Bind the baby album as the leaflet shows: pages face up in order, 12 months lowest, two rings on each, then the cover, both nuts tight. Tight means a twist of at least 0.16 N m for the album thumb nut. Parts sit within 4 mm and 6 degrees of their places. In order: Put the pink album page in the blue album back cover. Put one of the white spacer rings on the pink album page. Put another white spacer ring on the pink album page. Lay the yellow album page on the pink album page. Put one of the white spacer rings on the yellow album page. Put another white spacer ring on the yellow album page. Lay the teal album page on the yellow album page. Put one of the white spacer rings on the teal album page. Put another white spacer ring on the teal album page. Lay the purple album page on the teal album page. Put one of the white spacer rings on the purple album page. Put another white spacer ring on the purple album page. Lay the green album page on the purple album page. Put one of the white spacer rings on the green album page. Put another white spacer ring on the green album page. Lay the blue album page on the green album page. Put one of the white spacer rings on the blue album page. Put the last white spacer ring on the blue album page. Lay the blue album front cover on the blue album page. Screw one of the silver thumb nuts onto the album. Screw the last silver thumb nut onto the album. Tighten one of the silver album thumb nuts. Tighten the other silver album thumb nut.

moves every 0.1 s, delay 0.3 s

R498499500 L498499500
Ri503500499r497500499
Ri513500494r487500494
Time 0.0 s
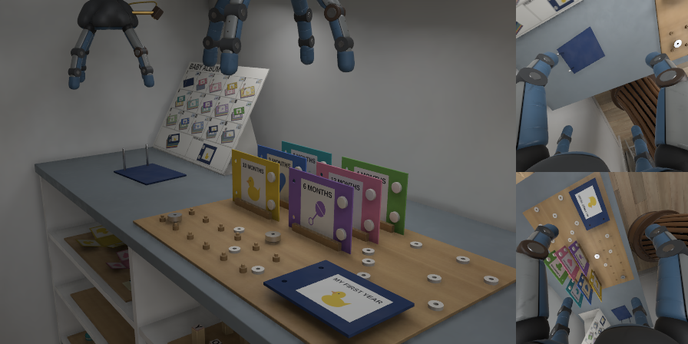C515 R505514441500600500415500552196t500390679i609500679m500609679r391500679e457455349 L416531557500600500585500448195t500610679i610500679m500390679r390500679e374467462

Ri523500489r477500489
Ri526500486r474500486
Ri521500486r479500486
Ri514500489r486500489
Ri509500493r491500493
hold
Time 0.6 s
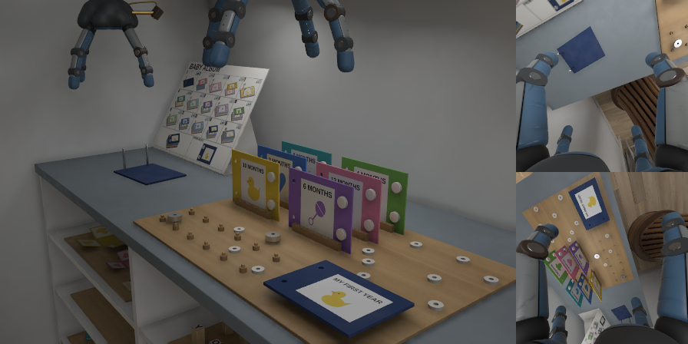C515 R505514441500600500415500552196t500390679i635500667m500609679r365500667e457455349 L416531557500600500585500448195t500610679i610500679m500390679r390500679e374467462

hold
R499499499
R498500498
R497502497501501500500i502500498r498500498
R496504496501502500500e490508500
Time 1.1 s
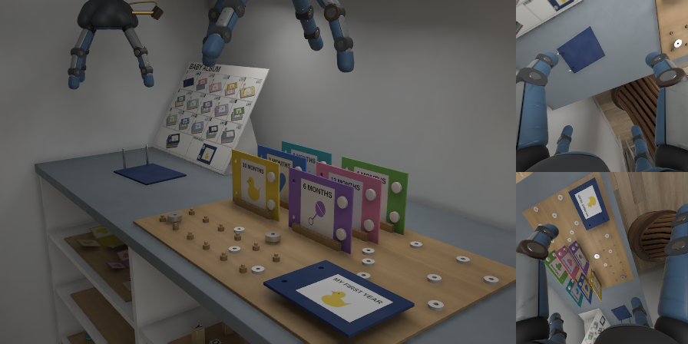C515 R505514441500600500415500552196t500390679i645500659m500609679r355500659e457455349 L416531557500600500585500448195t500610679i610500679m500390679r390500679e374467462

R495506495501503500500e487512501
R494507494501504500500e484513500
R493509493501505500500e481515501
R493510492502506500500e477517501 L499499499
R492511493502506500500e475519503
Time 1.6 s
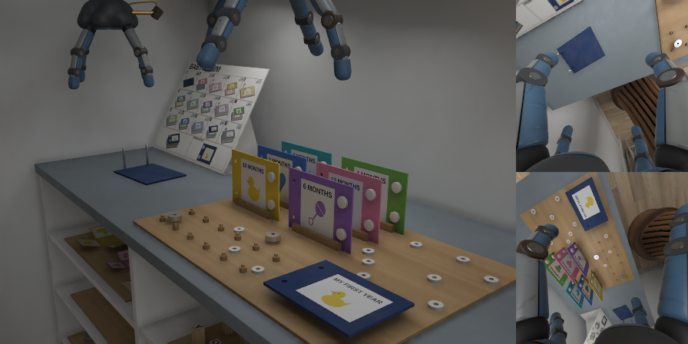C515 R504516439499600502416499555196t500390679i644500659m500609679r356500659e453457349 L416531557500600500585500448195t500610679i610500679m500390679r390500679e374467462

R492511493502506500500e473520505
R492511493503507500500e471521507
R492511495503508499500e470522509
R492511496503508499500e470522512
R493510497503508499500e470522515
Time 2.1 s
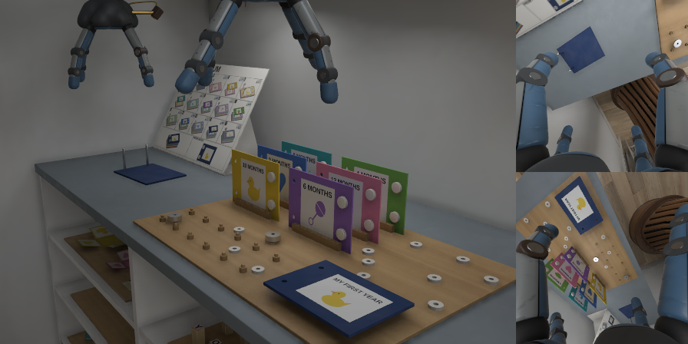C515 R501523436499600506423496564196t500390679i644500659m500609679r356500659e440467350 L416530557500600500585500448195t500610679i610500679m500390679r390500679e374467462

R495509498503509499500e470522518
R496507499503509499500e472521521
R498505500503509498500e473520523
R500504500503509498500e475519525
R501502501503509498500e478518527
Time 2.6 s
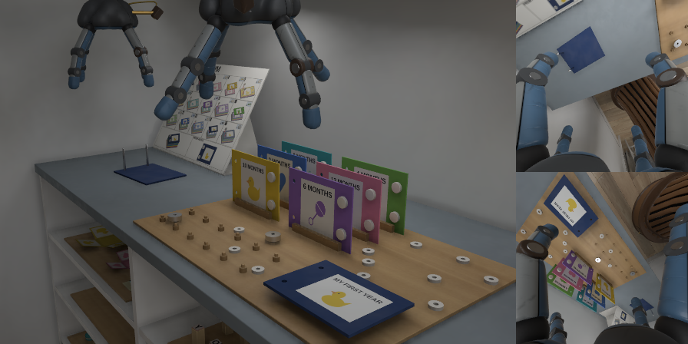C515 R498528434502599512435492575196t500390679i644500659m500609679r356500659e422479357 L416530557500600500585500448195t500610679i610500679m500390679r390500679e374467462

R502501501502508498500e481517528
R504499501502508497500e484515528
R506498501502508497500e487514528
R507496500502508497500e490512528
R507496500502507498500e492510527
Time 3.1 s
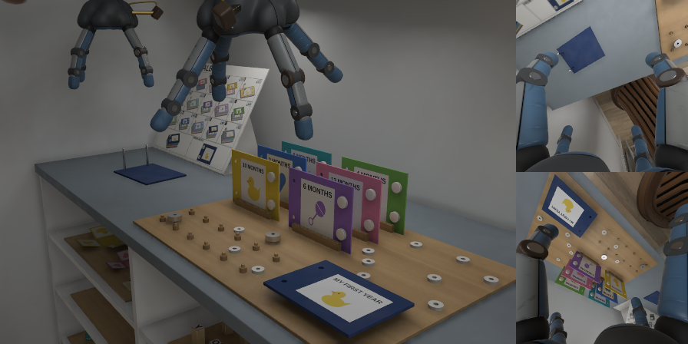C515 R500530435508598518447489584196t500390679i644500659m500609679r356500659e408489370 L416531557500600500585500448195t500610679i610500679m500390679r390500679e374467462

R507495500502507498500e495509525
R506495499501506498500e496508522
R506495499501505498500e498506520
R506495499501504498500e499505517
R504496499501504498500e499504514
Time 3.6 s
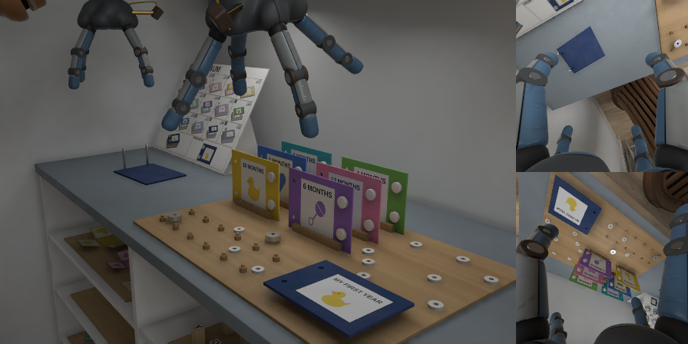C515 R504529435516597520459487590196t500390679i644500659m500609679r356500659e402495384 L416531557500600500585500448195t500610679i610500679m500390679r390500679e374467462

R503496499e500503511
R501497499500502499500e501502508
hold
R499499500
R499499499
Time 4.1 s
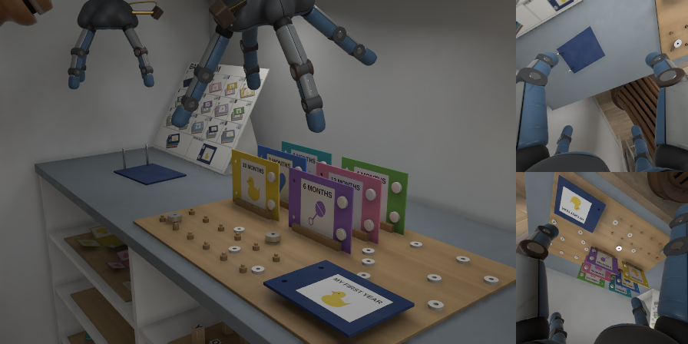C515 R508527435519596521465487593196t500390679i644500659m500609679r356500659e401497392 L416530557500600500585500448195t500610679i610500679m500390679r390500679e374467462

hold
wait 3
R497498499
hold
hold
R498499500
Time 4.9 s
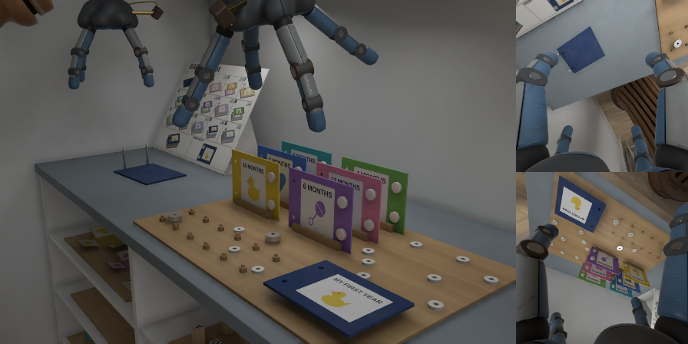C515 R508527435520596521466487593196t500390679i644500659m500609679r356500659e401498392 L416531557500600500585500448195t500610679i610500679m500390679r390500679e374467462

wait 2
R498499500
R498499501
R497500502501501500500
R496501503502501501500
R496502504502501502500
R496502505502502502500e500502510
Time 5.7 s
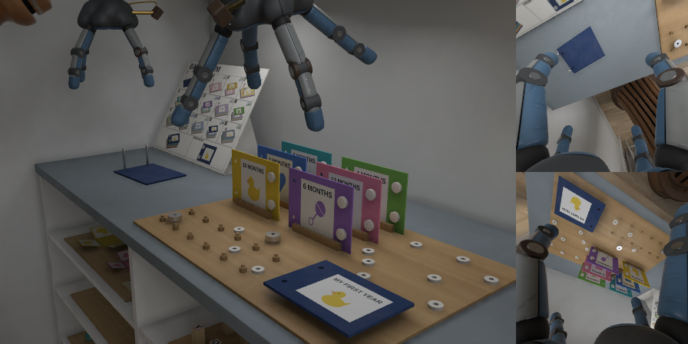C515 R508526435520596521466487593196t500390679i644500659m500609679r356500659e401498392 L416531557500600500585500448195t500610679i610500679m500390679r390500679e374467462

R496503506502502502500e499502511
R495503508502503502500e499502510
R495503509503503502500e499503510
R495503509503503503500e500503511
R495504511504503503500e500502512
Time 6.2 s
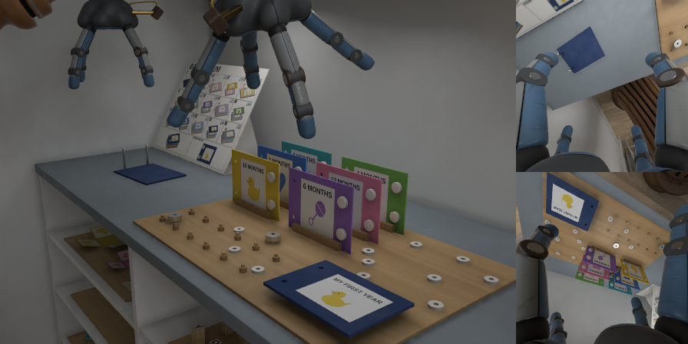C515 R506528438517596524470482594196t500390679i644500659m500609679r356500659e400498394 L416531557500600500585500448195t500610679i610500679m500390679r390500679e374467462

R495504513504504503500e500502512
R495503514504504504500e501502513
R495503515505504504500e501502514
R496502516505505504500e501503515
R496501517505505504500e502503515
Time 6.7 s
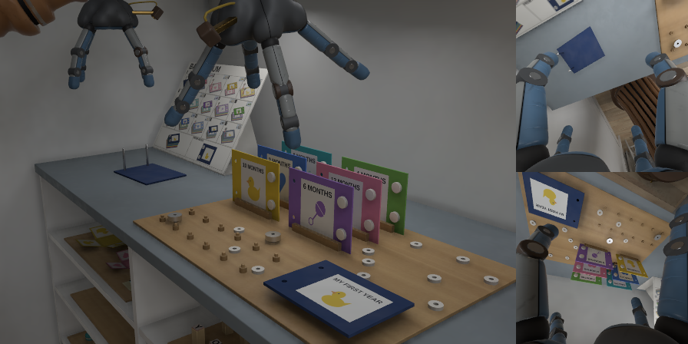C515 R504531445514595529477474594196t500390679i644500659m500609679r356500659e399499398 L416531557500600500585500448195t500610679i610500679m500390679r390500679e374467462

R497501517505505504500e503502515
R498501518505505504500e504502516
R499499519506505505500e505502516
R500498519506505505500e506501516
R501497519506505504500e506501516
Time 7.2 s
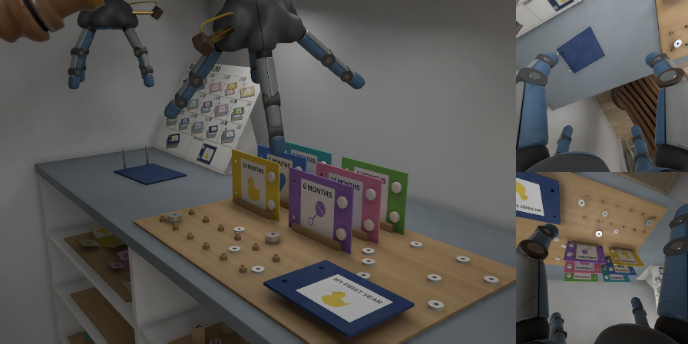C515 R503532454510592537489464593196t500390679i644500659m500609679r356500659e399500405 L416531557500600500585500448195t500610679i610500679m500390679r390500679e374467462

R502496520506506504500e507501516
R504495520505506504500e509500515
R505494519505506505500e511500515
R506493518506506505500e512500514
R508491517506506504500
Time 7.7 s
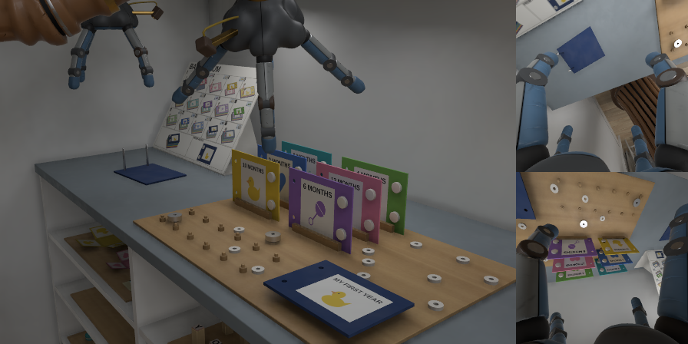C515 R504531466507588546502454589196t500390679i644500659m500609679r356500659e402501413 L416531557500600500585500448195t500610679i610500679m500390679r390500679e374467462

R509491517505506504500
R509490516505506504500
R510489515505506504500
R511489513504506504500e517498509
R513488511504505504500e518497507
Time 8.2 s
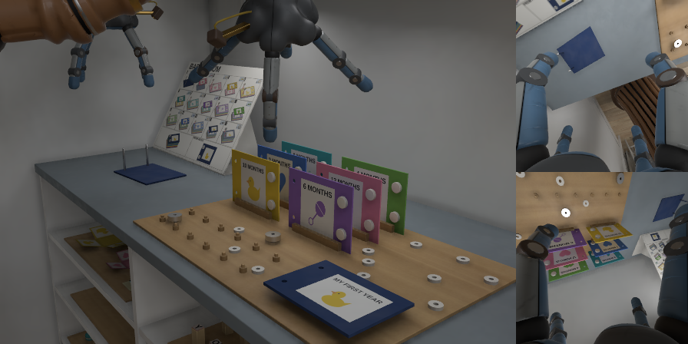C515 R509527476505584554517446583196t500390679i644500659m500609679r356500659e408501419 L416531557500600500585500448195t500610679i610500679m500390679r390500679e374467462

R516486511504506505500e521497506
R517486510504507505500e523496505
R516487507503506504500e520497503
R514488505503506504500e519496501
R514488502502506504500e518496499
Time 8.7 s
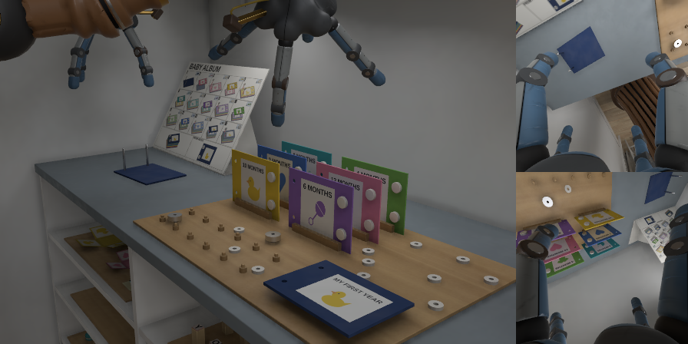C515 R517521483504580560530442576196t500390679i644500659m500609679r356500659e416499423 L416531557500600500585500448195t500610679i610500679m500390679r390500679e374467461

R514489500502506504500e519496498
R514490499502505504500e519496497
R515490497501505503500e519495495
R514491495500506504500e518495493
R513492493500506504500e517495492
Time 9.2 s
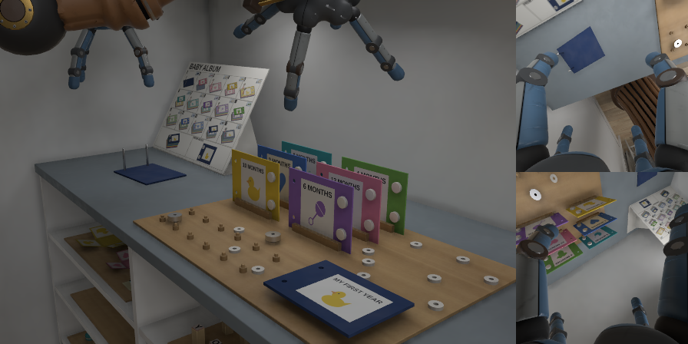C515 R526516485504578562543442569196t500390679i644500659m500609679r356500659e425498423 L416531557500600500585500448195t500610679i610500679m500390679r390500679e374467461

R512493492500505504500e516495491
R512494490500505504500e516495490
R511495489499505504500e515495489
R511496488499505504500e514494488
R510498487499506504500e513494488
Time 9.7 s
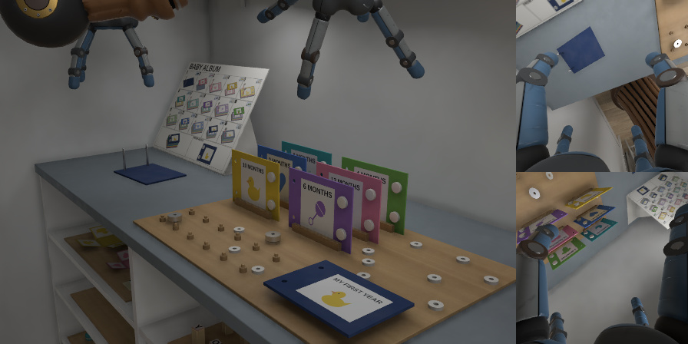C515 R534512481504578562555446564196t500390679i644500659m500609679r356500659e434495419 L416531557500600500585500448195t500610679i610500679m500390679r390500679e374467461

R509498486498506504500e512495487
R507499485498505504500e512495486
R507499484498505504500e511495486
R506500484498505504500e510495486
R505501484498504503500e509494486
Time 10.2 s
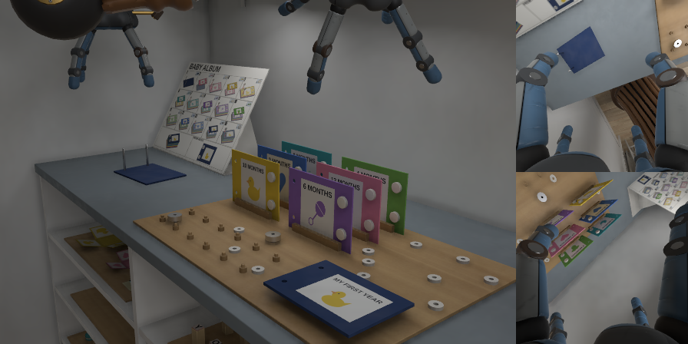C515 R540512474504580560565453559196t500390679i644500659m500609679r356500659e441493413 L416531557500600500585500448195t500610679i610500679m500390679r390500679e374467461

R504501484498504503500e508494487
R503502484498505504500e507495487
R502502485498504504500e507495487
R502502485498504503500e507495488
R502503485498504503500e506496489
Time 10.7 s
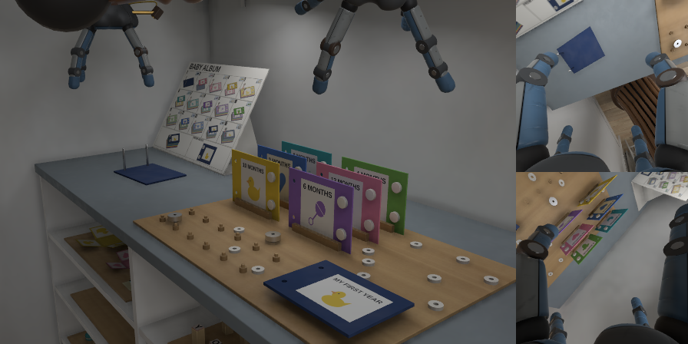C515 R544513466503583556574460554196t500390679i644500659m500609679r356500659e445490405 L416531557500600500585500448195t500610679i610500679m500390679r390500679e374467462

R501503486498503503500e505496489
R500502488498503503500e505495490
R500502488499503502500e504496491
R499502489499503502500e503497492
R499501491499502502500e504496493
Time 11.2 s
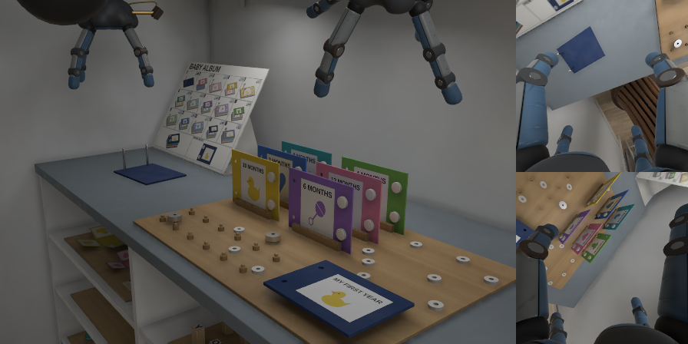C515 R545515458502585553580467550196t500390679i644500659m500609679r356500659e447488399 L416531557500600500585500448195t500610679i610500679m500390679r390500679e374467462

R499501492499502502500e504496494
R499501494e504497495
R499500495499501501500e503498496
Re503498497
R498499498
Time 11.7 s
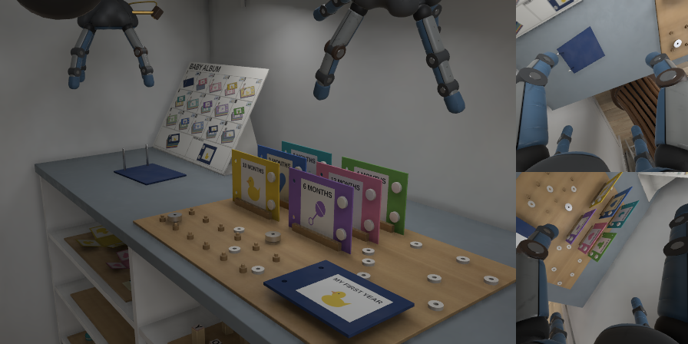C515 R546517453501586551583471547196t500390679i644500659m500609679r356500659e447487395 L416531557500600500585500448195t500610679i610500679m500390679r390500679e374467462

hold
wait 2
L499500500
L501499502500500499500
L504498505500500498500e501501507
L507497507500501497500e500503511
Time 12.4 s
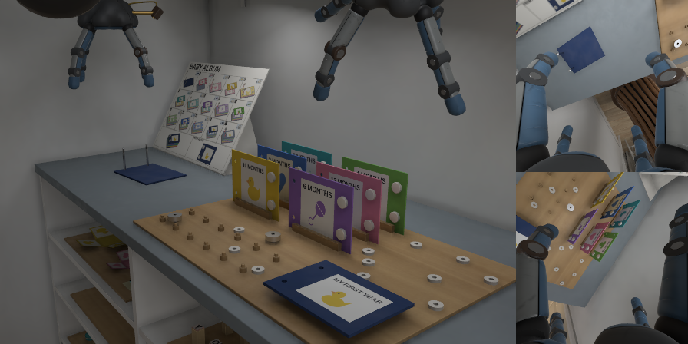C515 R546517452501586551584472546196t500390679i644500659m500609679r356500659e447487394 L416531557500600500585500448195t500610679i610500679m500390679r390500679e374467462

L509497510500501497500e499503513
L512497512500501496500e499503516
L513497513500501495500e498504518
L514497514500501494500e497506520
L515497515499502494500e496506523
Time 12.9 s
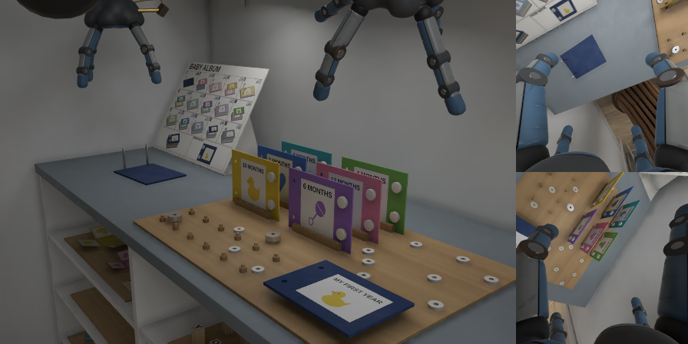C515 R546517452501586551584472546196t500390679i644500659m500609679r356500659e447487394 L421530561503600500585497447195t500610679i610500679m500390679r390500679e374468466

L515498514499502494500e495507525
L514500514499502494500e493507525
L512502513498503494500e491508526
L510504511497503494500e490508527
L507507508496503495500e488508527
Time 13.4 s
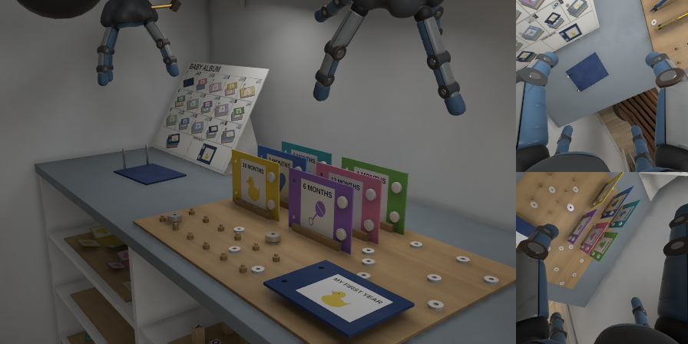C515 R546517452501586551584472546196t500390679i644500659m500609679r356500659e447487394 L430529568512599498583489445195t500610679i610500679m500390679r390500679e372471477

L505510506495503495500e487508526
L502513504495503496500e485509525
L499514501494502497500e484509524
L496516498493502497500e484508523
L493519496493502498500e483507521
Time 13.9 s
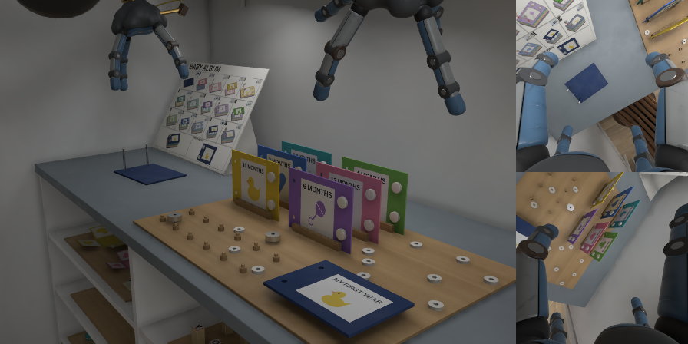C515 R546517452501586551584472546196t500390679i644500659m500609679r356500659e447487394 L435533573519598490578479441195t500610679i610500679m500390679r390500679e367475491

L491520494492502498500e483507519
L489520492492502499500e484507517
L488519491492501499500e485506515
L487519490492501500500e486505513
L487517490493501500500e487504512
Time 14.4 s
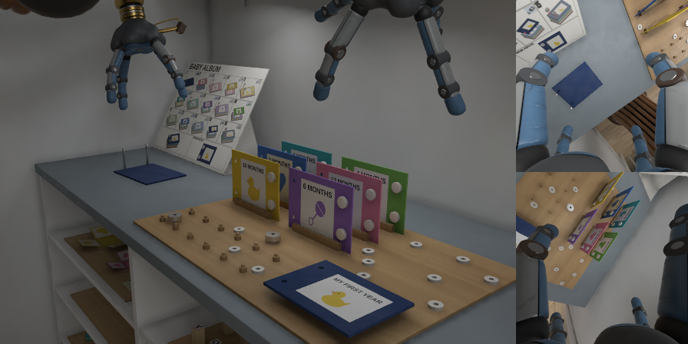C515 R546517452501586551584472546196t500390679i644500659m500609679r356500659e447487394 L433543571520595477575470441195t500610679i610500679m500390679r390500679e357480503

L487515490493500500500e488504510
L488513491494500500500e491502509
L489511492495500500500e493501507
L491509493496500501500e495501506
L493506495497500500500e497501505
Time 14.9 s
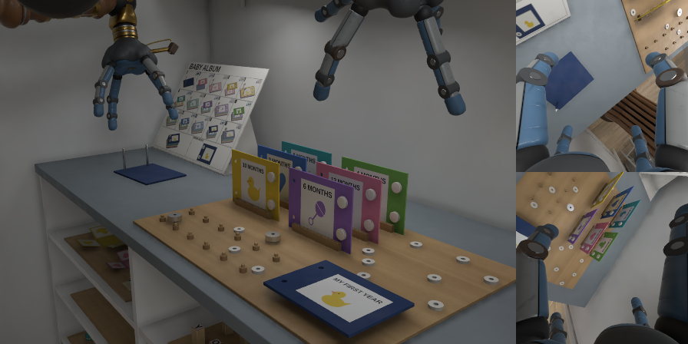C515 R546517452501586551584472546196t500390679i644500659m500609679r356500659e447487394 L427553565518591464575463445195t500610679i610500679m500390679r390500679e349484509

L496502497
hold
hold
hold
hold
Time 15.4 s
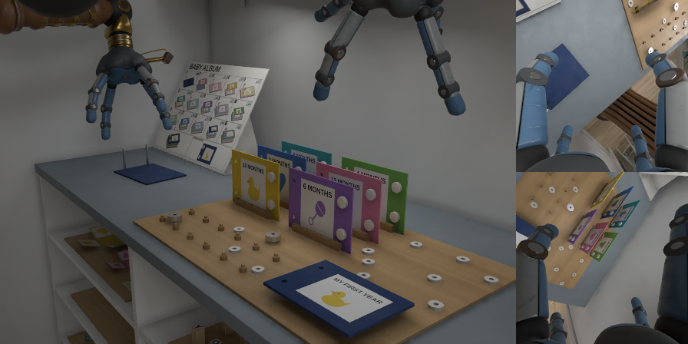C515 R546517452501586551584472546196t500390679i644500659m500609679r356500659e447487394 L424556563518589459575461447195t500610679i610500679m500390679r390500679e346485511

L498499499
L497498499
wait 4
L500499499499501500500
L501499498499503499500
L502499498498504497500e501497508
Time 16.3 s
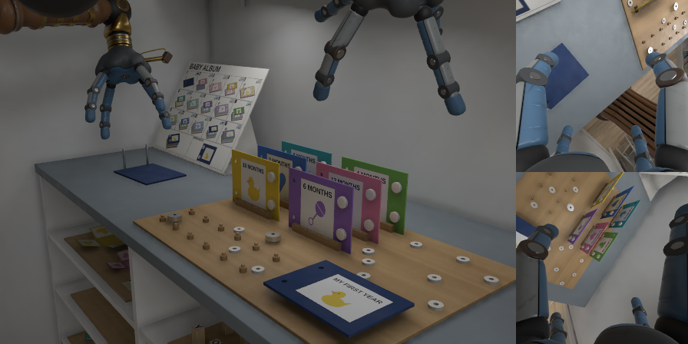C515 R546517452501586551584472546196t500390679i644500659m500609679r356500659e447487394 L423556563518589459575461447195t500610679i610500679m500390679r390500679e345485510

L502500497497505496500
L502500496496507495500e499496513
L503499495496508493500e497496515
L501500496495508493500e497495516
L500500495494509492500e497494517
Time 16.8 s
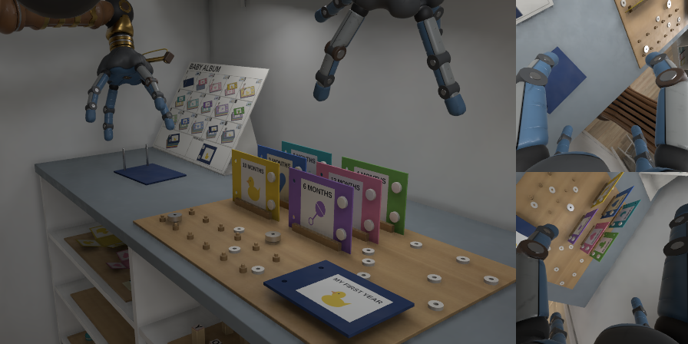C515 R546517452501586551584472546196t500390679i644500659m500609679r356500659e447487394 L425556562518588455570457444195t500610679i610500679m500390679r390500679e346484513

L497501495494510491500e496494518
L495501496494509491500e495494519
L493501497493508491500e494494521
L490502498493508491500e493493521
L486503499493508491500e492493521
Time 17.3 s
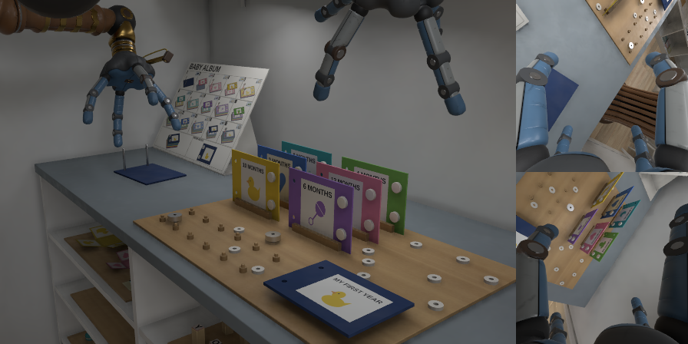C515 R546517452501586551584472546196t500390679i644500659m500609679r356500659e447487394 L426557559520580444553443438195t500610679i610500679m500390679r390500679e343483521

L484503500493507491500e491493520
L482504501493505492500e491494519
L481504502494504493500e491493519
L480503502494503493500e490493518
L480503502495502493500e491494516
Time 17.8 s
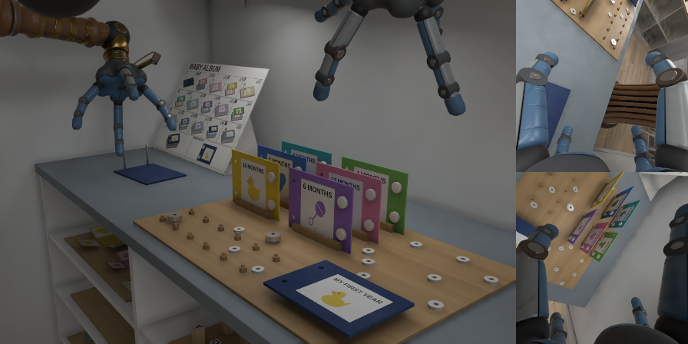C515 R546517452501586551584472546196t500390679i644500659m500609679r356500659e447487394 L421558557523568431533428439195t500610679i610500679m500390679r390500679e338480531

L481504502495502494500e493494514
L483503502496501496500e495494513
L486502502497501497500e495495511
L489501502498500497500e497495509
L491500501498500498500e499496507
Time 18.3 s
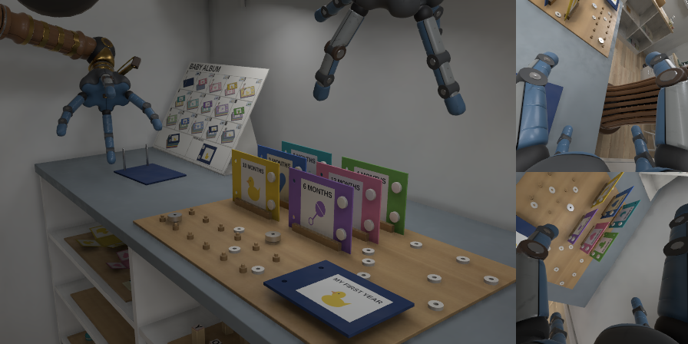C515 R546517452501586551584472546196t500390679i644500659m500609679r356500659e447487394 L411560558527557423519418446195t500610679i610500679m500390679r390500679e332479538

L495499500e502496505
Le503496504
hold
hold
R492496503498499501500t500502500i502500498m500499500r498500498 L498499499507511483500t500498500i498500500m500502500r502500500e497496508
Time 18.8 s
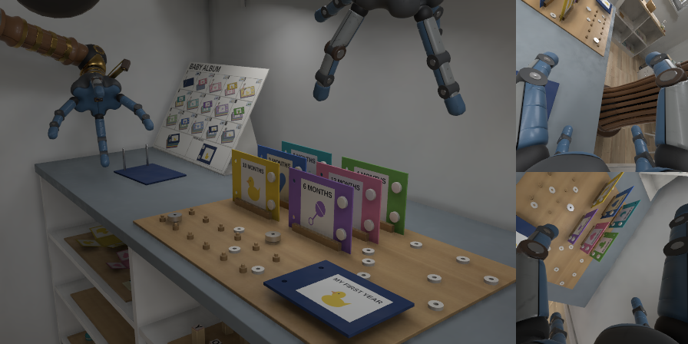C515 R546517452501586551584472546196t500390679i644500659m500609679r356500659e447487394 L407561560529553420515415449195t500610679i610500679m500390679r390500679e329478541

R486492508496498503500t500508500m500493500 L498499499513522467500t500495500i495500500m500505500r505500500e492493513
R478488513494497505500t500512500m500488500 L497499500514525462500i495500500m500505500r505500500e492492515
R472486517491496506500t500511500m500489500 L498500500514525462500t500496500i496500500m500504500r504500500
R469485519490496507500t500508500m500489500 L498499500514524463500t500499501i497500501m500503501r503500501
R469484520490496508500t500505500m500489500e516493504 L499499499513524463500t500495501i492500502m500508502r508500502
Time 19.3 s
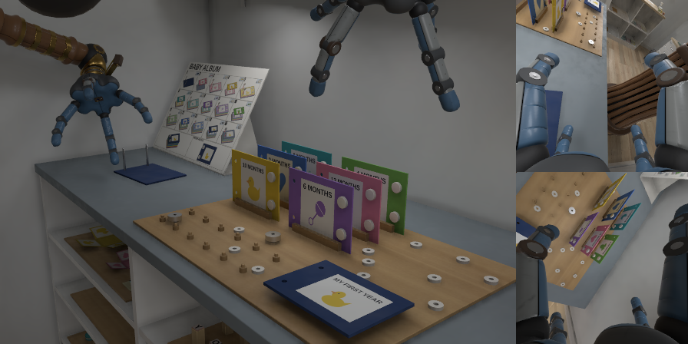C515 R543516453498588548584475548194t500394679i643500660m500607679r356500660e448486394 L407561559528554421486420441195t500607679i607500679m500393679r393500679e326477543

R471485518491495507500t500505500m500489500e521487492 L499499499514525463500t500500499i501500500m500499500r499500500
R478488512493496505500t500506500m500489500e521484485 L499499499514525464500t500499501i496500501m500504501r504500501
R485492507496498504500t500507500m500489500e517485486 L498499499514524464500t500502500i503500499m500497499r497500499
R491495503498499503500t500508500m500489500e512490492 L498498499514524463500t500497501i496500501m500504501r504500501
Rt500508500m500489500 L498499499514525463500t500500499i503500499m500497499r497500499
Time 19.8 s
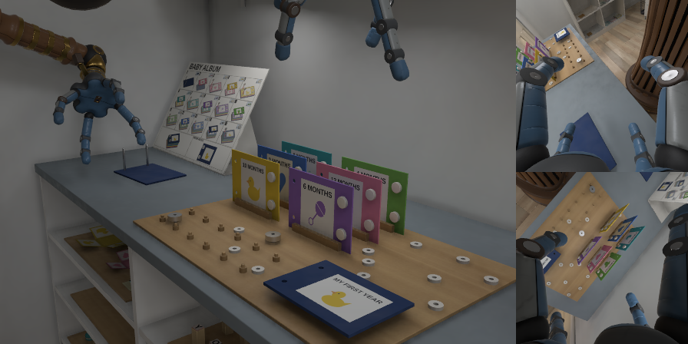C515 R527508463485593532582494557161t500408679i643500660m500588679r357500660e453484395 L407561560529553420417472451182t500601680i600500680m500400680r400500680e324477545

R498498500t500508500m500489500 L498499499514525464500i502500499m500498499r498500499
Rt500508500m500488500 L499499500514525464500
Rt500508500m500488500 L497497499513522468500
Rt500508500m500488500 L493493496511515481500e485507497
Rt500509500m500488500 L487488494510510491500
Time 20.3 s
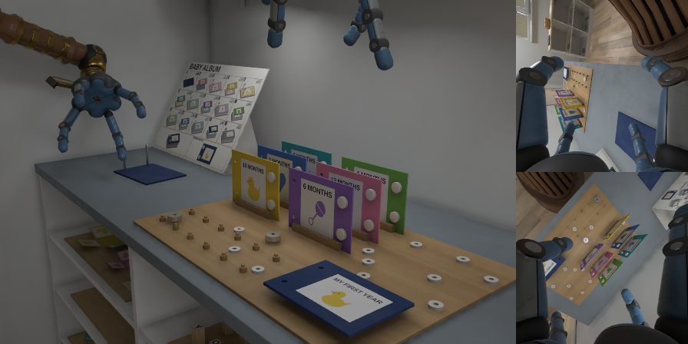C515 R523506465480594527581500559132t500420679i643500660m500572679r357500660e458480391 L407561559529553420411545498184t500602679i601500680m500399680r399500680e324476546

Rt500511500m500487500 L483484492512510494500
Rt500512500m500487498 L482481491513512493500
Rt500512500m500487493 L480479490515514492500
Rt500513499m500488488 L478478489517515491500
Rt500513499m500489486 L475477487518517490500
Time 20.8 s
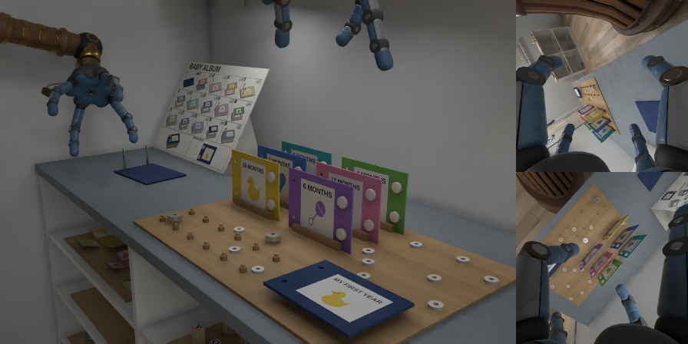C515 R524506465480594528581500559100t500434679i643500660m500553679r357500660e458480391 L402557558525561425436568535186t500603679i603500679m500397679r397500679e313482541

Rt500513494m500489490 L473474487519518490500
R498499500t500511491m500489496 L475475488518517491500
Rt500510488m500491499 L481482490514513493500
Rt500512490 L486489493509510496500
Rt500511493 L488491495507508497500
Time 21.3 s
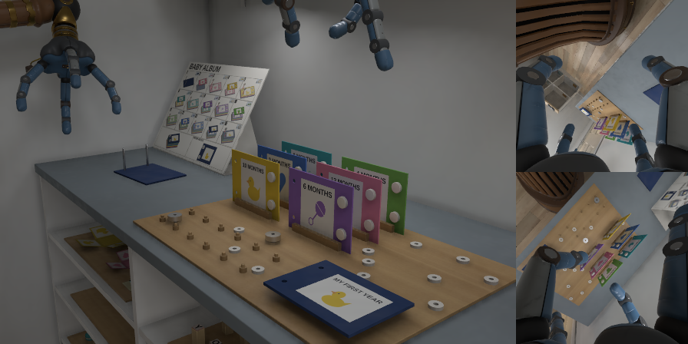C515 R524506465480594528581500559060t500454677i643500660m500534664r357500660e458480391 L390545553519580444464559572186t500603679i603500679m500397679r397500679e299493522

Rt500508497 L488491496507508497500e497504486
Rt500505499 L488491495507507497500e493503488
Rt500499501m500499499 L489492494507506497500e491502492
Rt500494502i501500499m500496498r499500499 L490492495506506497500e490501494
Rt500496500i503500497m500499500r497500497 L491493495505505497500e491501496
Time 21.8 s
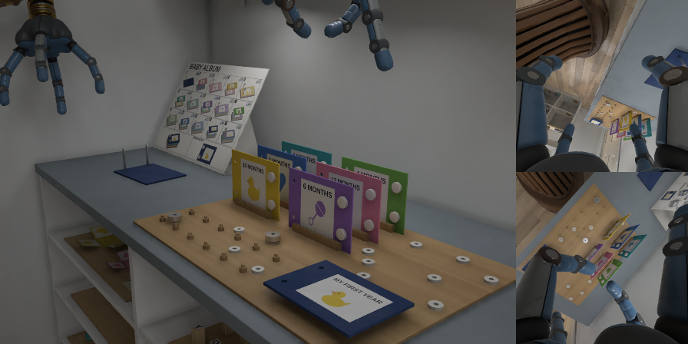C515 R524507465480594528581500559034t500472663i643500660m500525663r357500660e458480391 L383538550519589458485545588186t500603679i603500679m500397679r397500679e297498508

Rt500504499i503500497m500501501 L492494496505505498500e491500496
Rt500506497i503500497m500499499r497500497 L491494496505505498500e492500495
Rt500503499m500501500 L491493496505505497500e491500494
Rt500502500i505500496r495500496 L491493497505505497500e486500499
L490492496506506497500e477498505
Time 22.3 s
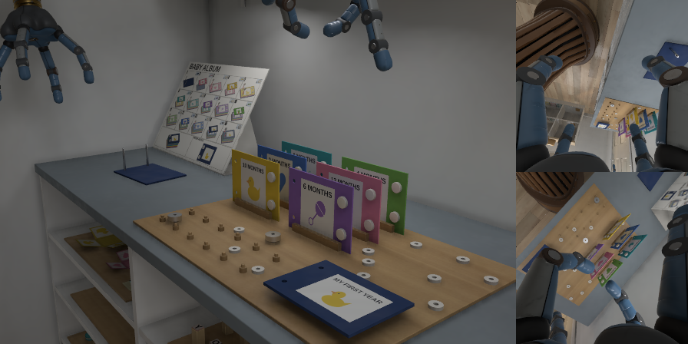C515 R523506465480594528581500559034t500470664i643500661m500523663r357500661e458480391 L379534548521592467496535594186t500603679i603500679m500397679r397500679e293499501

Ri504500496r496500496 L486489494509508495500e460494511
Ri501500499r499500499 L483486492511510494500
L482485491511510493500
L485487492510509494500e454484515
L489490495507507495500e462484517
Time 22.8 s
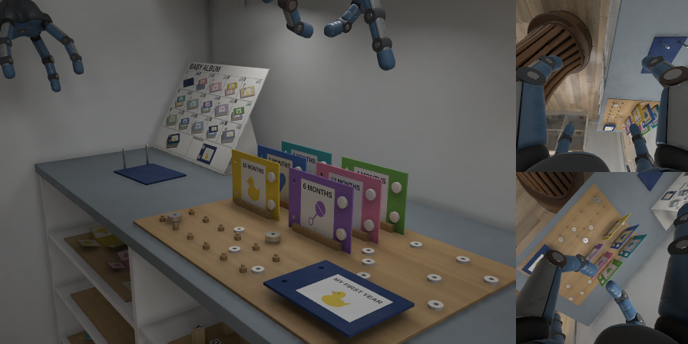C515 R524507465480594528581500559029t500475663i646500658m500524662r354500657e458480391 L374529547524594477509522597186t500603679i603500679m500397679r397500679e280498502

L494494497503504497500e480490511
hold
hold
hold
hold
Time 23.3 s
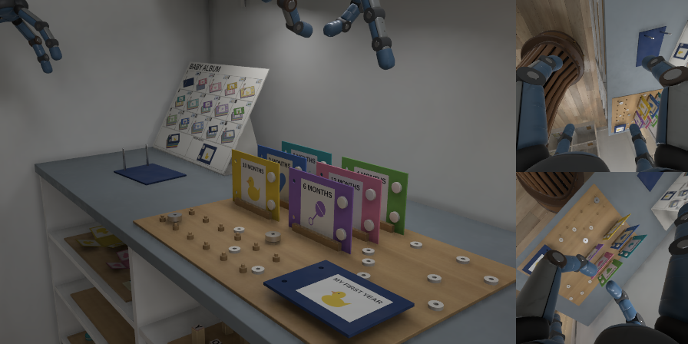C515 R523506465480594528581500559029t500475663i646500657m500524662r354500657e458480391 L368523544530595488525504597186t500603679i603500679m500397679r397500679e258490510

Le494495511
Le488489521
Le486486524
Le487485524
Le487484525
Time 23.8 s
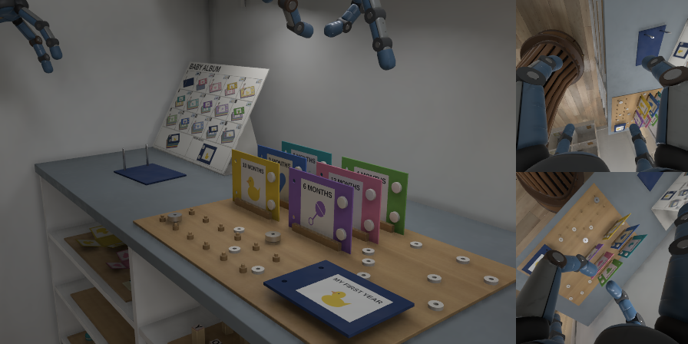C515 R524507465480594528581500559029t500475663i646500657m500524662r354500657e458480391 L368523544530595488525505597186t500603679i603500679m500397679r397500679e256489511

Le488483525
Le492488518
hold
L499500501
hold
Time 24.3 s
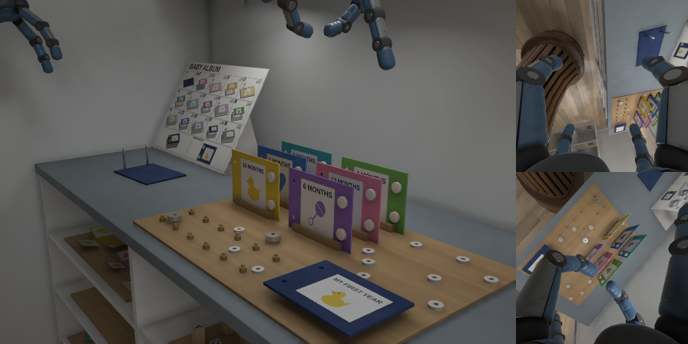C515 R524507465480594528581500559029t500475663i646500657m500524662r354500657e458480391 L368523544529595488525505597186t500603679i603500679m500397679r397500679e249481525

hold
hold
hold
Le503503497
Le508510486
Le513516478
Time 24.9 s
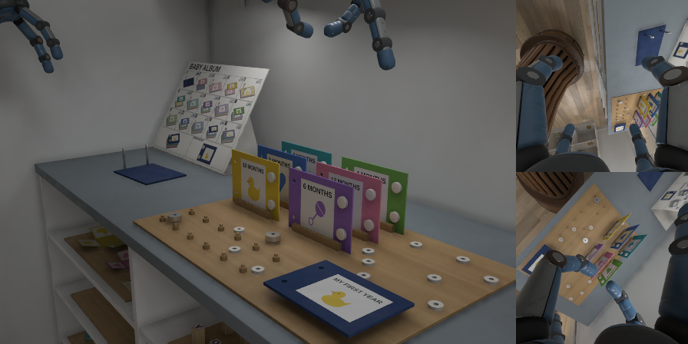C515 R524507465480594528581500559029t500475663i646500657m500524662r354500657e458480391 L368523544530595488525505597186t500603679i603500679m500397679r397500679e249481525

Le516517475
Le517516475
Le518515476
L499500499e518514478
Le519513479
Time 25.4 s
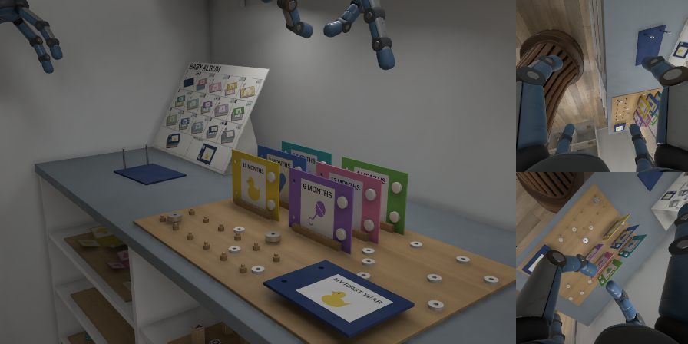C515 R523507465480594528581500559029t500475663i646500657m500524662r354500657e458480391 L368523544530594487525505597186t500603679i603500679m500397679r397500679e253486517

Le515509485
hold
hold
hold
R498502500e501503501 L498503500e502504500
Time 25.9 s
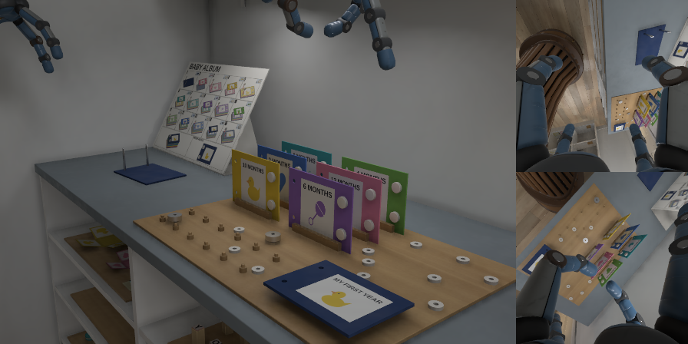C515 R524507465480594528581500559029t500475663i646500657m500524662r354500657e458480391 L368523544530594488525505597186t500603679i603500679m500397679r397500679e261493505

R498508500e501508500 L499508500e502509500
R499513499e501514500 L499513499e502515500
R499517499e501518501 L499518499e502519500
R498522500e500521501 L498523499e500520500
R498525500e499522501 L498525500e499520501
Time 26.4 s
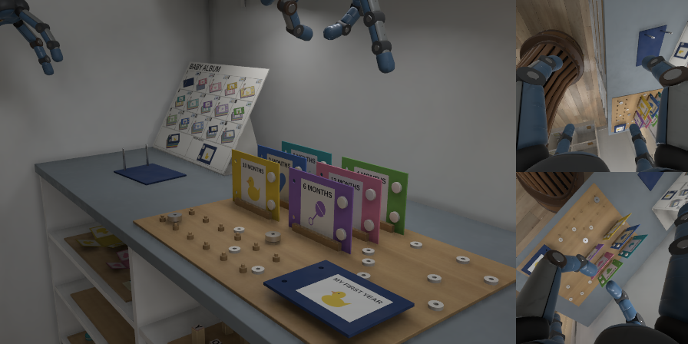C515 R523508465480594528581500559029t500475663i646500657m500524662r354500657e458482391 L368525544530595488525505597186t500603679i603500679m500397679r397500679e261494505

R498523499e499521501 L498524500e499520501
R498519499e501520500 L498520500e501521500
R499519500e501520500 L498520500e501521500
R499518500e502520501 L499519499e502521500
R498519500e501520501 L499520499e502521500
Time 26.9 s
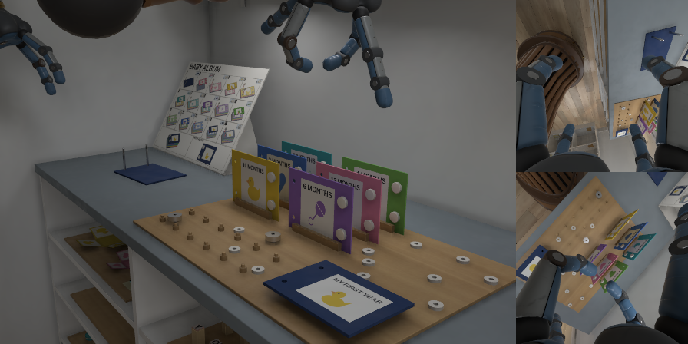C515 R523521465480594528581500559029t500475663i646500657m500524662r354500657e457493391 L368538544530595488525505597186t500603679i603500679m500397679r397500679e261505505

R498518499e501520500 L499519500e502521500
R498519499e501520500 L498520500e502521500
R499519500e501520500 L498520500e501521500
R499520500e501520501 L498520500e501521500
R499519500e501520501 L499520500e502521500
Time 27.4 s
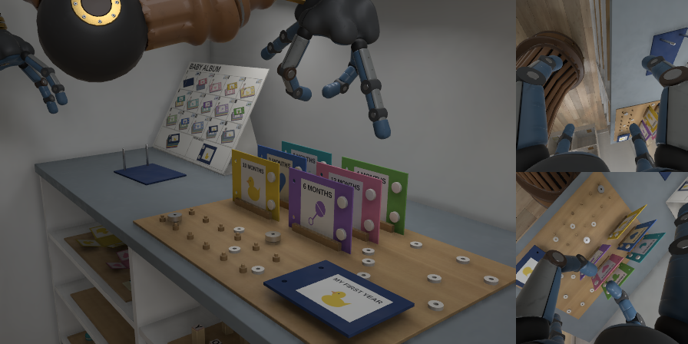C515 R523532465480594528581500559029t500475663i646500657m500524662r354500657e457504391 L368549544530595488525505597186t500603679i603500679m500397679r397500679e261516505

R498518500e501520500 L499520499e502521500
R498519499e501520500 L499520499e501521500
R499519499e501520500 L498519500e502521500
R499519500e501520500 L498519500e502521500
R499519500e501520500 L499520499e502521500
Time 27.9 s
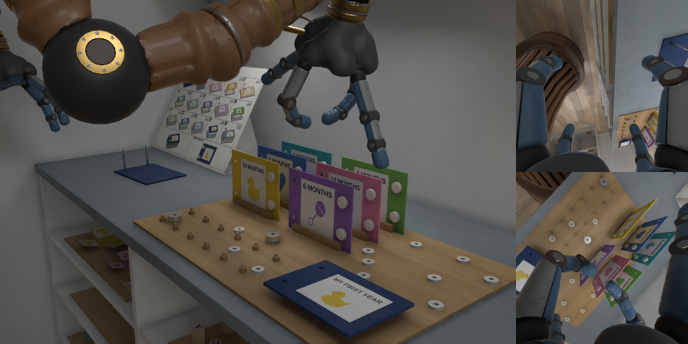C515 R523543465480594528581500559029t500475663i646500657m500524662r354500657e457515391 L368560544530595488525505597186t500603679i603500679m500397679r397500679e261527505

R498517499e502519500 L499518499e503521500
R498512499e503518500 L499513500e505522500
R499507500e503512500 L498508500e504515500
hold
L499500499
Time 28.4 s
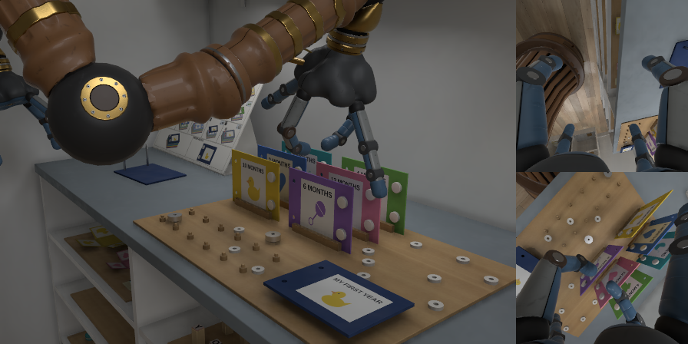C515 R523554465480594528581500559029t500475663i646500657m500524662r354500657e457527391 L368571544530595488525505597186t500603679i603500679m500397679r397500679e261539505

hold
hold
R503501503
R509503507
R517505513e519488502
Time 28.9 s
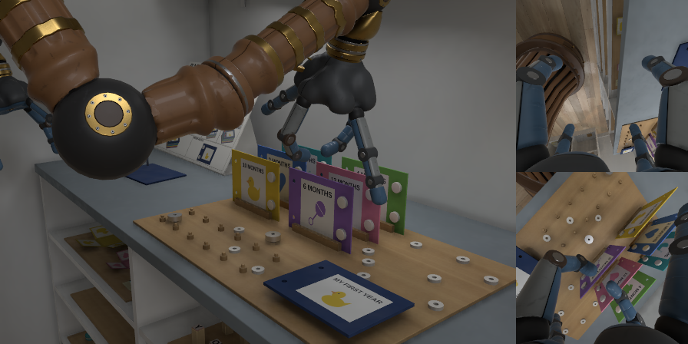C515 R524556465480594528581500559029t500475663i646500657m500524662r354500657e458530391 L368573544530595488525505597186t500603679i603500679m500397679r397500679e261542505

R522506517e527480499
R524506518e527480502
R523506517e522484508
R517505513
R510502509501500499500
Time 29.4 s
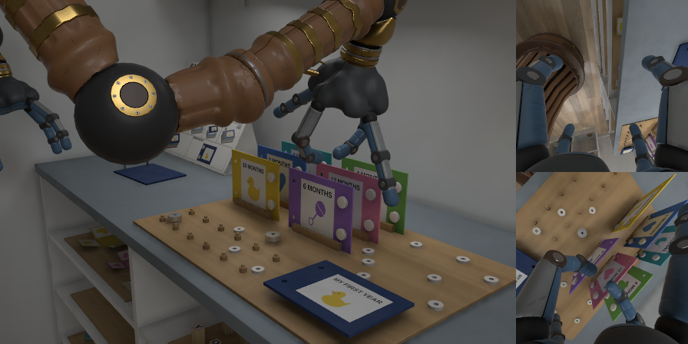C515 R531558470480594527581501559029t500475663i646500657m500524662r354500657e466524392 L368573544530595488525505597186t500603679i603500679m500397679r397500679e262542505

R504500504
R500499501
hold
hold
hold
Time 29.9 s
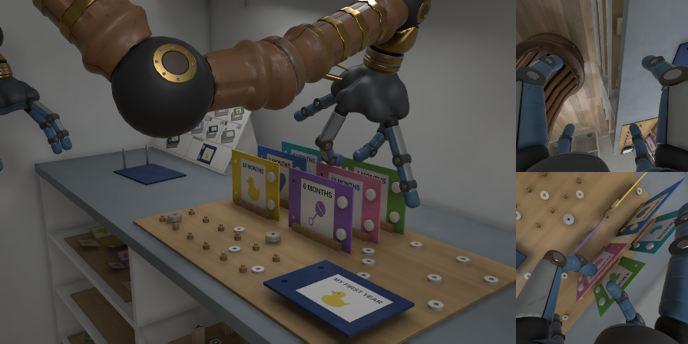C515 R540561477479594527581500559029t500475663i646500657m500524662r354500657e473519395 L368573544530595488525505597186t500603679i603500679m500397679r397500679e261542505

hold
R499508501t500505500m500496500
R499517502
R499520502m500496500
R499517501500500499500t500502499i498500501m500497499r502500501
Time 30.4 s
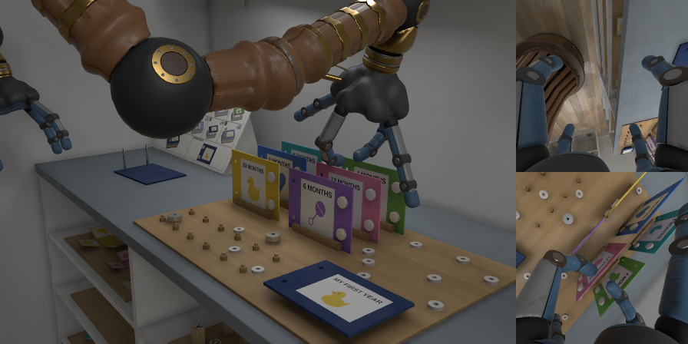C515 R540561477480594528581500559029t500476663i646500657m500524662r354500657e473519395 L368573544530595488525505597186t500603679i603500679m500397679r397500679e261542505

R499509500t500501500i499500500m500499500r501500500
Rt500502499i499500500m500498499r501500500
Rt500499501i502500499m500501501r498500499
Rt500500501i501500500m500500501r499500500
Rt500502501i501500500m500498501r499500500
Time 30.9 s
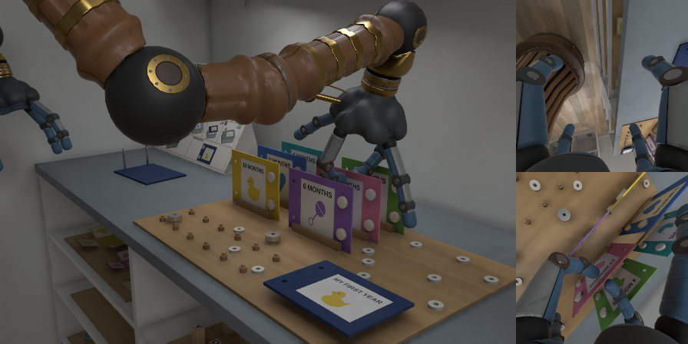C515 R540570478480594528581499559019t500481662i644500658m500520662r356500658e471521397 L368573544530595488525505597186t500603679i603500679m500397679r397500679e261542505

Rt500505500m500495500 Le499499504
Rt500505500m500495500 Le496497508
Rt500505500m500495500 Le495495510
Rt500505500m500495500 Le495495510
Rt500505500m500495500 Le495495510
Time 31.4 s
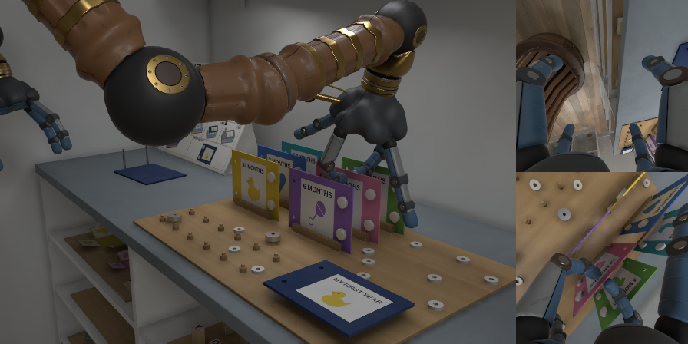C515 R540570478480594528581499559013t500484663i646500658m500517663r354500658e471521397 L368573544530595488525505597186t500603679i603500679m500397679r397500679e261542505

Rt500505500m500495500 Le494495510
Rt500505500m500494500 Le495495510
Rt500501499m500498498 Le495495510
Rt500502497i498500501m500495495r502500501 Le495494511
R498498500t500504494i494500505m500492492r506500505 L500499499e495494512
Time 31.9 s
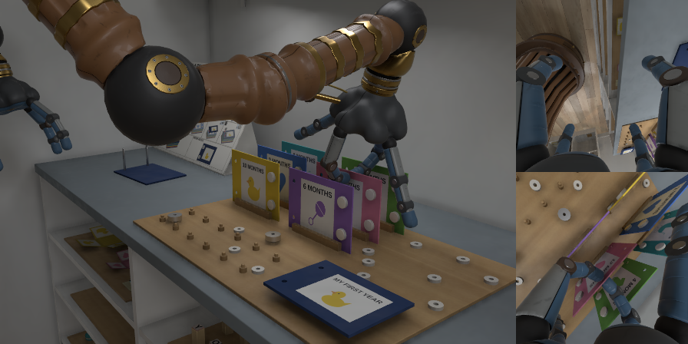C515 R540570478480594528581499559000t500491664i645500658m500510664r355500658e471521397 L368573544530595488525505597186t500603679i603500679m500397679r397500679e257539511

R498491500i491500507r509500507 L505496496501501499500e497493516
R499482500500500501500t500505497i492500506r508500506 L513492492502502498500e500491523
R501473502499503505500i495500504m500493495r505500504e517484500 L523486486503504497500e509493526
R502467504497506510500i498500501r502500501e528473500 L531483481503506496500e521501518
R506462506495510516500e537464510 L536480478504507495500e531508509
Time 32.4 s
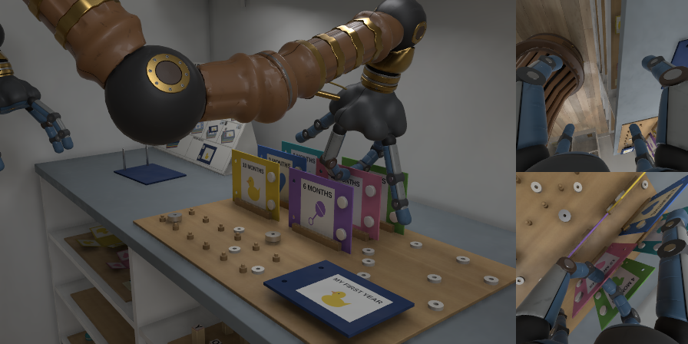C515 R540568478480594528581500559000t500492662i634500668m500509662r366500668e471521396 L370572542530595488526504597186t500603679i603500679m500397679r397500679e254536517

R509459510494514522500e541457520 L539478476505508495500e537511504
R508459512493516525500i495500503r505500503e541451520 L540478476505508495500e540510502
R503463512493516524500e536451515 L540479477505507495500e541510501
R491471509494515521500i494500503r506500503e522467506 L536480478505507495500e540508500
R478479506495514518500e508485497 L533480478504507495500e537506500
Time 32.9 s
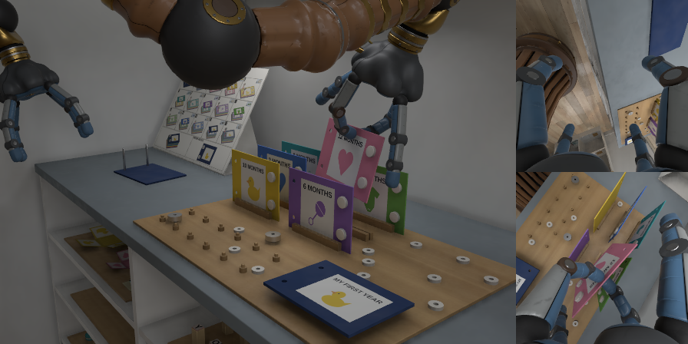C515 R542549481459588526586527542000t500492662i630500670m500509662r370500670e486506400 L390562531535593491538495593186t500603679i603500679m500397679r397500679e267537526

R469487504497511513500i497500502r503500502e499497485 L532481479504506495500e535503502
R463495502499506507500i495500502r505500502e494502475 L531482481504506495500e533500506
R459500500501503503500e492503469 L530483482504506495500e531497511
R457502501501502502500i498500501m500493495r502500501e492500469 L531483482504506495500e529487528
R456503501500501503500i497500501r503500501e491503475 L532483482504506495500e528475545
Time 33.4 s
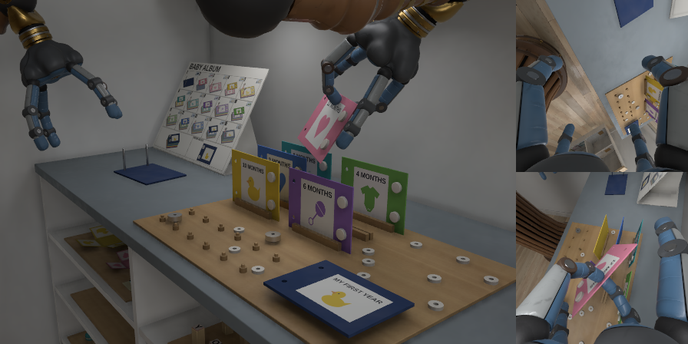C515 R533537486440574530580558517000t500492663i623500674m500509662r377500674e495492399 L410551520541591493548485586186t500603679i603500679m500397679r397500679e289540526

R455505502500502505500e486513482 L533481481504506494500e532471544
R451505503499505508500e480523486 L536479479504507494500e539476529
R447506503498507511500e476528488 L539478477504507494500
R447507503497509514500e474530490 L540478476504508494500
R449509504497510516500e471531492 L539478477504508494500
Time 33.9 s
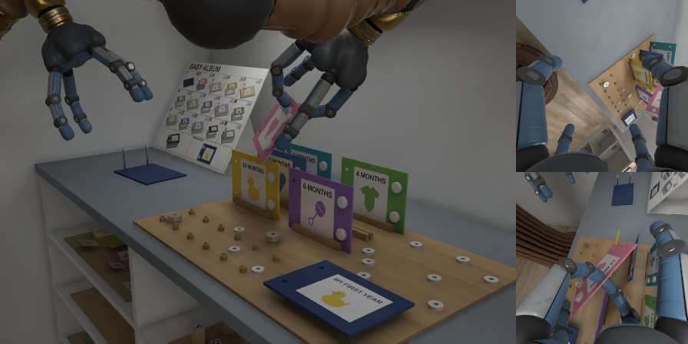C515 R510539487437571533577562513000t500492663i616500677m500509662r384500677e490494384 L428541509547588495557474578186t500603679i603500679m500397679r397500679e307531543

R452510504497509515500e470530493 L536479479504507494500
R458509504498507511500e473525495 L530482483504506495500
R469505503499504507500e481517496 L522487488502504496500
R481501501 L512492493501502497500
R491499500500500501500 L504496498
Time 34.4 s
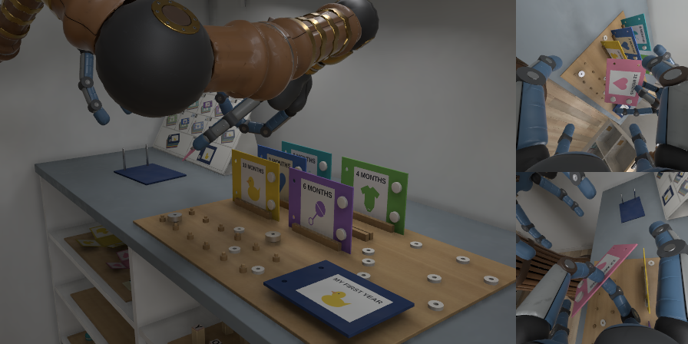C515 R484543490428556541560580496000t500492663i615500677m500509662r385500677e475510377 L450530496553584495565464567186t500603679i603500679m500397679r397500679e332520549

hold
hold
hold
L503508499500501498500
L509517498500501497500
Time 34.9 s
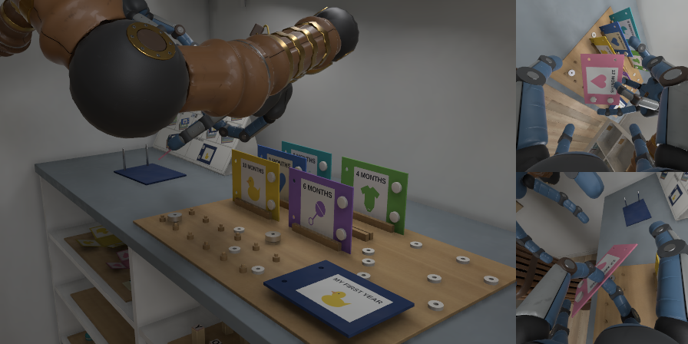C515 R477544491426553542556582494000t500492663i615500677m500509662r385500677e469515376 L455527494555583494565461565186t500603679i603500679m500397679r397500679e339516549

L515527499500500496500
L519535498500500495500
L519534498500500496500
L517528498500500497500
L515521498
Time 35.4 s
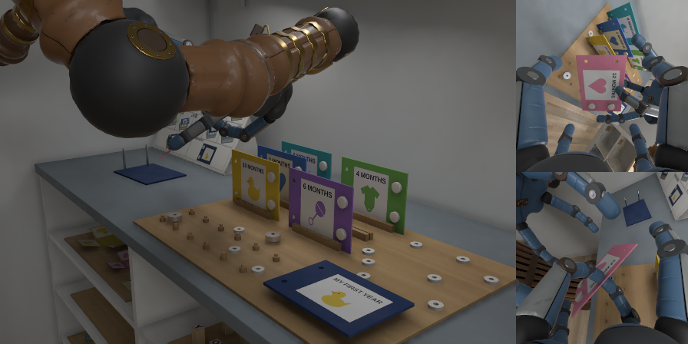C515 R477544491426553542556582495000t500492663i615500677m500509662r385500677e469515376 L460536493559581494564458564186t500603679i603500679m500397679r397500679e337519547

L511516499
L505508499
hold
hold
Lt500496500i498500500m500502500r502500500
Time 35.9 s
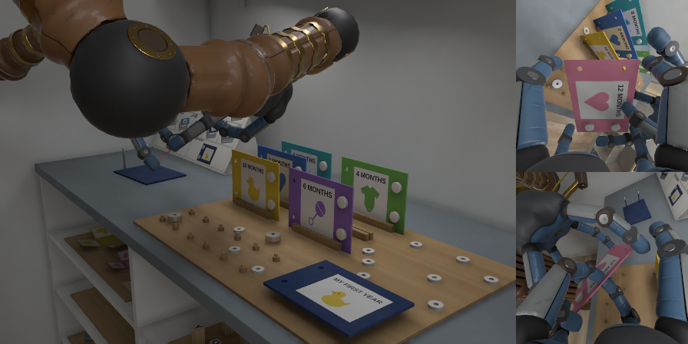C515 R477544491426553542556582495000t500492663i615500677m500509662r385500677e469515376 L469549492561579494563456564186t500603679i603500679m500397679r397500679e337523543

Lt500491500i492500500m500508500r508500500
Lt500488500i489500500m500511500r511500500
Lt500491500i489500500m500511500r511500500
Rt500505496m500493496 Lt500496500i490500500m500510500r499500500
Lt500504501i497501501m500502501r503500501
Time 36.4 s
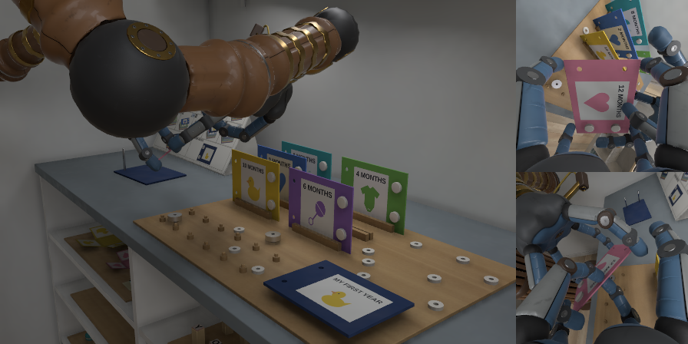C515 R477544491426553542556582495000t500492663i615500677m500509662r385500677e469515376 L469549492562579494563456564174t500596679i597500679m500403679r403500679e337523542

Lt500501501i495502501m499503501r508499501
Li496502501
Lt500494501i492501501m499506501r510499501
Lt500494500m498506500
Li491502501
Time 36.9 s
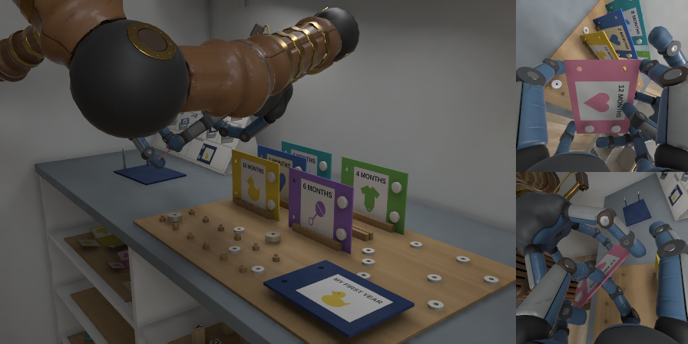C515 R477544491426553542556582495000t500492663i615500677m500509663r385500677e469515376 L469549492562579494563456564166t500595680i592500679m501409680r407501679e337523542

Rt500504497m500495497
Rt500501499m500498499 Li492503501r509499501
Rt500499500m500501500 Lm497505501
Rt500499500 Li492504501
Rt500498500m500502500
Rt500498500m500503500
Rt500494500i506500497m500506500r494500497
Rt500489500i516500491m500511500r484500491
R500499499t500487500i517500491m500512500r483500491
R505494499t500491500i516500490r484500490
R513490498500499499500i514500490m500504500r486500490 L498499501
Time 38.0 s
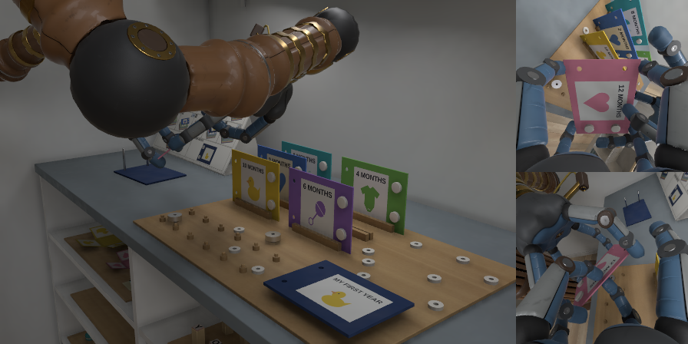C515 R477544491426553542556583495006t500488663i616500677m500513663r384500677e469515376 L469549492562579494563456564163t500593679i591500679m501410679r409502679e337523542

R525491493502494495500i512500491r488500491 L495500508499498502500
R535495486505488490500i509500493r491500493 L492501516498495504500
R540502481506483486500 L487502528498492506500i492504501m496505501r508498501
R540508478506480484500e529469508 L482503537498490508500
R540512477506479483500i501500499r499500499e532459503 L479503543497489509500
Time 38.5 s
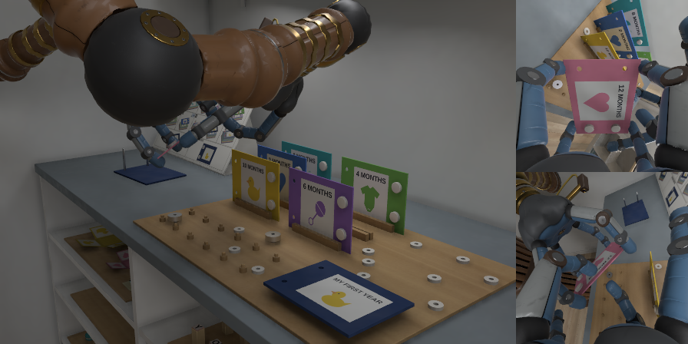C515 R484541489426555540559581498030t500475663i641500662m500524663r359500662e474511377 L469550493561579494563457565163t500593679i591500679m501410679r409502679e336523543

R539514475505480483500e531454500 L477503545496488510500
R538515473504481484500e525459500 L477504546497487510500
R537517472503481484500e517471502 L478504547497487511500
R537518472503481484500e511482503 L478504547497487511500
R536518472503482484500e507487501 L478504547497487511500
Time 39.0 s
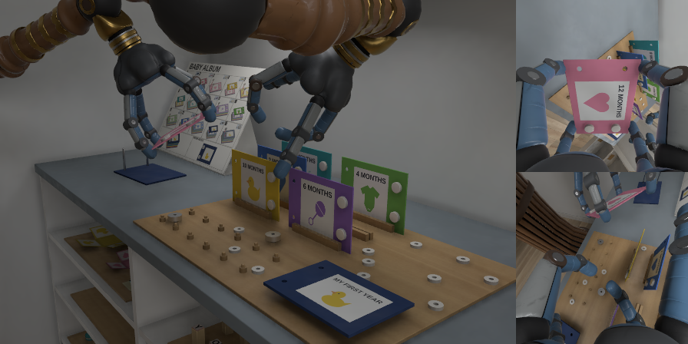C515 R506547477433571521574560531030t500475663i646500658m500524663r354500658e489493379 L460552514549587500554469578163t500593679i591500679m501410680r408502679e331523547

R535518471503482485500e504489498 L478504547497488511500
R535517470503481484500e503490496 L478503547497488511500
R535518470503481484500e501492494 L478504547497487510500
R535517470503482484500e499493491 L478504547497487510500
R534519470503482484500e497496490 L478504547497487511500
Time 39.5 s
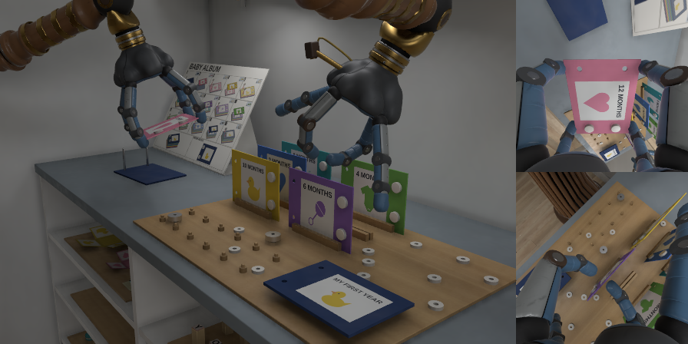C515 R528557461450586506571537561030t500475663i646500658m500524663r354500658e494482378 L448555540531595504538484591163t500593679i591500679m501410680r408502679e327519552

R532521470503483485500e495499489 L479504546497488510500
R531523470503484485500e493502487 L480503544497489510500
R530525471503485485500e491505487 L481503540498489509500
R528525472503486486500e490507488 L486502530499492506500
R524524475503488487500e490509489 L490501519499495504500
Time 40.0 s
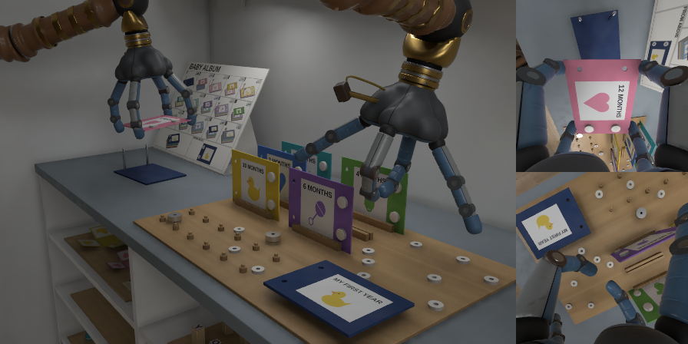C515 R548569444475597498552515584030t500475663i646500658m500524663r354500658e493479372 L436558566512599502517496598163t500593679i591500679m501410680r408502679e327513559

R517519481502492490500 L494500509
R509513488501496493500 L497499503501499501500
R504505494501498496500
hold
hold
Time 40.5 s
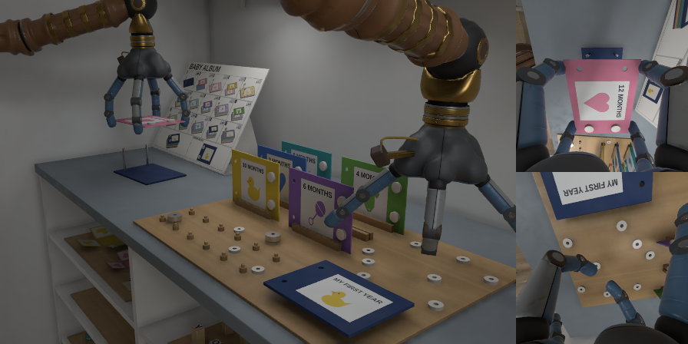C515 R563582430497600500531501595030t500475663i646500658m500524663r354500658e488482366 L430560580501600500505500600163t500593679i591500679m501410680r408502679e328509563

hold
R498499500
hold
hold
R499499501
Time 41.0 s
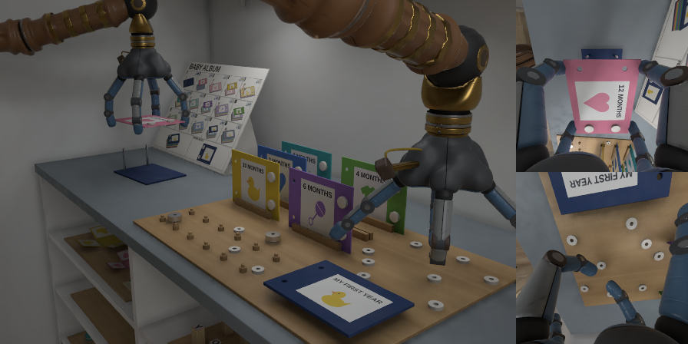C515 R565584429500600500529500596030t500475663i646500658m500524663r354500658e487483365 L430560581500600500504500600163t500593679i591500679m501410680r408502679e328509563

hold
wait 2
R498507498
R498515498
R498518498
R498516498
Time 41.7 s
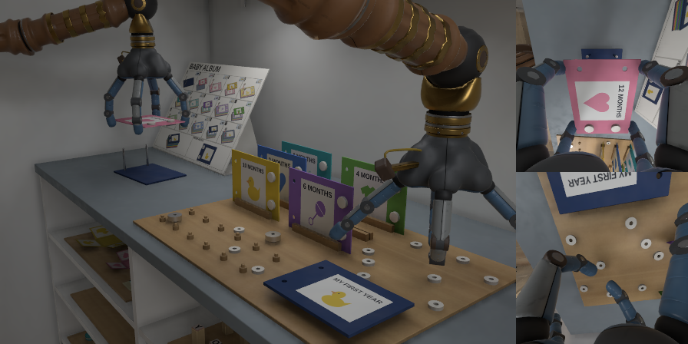C515 R565584429500600500530500596030t500475663i646500658m500524663r354500658e487483365 L430560581500600500504500600163t500593679i591500679m501410680r408502679e328509563

R498509499
hold
hold
R498498499
hold
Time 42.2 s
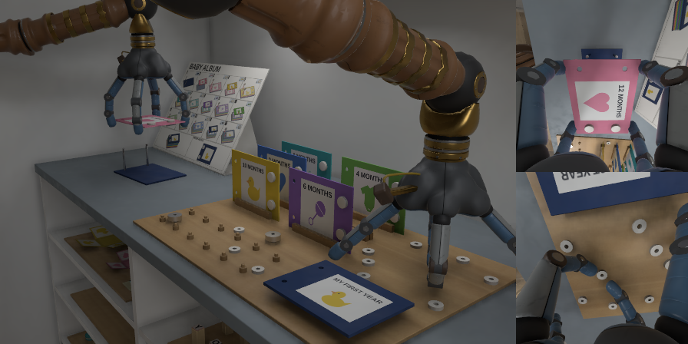C515 R565592428500600500530500596030t500475663i646500658m500524663r354500658e486487367 L430560581500600500504500600163t500593679i591500679m501410680r408502679e328509563

hold
R499500500
R499501500
R498502500
R498502500
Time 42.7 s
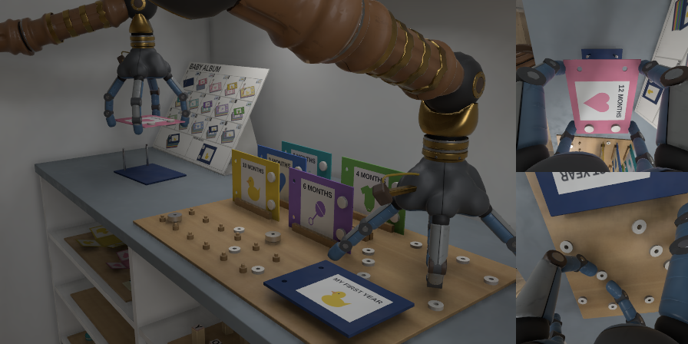C515 R564592428500600500530500596030t500475663i646500658m500524663r354500658e486487367 L430560580500600500504500600163t500593679i591500679m501410680r408502679e328509563

R499502499
R499502499
R499502500
R499502500
R499503500
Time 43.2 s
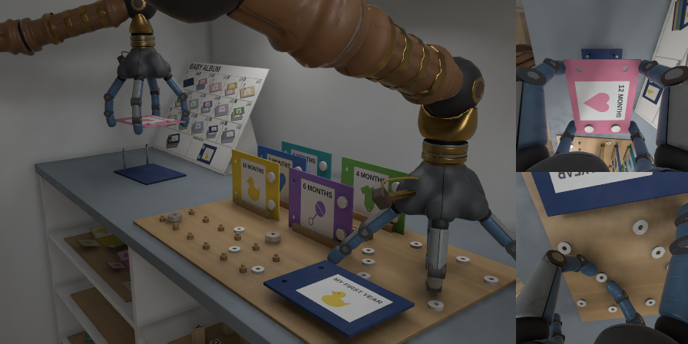C515 R564594428500600500530500596030t500475663i646500658m500524663r354500658e485488368 L430560581500600500504500600163t500593679i591500679m501410680r408502679e328509563

R499499500
Rm500501501
hold
hold
hold
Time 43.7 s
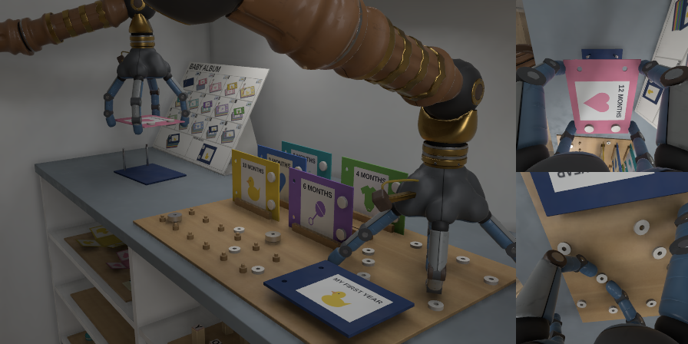C515 R564594428500600500530500596029t500475662i646500658m500524662r354500658e485489368 L430560581500600500504500600163t500593679i591500679m501410680r408502679e328509563

hold
R499499500 L497508501
L496517502
Rt500499501 L495524503
Rm500501501 L495527503
L497526502
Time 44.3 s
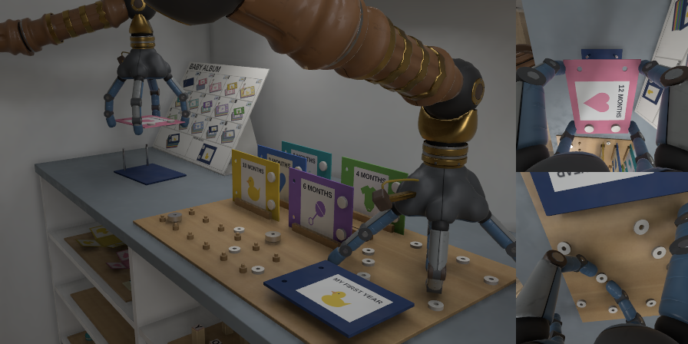C515 R564594428500600500530500596029t500475663i646500658m500524663r354500658e485489368 L429561581500600500504500600163t500593679i591500679m501410680r408502679e328509562

L498523501501500500500
L499516500
L498512499
L499511499
R499498500 L499513499
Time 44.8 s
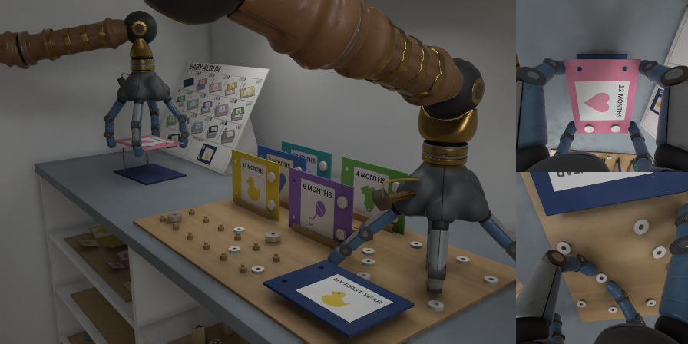C515 R564594428500600500530500596030t500475663i646500658m500525663r354500658e485489368 L428575582500600500504500600163t500593679i591500679m501410680r408502679e327513559

R499493500t500500501 L499518499
R500489500 L498522500
R500496499 L498520500
R498506500t500500499 L498516500
R498507500 L499509499
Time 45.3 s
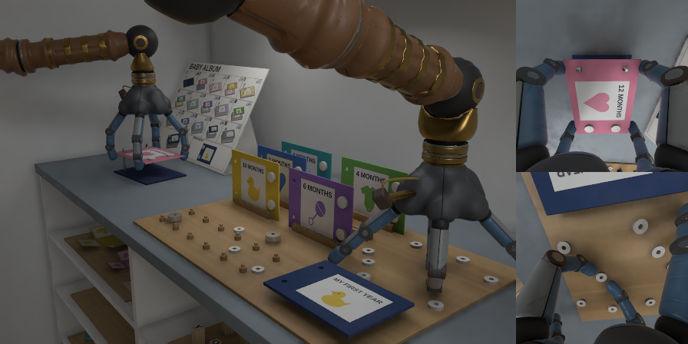C515 R564593428500600500530500596031t500475663i646500658m500525663r354500658e485488368 L428583582499600501504499600163t500593679i591500679m501410680r408502679e327515557

L499503499
Lm496505500r509497501
hold
Rm499500500
hold
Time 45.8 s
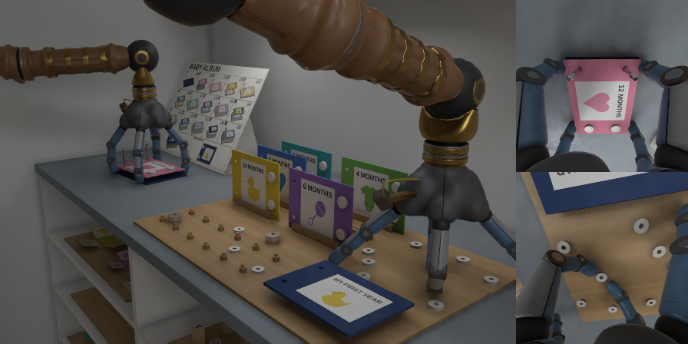C515 R565594428500600500530500596030t500475663i646500658m500525663r354500658e485489368 L428591582500600501504499600163t500593679i591500679m501410680r408502679e327517555

Rt500505500m500495500 Lt500498501i496502501m498502501r504498501
Lt500501500i500500501m500500501r500500501
Rt500505500m500495500 Li501500500m500499500r499500500
Rt500505500m500495500 Lt500501500i501500500m500499500r499500500
Rt500505500m500495500 Lt500502500i502501500m499498500r498500500
Rt500505500m500495500 Lt500503500i503501500m499497500r497500500
Rt500505500m500495500 L499494500t500508500i509501500m499489500r491499500
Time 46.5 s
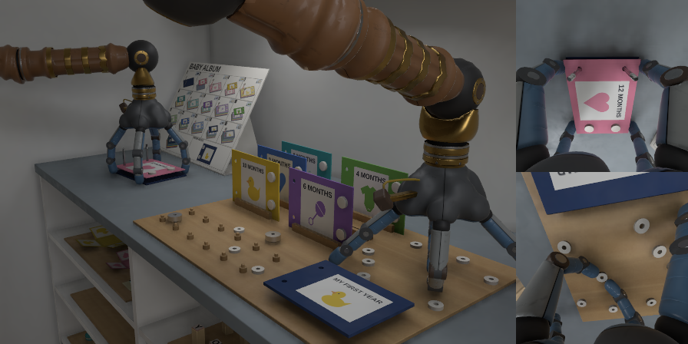C515 R565594428500600500530500596021t500480663i646500658m500520663r354500658e485489368 L428591582500600501504499600166t500595679i593500679m501409679r407502679e327517555

Rt500501499i499500501m500498498r501500501 L499486500m499489500
Rt500502497i495500504m500495495r505500504 L498475500t500504500r495499500
R499500500i493500506r507500506 L498463500i501500500m500498500r499499500
R499498500t500504498i492500506m500494497r508500506 L496456497499502499500
R499497500i492500506r508500506 L492456491497504497500e491493510
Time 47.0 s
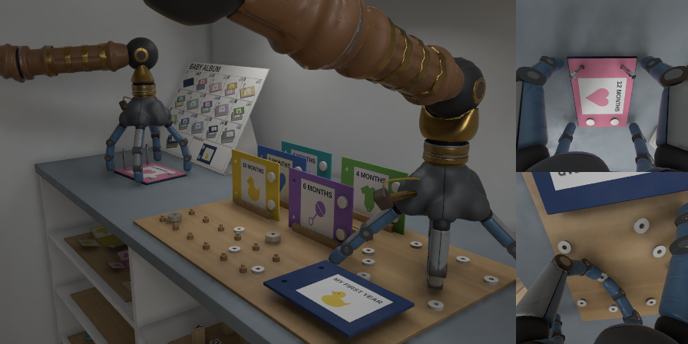C515 R565594428500600500530500596012t500485664i646500658m500516664r354500658e485489368 L428588582500600501504499600184t500602679i601500679m500399679r398501679e327517556

R498495499i492500506r508500506 L483466482496506495500
R498493499t500504497i492500505m500494496r508500505 L472481471494509493500
R499492500i492500505m500493496r508500505 L465493463493510493500
R499491500t500505496i492500505m500492495r508500505 L463498461493510493500
R498488501i492500505m500491494r508500505 L463500460494509493500
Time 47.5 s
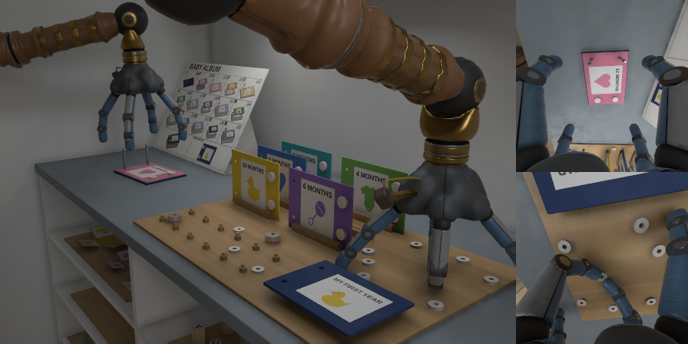C515 R565593428500600500530500596011t500485663i635500666m500515663r365500666e485488368 L425568578505600499509501600187t500603679i603500679m500397679r397500679e320515559

R497484503i491500505r509500505 L464501460494509494500
R493479509500499500500e505490499 L465501462494509495500
R487475517499498500500i495500502r505500502 L467501465494508495500
R484474522499497500500i496500502r504500502 L470501467494507495500
R482476523500497500500 L473502471495507496500e482514469
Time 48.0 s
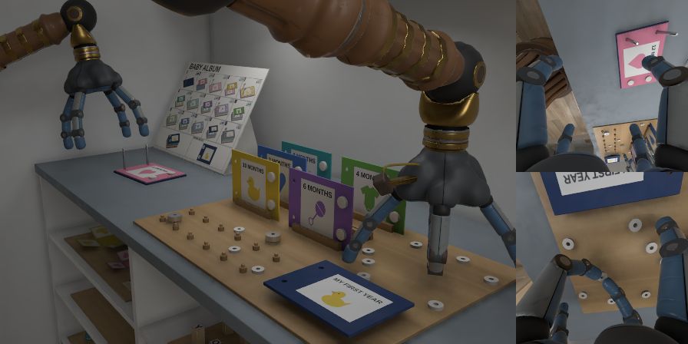C515 R564588429500600500530500596011t500485663i622500674m500515663r378500674e485486366 L406565558518597487527508596187t500603679i603500679m500397679r397500679e298532543

R483478522500497500500 L477502474496506497500e481508479
R483480522499497500500 L478501475496506497500e475501491
R481479526499497500500 L477503475495507496500e464492503
R477477530 L475506474495508495500e453484513
R473476533500498500500 L476509477495507496500e456483514
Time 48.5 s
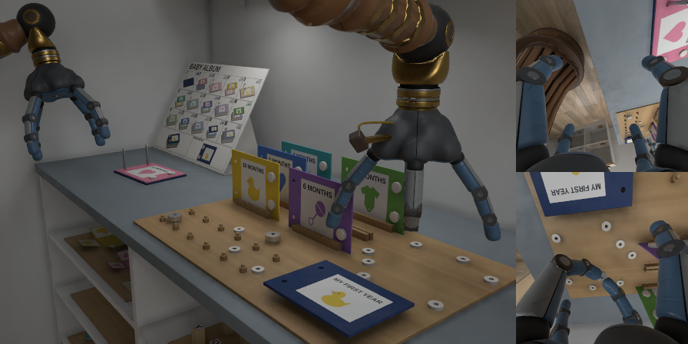C515 R557575440501600499525500597011t500485663i616500677m500515663r384500677e487481364 L392566541525594477540512591187t500603679i603500679m500397679r397500679e284541524

R470477536500497500500 L482511483496504497500e472490505
R469479539 L491510490497503498500
R467483540499499501500e512496522
R466486542499499501500e513497526
R465489542e511501527 L498500500
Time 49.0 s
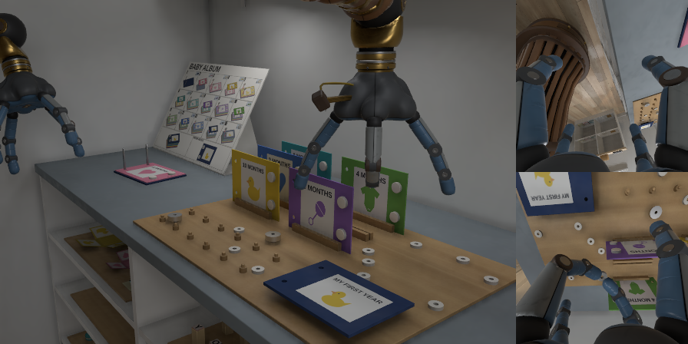C515 R544563457502600498520501598011t500485663i616500677m500515663r384500677e491478368 L381569529530590468550514585187t500603679i603500679m500397679r397500679e263535527

R463492541500500500500e510505529
R463494541e508508531
R463497542500501500500e507510535
R463499541e507508537
R462500541500501501500e506508538
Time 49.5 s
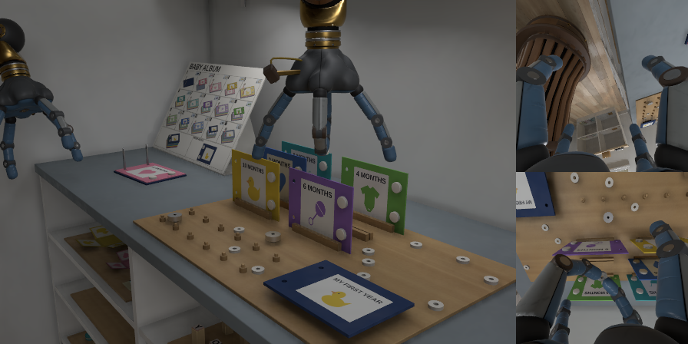C515 R526557480502600497519502598011t500485663i616500677m500515663r384500677e497478381 L380571528530589466552515584187t500603679i603500679m500397679r397500679e262535526

R462500541500502501500e504509540
R463500542e503508542
R463499541501501500500e501508543
R463499541501501500500e499507544
R462500541500501500500e498506546
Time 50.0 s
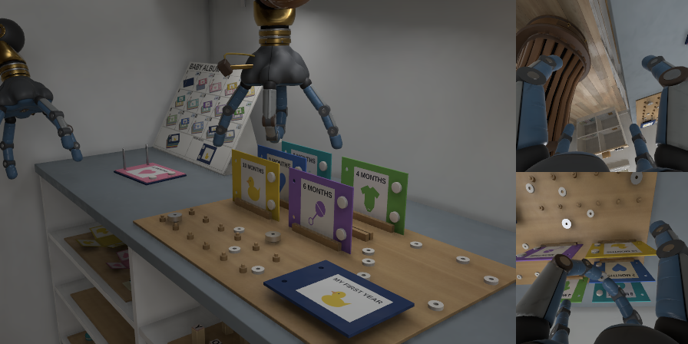C515 R507556503501600496522503598011t500485663i616500677m500515663r384500677e501482401 L380571528530589466552515584187t500603679i603500679m500397679r397500679e262535526

R462500541500502500500e496505548
R463499541e493506548
R463499541501501500500e491504548
R462500541501501500500e489503549 L499500499
R463500541501502499500e487502549
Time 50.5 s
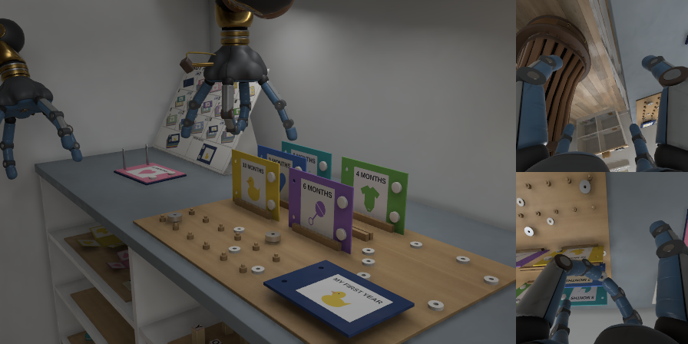C515 R487557526501600496525503597011t500485663i616500677m500515663r384500677e501486426 L380571528529589466552515584187t500603679i603500679m500397679r397500679e262535526

R463502541e484503549
R463503541501501500500e481503547
R463504540e479501546
R464506540501501500500e477500545
R464508540502501500500e475501544
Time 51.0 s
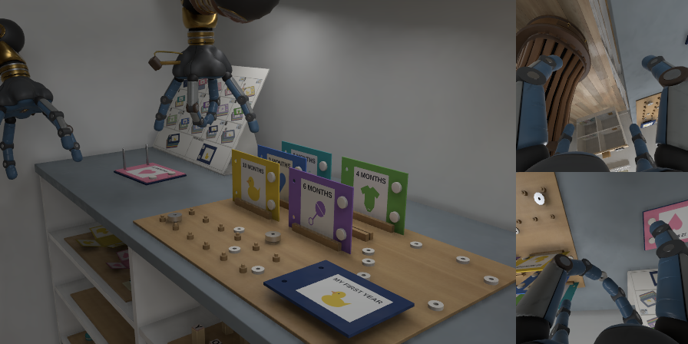C515 R468557549502600496528504596011t500485663i616500677m500515663r384500677e495487452 L380571528530589466552515584187t500603679i603500679m500397679r397500679e262535526

R464509540e473501542
R464510539502500500500e470501540
R465511539e467500539
R465514539503500500500e465500538
R466515537e464500535
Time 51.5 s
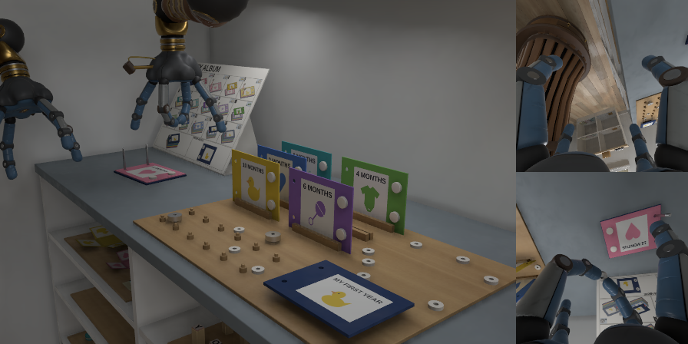C515 R448562572501600496529504596011t500485663i616500677m500515663r384500677e482487477 L380571528530589466552515584187t500603679i603500679m500397679r397500679e262535526

R468515535503500501500e464499532
R473513530
R482509521503500500500
R490505512
R497502504
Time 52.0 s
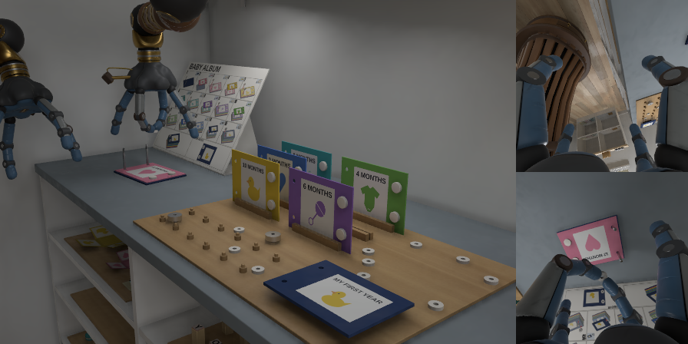C515 R429570594500600497530502595011t500485663i616500677m500515663r384500677e463487497 L380571528530589466552515584187t500603679i603500679m500397679r397500679e262535526

hold
hold
hold
hold
hold
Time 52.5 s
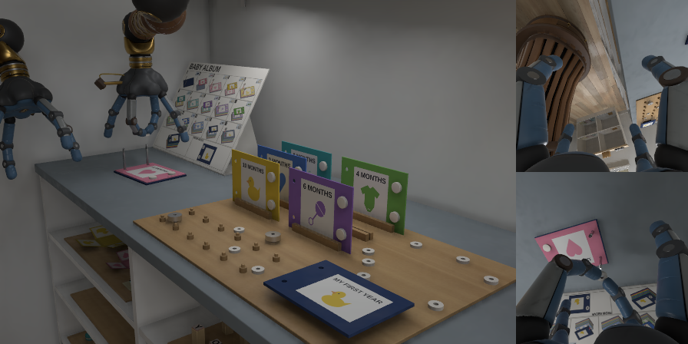C515 R423573601500600499530500595011t500485663i616500677m500515663r384500677e455487503 L380571528530589466552515584187t500603679i603500679m500397679r397500679e262535526

R502499497 L501500499
R503499497
Ri499500500m501491494 L501499498
R500499498
hold
hold
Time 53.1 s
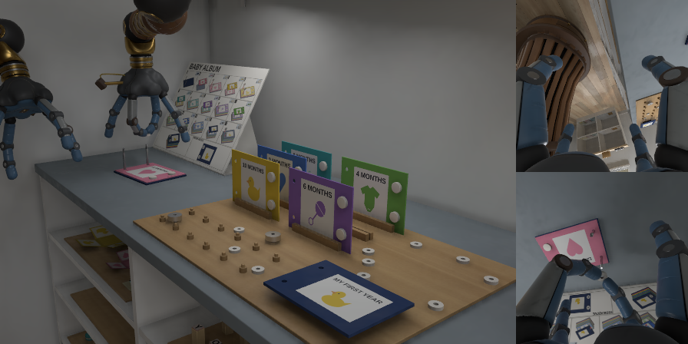C515 R424573600500600500530500596011t500485663i616500677m500515663r384500677e456487502 L380571528530589466552515584187t500603679i603500679m500397679r397500679e262535526

R499505498
R498511497
R499513497
R501511498
R501510499
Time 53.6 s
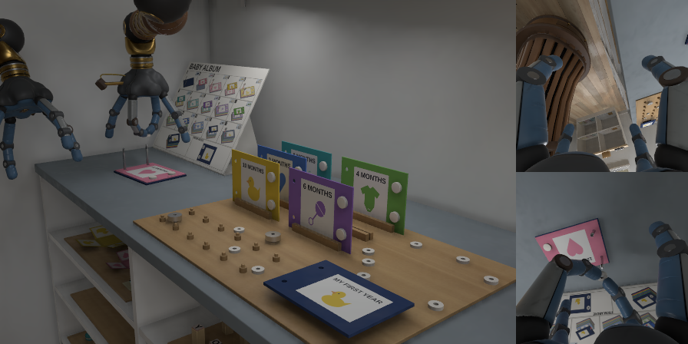C515 R424574600500600500530500596011t500485663i615500677m500515663r384500677e456487502 L380571528530589466552515584187t500603679i603500679m500397679r397500679e262535526

R500511499
R500518499
R500524498e489506504
R500523498
R500517499
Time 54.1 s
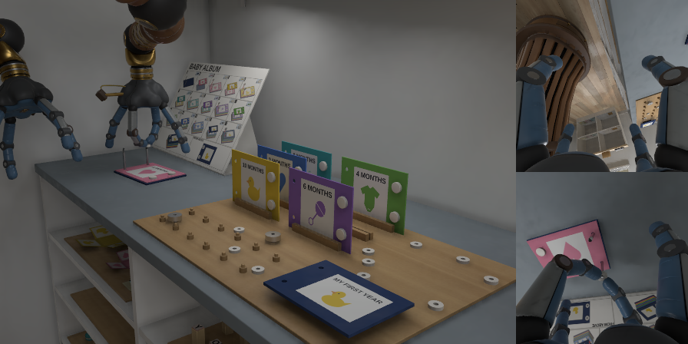C515 R424581600500600500530500595011t500485663i615500677m500515663r384500677e453490502 L380571528530589466552515584187t500603679i603500679m500397679r397500679e262535526

R500510499
hold
hold
hold
Rt500504498m501493495
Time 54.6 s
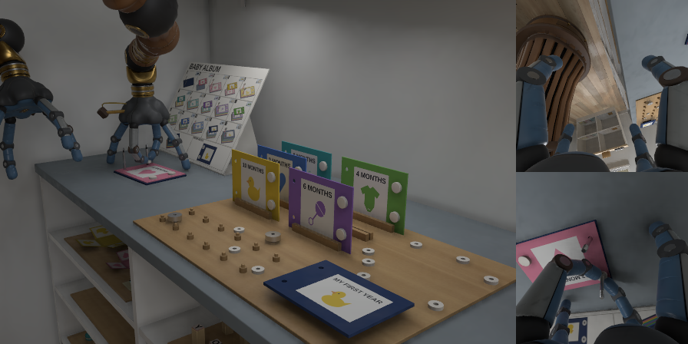C515 R424592600500600499530500596011t500485663i615500677m500515663r384500677e449494502 L380571528530589466552515584187t500603679i603500679m500397679r397500679e262535526

R500499498500501500500t500501499m500498498
Rt500499500m500501500
R500499499500500500500t500498500m500502500
Rt500498500m500503500
R500497498t500494500i513500494m500506500r488500493
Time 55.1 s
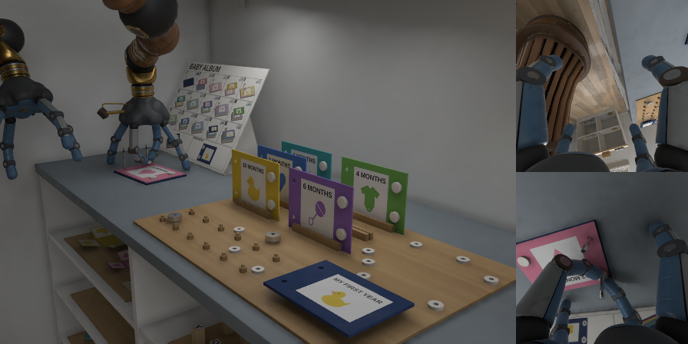C515 R424592600500600500530500595011t500485663i615500677m500515663r384500677e449494502 L380571528530589466552515584187t500603679i603500679m500397679r397500679e262535526

R500489498t500492500i520500489m500508500r483500491
R501479498t500493500i523500486r480500488
R504466497i516500489r484500489
R509457495500502500500i511500491r488500490e519484498
R524464488500506501500i507500494r491500493e527487490
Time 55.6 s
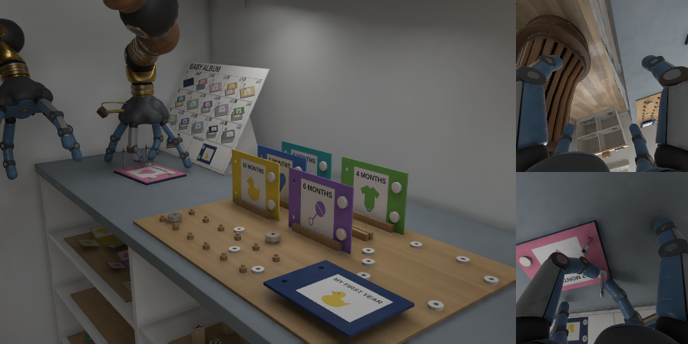C515 R423590600500600500530500595022t500479663i626500672m500521663r375500672e450493502 L380571528530589466552515584187t500603679i603500679m500397679r397500679e262535526

R539476479499510501500r494500495e531496479
R548484474499512501500e532501473
R548486473499512501500e531500471
R547487471499512501500r498500498e529501470
R546488470499511501500e526502469
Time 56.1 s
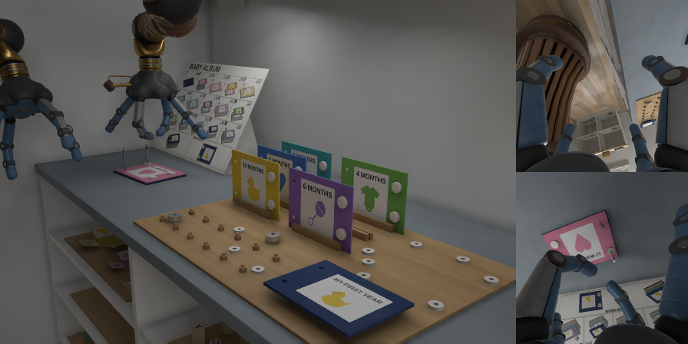C515 R433573595500600500538500592030t500475663i645500658m500525663r354500658e464489495 L380571528530589466552515584187t500603679i603500679m500397679r397500679e262535526

R546489469499511500500e524501469
R545490469499510500500e522500469 L500500499
R544491467499510500500e521501468
R543492466499509500500e519501467
R542493465499509500500e517501467
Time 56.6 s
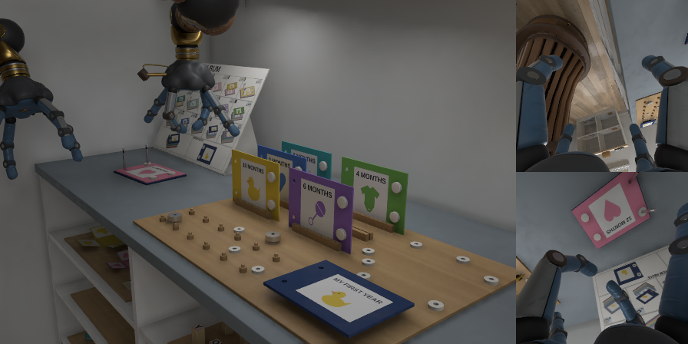C515 R459566579499600500557500582030t500475663i646500658m500525663r357500660e480490477 L380571528530589466552515584187t500603679i603500679m500397679r397500679e262535526

R541494464499508500500e515501466
R540496462499507500500e514501465
R539497461499507500500e512501465
R538498461499507500500e510501466
R538498461499507500500e509500467
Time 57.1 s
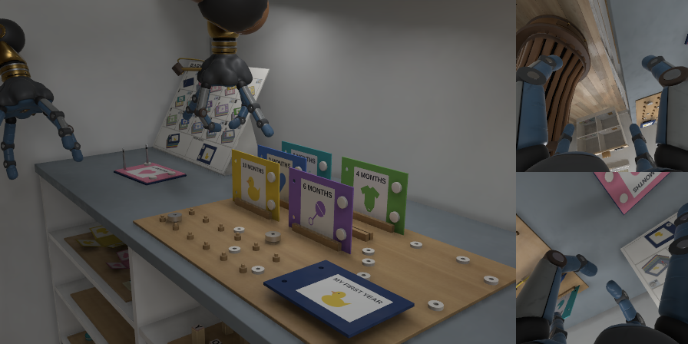C515 R482562561499600500571501571030t500475663i646500658m500525663r357500660e491491456 L380571528530589466552515584187t500603679i603500679m500397679r397500679e262535526

R538497461499507500500e508499467
R538497460499507499500e506499469
R537497460499506500500e505498470
R537496461499506500500e505497472
R538495461499507500500e504496473
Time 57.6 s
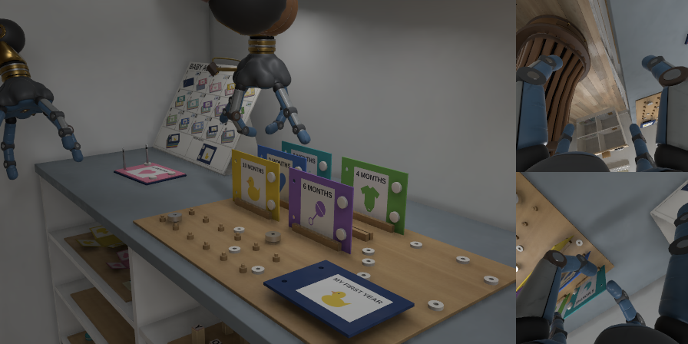C515 R504561539498600500579501561030t500475663i646500658m500525663r357500660e496492435 L380571528530589466552515584187t500603679i603500679m500397679r397500679e262535526

R538496461499507500500e503496475
R537496461499507500500e503495477
R537495461499507500500e502495478
R537494461499507500500e502493480
R537494461499508501500e503491482
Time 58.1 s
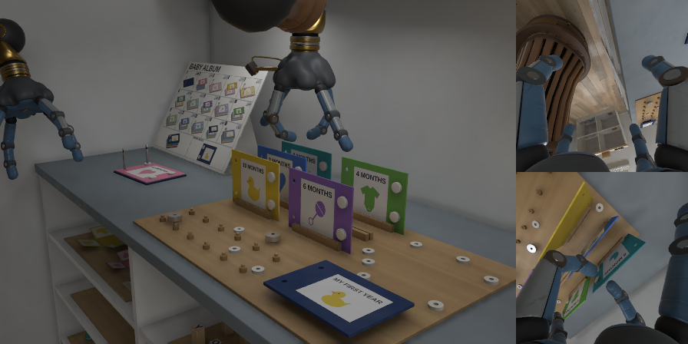C515 R525560517498600499586502551030t500475663i646500658m500525663r357500660e498490417 L380571528530589466552515584187t500603679i603500679m500397679r397500679e262535526

R537495460499507501500
R537497460499507500500
R536500460499506500500
R535503459499506500500e501493488
R533508459499505499500e500494487
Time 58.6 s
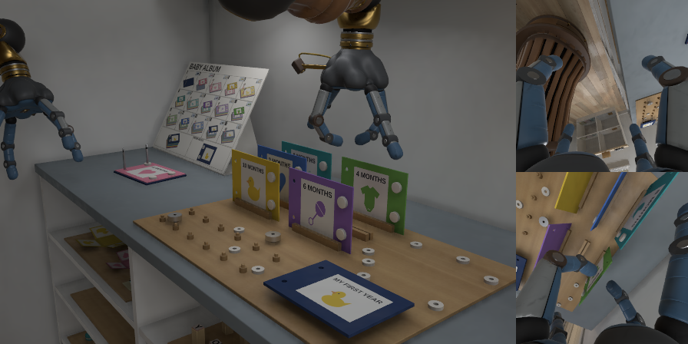C515 R545558496496600498592504538030t500475663i646500658m500525663r357500660e499487404 L380571528530589466552515584187t500603679i603500679m500397679r397500679e262535526

R532512458500504498500e499498488
R529517458500503498500e497502489
R527521459e497503492
R524525460500501498500e496505494
R522528461501500498500e495507494
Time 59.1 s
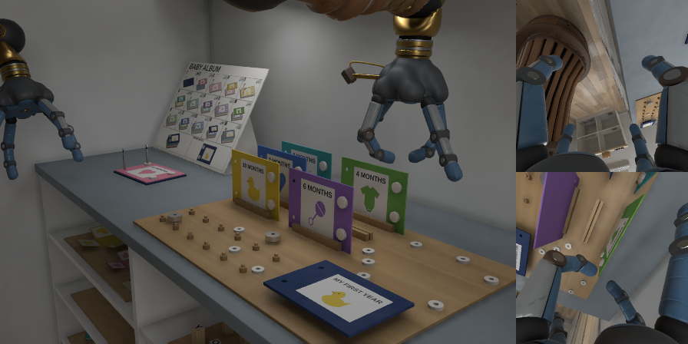C515 R565562473495600498596505529030t500475663i646500658m500525663r356500660e498485396 L380571528530589466552515584187t500603679i603500679m500397679r397500679e262535526

R519530464501500497500e495508496
R516530468501499497500
R511523476
R505516484500499498500
R501507493
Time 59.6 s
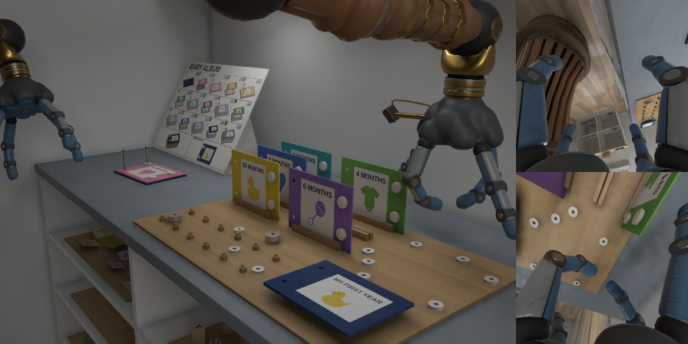C515 R578576451497600499596503527030t500475663i646500658m500525663r356500660e496488392 L380571528530589466552515584187t500603679i603500679m500397679r397500679e262535526

hold
R499498500500500499500
hold
hold
R498499500
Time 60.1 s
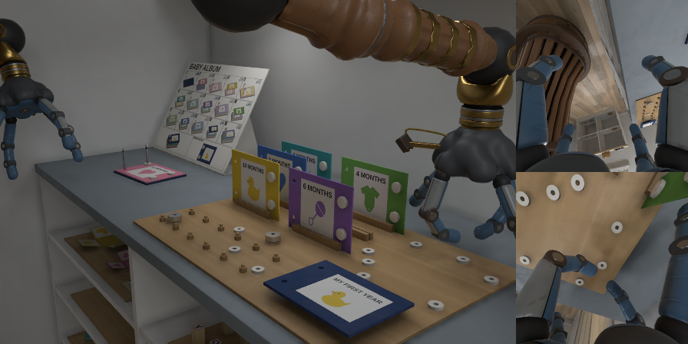C515 R582584444499600500596501529030t500475663i646500658m500525663r356500660e494490392 L380571528530589466552515584187t500603679i603500679m500397679r397500679e262535526

R498502500
R497508501
R497513502
R497516501
R497514500
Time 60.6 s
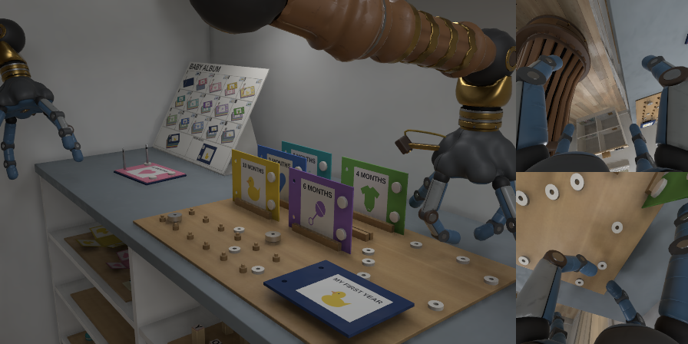C515 R582585444500600500596500529030t500475663i646500658m500525663r356500660e494491391 L380571528530589466552515584187t500603679i603500679m500397679r397500679e262535526

R498512500
R498508500
R498503500
hold
hold
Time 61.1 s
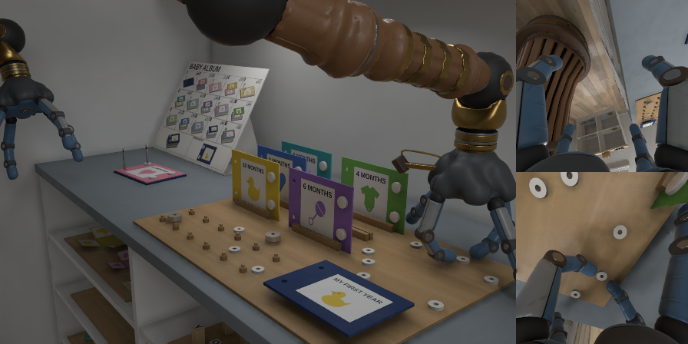C515 R581594444500600500596500529030t500475663i646500658m500525663r356500660e493494395 L380571528530589466552515584187t500603679i603500679m500397679r397500679e262535526

hold
hold
R497498500
hold
R498498500
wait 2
R500499499t500505500m500495500
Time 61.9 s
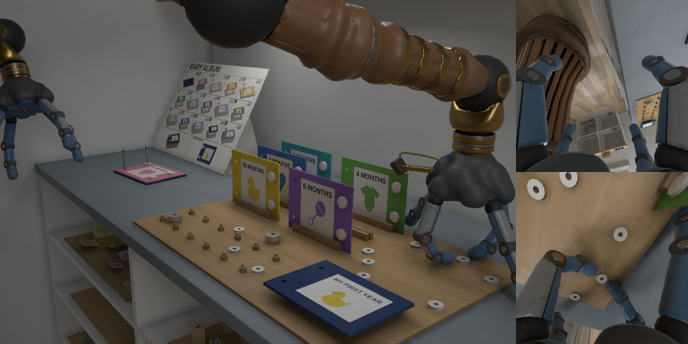C515 R581594445500600500596500529030t500475663i646500658m500525663r356500660e493495395 L380571528530589466552515584187t500603679i603500679m500397679r397500679e262535526

R501499499
R500498499t500505500m500495500
R499498499t500505500m500495500
Rt500505500m500495500
Rt500505500m500495500
Rt500505500m500495500
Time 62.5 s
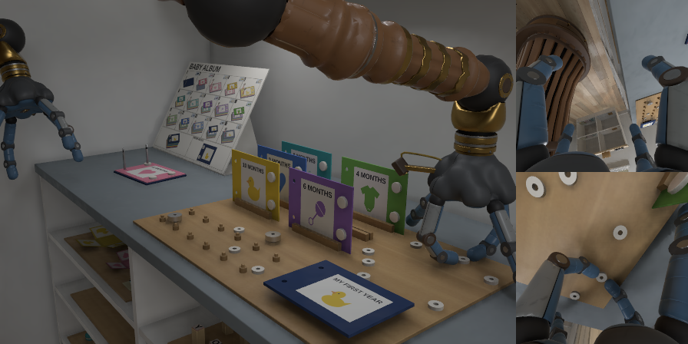C515 R581594444500600500596500529019t500481663i646500658m500520663r356500660e493494396 L380571528530589466552515584187t500603679i603500679m500397679r397500679e262535526

Rt500501499m500497498r498500498
Rt500503497i496500504m500494495r501500500
Ri493500506r503500502
R499498500t500504497i492500506m500494496r503500503
R499497500i494500505r501500501
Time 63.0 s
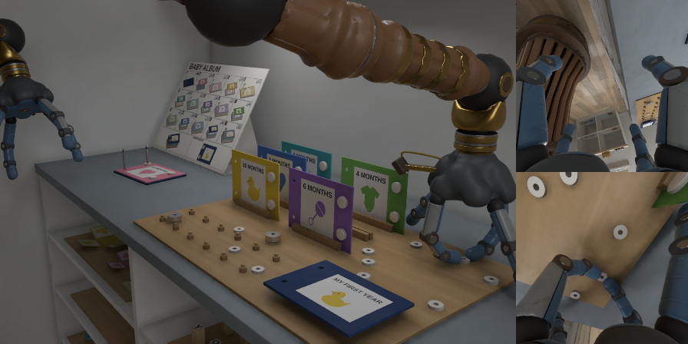C515 R581594444500600500596500529012t500485664i646500658m500516664r357500660e493494395 L380571528530589466552515584187t500603679i603500679m500397679r397500679e262535526

R499495500t500505497i493500505r501500500
R498492500i492500506m499493496r503500502e503495498
R498491499t500506496m499492495r504500503
R498490499i493500505m499491494r508500505
R498485501
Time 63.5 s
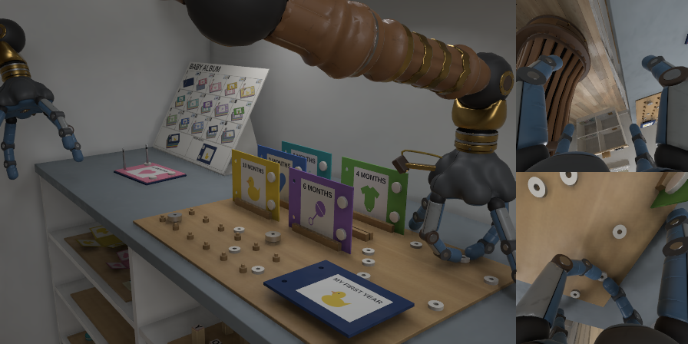C515 R581593444500600500596500529011t500485663i635500667m500516663r364500666e493494395 L381571528530589466552515584187t500603679i603500679m500397679r397500679e262535526

R496479504500502501500i496500502r507500504
R488472511501507504500r508500504
R479468519501512506500i498500501r508500504
R473465526501514507500i496500502r507500504e502494500
R469465530501513507500i495500503r507500503e503494502
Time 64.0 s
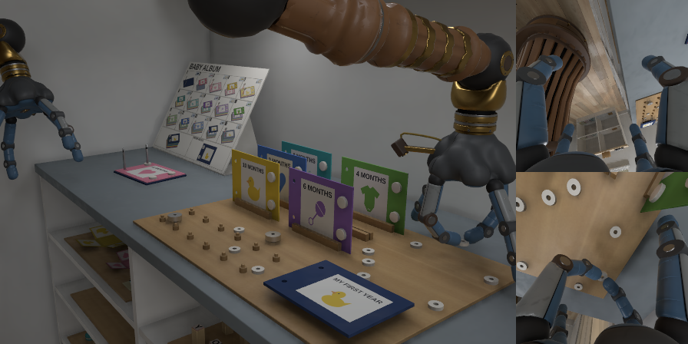C515 R580585446499600500597501526011t500486663i626500673m500516663r373500672e494492392 L380571528530589466552515584187t500603679i603500679m500397679r397500679e262535526

R467467531501512507500e503497504
R464469532501512507500e503500506
R463472533500510507500e501502507
R461476534500508506500e501503510
R460480536500506505500e500505511
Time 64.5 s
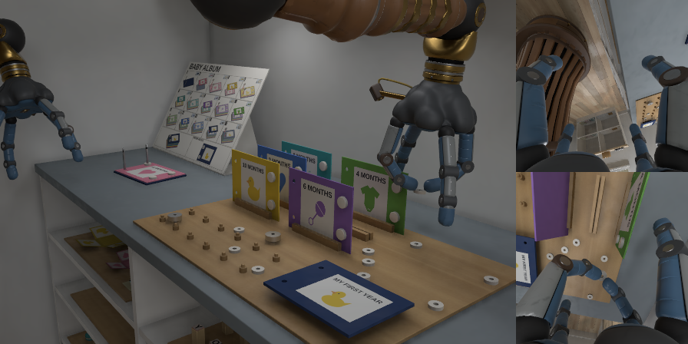C515 R565567461488599504599512502010t500486663i621500675m499516663r384500677e494490390 L380571528529589466552515584187t500603679i603500679m500397679r397500679e262535526

R459484537500504504500e499507513
R457489537e499508515
R457492537500500502500e499508516
R456497537500498501500e499509519
R456501536499496500500e499509521
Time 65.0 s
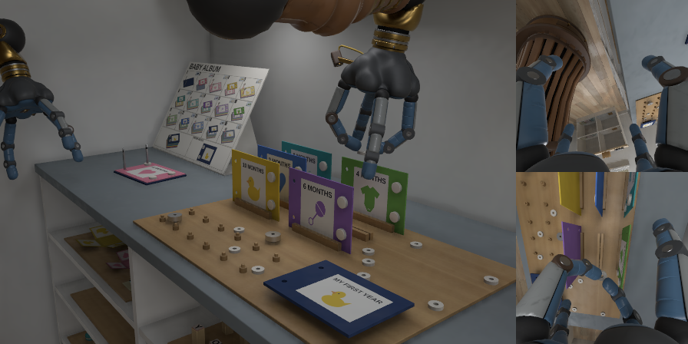C515 R544556480482598505598519490010t500486663i621500676m499516663r385500677e494492393 L380571528530589466552515584187t500603679i603500679m500397679r397500679e262535526

R457503536499494499500e500508523
R457505536499494499500e499508525
R456505536499494499500e499507527
R456505536499494498500e499506529
R456505536499495498500m501491494e498506530
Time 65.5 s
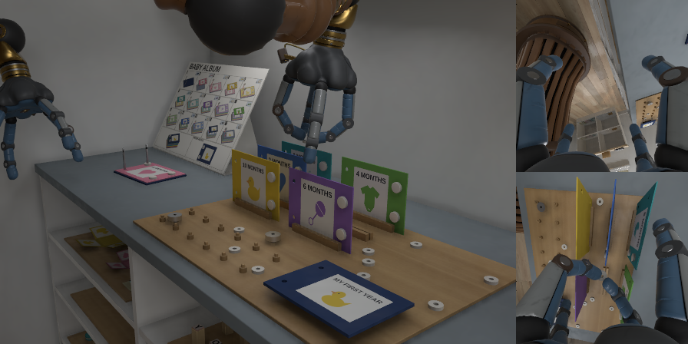C515 R521556501482598502598518496010t500486663i621500676m499516663r385500677e493497402 L380571528530589466552515584187t500603679i603500679m500397679r397500679e262535526

R457504536500495498500e497505532
R457504535500495498500e497504533
R456504535500496498500e496504535
R456503536500497498500e495503537
R457502536500497498500e494502538
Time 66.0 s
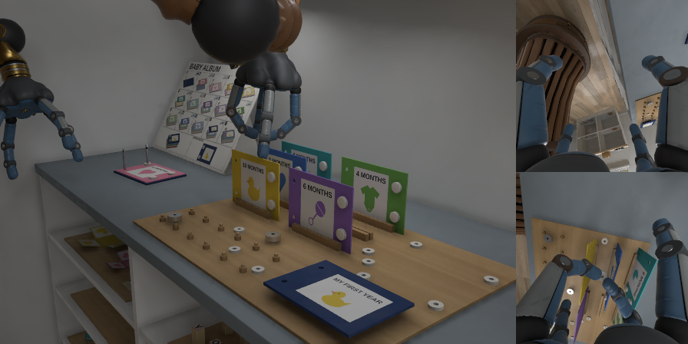C515 R499559521486599499599514505010t500486663i621500676m500516663r385500677e492500417 L380571528529589466552515584187t500603679i603500679m500397679r397500679e262535526

R457502536500497498500e492502539
R457502536501497499500e490501540
R457501535501498499500e489500540
R457501535501498498500e487499541
R456502535501498498500e485498541
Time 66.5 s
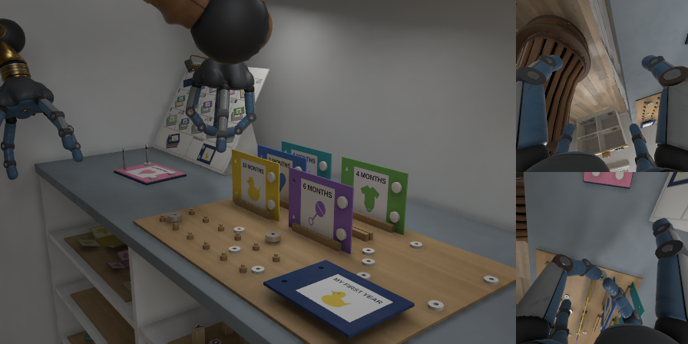C515 R476561541490599497599511511010t500486663i621500676m500516663r385500677e490502438 L380571528530589466552515584187t500603679i603500679m500397679r397500679e262535526

R456502534501498498500e483497541
R456503533502498498500e481498540
R455504533502497498500e479497539
R454505531502497498500e477497539
R454506530502497498500e475497538
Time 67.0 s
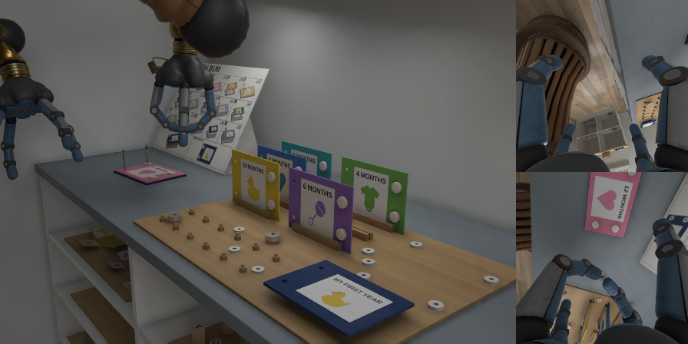C515 R452563561493600496599507515010t500486663i621500676m500516663r385500677e483501460 L380571528530589466552515584187t500603679i603500679m500397679r397500679e262535526

R454508528502496498500e473497536
R454509527502495498500e471496535
R455509525502495498500e471496532
R458509521503495498500e472498528
R468508515503496499500e478499519
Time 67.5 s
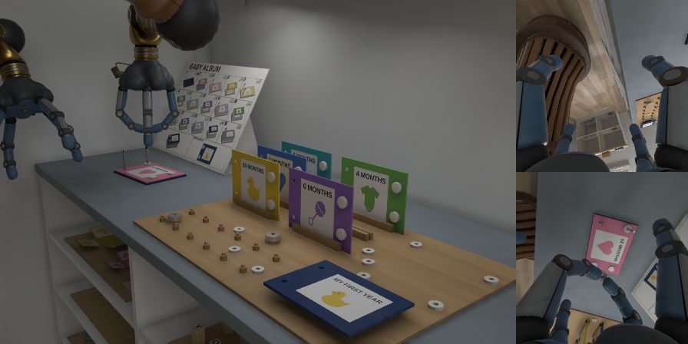C515 R428567579497600497598503521010t500486663i621500676m500516663r385500677e470499481 L380571528530589466552515584187t500603679i603500679m500397679r397500679e262535526

R479505508502497499500
R491502503
hold
hold
hold
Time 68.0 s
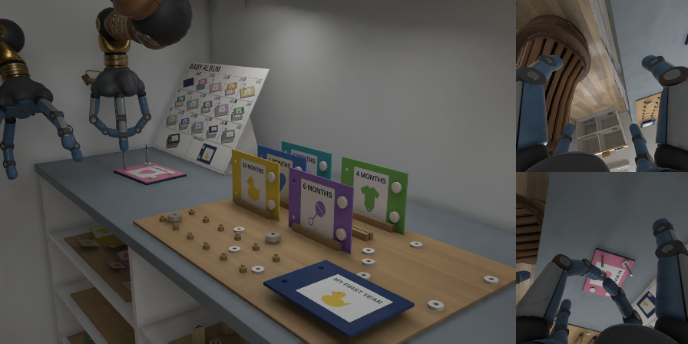C515 R410571588501600499596500529010t500486663i621500676m500516663r385500677e457497495 L380571528530589466552515584187t500603679i603500679m500397679r397500679e262535526

hold
R500499499
R501499499
R502499498
hold
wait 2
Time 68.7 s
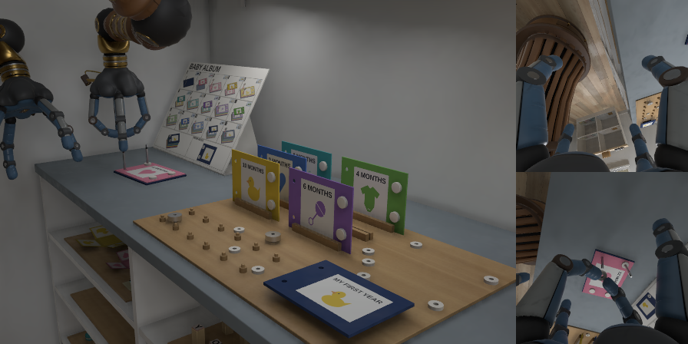C515 R410572588500600500596500529010t500486663i621500676m500516663r385500677e456497495 L380571528530589466552515584187t500603679i603500679m500397679r397500679e262535526

R500506499
R501513500m502491493
R501514499
R500512499
R500511499
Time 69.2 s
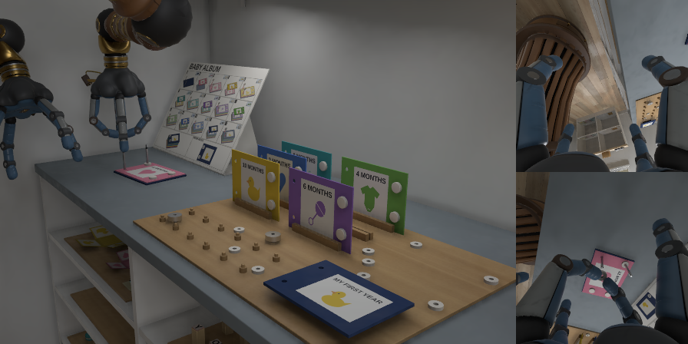C515 R411573588500600500596500528010t500486663i621500676m500516663r385500677e456498494 L380571528530589466552515584187t500603679i603500679m500397679r397500679e262535526

R500511498
R500517498e496503501
R500524499
R500524499m499495498
R500521498t500501500m498497500
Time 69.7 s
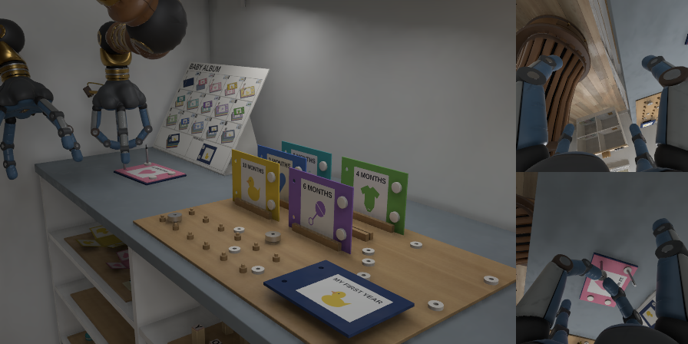C515 R411580588500600500596500528011t500485663i621500676m500515663r385500677e454501494 L380571528530589466552515584187t500603679i603500679m500397679r397500679e262535526

R501514498
hold
Rt500502500m499497498
hold
R500499499
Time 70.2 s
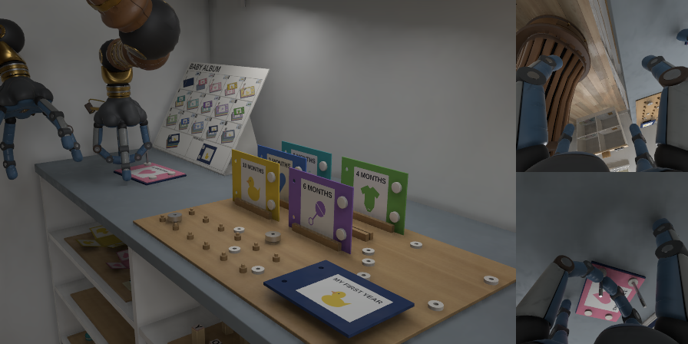C515 R411591589500600500596500529001t500489660i621500676m501510659r385500677e451503494 L380571528530589466552515584187t500603679i603500679m500397679r397500679e262535526

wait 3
R500499499
hold
hold
Rt500502499m500496498
hold
R501500498t500501499m500498499
R501501497t500499500m500500499
Rm500501500
Rt500498500m500502500
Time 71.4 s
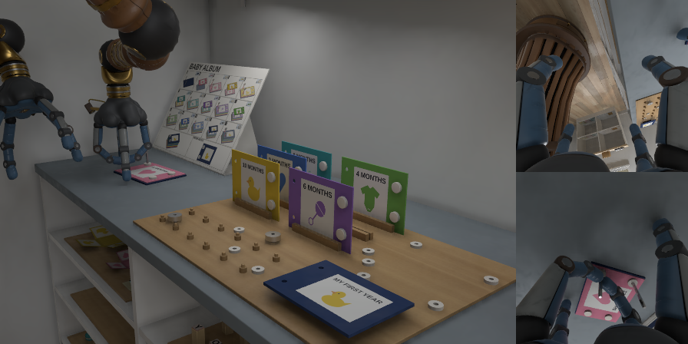C515 R411590589500600500596500528001t500490661i621500676m500510660r385500677e451503494 L380571528530589466552515584187t500603679i603500679m500397679r397500679e262535526

Rt500498500m499503500
R500500498t500496500m499504500
Rt500490501i511500493m499511502r486500493
Rt500490502i515500491r479500489
Rt500492502i515500490m500508503r480500488
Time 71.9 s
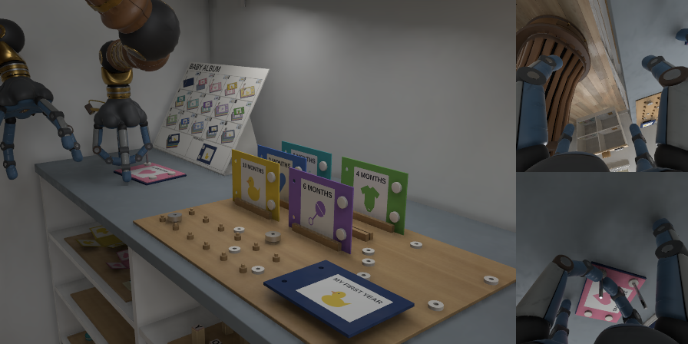C515 R411591589500600500596500529005t500487660i621500676m501512659r385500677e451504494 L380571528530589466552515584187t500603679i603500679m500397679r397500679e262535526

Ri513500490m500504502r485500489
Ri506500495r489500491
Rr492500493
R501494499m500501500r495500496
R501485499i505500496
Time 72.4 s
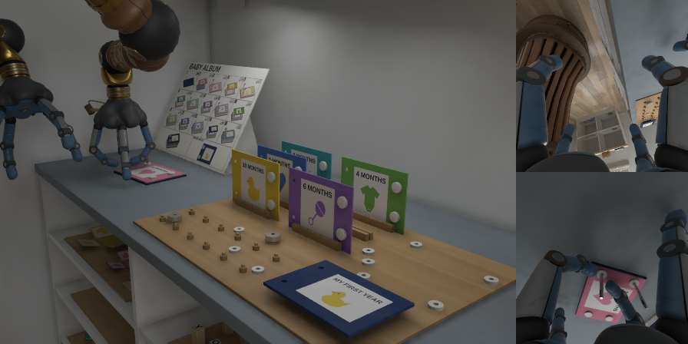C515 R411591588500600500596500528028t500476663i635500667m500523662r363500665e451504493 L380571528530589466552515584187t500603679i603500679m500397679r397500679e262535526

R500472499i505500496
R500461498i505500496e510487504
R501453497499499500500i505500495e512482507
R504450495497497499500i504500496e511479509
R514459487496496498500i504500496e514483502
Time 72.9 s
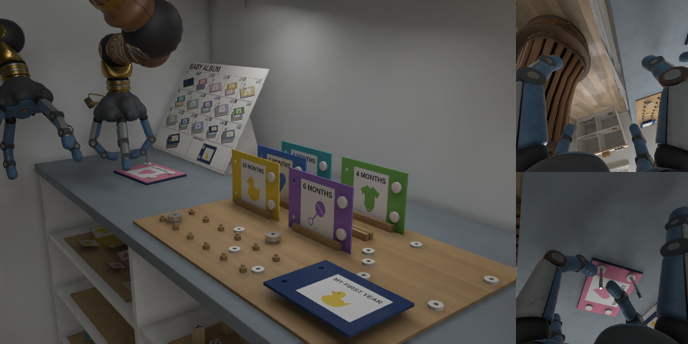C515 R411585589500600500596500528029t500476663i640500663m500524663r354500658e453502493 L380571528530589466552515584187t500603679i603500679m500397679r397500679e262535526

R527473475495496498500i503500497e521490490
R536486466494496498500e525497481
R539493464495495498500e526500476
R539497463495495498500i503500497e525501474
R539499463495496498500i503500497e524500473
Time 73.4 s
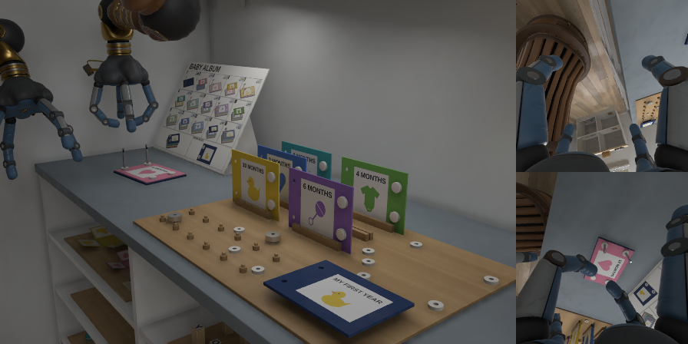C515 R417563583503600496594498533029t500476663i642500661m500524663r354500658e463495492 L380571528530589466552515584187t500603679i603500679m500397679r397500679e262535526

R539501463495497498500i503500497e525496473
R539500464495497498500i503500497e529485475
R539500463495496498500e528484475
R540500463495496498500e528479475
R539500463495497498500e527477475
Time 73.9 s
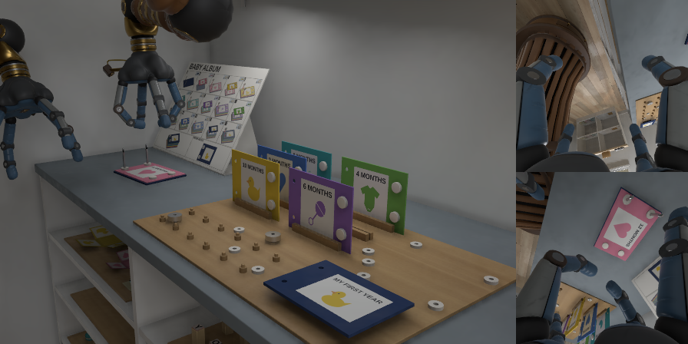C515 R438561563507599490591498541029t500476663i639500664m500524663r354500658e477495476 L380571528530589466552515584187t500603679i603500679m500397679r397500679e262535526

R539499464495497498500i506500495e523482473
R539500463495496499500e519490470
R539500463495496498500e517491469
R538499464496497498500i505500496e515491470
R538499464496497498500i505500496e513491470
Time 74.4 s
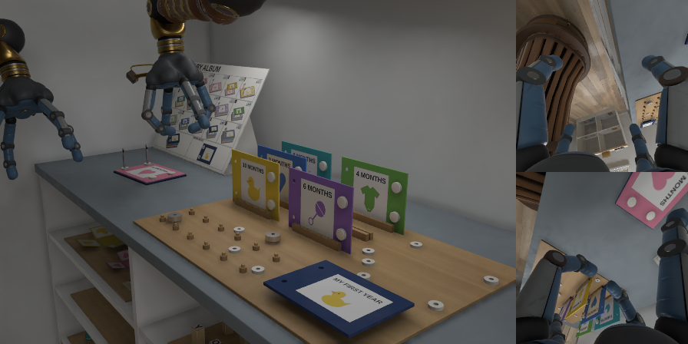C515 R459561543512598483588498548029t500476663i637500665m500524663r354500658e493485460 L380571528530589466552515584187t500603679i603500679m500397679r397500679e262535526

R538499464496496498500i505500496e512490470
R537500464496496498500i504500496e511489471
R536499466496497498500e510488473
R534499468496497498500
R527499473496497498500
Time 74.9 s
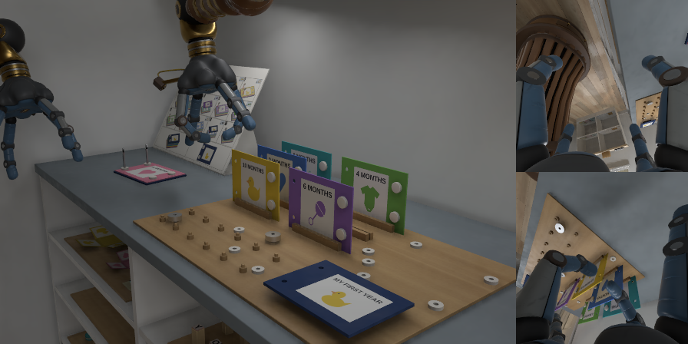C515 R480561523516596478584499554029t500476663i643500660m500524663r354500658e501480440 L380571528530589466552515584187t500603679i603500679m500397679r397500679e262535526

R519499481
R509499490
R502499497
hold
R499499500
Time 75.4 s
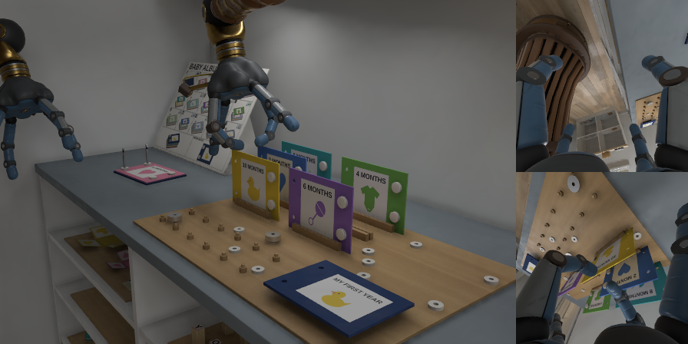C515 R497561507520594473581500559029t500476663i646500658m500524663r354500658e505475426 L380571528530589466552515584187t500603679i603500679m500397679r397500679e262535526

hold
R499499499
hold
R498499499
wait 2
R498500500
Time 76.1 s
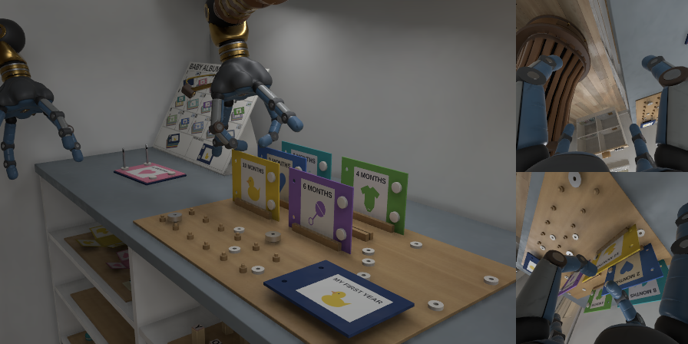C515 R498561506520594473581500559029t500476663i646500657m500524663r354500658e505475425 L380571528530589466552515584187t500603679i603500679m500397679r397500679e262535526

R498508500t500505500m500495500
R498516500500499499500
R498519500t500502500m500498500e497506506
R498517501t500502499i498500502m500497498r502500501
R499510500500500500500t500501500i501500500m500499500r500500499
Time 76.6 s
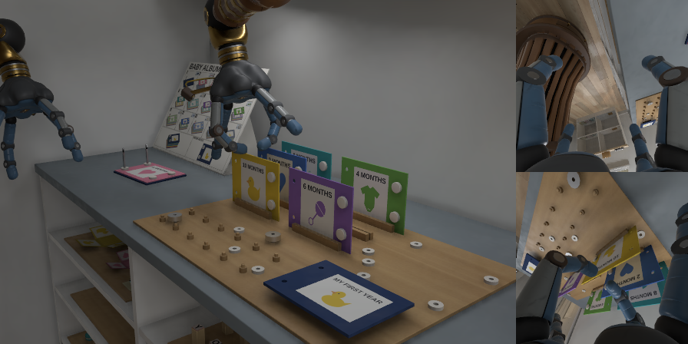C515 R497564506520594472581500559025t500478663i646500657m500522663r354500658e505476426 L380571528530589466552515584187t500603679i603500679m500397679r397500679e262535526

Rt500502499i499500501m500497499r501500500
Rt500503498i495500504m500495497r503500503
Rt500500501i500500499m500500501r499500500
Rt500501501i504500496m500499501r498500499
Rt500503501i507500494m500498502
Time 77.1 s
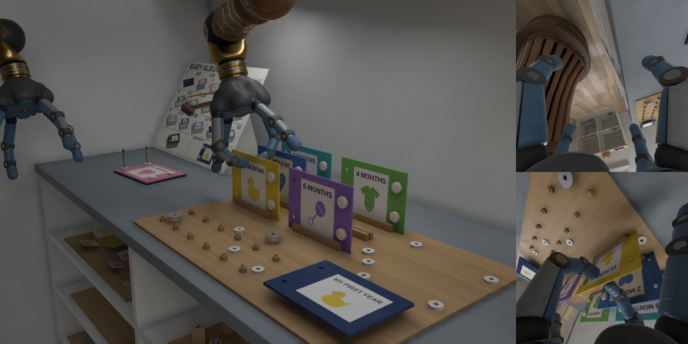C515 R497570507521594472581500559018t500481662i644500659m500519662r356500658e503478427 L380571528530589466552515584187t500603679i603500679m500397679r397500679e262535526

Rt500505500m500496501
Rt500505500m500496500
Rt500505500m500495500
Rt500505500m500495500
Rt500505500m500495500 L500499499
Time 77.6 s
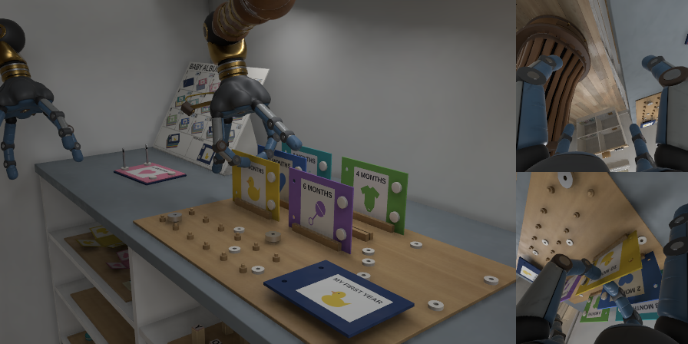C515 R497570507521594472581500559010t500486663i644500659m500515663r354500657e503478427 L380571528530589466552515584187t500603679i603500679m500397679r397500679e262535526

Rt500505500m500495500 L506495496501500499500
Rt500500499m500498498 L515490492503501498500
Rt500501497i499500501m500495495r502500502 L527483486505503496500e526507503
R500498499t500503496i494500505m500492493r507500506 L536478482506504495500e535509502
R500490499t500505496i490500508r508500507 L540476479507504494500e539508502
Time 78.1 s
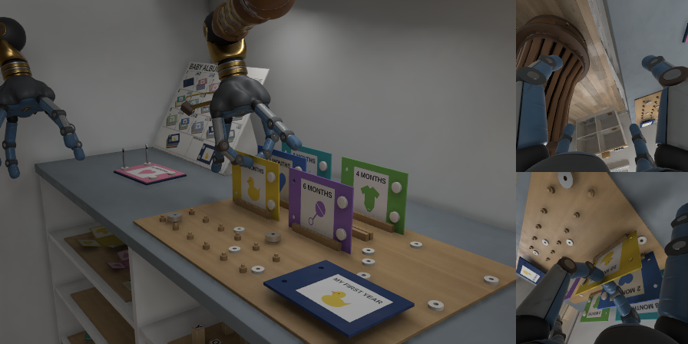C515 R497570507521594472581500559000t500492664i645500659m500510664r354500658e503478427 L383569527530589467552513584187t500603679i603500679m500397679r397500679e263535526

R499481499r508500507 L541475479508503493500e543510495
R496479498499503504500i492500506m500494496r508500506 L538476480507503494500e542510493
R494480495497506508500i492500506r508500506e503493501 L534479482506503494500e536504500
R492482494496508511500i492500505r507500505e504487502 L532480484506503494500e531498508
R490484492496511515500i494500504r506500504e504487501 L531480485506502494500e528491521
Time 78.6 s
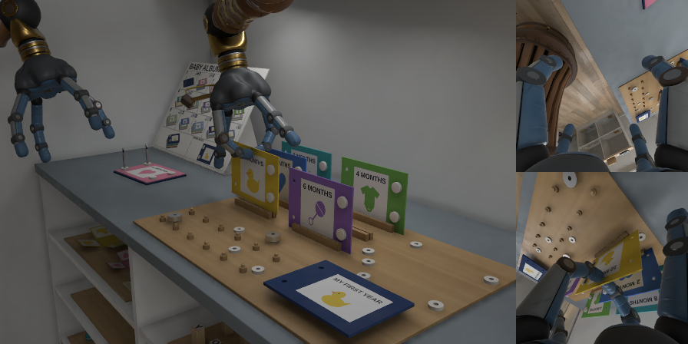C515 R497565506520594472581500559000t500491662i636500666m500509662r362500665e504477426 L403557517537590475559498581187t500603679i603500679m500397679r397500679e282540527

R489486491495513519500r503500502e504486500 L531481485506502494500e526481537
R488486489494515521500i496500502r502500501e503491499 L533479485506503494500e529471549
R486485488493516523500i497500501r502500501e501496497 L536477483506504494500e536467546
R485485486493517525500e501498495 L539475481507504493500e543473530
R485485485493518526500i496500502r503500502e500501492 L542474479507504492500
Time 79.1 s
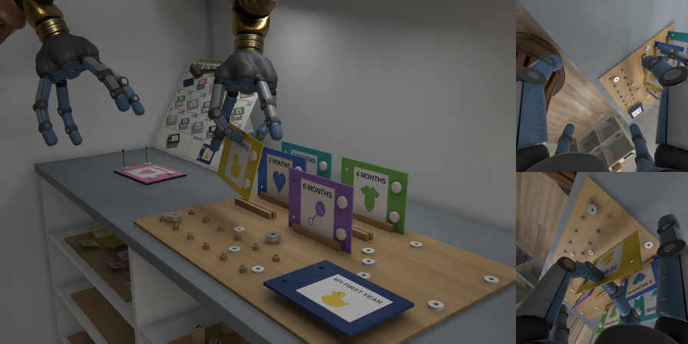C515 R491557502488593465587527542000t500491662i627500672m500509662r371500671e506470425 L422547509543589483562485577187t500603679i603500679m500397679r397500679e300536536

R484484484492518526500i494500503r504500502e500502493 L542474479507504492500
R484485484492518526500e497510490 L540475480507504493500
R485487487493516523500e497509490 L535478483506503493500
R489491490495512517500i497500501r502500501e499504493 L525483488504502494500
R492493494497507510500i497500501r503500501e499504497 L514489494503501496500
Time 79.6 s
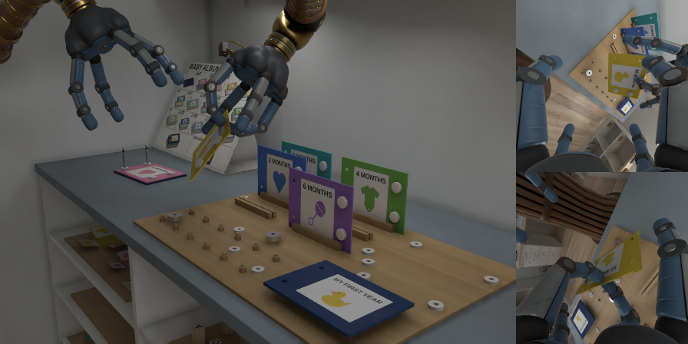C515 R482548495438571466573568509000t500491662i620500675m500509662r376500674e507469420 L444534498551585491565468569187t500603679i603500679m500397679r397500679e325522550

R495496498499503505500e499503501 L505494498
Rr503500501e499503503
Rr504500501
R499499499
hold
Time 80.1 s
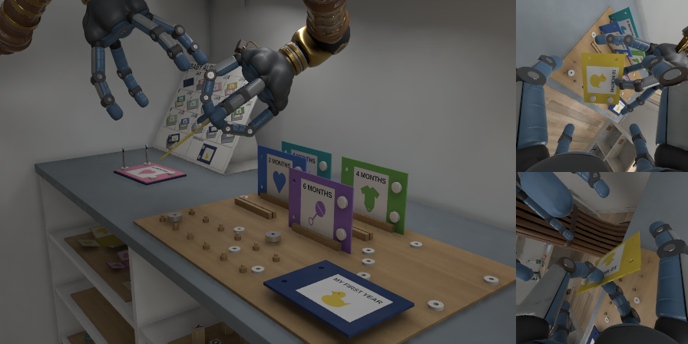C515 R477544492420553474556582495000t500491662i616500677m500509662r380500675e506471415 L455527493556583495565460565187t500603679i603500679m500397679r397500679e339515551

hold
L498500501
hold
L498499500
hold
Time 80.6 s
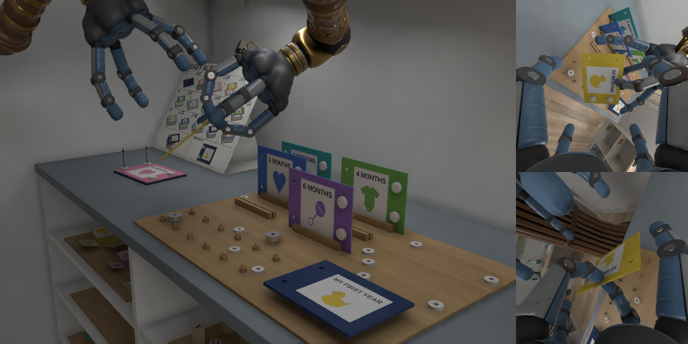C515 R477544492419553474556583495000t500491662i616500677m500509662r384500677e506471415 L455527493556583494565460565187t500603679i603500679m500397679r397500679e339515551

L498499499
hold
L502506499500501499500
L508514499501501498500
L515524498501501496500
L520532497502501495500
L521534497502500496500
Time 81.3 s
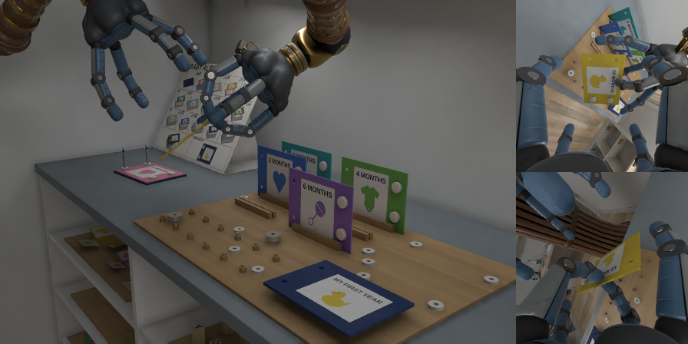C515 R477544492419553474556583495000t500491662i616500677m500509662r384500676e506471415 L455528494556582494565460564187t500603679i603500679m500397679r397500679e338516551

L519529497501500497500
L515522498
L511516499
L506509500
hold
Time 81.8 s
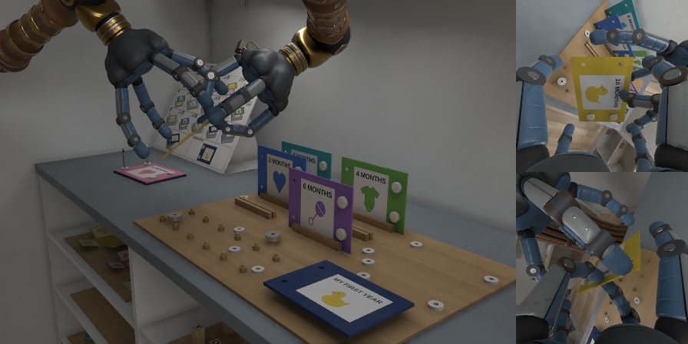C515 R477544492419553474556583495000t500491662i616500677m500509662r384500676e506471415 L466544492561579496564455563187t500603679i603500679m500397679r397500679e338520546

L499499500
hold
hold
hold
Lt500495500i497500500m500503500r504500500
Lt500489500i491500500m500509500r509500500
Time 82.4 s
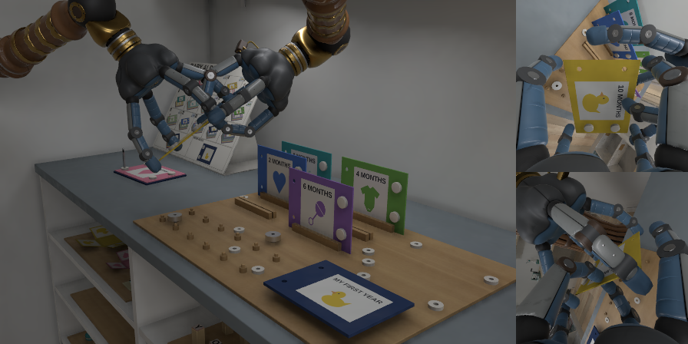C515 R477544492419553474556583495000t500491662i616500677m500509662r384500676e506471415 L470549492561579496563454563187t500603679i603500679m500397679r397500679e338521544

Lt500488500i489500500m500510500r511500500
Li490500499m500510499r511500499
Lt500501500i502500499m500510499r510500499
Lt500504501i497501501m500501501r502499501
Lt500500501i492501502m499503502r504499502
Lt500499501i492500502m498504502r505499502
Lt500494500i489500501m499509501r510499501
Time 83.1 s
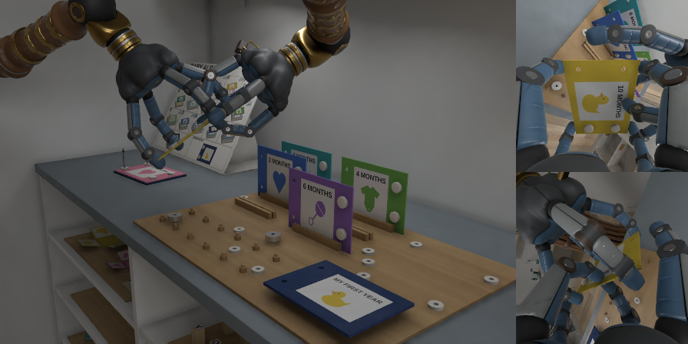C515 R477544492419553474556583495000t500491662i616500677m500509662r384500676e506471415 L470549492561579495563454563165t500593679i594500678m501408678r409501678e338521544

Li491500500
Li492501500
Li493503500m498507500
hold
Lm497507501
hold
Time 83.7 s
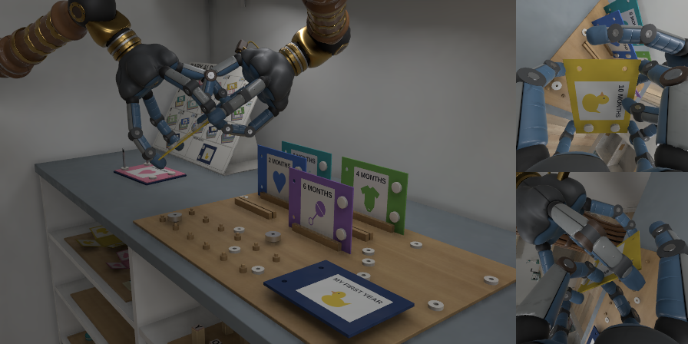C515 R477544492419553474556583495000t500491662i616500677m500509662r384500676e506471415 L470549492561579495563454563164t500593679i589498679m502410680r410501679e338521544

L498498500
Li494504501m496507501r509497501
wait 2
Rt500503498m500497498
R498500499499501500500t500501500m500499500
Rt500499500m500501500 Li493505501r508497501
R498499499500500500500t500498500m500502500
Rt500498499
Rt500497500m500503500
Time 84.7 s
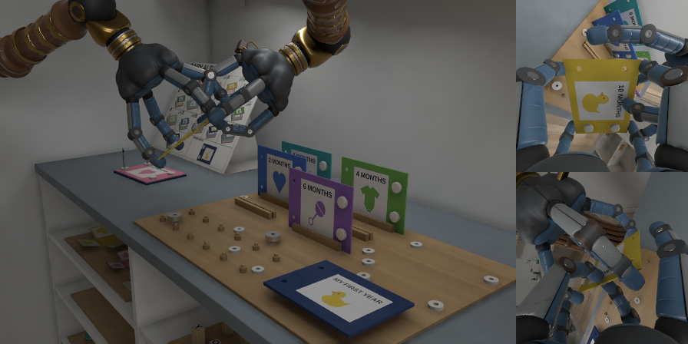C515 R477544492419553474556583494000t500491662i616500677m500509662r384500676e506471415 L470549492561579495563454563164t500593679i590499679m502410679r410501679e339521545

Rt500492500i511500494m500508500r489500495
R500498500t500487501i519500489m500513501r483500491
R506493499i520500488r479500488
R514490497501499499500i518500488r482500487
R527493491503495498500i513500491m500503500r487500490e505484510
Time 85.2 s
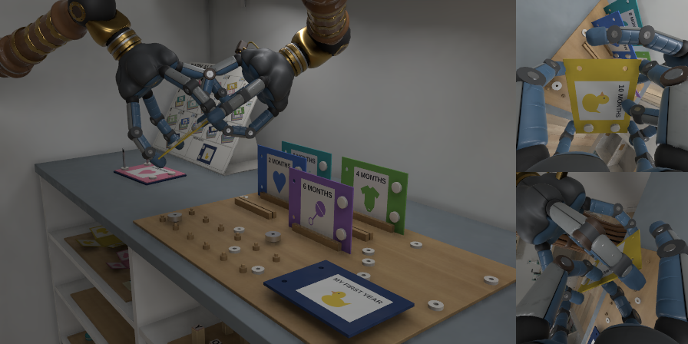C515 R477544492419553474556583494008t500486662i617500676m500513662r382500676e506471415 L470549492561579496563454563164t500594679i590500679m502410679r410501679e338521545

R537499485505489498500i508500493r492500493e507474519 Lt500495501m495507501r508496501
R542506481507485497500i504500496m500501500e506471521
R542512478509482496500i502500498e504480518
R542513474511480496500r499500499e502490510
R541512471512478496500e501495502 L498499500
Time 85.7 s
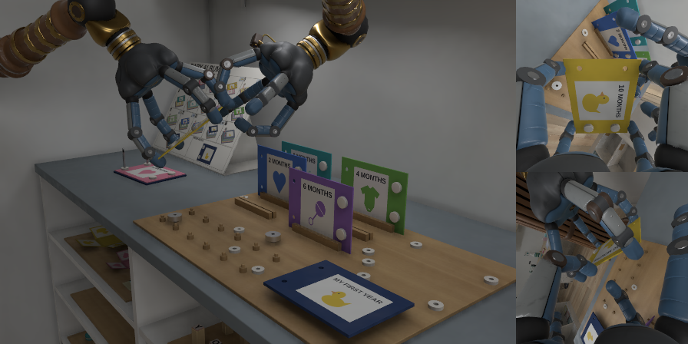C515 R489542487422555470557582502029t500475663i644500660m500524663r357500659e508464418 L470549492561579496563454563164t500594679i590500679m502410679r410501679e338521545

R540511469512477495500r499500500e501494495 L495499507499498501500
R538512467513476495500e501494488 L491501515499495504500
R537511466515474496500e502492484 L487502527498492506500
R536511464515473497500e501491478 L483503537497490508500
R535510463515473497500e500492472 L479504543496488509500
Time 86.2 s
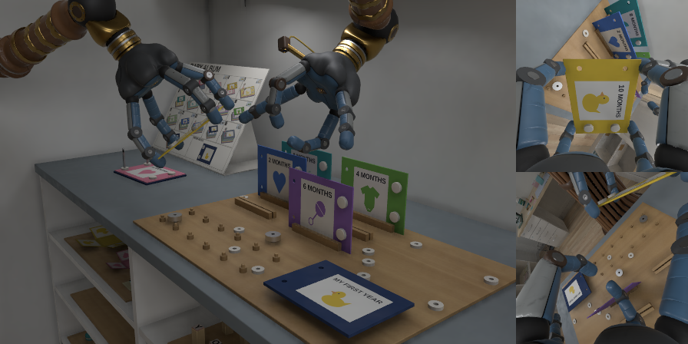C515 R513549473440567457554574540030t500475663i646500657m500524663r354500657e510457419 L469549494561579496563455564164t500594679i590500679m502410679r410501679e338521545

R534510462515472497500e498492466 L479504545496487510500
R533510460515472497500e496492462 L479504545496487510500
R532510460515472498500e494494460 L478504546497487511500
R531509460515472498500e491494457 L478504546497487511500
R529511461515471498500e488496455 L479505547496487510500
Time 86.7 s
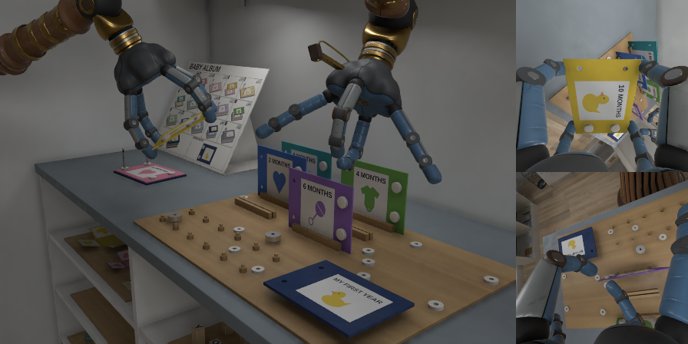C515 R534556453465582455526555579030t500475663i646500658m500524663r354500658e509452404 L460552514549587502554468578164t500594679i590500679m502410679r410501679e332521548

R525514461515471498500e486500455 L479504547496487510500
R520519461516472498500e482506453 L478504547497487511500
R516523461516472499500 L479504546497487511500
R512527461516473499500 L479504546497487510500
R508531464516474499500 L479505546497487510500
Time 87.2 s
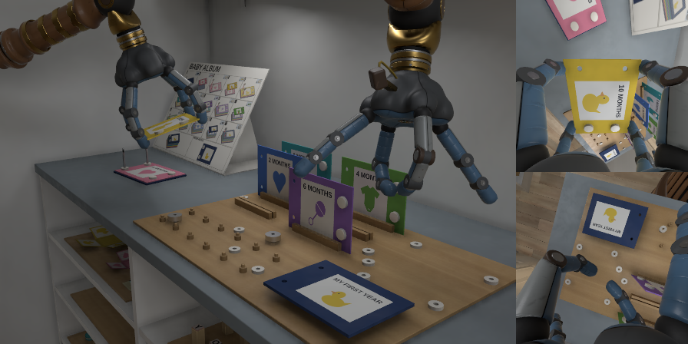C515 R552564432489594468479529593030t500475663i646500658m500524663r354500658e504449379 L449555540531595504538483591164t500594679i590500679m502410679r410501679e328518554

R505531467514476499500 L479504547497487510500
R502525475511482499500e481521478 L480504544496488510500
R500517484508489499500e489513488 L482504540497490509500
R499508493504495499500e494509495 L486503530498492506500
R498502498e499505500 L490501519499494504500
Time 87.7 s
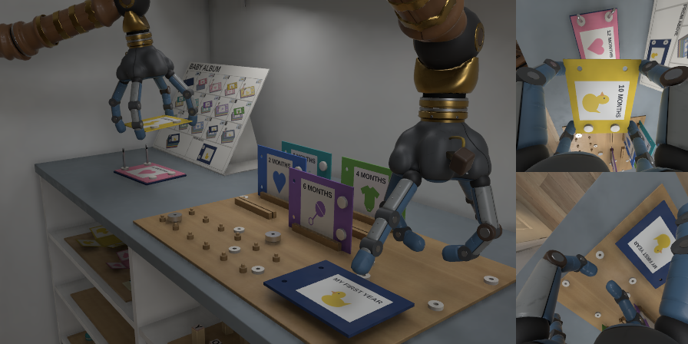C515 R559579412499600493435505576030t500475663i646500658m500524663r354500658e490458357 L437558565511599503517495598164t500594679i590500679m502410679r410501679e327512559

L494500509i494504501
hold
R499498499
hold
hold
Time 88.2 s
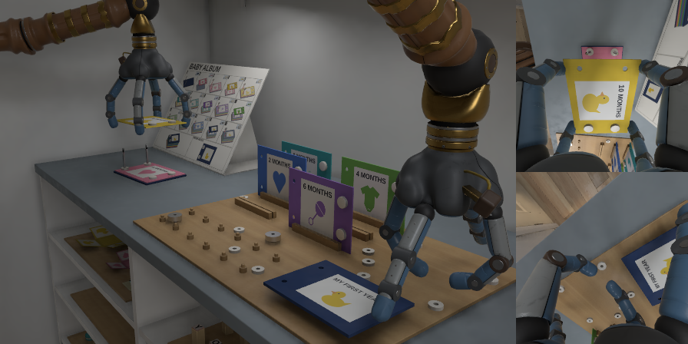C515 R559584409500600500427500569030t500475663i646500658m500524663r354500658e487462353 L431560579500600499503501600164t500594679i590500679m502410679r410501679e329508563

hold
hold
R498499501
hold
hold
hold
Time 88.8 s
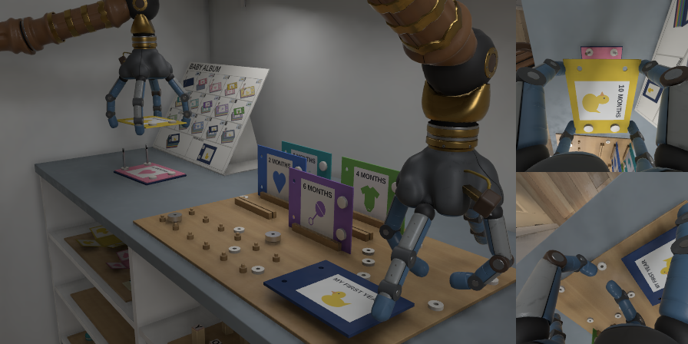C515 R559584408500600500428500569030t500475663i646500658m500524663r354500658e487462352 L431560579500600500504500600164t500594679i590500679m502410679r410501679e329508563

L496507502
L494516504
R499498500 L493524505501499500500
L493527505
L495525502501500499500
L497522500
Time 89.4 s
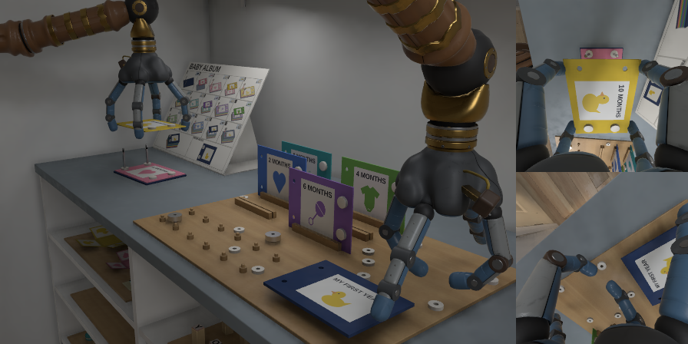C515 R559584409500600500428500569030t500475663i646500658m500524663r354500658e487462353 L430563580500600500504500600164t500594679i590500679m502410679r410501679e328509562

L498517500
R499500499 L499512500
R499505499 L499511499
R498511500 L499512499
R498515500 L499517500
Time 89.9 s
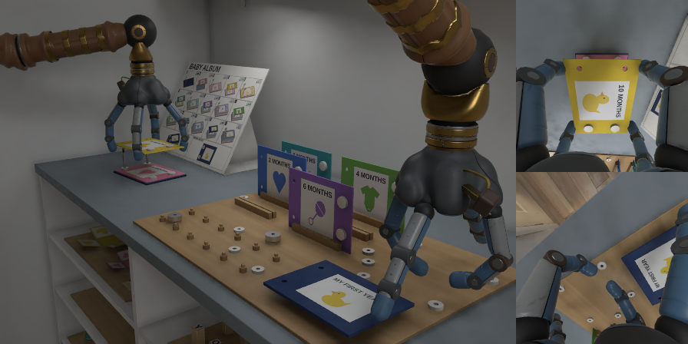C515 R559584409500600500428500569030t500475663i646500658m500524663r354500658e487462353 L429577582501600501503499600164t500594679i590500679m502410679r410501679e326513559

R499516500 L498522500
R499514499 L498522499
R499511499 L499517499
R498506500 L499508499
L498502500
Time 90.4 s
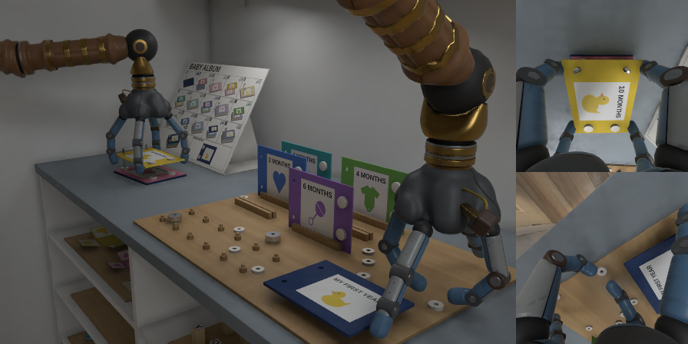C515 R559590409500600500428500569030t500475663i646500658m500524663r354500658e487466355 L429586582501600501503499600163t500593679i590500679m502410679r410501679e326516557

hold
hold
Rt500501500m500499500 Li495504500r507496500
R500499500t500505500m500495500 Lt500498500i498502500m498503500r503498500
Lt500501500i501500500m500499500r499500500
Rt500505500m500495500 Lm500499500
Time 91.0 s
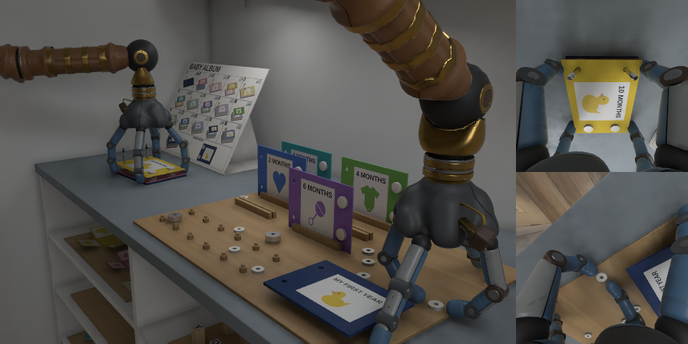C515 R559594409500600500428500569030t500475663i646500658m500524663r354500658e487469355 L428590582500600501503499600163t500593680i590500679m502410679r410501679e327517556

Rt500505500m500495500 Lt500502500i502501500m500498500r498500500
Rt500505500m500495500 L499498499t500502500i502501500m499498500r498499500
Rt500505500m500495500 L499490499t500504500i504501500m499496500r496499500
Rt500501500m500499500 L499480499t500509499i512501500m498490500r490499500
Rt500502498i499500501m500497497r501500501 L498467500t500507500i510500500r491499500e501489510
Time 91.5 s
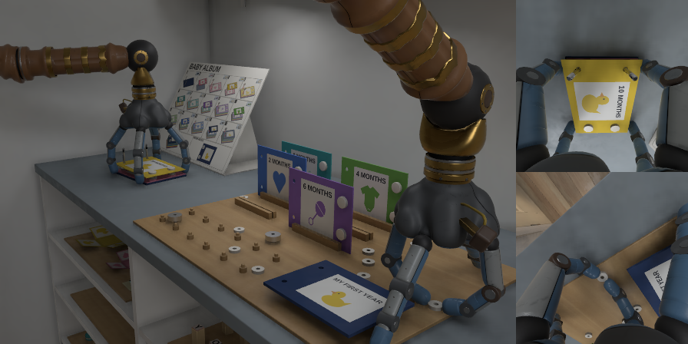C515 R559594409500600500428500569015t500483663i646500658m500518663r354500658e487469356 L429591582501600501503499600167t500595679i592499679m502408679r408502679e326517556

Rt500503497i494500505m500495495r504500503 L498459497t500504500
R498498500i492500506r506500505 L494463485500501499500i501500500
R498497500t500503498i492500506m500495497r506500505 L490475469499502499500
R498494499i493500505r508500506 L486487457499504498500
R499492499t500504497i494500505m500494497r508500506 L484495451500505497500
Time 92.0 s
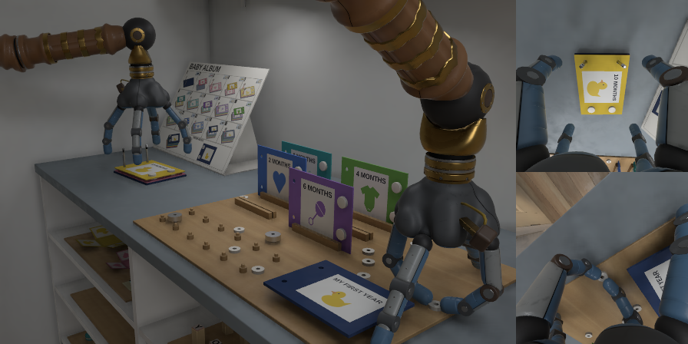C515 R559594409500600500428500569011t500485662i643500660m500516662r357500660e487469356 L428575581502600502503498600186t500603679i603500679m500398679r398500679e325514559

R499491500i493500505r508500506 L483499448500504497500
R499490500t500505497i492500505m500493496r508500505 L484500447499504498500
R499486500i492500505r508500505e503491500 L484501447499504498500
R499480500i492500505r507500504e503486498 L484501448499504498500
R499469500500501500500i491500505m500492495r508500504e501482495 L483500448499504498500e488516479
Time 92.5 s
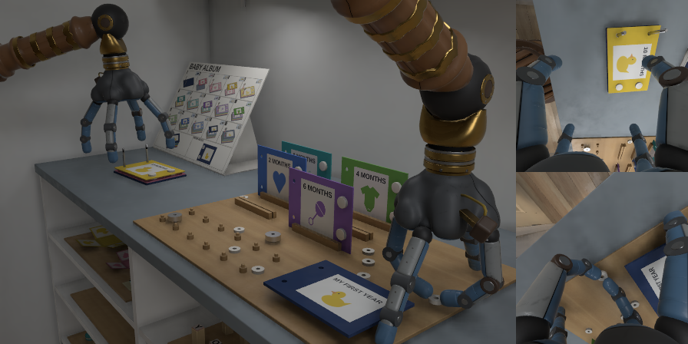C515 R559591409500600500427500569011t500485662i632500668m500515662r368500668e486467355 L421570557508600502510498599186t500603679i603500679m500397679r397500679e315524551

R498459500500503500500i492500504e500476492 L483500448499504498500
R496451504500505500500i494500503r506500503 L484500448499504498500e489509486
R491451510500505501500t500505496i496500502r506500503 L484500448499503498500e490497505
R483460522500505501500 L484501450499504498500e491493512
R474473534500506501500 L483504450499505498500e492501500
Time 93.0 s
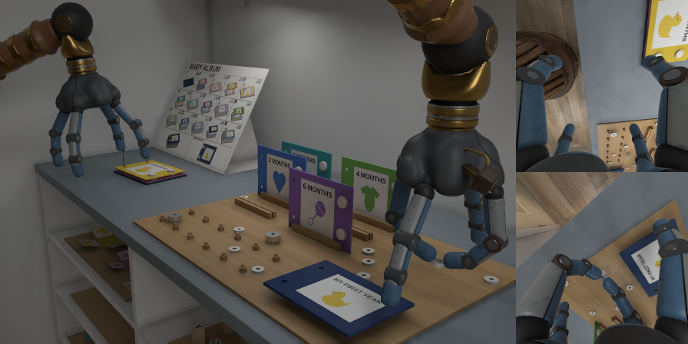C515 R559575409501600500430501571011t500485663i619500675m500515663r379500675e486458351 L413571528513599500517498599186t500603679i603500679m500397679r397500679e306534538

R469485541500506501500 L484507452499504498500
R468493543500505501500 L487510457499504498500
R467498544501505501500 L491513472499503498500
R467499544501505500500e512505518 L494514486499502499500
R467499543500504500500e513504520 L497509495
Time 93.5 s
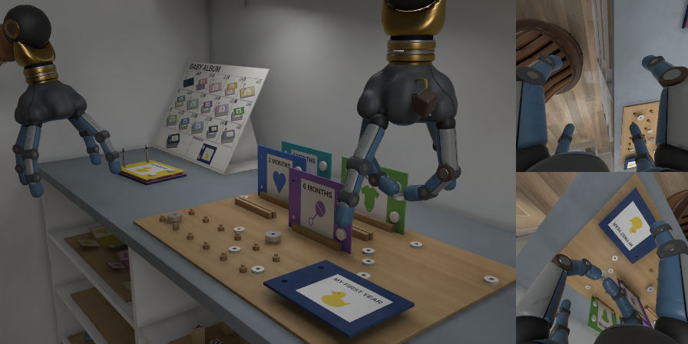C515 R547559425500600499438501578011t500485663i617500677m500515663r384500677e487446350 L404573502518598499524497597186t500603679i603500679m500397679r397500679e299535538

R467499544500504500500e514506523
R467499544500505501500e514507524
R467499543501505501500e514507526
R467499543501504500500
R467499542500504500500
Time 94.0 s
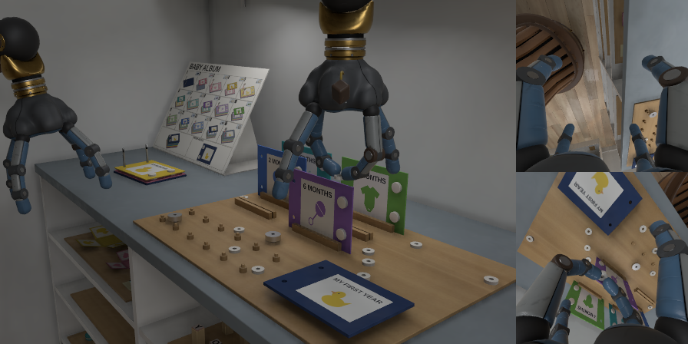C515 R530559449501600499445501584011t500485663i617500677m500515663r384500677e494448359 L403577496519598498526497596186t500603679i603500679m500397679r397500679e297536536

R467499543500504500500
R467499543501504501500e513510536
R467499543501505501500e512511538
R467499543500505500500
R467499543500504500500
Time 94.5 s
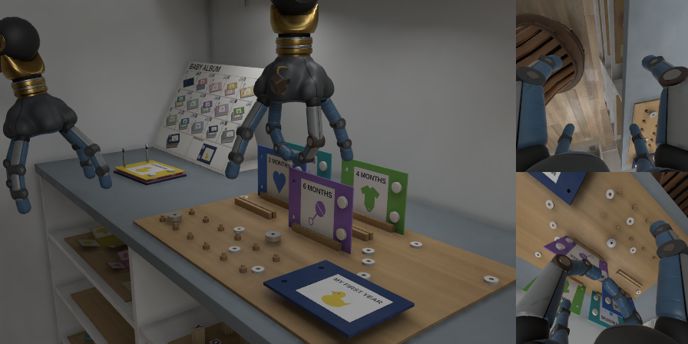C515 R513559474500600500453500588011t500485663i617500677m500515663r384500677e501453374 L403577496519598498526497596186t500603679i603500679m500397679r397500679e297536536

R467499543501504500500
R467499543501504500500e506511545
R467499543500505500500
R467499543500505500500
R467499543501504500500
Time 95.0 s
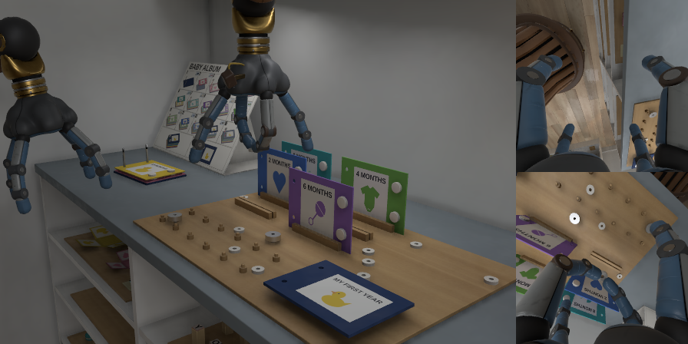C515 R496559498500600500461500592011t500485663i617500677m500515663r384500677e507459396 L403577496519598498526497596186t500603679i603500679m500397679r398500679e297536536

R467499543501504500500e497511550
R467499543500505500500e496507551 L498499499
R467498543501505500500
R467499543501504500500
R467499543501504499500
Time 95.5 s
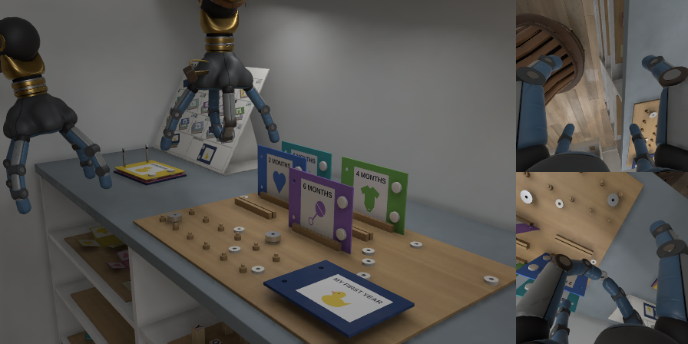C515 R479560522500600500470500595011t500485663i617500677m500515663r384500677e508465422 L403577496519598498526497596186t500603679i603500679m500397679r397500679e297536536

R467499543501505499500e485506551
R467499543501505500500e483504550
R467499543501504500500e480504549
R467499542501504500500e477505548
R467498543501505500500e475505547
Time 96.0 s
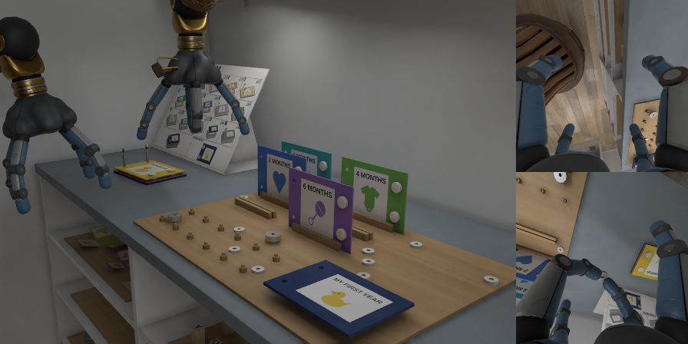C515 R462560546500600500479500598011t500485663i617500677m500515663r384500677e502469449 L403577496519598498526497596186t500603679i603500679m500397679r397500679e297536536

R467499542501505500500e473503546
R467499543501504500500
R468499543501504499500
R468500542501505499500
R468503542501505500500e462501541
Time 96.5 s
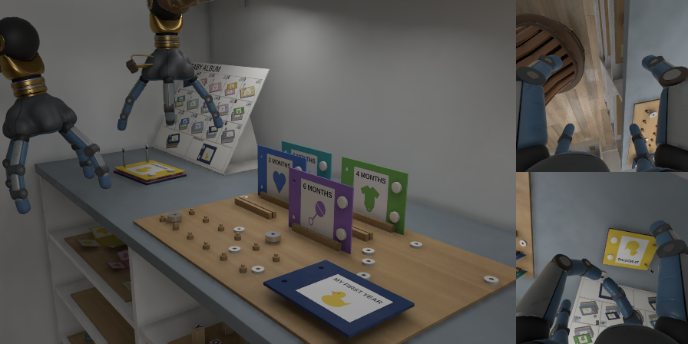C515 R445559570500600499488501599011t500485663i617500677m500515663r384500677e490471475 L403577496519598498526497596186t500603679i603500679m500397679r397500679e297536536

R469507541502505500500e460501539
R473515536502505499500e460506533
R479522529502505499500e463509526
R488523516502504500500
R496519505
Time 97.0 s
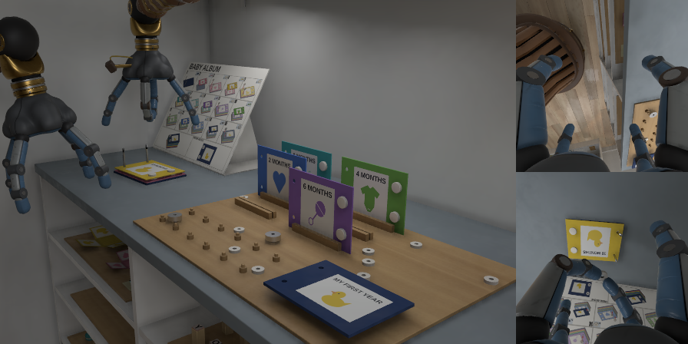C515 R428562594500600499497501600011t500485663i617500677m500515663r384500677e471472498 L403577496519598498526497596186t500603679i603500679m500397679r397500679e297536536

R501511500502501500500
hold
hold
hold
hold
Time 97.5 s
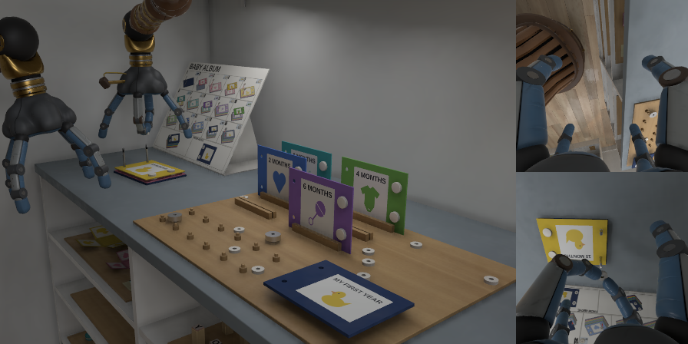C515 R424572601500600500502500600011t500485663i617500677m500515663r384500677e459476505 L402577496519598498526497596186t500603679i603500679m500397679r397500679e297536536

hold
R500499498 L501500499
R501499497
hold
hold
R499499499499500500500
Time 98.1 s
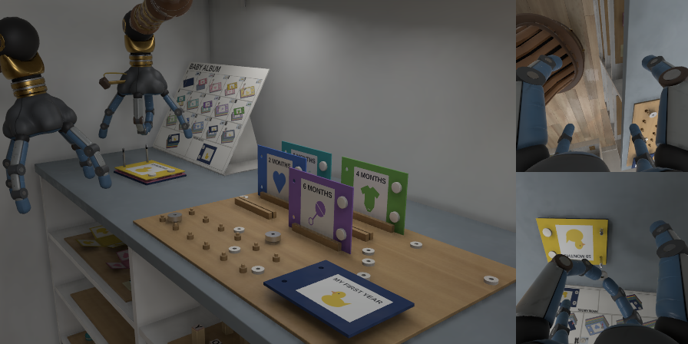C515 R424572600500600501502499600011t500485663i617500677m500515663r384500677e460476505 L403577496519598498526497596186t500603679i603500679m500397679r398500679e297536536

hold
R500503499
R500509499
R499513498 L500500499
R499513499
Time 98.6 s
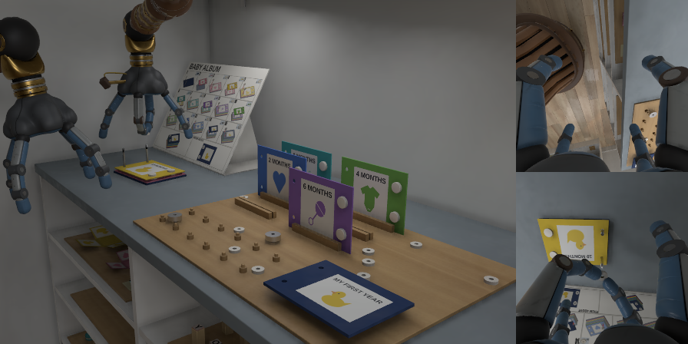C515 R424572600500600500502500600011t500485663i617500677m500515663r384500677e460476505 L403577496519598498526497596186t500603679i603500679m500397679r398500679e297536536

R500512499
R500510499
R500513498
R500520499
R500523499i499500500m499492494e488509503
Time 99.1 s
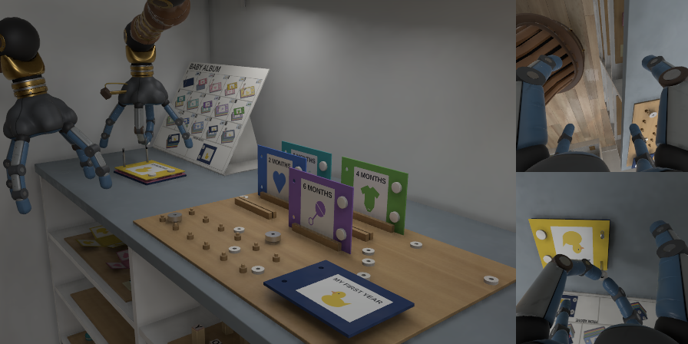C515 R424579600500600499502501600011t500485663i617500677m500515663r384500677e457480505 L403577496519598498526497596186t500603679i603500679m500397679r398500679e297536536

R499521499e488507503
R499514499
R500506498
R500500499
hold
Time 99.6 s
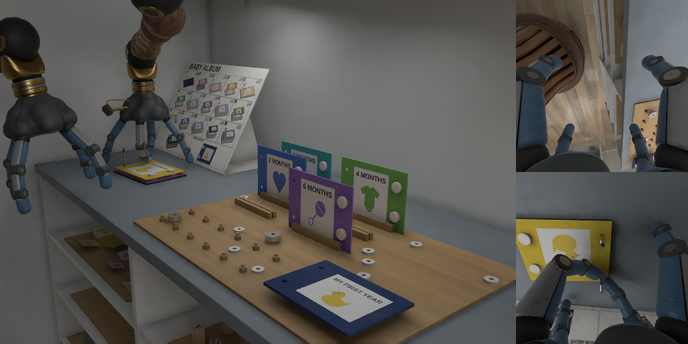C515 R424590600500600499502501600011t500485663i615500677m500515663r384500677e453484506 L403577496519598498526497596186t500603679i603500679m500397679r397500679e297536536

hold
Rt500502498m499496497
Rt500499500m500499500
Rm500501500
Rt500498500m500502500
Rt500496500i506500497m500504500r495500497
R500497499t500491500i518500491m500509500r483500491
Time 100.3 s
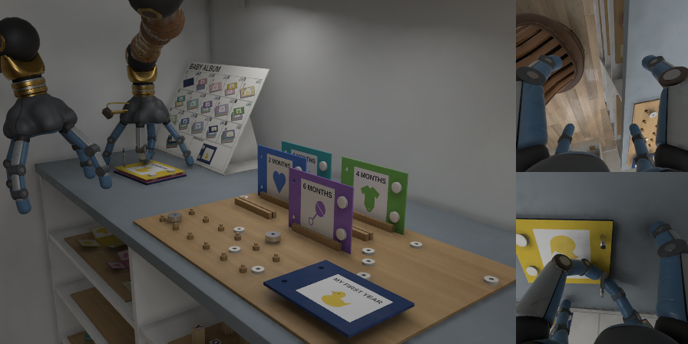C515 R424591600500600500502500600011t500485663i615500677m500515663r384500677e452485506 L403577496519598498526497596186t500603679i603500679m500397679r398500679e297536536

R500490499i520500488r483500490
R500479499i519500488r484500490
R500465499i514500490r485500489
R501456496500502500500i509500492r488500491e517480499
R509463482500505500500i504500496r492500494e528484488
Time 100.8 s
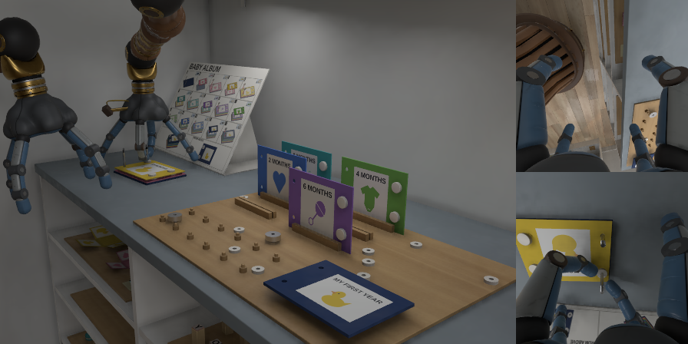C515 R424588600500600500502500600028t500476663i633500668m500523663r369500669e453484506 L403577496519598498526497596186t500603679i603500679m500397679r397500679e297536536

R518477466499507500500i504500496e537494474
R525489455499509500500i503500497e540502465
R527496451499511501500i503500497r499500499e539505461
R527499450499511501500e536505458
R527500450499509500500i503500497
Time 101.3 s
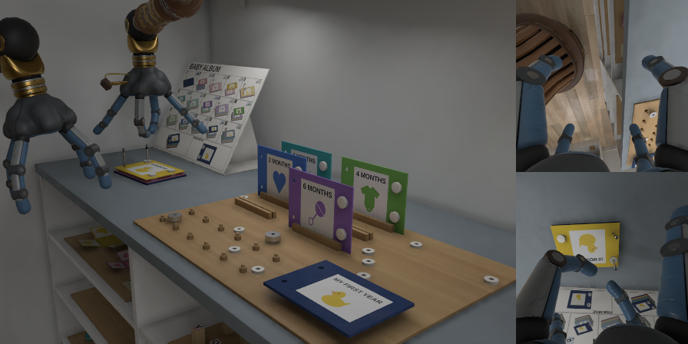C515 R429571591501600501510499599030t500475663i641500662m500525663r355500659e467477499 L403577496519598498526497596186t500603679i603500679m500397679r398500679e297536536

R527500451499509500500i503500497
R526501451498509501500i503500497e526506455
R527501451498509500500e524503455
R527500451499509500500i505500496e521503453
R526500451499510500500i506500495e519503451
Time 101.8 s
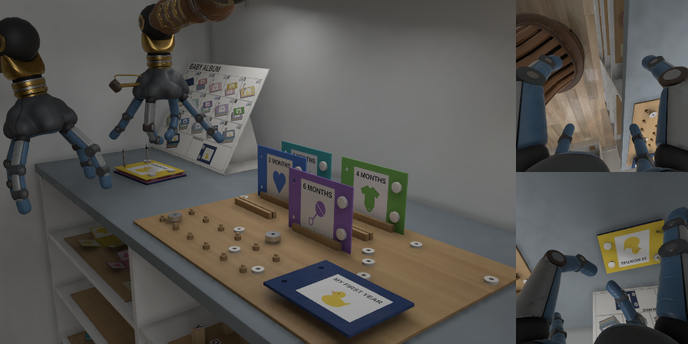C515 R444570564500600501529499596030t500475663i638500665m500525663r356500659e487480474 L403577496519598498526497596186t500603679i603500679m500397679r398500679e297536536

R526500450499510500500e516502451
R526500451499509500500i505500496e514500450
R526500451499509500500i505500496e511499450
R526500451499509500500i505500496e509498448
R526499452499509500500i504500496e506497449
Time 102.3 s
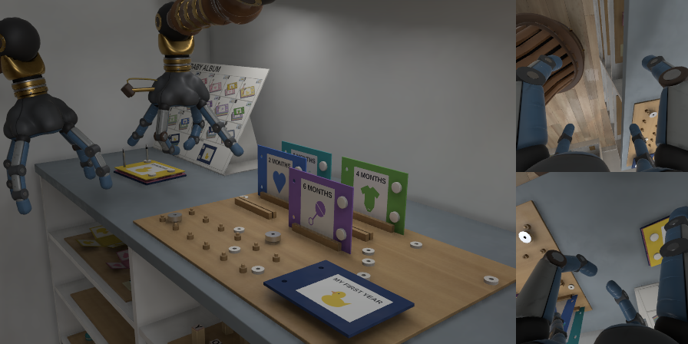C515 R458570537500600501545499589030t500475663i639500663m500525663r356500659e499482446 L403577496519598498526497596186t500603679i603500679m500397679r397500679e297536536

R526499452499509500500e503496449
R526499452499509500500i503500497e501495449
R526500452499509500500i505500496e499493450
R525500452499509500500
R525503452499510500500i503500497
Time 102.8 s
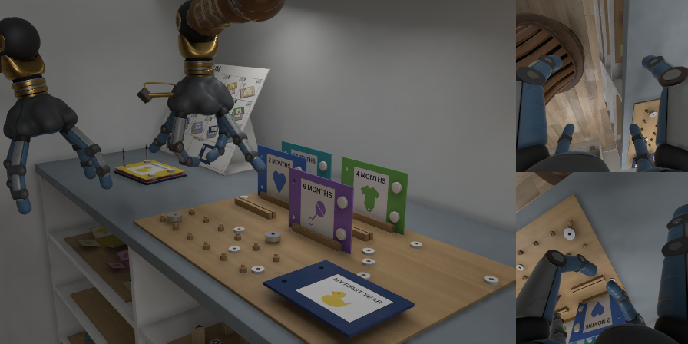C515 R473571510500600501560499580030t500475663i642500661m500525663r356500659e503480415 L403577496519598498526497596186t500603679i603500679m500397679r398500679e297536536

R525507454499511500500
R521517460499511500500
R517526468499510500500e488507474
R509526481499507500500
R503519493500505500500
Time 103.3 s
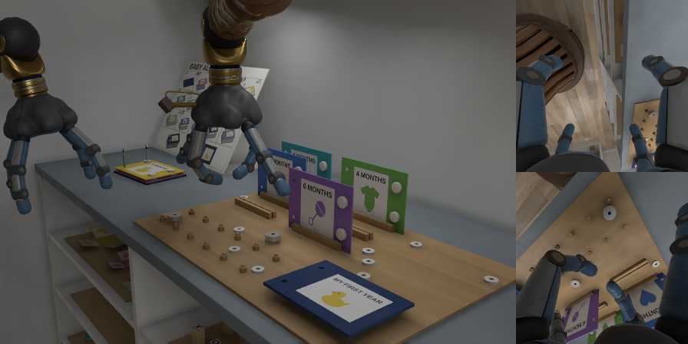C515 R487573485500600501574500567030t500475663i646500657m500525663r356500659e499478386 L403577496519598498526497596186t500603679i603500679m500397679r398500679e297536536

R499510499
hold
R499499500
hold
hold
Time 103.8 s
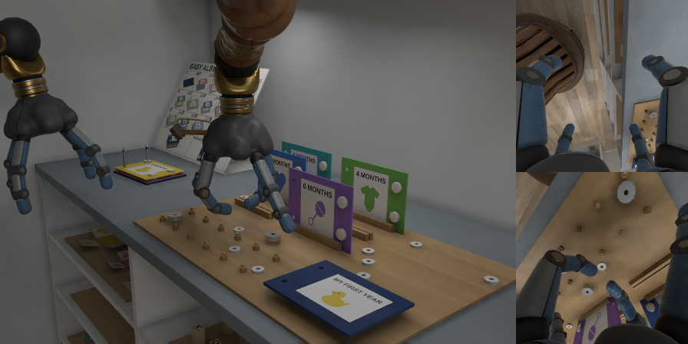C515 R491584478499600500580500560030t500475663i646500657m500525663r356500659e494482378 L403577496519598498526497596186t500603679i603500679m500397679r398500679e297536536

hold
R498499500
R498499501
hold
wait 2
R499505499
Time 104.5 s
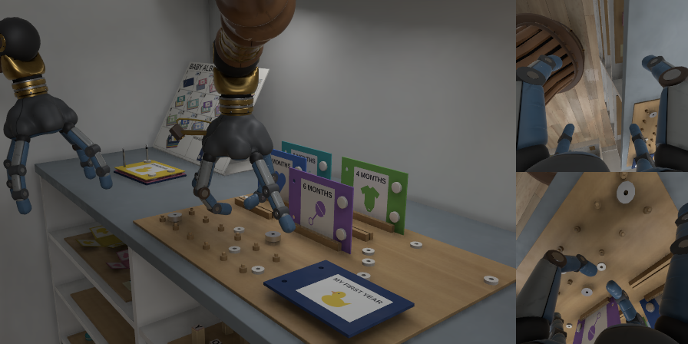C515 R490584478500600500580500560030t500475663i646500657m500525663r356500659e494483378 L403577496519598498526497596186t500603679i603500679m500397679r398500679e297536536

R499512499
R499515499
R498515499
R499514499500500499500
R499511500
R499506500
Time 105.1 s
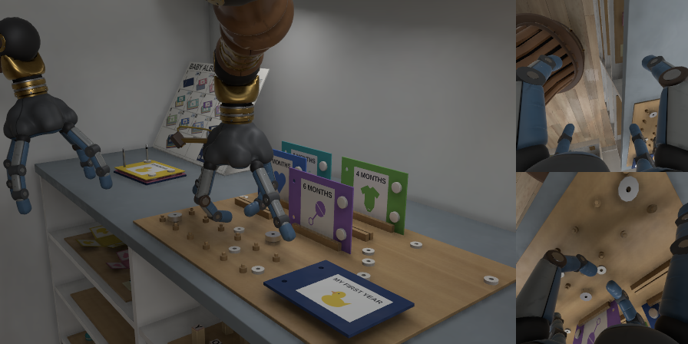C515 R490588478499600500580500560030t500475663i646500657m500525663r356500659e493485379 L403577496519598498526497596186t500603679i603500679m500397679r398500679e297536536

hold
hold
hold
R498499499t500505500m500495500
hold
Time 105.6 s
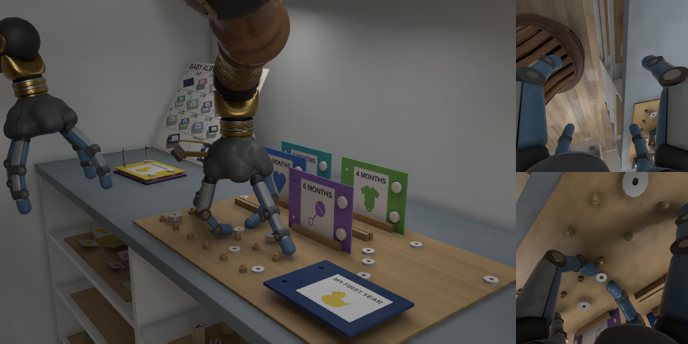C515 R491594478500600500580500560030t500475663i646500657m500525663r356500659e492488380 L403577496519598498526497596186t500603679i603500679m500397679r398500679e297536536

Rt500505500m500495500
Rt500505500m500495500
Rt500505500m500495500
Rt500505500m500495500
Rt500505500m500494500
Rt500501499m500498498
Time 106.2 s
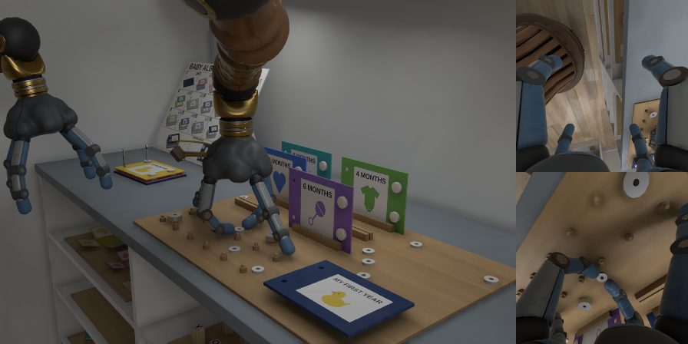C515 R490594478500600500580500560018t500481663i646500657m500519663r356500659e492488380 L403577496519598498526497596186t500603679i603500679m500397679r398500679e297536536

Rt500502497i497500503m500495495r501500500
Rt500503497i493500506m500494495r503500503
R499499500i493500506r504500504
R499497500t500504498i493500506r503500503
R499495500t500505497i492500506m500493496r505500504
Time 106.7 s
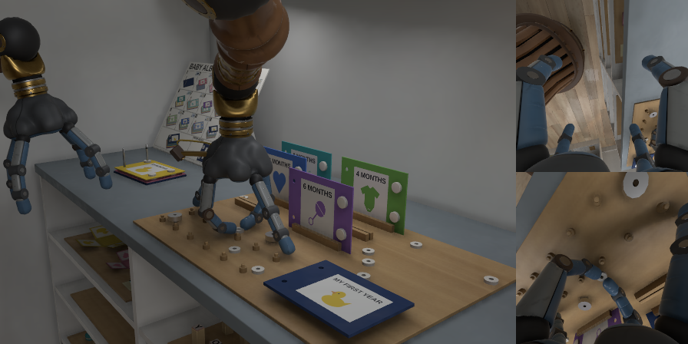C515 R490594478500600500580500560011t500485663i646500658m500515663r356500660e492488380 L403577496519598498526497596186t500603679i603500679m500397679r398500679e297536536

R499493499i492500506m500493495r506500504e504493502
R499492499t500505496m500492494r506500504e504493502
R499490500i493500505r506500504e502496501
R499485500i494500504r508500505
R497481501m500492495r508500505
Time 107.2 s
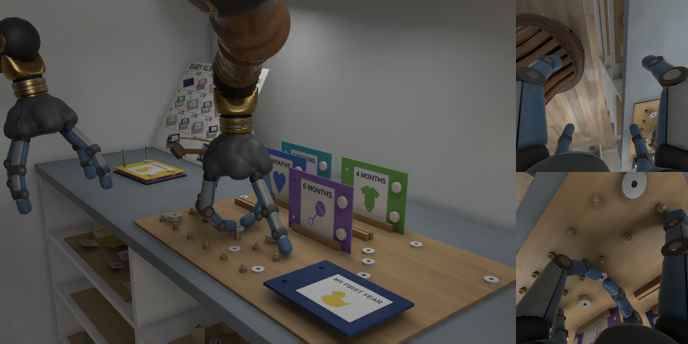C515 R490592478500600500580500560011t500485663i634500667m500516663r364500666e492486380 L403577496519598498526497596186t500603679i603500679m500397679r398500679e297536536

R491479510500501500500
R482480522i498500501r505500503
R474487534500503500500e508508534
R469494540499504500500
R467498543499503500500i498500501r502500501
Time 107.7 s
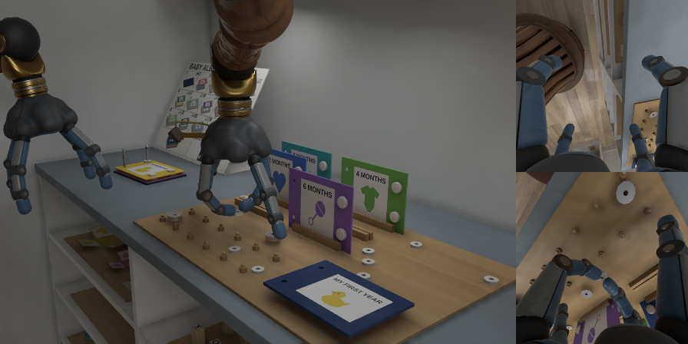C515 R489584479500600500581500559011t500485663i627500672m500516663r375500673e494483380 L403577496519598498526497596186t500603679i603500679m500397679r397500679e297536536

R466499543500503500500
R467499543501503500500e498516547
R467499542501503500500i498500501r501500500e497514549
R466499543e494514550
R466499543501502499500i498500501r502500500e491514550
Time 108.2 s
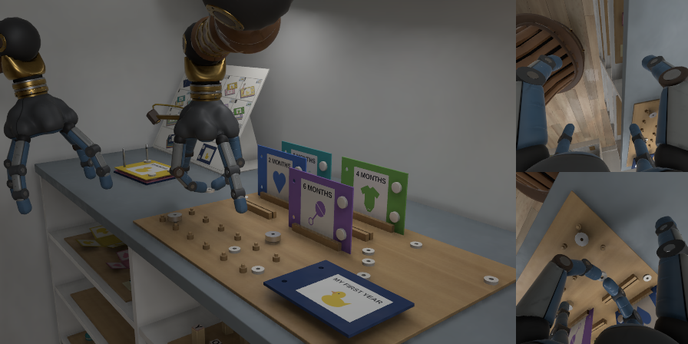C515 R474581501500600499584501554011t500485663i624500674m500516663r379500675e496491402 L403577496519598498526497596186t500603679i603500679m500397679r397500679e297536536

R466499543501503499500i498500501r503500501e489512550
R467499543501503500500i498500501r504500502e487510549
R467499543501503500500e485509549
R467499542501503500500e483507549
R466499542501503500500e481505548
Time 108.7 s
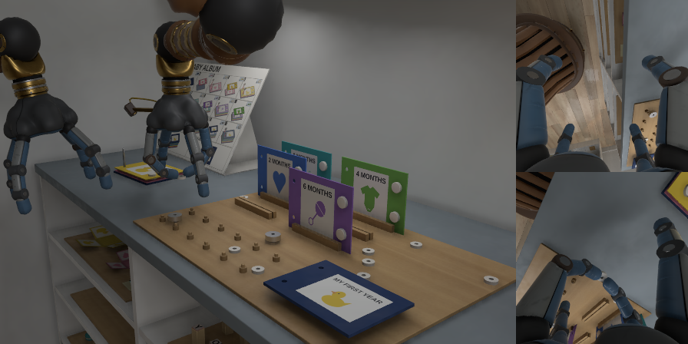C515 R456581525500600499587500550011t500485663i622500675m500516663r382500676e493498429 L403577496519598498526497596186t500603679i603500679m500397679r398500679e297536536

R467499543501503500500e479503548
R467499543501502500500e477501548
R467499543501502500500e475499546
R467499543502503499500e473497545
R467499543502503499500e471496544
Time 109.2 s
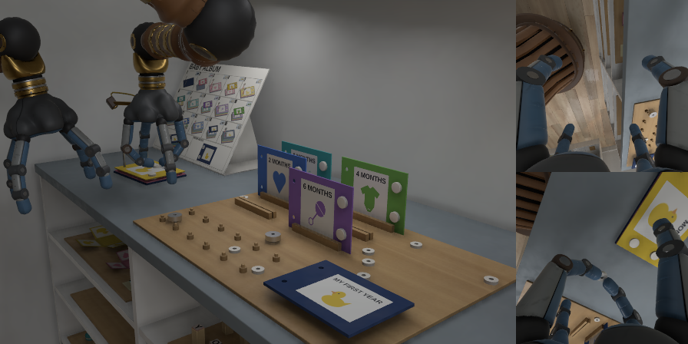C515 R439581549500600499590501544011t500486663i621500675m500516663r384500677e484501456 L403577496519598498526497596186t500603679i603500679m500397679r398500679e297536536

R467497543502503500500e470494544
R468495542502503500500e469491542
R471488539501503500500e471487538
R475482533501503500500
R485480521
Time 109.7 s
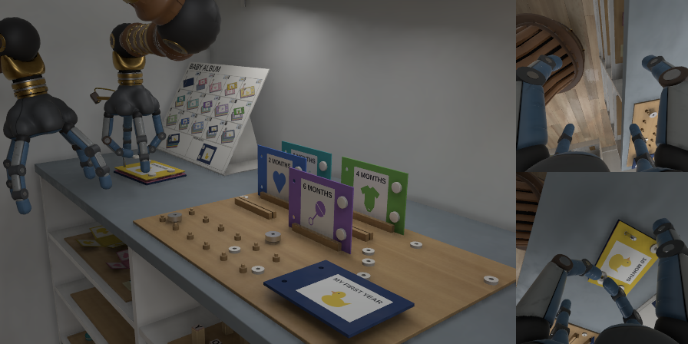C515 R421581573500600499592501539011t500486663i621500675m500516663r384500677e469499482 L403577496519598498526497596186t500603679i603500679m500397679r398500679e297536536

R494481509502501500500
R499488501
hold
hold
hold
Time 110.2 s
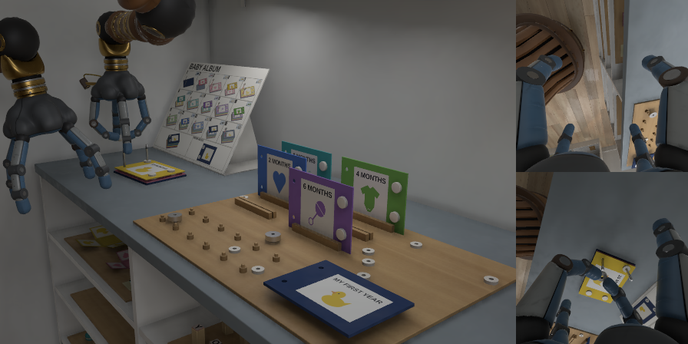C515 R410573588500600499594500535011t500486663i621500675m500516663r384500677e458493496 L403577496519598498526497596186t500603679i603500679m500397679r398500679e297536536

hold
hold
hold
hold
hold
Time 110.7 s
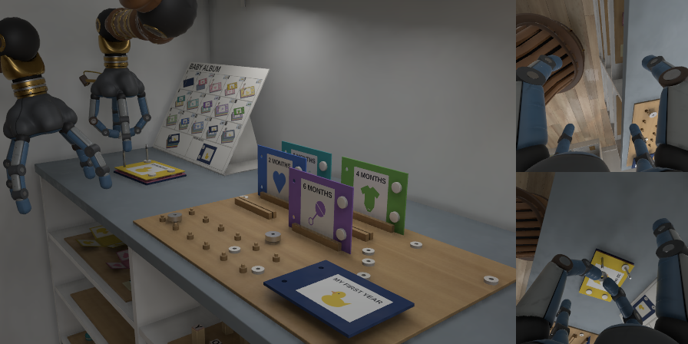C515 R410572588500600500594500535011t500486663i621500675m500516663r384500677e459493496 L403577496519598498526497596186t500603679i603500679m500397679r398500679e297536536

R501506499
R501512500
R500514500
R499512499
R500511499e497501501
R500510499
R500516499
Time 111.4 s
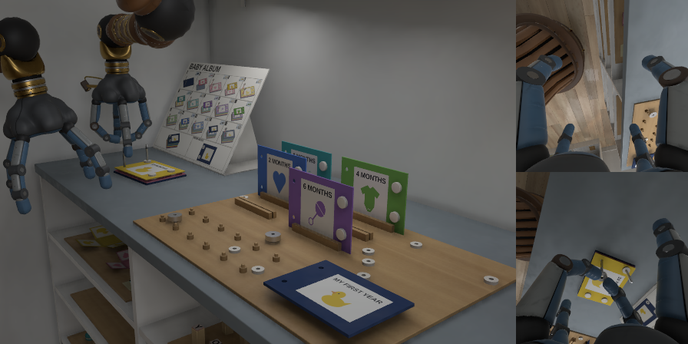C515 R411576588500600500594500535011t500486663i621500675m500516663r384500677e457495496 L403577496519598498526497596186t500603679i603500679m500397679r398500679e297536536

R500523499i498500500m499491494
R500523499
R499519499i498500501
R499510499i497500501
hold
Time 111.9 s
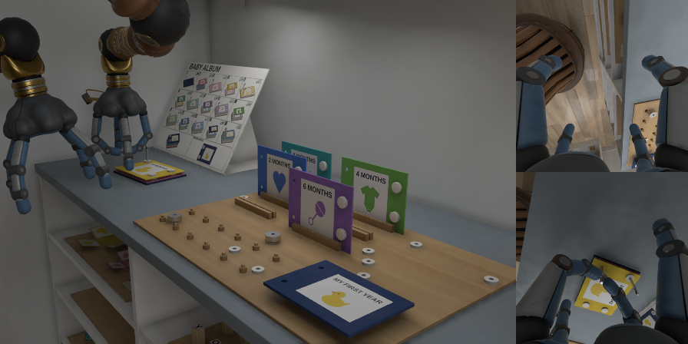C515 R411585588500600500594500535011t500485663i620500676m500516663r384500677e455498495 L403577496519598498526497596186t500603679i603500679m500397679r398500679e297536536

hold
Rt500504497m499493495
Rt500501499i501500500m500498498
R500499499t500499500m500501500
Rt500498500m500502500
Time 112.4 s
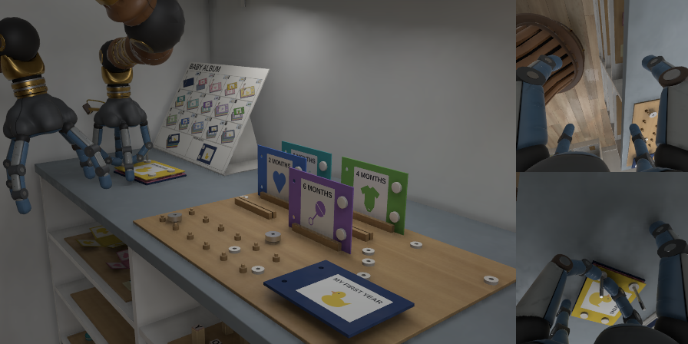C515 R411590588500600500594500535011t500485663i615500677m500516663r384500677e453500495 L403577496519598498526497596186t500603679i603500679m500397679r398500679e297536536

Rt500497500m500503500
R500498499t500494500i512500494m500506500r487500493
R500490499t500492500i517500490m500508500r483500491e503494503
R500480499i520500487r477500486e506491504
R500468499i516500489r484500489e508488504
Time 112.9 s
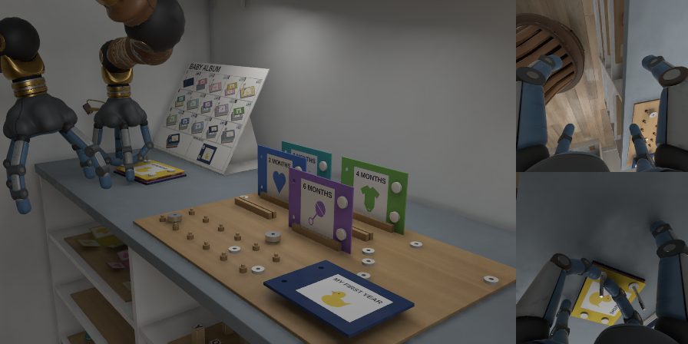C515 R411590588500600500594500535015t500483663i617500677m500518663r384500677e453500495 L403577496519598498526497596186t500603679i603500679m500397679r397500679e297536536

R500458499i512500491r490500492e509485505
R503452498498499499500i508500494r495500496e510480507
R508452495497498498500i505500496r495500496e511478507
R521465487496497498500e516483499
R536479480495496498500r496500496e522489489
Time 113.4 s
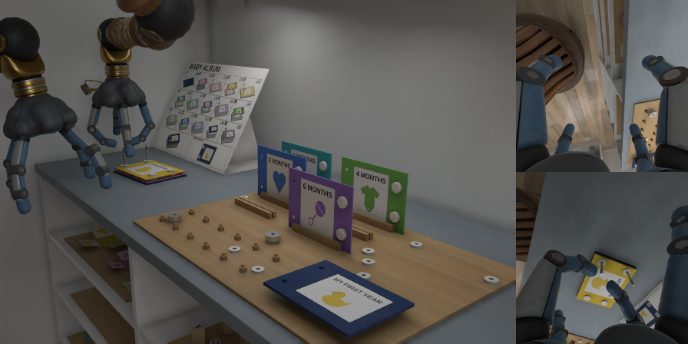C515 R411575588500600500593500535030t500476663i642500661m500525663r360500663e458495495 L403577496519598498526497596186t500603679i603500679m500397679r398500679e297536536

R545490476495497498500e524494483
R547495475495497498500r498500498e524496480
R547498475495497498500e523496479
R546499475496497498500e522496479
R546500475496498498500e521496478
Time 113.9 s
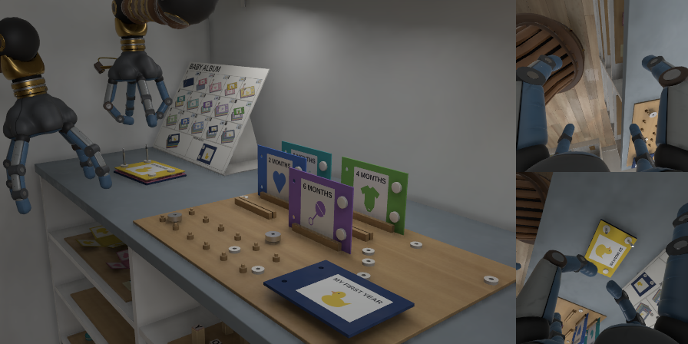C515 R427561579504600494591499541030t500476663i646500658m500525663r355500658e469488491 L403577496519598498526497596186t500603679i603500679m500397679r397500679e297536536

R546500475496498498500e519496479
R545499476496497498500e518495479
R545499475496497498500e517494479
R545499475496498498500e517493480
R545499476496498498500e515493481
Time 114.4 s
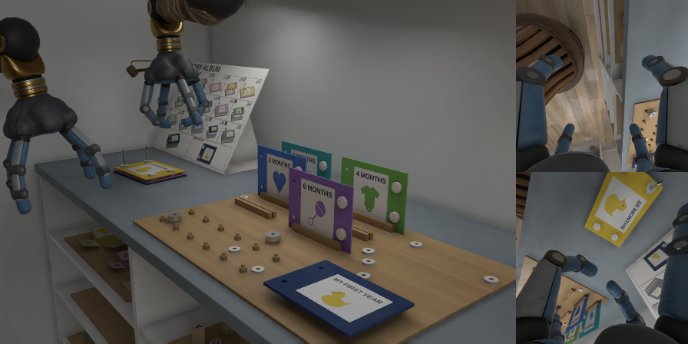C515 R453561565508599488589499546030t500476663i646500658m500525663r354500657e482486477 L403577496519598498526497596186t500603679i603500679m500397679r397500679e297536536

R545499476496497498500e514493481
R545499476497497497500e514491481
R545499475497498497500e513492481
R545499475496498498500e511492482
R544499476496498498500e510491483
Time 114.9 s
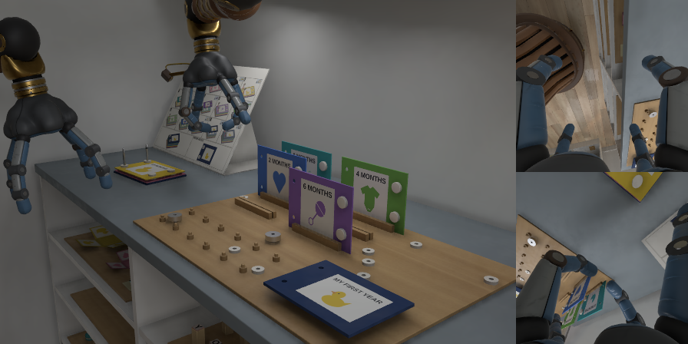C515 R478561552512598482586499551030t500476663i646500658m500525663r354500657e491483464 L403577496519598498526497596186t500603679i603500679m500397679r398500679e297536536

R544499476497497498500e510491484
R544499476497497497500e509492484
R544498476497498497500e508492486
R541498477497498498500e507492488
R537499479497498498500e506492491
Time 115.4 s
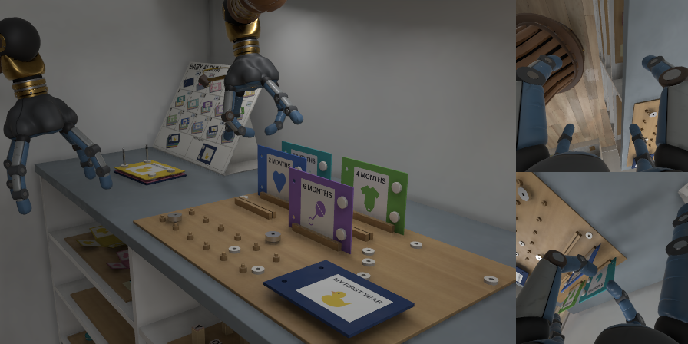C515 R504561538516596477583500555030t500476663i646500658m500525663r354500657e498478452 L403577496519598498526497596186t500603679i603500679m500397679r398500679e297536536

R528498485498498498500
R518498490
R508499494499499499500
R501499498
hold
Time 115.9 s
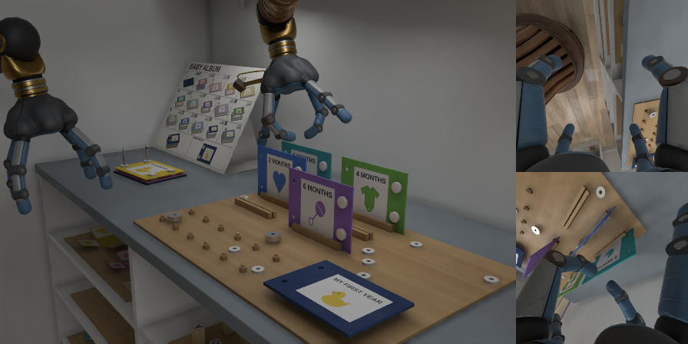C515 R524561527519594473581500558030t500476663i646500658m500525663r354500657e502474444 L403577496519598498526497596186t500603679i603500679m500397679r397500679e297536536

hold
hold
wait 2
R497498500
hold
hold
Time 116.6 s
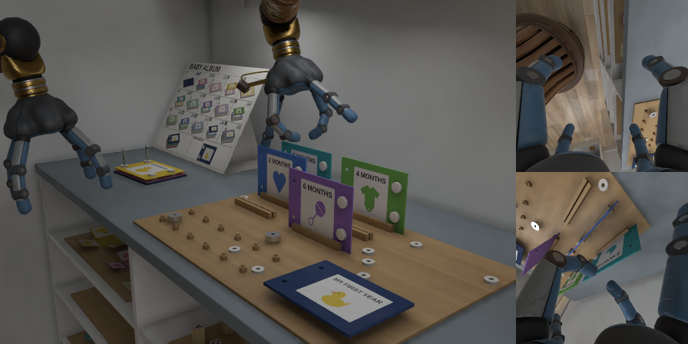C515 R525561526520594472581500559030t500476663i646500658m500525663r354500657e503473444 L403577496519598498526497596186t500603679i603500679m500397679r397500679e297536536

hold
R499504500t500505501m500495500
R498510500
R498514500t500501500m500499499
R498516500t500503498i499500501m500495497r502500502
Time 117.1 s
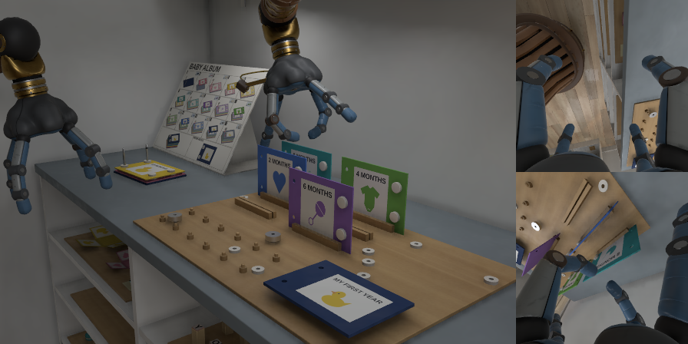C515 R525561526520594472581500559030t500476663i646500658m500525663r354500657e503473444 L403577496519598498526497596186t500603679i603500679m500397679r397500679e297536536

R499514500t500501500i500500499m500498500r500500501
R499510500t500501500
R499504499
Ri503500497
Ri503500497r499500499
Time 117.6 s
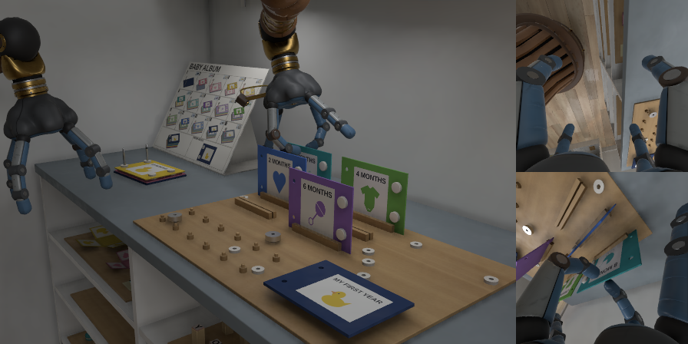C515 R525569527520594472581500559019t500481663i644500659m500519662r354500658e501478445 L403577496519598498526497596186t500603679i603500679m500397679r397500679e297536536

Ri503500497
Rt500503500i505500496m500497500
Rt500505500m500495500
Rt500505500m500495500
Rt500505500m500495500
Rt500505500m500495500
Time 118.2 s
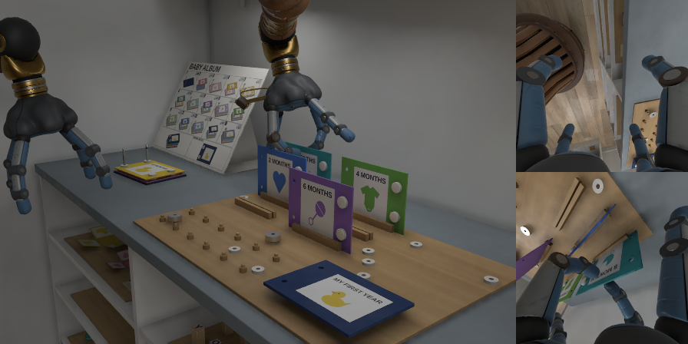C515 R525570527520594472581500559018t500481663i640500663m500519663r356500659e500478445 L403577496519598498526497596186t500603679i603500679m500397679r398500679e297536536

Rt500505500m500495500
Rt500505500m500494499
Rt500505500m500495499
Rt500501498i501500499m500497497r499500499
Rt500502496i498500502m500494494r502500501
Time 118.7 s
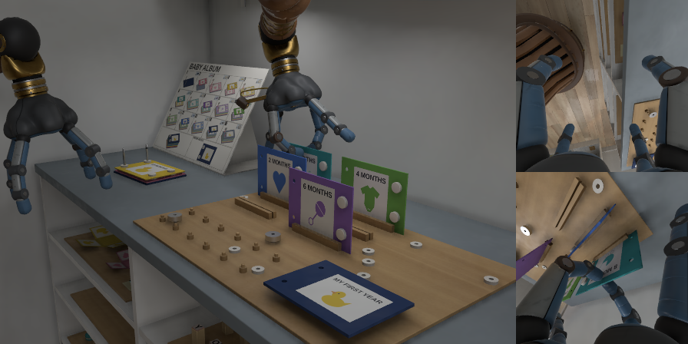C515 R525570527520594472581500559002t500490663i644500659m500511663r356500659e500478445 L403577496519598498526497596186t500603679i603500679m500397679r398500679e297536536

R499498500t500503495i493500506m500492492r506500505
R499490500i491500507m500493495r508500507e501495502
R498480499501500499500i491500507r507500505e505488499
R495471494501500497500t500504498i493500505r505500504
R491464490502500496500i493500505r505500503
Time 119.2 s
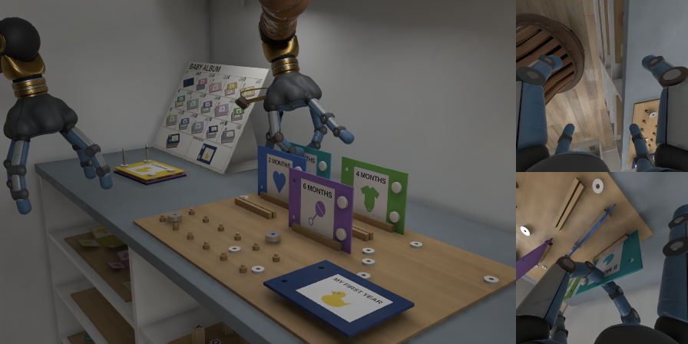C515 R525570527520594472581500559000t500491662i642500662m500509662r361500664e500478445 L403577496519598498526497596186t500603679i603500679m500397679r397500679e297536536

R487460486503500494500r506500504
R485458482503501492500i495500503e509484477
R484458480504501492500i498500501r505500503e509482477
R482460480504501493500e510472479 L499499500
R477468478502503497500i497500501r502500501e510461487 L504494500501502498500
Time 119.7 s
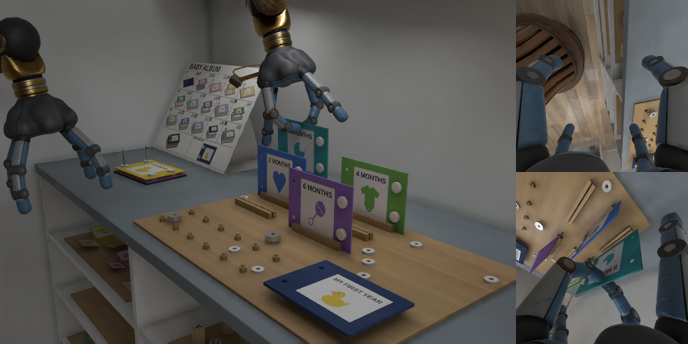C515 R522554523527593476580492559000t500491662i630500671m500509662r371500671e505472437 L403577496519598498526497596186t500603679i603500679m500397679r397500679e297536536

R472477476500505503500i496500502r502500501e508460492 L511487499502504496500
R467490476497509512500i495500502r502500501e505470495 L520479499503507495500
R465501476494512520500t500504497i495500503r502500501e501493496 L527472499503509493500
R464509477493512524500i495500503r502500501e499511492 L532467498504511492500
R463513477494512525500i495500502r502500501e499510492 L534465498504511491500
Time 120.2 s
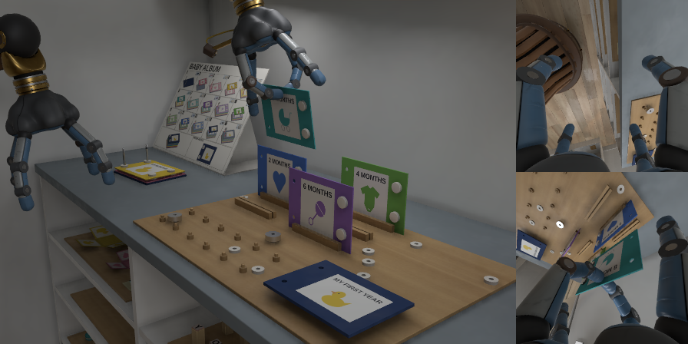C515 R511536512534592480582482555000t500491662i624500673m500509662r376500674e510455425 L406575496522598498529495596186t500603679i603500679m500397679r398500679e299536536

R462513477494513525500i498500501e499511488 L534465498504511491500
R463511477494513525500 L533464498504512490500
R470510482494513526500i498500500r502500500 L534464499504512490500
R479508487493514526500i499500500e493530491 L534464499504511490500
R486506491493514526500i498500500r502500501e496516499 L534465499504511490500
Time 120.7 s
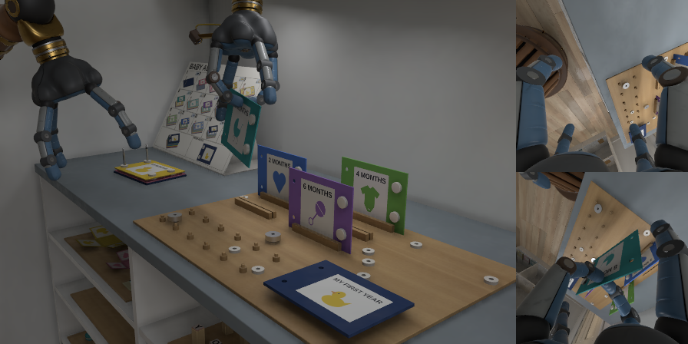C515 R490541499490594468591522536000t500491662i617500677m500509662r379500675e510455419 L424557495534594499546484587186t500603679i603500679m500397679r398500679e316531542

R492504494493514525500r504500502e496515502 L534465499504512490500
R496502497494513524500e494521502 L532467500503511491500
R496502497495512522500e495518504 L528470500503510492500
R497501498496509516500e498507506 L520477500502507493500
R498500499497506510500 L512484499501505495500
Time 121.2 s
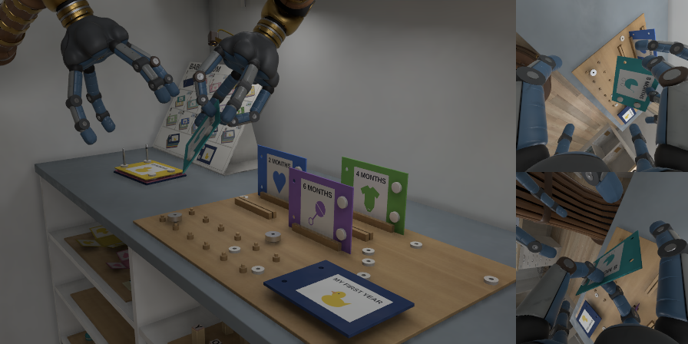C515 R478544492441574468576565509000t500491662i616500677m500509662r382500676e507467414 L444538494549587498560469573186t500603679i603500679m500397679r398500679e332519550

R498499499498503505500 L505492500
R498499499
L498500500500500499500
hold
L499500500
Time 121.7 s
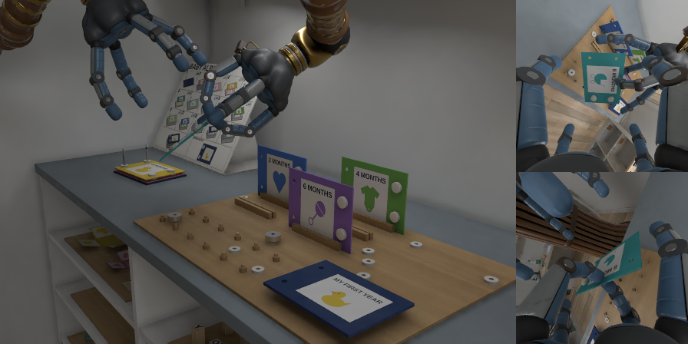C515 R477544492419553474556583494000t500491662i615500677m500509662r384500677e506473415 L455527493556583494566461564186t500603679i603500679m500397679r398500679e339512554

L504507500501500499500
L509516499501500498500
L516526498501500496500
L520533498502500496500
L520533498501501497500
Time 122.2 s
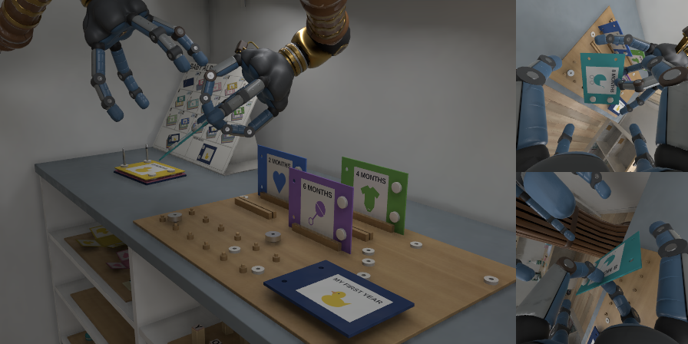C515 R477544492419553474556583494000t500491662i615500677m500509662r384500677e506473415 L456529494557582494565460564186t500603679i603500679m500397679r398500679e339512554

L518528498501501497500
L514521499
L510515499500499499500
L505508499
hold
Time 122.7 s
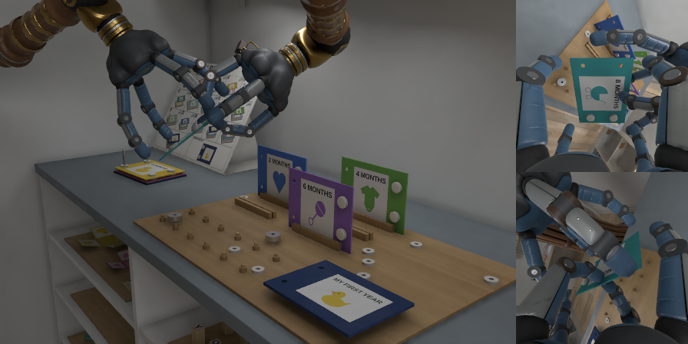C515 R477544492419553474556583494000t500491662i615500677m500509662r384500677e506473415 L466545493560580495564455563186t500603679i603500679m500397679r398500679e339517549

L499499500
hold
hold
hold
L498499500
hold
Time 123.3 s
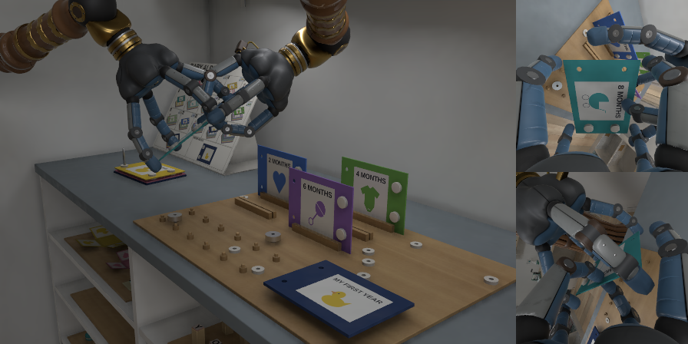C515 R477544492419553474556583494000t500491662i615500677m500509662r384500677e506473415 L470549493561579496563455563186t500603679i603500679m500397679r398500679e340518547

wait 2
Lt500494500i495500500m500505500r505500500
Lt500488500i489500500m500511500r511500500
Lt500489500i488500500m500511500r511500500
Lt500492500i489500500m500511500r511500500
Lt500504500i499500500m499500500r501500500
L498498500t500503501i495501501m499504501r505499501
Lt500500501i494501501m499505501r506499501
Rt500505496m500494496 Lt500495500i489500501m499510501r511499501
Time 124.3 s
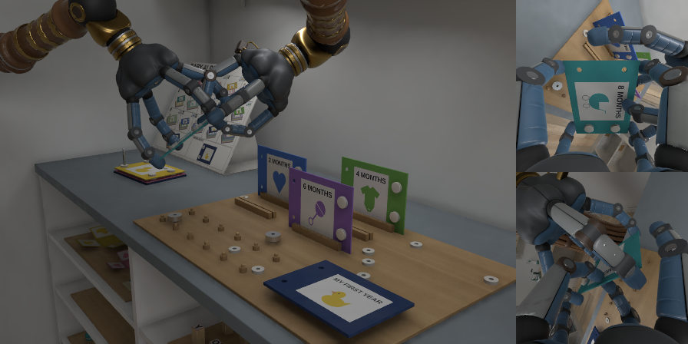C515 R477544492419553474556583494000t500491662i615500677m500509662r384500677e506473415 L470549492561579496563455563165t500593679i592499679m501408679r408501679e340518547

hold
Li491501501
Lt500496501i493502501m498508501
Li494503501
Lm497508501
Rt500502498m500497498
Rt500500501m500499500
Rt500499500m500501500
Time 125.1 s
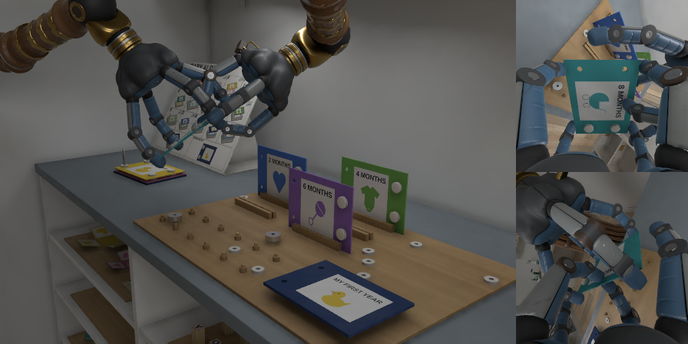C515 R477544492419553474556583494000t500491663i615500677m500509663r384500677e506473415 L470549493561579496563455563165t500594680i590499679m502410679r410501679e340518548

Rt500498500m500502500
Rt500498499m500503499 Li493504501m496508501r509497501
Rt500497500i502500499m500503500r498500499
Rt500491500i513500493m500509500r486500493
Rt500487501i517500491m500513501r483500491
R502496499i521500487r480500487
R509491498i517500489r483500488
R520495497i513500491r487500490e503490509 L497500503500499501500
R531508496i507500494e504486520 L493501510499497502500
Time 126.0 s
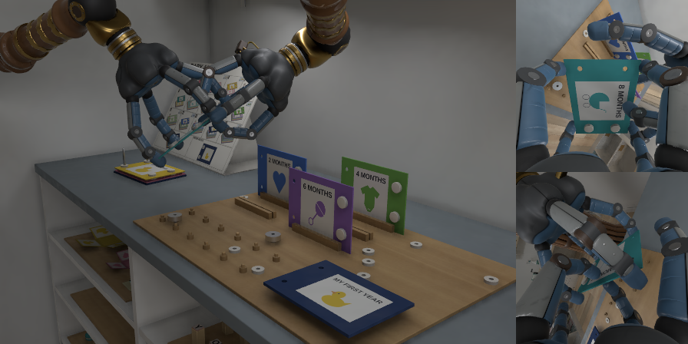C515 R477544492419553474556583494018t500481662i626500671m500518662r373500672e506473415 L470549493561579496563455563165t500594680i590499679m501410679r409501679e340518548

R538514493504494499500i503500497r497500497e503488524 L489502522498494504500
R540512487511484498500i502500498r498500498e504482525 L484503533497491507500i494504501m495507501r508496501
R541510480516477497500i505500496e504482519 L481503540497489509500
R543508476518474496500e502488508 L479503543496488509500
R542510474518474495500i503500497e502493501 L478504544496488510500
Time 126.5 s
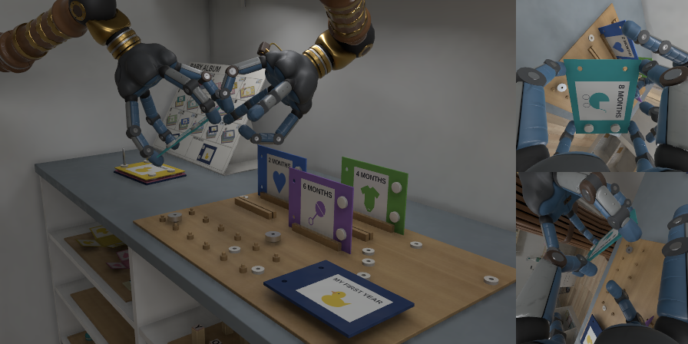C515 R491546489420554473556583498030t500475663i642500661m500525663r356500659e507468420 L467550498558581498561458567165t500594680i590499679m501410679r409501679e337518548

R541512472517474495500e502493496 L478504545497487511500
R541514471516474495500e502494493 L479505546497487511500
R541515471515475495500e501495489 L479504547496487510500
R540515471515476495500e501496485 L479504547496487510500
R539515470515476495500e501496481 L479504546497487510500
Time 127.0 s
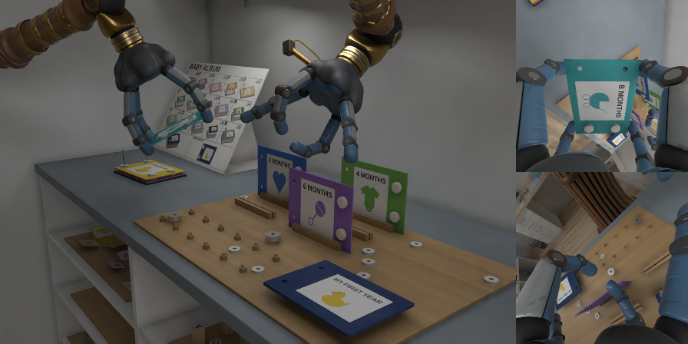C515 R515553476439569461550572548030t500475663i646500658m500525663r354500658e509461421 L456553521543590503550473582165t500594680i590500679m501410679r409501679e331517553

R539515469515476495500e500497477 L478505545497488511500
R540515468515475495500e498500472 L478505546497488511500
R540514468515475495500e496504469 L479504547497487510500
R540513468515476495500 L479504546497487510500
R540513469515477494500 L479504544496488510500
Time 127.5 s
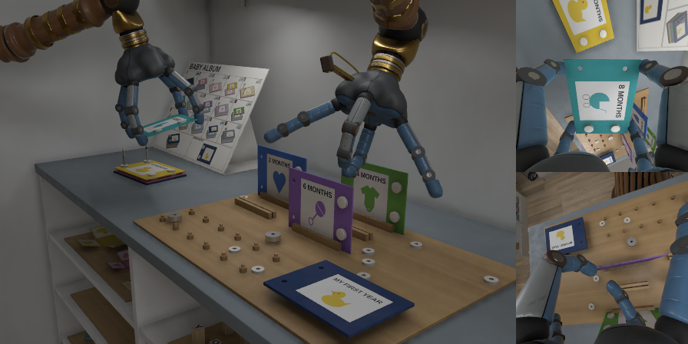C515 R538562460463584460524550583030t500475663i646500657m500525663r354500658e509458411 L445556547525597504533487594165t500594680i590500679m501410679r409501679e327513558

R540515469515477494500 L481504541497489509500
R539516469515477495500e492509473 L484503534498490507500
R539518469515479495500e490511475 L488502524499493505500
R538519470515480494500e490516479 L492500514500496503500
R535521472514482494500e490521485 L496500505
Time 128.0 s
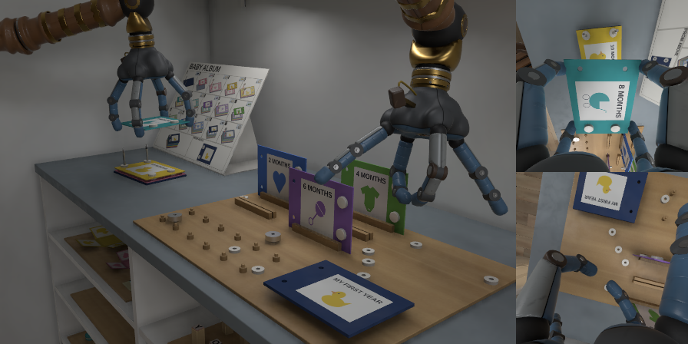C515 R562571443485595474485524596030t500475663i646500657m500525663r354500658e506460393 L434559572506600501512498599165t500594680i590500679m501410679r409501679e327508564

R529518477512486495500e492520493
R520513483509490496500 L499499500500500500500
R511507491505494497500 L499499500
hold
R499499500
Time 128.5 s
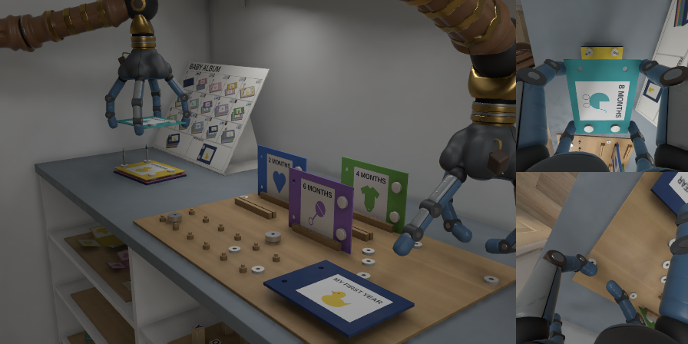C515 R582582429497600496454502589030t500475663i646500657m500525663r354500658e501468383 L431560579501600500504500600165t500594680i590500679m501410679r409501679e327506565

Lr509495501
hold
L498503501
L496510503
L494518504501499501500
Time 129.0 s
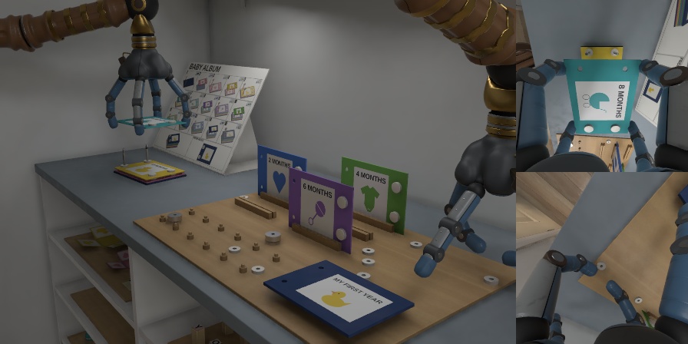C515 R585584427499600500449500586030t500475663i646500657m500525663r354500658e500471382 L431560579501600500504500600165t500594680i590500679m501410679r409501679e328506565

L492524505
R499498500 L493526505501500500500
L496523503
L498519500
L498514499
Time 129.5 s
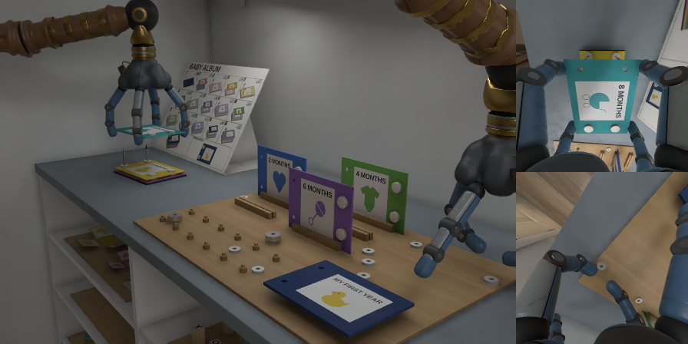C515 R585584427500600500449500586030t500475663i646500657m500525663r354500658e500471382 L429568581499600500504500600165t500594680i590500679m501410679r409501679e327508564

R498502499 L498511500
R498508499 L499509500
R498513500 L499512500
R499516500 L499518500
R499515500 L499520499
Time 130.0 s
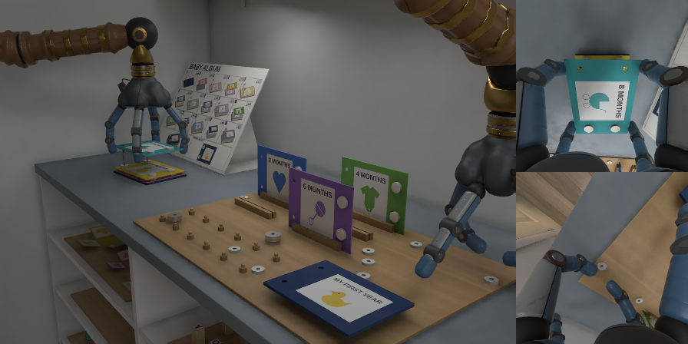C515 R585585426500600500449500586030t500475663i646500657m500525663r354500658e500471382 L428578582499600501504499600165t500594680i590500679m501410679r409501679e326511561

R499512499500500499500 L498518499
R498508499 L498513499
hold
hold
hold
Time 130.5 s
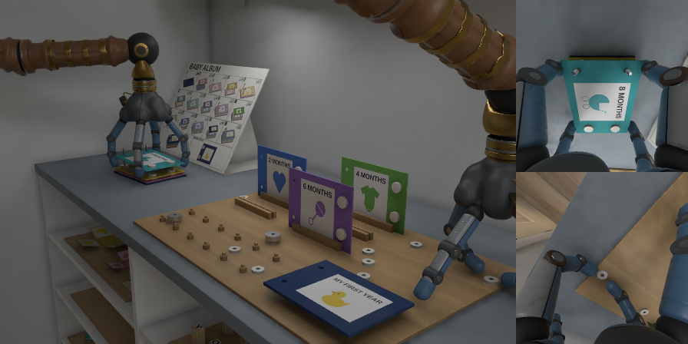C515 R585593426499600500449500586030t500475663i646500657m500525663r354500658e499477386 L428587582499600501504499600164t500593680i589500680m501410679r410501679e326513559

L499500500
hold
hold
hold
R499498500 Li496502500m495508501
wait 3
R498498500 L499497500498500497500
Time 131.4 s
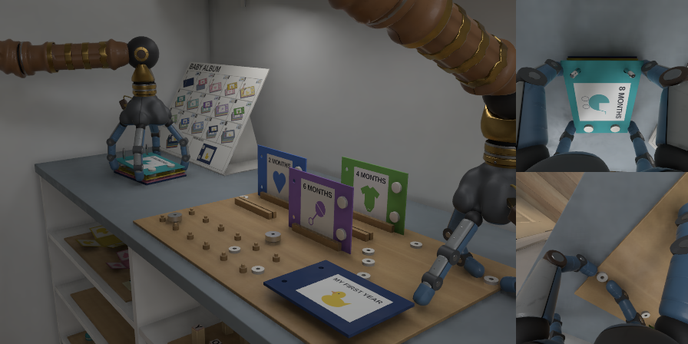C515 R585594426500600500449500586030t500475663i646500657m500524663r354500658e499477387 L428589582499600501504499600164t500593680i589500679m501410679r410501679e326514559

L499494500496499495500
L498496500497499495500
L498501500498500497500
L499505499
L499507500
hold
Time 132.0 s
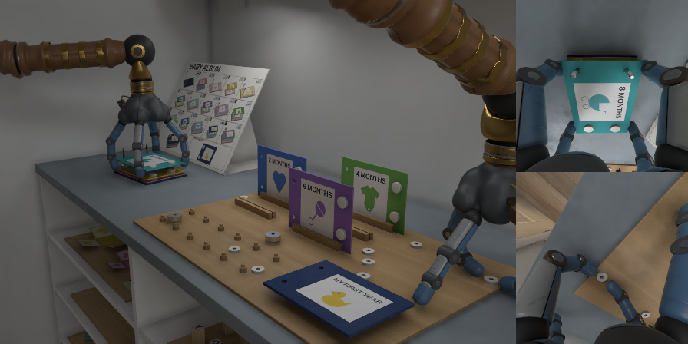C515 R585594427500600500449500586030t500475663i646500657m500524663r354500658e499477387 L429587582504600497503502600164t500593680i589500679m501410679r410501679e324515558

hold
hold
hold
Rt500503500m500497500 Li496503501m496506501r506496501
R498499500t500505500m500495500 Lt500499500i499501500m499502500r502499500
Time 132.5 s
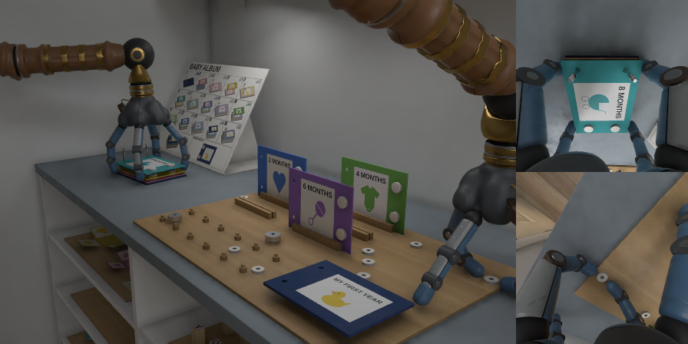C515 R585594427500600500449500586030t500475663i646500657m500524663r354500658e499477387 L429590582504600497503503600165t500594680i590498679m501410679r410501679e324515558

Rt500505500 Lt500501500i501500500m500499500r499500500
Rt500505500m500495500 Lt500502500i501500500m500499500r499500500
Rt500505500m500495500 Lt500502500i502501500m499498500r498499500
R498498499t500505500m500495500 L499498499t500502500i502501500m499498500r498499500
Rt500503500m500498500 L499491499t500505500i507501500m499494500r494499500
Rt500502498i499500501m500497497r501500501 L499481500t500508500i510501500m499488500r488499500
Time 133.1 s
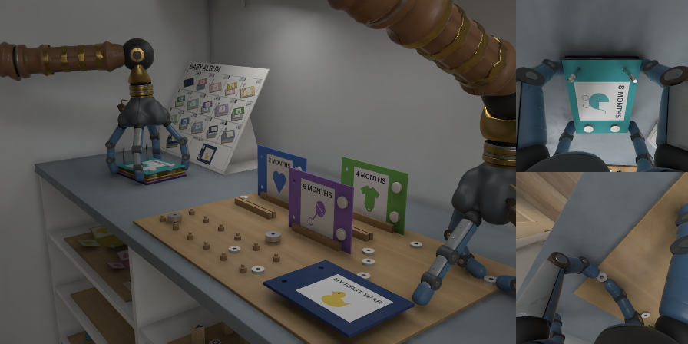C515 R585594427500600500449500586019t500481663i646500657m500519663r354500658e499477387 L429590582505600497503503600168t500596679i592498679m502408679r408502679e324516558

Rt500503496i494500505m500494495r506500505 L498467500t500505500m499491500r491499500
Rt500502497i493500506r507500506 L497459497
R498498500t500503498i492500506m499495497r508500506 L494465483500501499500i501501500m499500500e494496506
R499496500i492500506m499495497r508500506 L489477467500503499500
R499494499t500504498i492500506m499494497r508500506 L485489455500504498500
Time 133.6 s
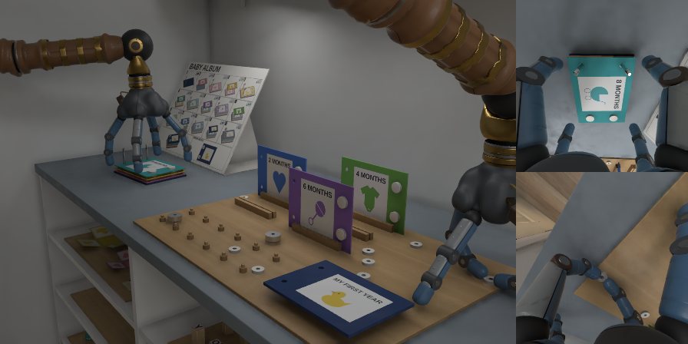C515 R585594426500600500449500586013t500484662i645500659m500517662r356500659e499477386 L429582582505600497503503600187t500604679i601499679m501397679r397500679e323514559

R498492499t500504498i492500505r508500505 L484496450500504498500
R498491500t500505497i492500505m499493496r508500505 L484500448500504498500
R499490500i492500505r508500505e503494503 L484500448500504499500
R497486502i492500505r508500505e503491500 L484501448500504499500
R493481505501500500500i491500505r509500505e502491494 L483501448500504498500
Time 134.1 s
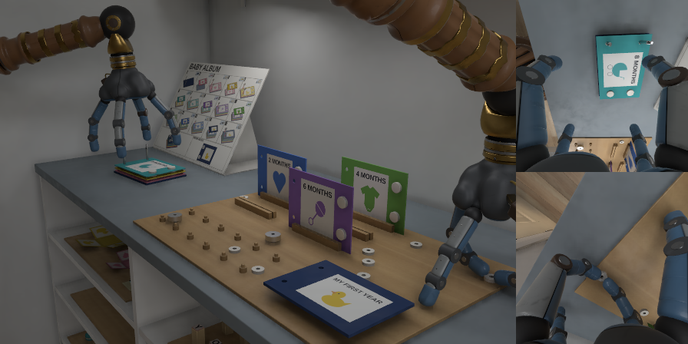C515 R585592426500600500449500586011t500485662i632500668m500515662r368500668e499476385 L423571564509600498508502600187t500603679i603500679m500397679r397500679e314520556

R484478514502501501500e500489489 L483500448500504498500
R474477524503501501500i495500502e500488487 L483500448500504499500
R468476531503501502500i496500502r503500501e499488488 L484500448500503499500
R465477534503502502500e499491491 L484501449500503498500
R464478535503502502500e499491493 L484501449500504498500
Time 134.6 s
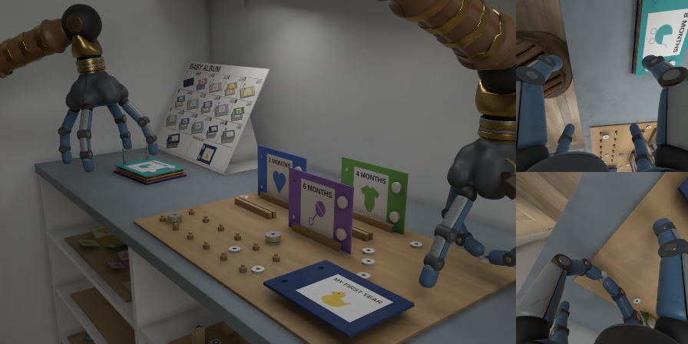C515 R582584430500600501450499586011t500485662i620500675m500516662r380500676e499470380 L415571537513599498515500599187t500603679i603500679m500397679r397500679e305531544

R464479536503502502500e500492496 L484502450500505499500
R463480537504502503500e501495499 L485507453500504499500
R463482538504502503500e502496502 L487511458500504498500
R463484538503502502500r501500500 L491513472
R462485539503502502500 L494513487500502500500
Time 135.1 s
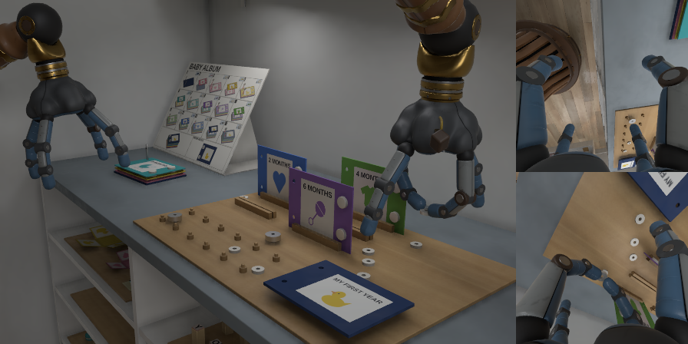C515 R564573448498600506453494588011t500485662i616500677m500516662r384500677e498463373 L406571509517598498522498598187t500603679i603500679m500397679r397500679e299538532

R463487540503502502500e504499509 L497508496
R463490539502502502500
R462491539502502502500 L499500499
R462492539502502502500e506504518
R462494539502503501500e506504519
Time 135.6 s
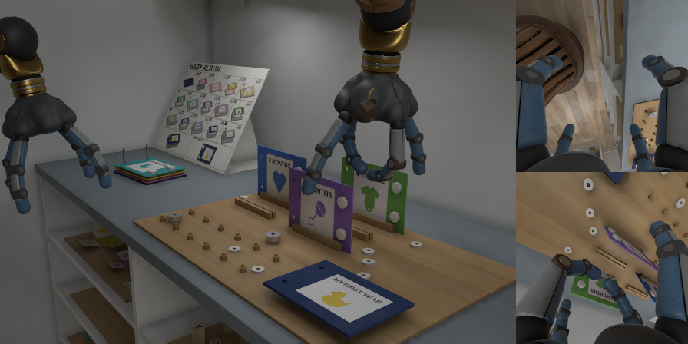C515 R545564470496599512457488589011t500485662i616500677m500516662r385500677e500461374 L403577496519598498526496596187t500603679i603500679m500397679r397500679e295539530

R462496540502503501500e506506522
R462497540502502501500e506508526
R462497540501502501500e506508528
R462498540501503501500e506508532
R462498540501503501500e506507536 L498499500500500499500
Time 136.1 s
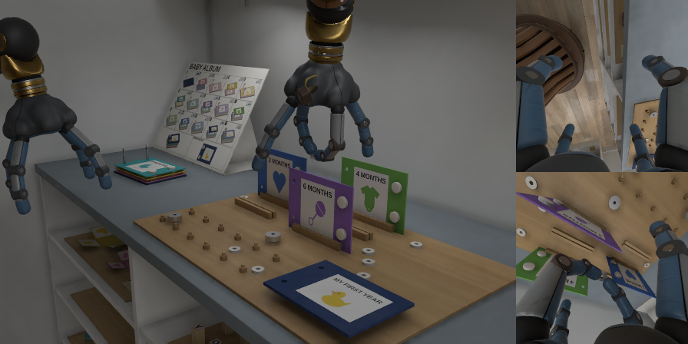C515 R525561492495599515462484591011t500485662i616500677m500516662r385500677e503463384 L403577496519598498526497596187t500603679i603500679m500397679r397500679e295540529

R462499539500503500500
R461500539500503500500
R461501539500503500500 L499500499
R461502539499503500500e500508546
R461503539498504499500e499505549
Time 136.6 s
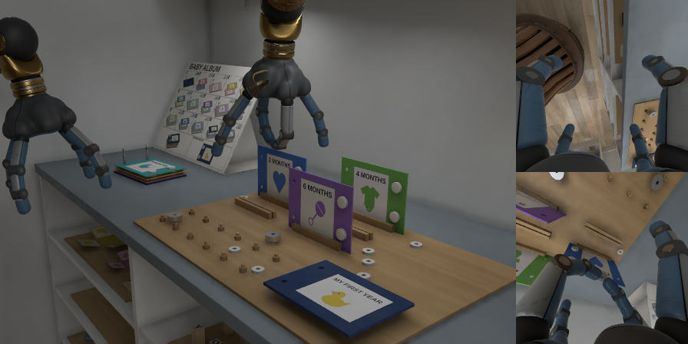C515 R505561514494599516467483593011t500485662i616500677m500516662r385500677e506466402 L403577496520598498526497596187t500603679i603500679m500397679r397500679e295539530

R461503539498504499500e496507551
R461504539498504499500e492510552
R461504538498504499500e489509553
R460505538498504499500e487506553
R461505538498504499500
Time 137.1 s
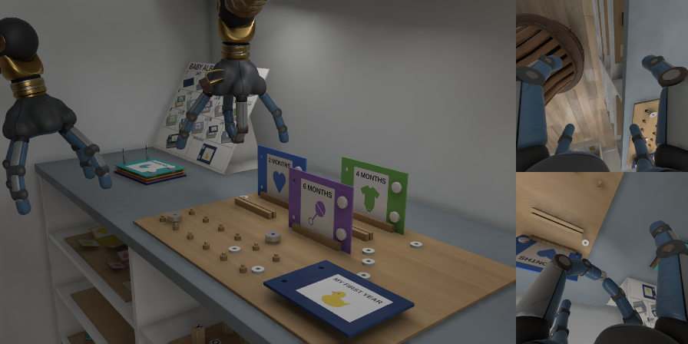C515 R484563536496599513474486595011t500485662i616500677m500516662r385500677e506471427 L403578496519598498526497596187t500603679i603500679m500397679r397500679e295540529

R461505539498504499500
R461505539498504499500e477506553
R461504538498503499500e475504551
R461503538498503499500e472504549
R461504538498504500500e468504549
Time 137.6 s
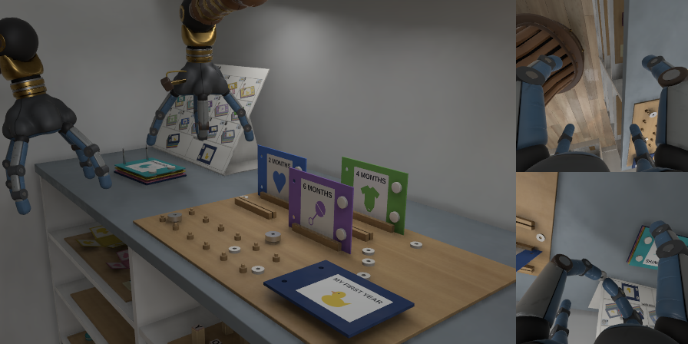C515 R464566558498600508481492598011t500485662i616500677m500516662r385500677e499475455 L403577496519598498526497596187t500603679i603500679m500397679r397500679e295540529

R461504539499504500500m501492495e465503548
R461504539499504499500e462502546
R461504538499504499500e459502545
R463503536499503499500e458501541
R467503533499503499500e458500536
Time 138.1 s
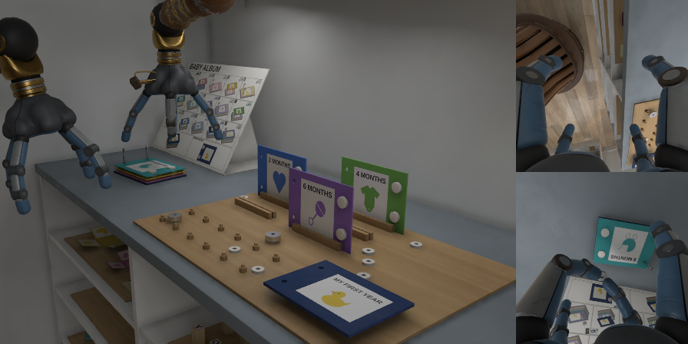C515 R444569579499600503488497599011t500485662i616500677m500515663r385500677e483476483 L403577496519598498526497596187t500603679i603500679m500397679r397500679e295539529

R475502525e467500525
R484501516501502500500e478500516
R493499507501501500500
hold
hold
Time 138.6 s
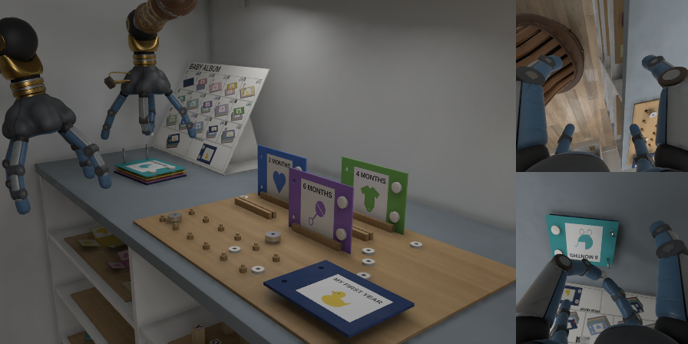C515 R425571598500600499494501600011t500485663i616500677m500515663r385500677e462476504 L402577496520598498526497596187t500603679i603500679m500397679r397500679e295540529

R500499499501500500500
hold
hold
R500500498
L500500499
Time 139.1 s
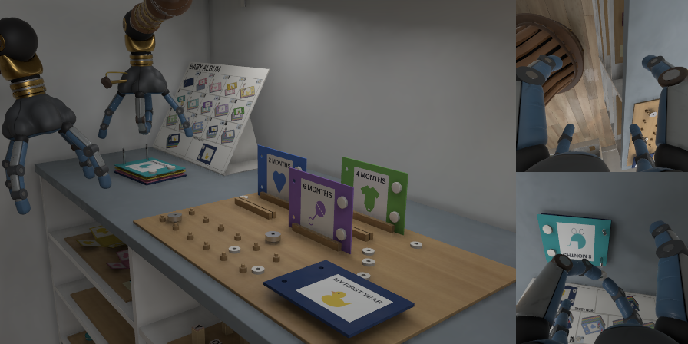C515 R424571600500600500495500600011t500485663i616500677m500515663r385500677e460476505 L403577496520598498526497596187t500603679i603500679m500397679r397500679e295540529

hold
hold
hold
R500506499
R500512499
R499514499
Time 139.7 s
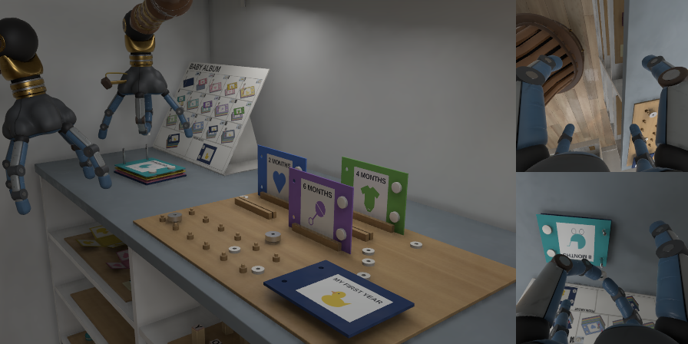C515 R424572600500600500495500600011t500485663i616500677m500515663r385500677e460476505 L403578496520598498526497596187t500603679i603500679m500397679r397500679e295540529

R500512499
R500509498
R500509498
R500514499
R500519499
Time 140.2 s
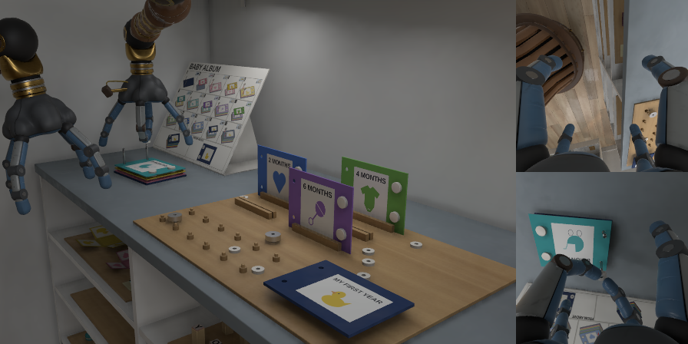C515 R424578600500600500495500600011t500485663i616500677m500515663r385500677e458479505 L403578496520598498526497596187t500603679i603500679m500397679r397500679e295540529

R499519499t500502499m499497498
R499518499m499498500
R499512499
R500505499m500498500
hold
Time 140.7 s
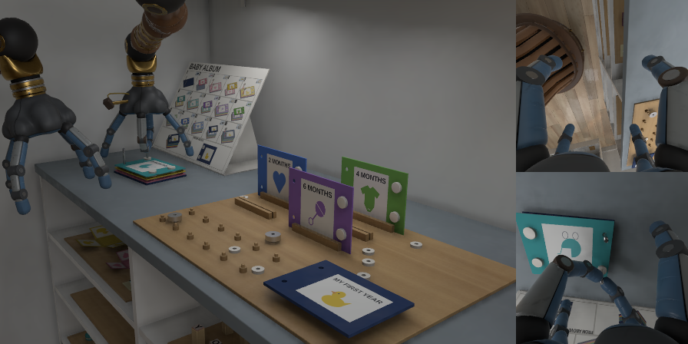C515 R424585600500600500495500600001t500489659i616500677m500510658r385500677e454483505 L403577496520598498526497596187t500603679i603500679m500397679r397500679e295540529

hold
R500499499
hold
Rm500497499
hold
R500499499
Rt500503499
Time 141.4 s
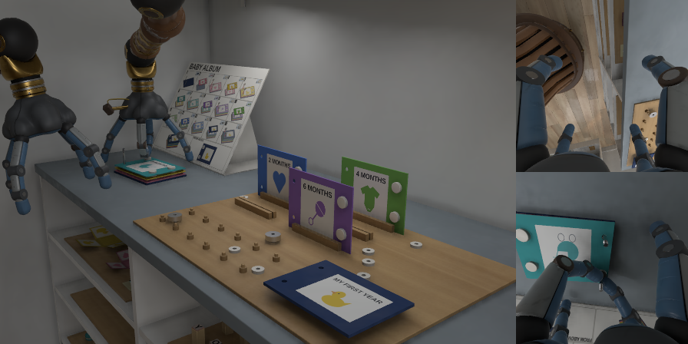C515 R423588600500600500495500600002t500489660i616500677m500510659r385500677e453485505 L403578496520598498526497596187t500603679i603500679m500397679r397500679e295540529

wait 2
R500501499t500502499
R501502499t500501500m500499500
Rt500499500m500501500
Rt500498500m500502500
Rt500497500m500502500
Rt500497500m500503500
Rt500493501i509500496m500507501r491500496
Rt500491502i517500491m500511502r484500491
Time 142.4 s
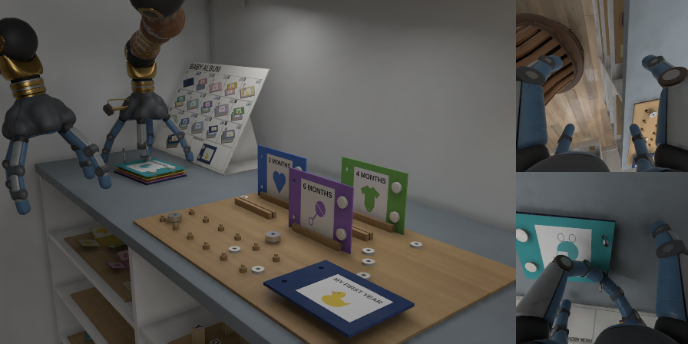C515 R424589600500600500495500600004t500488660i616500677m500511660r385500677e453485505 L403578496520598498526497596187t500603679i603500679m500397679r397500679e295540529

Rt500492502i521500487m500510503r483500490
Ri518500487r484500489
Rm500503501r488500492
R499498499i508500493m500502501r491500494
R499490499t500499500i505500496r494500496
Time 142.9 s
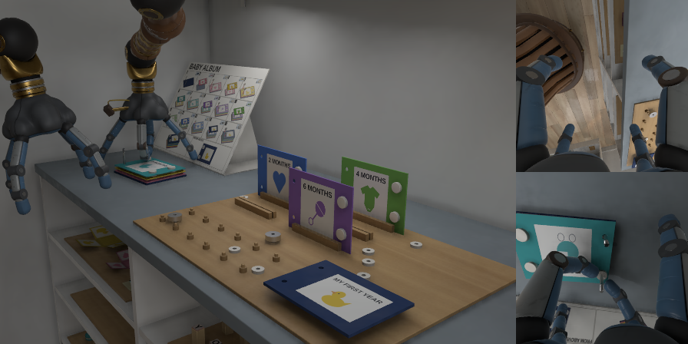C515 R424589600500600500495500600024t500478662i631500669m500521661r371500670e453485505 L403577496520598498526497596187t500603679i603500679m500397679r397500679e295540529

R501480498i504500497r495500496
R505469494500499500500
R510463487500496500500e524484493
R521468476500493499500e535485481
R531477466500491499500r499500499e540491472
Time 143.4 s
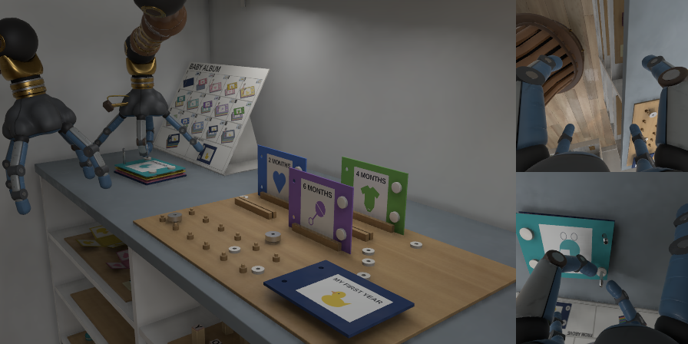C515 R424585600500600500496500600030t500475663i646500658m500524663r357500660e455484505 L403578496520598498526497596187t500603679i603500679m500397679r397500679e295540529

R536484462500490499500e540495466
R537486461500490499500e538494464
R536487461500490500500e536492463
R536488460499490500500e533492462
R536490460499491500500e530493460
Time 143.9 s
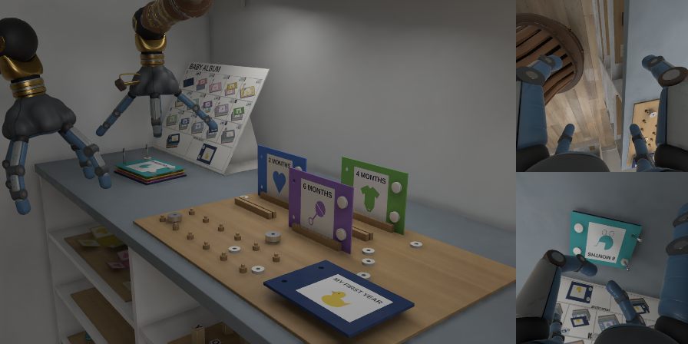C515 R436570587502600502482498598030t500475662i646500658m500525663r354500658e475477491 L403578496520598498526497596187t500603679i603500679m500397679r397500679e295540529

R536492460499492500500e527493460
R537493460499492500500e524493460
R537495460499492500500e522493459
R536497460499493501500e519494459
R536498460498494501500e516494459
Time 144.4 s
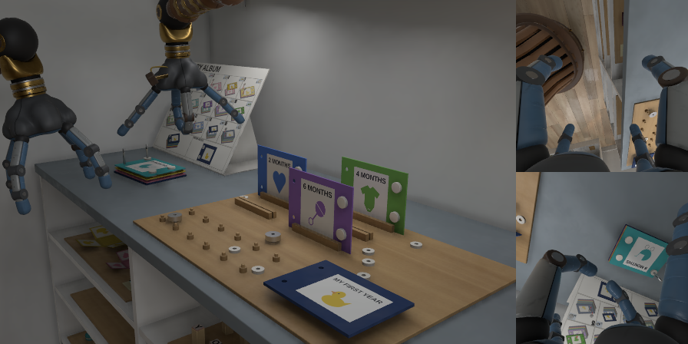C515 R456564565502600504465497594030t500475662i646500658m500525663r354500657e494473468 L403578496520598498526497596187t500603679i603500679m500397679r397500679e295540529

R536498459498495500500e514494459
R535498460499494500500e512493459
R535499460499494501500e510493459
R536499460499494501500e508492461
R536499460499494500500e506493461
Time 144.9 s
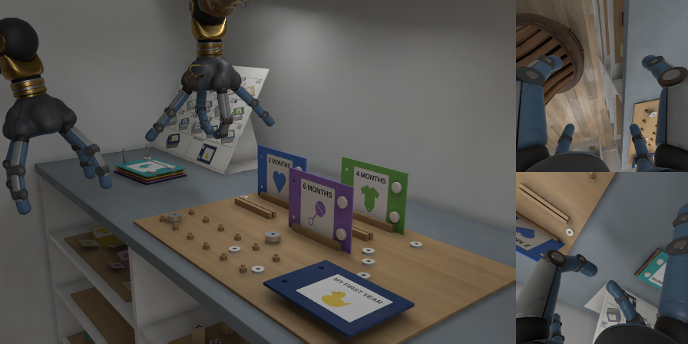C515 R476563543501600503453498588030t500475662i646500658m500525663r354500657e504469443 L403578496520598498526497596187t500603679i603500679m500397679r397500679e295540529

R535498461499495500500e504493463
R535498460499495501500e503491464
R535498460499494501500
R536498460499494500500
R536499460499494500500
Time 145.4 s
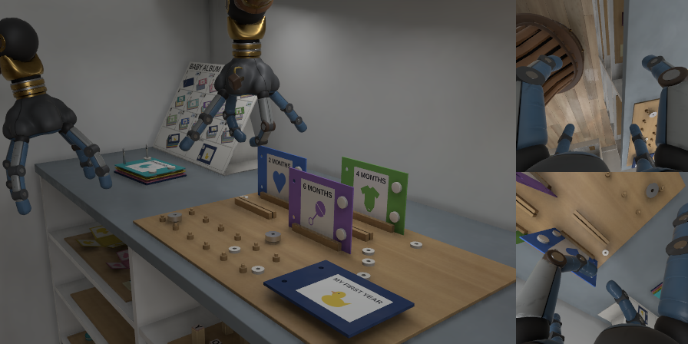C515 R496562521500600502443498582030t500475662i646500658m500525663r354500657e508465420 L403578496520598498526497596187t500603679i603500679m500397679r397500679e295539529

R535499461499494501500e498491472
R535500461499495500500
R537502461499495500500
R537505462499494500500
R538507465499494499500e496499483
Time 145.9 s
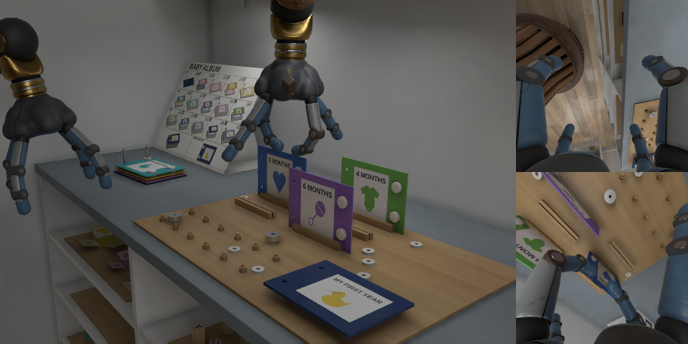C515 R516562499498600501434498575030t500475662i646500658m500525663r354500657e507460399 L403578496520598498526497596187t500603679i603500679m500397679r397500679e295540529

R538510467500495499500e497500488
R539514468500495499500e497505492
R539517469500495499500e497508495
R539520472500495499500e498511501
R539521474500496498500e498514504
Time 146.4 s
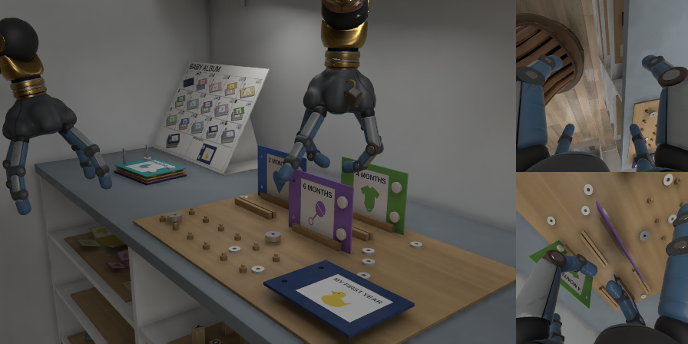C515 R537566479498600500426498567030t500475662i646500658m500525663r354500657e505459387 L403578496520598498526497596187t500603679i603500679m500397679r397500679e295540530

R537523477500496498500e499516509
R533523481500496498500e498516510
R525517487e499513511
R516511492500499497500e500510509
R507504496e500505505
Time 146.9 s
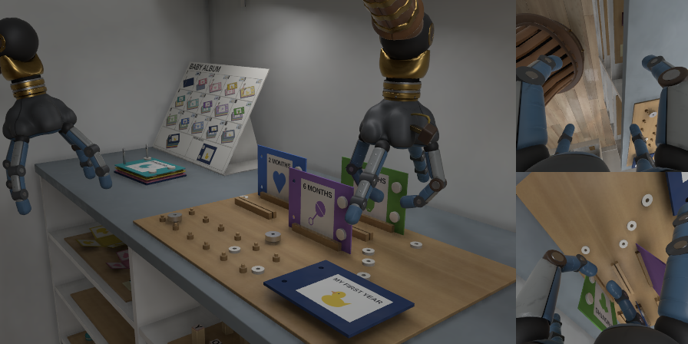C515 R559578464498600500420498560030t500475662i646500658m500525663r354500657e503465387 L403578496520598498526497596187t500603679i603500679m500397679r397500679e295539530

Re500502502
R498499500
R499499501500500500500
hold
hold
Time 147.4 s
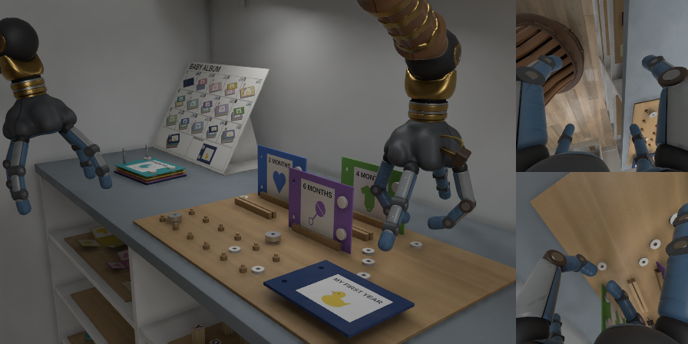C515 R567584459500600500419500558030t500475662i646500658m500525663r354500657e503469389 L403578496520598498526497596187t500603679i603500679m500397679r397500679e295539530

hold
R498498499
R498502499
R498508499
R498513499
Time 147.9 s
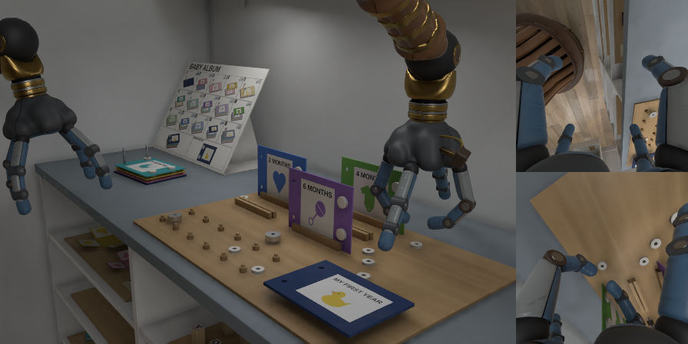C515 R567584459500600500418500558030t500475662i646500658m500525663r354500657e503469390 L403578496519598498526497596187t500603679i603500679m500397679r397500679e295539530

R498515499
R498514499
R498513499
R499508499
R499502500
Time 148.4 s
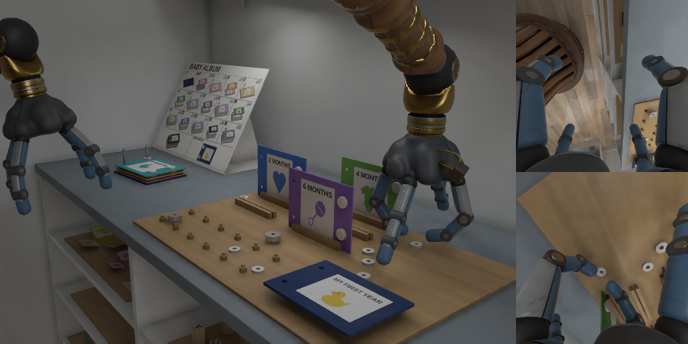C515 R567590459499600500418500558030t500475662i646500658m500525663r354500657e502473391 L403578496520598498526497596187t500603679i603500679m500397679r397500679e295539530

R499499500
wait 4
R498498500
hold
hold
hold
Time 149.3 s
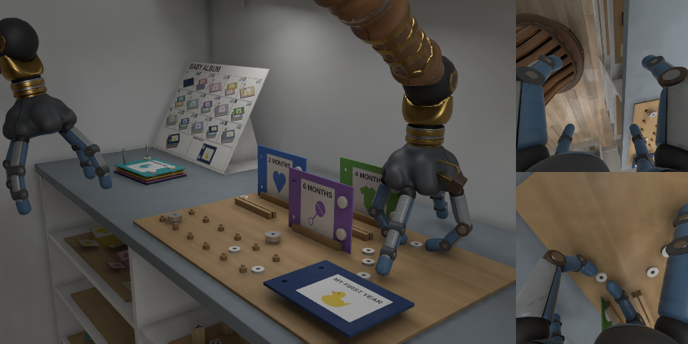C515 R567594459500600500418500558030t500475662i646500658m500525663r354500657e502476393 L403578496520598498526497596187t500603679i603500679m500397679r397500679e295539530

Rt500505500m500495500
R500499500
Rm500495500
Rt500505501m500495500
Rm500495500
Rt500505500m500495500
Rt500506500m500494500
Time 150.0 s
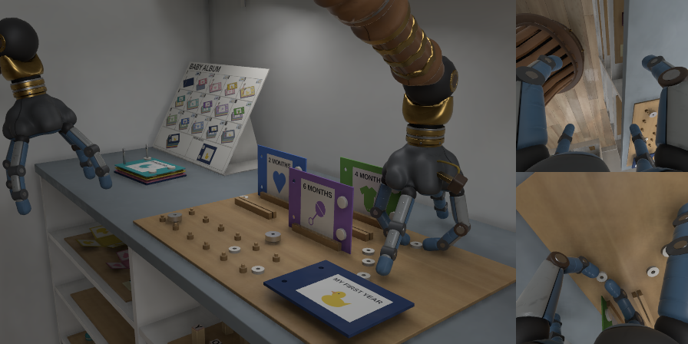C515 R567594459500600500419500558021t500480662i646500658m500520663r354500657e502476393 L403578496520598498526497596187t500603679i603500679m500397679r397500679e295539530

Rt500502499m500498498r501500501
Rt500503497i497500502m500495495r504500504
Ri495500505m500494494r507500506
R499498500t500504497i494500505m500493496r508500506
R499496500i492500506r506500505
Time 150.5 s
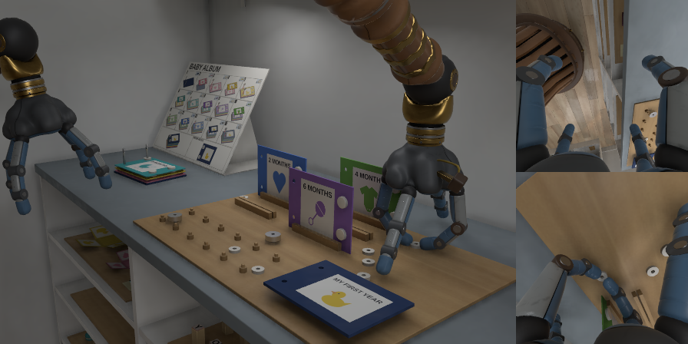C515 R567593459500600500418500558012t500485664i646500658m500516665r354500657e502475393 L403578496520598498526497596187t500603679i603500679m500397679r397500679e295539530

R499494499t500505497i492500506m501493496r508500506e502496502
R499493499i492500506m501492495r508500506e502494501
R499491500t500506496i492500505r507500505
R498490500i492500505m501491494r507500504
R497486500i492500505r506500504
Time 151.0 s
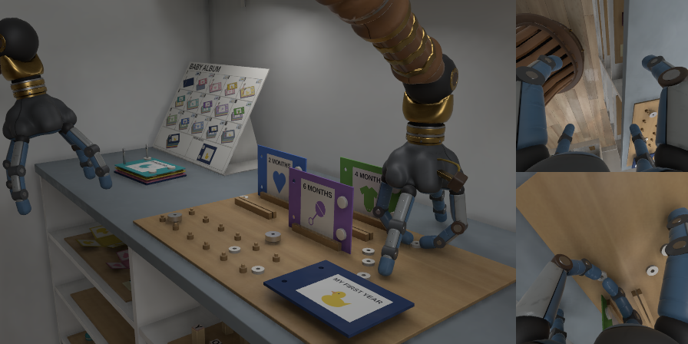C515 R567593459500600500419500558011t500485663i636500665m500515663r363500665e502475393 L403578496519598498526497596187t500603679i603500679m500397679r397500679e295540530

R494481501i492500505r506500503
R484474505501501500500i492500504r506500503
R474469509
R466466512502502500500r505500502e500480483
R462465516502502500500i496500501r505500502e500479485
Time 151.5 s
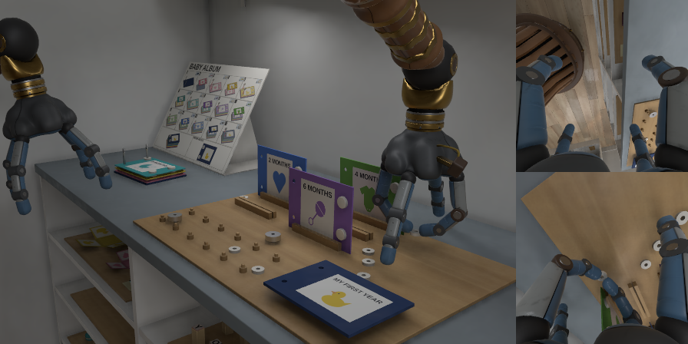C515 R566587460500600500419500558011t500485663i624500673m500515663r374500673e503470390 L403578496519598498526497596187t500603679i603500679m500397679r397500679e295540530

R460467519501502501500e501483492
R459471521501503501500r503500502e502487497
R459474524501503501500e503489502
R458478527501503502500e504493508
R458481531500503502500e506495515
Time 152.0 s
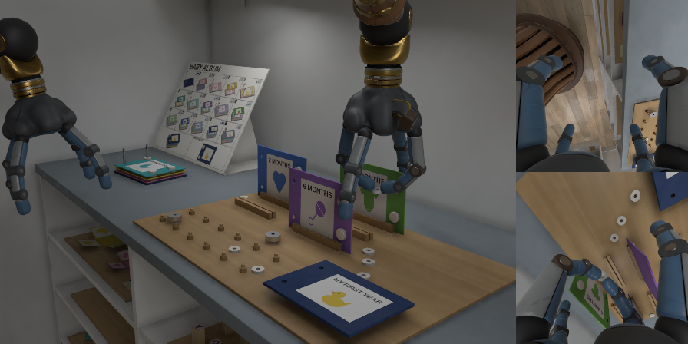C515 R549569467501600503421500561011t500485663i616500677m500515663r382500676e502460380 L403578496519598498526497596187t500603679i603500679m500397679r397500679e295539530

R458486533499504502500e507500521
R459491535499504502500e508503528
R460496536499504502500e508505532
R460500538499504502500e507509536
R461502539498504502500e506511539
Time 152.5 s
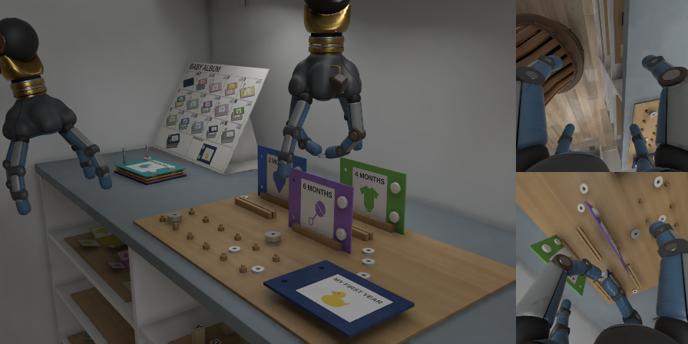C515 R527559483501600503425498566011t500485663i615500677m500515663r384500677e504455384 L403578496519598498526497596187t500603679i603500679m500397679r397500679e295539530

R462503538498503502500e505510543
R462504538499503501500e503510543
R461505537499504501500e501511542
R460505536499504501500
R460504536500504501500
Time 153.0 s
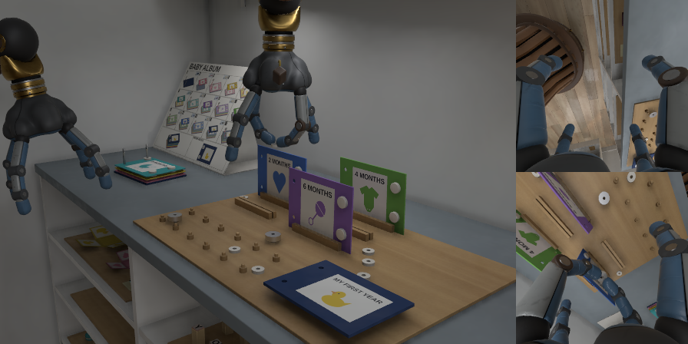C515 R507559504498600500430498572011t500485663i615500677m500515663r384500677e508459404 L403578496519598498526497596187t500603679i603500679m500397679r397500679e295540529

R460504536500503500500
R460504535500503500500e494508544
R458504535500504500500
R458504534501504499500
R457504533501503499500
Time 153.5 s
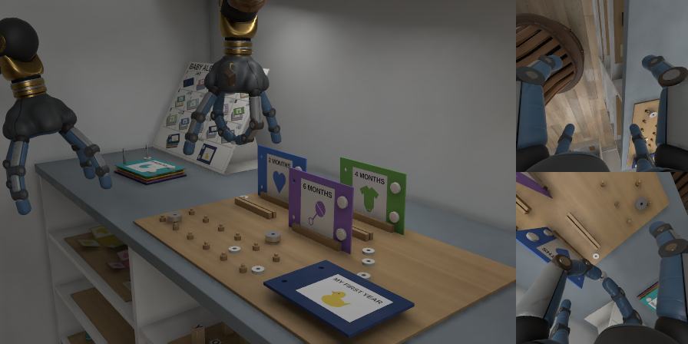C515 R486562524496600498436499577011t500485663i615500677m500515663r384500677e508466426 L403578496519598498526497596187t500603679i603500679m500397679r397500679e295540529

R457504532501503499500e485510543
R457504532501503499500e483508544
R458504532501503499500e481509543
R457504532501503499500e479509542
R457504533502504499500e476509542
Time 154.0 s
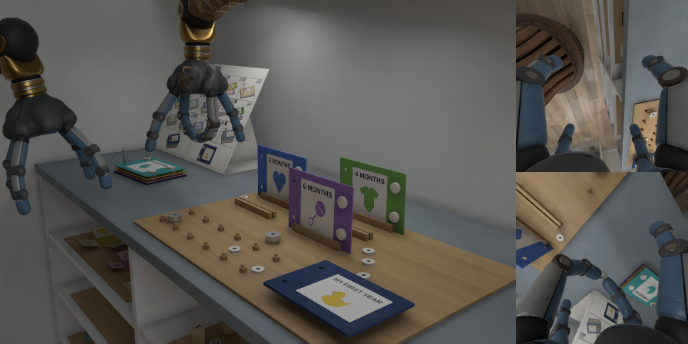C515 R463565543497600498441500581011t500485663i615500677m500515663r384500677e502471450 L403578496519598498526497596187t500603679i603500679m500397679r397500679e295540529

R457504533502504499500e474508541
R458504533501503499500e471508541
R458505533501503500500e469507541
R458504533501503500500
R459504533501503499500
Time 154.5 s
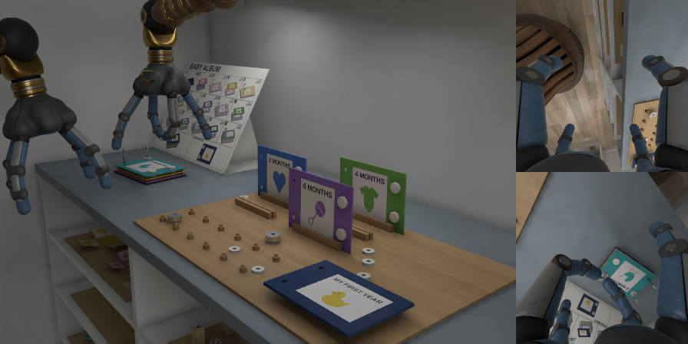C515 R441568562499600499447500585011t500485663i615500677m500515663r384500677e490475473 L403578496519598498526497596187t500603679i603500679m500397679r397500679e295540529

R461504532501503499500
R464504529502503499500e465502532
R473503521502503500500e474499523
R483501514e482500515
R493500506e491502507
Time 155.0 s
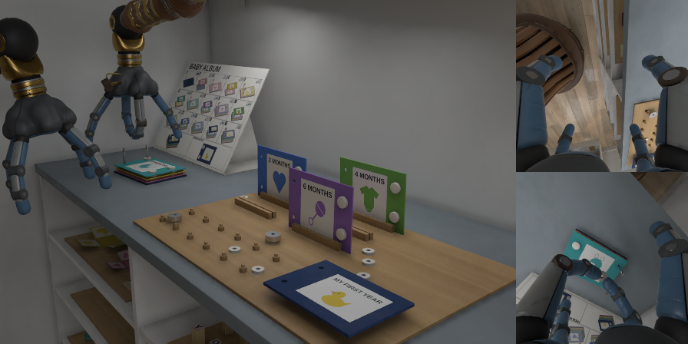C515 R419571581500600499452501588011t500485663i615500677m500515663r384500677e472478494 L403578496519598498526497596187t500603679i603500679m500397679r397500679e295540529

R498499500501500500500
hold
Rm502490493
hold
hold
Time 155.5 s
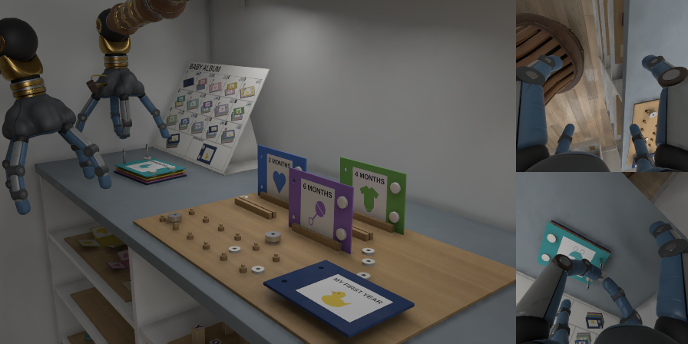C515 R411572588500600500455500589011t500485663i615500677m500515663r384500677e464478501 L403578496520598498526497596187t500603679i603500679m500397679r397500679e295540529

R500500499
R501500499
hold
hold
hold
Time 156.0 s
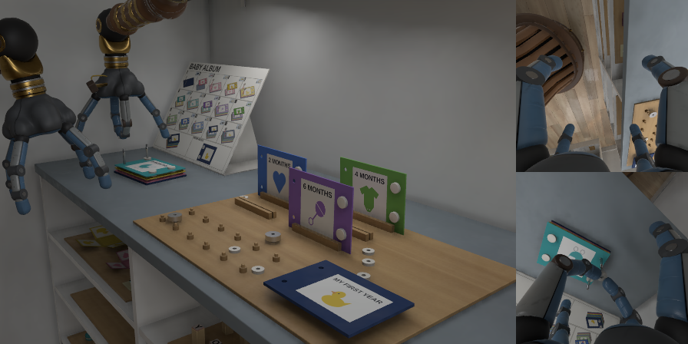C515 R411572588500600500455500589011t500485663i615500677m500515663r384500677e464478501 L403578496520598498526497596187t500603679i603500679m500397679r397500679e295540529

R499505499
R499511499
R499514498
R500512499
R500510499
R500509499
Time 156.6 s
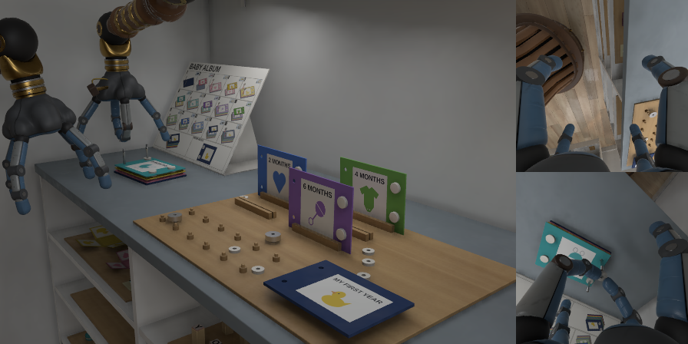C515 R411575588500600500455500589011t500485663i615500677m500515663r384500677e463479501 L403578496520598498526497596187t500603679i603500679m500397679r397500679e295540529

R499513499
R500518499
R500520499
R499517499e492506502
R499509499
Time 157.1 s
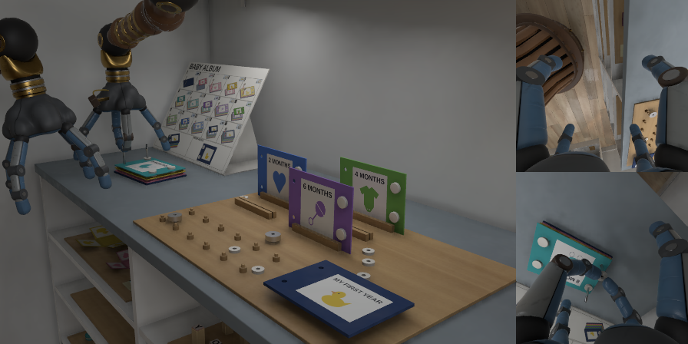C515 R411581588500600500455500589011t500485663i615500677m500515663r384500677e461483501 L403578496520598498526497596187t500603679i603500679m500397679r397500679e295540529

hold
hold
hold
R500499499t500503498m501495497
R500499499500501500500t500499500m500499500
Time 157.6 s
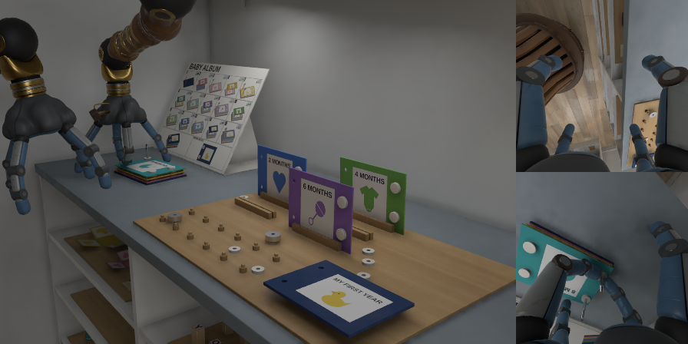C515 R411589588500600500455500589011t500485663i615500677m500515663r384500677e459486501 L403578496520598498526497596187t500603679i603500679m500397679r397500679e295539529

Rm500501500
R500499499500500500500t500498500m500502500
Rt500497500m500503500
R500498499t500494500i513500494m500507500r488500493
R499490499t500492500i517500491m500508500r480500488
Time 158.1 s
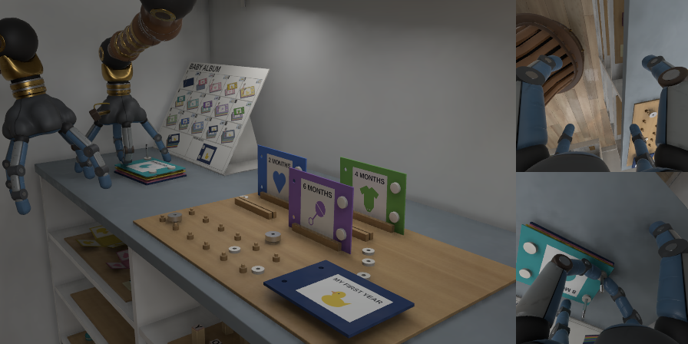C515 R411589588500600500456500590011t500484663i615500677m500515663r384500677e459486501 L403578496520598498526497596187t500603679i603500679m500397679r397500679e295539529

R499479499i520500488r478500486
R500464499500501500500i518500488r482500488
R501454498500503500500i514500490r489500491e513479502
R507453492499507500500r493500495e518478497
R515458483499510500500i503500497e524483489
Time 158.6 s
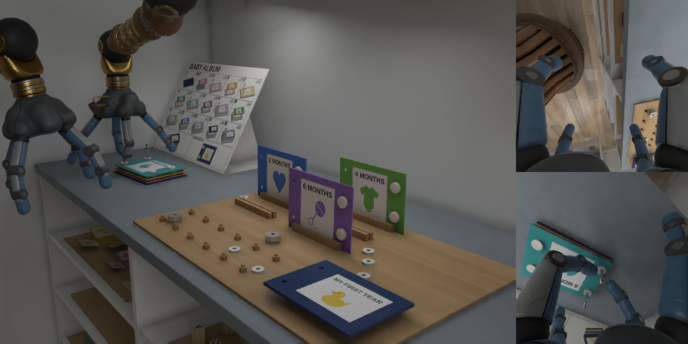C515 R411583588500600500456500590029t500476663i634500667m500524663r364500665e460484501 L403578496520598498526497596187t500603679i603500679m500397679r397500679e295539529

R526471472499514500500i502500498r498500498e530493477
R535485464499516500500i503500497e535499466
R539494460499515500500r499500499e535503460
R539498459499514500500e532504459
R539500459499513500500i504500496e530504457
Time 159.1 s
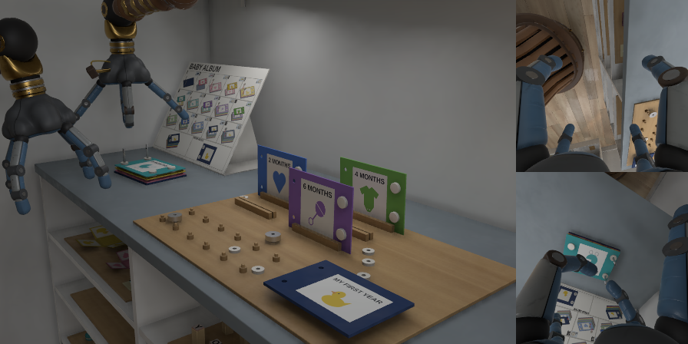C515 R419562579501600501473500596030t500475663i643500660m500525663r355500658e473475494 L402577496520598498526497596187t500603679i603500679m500397679r397500679e295540529

R539500459499513500500e527504455
R538499459499512500500e524504454
R538500459499512500500i504500496e522502454
R538500460499513500500e519502454
R538499460499513500500e517501453
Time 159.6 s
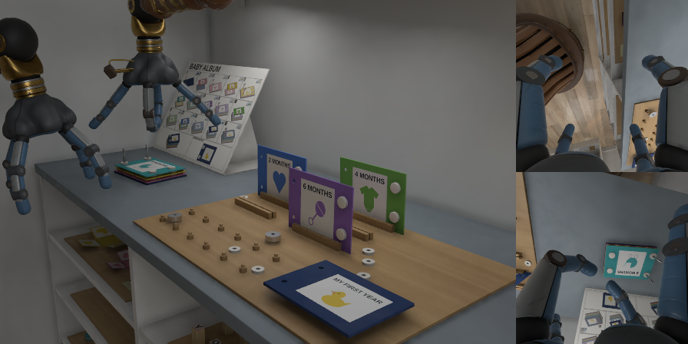C515 R440561557500600501498499600030t500475663i643500660m500525663r354500657e491477470 L403577496520598498526497596187t500603679i603500679m500397679r397500679e295540529

R538500460499512500500e514500453
R538500461499512500500e512499453
R537499461499512500500e509499453
R536499460499512500500e506499453
R537499460499512500500e504498453
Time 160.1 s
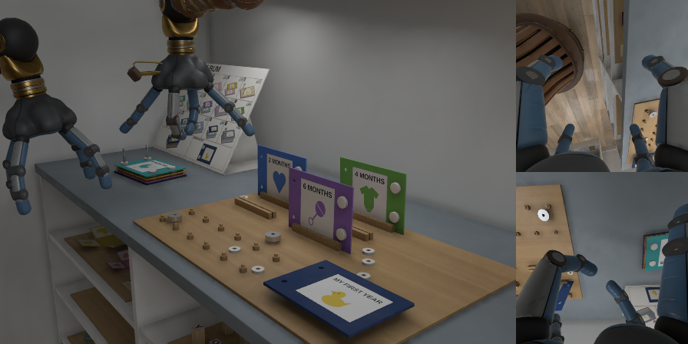C515 R462561535500600501522499598030t500475663i643500660m500525663r354500657e501478442 L403578496520598498526497596187t500603679i603500679m500397679r397500679e295540529

R537499461499512500500e503496453
R538499461499513499500e500497457
R538499460499513499500e498496456
R537499460500512500500e496495457
R537499460500512500500e494496459
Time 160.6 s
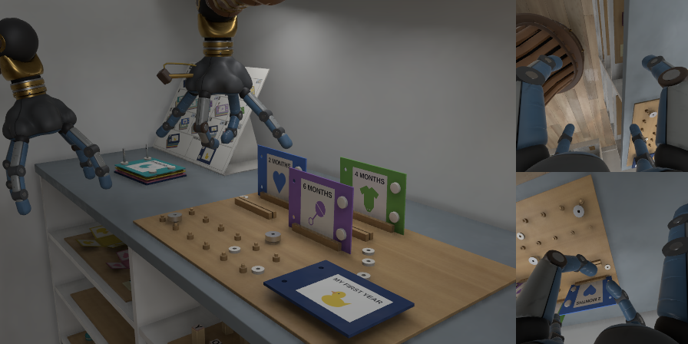C515 R482561513500600501544500590030t500475663i643500660m500525663r354500657e504477414 L403578496520598498526497596187t500603679i603500679m500397679r397500679e295540529

R537499460499512500500e493496462
R537499461499512500500e492496464
R538498461500512499500e491495466
R537498461500512499500e491494469
R535499462499512499500e491495473
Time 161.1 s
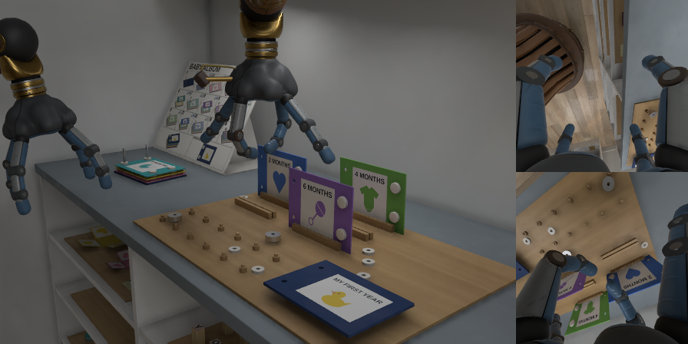C515 R503561491499600500563500577030t500475663i643500660m500525663r354500657e501475390 L403578496520598498526497596187t500603679i603500679m500397679r397500679e295539529

R532499465499511500500e492497478
R524499474500508500500e494498485
R516499483500506499500
R507499492
R501499497
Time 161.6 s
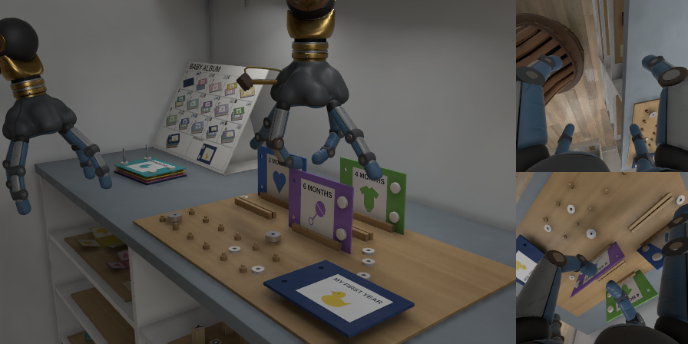C515 R523561471500600500579500562030t500475663i643500660m500525663r354500657e496472373 L403578496520598498526497596187t500603679i603500679m500397679r397500679e295540529

hold
hold
hold
hold
R498498500
hold
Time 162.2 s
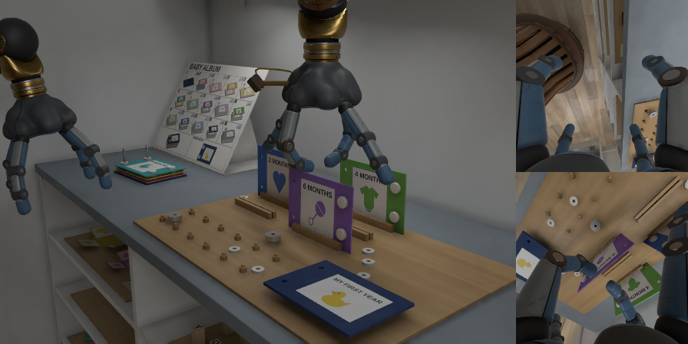C515 R526561468500600500581500559030t500475663i643500660m500525663r354500657e494472370 L403578496520598498526497596187t500603679i603500679m500397679r397500679e295540530

hold
R498499500
hold
R499500500t500503500i503500497m500497500
R499504500t500501499m500498499
R498509500t500503498i501500499m500495497r504500503
R498514500t500504500i503500497m500496500r500500501
R499516500500500500500t500502500i503500497m500497499r500500501
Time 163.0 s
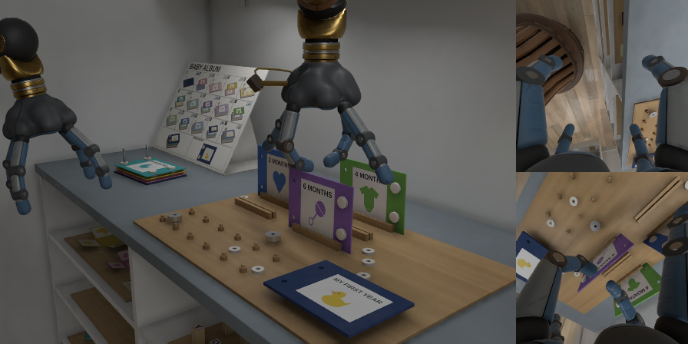C515 R526562468500600500581500559027t500477663i643500660m500523663r354500657e494472370 L403578496520598498526497596187t500603679i603500679m500397679r397500679e295540529

R499514500t500503499i500500499m500496498r504500503
R499510500t500501500i504500496m500499500r500500499
Rt500502499i504500496m500498499r500500499
R498500500t500500501i507500494m500501502r494500495
hold
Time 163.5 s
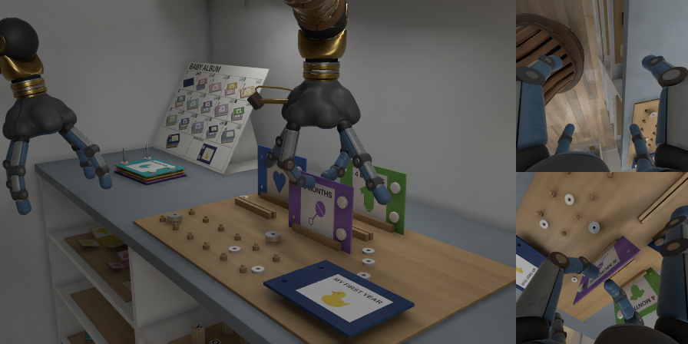C515 R526570468500600500581500559018t500481662i639500663m500518661r358500661e493476371 L403578496520598498526497596187t500603679i603500679m500397679r397500679e295540529

R499499499i503500497r496500497
Rt500502500i503500497m500498500r497500497
Rt500505500m500495500
hold
Rt500505500m500495500
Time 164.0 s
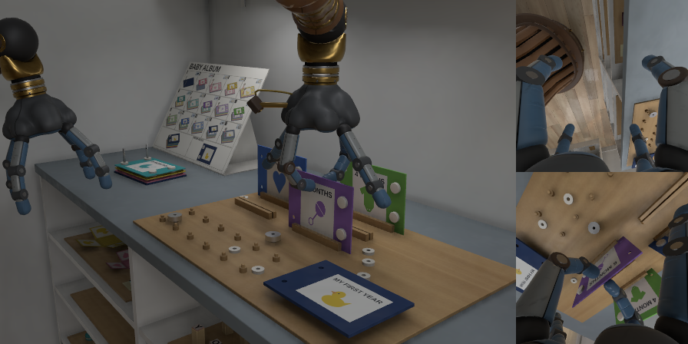C515 R526570468500600500581500559018t500481663i642500661m500519663r356500659e493477371 L403578496520598498526497596187t500603679i603500679m500397679r397500679e295540529

Rt500505500m500495500
Rt500505500m500495500
Rt500505500m500495500
Rt500505500m500495500
Rt500500499m500498498r501500501 L500498500
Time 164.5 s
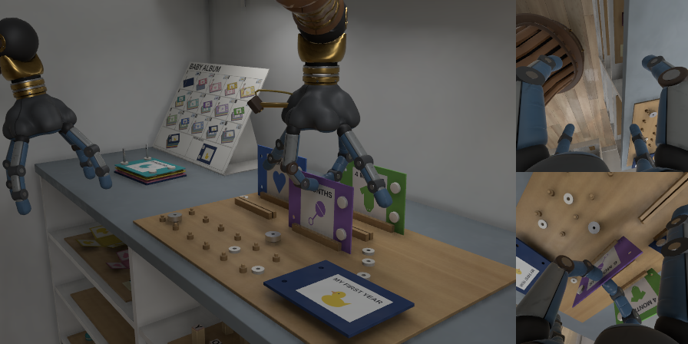C515 R526570468500600500581500559004t500489663i642500661m500512663r354500657e493477371 L403578496520598498526497596187t500603679i603500679m500397679r397500679e295540529

Rt500502497i501500499m500495495r505500504 L505494499501502499500
R499498500t500504495i497500503m500492492r507500506 L511488499501504497500
R499490500i493500505m500493494r508500506e503493501 L520479499502507495500
R497480501500501501500i492500506m500493495r508500506e505488501 L527471499504509493500
R488475505498504506500i492500505r508500506 L531467498504510491500
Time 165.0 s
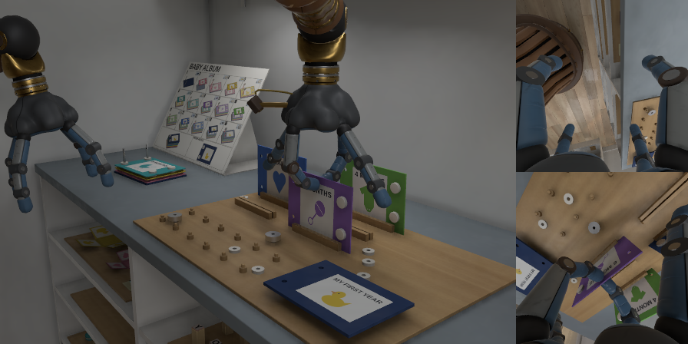C515 R526570468500600500581500559000t500491662i641500662m500509663r357500660e493477371 L405576496520598498528496596187t500603679i603500679m500397679r397500679e296540529

R478476510496508513500i492500505r508500505 L533465498504511491500
R467479516495513519500i492500505r508500505 L534464499504512490500
R459482520493517524500i492500505r508500505e509509530 L535464499504512490500
R455483522492518527500i493500504r508500505e507512531 L535464499504512490500
R455483522492518527500r509500505e503517528 L535464498504512490500
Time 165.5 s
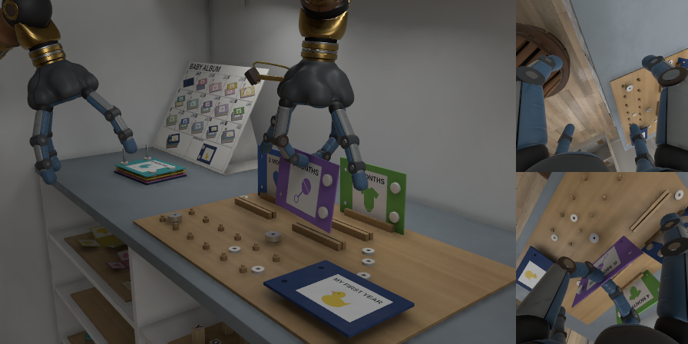C515 R519560471487599497585512551000t500491662i629500671m500509662r369500669e496473374 L421559495532595499544485589187t500603679i603500679m500397679r397500679e310537533

R454483521493519527500i497500501r509500504e499521523 L534464498504511490500
R454483520493519527500i497500501e496523519 L533464499504511490500
R456484519493517526500e493524515 L532466499504511490500
R459486518494516525500i496500501r502500501e491525510 L529470499503510491500
R468490514495513519500 L521477500502508493500
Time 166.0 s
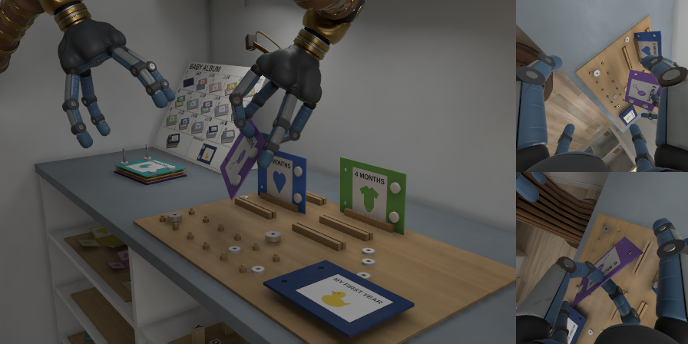C515 R494551483442581498580558517000t500491662i620500675m500509662r382500676e498480387 L442540494547588498559471575187t500603679i603500679m500397679r397500679e328526543

R478493509497508513500 L513484500501505495500
R488495504499504507500 L505492500
L501497500
L499499500500500499500
hold
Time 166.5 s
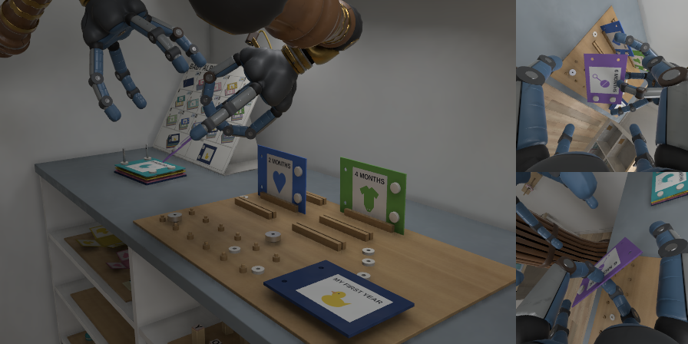C515 R477544491419558508557582495000t500491662i616500677m500509662r385500677e494491390 L454528493556583494565461565187t500603679i603500679m500397679r397500679e338517550

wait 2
L498499500
R498499500 L497499500
hold
L498499500
hold
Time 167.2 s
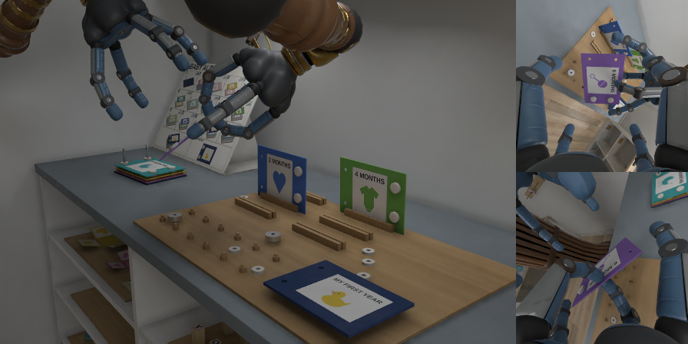C515 R477544491418557508556582495000t500491662i616500677m500509662r385500677e493492390 L455527494556582494565460565187t500603679i603500679m500397679r397500679e338517550

hold
L504507499500500499500
L510516499501500498500
L516527498501500496500
L521534496501500495500
L521533497501500496500
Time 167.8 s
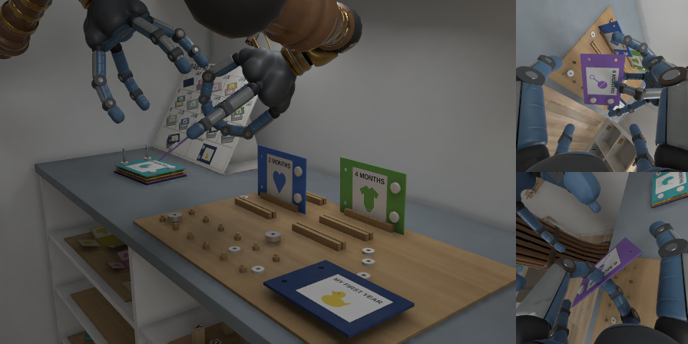C515 R477544491418557508556582495000t500491662i616500677m500509662r385500677e493492390 L456530494557582494565460565187t500603679i603500679m500397679r397500679e338517549

L518528497
L514521498500500498500
L511515499
L505508499
L500502499
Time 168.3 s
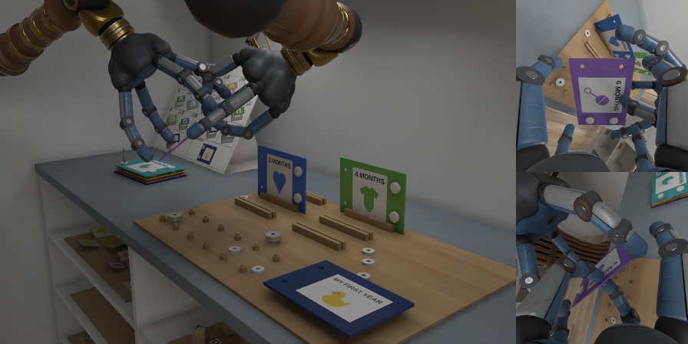C515 R477544491418557508557582495000t500491662i616500677m500509662r385500677e493492390 L467546492561579495563456564187t500603679i603500679m500397679r397500679e337521544

hold
hold
Lt500497500i497500500m500502500r503500500
Lt500492500i491500500m500508500r508500500
Lt500489499i488500500m500511500r512500500
Lt500491500i488500500m500511500r511500500
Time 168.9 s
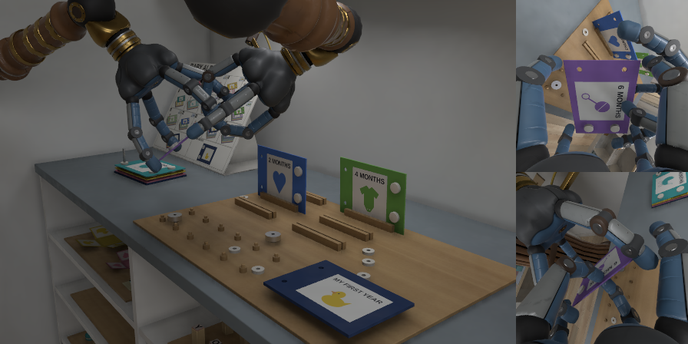C515 R477544491418557508556582495000t500491662i616500677m500509662r385500677e493492390 L470549492562578495562455564187t500603679i603500679m500397679r397500679e338522543

Lt500494500i495500500m500511500r511500500
Lt500504501i497501501m500502501r502500501
Lt500501501i492501501m499505501r506499501
Lt500499501i491501502r505498501
L499499500t500498500i492500501m499506501r507499501
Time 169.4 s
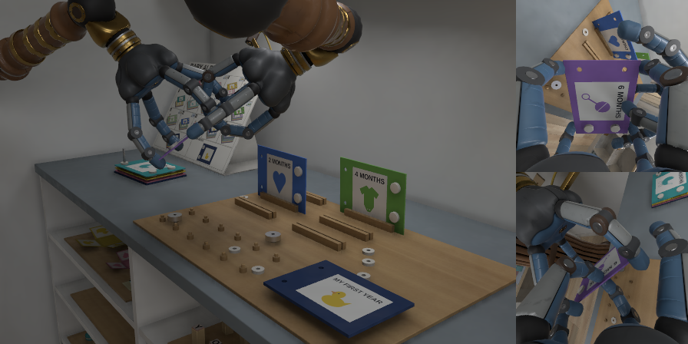C515 R477544491418557508556582495000t500491662i616500677m500509662r385500677e493492390 L470549492562579495562455564166t500593679i592499678m500408679r408501679e338522543

hold
Li495501501
hold
Li495502501
Rm500495497 Lm498505501
Rt500501499m500498499
Rt500499500m500501500 Lt500498501
Rt500498500m500501500
Rt500498500m500502500
Rt500498500m500503500 Li495502501m497505501
Rt500494500i507500497m500507500r493500497
Rt500489500i518500490m500512500r484500491
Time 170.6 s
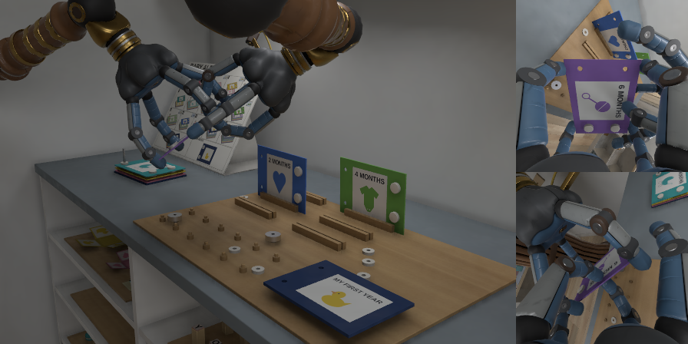C515 R477544491418557508556582495001t500489662i616500677m500510662r385500677e493492390 L470549492562578495562455564167t500595680i590499679m501409679r409501679e338522543

R500498499t500489501i520500489m500512501r483500491 Li495502500
R506494499t500492501i516500490r484500490 Li495503500
R514490497500500499500i512500491r486500491 Lr506498501
R525497490501497494500i510500492r488500491
R534508483503493489500r492500493 L498499501
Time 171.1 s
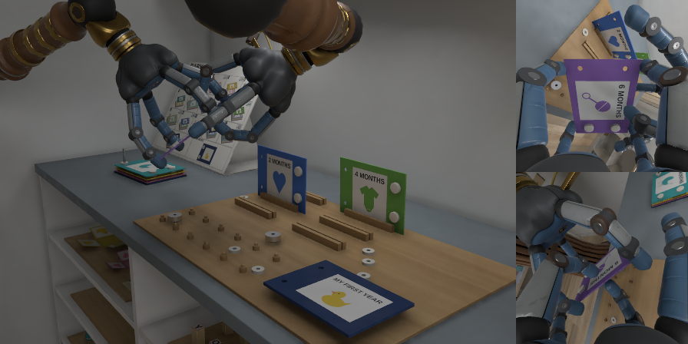C515 R477544491418557508556582495025t500478663i633500667m500522662r369500669e493492390 L470549492562578495562455564167t500596680i590500679m501409680r409502679e338522543

R538518479504490485500r496500496e508484501 L495500507500498502500
R538523477504488482500r498500498e508483499 L491501515499495504500
R537526476504488481500i501500499r497500497e505486495 L486502527498492506500
R537526476504488481500r497500497e503489493 L482503536497490508500
R538526476504488481500r495500496e501491491 L480503543496488509500
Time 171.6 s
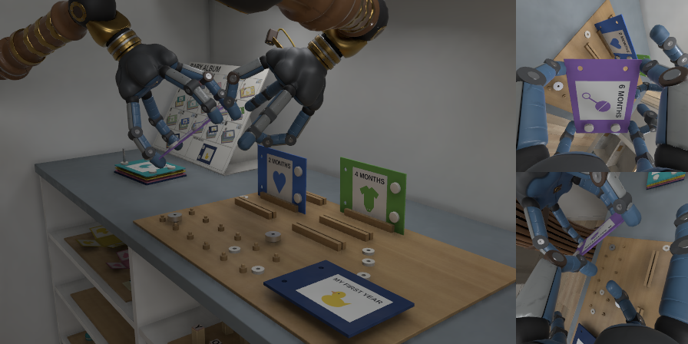C515 R495548483428570503570571505030t500475663i645500658m500525663r358500661e496486390 L469550495560580497562456565167t500596680i590500679m501409680r409502679e337522543

R538526475504489480500r495500496e499493488 L479504545496488510500
R538527475504489480500e497495485 L479504546496487510500
R537527475505488480500e496497484 L479504546497487510500
R537527475505488481500e494499483 L479504546497487511500
R537527475504489481500e492501482 L479503547496487511500
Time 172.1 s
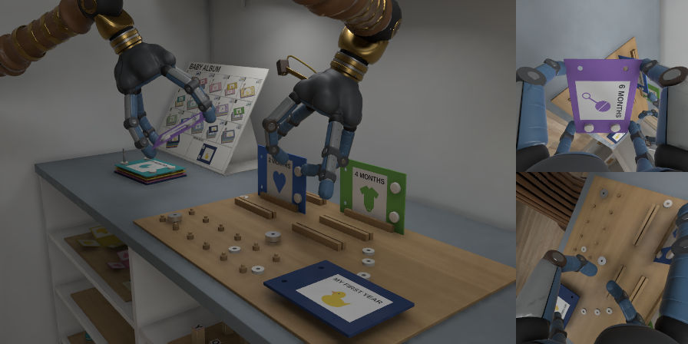C515 R517564470456590496586543527030t500475663i646500658m500525663r356500659e497480384 L459552516547588502553470580167t500596680i590500679m501409680r409502679e332522547

R536527476504489481500e491503482 L478504547496487510500
R533524478504490482500e490505483 L478505546497488510500
R525517483503492486500e491505487 L478504546497488511500
R515511489503495490500e494504492 L479504546497487511500
R507505494 L479504547497487510500
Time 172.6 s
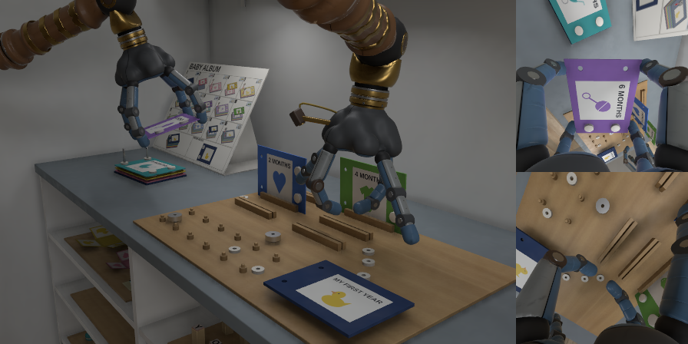C515 R539579457488599498587511548030t500475663i646500657m500525663r354500657e493480374 L448555542529596504536485592167t500596680i590500679m501409680r409502679e328519552

R501501498 L479504546496487510500
R498499500500500499500 L480504544497488510500
R498499500 L482504539497489509500
L486502529498492506500
L490501518499495504500
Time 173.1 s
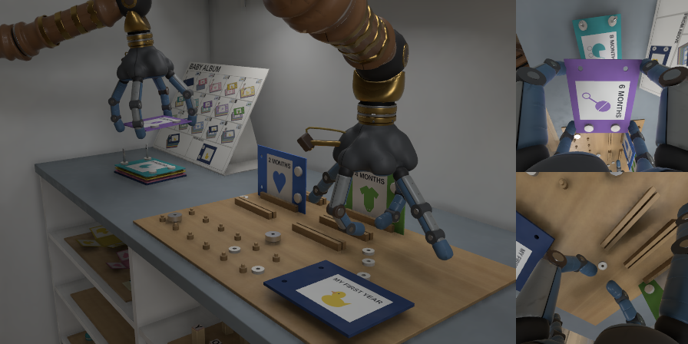C515 R545584452500600500584500554030t500475663i646500657m500525663r354500657e490481369 L436558568509600502514497599167t500596680i590500679m501409680r409502679e328513558

L495499509
Li496503500m497504500r507497501
L498499500501500500500
hold
L498501500
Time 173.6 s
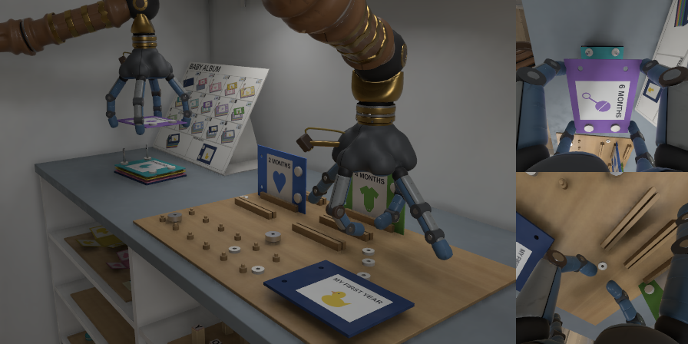C515 R545584452500600500584500554030t500475663i646500657m500525663r354500657e490481369 L431560579500600499504501600167t500596680i590500679m501409680r409502679e329509562

L497508501
L494517504501499500500
L493524505
L493528505501499499500
L495527503
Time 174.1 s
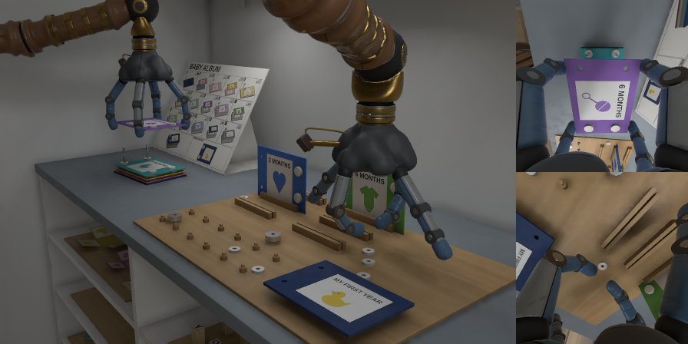C515 R545584452500600500584500554030t500475663i646500657m500525663r354500657e490481369 L430562580500600500503500600167t500596680i590501679m501409679r409501679e329509562

R499500500 L497522500
R499505500 L499515499
R499512501 L499512499
R498515501 L498513500
R498515501 L498516499
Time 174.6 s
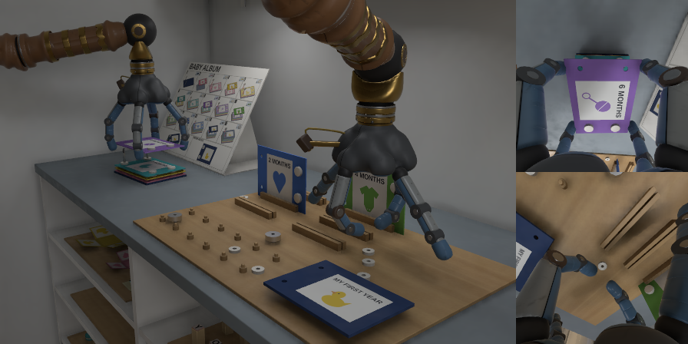C515 R545584453500600500584500554030t500475663i646500657m500525663r354500657e490481369 L429576582501600501502499600167t500596680i590501679m501409679r409501679e326514558

R499513500 L499518499
R499511500 L499517500
R498506500 L499509500
hold
hold
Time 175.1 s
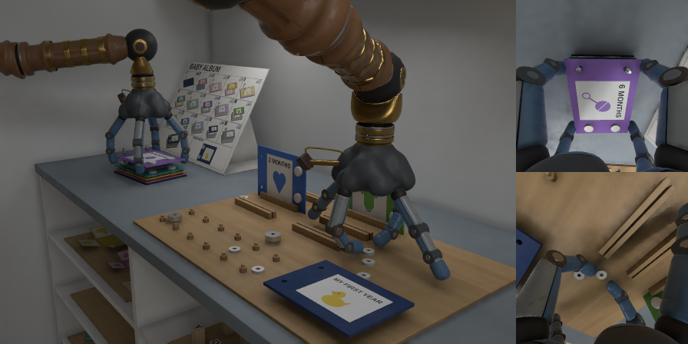C515 R545593453500600500584500554030t500475663i646500657m500525663r354500657e489485372 L429585582501600501502499600167t500596680i590501679m501409679r409501679e326516556

hold
R499499499t500503500m500497500 Li497502501m497503501r505498501
R500499498t500505500m500495500 Lt500499500i499501500m499501500r502499500
Rt500505500m500495500 Lt500501500i501500500m500499500r499500500
Rt500505500m500495500 Lt500502500i501500500m500499500r499500500
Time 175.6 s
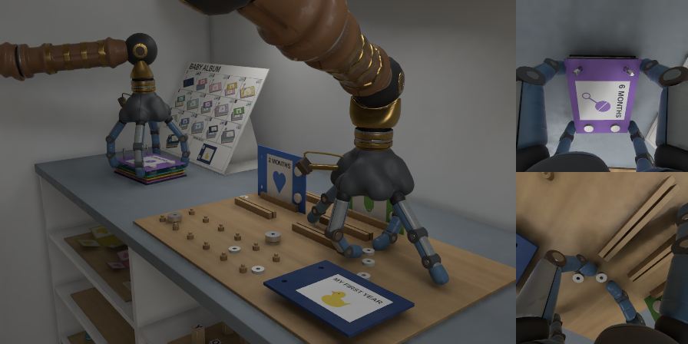C515 R545594453500600500584500554030t500475663i646500657m500525663r354500657e489487372 L429587582501600501502499600167t500596680i590501679m501409679r409501679e326516556

Rt500505500m500495500 Lt500502500i502500500m500498500r498500500
Rt500505500m500495500 Lt500503500i502500500m499497500r498500500
Rt500505500m500495500 L499491499t500505500i507500500m499493500r494499500
Rt500501499m500498499 L499481499t500506499i510500500m499491500r491499500
Rt500502497i497500503m500496496r502500502 L498468500t500503499
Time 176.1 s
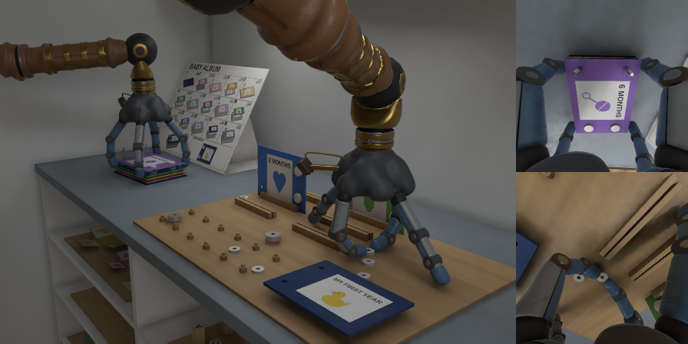C515 R545594453500600500584500554014t500483663i646500657m500517663r354500657e489487372 L429587582501600501502499600172t500598680i592500679m501407679r407502679e326517556

Ri494500505m500495495r505500505 L498461496500501500500r496499500
R499498500t500504498i492500506m500494496r507500506 L493470479500502499500t500499500
R498496500i492500506m499495498r506500505 L487485460499503498500r499499500
R498494500i492500506r506500504 L484495451499504497500e482520485
R499492499t500504497i493500505m500494496r506500505 L484498449499505497500e483520483
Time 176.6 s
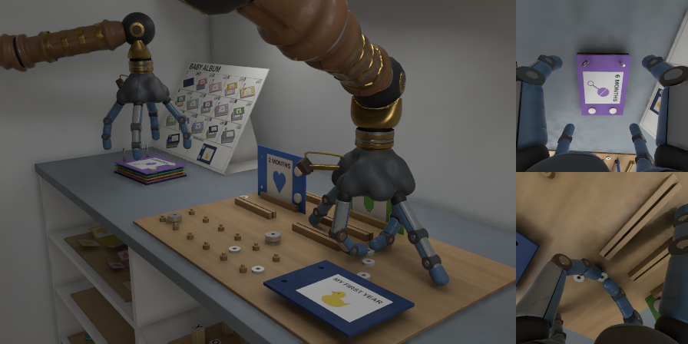C515 R545594453500600500584500554011t500485662i642500661m501515662r357500660e489486372 L428573580502600502503498600186t500603679i603500679m500398679r398501679e325514558

R499491500t500505497i492500505m500492495r508500506 L484500449499504498500e485520481
R499491501t500505496i492500505r508500505 L484501449499504498500
R497487502i492500505m499491494r504500503e504492500 L484501449499504498500
R492482504500499501500i492500505r500500499 L484501449499504498500
R481479512501498502500i491500504r497500498 L484500449499504498500
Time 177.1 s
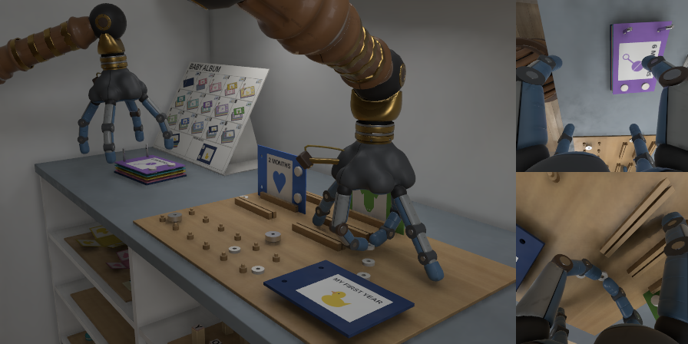C515 R545591453500600500584500554011t500485663i630500669m500515663r367500668e489485371 L420570554508600501509498600186t500603679i603500679m500397679r397500679e315525549

R470479520501498502500 L484500449499504498500
R463479526501498503500i495500502r505500503e504497505 L484500449500504498500e489510485
R460480530501497503500r504500502e505497508 L484500450500504498500e489498505
R459481533502497503500e506500511 L484502451499504498500e489494511
R459483534502497503500i499500501r503500501e506502515 L484504451499505498500e491500500
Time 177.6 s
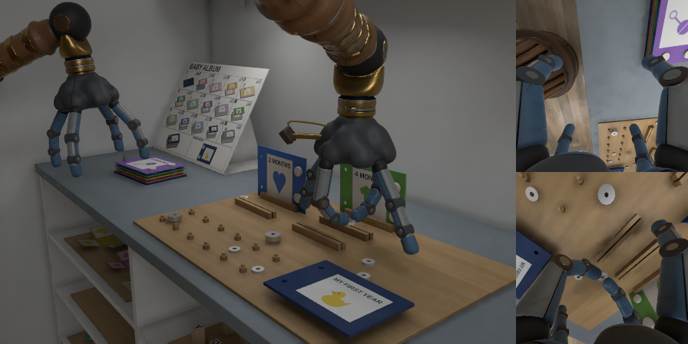C515 R536581459498600501583501556011t500485663i618500676m500515663r370500670e490482370 L412570527513599500517498599186t500603679i603500679m500397679r397500679e306536535

R459485534501497503500r505500502e507504519 L485507453499505498500
R460487535501496502500r506500503e508505523 L486511459499504498500
R461490537501496502500r506500503e508506526 L491514474
R461493539501497501500r506500502e508507530 L495513488499502499500
R462495541501497500500e508507534 L497508496
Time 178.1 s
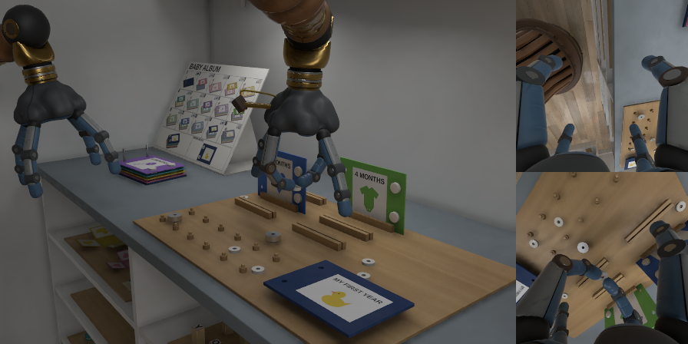C515 R514572478494600503580503560011t500485663i616500677m500515663r378500674e493482375 L404573501518598499524496597186t500603679i603500679m500397679r397500679e299537534

R462497541501496500500e507508537 L498503499
R463498541501496500500e505509539
R463499541501496500500e504509542
R463499541501496499500e503508544
R463499541501497499500e501508545
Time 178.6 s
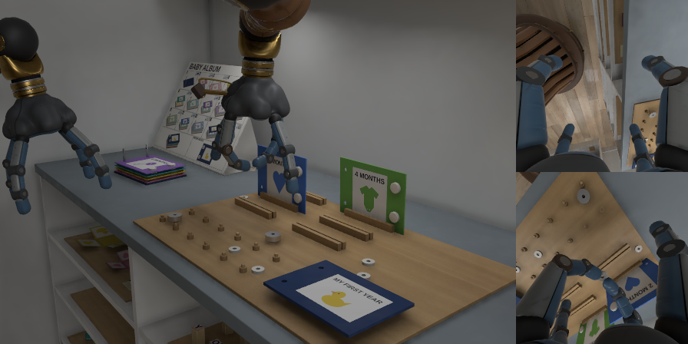C515 R494570500493600504575503566011t500485663i616500677m500515663r385500677e497485392 L403577496519598498526497596186t500603679i603500679m500397679r397500679e296538533

R463498541501497499500e499508547
R463499541501496499500e497507548
R464500542501496499500e495505549
R464499542501496499500e492504550
R464499541501497499500e490504550
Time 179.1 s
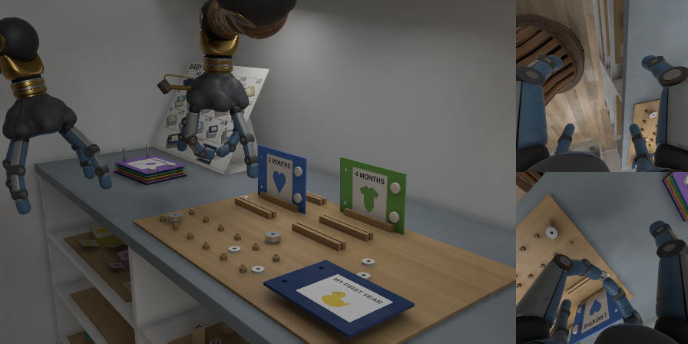C515 R475569524494600504571502571011t500485663i616500677m500515663r385500677e499489416 L403577496519598498526497596186t500603679i603500679m500397679r397500679e296538533

R464500542501496499500e488503550
R464500542501496499500e485501551
R465500543501495499500e482499551
R467500544501495499500e480497551
R468500544501494498500e477496551
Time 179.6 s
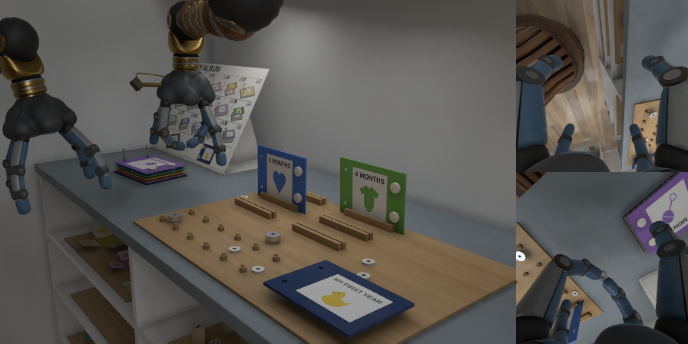C515 R456570547495600504565501576011t500485663i616500677m500515663r385500677e495491444 L403577496519598498526497596186t500603679i603500679m500397679r397500679e296538533

R469500545501494498500e474494551
R469500546500493498500e471492551
R471500546500493498500e467491551
R472500546500492499500e464490549
R474501545500492499500e462489546
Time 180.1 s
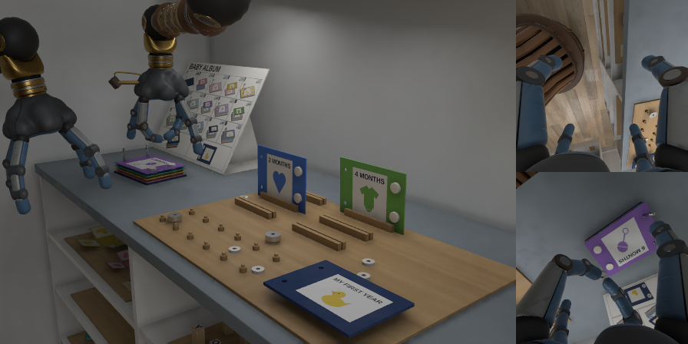C515 R439571572497600502557500582011t500485663i616500677m500515663r385500677e484489472 L403577496519598498526497596186t500603679i603500679m500397679r397500679e296538533

R477501541500493498500e460490542
R483499532501494498500e467492531
R489499521501496499500e477494520
R496499509
hold
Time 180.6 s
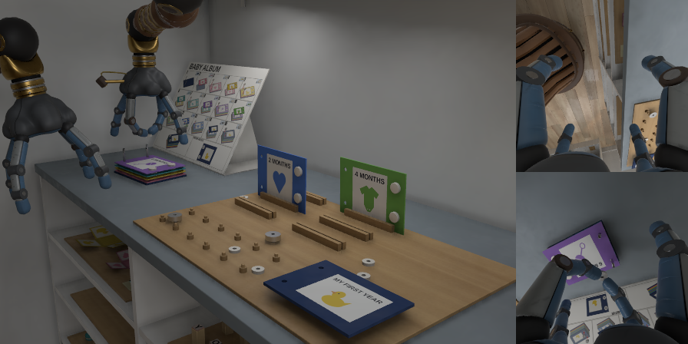C515 R425572596499600499545501589011t500485663i616500677m500515663r385500677e464483499 L402577496519598498526497596186t500603679i603500679m500397679r397500679e296538533

hold
hold
hold
hold
R500500499m501491494 L500500499
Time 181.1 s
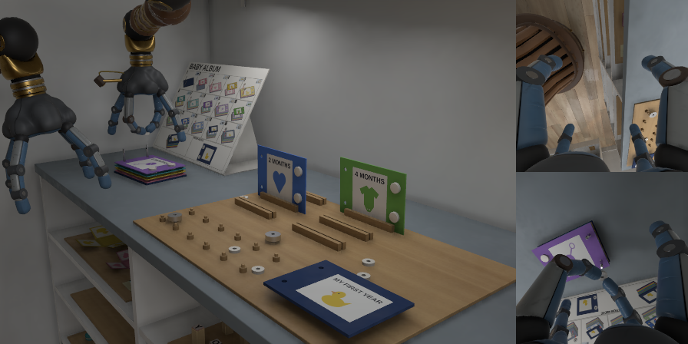C515 R424572600500600500543500590011t500485663i616500677m500515663r385500677e458481504 L403577496519598498526497596186t500603679i603500679m500397679r397500679e296538533

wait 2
L500499499
R500499499
hold
R500502498 L500500499
R500507498
R500511498
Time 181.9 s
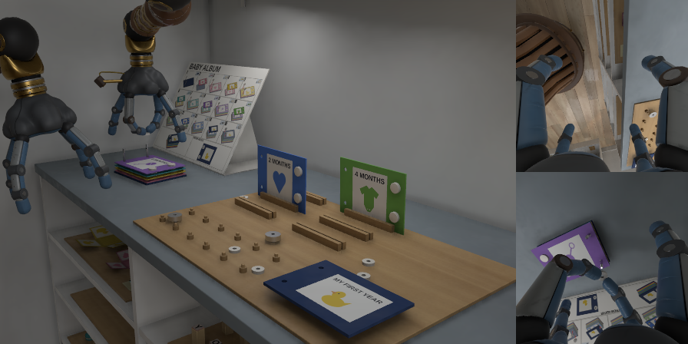C515 R424572600500600500543500590011t500485663i616500677m500515663r385500677e458482504 L403577496519598498526497596186t500603679i603500679m500397679r397500679e296538532

R500512498
R500511499
R500508499
R499509499
R500513499
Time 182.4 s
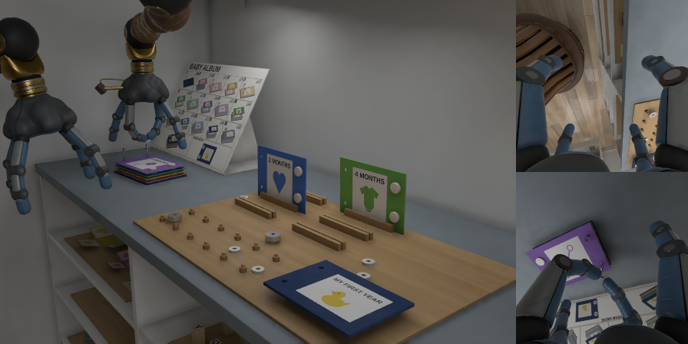C515 R424577600500600500543501590011t500485663i616500677m500515663r385500677e457484503 L403577496519598498526497596186t500603679i603500679m500397679r397500679e296538532

R500516499
R500516499
R499511499
R499504499
hold
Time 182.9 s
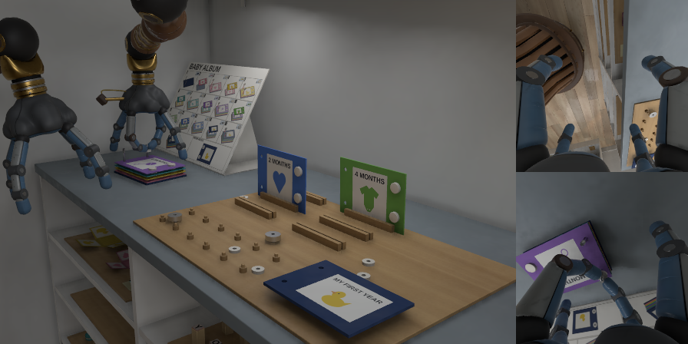C515 R424584600500600499543501590011t500485663i616500677m500515663r385500677e454487503 L403577496519598498526497596186t500603679i603500679m500397679r397500679e296538532

R500499498
hold
Rt500503498m501495497
Rt500499500m500499500
Rm500501500
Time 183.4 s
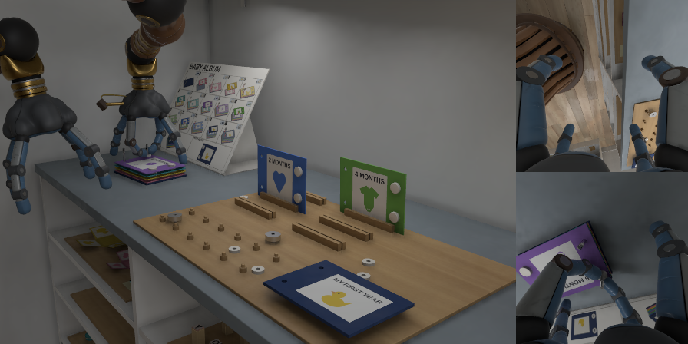C515 R424587600500600500543500590011t500485663i616500677m500515663r385500677e453489503 L403577496519598498526497596186t500603679i603500679m500397679r397500679e296538532

Rt500498500m500502500
Rt500497500i504500498m500504500r496500498
Rt500492500i516500491m500509500r485500493
R500494499t500492500i520500489r477500487e499495503
R500486499i520500488r480500488e503491503
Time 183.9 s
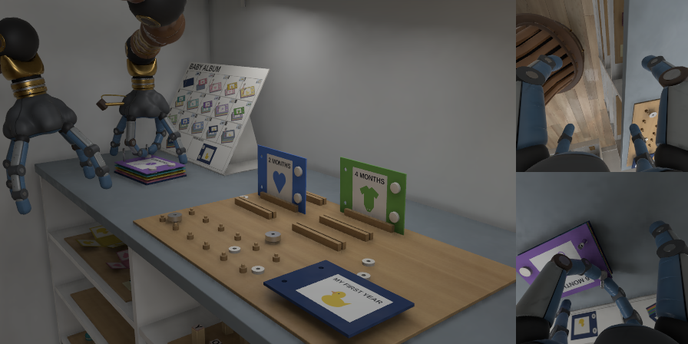C515 R424587600500600500543500590013t500484663i616500677m500516663r385500677e453489503 L403577496519598498526497596186t500603679i603500679m500397679r397500679e296538532

R503478494501497500500i515500489r486500490
R508474485502493499500i509500492r491500493
R518480474503488499500i506500495r494500495
R525493463505482500500r496500497e543502463
R528502456505479500500i502500498r498500498e545505453
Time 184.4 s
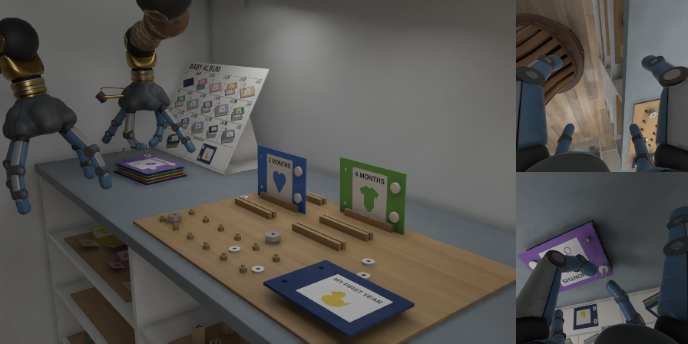C515 R425580598500600501540499592030t500475663i641500662m500525663r360500662e457486502 L403577496519598498526497596186t500603679i603500679m500397679r397500679e296538532

R529504453505479499500r499500499e541505451
R527504453504479499500e537503450
R526504452503480500500r496500496e533500450
R525504452502481500500i503500497e529498451
R524503452502482499500i503500497e526495452
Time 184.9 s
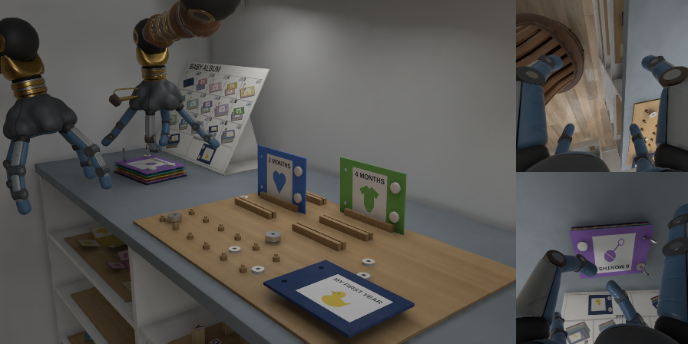C515 R439578577501599511506489599030t500475663i643500661m500525663r357500660e480487480 L403577496519598498526497596186t500603679i603500679m500397679r397500679e296538532

R522503452501482499500i503500497e523493454
R520503451500483499500i503500497e520491456
R518503451500484498500i503500497e517490457
R517503450499485498500i506500494e515487459
R516503450498486499500i507500494e514485460
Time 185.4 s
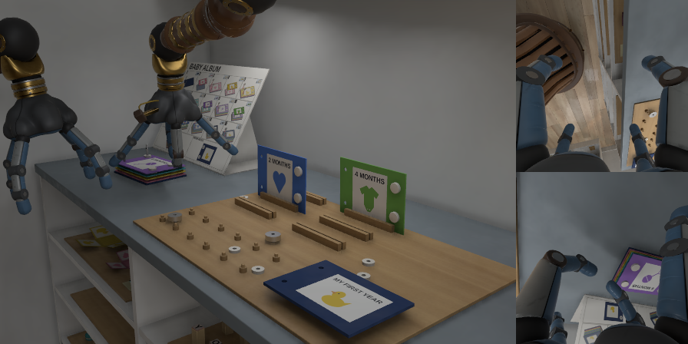C515 R451580551497599516470484594030t500475663i640500663m500525663r357500660e496485452 L403578496519598498526497596186t500603679i603500679m500397679r397500679e296538532

R516502450498486499500e512483461
R516502450499486498500i504500497e510482461
R516502450499486498500i503500497e509479461
R516502450498486499500
R516501450498487499500
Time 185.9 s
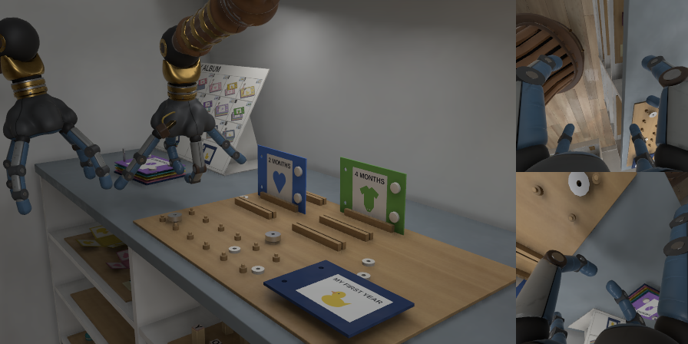C515 R461582524496599515445486582030t500475663i644500659m500525663r357500660e504477427 L403577496519598498526497596186t500603679i603500679m500397679r397500679e296538532

R516501450498487498500
R516502450498487498500
R517502451498489499500
R518501451497492499500
R520500452496495498500
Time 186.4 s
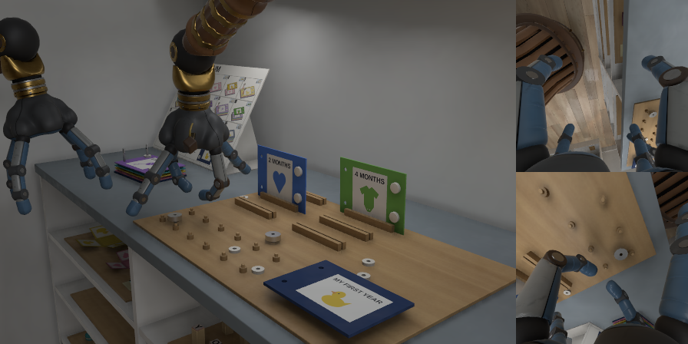C515 R470583496496599512425489565030t500475663i646500657m500525663r357500660e507466404 L403577496519598498526497596186t500603679i603500679m500397679r397500679e296538533

R522500453496498498500e497476476
R523500456495501499500
R524499459495504499500
R521499467495506498500
R515499476496506498500
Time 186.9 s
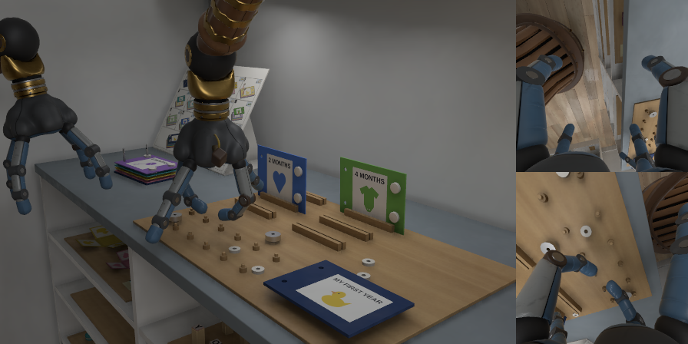C515 R481584469498600506418495557030t500475663i646500657m500525663r357500660e505453386 L403577496519598498526497596186t500603679i603500679m500397679r397500679e296538533

R508499487
R503499495
hold
hold
hold
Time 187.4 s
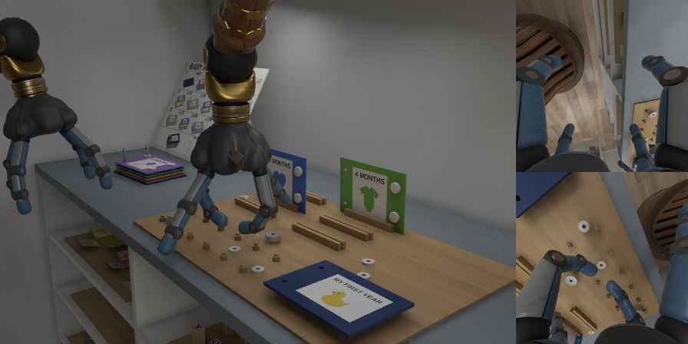C515 R489584456500600501422499563030t500475663i646500657m500525663r357500660e503446377 L403577496519598498526497596186t500603679i603500679m500397679r397500679e296538533

hold
hold
R498499500
hold
R498499500
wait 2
R499506499
R499512498
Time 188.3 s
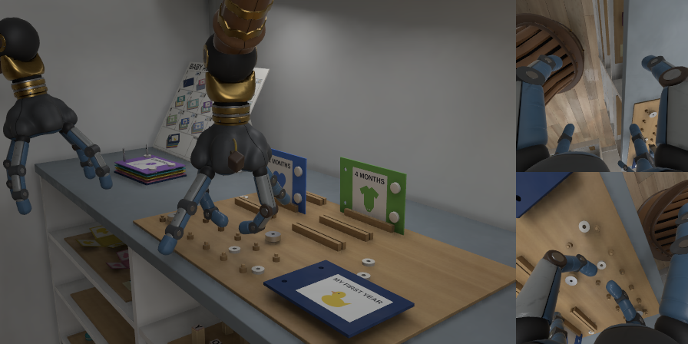C515 R489584456500600500422500563030t500475663i646500657m500525663r357500660e503446377 L403577496519598498526497596186t500603679i603500679m500397679r397500679e296538533

R499515498e496521497
R499516498e492528490
R499515499500501500500e493525492
R499511499
R498505500
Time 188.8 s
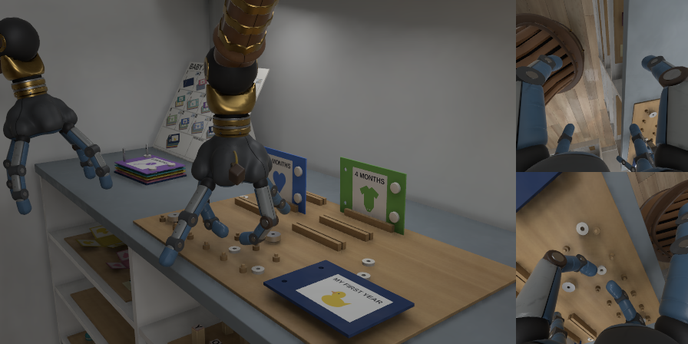C515 R489590455500600500422500563030t500475663i646500657m500525663r357500660e502451377 L403577496519598498526497596186t500603679i603500679m500397679r397500679e296538533

R499501500
hold
hold
hold
hold
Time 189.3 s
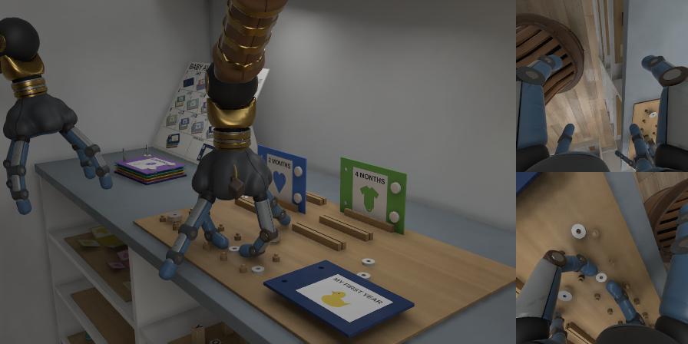C515 R489594455500600500423500564030t500475663i646500657m500525663r357500660e500458375 L403577496519598498526497596186t500603679i603500679m500397679r397500679e296538533

hold
Rt500502500m500498500r497500497
Rt500505500m500495500
Rm500495500
Rt500505500m500495500
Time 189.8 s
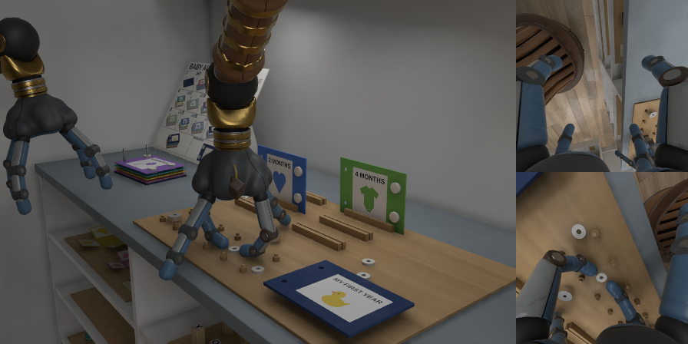C515 R489594455500600500423500564030t500475663i646500657m500525663r357500660e500458375 L403577496519598498526497596186t500603679i603500679m500397679r397500679e296538533

Rt500505500m500495500
Rt500505500m500495500
Rt500505500m500495500
Rt500501499i499500501m500498498r497500497
Rt500502497i496500504m500495496r499500499
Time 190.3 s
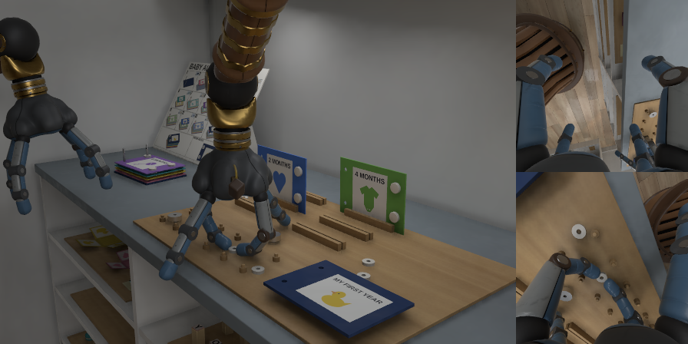C515 R489594455500600500423500564015t500483663i646500657m500518663r358500661e500458375 L403577496519598498526497596186t500603679i603500679m500397679r397500679e296538533

Ri493500506m500495495r501500501
R499498500t500504498i493500506m500494497r502500502
R499497500t500503499i494500505r503500502
R499495500i494500505r503500503
R499493500t500504497i494500505m501494496r504500503
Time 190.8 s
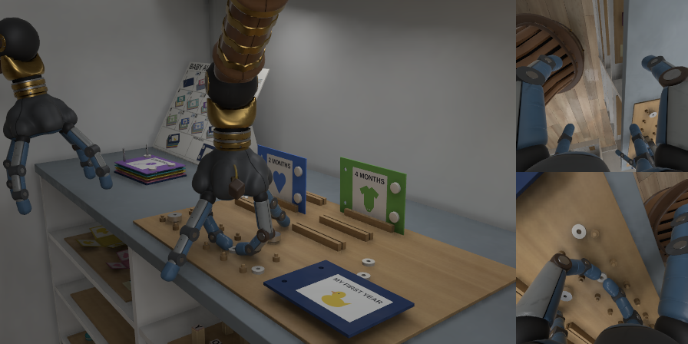C515 R490594455500600500423500564012t500484662i642500661m500516662r360500663e500458375 L403578496519598498526497596186t500603679i603500679m500397679r397500679e296538533

R499492500t500505497m501493496r508500505
R498491500
R497486502i497500502m501492495r508500505
R496482506t500505496i496500502r508500505
R492479519499499501500i497500502r508500505
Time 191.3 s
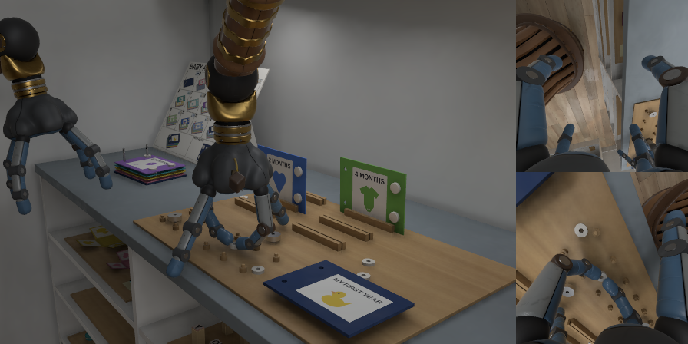C515 R490591455500600500423500564011t500485663i634500668m500515663r368500668e500456374 L403577496519598498526497596186t500603679i603500679m500397679r397500679e296538533

R487478533498499502500i495500503r508500504
R483478542498500502500i494500504
R480478546498500502500i495500503r504500502
R478480547498501502500r504500502
R477483547499502502500e509504548
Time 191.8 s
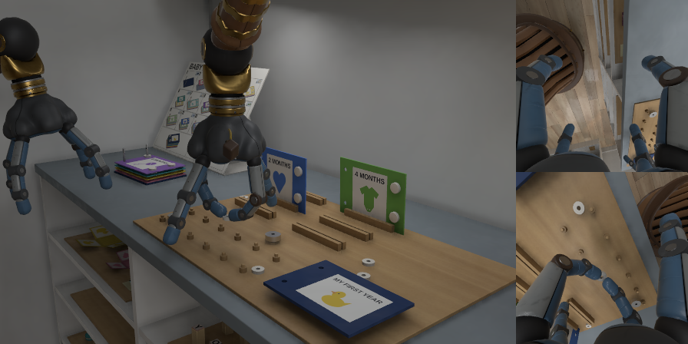C515 R486581466498600499422499563011t500485663i628500671m500515663r379500675e504452380 L403577496519598498526497596186t500603679i603500679m500397679r397500679e296538533

R476486547499503502500i499500500
R476488547499504502500
R474492547499504502500i498500501
R473494547500505501500i496500502e498513550
R472495547500505500500e496512550
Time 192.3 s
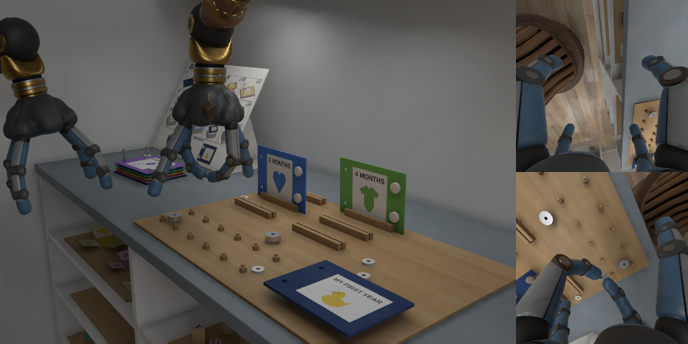C515 R474572492494600496425498566011t500485663i623500674m500515663r384500677e509454405 L403577496519598498526497596186t500603679i603500679m500397679r397500679e296538533

R471496547500505501500e493513550
R471497546500506501500i498500501m501492494e491513548
R470497546501506500500e488513548
R470497546501505500500e486511547
R470497545501505500500e484510546
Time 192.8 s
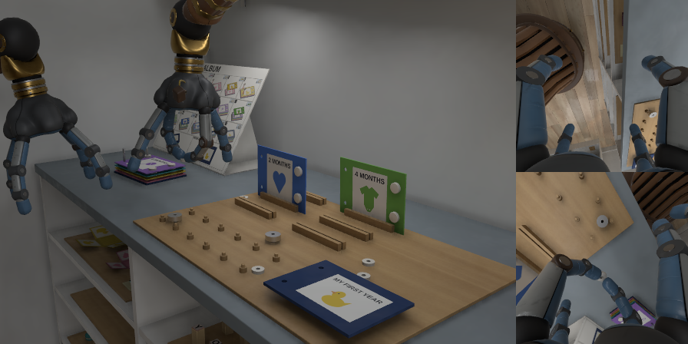C515 R460569518492599495432498573011t500485663i620500676m500515663r384500677e508460432 L403578496519598498526497596186t500603679i603500679m500397679r397500679e296538533

R469498545501506500500e481510547
R469498545501506499500e479509546
R468499544501505499500e476508546
R467500543502505499500e474508544
R467501544502505498500e472506543
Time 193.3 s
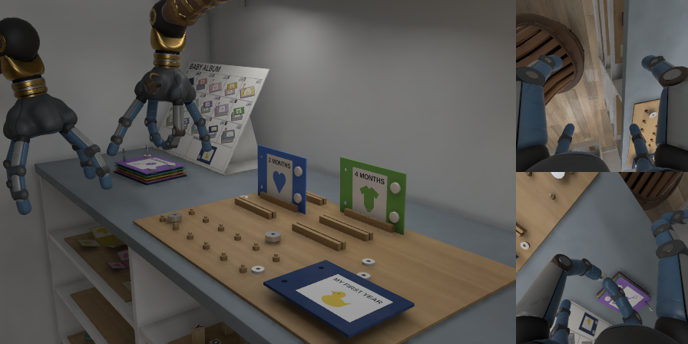C515 R444568544491599495440498580011t500485663i619500676m500515663r384500677e501466458 L403578496519598498526497596186t500603679i603500679m500397679r397500679e296538532

R466502543502505497500e468506544
R465502542502505497500e465505543
R465503541502505497500e463504541
R466503540503504496500e462504538
R469503536503504496500e462503535
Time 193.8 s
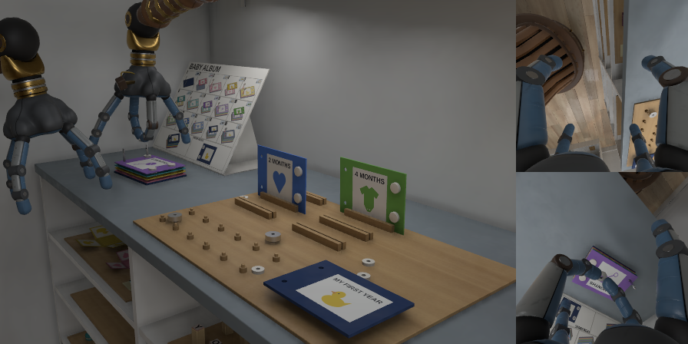C515 R427569568494600497448499586011t500485663i619500676m500515663r384500677e486469483 L403577496519598498526497596186t500603679i603500679m500397679r397500679e296538532

R476502526502503497500
R484501517502502498500
R493500507
R499499501
hold
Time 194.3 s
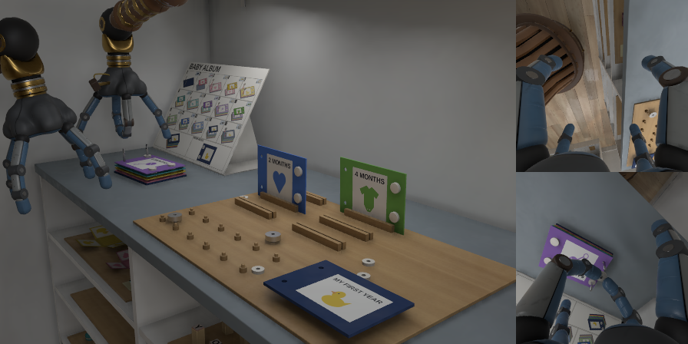C515 R411571587499600499455501589011t500485663i619500676m500515663r384500677e467470502 L403577496519598498526497596186t500603679i603500679m500397679r397500679e296538532

hold
R500500499
hold
R501500499
hold
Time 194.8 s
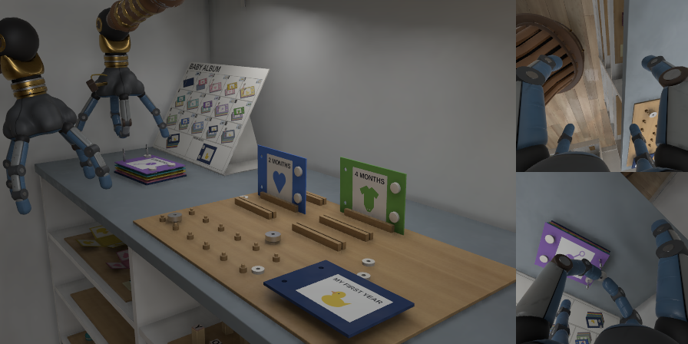C515 R410571588500600500455500589011t500485663i619500676m500515663r384500677e464471504 L403577496519598498526497596186t500603679i603500679m500397679r397500679e296538532

hold
hold
R500505498
R500511497
R499513497
R499512498
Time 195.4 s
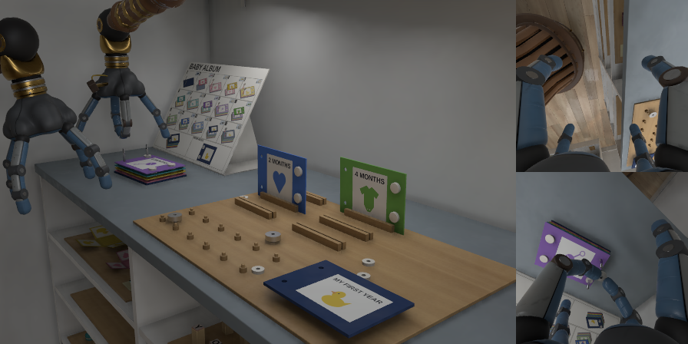C515 R411572588500600500455500589011t500485663i619500676m500515663r384500677e465471504 L403577496519598498526497596186t500603679i603500679m500397679r397500679e296538532

R500510499
R500508499e495503503
R499511499e494503503
R499515499
R499516499
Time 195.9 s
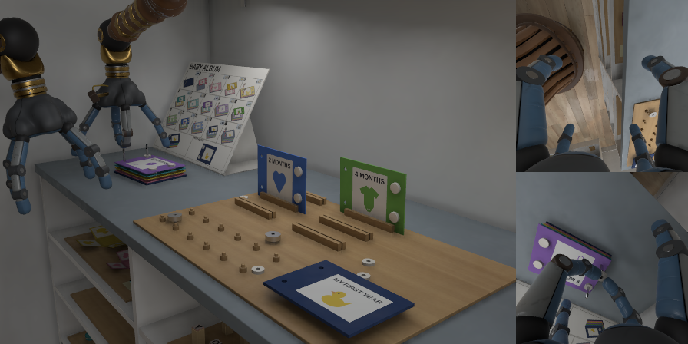C515 R411578588500600500455500589011t500485663i619500676m500515663r384500677e463475503 L403577496519598498526497596186t500603679i603500679m500397679r397500679e296538532

R500514499
R500508499
hold
hold
hold
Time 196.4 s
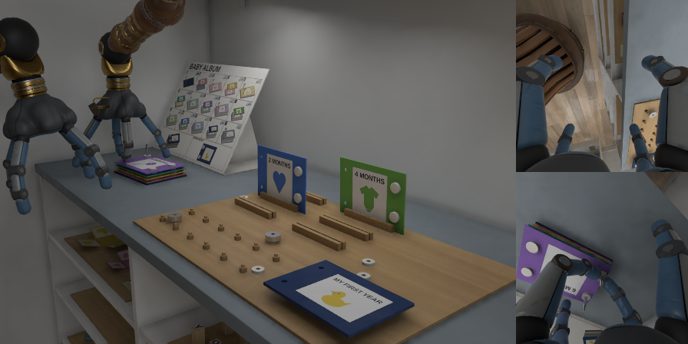C515 R411586588500600500455500589011t500485663i619500676m500515663r384500677e460478504 L403577496519598498526497596186t500603679i603500679m500397679r397500679e296538532

hold
hold
hold
R500498499
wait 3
Rt500503498m501496497
Rt500499500m500499500
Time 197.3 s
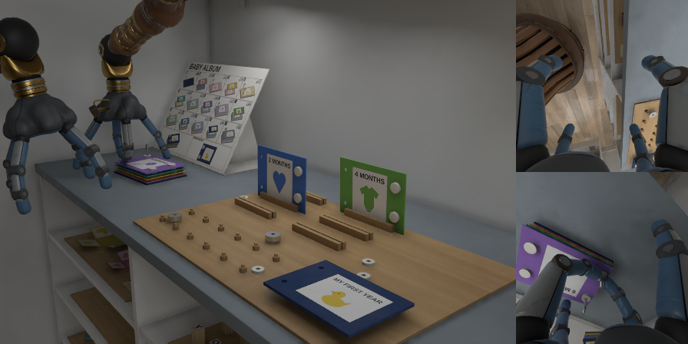C515 R411586588500600500455500589011t500485663i619500676m500515663r384500677e461478503 L403577496519598498526497596186t500603679i603500679m500397679r397500679e296538532

Rm500501500
Rt500498500m500502500
Rt500497500m500503500
R499498499t500493500i511500494m500507500r488500493
R499490499t500492500i517500490m500508500r483500491
R500480499i520500486r480500488
R500467499500502499500i516500488r484500489e508484501
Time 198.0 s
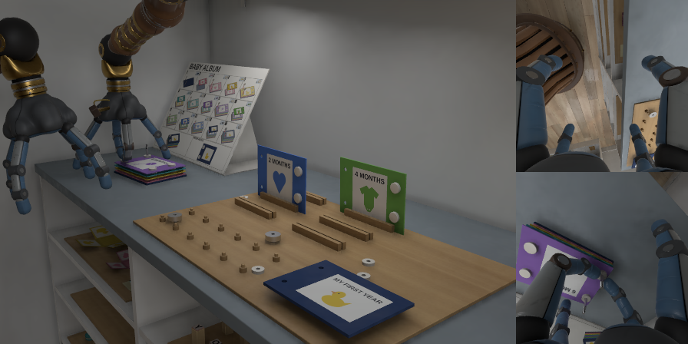C515 R411586588500600500455500589016t500482663i619500676m500517663r384500677e461478503 L403577496519598498526497596186t500603679i603500679m500397679r397500679e296538532

R501457498500504499500i511500491r488500490e511478501
R509455492500507500500r491500493e518476496
R521461485499510501500i503500497
R533474477499513501500i502500498r497500498
R541487471499515500500e533495470
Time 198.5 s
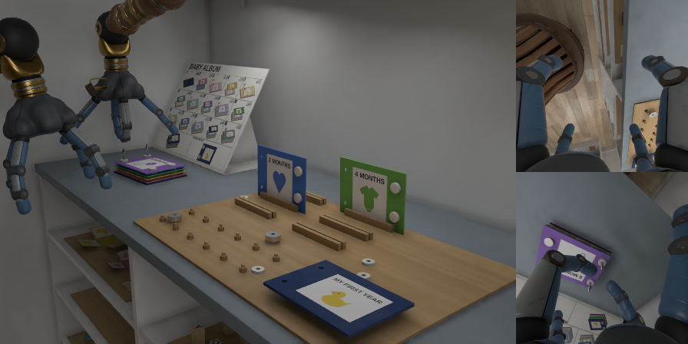C515 R411571587501600501459499591030t500475663i643500660m500525663r359500661e465472503 L403577496519598498526497596186t500603679i603500679m500397679r397500679e296538532

R545495469499514500500e533497466
R545498469499512500500e531499464
R544500468499512500500e529501462
R543499469499512500500e526500463 L499499499
R543499469499511500500e524499462
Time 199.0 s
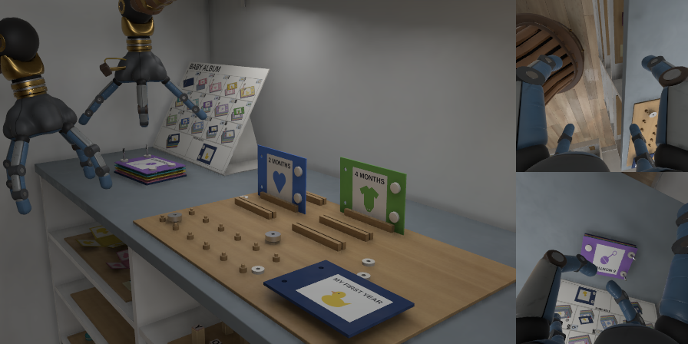C515 R431561573500600501483499598030t500475663i645500658m500525663r354500658e482465489 L403578496519598498526497596186t500603679i603500679m500397679r397500679e296538532

R543500469499511500500e521499463
R543500469499512500500e519499462
R543499469500512500500e517500462
R544499470500511499500e516498461
R543499470499511500500e513497464
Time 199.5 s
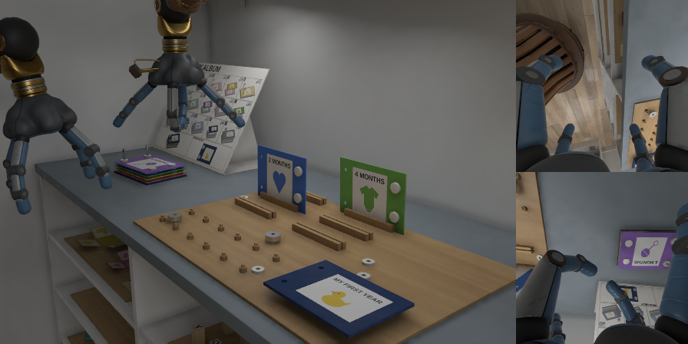C515 R455561556500600500505500600030t500475663i645500658m500525663r354500658e497465467 L403577496519598498526497596186t500603679i603500679m500397679r397500679e296538532

R543499470499511500500e511497464
R543499470499511499500e509499465
R543499469500512499500e508498465
R543499469500512500500e507496465
R543499470500511500500e505497468
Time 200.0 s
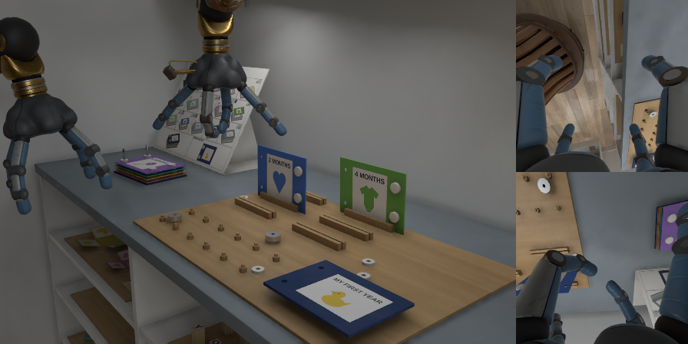C515 R480561539500600500526500597030t500475663i645500658m500525663r354500658e505463444 L403577496519598498526497596186t500603679i603500679m500397679r397500679e296538532

R542499470499511500500e503499470
R542499469499512500500e502498471
R543499469500512499500e501498472
R543499470500511499500e500499474
R543499470500511500500e499500475
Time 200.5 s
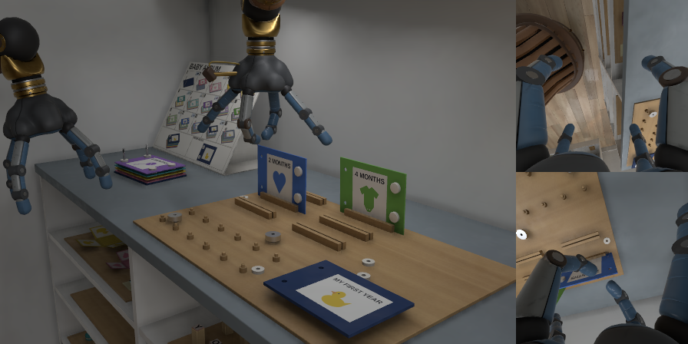C515 R504561522499600500547500588030t500475663i645500658m500525663r354500658e509462424 L403577496519598498526497596186t500603679i603500679m500397679r397500679e296538532

R543499469500512500500e499499478
R543499469500512499500e499499481
R543498470500511499500e499500485
R542498470500511499500e498501485
R540498471500511499500e499500490
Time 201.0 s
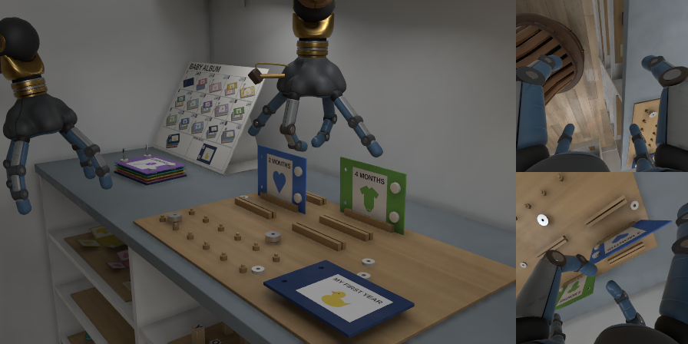C515 R528562505499600501565500576030t500475663i645500658m500525663r354500658e508461408 L403577496519598498526497596186t500603679i603500679m500397679r397500679e296538532

R536499474500510499500
R528498480499507499500
R517499487499505500500
R507499494
R501499498500501499500
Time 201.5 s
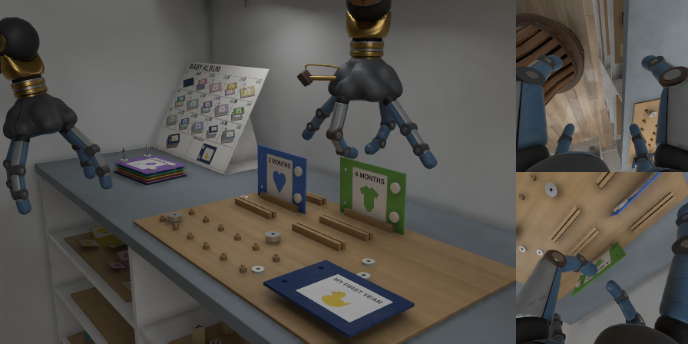C515 R550562490500600501579500561030t500475663i645500658m500525663r354500658e507461399 L403577496519598498526497596186t500603679i603500679m500397679r397500679e296538533

hold
hold
hold
hold
R498498500
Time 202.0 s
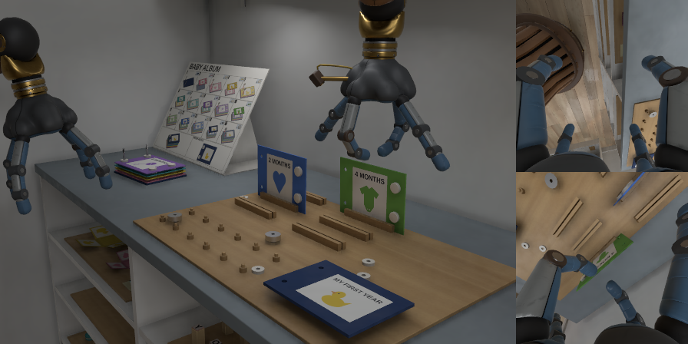C515 R553562488500600500581500559030t500475663i645500658m500525663r354500658e507461398 L403577496519598498526497596186t500603679i603500679m500397679r397500679e296538533

R497498500
hold
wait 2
R497508499502499498500t500505500m500495500
R496517499503499496500e497509495
R496520499
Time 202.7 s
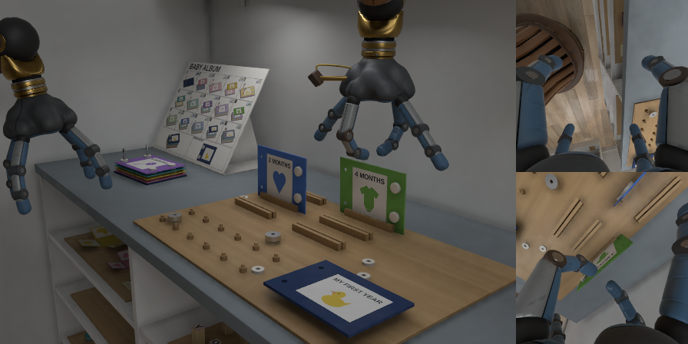C515 R553561488500600500581500559030t500475663i645500658m500525663r354500658e507461398 L403577496519598498526497596186t500603679i603500679m500397679r397500679e296538533

R498516500t500502499i499500501m500496498r501500501
R499509500t500501500i501500500m500499500r500500499
R498502500
R498499499r499500499
hold
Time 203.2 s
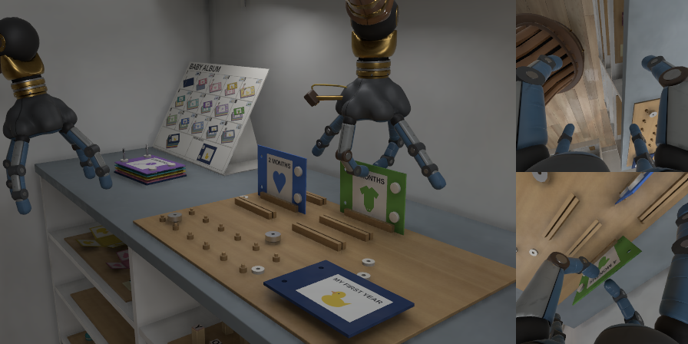C515 R552570488503600502580496559019t500480662i645500658m500519662r354500658e506465397 L403577496519598498526497596186t500603679i603500679m500397679r397500679e296538533

hold
hold
Rt500505500m500495500
hold
Rt500505500m500495500
Rt500505500m500494499
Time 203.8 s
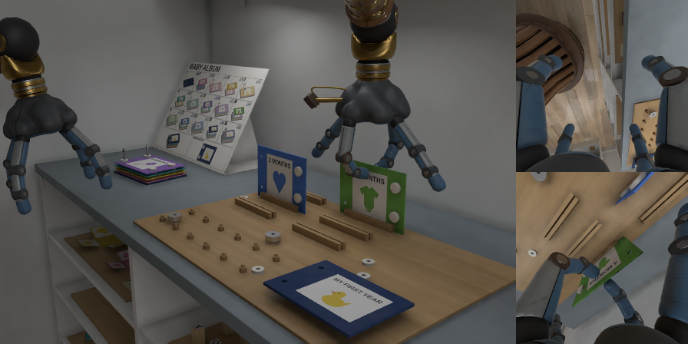C515 R552570488503600503580496559019t500481663i646500657m500519663r354500657e506466397 L403577496519598498526497596186t500603679i603500679m500397679r397500679e296538533

Rt500505500m500495499
Rt500505500m500495500
Rt500505500m500495500
Rt500500499m500499499
Rt500501498i498500502m500497497r503500502
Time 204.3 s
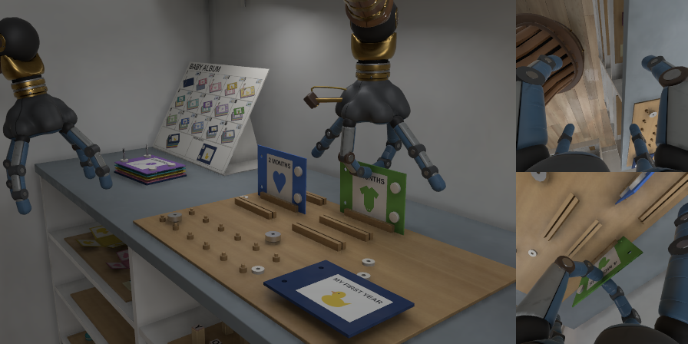C515 R552570488503600503580496559002t500490663i646500657m500511663r354500657e506466397 L403577496519598498526497596186t500603679i603500679m500397679r397500679e296538533

R499498500t500503496i494500505m500494494r507500506
R499489500t500505496i493500506m500493494r508500506
R497480498i492500506r508500506 L499498500
R489476490497501504500i492500506r508500506e502485495 L504494499501502499500
R479477481494503509500i492500506r508500505e503485497 L511488499501504497500
R468480478492506514500i492500505r508500505e502490499 L520479498502507495500
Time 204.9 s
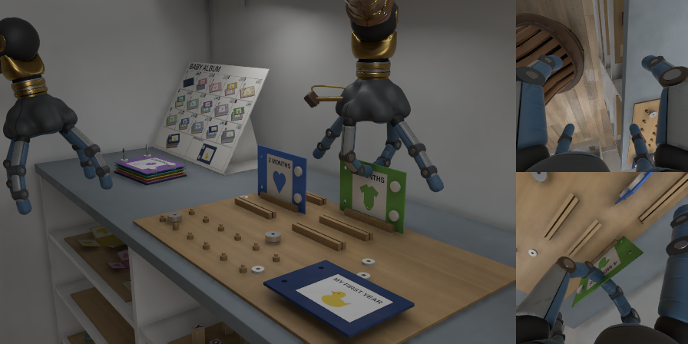C515 R552569488503600503580496559000t500491662i641500662m500509662r360500662e506465397 L403577496519598498526497596186t500603679i603500679m500397679r397500679e296538533

R459483479490508518500i492500505r508500505 L527472499504509493500
R453484488491511520500i492500505r508500505 L531467498504510491500
R449486497492513521500i492500505r508500504 L533465499504511491500
R448487504493514521500i492500505r508500504e500510510 L534464499504512491500
R448487509493515521500i494500503r507500504e499512510 L535464499504512490500
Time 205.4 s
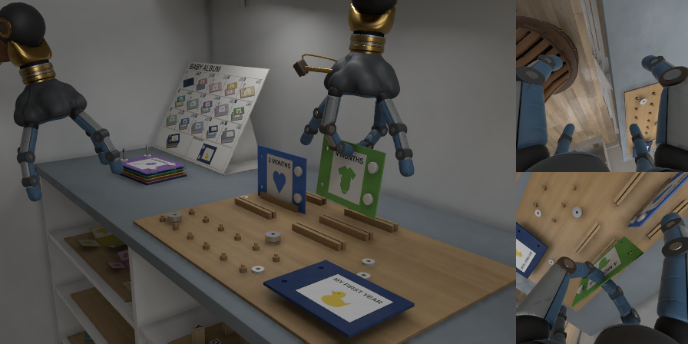C515 R539558479485599493584517552000t500492662i629500670m500509662r372500670e506459393 L412569495525597499535492593186t500603679i603500679m500397679r397500679e304537534

R448488511494516520500e498517508 L534465498504512490500
R448490513495516520500e495521503 L534465499504511490500
R448490514496516520500i498500501m500494496r502500501e494524502 L534464499504511490500
R448490514496516519500e492525498 L534464499504512490500
R450491513496515518500e491526496 L532466499503511490500
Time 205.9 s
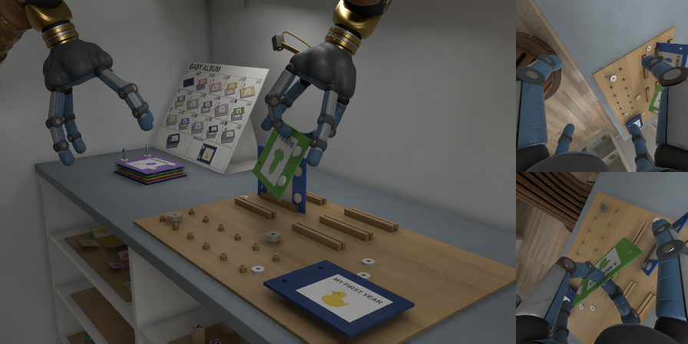C515 R510551481448585491582552525000t500491662i619500676m500509661r382500676e506464395 L432550495540592499553478582186t500603679i603500679m500397679r397500679e322529542

R454491511497514517500e490525494 L529470499503510491500
R464493508498511514500 L521478500502508493500
R476495505498507510500 L513485500502505495500
R486497503 L505492500
R494499501500501502500
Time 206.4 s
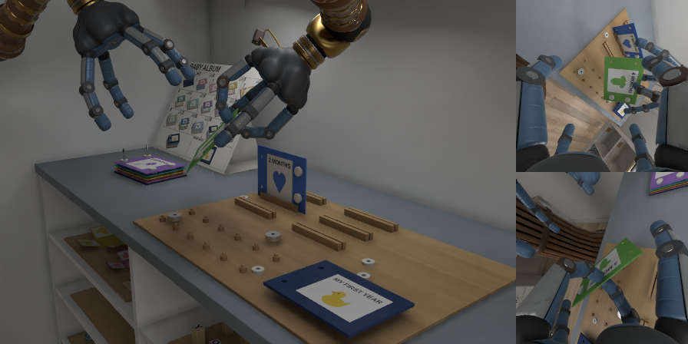C515 R483545489423564504564577500000t500491662i617500677m500509662r384500677e501476391 L451531493553585495564464568186t500603679i603500679m500397679r397500679e336517550

R498499500
hold
hold
hold
hold
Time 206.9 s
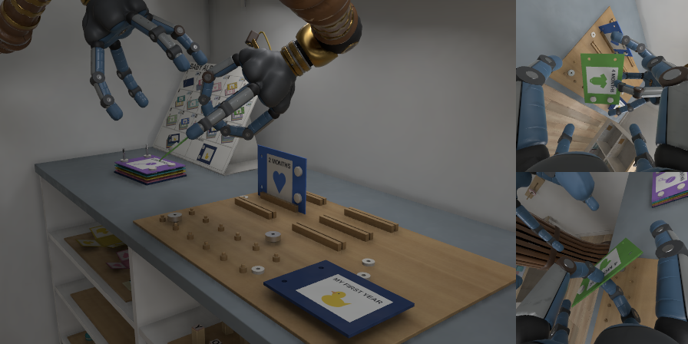C515 R477544491418556508556583494000t500491662i617500677m500509662r384500677e499480390 L455527494556583494565460564186t500603679i603500679m500397679r397500679e339514552

hold
L498499500
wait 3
L503507499500500499500
L509517498500500498500
L516528498500500496500
L520534497501501495500
L520533497501501496500
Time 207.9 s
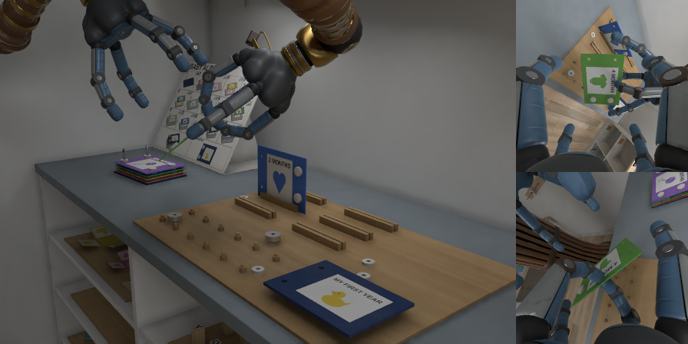C515 R477544491418556508556583495000t500491662i617500677m500509662r384500677e499480390 L455529493557582494565460564186t500603679i603500679m500397679r397500679e338515552

L518528497500500497500
L515521499
L511515499
L505508499
hold
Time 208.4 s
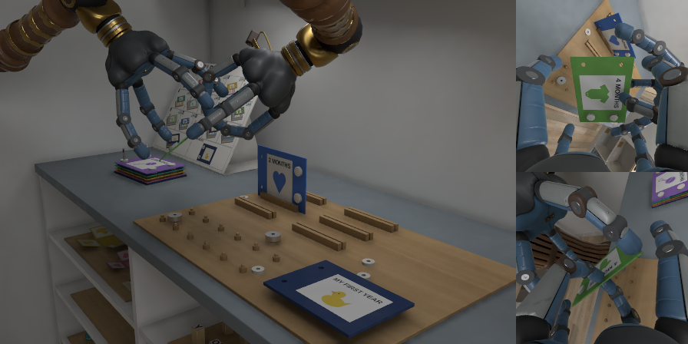C515 R477544491418556508556583494000t500491662i617500677m500509662r384500677e499480390 L466545492561579494563456564186t500603679i603500679m500397679r397500679e337520546

hold
hold
Lt500497500i497500500m500502500r502500500
Lt500492500i491500500m500508500r507500500
Lt500489500i488500500m500511500r511500500
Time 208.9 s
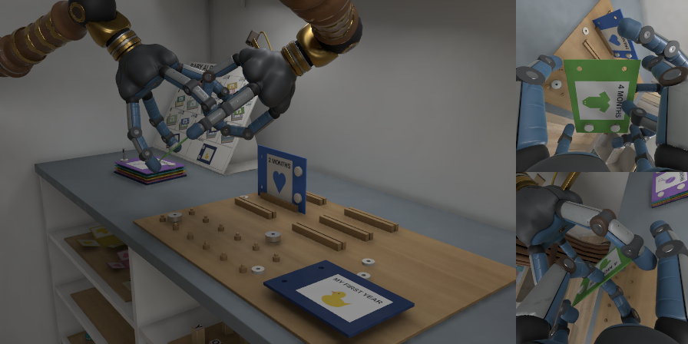C515 R477544491418556508556583494000t500491662i617500677m500509662r384500677e499480390 L470549492561579494563456564186t500603679i603500679m500397679r397500679e338520545

Lt500491500i488500500m500511500r510500500
Lt500494499i496500500m500510499r510500499
Lt500504500i497501501m500501500r501500500
Lt500501502i492501502m499505502r505499502
Lt500500502i491501502r504499502
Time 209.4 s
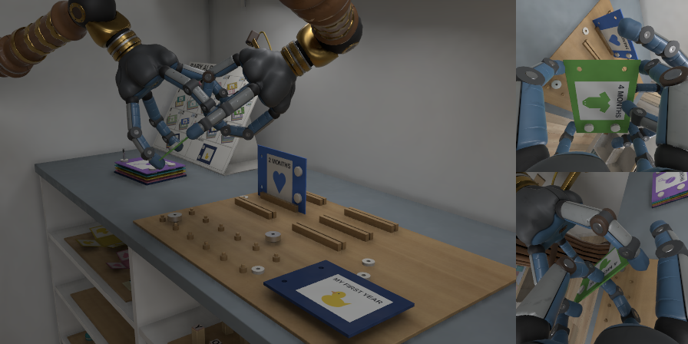C515 R477544491418556508556583495000t500491662i617500677m500509662r384500677e499480390 L470549492562579494563456564165t500593679i592499678m501408679r407500679e338520545

Lt500494501i488500501m499510501r510499501
hold
Li491501500
Li492503500
hold
Rt500503498m500495497 Li492504501m497508501
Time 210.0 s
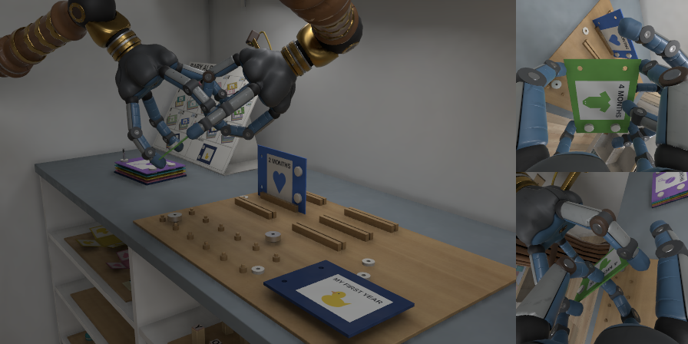C515 R477544491418556508556583494000t500491662i617500677m500509661r384500677e499480390 L470549492562579494563456564164t500594680i589498679m502411679r409501679e338520545

Rt500501499m500498499 L499499500
Rt500499500m500501500
Rt500499500
Rt500498500m500502500
Rt500497500m500503500
Rt500493500i505500497m500506500r495500497
Rt500489500i516500491m500512500r483500491 Li491505501m496507501r508497501
R500498499t500489501i520500487m500512501r480500488
R506493499i518500488r481500488
R515490497501499499500i514500490r486500489
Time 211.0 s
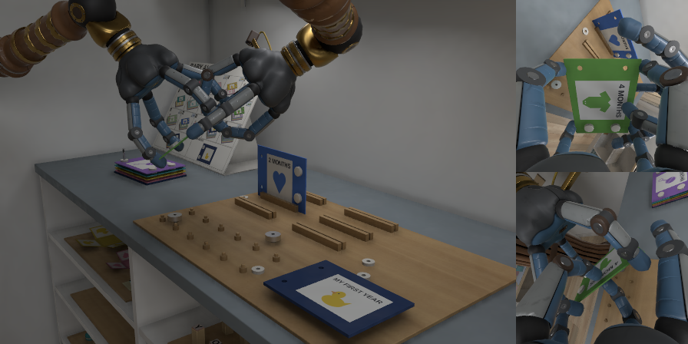C515 R477544491418556508556583494010t500485662i619500676m500514661r382500676e499480390 L470549492562579494563455564164t500594680i589499679m502411679r409502679e338520545

R525499490503492496500i509500493r490500492
R533511483506485492500t500499500i505500495e508490516 L498500501
R535521479509479489500i503500497e508490517 L495500507500498501500
R536527476511475487500i502500498e506492514 L491501516499495503500
R535527474511473487500r499500499e504493510 L486501527497492506500
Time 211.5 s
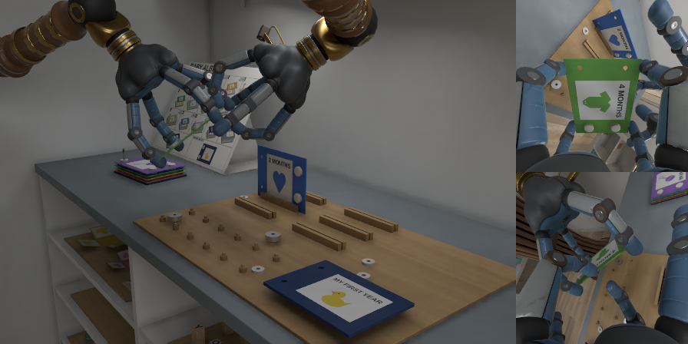C515 R486543488420559504560580502029t500476663i643500660m500525663r356500659e500478391 L470549492562579494563455564164t500595679i589500679m501411679r409502679e338520545

R534526473512473486500e503494504 L482502536497490508500
R533525472512472486500e501494497 L480503542497489509500
R532524472512472486500e500494492 L479504545496488510500
R531522472513472486500e499493486 L479504546496487511500
R530521472513472486500e497493480 L479504546497487511500
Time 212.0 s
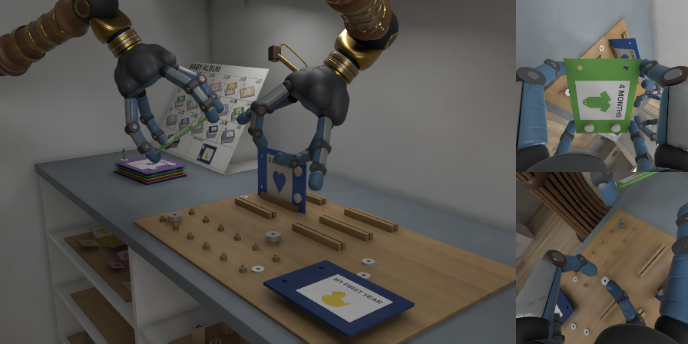C515 R506559474438577485564560548030t500475663i646500658m500525663r354500658e503474395 L464551506554584499557464573164t500595679i589500679m501411679r409502679e334521547

R529520472513472486500e495494475 L478504546497487511500i492504501m495507501r508496501
R528519472514472486500e492497471 L478504547497487511500
R529519472514473486500e489498467 L479504547497487511500
R528519472513473487500 L479504547497487510500
R527519473513474487500 L479504546497487510500
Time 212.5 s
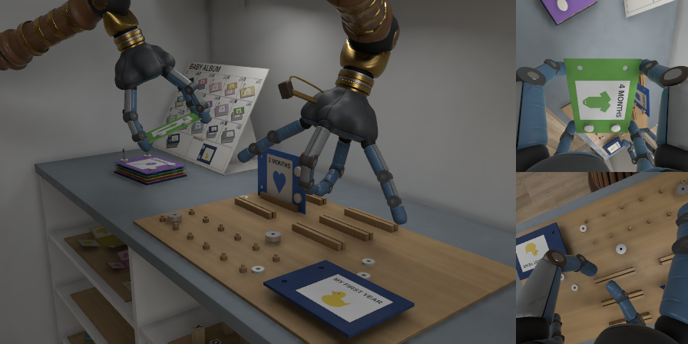C515 R524571458468593482538530587030t500475663i646500657m500525663r354500658e501470385 L452554531537593504543479588164t500595679i589500679m501411679r409502679e329519552

R525518475513476488500 L479504547497487511500
R519513480510482491500 L478504547496487511500
R513509487506488493500 L479504546496488510500
R506504494503494496500 L480504544497488509500
Re500499500 L482503539498489509500
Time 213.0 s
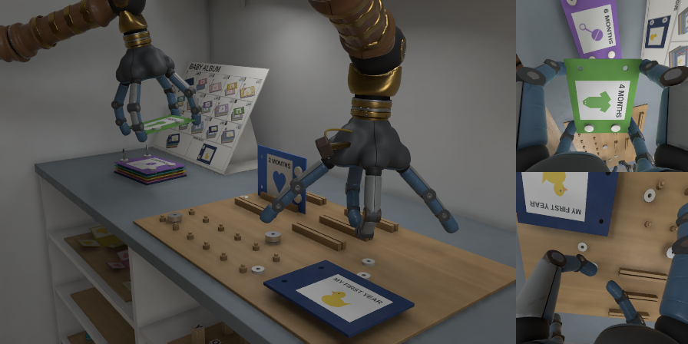C515 R540582444495600496496504600030t500475663i646500657m500525663r354500657e493471367 L441557557517599504523492597164t500595679i589500679m501411679r409502679e327514558

L486502529499492507500
L491501519499495504500
L494500508
L497498502
L498499500501500500500
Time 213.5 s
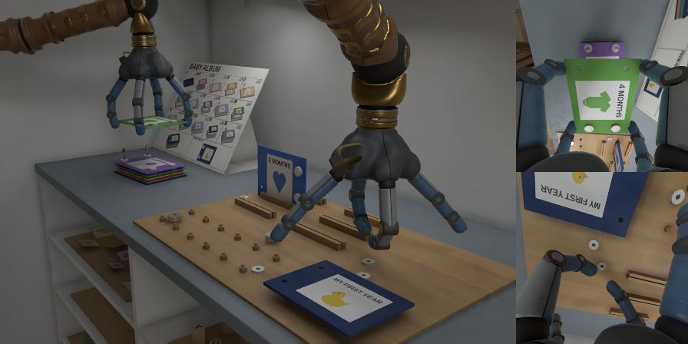C515 R543584442500600500488500599030t500475663i646500657m500525663r354500657e490471362 L432560578501600500505500600164t500595679i589500679m501411679r409502679e329508563

hold
L499500500
L497507502
L495516504
L493523505501500500500
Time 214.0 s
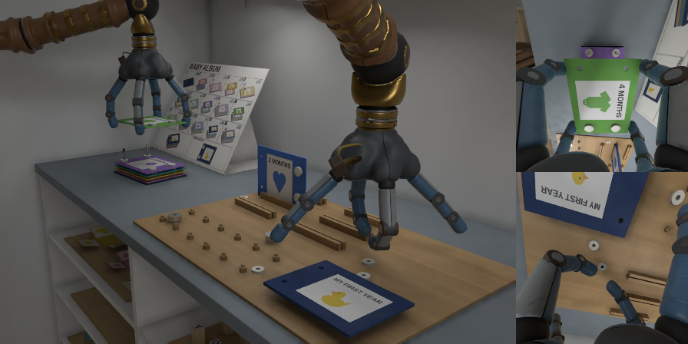C515 R543584442500600500488500599030t500475663i646500657m500525663r354500657e490471362 L431560579500600500504500600164t500595679i589500679m501411679r409502679e329507563

L493527505
L495526503r508495501
R499500500 L497522501
R499505500 L499516499
R498512500 L499512499
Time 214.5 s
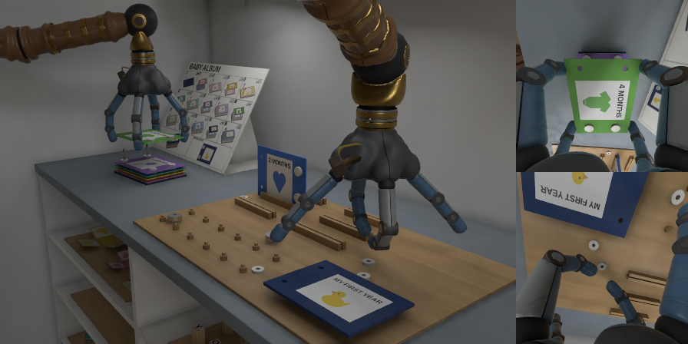C515 R543584442500600500488500599030t500475663i646500657m500525663r354500657e490471362 L429571582500600501504499600164t500595679i589500679m501411679r409502679e327510562

R498515500 L499511499
R498516501 L499512499
R499514500 L498514500
R499511500 L498515500
L499509499
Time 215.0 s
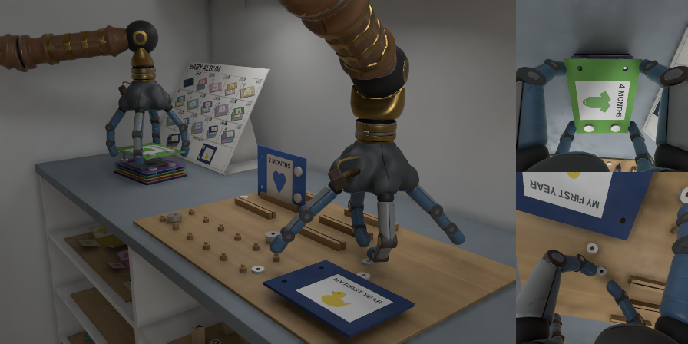C515 R543590442499600500488500599030t500475663i646500657m500525663r354500657e490474363 L429580582500600501504499600164t500595679i589500679m501410679r409501679e326513559

L499503499500499500500
hold
hold
L498496500497500497500i495503500
L497494500495500494500
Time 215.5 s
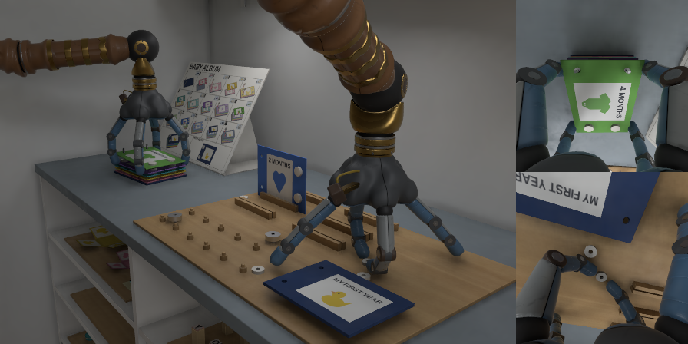C515 R543594442500600500488500599030t500475663i646500657m500525663r354500657e489478365 L429585582499600501503499600164t500594680i587501679m501410679r409501679e327514558

L497496500496500495500
R498499499 L498500500498500497500
L499504500
L499507499
L499507499
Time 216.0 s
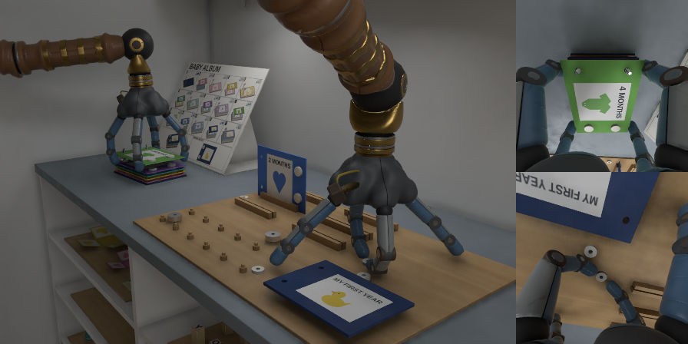C515 R543594442500600500488500599030t500475663i646500657m500525663r354500657e489478365 L428584582505600496503504600163t500593680i587500679m501410679r409501679e324516558

hold
hold
hold
L499499500500500500500
hold
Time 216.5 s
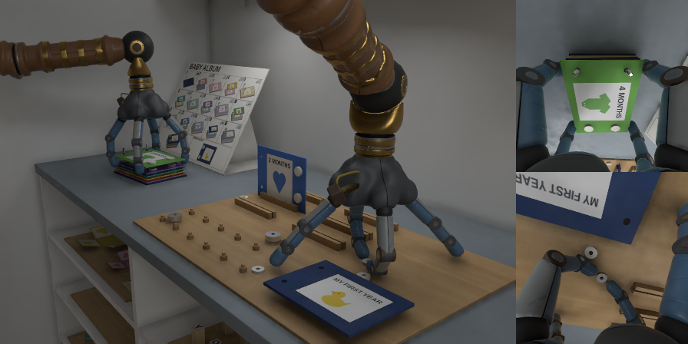C515 R543594442500600500488500599030t500475663i646500657m500525663r354500657e489478365 L429585582505600496503504600165t500595679i589499678m501410679r409501679e324516557

hold
hold
hold
R499499500 L499499500500500500500
hold
hold
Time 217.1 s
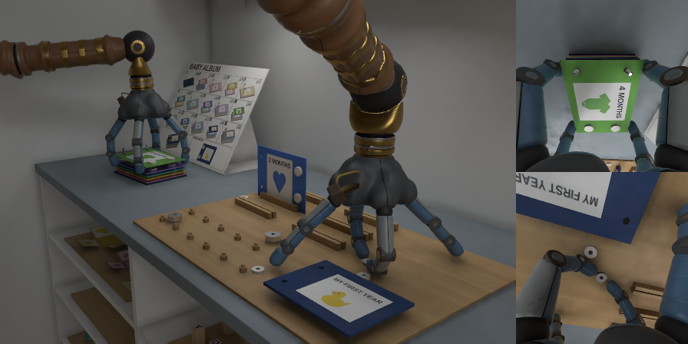C515 R543594442500600500488500599030t500475663i646500657m500525663r354500657e489478365 L429585582504600496503503600164t500594679i589499678m501410679r409501679e324516557

hold
Rt500503500m500498500 L498502499499500498500t500497500i495503501m497506500r506496500
R500499500t500505500m500495500 L498503499499501497500t500499500i498501500m499502500r502499500
Rt500505500 L498503500499501498500t500501500i501500500m500499500r499500500
R499499501t500505500m500495500 L498502500499500499500m499499500r498500500
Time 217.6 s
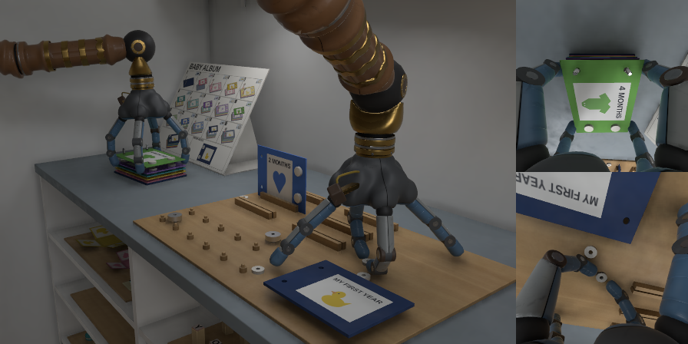C515 R543594442500600500488500599030t500475663i646500657m500525663r354500657e489478365 L429585582504600497503503600164t500594679i589499678m501410679r409501679e325515557

Rt500505500m500495500 Lt500502500i502501500m499498500r498499500
Rt500505500m500495500 L499498499t500502500i502501500m499498500r498499500
Rt500505500m500495500 L499491499t500505500i507501500m499494500r494499500
Rt500500499m500499500 L499481499t500508500i513502500m499488500r488499500
Rt500501498i498500502m500497497r502500502 L498469498t500505500i510501501m499491500r490499500
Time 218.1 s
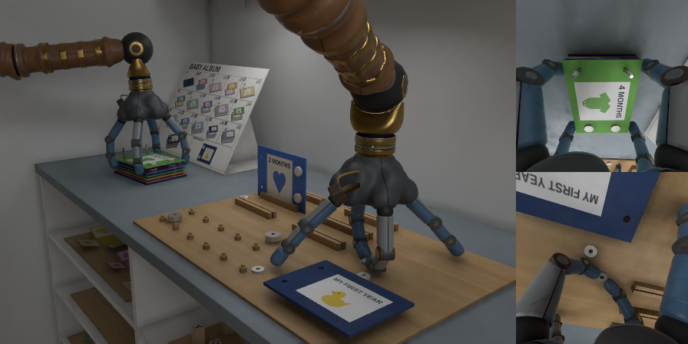C515 R543594443500600500488500599015t500484663i646500657m500518663r354500657e489478365 L429586582506600495504504600169t500597679i591498678m501408679r407502679e324516557

Rt500502497i495500504m500495496r506500505 L497462495t500501500r497499500
R499498499i493500505r508500506 L493472478500502499500
R499496499t500503499i493500506r508500506 L487487460501503499500
R498494499i495500504r507500506 L484497451501504498500
R498492500t500503498i494500504r506500505 L484499450500504498500
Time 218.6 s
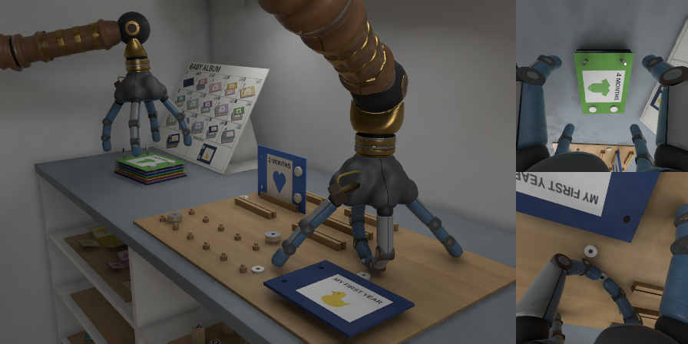C515 R543594443500600500488500599012t500485662i642500660m500516662r358500661e489478365 L428572580507600496504504600186t500603679i604500679m500397679r396500679e322515559

R499492500t500504497i492500505m500495496r508500505 L484500449500504498500
R499491501t500505497i492500505m500494496r507500504 L484501449500504499500e487517481
R498487502i493500504m500493496r508500505 L484501449500504499500
R495482506i493500504r508500505 L484501450500504499500
R487481516500499500500i493500504r509500505 L484501450500503499500
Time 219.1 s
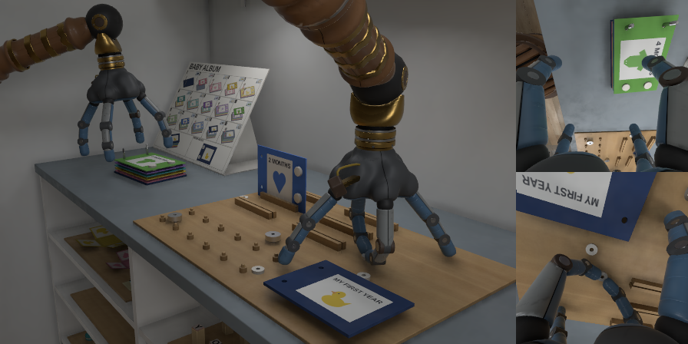C515 R543591442500600500488500599011t500485662i632500668m500516662r370500669e489476364 L420570554511599497511502599186t500603679i603500679m500397679r398500679e312526549

R480481527500498500500 L484500450500503499500
R474481536500498501500t500505496i495500503r504500502e512494517 L484500449500504499500
R471481540500498501500i495500503r504500502e513494521 L485501450501504499500e490504494
R470482542500498501500i494500503e512497523 L484502450501504498500e490500500
R470483542500498500500e512500525 L484503452500504498500e491504492
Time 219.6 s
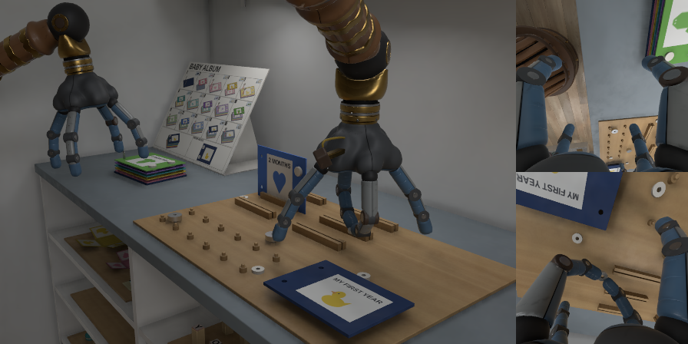C515 R537582451500600500487500599011t500485663i623500673m500516663r380500675e491473365 L412570527515599498517500599186t500603679i603500679m500397679r398500679e304536536

R469485541500498500500e512501528 L485507454500504499500
R469487540e511502529 L487511460500504499500
R469489541500499500500 L491514474500503499500
R467491542500498500500 L495514488
R467494543 L497508497
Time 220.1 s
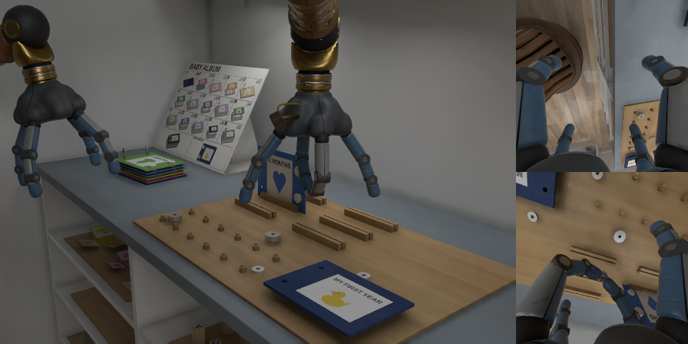C515 R521573475500600500484500599011t500486663i616500676m500516663r383500677e498471377 L404573501518598499524497597186t500603679i603500679m500397679r398500679e298539530

R466496542500499500500e508506539
R466497541e506507541
R466497540e504508541
R466498541501499499500e502508543 L499500499
R466499541e500508545
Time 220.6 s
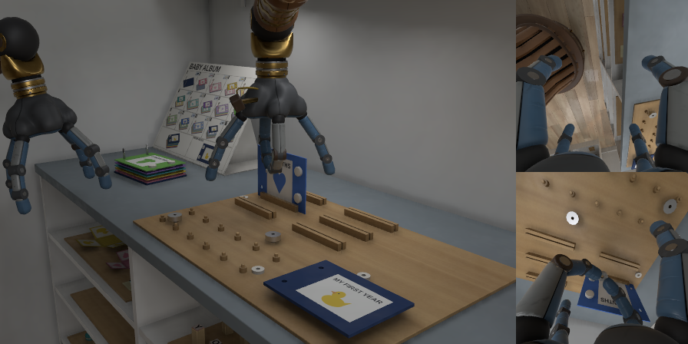C515 R504570498500600499481501598011t500486663i616500676m500516663r383500677e503474395 L403577496519598498526497597186t500603679i603500679m500397679r398500679e295539530

R465499541
R465499541
R465499541500499499500
R466499541e493504550
R466499541e490504550
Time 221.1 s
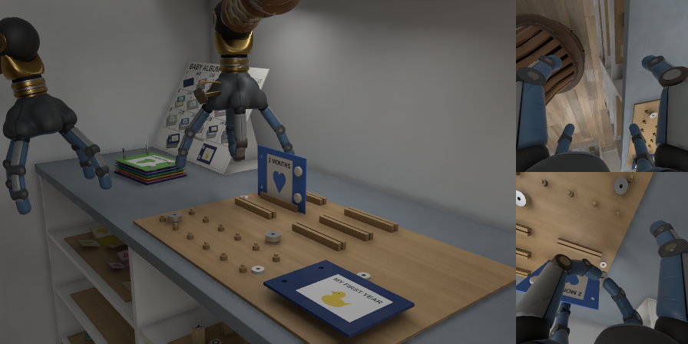C515 R487570521501600499481501598011t500486663i616500676m500516663r383500677e504478418 L403577496519598498526497597186t500603679i603500679m500397679r398500679e295539530

R466499541501500499500e487505548
R465499540e485504548
R465500540e483502548
R465500540501500499500e479504548
R465500540e477504546
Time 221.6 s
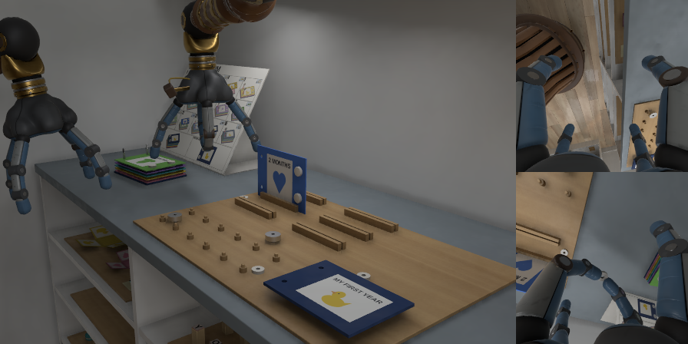C515 R469570544502600499480502598011t500486663i616500676m500516663r383500677e499481445 L403577496519598498526497597186t500603679i603500679m500397679r398500679e296539530

R465499540e475502545
R466499540501501500500e473501544
R465500541501502500500e470501543
R465501540501502500500e468500542
R466500540502502501500e467499540
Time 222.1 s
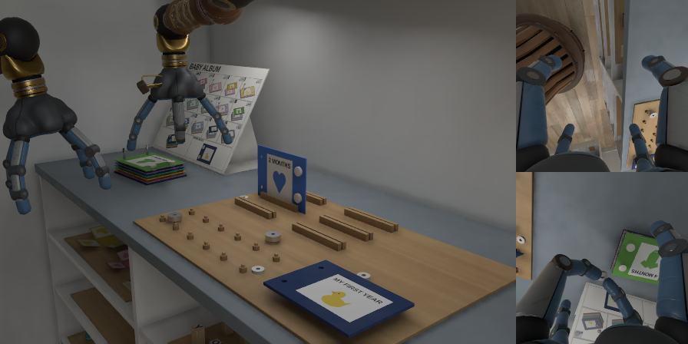C515 R450570567503600498481502598011t500486662i616500676m500516663r383500677e489482470 L403577496519598498526497597186t500603679i603500679m500397679r398500679e296539529

R466500540502502501500e465499538
R468500538502503501500e464498535
R471500534502503501500i499500501m500492494r501500500
R478499526502502501500
R486500516502502500500
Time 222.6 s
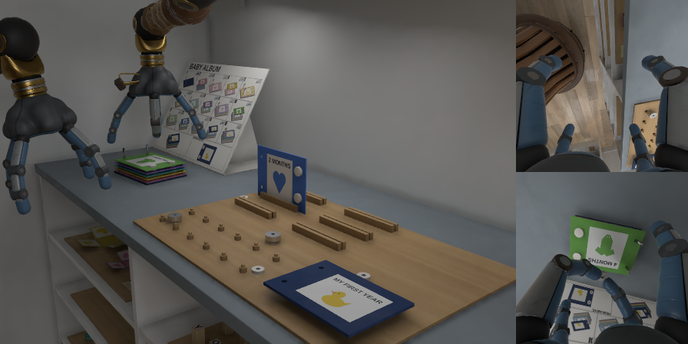C515 R432571589501600498485502599011t500486662i616500676m500516663r384500677e471482493 L403577496519598498526497597186t500603679i603500679m500397679r398500679e296540529

R494499507
hold
hold
hold
hold
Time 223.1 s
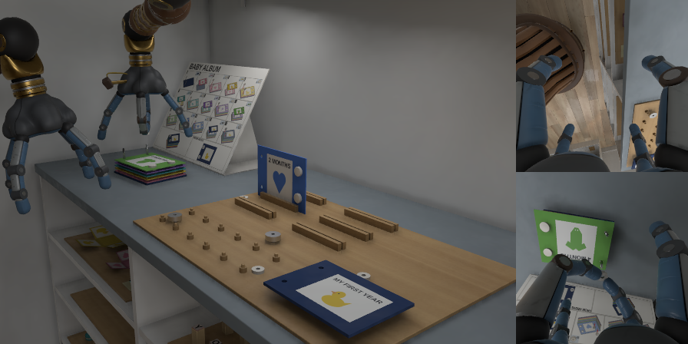C515 R424572600500600500489500599011t500486663i615500677m500516663r385500677e459481504 L402577496519598498526497597186t500603679i603500679m500397679r398500679e296539529

hold
hold
R501500499 L501499499
hold
L500500499
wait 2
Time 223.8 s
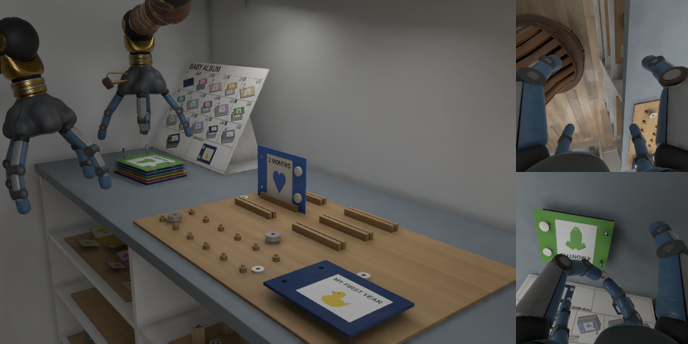C515 R424572600500600500488500599011t500486663i615500677m500516663r385500677e459481503 L403577496519598498526497597186t500603679i603500679m500397679r398500679e296539529

R499504498
R499509497
R499512497
R500512498
R500510498
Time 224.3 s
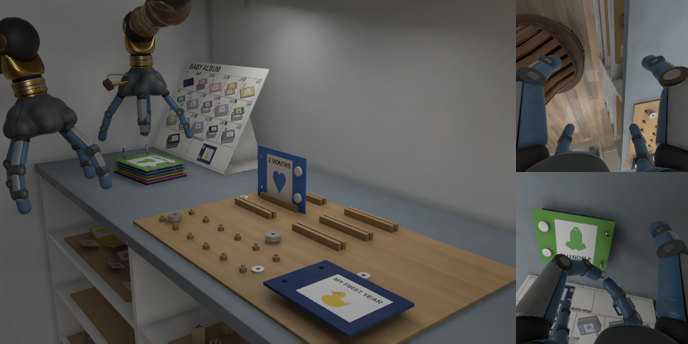C515 R424573600500600500488500599011t500486663i615500677m500516663r385500677e459481503 L403577496519598498526497597186t500603679i603500679m500397679r398500679e296539529

R500507499
R499508499
R499511499
R499513499e493503504
R500512499
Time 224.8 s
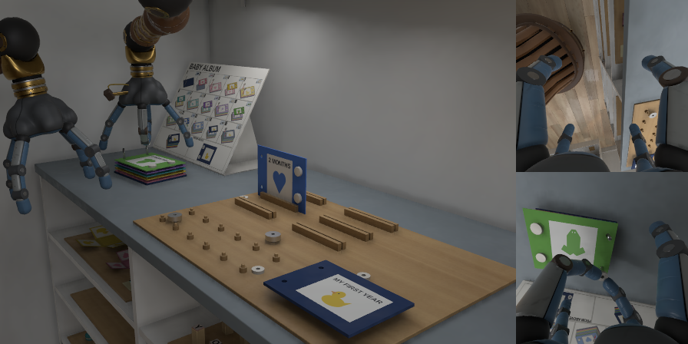C515 R424579600500600500488500599011t500485663i615500677m500516663r385500677e457484503 L403577496519598498526497597186t500603679i603500679m500397679r398500679e296539529

R500507499
hold
hold
Rt500503498m500494496
Rt500501499m500498498
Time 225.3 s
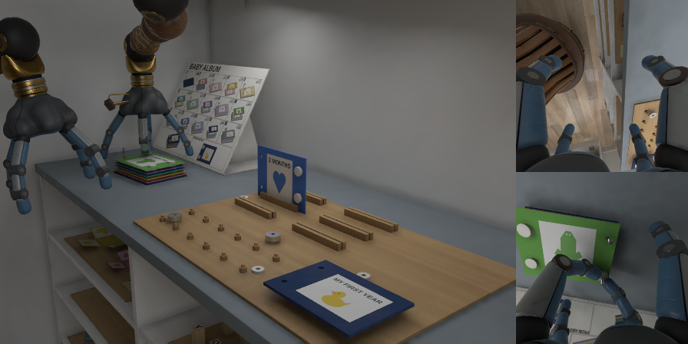C515 R424585600500600500488500599011t500485663i615500677m500516663r385500677e455486503 L403577496519598498526497597186t500603679i603500679m500397679r398500679e296540529

Rt500499500m500501500
Rt500498500m500502500
Rt500497500m500503500
R500497499t500493500i513500493m500507500r487500494
R500489499t500492500i519500489m500507500r483500491
R500480497i523500486r480500487
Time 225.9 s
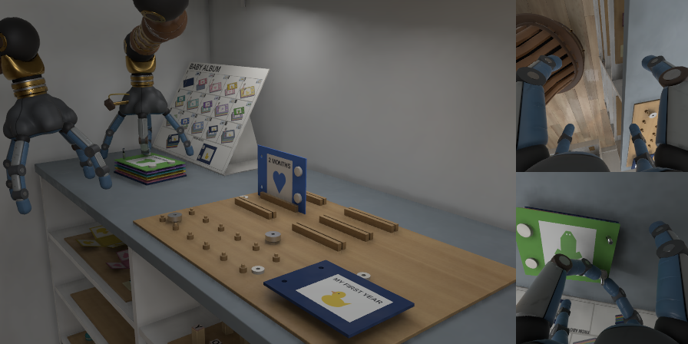C515 R424585600500600500488500599013t500484663i615500677m500517662r385500677e455486503 L403577496519598498526497597186t500603679i603500679m500397679r398500679e296540529

R503470492i518500488m500503501r482500487
R507466484i512500491r486500490e522488491
R514476470499501500500i506500495e531493479
R520490456r497500497e536502467
R524497449499501501500i502500498e537508459
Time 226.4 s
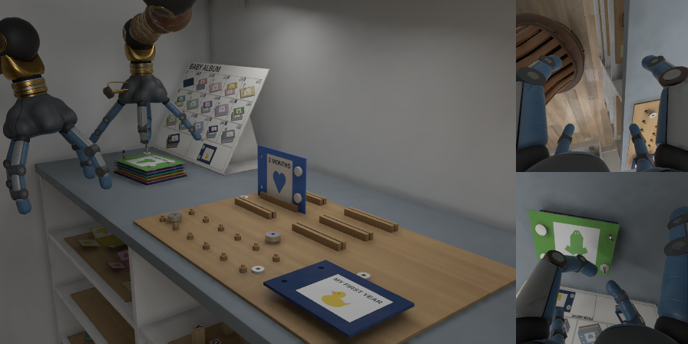C515 R425575597501600501489499599029t500476663i641500662m500524663r360500663e459484502 L403577496519598498526497597186t500603679i603500679m500397679r398500679e296540529

R524499448499501501500r497500497e535508457
R523500449499502501500r497500497e531507457
R523500449i502500498r497500497e528506456
R523500449r497500497e525505455
R523500449498501500500r497500497e523503454
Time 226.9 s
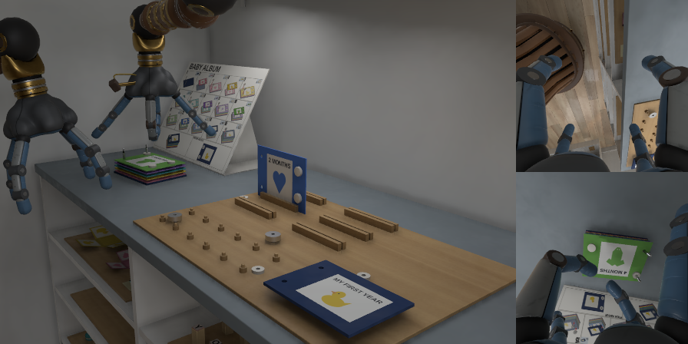C515 R436570573500600501490499600029t500476663i644500659m500524663r358500661e479484482 L403578496519598498526497597186t500603679i603500679m500397679r398500679e296540529

R524500449i503500497r497500497e521501454
R523501449499501500500r497500497e519501452
R523500449499501500500r497500497e517499451
R523500449499501500500r497500497e514497450
R523500449499501500500e512495450
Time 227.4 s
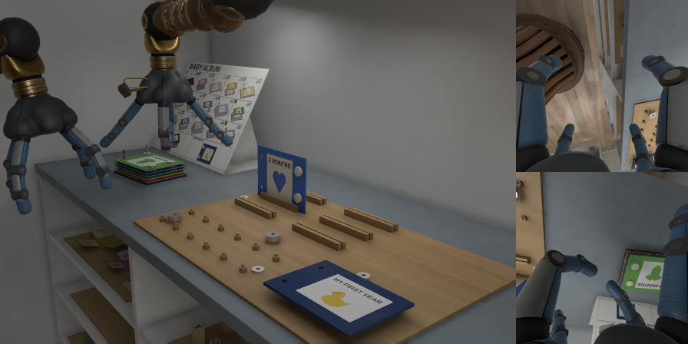C515 R449570546500600501492499600029t500476663i644500660m500524663r361500664e493486455 L403578496519598498526497597186t500603679i603500679m500397679r398500679e296539529

R523500450498501500500r495500496
R523500450498502500500r494500495
R523500450
R523499449499501500500r495500496
R523499449499501500500r495500496e500487447
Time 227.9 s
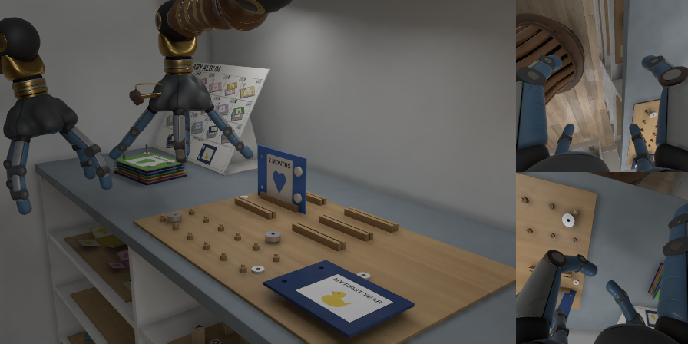C515 R462570519500600501495499600029t500476663i644500660m500524663r362500664e501485426 L403577496519598498526497597186t500603679i603500679m500397679r398500679e296540529

R522500450r495500496e498484449
R523499451499501500500r497500497e495484449
R522499451499502500500e492484449
R522499450e489484449
R522499450e487482451
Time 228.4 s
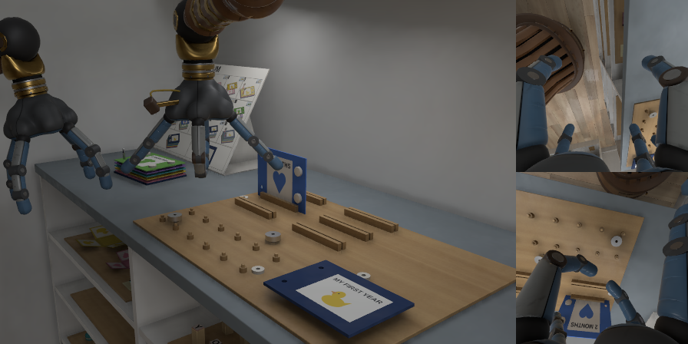C515 R474571491500600501496499600029t500476663i644500660m500524663r356500659e501479395 L403577496519598498526497597186t500603679i603500679m500397679r398500679e296539529

R523500450499501500500e485480453
R523499451500502500500e483479457
R522500451e481479458
R522503451500501500500e480481462
R522508452499502500500e489469473
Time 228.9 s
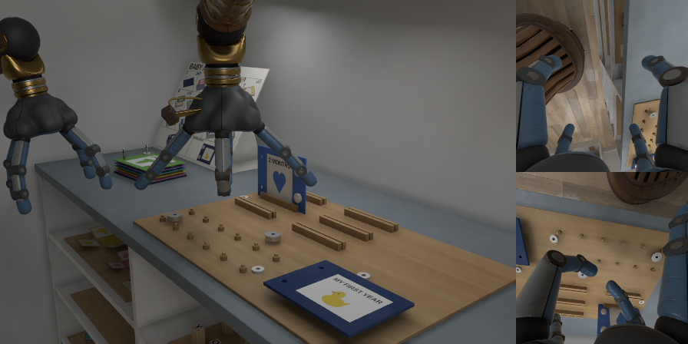C515 R487571464500600500499500600029t500476663i644500660m500524663r354500658e493469367 L403577496519598498526497597186t500603679i603500679m500397679r398500679e296539529

R519518459e499467488
R515525468e502479497
R508525481500501500500e501496500
R502519493e500508502
R499510499
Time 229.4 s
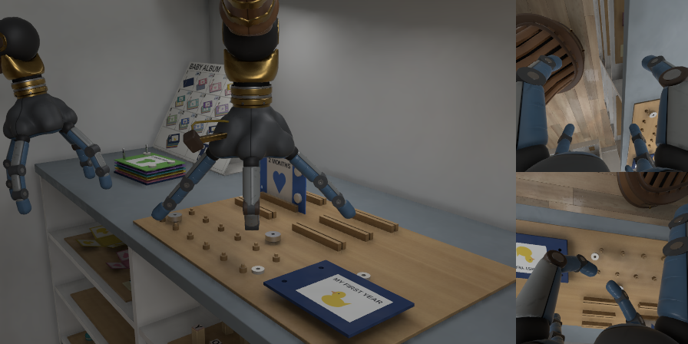C515 R498577439500600500501500600029t500476663i644500660m500524663r354500658e486455350 L403577496519598498526497597186t500603679i603500679m500397679r398500679e296539530

hold
hold
hold
hold
hold
R498499500
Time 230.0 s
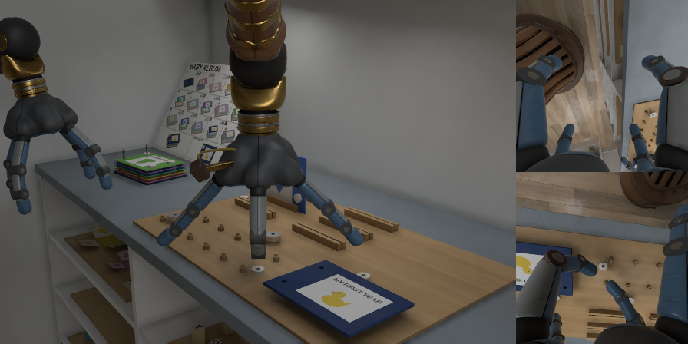C515 R500584436500600500502500600029t500476663i644500660m500524663r354500658e486456350 L403577496519598498526497597186t500603679i603500679m500397679r398500679e296539530

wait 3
R498505501
R498512501
R497515501
R498515500
R498514500
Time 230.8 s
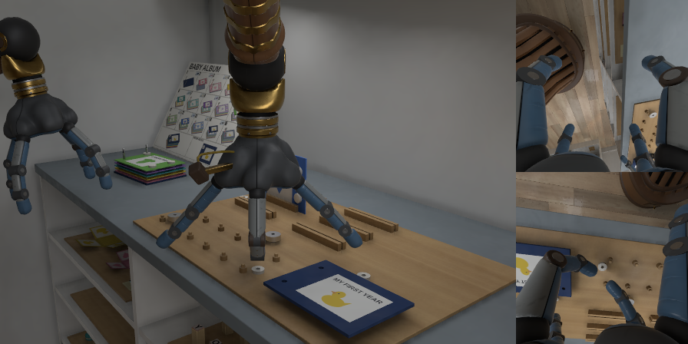C515 R500586436500600500502500600029t500476663i644500660m500524663r354500658e486457350 L403577496519598498526497597186t500603679i603500679m500397679r398500679e296539530

R498512499
hold
R499501500
hold
hold
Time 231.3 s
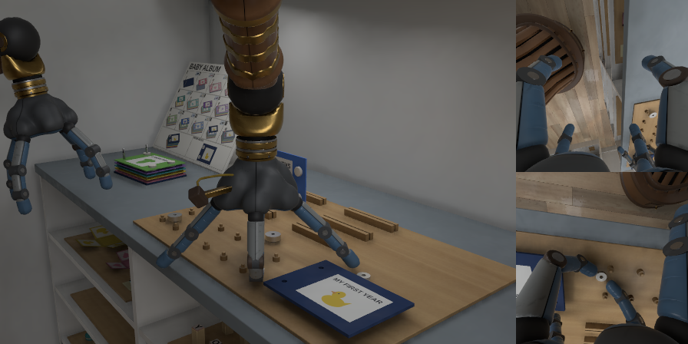C515 R499594436500600500502500600029t500476663i644500660m500524663r354500658e486463352 L403577496519598498526497597186t500603679i603500679m500397679r398500679e296539530

Rt500502500i502500498m500497500
Rt500505500m500495500
Rm500495500
Rt500505500i503500497m500495500
R499499499t500505500m500495500
Rm500495500
Rm500498499
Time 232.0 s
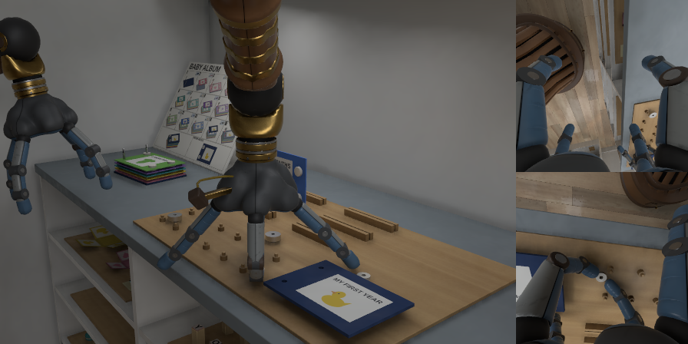C515 R499594436500600500502500600020t500480663i642500661m500520663r354500658e485464352 L403577496519598498526497597186t500603679i603500679m500397679r398500679e296539530

Rt500501498i503500497m500497497r501500501
Rt500503497i500500499m500494495r506500505
R499499500t500502498i498500501m500495496r508500506
R499498500t500503498i498500502m500495497r508500506
R499497500t500504498i498500501m500494497r508500506
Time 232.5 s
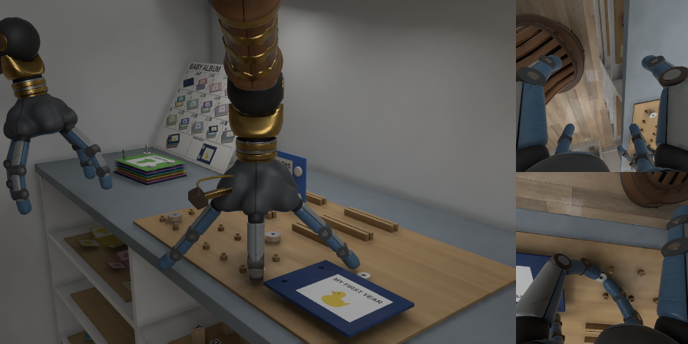C515 R499594436500600500502500600014t500483662i641500662m500517663r355500658e485463352 L403577496519598498526497597186t500603679i603500679m500397679r398500679e296539530

R499495500t500504497i498500501m500493496r508500505
R499493500t500505497i497500502r508500505
R499492500i499500501m499492495r508500505
R499490500i501500500r507500504
R497487502i501500499r507500504
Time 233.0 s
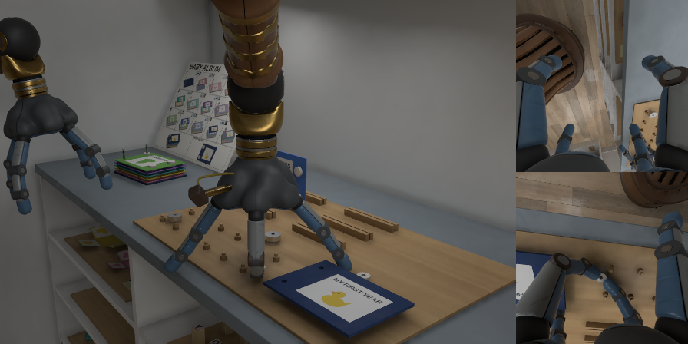C515 R499593436500600500502500600013t500483663i631500670m501516663r368500668e485463352 L403577496519598498526497597186t500603679i603500679m500397679r398500679e296539530

R494485507r507500504
R488488520500499500500i497500502r506500504
R482492534500498500500i495500503r506500503
R478494543500497500500m500493495r505500503
R476494546500497500500e520512538
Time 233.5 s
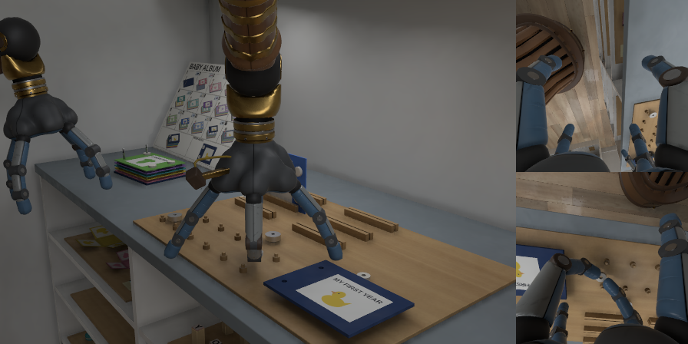C515 R498587438500600500502500600013t500483663i629500671m500516663r378500674e486460351 L403577496519598498526497597186t500603679i603500679m500397679r398500679e296539530

R475494547500497500500e519514541
R476494547500497500500t500506496i498500501e516517542
R475495547500497501500e514518544
R476494547e513516546
R476494547500498500500
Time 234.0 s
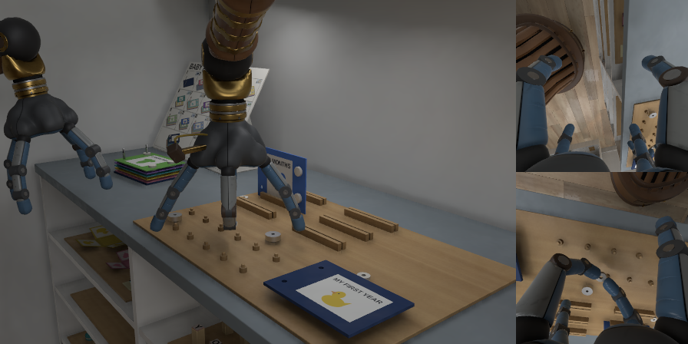C515 R487584463500600500497500600013t500483663i624500674m500516663r384500677e495466368 L403578496519598498526497597186t500603679i603500679m500397679r398500679e296539530

R477494547501497500500t500505496i498500501
R476494547501497500500
R476494547500497500500
R475495547500497500500e503510553
R474495547501497500500e500508552
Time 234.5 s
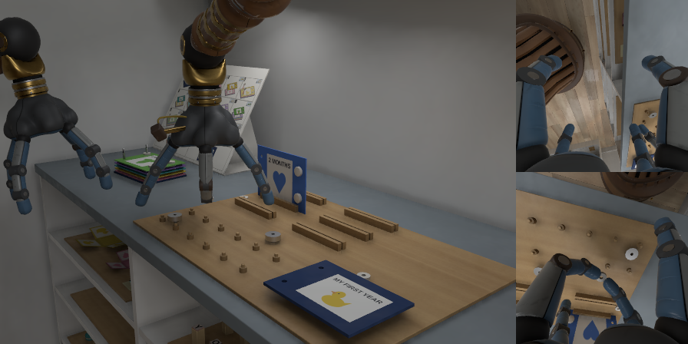C515 R475581489499600500492500600013t500484663i622500675m500516663r384500677e502474392 L403577496519598498526497597186t500603679i603500679m500397679r398500679e296540529

R474494546501497500500
R474494545501496500500
R472495545501496500500
R472494545501496500500e491504553
R471494544501496500500
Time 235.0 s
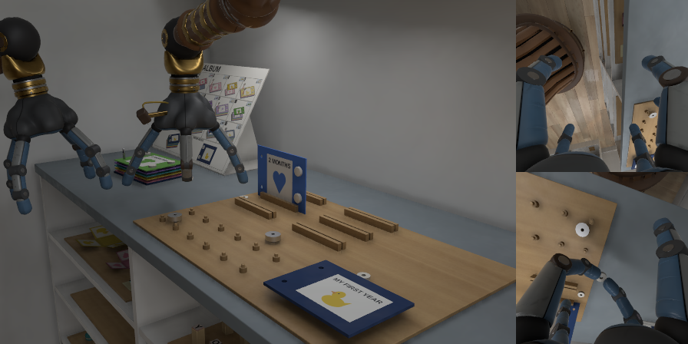C515 R461578515499600499486500599013t500484663i621500675m500516663r384500677e503480421 L403577496519598498526497597186t500603679i603500679m500397679r398500679e296539529

R470495544501495500500
R470495543501495499500
R469495543501495499500e480499550
R469495542501494499500e478497550
R468495542501494500500e476497548
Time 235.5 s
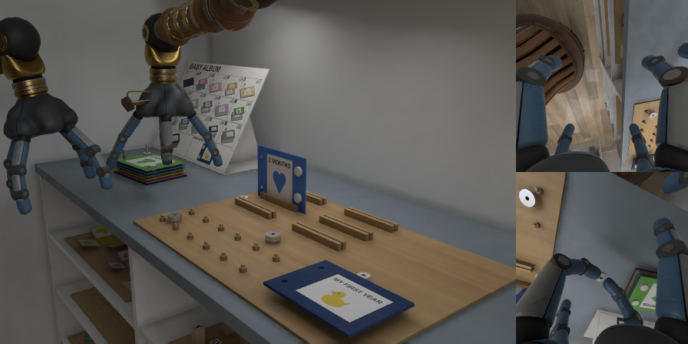C515 R447576540498600500478500598013t500484663i621500675m500516663r384500677e498483449 L403577496519598498526497597186t500603679i603500679m500397679r398500679e296540529

R467495542501494500500
R467494541501494500500
R467495540501494499500
R467495540502494499500t500506495i499500500m499493496e467494543
R468495538502494500500e467493540
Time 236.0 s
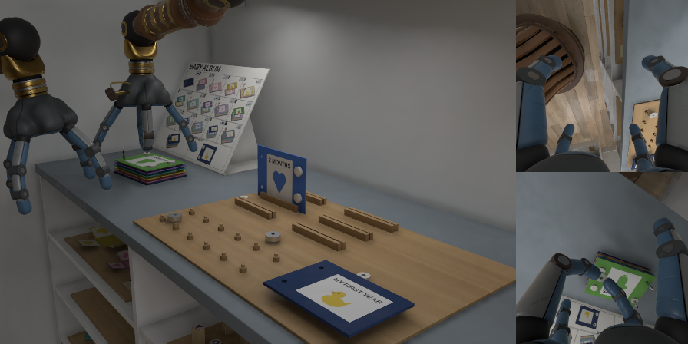C515 R430574564499600499467501594013t500484663i621500675m500516663r384500677e486482475 L403577496519598498526497597186t500603679i603500679m500397679r398500679e296539529

R471496534501494500500i498500501e468495533
R478497525501495500500t500505496i497500501
R485497516502497499500
R493498507
Ri498500501m499492494
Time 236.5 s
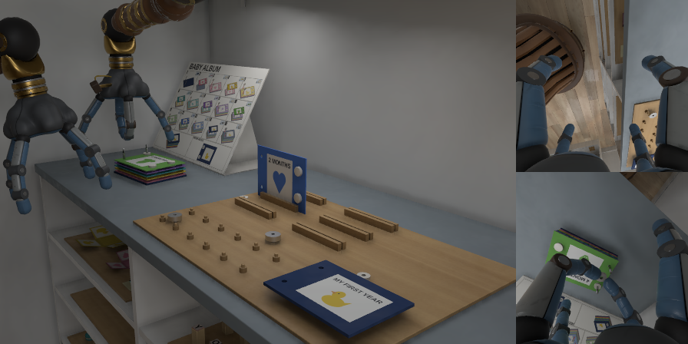C515 R413572585500600499457501590013t500484662i620500676m500517664r384500677e468479497 L403577496519598498526497597186t500603679i603500679m500397679r398500679e296540529

hold
hold
hold
hold
hold
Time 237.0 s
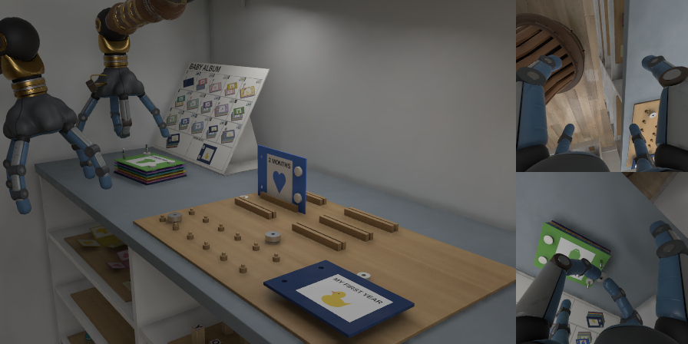C515 R411571588500600500455500589013t500484662i616500677m500517664r384500677e464479501 L403577496519598498526497597186t500603679i603500679m500397679r398500679e296539529

R500499498
hold
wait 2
R499505498
R498510497
R498512497
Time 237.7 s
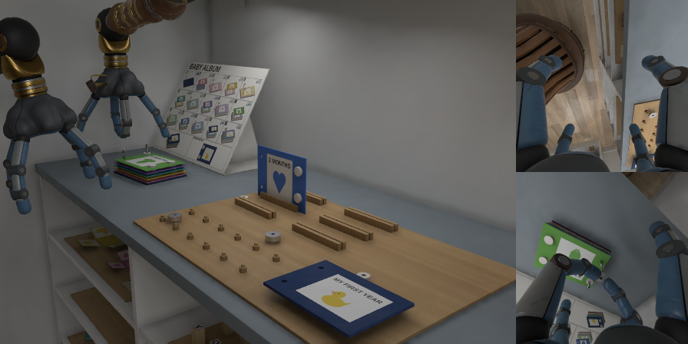C515 R411571588500600501455500589013t500484662i616500677m500517664r384500677e464479501 L403577496519598498526497597186t500603679i603500679m500397679r398500679e296539529

R500512498
R500511499
R500508499t500504497m500491494
R500508499500500500500
R500511499e495503502
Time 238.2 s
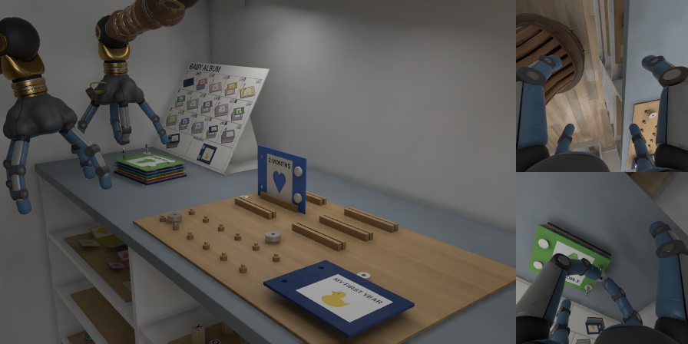C515 R410577587500600500455500589013t500484662i616500677m500517664r384500677e463482500 L403577496519598498526497597186t500603679i603500679m500397679r398500679e296539529

R499513499
R499512499
R500510498
hold
hold
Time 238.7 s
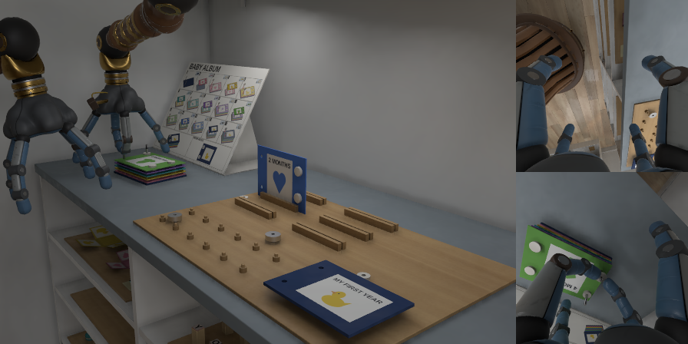C515 R410582587500600500455500589013t500483662i616500677m500516662r384500677e461483500 L403577496519598498526497597186t500603679i603500679m500397679r398500679e296539529

hold
hold
hold
R500498499
hold
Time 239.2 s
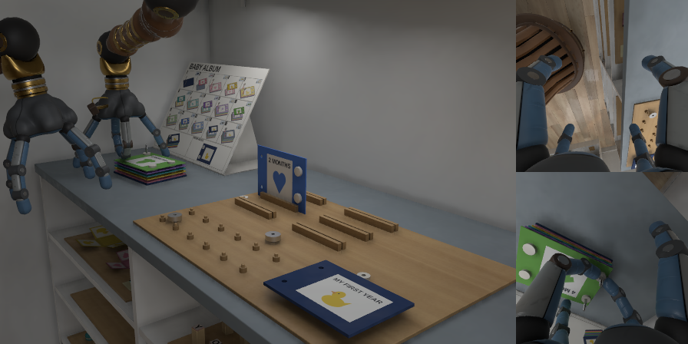C515 R410585587500600500455500589013t500483663i616500677m500516663r384500677e460485500 L403577496519598498526497597186t500603679i603500679m500397679r398500679e296539529

hold
hold
Rt500503498m500496497
Rt500499500m500499500
Rm500501500
Rt500498500m500502500
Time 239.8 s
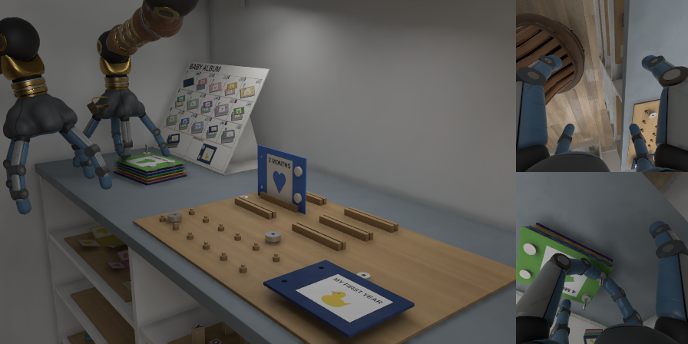C515 R410585587500600500455500589013t500483663i616500677m500516663r384500677e461485500 L403577496519598498526497597186t500603679i603500679m500397679r398500679e296539529

Rt500497500m500503500
R500497499t500494500i511500494m500507500r489500494
R500490499t500494500i517500491m500507500r483500490
R500481499i517500490r478500486
R499469499500503500500i516500489r484500489e507486503
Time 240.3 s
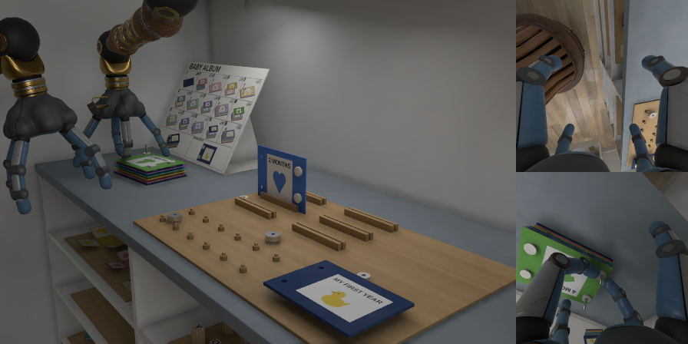C515 R411585587500600500455500589018t500481662i616500677m500518663r384500677e461485500 L403577496519598498526497597186t500603679i603500679m500397679r398500679e296539529

R501459497499507500500i514500489r487500491e510481502
R511458491499511500500i511500491r492500493e518483494
R522465484500514500500r495500496e525488485
R533478477500517501500i503500497e530495475
R540489472499519501500i502500499r498500499
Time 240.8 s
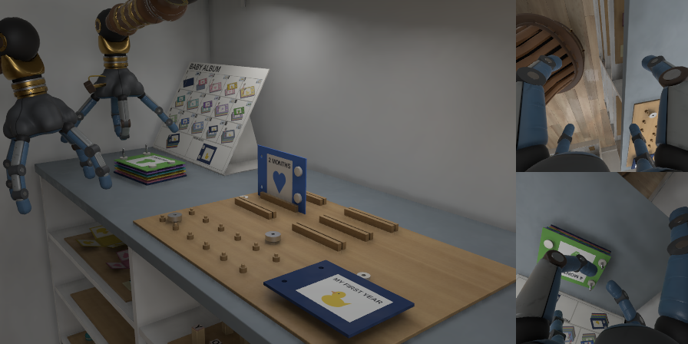C515 R411570586500600500462500592030t500475662i641500662m500525663r358500661e465479500 L403577496519598498526497597186t500603679i603500679m500397679r398500679e296540529

R543496469499518500500
R543498469499516500500e528504464
R542499469499516500500e526502464
R542499470499516500500e523503464
R542500471499515500500r498500498e520504463
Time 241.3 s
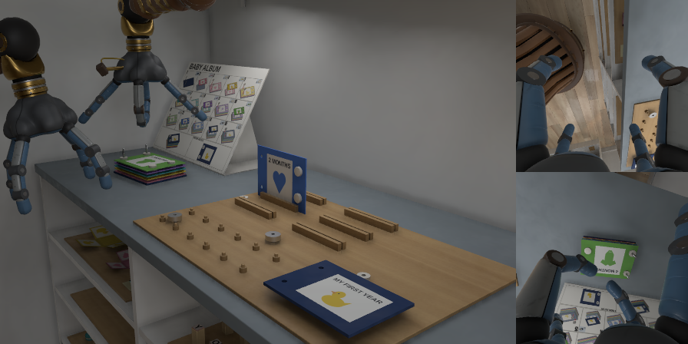C515 R431561573500600501493499600030t500475662i647500657m500525663r355500658e481477485 L403577496519598498526497597186t500603679i603500679m500397679r398500679e296539529

R542500470499515500500e518503463
R542499470499515500500e517502463
R542499470499515499500e515502463
R542499470499515499500e513501464
R541499471500515500500e511500464
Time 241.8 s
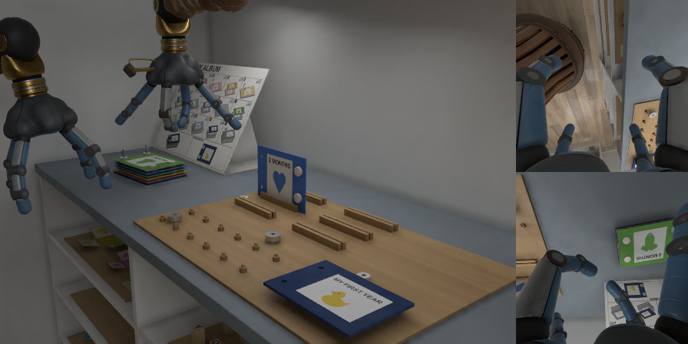C515 R454561556500600500523500597030t500475662i646500658m500525663r356500659e494479463 L403577496519598498526497597186t500603679i603500679m500397679r398500679e296539529

R541499471500515500500e509501464
R542499471499515500500e507501466
R542499470499515500500e506500467
R541499471500515499500e505500468
R541499471500515499500e504499469
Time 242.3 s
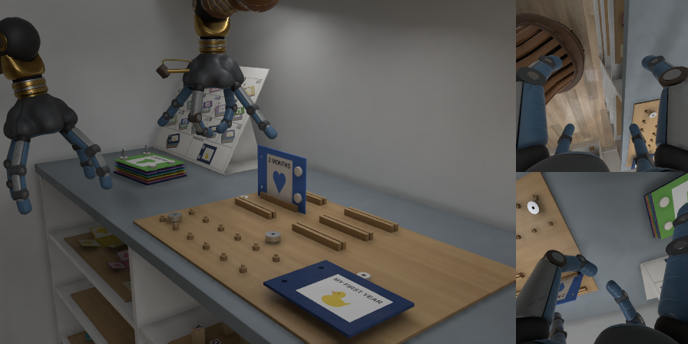C515 R478561540500600501550500587030t500475662i646500658m500525663r356500659e501479440 L403577496519598498526497597186t500603679i603500679m500397679r398500679e296539529

R541499471499515500500
R539498472499514500500
R535499475500513499500
R526499481500510499500e501497484
R516499487500506499500
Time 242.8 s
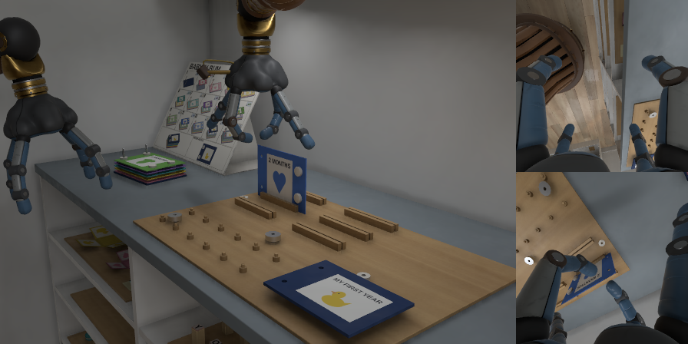C515 R501561524499600500572501569030t500475662i646500658m500525663r356500659e503480421 L403577496519598498526497597186t500603679i603500679m500397679r398500679e296540529

R507499494
R501499498499501500500
hold
hold
hold
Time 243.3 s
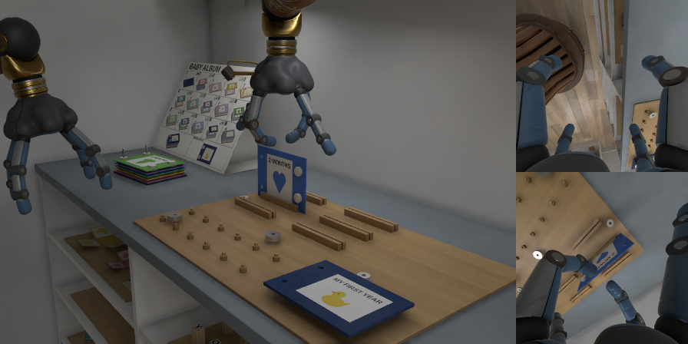C515 R512561516500600500581500559030t500475662i646500658m500525663r356500659e503479412 L403577496519598498526497597186t500603679i603500679m500397679r398500679e296540529

hold
R498499500
hold
hold
R498499500
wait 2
R498504499t500505501m500495500r498500498
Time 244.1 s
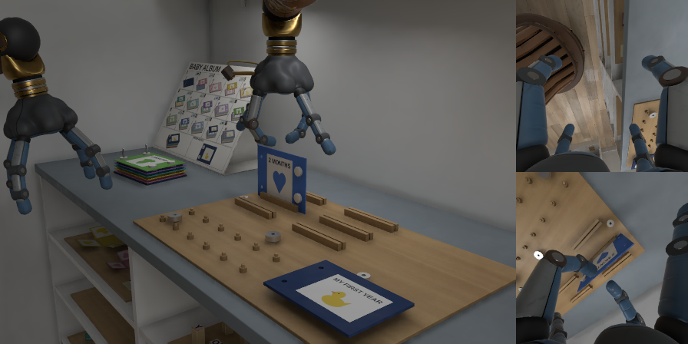C515 R511561516500600500581500559030t500475662i646500658m500525663r356500659e503479413 L403577496519598498526497597186t500603679i603500679m500397679r398500679e296540529

R498509500
R498514500t500502500m500498500
R498516500t500502498i499500501m500496498r499500499
R498514500501499499500t500501500i500500499m500499500r496500497
R499509500t500501500m500499500
R499504499r497500497
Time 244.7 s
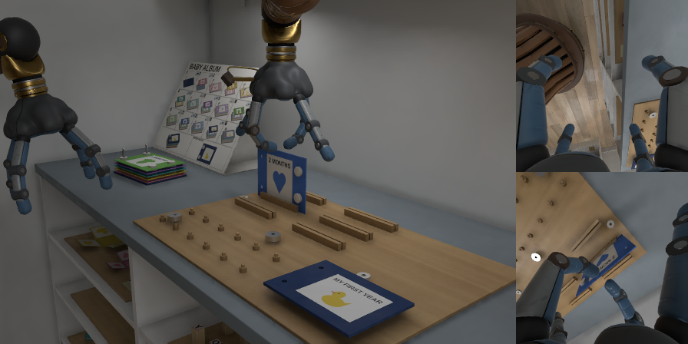C515 R511565516500600499581501559022t500480663i646500658m500521663r357500660e502481413 L403577496519598498526497597186t500603679i603500679m500397679r398500679e296540529

R498501499i503500497r499500499
Ri503500497
Ri503500497
Rt500503500i505500496m500497500
R499499499500501500500t500505500m500495500
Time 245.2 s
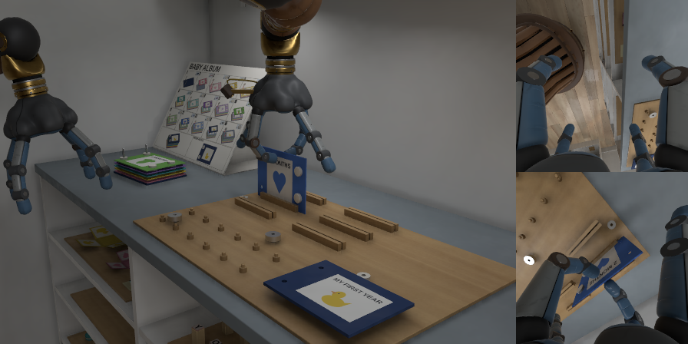C515 R511570516500600500580500560019t500481663i641500662m500520663r354500657e501484413 L403577496519598498526497597186t500603679i603500679m500397679r398500679e296540529

Rm500495500
R499499500500500500500t500505500m500495500
Rt500505500m500495500
Rt500505500m500495500
Rt500505500m500495500
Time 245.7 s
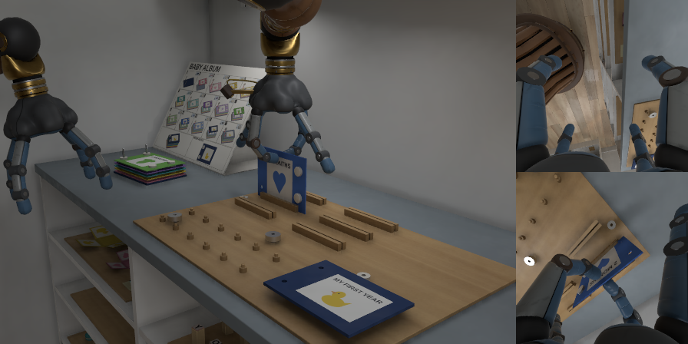C515 R511570516500600500581500559010t500485663i644500659m500515663r354500657e501484413 L403577496519598498526497597186t500603679i603500679m500397679r398500679e296540529

Rt500505500m500495500
Rt500500499m500498498r501500501 L500498500500501499500
Rt500502497i499500501m500495495r505500504 L504494499501502498500
R499498499t500504495i494500505m500492492r507500506 L511488499502504497500
R499489499t500504496i491500508m500493494r508500506 L520479498502507495500
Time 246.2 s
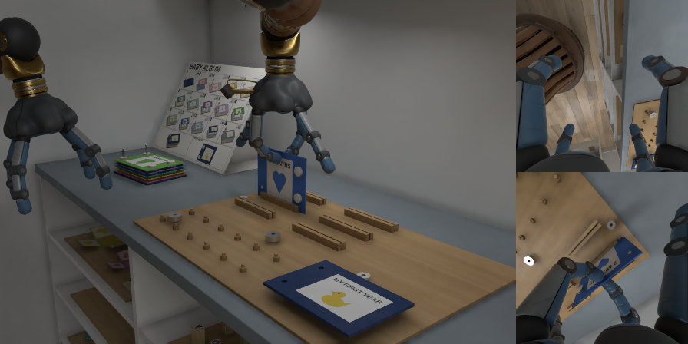C515 R511570516500600500581500559000t500492664i644500659m500510664r354500657e501484413 L403577496519598498526497597186t500603679i603500679m500397679r398500679e296540529

R498480499500501501500t500504497i491500507m500493495r508500506e505489501 L527471498503509493500
R492476494498504506500i492500506r508500506 L531467498504510492500
R485475489496508512500i494500504r508500505 L533465499504511491500
R477478483494513519500r508500505 L534465499504512490500
R472481478493517525500r508500505 L534464499504512490500
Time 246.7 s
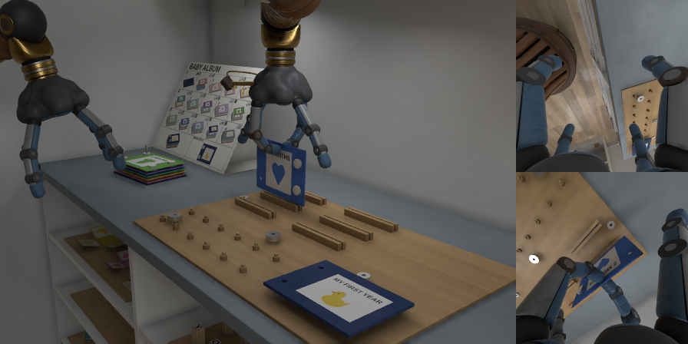C515 R511565516499600500581501558000t500491662i634500668m500509662r364500665e502482413 L414567495527596499537491592186t500603679i603500679m500397679r398500679e304539531

R470483476493519527500i502500499r508500505e493514489 L534464499504512490500
R470484475492519527500r509500505e491515487 L535464499504512490500
R469484474492518527500r508500504e489519485 L534465499504511490500
R469484475492518528500e487520481 L533465499504511490500
R470484476492518527500r504500502e491510478 L532466499504511491500
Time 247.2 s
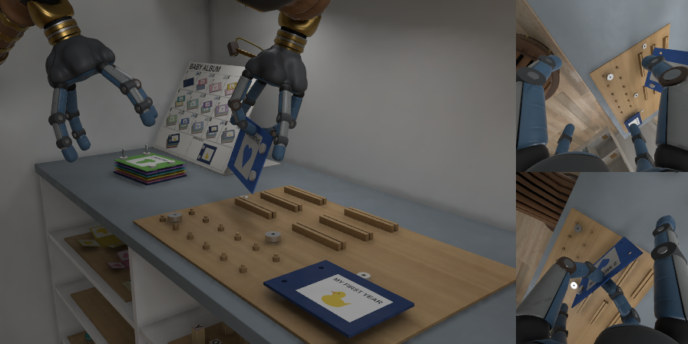C515 R496554505459591496586540532000t500491662i626500673m500509662r376500673e500485407 L434548494541591499554477581186t500603679i603500679m500397679r398500679e321531540

R472485477493516524500e491508476 L529469499503510492500
R479489482495512519500e489511481 L521477500502508493500
R485493488496508514500 L513485500501505495500
R491496495498504507500 L505492501500502497500
hold
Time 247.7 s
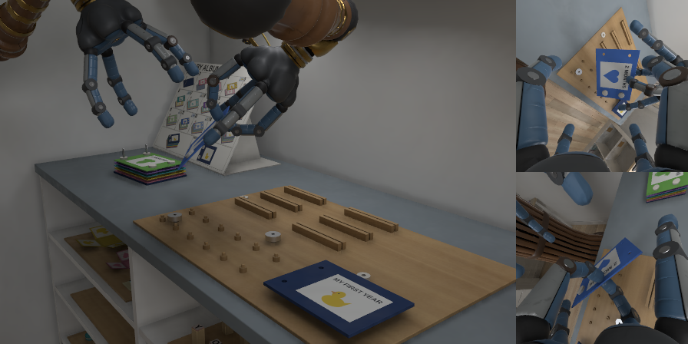C515 R480545493423564505564577500000t500491662i628500672m500509662r384500677e494492394 L452530493553585495565463567186t500603679i603500679m500397679r398500679e337518549

R498499500500500501500 L498499501500500499500
hold
hold
hold
hold
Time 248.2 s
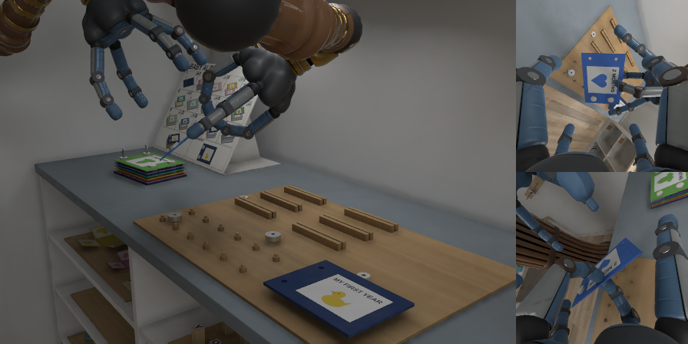C515 R477544491418556509556583494000t500491662i628500672m500509662r384500677e491495391 L455527494556583494565460564186t500603679i603500679m500397679r398500679e338516550

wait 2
L503507499500500499500
L509517498501500497500
L516527498501500496500
L521534498501500495500
L521533497501501496500
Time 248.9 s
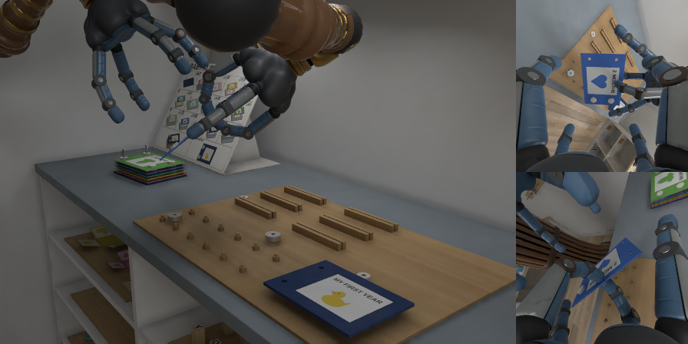C515 R477544491418556508556583495000t500491662i628500672m500509662r384500677e491495391 L456530493557582494565460564186t500603679i603500679m500397679r398500679e338516550

L518527497501500497500
L515521498
L511516498
Rt500505496m500494496 L505508499
hold
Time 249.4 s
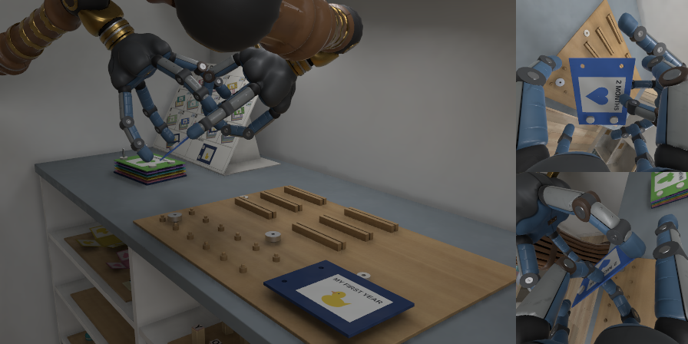C515 R477544491418556508556583495000t500491662i628500672m500509662r384500677e491495391 L467546492561579495563455563186t500603679i603500679m500397679r398500679e337521545

hold
hold
Lt500497500i498500500m500502500r502500500
Lt500492500i492500500m500508500r508500500
Lt500489500i489500500m500512500r511500500
Lt500491500i489500500m500511500r511500500
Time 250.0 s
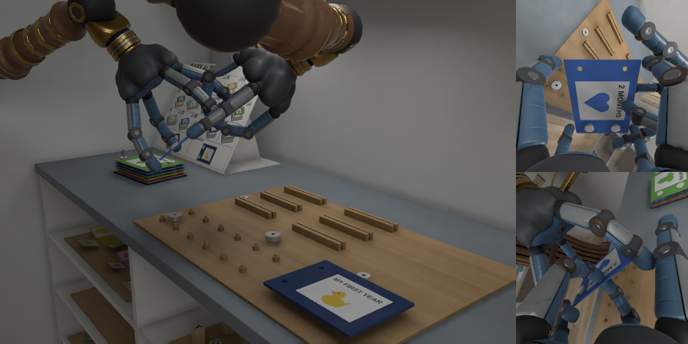C515 R477544491418556508556583495000t500492662i628500672m500509662r384500677e491495391 L470549492562579496563455563186t500603679i603500679m500397679r398500679e338522543

Lt500496500i490500500m500510500r505500500
Lt500504501i499501501m499502501r502500501
Lt500501501i496501501m499506501r507499501
Lt500499501m499504501
Lt500494501i491500501m499509501r510499501
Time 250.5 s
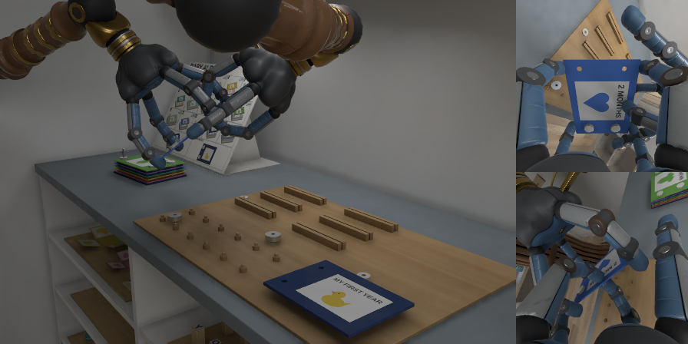C515 R477544491418556508556583495000t500492662i628500672m500509662r384500677e491495391 L470549492562579496563455563165t500594679i591499679m501409679r407501679e338522543

Lt500495500
hold
Li493502500m498508501r509499501
hold
Rt500503497m500495497 Lr509498501
Rt500501499i501500500m500498499
Rt500499500m500501500
R498499499t500499500 L499499500
Rt500498500m500502500
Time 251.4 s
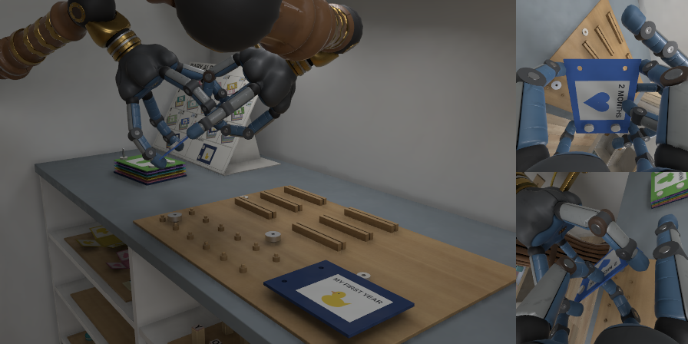C515 R477544491418556508556583495000t500491662i628500672m500509662r384500677e491495391 L470549492562579496563455563164t500594679i589499679m501410679r409501679e338522543

Rt500498500i499500501m500503500
Rt500494500i502500499m500506500r495500497 Li494503501m497508501r508497501
Rt500489500i510500493m500511500r483500491
R500498499t500488501i513500490m499512501r480500489
R506493499r481500488
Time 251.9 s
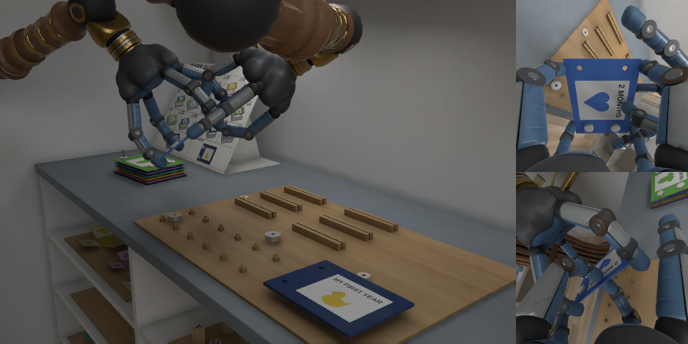C515 R477544491418556508556583495004t500488662i628500671m501512662r384500677e491495391 L470549492562579496563454563164t500594679i590499679m501410679r409501679e338522543

R514490499499501499500i509500492r488500491 L498499501
R525499502497503496500i508500493 L495500507499498501500
R534511506495505493500i508500493r495500496 L491501515498496503500i494504501m496507501
R536523512493507490500i505500496r495500496 L486502527498493506500
R534531517491509487500i505500496r495500496e511488522 L483503537497490508500
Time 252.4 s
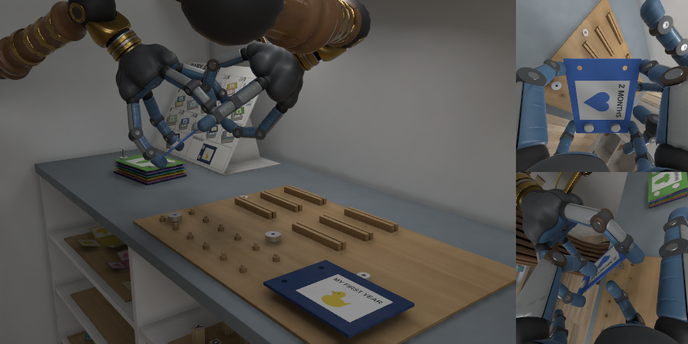C515 R482542491419557509557582493029t500475663i639500664m500524663r361500663e492494391 L470549493562579496562455564164t500594679i590499679m501411679r409501679e338522543

R528534522489509484500i502500498r497500497e511487524 L480503543496488509500e492499506
R521535526488509481500e510489528 L478504545496487510500e493498506
R510535533487508477500i502500498e509490533 L478504545497487511500e496496508
R500533539487507475500e508489539 L479504546497487511500e497493510
R489531541488507474500e506491543 L478504545496487511500
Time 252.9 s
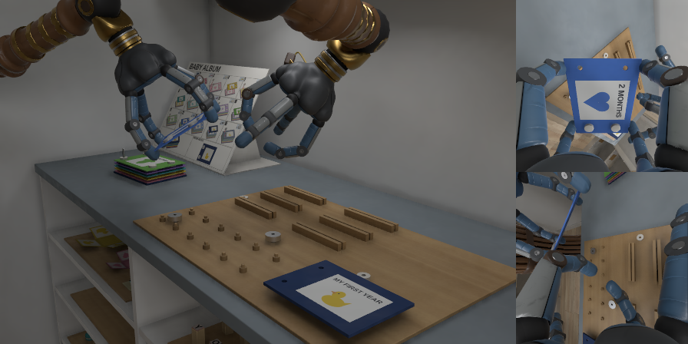C515 R501558500434574508570565471030t500475663i644500659m500525663r355500659e498488401 L462552511551586500555466576164t500594679i590500679m501411679r409501679e333522546

R482530540490508472500e503493542 L478504547496487511500
R474528532495508472500e500498531 L479504546497487510500
R471524523501508473500e498503518 L479504545497487510500m495507501r509496501
R475517513504507479500e497506507 L478504545497487511500
R481510506505505486500e497506501 L479504545497487511500
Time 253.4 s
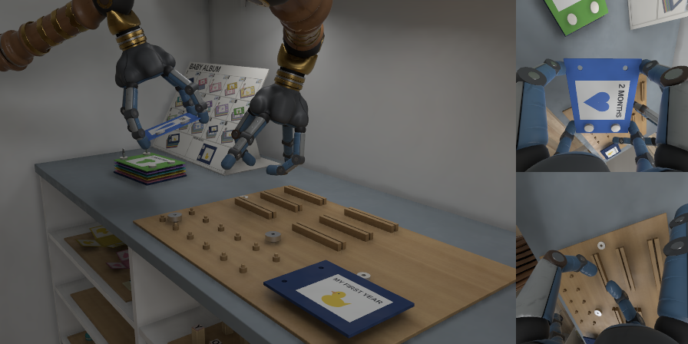C515 R499577520473596494584520449030t500475663i644500659m500525663r354500658e502483422 L450555537533594504540482590164t500594679i590500679m501411679r409501679e329520551

R489504502504502493500 L479504546497487510500
L479504546496487510500
L480504544497488510500
L482504539497489509500
L486502529498492506500
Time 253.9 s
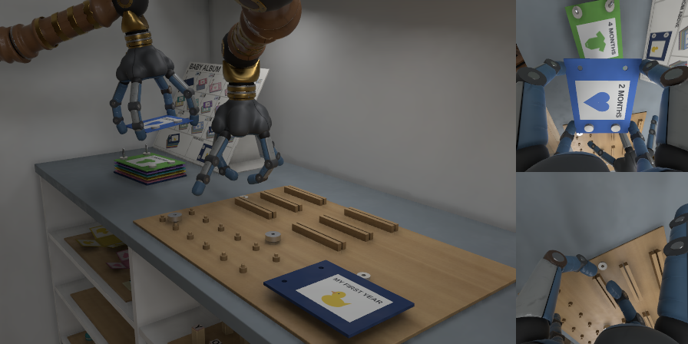C515 R491584525500600500581500442030t500475663i644500659m500525663r354500658e501484425 L438558562513599503518494598164t500594679i590500679m501411679r409501679e328515557

R499499499 L490500518499495504500
L495499508
L498499502501499501500
hold
hold
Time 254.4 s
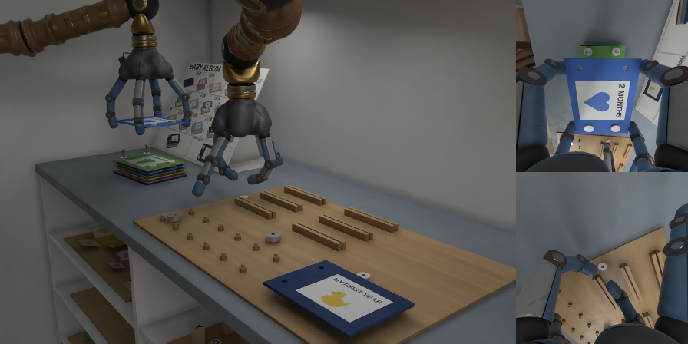C515 R491584525500600500582500442030t500475663i644500659m500525663r354500658e501484425 L431560579500600499503501600164t500594679i590500679m501411679r409501679e329509562

L496508502
L494518504
L493525505501499500500
L493527504
L495526502
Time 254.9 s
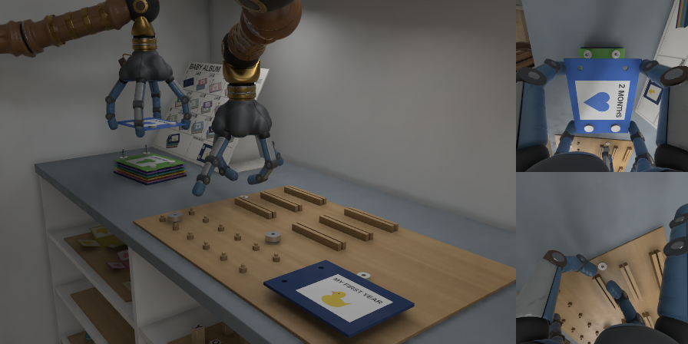C515 R491584525500600500582500442030t500475663i644500659m500525663r354500658e501484425 L430562580500600500503500600164t500594679i590500679m501411679r409501679e329509562

R499500499 L497522501
R499505500 L499516500
R499512500 L499512499
R499515500 L499510499
R499516499 L498509500
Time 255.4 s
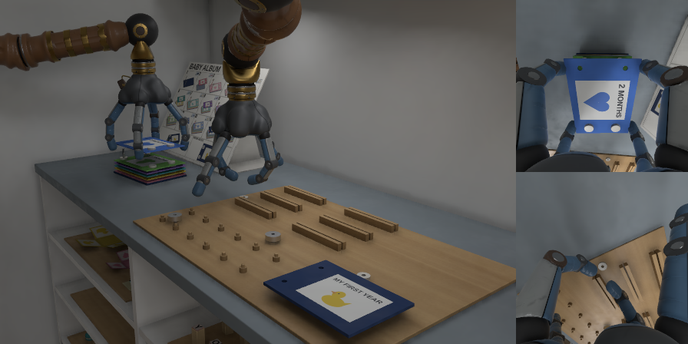C515 R491584525500600500582500442030t500475663i644500659m500525663r354500658e501484425 L429576581499600501502499600164t500594679i590500679m501411679r409501679e327514558

R499514499e497506506 L498509500
R499511499 L498509499
R499505500 L499505499
Lt500495501m496507500r508495501
hold
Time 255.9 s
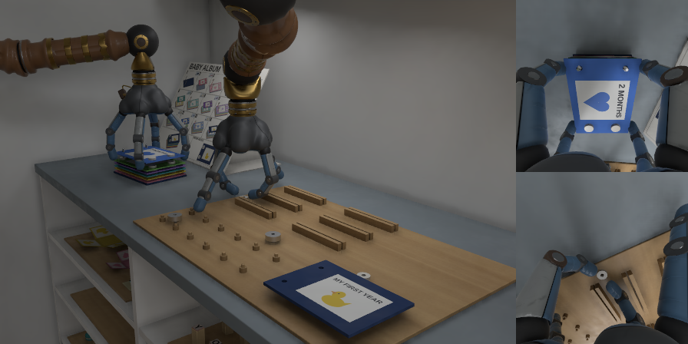C515 R492593525500600500582500442030t500475663i644500659m500525663r354500658e499488426 L429582581499600501502499600164t500594679i590500679m501411679r409501679e327515557

hold
Rt500505500i502500498m500495500 Lt500498500i497501500m498504500r504498500
Lt500501500i499500500m500500501r500501500
Rt500505500m500494500 Li501500500m500499501r499500500
Rt500505500m500494500 Lt500502500i502501500m500498500r499500500
Rt500505500m500494500 Lt500502500i502501500m499498500r498499500
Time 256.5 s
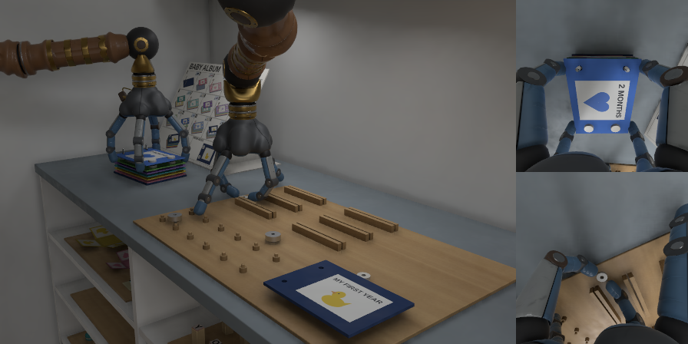C515 R492594525500600500582500442025t500478663i644500660m500523663r354500658e499489426 L429583581500600501502499600165t500595679i590500679m501410679r408501679e327516556

Rt500505500m500494500 L499497500t500503500i503501500m499497500r497499500
Rt500501500m500498499 L498490500t500507500i510500500m499490500r490499500
Rt500502497i501500499m500496496r502500501 L498481498
Rt500503496i498500501m500494494r507500506 L496473491500500499500t500503500m499493500r494499500
Ri497500503m500495496r507500506 L493471480500501499500
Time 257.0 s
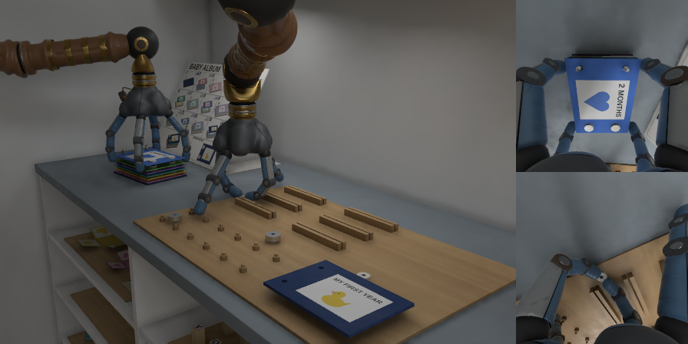C515 R492594525500600500582500442013t500484664i643500660m500516665r354500658e499489426 L429582581499600501502499600173t500599679i594500679m501406679r405501679e327516557

Rt500504498i497500503m500495497r506500505 L488480465500503498500t500499500e487509495
Ri498500502r508500506 L485492452500505497500e481517487
Rt500505498i496500503m500494497r508500506 L483499446499505497500
R499497499t500505497i495500503m500493496r508500505 L483500446499505497500
R499495500i495500503m500492495r508500505 L483501446499504497500
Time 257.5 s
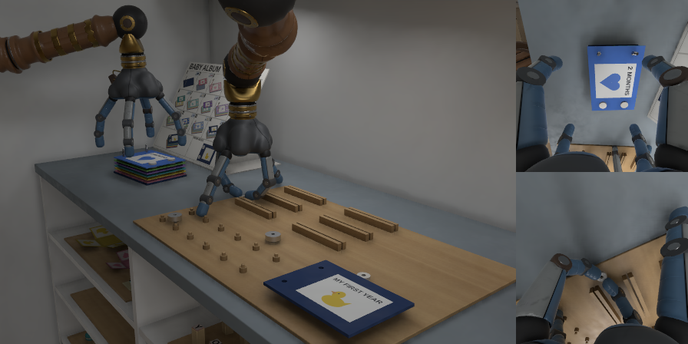C515 R492594525500600500582500442011t500485662i639500664m500515662r362500664e499489426 L425570570503600502505498600186t500603679i602500679m500397679r397500679e322517556

R499494500t500505496i493500505r508500505 L483501446499504498500
R499492500i492500505r508500505 L483501446499504498500
R499490500i492500505r508500505 L483501446499504498500
R498485500500499500500i496500502r508500504 L483500446499504498500e486511484
R498479500500497500500i496500502 L483500446500504498500e486499504
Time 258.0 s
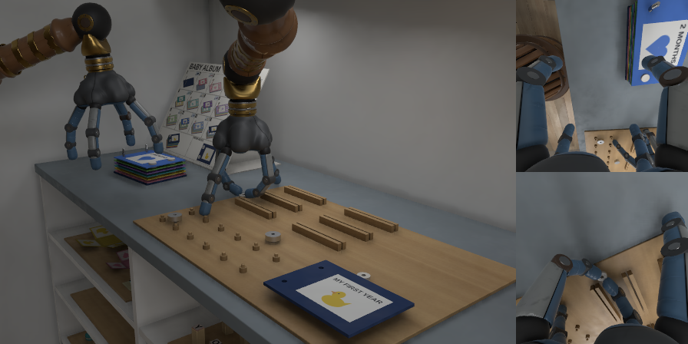C515 R492592525500600500582500442011t500485663i631500670m500515663r372500671e499488426 L417570541510600501513498599186t500603679i602500679m500397679r397500679e311530543

R498468501500491500500i496500502r504500502 L482501447500505498500e487496510
R494461506500483500500i496500502r504500501 L482504448499505498500e488502498
R483466517499477500500 L484507450498505497500e489507489
R471478529499474500500i497500501r502500501e502483538 L486511455498505497500e489507489
R463489537500473500500e496490547 L489514470499503498500
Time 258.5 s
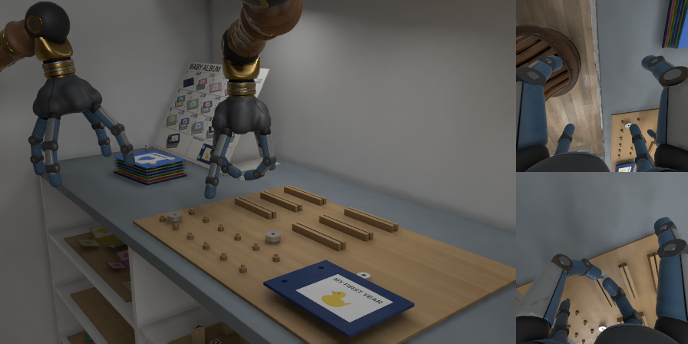C515 R491580526500600501587500451011t500485663i622500675m500515663r382500676e502483425 L408571513515599501521496598186t500603679i602500679m500397679r397500679e302535538

R462494540500473500500i497500501e492493549 L494514485499502499500
R460498541500474500500i497500501e488497550 L497509495
R461499540500476500500e485497550 L498503498
R461498540500476500500e482498548
R461498540501476500500e479499548
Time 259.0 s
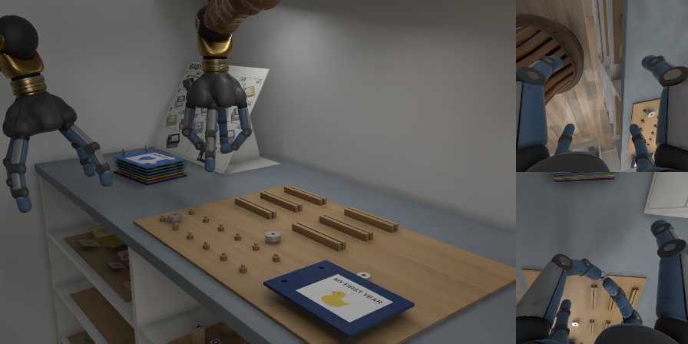C515 R475572544500600500600500499011t500485663i617500676m500515663r384500677e502474444 L403577496519598498526496596186t500603679i602500679m500397679r397500679e296537534

R460499539501476500500e476499547
R460499539501476500500e473498547
R460499540501476500500e470498547
R461499541501477500500e468498544
R461499540501477500500e465499543
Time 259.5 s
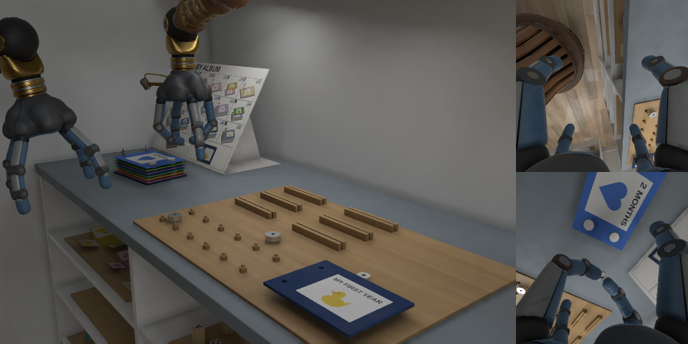C515 R454571566500600499590500544011t500485663i616500677m500515663r385500677e492473471 L403577496519598498526497596186t500603679i602500679m500397679r397500679e296537534

R461499539501476500500e462499541
R462499537501477500500e461499537
R466498535501479500500e461499533
R474499526501484500500e468500525
R483499516501490500500
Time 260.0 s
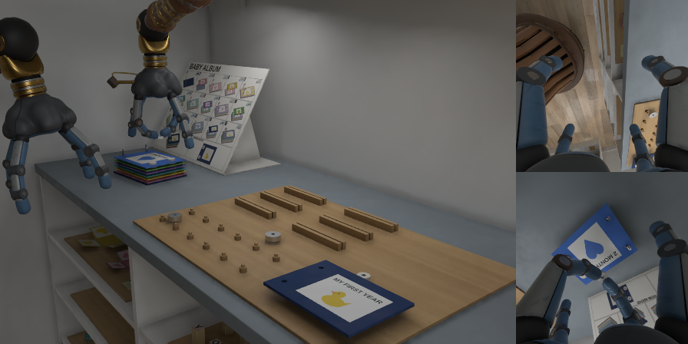C515 R433572589500600499561501579011t500485663i616500677m500515663r385500677e474471495 L403577496519598498526497596186t500603679i602500679m500397679r397500679e296538534

R492499507501495500500
R498499501
hold
hold
hold
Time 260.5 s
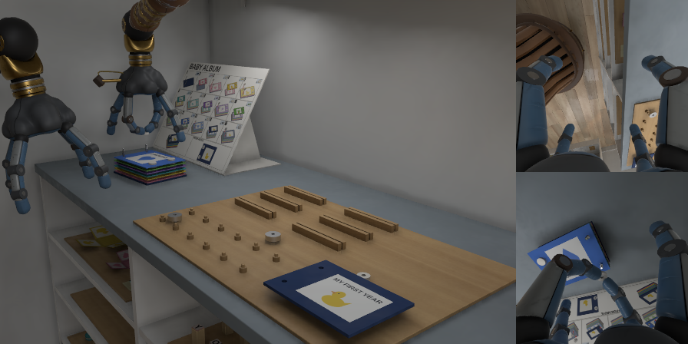C515 R423572600500600499542501591011t500485663i616500677m500515663r385500677e460471507 L402577496519598498526497596186t500603679i602500679m500397679r397500679e296537534

hold
R500499499 L500500499
R501499499 L501500499
hold
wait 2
R499506498
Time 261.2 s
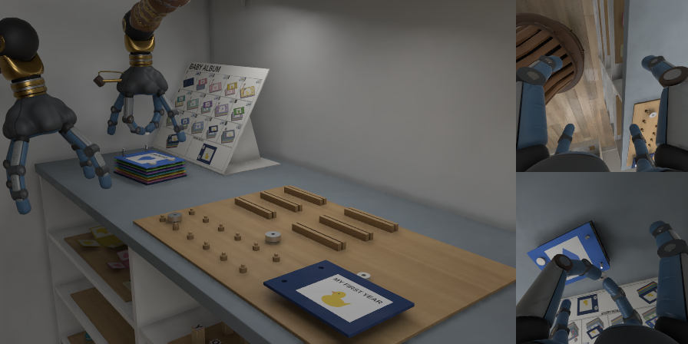C515 R424572600500600500543500590011t500485663i616500677m500515663r385500677e461471507 L403577496519598498526497596186t500603679i602500679m500397679r397500679e296538533

R498512498
R498514498
R500512499m499492494
R501510499
R500509499
R499510499
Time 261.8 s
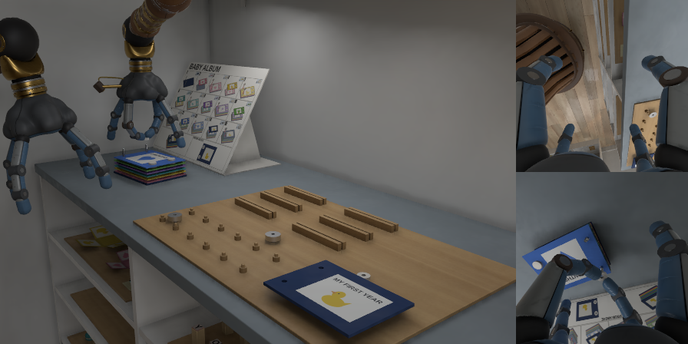C515 R423576599500600500543501590011t500485663i616500677m500515663r385500677e459473507 L403577496519598498526497596186t500603679i602500679m500397679r397500679e296538533

R499511499
R500507499
hold
R499500498
Re498497503
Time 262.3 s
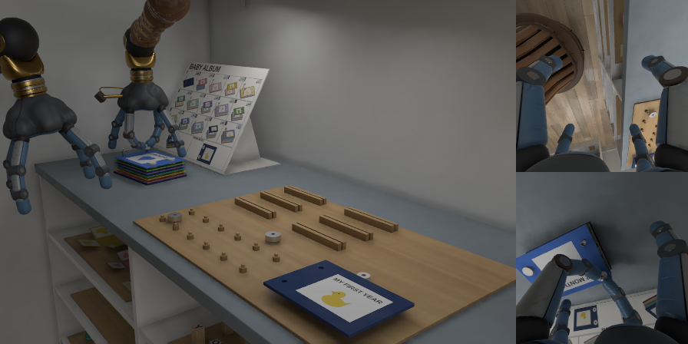C515 R423582600500600500543501590011t500485663i616500677m500515662r385500677e457477507 L403577496519598498526497596186t500603679i602500679m500397679r397500679e296538533

hold
hold
Rt500504497m499494497
Rt500501499m500498499
Rt500499500m500501500
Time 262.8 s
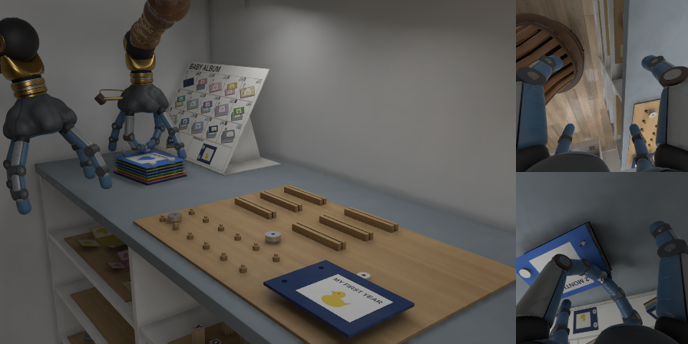C515 R423583599500600500543500590011t500485663i616500677m500515663r385500677e457476507 L403578496519598498526497596186t500603679i602500679m500397679r397500679e296538533

Rt500498500
Rt500497500m500503500
R500497499t500496500i506500497m500504500r494500497
R500490499t500492500i516500491m500508500r483500491
R502483496i517500491r480500489
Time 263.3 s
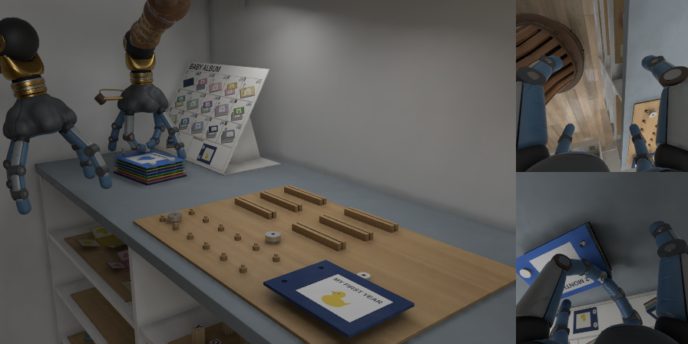C515 R423583599500600500543500590012t500484663i616500677m500516663r385500677e457476507 L403577496519598498526497596186t500603679i602500679m500397679r397500679e296538533

R510482484501502501500i516500490r482500488
R519485470502504502500i513500491r488500491
R526491459502505503500i512500491r491500492e545498463
R529496455502505503500i509500493r493500494e544500457
R530498454502505503500e541503453
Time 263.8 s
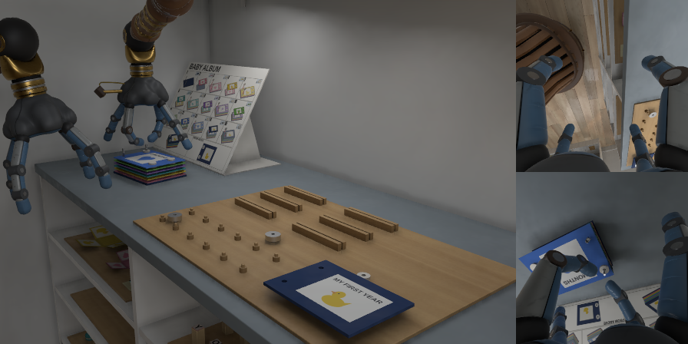C515 R425577597500600501544500590029t500475663i633500668m500524663r365500667e463474504 L403577496519598498526497596186t500603679i602500679m500397679r397500679e296538533

R529498454502505503500r497500498e538503451
R529498454502505504500i501500499e534503450
R529498454502505504500e530503448
R529498454502506503500e527502446
R529498454502506503500e523501447
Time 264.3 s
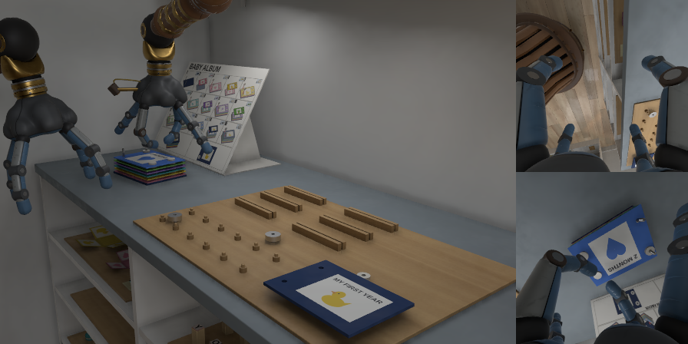C515 R440575573495600507552497585029t500475663i645500658m500524663r355500658e487474479 L403578496519598498526497596186t500603679i602500679m500397679r397500679e296537533

R529498455501505503500
R528498455501505503500
R528498455502505503500e513500443
R528498455502505503500e510497443
R528497455502506503500e506497443
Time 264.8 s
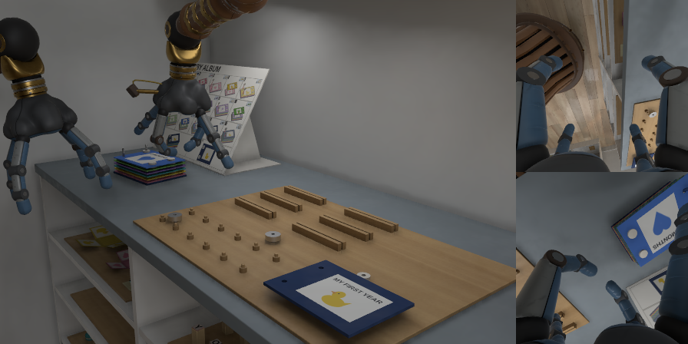C515 R456574549490599512561496579029t500475663i646500658m500524663r354500658e501474448 L403577496519598498526497596186t500603679i602500679m500397679r397500679e296537533

R528497455502506503500e503496443
R528498455502505503500e500495444
R528498455502505503500e496495445
R528498455502505503500e493495446
R529497455502505503500e491493448
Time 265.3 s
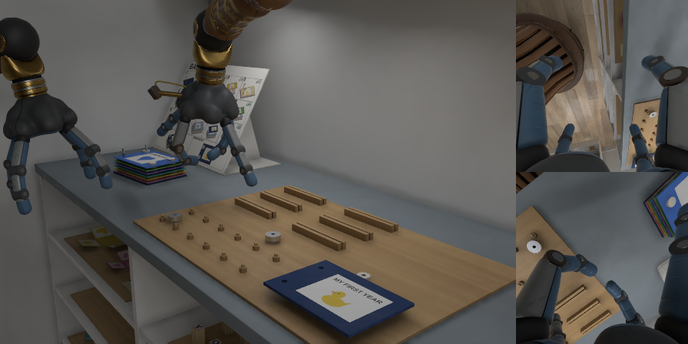C515 R471573524487597519569496572029t500475663i646500658m500524663r354500658e506473414 L403578496519598498526497596186t500603679i602500679m500397679r397500679e296538534

R528497455502505503500e488493449
R528498455502506503500e485495451
R528498455502506503500e484494454
R528498455502505503500e483493457
R528497455503505503500e481494461
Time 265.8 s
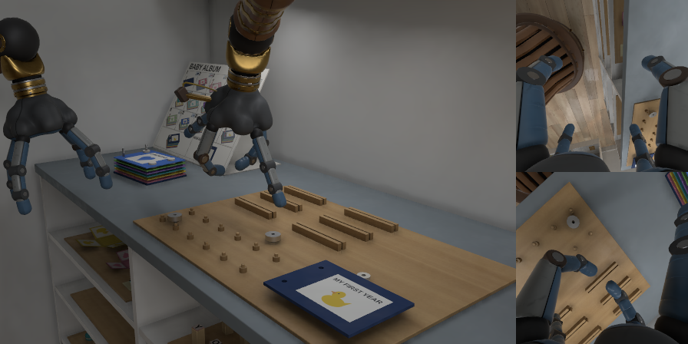C515 R487572499483595525576496565029t500475663i646500658m500524663r354500658e501470383 L403577496519598498526497596186t500603679i602500679m500397679r397500679e296537534

R527498455503505503500e479496463
R528498455502506503500e479497466
R528498456502506503500e480499471
R526497458502505503500e481500475
R523497461502504502500e484499480
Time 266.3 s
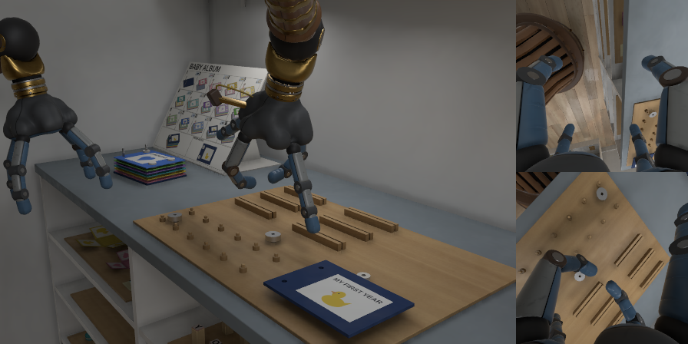C515 R503571475481593532582497557029t500475663i646500658m500524663r354500658e490466359 L403577496519598498526497596186t500603679i602500679m500397679r397500679e296537534

R518498471501503502500e493492488
R512499481501502501500e501486496
R505499491e502490499
R500499497500501500500e502496501
R499499499e501500501
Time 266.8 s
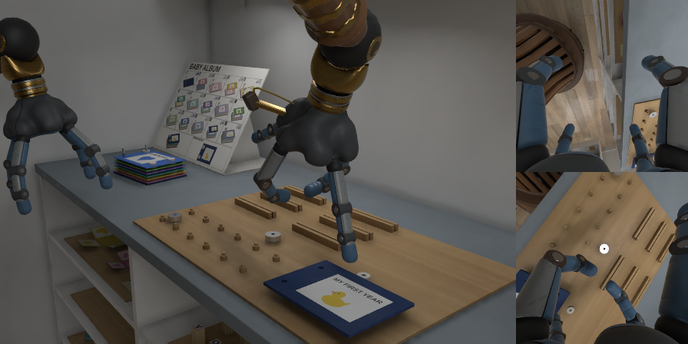C515 R516570453479590538587500549029t500475663i646500658m500524663r354500658e480465346 L403577496519598498526497596186t500603679i602500679m500397679r397500679e296537534

hold
R499499500
R501501506
R505503512
R508506517
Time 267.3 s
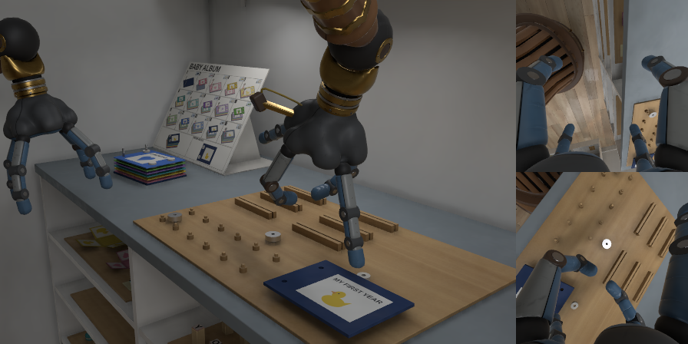C515 R518570451479590539588500548029t500475663i646500658m500524663r354500658e480462345 L403577496519598498526497596186t500603679i602500679m500397679r397500679e296537534

R508508520
R506509515
R503510508e507506512
R500510503
R499509500
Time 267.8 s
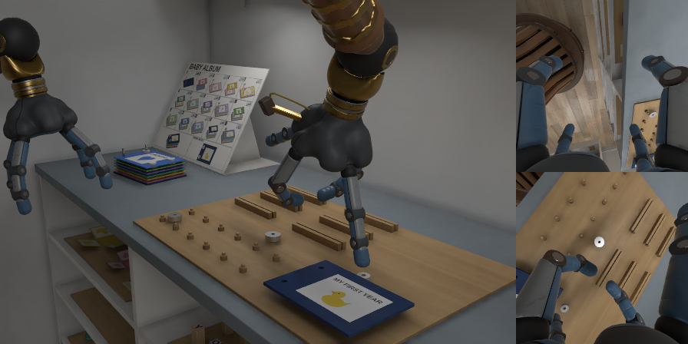C515 R521573458479590538588500548029t500475663i646500658m500524663r354500658e485465352 L403578496519598498526497596186t500603679i602500679m500397679r397500679e296537534

R498505499
R499501500
R503499503
R508499506
R512499509
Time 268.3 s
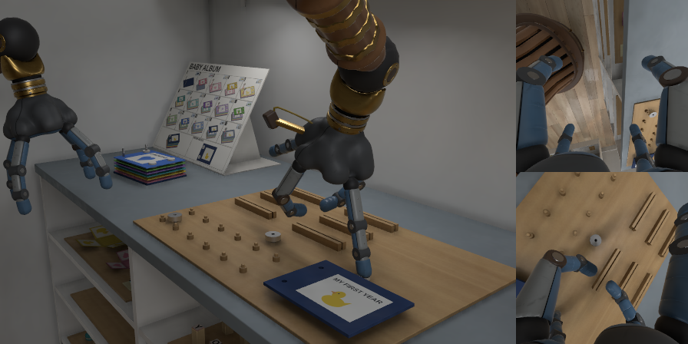C515 R522578460479590538588500548029t500475663i646500658m500524663r354500657e486468355 L403577496519598498526497596186t500603679i602500679m500397679r397500679e296537534

R515499511r500500499
R513499510
R508499507
R504499503r501500501
Rr501500501
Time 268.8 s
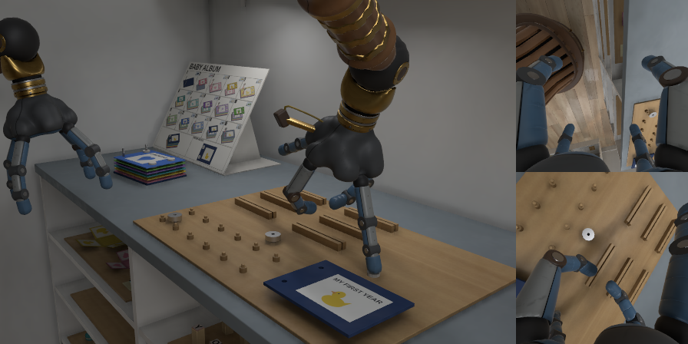C515 R528578464479590538588500548029t500475663i646500658m500524663r354500657e489469359 L403578496519598498526497596186t500603679i602500679m500397679r397500679e296537534

hold
hold
Rr501501501
R498499500
R498499501
hold
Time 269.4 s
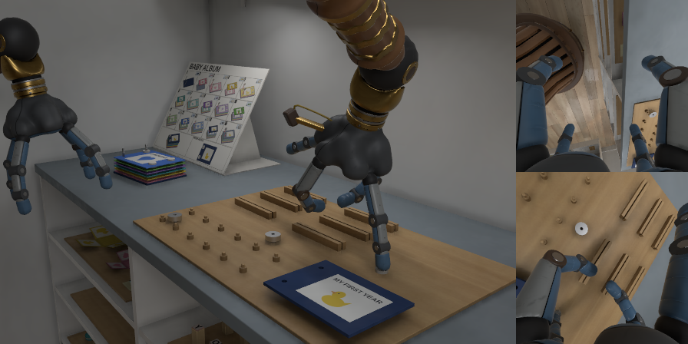C515 R531578466479590538588500548029t500475663i646500658m500524663r354500657e490470362 L403577496519598498526497596186t500603679i602500679m500397679r397500679e296537534

Rr501500502
hold
Rr501500501
R498498500r500499500
R498491499e502494500
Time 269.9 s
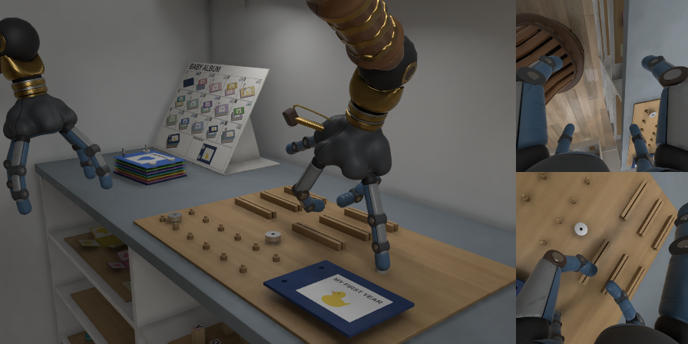C515 R531578466479590538588500548029t500475663i646500658m500524663r354500657e490470362 L403578496519598498526497596186t500603679i602500679m500397679r397500679e296537534

R500486497500499499500
R505488489497493496500
R510495480494486493500
R515503473492481491500
R518509468490478489500e510487511
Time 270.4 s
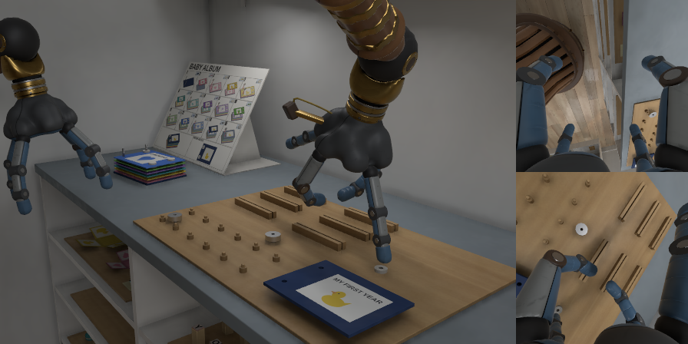C515 R531575465480591537587499550030t500475663i646500658m500524663r354500658e491467361 L403578496519598498526497596186t500603679i602500679m500397679r397500679e296537534

R518512466489477488500e510485511
R518512466489477488500e508486509
R515512468490479489500e507489508
R514510471491481490500
R510507479493486492500
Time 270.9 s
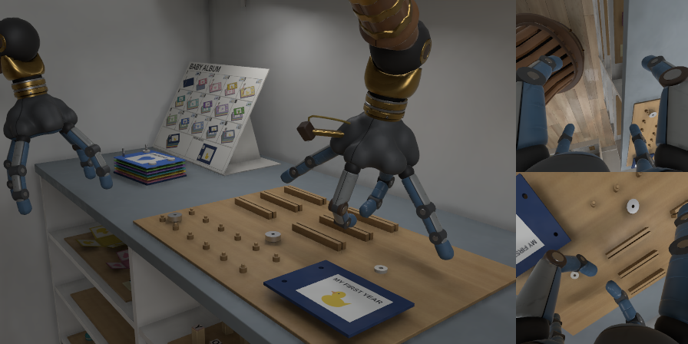C515 R540579448488598515561496579030t500475663i646500658m500524663r354500658e494460364 L403578496519598498526497596186t500603679i602500679m500397679r397500679e296537534

R506504487495491494500
R502501493
R500499498499499499500
hold
hold
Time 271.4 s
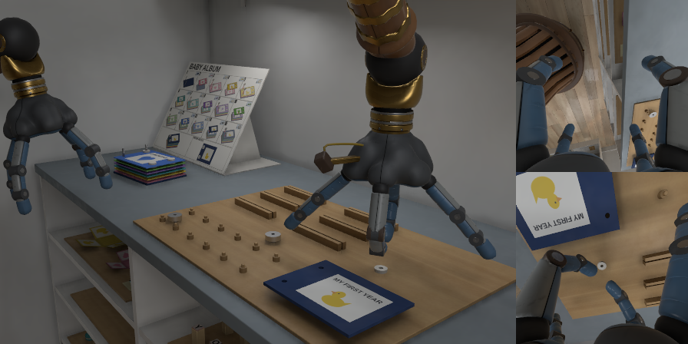C515 R547584436500600500537500593030t500475663i646500658m500524663r354500658e496455365 L403577496519598498526497596186t500603679i602500679m500397679r397500679e296537534

R498505500
R497512501
R497516501
R498516501
R498514500e502510508
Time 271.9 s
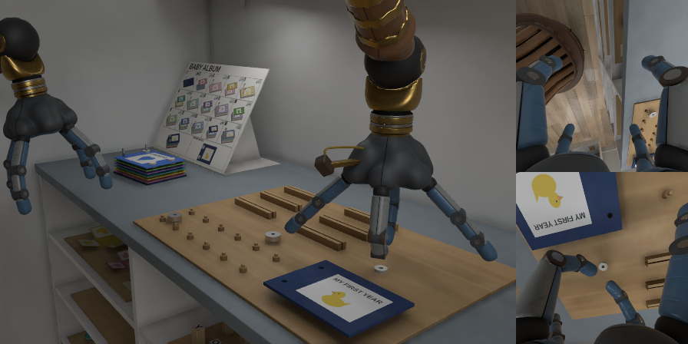C515 R547586436500600500537500593030t500475663i646500658m500524663r354500658e496456366 L403577496519598498526497596186t500603679i602500679m500397679r397500679e296537534

R498511500
R499506499
hold
Rm500501500
hold
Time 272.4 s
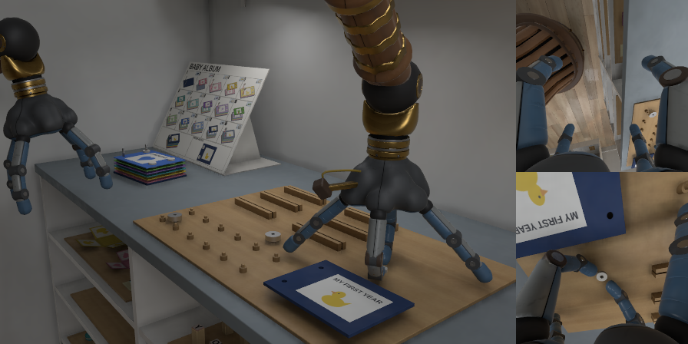C515 R547594436500600500537500593030t500475663i646500658m500524663r354500658e497461368 L403578496519598498526497596186t500603679i602500679m500397679r397500679e296537534

Rt500502500m500498500
Rt500505500m500496500
R499498501
Rt500505500m500495500
Rt500505500m500495500
Rt500505500m500495500
Rt500505500m500495500
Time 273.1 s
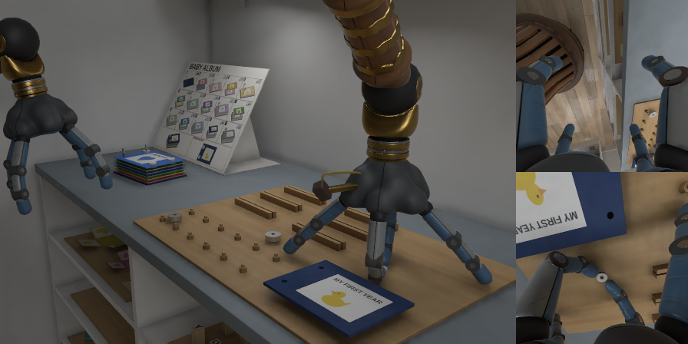C515 R547594436500600500537500593023t500479663i646500658m500522663r354500658e496462368 L403578496519598498526497596186t500603679i602500679m500397679r397500679e296537534

Rt500500499m500499500
Rt500501498i498500502m500497497r502500502
Rt500502497i494500505m500495495r506500505
Ri493500506m500496497r507500506
R499498500t500503499i493500505m501496498r507500506
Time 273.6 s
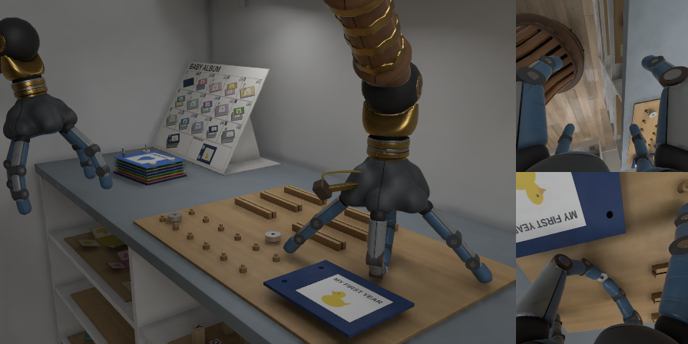C515 R547594436500600500537500593013t500485663i646500658m500517664r354500658e497461368 L403577496519598498526497596186t500603679i602500679m500397679r397500679e296537534

R499496499t500503499i492500506m501496498r508500506
R498494499t500504498i492500506m501495497r508500506
R498493500t500504497i492500505m500493496
R499492500i492500505r507500505
R499490499i492500505r506500504
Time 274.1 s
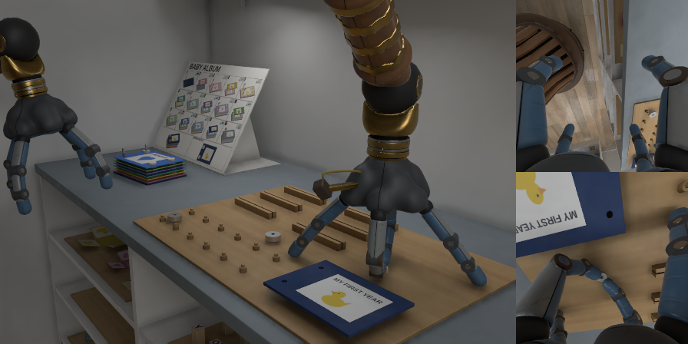C515 R547593436500600500537500593011t500485662i637500665m500516662r363500665e497461368 L403578496519598498526497596186t500603679i602500679m500397679r397500679e296537534

R499486499t500505497i492500505
R498480500i492500505
R495472504500502500500i494500503r502501501e501482496
R490467510500504500500e503480499
R479474522500506500500r502500501e505484505
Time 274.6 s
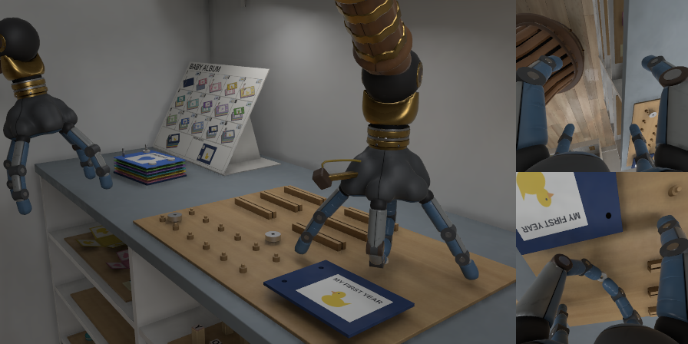C515 R547589436500600500537500593011t500485662i625500673m500515662r373499672e496458367 L403578496519598498526497596186t500603679i602500679m500397679r397500679e296537534

R468485533500507500500i498500501r503500501e507494512
R463493539500507501500e508500516
R463497539500506501500i498500501r503500502e509505520
R463499539500506500500r505500502e509507522
R463499538500506500500e509509524
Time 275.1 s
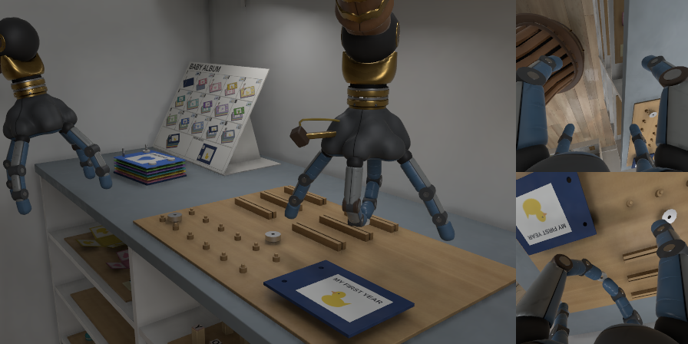C515 R538576446501600500544500590011t500485662i618500676m500516663r376500674e498450367 L403577496519598498526497596186t500603679i602500679m500397679r397500679e296537534

R462499538500505501500i499500500r502500501e509510526
R462499539501505501500r503500501e508512527
R463499540501505500500e508512530
R462499539500506500500
R462499539500506500500
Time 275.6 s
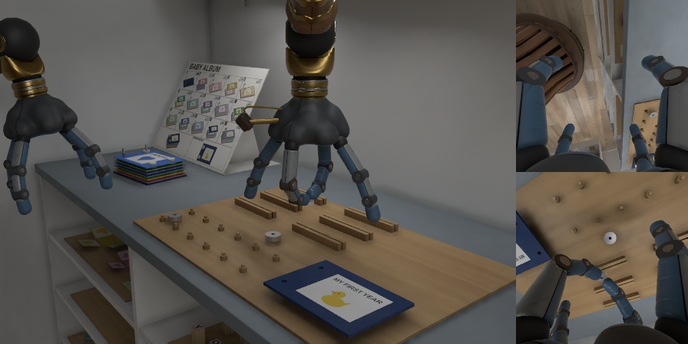C515 R519576467500600499555501584011t500485662i616500677m500516663r382500676e503453379 L403578496519598498526497596186t500603679i602500679m500397679r397500679e296537534

R463499538500505500500
R463499539501505500500e504515537
R462499539501506500500e503514540
R462499538500506500500e501516541
R462499539500506500500e499516542
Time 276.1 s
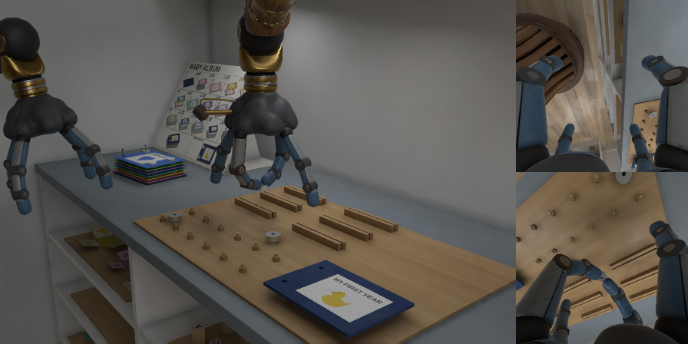C515 R499576489500600500563500577011t500485662i616500677m500516663r385500677e507460395 L403578496519598498526497596186t500603679i602500679m500397679r397500679e296537534

R463499539501505500500e497516543
R463499539501505500500e495515544
R463499538500506500500e493515545
R462499538500506500500e491514546
R462499539501505500500e488515545
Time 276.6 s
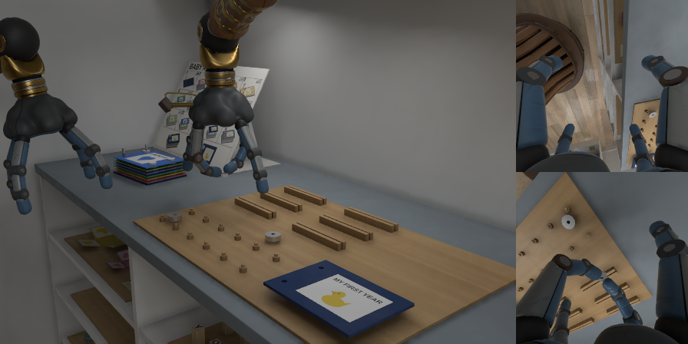C515 R480576511500600500572500570011t500485662i616500677m500516663r385500677e507468418 L403578496519598498526497596186t500603679i602500679m500397679r397500679e296537534

R463499539501505500500e486514545
R463499538501506500500e484512546
R463499539501506500500e482511546
R462499539501506500500e479511546
R462499538501506500500e477510544
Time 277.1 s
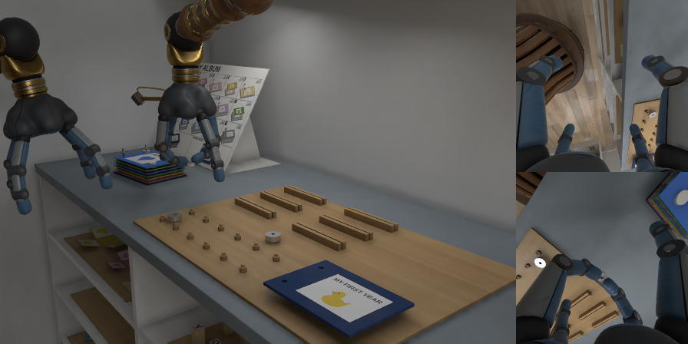C515 R460576533500600500579500561011t500485662i616500677m500516663r385500677e502476443 L403577496519598498526497596186t500603679i602500679m500397679r397500679e296537533

R462499538501505500500e475508544
R463499538501505500500e472507544
R463499539501506500500e470506543
R463499539501506499500e468504542
R463498538501506499500e466503541
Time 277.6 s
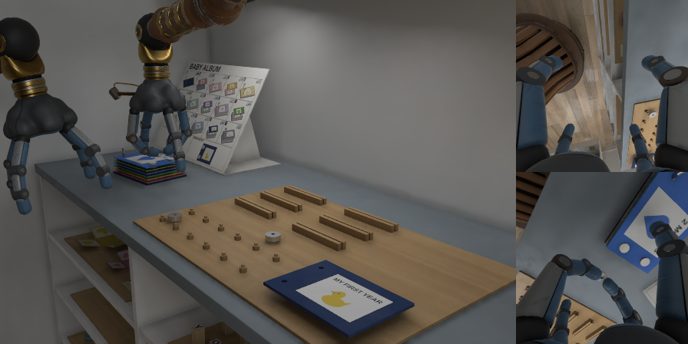C515 R440576555500600499585501552011t500485662i616500677m500516663r385500677e491480467 L403577496519598498526497596186t500603679i602500679m500397679r397500679e296538533

R463497538502506500500e465503538
R466496536502506500500e466500535
R470494532501505500500e467498532
R478490523501504500500e477496522
R487489513
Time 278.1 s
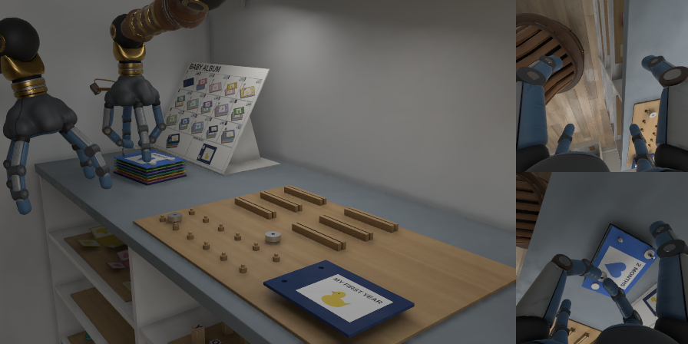C515 R421575577500600499591500541011t500485662i616500677m500516663r385500677e473482490 L403578496519598498526497596186t500603679i602500679m500397679r397500679e296537533

R496492505502501500500
hold
hold
hold
hold
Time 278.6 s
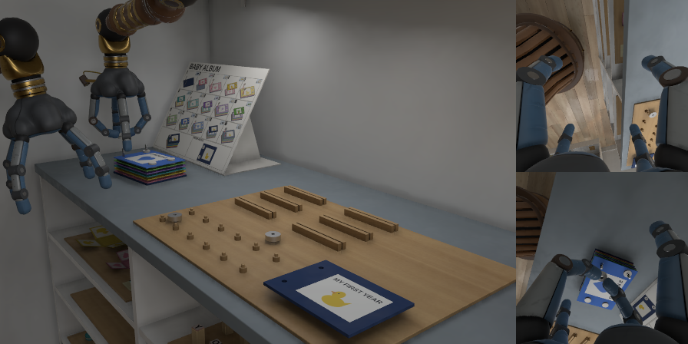C515 R410572588500600500594500535011t500485662i616500677m500516663r385500677e463480500 L403577496519598498526497596186t500603679i602500679m500397679r397500679e296538533

hold
R500499498
hold
hold
hold
R500506499
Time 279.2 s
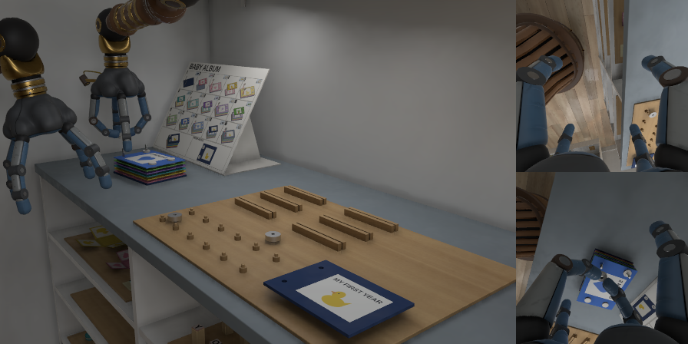C515 R411572588500600500594500535011t500485662i616500677m500516663r385500677e464481500 L403577496519598498526497596186t500603679i602500679m500397679r397500679e296538533

R499512499
R499514499
R500512499
R500510499
R499509499
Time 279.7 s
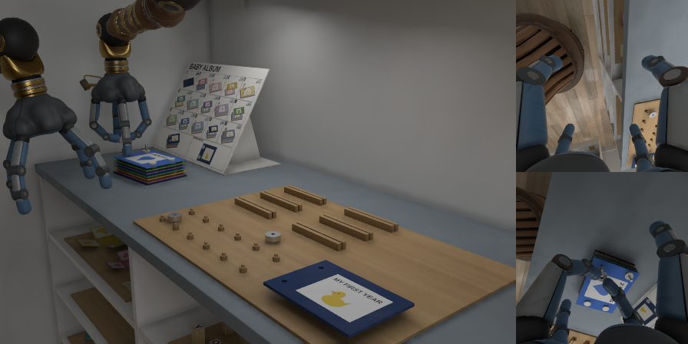C515 R411575588500600500594500535011t500485662i616500677m500516663r385500677e463482500 L403577496519598498526497596186t500603679i602500679m500397679r397500679e296538533

R499511499e494503503
R500512499
R500507499
hold
hold
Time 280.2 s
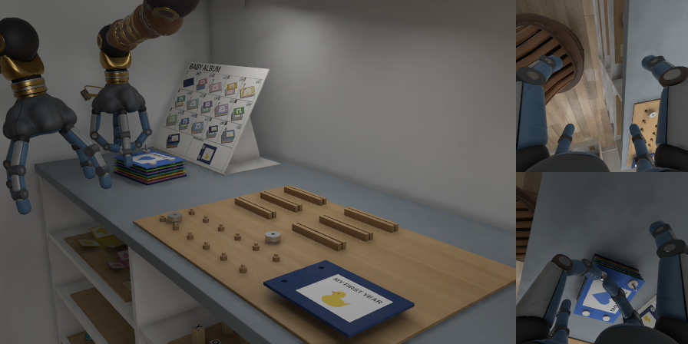C515 R411582588500600500594500535011t500485662i616500677m500516663r385500677e461485500 L403577496519598498526497596186t500603679i602500679m500397679r397500679e296538533

Rt500504497m500494496 Lt500497500i498500500m500502500r503500500
Rt500501499m500498499 Lt500491500i492500500m500507500r508500500
Rt500499500m500501500 Lt500488500i489500500m500511500r512500500
R500499499t500498500m500502500 Li489500500m500511500r511500500
Rt500497500m500503500 Lt500494500i489500500m500510500r511500500
R500497499t500494500i510500495m500506500r490500495 Lt500496500i489500500m500511500r512500500
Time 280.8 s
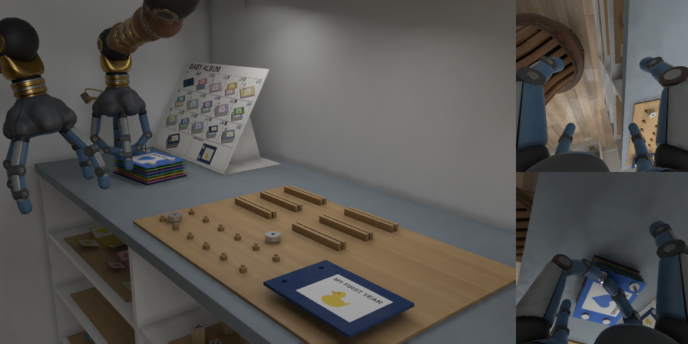C515 R411583588500600500594500535011t500485663i616500677m500516663r385500677e461486500 L403577496519598498526497596175t500596679i597500679m500402679r403500679e296537533

R500490499t500492500i519500489m500507500r481500489 Lt500495500i489500500m500511500r511500500
R502483497i520500488m500506500r480500488 Lt500494500i489500500m500511500r512500500
R510482484500501500500i518500488r481500487 Lt500492500i489500500m500511500r512500500
R519485470499503500500i512500491r487500490e528496479 Lt500492500i489500500m500511500r512500500
R525492460499504500500i508500493r492500494e534499469 Lt500491500i488500500m500511500r512500500
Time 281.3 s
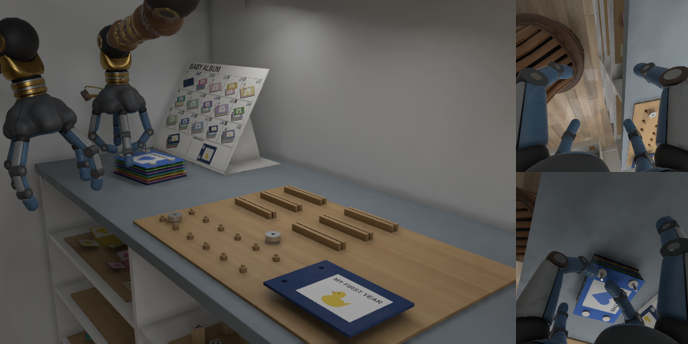C515 R411581587500600500594500535025t500477662i628500670m500522662r372500671e461485499 L403577496519598498526497596147t500586679i580500679m500419679r420500679e296537533

R528497456499504500500r495500496e534502464 Lt500491500i488500500m500512500r512500500
R529500454499503500500i503500498e533504460 Lt500491500i488500500m500512500r512500500
R530500454499503500500e531503458 Lt500489500i488500500m500512500r512500500
R529499454499504500500e528502457 Lt500488500i487500500m500513500r512500500
R528499454499504500500e525501457 Lt500488500i487500500m500513500r513500500
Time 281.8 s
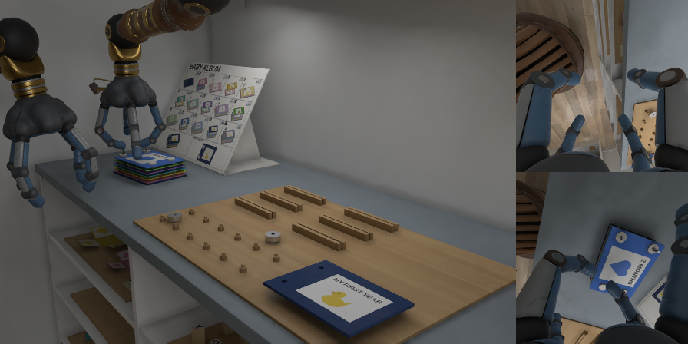C515 R423575569500600501595499530029t500476662i644500658m500524663r355500658e477484486 L403577496519598498526497596117t500572679i563500679m500436679r438500679e296538533

R529500454499504500500e523500456 Lt500488500i487500500m500513500r513500500
R529500455499504500500e521499455 Lt500487500i487500500m500513500r513500500
R529499455499504500500e519498454 Lt500487500i494500500m500508500r506500500
R529500454498504500500e517496454 Lt500487499i494500499m500507499r505500499
R529500455498504500500e515494453 Lt500494499i497500499m500503499
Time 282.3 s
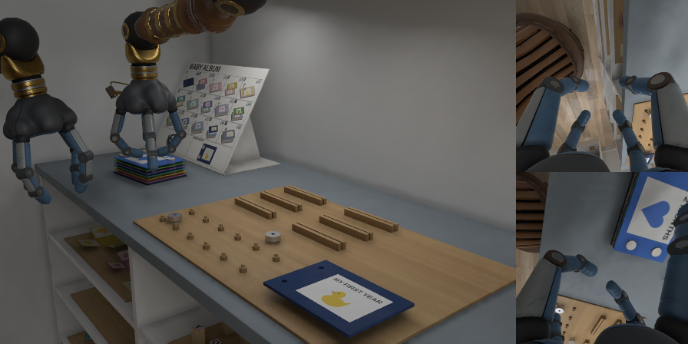C515 R439575545500600501597499523029t500476662i646500658m500524663r355500658e492485460 L403577496519598498526497596079t500554679i544500679m500455679r457500679e296537533

R529499455499504500500e513493452 Lt500498499i491500498m500508498r508500498
R528499455499504500500e511492451 Lt500499500i498500500m500502500r501500500
R528499455499504500500e508491451 Lt500496500
R529498456499503500500e506488450 Lt500497501r498500501
R528499455499503500500e503488451 Lt500496500
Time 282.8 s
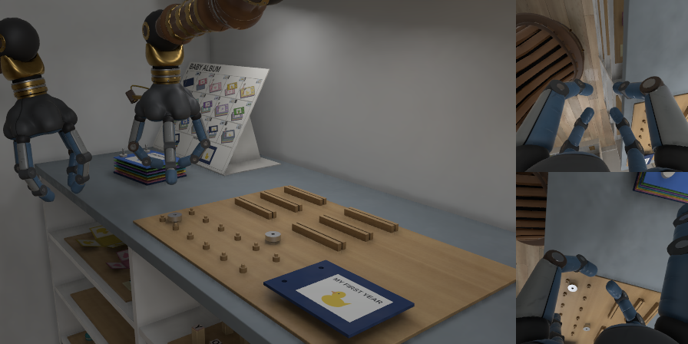C515 R455575520500600501599500516029t500476662i646500658m500524663r355500658e501482432 L403578496519598498526497596056t500541678i534500678m500465678r466500678e296537533

R528499455499504500500e501487451 Lt500499500i496500499m500504499r504500499
R528499456499504500500e498487453 Lt500498500i501500500m500499500r500501500
R528499455499504500500e496485452 Lm500499500r499500500
R529498456499504500500e494484453
R529498455499504500500e491484455
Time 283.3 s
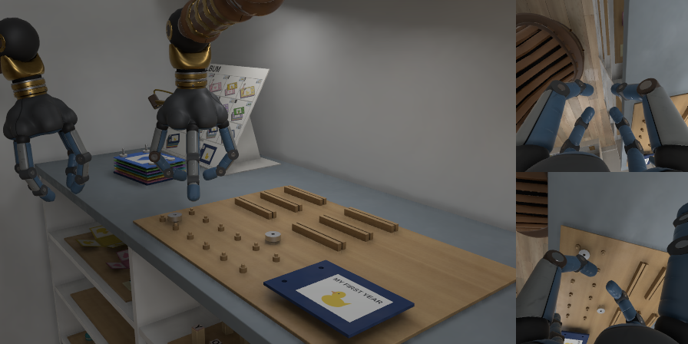C515 R470575495500600501600500509029t500476662i646500658m500524663r355500658e504476403 L403578496519598498526497596051t500536679i533500678m500466678r466500678e296538533

R528499456500504500500e489483456
R528499455500504499500e487484458
R528499455499504499500e487482460
R529498456499504500500
R528498456500504500500
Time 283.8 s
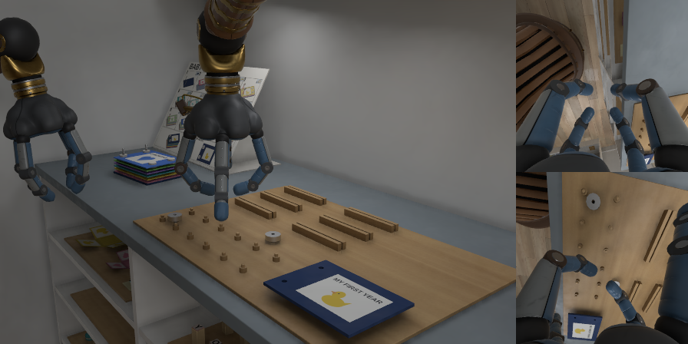C515 R486575471500600501600500502029t500476662i646500658m500524663r355500658e499467376 L403578496519598498526497596051t500535679i536500679m500464679r464500679e296537534

R528498455500504500500
R528499455499504500500e484484471
R529499456500503500500e485483475
R528499456500503500500e490473481
R528498455500504499500e494469488
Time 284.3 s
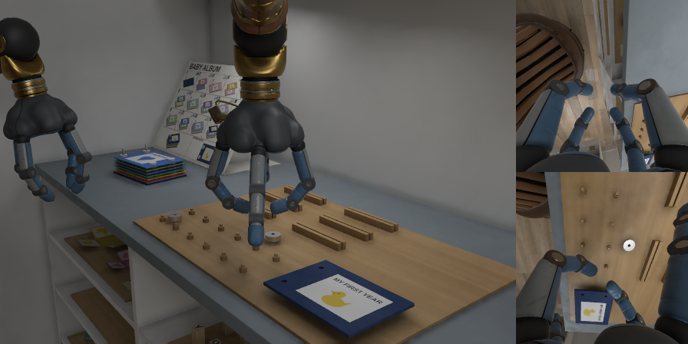C515 R502574446500600500600500495029t500476662i646500658m500524663r355500658e489458355 L403577496519598498526497596051t500535679i536500679m500464679r464500679e296537534

R529497456499504499500e491477486
R527498458500504500500e493480490
R524499462500503500500e498476496
R518498471500502499500e498483497
R511498481500502499500
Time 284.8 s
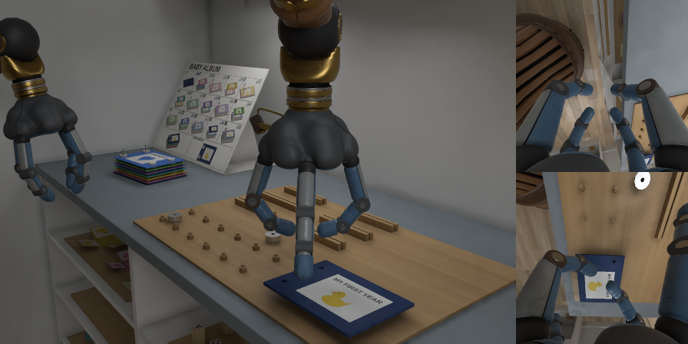C515 R518574422500600500599500488030t500476662i646500658m500524663r355500658e482446344 L403578496519598498526497596051t500535679i536500679m500464679r464500679e296537534

R504499490
hold
R499499500499500500500
hold
hold
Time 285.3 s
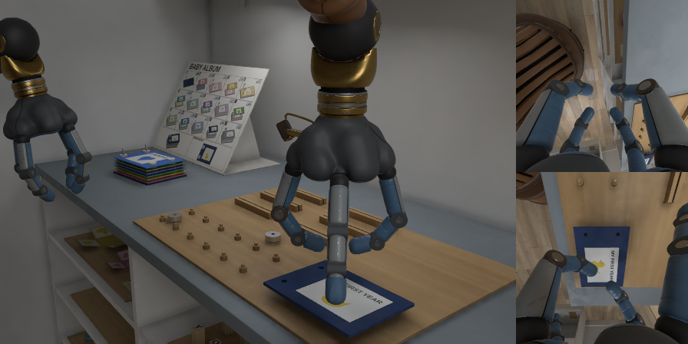C515 R525574410500600501599500485030t500476662i646500658m500524663r355500658e480438341 L403577496519598498526497596051t500535679i536500679m500464679r464500679e296537534

hold
hold
hold
R498498500 L498499500
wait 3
R499499500t500496503i499500501m500504503r501500501
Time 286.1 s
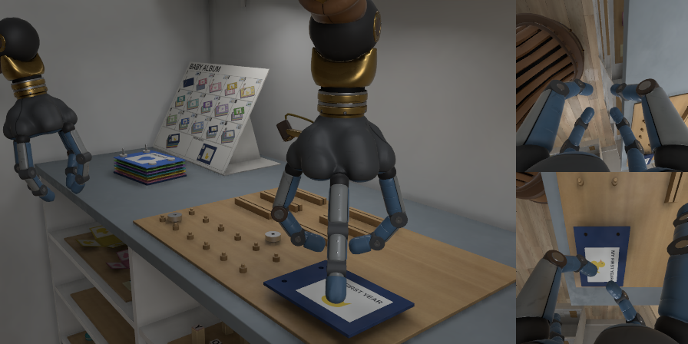C515 R525574410500600500599500484030t500476662i646500658m500524663r355500658e481438342 L403577496519598498526497596051t500535679i536500679m500464679r464500679e296537534

Rt500478514i490500508m500521514r509500508
Rt500455519i477500515m500548519r522500515
Rt500435514i470500518m500567514r531500518
Rt500439503i474500513m500560503r527500514
Rt500460497m500540497
Rt500482496m500520496
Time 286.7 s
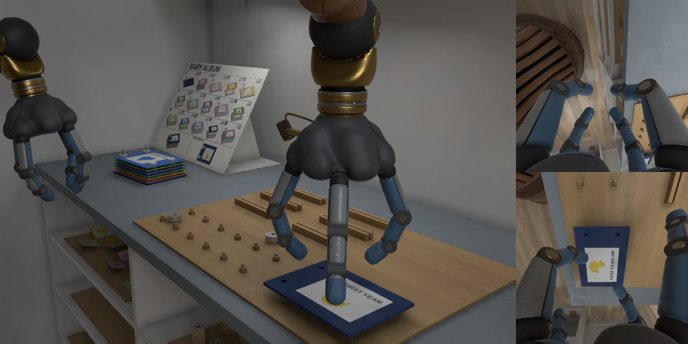C515 R525574410500600500599500485095t500442680i630500669m500557680r369500669e481438342 L403577496519598498526497596051t500535679i536500679m500464679r464500679e296537534

Rt500495498
Rr501500500
R498504500t500507500i495500500m500496500r506500500 Lt500495500i495500500m500505500r505500500
R498513500t500506500r505500500
R499521500i495500500m500496500r504500500 Lt500495500i495500500
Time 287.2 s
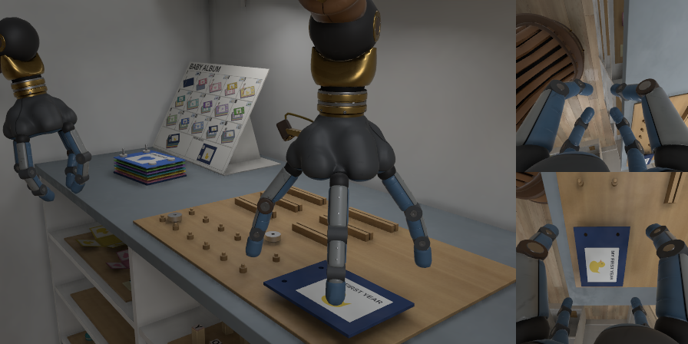C515 R525574410500600500599500485196t500390679i610500679m500609679r390500679e481438342 L403577496519598498526497596051t500535679i536500679m500464679r464500679e296537534

R499524500t500498500i499500500m501500500 Lt500496500i495500500m500505500r505500500
R498523500t500502501i494500502m500495502r506500502e503518505 Lt500497499i496500499m500504499r504500499
R498520500t500500499i499500500m500499500r501500500e503514505 Lt500498500i498500500m500502500r502500500
R499513500t500501500i498500500m500499500r502500500 Lt500498499i497500499m500502499r502500499
R498505500t500503501i494500501m500494501r506500501 Lt500496498i493500497m500506497r506500497
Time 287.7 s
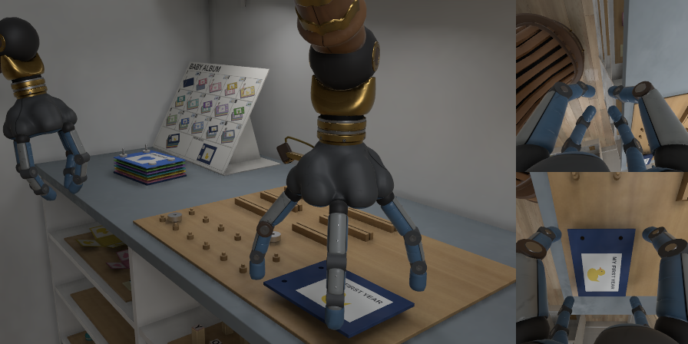C515 R525584410500600500599500485191t500395679i604500679m500605679r396500679e482445343 L403577496519598498526497596039t500529679i529500679m500470679r470500679e296537534

Rt500501500i501500499m500502499r498500499 Lt500501500i500500501m500500501r501500500
R499499499t500504501i496500501m500497501r503500501 Lt500502501i502500501m500499501r499500501
Rt500499499i504500499m500503499r496500499
Rt500504499i497500499m500497499r503500499
Rt500509499i492500499m500492499r508500499
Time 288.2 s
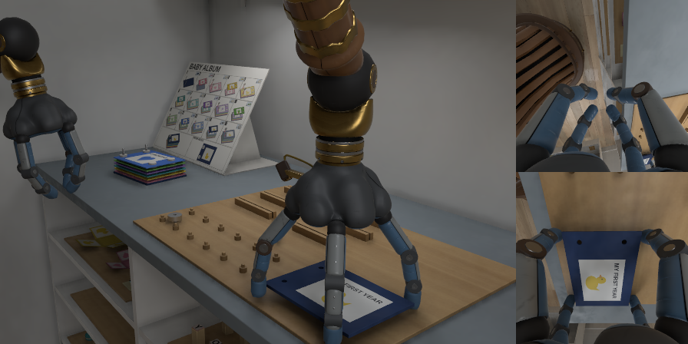C515 R525589410500600500599500484183t500398680i600500680m500601680r400500680e482450344 L403577496519598498526497596033t500526678i525500678m500474678r474500677e296537534

Rt500512500i490500499m500491499r510500499
Rt500503501i501500500m500500499r505500500
Rt500499501i496498501m499497501r503500501
Rt500502501i491498502m499492502r506501502
Ri490498502r505501502
Ri492499502m499494502
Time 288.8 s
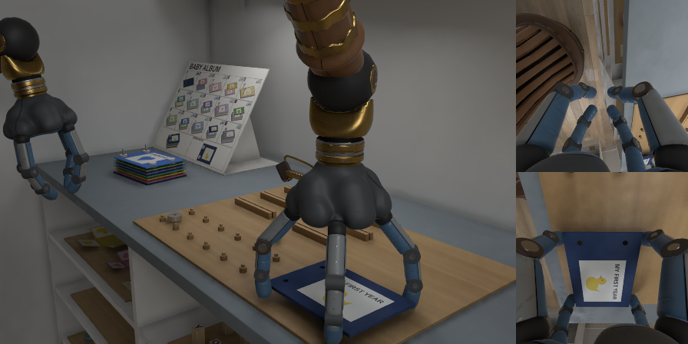C515 R525589410500600500599500485173t500405679i596501678m501597678r405500678e482450344 L403577496519598498526497596036t500528679i528500679m500473679r473500678e296537534

hold
Ri493498501r506502501
hold
R499494500
R499485500
R496479504501499500500
R491477513
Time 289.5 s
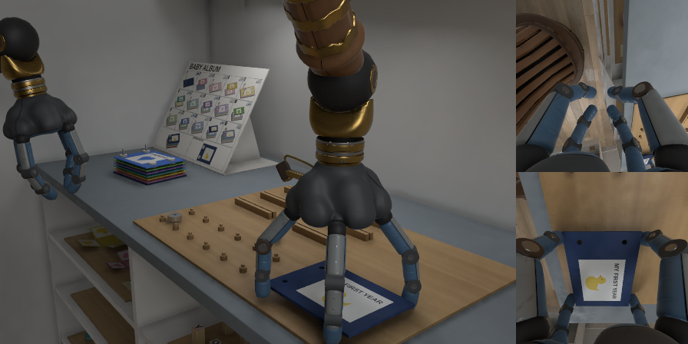C515 R525589410500600500599500484172t500404679i595501679m501596680r405499680e482450344 L403577496519598498526497596036t500528679i528500679m500473679r473500678e296537534

R485481524e507490507
R478488536499499500500e514496516
R474493543i493497501m498495501r505503501e516505520
R472494546500499500500e516507521
R472493546e517507524
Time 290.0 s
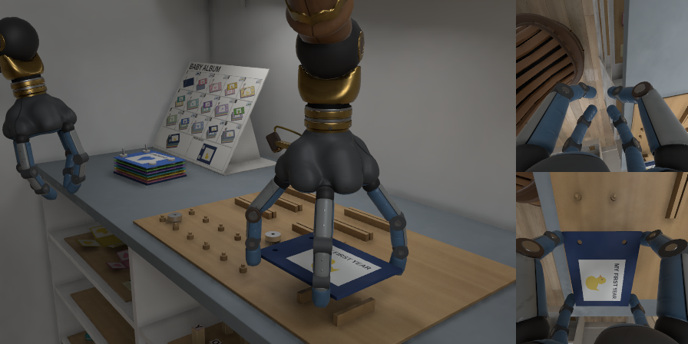C515 R521579418500600500599500485172t500404679i595501679m501596680r405499680e483444344 L403577496519598498526497596036t500528679i528500679m500473679r473500678e296537534

R472492546
R472493546500499501500
R471494546500498501500e518511531
R472494546e517513533
R472493545501499500500i493496501e516512536
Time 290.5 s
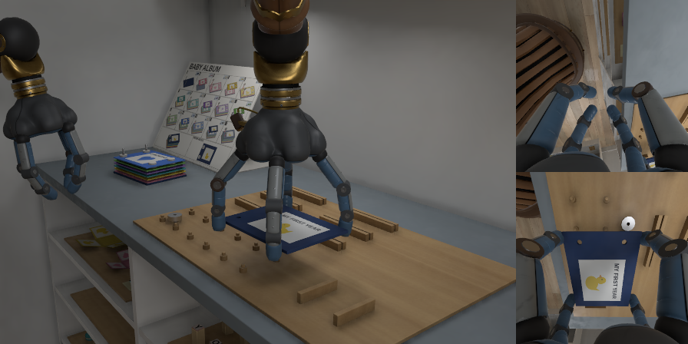C515 R507576444500600500599500487172t500404679i595500679m500596680r405499680e492447356 L403577496519598498526497596036t500528679i528500679m500473679r473500678e296537534

R472493545501499500500
R472493546
R472493546500498500500
R472493546e512513547
R472494545e510511548
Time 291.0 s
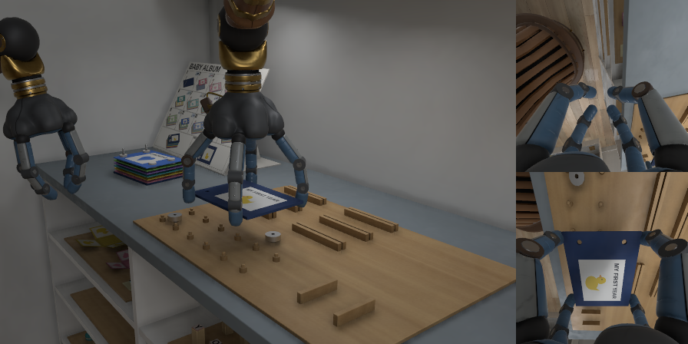C515 R492573469500600500599500489173t500404679i595500679m501596680r405499680e501454375 L403577496519598498526497596036t500528679i528500679m500473679r473500678e296537534

R472494546501499500500e508510548
R472493545
R471493545500499500500
R472493546500498500500e500511553
R472493546e498508553
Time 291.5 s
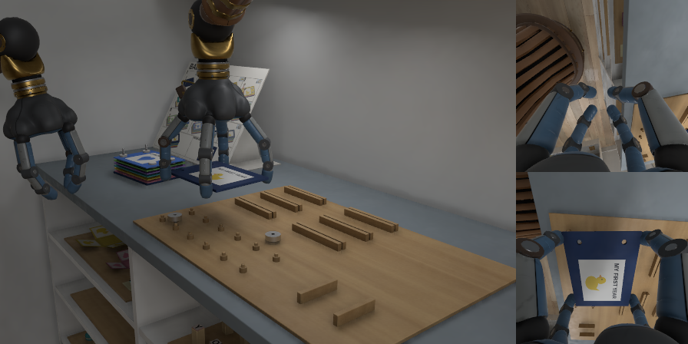C515 R478570495500600500600500491173t500404679i595500679m501596680r405499680e507460400 L403577496519598498526497596036t500528679i528500679m500473679r473500678e296537534

R472493546501499500500e496506551
R472493545
R472493545501499499500
R472493546501498500500e488505551
R472493546e486502551
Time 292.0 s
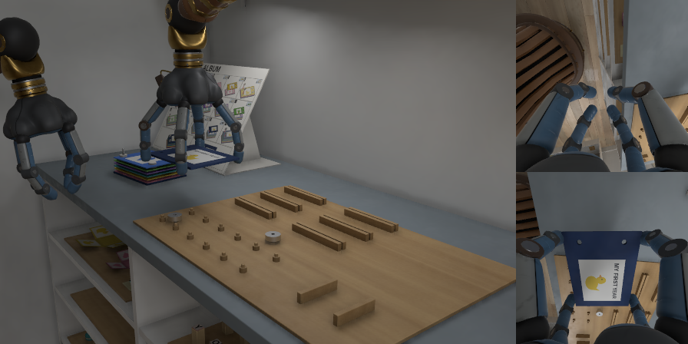C515 R464567520500600500600500493173t500404679i595500679m501596680r405499680e507465428 L403577496519598498526497596036t500528679i528500679m500473679r473500678e296537534

R472493545e483503550
R472493545501499499500e480503549
R472493545e478502548
R472493545501499500500e476501546
R472493545501498500500m497495501r505504501e474501544
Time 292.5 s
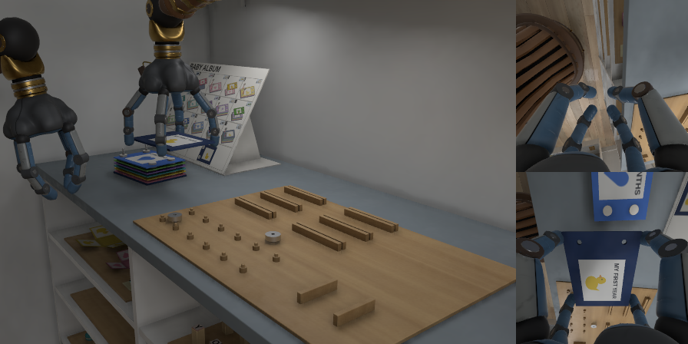C515 R449564546500600500600500495173t500404679i595500679m501596680r405499680e501468456 L403577496519598498526497596036t500528679i528500679m500473679r473500678e296538533

R473494544e472500543
R474494541501499500500e471499541
R479494535e475499532
R485496524e481500522
R491498513
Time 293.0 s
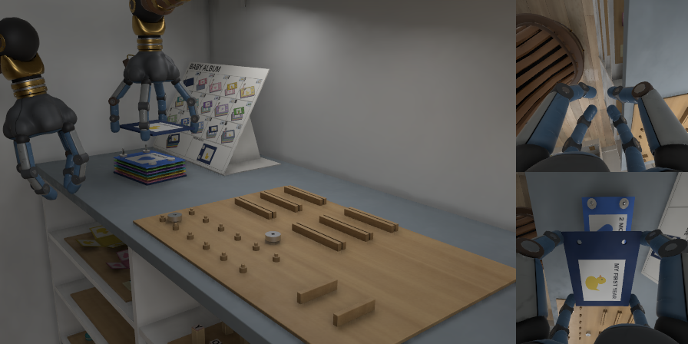C515 R435561571500600499600500497173t500404679i595500679m500596680r405500680e488468481 L403577496519598498526497596036t500528679i528500679m500473679r473500678e296538533

R497498504
hold
R500499499
hold
hold
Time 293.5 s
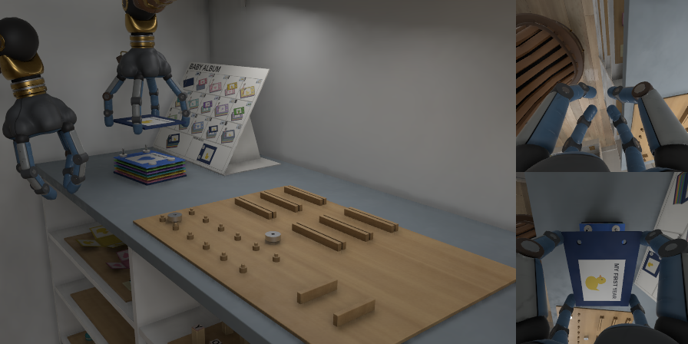C515 R430559581500600500600500497173t500404679i595500679m500596680r405500680e479467491 L403577496519598498526497596036t500528679i528500679m500473679r473500678e296537533

R498507500
R497516502499500500500
R496523503
R496526503e488512508
R498526501
R499521500
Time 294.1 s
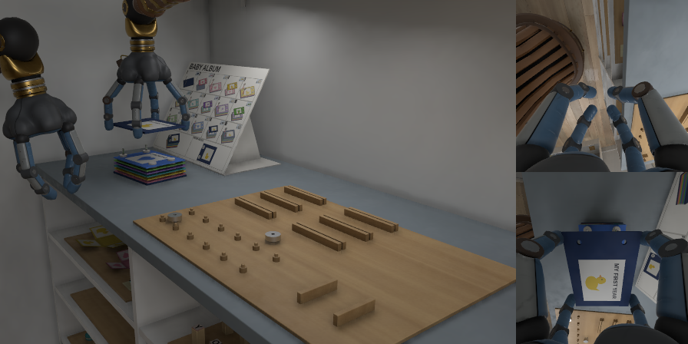C515 R429563581500600499600500498173t500404679i595500679m500596680r405500680e478470492 L403577496519598498526497596036t500528679i528500679m500473679r473500678e296537533

R500515499
R499511498500500500500m497495501r506502501
R499509499
R500508500
R500508499
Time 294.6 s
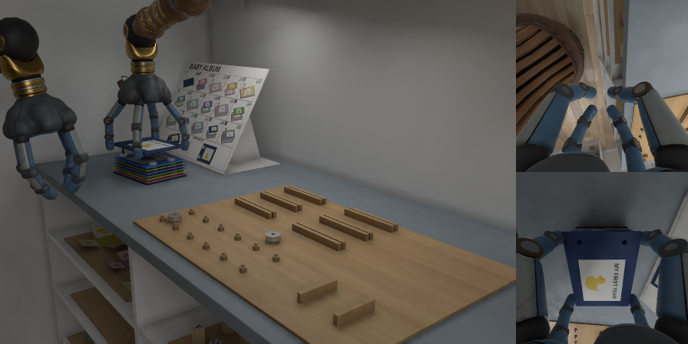C515 R428576582500600499600500497173t500404679i595500679m500596680r405500680e474476494 L403577496519598498526497596036t500528679i528500679m500473679r473500678e296538533

R499508499
R499505499
hold
hold
hold
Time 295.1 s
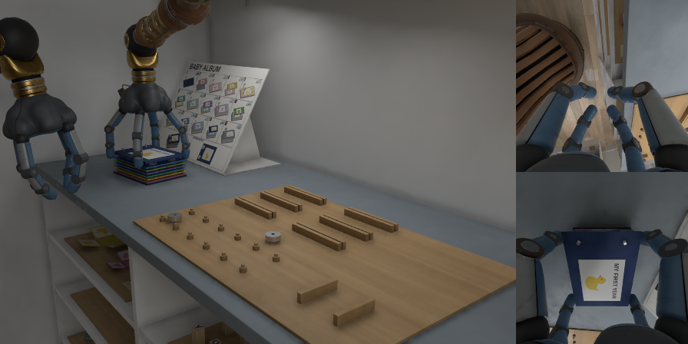C515 R428581582500600499600500498173t500404679i595500679m500596680r405499680e472479494 L403577496519598498526497596036t500528679i528500679m500473679r473500678e296538533

hold
R500499499
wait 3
Rt500502501i496498501m499497501r503502501
Rt500499500i500500501m500500501r500500501
Ri501500500m500501500r499500500
Rt500498500i501500500m500502500r498500500
Rt500498500i502499500m500502500r498501500
R500498499t500497500i502499500m499503500r497501500
R500491499i502499500m499501500e501493503
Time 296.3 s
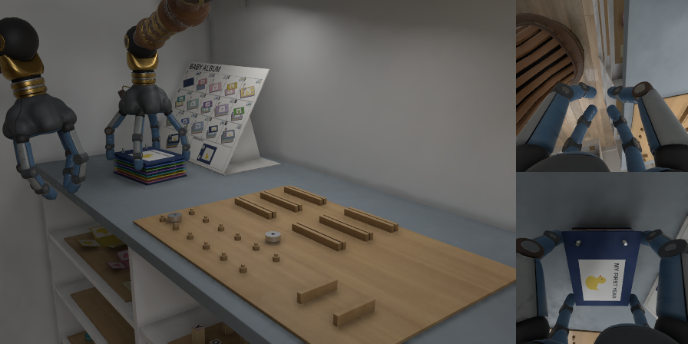C515 R428582582500600499600500498177t500401679i597501679m500598680r403499680e472479493 L403577496519598498526497596036t500528679i528500679m500473679r473500678e296538533

R499484499i502500500
R499482499m500500499r499500499
R500484499
R500489499i501500500m500501499
Rr499500500
Rm500501500
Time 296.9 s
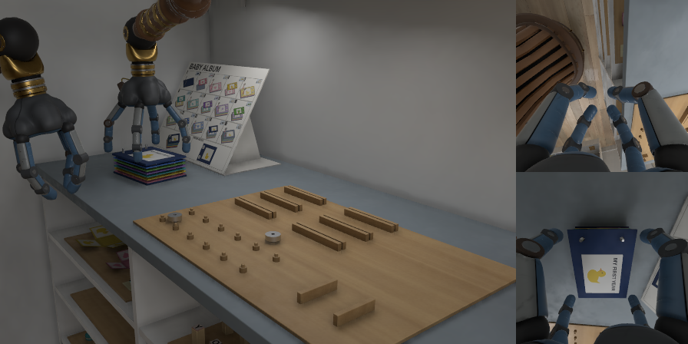C515 R428576582500600499600500498181t500399679i600500679m500599680r401500680e474476494 L403577496519598498526497596036t500528679i528500679m500473679r473500678e296538533

hold
R500499498t500503500i498500500m500498500r502500500
R505499491500497500500t500509500i493500500m500492500r508500500
R511499482500493500500t500512500i489500500m500489500r511500500
R519499471500488500500i489500500m500489500r511500500e522495478
R526499461500483500500t500506500i489500500m500489500r511500500e529493469
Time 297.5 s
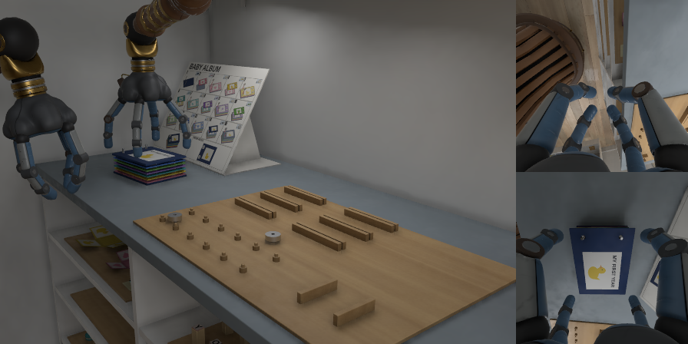C515 R429574581500600499600500498179t500401679i599500679m500599679r401500679e474475493 L403577496519598498526497596036t500528679i528500679m500473679r473500678e296538533

R530499456500481500500t500504500i489500500m500489500r511500500e531493463
R531500454500481500500t500505500i489500500m500489500r511500500e530492461
R531499453499481500500t500506500i489500500m500489500r511500500e528491460
R531499453499481500500t500508500i489500500m500488500r511500500e526490458
R532499454499480500500t500509500i489500500m500488500r511500500e523488459
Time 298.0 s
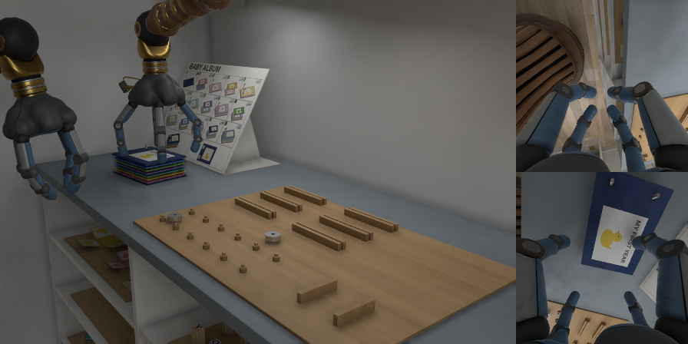C515 R441574563500600500597500526148t500414679i582500679m500582679r418500679e488472478 L403577496519598498526497596036t500528679i528500679m500473679r473500678e296537533

R531500454499480500500t500509500i488500500m500488500r512500500e521487458
R531499454499481500500t500509500i488500500m500488500r512500500e519486457
R531499454499481500500t500509500i488500500m500488500r512500500e516485458
R531499454499481500500t500511500i488500500m500488500r513500500e514483458
R530499454499481501500t500512500i487500500m500487500r513500500e512482457
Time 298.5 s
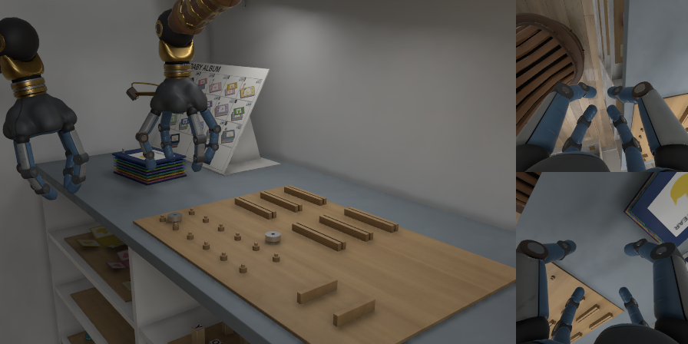C515 R458574537501600500580499560118t500426679i565500679m500564679r435500679e502466454 L403577496519598498526497596036t500528679i528500679m500473679r473500678e296538533

R530499454499481500500t500512500i487500500m500487500r513500500e510480458
R531499454499481500500t500513500i487500500m500487500r513500500e507481459
R530499454499481500500t500513500i487500500m500487500r513500500e505481459
R530499454499481500500t500513500i487500500m500487500r513500500e503480460
R531499454499480500500t500513499i487500499m500488499r512500499e501479461
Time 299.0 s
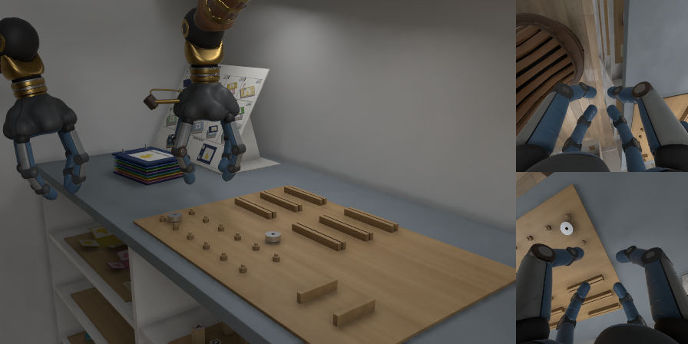C515 R476574512500600500553499585082t500444679i547500679m500545679r454500679e509456429 L403577496519598498526497596036t500528679i528500679m500473679r473500678e296537534

R531499454500480500500t500513499i493500499m500493499r507500499e499477463
R530499454500480500500t500512500i495500500m500496500r505500500
R530500454499479500500t500501500i497500499m500497499r504500499
R529503457499479500500t500502498i491500497m500491497r509500497
R526507462500480500500t500504500i499500500m500499500r500501500e492503465
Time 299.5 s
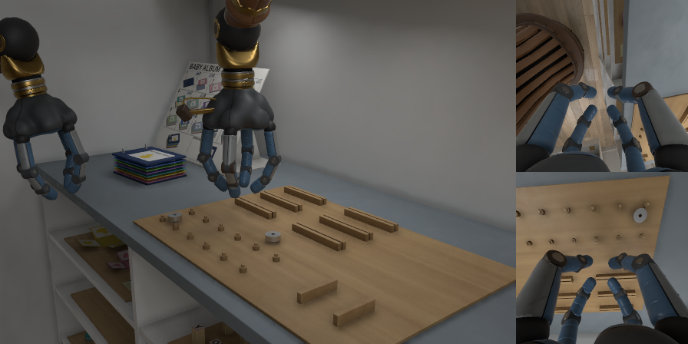C515 R493574486500600500517500598045t500465679i530500679m500529679r470500679e510444405 L403577496519598498526497596036t500528679i528500679m500473679r473500678e296537534

R517510473500485500500t500504499i498500499m500498499r502500499e493513473
R508512485500491500500t500504499i496500498m500497498r504500498
R503507495t500502501i502500501m500503501r498500501
Rt500501500i499500500m501500500r500501500
Rt500502499i497500499m500497499r503500499
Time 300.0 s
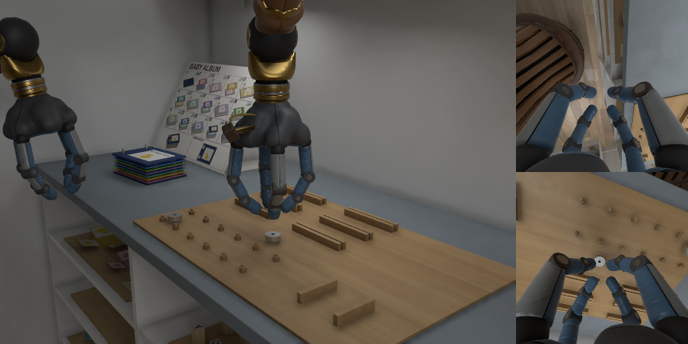C515 R506578467499600500483500599034t500471678i525500678m500525677r475500678e507441387 L403577496519598498526497596036t500528679i528500679m500473679r473500678e296537534

R498499499t500500501i503500501m500503501r497500501
hold
hold
Rm500502501
hold
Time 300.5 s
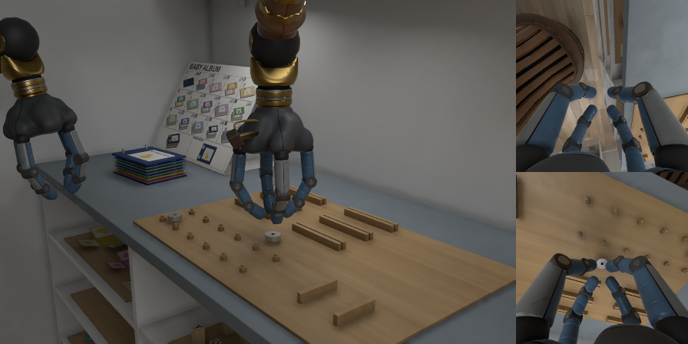C515 R506579466500600500482500598032t500473678i524500677m500525677r476500677e506442386 L403577496519598498526497596036t500528679i528500679m500473679r473500678e296538534

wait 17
R498499500
hold
hold
hold
R499505500e498514496
R499512500e495528490
R499516500e496527495
R499516499
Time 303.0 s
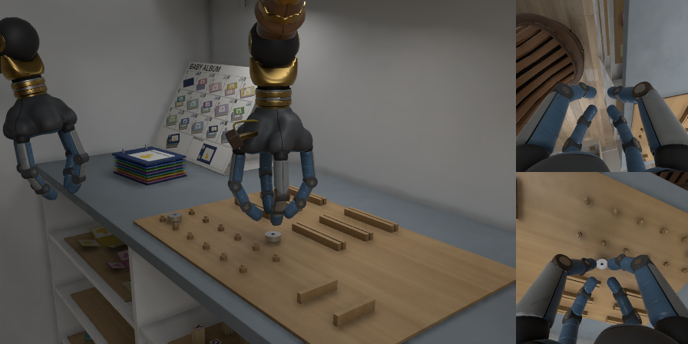C515 R506579466500600500482500598036t500472679i528500679m500528679r473500679e506442386 L403577496519598498526497596036t500528679i528500679m500473679r473500678e296538534

R498514500
R498511500
R498506500
hold
hold
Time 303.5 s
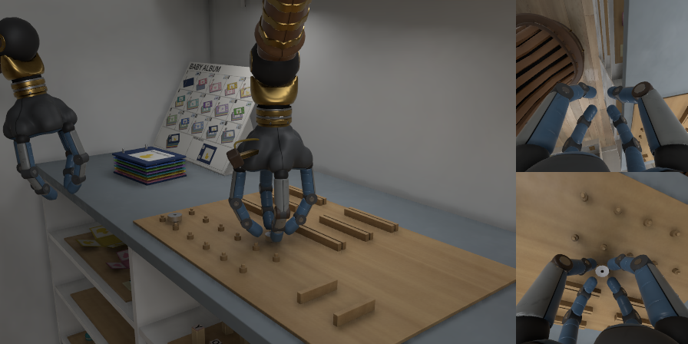C515 R506588466499600500482500598036t500472679i528500679m500528679r473500679e505453384 L403577496519598498526497596036t500528679i528500679m500473679r473500678e296537534

R500498499t500504499i498500500m500498500r502500500
Rt500506499i496500500m500495500r504500500
hold
R499499500t500504500i495500500m500495500r505500500
Rt500504500i495500500m500495500r505500500
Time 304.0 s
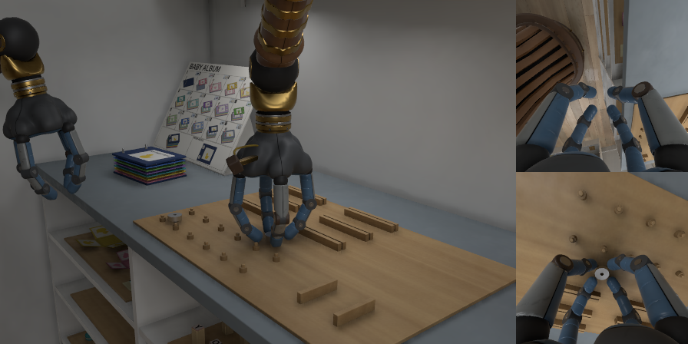C515 R506589466500600500482500598033t500475679i527500679m500527679r473500679e505454384 L403577496519598498526497596036t500528679i528500679m500473679r473500678e296537534

Rt500499500i495500500m500499500r505500500
Rt500501499i498500499m500497498r502500499
Rt500504497i494500496m500493496r506500496
Rt500508496i490500494m500489494r510500494
R499498500t500508496i489501494m500488494r511500494
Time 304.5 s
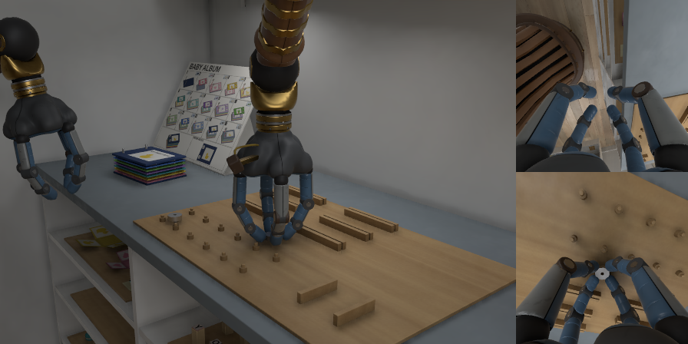C515 R506589466500600500482500598026t500478679i522500680m500523680r478500680e505454384 L403577496519598498526497596036t500528679i528500679m500473679r473500678e296537534

R499491500
R498483501500499500500r510499495
R493482509500494500500t500507497m499489495
R486485519500488500500
R479490530500481500500e510492534
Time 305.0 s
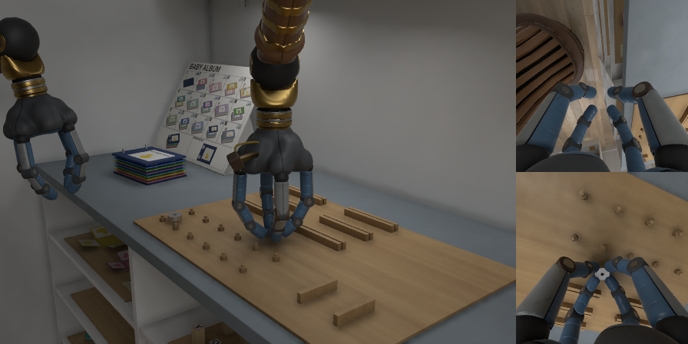C515 R506587466500600500482500598022t500480678i521499678m501521678r479501678e505453384 L403577496519598498526497596036t500528679i528500679m500473679r473500678e296537534

R474492539500476500500e511494545
R471493543500473500500
R470493544500473500500
R470494543500473500500
R470494543500473500500
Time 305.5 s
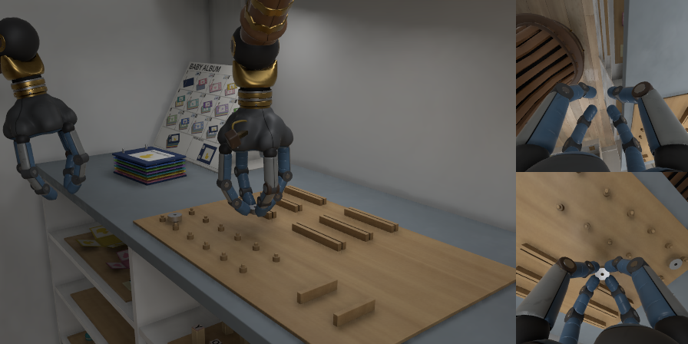C515 R497581481500600500451500587022t500480678i521499678m500521678r479500678e509448396 L403577496519598498526497596036t500528679i528500679m500473679r473500678e296538534

R471493543500473500500e500496552
R471493544501473500500e497496553
R471493544501473500500
R470494544500473500500
R471493544500473500500
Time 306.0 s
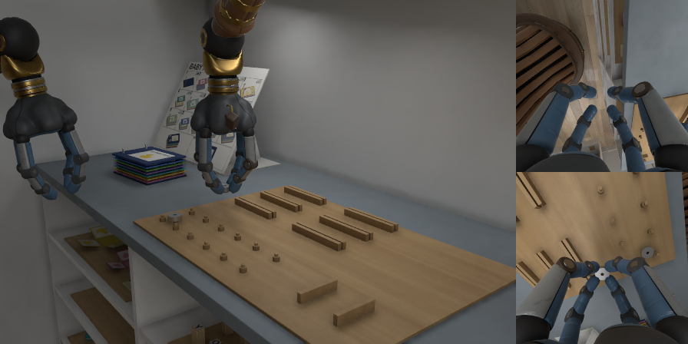C515 R482578506500600499414500551022t500480678i521499678m500521678r479500678e511447423 L403577496519598498526497596036t500528679i528500679m500473679r473500678e296538534

R471493543501473500500i489502495r510498495e487500549
R470493543501473500500e485498548
R470493543501473500500e482501548
R471493543501473500500e480503546
R471494544501473500500e478503545
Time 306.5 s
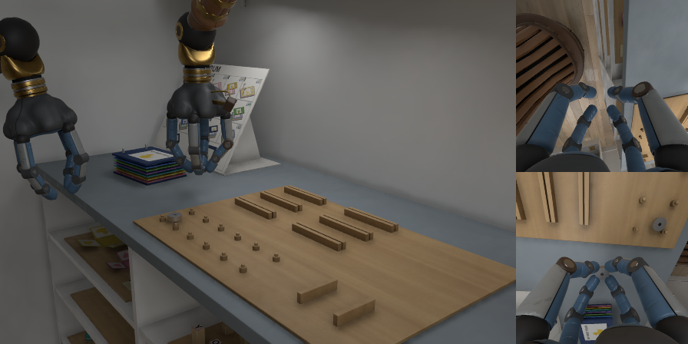C515 R467575530500600500400500502022t500480678i521499678m500521678r479500678e506447450 L403577496519598498526497596036t500528679i528500679m500473679r473500678e296538534

R471493544501473500500
R470493543501473499500
R470493543501473499500
R471494543500473500500e470506540
R472493543500473500500e468505539
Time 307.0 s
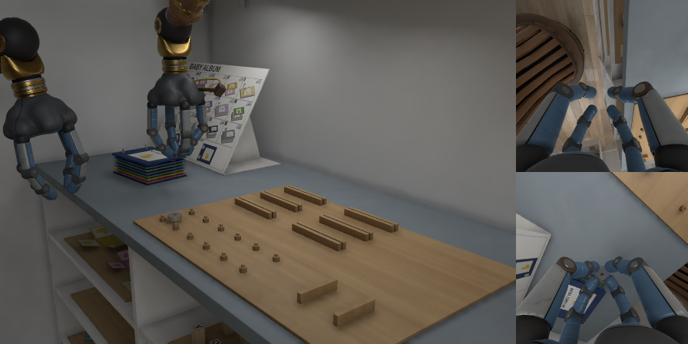C515 R452572555500600500412499452022t500480678i521500678m500521678r479500678e496447475 L403577496519598498526497596036t500528679i528500679m500473679r473500678e296537533

R471493543501473500500e468507535
R471494543501473500500e465509535
R471494543501473500500e463509533
R472494541502474500500
R476494536502477499500
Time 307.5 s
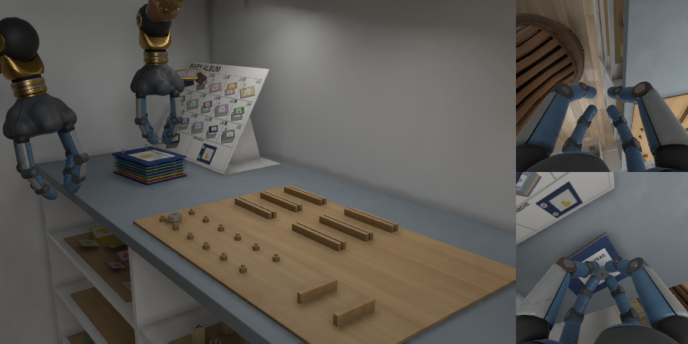C515 R436569579500600499448499414022t500480678i521500678m500521678r479500678e480449495 L403577496519598498526497596036t500528679i528500679m500473679r473500678e296537533

R482495527501483499500
R487496517501488500500
R494498508501494500500
hold
hold
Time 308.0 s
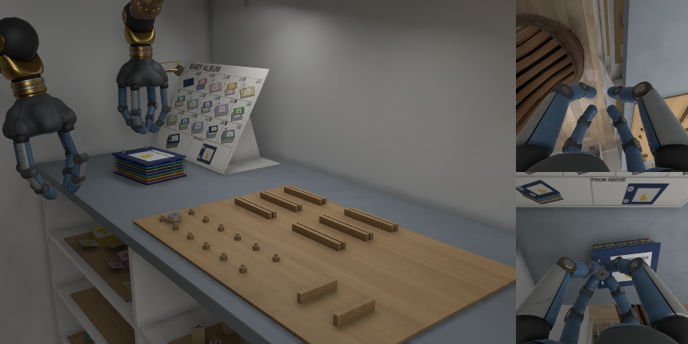C515 R424566599500600499487499401022t500480678i521500678m500521678r479500678e462454510 L403577496519598498526497596036t500528679i528500679m500473679r473500678e296537533

R501499498501500500500
hold
R500500499
R500506499e494504504
R501512499
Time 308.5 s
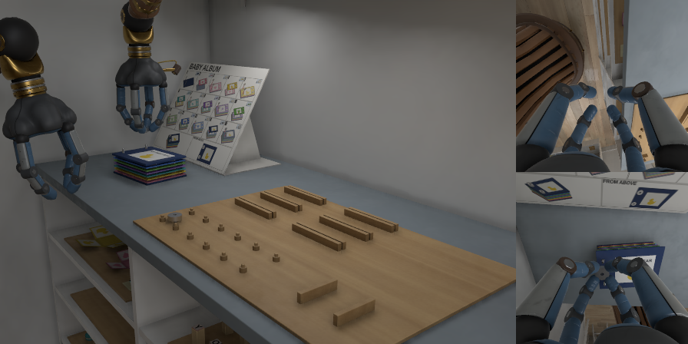C515 R423566600500600500491500400022t500480678i521500678m500521678r479500678e460455511 L403577496519598498526497596036t500528679i528500679m500473679r473500678e296537533

R502514498
R501513498
R500510498
R500507499
R500507499
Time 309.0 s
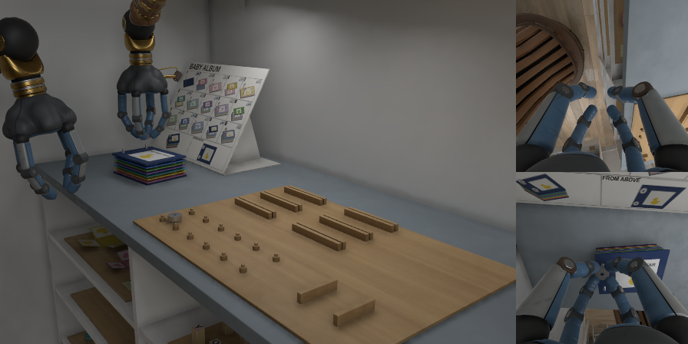C515 R424572600500600500491500400022t500480678i521500678m500521678r479500678e459457512 L403577496519598498526497596036t500528679i528500679m500473679r473500678e296537533

R499507499
R499505498500502500500
R499505498500506500500i489501494m498490495
R500505498500522500500e496503502
R499505498500539500500e495502503
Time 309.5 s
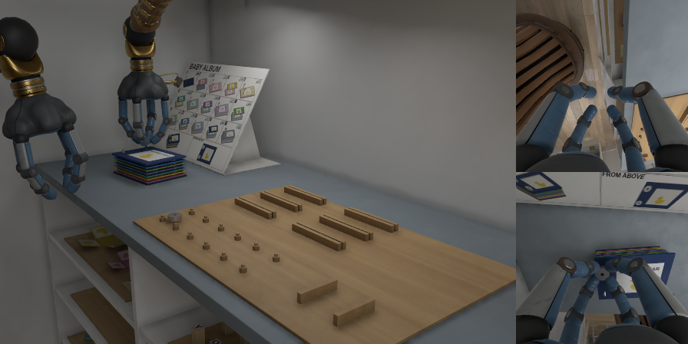C515 R424575600500600500490500400022t500480678i521500678m500521678r480500678e458460512 L403577496519598498526497596036t500528679i528500679m500473679r473500678e296537533

R499504498500547500500e496503502
R499504498500548500500e496504502
R499504498500548500500i489503494m498491496r509498496e496504502
R499504498500549500500e496504502
R498504498500549500500e495504503
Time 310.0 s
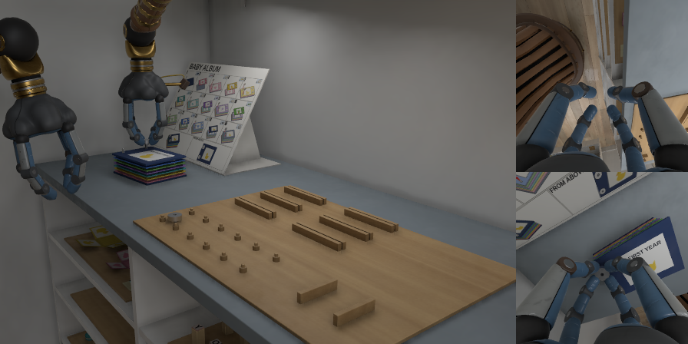C515 R424575600500600500436500423022t500480678i521499678m500521677r480500677e458459512 L403577496519598498526497596036t500528679i528500679m500473679r473500678e296537533

R498504499500548500500e495504502
R498504499500548500500e495504502
R499501499500548500500e496502502
R499498499500548500500
R499499499500548500500e496501502
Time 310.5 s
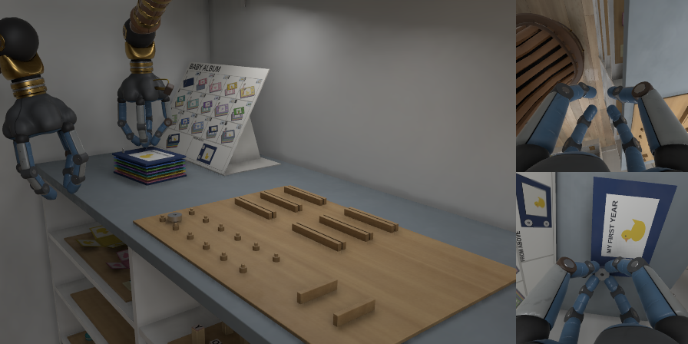C515 R424576600500600500400500503022t500480678i521500677m499521678r480499678e457459512 L403577496519598498526497596036t500528679i528500679m500473679r473500678e296537533

R500499499501547500500
R500499499501547500500i489501495m500490495e498501502
R500499500500548500500
R500499500500548500500e496502501
R500499499500548501500
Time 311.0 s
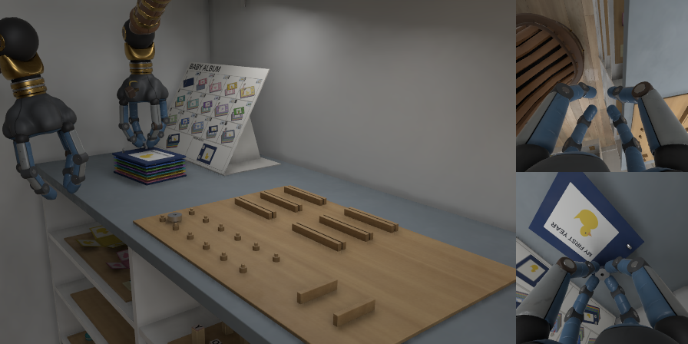C515 R424577600501600500441500581022t500480678i521500677m499522678r480499678e457458513 L403577496519598498526497596036t500528679i528500679m500473679r473500678e296537533

R500499499501547500500e497500502
R500499498501547500500
R500499499500547500500e497500501
R500499499500548500500
R500499499500548500500e496498502
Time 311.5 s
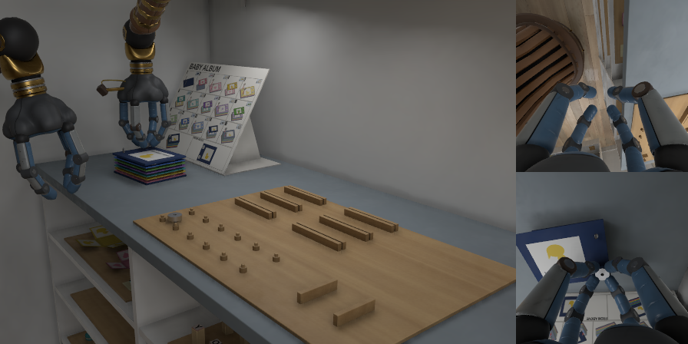C515 R424576600501600500527500596022t500480678i521500678m500522678r480500678e457458513 L403577496519598498526497596036t500528679i528500679m500473679r473500678e296537533

R499499498501548500500
R499499498501547500500e497499503
R499499498500547500500
R500499498500548500500e496502503
R500499499500548500500
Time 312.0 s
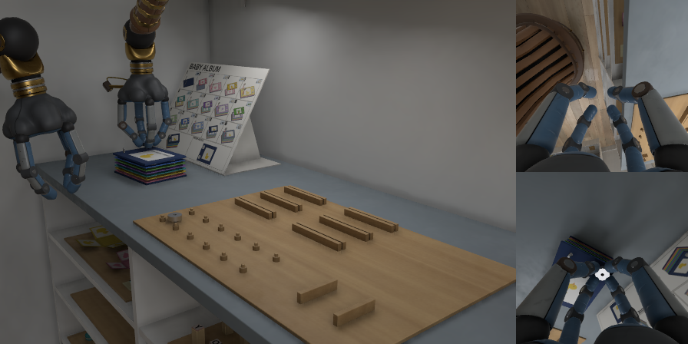C515 R424577600500600500593500537022t500480678i521500678m500522678r480500678e456456514 L403577496519598498526497596036t500528679i528500679m500473679r473500678e296537533

R500499499501547500500e497498502
R500499498501538500500
R500499498500520500500
hold
R499499499t500507496i490501495m499490495r510499495
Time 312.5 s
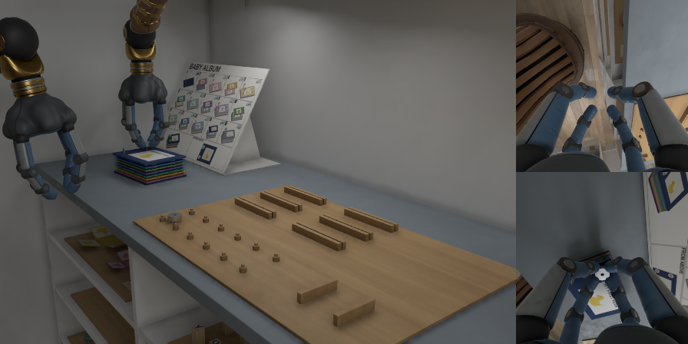C515 R424576600500600500587500452022t500480678i521500678m500522678r480500678e456455514 L403577496519598498526497596036t500528679i528500679m500473679r473500678e296537533

hold
Rt500504498i494500497m499494497r505500497
Rt500501500i499500500m500499500r501500500
Rt500499500i501500500m500501500r499500500
Rt500498500i501500500m500501500r498499500
Rt500497499i502500499m500502499
Rt500497500i502500500m500502500r497500500
R500495499t500497500i504500500m500503500r496500500
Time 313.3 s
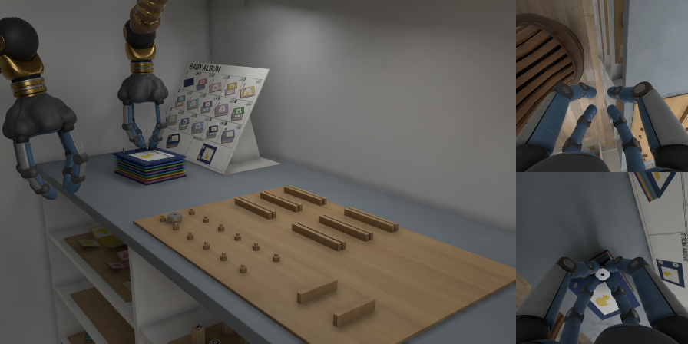C515 R424576600500600500582500443025t500479678i523500678m500523679r478500679e456454514 L403577496519598498526497596036t500528679i528500679m500473679r473500678e296537533

R500486499t500497500i503500500
R502478493500497500500t500497501i502500500m500502500r497500500
R506474480500491500500i501500501e519477492
R511477466500485500500t500498501i501500501m500501500
R515486454500479500500
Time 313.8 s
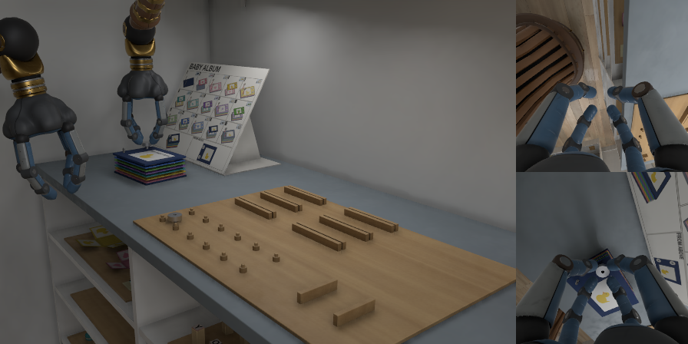C515 R424573600500600500582500443032t500475678i526500678m500526679r474500678e456453514 L403577496519598498526497596036t500528679i528500679m500473679r473500678e296537533

R518495448499477500500r499500501
R519498446499478500500e534486472
R518499446499480501500e530486472
R517499446498480500500e528488471
R517499446498481500500e527488469
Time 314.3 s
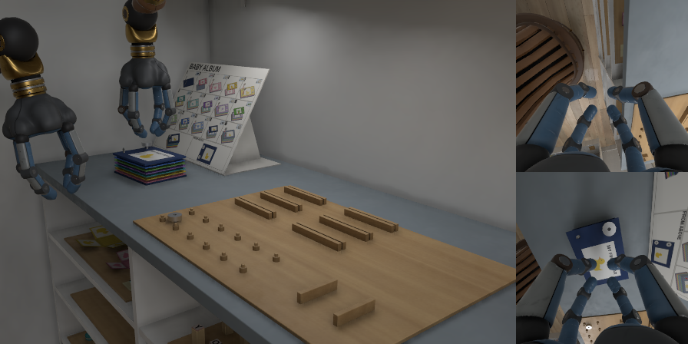C515 R431565578501600501597500474036t500472679i527500679m500527679r472500679e473440503 L403577496519598498526497596036t500528679i528500679m500473679r473500678e296538533

R518500446499481500500e526488467
R518500446499481500500e524489467 Le502501501
R518499446499481500500e522487467
R517499446499481500500e523494463
R516500446499481500500e525504456
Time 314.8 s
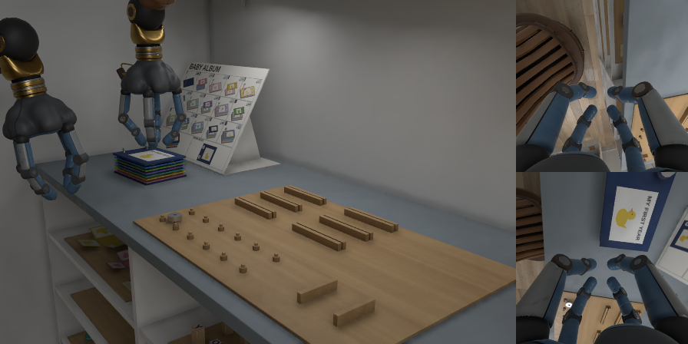C515 R440565549501600501599499511036t500472679i527500679m500527679r472500679e489431485 L403578496519598498526497596036t500528679i528500679m500473679r473500678e296538533

R516499447499481501500e523503454
R517499447499481500500e522504450
R517501447499480500500e518503452
R516505447499478500500e516509449
R515512451499477500500e514517449
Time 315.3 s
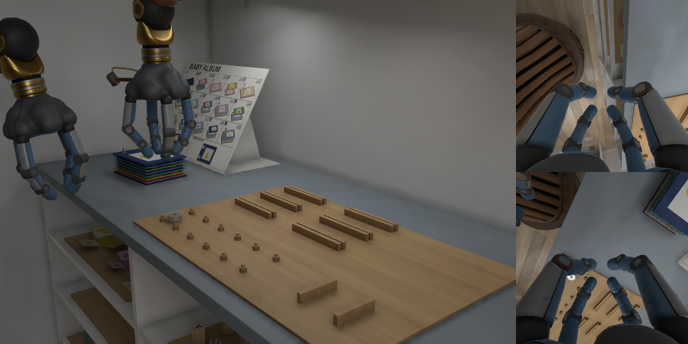C515 R450565520500600501589500546036t500472679i527500679m500527679r472500679e502428462 L403577496519598498526497596036t500528679i528500679m500473679r473500678e296538534

R512523459499478500500e510529456
R509528471499481499500e506535466
R504525486499487499500e502532482
R500517496500493500500e499520496
R499507500e499508501
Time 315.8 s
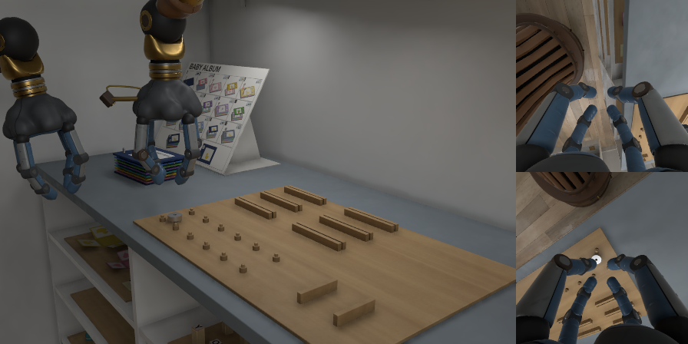C515 R458572494500600500562500578036t500472679i527500679m500527679r472500679e510435434 L403577496519598498526497596036t500528679i528500679m500473679r473500678e296537534

R498501500500500499500
hold
hold
R500506499
R500513499e499520493
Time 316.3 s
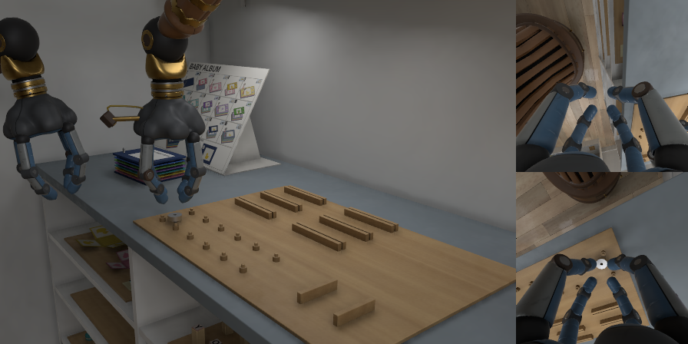C515 R458579492500600500555500584036t500472679i527500679m500527679r472500679e511444429 L403577496519598498526497596036t500528679i528500679m500473679r473500678e296537534

R499517499e498530488
R499517499500500500500e497527492
R500515500e498517498
R499512500
hold
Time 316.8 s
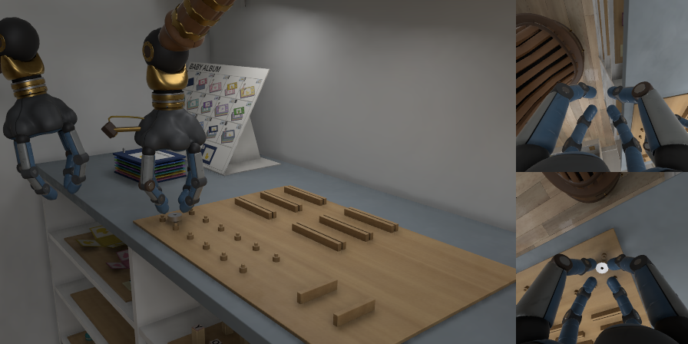C515 R459585492500600499555501584036t500472679i527500679m500527679r472500679e510452426 L403577496519598498526497596036t500528679i528500679m500473679r473500678e296537534

R498501499
hold
hold
R500500500t500503500i497500500m500497500r504500500
Rt500505500i495500500m500495500r506500500
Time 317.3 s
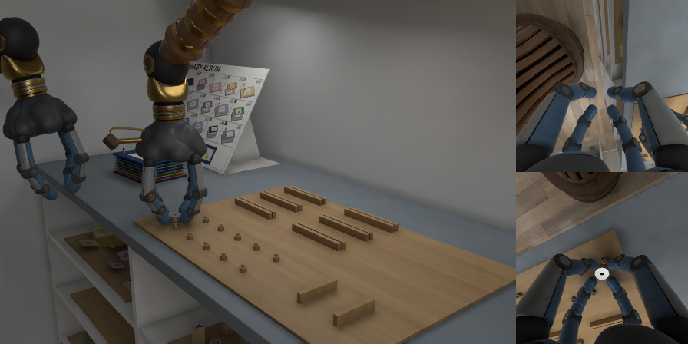C515 R459589492500600499555500584036t500472679i527500679m500527679r472500679e509457425 L403577496519598498526497596036t500528679i528500679m500473679r473500678e296537534

R499500500t500505500i495500500
Rt500505500i495500500m500495500r506500500
Rt500505500i494500500m500495500r506500500
Rt500501499i498500499m500499499r502500499
Rt500503497i494500496m500494496r506500496
Rt500506496i489500494m500490494r511500494
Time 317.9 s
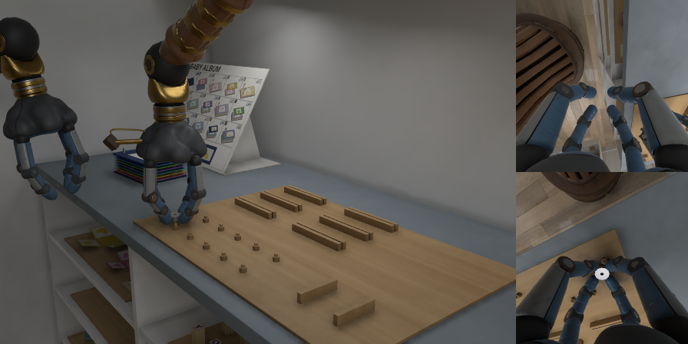C515 R459589492500600499555500584026t500477679i523500679m500523679r477500680e509457425 L403577496519598498526497596036t500528679i528500679m500473679r473500678e296537534

Rt500508496i487500493m500488494r513500493
R499497500i488500494
R499490500m499489495
R498483501500499500500r511499494
R494483507500493500500
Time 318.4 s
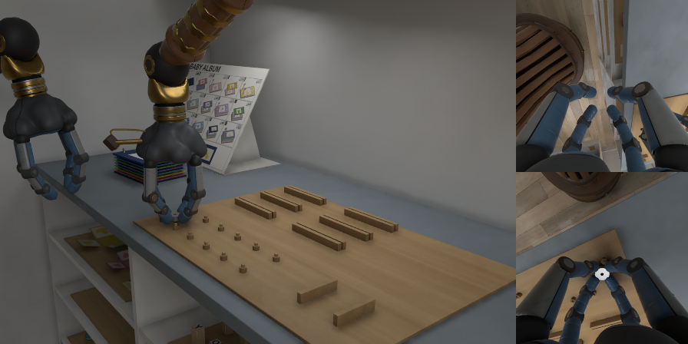C515 R459589492500600499555500584023t500479678i521500679m501521678r479500679e509457425 L403577496519598498526497596036t500528679i528500679m500473679r473500678e296537534

R490486516500486500500i488501494e499485527
R486489526500478500500e496484542
R481491533500472500500
R480492536500469500500
R479492537500468500500
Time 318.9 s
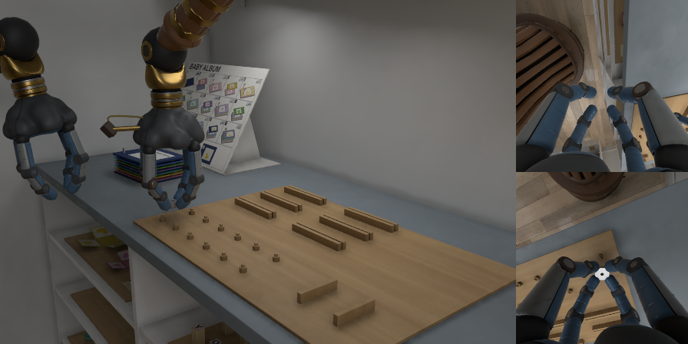C515 R457583495500600500545500589022t500479678i521499679m501521678r480500678e510451430 L403577496519598498526497596036t500528679i528500679m500473679r473500678e296537534

R480492536500468500500e484486551
R480493536500468500500e483485548
R479493536500468500500i488502494m498490495r511498495
R480492536500469500500
R480492536500469500500
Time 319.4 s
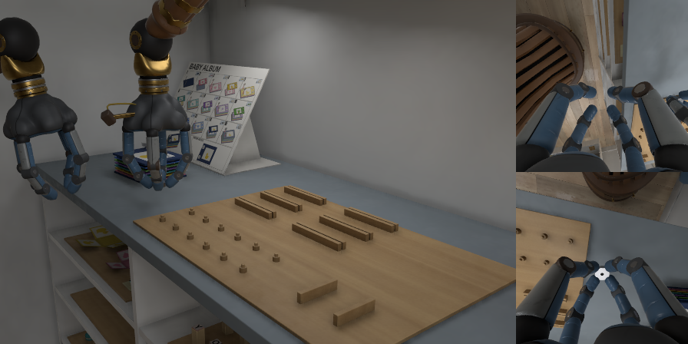C515 R448579515501600499489501599022t500479678i521499679m501521678r480500678e504444457 L403577496519598498526497596036t500528679i528500679m500473679r473500678e296537534

R480492537501468500500e478491537
R480493536501468500500
R480493536500468500500
R479493536500468500500
R479492536501468500500e478501527
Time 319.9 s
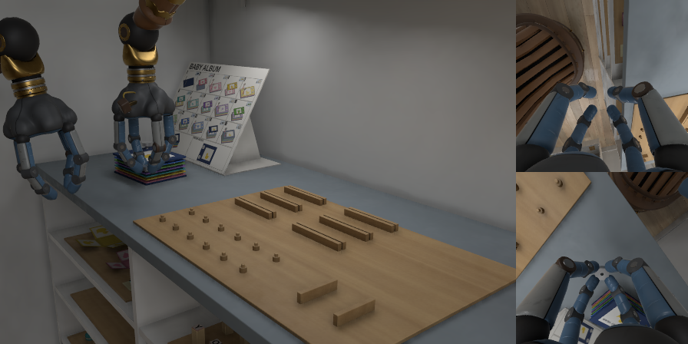C515 R437575535501600500434501575023t500479678i521500679m500521678r479500679e494438479 L403577496519598498526497596036t500528679i528500679m500473679r473500678e296537534

R480492536501469500500e477501526
R480492536500469500500e477502525
R480493536500468500500e477507523
R480493536501468500500e477507521
R481492535501468500500e477508520 Le500498500
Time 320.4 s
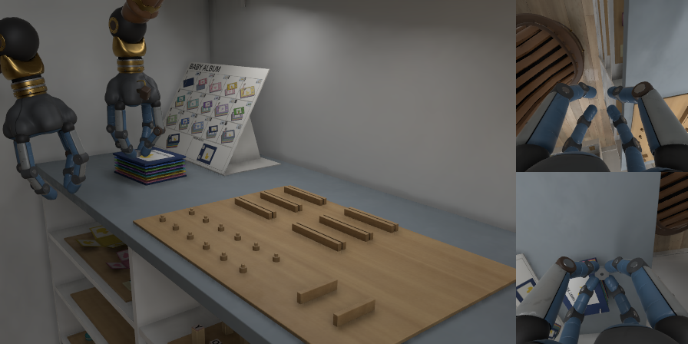C515 R427572556500600500403500524023t500479678i521500679m500521678r479500679e482437494 L403577496519598498526497596036t500528679i528500679m500473679r473500678e296537534

R481492535501468500500e476510520
R481494533501470500500e476513519
R483492532501473500500e476510518
R487495523501479500500e481508513 Le500497500
R491496515501486500500
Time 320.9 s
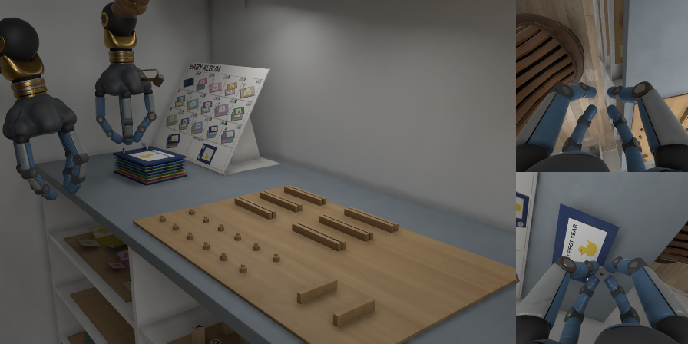C515 R417568576500600500407500464023t500479678i521500679m500521678r479500679e470441506 L403578496519598498526497596036t500528679i528500679m500473679r473500678e296538534

R496497506501493500500
R498500500
hold
hold
hold
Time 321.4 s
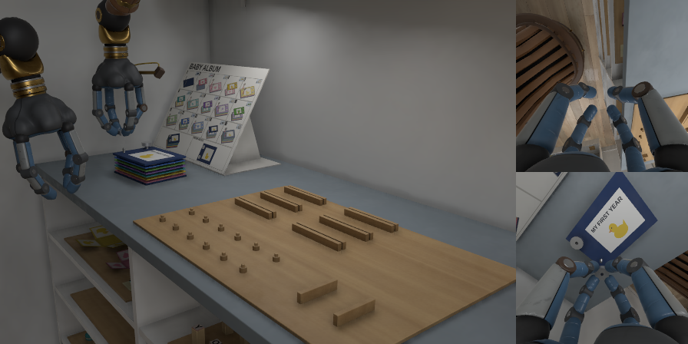C515 R411566587500600500424500435023t500479678i521500679m500521678r479500679e461444512 L403577496519598498526497596036t500528679i528500679m500473679r473500678e296537534

R500499499
R501499499
R501499498
hold
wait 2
R500506500
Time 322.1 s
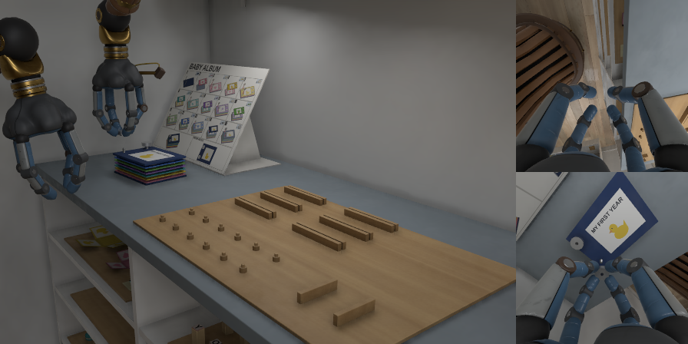C515 R411566587500600500424500435023t500479678i521500679m500521678r479500679e462444512 L403577496519598498526497596036t500528679i528500679m500473679r473500678e296537534

R501513501
R501516501
R500514500
R499511499e494508503
R500507499i488500494r512498494
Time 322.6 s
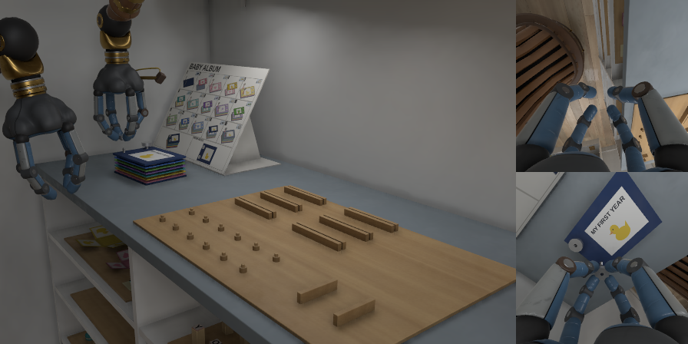C515 R412570588500600500424500435023t500479678i521500679m500521678r479500679e461446512 L403577496519598498526497596036t500528679i528500679m500473679r473500678e296537534

R500506499
R500506499
R500505498500501500500
R499505498500506500500
R499504499500522500500e496505503
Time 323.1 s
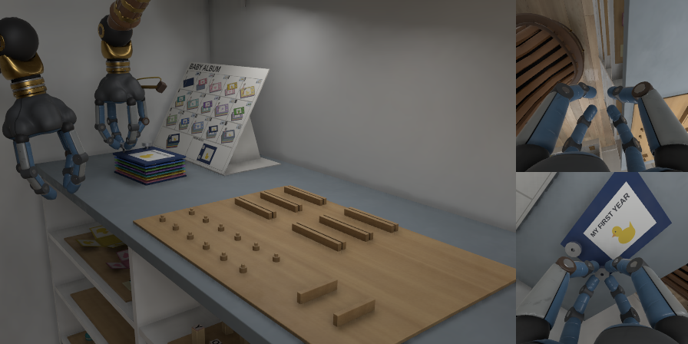C515 R412575588500600500424500435022t500479678i521500678m500521678r480500679e459450513 L403577496519598498526497596036t500528679i528500679m500473679r473500678e296537534

R500504499500538500500e496503503
R499504498500546500500e496501502
R500502499500547500500e496500502
R500499499500547500500
R500499499500547500500e498501501
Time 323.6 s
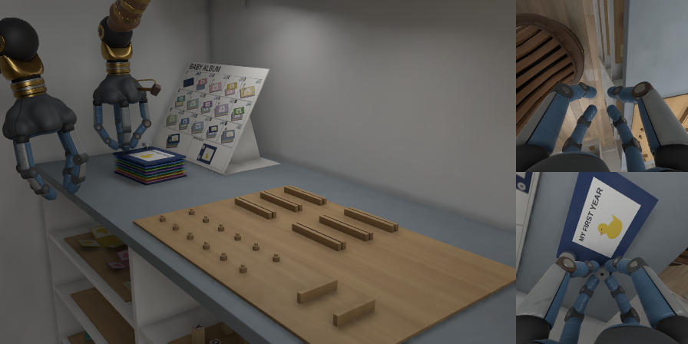C515 R411576588500600500405500470022t500479678i521499679m500521678r480499679e459450513 L403577496519598498526497596036t500528679i528500679m500473679r473500678e296538534

R500499499500546500500
R500499499500546500500e497500502
R500499499500547500500i488502494
R500499499500547500500e497500502
R500499498500546500500
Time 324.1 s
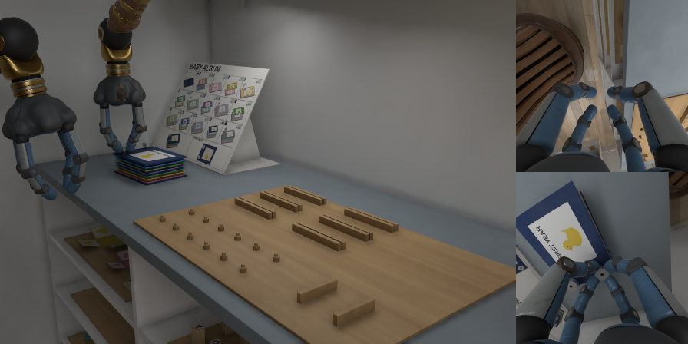C515 R411577588500600500417500555022t500479678i521499678m500521678r480500679e458449514 L403577496519598498526497596036t500528679i528500679m500473679r473500678e296538534

R500499498501546500500e497497502
R500499499501546500500
R500499499500547500500e496498502
R499499498500547501500
R499499499500546500500e497497501
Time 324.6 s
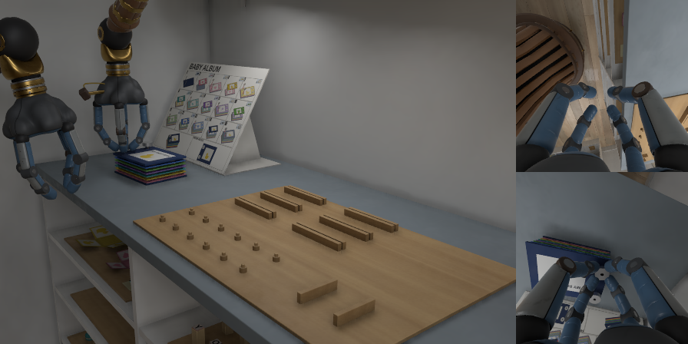C515 R412576588500600500490500600022t500479678i521499678m500521678r480500679e457447514 L403577496519598498526497596036t500528679i528500679m500473679r473500678e296537534

R500499499500546500500
R500499499500547500500e496497502
R500499499500547500500
R500499499500546500500e494497504
R500499498501546500500i489503494r512497493
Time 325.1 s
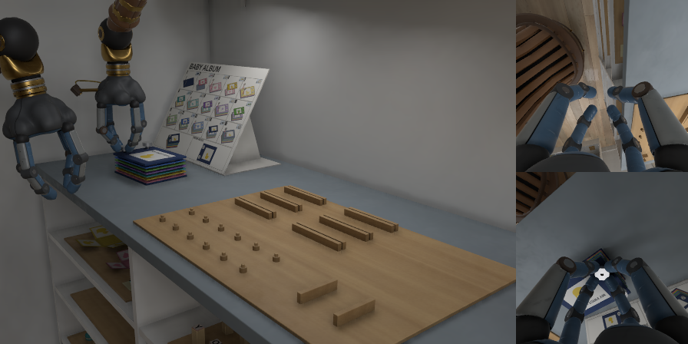C515 R412577588500600500571500570022t500479678i521499678m500521678r480500679e456445515 L403577496519598498526497596036t500528679i528500679m500473679r473500678e296537534

R500499498501547500500
R500499499500548500500e494499504
R500499499500546500500
R499499499500530500500
hold
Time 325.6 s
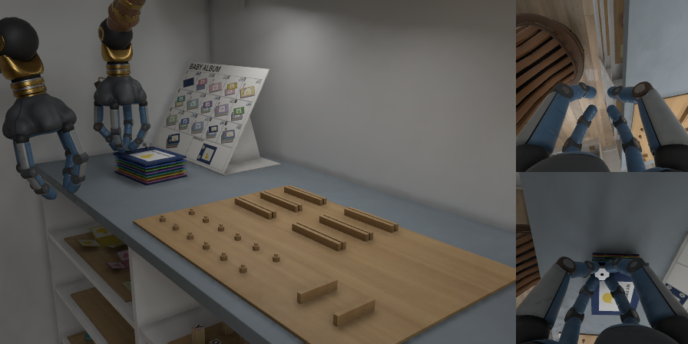C515 R412577588500600500599500489022t500479678i521500678m500521678r480500678e454442516 L403577496519598498526497596036t500528679i528500679m500473679r473500678e296537534

hold
hold
hold
hold
hold
R499499498
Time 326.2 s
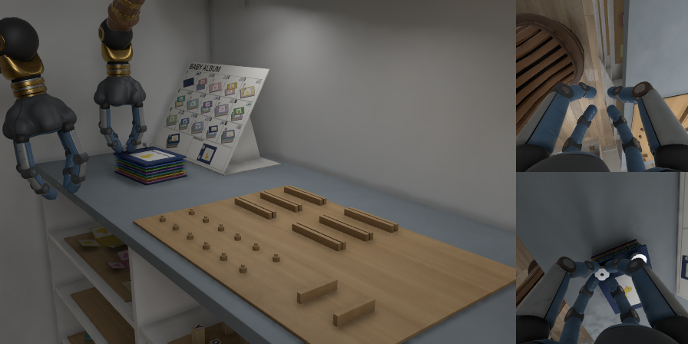C515 R411577588500600500589500455022t500479678i521500678m500521678r480499678e453441517 L403577496519598498526497596036t500528679i528500679m500473679r473500678e296538534

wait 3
R500499498500501500500t500504498i492501496m499493497r508498496
Rt500501499i498500499m500498499r502500499e502507499
R500499499t500499500i501500500m500501500r499500500
Rt500499500m500501500r499500500e503510498
Rt500498500i502501500m500502500r498500500
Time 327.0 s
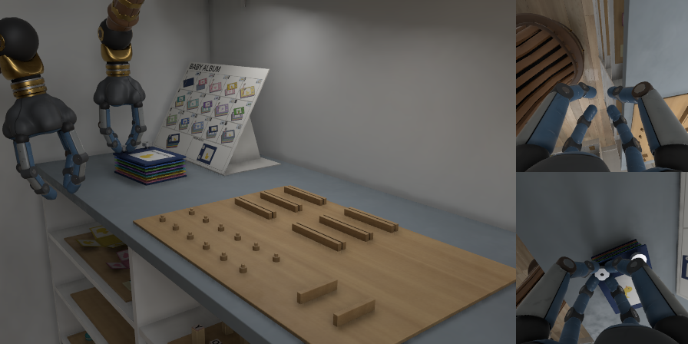C515 R411577588500600500589500454022t500479678i521500678m500521678r479499678e453441517 L403577496519598498526497596036t500528679i528500679m500473679r473500678e296538534

R500498499t500498500i502500500m500502500r498500500
R500493499t500494500i507500500m500506500r493500500
R500487499t500488500i512500500m500512500r488500500
R500480499t500484500i516500500m500516500r484500500
R499477499t500482500i518500500m500519500r482500500
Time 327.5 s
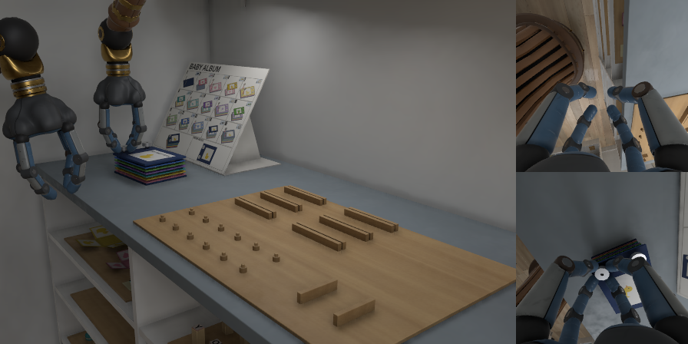C515 R411577588500600500589500454027t500477678i523500679m500523678r477500679e455443516 L403577496519598498526497596036t500528679i528500679m500473679r473500678e296538534

R500480499t500482500i519500500m500519500r481500500
R500486499t500482500i519500500m500519500r481500500
R499492499t500483500i519500500m500519500r481500500
Rt500483500i519500500m500519500r481500500
Rt500483500i519500500m500519500r481500500
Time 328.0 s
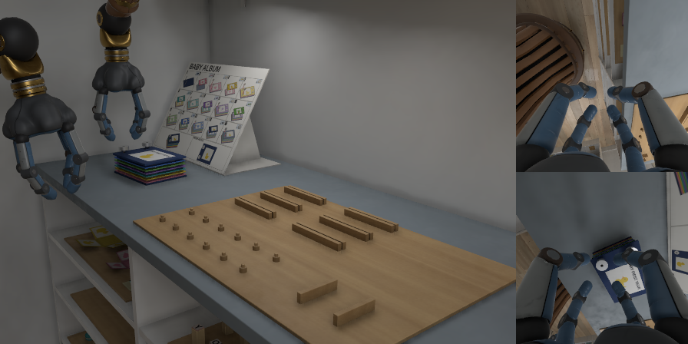C515 R411567588500600500589500454072t500454678i545500678m500545678r456500679e457437515 L403577496519598498526497596036t500528679i528500679m500473679r473500678e296538534

Rt500482500i519500500m500519500r481500500
R500499499t500482500i518500500m500518500r482500500
Rt500482500i518500500m500518500r482500500 B499498500
Rt500483500i518500500m500518500r482500500 B495490500
Rt500486501i518500500m500518500r482500500 B490477500
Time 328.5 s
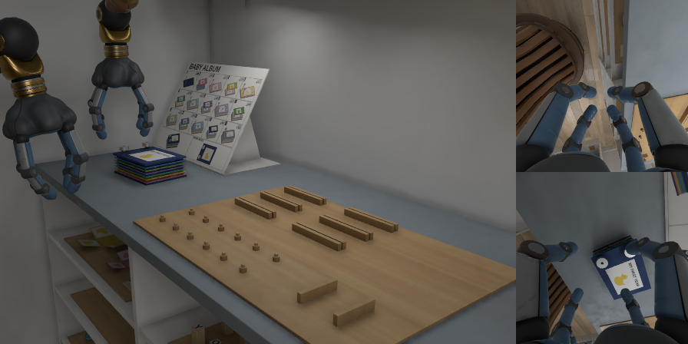C515 R411565588500600500589500454128t500426679i574500679m500574679r427500679e457436515 L403577496519598498526497596036t500528679i528500679m500473679r473500678e296538534

Rt500489501 B484464501
Rt500492500 B479455501
B476450500
Rt500500499 B476450500
B479455501
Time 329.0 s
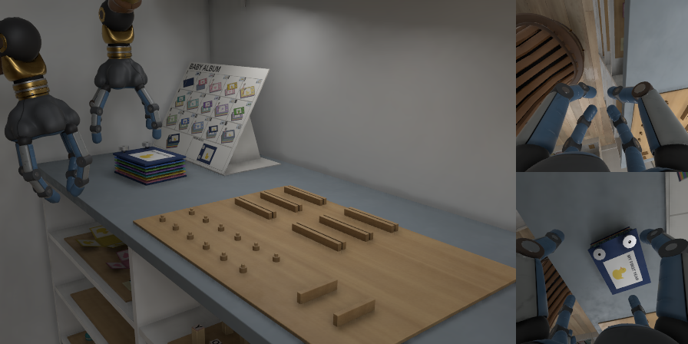C515 R416566581500600500589500454182t500400679i601500679m500601679r399500679e463435507 L408577489520598497526497597036t500528679i528500679m500473679r473500678e302538525

Rt500501500 B484464501
B489477500
B495491500
hold
hold
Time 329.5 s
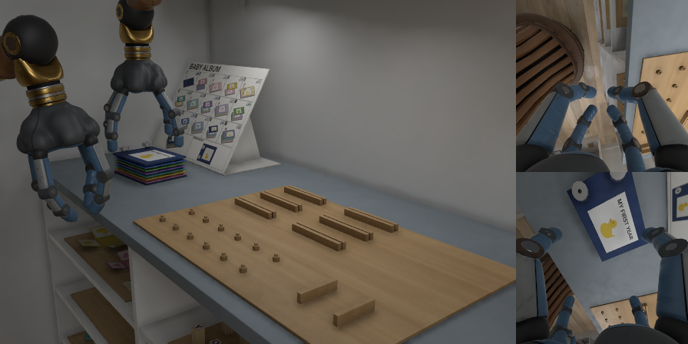C515 R432565556499600501589501454186t500397679i603500679m500603679r398500679e478436484 L424577465519598498526497597036t500528679i528500679m500473679r473500678e317538502

hold
hold
hold
hold
hold
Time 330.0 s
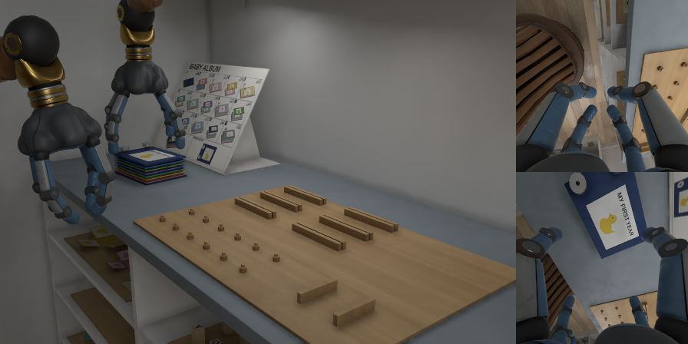C515 R432566556500600500589500455186t500397679i603500679m500603679r398500679e479436482 L424577464520598498526497597036t500528679i528500679m500473679r473500678e318538500

hold
hold
Le503493512
Le506487524
Le507483528
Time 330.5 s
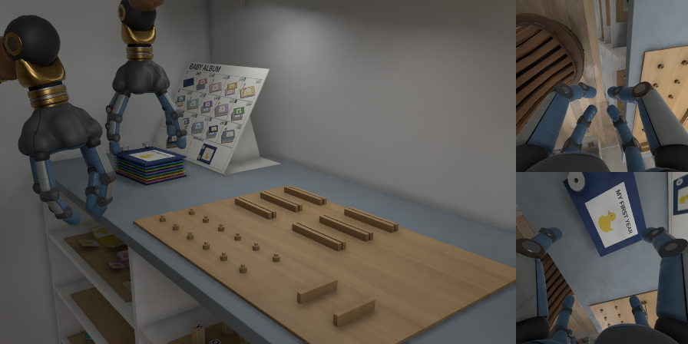C515 R433565555500600500589500454186t500397679i603500679m500603679r398500679e479436482 L425577463519598498526497597036t500528679i528500679m500473679r473500678e318538500

Le508482528
Le508481527
Le509481526
Le510479526
Le511478526
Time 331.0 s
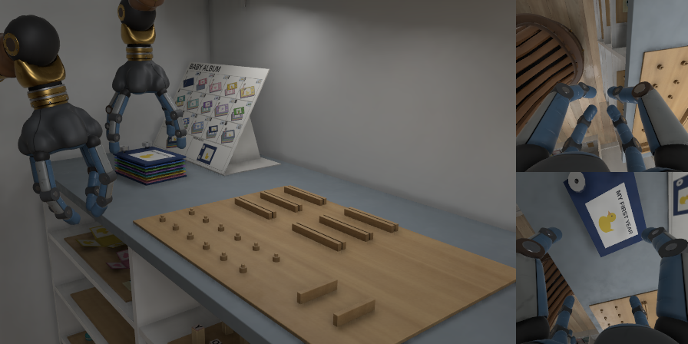C515 R433565555500600500589500454186t500397679i603500679m500603679r398500679e479436482 L425577463519598498526497597036t500528679i528500679m500473679r473500678e321531511

Le511477524
Le512477523
Le511478521
hold
hold
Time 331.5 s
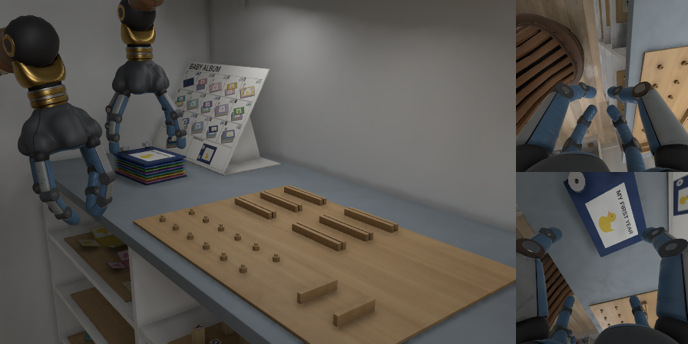C515 R433565555500600500589500454186t500397679i603500679m500603679r398500679e479436482 L424577463519598498526497597036t500528679i528500679m500473679r473500678e327520524

hold
hold
hold
R507501498501501501500 L500499504500495499500
R515504496501502501500 L499499511499488499500
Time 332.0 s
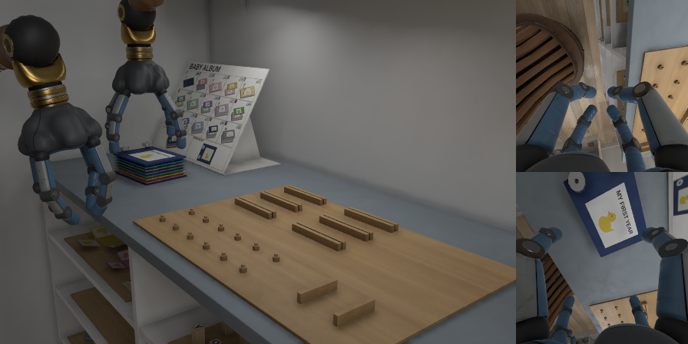C515 R433565555500600500589500454186t500397679i603500679m500603679r398500679e479436482 L424577463519598498526497597036t500528679i528500679m500473679r473500678e330514529

R526508494501503502500 L499498517498481498500
R533510492502504503500e523510485 L499498523497475497500
R540512491502505504500e527509480 L499498527497471496500
R542513491502505504500e527513479 L499498528497469496500
R544514491503506504500e527516478 L499497528497469496500
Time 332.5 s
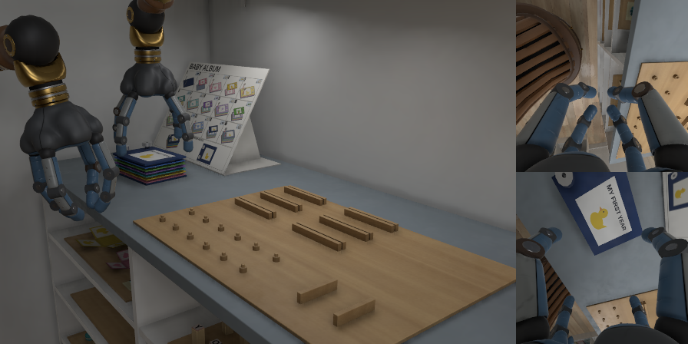C515 R439567554498600501588502452186t500397679i603500679m500603679r398500679e484437479 L424577468521598499509499600036t500528679i528500679m500473679r473500678e325517528

R544513491503506504500e526517477 L500497529497469497500
R541512492502505504500e522516478 L500497529498469497500
R535512493502504503500 L499498528498469496500
R526508495502503502500 L499498529498468496500
R517504496501503501500 L499497529497468497500
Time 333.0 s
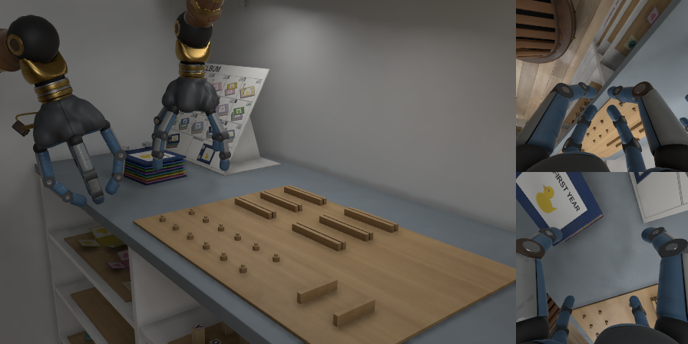C515 R462575550491599506582511444186t500397679i603500679m500603679r398500679e499442467 L424576484527596506454507588036t500528679i528500679m500473679r473500678e311525518

R508501498501502501500 L499497529497469497500
L499498529498469496500
L499498529498469496500
L499497529498469496500
L500497529498469497500
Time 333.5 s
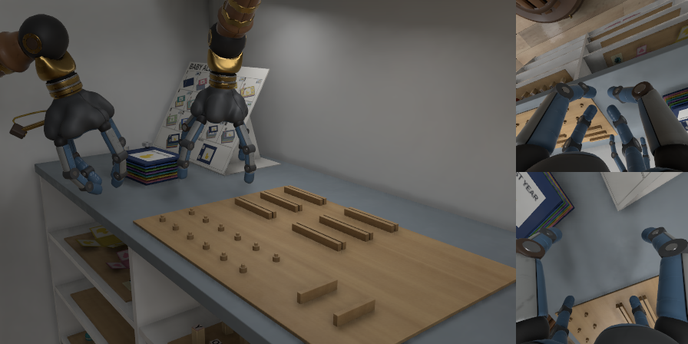C515 R475579547487599509578516439186t500397679i603500679m500603679r398500679e506448459 L425574501526595516413516546036t500528679i528500679m500473679r473500678e307534505

L500497529498469497500
L500497529498469496500
L500497529498468496500
L500497529498468496500
L500497529498469496500
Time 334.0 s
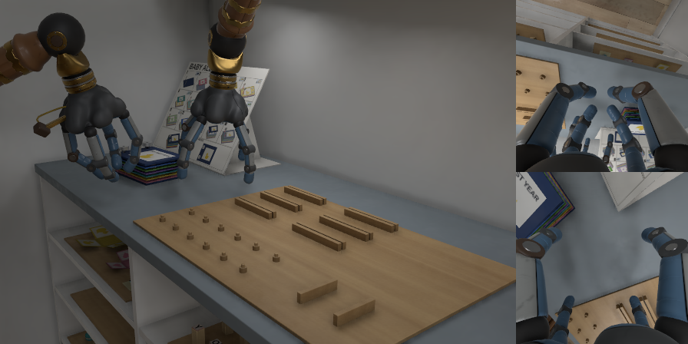C515 R474579547487599510578516440186t500397679i603500679m500603679r398500679e506448459 L425573518520595524403523488036t500528679i528500679m500473679r473500678e313541492

L499497529498469496500e516494512
L500497529498469496500
L500497530497470496500
L500496530497470496500
L500496530498469496500
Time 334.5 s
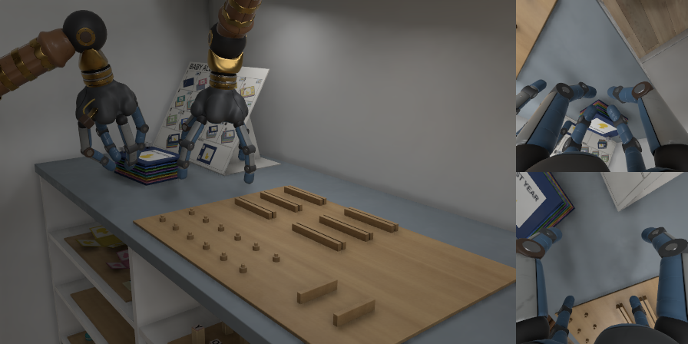C515 R474579547487599510578516440186t500397679i603500679m500603679r398500679e506447459 L424572534510596527429526434036t500528679i528500679m500473679r473500678e323542490

L499496529498469496500e514489519
L499496529497469495500e514488519
L499496531497469495500e515488518
L499497530497469496500e516488517
L499497530498469496500e516487517
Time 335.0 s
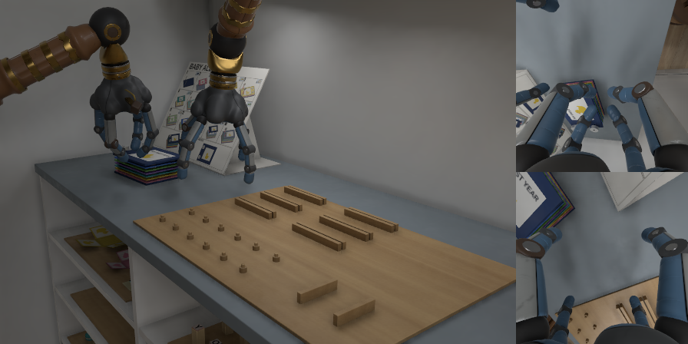C515 R474579547487599510578516440186t500397679i603500679m500603679r398500679e506447459 L424571551501597525480524405036t500528679i528500679m500473679r473500678e332537499

L499496530498469496500e515486517
L499496530497469496500
L499496530497470496500
L499497530498470496500
L498497530498469496500
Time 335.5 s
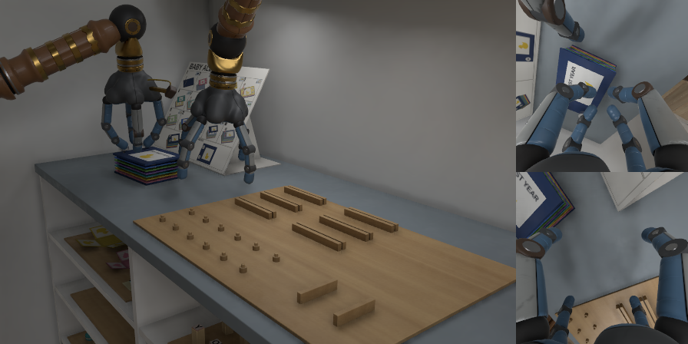C515 R474579547487599510578516440186t500397679i603500679m500603679r398500679e506447459 L424570568495598517540518410036t500528679i528500679m500473679r473500678e340531508

L498496530498469495500
L499496530498469495500
L499496529497470496500e513479518
L498496528497471496500e512479518
L498496526498473497500e511481515
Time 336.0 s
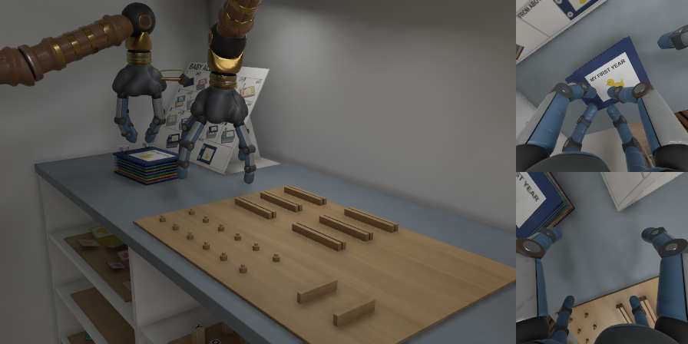C515 R474579547487599510578516440186t500397679i603500679m500603679r398500679e506447459 L424569584495600507585508447036t500528679i528500679m500473679r473500678e348523515

L499497518499480498500e509485511
L499498512500487498500
L499498505
hold
L499499499501500500500
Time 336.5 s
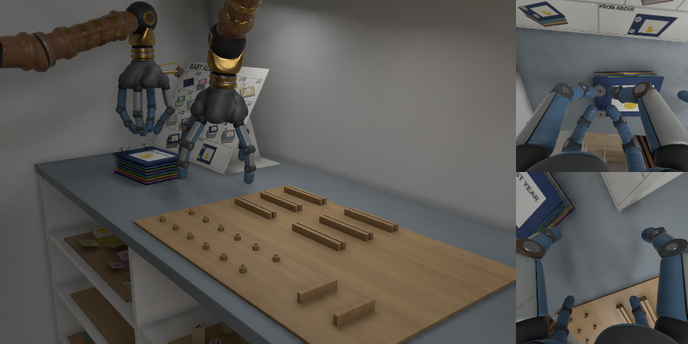C515 R474579548487599510578516440186t500397679i603500679m500603679r398500679e506447459 L425568599498600500600502496036t500528679i528500679m500473679r473500678e354513523

hold
R498499500 L499500499
R492498503 L499505498
R484497507 L498510498
R474496511e483502518 L498514498
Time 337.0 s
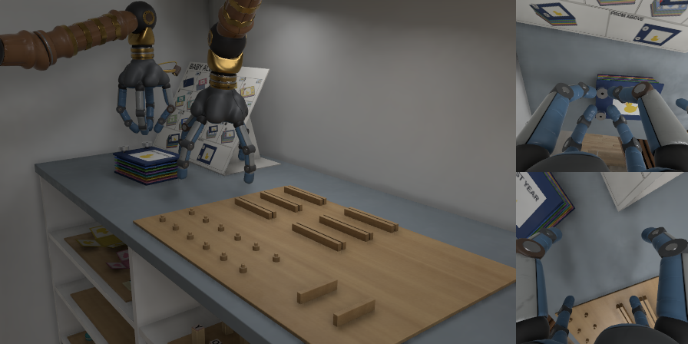C515 R474579547487599510578516440186t500397679i603500679m500603679r398500679e506447459 L425567600499600500600501501036t500528679i528500679m500473679r473500678e355513524

R468495514 L498514498
R472496513 L499513498
R480498508 L499510499
R490502503 L500504499
R497506500 L500500499
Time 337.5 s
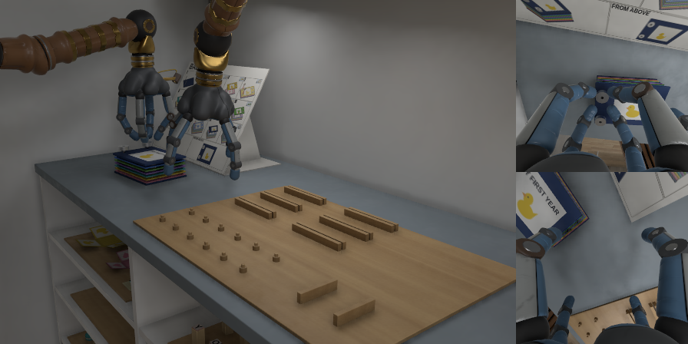C515 R464578553487599510578516439186t500397679i603500679m500603679r398500679e500447465 L424573600499600500600501501036t500528679i528500679m500473679r473500678e354514522

R500509498
R500510498
R500510499
R500508499
R499504499
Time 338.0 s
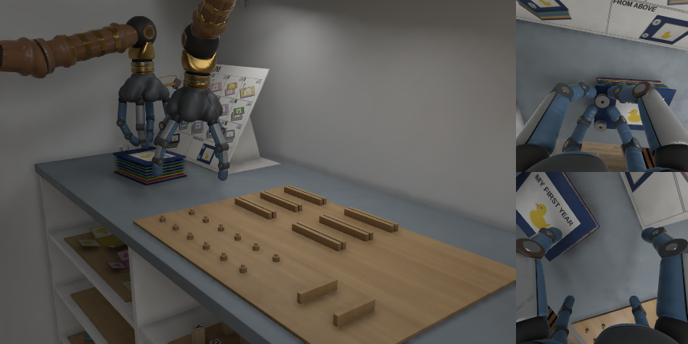C515 R459580555487599509578516439186t500397679i603500679m500603679r398500679e497449468 L424576600499600500600501501036t500528679i528500679m500473679r473500678e354514522

hold
hold
hold
Rt500502501
hold
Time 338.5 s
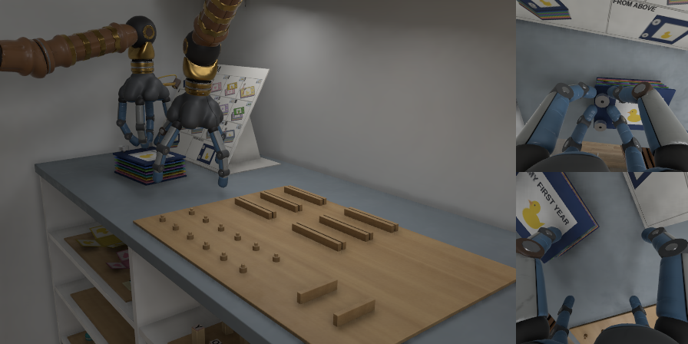C515 R459583555486598510578517440187t500396679i603500679m500603679r398500679e497452467 L424576600499600500600501501036t500528679i528500679m500473679r473500678e354514522

L500499498
hold
Rt500502500 L500499499
L500498499
hold
Rt500502501
R500501498
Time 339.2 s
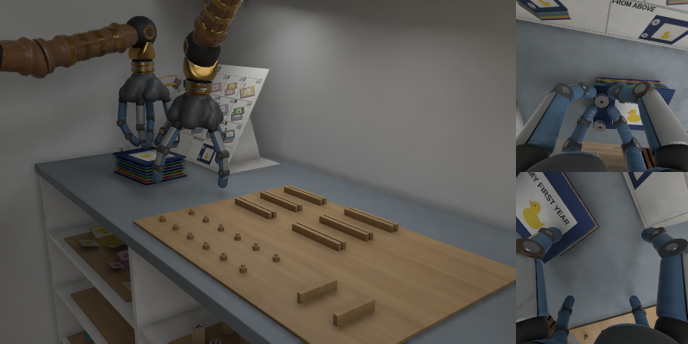C515 R459583555486598511578518440186t500397679i603500679m500603679r398500679e497453467 L424576600499600500600501501036t500528679i528500679m500473679r473500678e355514522

hold
Rt500503501
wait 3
L499499500500501500500t500496500i495500500m500504500r504500500
L499499500500502500500
L499499499500502500500t500496500i495500500m500505500r504500500
Rt500504501 L499499499500506500500t500496500i495500500m500505500r504500500
L499499499500523500500t500496500i495500500m500505500r504500500
L499499499500541499500t500496500i495500500m500502500r505500500
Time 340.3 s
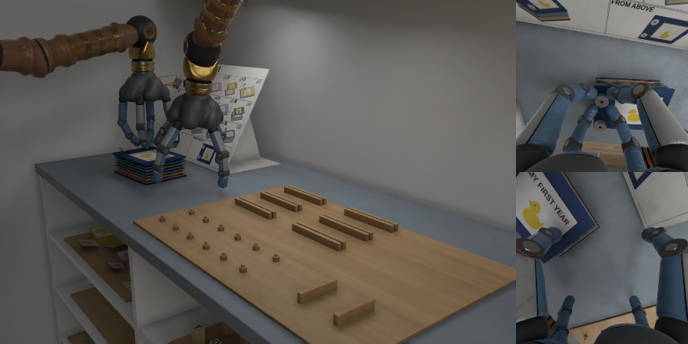C515 R459583555486598511578518440186t500397679i603500679m500603679r398500679e497453467 L424576600499600500600501499030t500525679i525500679m500475679r475500679e355514522

L499500499500549499500t500499500i498501499r501500500
L499500499500550500500t500496497i491501495m501509495r507500496e494491512
L499500499499551500500t500491494i485501491m501516491r514499491
L499500499499551500500t500487493i480501489m501520489r519499489
L499499499500550500500t500488494
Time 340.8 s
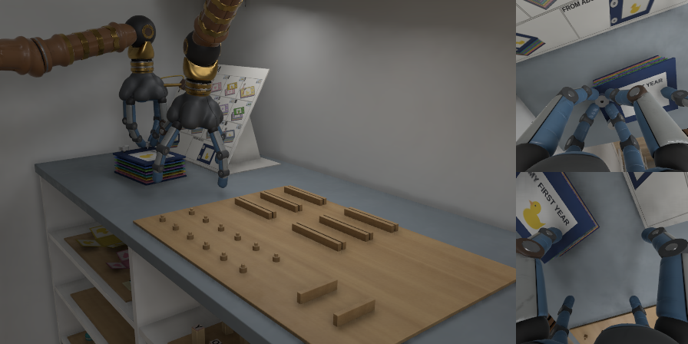C515 R459583555486598511578518440186t500397679i603500679m500603679r398500679e497453467 L424576600500600500586500449024t500521679i521499680m499478680r478500680e352514524

L500499499500550500500
L499499499499550500500i481500489e495489512
Re493502506 L499499499499551500500
L499499500500551499500
L499499500500550499500
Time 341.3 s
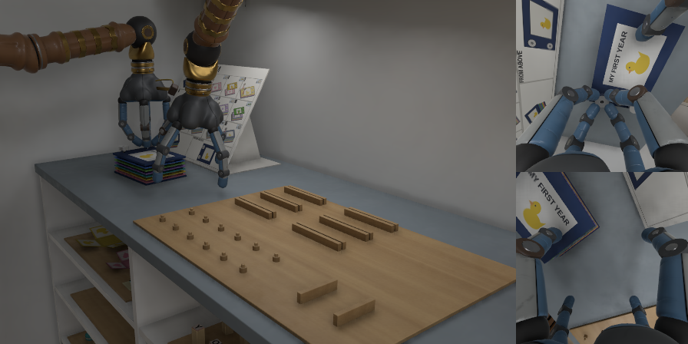C515 R459583555486598511578518440186t500397679i603500679m500603679r398500679e497453467 L424576600499600500507500400020t500520678i520500679m500480678r480500678e348511528

L499499499500550500500
L500499499500550500500
L500499500499550500500
L500499499500551500500e498486511
L499499499500551500500
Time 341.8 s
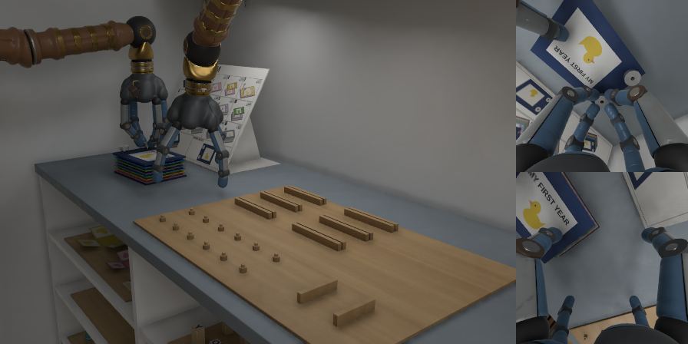C515 R459583555486598511578518440186t500397679i603500679m500603679r398500679e497452467 L424576600500600500422500437020t500520678i520500679m500480678r480500678e343508532

L499499500500550500500
Rt500504502 L499499500500550500500
L499499499500551500500m500518490r517500491
L499499499500551500500
L500499499500550500500e500487509
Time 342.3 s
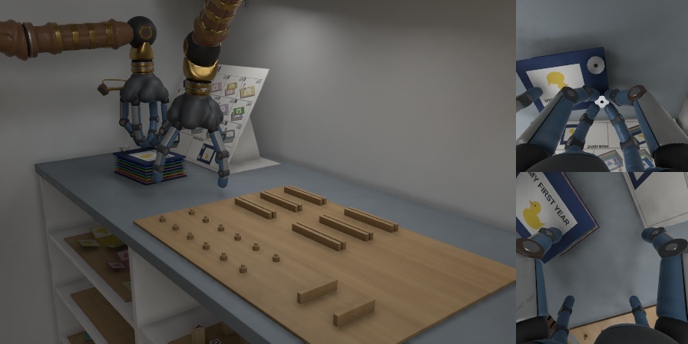C515 R459583555486598511578518440186t500397679i603500679m500603679r398500679e497452467 L424576600499600500404500528020t500520678i520500679m500480678r480500678e340503537

Rt500504501 L500499499499550500500
L499499500499549499500
L499499499500549499500
L500499499500548500500e501484509
Rt500503500 L500499499500548500500e500470517
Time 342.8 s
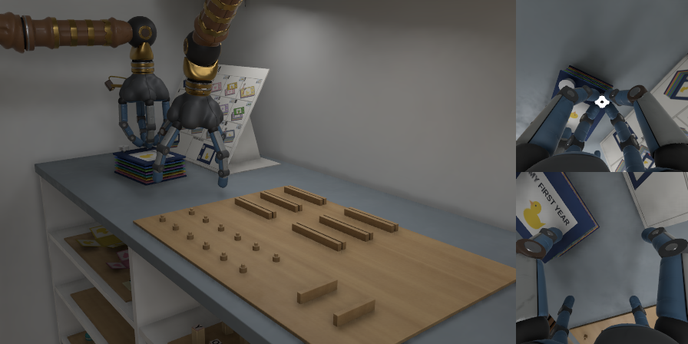C515 R459583555486598511578518440186t500397679i603500679m500603679r398500679e497452467 L424576600499600500469500595020t500520678i520500679m499480678r480500678e338498541

L500499499500537500500e500470516
L499499499500518500500
hold
hold
Lt500491495i486499492m501513493r513500493
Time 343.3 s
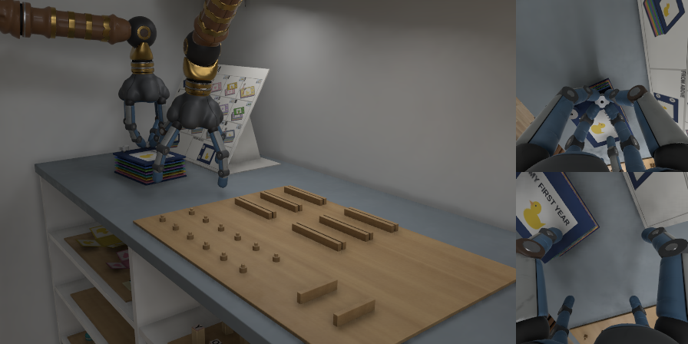C515 R459583555486598511578518440186t500397679i603500679m500603679r398500679e497452467 L424576600499600500551500586020t500520678i520500678m499480678r480500678e335487547

Lt500492496i487499493m501512494r512500494
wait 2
L499499499500499500500t500496498i493500497m500506497r506500497
L499499499500498500500t500500499i499500500m500501500r501500500
L500499499500497500500t500501500i501500500m500499500r499500500
L500500499500494500500t500501500i502500500m500498500r499500500
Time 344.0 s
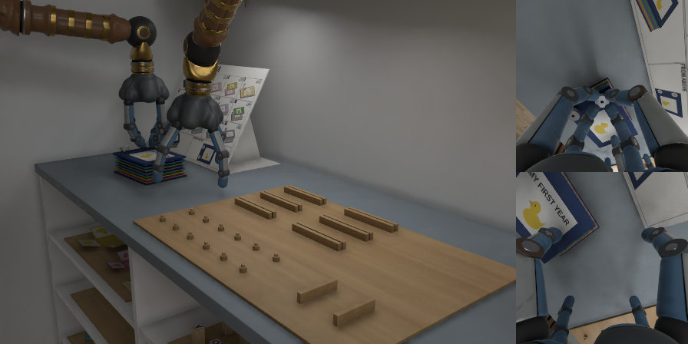C515 R459583555486598511578518440186t500397679i603500679m500603679r398500679e497452467 L424576600499600500554500584021t500520678i520500679m500480678r479500678e335487548

Rt500504502 L500500499500478500500t500502500i502500499m500498499r498500499e508510493
L500499499500460500500t500503500i503500500m500497500r498500500
L499500498500452500500i503500500r498500500
L499499499501451500500m500498500
Rt500503501 L500499499501452500500i502500500
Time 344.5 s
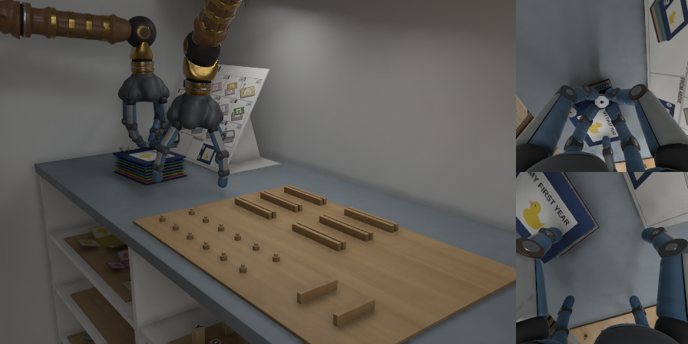C515 R459583555486598511578518440186t500397679i603500679m500603679r398500679e497452467 L424576600500600499532501595026t500523678i522500679m500477679r477500678e335489547

L500499499500452500500t500501500m500499500r499500500
L500500498500451501500
L500500498500451501500i501500500r499500500
L500500498500452500500m500499500e509504496
Rt500503500 L500499499500452500500
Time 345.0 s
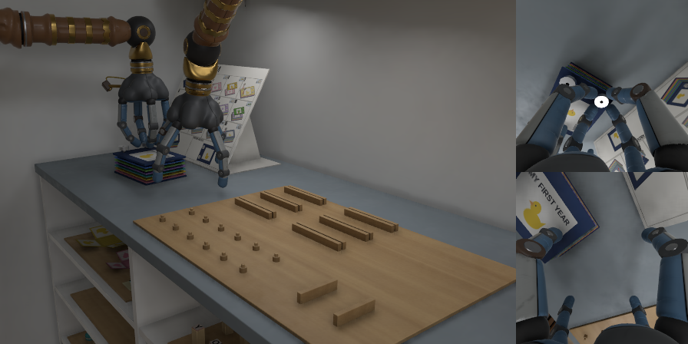C515 R459583555486598511578518440186t500397679i603500679m500603679r398500679e497452467 L424576600500600500443500582031t500525678i525500679m500475679r475500679e336495543

L500499499501451500500
L500499499501451500500
L499499499500452500500
L500499498500452501500e511503496
L500499498500451501500
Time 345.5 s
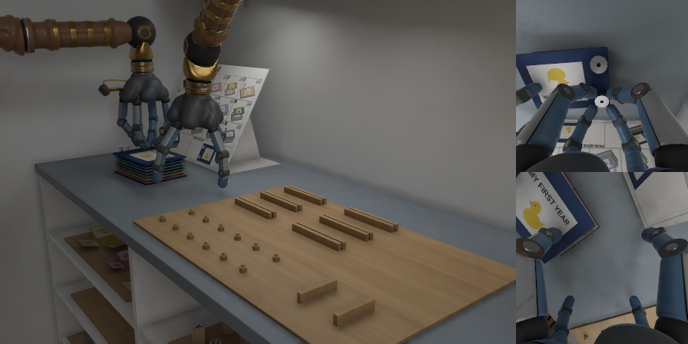C515 R459583555486598511578518440186t500397679i603500679m500603679r398500679e497452467 L424576600500600500400500503032t500526678i526500679m500474679r474500679e338500540

L500499499500450500500
L500500499500450500500
L499499499501449500500e509504494
L499500499501449501500
L500499499500449500500
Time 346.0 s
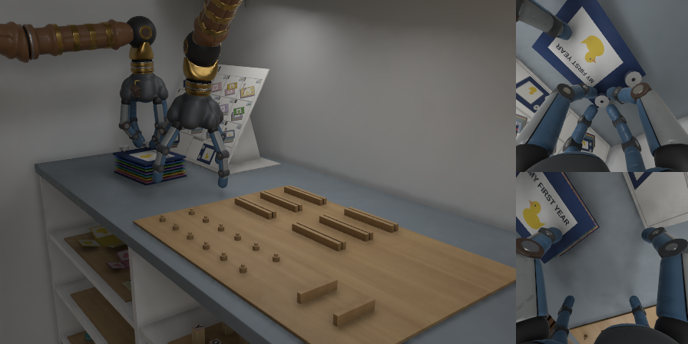C515 R459583555486598511578518440186t500397678i603500679m500603679r398500679e497452467 L424576600500600499439500421032t500526678i526500679m500474679r474500679e341504536

Rt500504502 L500499498500449500500
L499499499501449501500
L500499499501449500500e510502495
L500500498500449500500
L500499499500450500500
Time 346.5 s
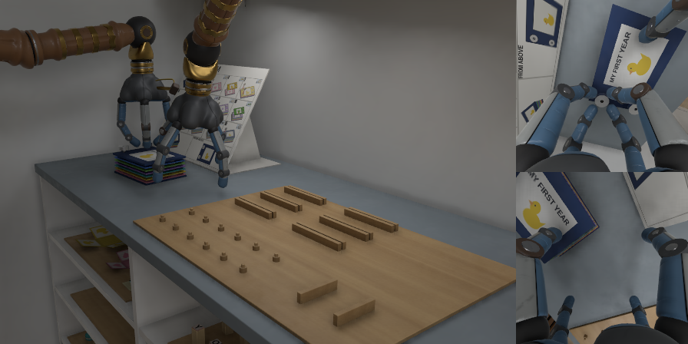C515 R459583555486598511578518440186t500397679i603500679m500603679r398500679e497452467 L424576600500600499531499405032t500526678i526500679m500474679r474500679e345508531

L500499499501450501500
L499499498501449501500e510502495
Rt500503501 L499499499501449500500
L500499499501457500500
Rt500504500 L500500498500477500500
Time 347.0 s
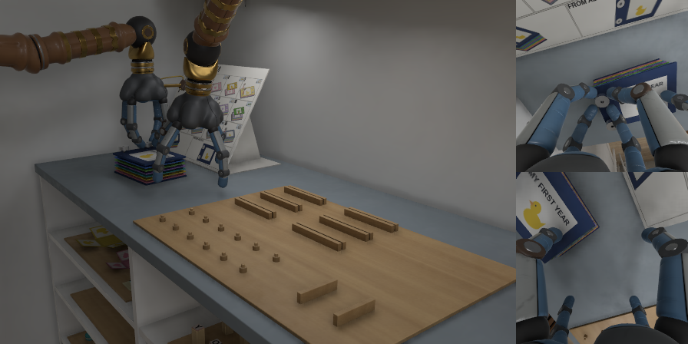C515 R459583555486598511578518440186t500397679i603500679m500603679r398500679e497452467 L424576600500600499596500472032t500526678i526500679m500474679r474500679e349511527

hold
hold
hold
Rt500503501 L500498500t500497500i496500500m500504500r504500500
L500497500500502500500t500496500i495500500r505500500
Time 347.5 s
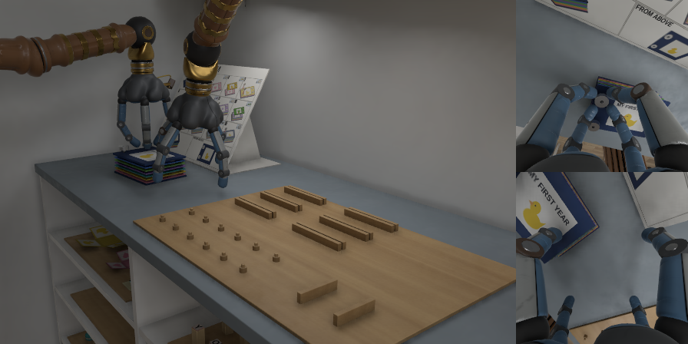C515 R459583555486598511578518440186t500397678i603500679m500603679r398500679e497452467 L424577600500600500598500521032t500526678i526500679m500474679r474500679e352513524

L500498499500503500500i495500500m500505500
L499499499500506500500t500496500i495500500m500505500r505500500
L499499499500523500500t500496501i495500500m501500500r500500499
Rt500504502 L499499499500540500500t500501500i499500499m500501499r502500499e495492510
L499500499500548500500t500496497i492500495m501508495r509499495
L499500500500550500500t500492494i485501491m500516492r516499492
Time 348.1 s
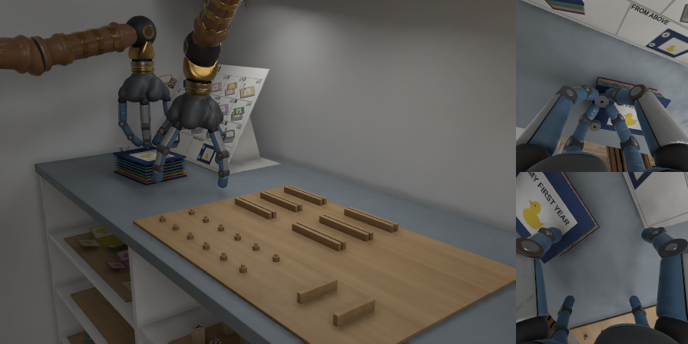C515 R459583555486598511578518440186t500397678i603500679m500603679r398500679e497452467 L424576600500600500599500516024t500522679i522500679m500478679r478500679e352513525

L500499499500550500500t500487493i480500489m500519490r520499489
L499499499500549499500e495490511
L499499500499549499500r519499490
L499499500499550500500t500489494
L499499500500550500500
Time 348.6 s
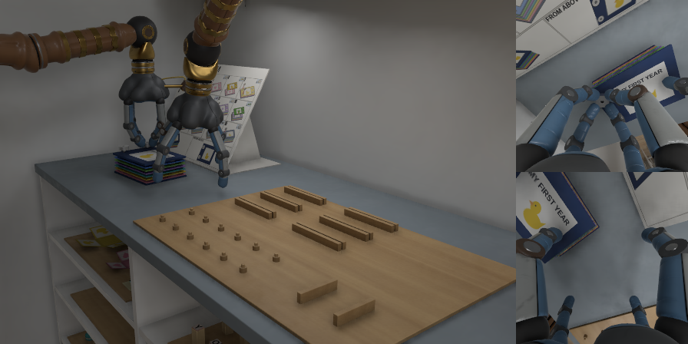C515 R459583555486598511578518440186t500397679i603500679m500603679r398500679e497452467 L424576600499600500576501435021t500520678i520500678m500480678r479501678e348511528

L499499500500549499500
Rt500503501 L499499500500549499500e496489511
L499499500500549500500
L499499500500549500500
L500499500500550500500
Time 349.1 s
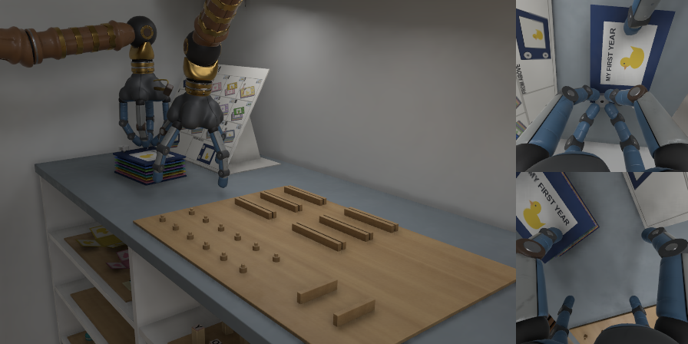C515 R459583555486598511578518440186t500397679i603500679m500603679r398500679e497452467 L424576600500600500492500400020t500520678i520500678m500480678r480501678e344507532

L499499500500550500500e499488510
Rt500504500 L499499500499549500500
L499499500499549500500
L499499500500549499500
Rt500503501 L500499500500550499500e500488508
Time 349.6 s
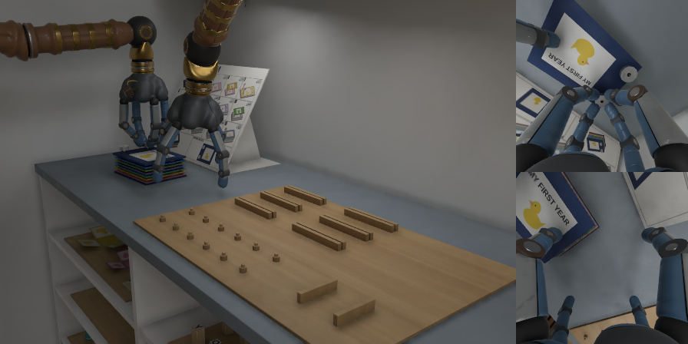C515 R459583555486598511578518440186t500397679i603500679m500603679r398500679e497452467 L424576600500600500414500448020t500520678i520500679m500480678r480500678e340503537

L500499500500550500500m498517491
L499499500500549500500
L499499500500549500500
L500500499500550500500e502488507
L500499500500550500500
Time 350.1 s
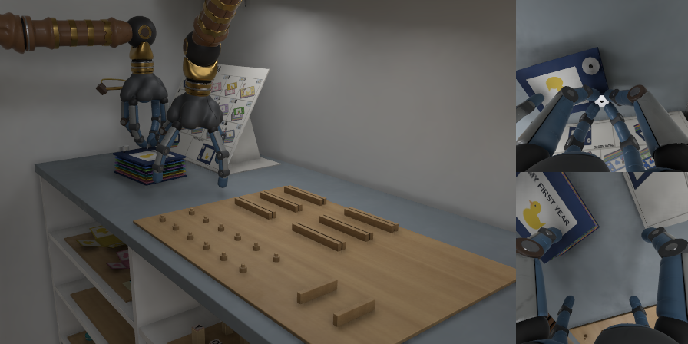C515 R459583555486598511578518440186t500397678i603500679m500603679r398500679e497452467 L424576600500600500408500539020t500520678i520500679m500480678r480500678e338498541

L500499500500549499500
Rt500504502 L500499499500549499500e502488506
L500499499500550500500e502481509
L500499499500550500500e502470514
Rt500503501 L500500499500550500500e504460517
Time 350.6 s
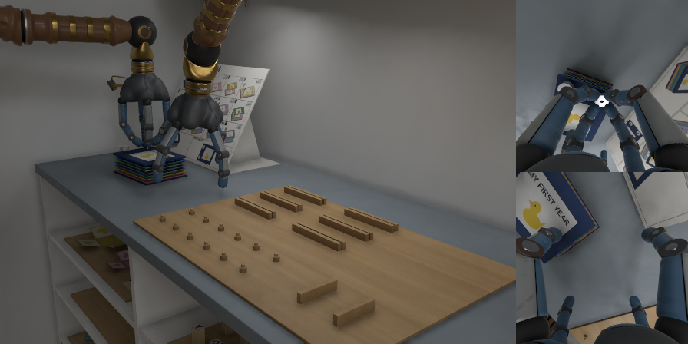C515 R459583555486598511578518440186t500397678i603500679m500603679r398500679e497452467 L424576600500600500478500597020t500519678i520500679m500480678r480500678e336493544

L499500499500536500500e506469512
L499499500500515499500
hold
hold
L500500499
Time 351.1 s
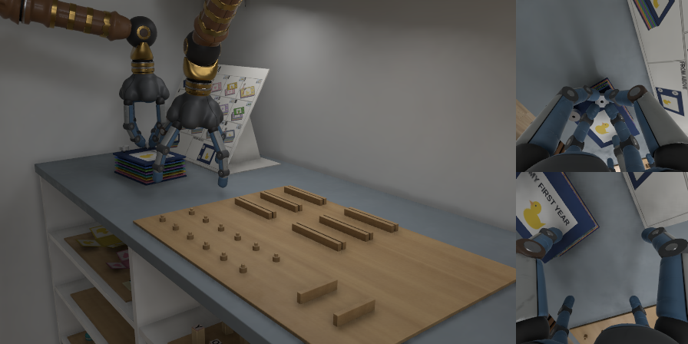C515 R459583555486598511578518440186t500397679i603500679m500603679r398500679e497452467 L424576600499600500560500580020t500520678i520500678m500480678r480500678e336478552

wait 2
L499499499500500500500
hold
Rt500503500
hold
Lt500493496i489500494m500510495r512500494
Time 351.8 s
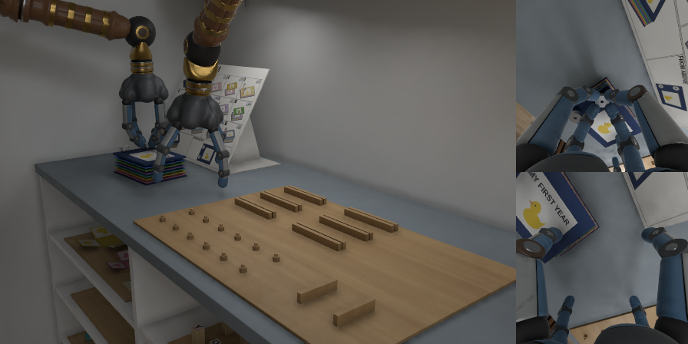C515 R459583555486598511578518440186t500397679i603500679m500603679r398500679e497452467 L424576600500600500563500578020t500520678i519500678m499480678r480500679e335478552

Rt500504501 L500500499500498500500t500499499i498500499m500502499r502500499
L500500499500496500500t500501500i501500500m500499500r499500500
Lt500501500i501500500m500499500r499500500
L501500499500489501500t500502500i502500500m500498500r499500500e508509494
L501499498500470501500t500502500i503500500m500498500r498500500e508526488
L501500498500455500500t500502500m500498499r498500499e508540480
L500500498501450500500e509536480
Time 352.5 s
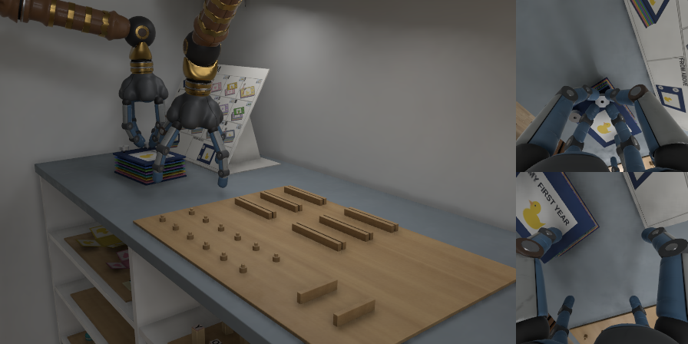C515 R459583555486598511578518440186t500397678i603500679m500603679r398500679e497452467 L424576600500600500561500579024t500521678i521500679m499478679r477500679e335478552

L499501498501450501500
L500500498501451501500
Rt500503502 L500500499501451501500t500501500i502500500m500499501r499500500
L500499499500451500500t500502501
L500499498500451500500i502500500m500499501
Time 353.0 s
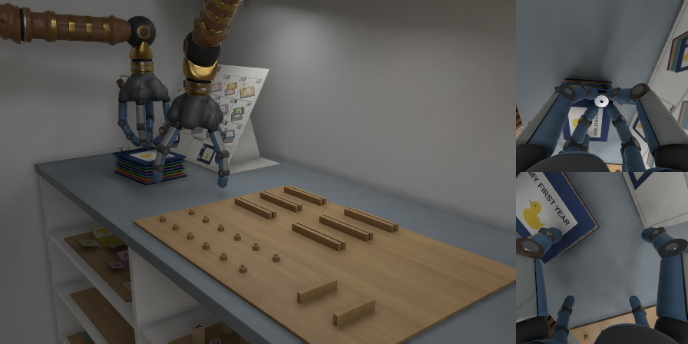C515 R459583555486598511578518440186t500397678i603500679m500603679r398500679e497452467 L424576600500600499489501599028t500524678i524500679m500476678r475500678e336493544

L500499498500452500500e508505496
L500500498500452501500t500501500
L499499500501451501500
L500499499501451500500
L500499498500452500500
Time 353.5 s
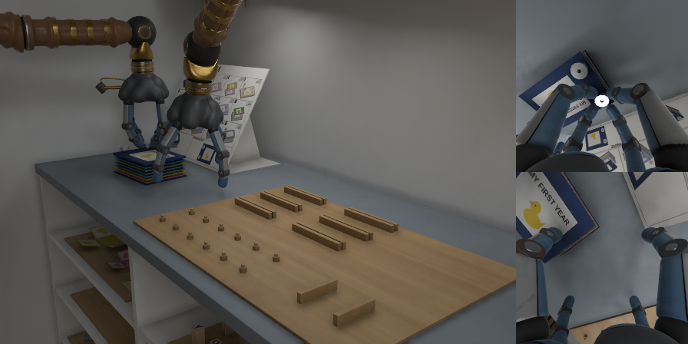C515 R459583555486598511578518440186t500397679i603500679m500603679r398500679e497452467 L424576600500600499413500550031t500525679i526500679m500474679r474500678e338498541

Rt500504500 L500500498500452500500e510503495
L499500499500451500500
L499499499500450500500
L500499499500449501500
L500499499501449501500e511503495
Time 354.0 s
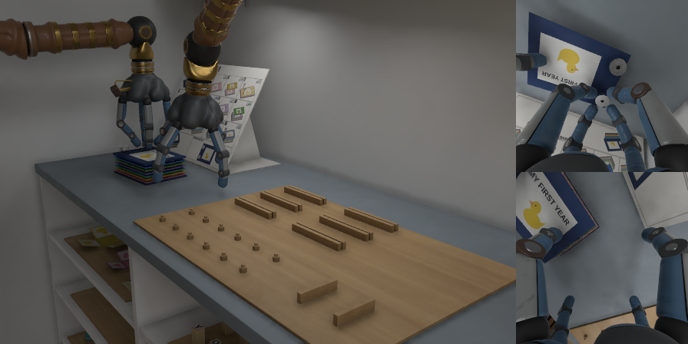C515 R459583555486598511578518440186t500397679i603500679m500603679r398500679e497452467 L424576600500600500408500461032t500526679i526500679m500474679r474500678e340503537

Rt500503501 L500500498501449500500
L500499499501449500500
L500499499500449500500
L500499499500449500500e510502496
L499500498500449501500
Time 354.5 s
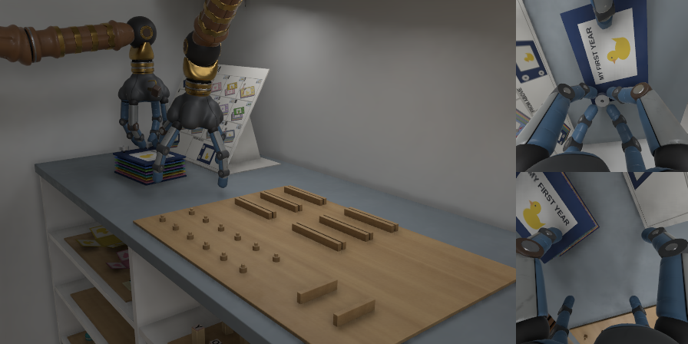C515 R459583555486598511578518440186t500397678i603500679m500603679r398500679e497452467 L424576600500600500481500402032t500526679i526500679m500474679r474500678e343507533

L499499499501449501500
L500499499501449500500
L500499499501449500500
Rt500504502 L500499498500450500500e510500495
L500499498500450500500
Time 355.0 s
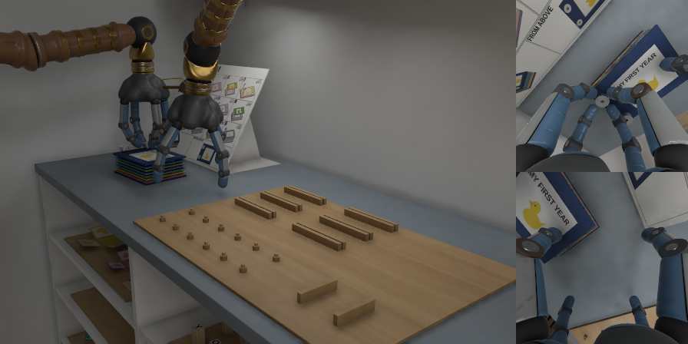C515 R459583555486598511578518440186t500397678i603500679m500603679r398500679e497452467 L424577600500600499571500429032t500526679i526500679m500474679r474500678e348510529

L499499499501464501500
hold
L500499499500498500500
hold
Lt500499500i499500500m500501500
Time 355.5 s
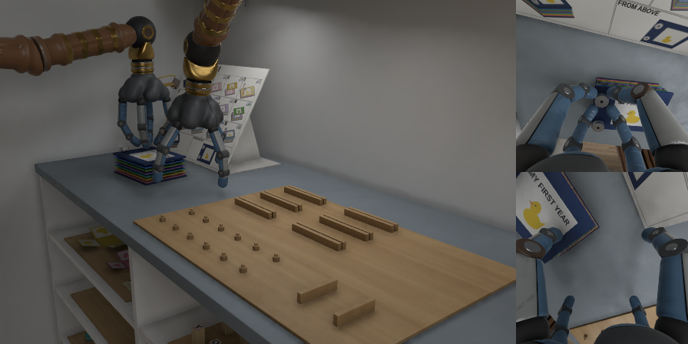C515 R459583555486598511578518440186t500397679i603500679m500603679r398500679e497452467 L424576600500600500600500510032t500526679i526500679m500474679r474500678e352513525

Rt500503501 Lt500495500i495500500m500505500r504500500
L499499499501502500500
L499499499500503500500t500495500i495500500m500505500r504500500
L499499499500504500500t500495500i495500500m501501500r504500500
L500499499500517500500t500501500i499500500r505500500
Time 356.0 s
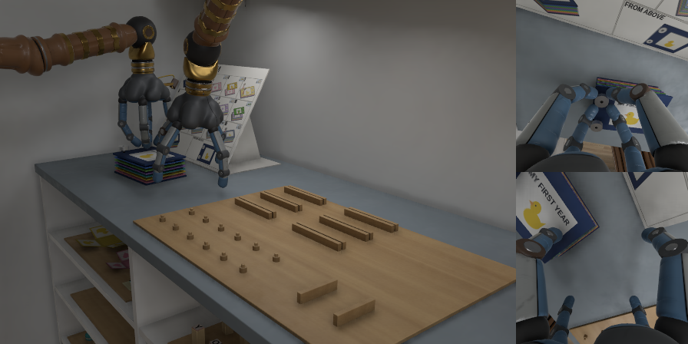C515 R459583555486598511578518440186t500397679i603500679m500603679r398500679e497452467 L424576600500600500599500511027t500523679i524500679m500476679r476500679e352513525

Rt500503500 L499500499500537500500t500497498i494500497m501507497r505500498
L499500499500548500500t500492495i487500492m501515492r511500493e494491511
L499500500500551500500t500487493i480500488m500521488r517499489
L499499500500551500500t500487493r517499490
L499499499500551499500i482500490m501519490
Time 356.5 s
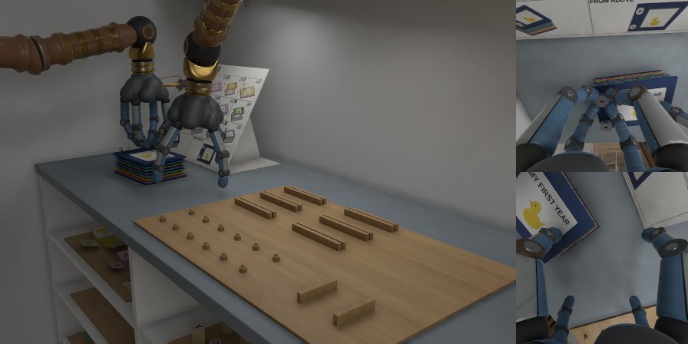C515 R459583555486598511578518440186t500397679i603500679m500603679r398500679e497452467 L424576600500600500596500472023t500521679i521500679m500478679r479500679e351512526

Rt500503501 L499499499499551499500e495489511
L499498500499551500500
L499499500500551500500
L500499500500551500500
L500499500500551500500e497488511
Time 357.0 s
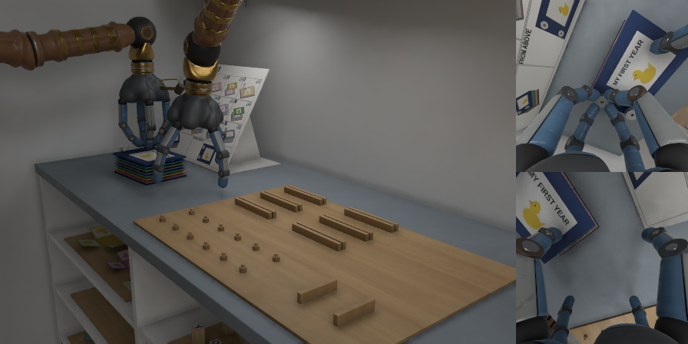C515 R459583555486598511578518440186t500397678i603500679m500603679r398500679e497452467 L424577600500600500531500405020t500520678i520500678m500480678r480500678e346509530

L499499500500551499500
Rt500503502 L499499499499551499500
L499499499499551500500
L499499499500550500500
Rt500504501 L500499499500549500500e499487509
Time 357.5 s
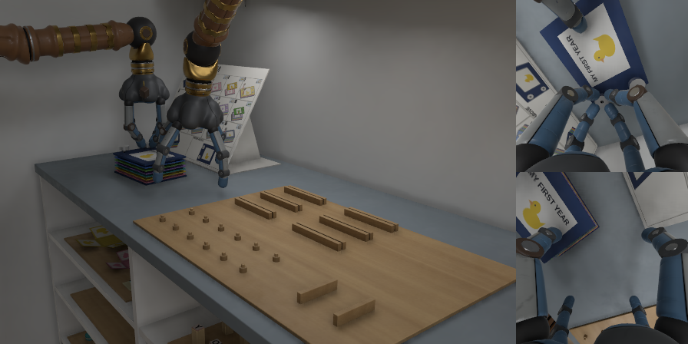C515 R459583555486598511578518440186t500397678i603500679m500603679r398500679e497452467 L424577600500600500438500421020t500520678i520500678m500480679r480500678e342506535

L500499500500549500500
L499499500500549500500
L499499499500549500500
L499499499500549500500
Rt500503501 L499499499499548500500e502487507
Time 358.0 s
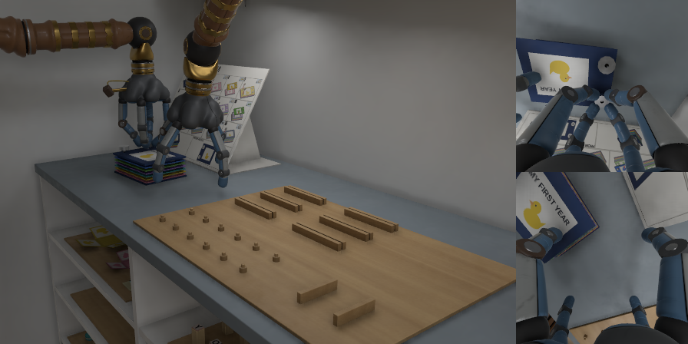C515 R459583555486598511578518440186t500397679i603500679m500603679r398500679e497452467 L424577600500600500400500504020t500520678i520500678m500480679r480500678e339501539

L500499499499548500500
Rt500503500 L500499499500549500500
L499499499500549499500
Rt500502500 L499499499500548499500e502489506
L499499499500548500500
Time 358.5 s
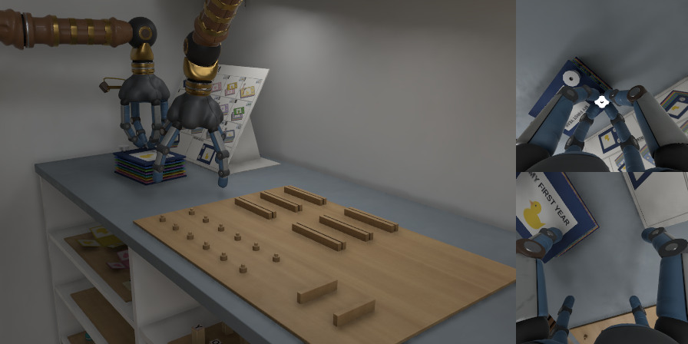C515 R459583555486598511578518440186t500397679i603500679m500603679r398500679e497452467 L424577600499600500444500583020t500520678i520500678m500480679r480500678e338496542

L499499499500549500500
Rt500503501 L499499499500549500500m499519490r516500491
L500499499500545500500e503482509
L499499499500528500500
hold
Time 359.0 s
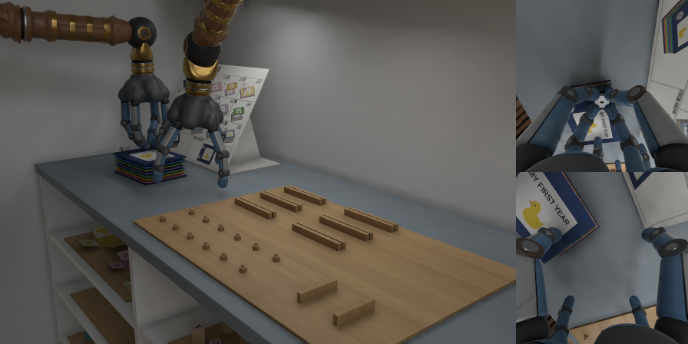C515 R459583555486598511578518440186t500397678i603500679m500603679r398500679e497452467 L424577600500600500533500595020t500520678i520500678m500480679r480500678e336491545

hold
Rt500503502
L499499499500500500500
hold
Rt500504501
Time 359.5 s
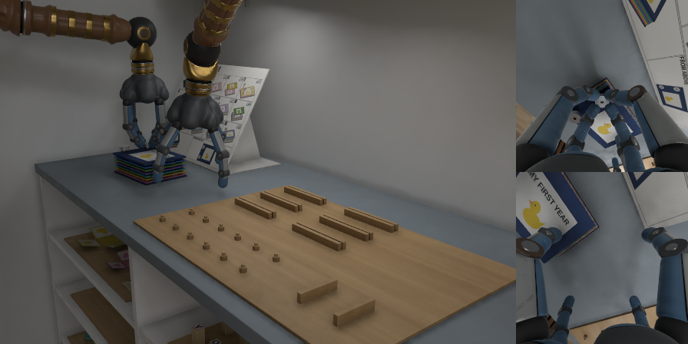C515 R459583555486598511578518440186t500397679i603500679m500603679r398500679e497452467 L424577600500600500562500578020t500520678i520500678m499480679r480501678e335487548

hold
R500502498498500498500
R500503498
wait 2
L500499499500499500500t500492496i488500494m501513493r511500494
L500499499500498500500t500498499i497500499m500503499r503500499
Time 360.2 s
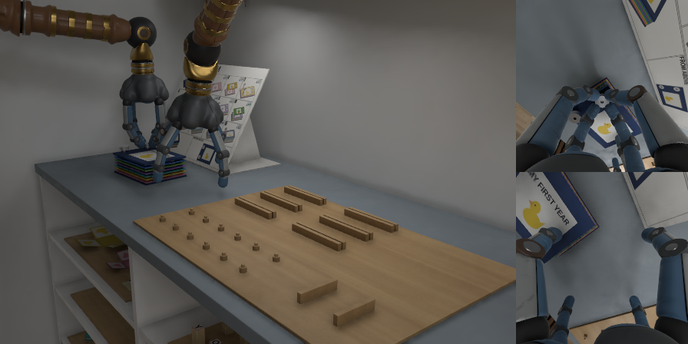C515 R459583555486598511578518440186t500397679i603500679m500603679r398500679e497452467 L424577600500600500562500578020t500520678i520500678m499480679r480501678e335487548

L500499499500497500500t500501500i501500500m500499500r499500500
L499499499500494500500t500501500i501500500m500499500r499500500
L500500499500478500500t500502499i502500499m500498499r498500499
L500500498500461500500t500502499i502500499m500498499r498500499e507513492
L500500498500453500500t500503500i503500500m499497500r497501500
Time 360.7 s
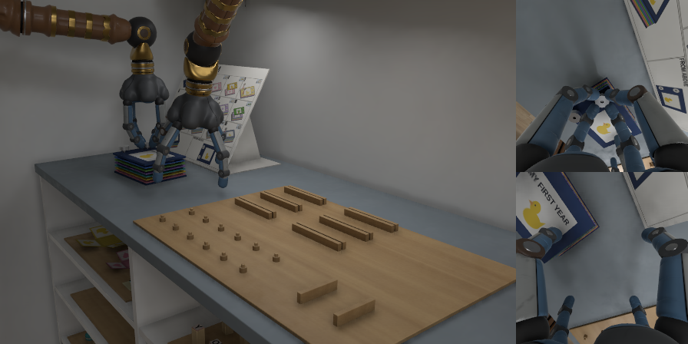C515 R459583555485598511578518440186t500397679i603500679m500603679r398500679e497452467 L424577600500600500560500580023t500521679i521500679m499479679r478500678e335487548

L499499499501451500500r498501500
L499499499501451501500r500501500
L500499498500451500500t500501500i502500500m500499500r500499500
L501500498500451500500m501499500r499499501
L500500499500451501500t500501500e510503495
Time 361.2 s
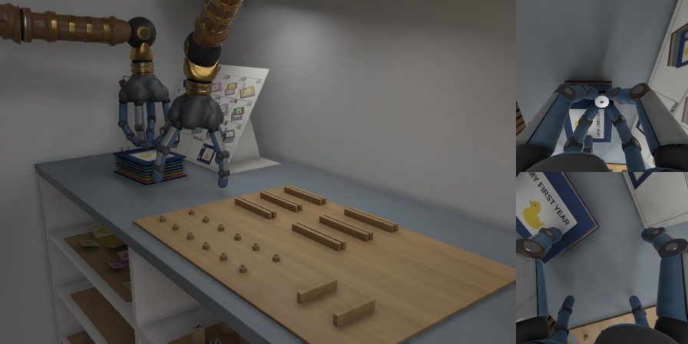C515 R459583555485598511578518440186t500397679i603500679m500603679r398500679e497452467 L424577600500600500496500600029t500524678i524501678m499475679r475501678e336493545

L500500499500452501500
Rt500504501 L500498499501452500500
Rt500504500 L499499498501451500500t500501501
L499499499500451500500
L500499499500451500500e510503496
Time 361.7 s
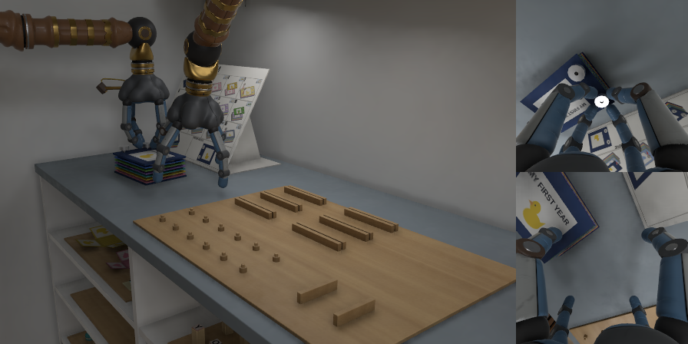C515 R459583555485598511578518440186t500397679i603500679m500603679r398500679e497452467 L424577600500600500417500556032t500526678i526501678m500474679r474500679e338497541

L500500499500452500500
Rt500504502 L500499499500453500500
L500500498500456501500e509502496
L500500499500458501500
L500499500501456500500e508501497
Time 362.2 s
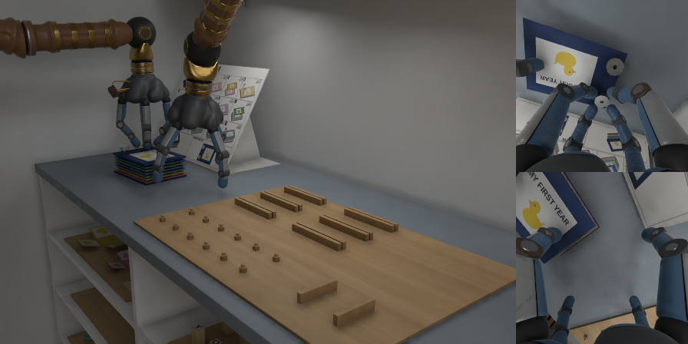C515 R459583555486598511578518440186t500397678i603500679m500603679r398500679e497452467 L424577600500600500406500467033t500527679i526501678m500474679r474500679e340502538

L500499499501453500500
Rt500505502 L499499499500451500500
L499500498500450500500
L500499498501449500500e508504495
Rt500505501 L500499499501449500500
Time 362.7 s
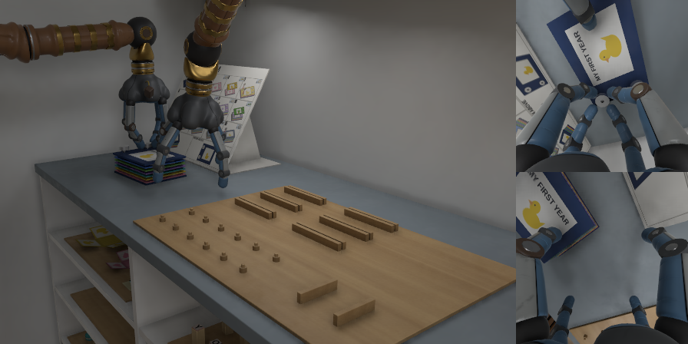C515 R459583555485598511578518440186t500397679i603500679m500603679r398500679e497452467 L424577600500600500464500407033t500527679i526501678m500474679r474500679e342505535

L499499500500449500500
L499499499500449500500
L500500498500449501500
L500499498500450501500e511501495
L500499499501465501500
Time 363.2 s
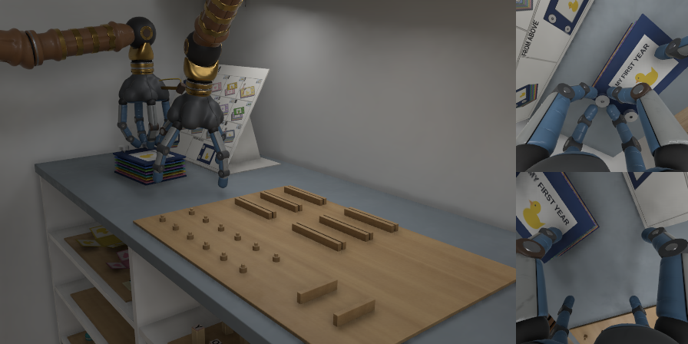C515 R459583555485598511578518440186t500397679i603500679m500603679r398500679e497452467 L424577600500600500556500417033t500527679i526501678m500474679r474500679e346509531

L500499499501485500500
hold
hold
hold
L499499499500502500500t500495500i497499501m500504500r504500500
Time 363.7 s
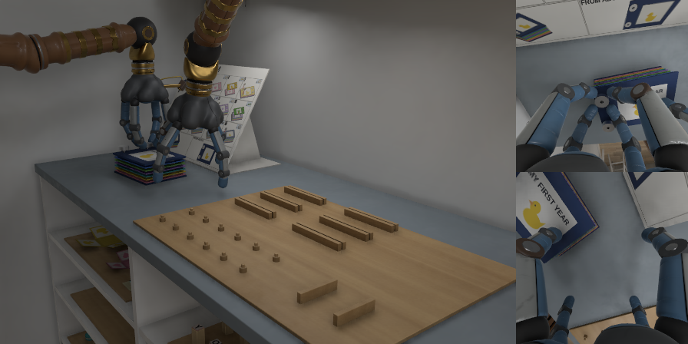C515 R459583555485598511578518440186t500397679i603500679m500603679r398500679e497452467 L424577600500600500597500475033t500527679i526501678m500474679r474500679e349511527

L499499499500503500500t500494500i496499501m500505500r505500500
L499499499500503500500t500494500i495500500m500505500r505500500
L499499499500506500500i494500500m500506500r505500500
L499499499500522500500t500498499i498500499m500502499r501500499
L500500499500540500500t500493496i492500495m500508495r508500495
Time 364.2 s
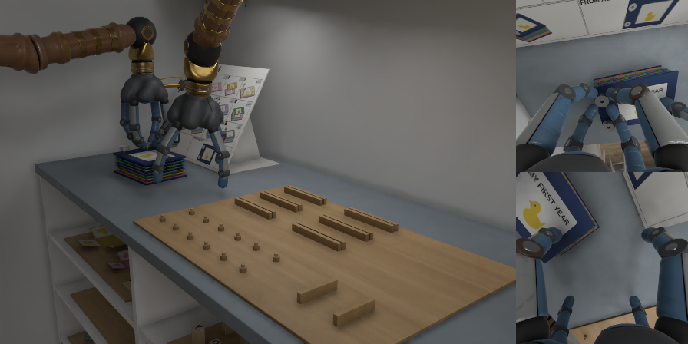C515 R459583555485598511578518440186t500397679i603500679m500603679r398500679e497452467 L424577600500600500596500473027t500523679i524500679m500477679r477500679e349511527

L500500499500549500500t500488493i485501491m501515491r514499491e496489510
L499499499500550500500t500486492i481501489m501519489r519499490
L499498500500550500500i482502490
L499498499500550500500r517499491
L499498499499550500500m502518490e496488511
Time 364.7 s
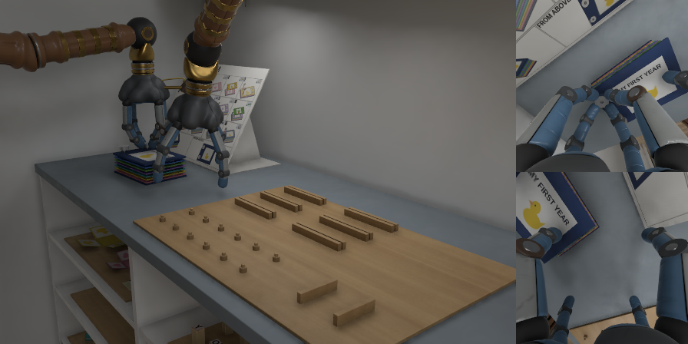C515 R459583555485598511578518440186t500397679i603500679m500603679r398500679e497452467 L424577600500600500569500428021t500520679i520499678m499479678r480500678e346510530

L499498500499550500500
L499498500499550499500
L500498499500550499500
L500498499500550500500
L500498499500550500500e500486510
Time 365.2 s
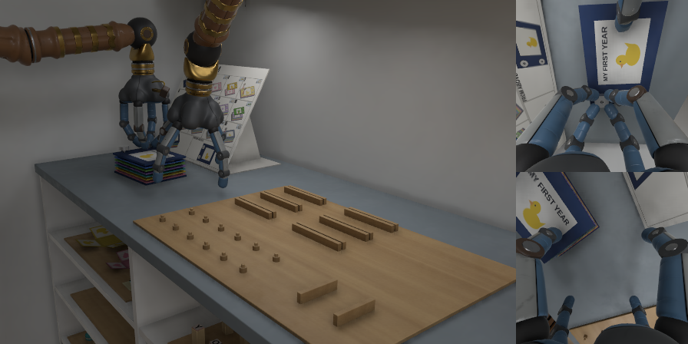C515 R459583555485598511578518440186t500397679i603500679m500603679r398500679e497452467 L424577600499600500481500402020t500520678i520499678m500480678r480500678e343506534

L500498499500550500500
L499498499500550500500
Rt500505502 L499498499499550500500
L500499499499550500500e501486508
L500499499500550500500
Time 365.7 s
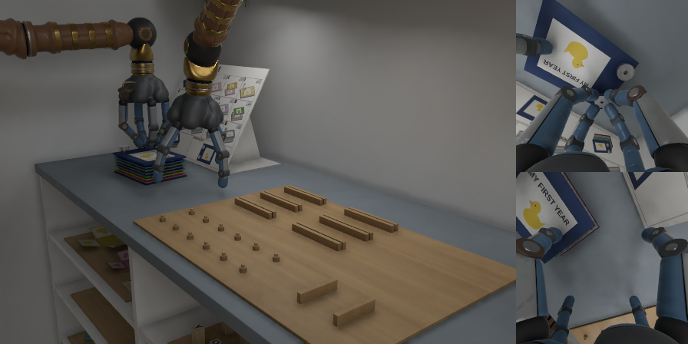C515 R459583555485598511578518440186t500397679i603500679m500603679r398500679e497452467 L424577600500600500409500459020t500519678i520499678m500480678r480500678e339502538

L499498499500548500500
L499498499500538500500
L499499499500527500500
L500498499500522500500
L500498499499522500500
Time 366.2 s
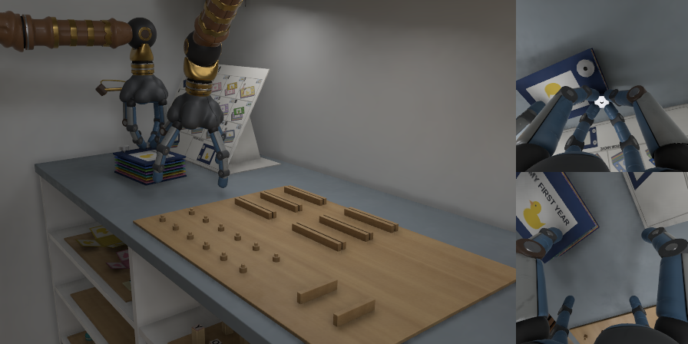C515 R459583555485598511578518440186t500397679i603500679m500603679r398500679e497452467 L424577600499600500413499549020t500519678i520499678m500480678r480500678e337497542

L500499499500522500500
Rt500504501 L499498499500521500500e503493503
L499498499500521500500
L500499499500522500500
L500498499500522500500i482503491m501519490
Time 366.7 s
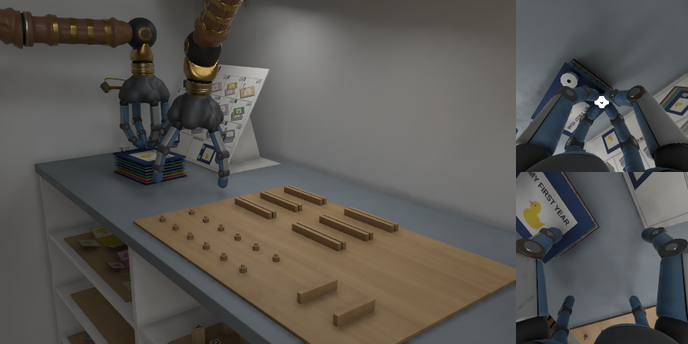C515 R459583555485598511578518440186t500397679i603500679m500603679r398500679e497452467 L424577600499600500445500583020t500519678i520499678m500480678r480500678e337495543

L500498499500521500500
Rt500504501 L499498499500521499500
L499498499500520499500e503493504
L499499499500512500500
L500499499500504500500
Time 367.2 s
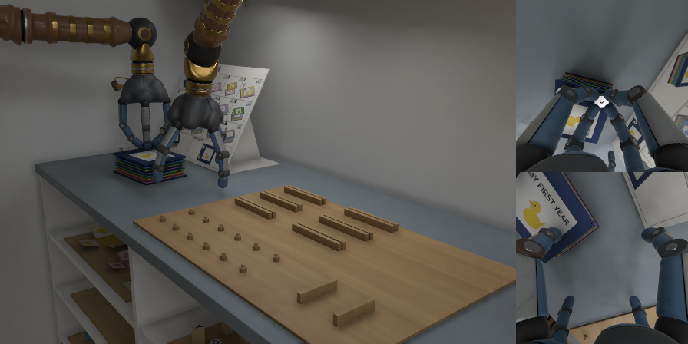C515 R459583555485598511578518440186t500397679i603500679m500603679r398500679e497452467 L424577600499600500483500599020t500519678i520500679m500480678r480500678e337493544

hold
Lt500490495i485502492m502516491r514499493
L499498499500501500500t500492496i488502493m502513493r511499494
L499498499500508500500
L500499499500516500500
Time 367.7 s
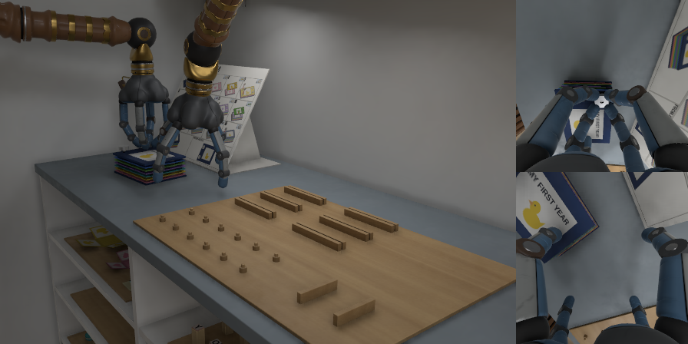C515 R459583555485598511578518440186t500397679i603500679m500603679r398500679e497452467 L424577600500600500502500600020t500520678i520500679m500480678r480500678e336491545

L500499499500519500500
Rt500505501 L499499499500518500500t500490495i486502493m501514492r512500494
L499499499500511500500t500489495i484502492m501516491r514500493
L499498499500504500500t500490495i486502493m501514492r512500494
Li486502492m501515492r513499493
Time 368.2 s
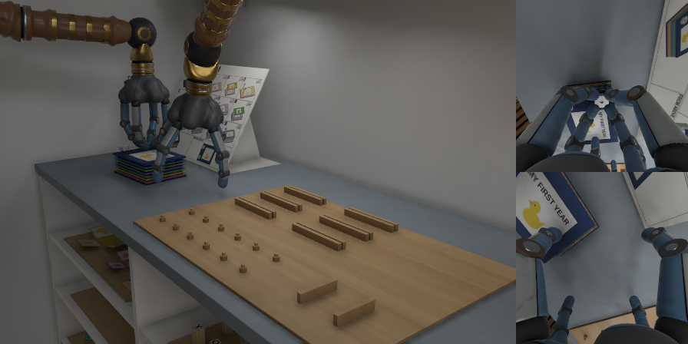C515 R459583555485598511578518440186t500397679i603500679m500603679r398500679e497452467 L424577600500600500522500598021t500520679i521500678m500480679r480500678e336490546

Lt500491495i488502493m501513493r511499494
hold
L500499499500503500500
L500499499500510500500
L499498499500516500500
L499498499500519500500
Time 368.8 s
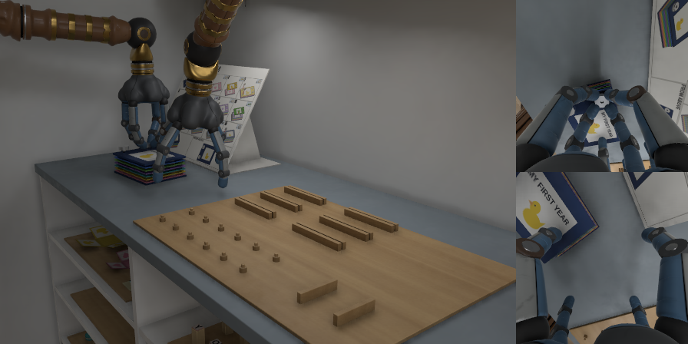C515 R459583555485598511578518440186t500397679i603500679m500603679r398500679e497452467 L424577600500600500532501595021t500520679i520500678m500480678r480500678e336490546

L500499499500517500500t500490495i486502493m502515492r513500493
L500498499500510500500t500489494i485502492m502516491r514499492
Li485503492
Lt500488494i484503491m502518490r516499492
Lt500487493i482503490m502519489r517499491
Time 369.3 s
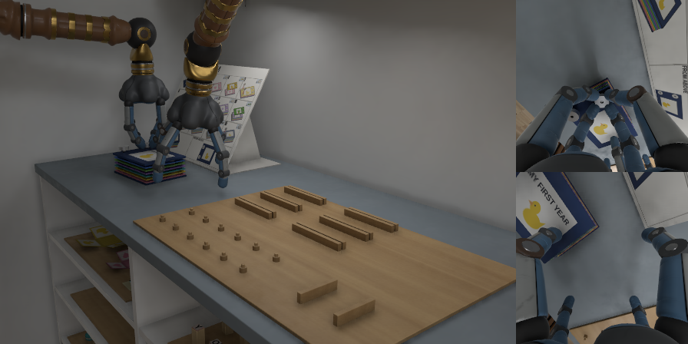C515 R459583555485598511578518440186t500397679i603500679m500603679r398500679e497452467 L424577600500600499556501583021t500520679i520500678m499480678r480500678e336489546

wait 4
L500498499501499500500t500489494i485503492m502516491r514499492
L500498499501498500500t500495498i494501497m501507497r506499497
L499498499500498500500t500501500i501500500m500499500r499500500
L500498499500495500500t500501500i501500500
Rt500505502 L500498499500478500500t500502500i501500500m500499500r499500500
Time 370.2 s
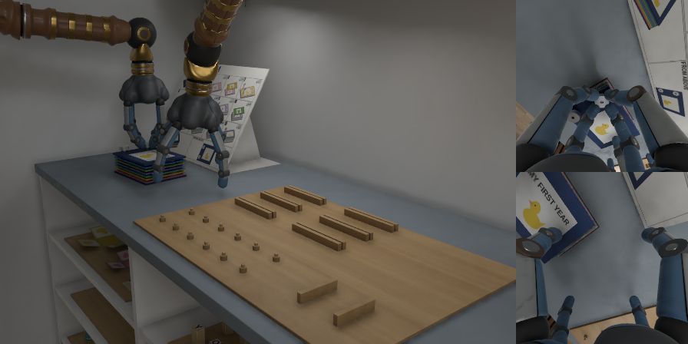C515 R459583555485598511578518440186t500397679i603500679m500603679r398500679e497452467 L424577600500600500557500582020t500520679i520500678m499480678r480500678e335489547

L499499499500460500500t500502499i502500499m500498499r498500499
L499499498500452500500t500504499i503500499m499497499r497501499
L500500498500451500500i504500500r497501500
L500500499500450501500t500502500i502500500m500498500
L500500499500450501500i501500501
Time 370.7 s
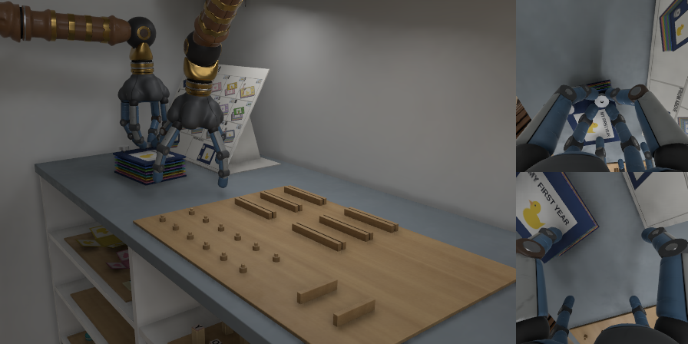C515 R459583555485598511578518440186t500397679i603500679m500603679r398500679e497452467 L424577600500600500518500598027t500523679i523500678m500476679r477500678e336491546

Rt500505501 L500499499500451500500e508505495
L500500498501451500500
L500499499501451501500r500499500
L500499498500451500500
L499499499500451500500t500501501e508505495
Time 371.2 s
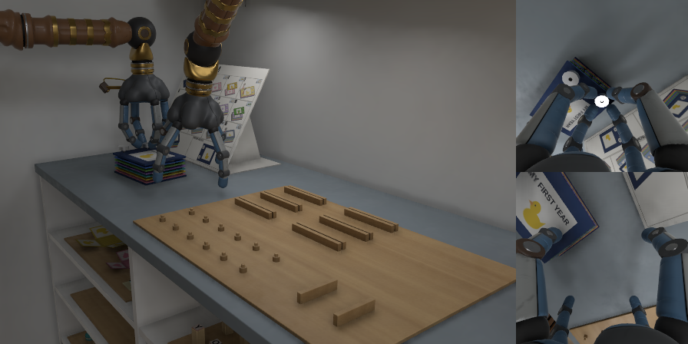C515 R459583555485598511578518440186t500397679i603500679m500603679r398500679e497452467 L424577600500600500431500572032t500526678i526500679m499474678r474501678e337496542

L500499499500451500500
L500500498500451500500
L500500498500451501500
L500499499500451501500e510503496
L500499499500451500500
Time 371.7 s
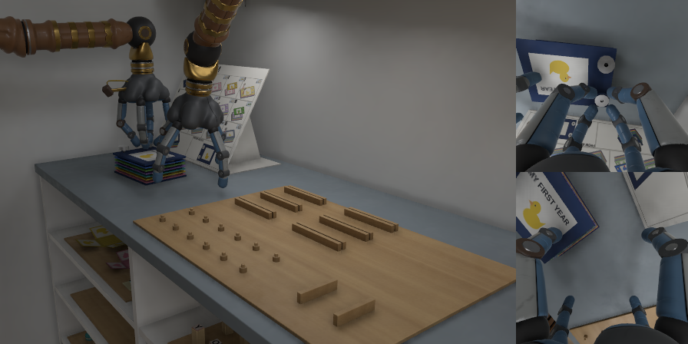C515 R459583555485598511578518440186t500397679i603500679m500603679r398500679e497452467 L424577600500600500401500487033t500527679i526500679m499474678r474500678e339501539

L500499499501451500500
L499499499501451501500
L499500499500450501500
L500499499500450500500e510502495
L500500498501451500500
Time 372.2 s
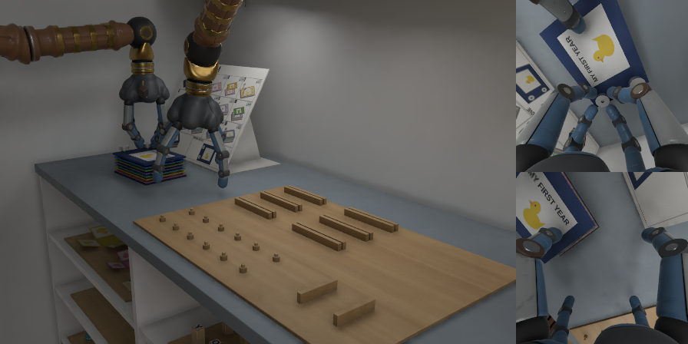C515 R459583555485598511578518440186t500397679i603500679m500603679r398500679e497452467 L424577600500600500452500412033t500527679i526500679m499474678r474500678e342506535

L500499499501451500500
L500499499500451500500
L499499499500452500500e510500496
L500499498501468501500
L499499499501488501500
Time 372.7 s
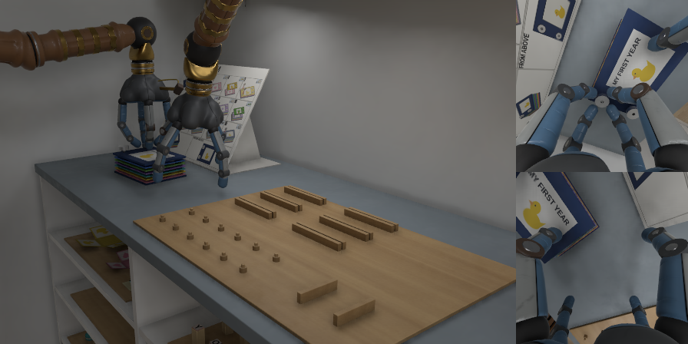C515 R459583555485598511578518440186t500397679i603500679m500603679r398500679e497452467 L424577600500600499544499410033t500527679i526500679m499474678r474500678e346509530

hold
hold
hold
hold
hold
L500500499
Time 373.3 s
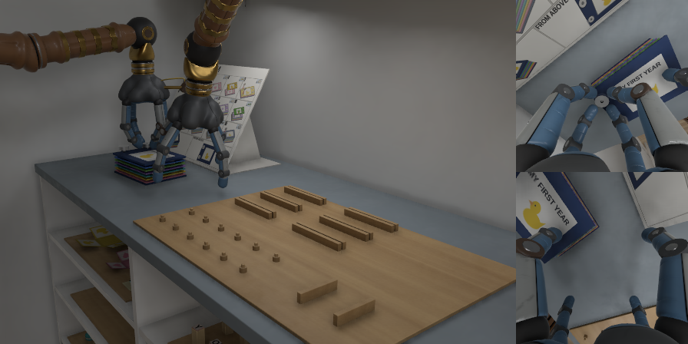C515 R459583555485598511578518440186t500397679i603500679m500603679r398500679e497452467 L424577600499600500574500433033t500527679i526500679m499474678r474500678e348510528

hold
hold
L499499499
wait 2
L500499499500501500500t500494500i495500500m501504501r504500501
L500498499500502500500
L499498499500502499500t500494499i495500500m500505500r505500500
L499499499500505499500t500494500i495500500m500506500r506500500
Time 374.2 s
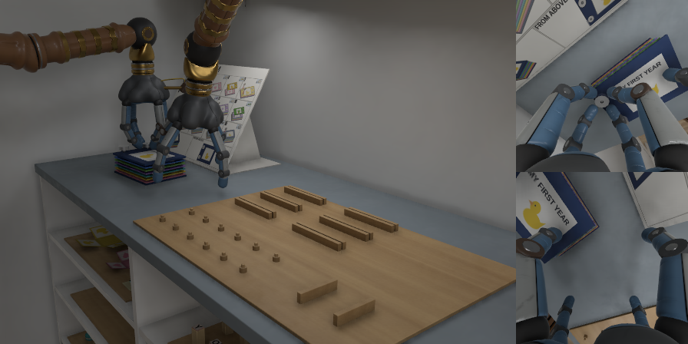C515 R459583555485598511578518440186t500397679i603500679m500603679r398500679e497452467 L424577600499600500574500433033t500526679i526500679m499474678r474500678e348511528

L499499499500518500500t500498499i499500499m500502499r502500499
L499499499500530500500t500494497i492501496m500508496r508500496
L499500499500536500500t500489493i485502491m502516490r516499490
L500499499500538500500t500486492i480503489m503521488r520497489
L500499499500538500500i480504489m504520489r519496489e498490510
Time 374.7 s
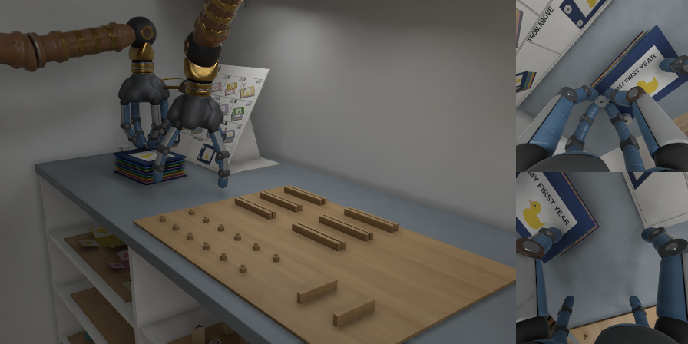C515 R459583555485598511578518440186t500397679i603500679m500603679r398500679e497452467 L424577600500600500559500419024t500521680i522498680m499477680r478501680e347510529

Rt500504502 L499499499500537500500i480506489m506520489r518494490
L499498499500537500500i481509489m508520489r518491490
L499498500500538500500m510519489r517489490
L499498500499538500500i481511489m511519489r516488490
L499498499499538500500
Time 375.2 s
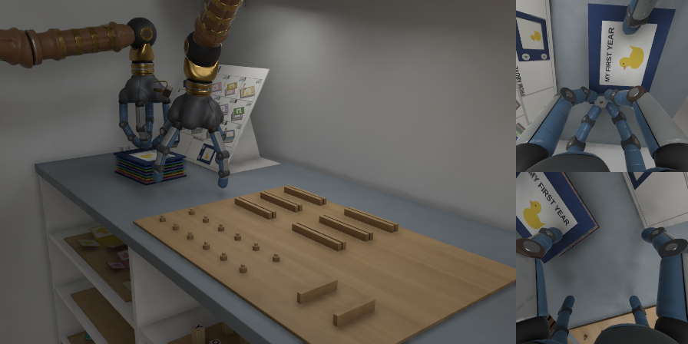C515 R459583555485598511578518440186t500397679i603500679m500603679r398500679e497452467 L424577600500600500492500400020t500519678i520495678m495480678r481505678e344508532

L499498499500538500500i482512489m512518489r516488491e499489508
L499499499500536500500i482514489m514519489
Rt500504501 L500500498500528500500i481517489m515518490r513487493
L499503496499519500500t500490495i482514490m511510495r505492498
Rt500504500 L499504497499514500500t500495497i487500493m497510494r510504494
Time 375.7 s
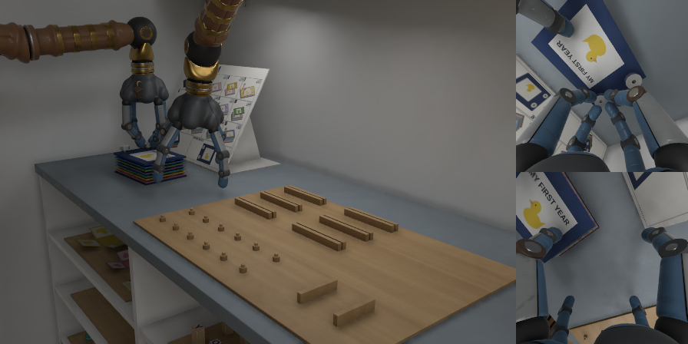C515 R459583555485598511578518440186t500397680i603500679m500603679r398500679e497452467 L424577600499600500430500429018t500519678i521493678m495481677r484504676e342505535

L499505498499512500500t500494496i487499493m496511493r512504493
L498505498500512500500i486499492m496512493r514503492
L498505498500514500500t500493496
L498505498499523501500
L498505499499533501500e502491506
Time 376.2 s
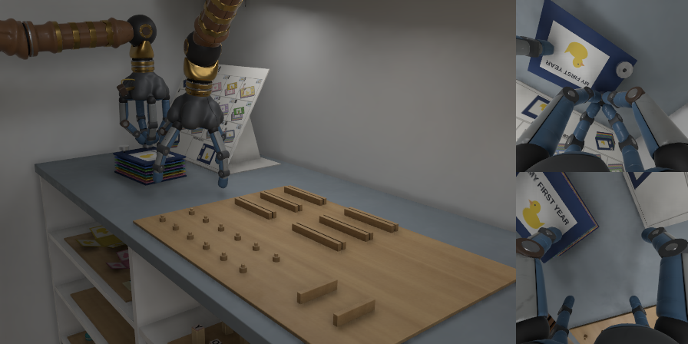C515 R459583555486598511578518440186t500397678i603500679m500603679r398500679e497452467 L425575600500600500410500456010t500514676i516500676m503485676r484498676e341503537

L498505499499537500500e500491507
Rt500505502 L498505499499538500500e500492505
L498505499500538500500e501493504
L498505498500538500500e502493504
L498505498500538500500e502493505
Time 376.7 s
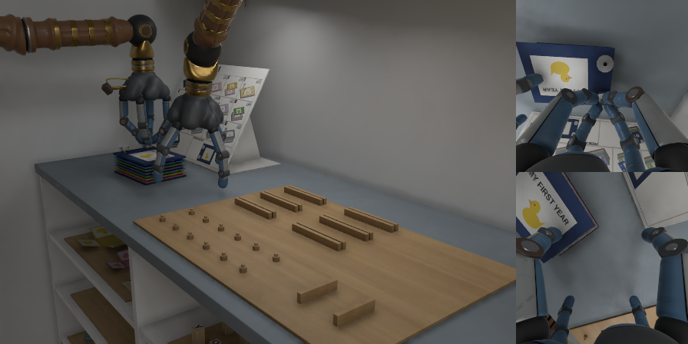C515 R459583555486598511578518440187t500396678i603500679m500603679r398500679e497453467 L425575600500600500400500507010t500514676i516494676m496485676r484504676e339500539

L499505498499538500500
L499505498499538500500
Rt500505502 L499504498500536500500
L499504498500527500500
L498504498499518500500
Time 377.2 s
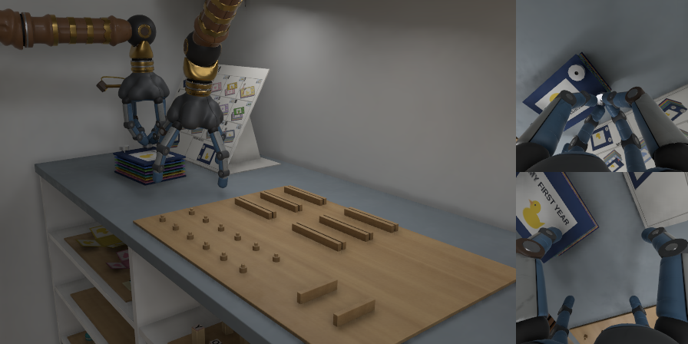C515 R459583555485598511578518440186t500397679i603500679m500603679r398500679e497452467 L424576600500600500429500571008t500513675i515489675m489485675r485508676e337496542

R500502498498500497500t500506501 L498504498499514500500
R500499499500500500500 L499499499500498500500
hold
R500500499
Rt500502501
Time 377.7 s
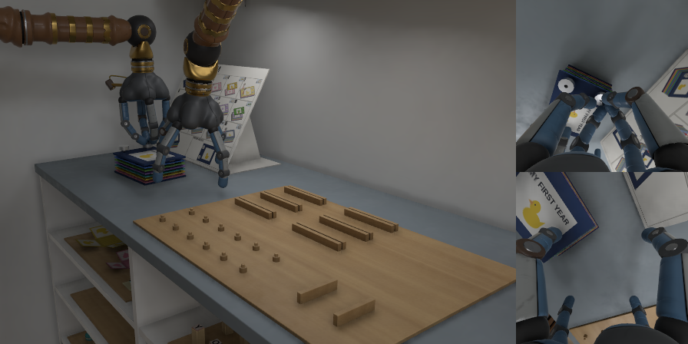C515 R459583555485598511578518440186t500397679i603500679m500603679r398500679e497452467 L425576600500600501461499592006t500513675i513485674m487487674r486506675e337495543

L499500499
Rt500501500 Li488510494m508510494r511496493
R500501498498500497500t500500499 L499499499t500499499i493510496m508505497r506496496
R500502498497500496500 Lt500507502i503510501m508495501r495496501
Rt500501500 L499498499t500513503i511510503m508487504r488496503
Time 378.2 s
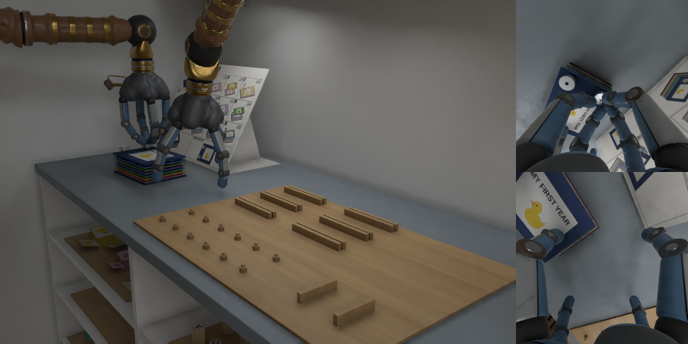C515 R459583555484598511578519440183t500400680i603500679m500603679r398500679e498452467 L425576600500600500455500589006t500513675i514487675m489487674r486505675e337495543

Rt500501501 Lt500513504i513509504m507485505r487496504
R500503498499500498500 Li511509504m505490504
Lt500503501i505504501m504496501r496499501
Lt500500499i501502500m502499500
R499502498t500503501 Lt500499500
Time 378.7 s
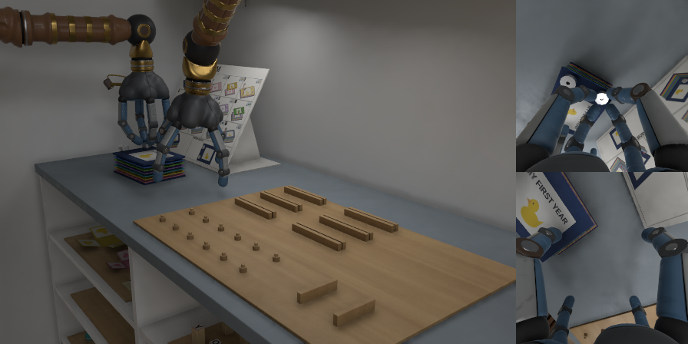C515 R459583555487599510578517440186t500397678i603500679m500603679r398500679e496452468 L424575600500600500455500589031t500526679i525497678m497475678r475500678e336495543

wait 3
Rt500503502 L500500499
L499503498
L498505498
Rt500503501 L498504498
L498501499
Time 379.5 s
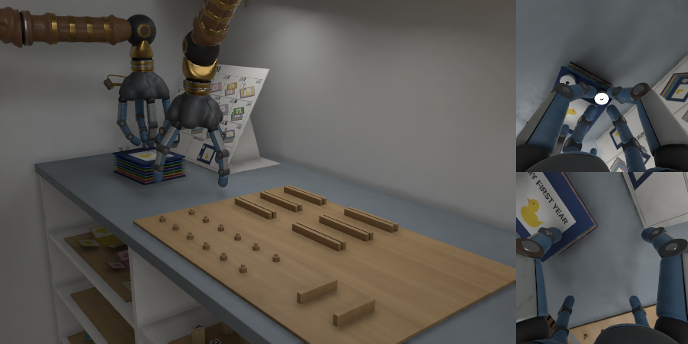C515 R459583555487599510578517440186t500397679i603500679m500603679r398500679e497452468 L424575600500600500455500589034t500527679i527500679m500473679r473500679e337495543

hold
hold
Rt500503500
hold
Lt500496500i497500500m500503500r503500500
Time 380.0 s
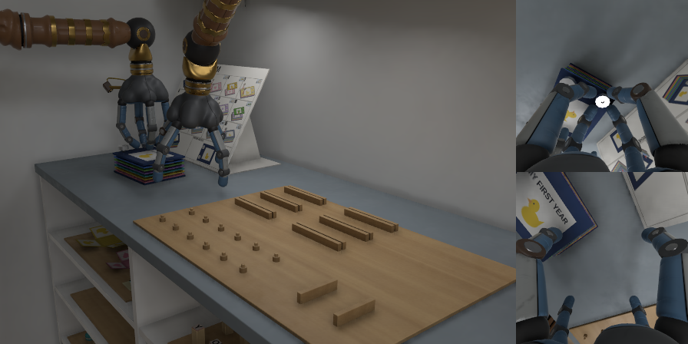C515 R459583555486599510578517440186t500397679i603500679m500603679r398500679e497452468 L424577600500600500455500589034t500527679i527500679m500473679r473500679e336496543

L500499500t500494500i495500500m500505500r505500500
Lt500494500i495500500m500505500
L499499500t500494500i495500500m500505500r505500500
L499499499t500499499i495500500m500505500r505500500
L500499499500501500500i495500500m500501500r505500500
L500499499500503500500t500494497i496500497m500506497r504500497
L499500499500508500500t500489495i489500493m500512493r511500493
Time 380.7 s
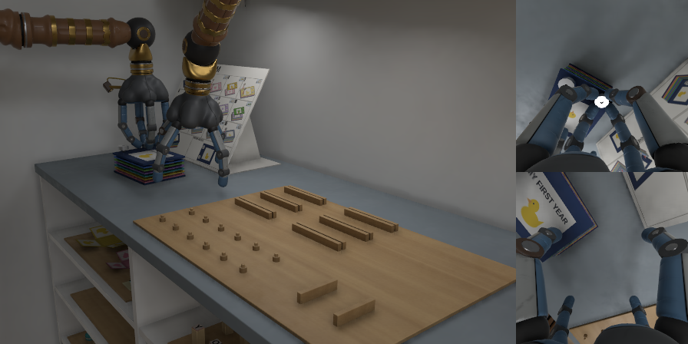C515 R459583555487599510578517440186t500397678i603500679m500603679r398500679e497452468 L424577601500600500455500589023t500520680i522500679m500478680r478500679e336496543

L499500499500514500500t500485493i482500489m500519489r517500489
Rt500503502 L500499499500516500500t500485492i481501489m501520488r519500489
L500499498501516500500m503520489r519498490
L500498498501516500500t500486493i483504491
L500498498500515500500i483505491m506520489r519495490
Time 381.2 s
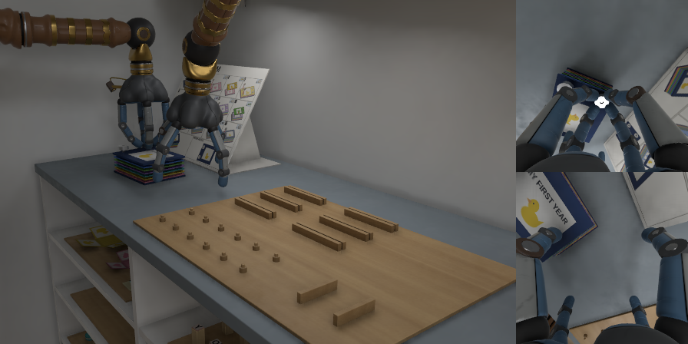C515 R459583555487599510578517440186t500397678i603500679m500603679r398500679e497452468 L424577601500600500469500595021t500519679i520498678m498479679r480501678e336495543

Li484507491m508520489
L500499499500503500500i484508491m510519489r520492489
hold
Li484510491m511520489r520491489
Rt500503500 L500499498
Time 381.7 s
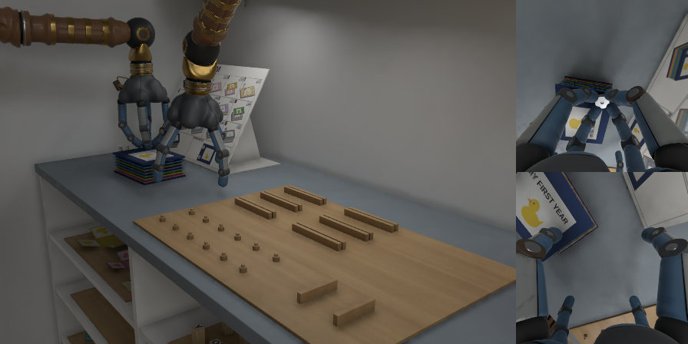C515 R459583555486599511578517440186t500397679i603500679m500603679r398500679e497452468 L424577601500600501490499600021t500519679i519496678m494479679r479504679e336494544

Lt499485492i484511491m513520489r520490489
hold
Lt499485492i484512490m513520489r520488488
hold
Lt499485492i483512490m514520488r520488488
hold
Lt499486493i485499492r517489490
Lt499487493i484497492
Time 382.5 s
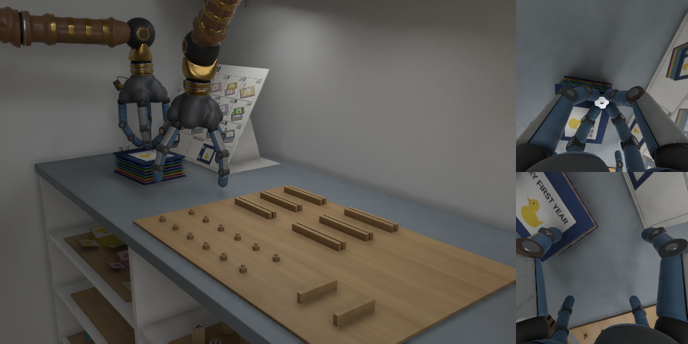C515 R459583555486599510578517440186t500397678i603500679m500603679r398500679e497452468 L424577601500600501490499599021t500519679i519505677m496478679r480502678e336494544

Lt499487493i484496491
Rt500504502 Lt499488493i483497491m512522488
L500499499500500500500t499488493i483496490r515490491
Lt499488493m512522487r515491491
L499499498t499489494i483495491
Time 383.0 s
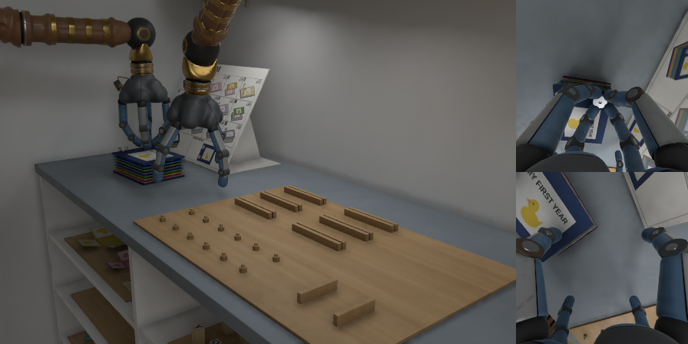C515 R459583555486599510578517440186t500397679i603500679m500603679r398500679e497452468 L424577601500600501490499600021t500517679i520506678m498477679r482501678e336494544

Lt499489494i482494491m511523487
Lt499489494
Rt500503501 Lt499494497i491497495m504512494r507496496
L499499498500502500500t500501500i500501500m500501500r500501500
Li501500500m500499500r499500500
Rt500503500 Lt500501500i501500500m501498500r499499500
Lt500501499i502499499m501498499r498498499
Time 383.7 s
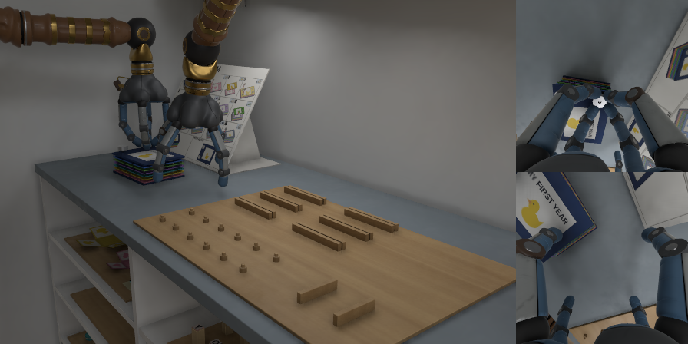C515 R459583555486598511578517440186t500397679i603500679m500603679r398500679e497452467 L424577601500600501490499599021t500517679i521505678m498477680r482501678e336494544

Lt500502499i503499499m501497499r498498499
L499495499t500508499i507497500m502494499r492498500
L499486499500499500500t500508500i506496501m502496500r491499501
L499483499500492500500i503496501m501499500r494500501
L499487499500482500500t500501501r498500501
L498492497500474500500
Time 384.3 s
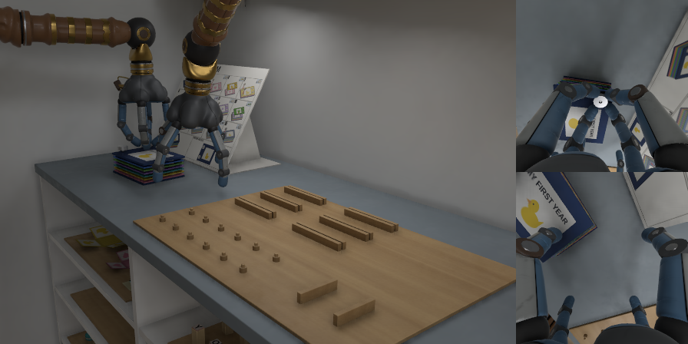C515 R459583555486599510578517440186t500397678i603500679m500603679r398500679e497452468 L424577601500600501491499600030t500523678i525505677m499473679r477500677e336494544

L495495494500470500500m500501500
Rt500503502 L494497493500468500500
L495499494500468500500i500499500
L497499497500469500500e504503497
L497500497500469501500
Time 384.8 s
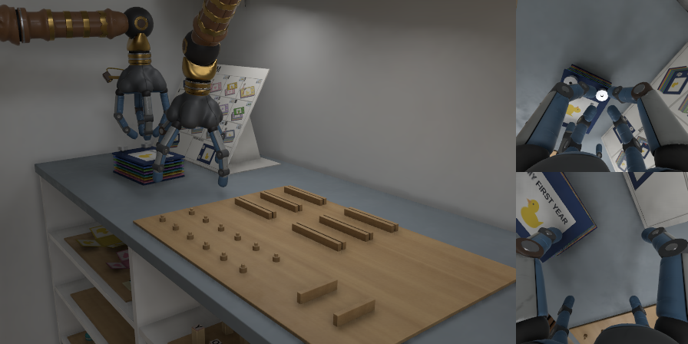C515 R459583555486599510578517440186t500397678i603500679m500603679r398500679e497452468 L423571600500600501456499590036t500527679i528501678m500472679r472500679e334496543

L497499497500469501500
L498499496500469500500
L497499496500469500500
L497499496500469500500
L497499496500469500500
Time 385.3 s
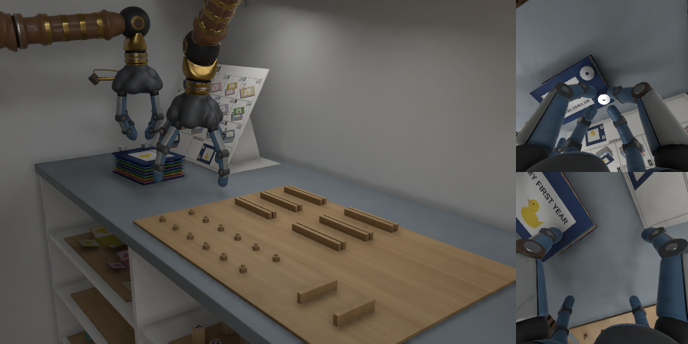C515 R459583555486599510578517440186t500397679i603500679m500603679r398500679e497452468 L421570598499600501413499549036t500527679i528500678m500472679r472500679e333500540

L496500496500469500500e504505496
Rt500503500 L496500496501469500500e503505496
L496499496501468500500e504506495
L496499495500469500500
L496499496500469500500
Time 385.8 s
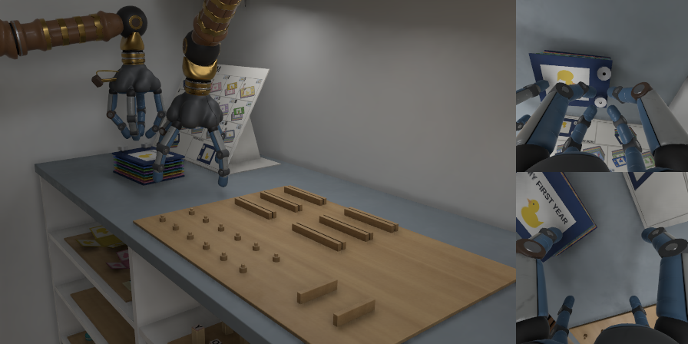C515 R459583555486598511578517440186t500397679i603500679m500603679r398500679e497452468 L419570596499600501400499491036t500527679i528500678m500472679r472500679e333505537

L496500496500469500500
L496499496500469500500
L496500495500469500500
L496499495500469501500
L496499495500469501500
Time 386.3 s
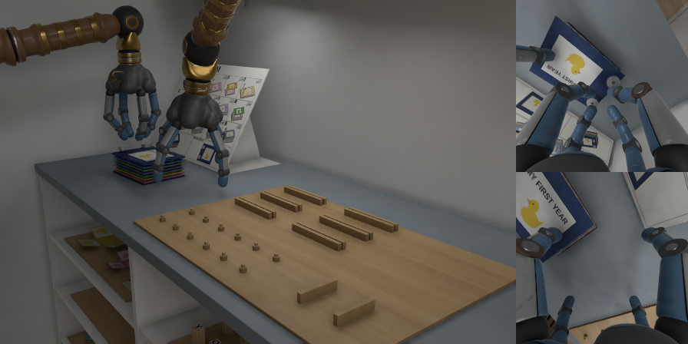C515 R459583555486599510578517440186t500397678i603500679m500603679r398500679e497452468 L417570595499600501423500436036t500527679i528500678m500472679r472500679e334510532

Rt500504502 L496499496501468500500e504505496
L496499496501468500500
L496499497500469500500
L497499497500469500500
L497499496500469500500
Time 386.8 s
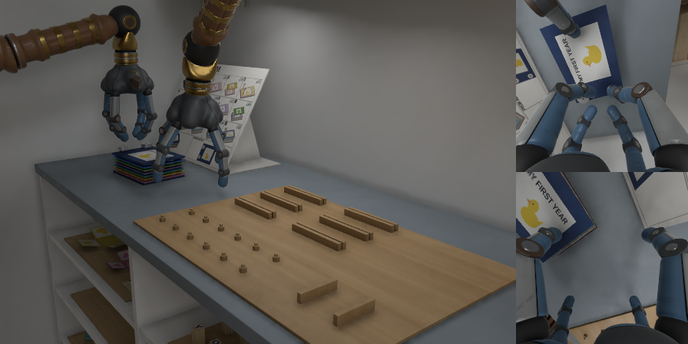C515 R459583555486599510578517440186t500397678i603500679m500603679r398500679e497452468 L415570593499600500473500404036t500527679i528500678m500472679r472500679e335515528

L497499496500469500500
L497498497500469500500
L497499496500469501500e505502496
Rt500503501 L497499497501469501500
L497498497501469500500
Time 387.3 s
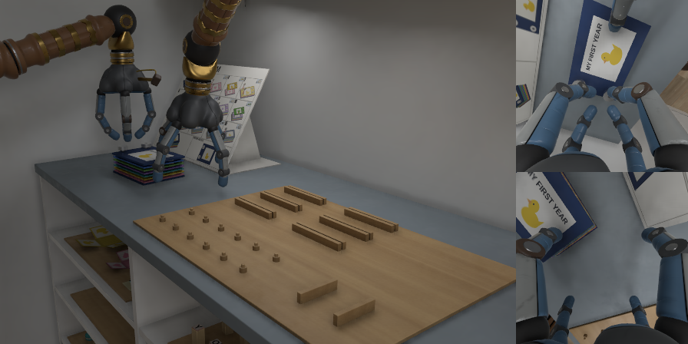C515 R459583555486599510578517440186t500397679i603500679m500603679r398500679e497452468 L413570592499600499533500405036t500527679i528500678m500472679r472500679e337519523

L497498496500469500500
L496497496500469500500
L496496496501469500500
L497496496500470500500
L498495497500471500500e505500499
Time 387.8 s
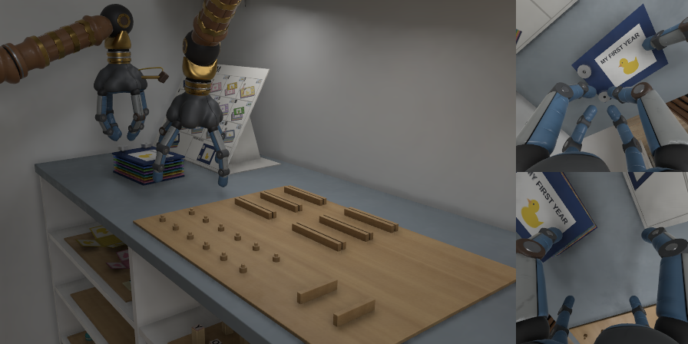C515 R459583555486599510578517440186t500397679i603500679m500603679r398500679e497452468 L412569590500600499580500440036t500527679i528500678m500472679r472500679e339523519

Rt500503500 L499495498500476501500
L498497499500483501500
L499498499500490500500
hold
hold
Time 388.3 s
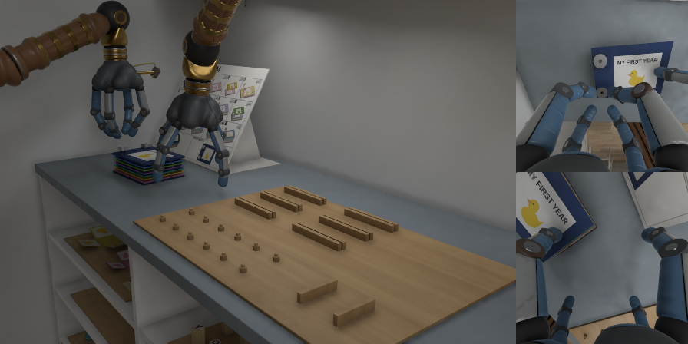C515 R459583555486599510578517440186t500397679i603500679m500603679r398500679e497452468 L410567589500600499600500491036t500527679i528500678m500472679r472500679e342525515

L500499499
hold
Rt500504502 L500502499
L500508499
L501513499
L501515499
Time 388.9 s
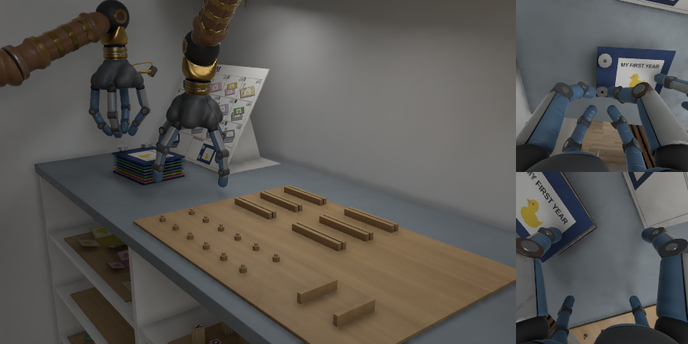C515 R459583555487599510578517440186t500397678i603500679m500603679r398500679e497452468 L410567589500600499600500500036t500527679i528500678m500472679r472500679e342525515

L500515499
L499513499
L499508499
hold
hold
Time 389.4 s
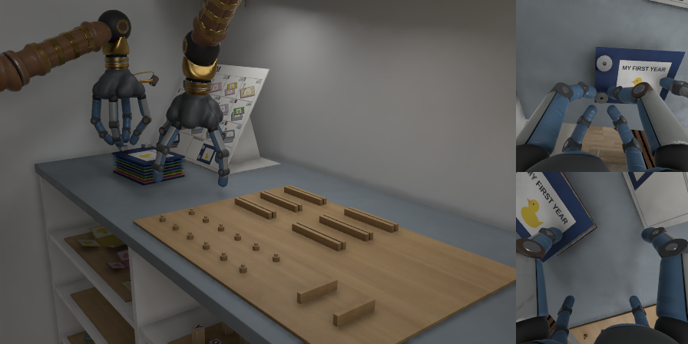C515 R459583555486599510578517440186t500397679i603500679m500603679r398500679e497452468 L411574589500600499600500500036t500527679i528500678m500472679r472500679e342526513

L500499499
hold
R500503498
R500505497498500497500
R500506496497501497500
Rt500504501
hold
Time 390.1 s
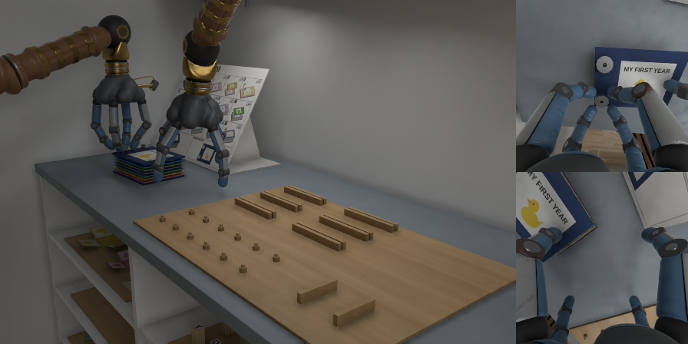C515 R459583555486599511578517440186t500397679i603500679m500603679r398500679e497452468 L410576589500600499600500500036t500527679i528500678m500472679r472500679e342527513

R500505498
R500505498497500496500t500506502
hold
Rt500507502
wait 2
Rt500508502
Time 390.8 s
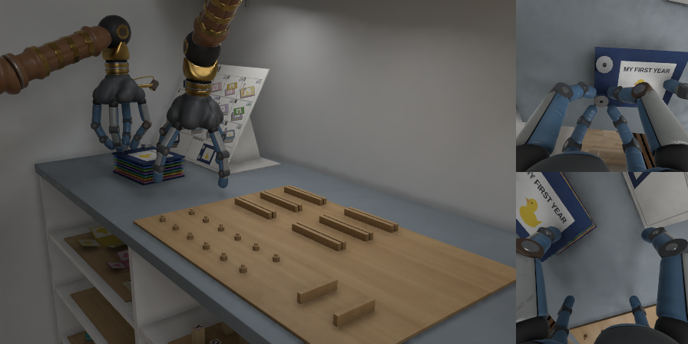C515 R459583555486598511578518440187t500396678i603500679m500603679r398500679e497452467 L410576589500600499600500500036t500527679i528500678m500472679r472500679e342527513

hold
hold
Rt500508502
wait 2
L499500500500501500500t500496500i498500500m500503500r503500500
Rt500508503 L499500500500502500500t500495500i496500500m500505500r504500500
Rt500509503 L499500499500502500500t500495500r504500500
L500499499501506500500t500495500i496500500m500505500r505500500
L500499499501523500500t500495500i496500500m500505500r505500500
L500500500500541500500t500500499i496500500m500505500r505500500e492494511
L499500500499550500500t500501499i495500500m501500499r501500500
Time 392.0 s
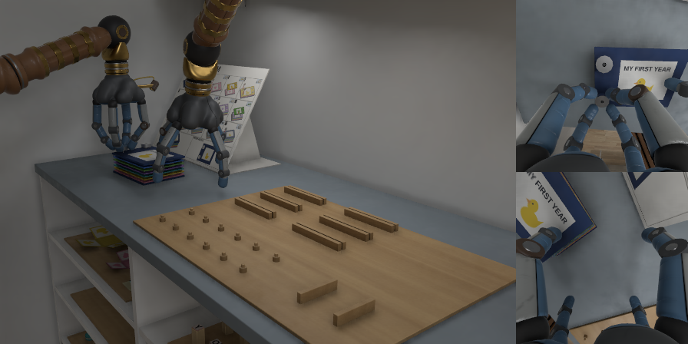C515 R459583555486598511578518440187t500396679i603500679m500603679r398500679e497452467 L410576589500600499600500496027t500522679i525500679m500476679r475500679e342527513

Rt500509502 L499500500499551500500i495500500m501500499
L499500499500551499500t500496499i497500499m501505498r505499498
L499500499500551499500t500491496i491500494m501513494r513499494e489492512
L499500499500551500500t500487494i484500490m500520491r519499490
L499500500499551500500t500486493i481500489m499521489r520499489
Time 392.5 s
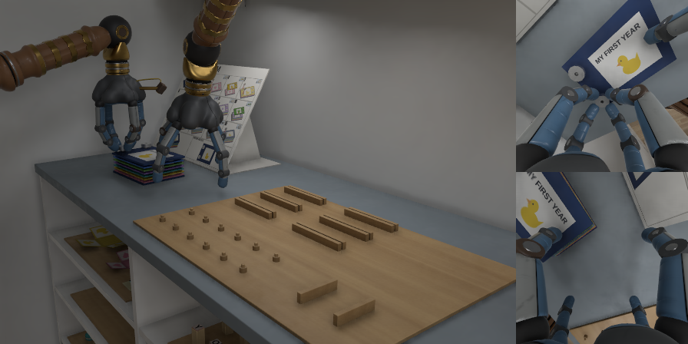C515 R459583555486598511578518440186t500397679i603500679m500603679r398500679e497452467 L410576589499600500566500425025t500522679i521500680m499477679r477501680e338525517

L500499500499551499500
L500499500499551499500t500487493e490489514
L500499500500551500500
L499499500500551500500r519500490
L499499500500551499500
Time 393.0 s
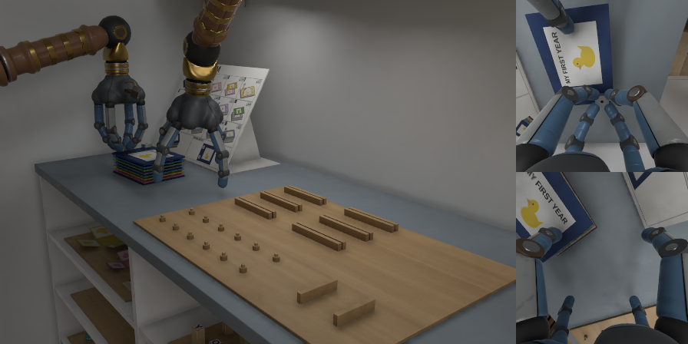C515 R459583555486598511578518440186t500397679i603500679m500603679r398500679e497452467 L410576589500600500475500403021t500520679i520500678m500480679r480500679e332522522

L500499500499551499500e491486515
L500499499499551500500
L500499500500551500500
L500499500500551499500
L500500499500551499500m497519490r518500490e493484514
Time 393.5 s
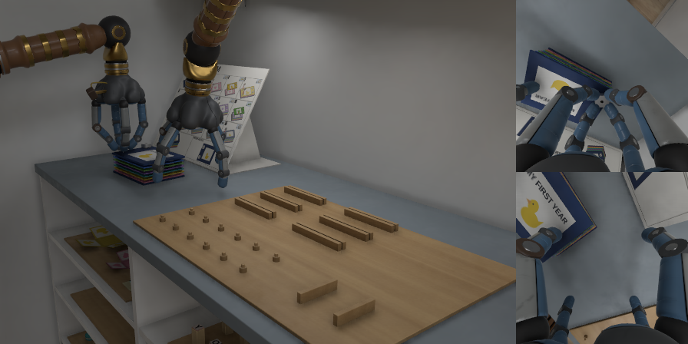C515 R459583555486598511578518440186t500397679i603500679m500603679r398500679e497452467 L410576589500600500406500466021t500520679i520500678m500480679r480500679e326516528

L500499499500551500500
L499499500500551500500
L499500500499551500500
L500500499499551500500
L500500499500551499500e497483512
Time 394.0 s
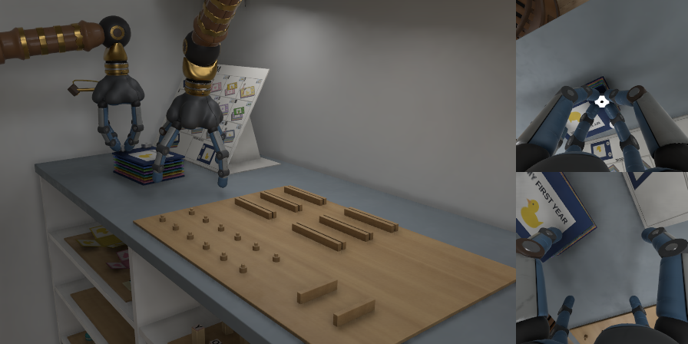C515 R459583555486598511578518440186t500397679i603500679m500603679r398500679e497452467 L410576589500600500419500559021t500520679i520500678m500480679r480500679e321509535

L500500499500551499500
Rt500509503 L500499499500551500500
L500500499500551500500
L500500499500550499500
Rt500509502 L500499499500547499500
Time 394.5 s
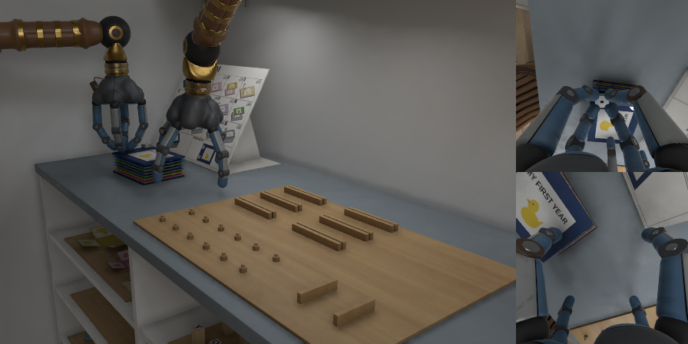C515 R459583555486598511578518440186t500397679i603500679m500603679r398500679e497452467 L410576589500600500504500600021t500520679i520500678m499480679r480500679e317501541

L500500499500530500500
L500500499500511500500
hold
hold
hold
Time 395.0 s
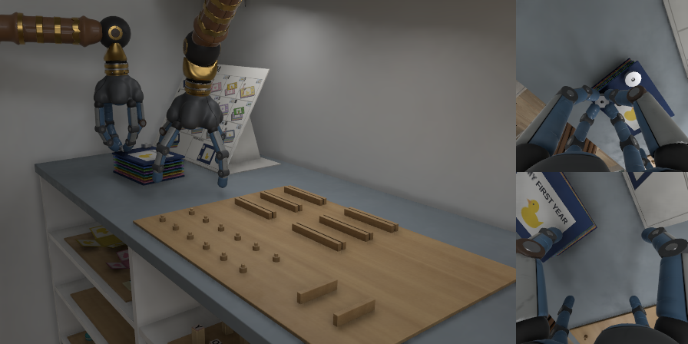C515 R459583555486598511578518440186t500397679i603500679m500603679r398500679e497452467 L410576589500600500571500571021t500520679i520500678m499480679r480500679e316495545

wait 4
L500500499500499500500t500492496i489500494m498512494r511500494
Rt500508502 L500500499500498500500t500499499i498500499m500502499r502500499
L500500499500498500500t500501500i501500500m500499500r499500500e504497502
L500500499500494500500t500501500i501500500m500499500r499500500
L500500499500477500500t500502500i502500500m499498500r498500500
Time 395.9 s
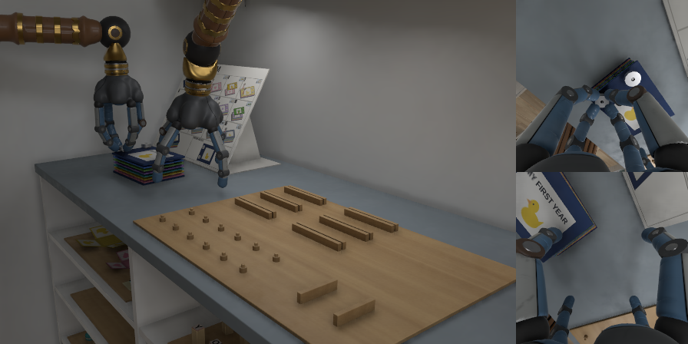C515 R459583555486598511578518440186t500397679i603500679m500603679r398500679e497452467 L410576589500600499570500571021t500520679i520500678m500480679r479500679e316495545

L500500499500459500500t500502500i502500500m499498500r498500500
L500499500500451501500t500504500i504499500m500496500r496500500
L500499499500450501500i502500500
L500499499500450501500t500501500e508512493
L500500499501449501500i501500500
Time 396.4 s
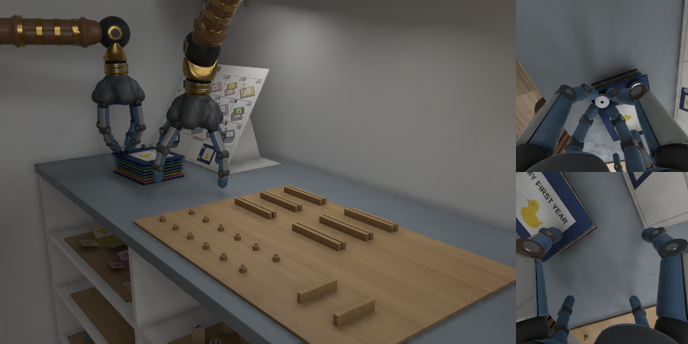C515 R459583555486598511578518440186t500397679i603500679m500603679r398500679e497452467 L410576589500600499533501594027t500524679i523500679m499477680r476500679e316497543

L500500499501449501500t500500499
L500500498500450500500t500501500m500500499
L500499499500450500500i501500500e510510491
L500499499500450501500
L501500499500450501500
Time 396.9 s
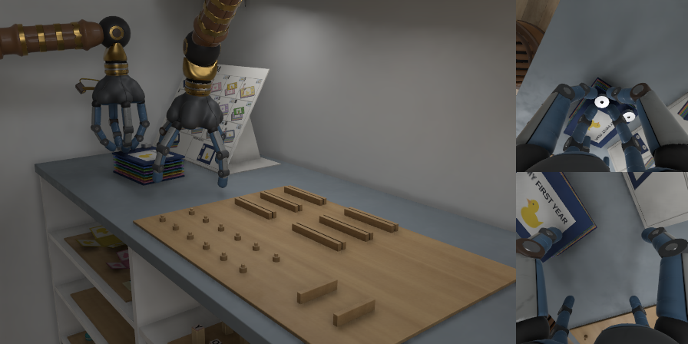C515 R459583555486598511578518440186t500397679i603500679m500603679r398500679e497452467 L410576589500600499441501581032t500525679i525500679m500474679r474500679e319505538

L500501498500450501500
L500499500501449501500
L500499499501448501500e511509492
L500500499500448500500
L500500499500448500500
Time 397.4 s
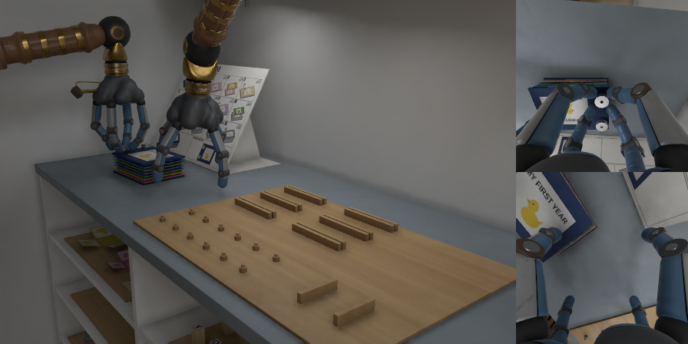C515 R459583555486598511578518440186t500397679i603500679m500603679r398500679e497452467 L410576589500600499400500498033t500526679i526500679m500474679r474500679e323513532

L500500499500447501500
L501499499501447501500
L501499499501447501500e512506492
L500500499500447501500
L499500500500447500500
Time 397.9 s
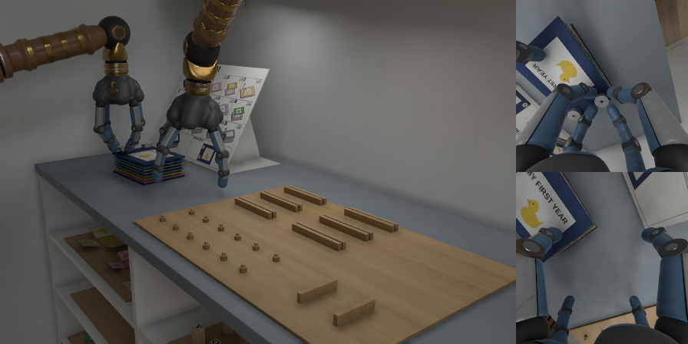C515 R459583555486598511578518440186t500397679i603500679m500603679r398500679e497452467 L410576589500600499448499414033t500526679i526500679m500474679r474500679e329519525

L500500499501448500500
L500499499501448501500e512504493
L500499499500449501500
L500500499500450501500
L500500499501450500500
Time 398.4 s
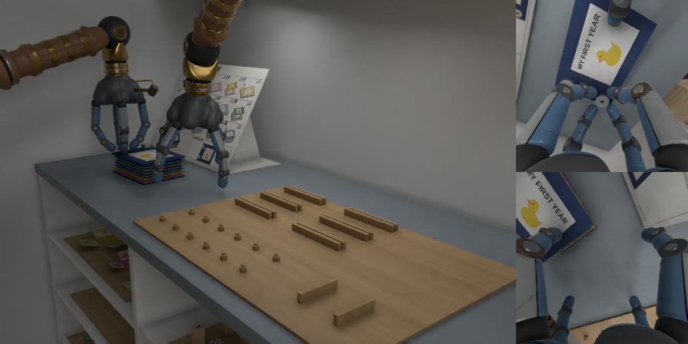C515 R459583555486598511578518440186t500397679i603500679m500603679r398500679e497452467 L410576589500600499545499411033t500526679i526500679m500474679r474500679e335524519

L500499499501449500500e510502494
L500500499500450501500
L500499500500455501500
L500500499501473500500
L500499499501491500500
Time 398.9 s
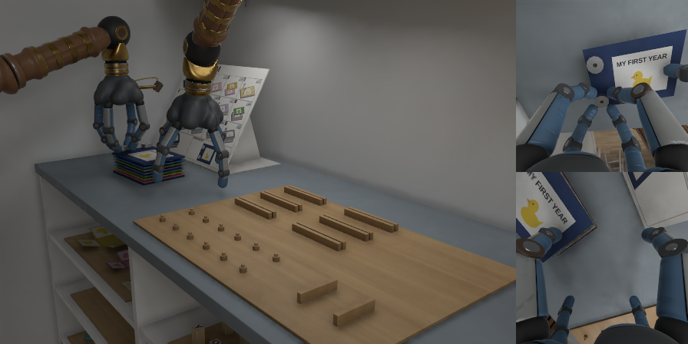C515 R459583555486598511578518440186t500397679i603500679m500603679r398500679e497452467 L410576589500600499599500487033t500526679i526500679m500474679r474500679e340526514

hold
hold
L499500499500502500500t500496500i497500500m500503500r504500500
L500500499500503500500t500495500i495500500m500504500r506500500
L500499499500503500500t500495500m500504500
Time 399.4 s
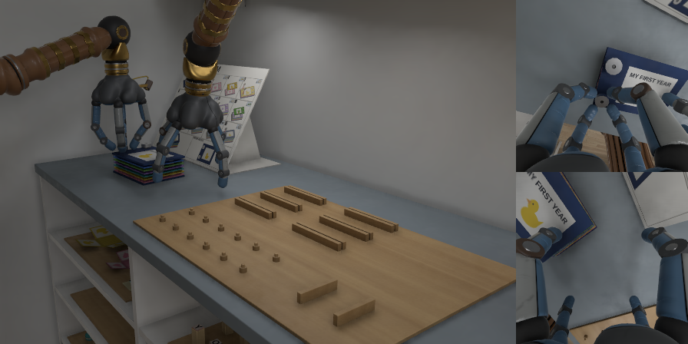C515 R459583555486598511578518440186t500397679i603500679m500603679r398500679e497452467 L410576589500600500598500520033t500526679i526500679m500474679r474500679e343527512

L500499499500506500500t500495500i495500500m500505500r506500499
L499499499500523500500t500495500i495500500m500505500r506500499
L499499500500541500500t500498499i497500499m500503499r504500498
L499500500500549500500t500493495i490501494m501510494r511499494e490493512
L499500500500550500500t500488492i483501489m501517489r518499489
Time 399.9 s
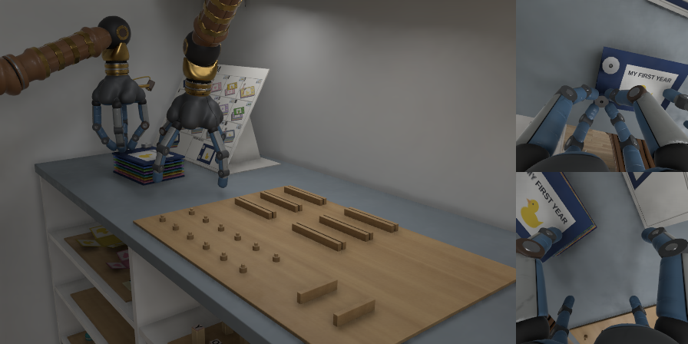C515 R459583555486598511578518440186t500397679i603500679m500603679r398500679e497452467 L410576589500600499600500510023t500521680i522500679m500478679r479500680e343527512

L499499500500550499500t500487492i481501489m501519489r520499488
L500499499499551499500i482500490m501517490
L500499500500552500500r519499489e490491514
L500498500500552500500
L500498500499552499500
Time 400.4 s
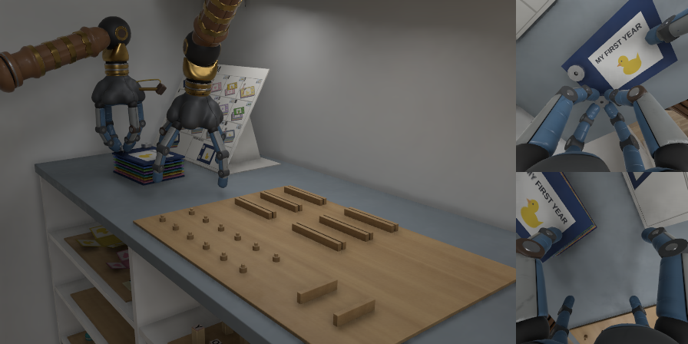C515 R459583555486598511578518440186t500397679i603500679m500603679r398500679e497452467 L410577589500600500567500426020t500520678i520500678m500480678r481501679e338525516

L500499500499553499500
L500499500500553499500e490488515
L500498499500553500500
L500499499500553500500
L500499499499553499500
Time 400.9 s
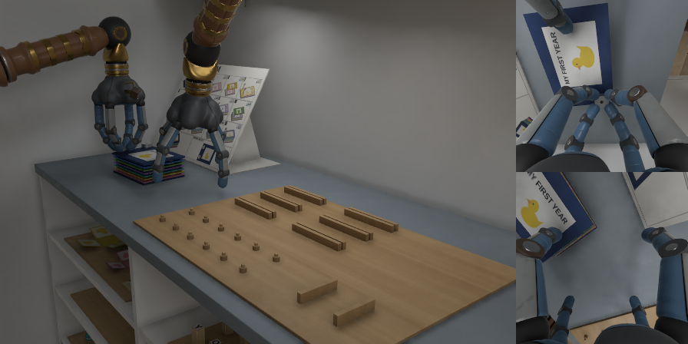C515 R459583555486598511578518440186t500397679i603500679m500603679r398500679e497452467 L410577589500600500474500403020t500520678i520500678m500480678r480501679e332522522

L500498499499553499500e491486515
L500499499500553500500
L500499499500552500500
L500498499499551500500
L500499499499550499500e494484514
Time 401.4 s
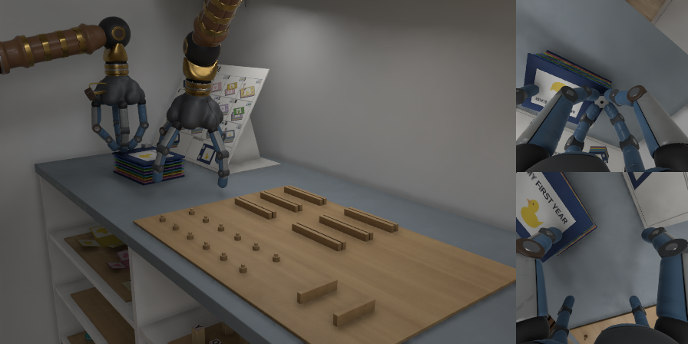C515 R459583555486598511578518440186t500397679i603500679m500603679r398500679e497452467 L410577589500600500404500471020t500520678i520500678m500480678r481500679e325516528

L500499499500550499500
L500499499500551500500
L500499499500551500500
L500499499499550499500e496483513
L499499499499550499500
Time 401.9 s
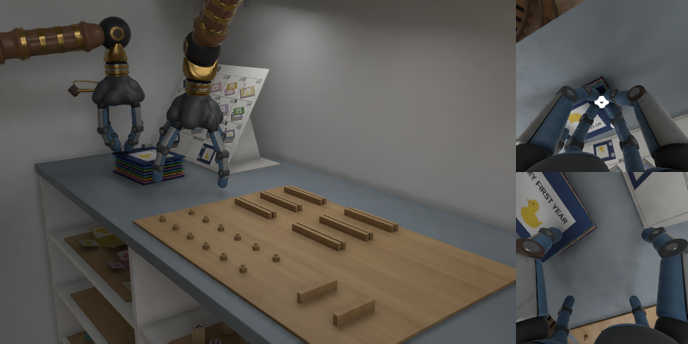C515 R459583555486598511578518440186t500397679i603500679m500603679r398500679e497452467 L410577589500600500422500563020t500520678i520500678m500480678r481501679e321509535

L499499499500550500500
L499499499500550500500t500488494i482502490
L499499499500550500500
L499499499500550499500e499483510
L499499499500546499500
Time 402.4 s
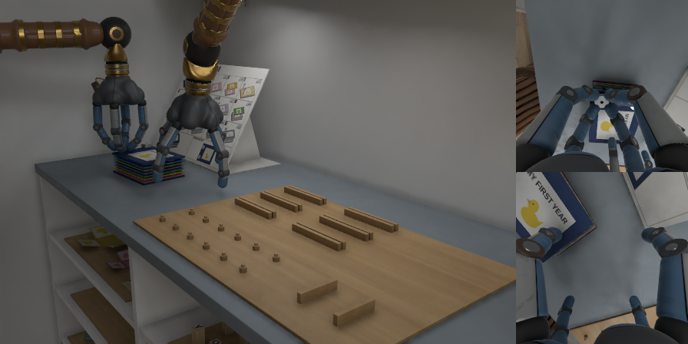C515 R459583555486598511578518440186t500397679i603500679m500603679r398500679e497452467 L410577589500600500507500600020t500520678i520500678m500480678r481501679e318501541

L499499499500527500500
L499499499500509500500
hold
hold
hold
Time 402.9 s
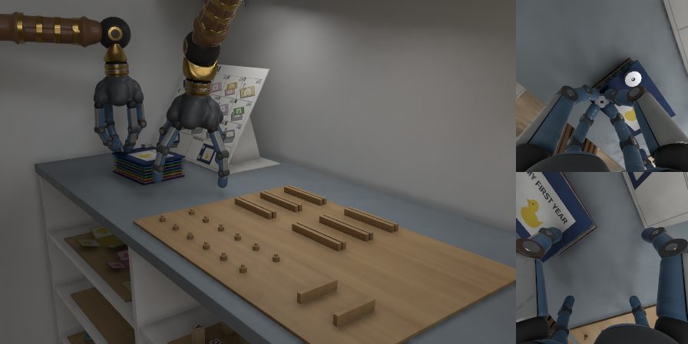C515 R459583555486598511578518440186t500397679i603500679m500603679r398500679e497452467 L410577589500600500571500570020t500520678i520501678m500480678r481501679e316494545

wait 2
L500499500500498500500t500493497i491500495m500508496r510499495
L500499500500497500500t500501500i499500500m500501500r501500500
L499499499500496501500i501500500m500499500r499500500
L499499499500493501500t500502500i501500500m500499500r499500500
L500500499500477500500t500502499i502500499m500498499r499500499
Rt500509502 L500500499500459500500t500502499i503500499m500497499r498500499
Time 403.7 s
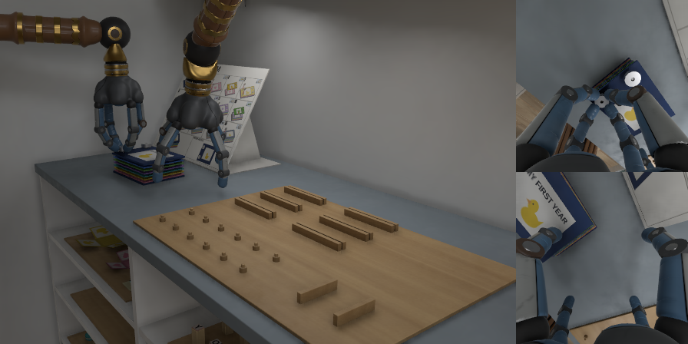C515 R459583555486598511578518440186t500397679i603500679m500603679r398500679e497452467 L410577589500600500570500571022t500520679i521501678m500479678r480500679e316494545

L500499499500451500500t500503500i503500500r497501499
L500499499500450500500t500502500m500498500e508512493
L500500499500449501500t500501500m500500501
L501500499500449501500m500499501r498500500
L501500499500450501500i501499501
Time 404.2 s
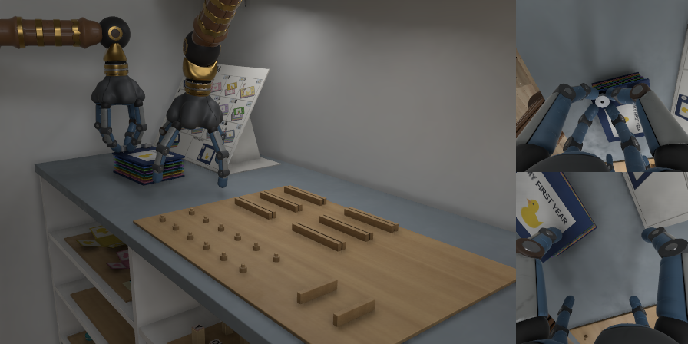C515 R459583555486598511578518440186t500397679i603500679m500603679r398500679e497452467 L410577589500600499524501597029t500524678i524501678m500476677r476500679e316499542

L500499499501450501500t500501500
L500500499501450501500m500499500e509511492
L500500499500450501500
L500499499500450500500
L500500499500450500500m500499501
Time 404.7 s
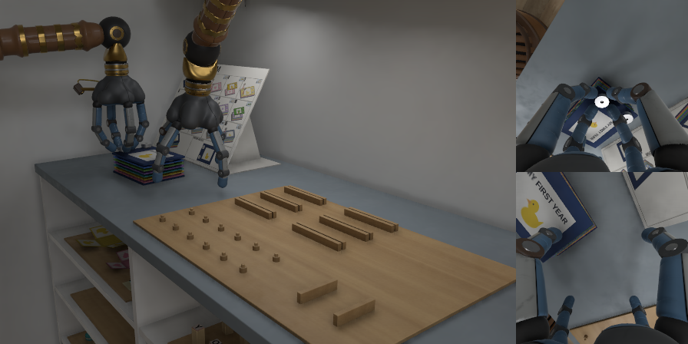C515 R459583555486598511578518440186t500397679i603500679m500603679r398500679e497452467 L410577589500600499434501575031t500526678i526500679m500475678r474501678e320507537

L500500499501449501500
L500500499500448501500e512508491
Rt500508503 L500499499500448501500
L500499499500447501500
L501500498501447501500
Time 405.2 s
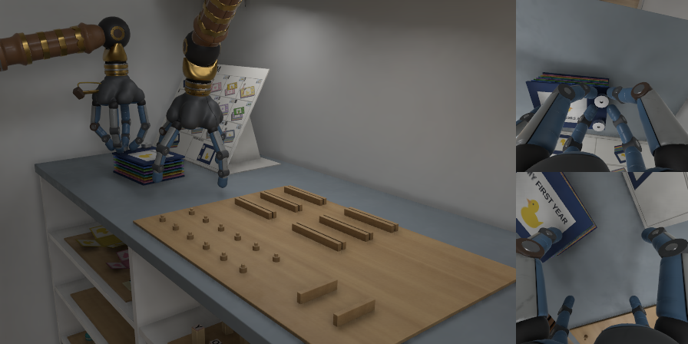C515 R459583555486598511578518440186t500397679i603500679m500603679r398500679e497452467 L410577589500600499401500488033t500526678i526500679m500474679r474501678e324514530

L500500499501447501500e512508491
Rt500509502 L500500500501447500500
L500499500500448500500
L500499499500448500500
L500500499501447501500e512504492
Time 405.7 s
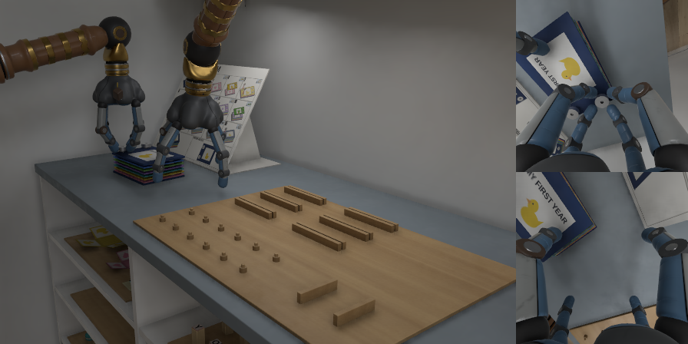C515 R459583555486598511578518440187t500396679i603500679m500603679r398500679e497452467 L410577589500600499457499410033t500526678i526500679m500473679r473501678e330520524

L500500499501448501500
L500499499500449501500
L500500498500449500500
L500499499501450500500e511503494
L500499499501450501500
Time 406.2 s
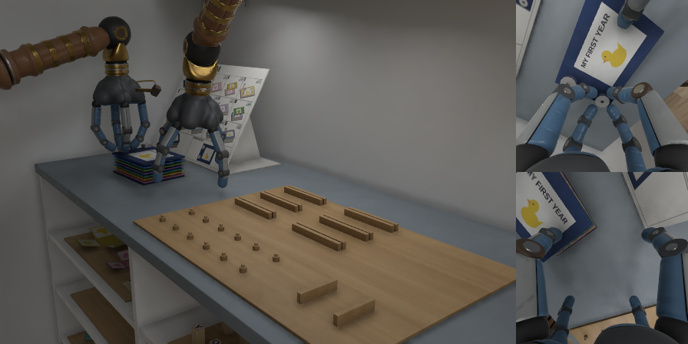C515 R459583555486598511578518440186t500397679i603500679m500603679r398500679e497452467 L410577589500600499553499415033t500526678i526500679m500473679r473501678e336524518

L500499500500450501500
L500500499500455501500
L499500499501473501500
L500500499501491500500
hold
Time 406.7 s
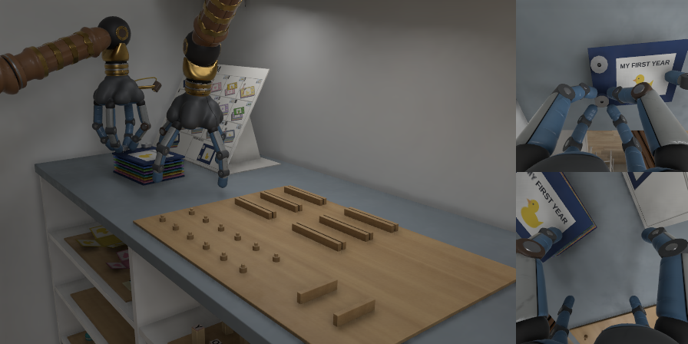C515 R459583555486598511578518440186t500397679i603500679m500603679r398500679e497452467 L410577589500600499600500496033t500526678i526500679m500473679r473501678e342526513

hold
Rt500508502
Lt500498501i497500500m500504500r502499501
L499498499500501500500t500496501i494500500m500506500r504499501
L499498500500503500500t500495500m500506499r505499500
L500499500500503500500t500494499i494500499m500506499r506500499
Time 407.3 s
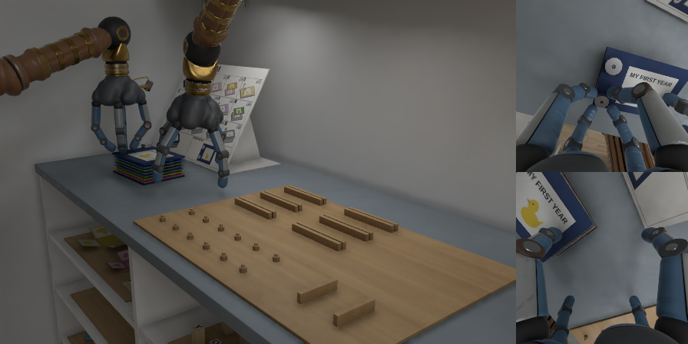C515 R459583555486598511578518440186t500397679i603500679m500603679r398500679e497452467 L410577589500600500598500520033t500526678i526500679m500473679r473501678e343527511

L500499499500506500500t500494499i499500499m500501499r506500499
L500499499500523500500t500498499i495500498m500504498r504500498e495496508
L500500499500541500500t500494496i487500493m500512493r510500494
L499499500500549500500t500490493i480501489m501520489r516500490
Rt500509502 L499499500500550499500t500488493i479501488m502521489r518499490
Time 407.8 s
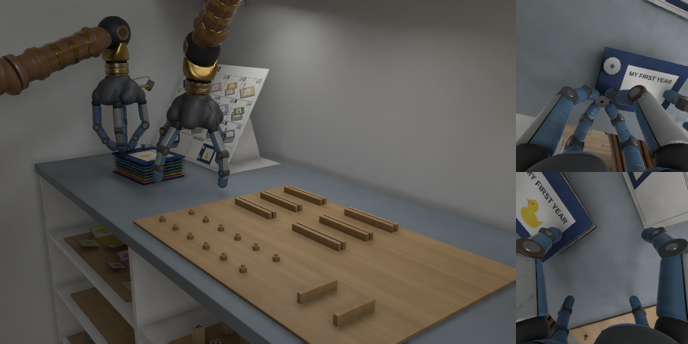C515 R459583555486598511578518440186t500397679i603500679m500603679r398500679e497452467 L410576589500600500599500514023t500521679i521500680m500478680r478500679e343527512

L499499500499550499500i480501489m502519490e489492513
L499498499499551500500r517498490
L499498499500551500500
L500499500500552499500r517497491
L500499500499553499500e490489514
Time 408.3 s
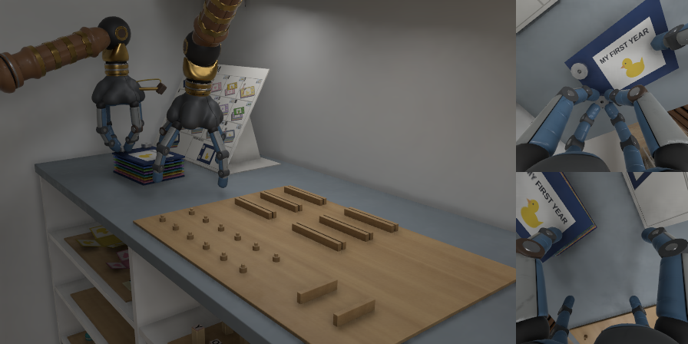C515 R459583555486598511578518440186t500397679i603500679m500603679r398500679e497452467 L410577589500600500574500433020t500520678i520500679m499480678r480501678e337525516

L499498499499553500500
L499499500500553500500
L500499500500553499500i480501489m503519489e490488514
L500498499500553499500
L499499499500553500500
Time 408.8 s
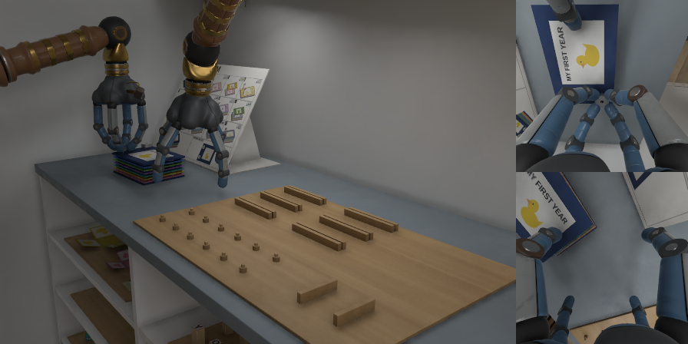C515 R459583555486598511578518440186t500397679i603500679m500603679r398500679e497452467 L410577589500600500484499401020t500520678i520500679m499480678r480500678e331521522

L500499500499552500500
L500499500499552500500e493484516
L500499499500552500500
L499499499500552500500
L499499499499551499500
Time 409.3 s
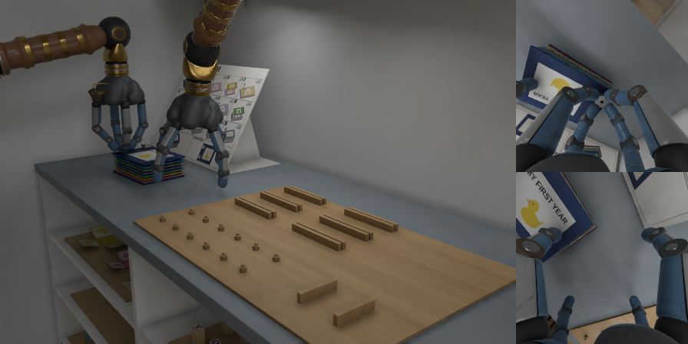C515 R459583555486598511578518440186t500397679i603500679m500603679r398500679e497452467 L410577589500600500408500461020t500520678i520500679m500480678r480500678e326516528

L500499499499550499500e494483514
L500499499500550500500
L499499499500550500500
L500499499500550499500
L500499499500551499500
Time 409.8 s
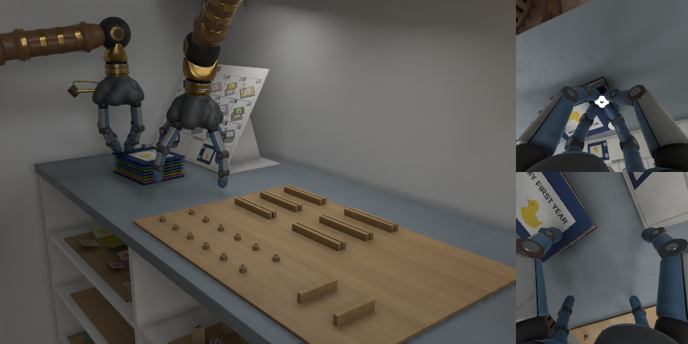C515 R459583555486598511578518440186t500397679i603500679m500603679r398500679e497452467 L410577589500600499416500555020t500520678i520500679m500480678r480500678e321509535

L499499499500551500500
L500499500500550500500e499482512
L500499499499550500500t500489494r517497490
L499499499499550499500
L499499499500545499500
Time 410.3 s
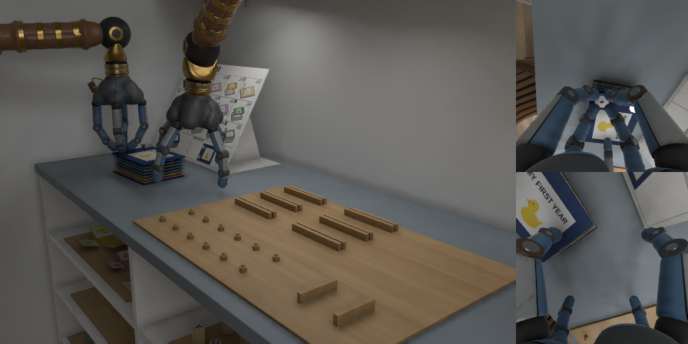C515 R459583555486598511578518440186t500397679i603500679m500603679r398500679e497452467 L410577589500600500498500600020t500520678i520500679m500480678r480500678e317501541

L500499499500527500500
L500499499500509500500
hold
Rt500509503
Lt500492496i485500492m502513493r512497494
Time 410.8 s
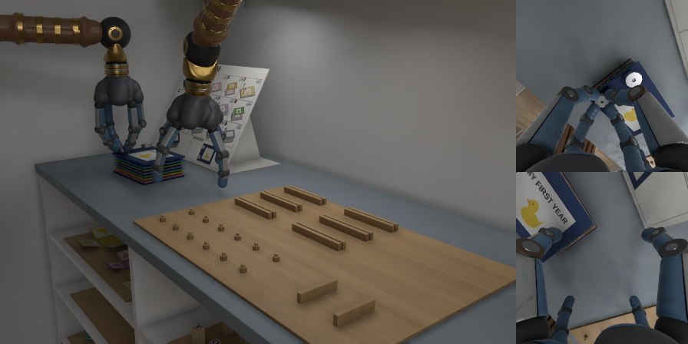C515 R459583555486598511578518440186t500397679i603500679m500603679r398500679e497452467 L410577589500600500570501571020t500520678i520500679m500480678r480500678e316494545

L500499499500499500500t500498499i496500498m501504498r503499498
L500499499500498500500t500501500i501500500m500499500r499500500
L500499499500497500500t500501500i501500500m500499500r499500500
Rt500509502 L499499499500492500500t500502500i502500500m500499500r499500500
L500500499500475500500t500502499i502500499m500498499r498500499e505504498
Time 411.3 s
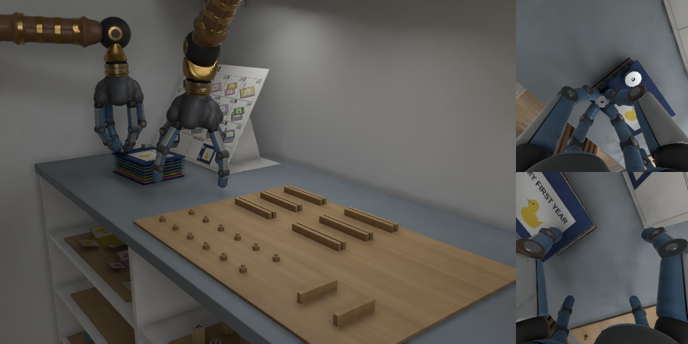C515 R459583555486598511578518440186t500397679i603500679m500603679r398500679e497452467 L410577589500600499570500571022t500521678i521500679m500479679r479500678e316494545

L500500499500458500500t500503499i503500499m500497499r497500499
L500499500500451501500i502500500
L500499499500450501500t500501500m500499500
L500499499500449501500i502500501m500499501
L500500499501449501500t500500501m500499501r499500501
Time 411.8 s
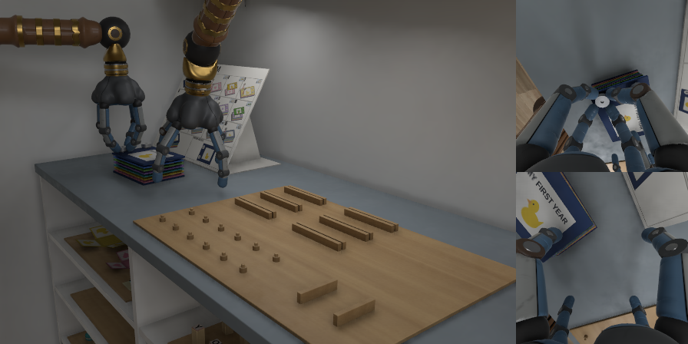C515 R459583555486598511578518440186t500397679i603500679m500603679r398500679e497452467 L410577589500600499531501595029t500524678i524501678m500476678r476500678e316497544

L500500499501450501500t500501501e509511492
L500500499500450500500m500499500
Rt500508502 L501500499500450500500
L501500499500450501500
L501499499500450501500e511510492
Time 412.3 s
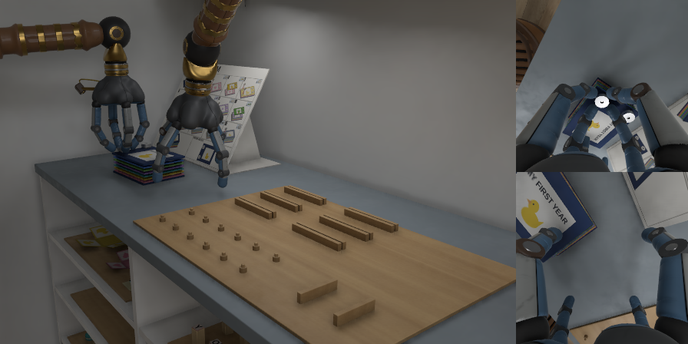C515 R459583555486598511578518440186t500397679i603500679m500603679r398500679e497452467 L410577589500600499440501580031t500526678i526501679m500475679r474500679e319505538

L500499499500450501500
L500499499501449501500
L500500498501448501500
L500500499500447501500e512508490
L500500499500447500500
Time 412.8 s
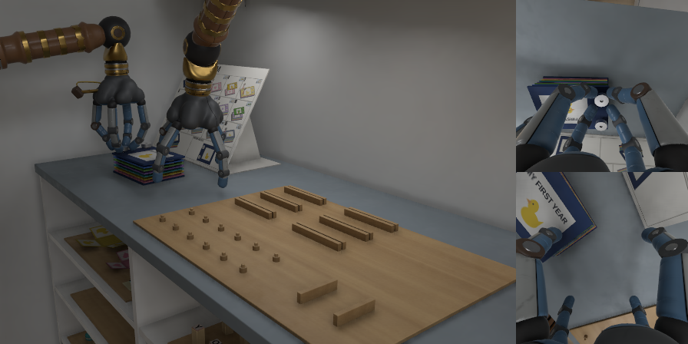C515 R459583555486598511578518440186t500397679i603500679m500603679r398500679e497452467 L410577589500600499400500496032t500526679i526501679m500474679r474500679e323512532

L500500500501448500500
L500500499501448501500
L500499499500447501500e513506492
L500500499500447500500
Rt500508502 L500499500501447501500
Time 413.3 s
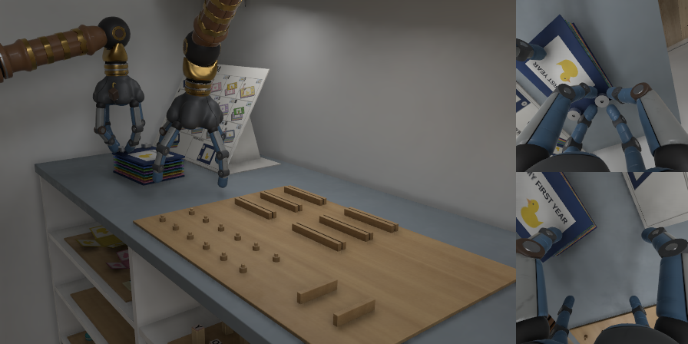C515 R459583555486598511578518440186t500397679i603500679m500603679r398500679e497452467 L410577589500600499450500414032t500526679i526501679m500474679r474500679e328519525

L500499499500447501500
L500499499500448500500e512503493
L500500499501449501500
L500500499501450501500
L500500499501450500500
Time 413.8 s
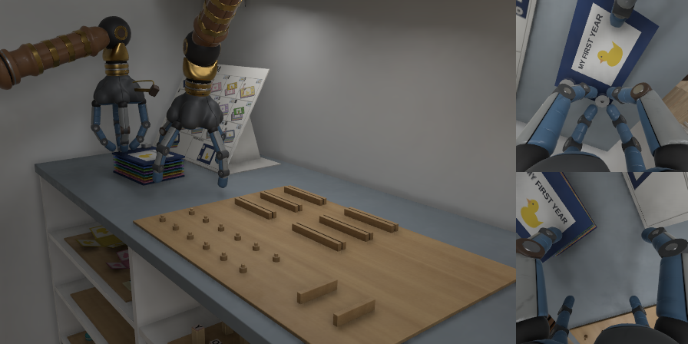C515 R459583555486598511578518440186t500397679i603500679m500603679r398500679e497452467 L410577589500600499547499412032t500526679i526501679m500474679r474500679e335524519

L500499499500450500500e510502495
Rt500509502 L500499498500450501500
L499499500501456501500
L500500499501475500500
L500500499500493500500
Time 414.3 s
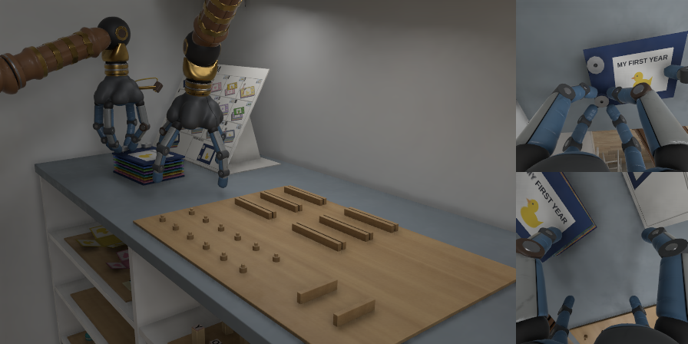C515 R459583555486598511578518440187t500396679i603500679m500603679r398500679e497452467 L410577589500600499599500488033t500526679i526501679m500474679r474500679e340526514

hold
hold
L500499499
hold
Lt500499500i498499499m500501500r501500500
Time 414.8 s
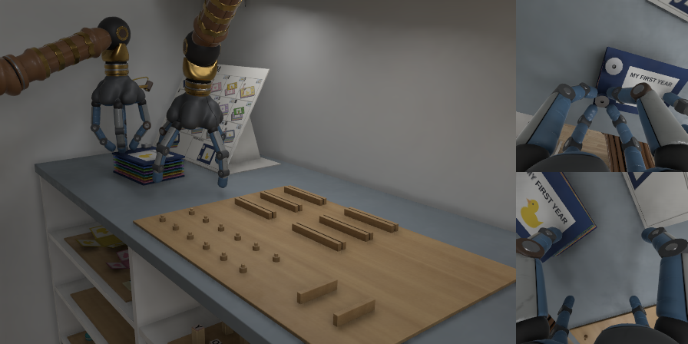C515 R459583555486598511578518440186t500397679i603500679m500603679r398500679e497452467 L410577589500600499598500520033t500526679i526501679m500474679r474500679e343527512

Lt500496500i494499499m500505500r505500500
L500499500500502500500
Lt500496500i495500500m500505500r505500500
Lt500496500i501500500m500505500r502500500
L500499499500501500500t500499500i498500499m500502499r502500499
L500500499500503500500t500495497i491500495m500509495r509500495
L500500499500517500500t500490494i483500491m500516490r516500491
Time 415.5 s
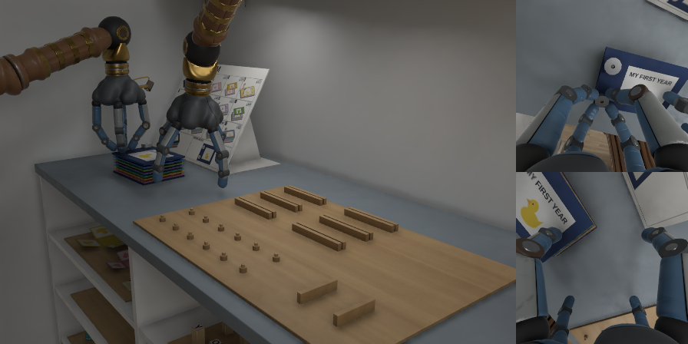C515 R459583555486598511578518440186t500397679i603500679m500603679r398500679e497452467 L410577589500600499598500518025t500522679i522500679m500477679r477500679e343527512

L500499499500537500500t500488493i480500489m500520489r519500489e492495509
L500499499500548499500i481501490r518499490
L500499499500551499500i482502490m502518490
L500499499500552500500
L500499499500552500500r518498490e490491513
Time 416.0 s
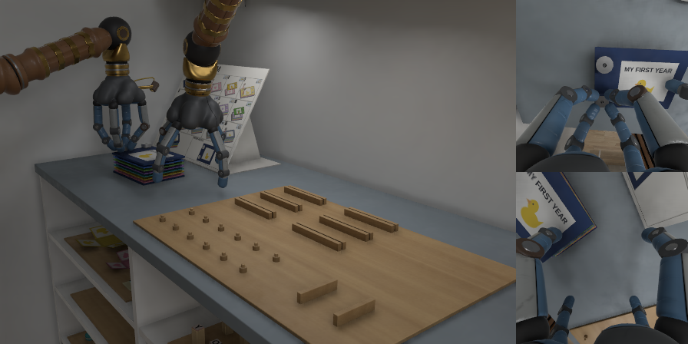C515 R459583555486598511578518440186t500397679i603500679m500603679r398500679e497452467 L410577589499600499599500489021t500520678i520499678m499479678r479501678e341526514

Rt500509503 L500499500500551499500m503518490
L499499500499551499500
L499499499499551500500
L500499500500551500500e491490514
L500499500500551499500i483503491r518497491
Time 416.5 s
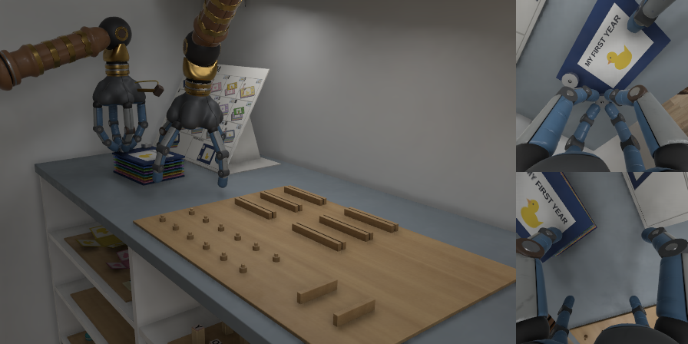C515 R459583555486598511578518440186t500397679i603500679m500603679r398500679e497452467 L410577589500600500546500411021t500520678i519499678m499480678r479501678e335524518

L499499499499551499500
L500499500499552500500e492486515
Rt500509502 L500499500500552500500
L500499499500551499500
L500499499499551499500
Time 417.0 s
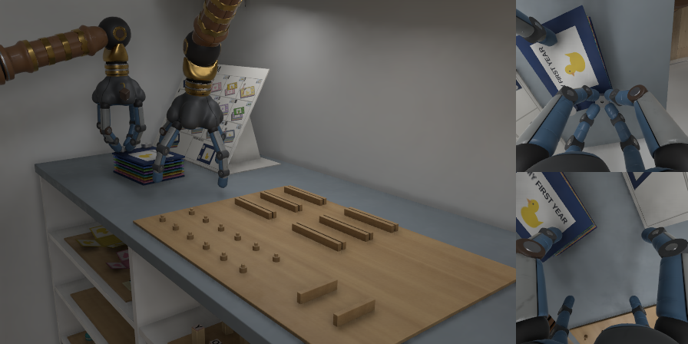C515 R459583555486598511578518440186t500397679i603500679m500603679r398500679e497452467 L410577589500600500453500412021t500520678i520500678m499480678r480501678e329520524

L500499499500551500500e493485515
L500499499500551500500
L500499499499551499500
L500499499499551499500
L500499499500551500500e495483513
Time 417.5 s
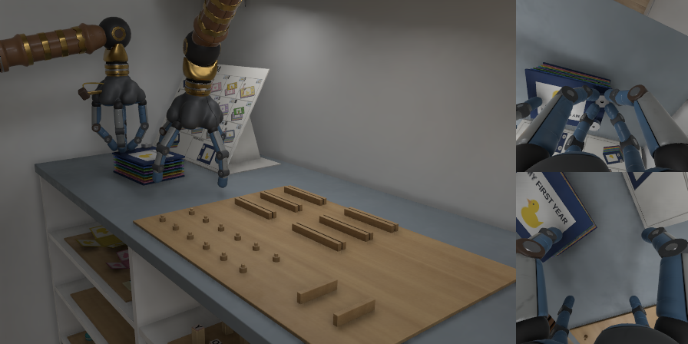C515 R459583555486598511578518440186t500397679i603500679m500603679r398500679e497452467 L410577589500600500400500491021t500520678i520500678m500480678r480500678e324514531

L500499499500552500500
L500499499500552499500
L500499499500551499500
L500499499500551500500
L500499499500540500500e500485510
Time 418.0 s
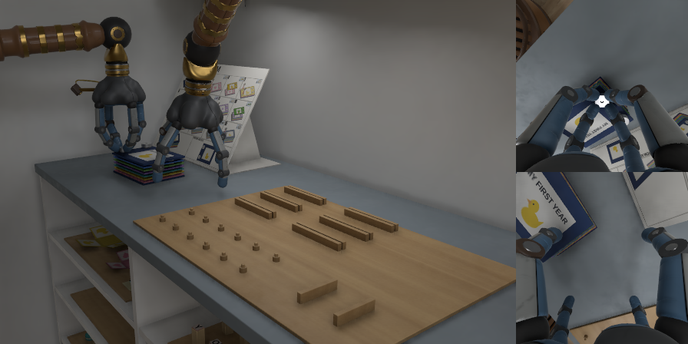C515 R459583555486598511578518440186t500397679i603500679m500603679r398500679e497452467 L410577589499600500437500577021t500520678i520500678m500480678r480500678e320506538

L500499499499519500500
Rt500508502
Li482501490m503517491r517497490
hold
hold
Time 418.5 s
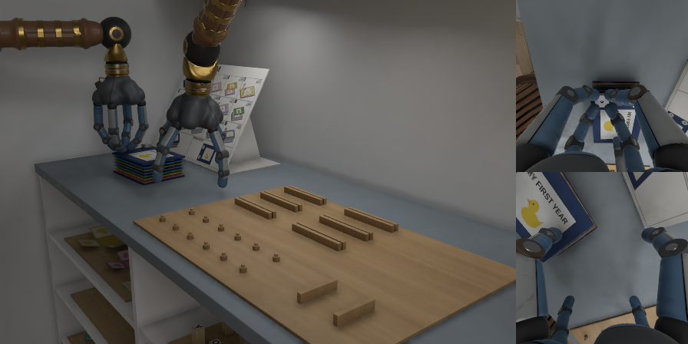C515 R459583555486598511578518440186t500397679i603500679m500603679r398500679e497452467 L410577589499600500507500600021t500520678i520500678m500480678r480500678e317499542

hold
hold
L499499499500501500500
L500499499500509500500
L500499499500517500500
L500499499500520499500
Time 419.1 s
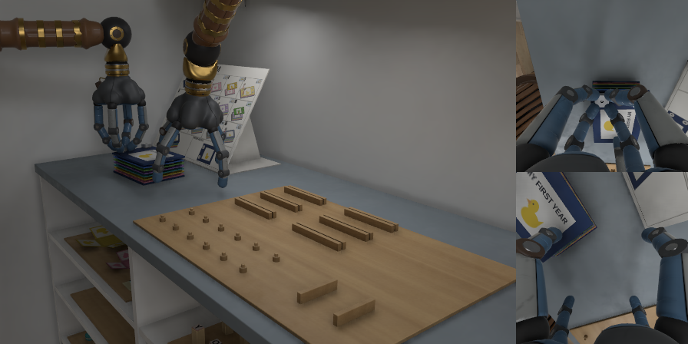C515 R459583555486598511578518440186t500397679i603500679m500603679r398500679e497452467 L410577589500600499507501600021t500520678i520500678m500480678r480500678e317499542

L500499499500520499500
L500499499500520500500
L500499499500520500500
L500499499500520500500
L500499499500519500500
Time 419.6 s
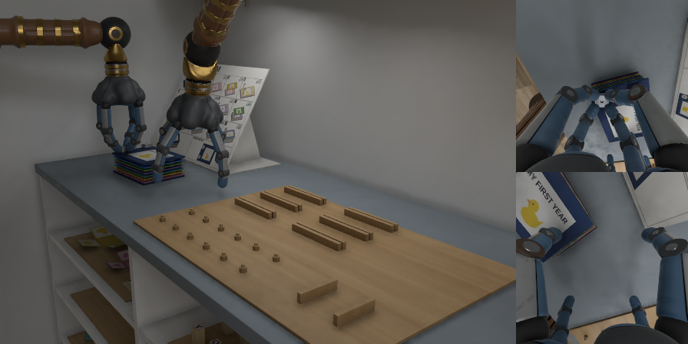C515 R459583555486598511578518439186t500397679i603500679m500603679r398500679e497452467 L410577589500600499538501592021t500520678i520500678m500480678r480500678e317497543

L500499499500512500500
hold
hold
L499499499500498500500t500492496i486501493m501513493r512498494
L499499499500497500500t500497499i495500498m500505498r504499498
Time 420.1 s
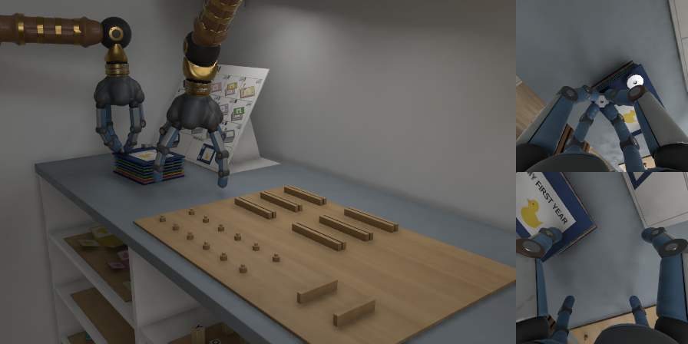C515 R459583555486598511578518440186t500397679i603500679m500603679r398500679e497452467 L410577589500600499564501577021t500520678i520500678m500480678r480500678e316495545

Lt500501500i501500500m500499500r499500500
L500500499500494500500i501500500m500499500
L500500499500477500500t500501499i502500499m500498499r499500499e505504498
L500500499500460500500t500502499i502500499m500498499r498500499
L500500499500452500500t500502499i502499499m500498499
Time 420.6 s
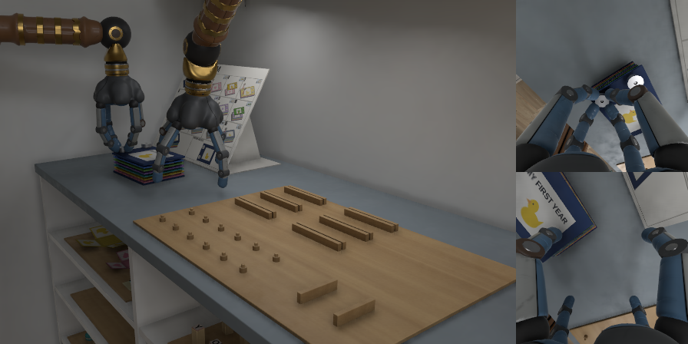C515 R459583555486598511578518440186t500397679i603500679m500603679r398500679e497452467 L410577589500600499561501579024t500522679i522500679m500478679r478500679e316495545

L500500499500450501500t500502500i502499500m500498500r499501500
L500499499500450501500i502500501r498500501e509512493
L501499499501451501500t500501501i502500501m499498501
L500500499501450501500t500501501
L500500499500449501500t500501501
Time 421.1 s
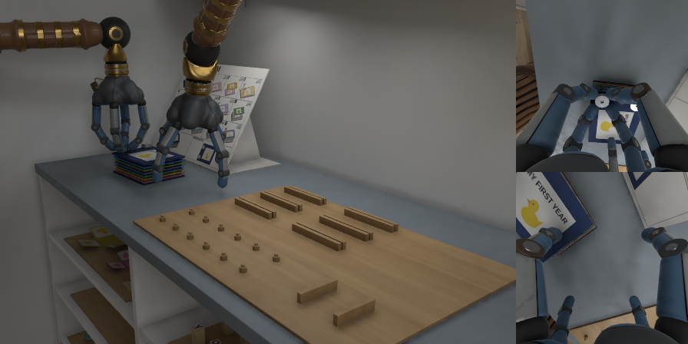C515 R459583555486598511578518439186t500397679i603500679m500603679r398500679e497452467 L410577589500600499486501599029t500524678i524500678m501476678r476500678e317501541

L500500499500448500500r499500500e510511491
L500500499501448500500
L500499499501448501500
L500500498500449501500
L501500499500454500500
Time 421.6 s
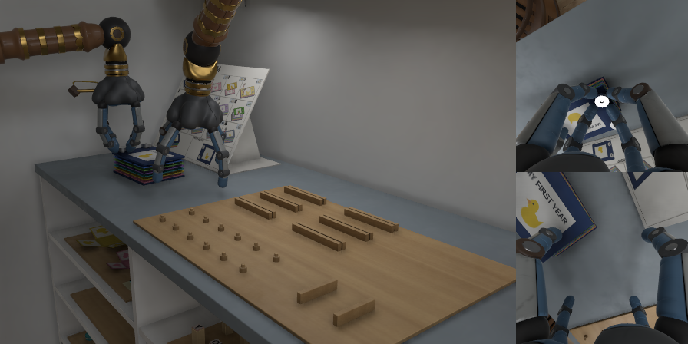C515 R459583555486598511578518440186t500397679i603500679m500603679r398500679e497452467 L410577589500600499410501544032t500526679i526500679m500474679r475500679e320509535

L500500499500472500500
L500499499
hold
hold
Lt500496500i497500500m500503500r503500500
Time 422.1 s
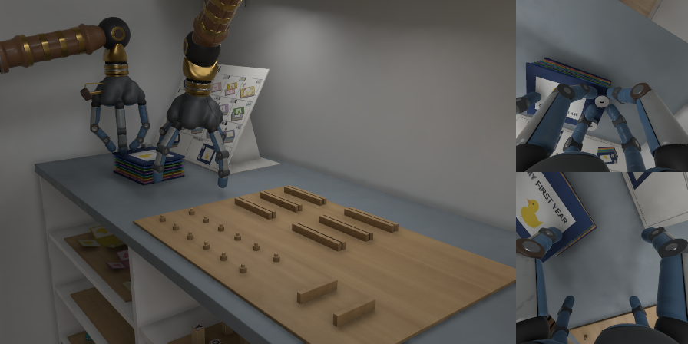C515 R459583555486598511578518440186t500397679i603500679m500603679r398500679e497452467 L410577589500600499404500472032t500526679i526500679m500474679r474500679e325515529

L500500499t500495500i495500500m500505500r504500500
Lt500495500r504500500
Lt500499500i495500500m500505500r505500500
Lt500498499i498500499m500502499r501500499
Lt500493496i491500495m500509495r508500495
Lt500488494i484500491m500516491r515500491
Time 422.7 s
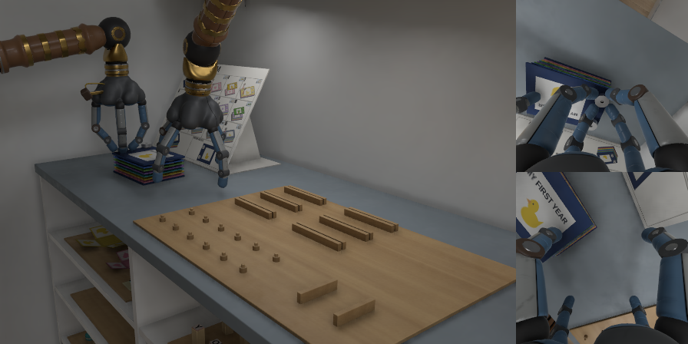C515 R459583555486598511578518440186t500397679i603500679m500603679r398500679e497452467 L410577589500600499404500472025t500522679i523500679m500477679r477500679e325515529

Lt500486493i481500489m500519489r519500490
Lr518500491
hold
Rt500508502 Lr517501491
L500499499500501500500
L500499499500504500500
L500499499500512500500e499493507
L500499499500519500500
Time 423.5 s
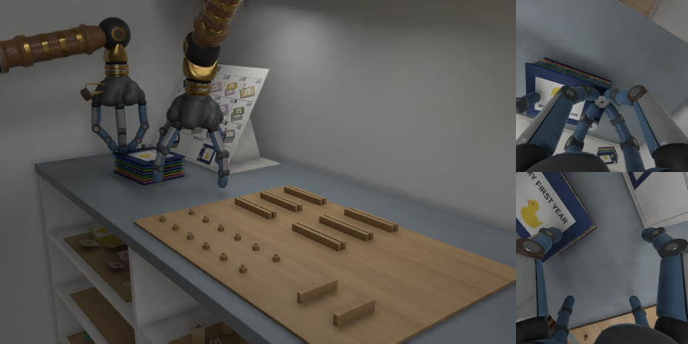C515 R459583555486598511578518440186t500397679i603500679m500603679r398500679e497452467 L410577589500600499404500473022t500521679i521500678m500479678r479499678e325515529

L500499499500522500500
L500499500500523500500i484502491m503518490r517498490
L500499500500523500500
L500498499500523499500i484506492m506517491r517494491
L500498499500523499500
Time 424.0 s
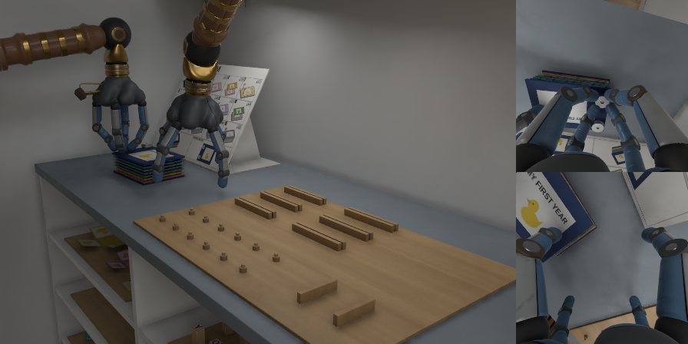C515 R459583555486598511578518440186t500397679i603500679m500603679r398500679e497452467 L410577589500600499400500498021t500520678i519498678m497480678r479502678e323513532

L500498499500523500500i485510492m510517491r516491492
L500499499500524500500i486512492m512516491r516489491e499490508
L500499499500522500500i486514492m514516491r516487491
L500499499500513500500t499488493i486515492m515516491r515485492
Lt499487493i485517491m516516491r514484492
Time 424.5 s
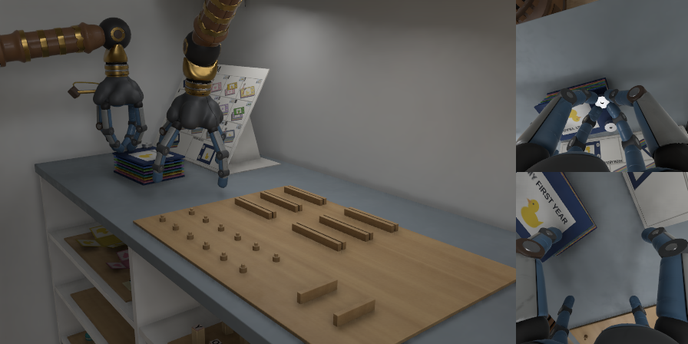C515 R459583555486598511578518439186t500397679i603500679m500603679r398500679e497452467 L410577589500600499408500540020t500520678i518494677m493480677r480506677e321510534

hold
Lt499487493i483517490m516515491
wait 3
L499500497500508500500
L499500497500515500500
L499500498499517500500
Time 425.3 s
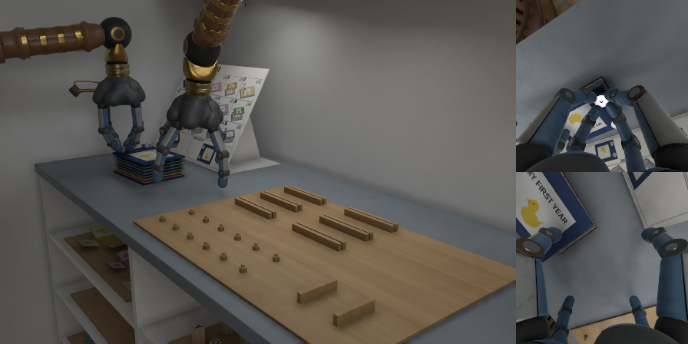C515 R459583555486598511578518440186t500397679i603500679m500603679r398500679e497452467 L411577589500600500418500557019t500520678i520493678m494481677r482506676e321508536

L498501498499516500500t499487492m515514492r511489494
L498503499500510500500t499487492i487514492m505505498r504499498
Lt500495497i491498495m495508496r508507496
Li490498495m494509495r510506495
Lt500495497i489498494m494510494r511506494
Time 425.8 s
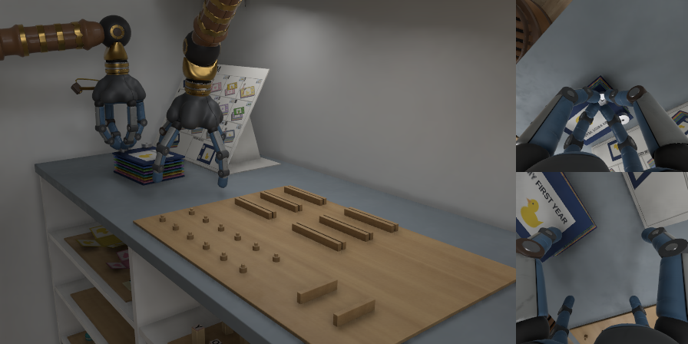C515 R459583555486598511578518439186t500397679i603500679m500603679r398500679e497452467 L411576589500600499432501574011t500516676i516502676m505485675r484493675e320506537

Lt500494497i488498493m495511494r512506493
L499503500t500495497m496510494r511504493
L499498500t500501499i496498497m496503497r504504497
Rt500509502 L499492499t500510502i507498501m496492502r493504501
L499485499t500515504i514498503m496485504r487504503
L499482499i515499504m498485505r487503504
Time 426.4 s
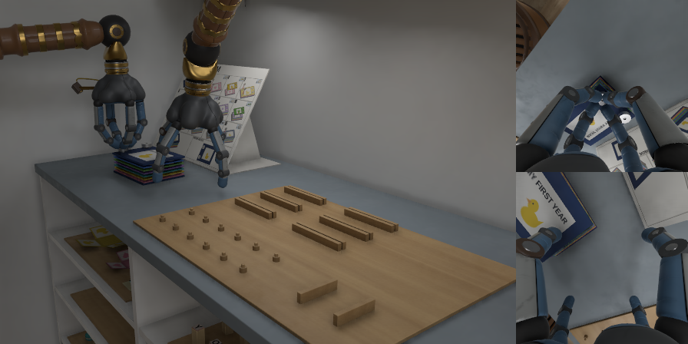C515 R459583555486598511578518439187t500397679i603500679m500603679r398500679e497453467 L411576589500600500435501576009t500515675i515502675m505485675r483494675e319506537

L500485499
L500489499i503500501
L500494499
hold
hold
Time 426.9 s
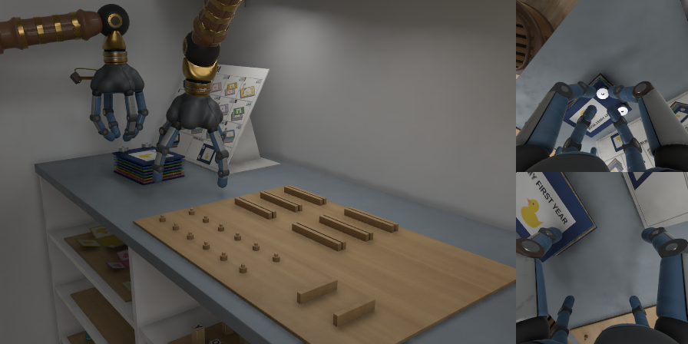C515 R459583555486598511578518439186t500397679i603500679m500603679r398500679e497452467 L410569589500600500435500576039t500530679i530500679m500471679r471499679e318505538

R501496497 L495496501t500501500i501500500m500499500r499500500e499494504
R501485495 L489491503t500506500i507500500m500493500r493500500
R504471489 L482485506t500510500i510500500m500490500r490500500
R508461481t500497500e513468491 L477480507m500491500
R513458474t500493499e518465485 L475478508
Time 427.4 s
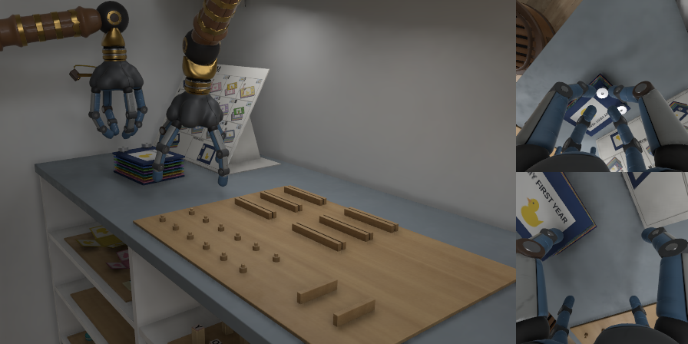C515 R460582555487599510578516439181t500402680i603500679m500603679r398500679e497451467 L409567590500600500435500576041t500530679i530500679m500470679r470500679e318504539

R514462472t500493498e519470480 L477480507
R512471478e514479484 L482484505
R508482485e508489490 L488491503
R504490494 L495495502
hold
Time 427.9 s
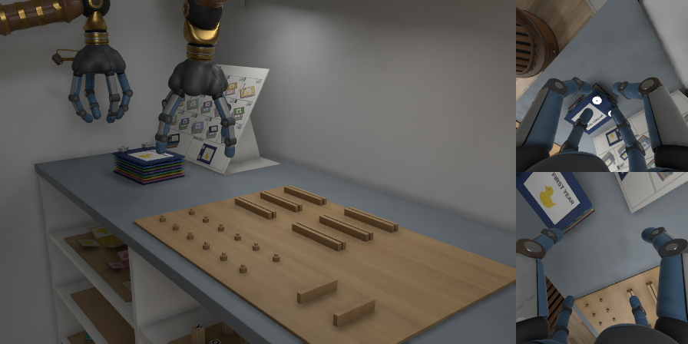C515 R465563544490599509578513439185t500398679i603500679m500603679r398500679e505433460 L397557594501600500435501576060t500540679i539500679m500461679r461500679e308501540

hold
R500499498
hold
hold
hold
R501500499
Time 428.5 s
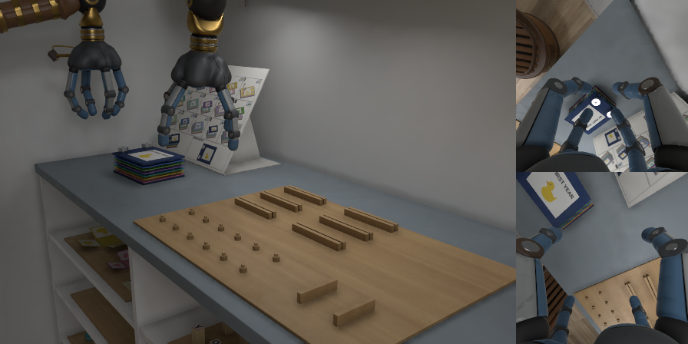C515 R466559542489599508578513439186t500397679i603500679m500603679r398500679e507429457 L395555595500600499435501576060t500540679i539500679m500460679r461500679e306500541

hold
hold
hold
hold
hold
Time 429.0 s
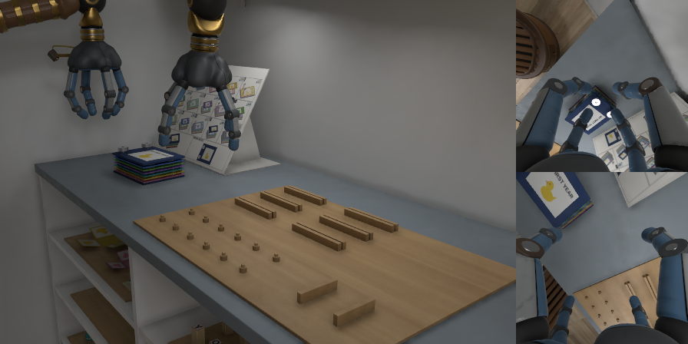C515 R466559542489599508578513439186t500397679i603500679m500603679r398500679e508429457 L395555595500600499435501576060t500540679i539500679m500460679r461500679e306500541

hold
hold
hold
hold
hold
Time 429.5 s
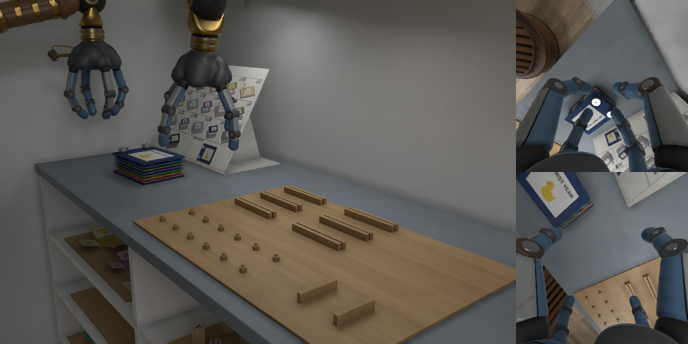C515 R466559541489599508578513439186t500397679i603500679m500603679r398500679e508429457 L395555595500600499435501576060t500540679i539500679m500460679r461500679e306500541

hold
hold
hold
hold
hold
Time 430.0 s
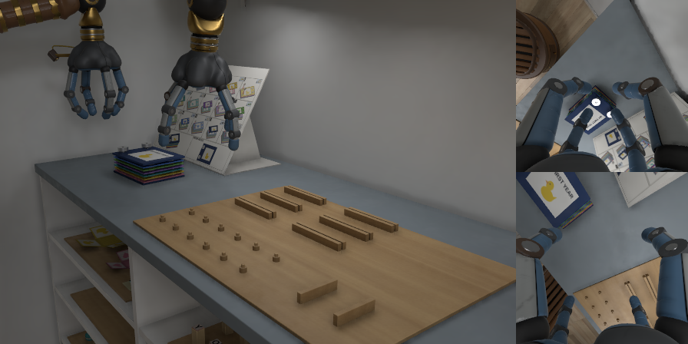C515 R466559541489599508578513439186t500397679i603500679m500603679r398500679e508429457 L395555595500600499435501576060t500540679i539500679m500460679r461500679e306500541

done
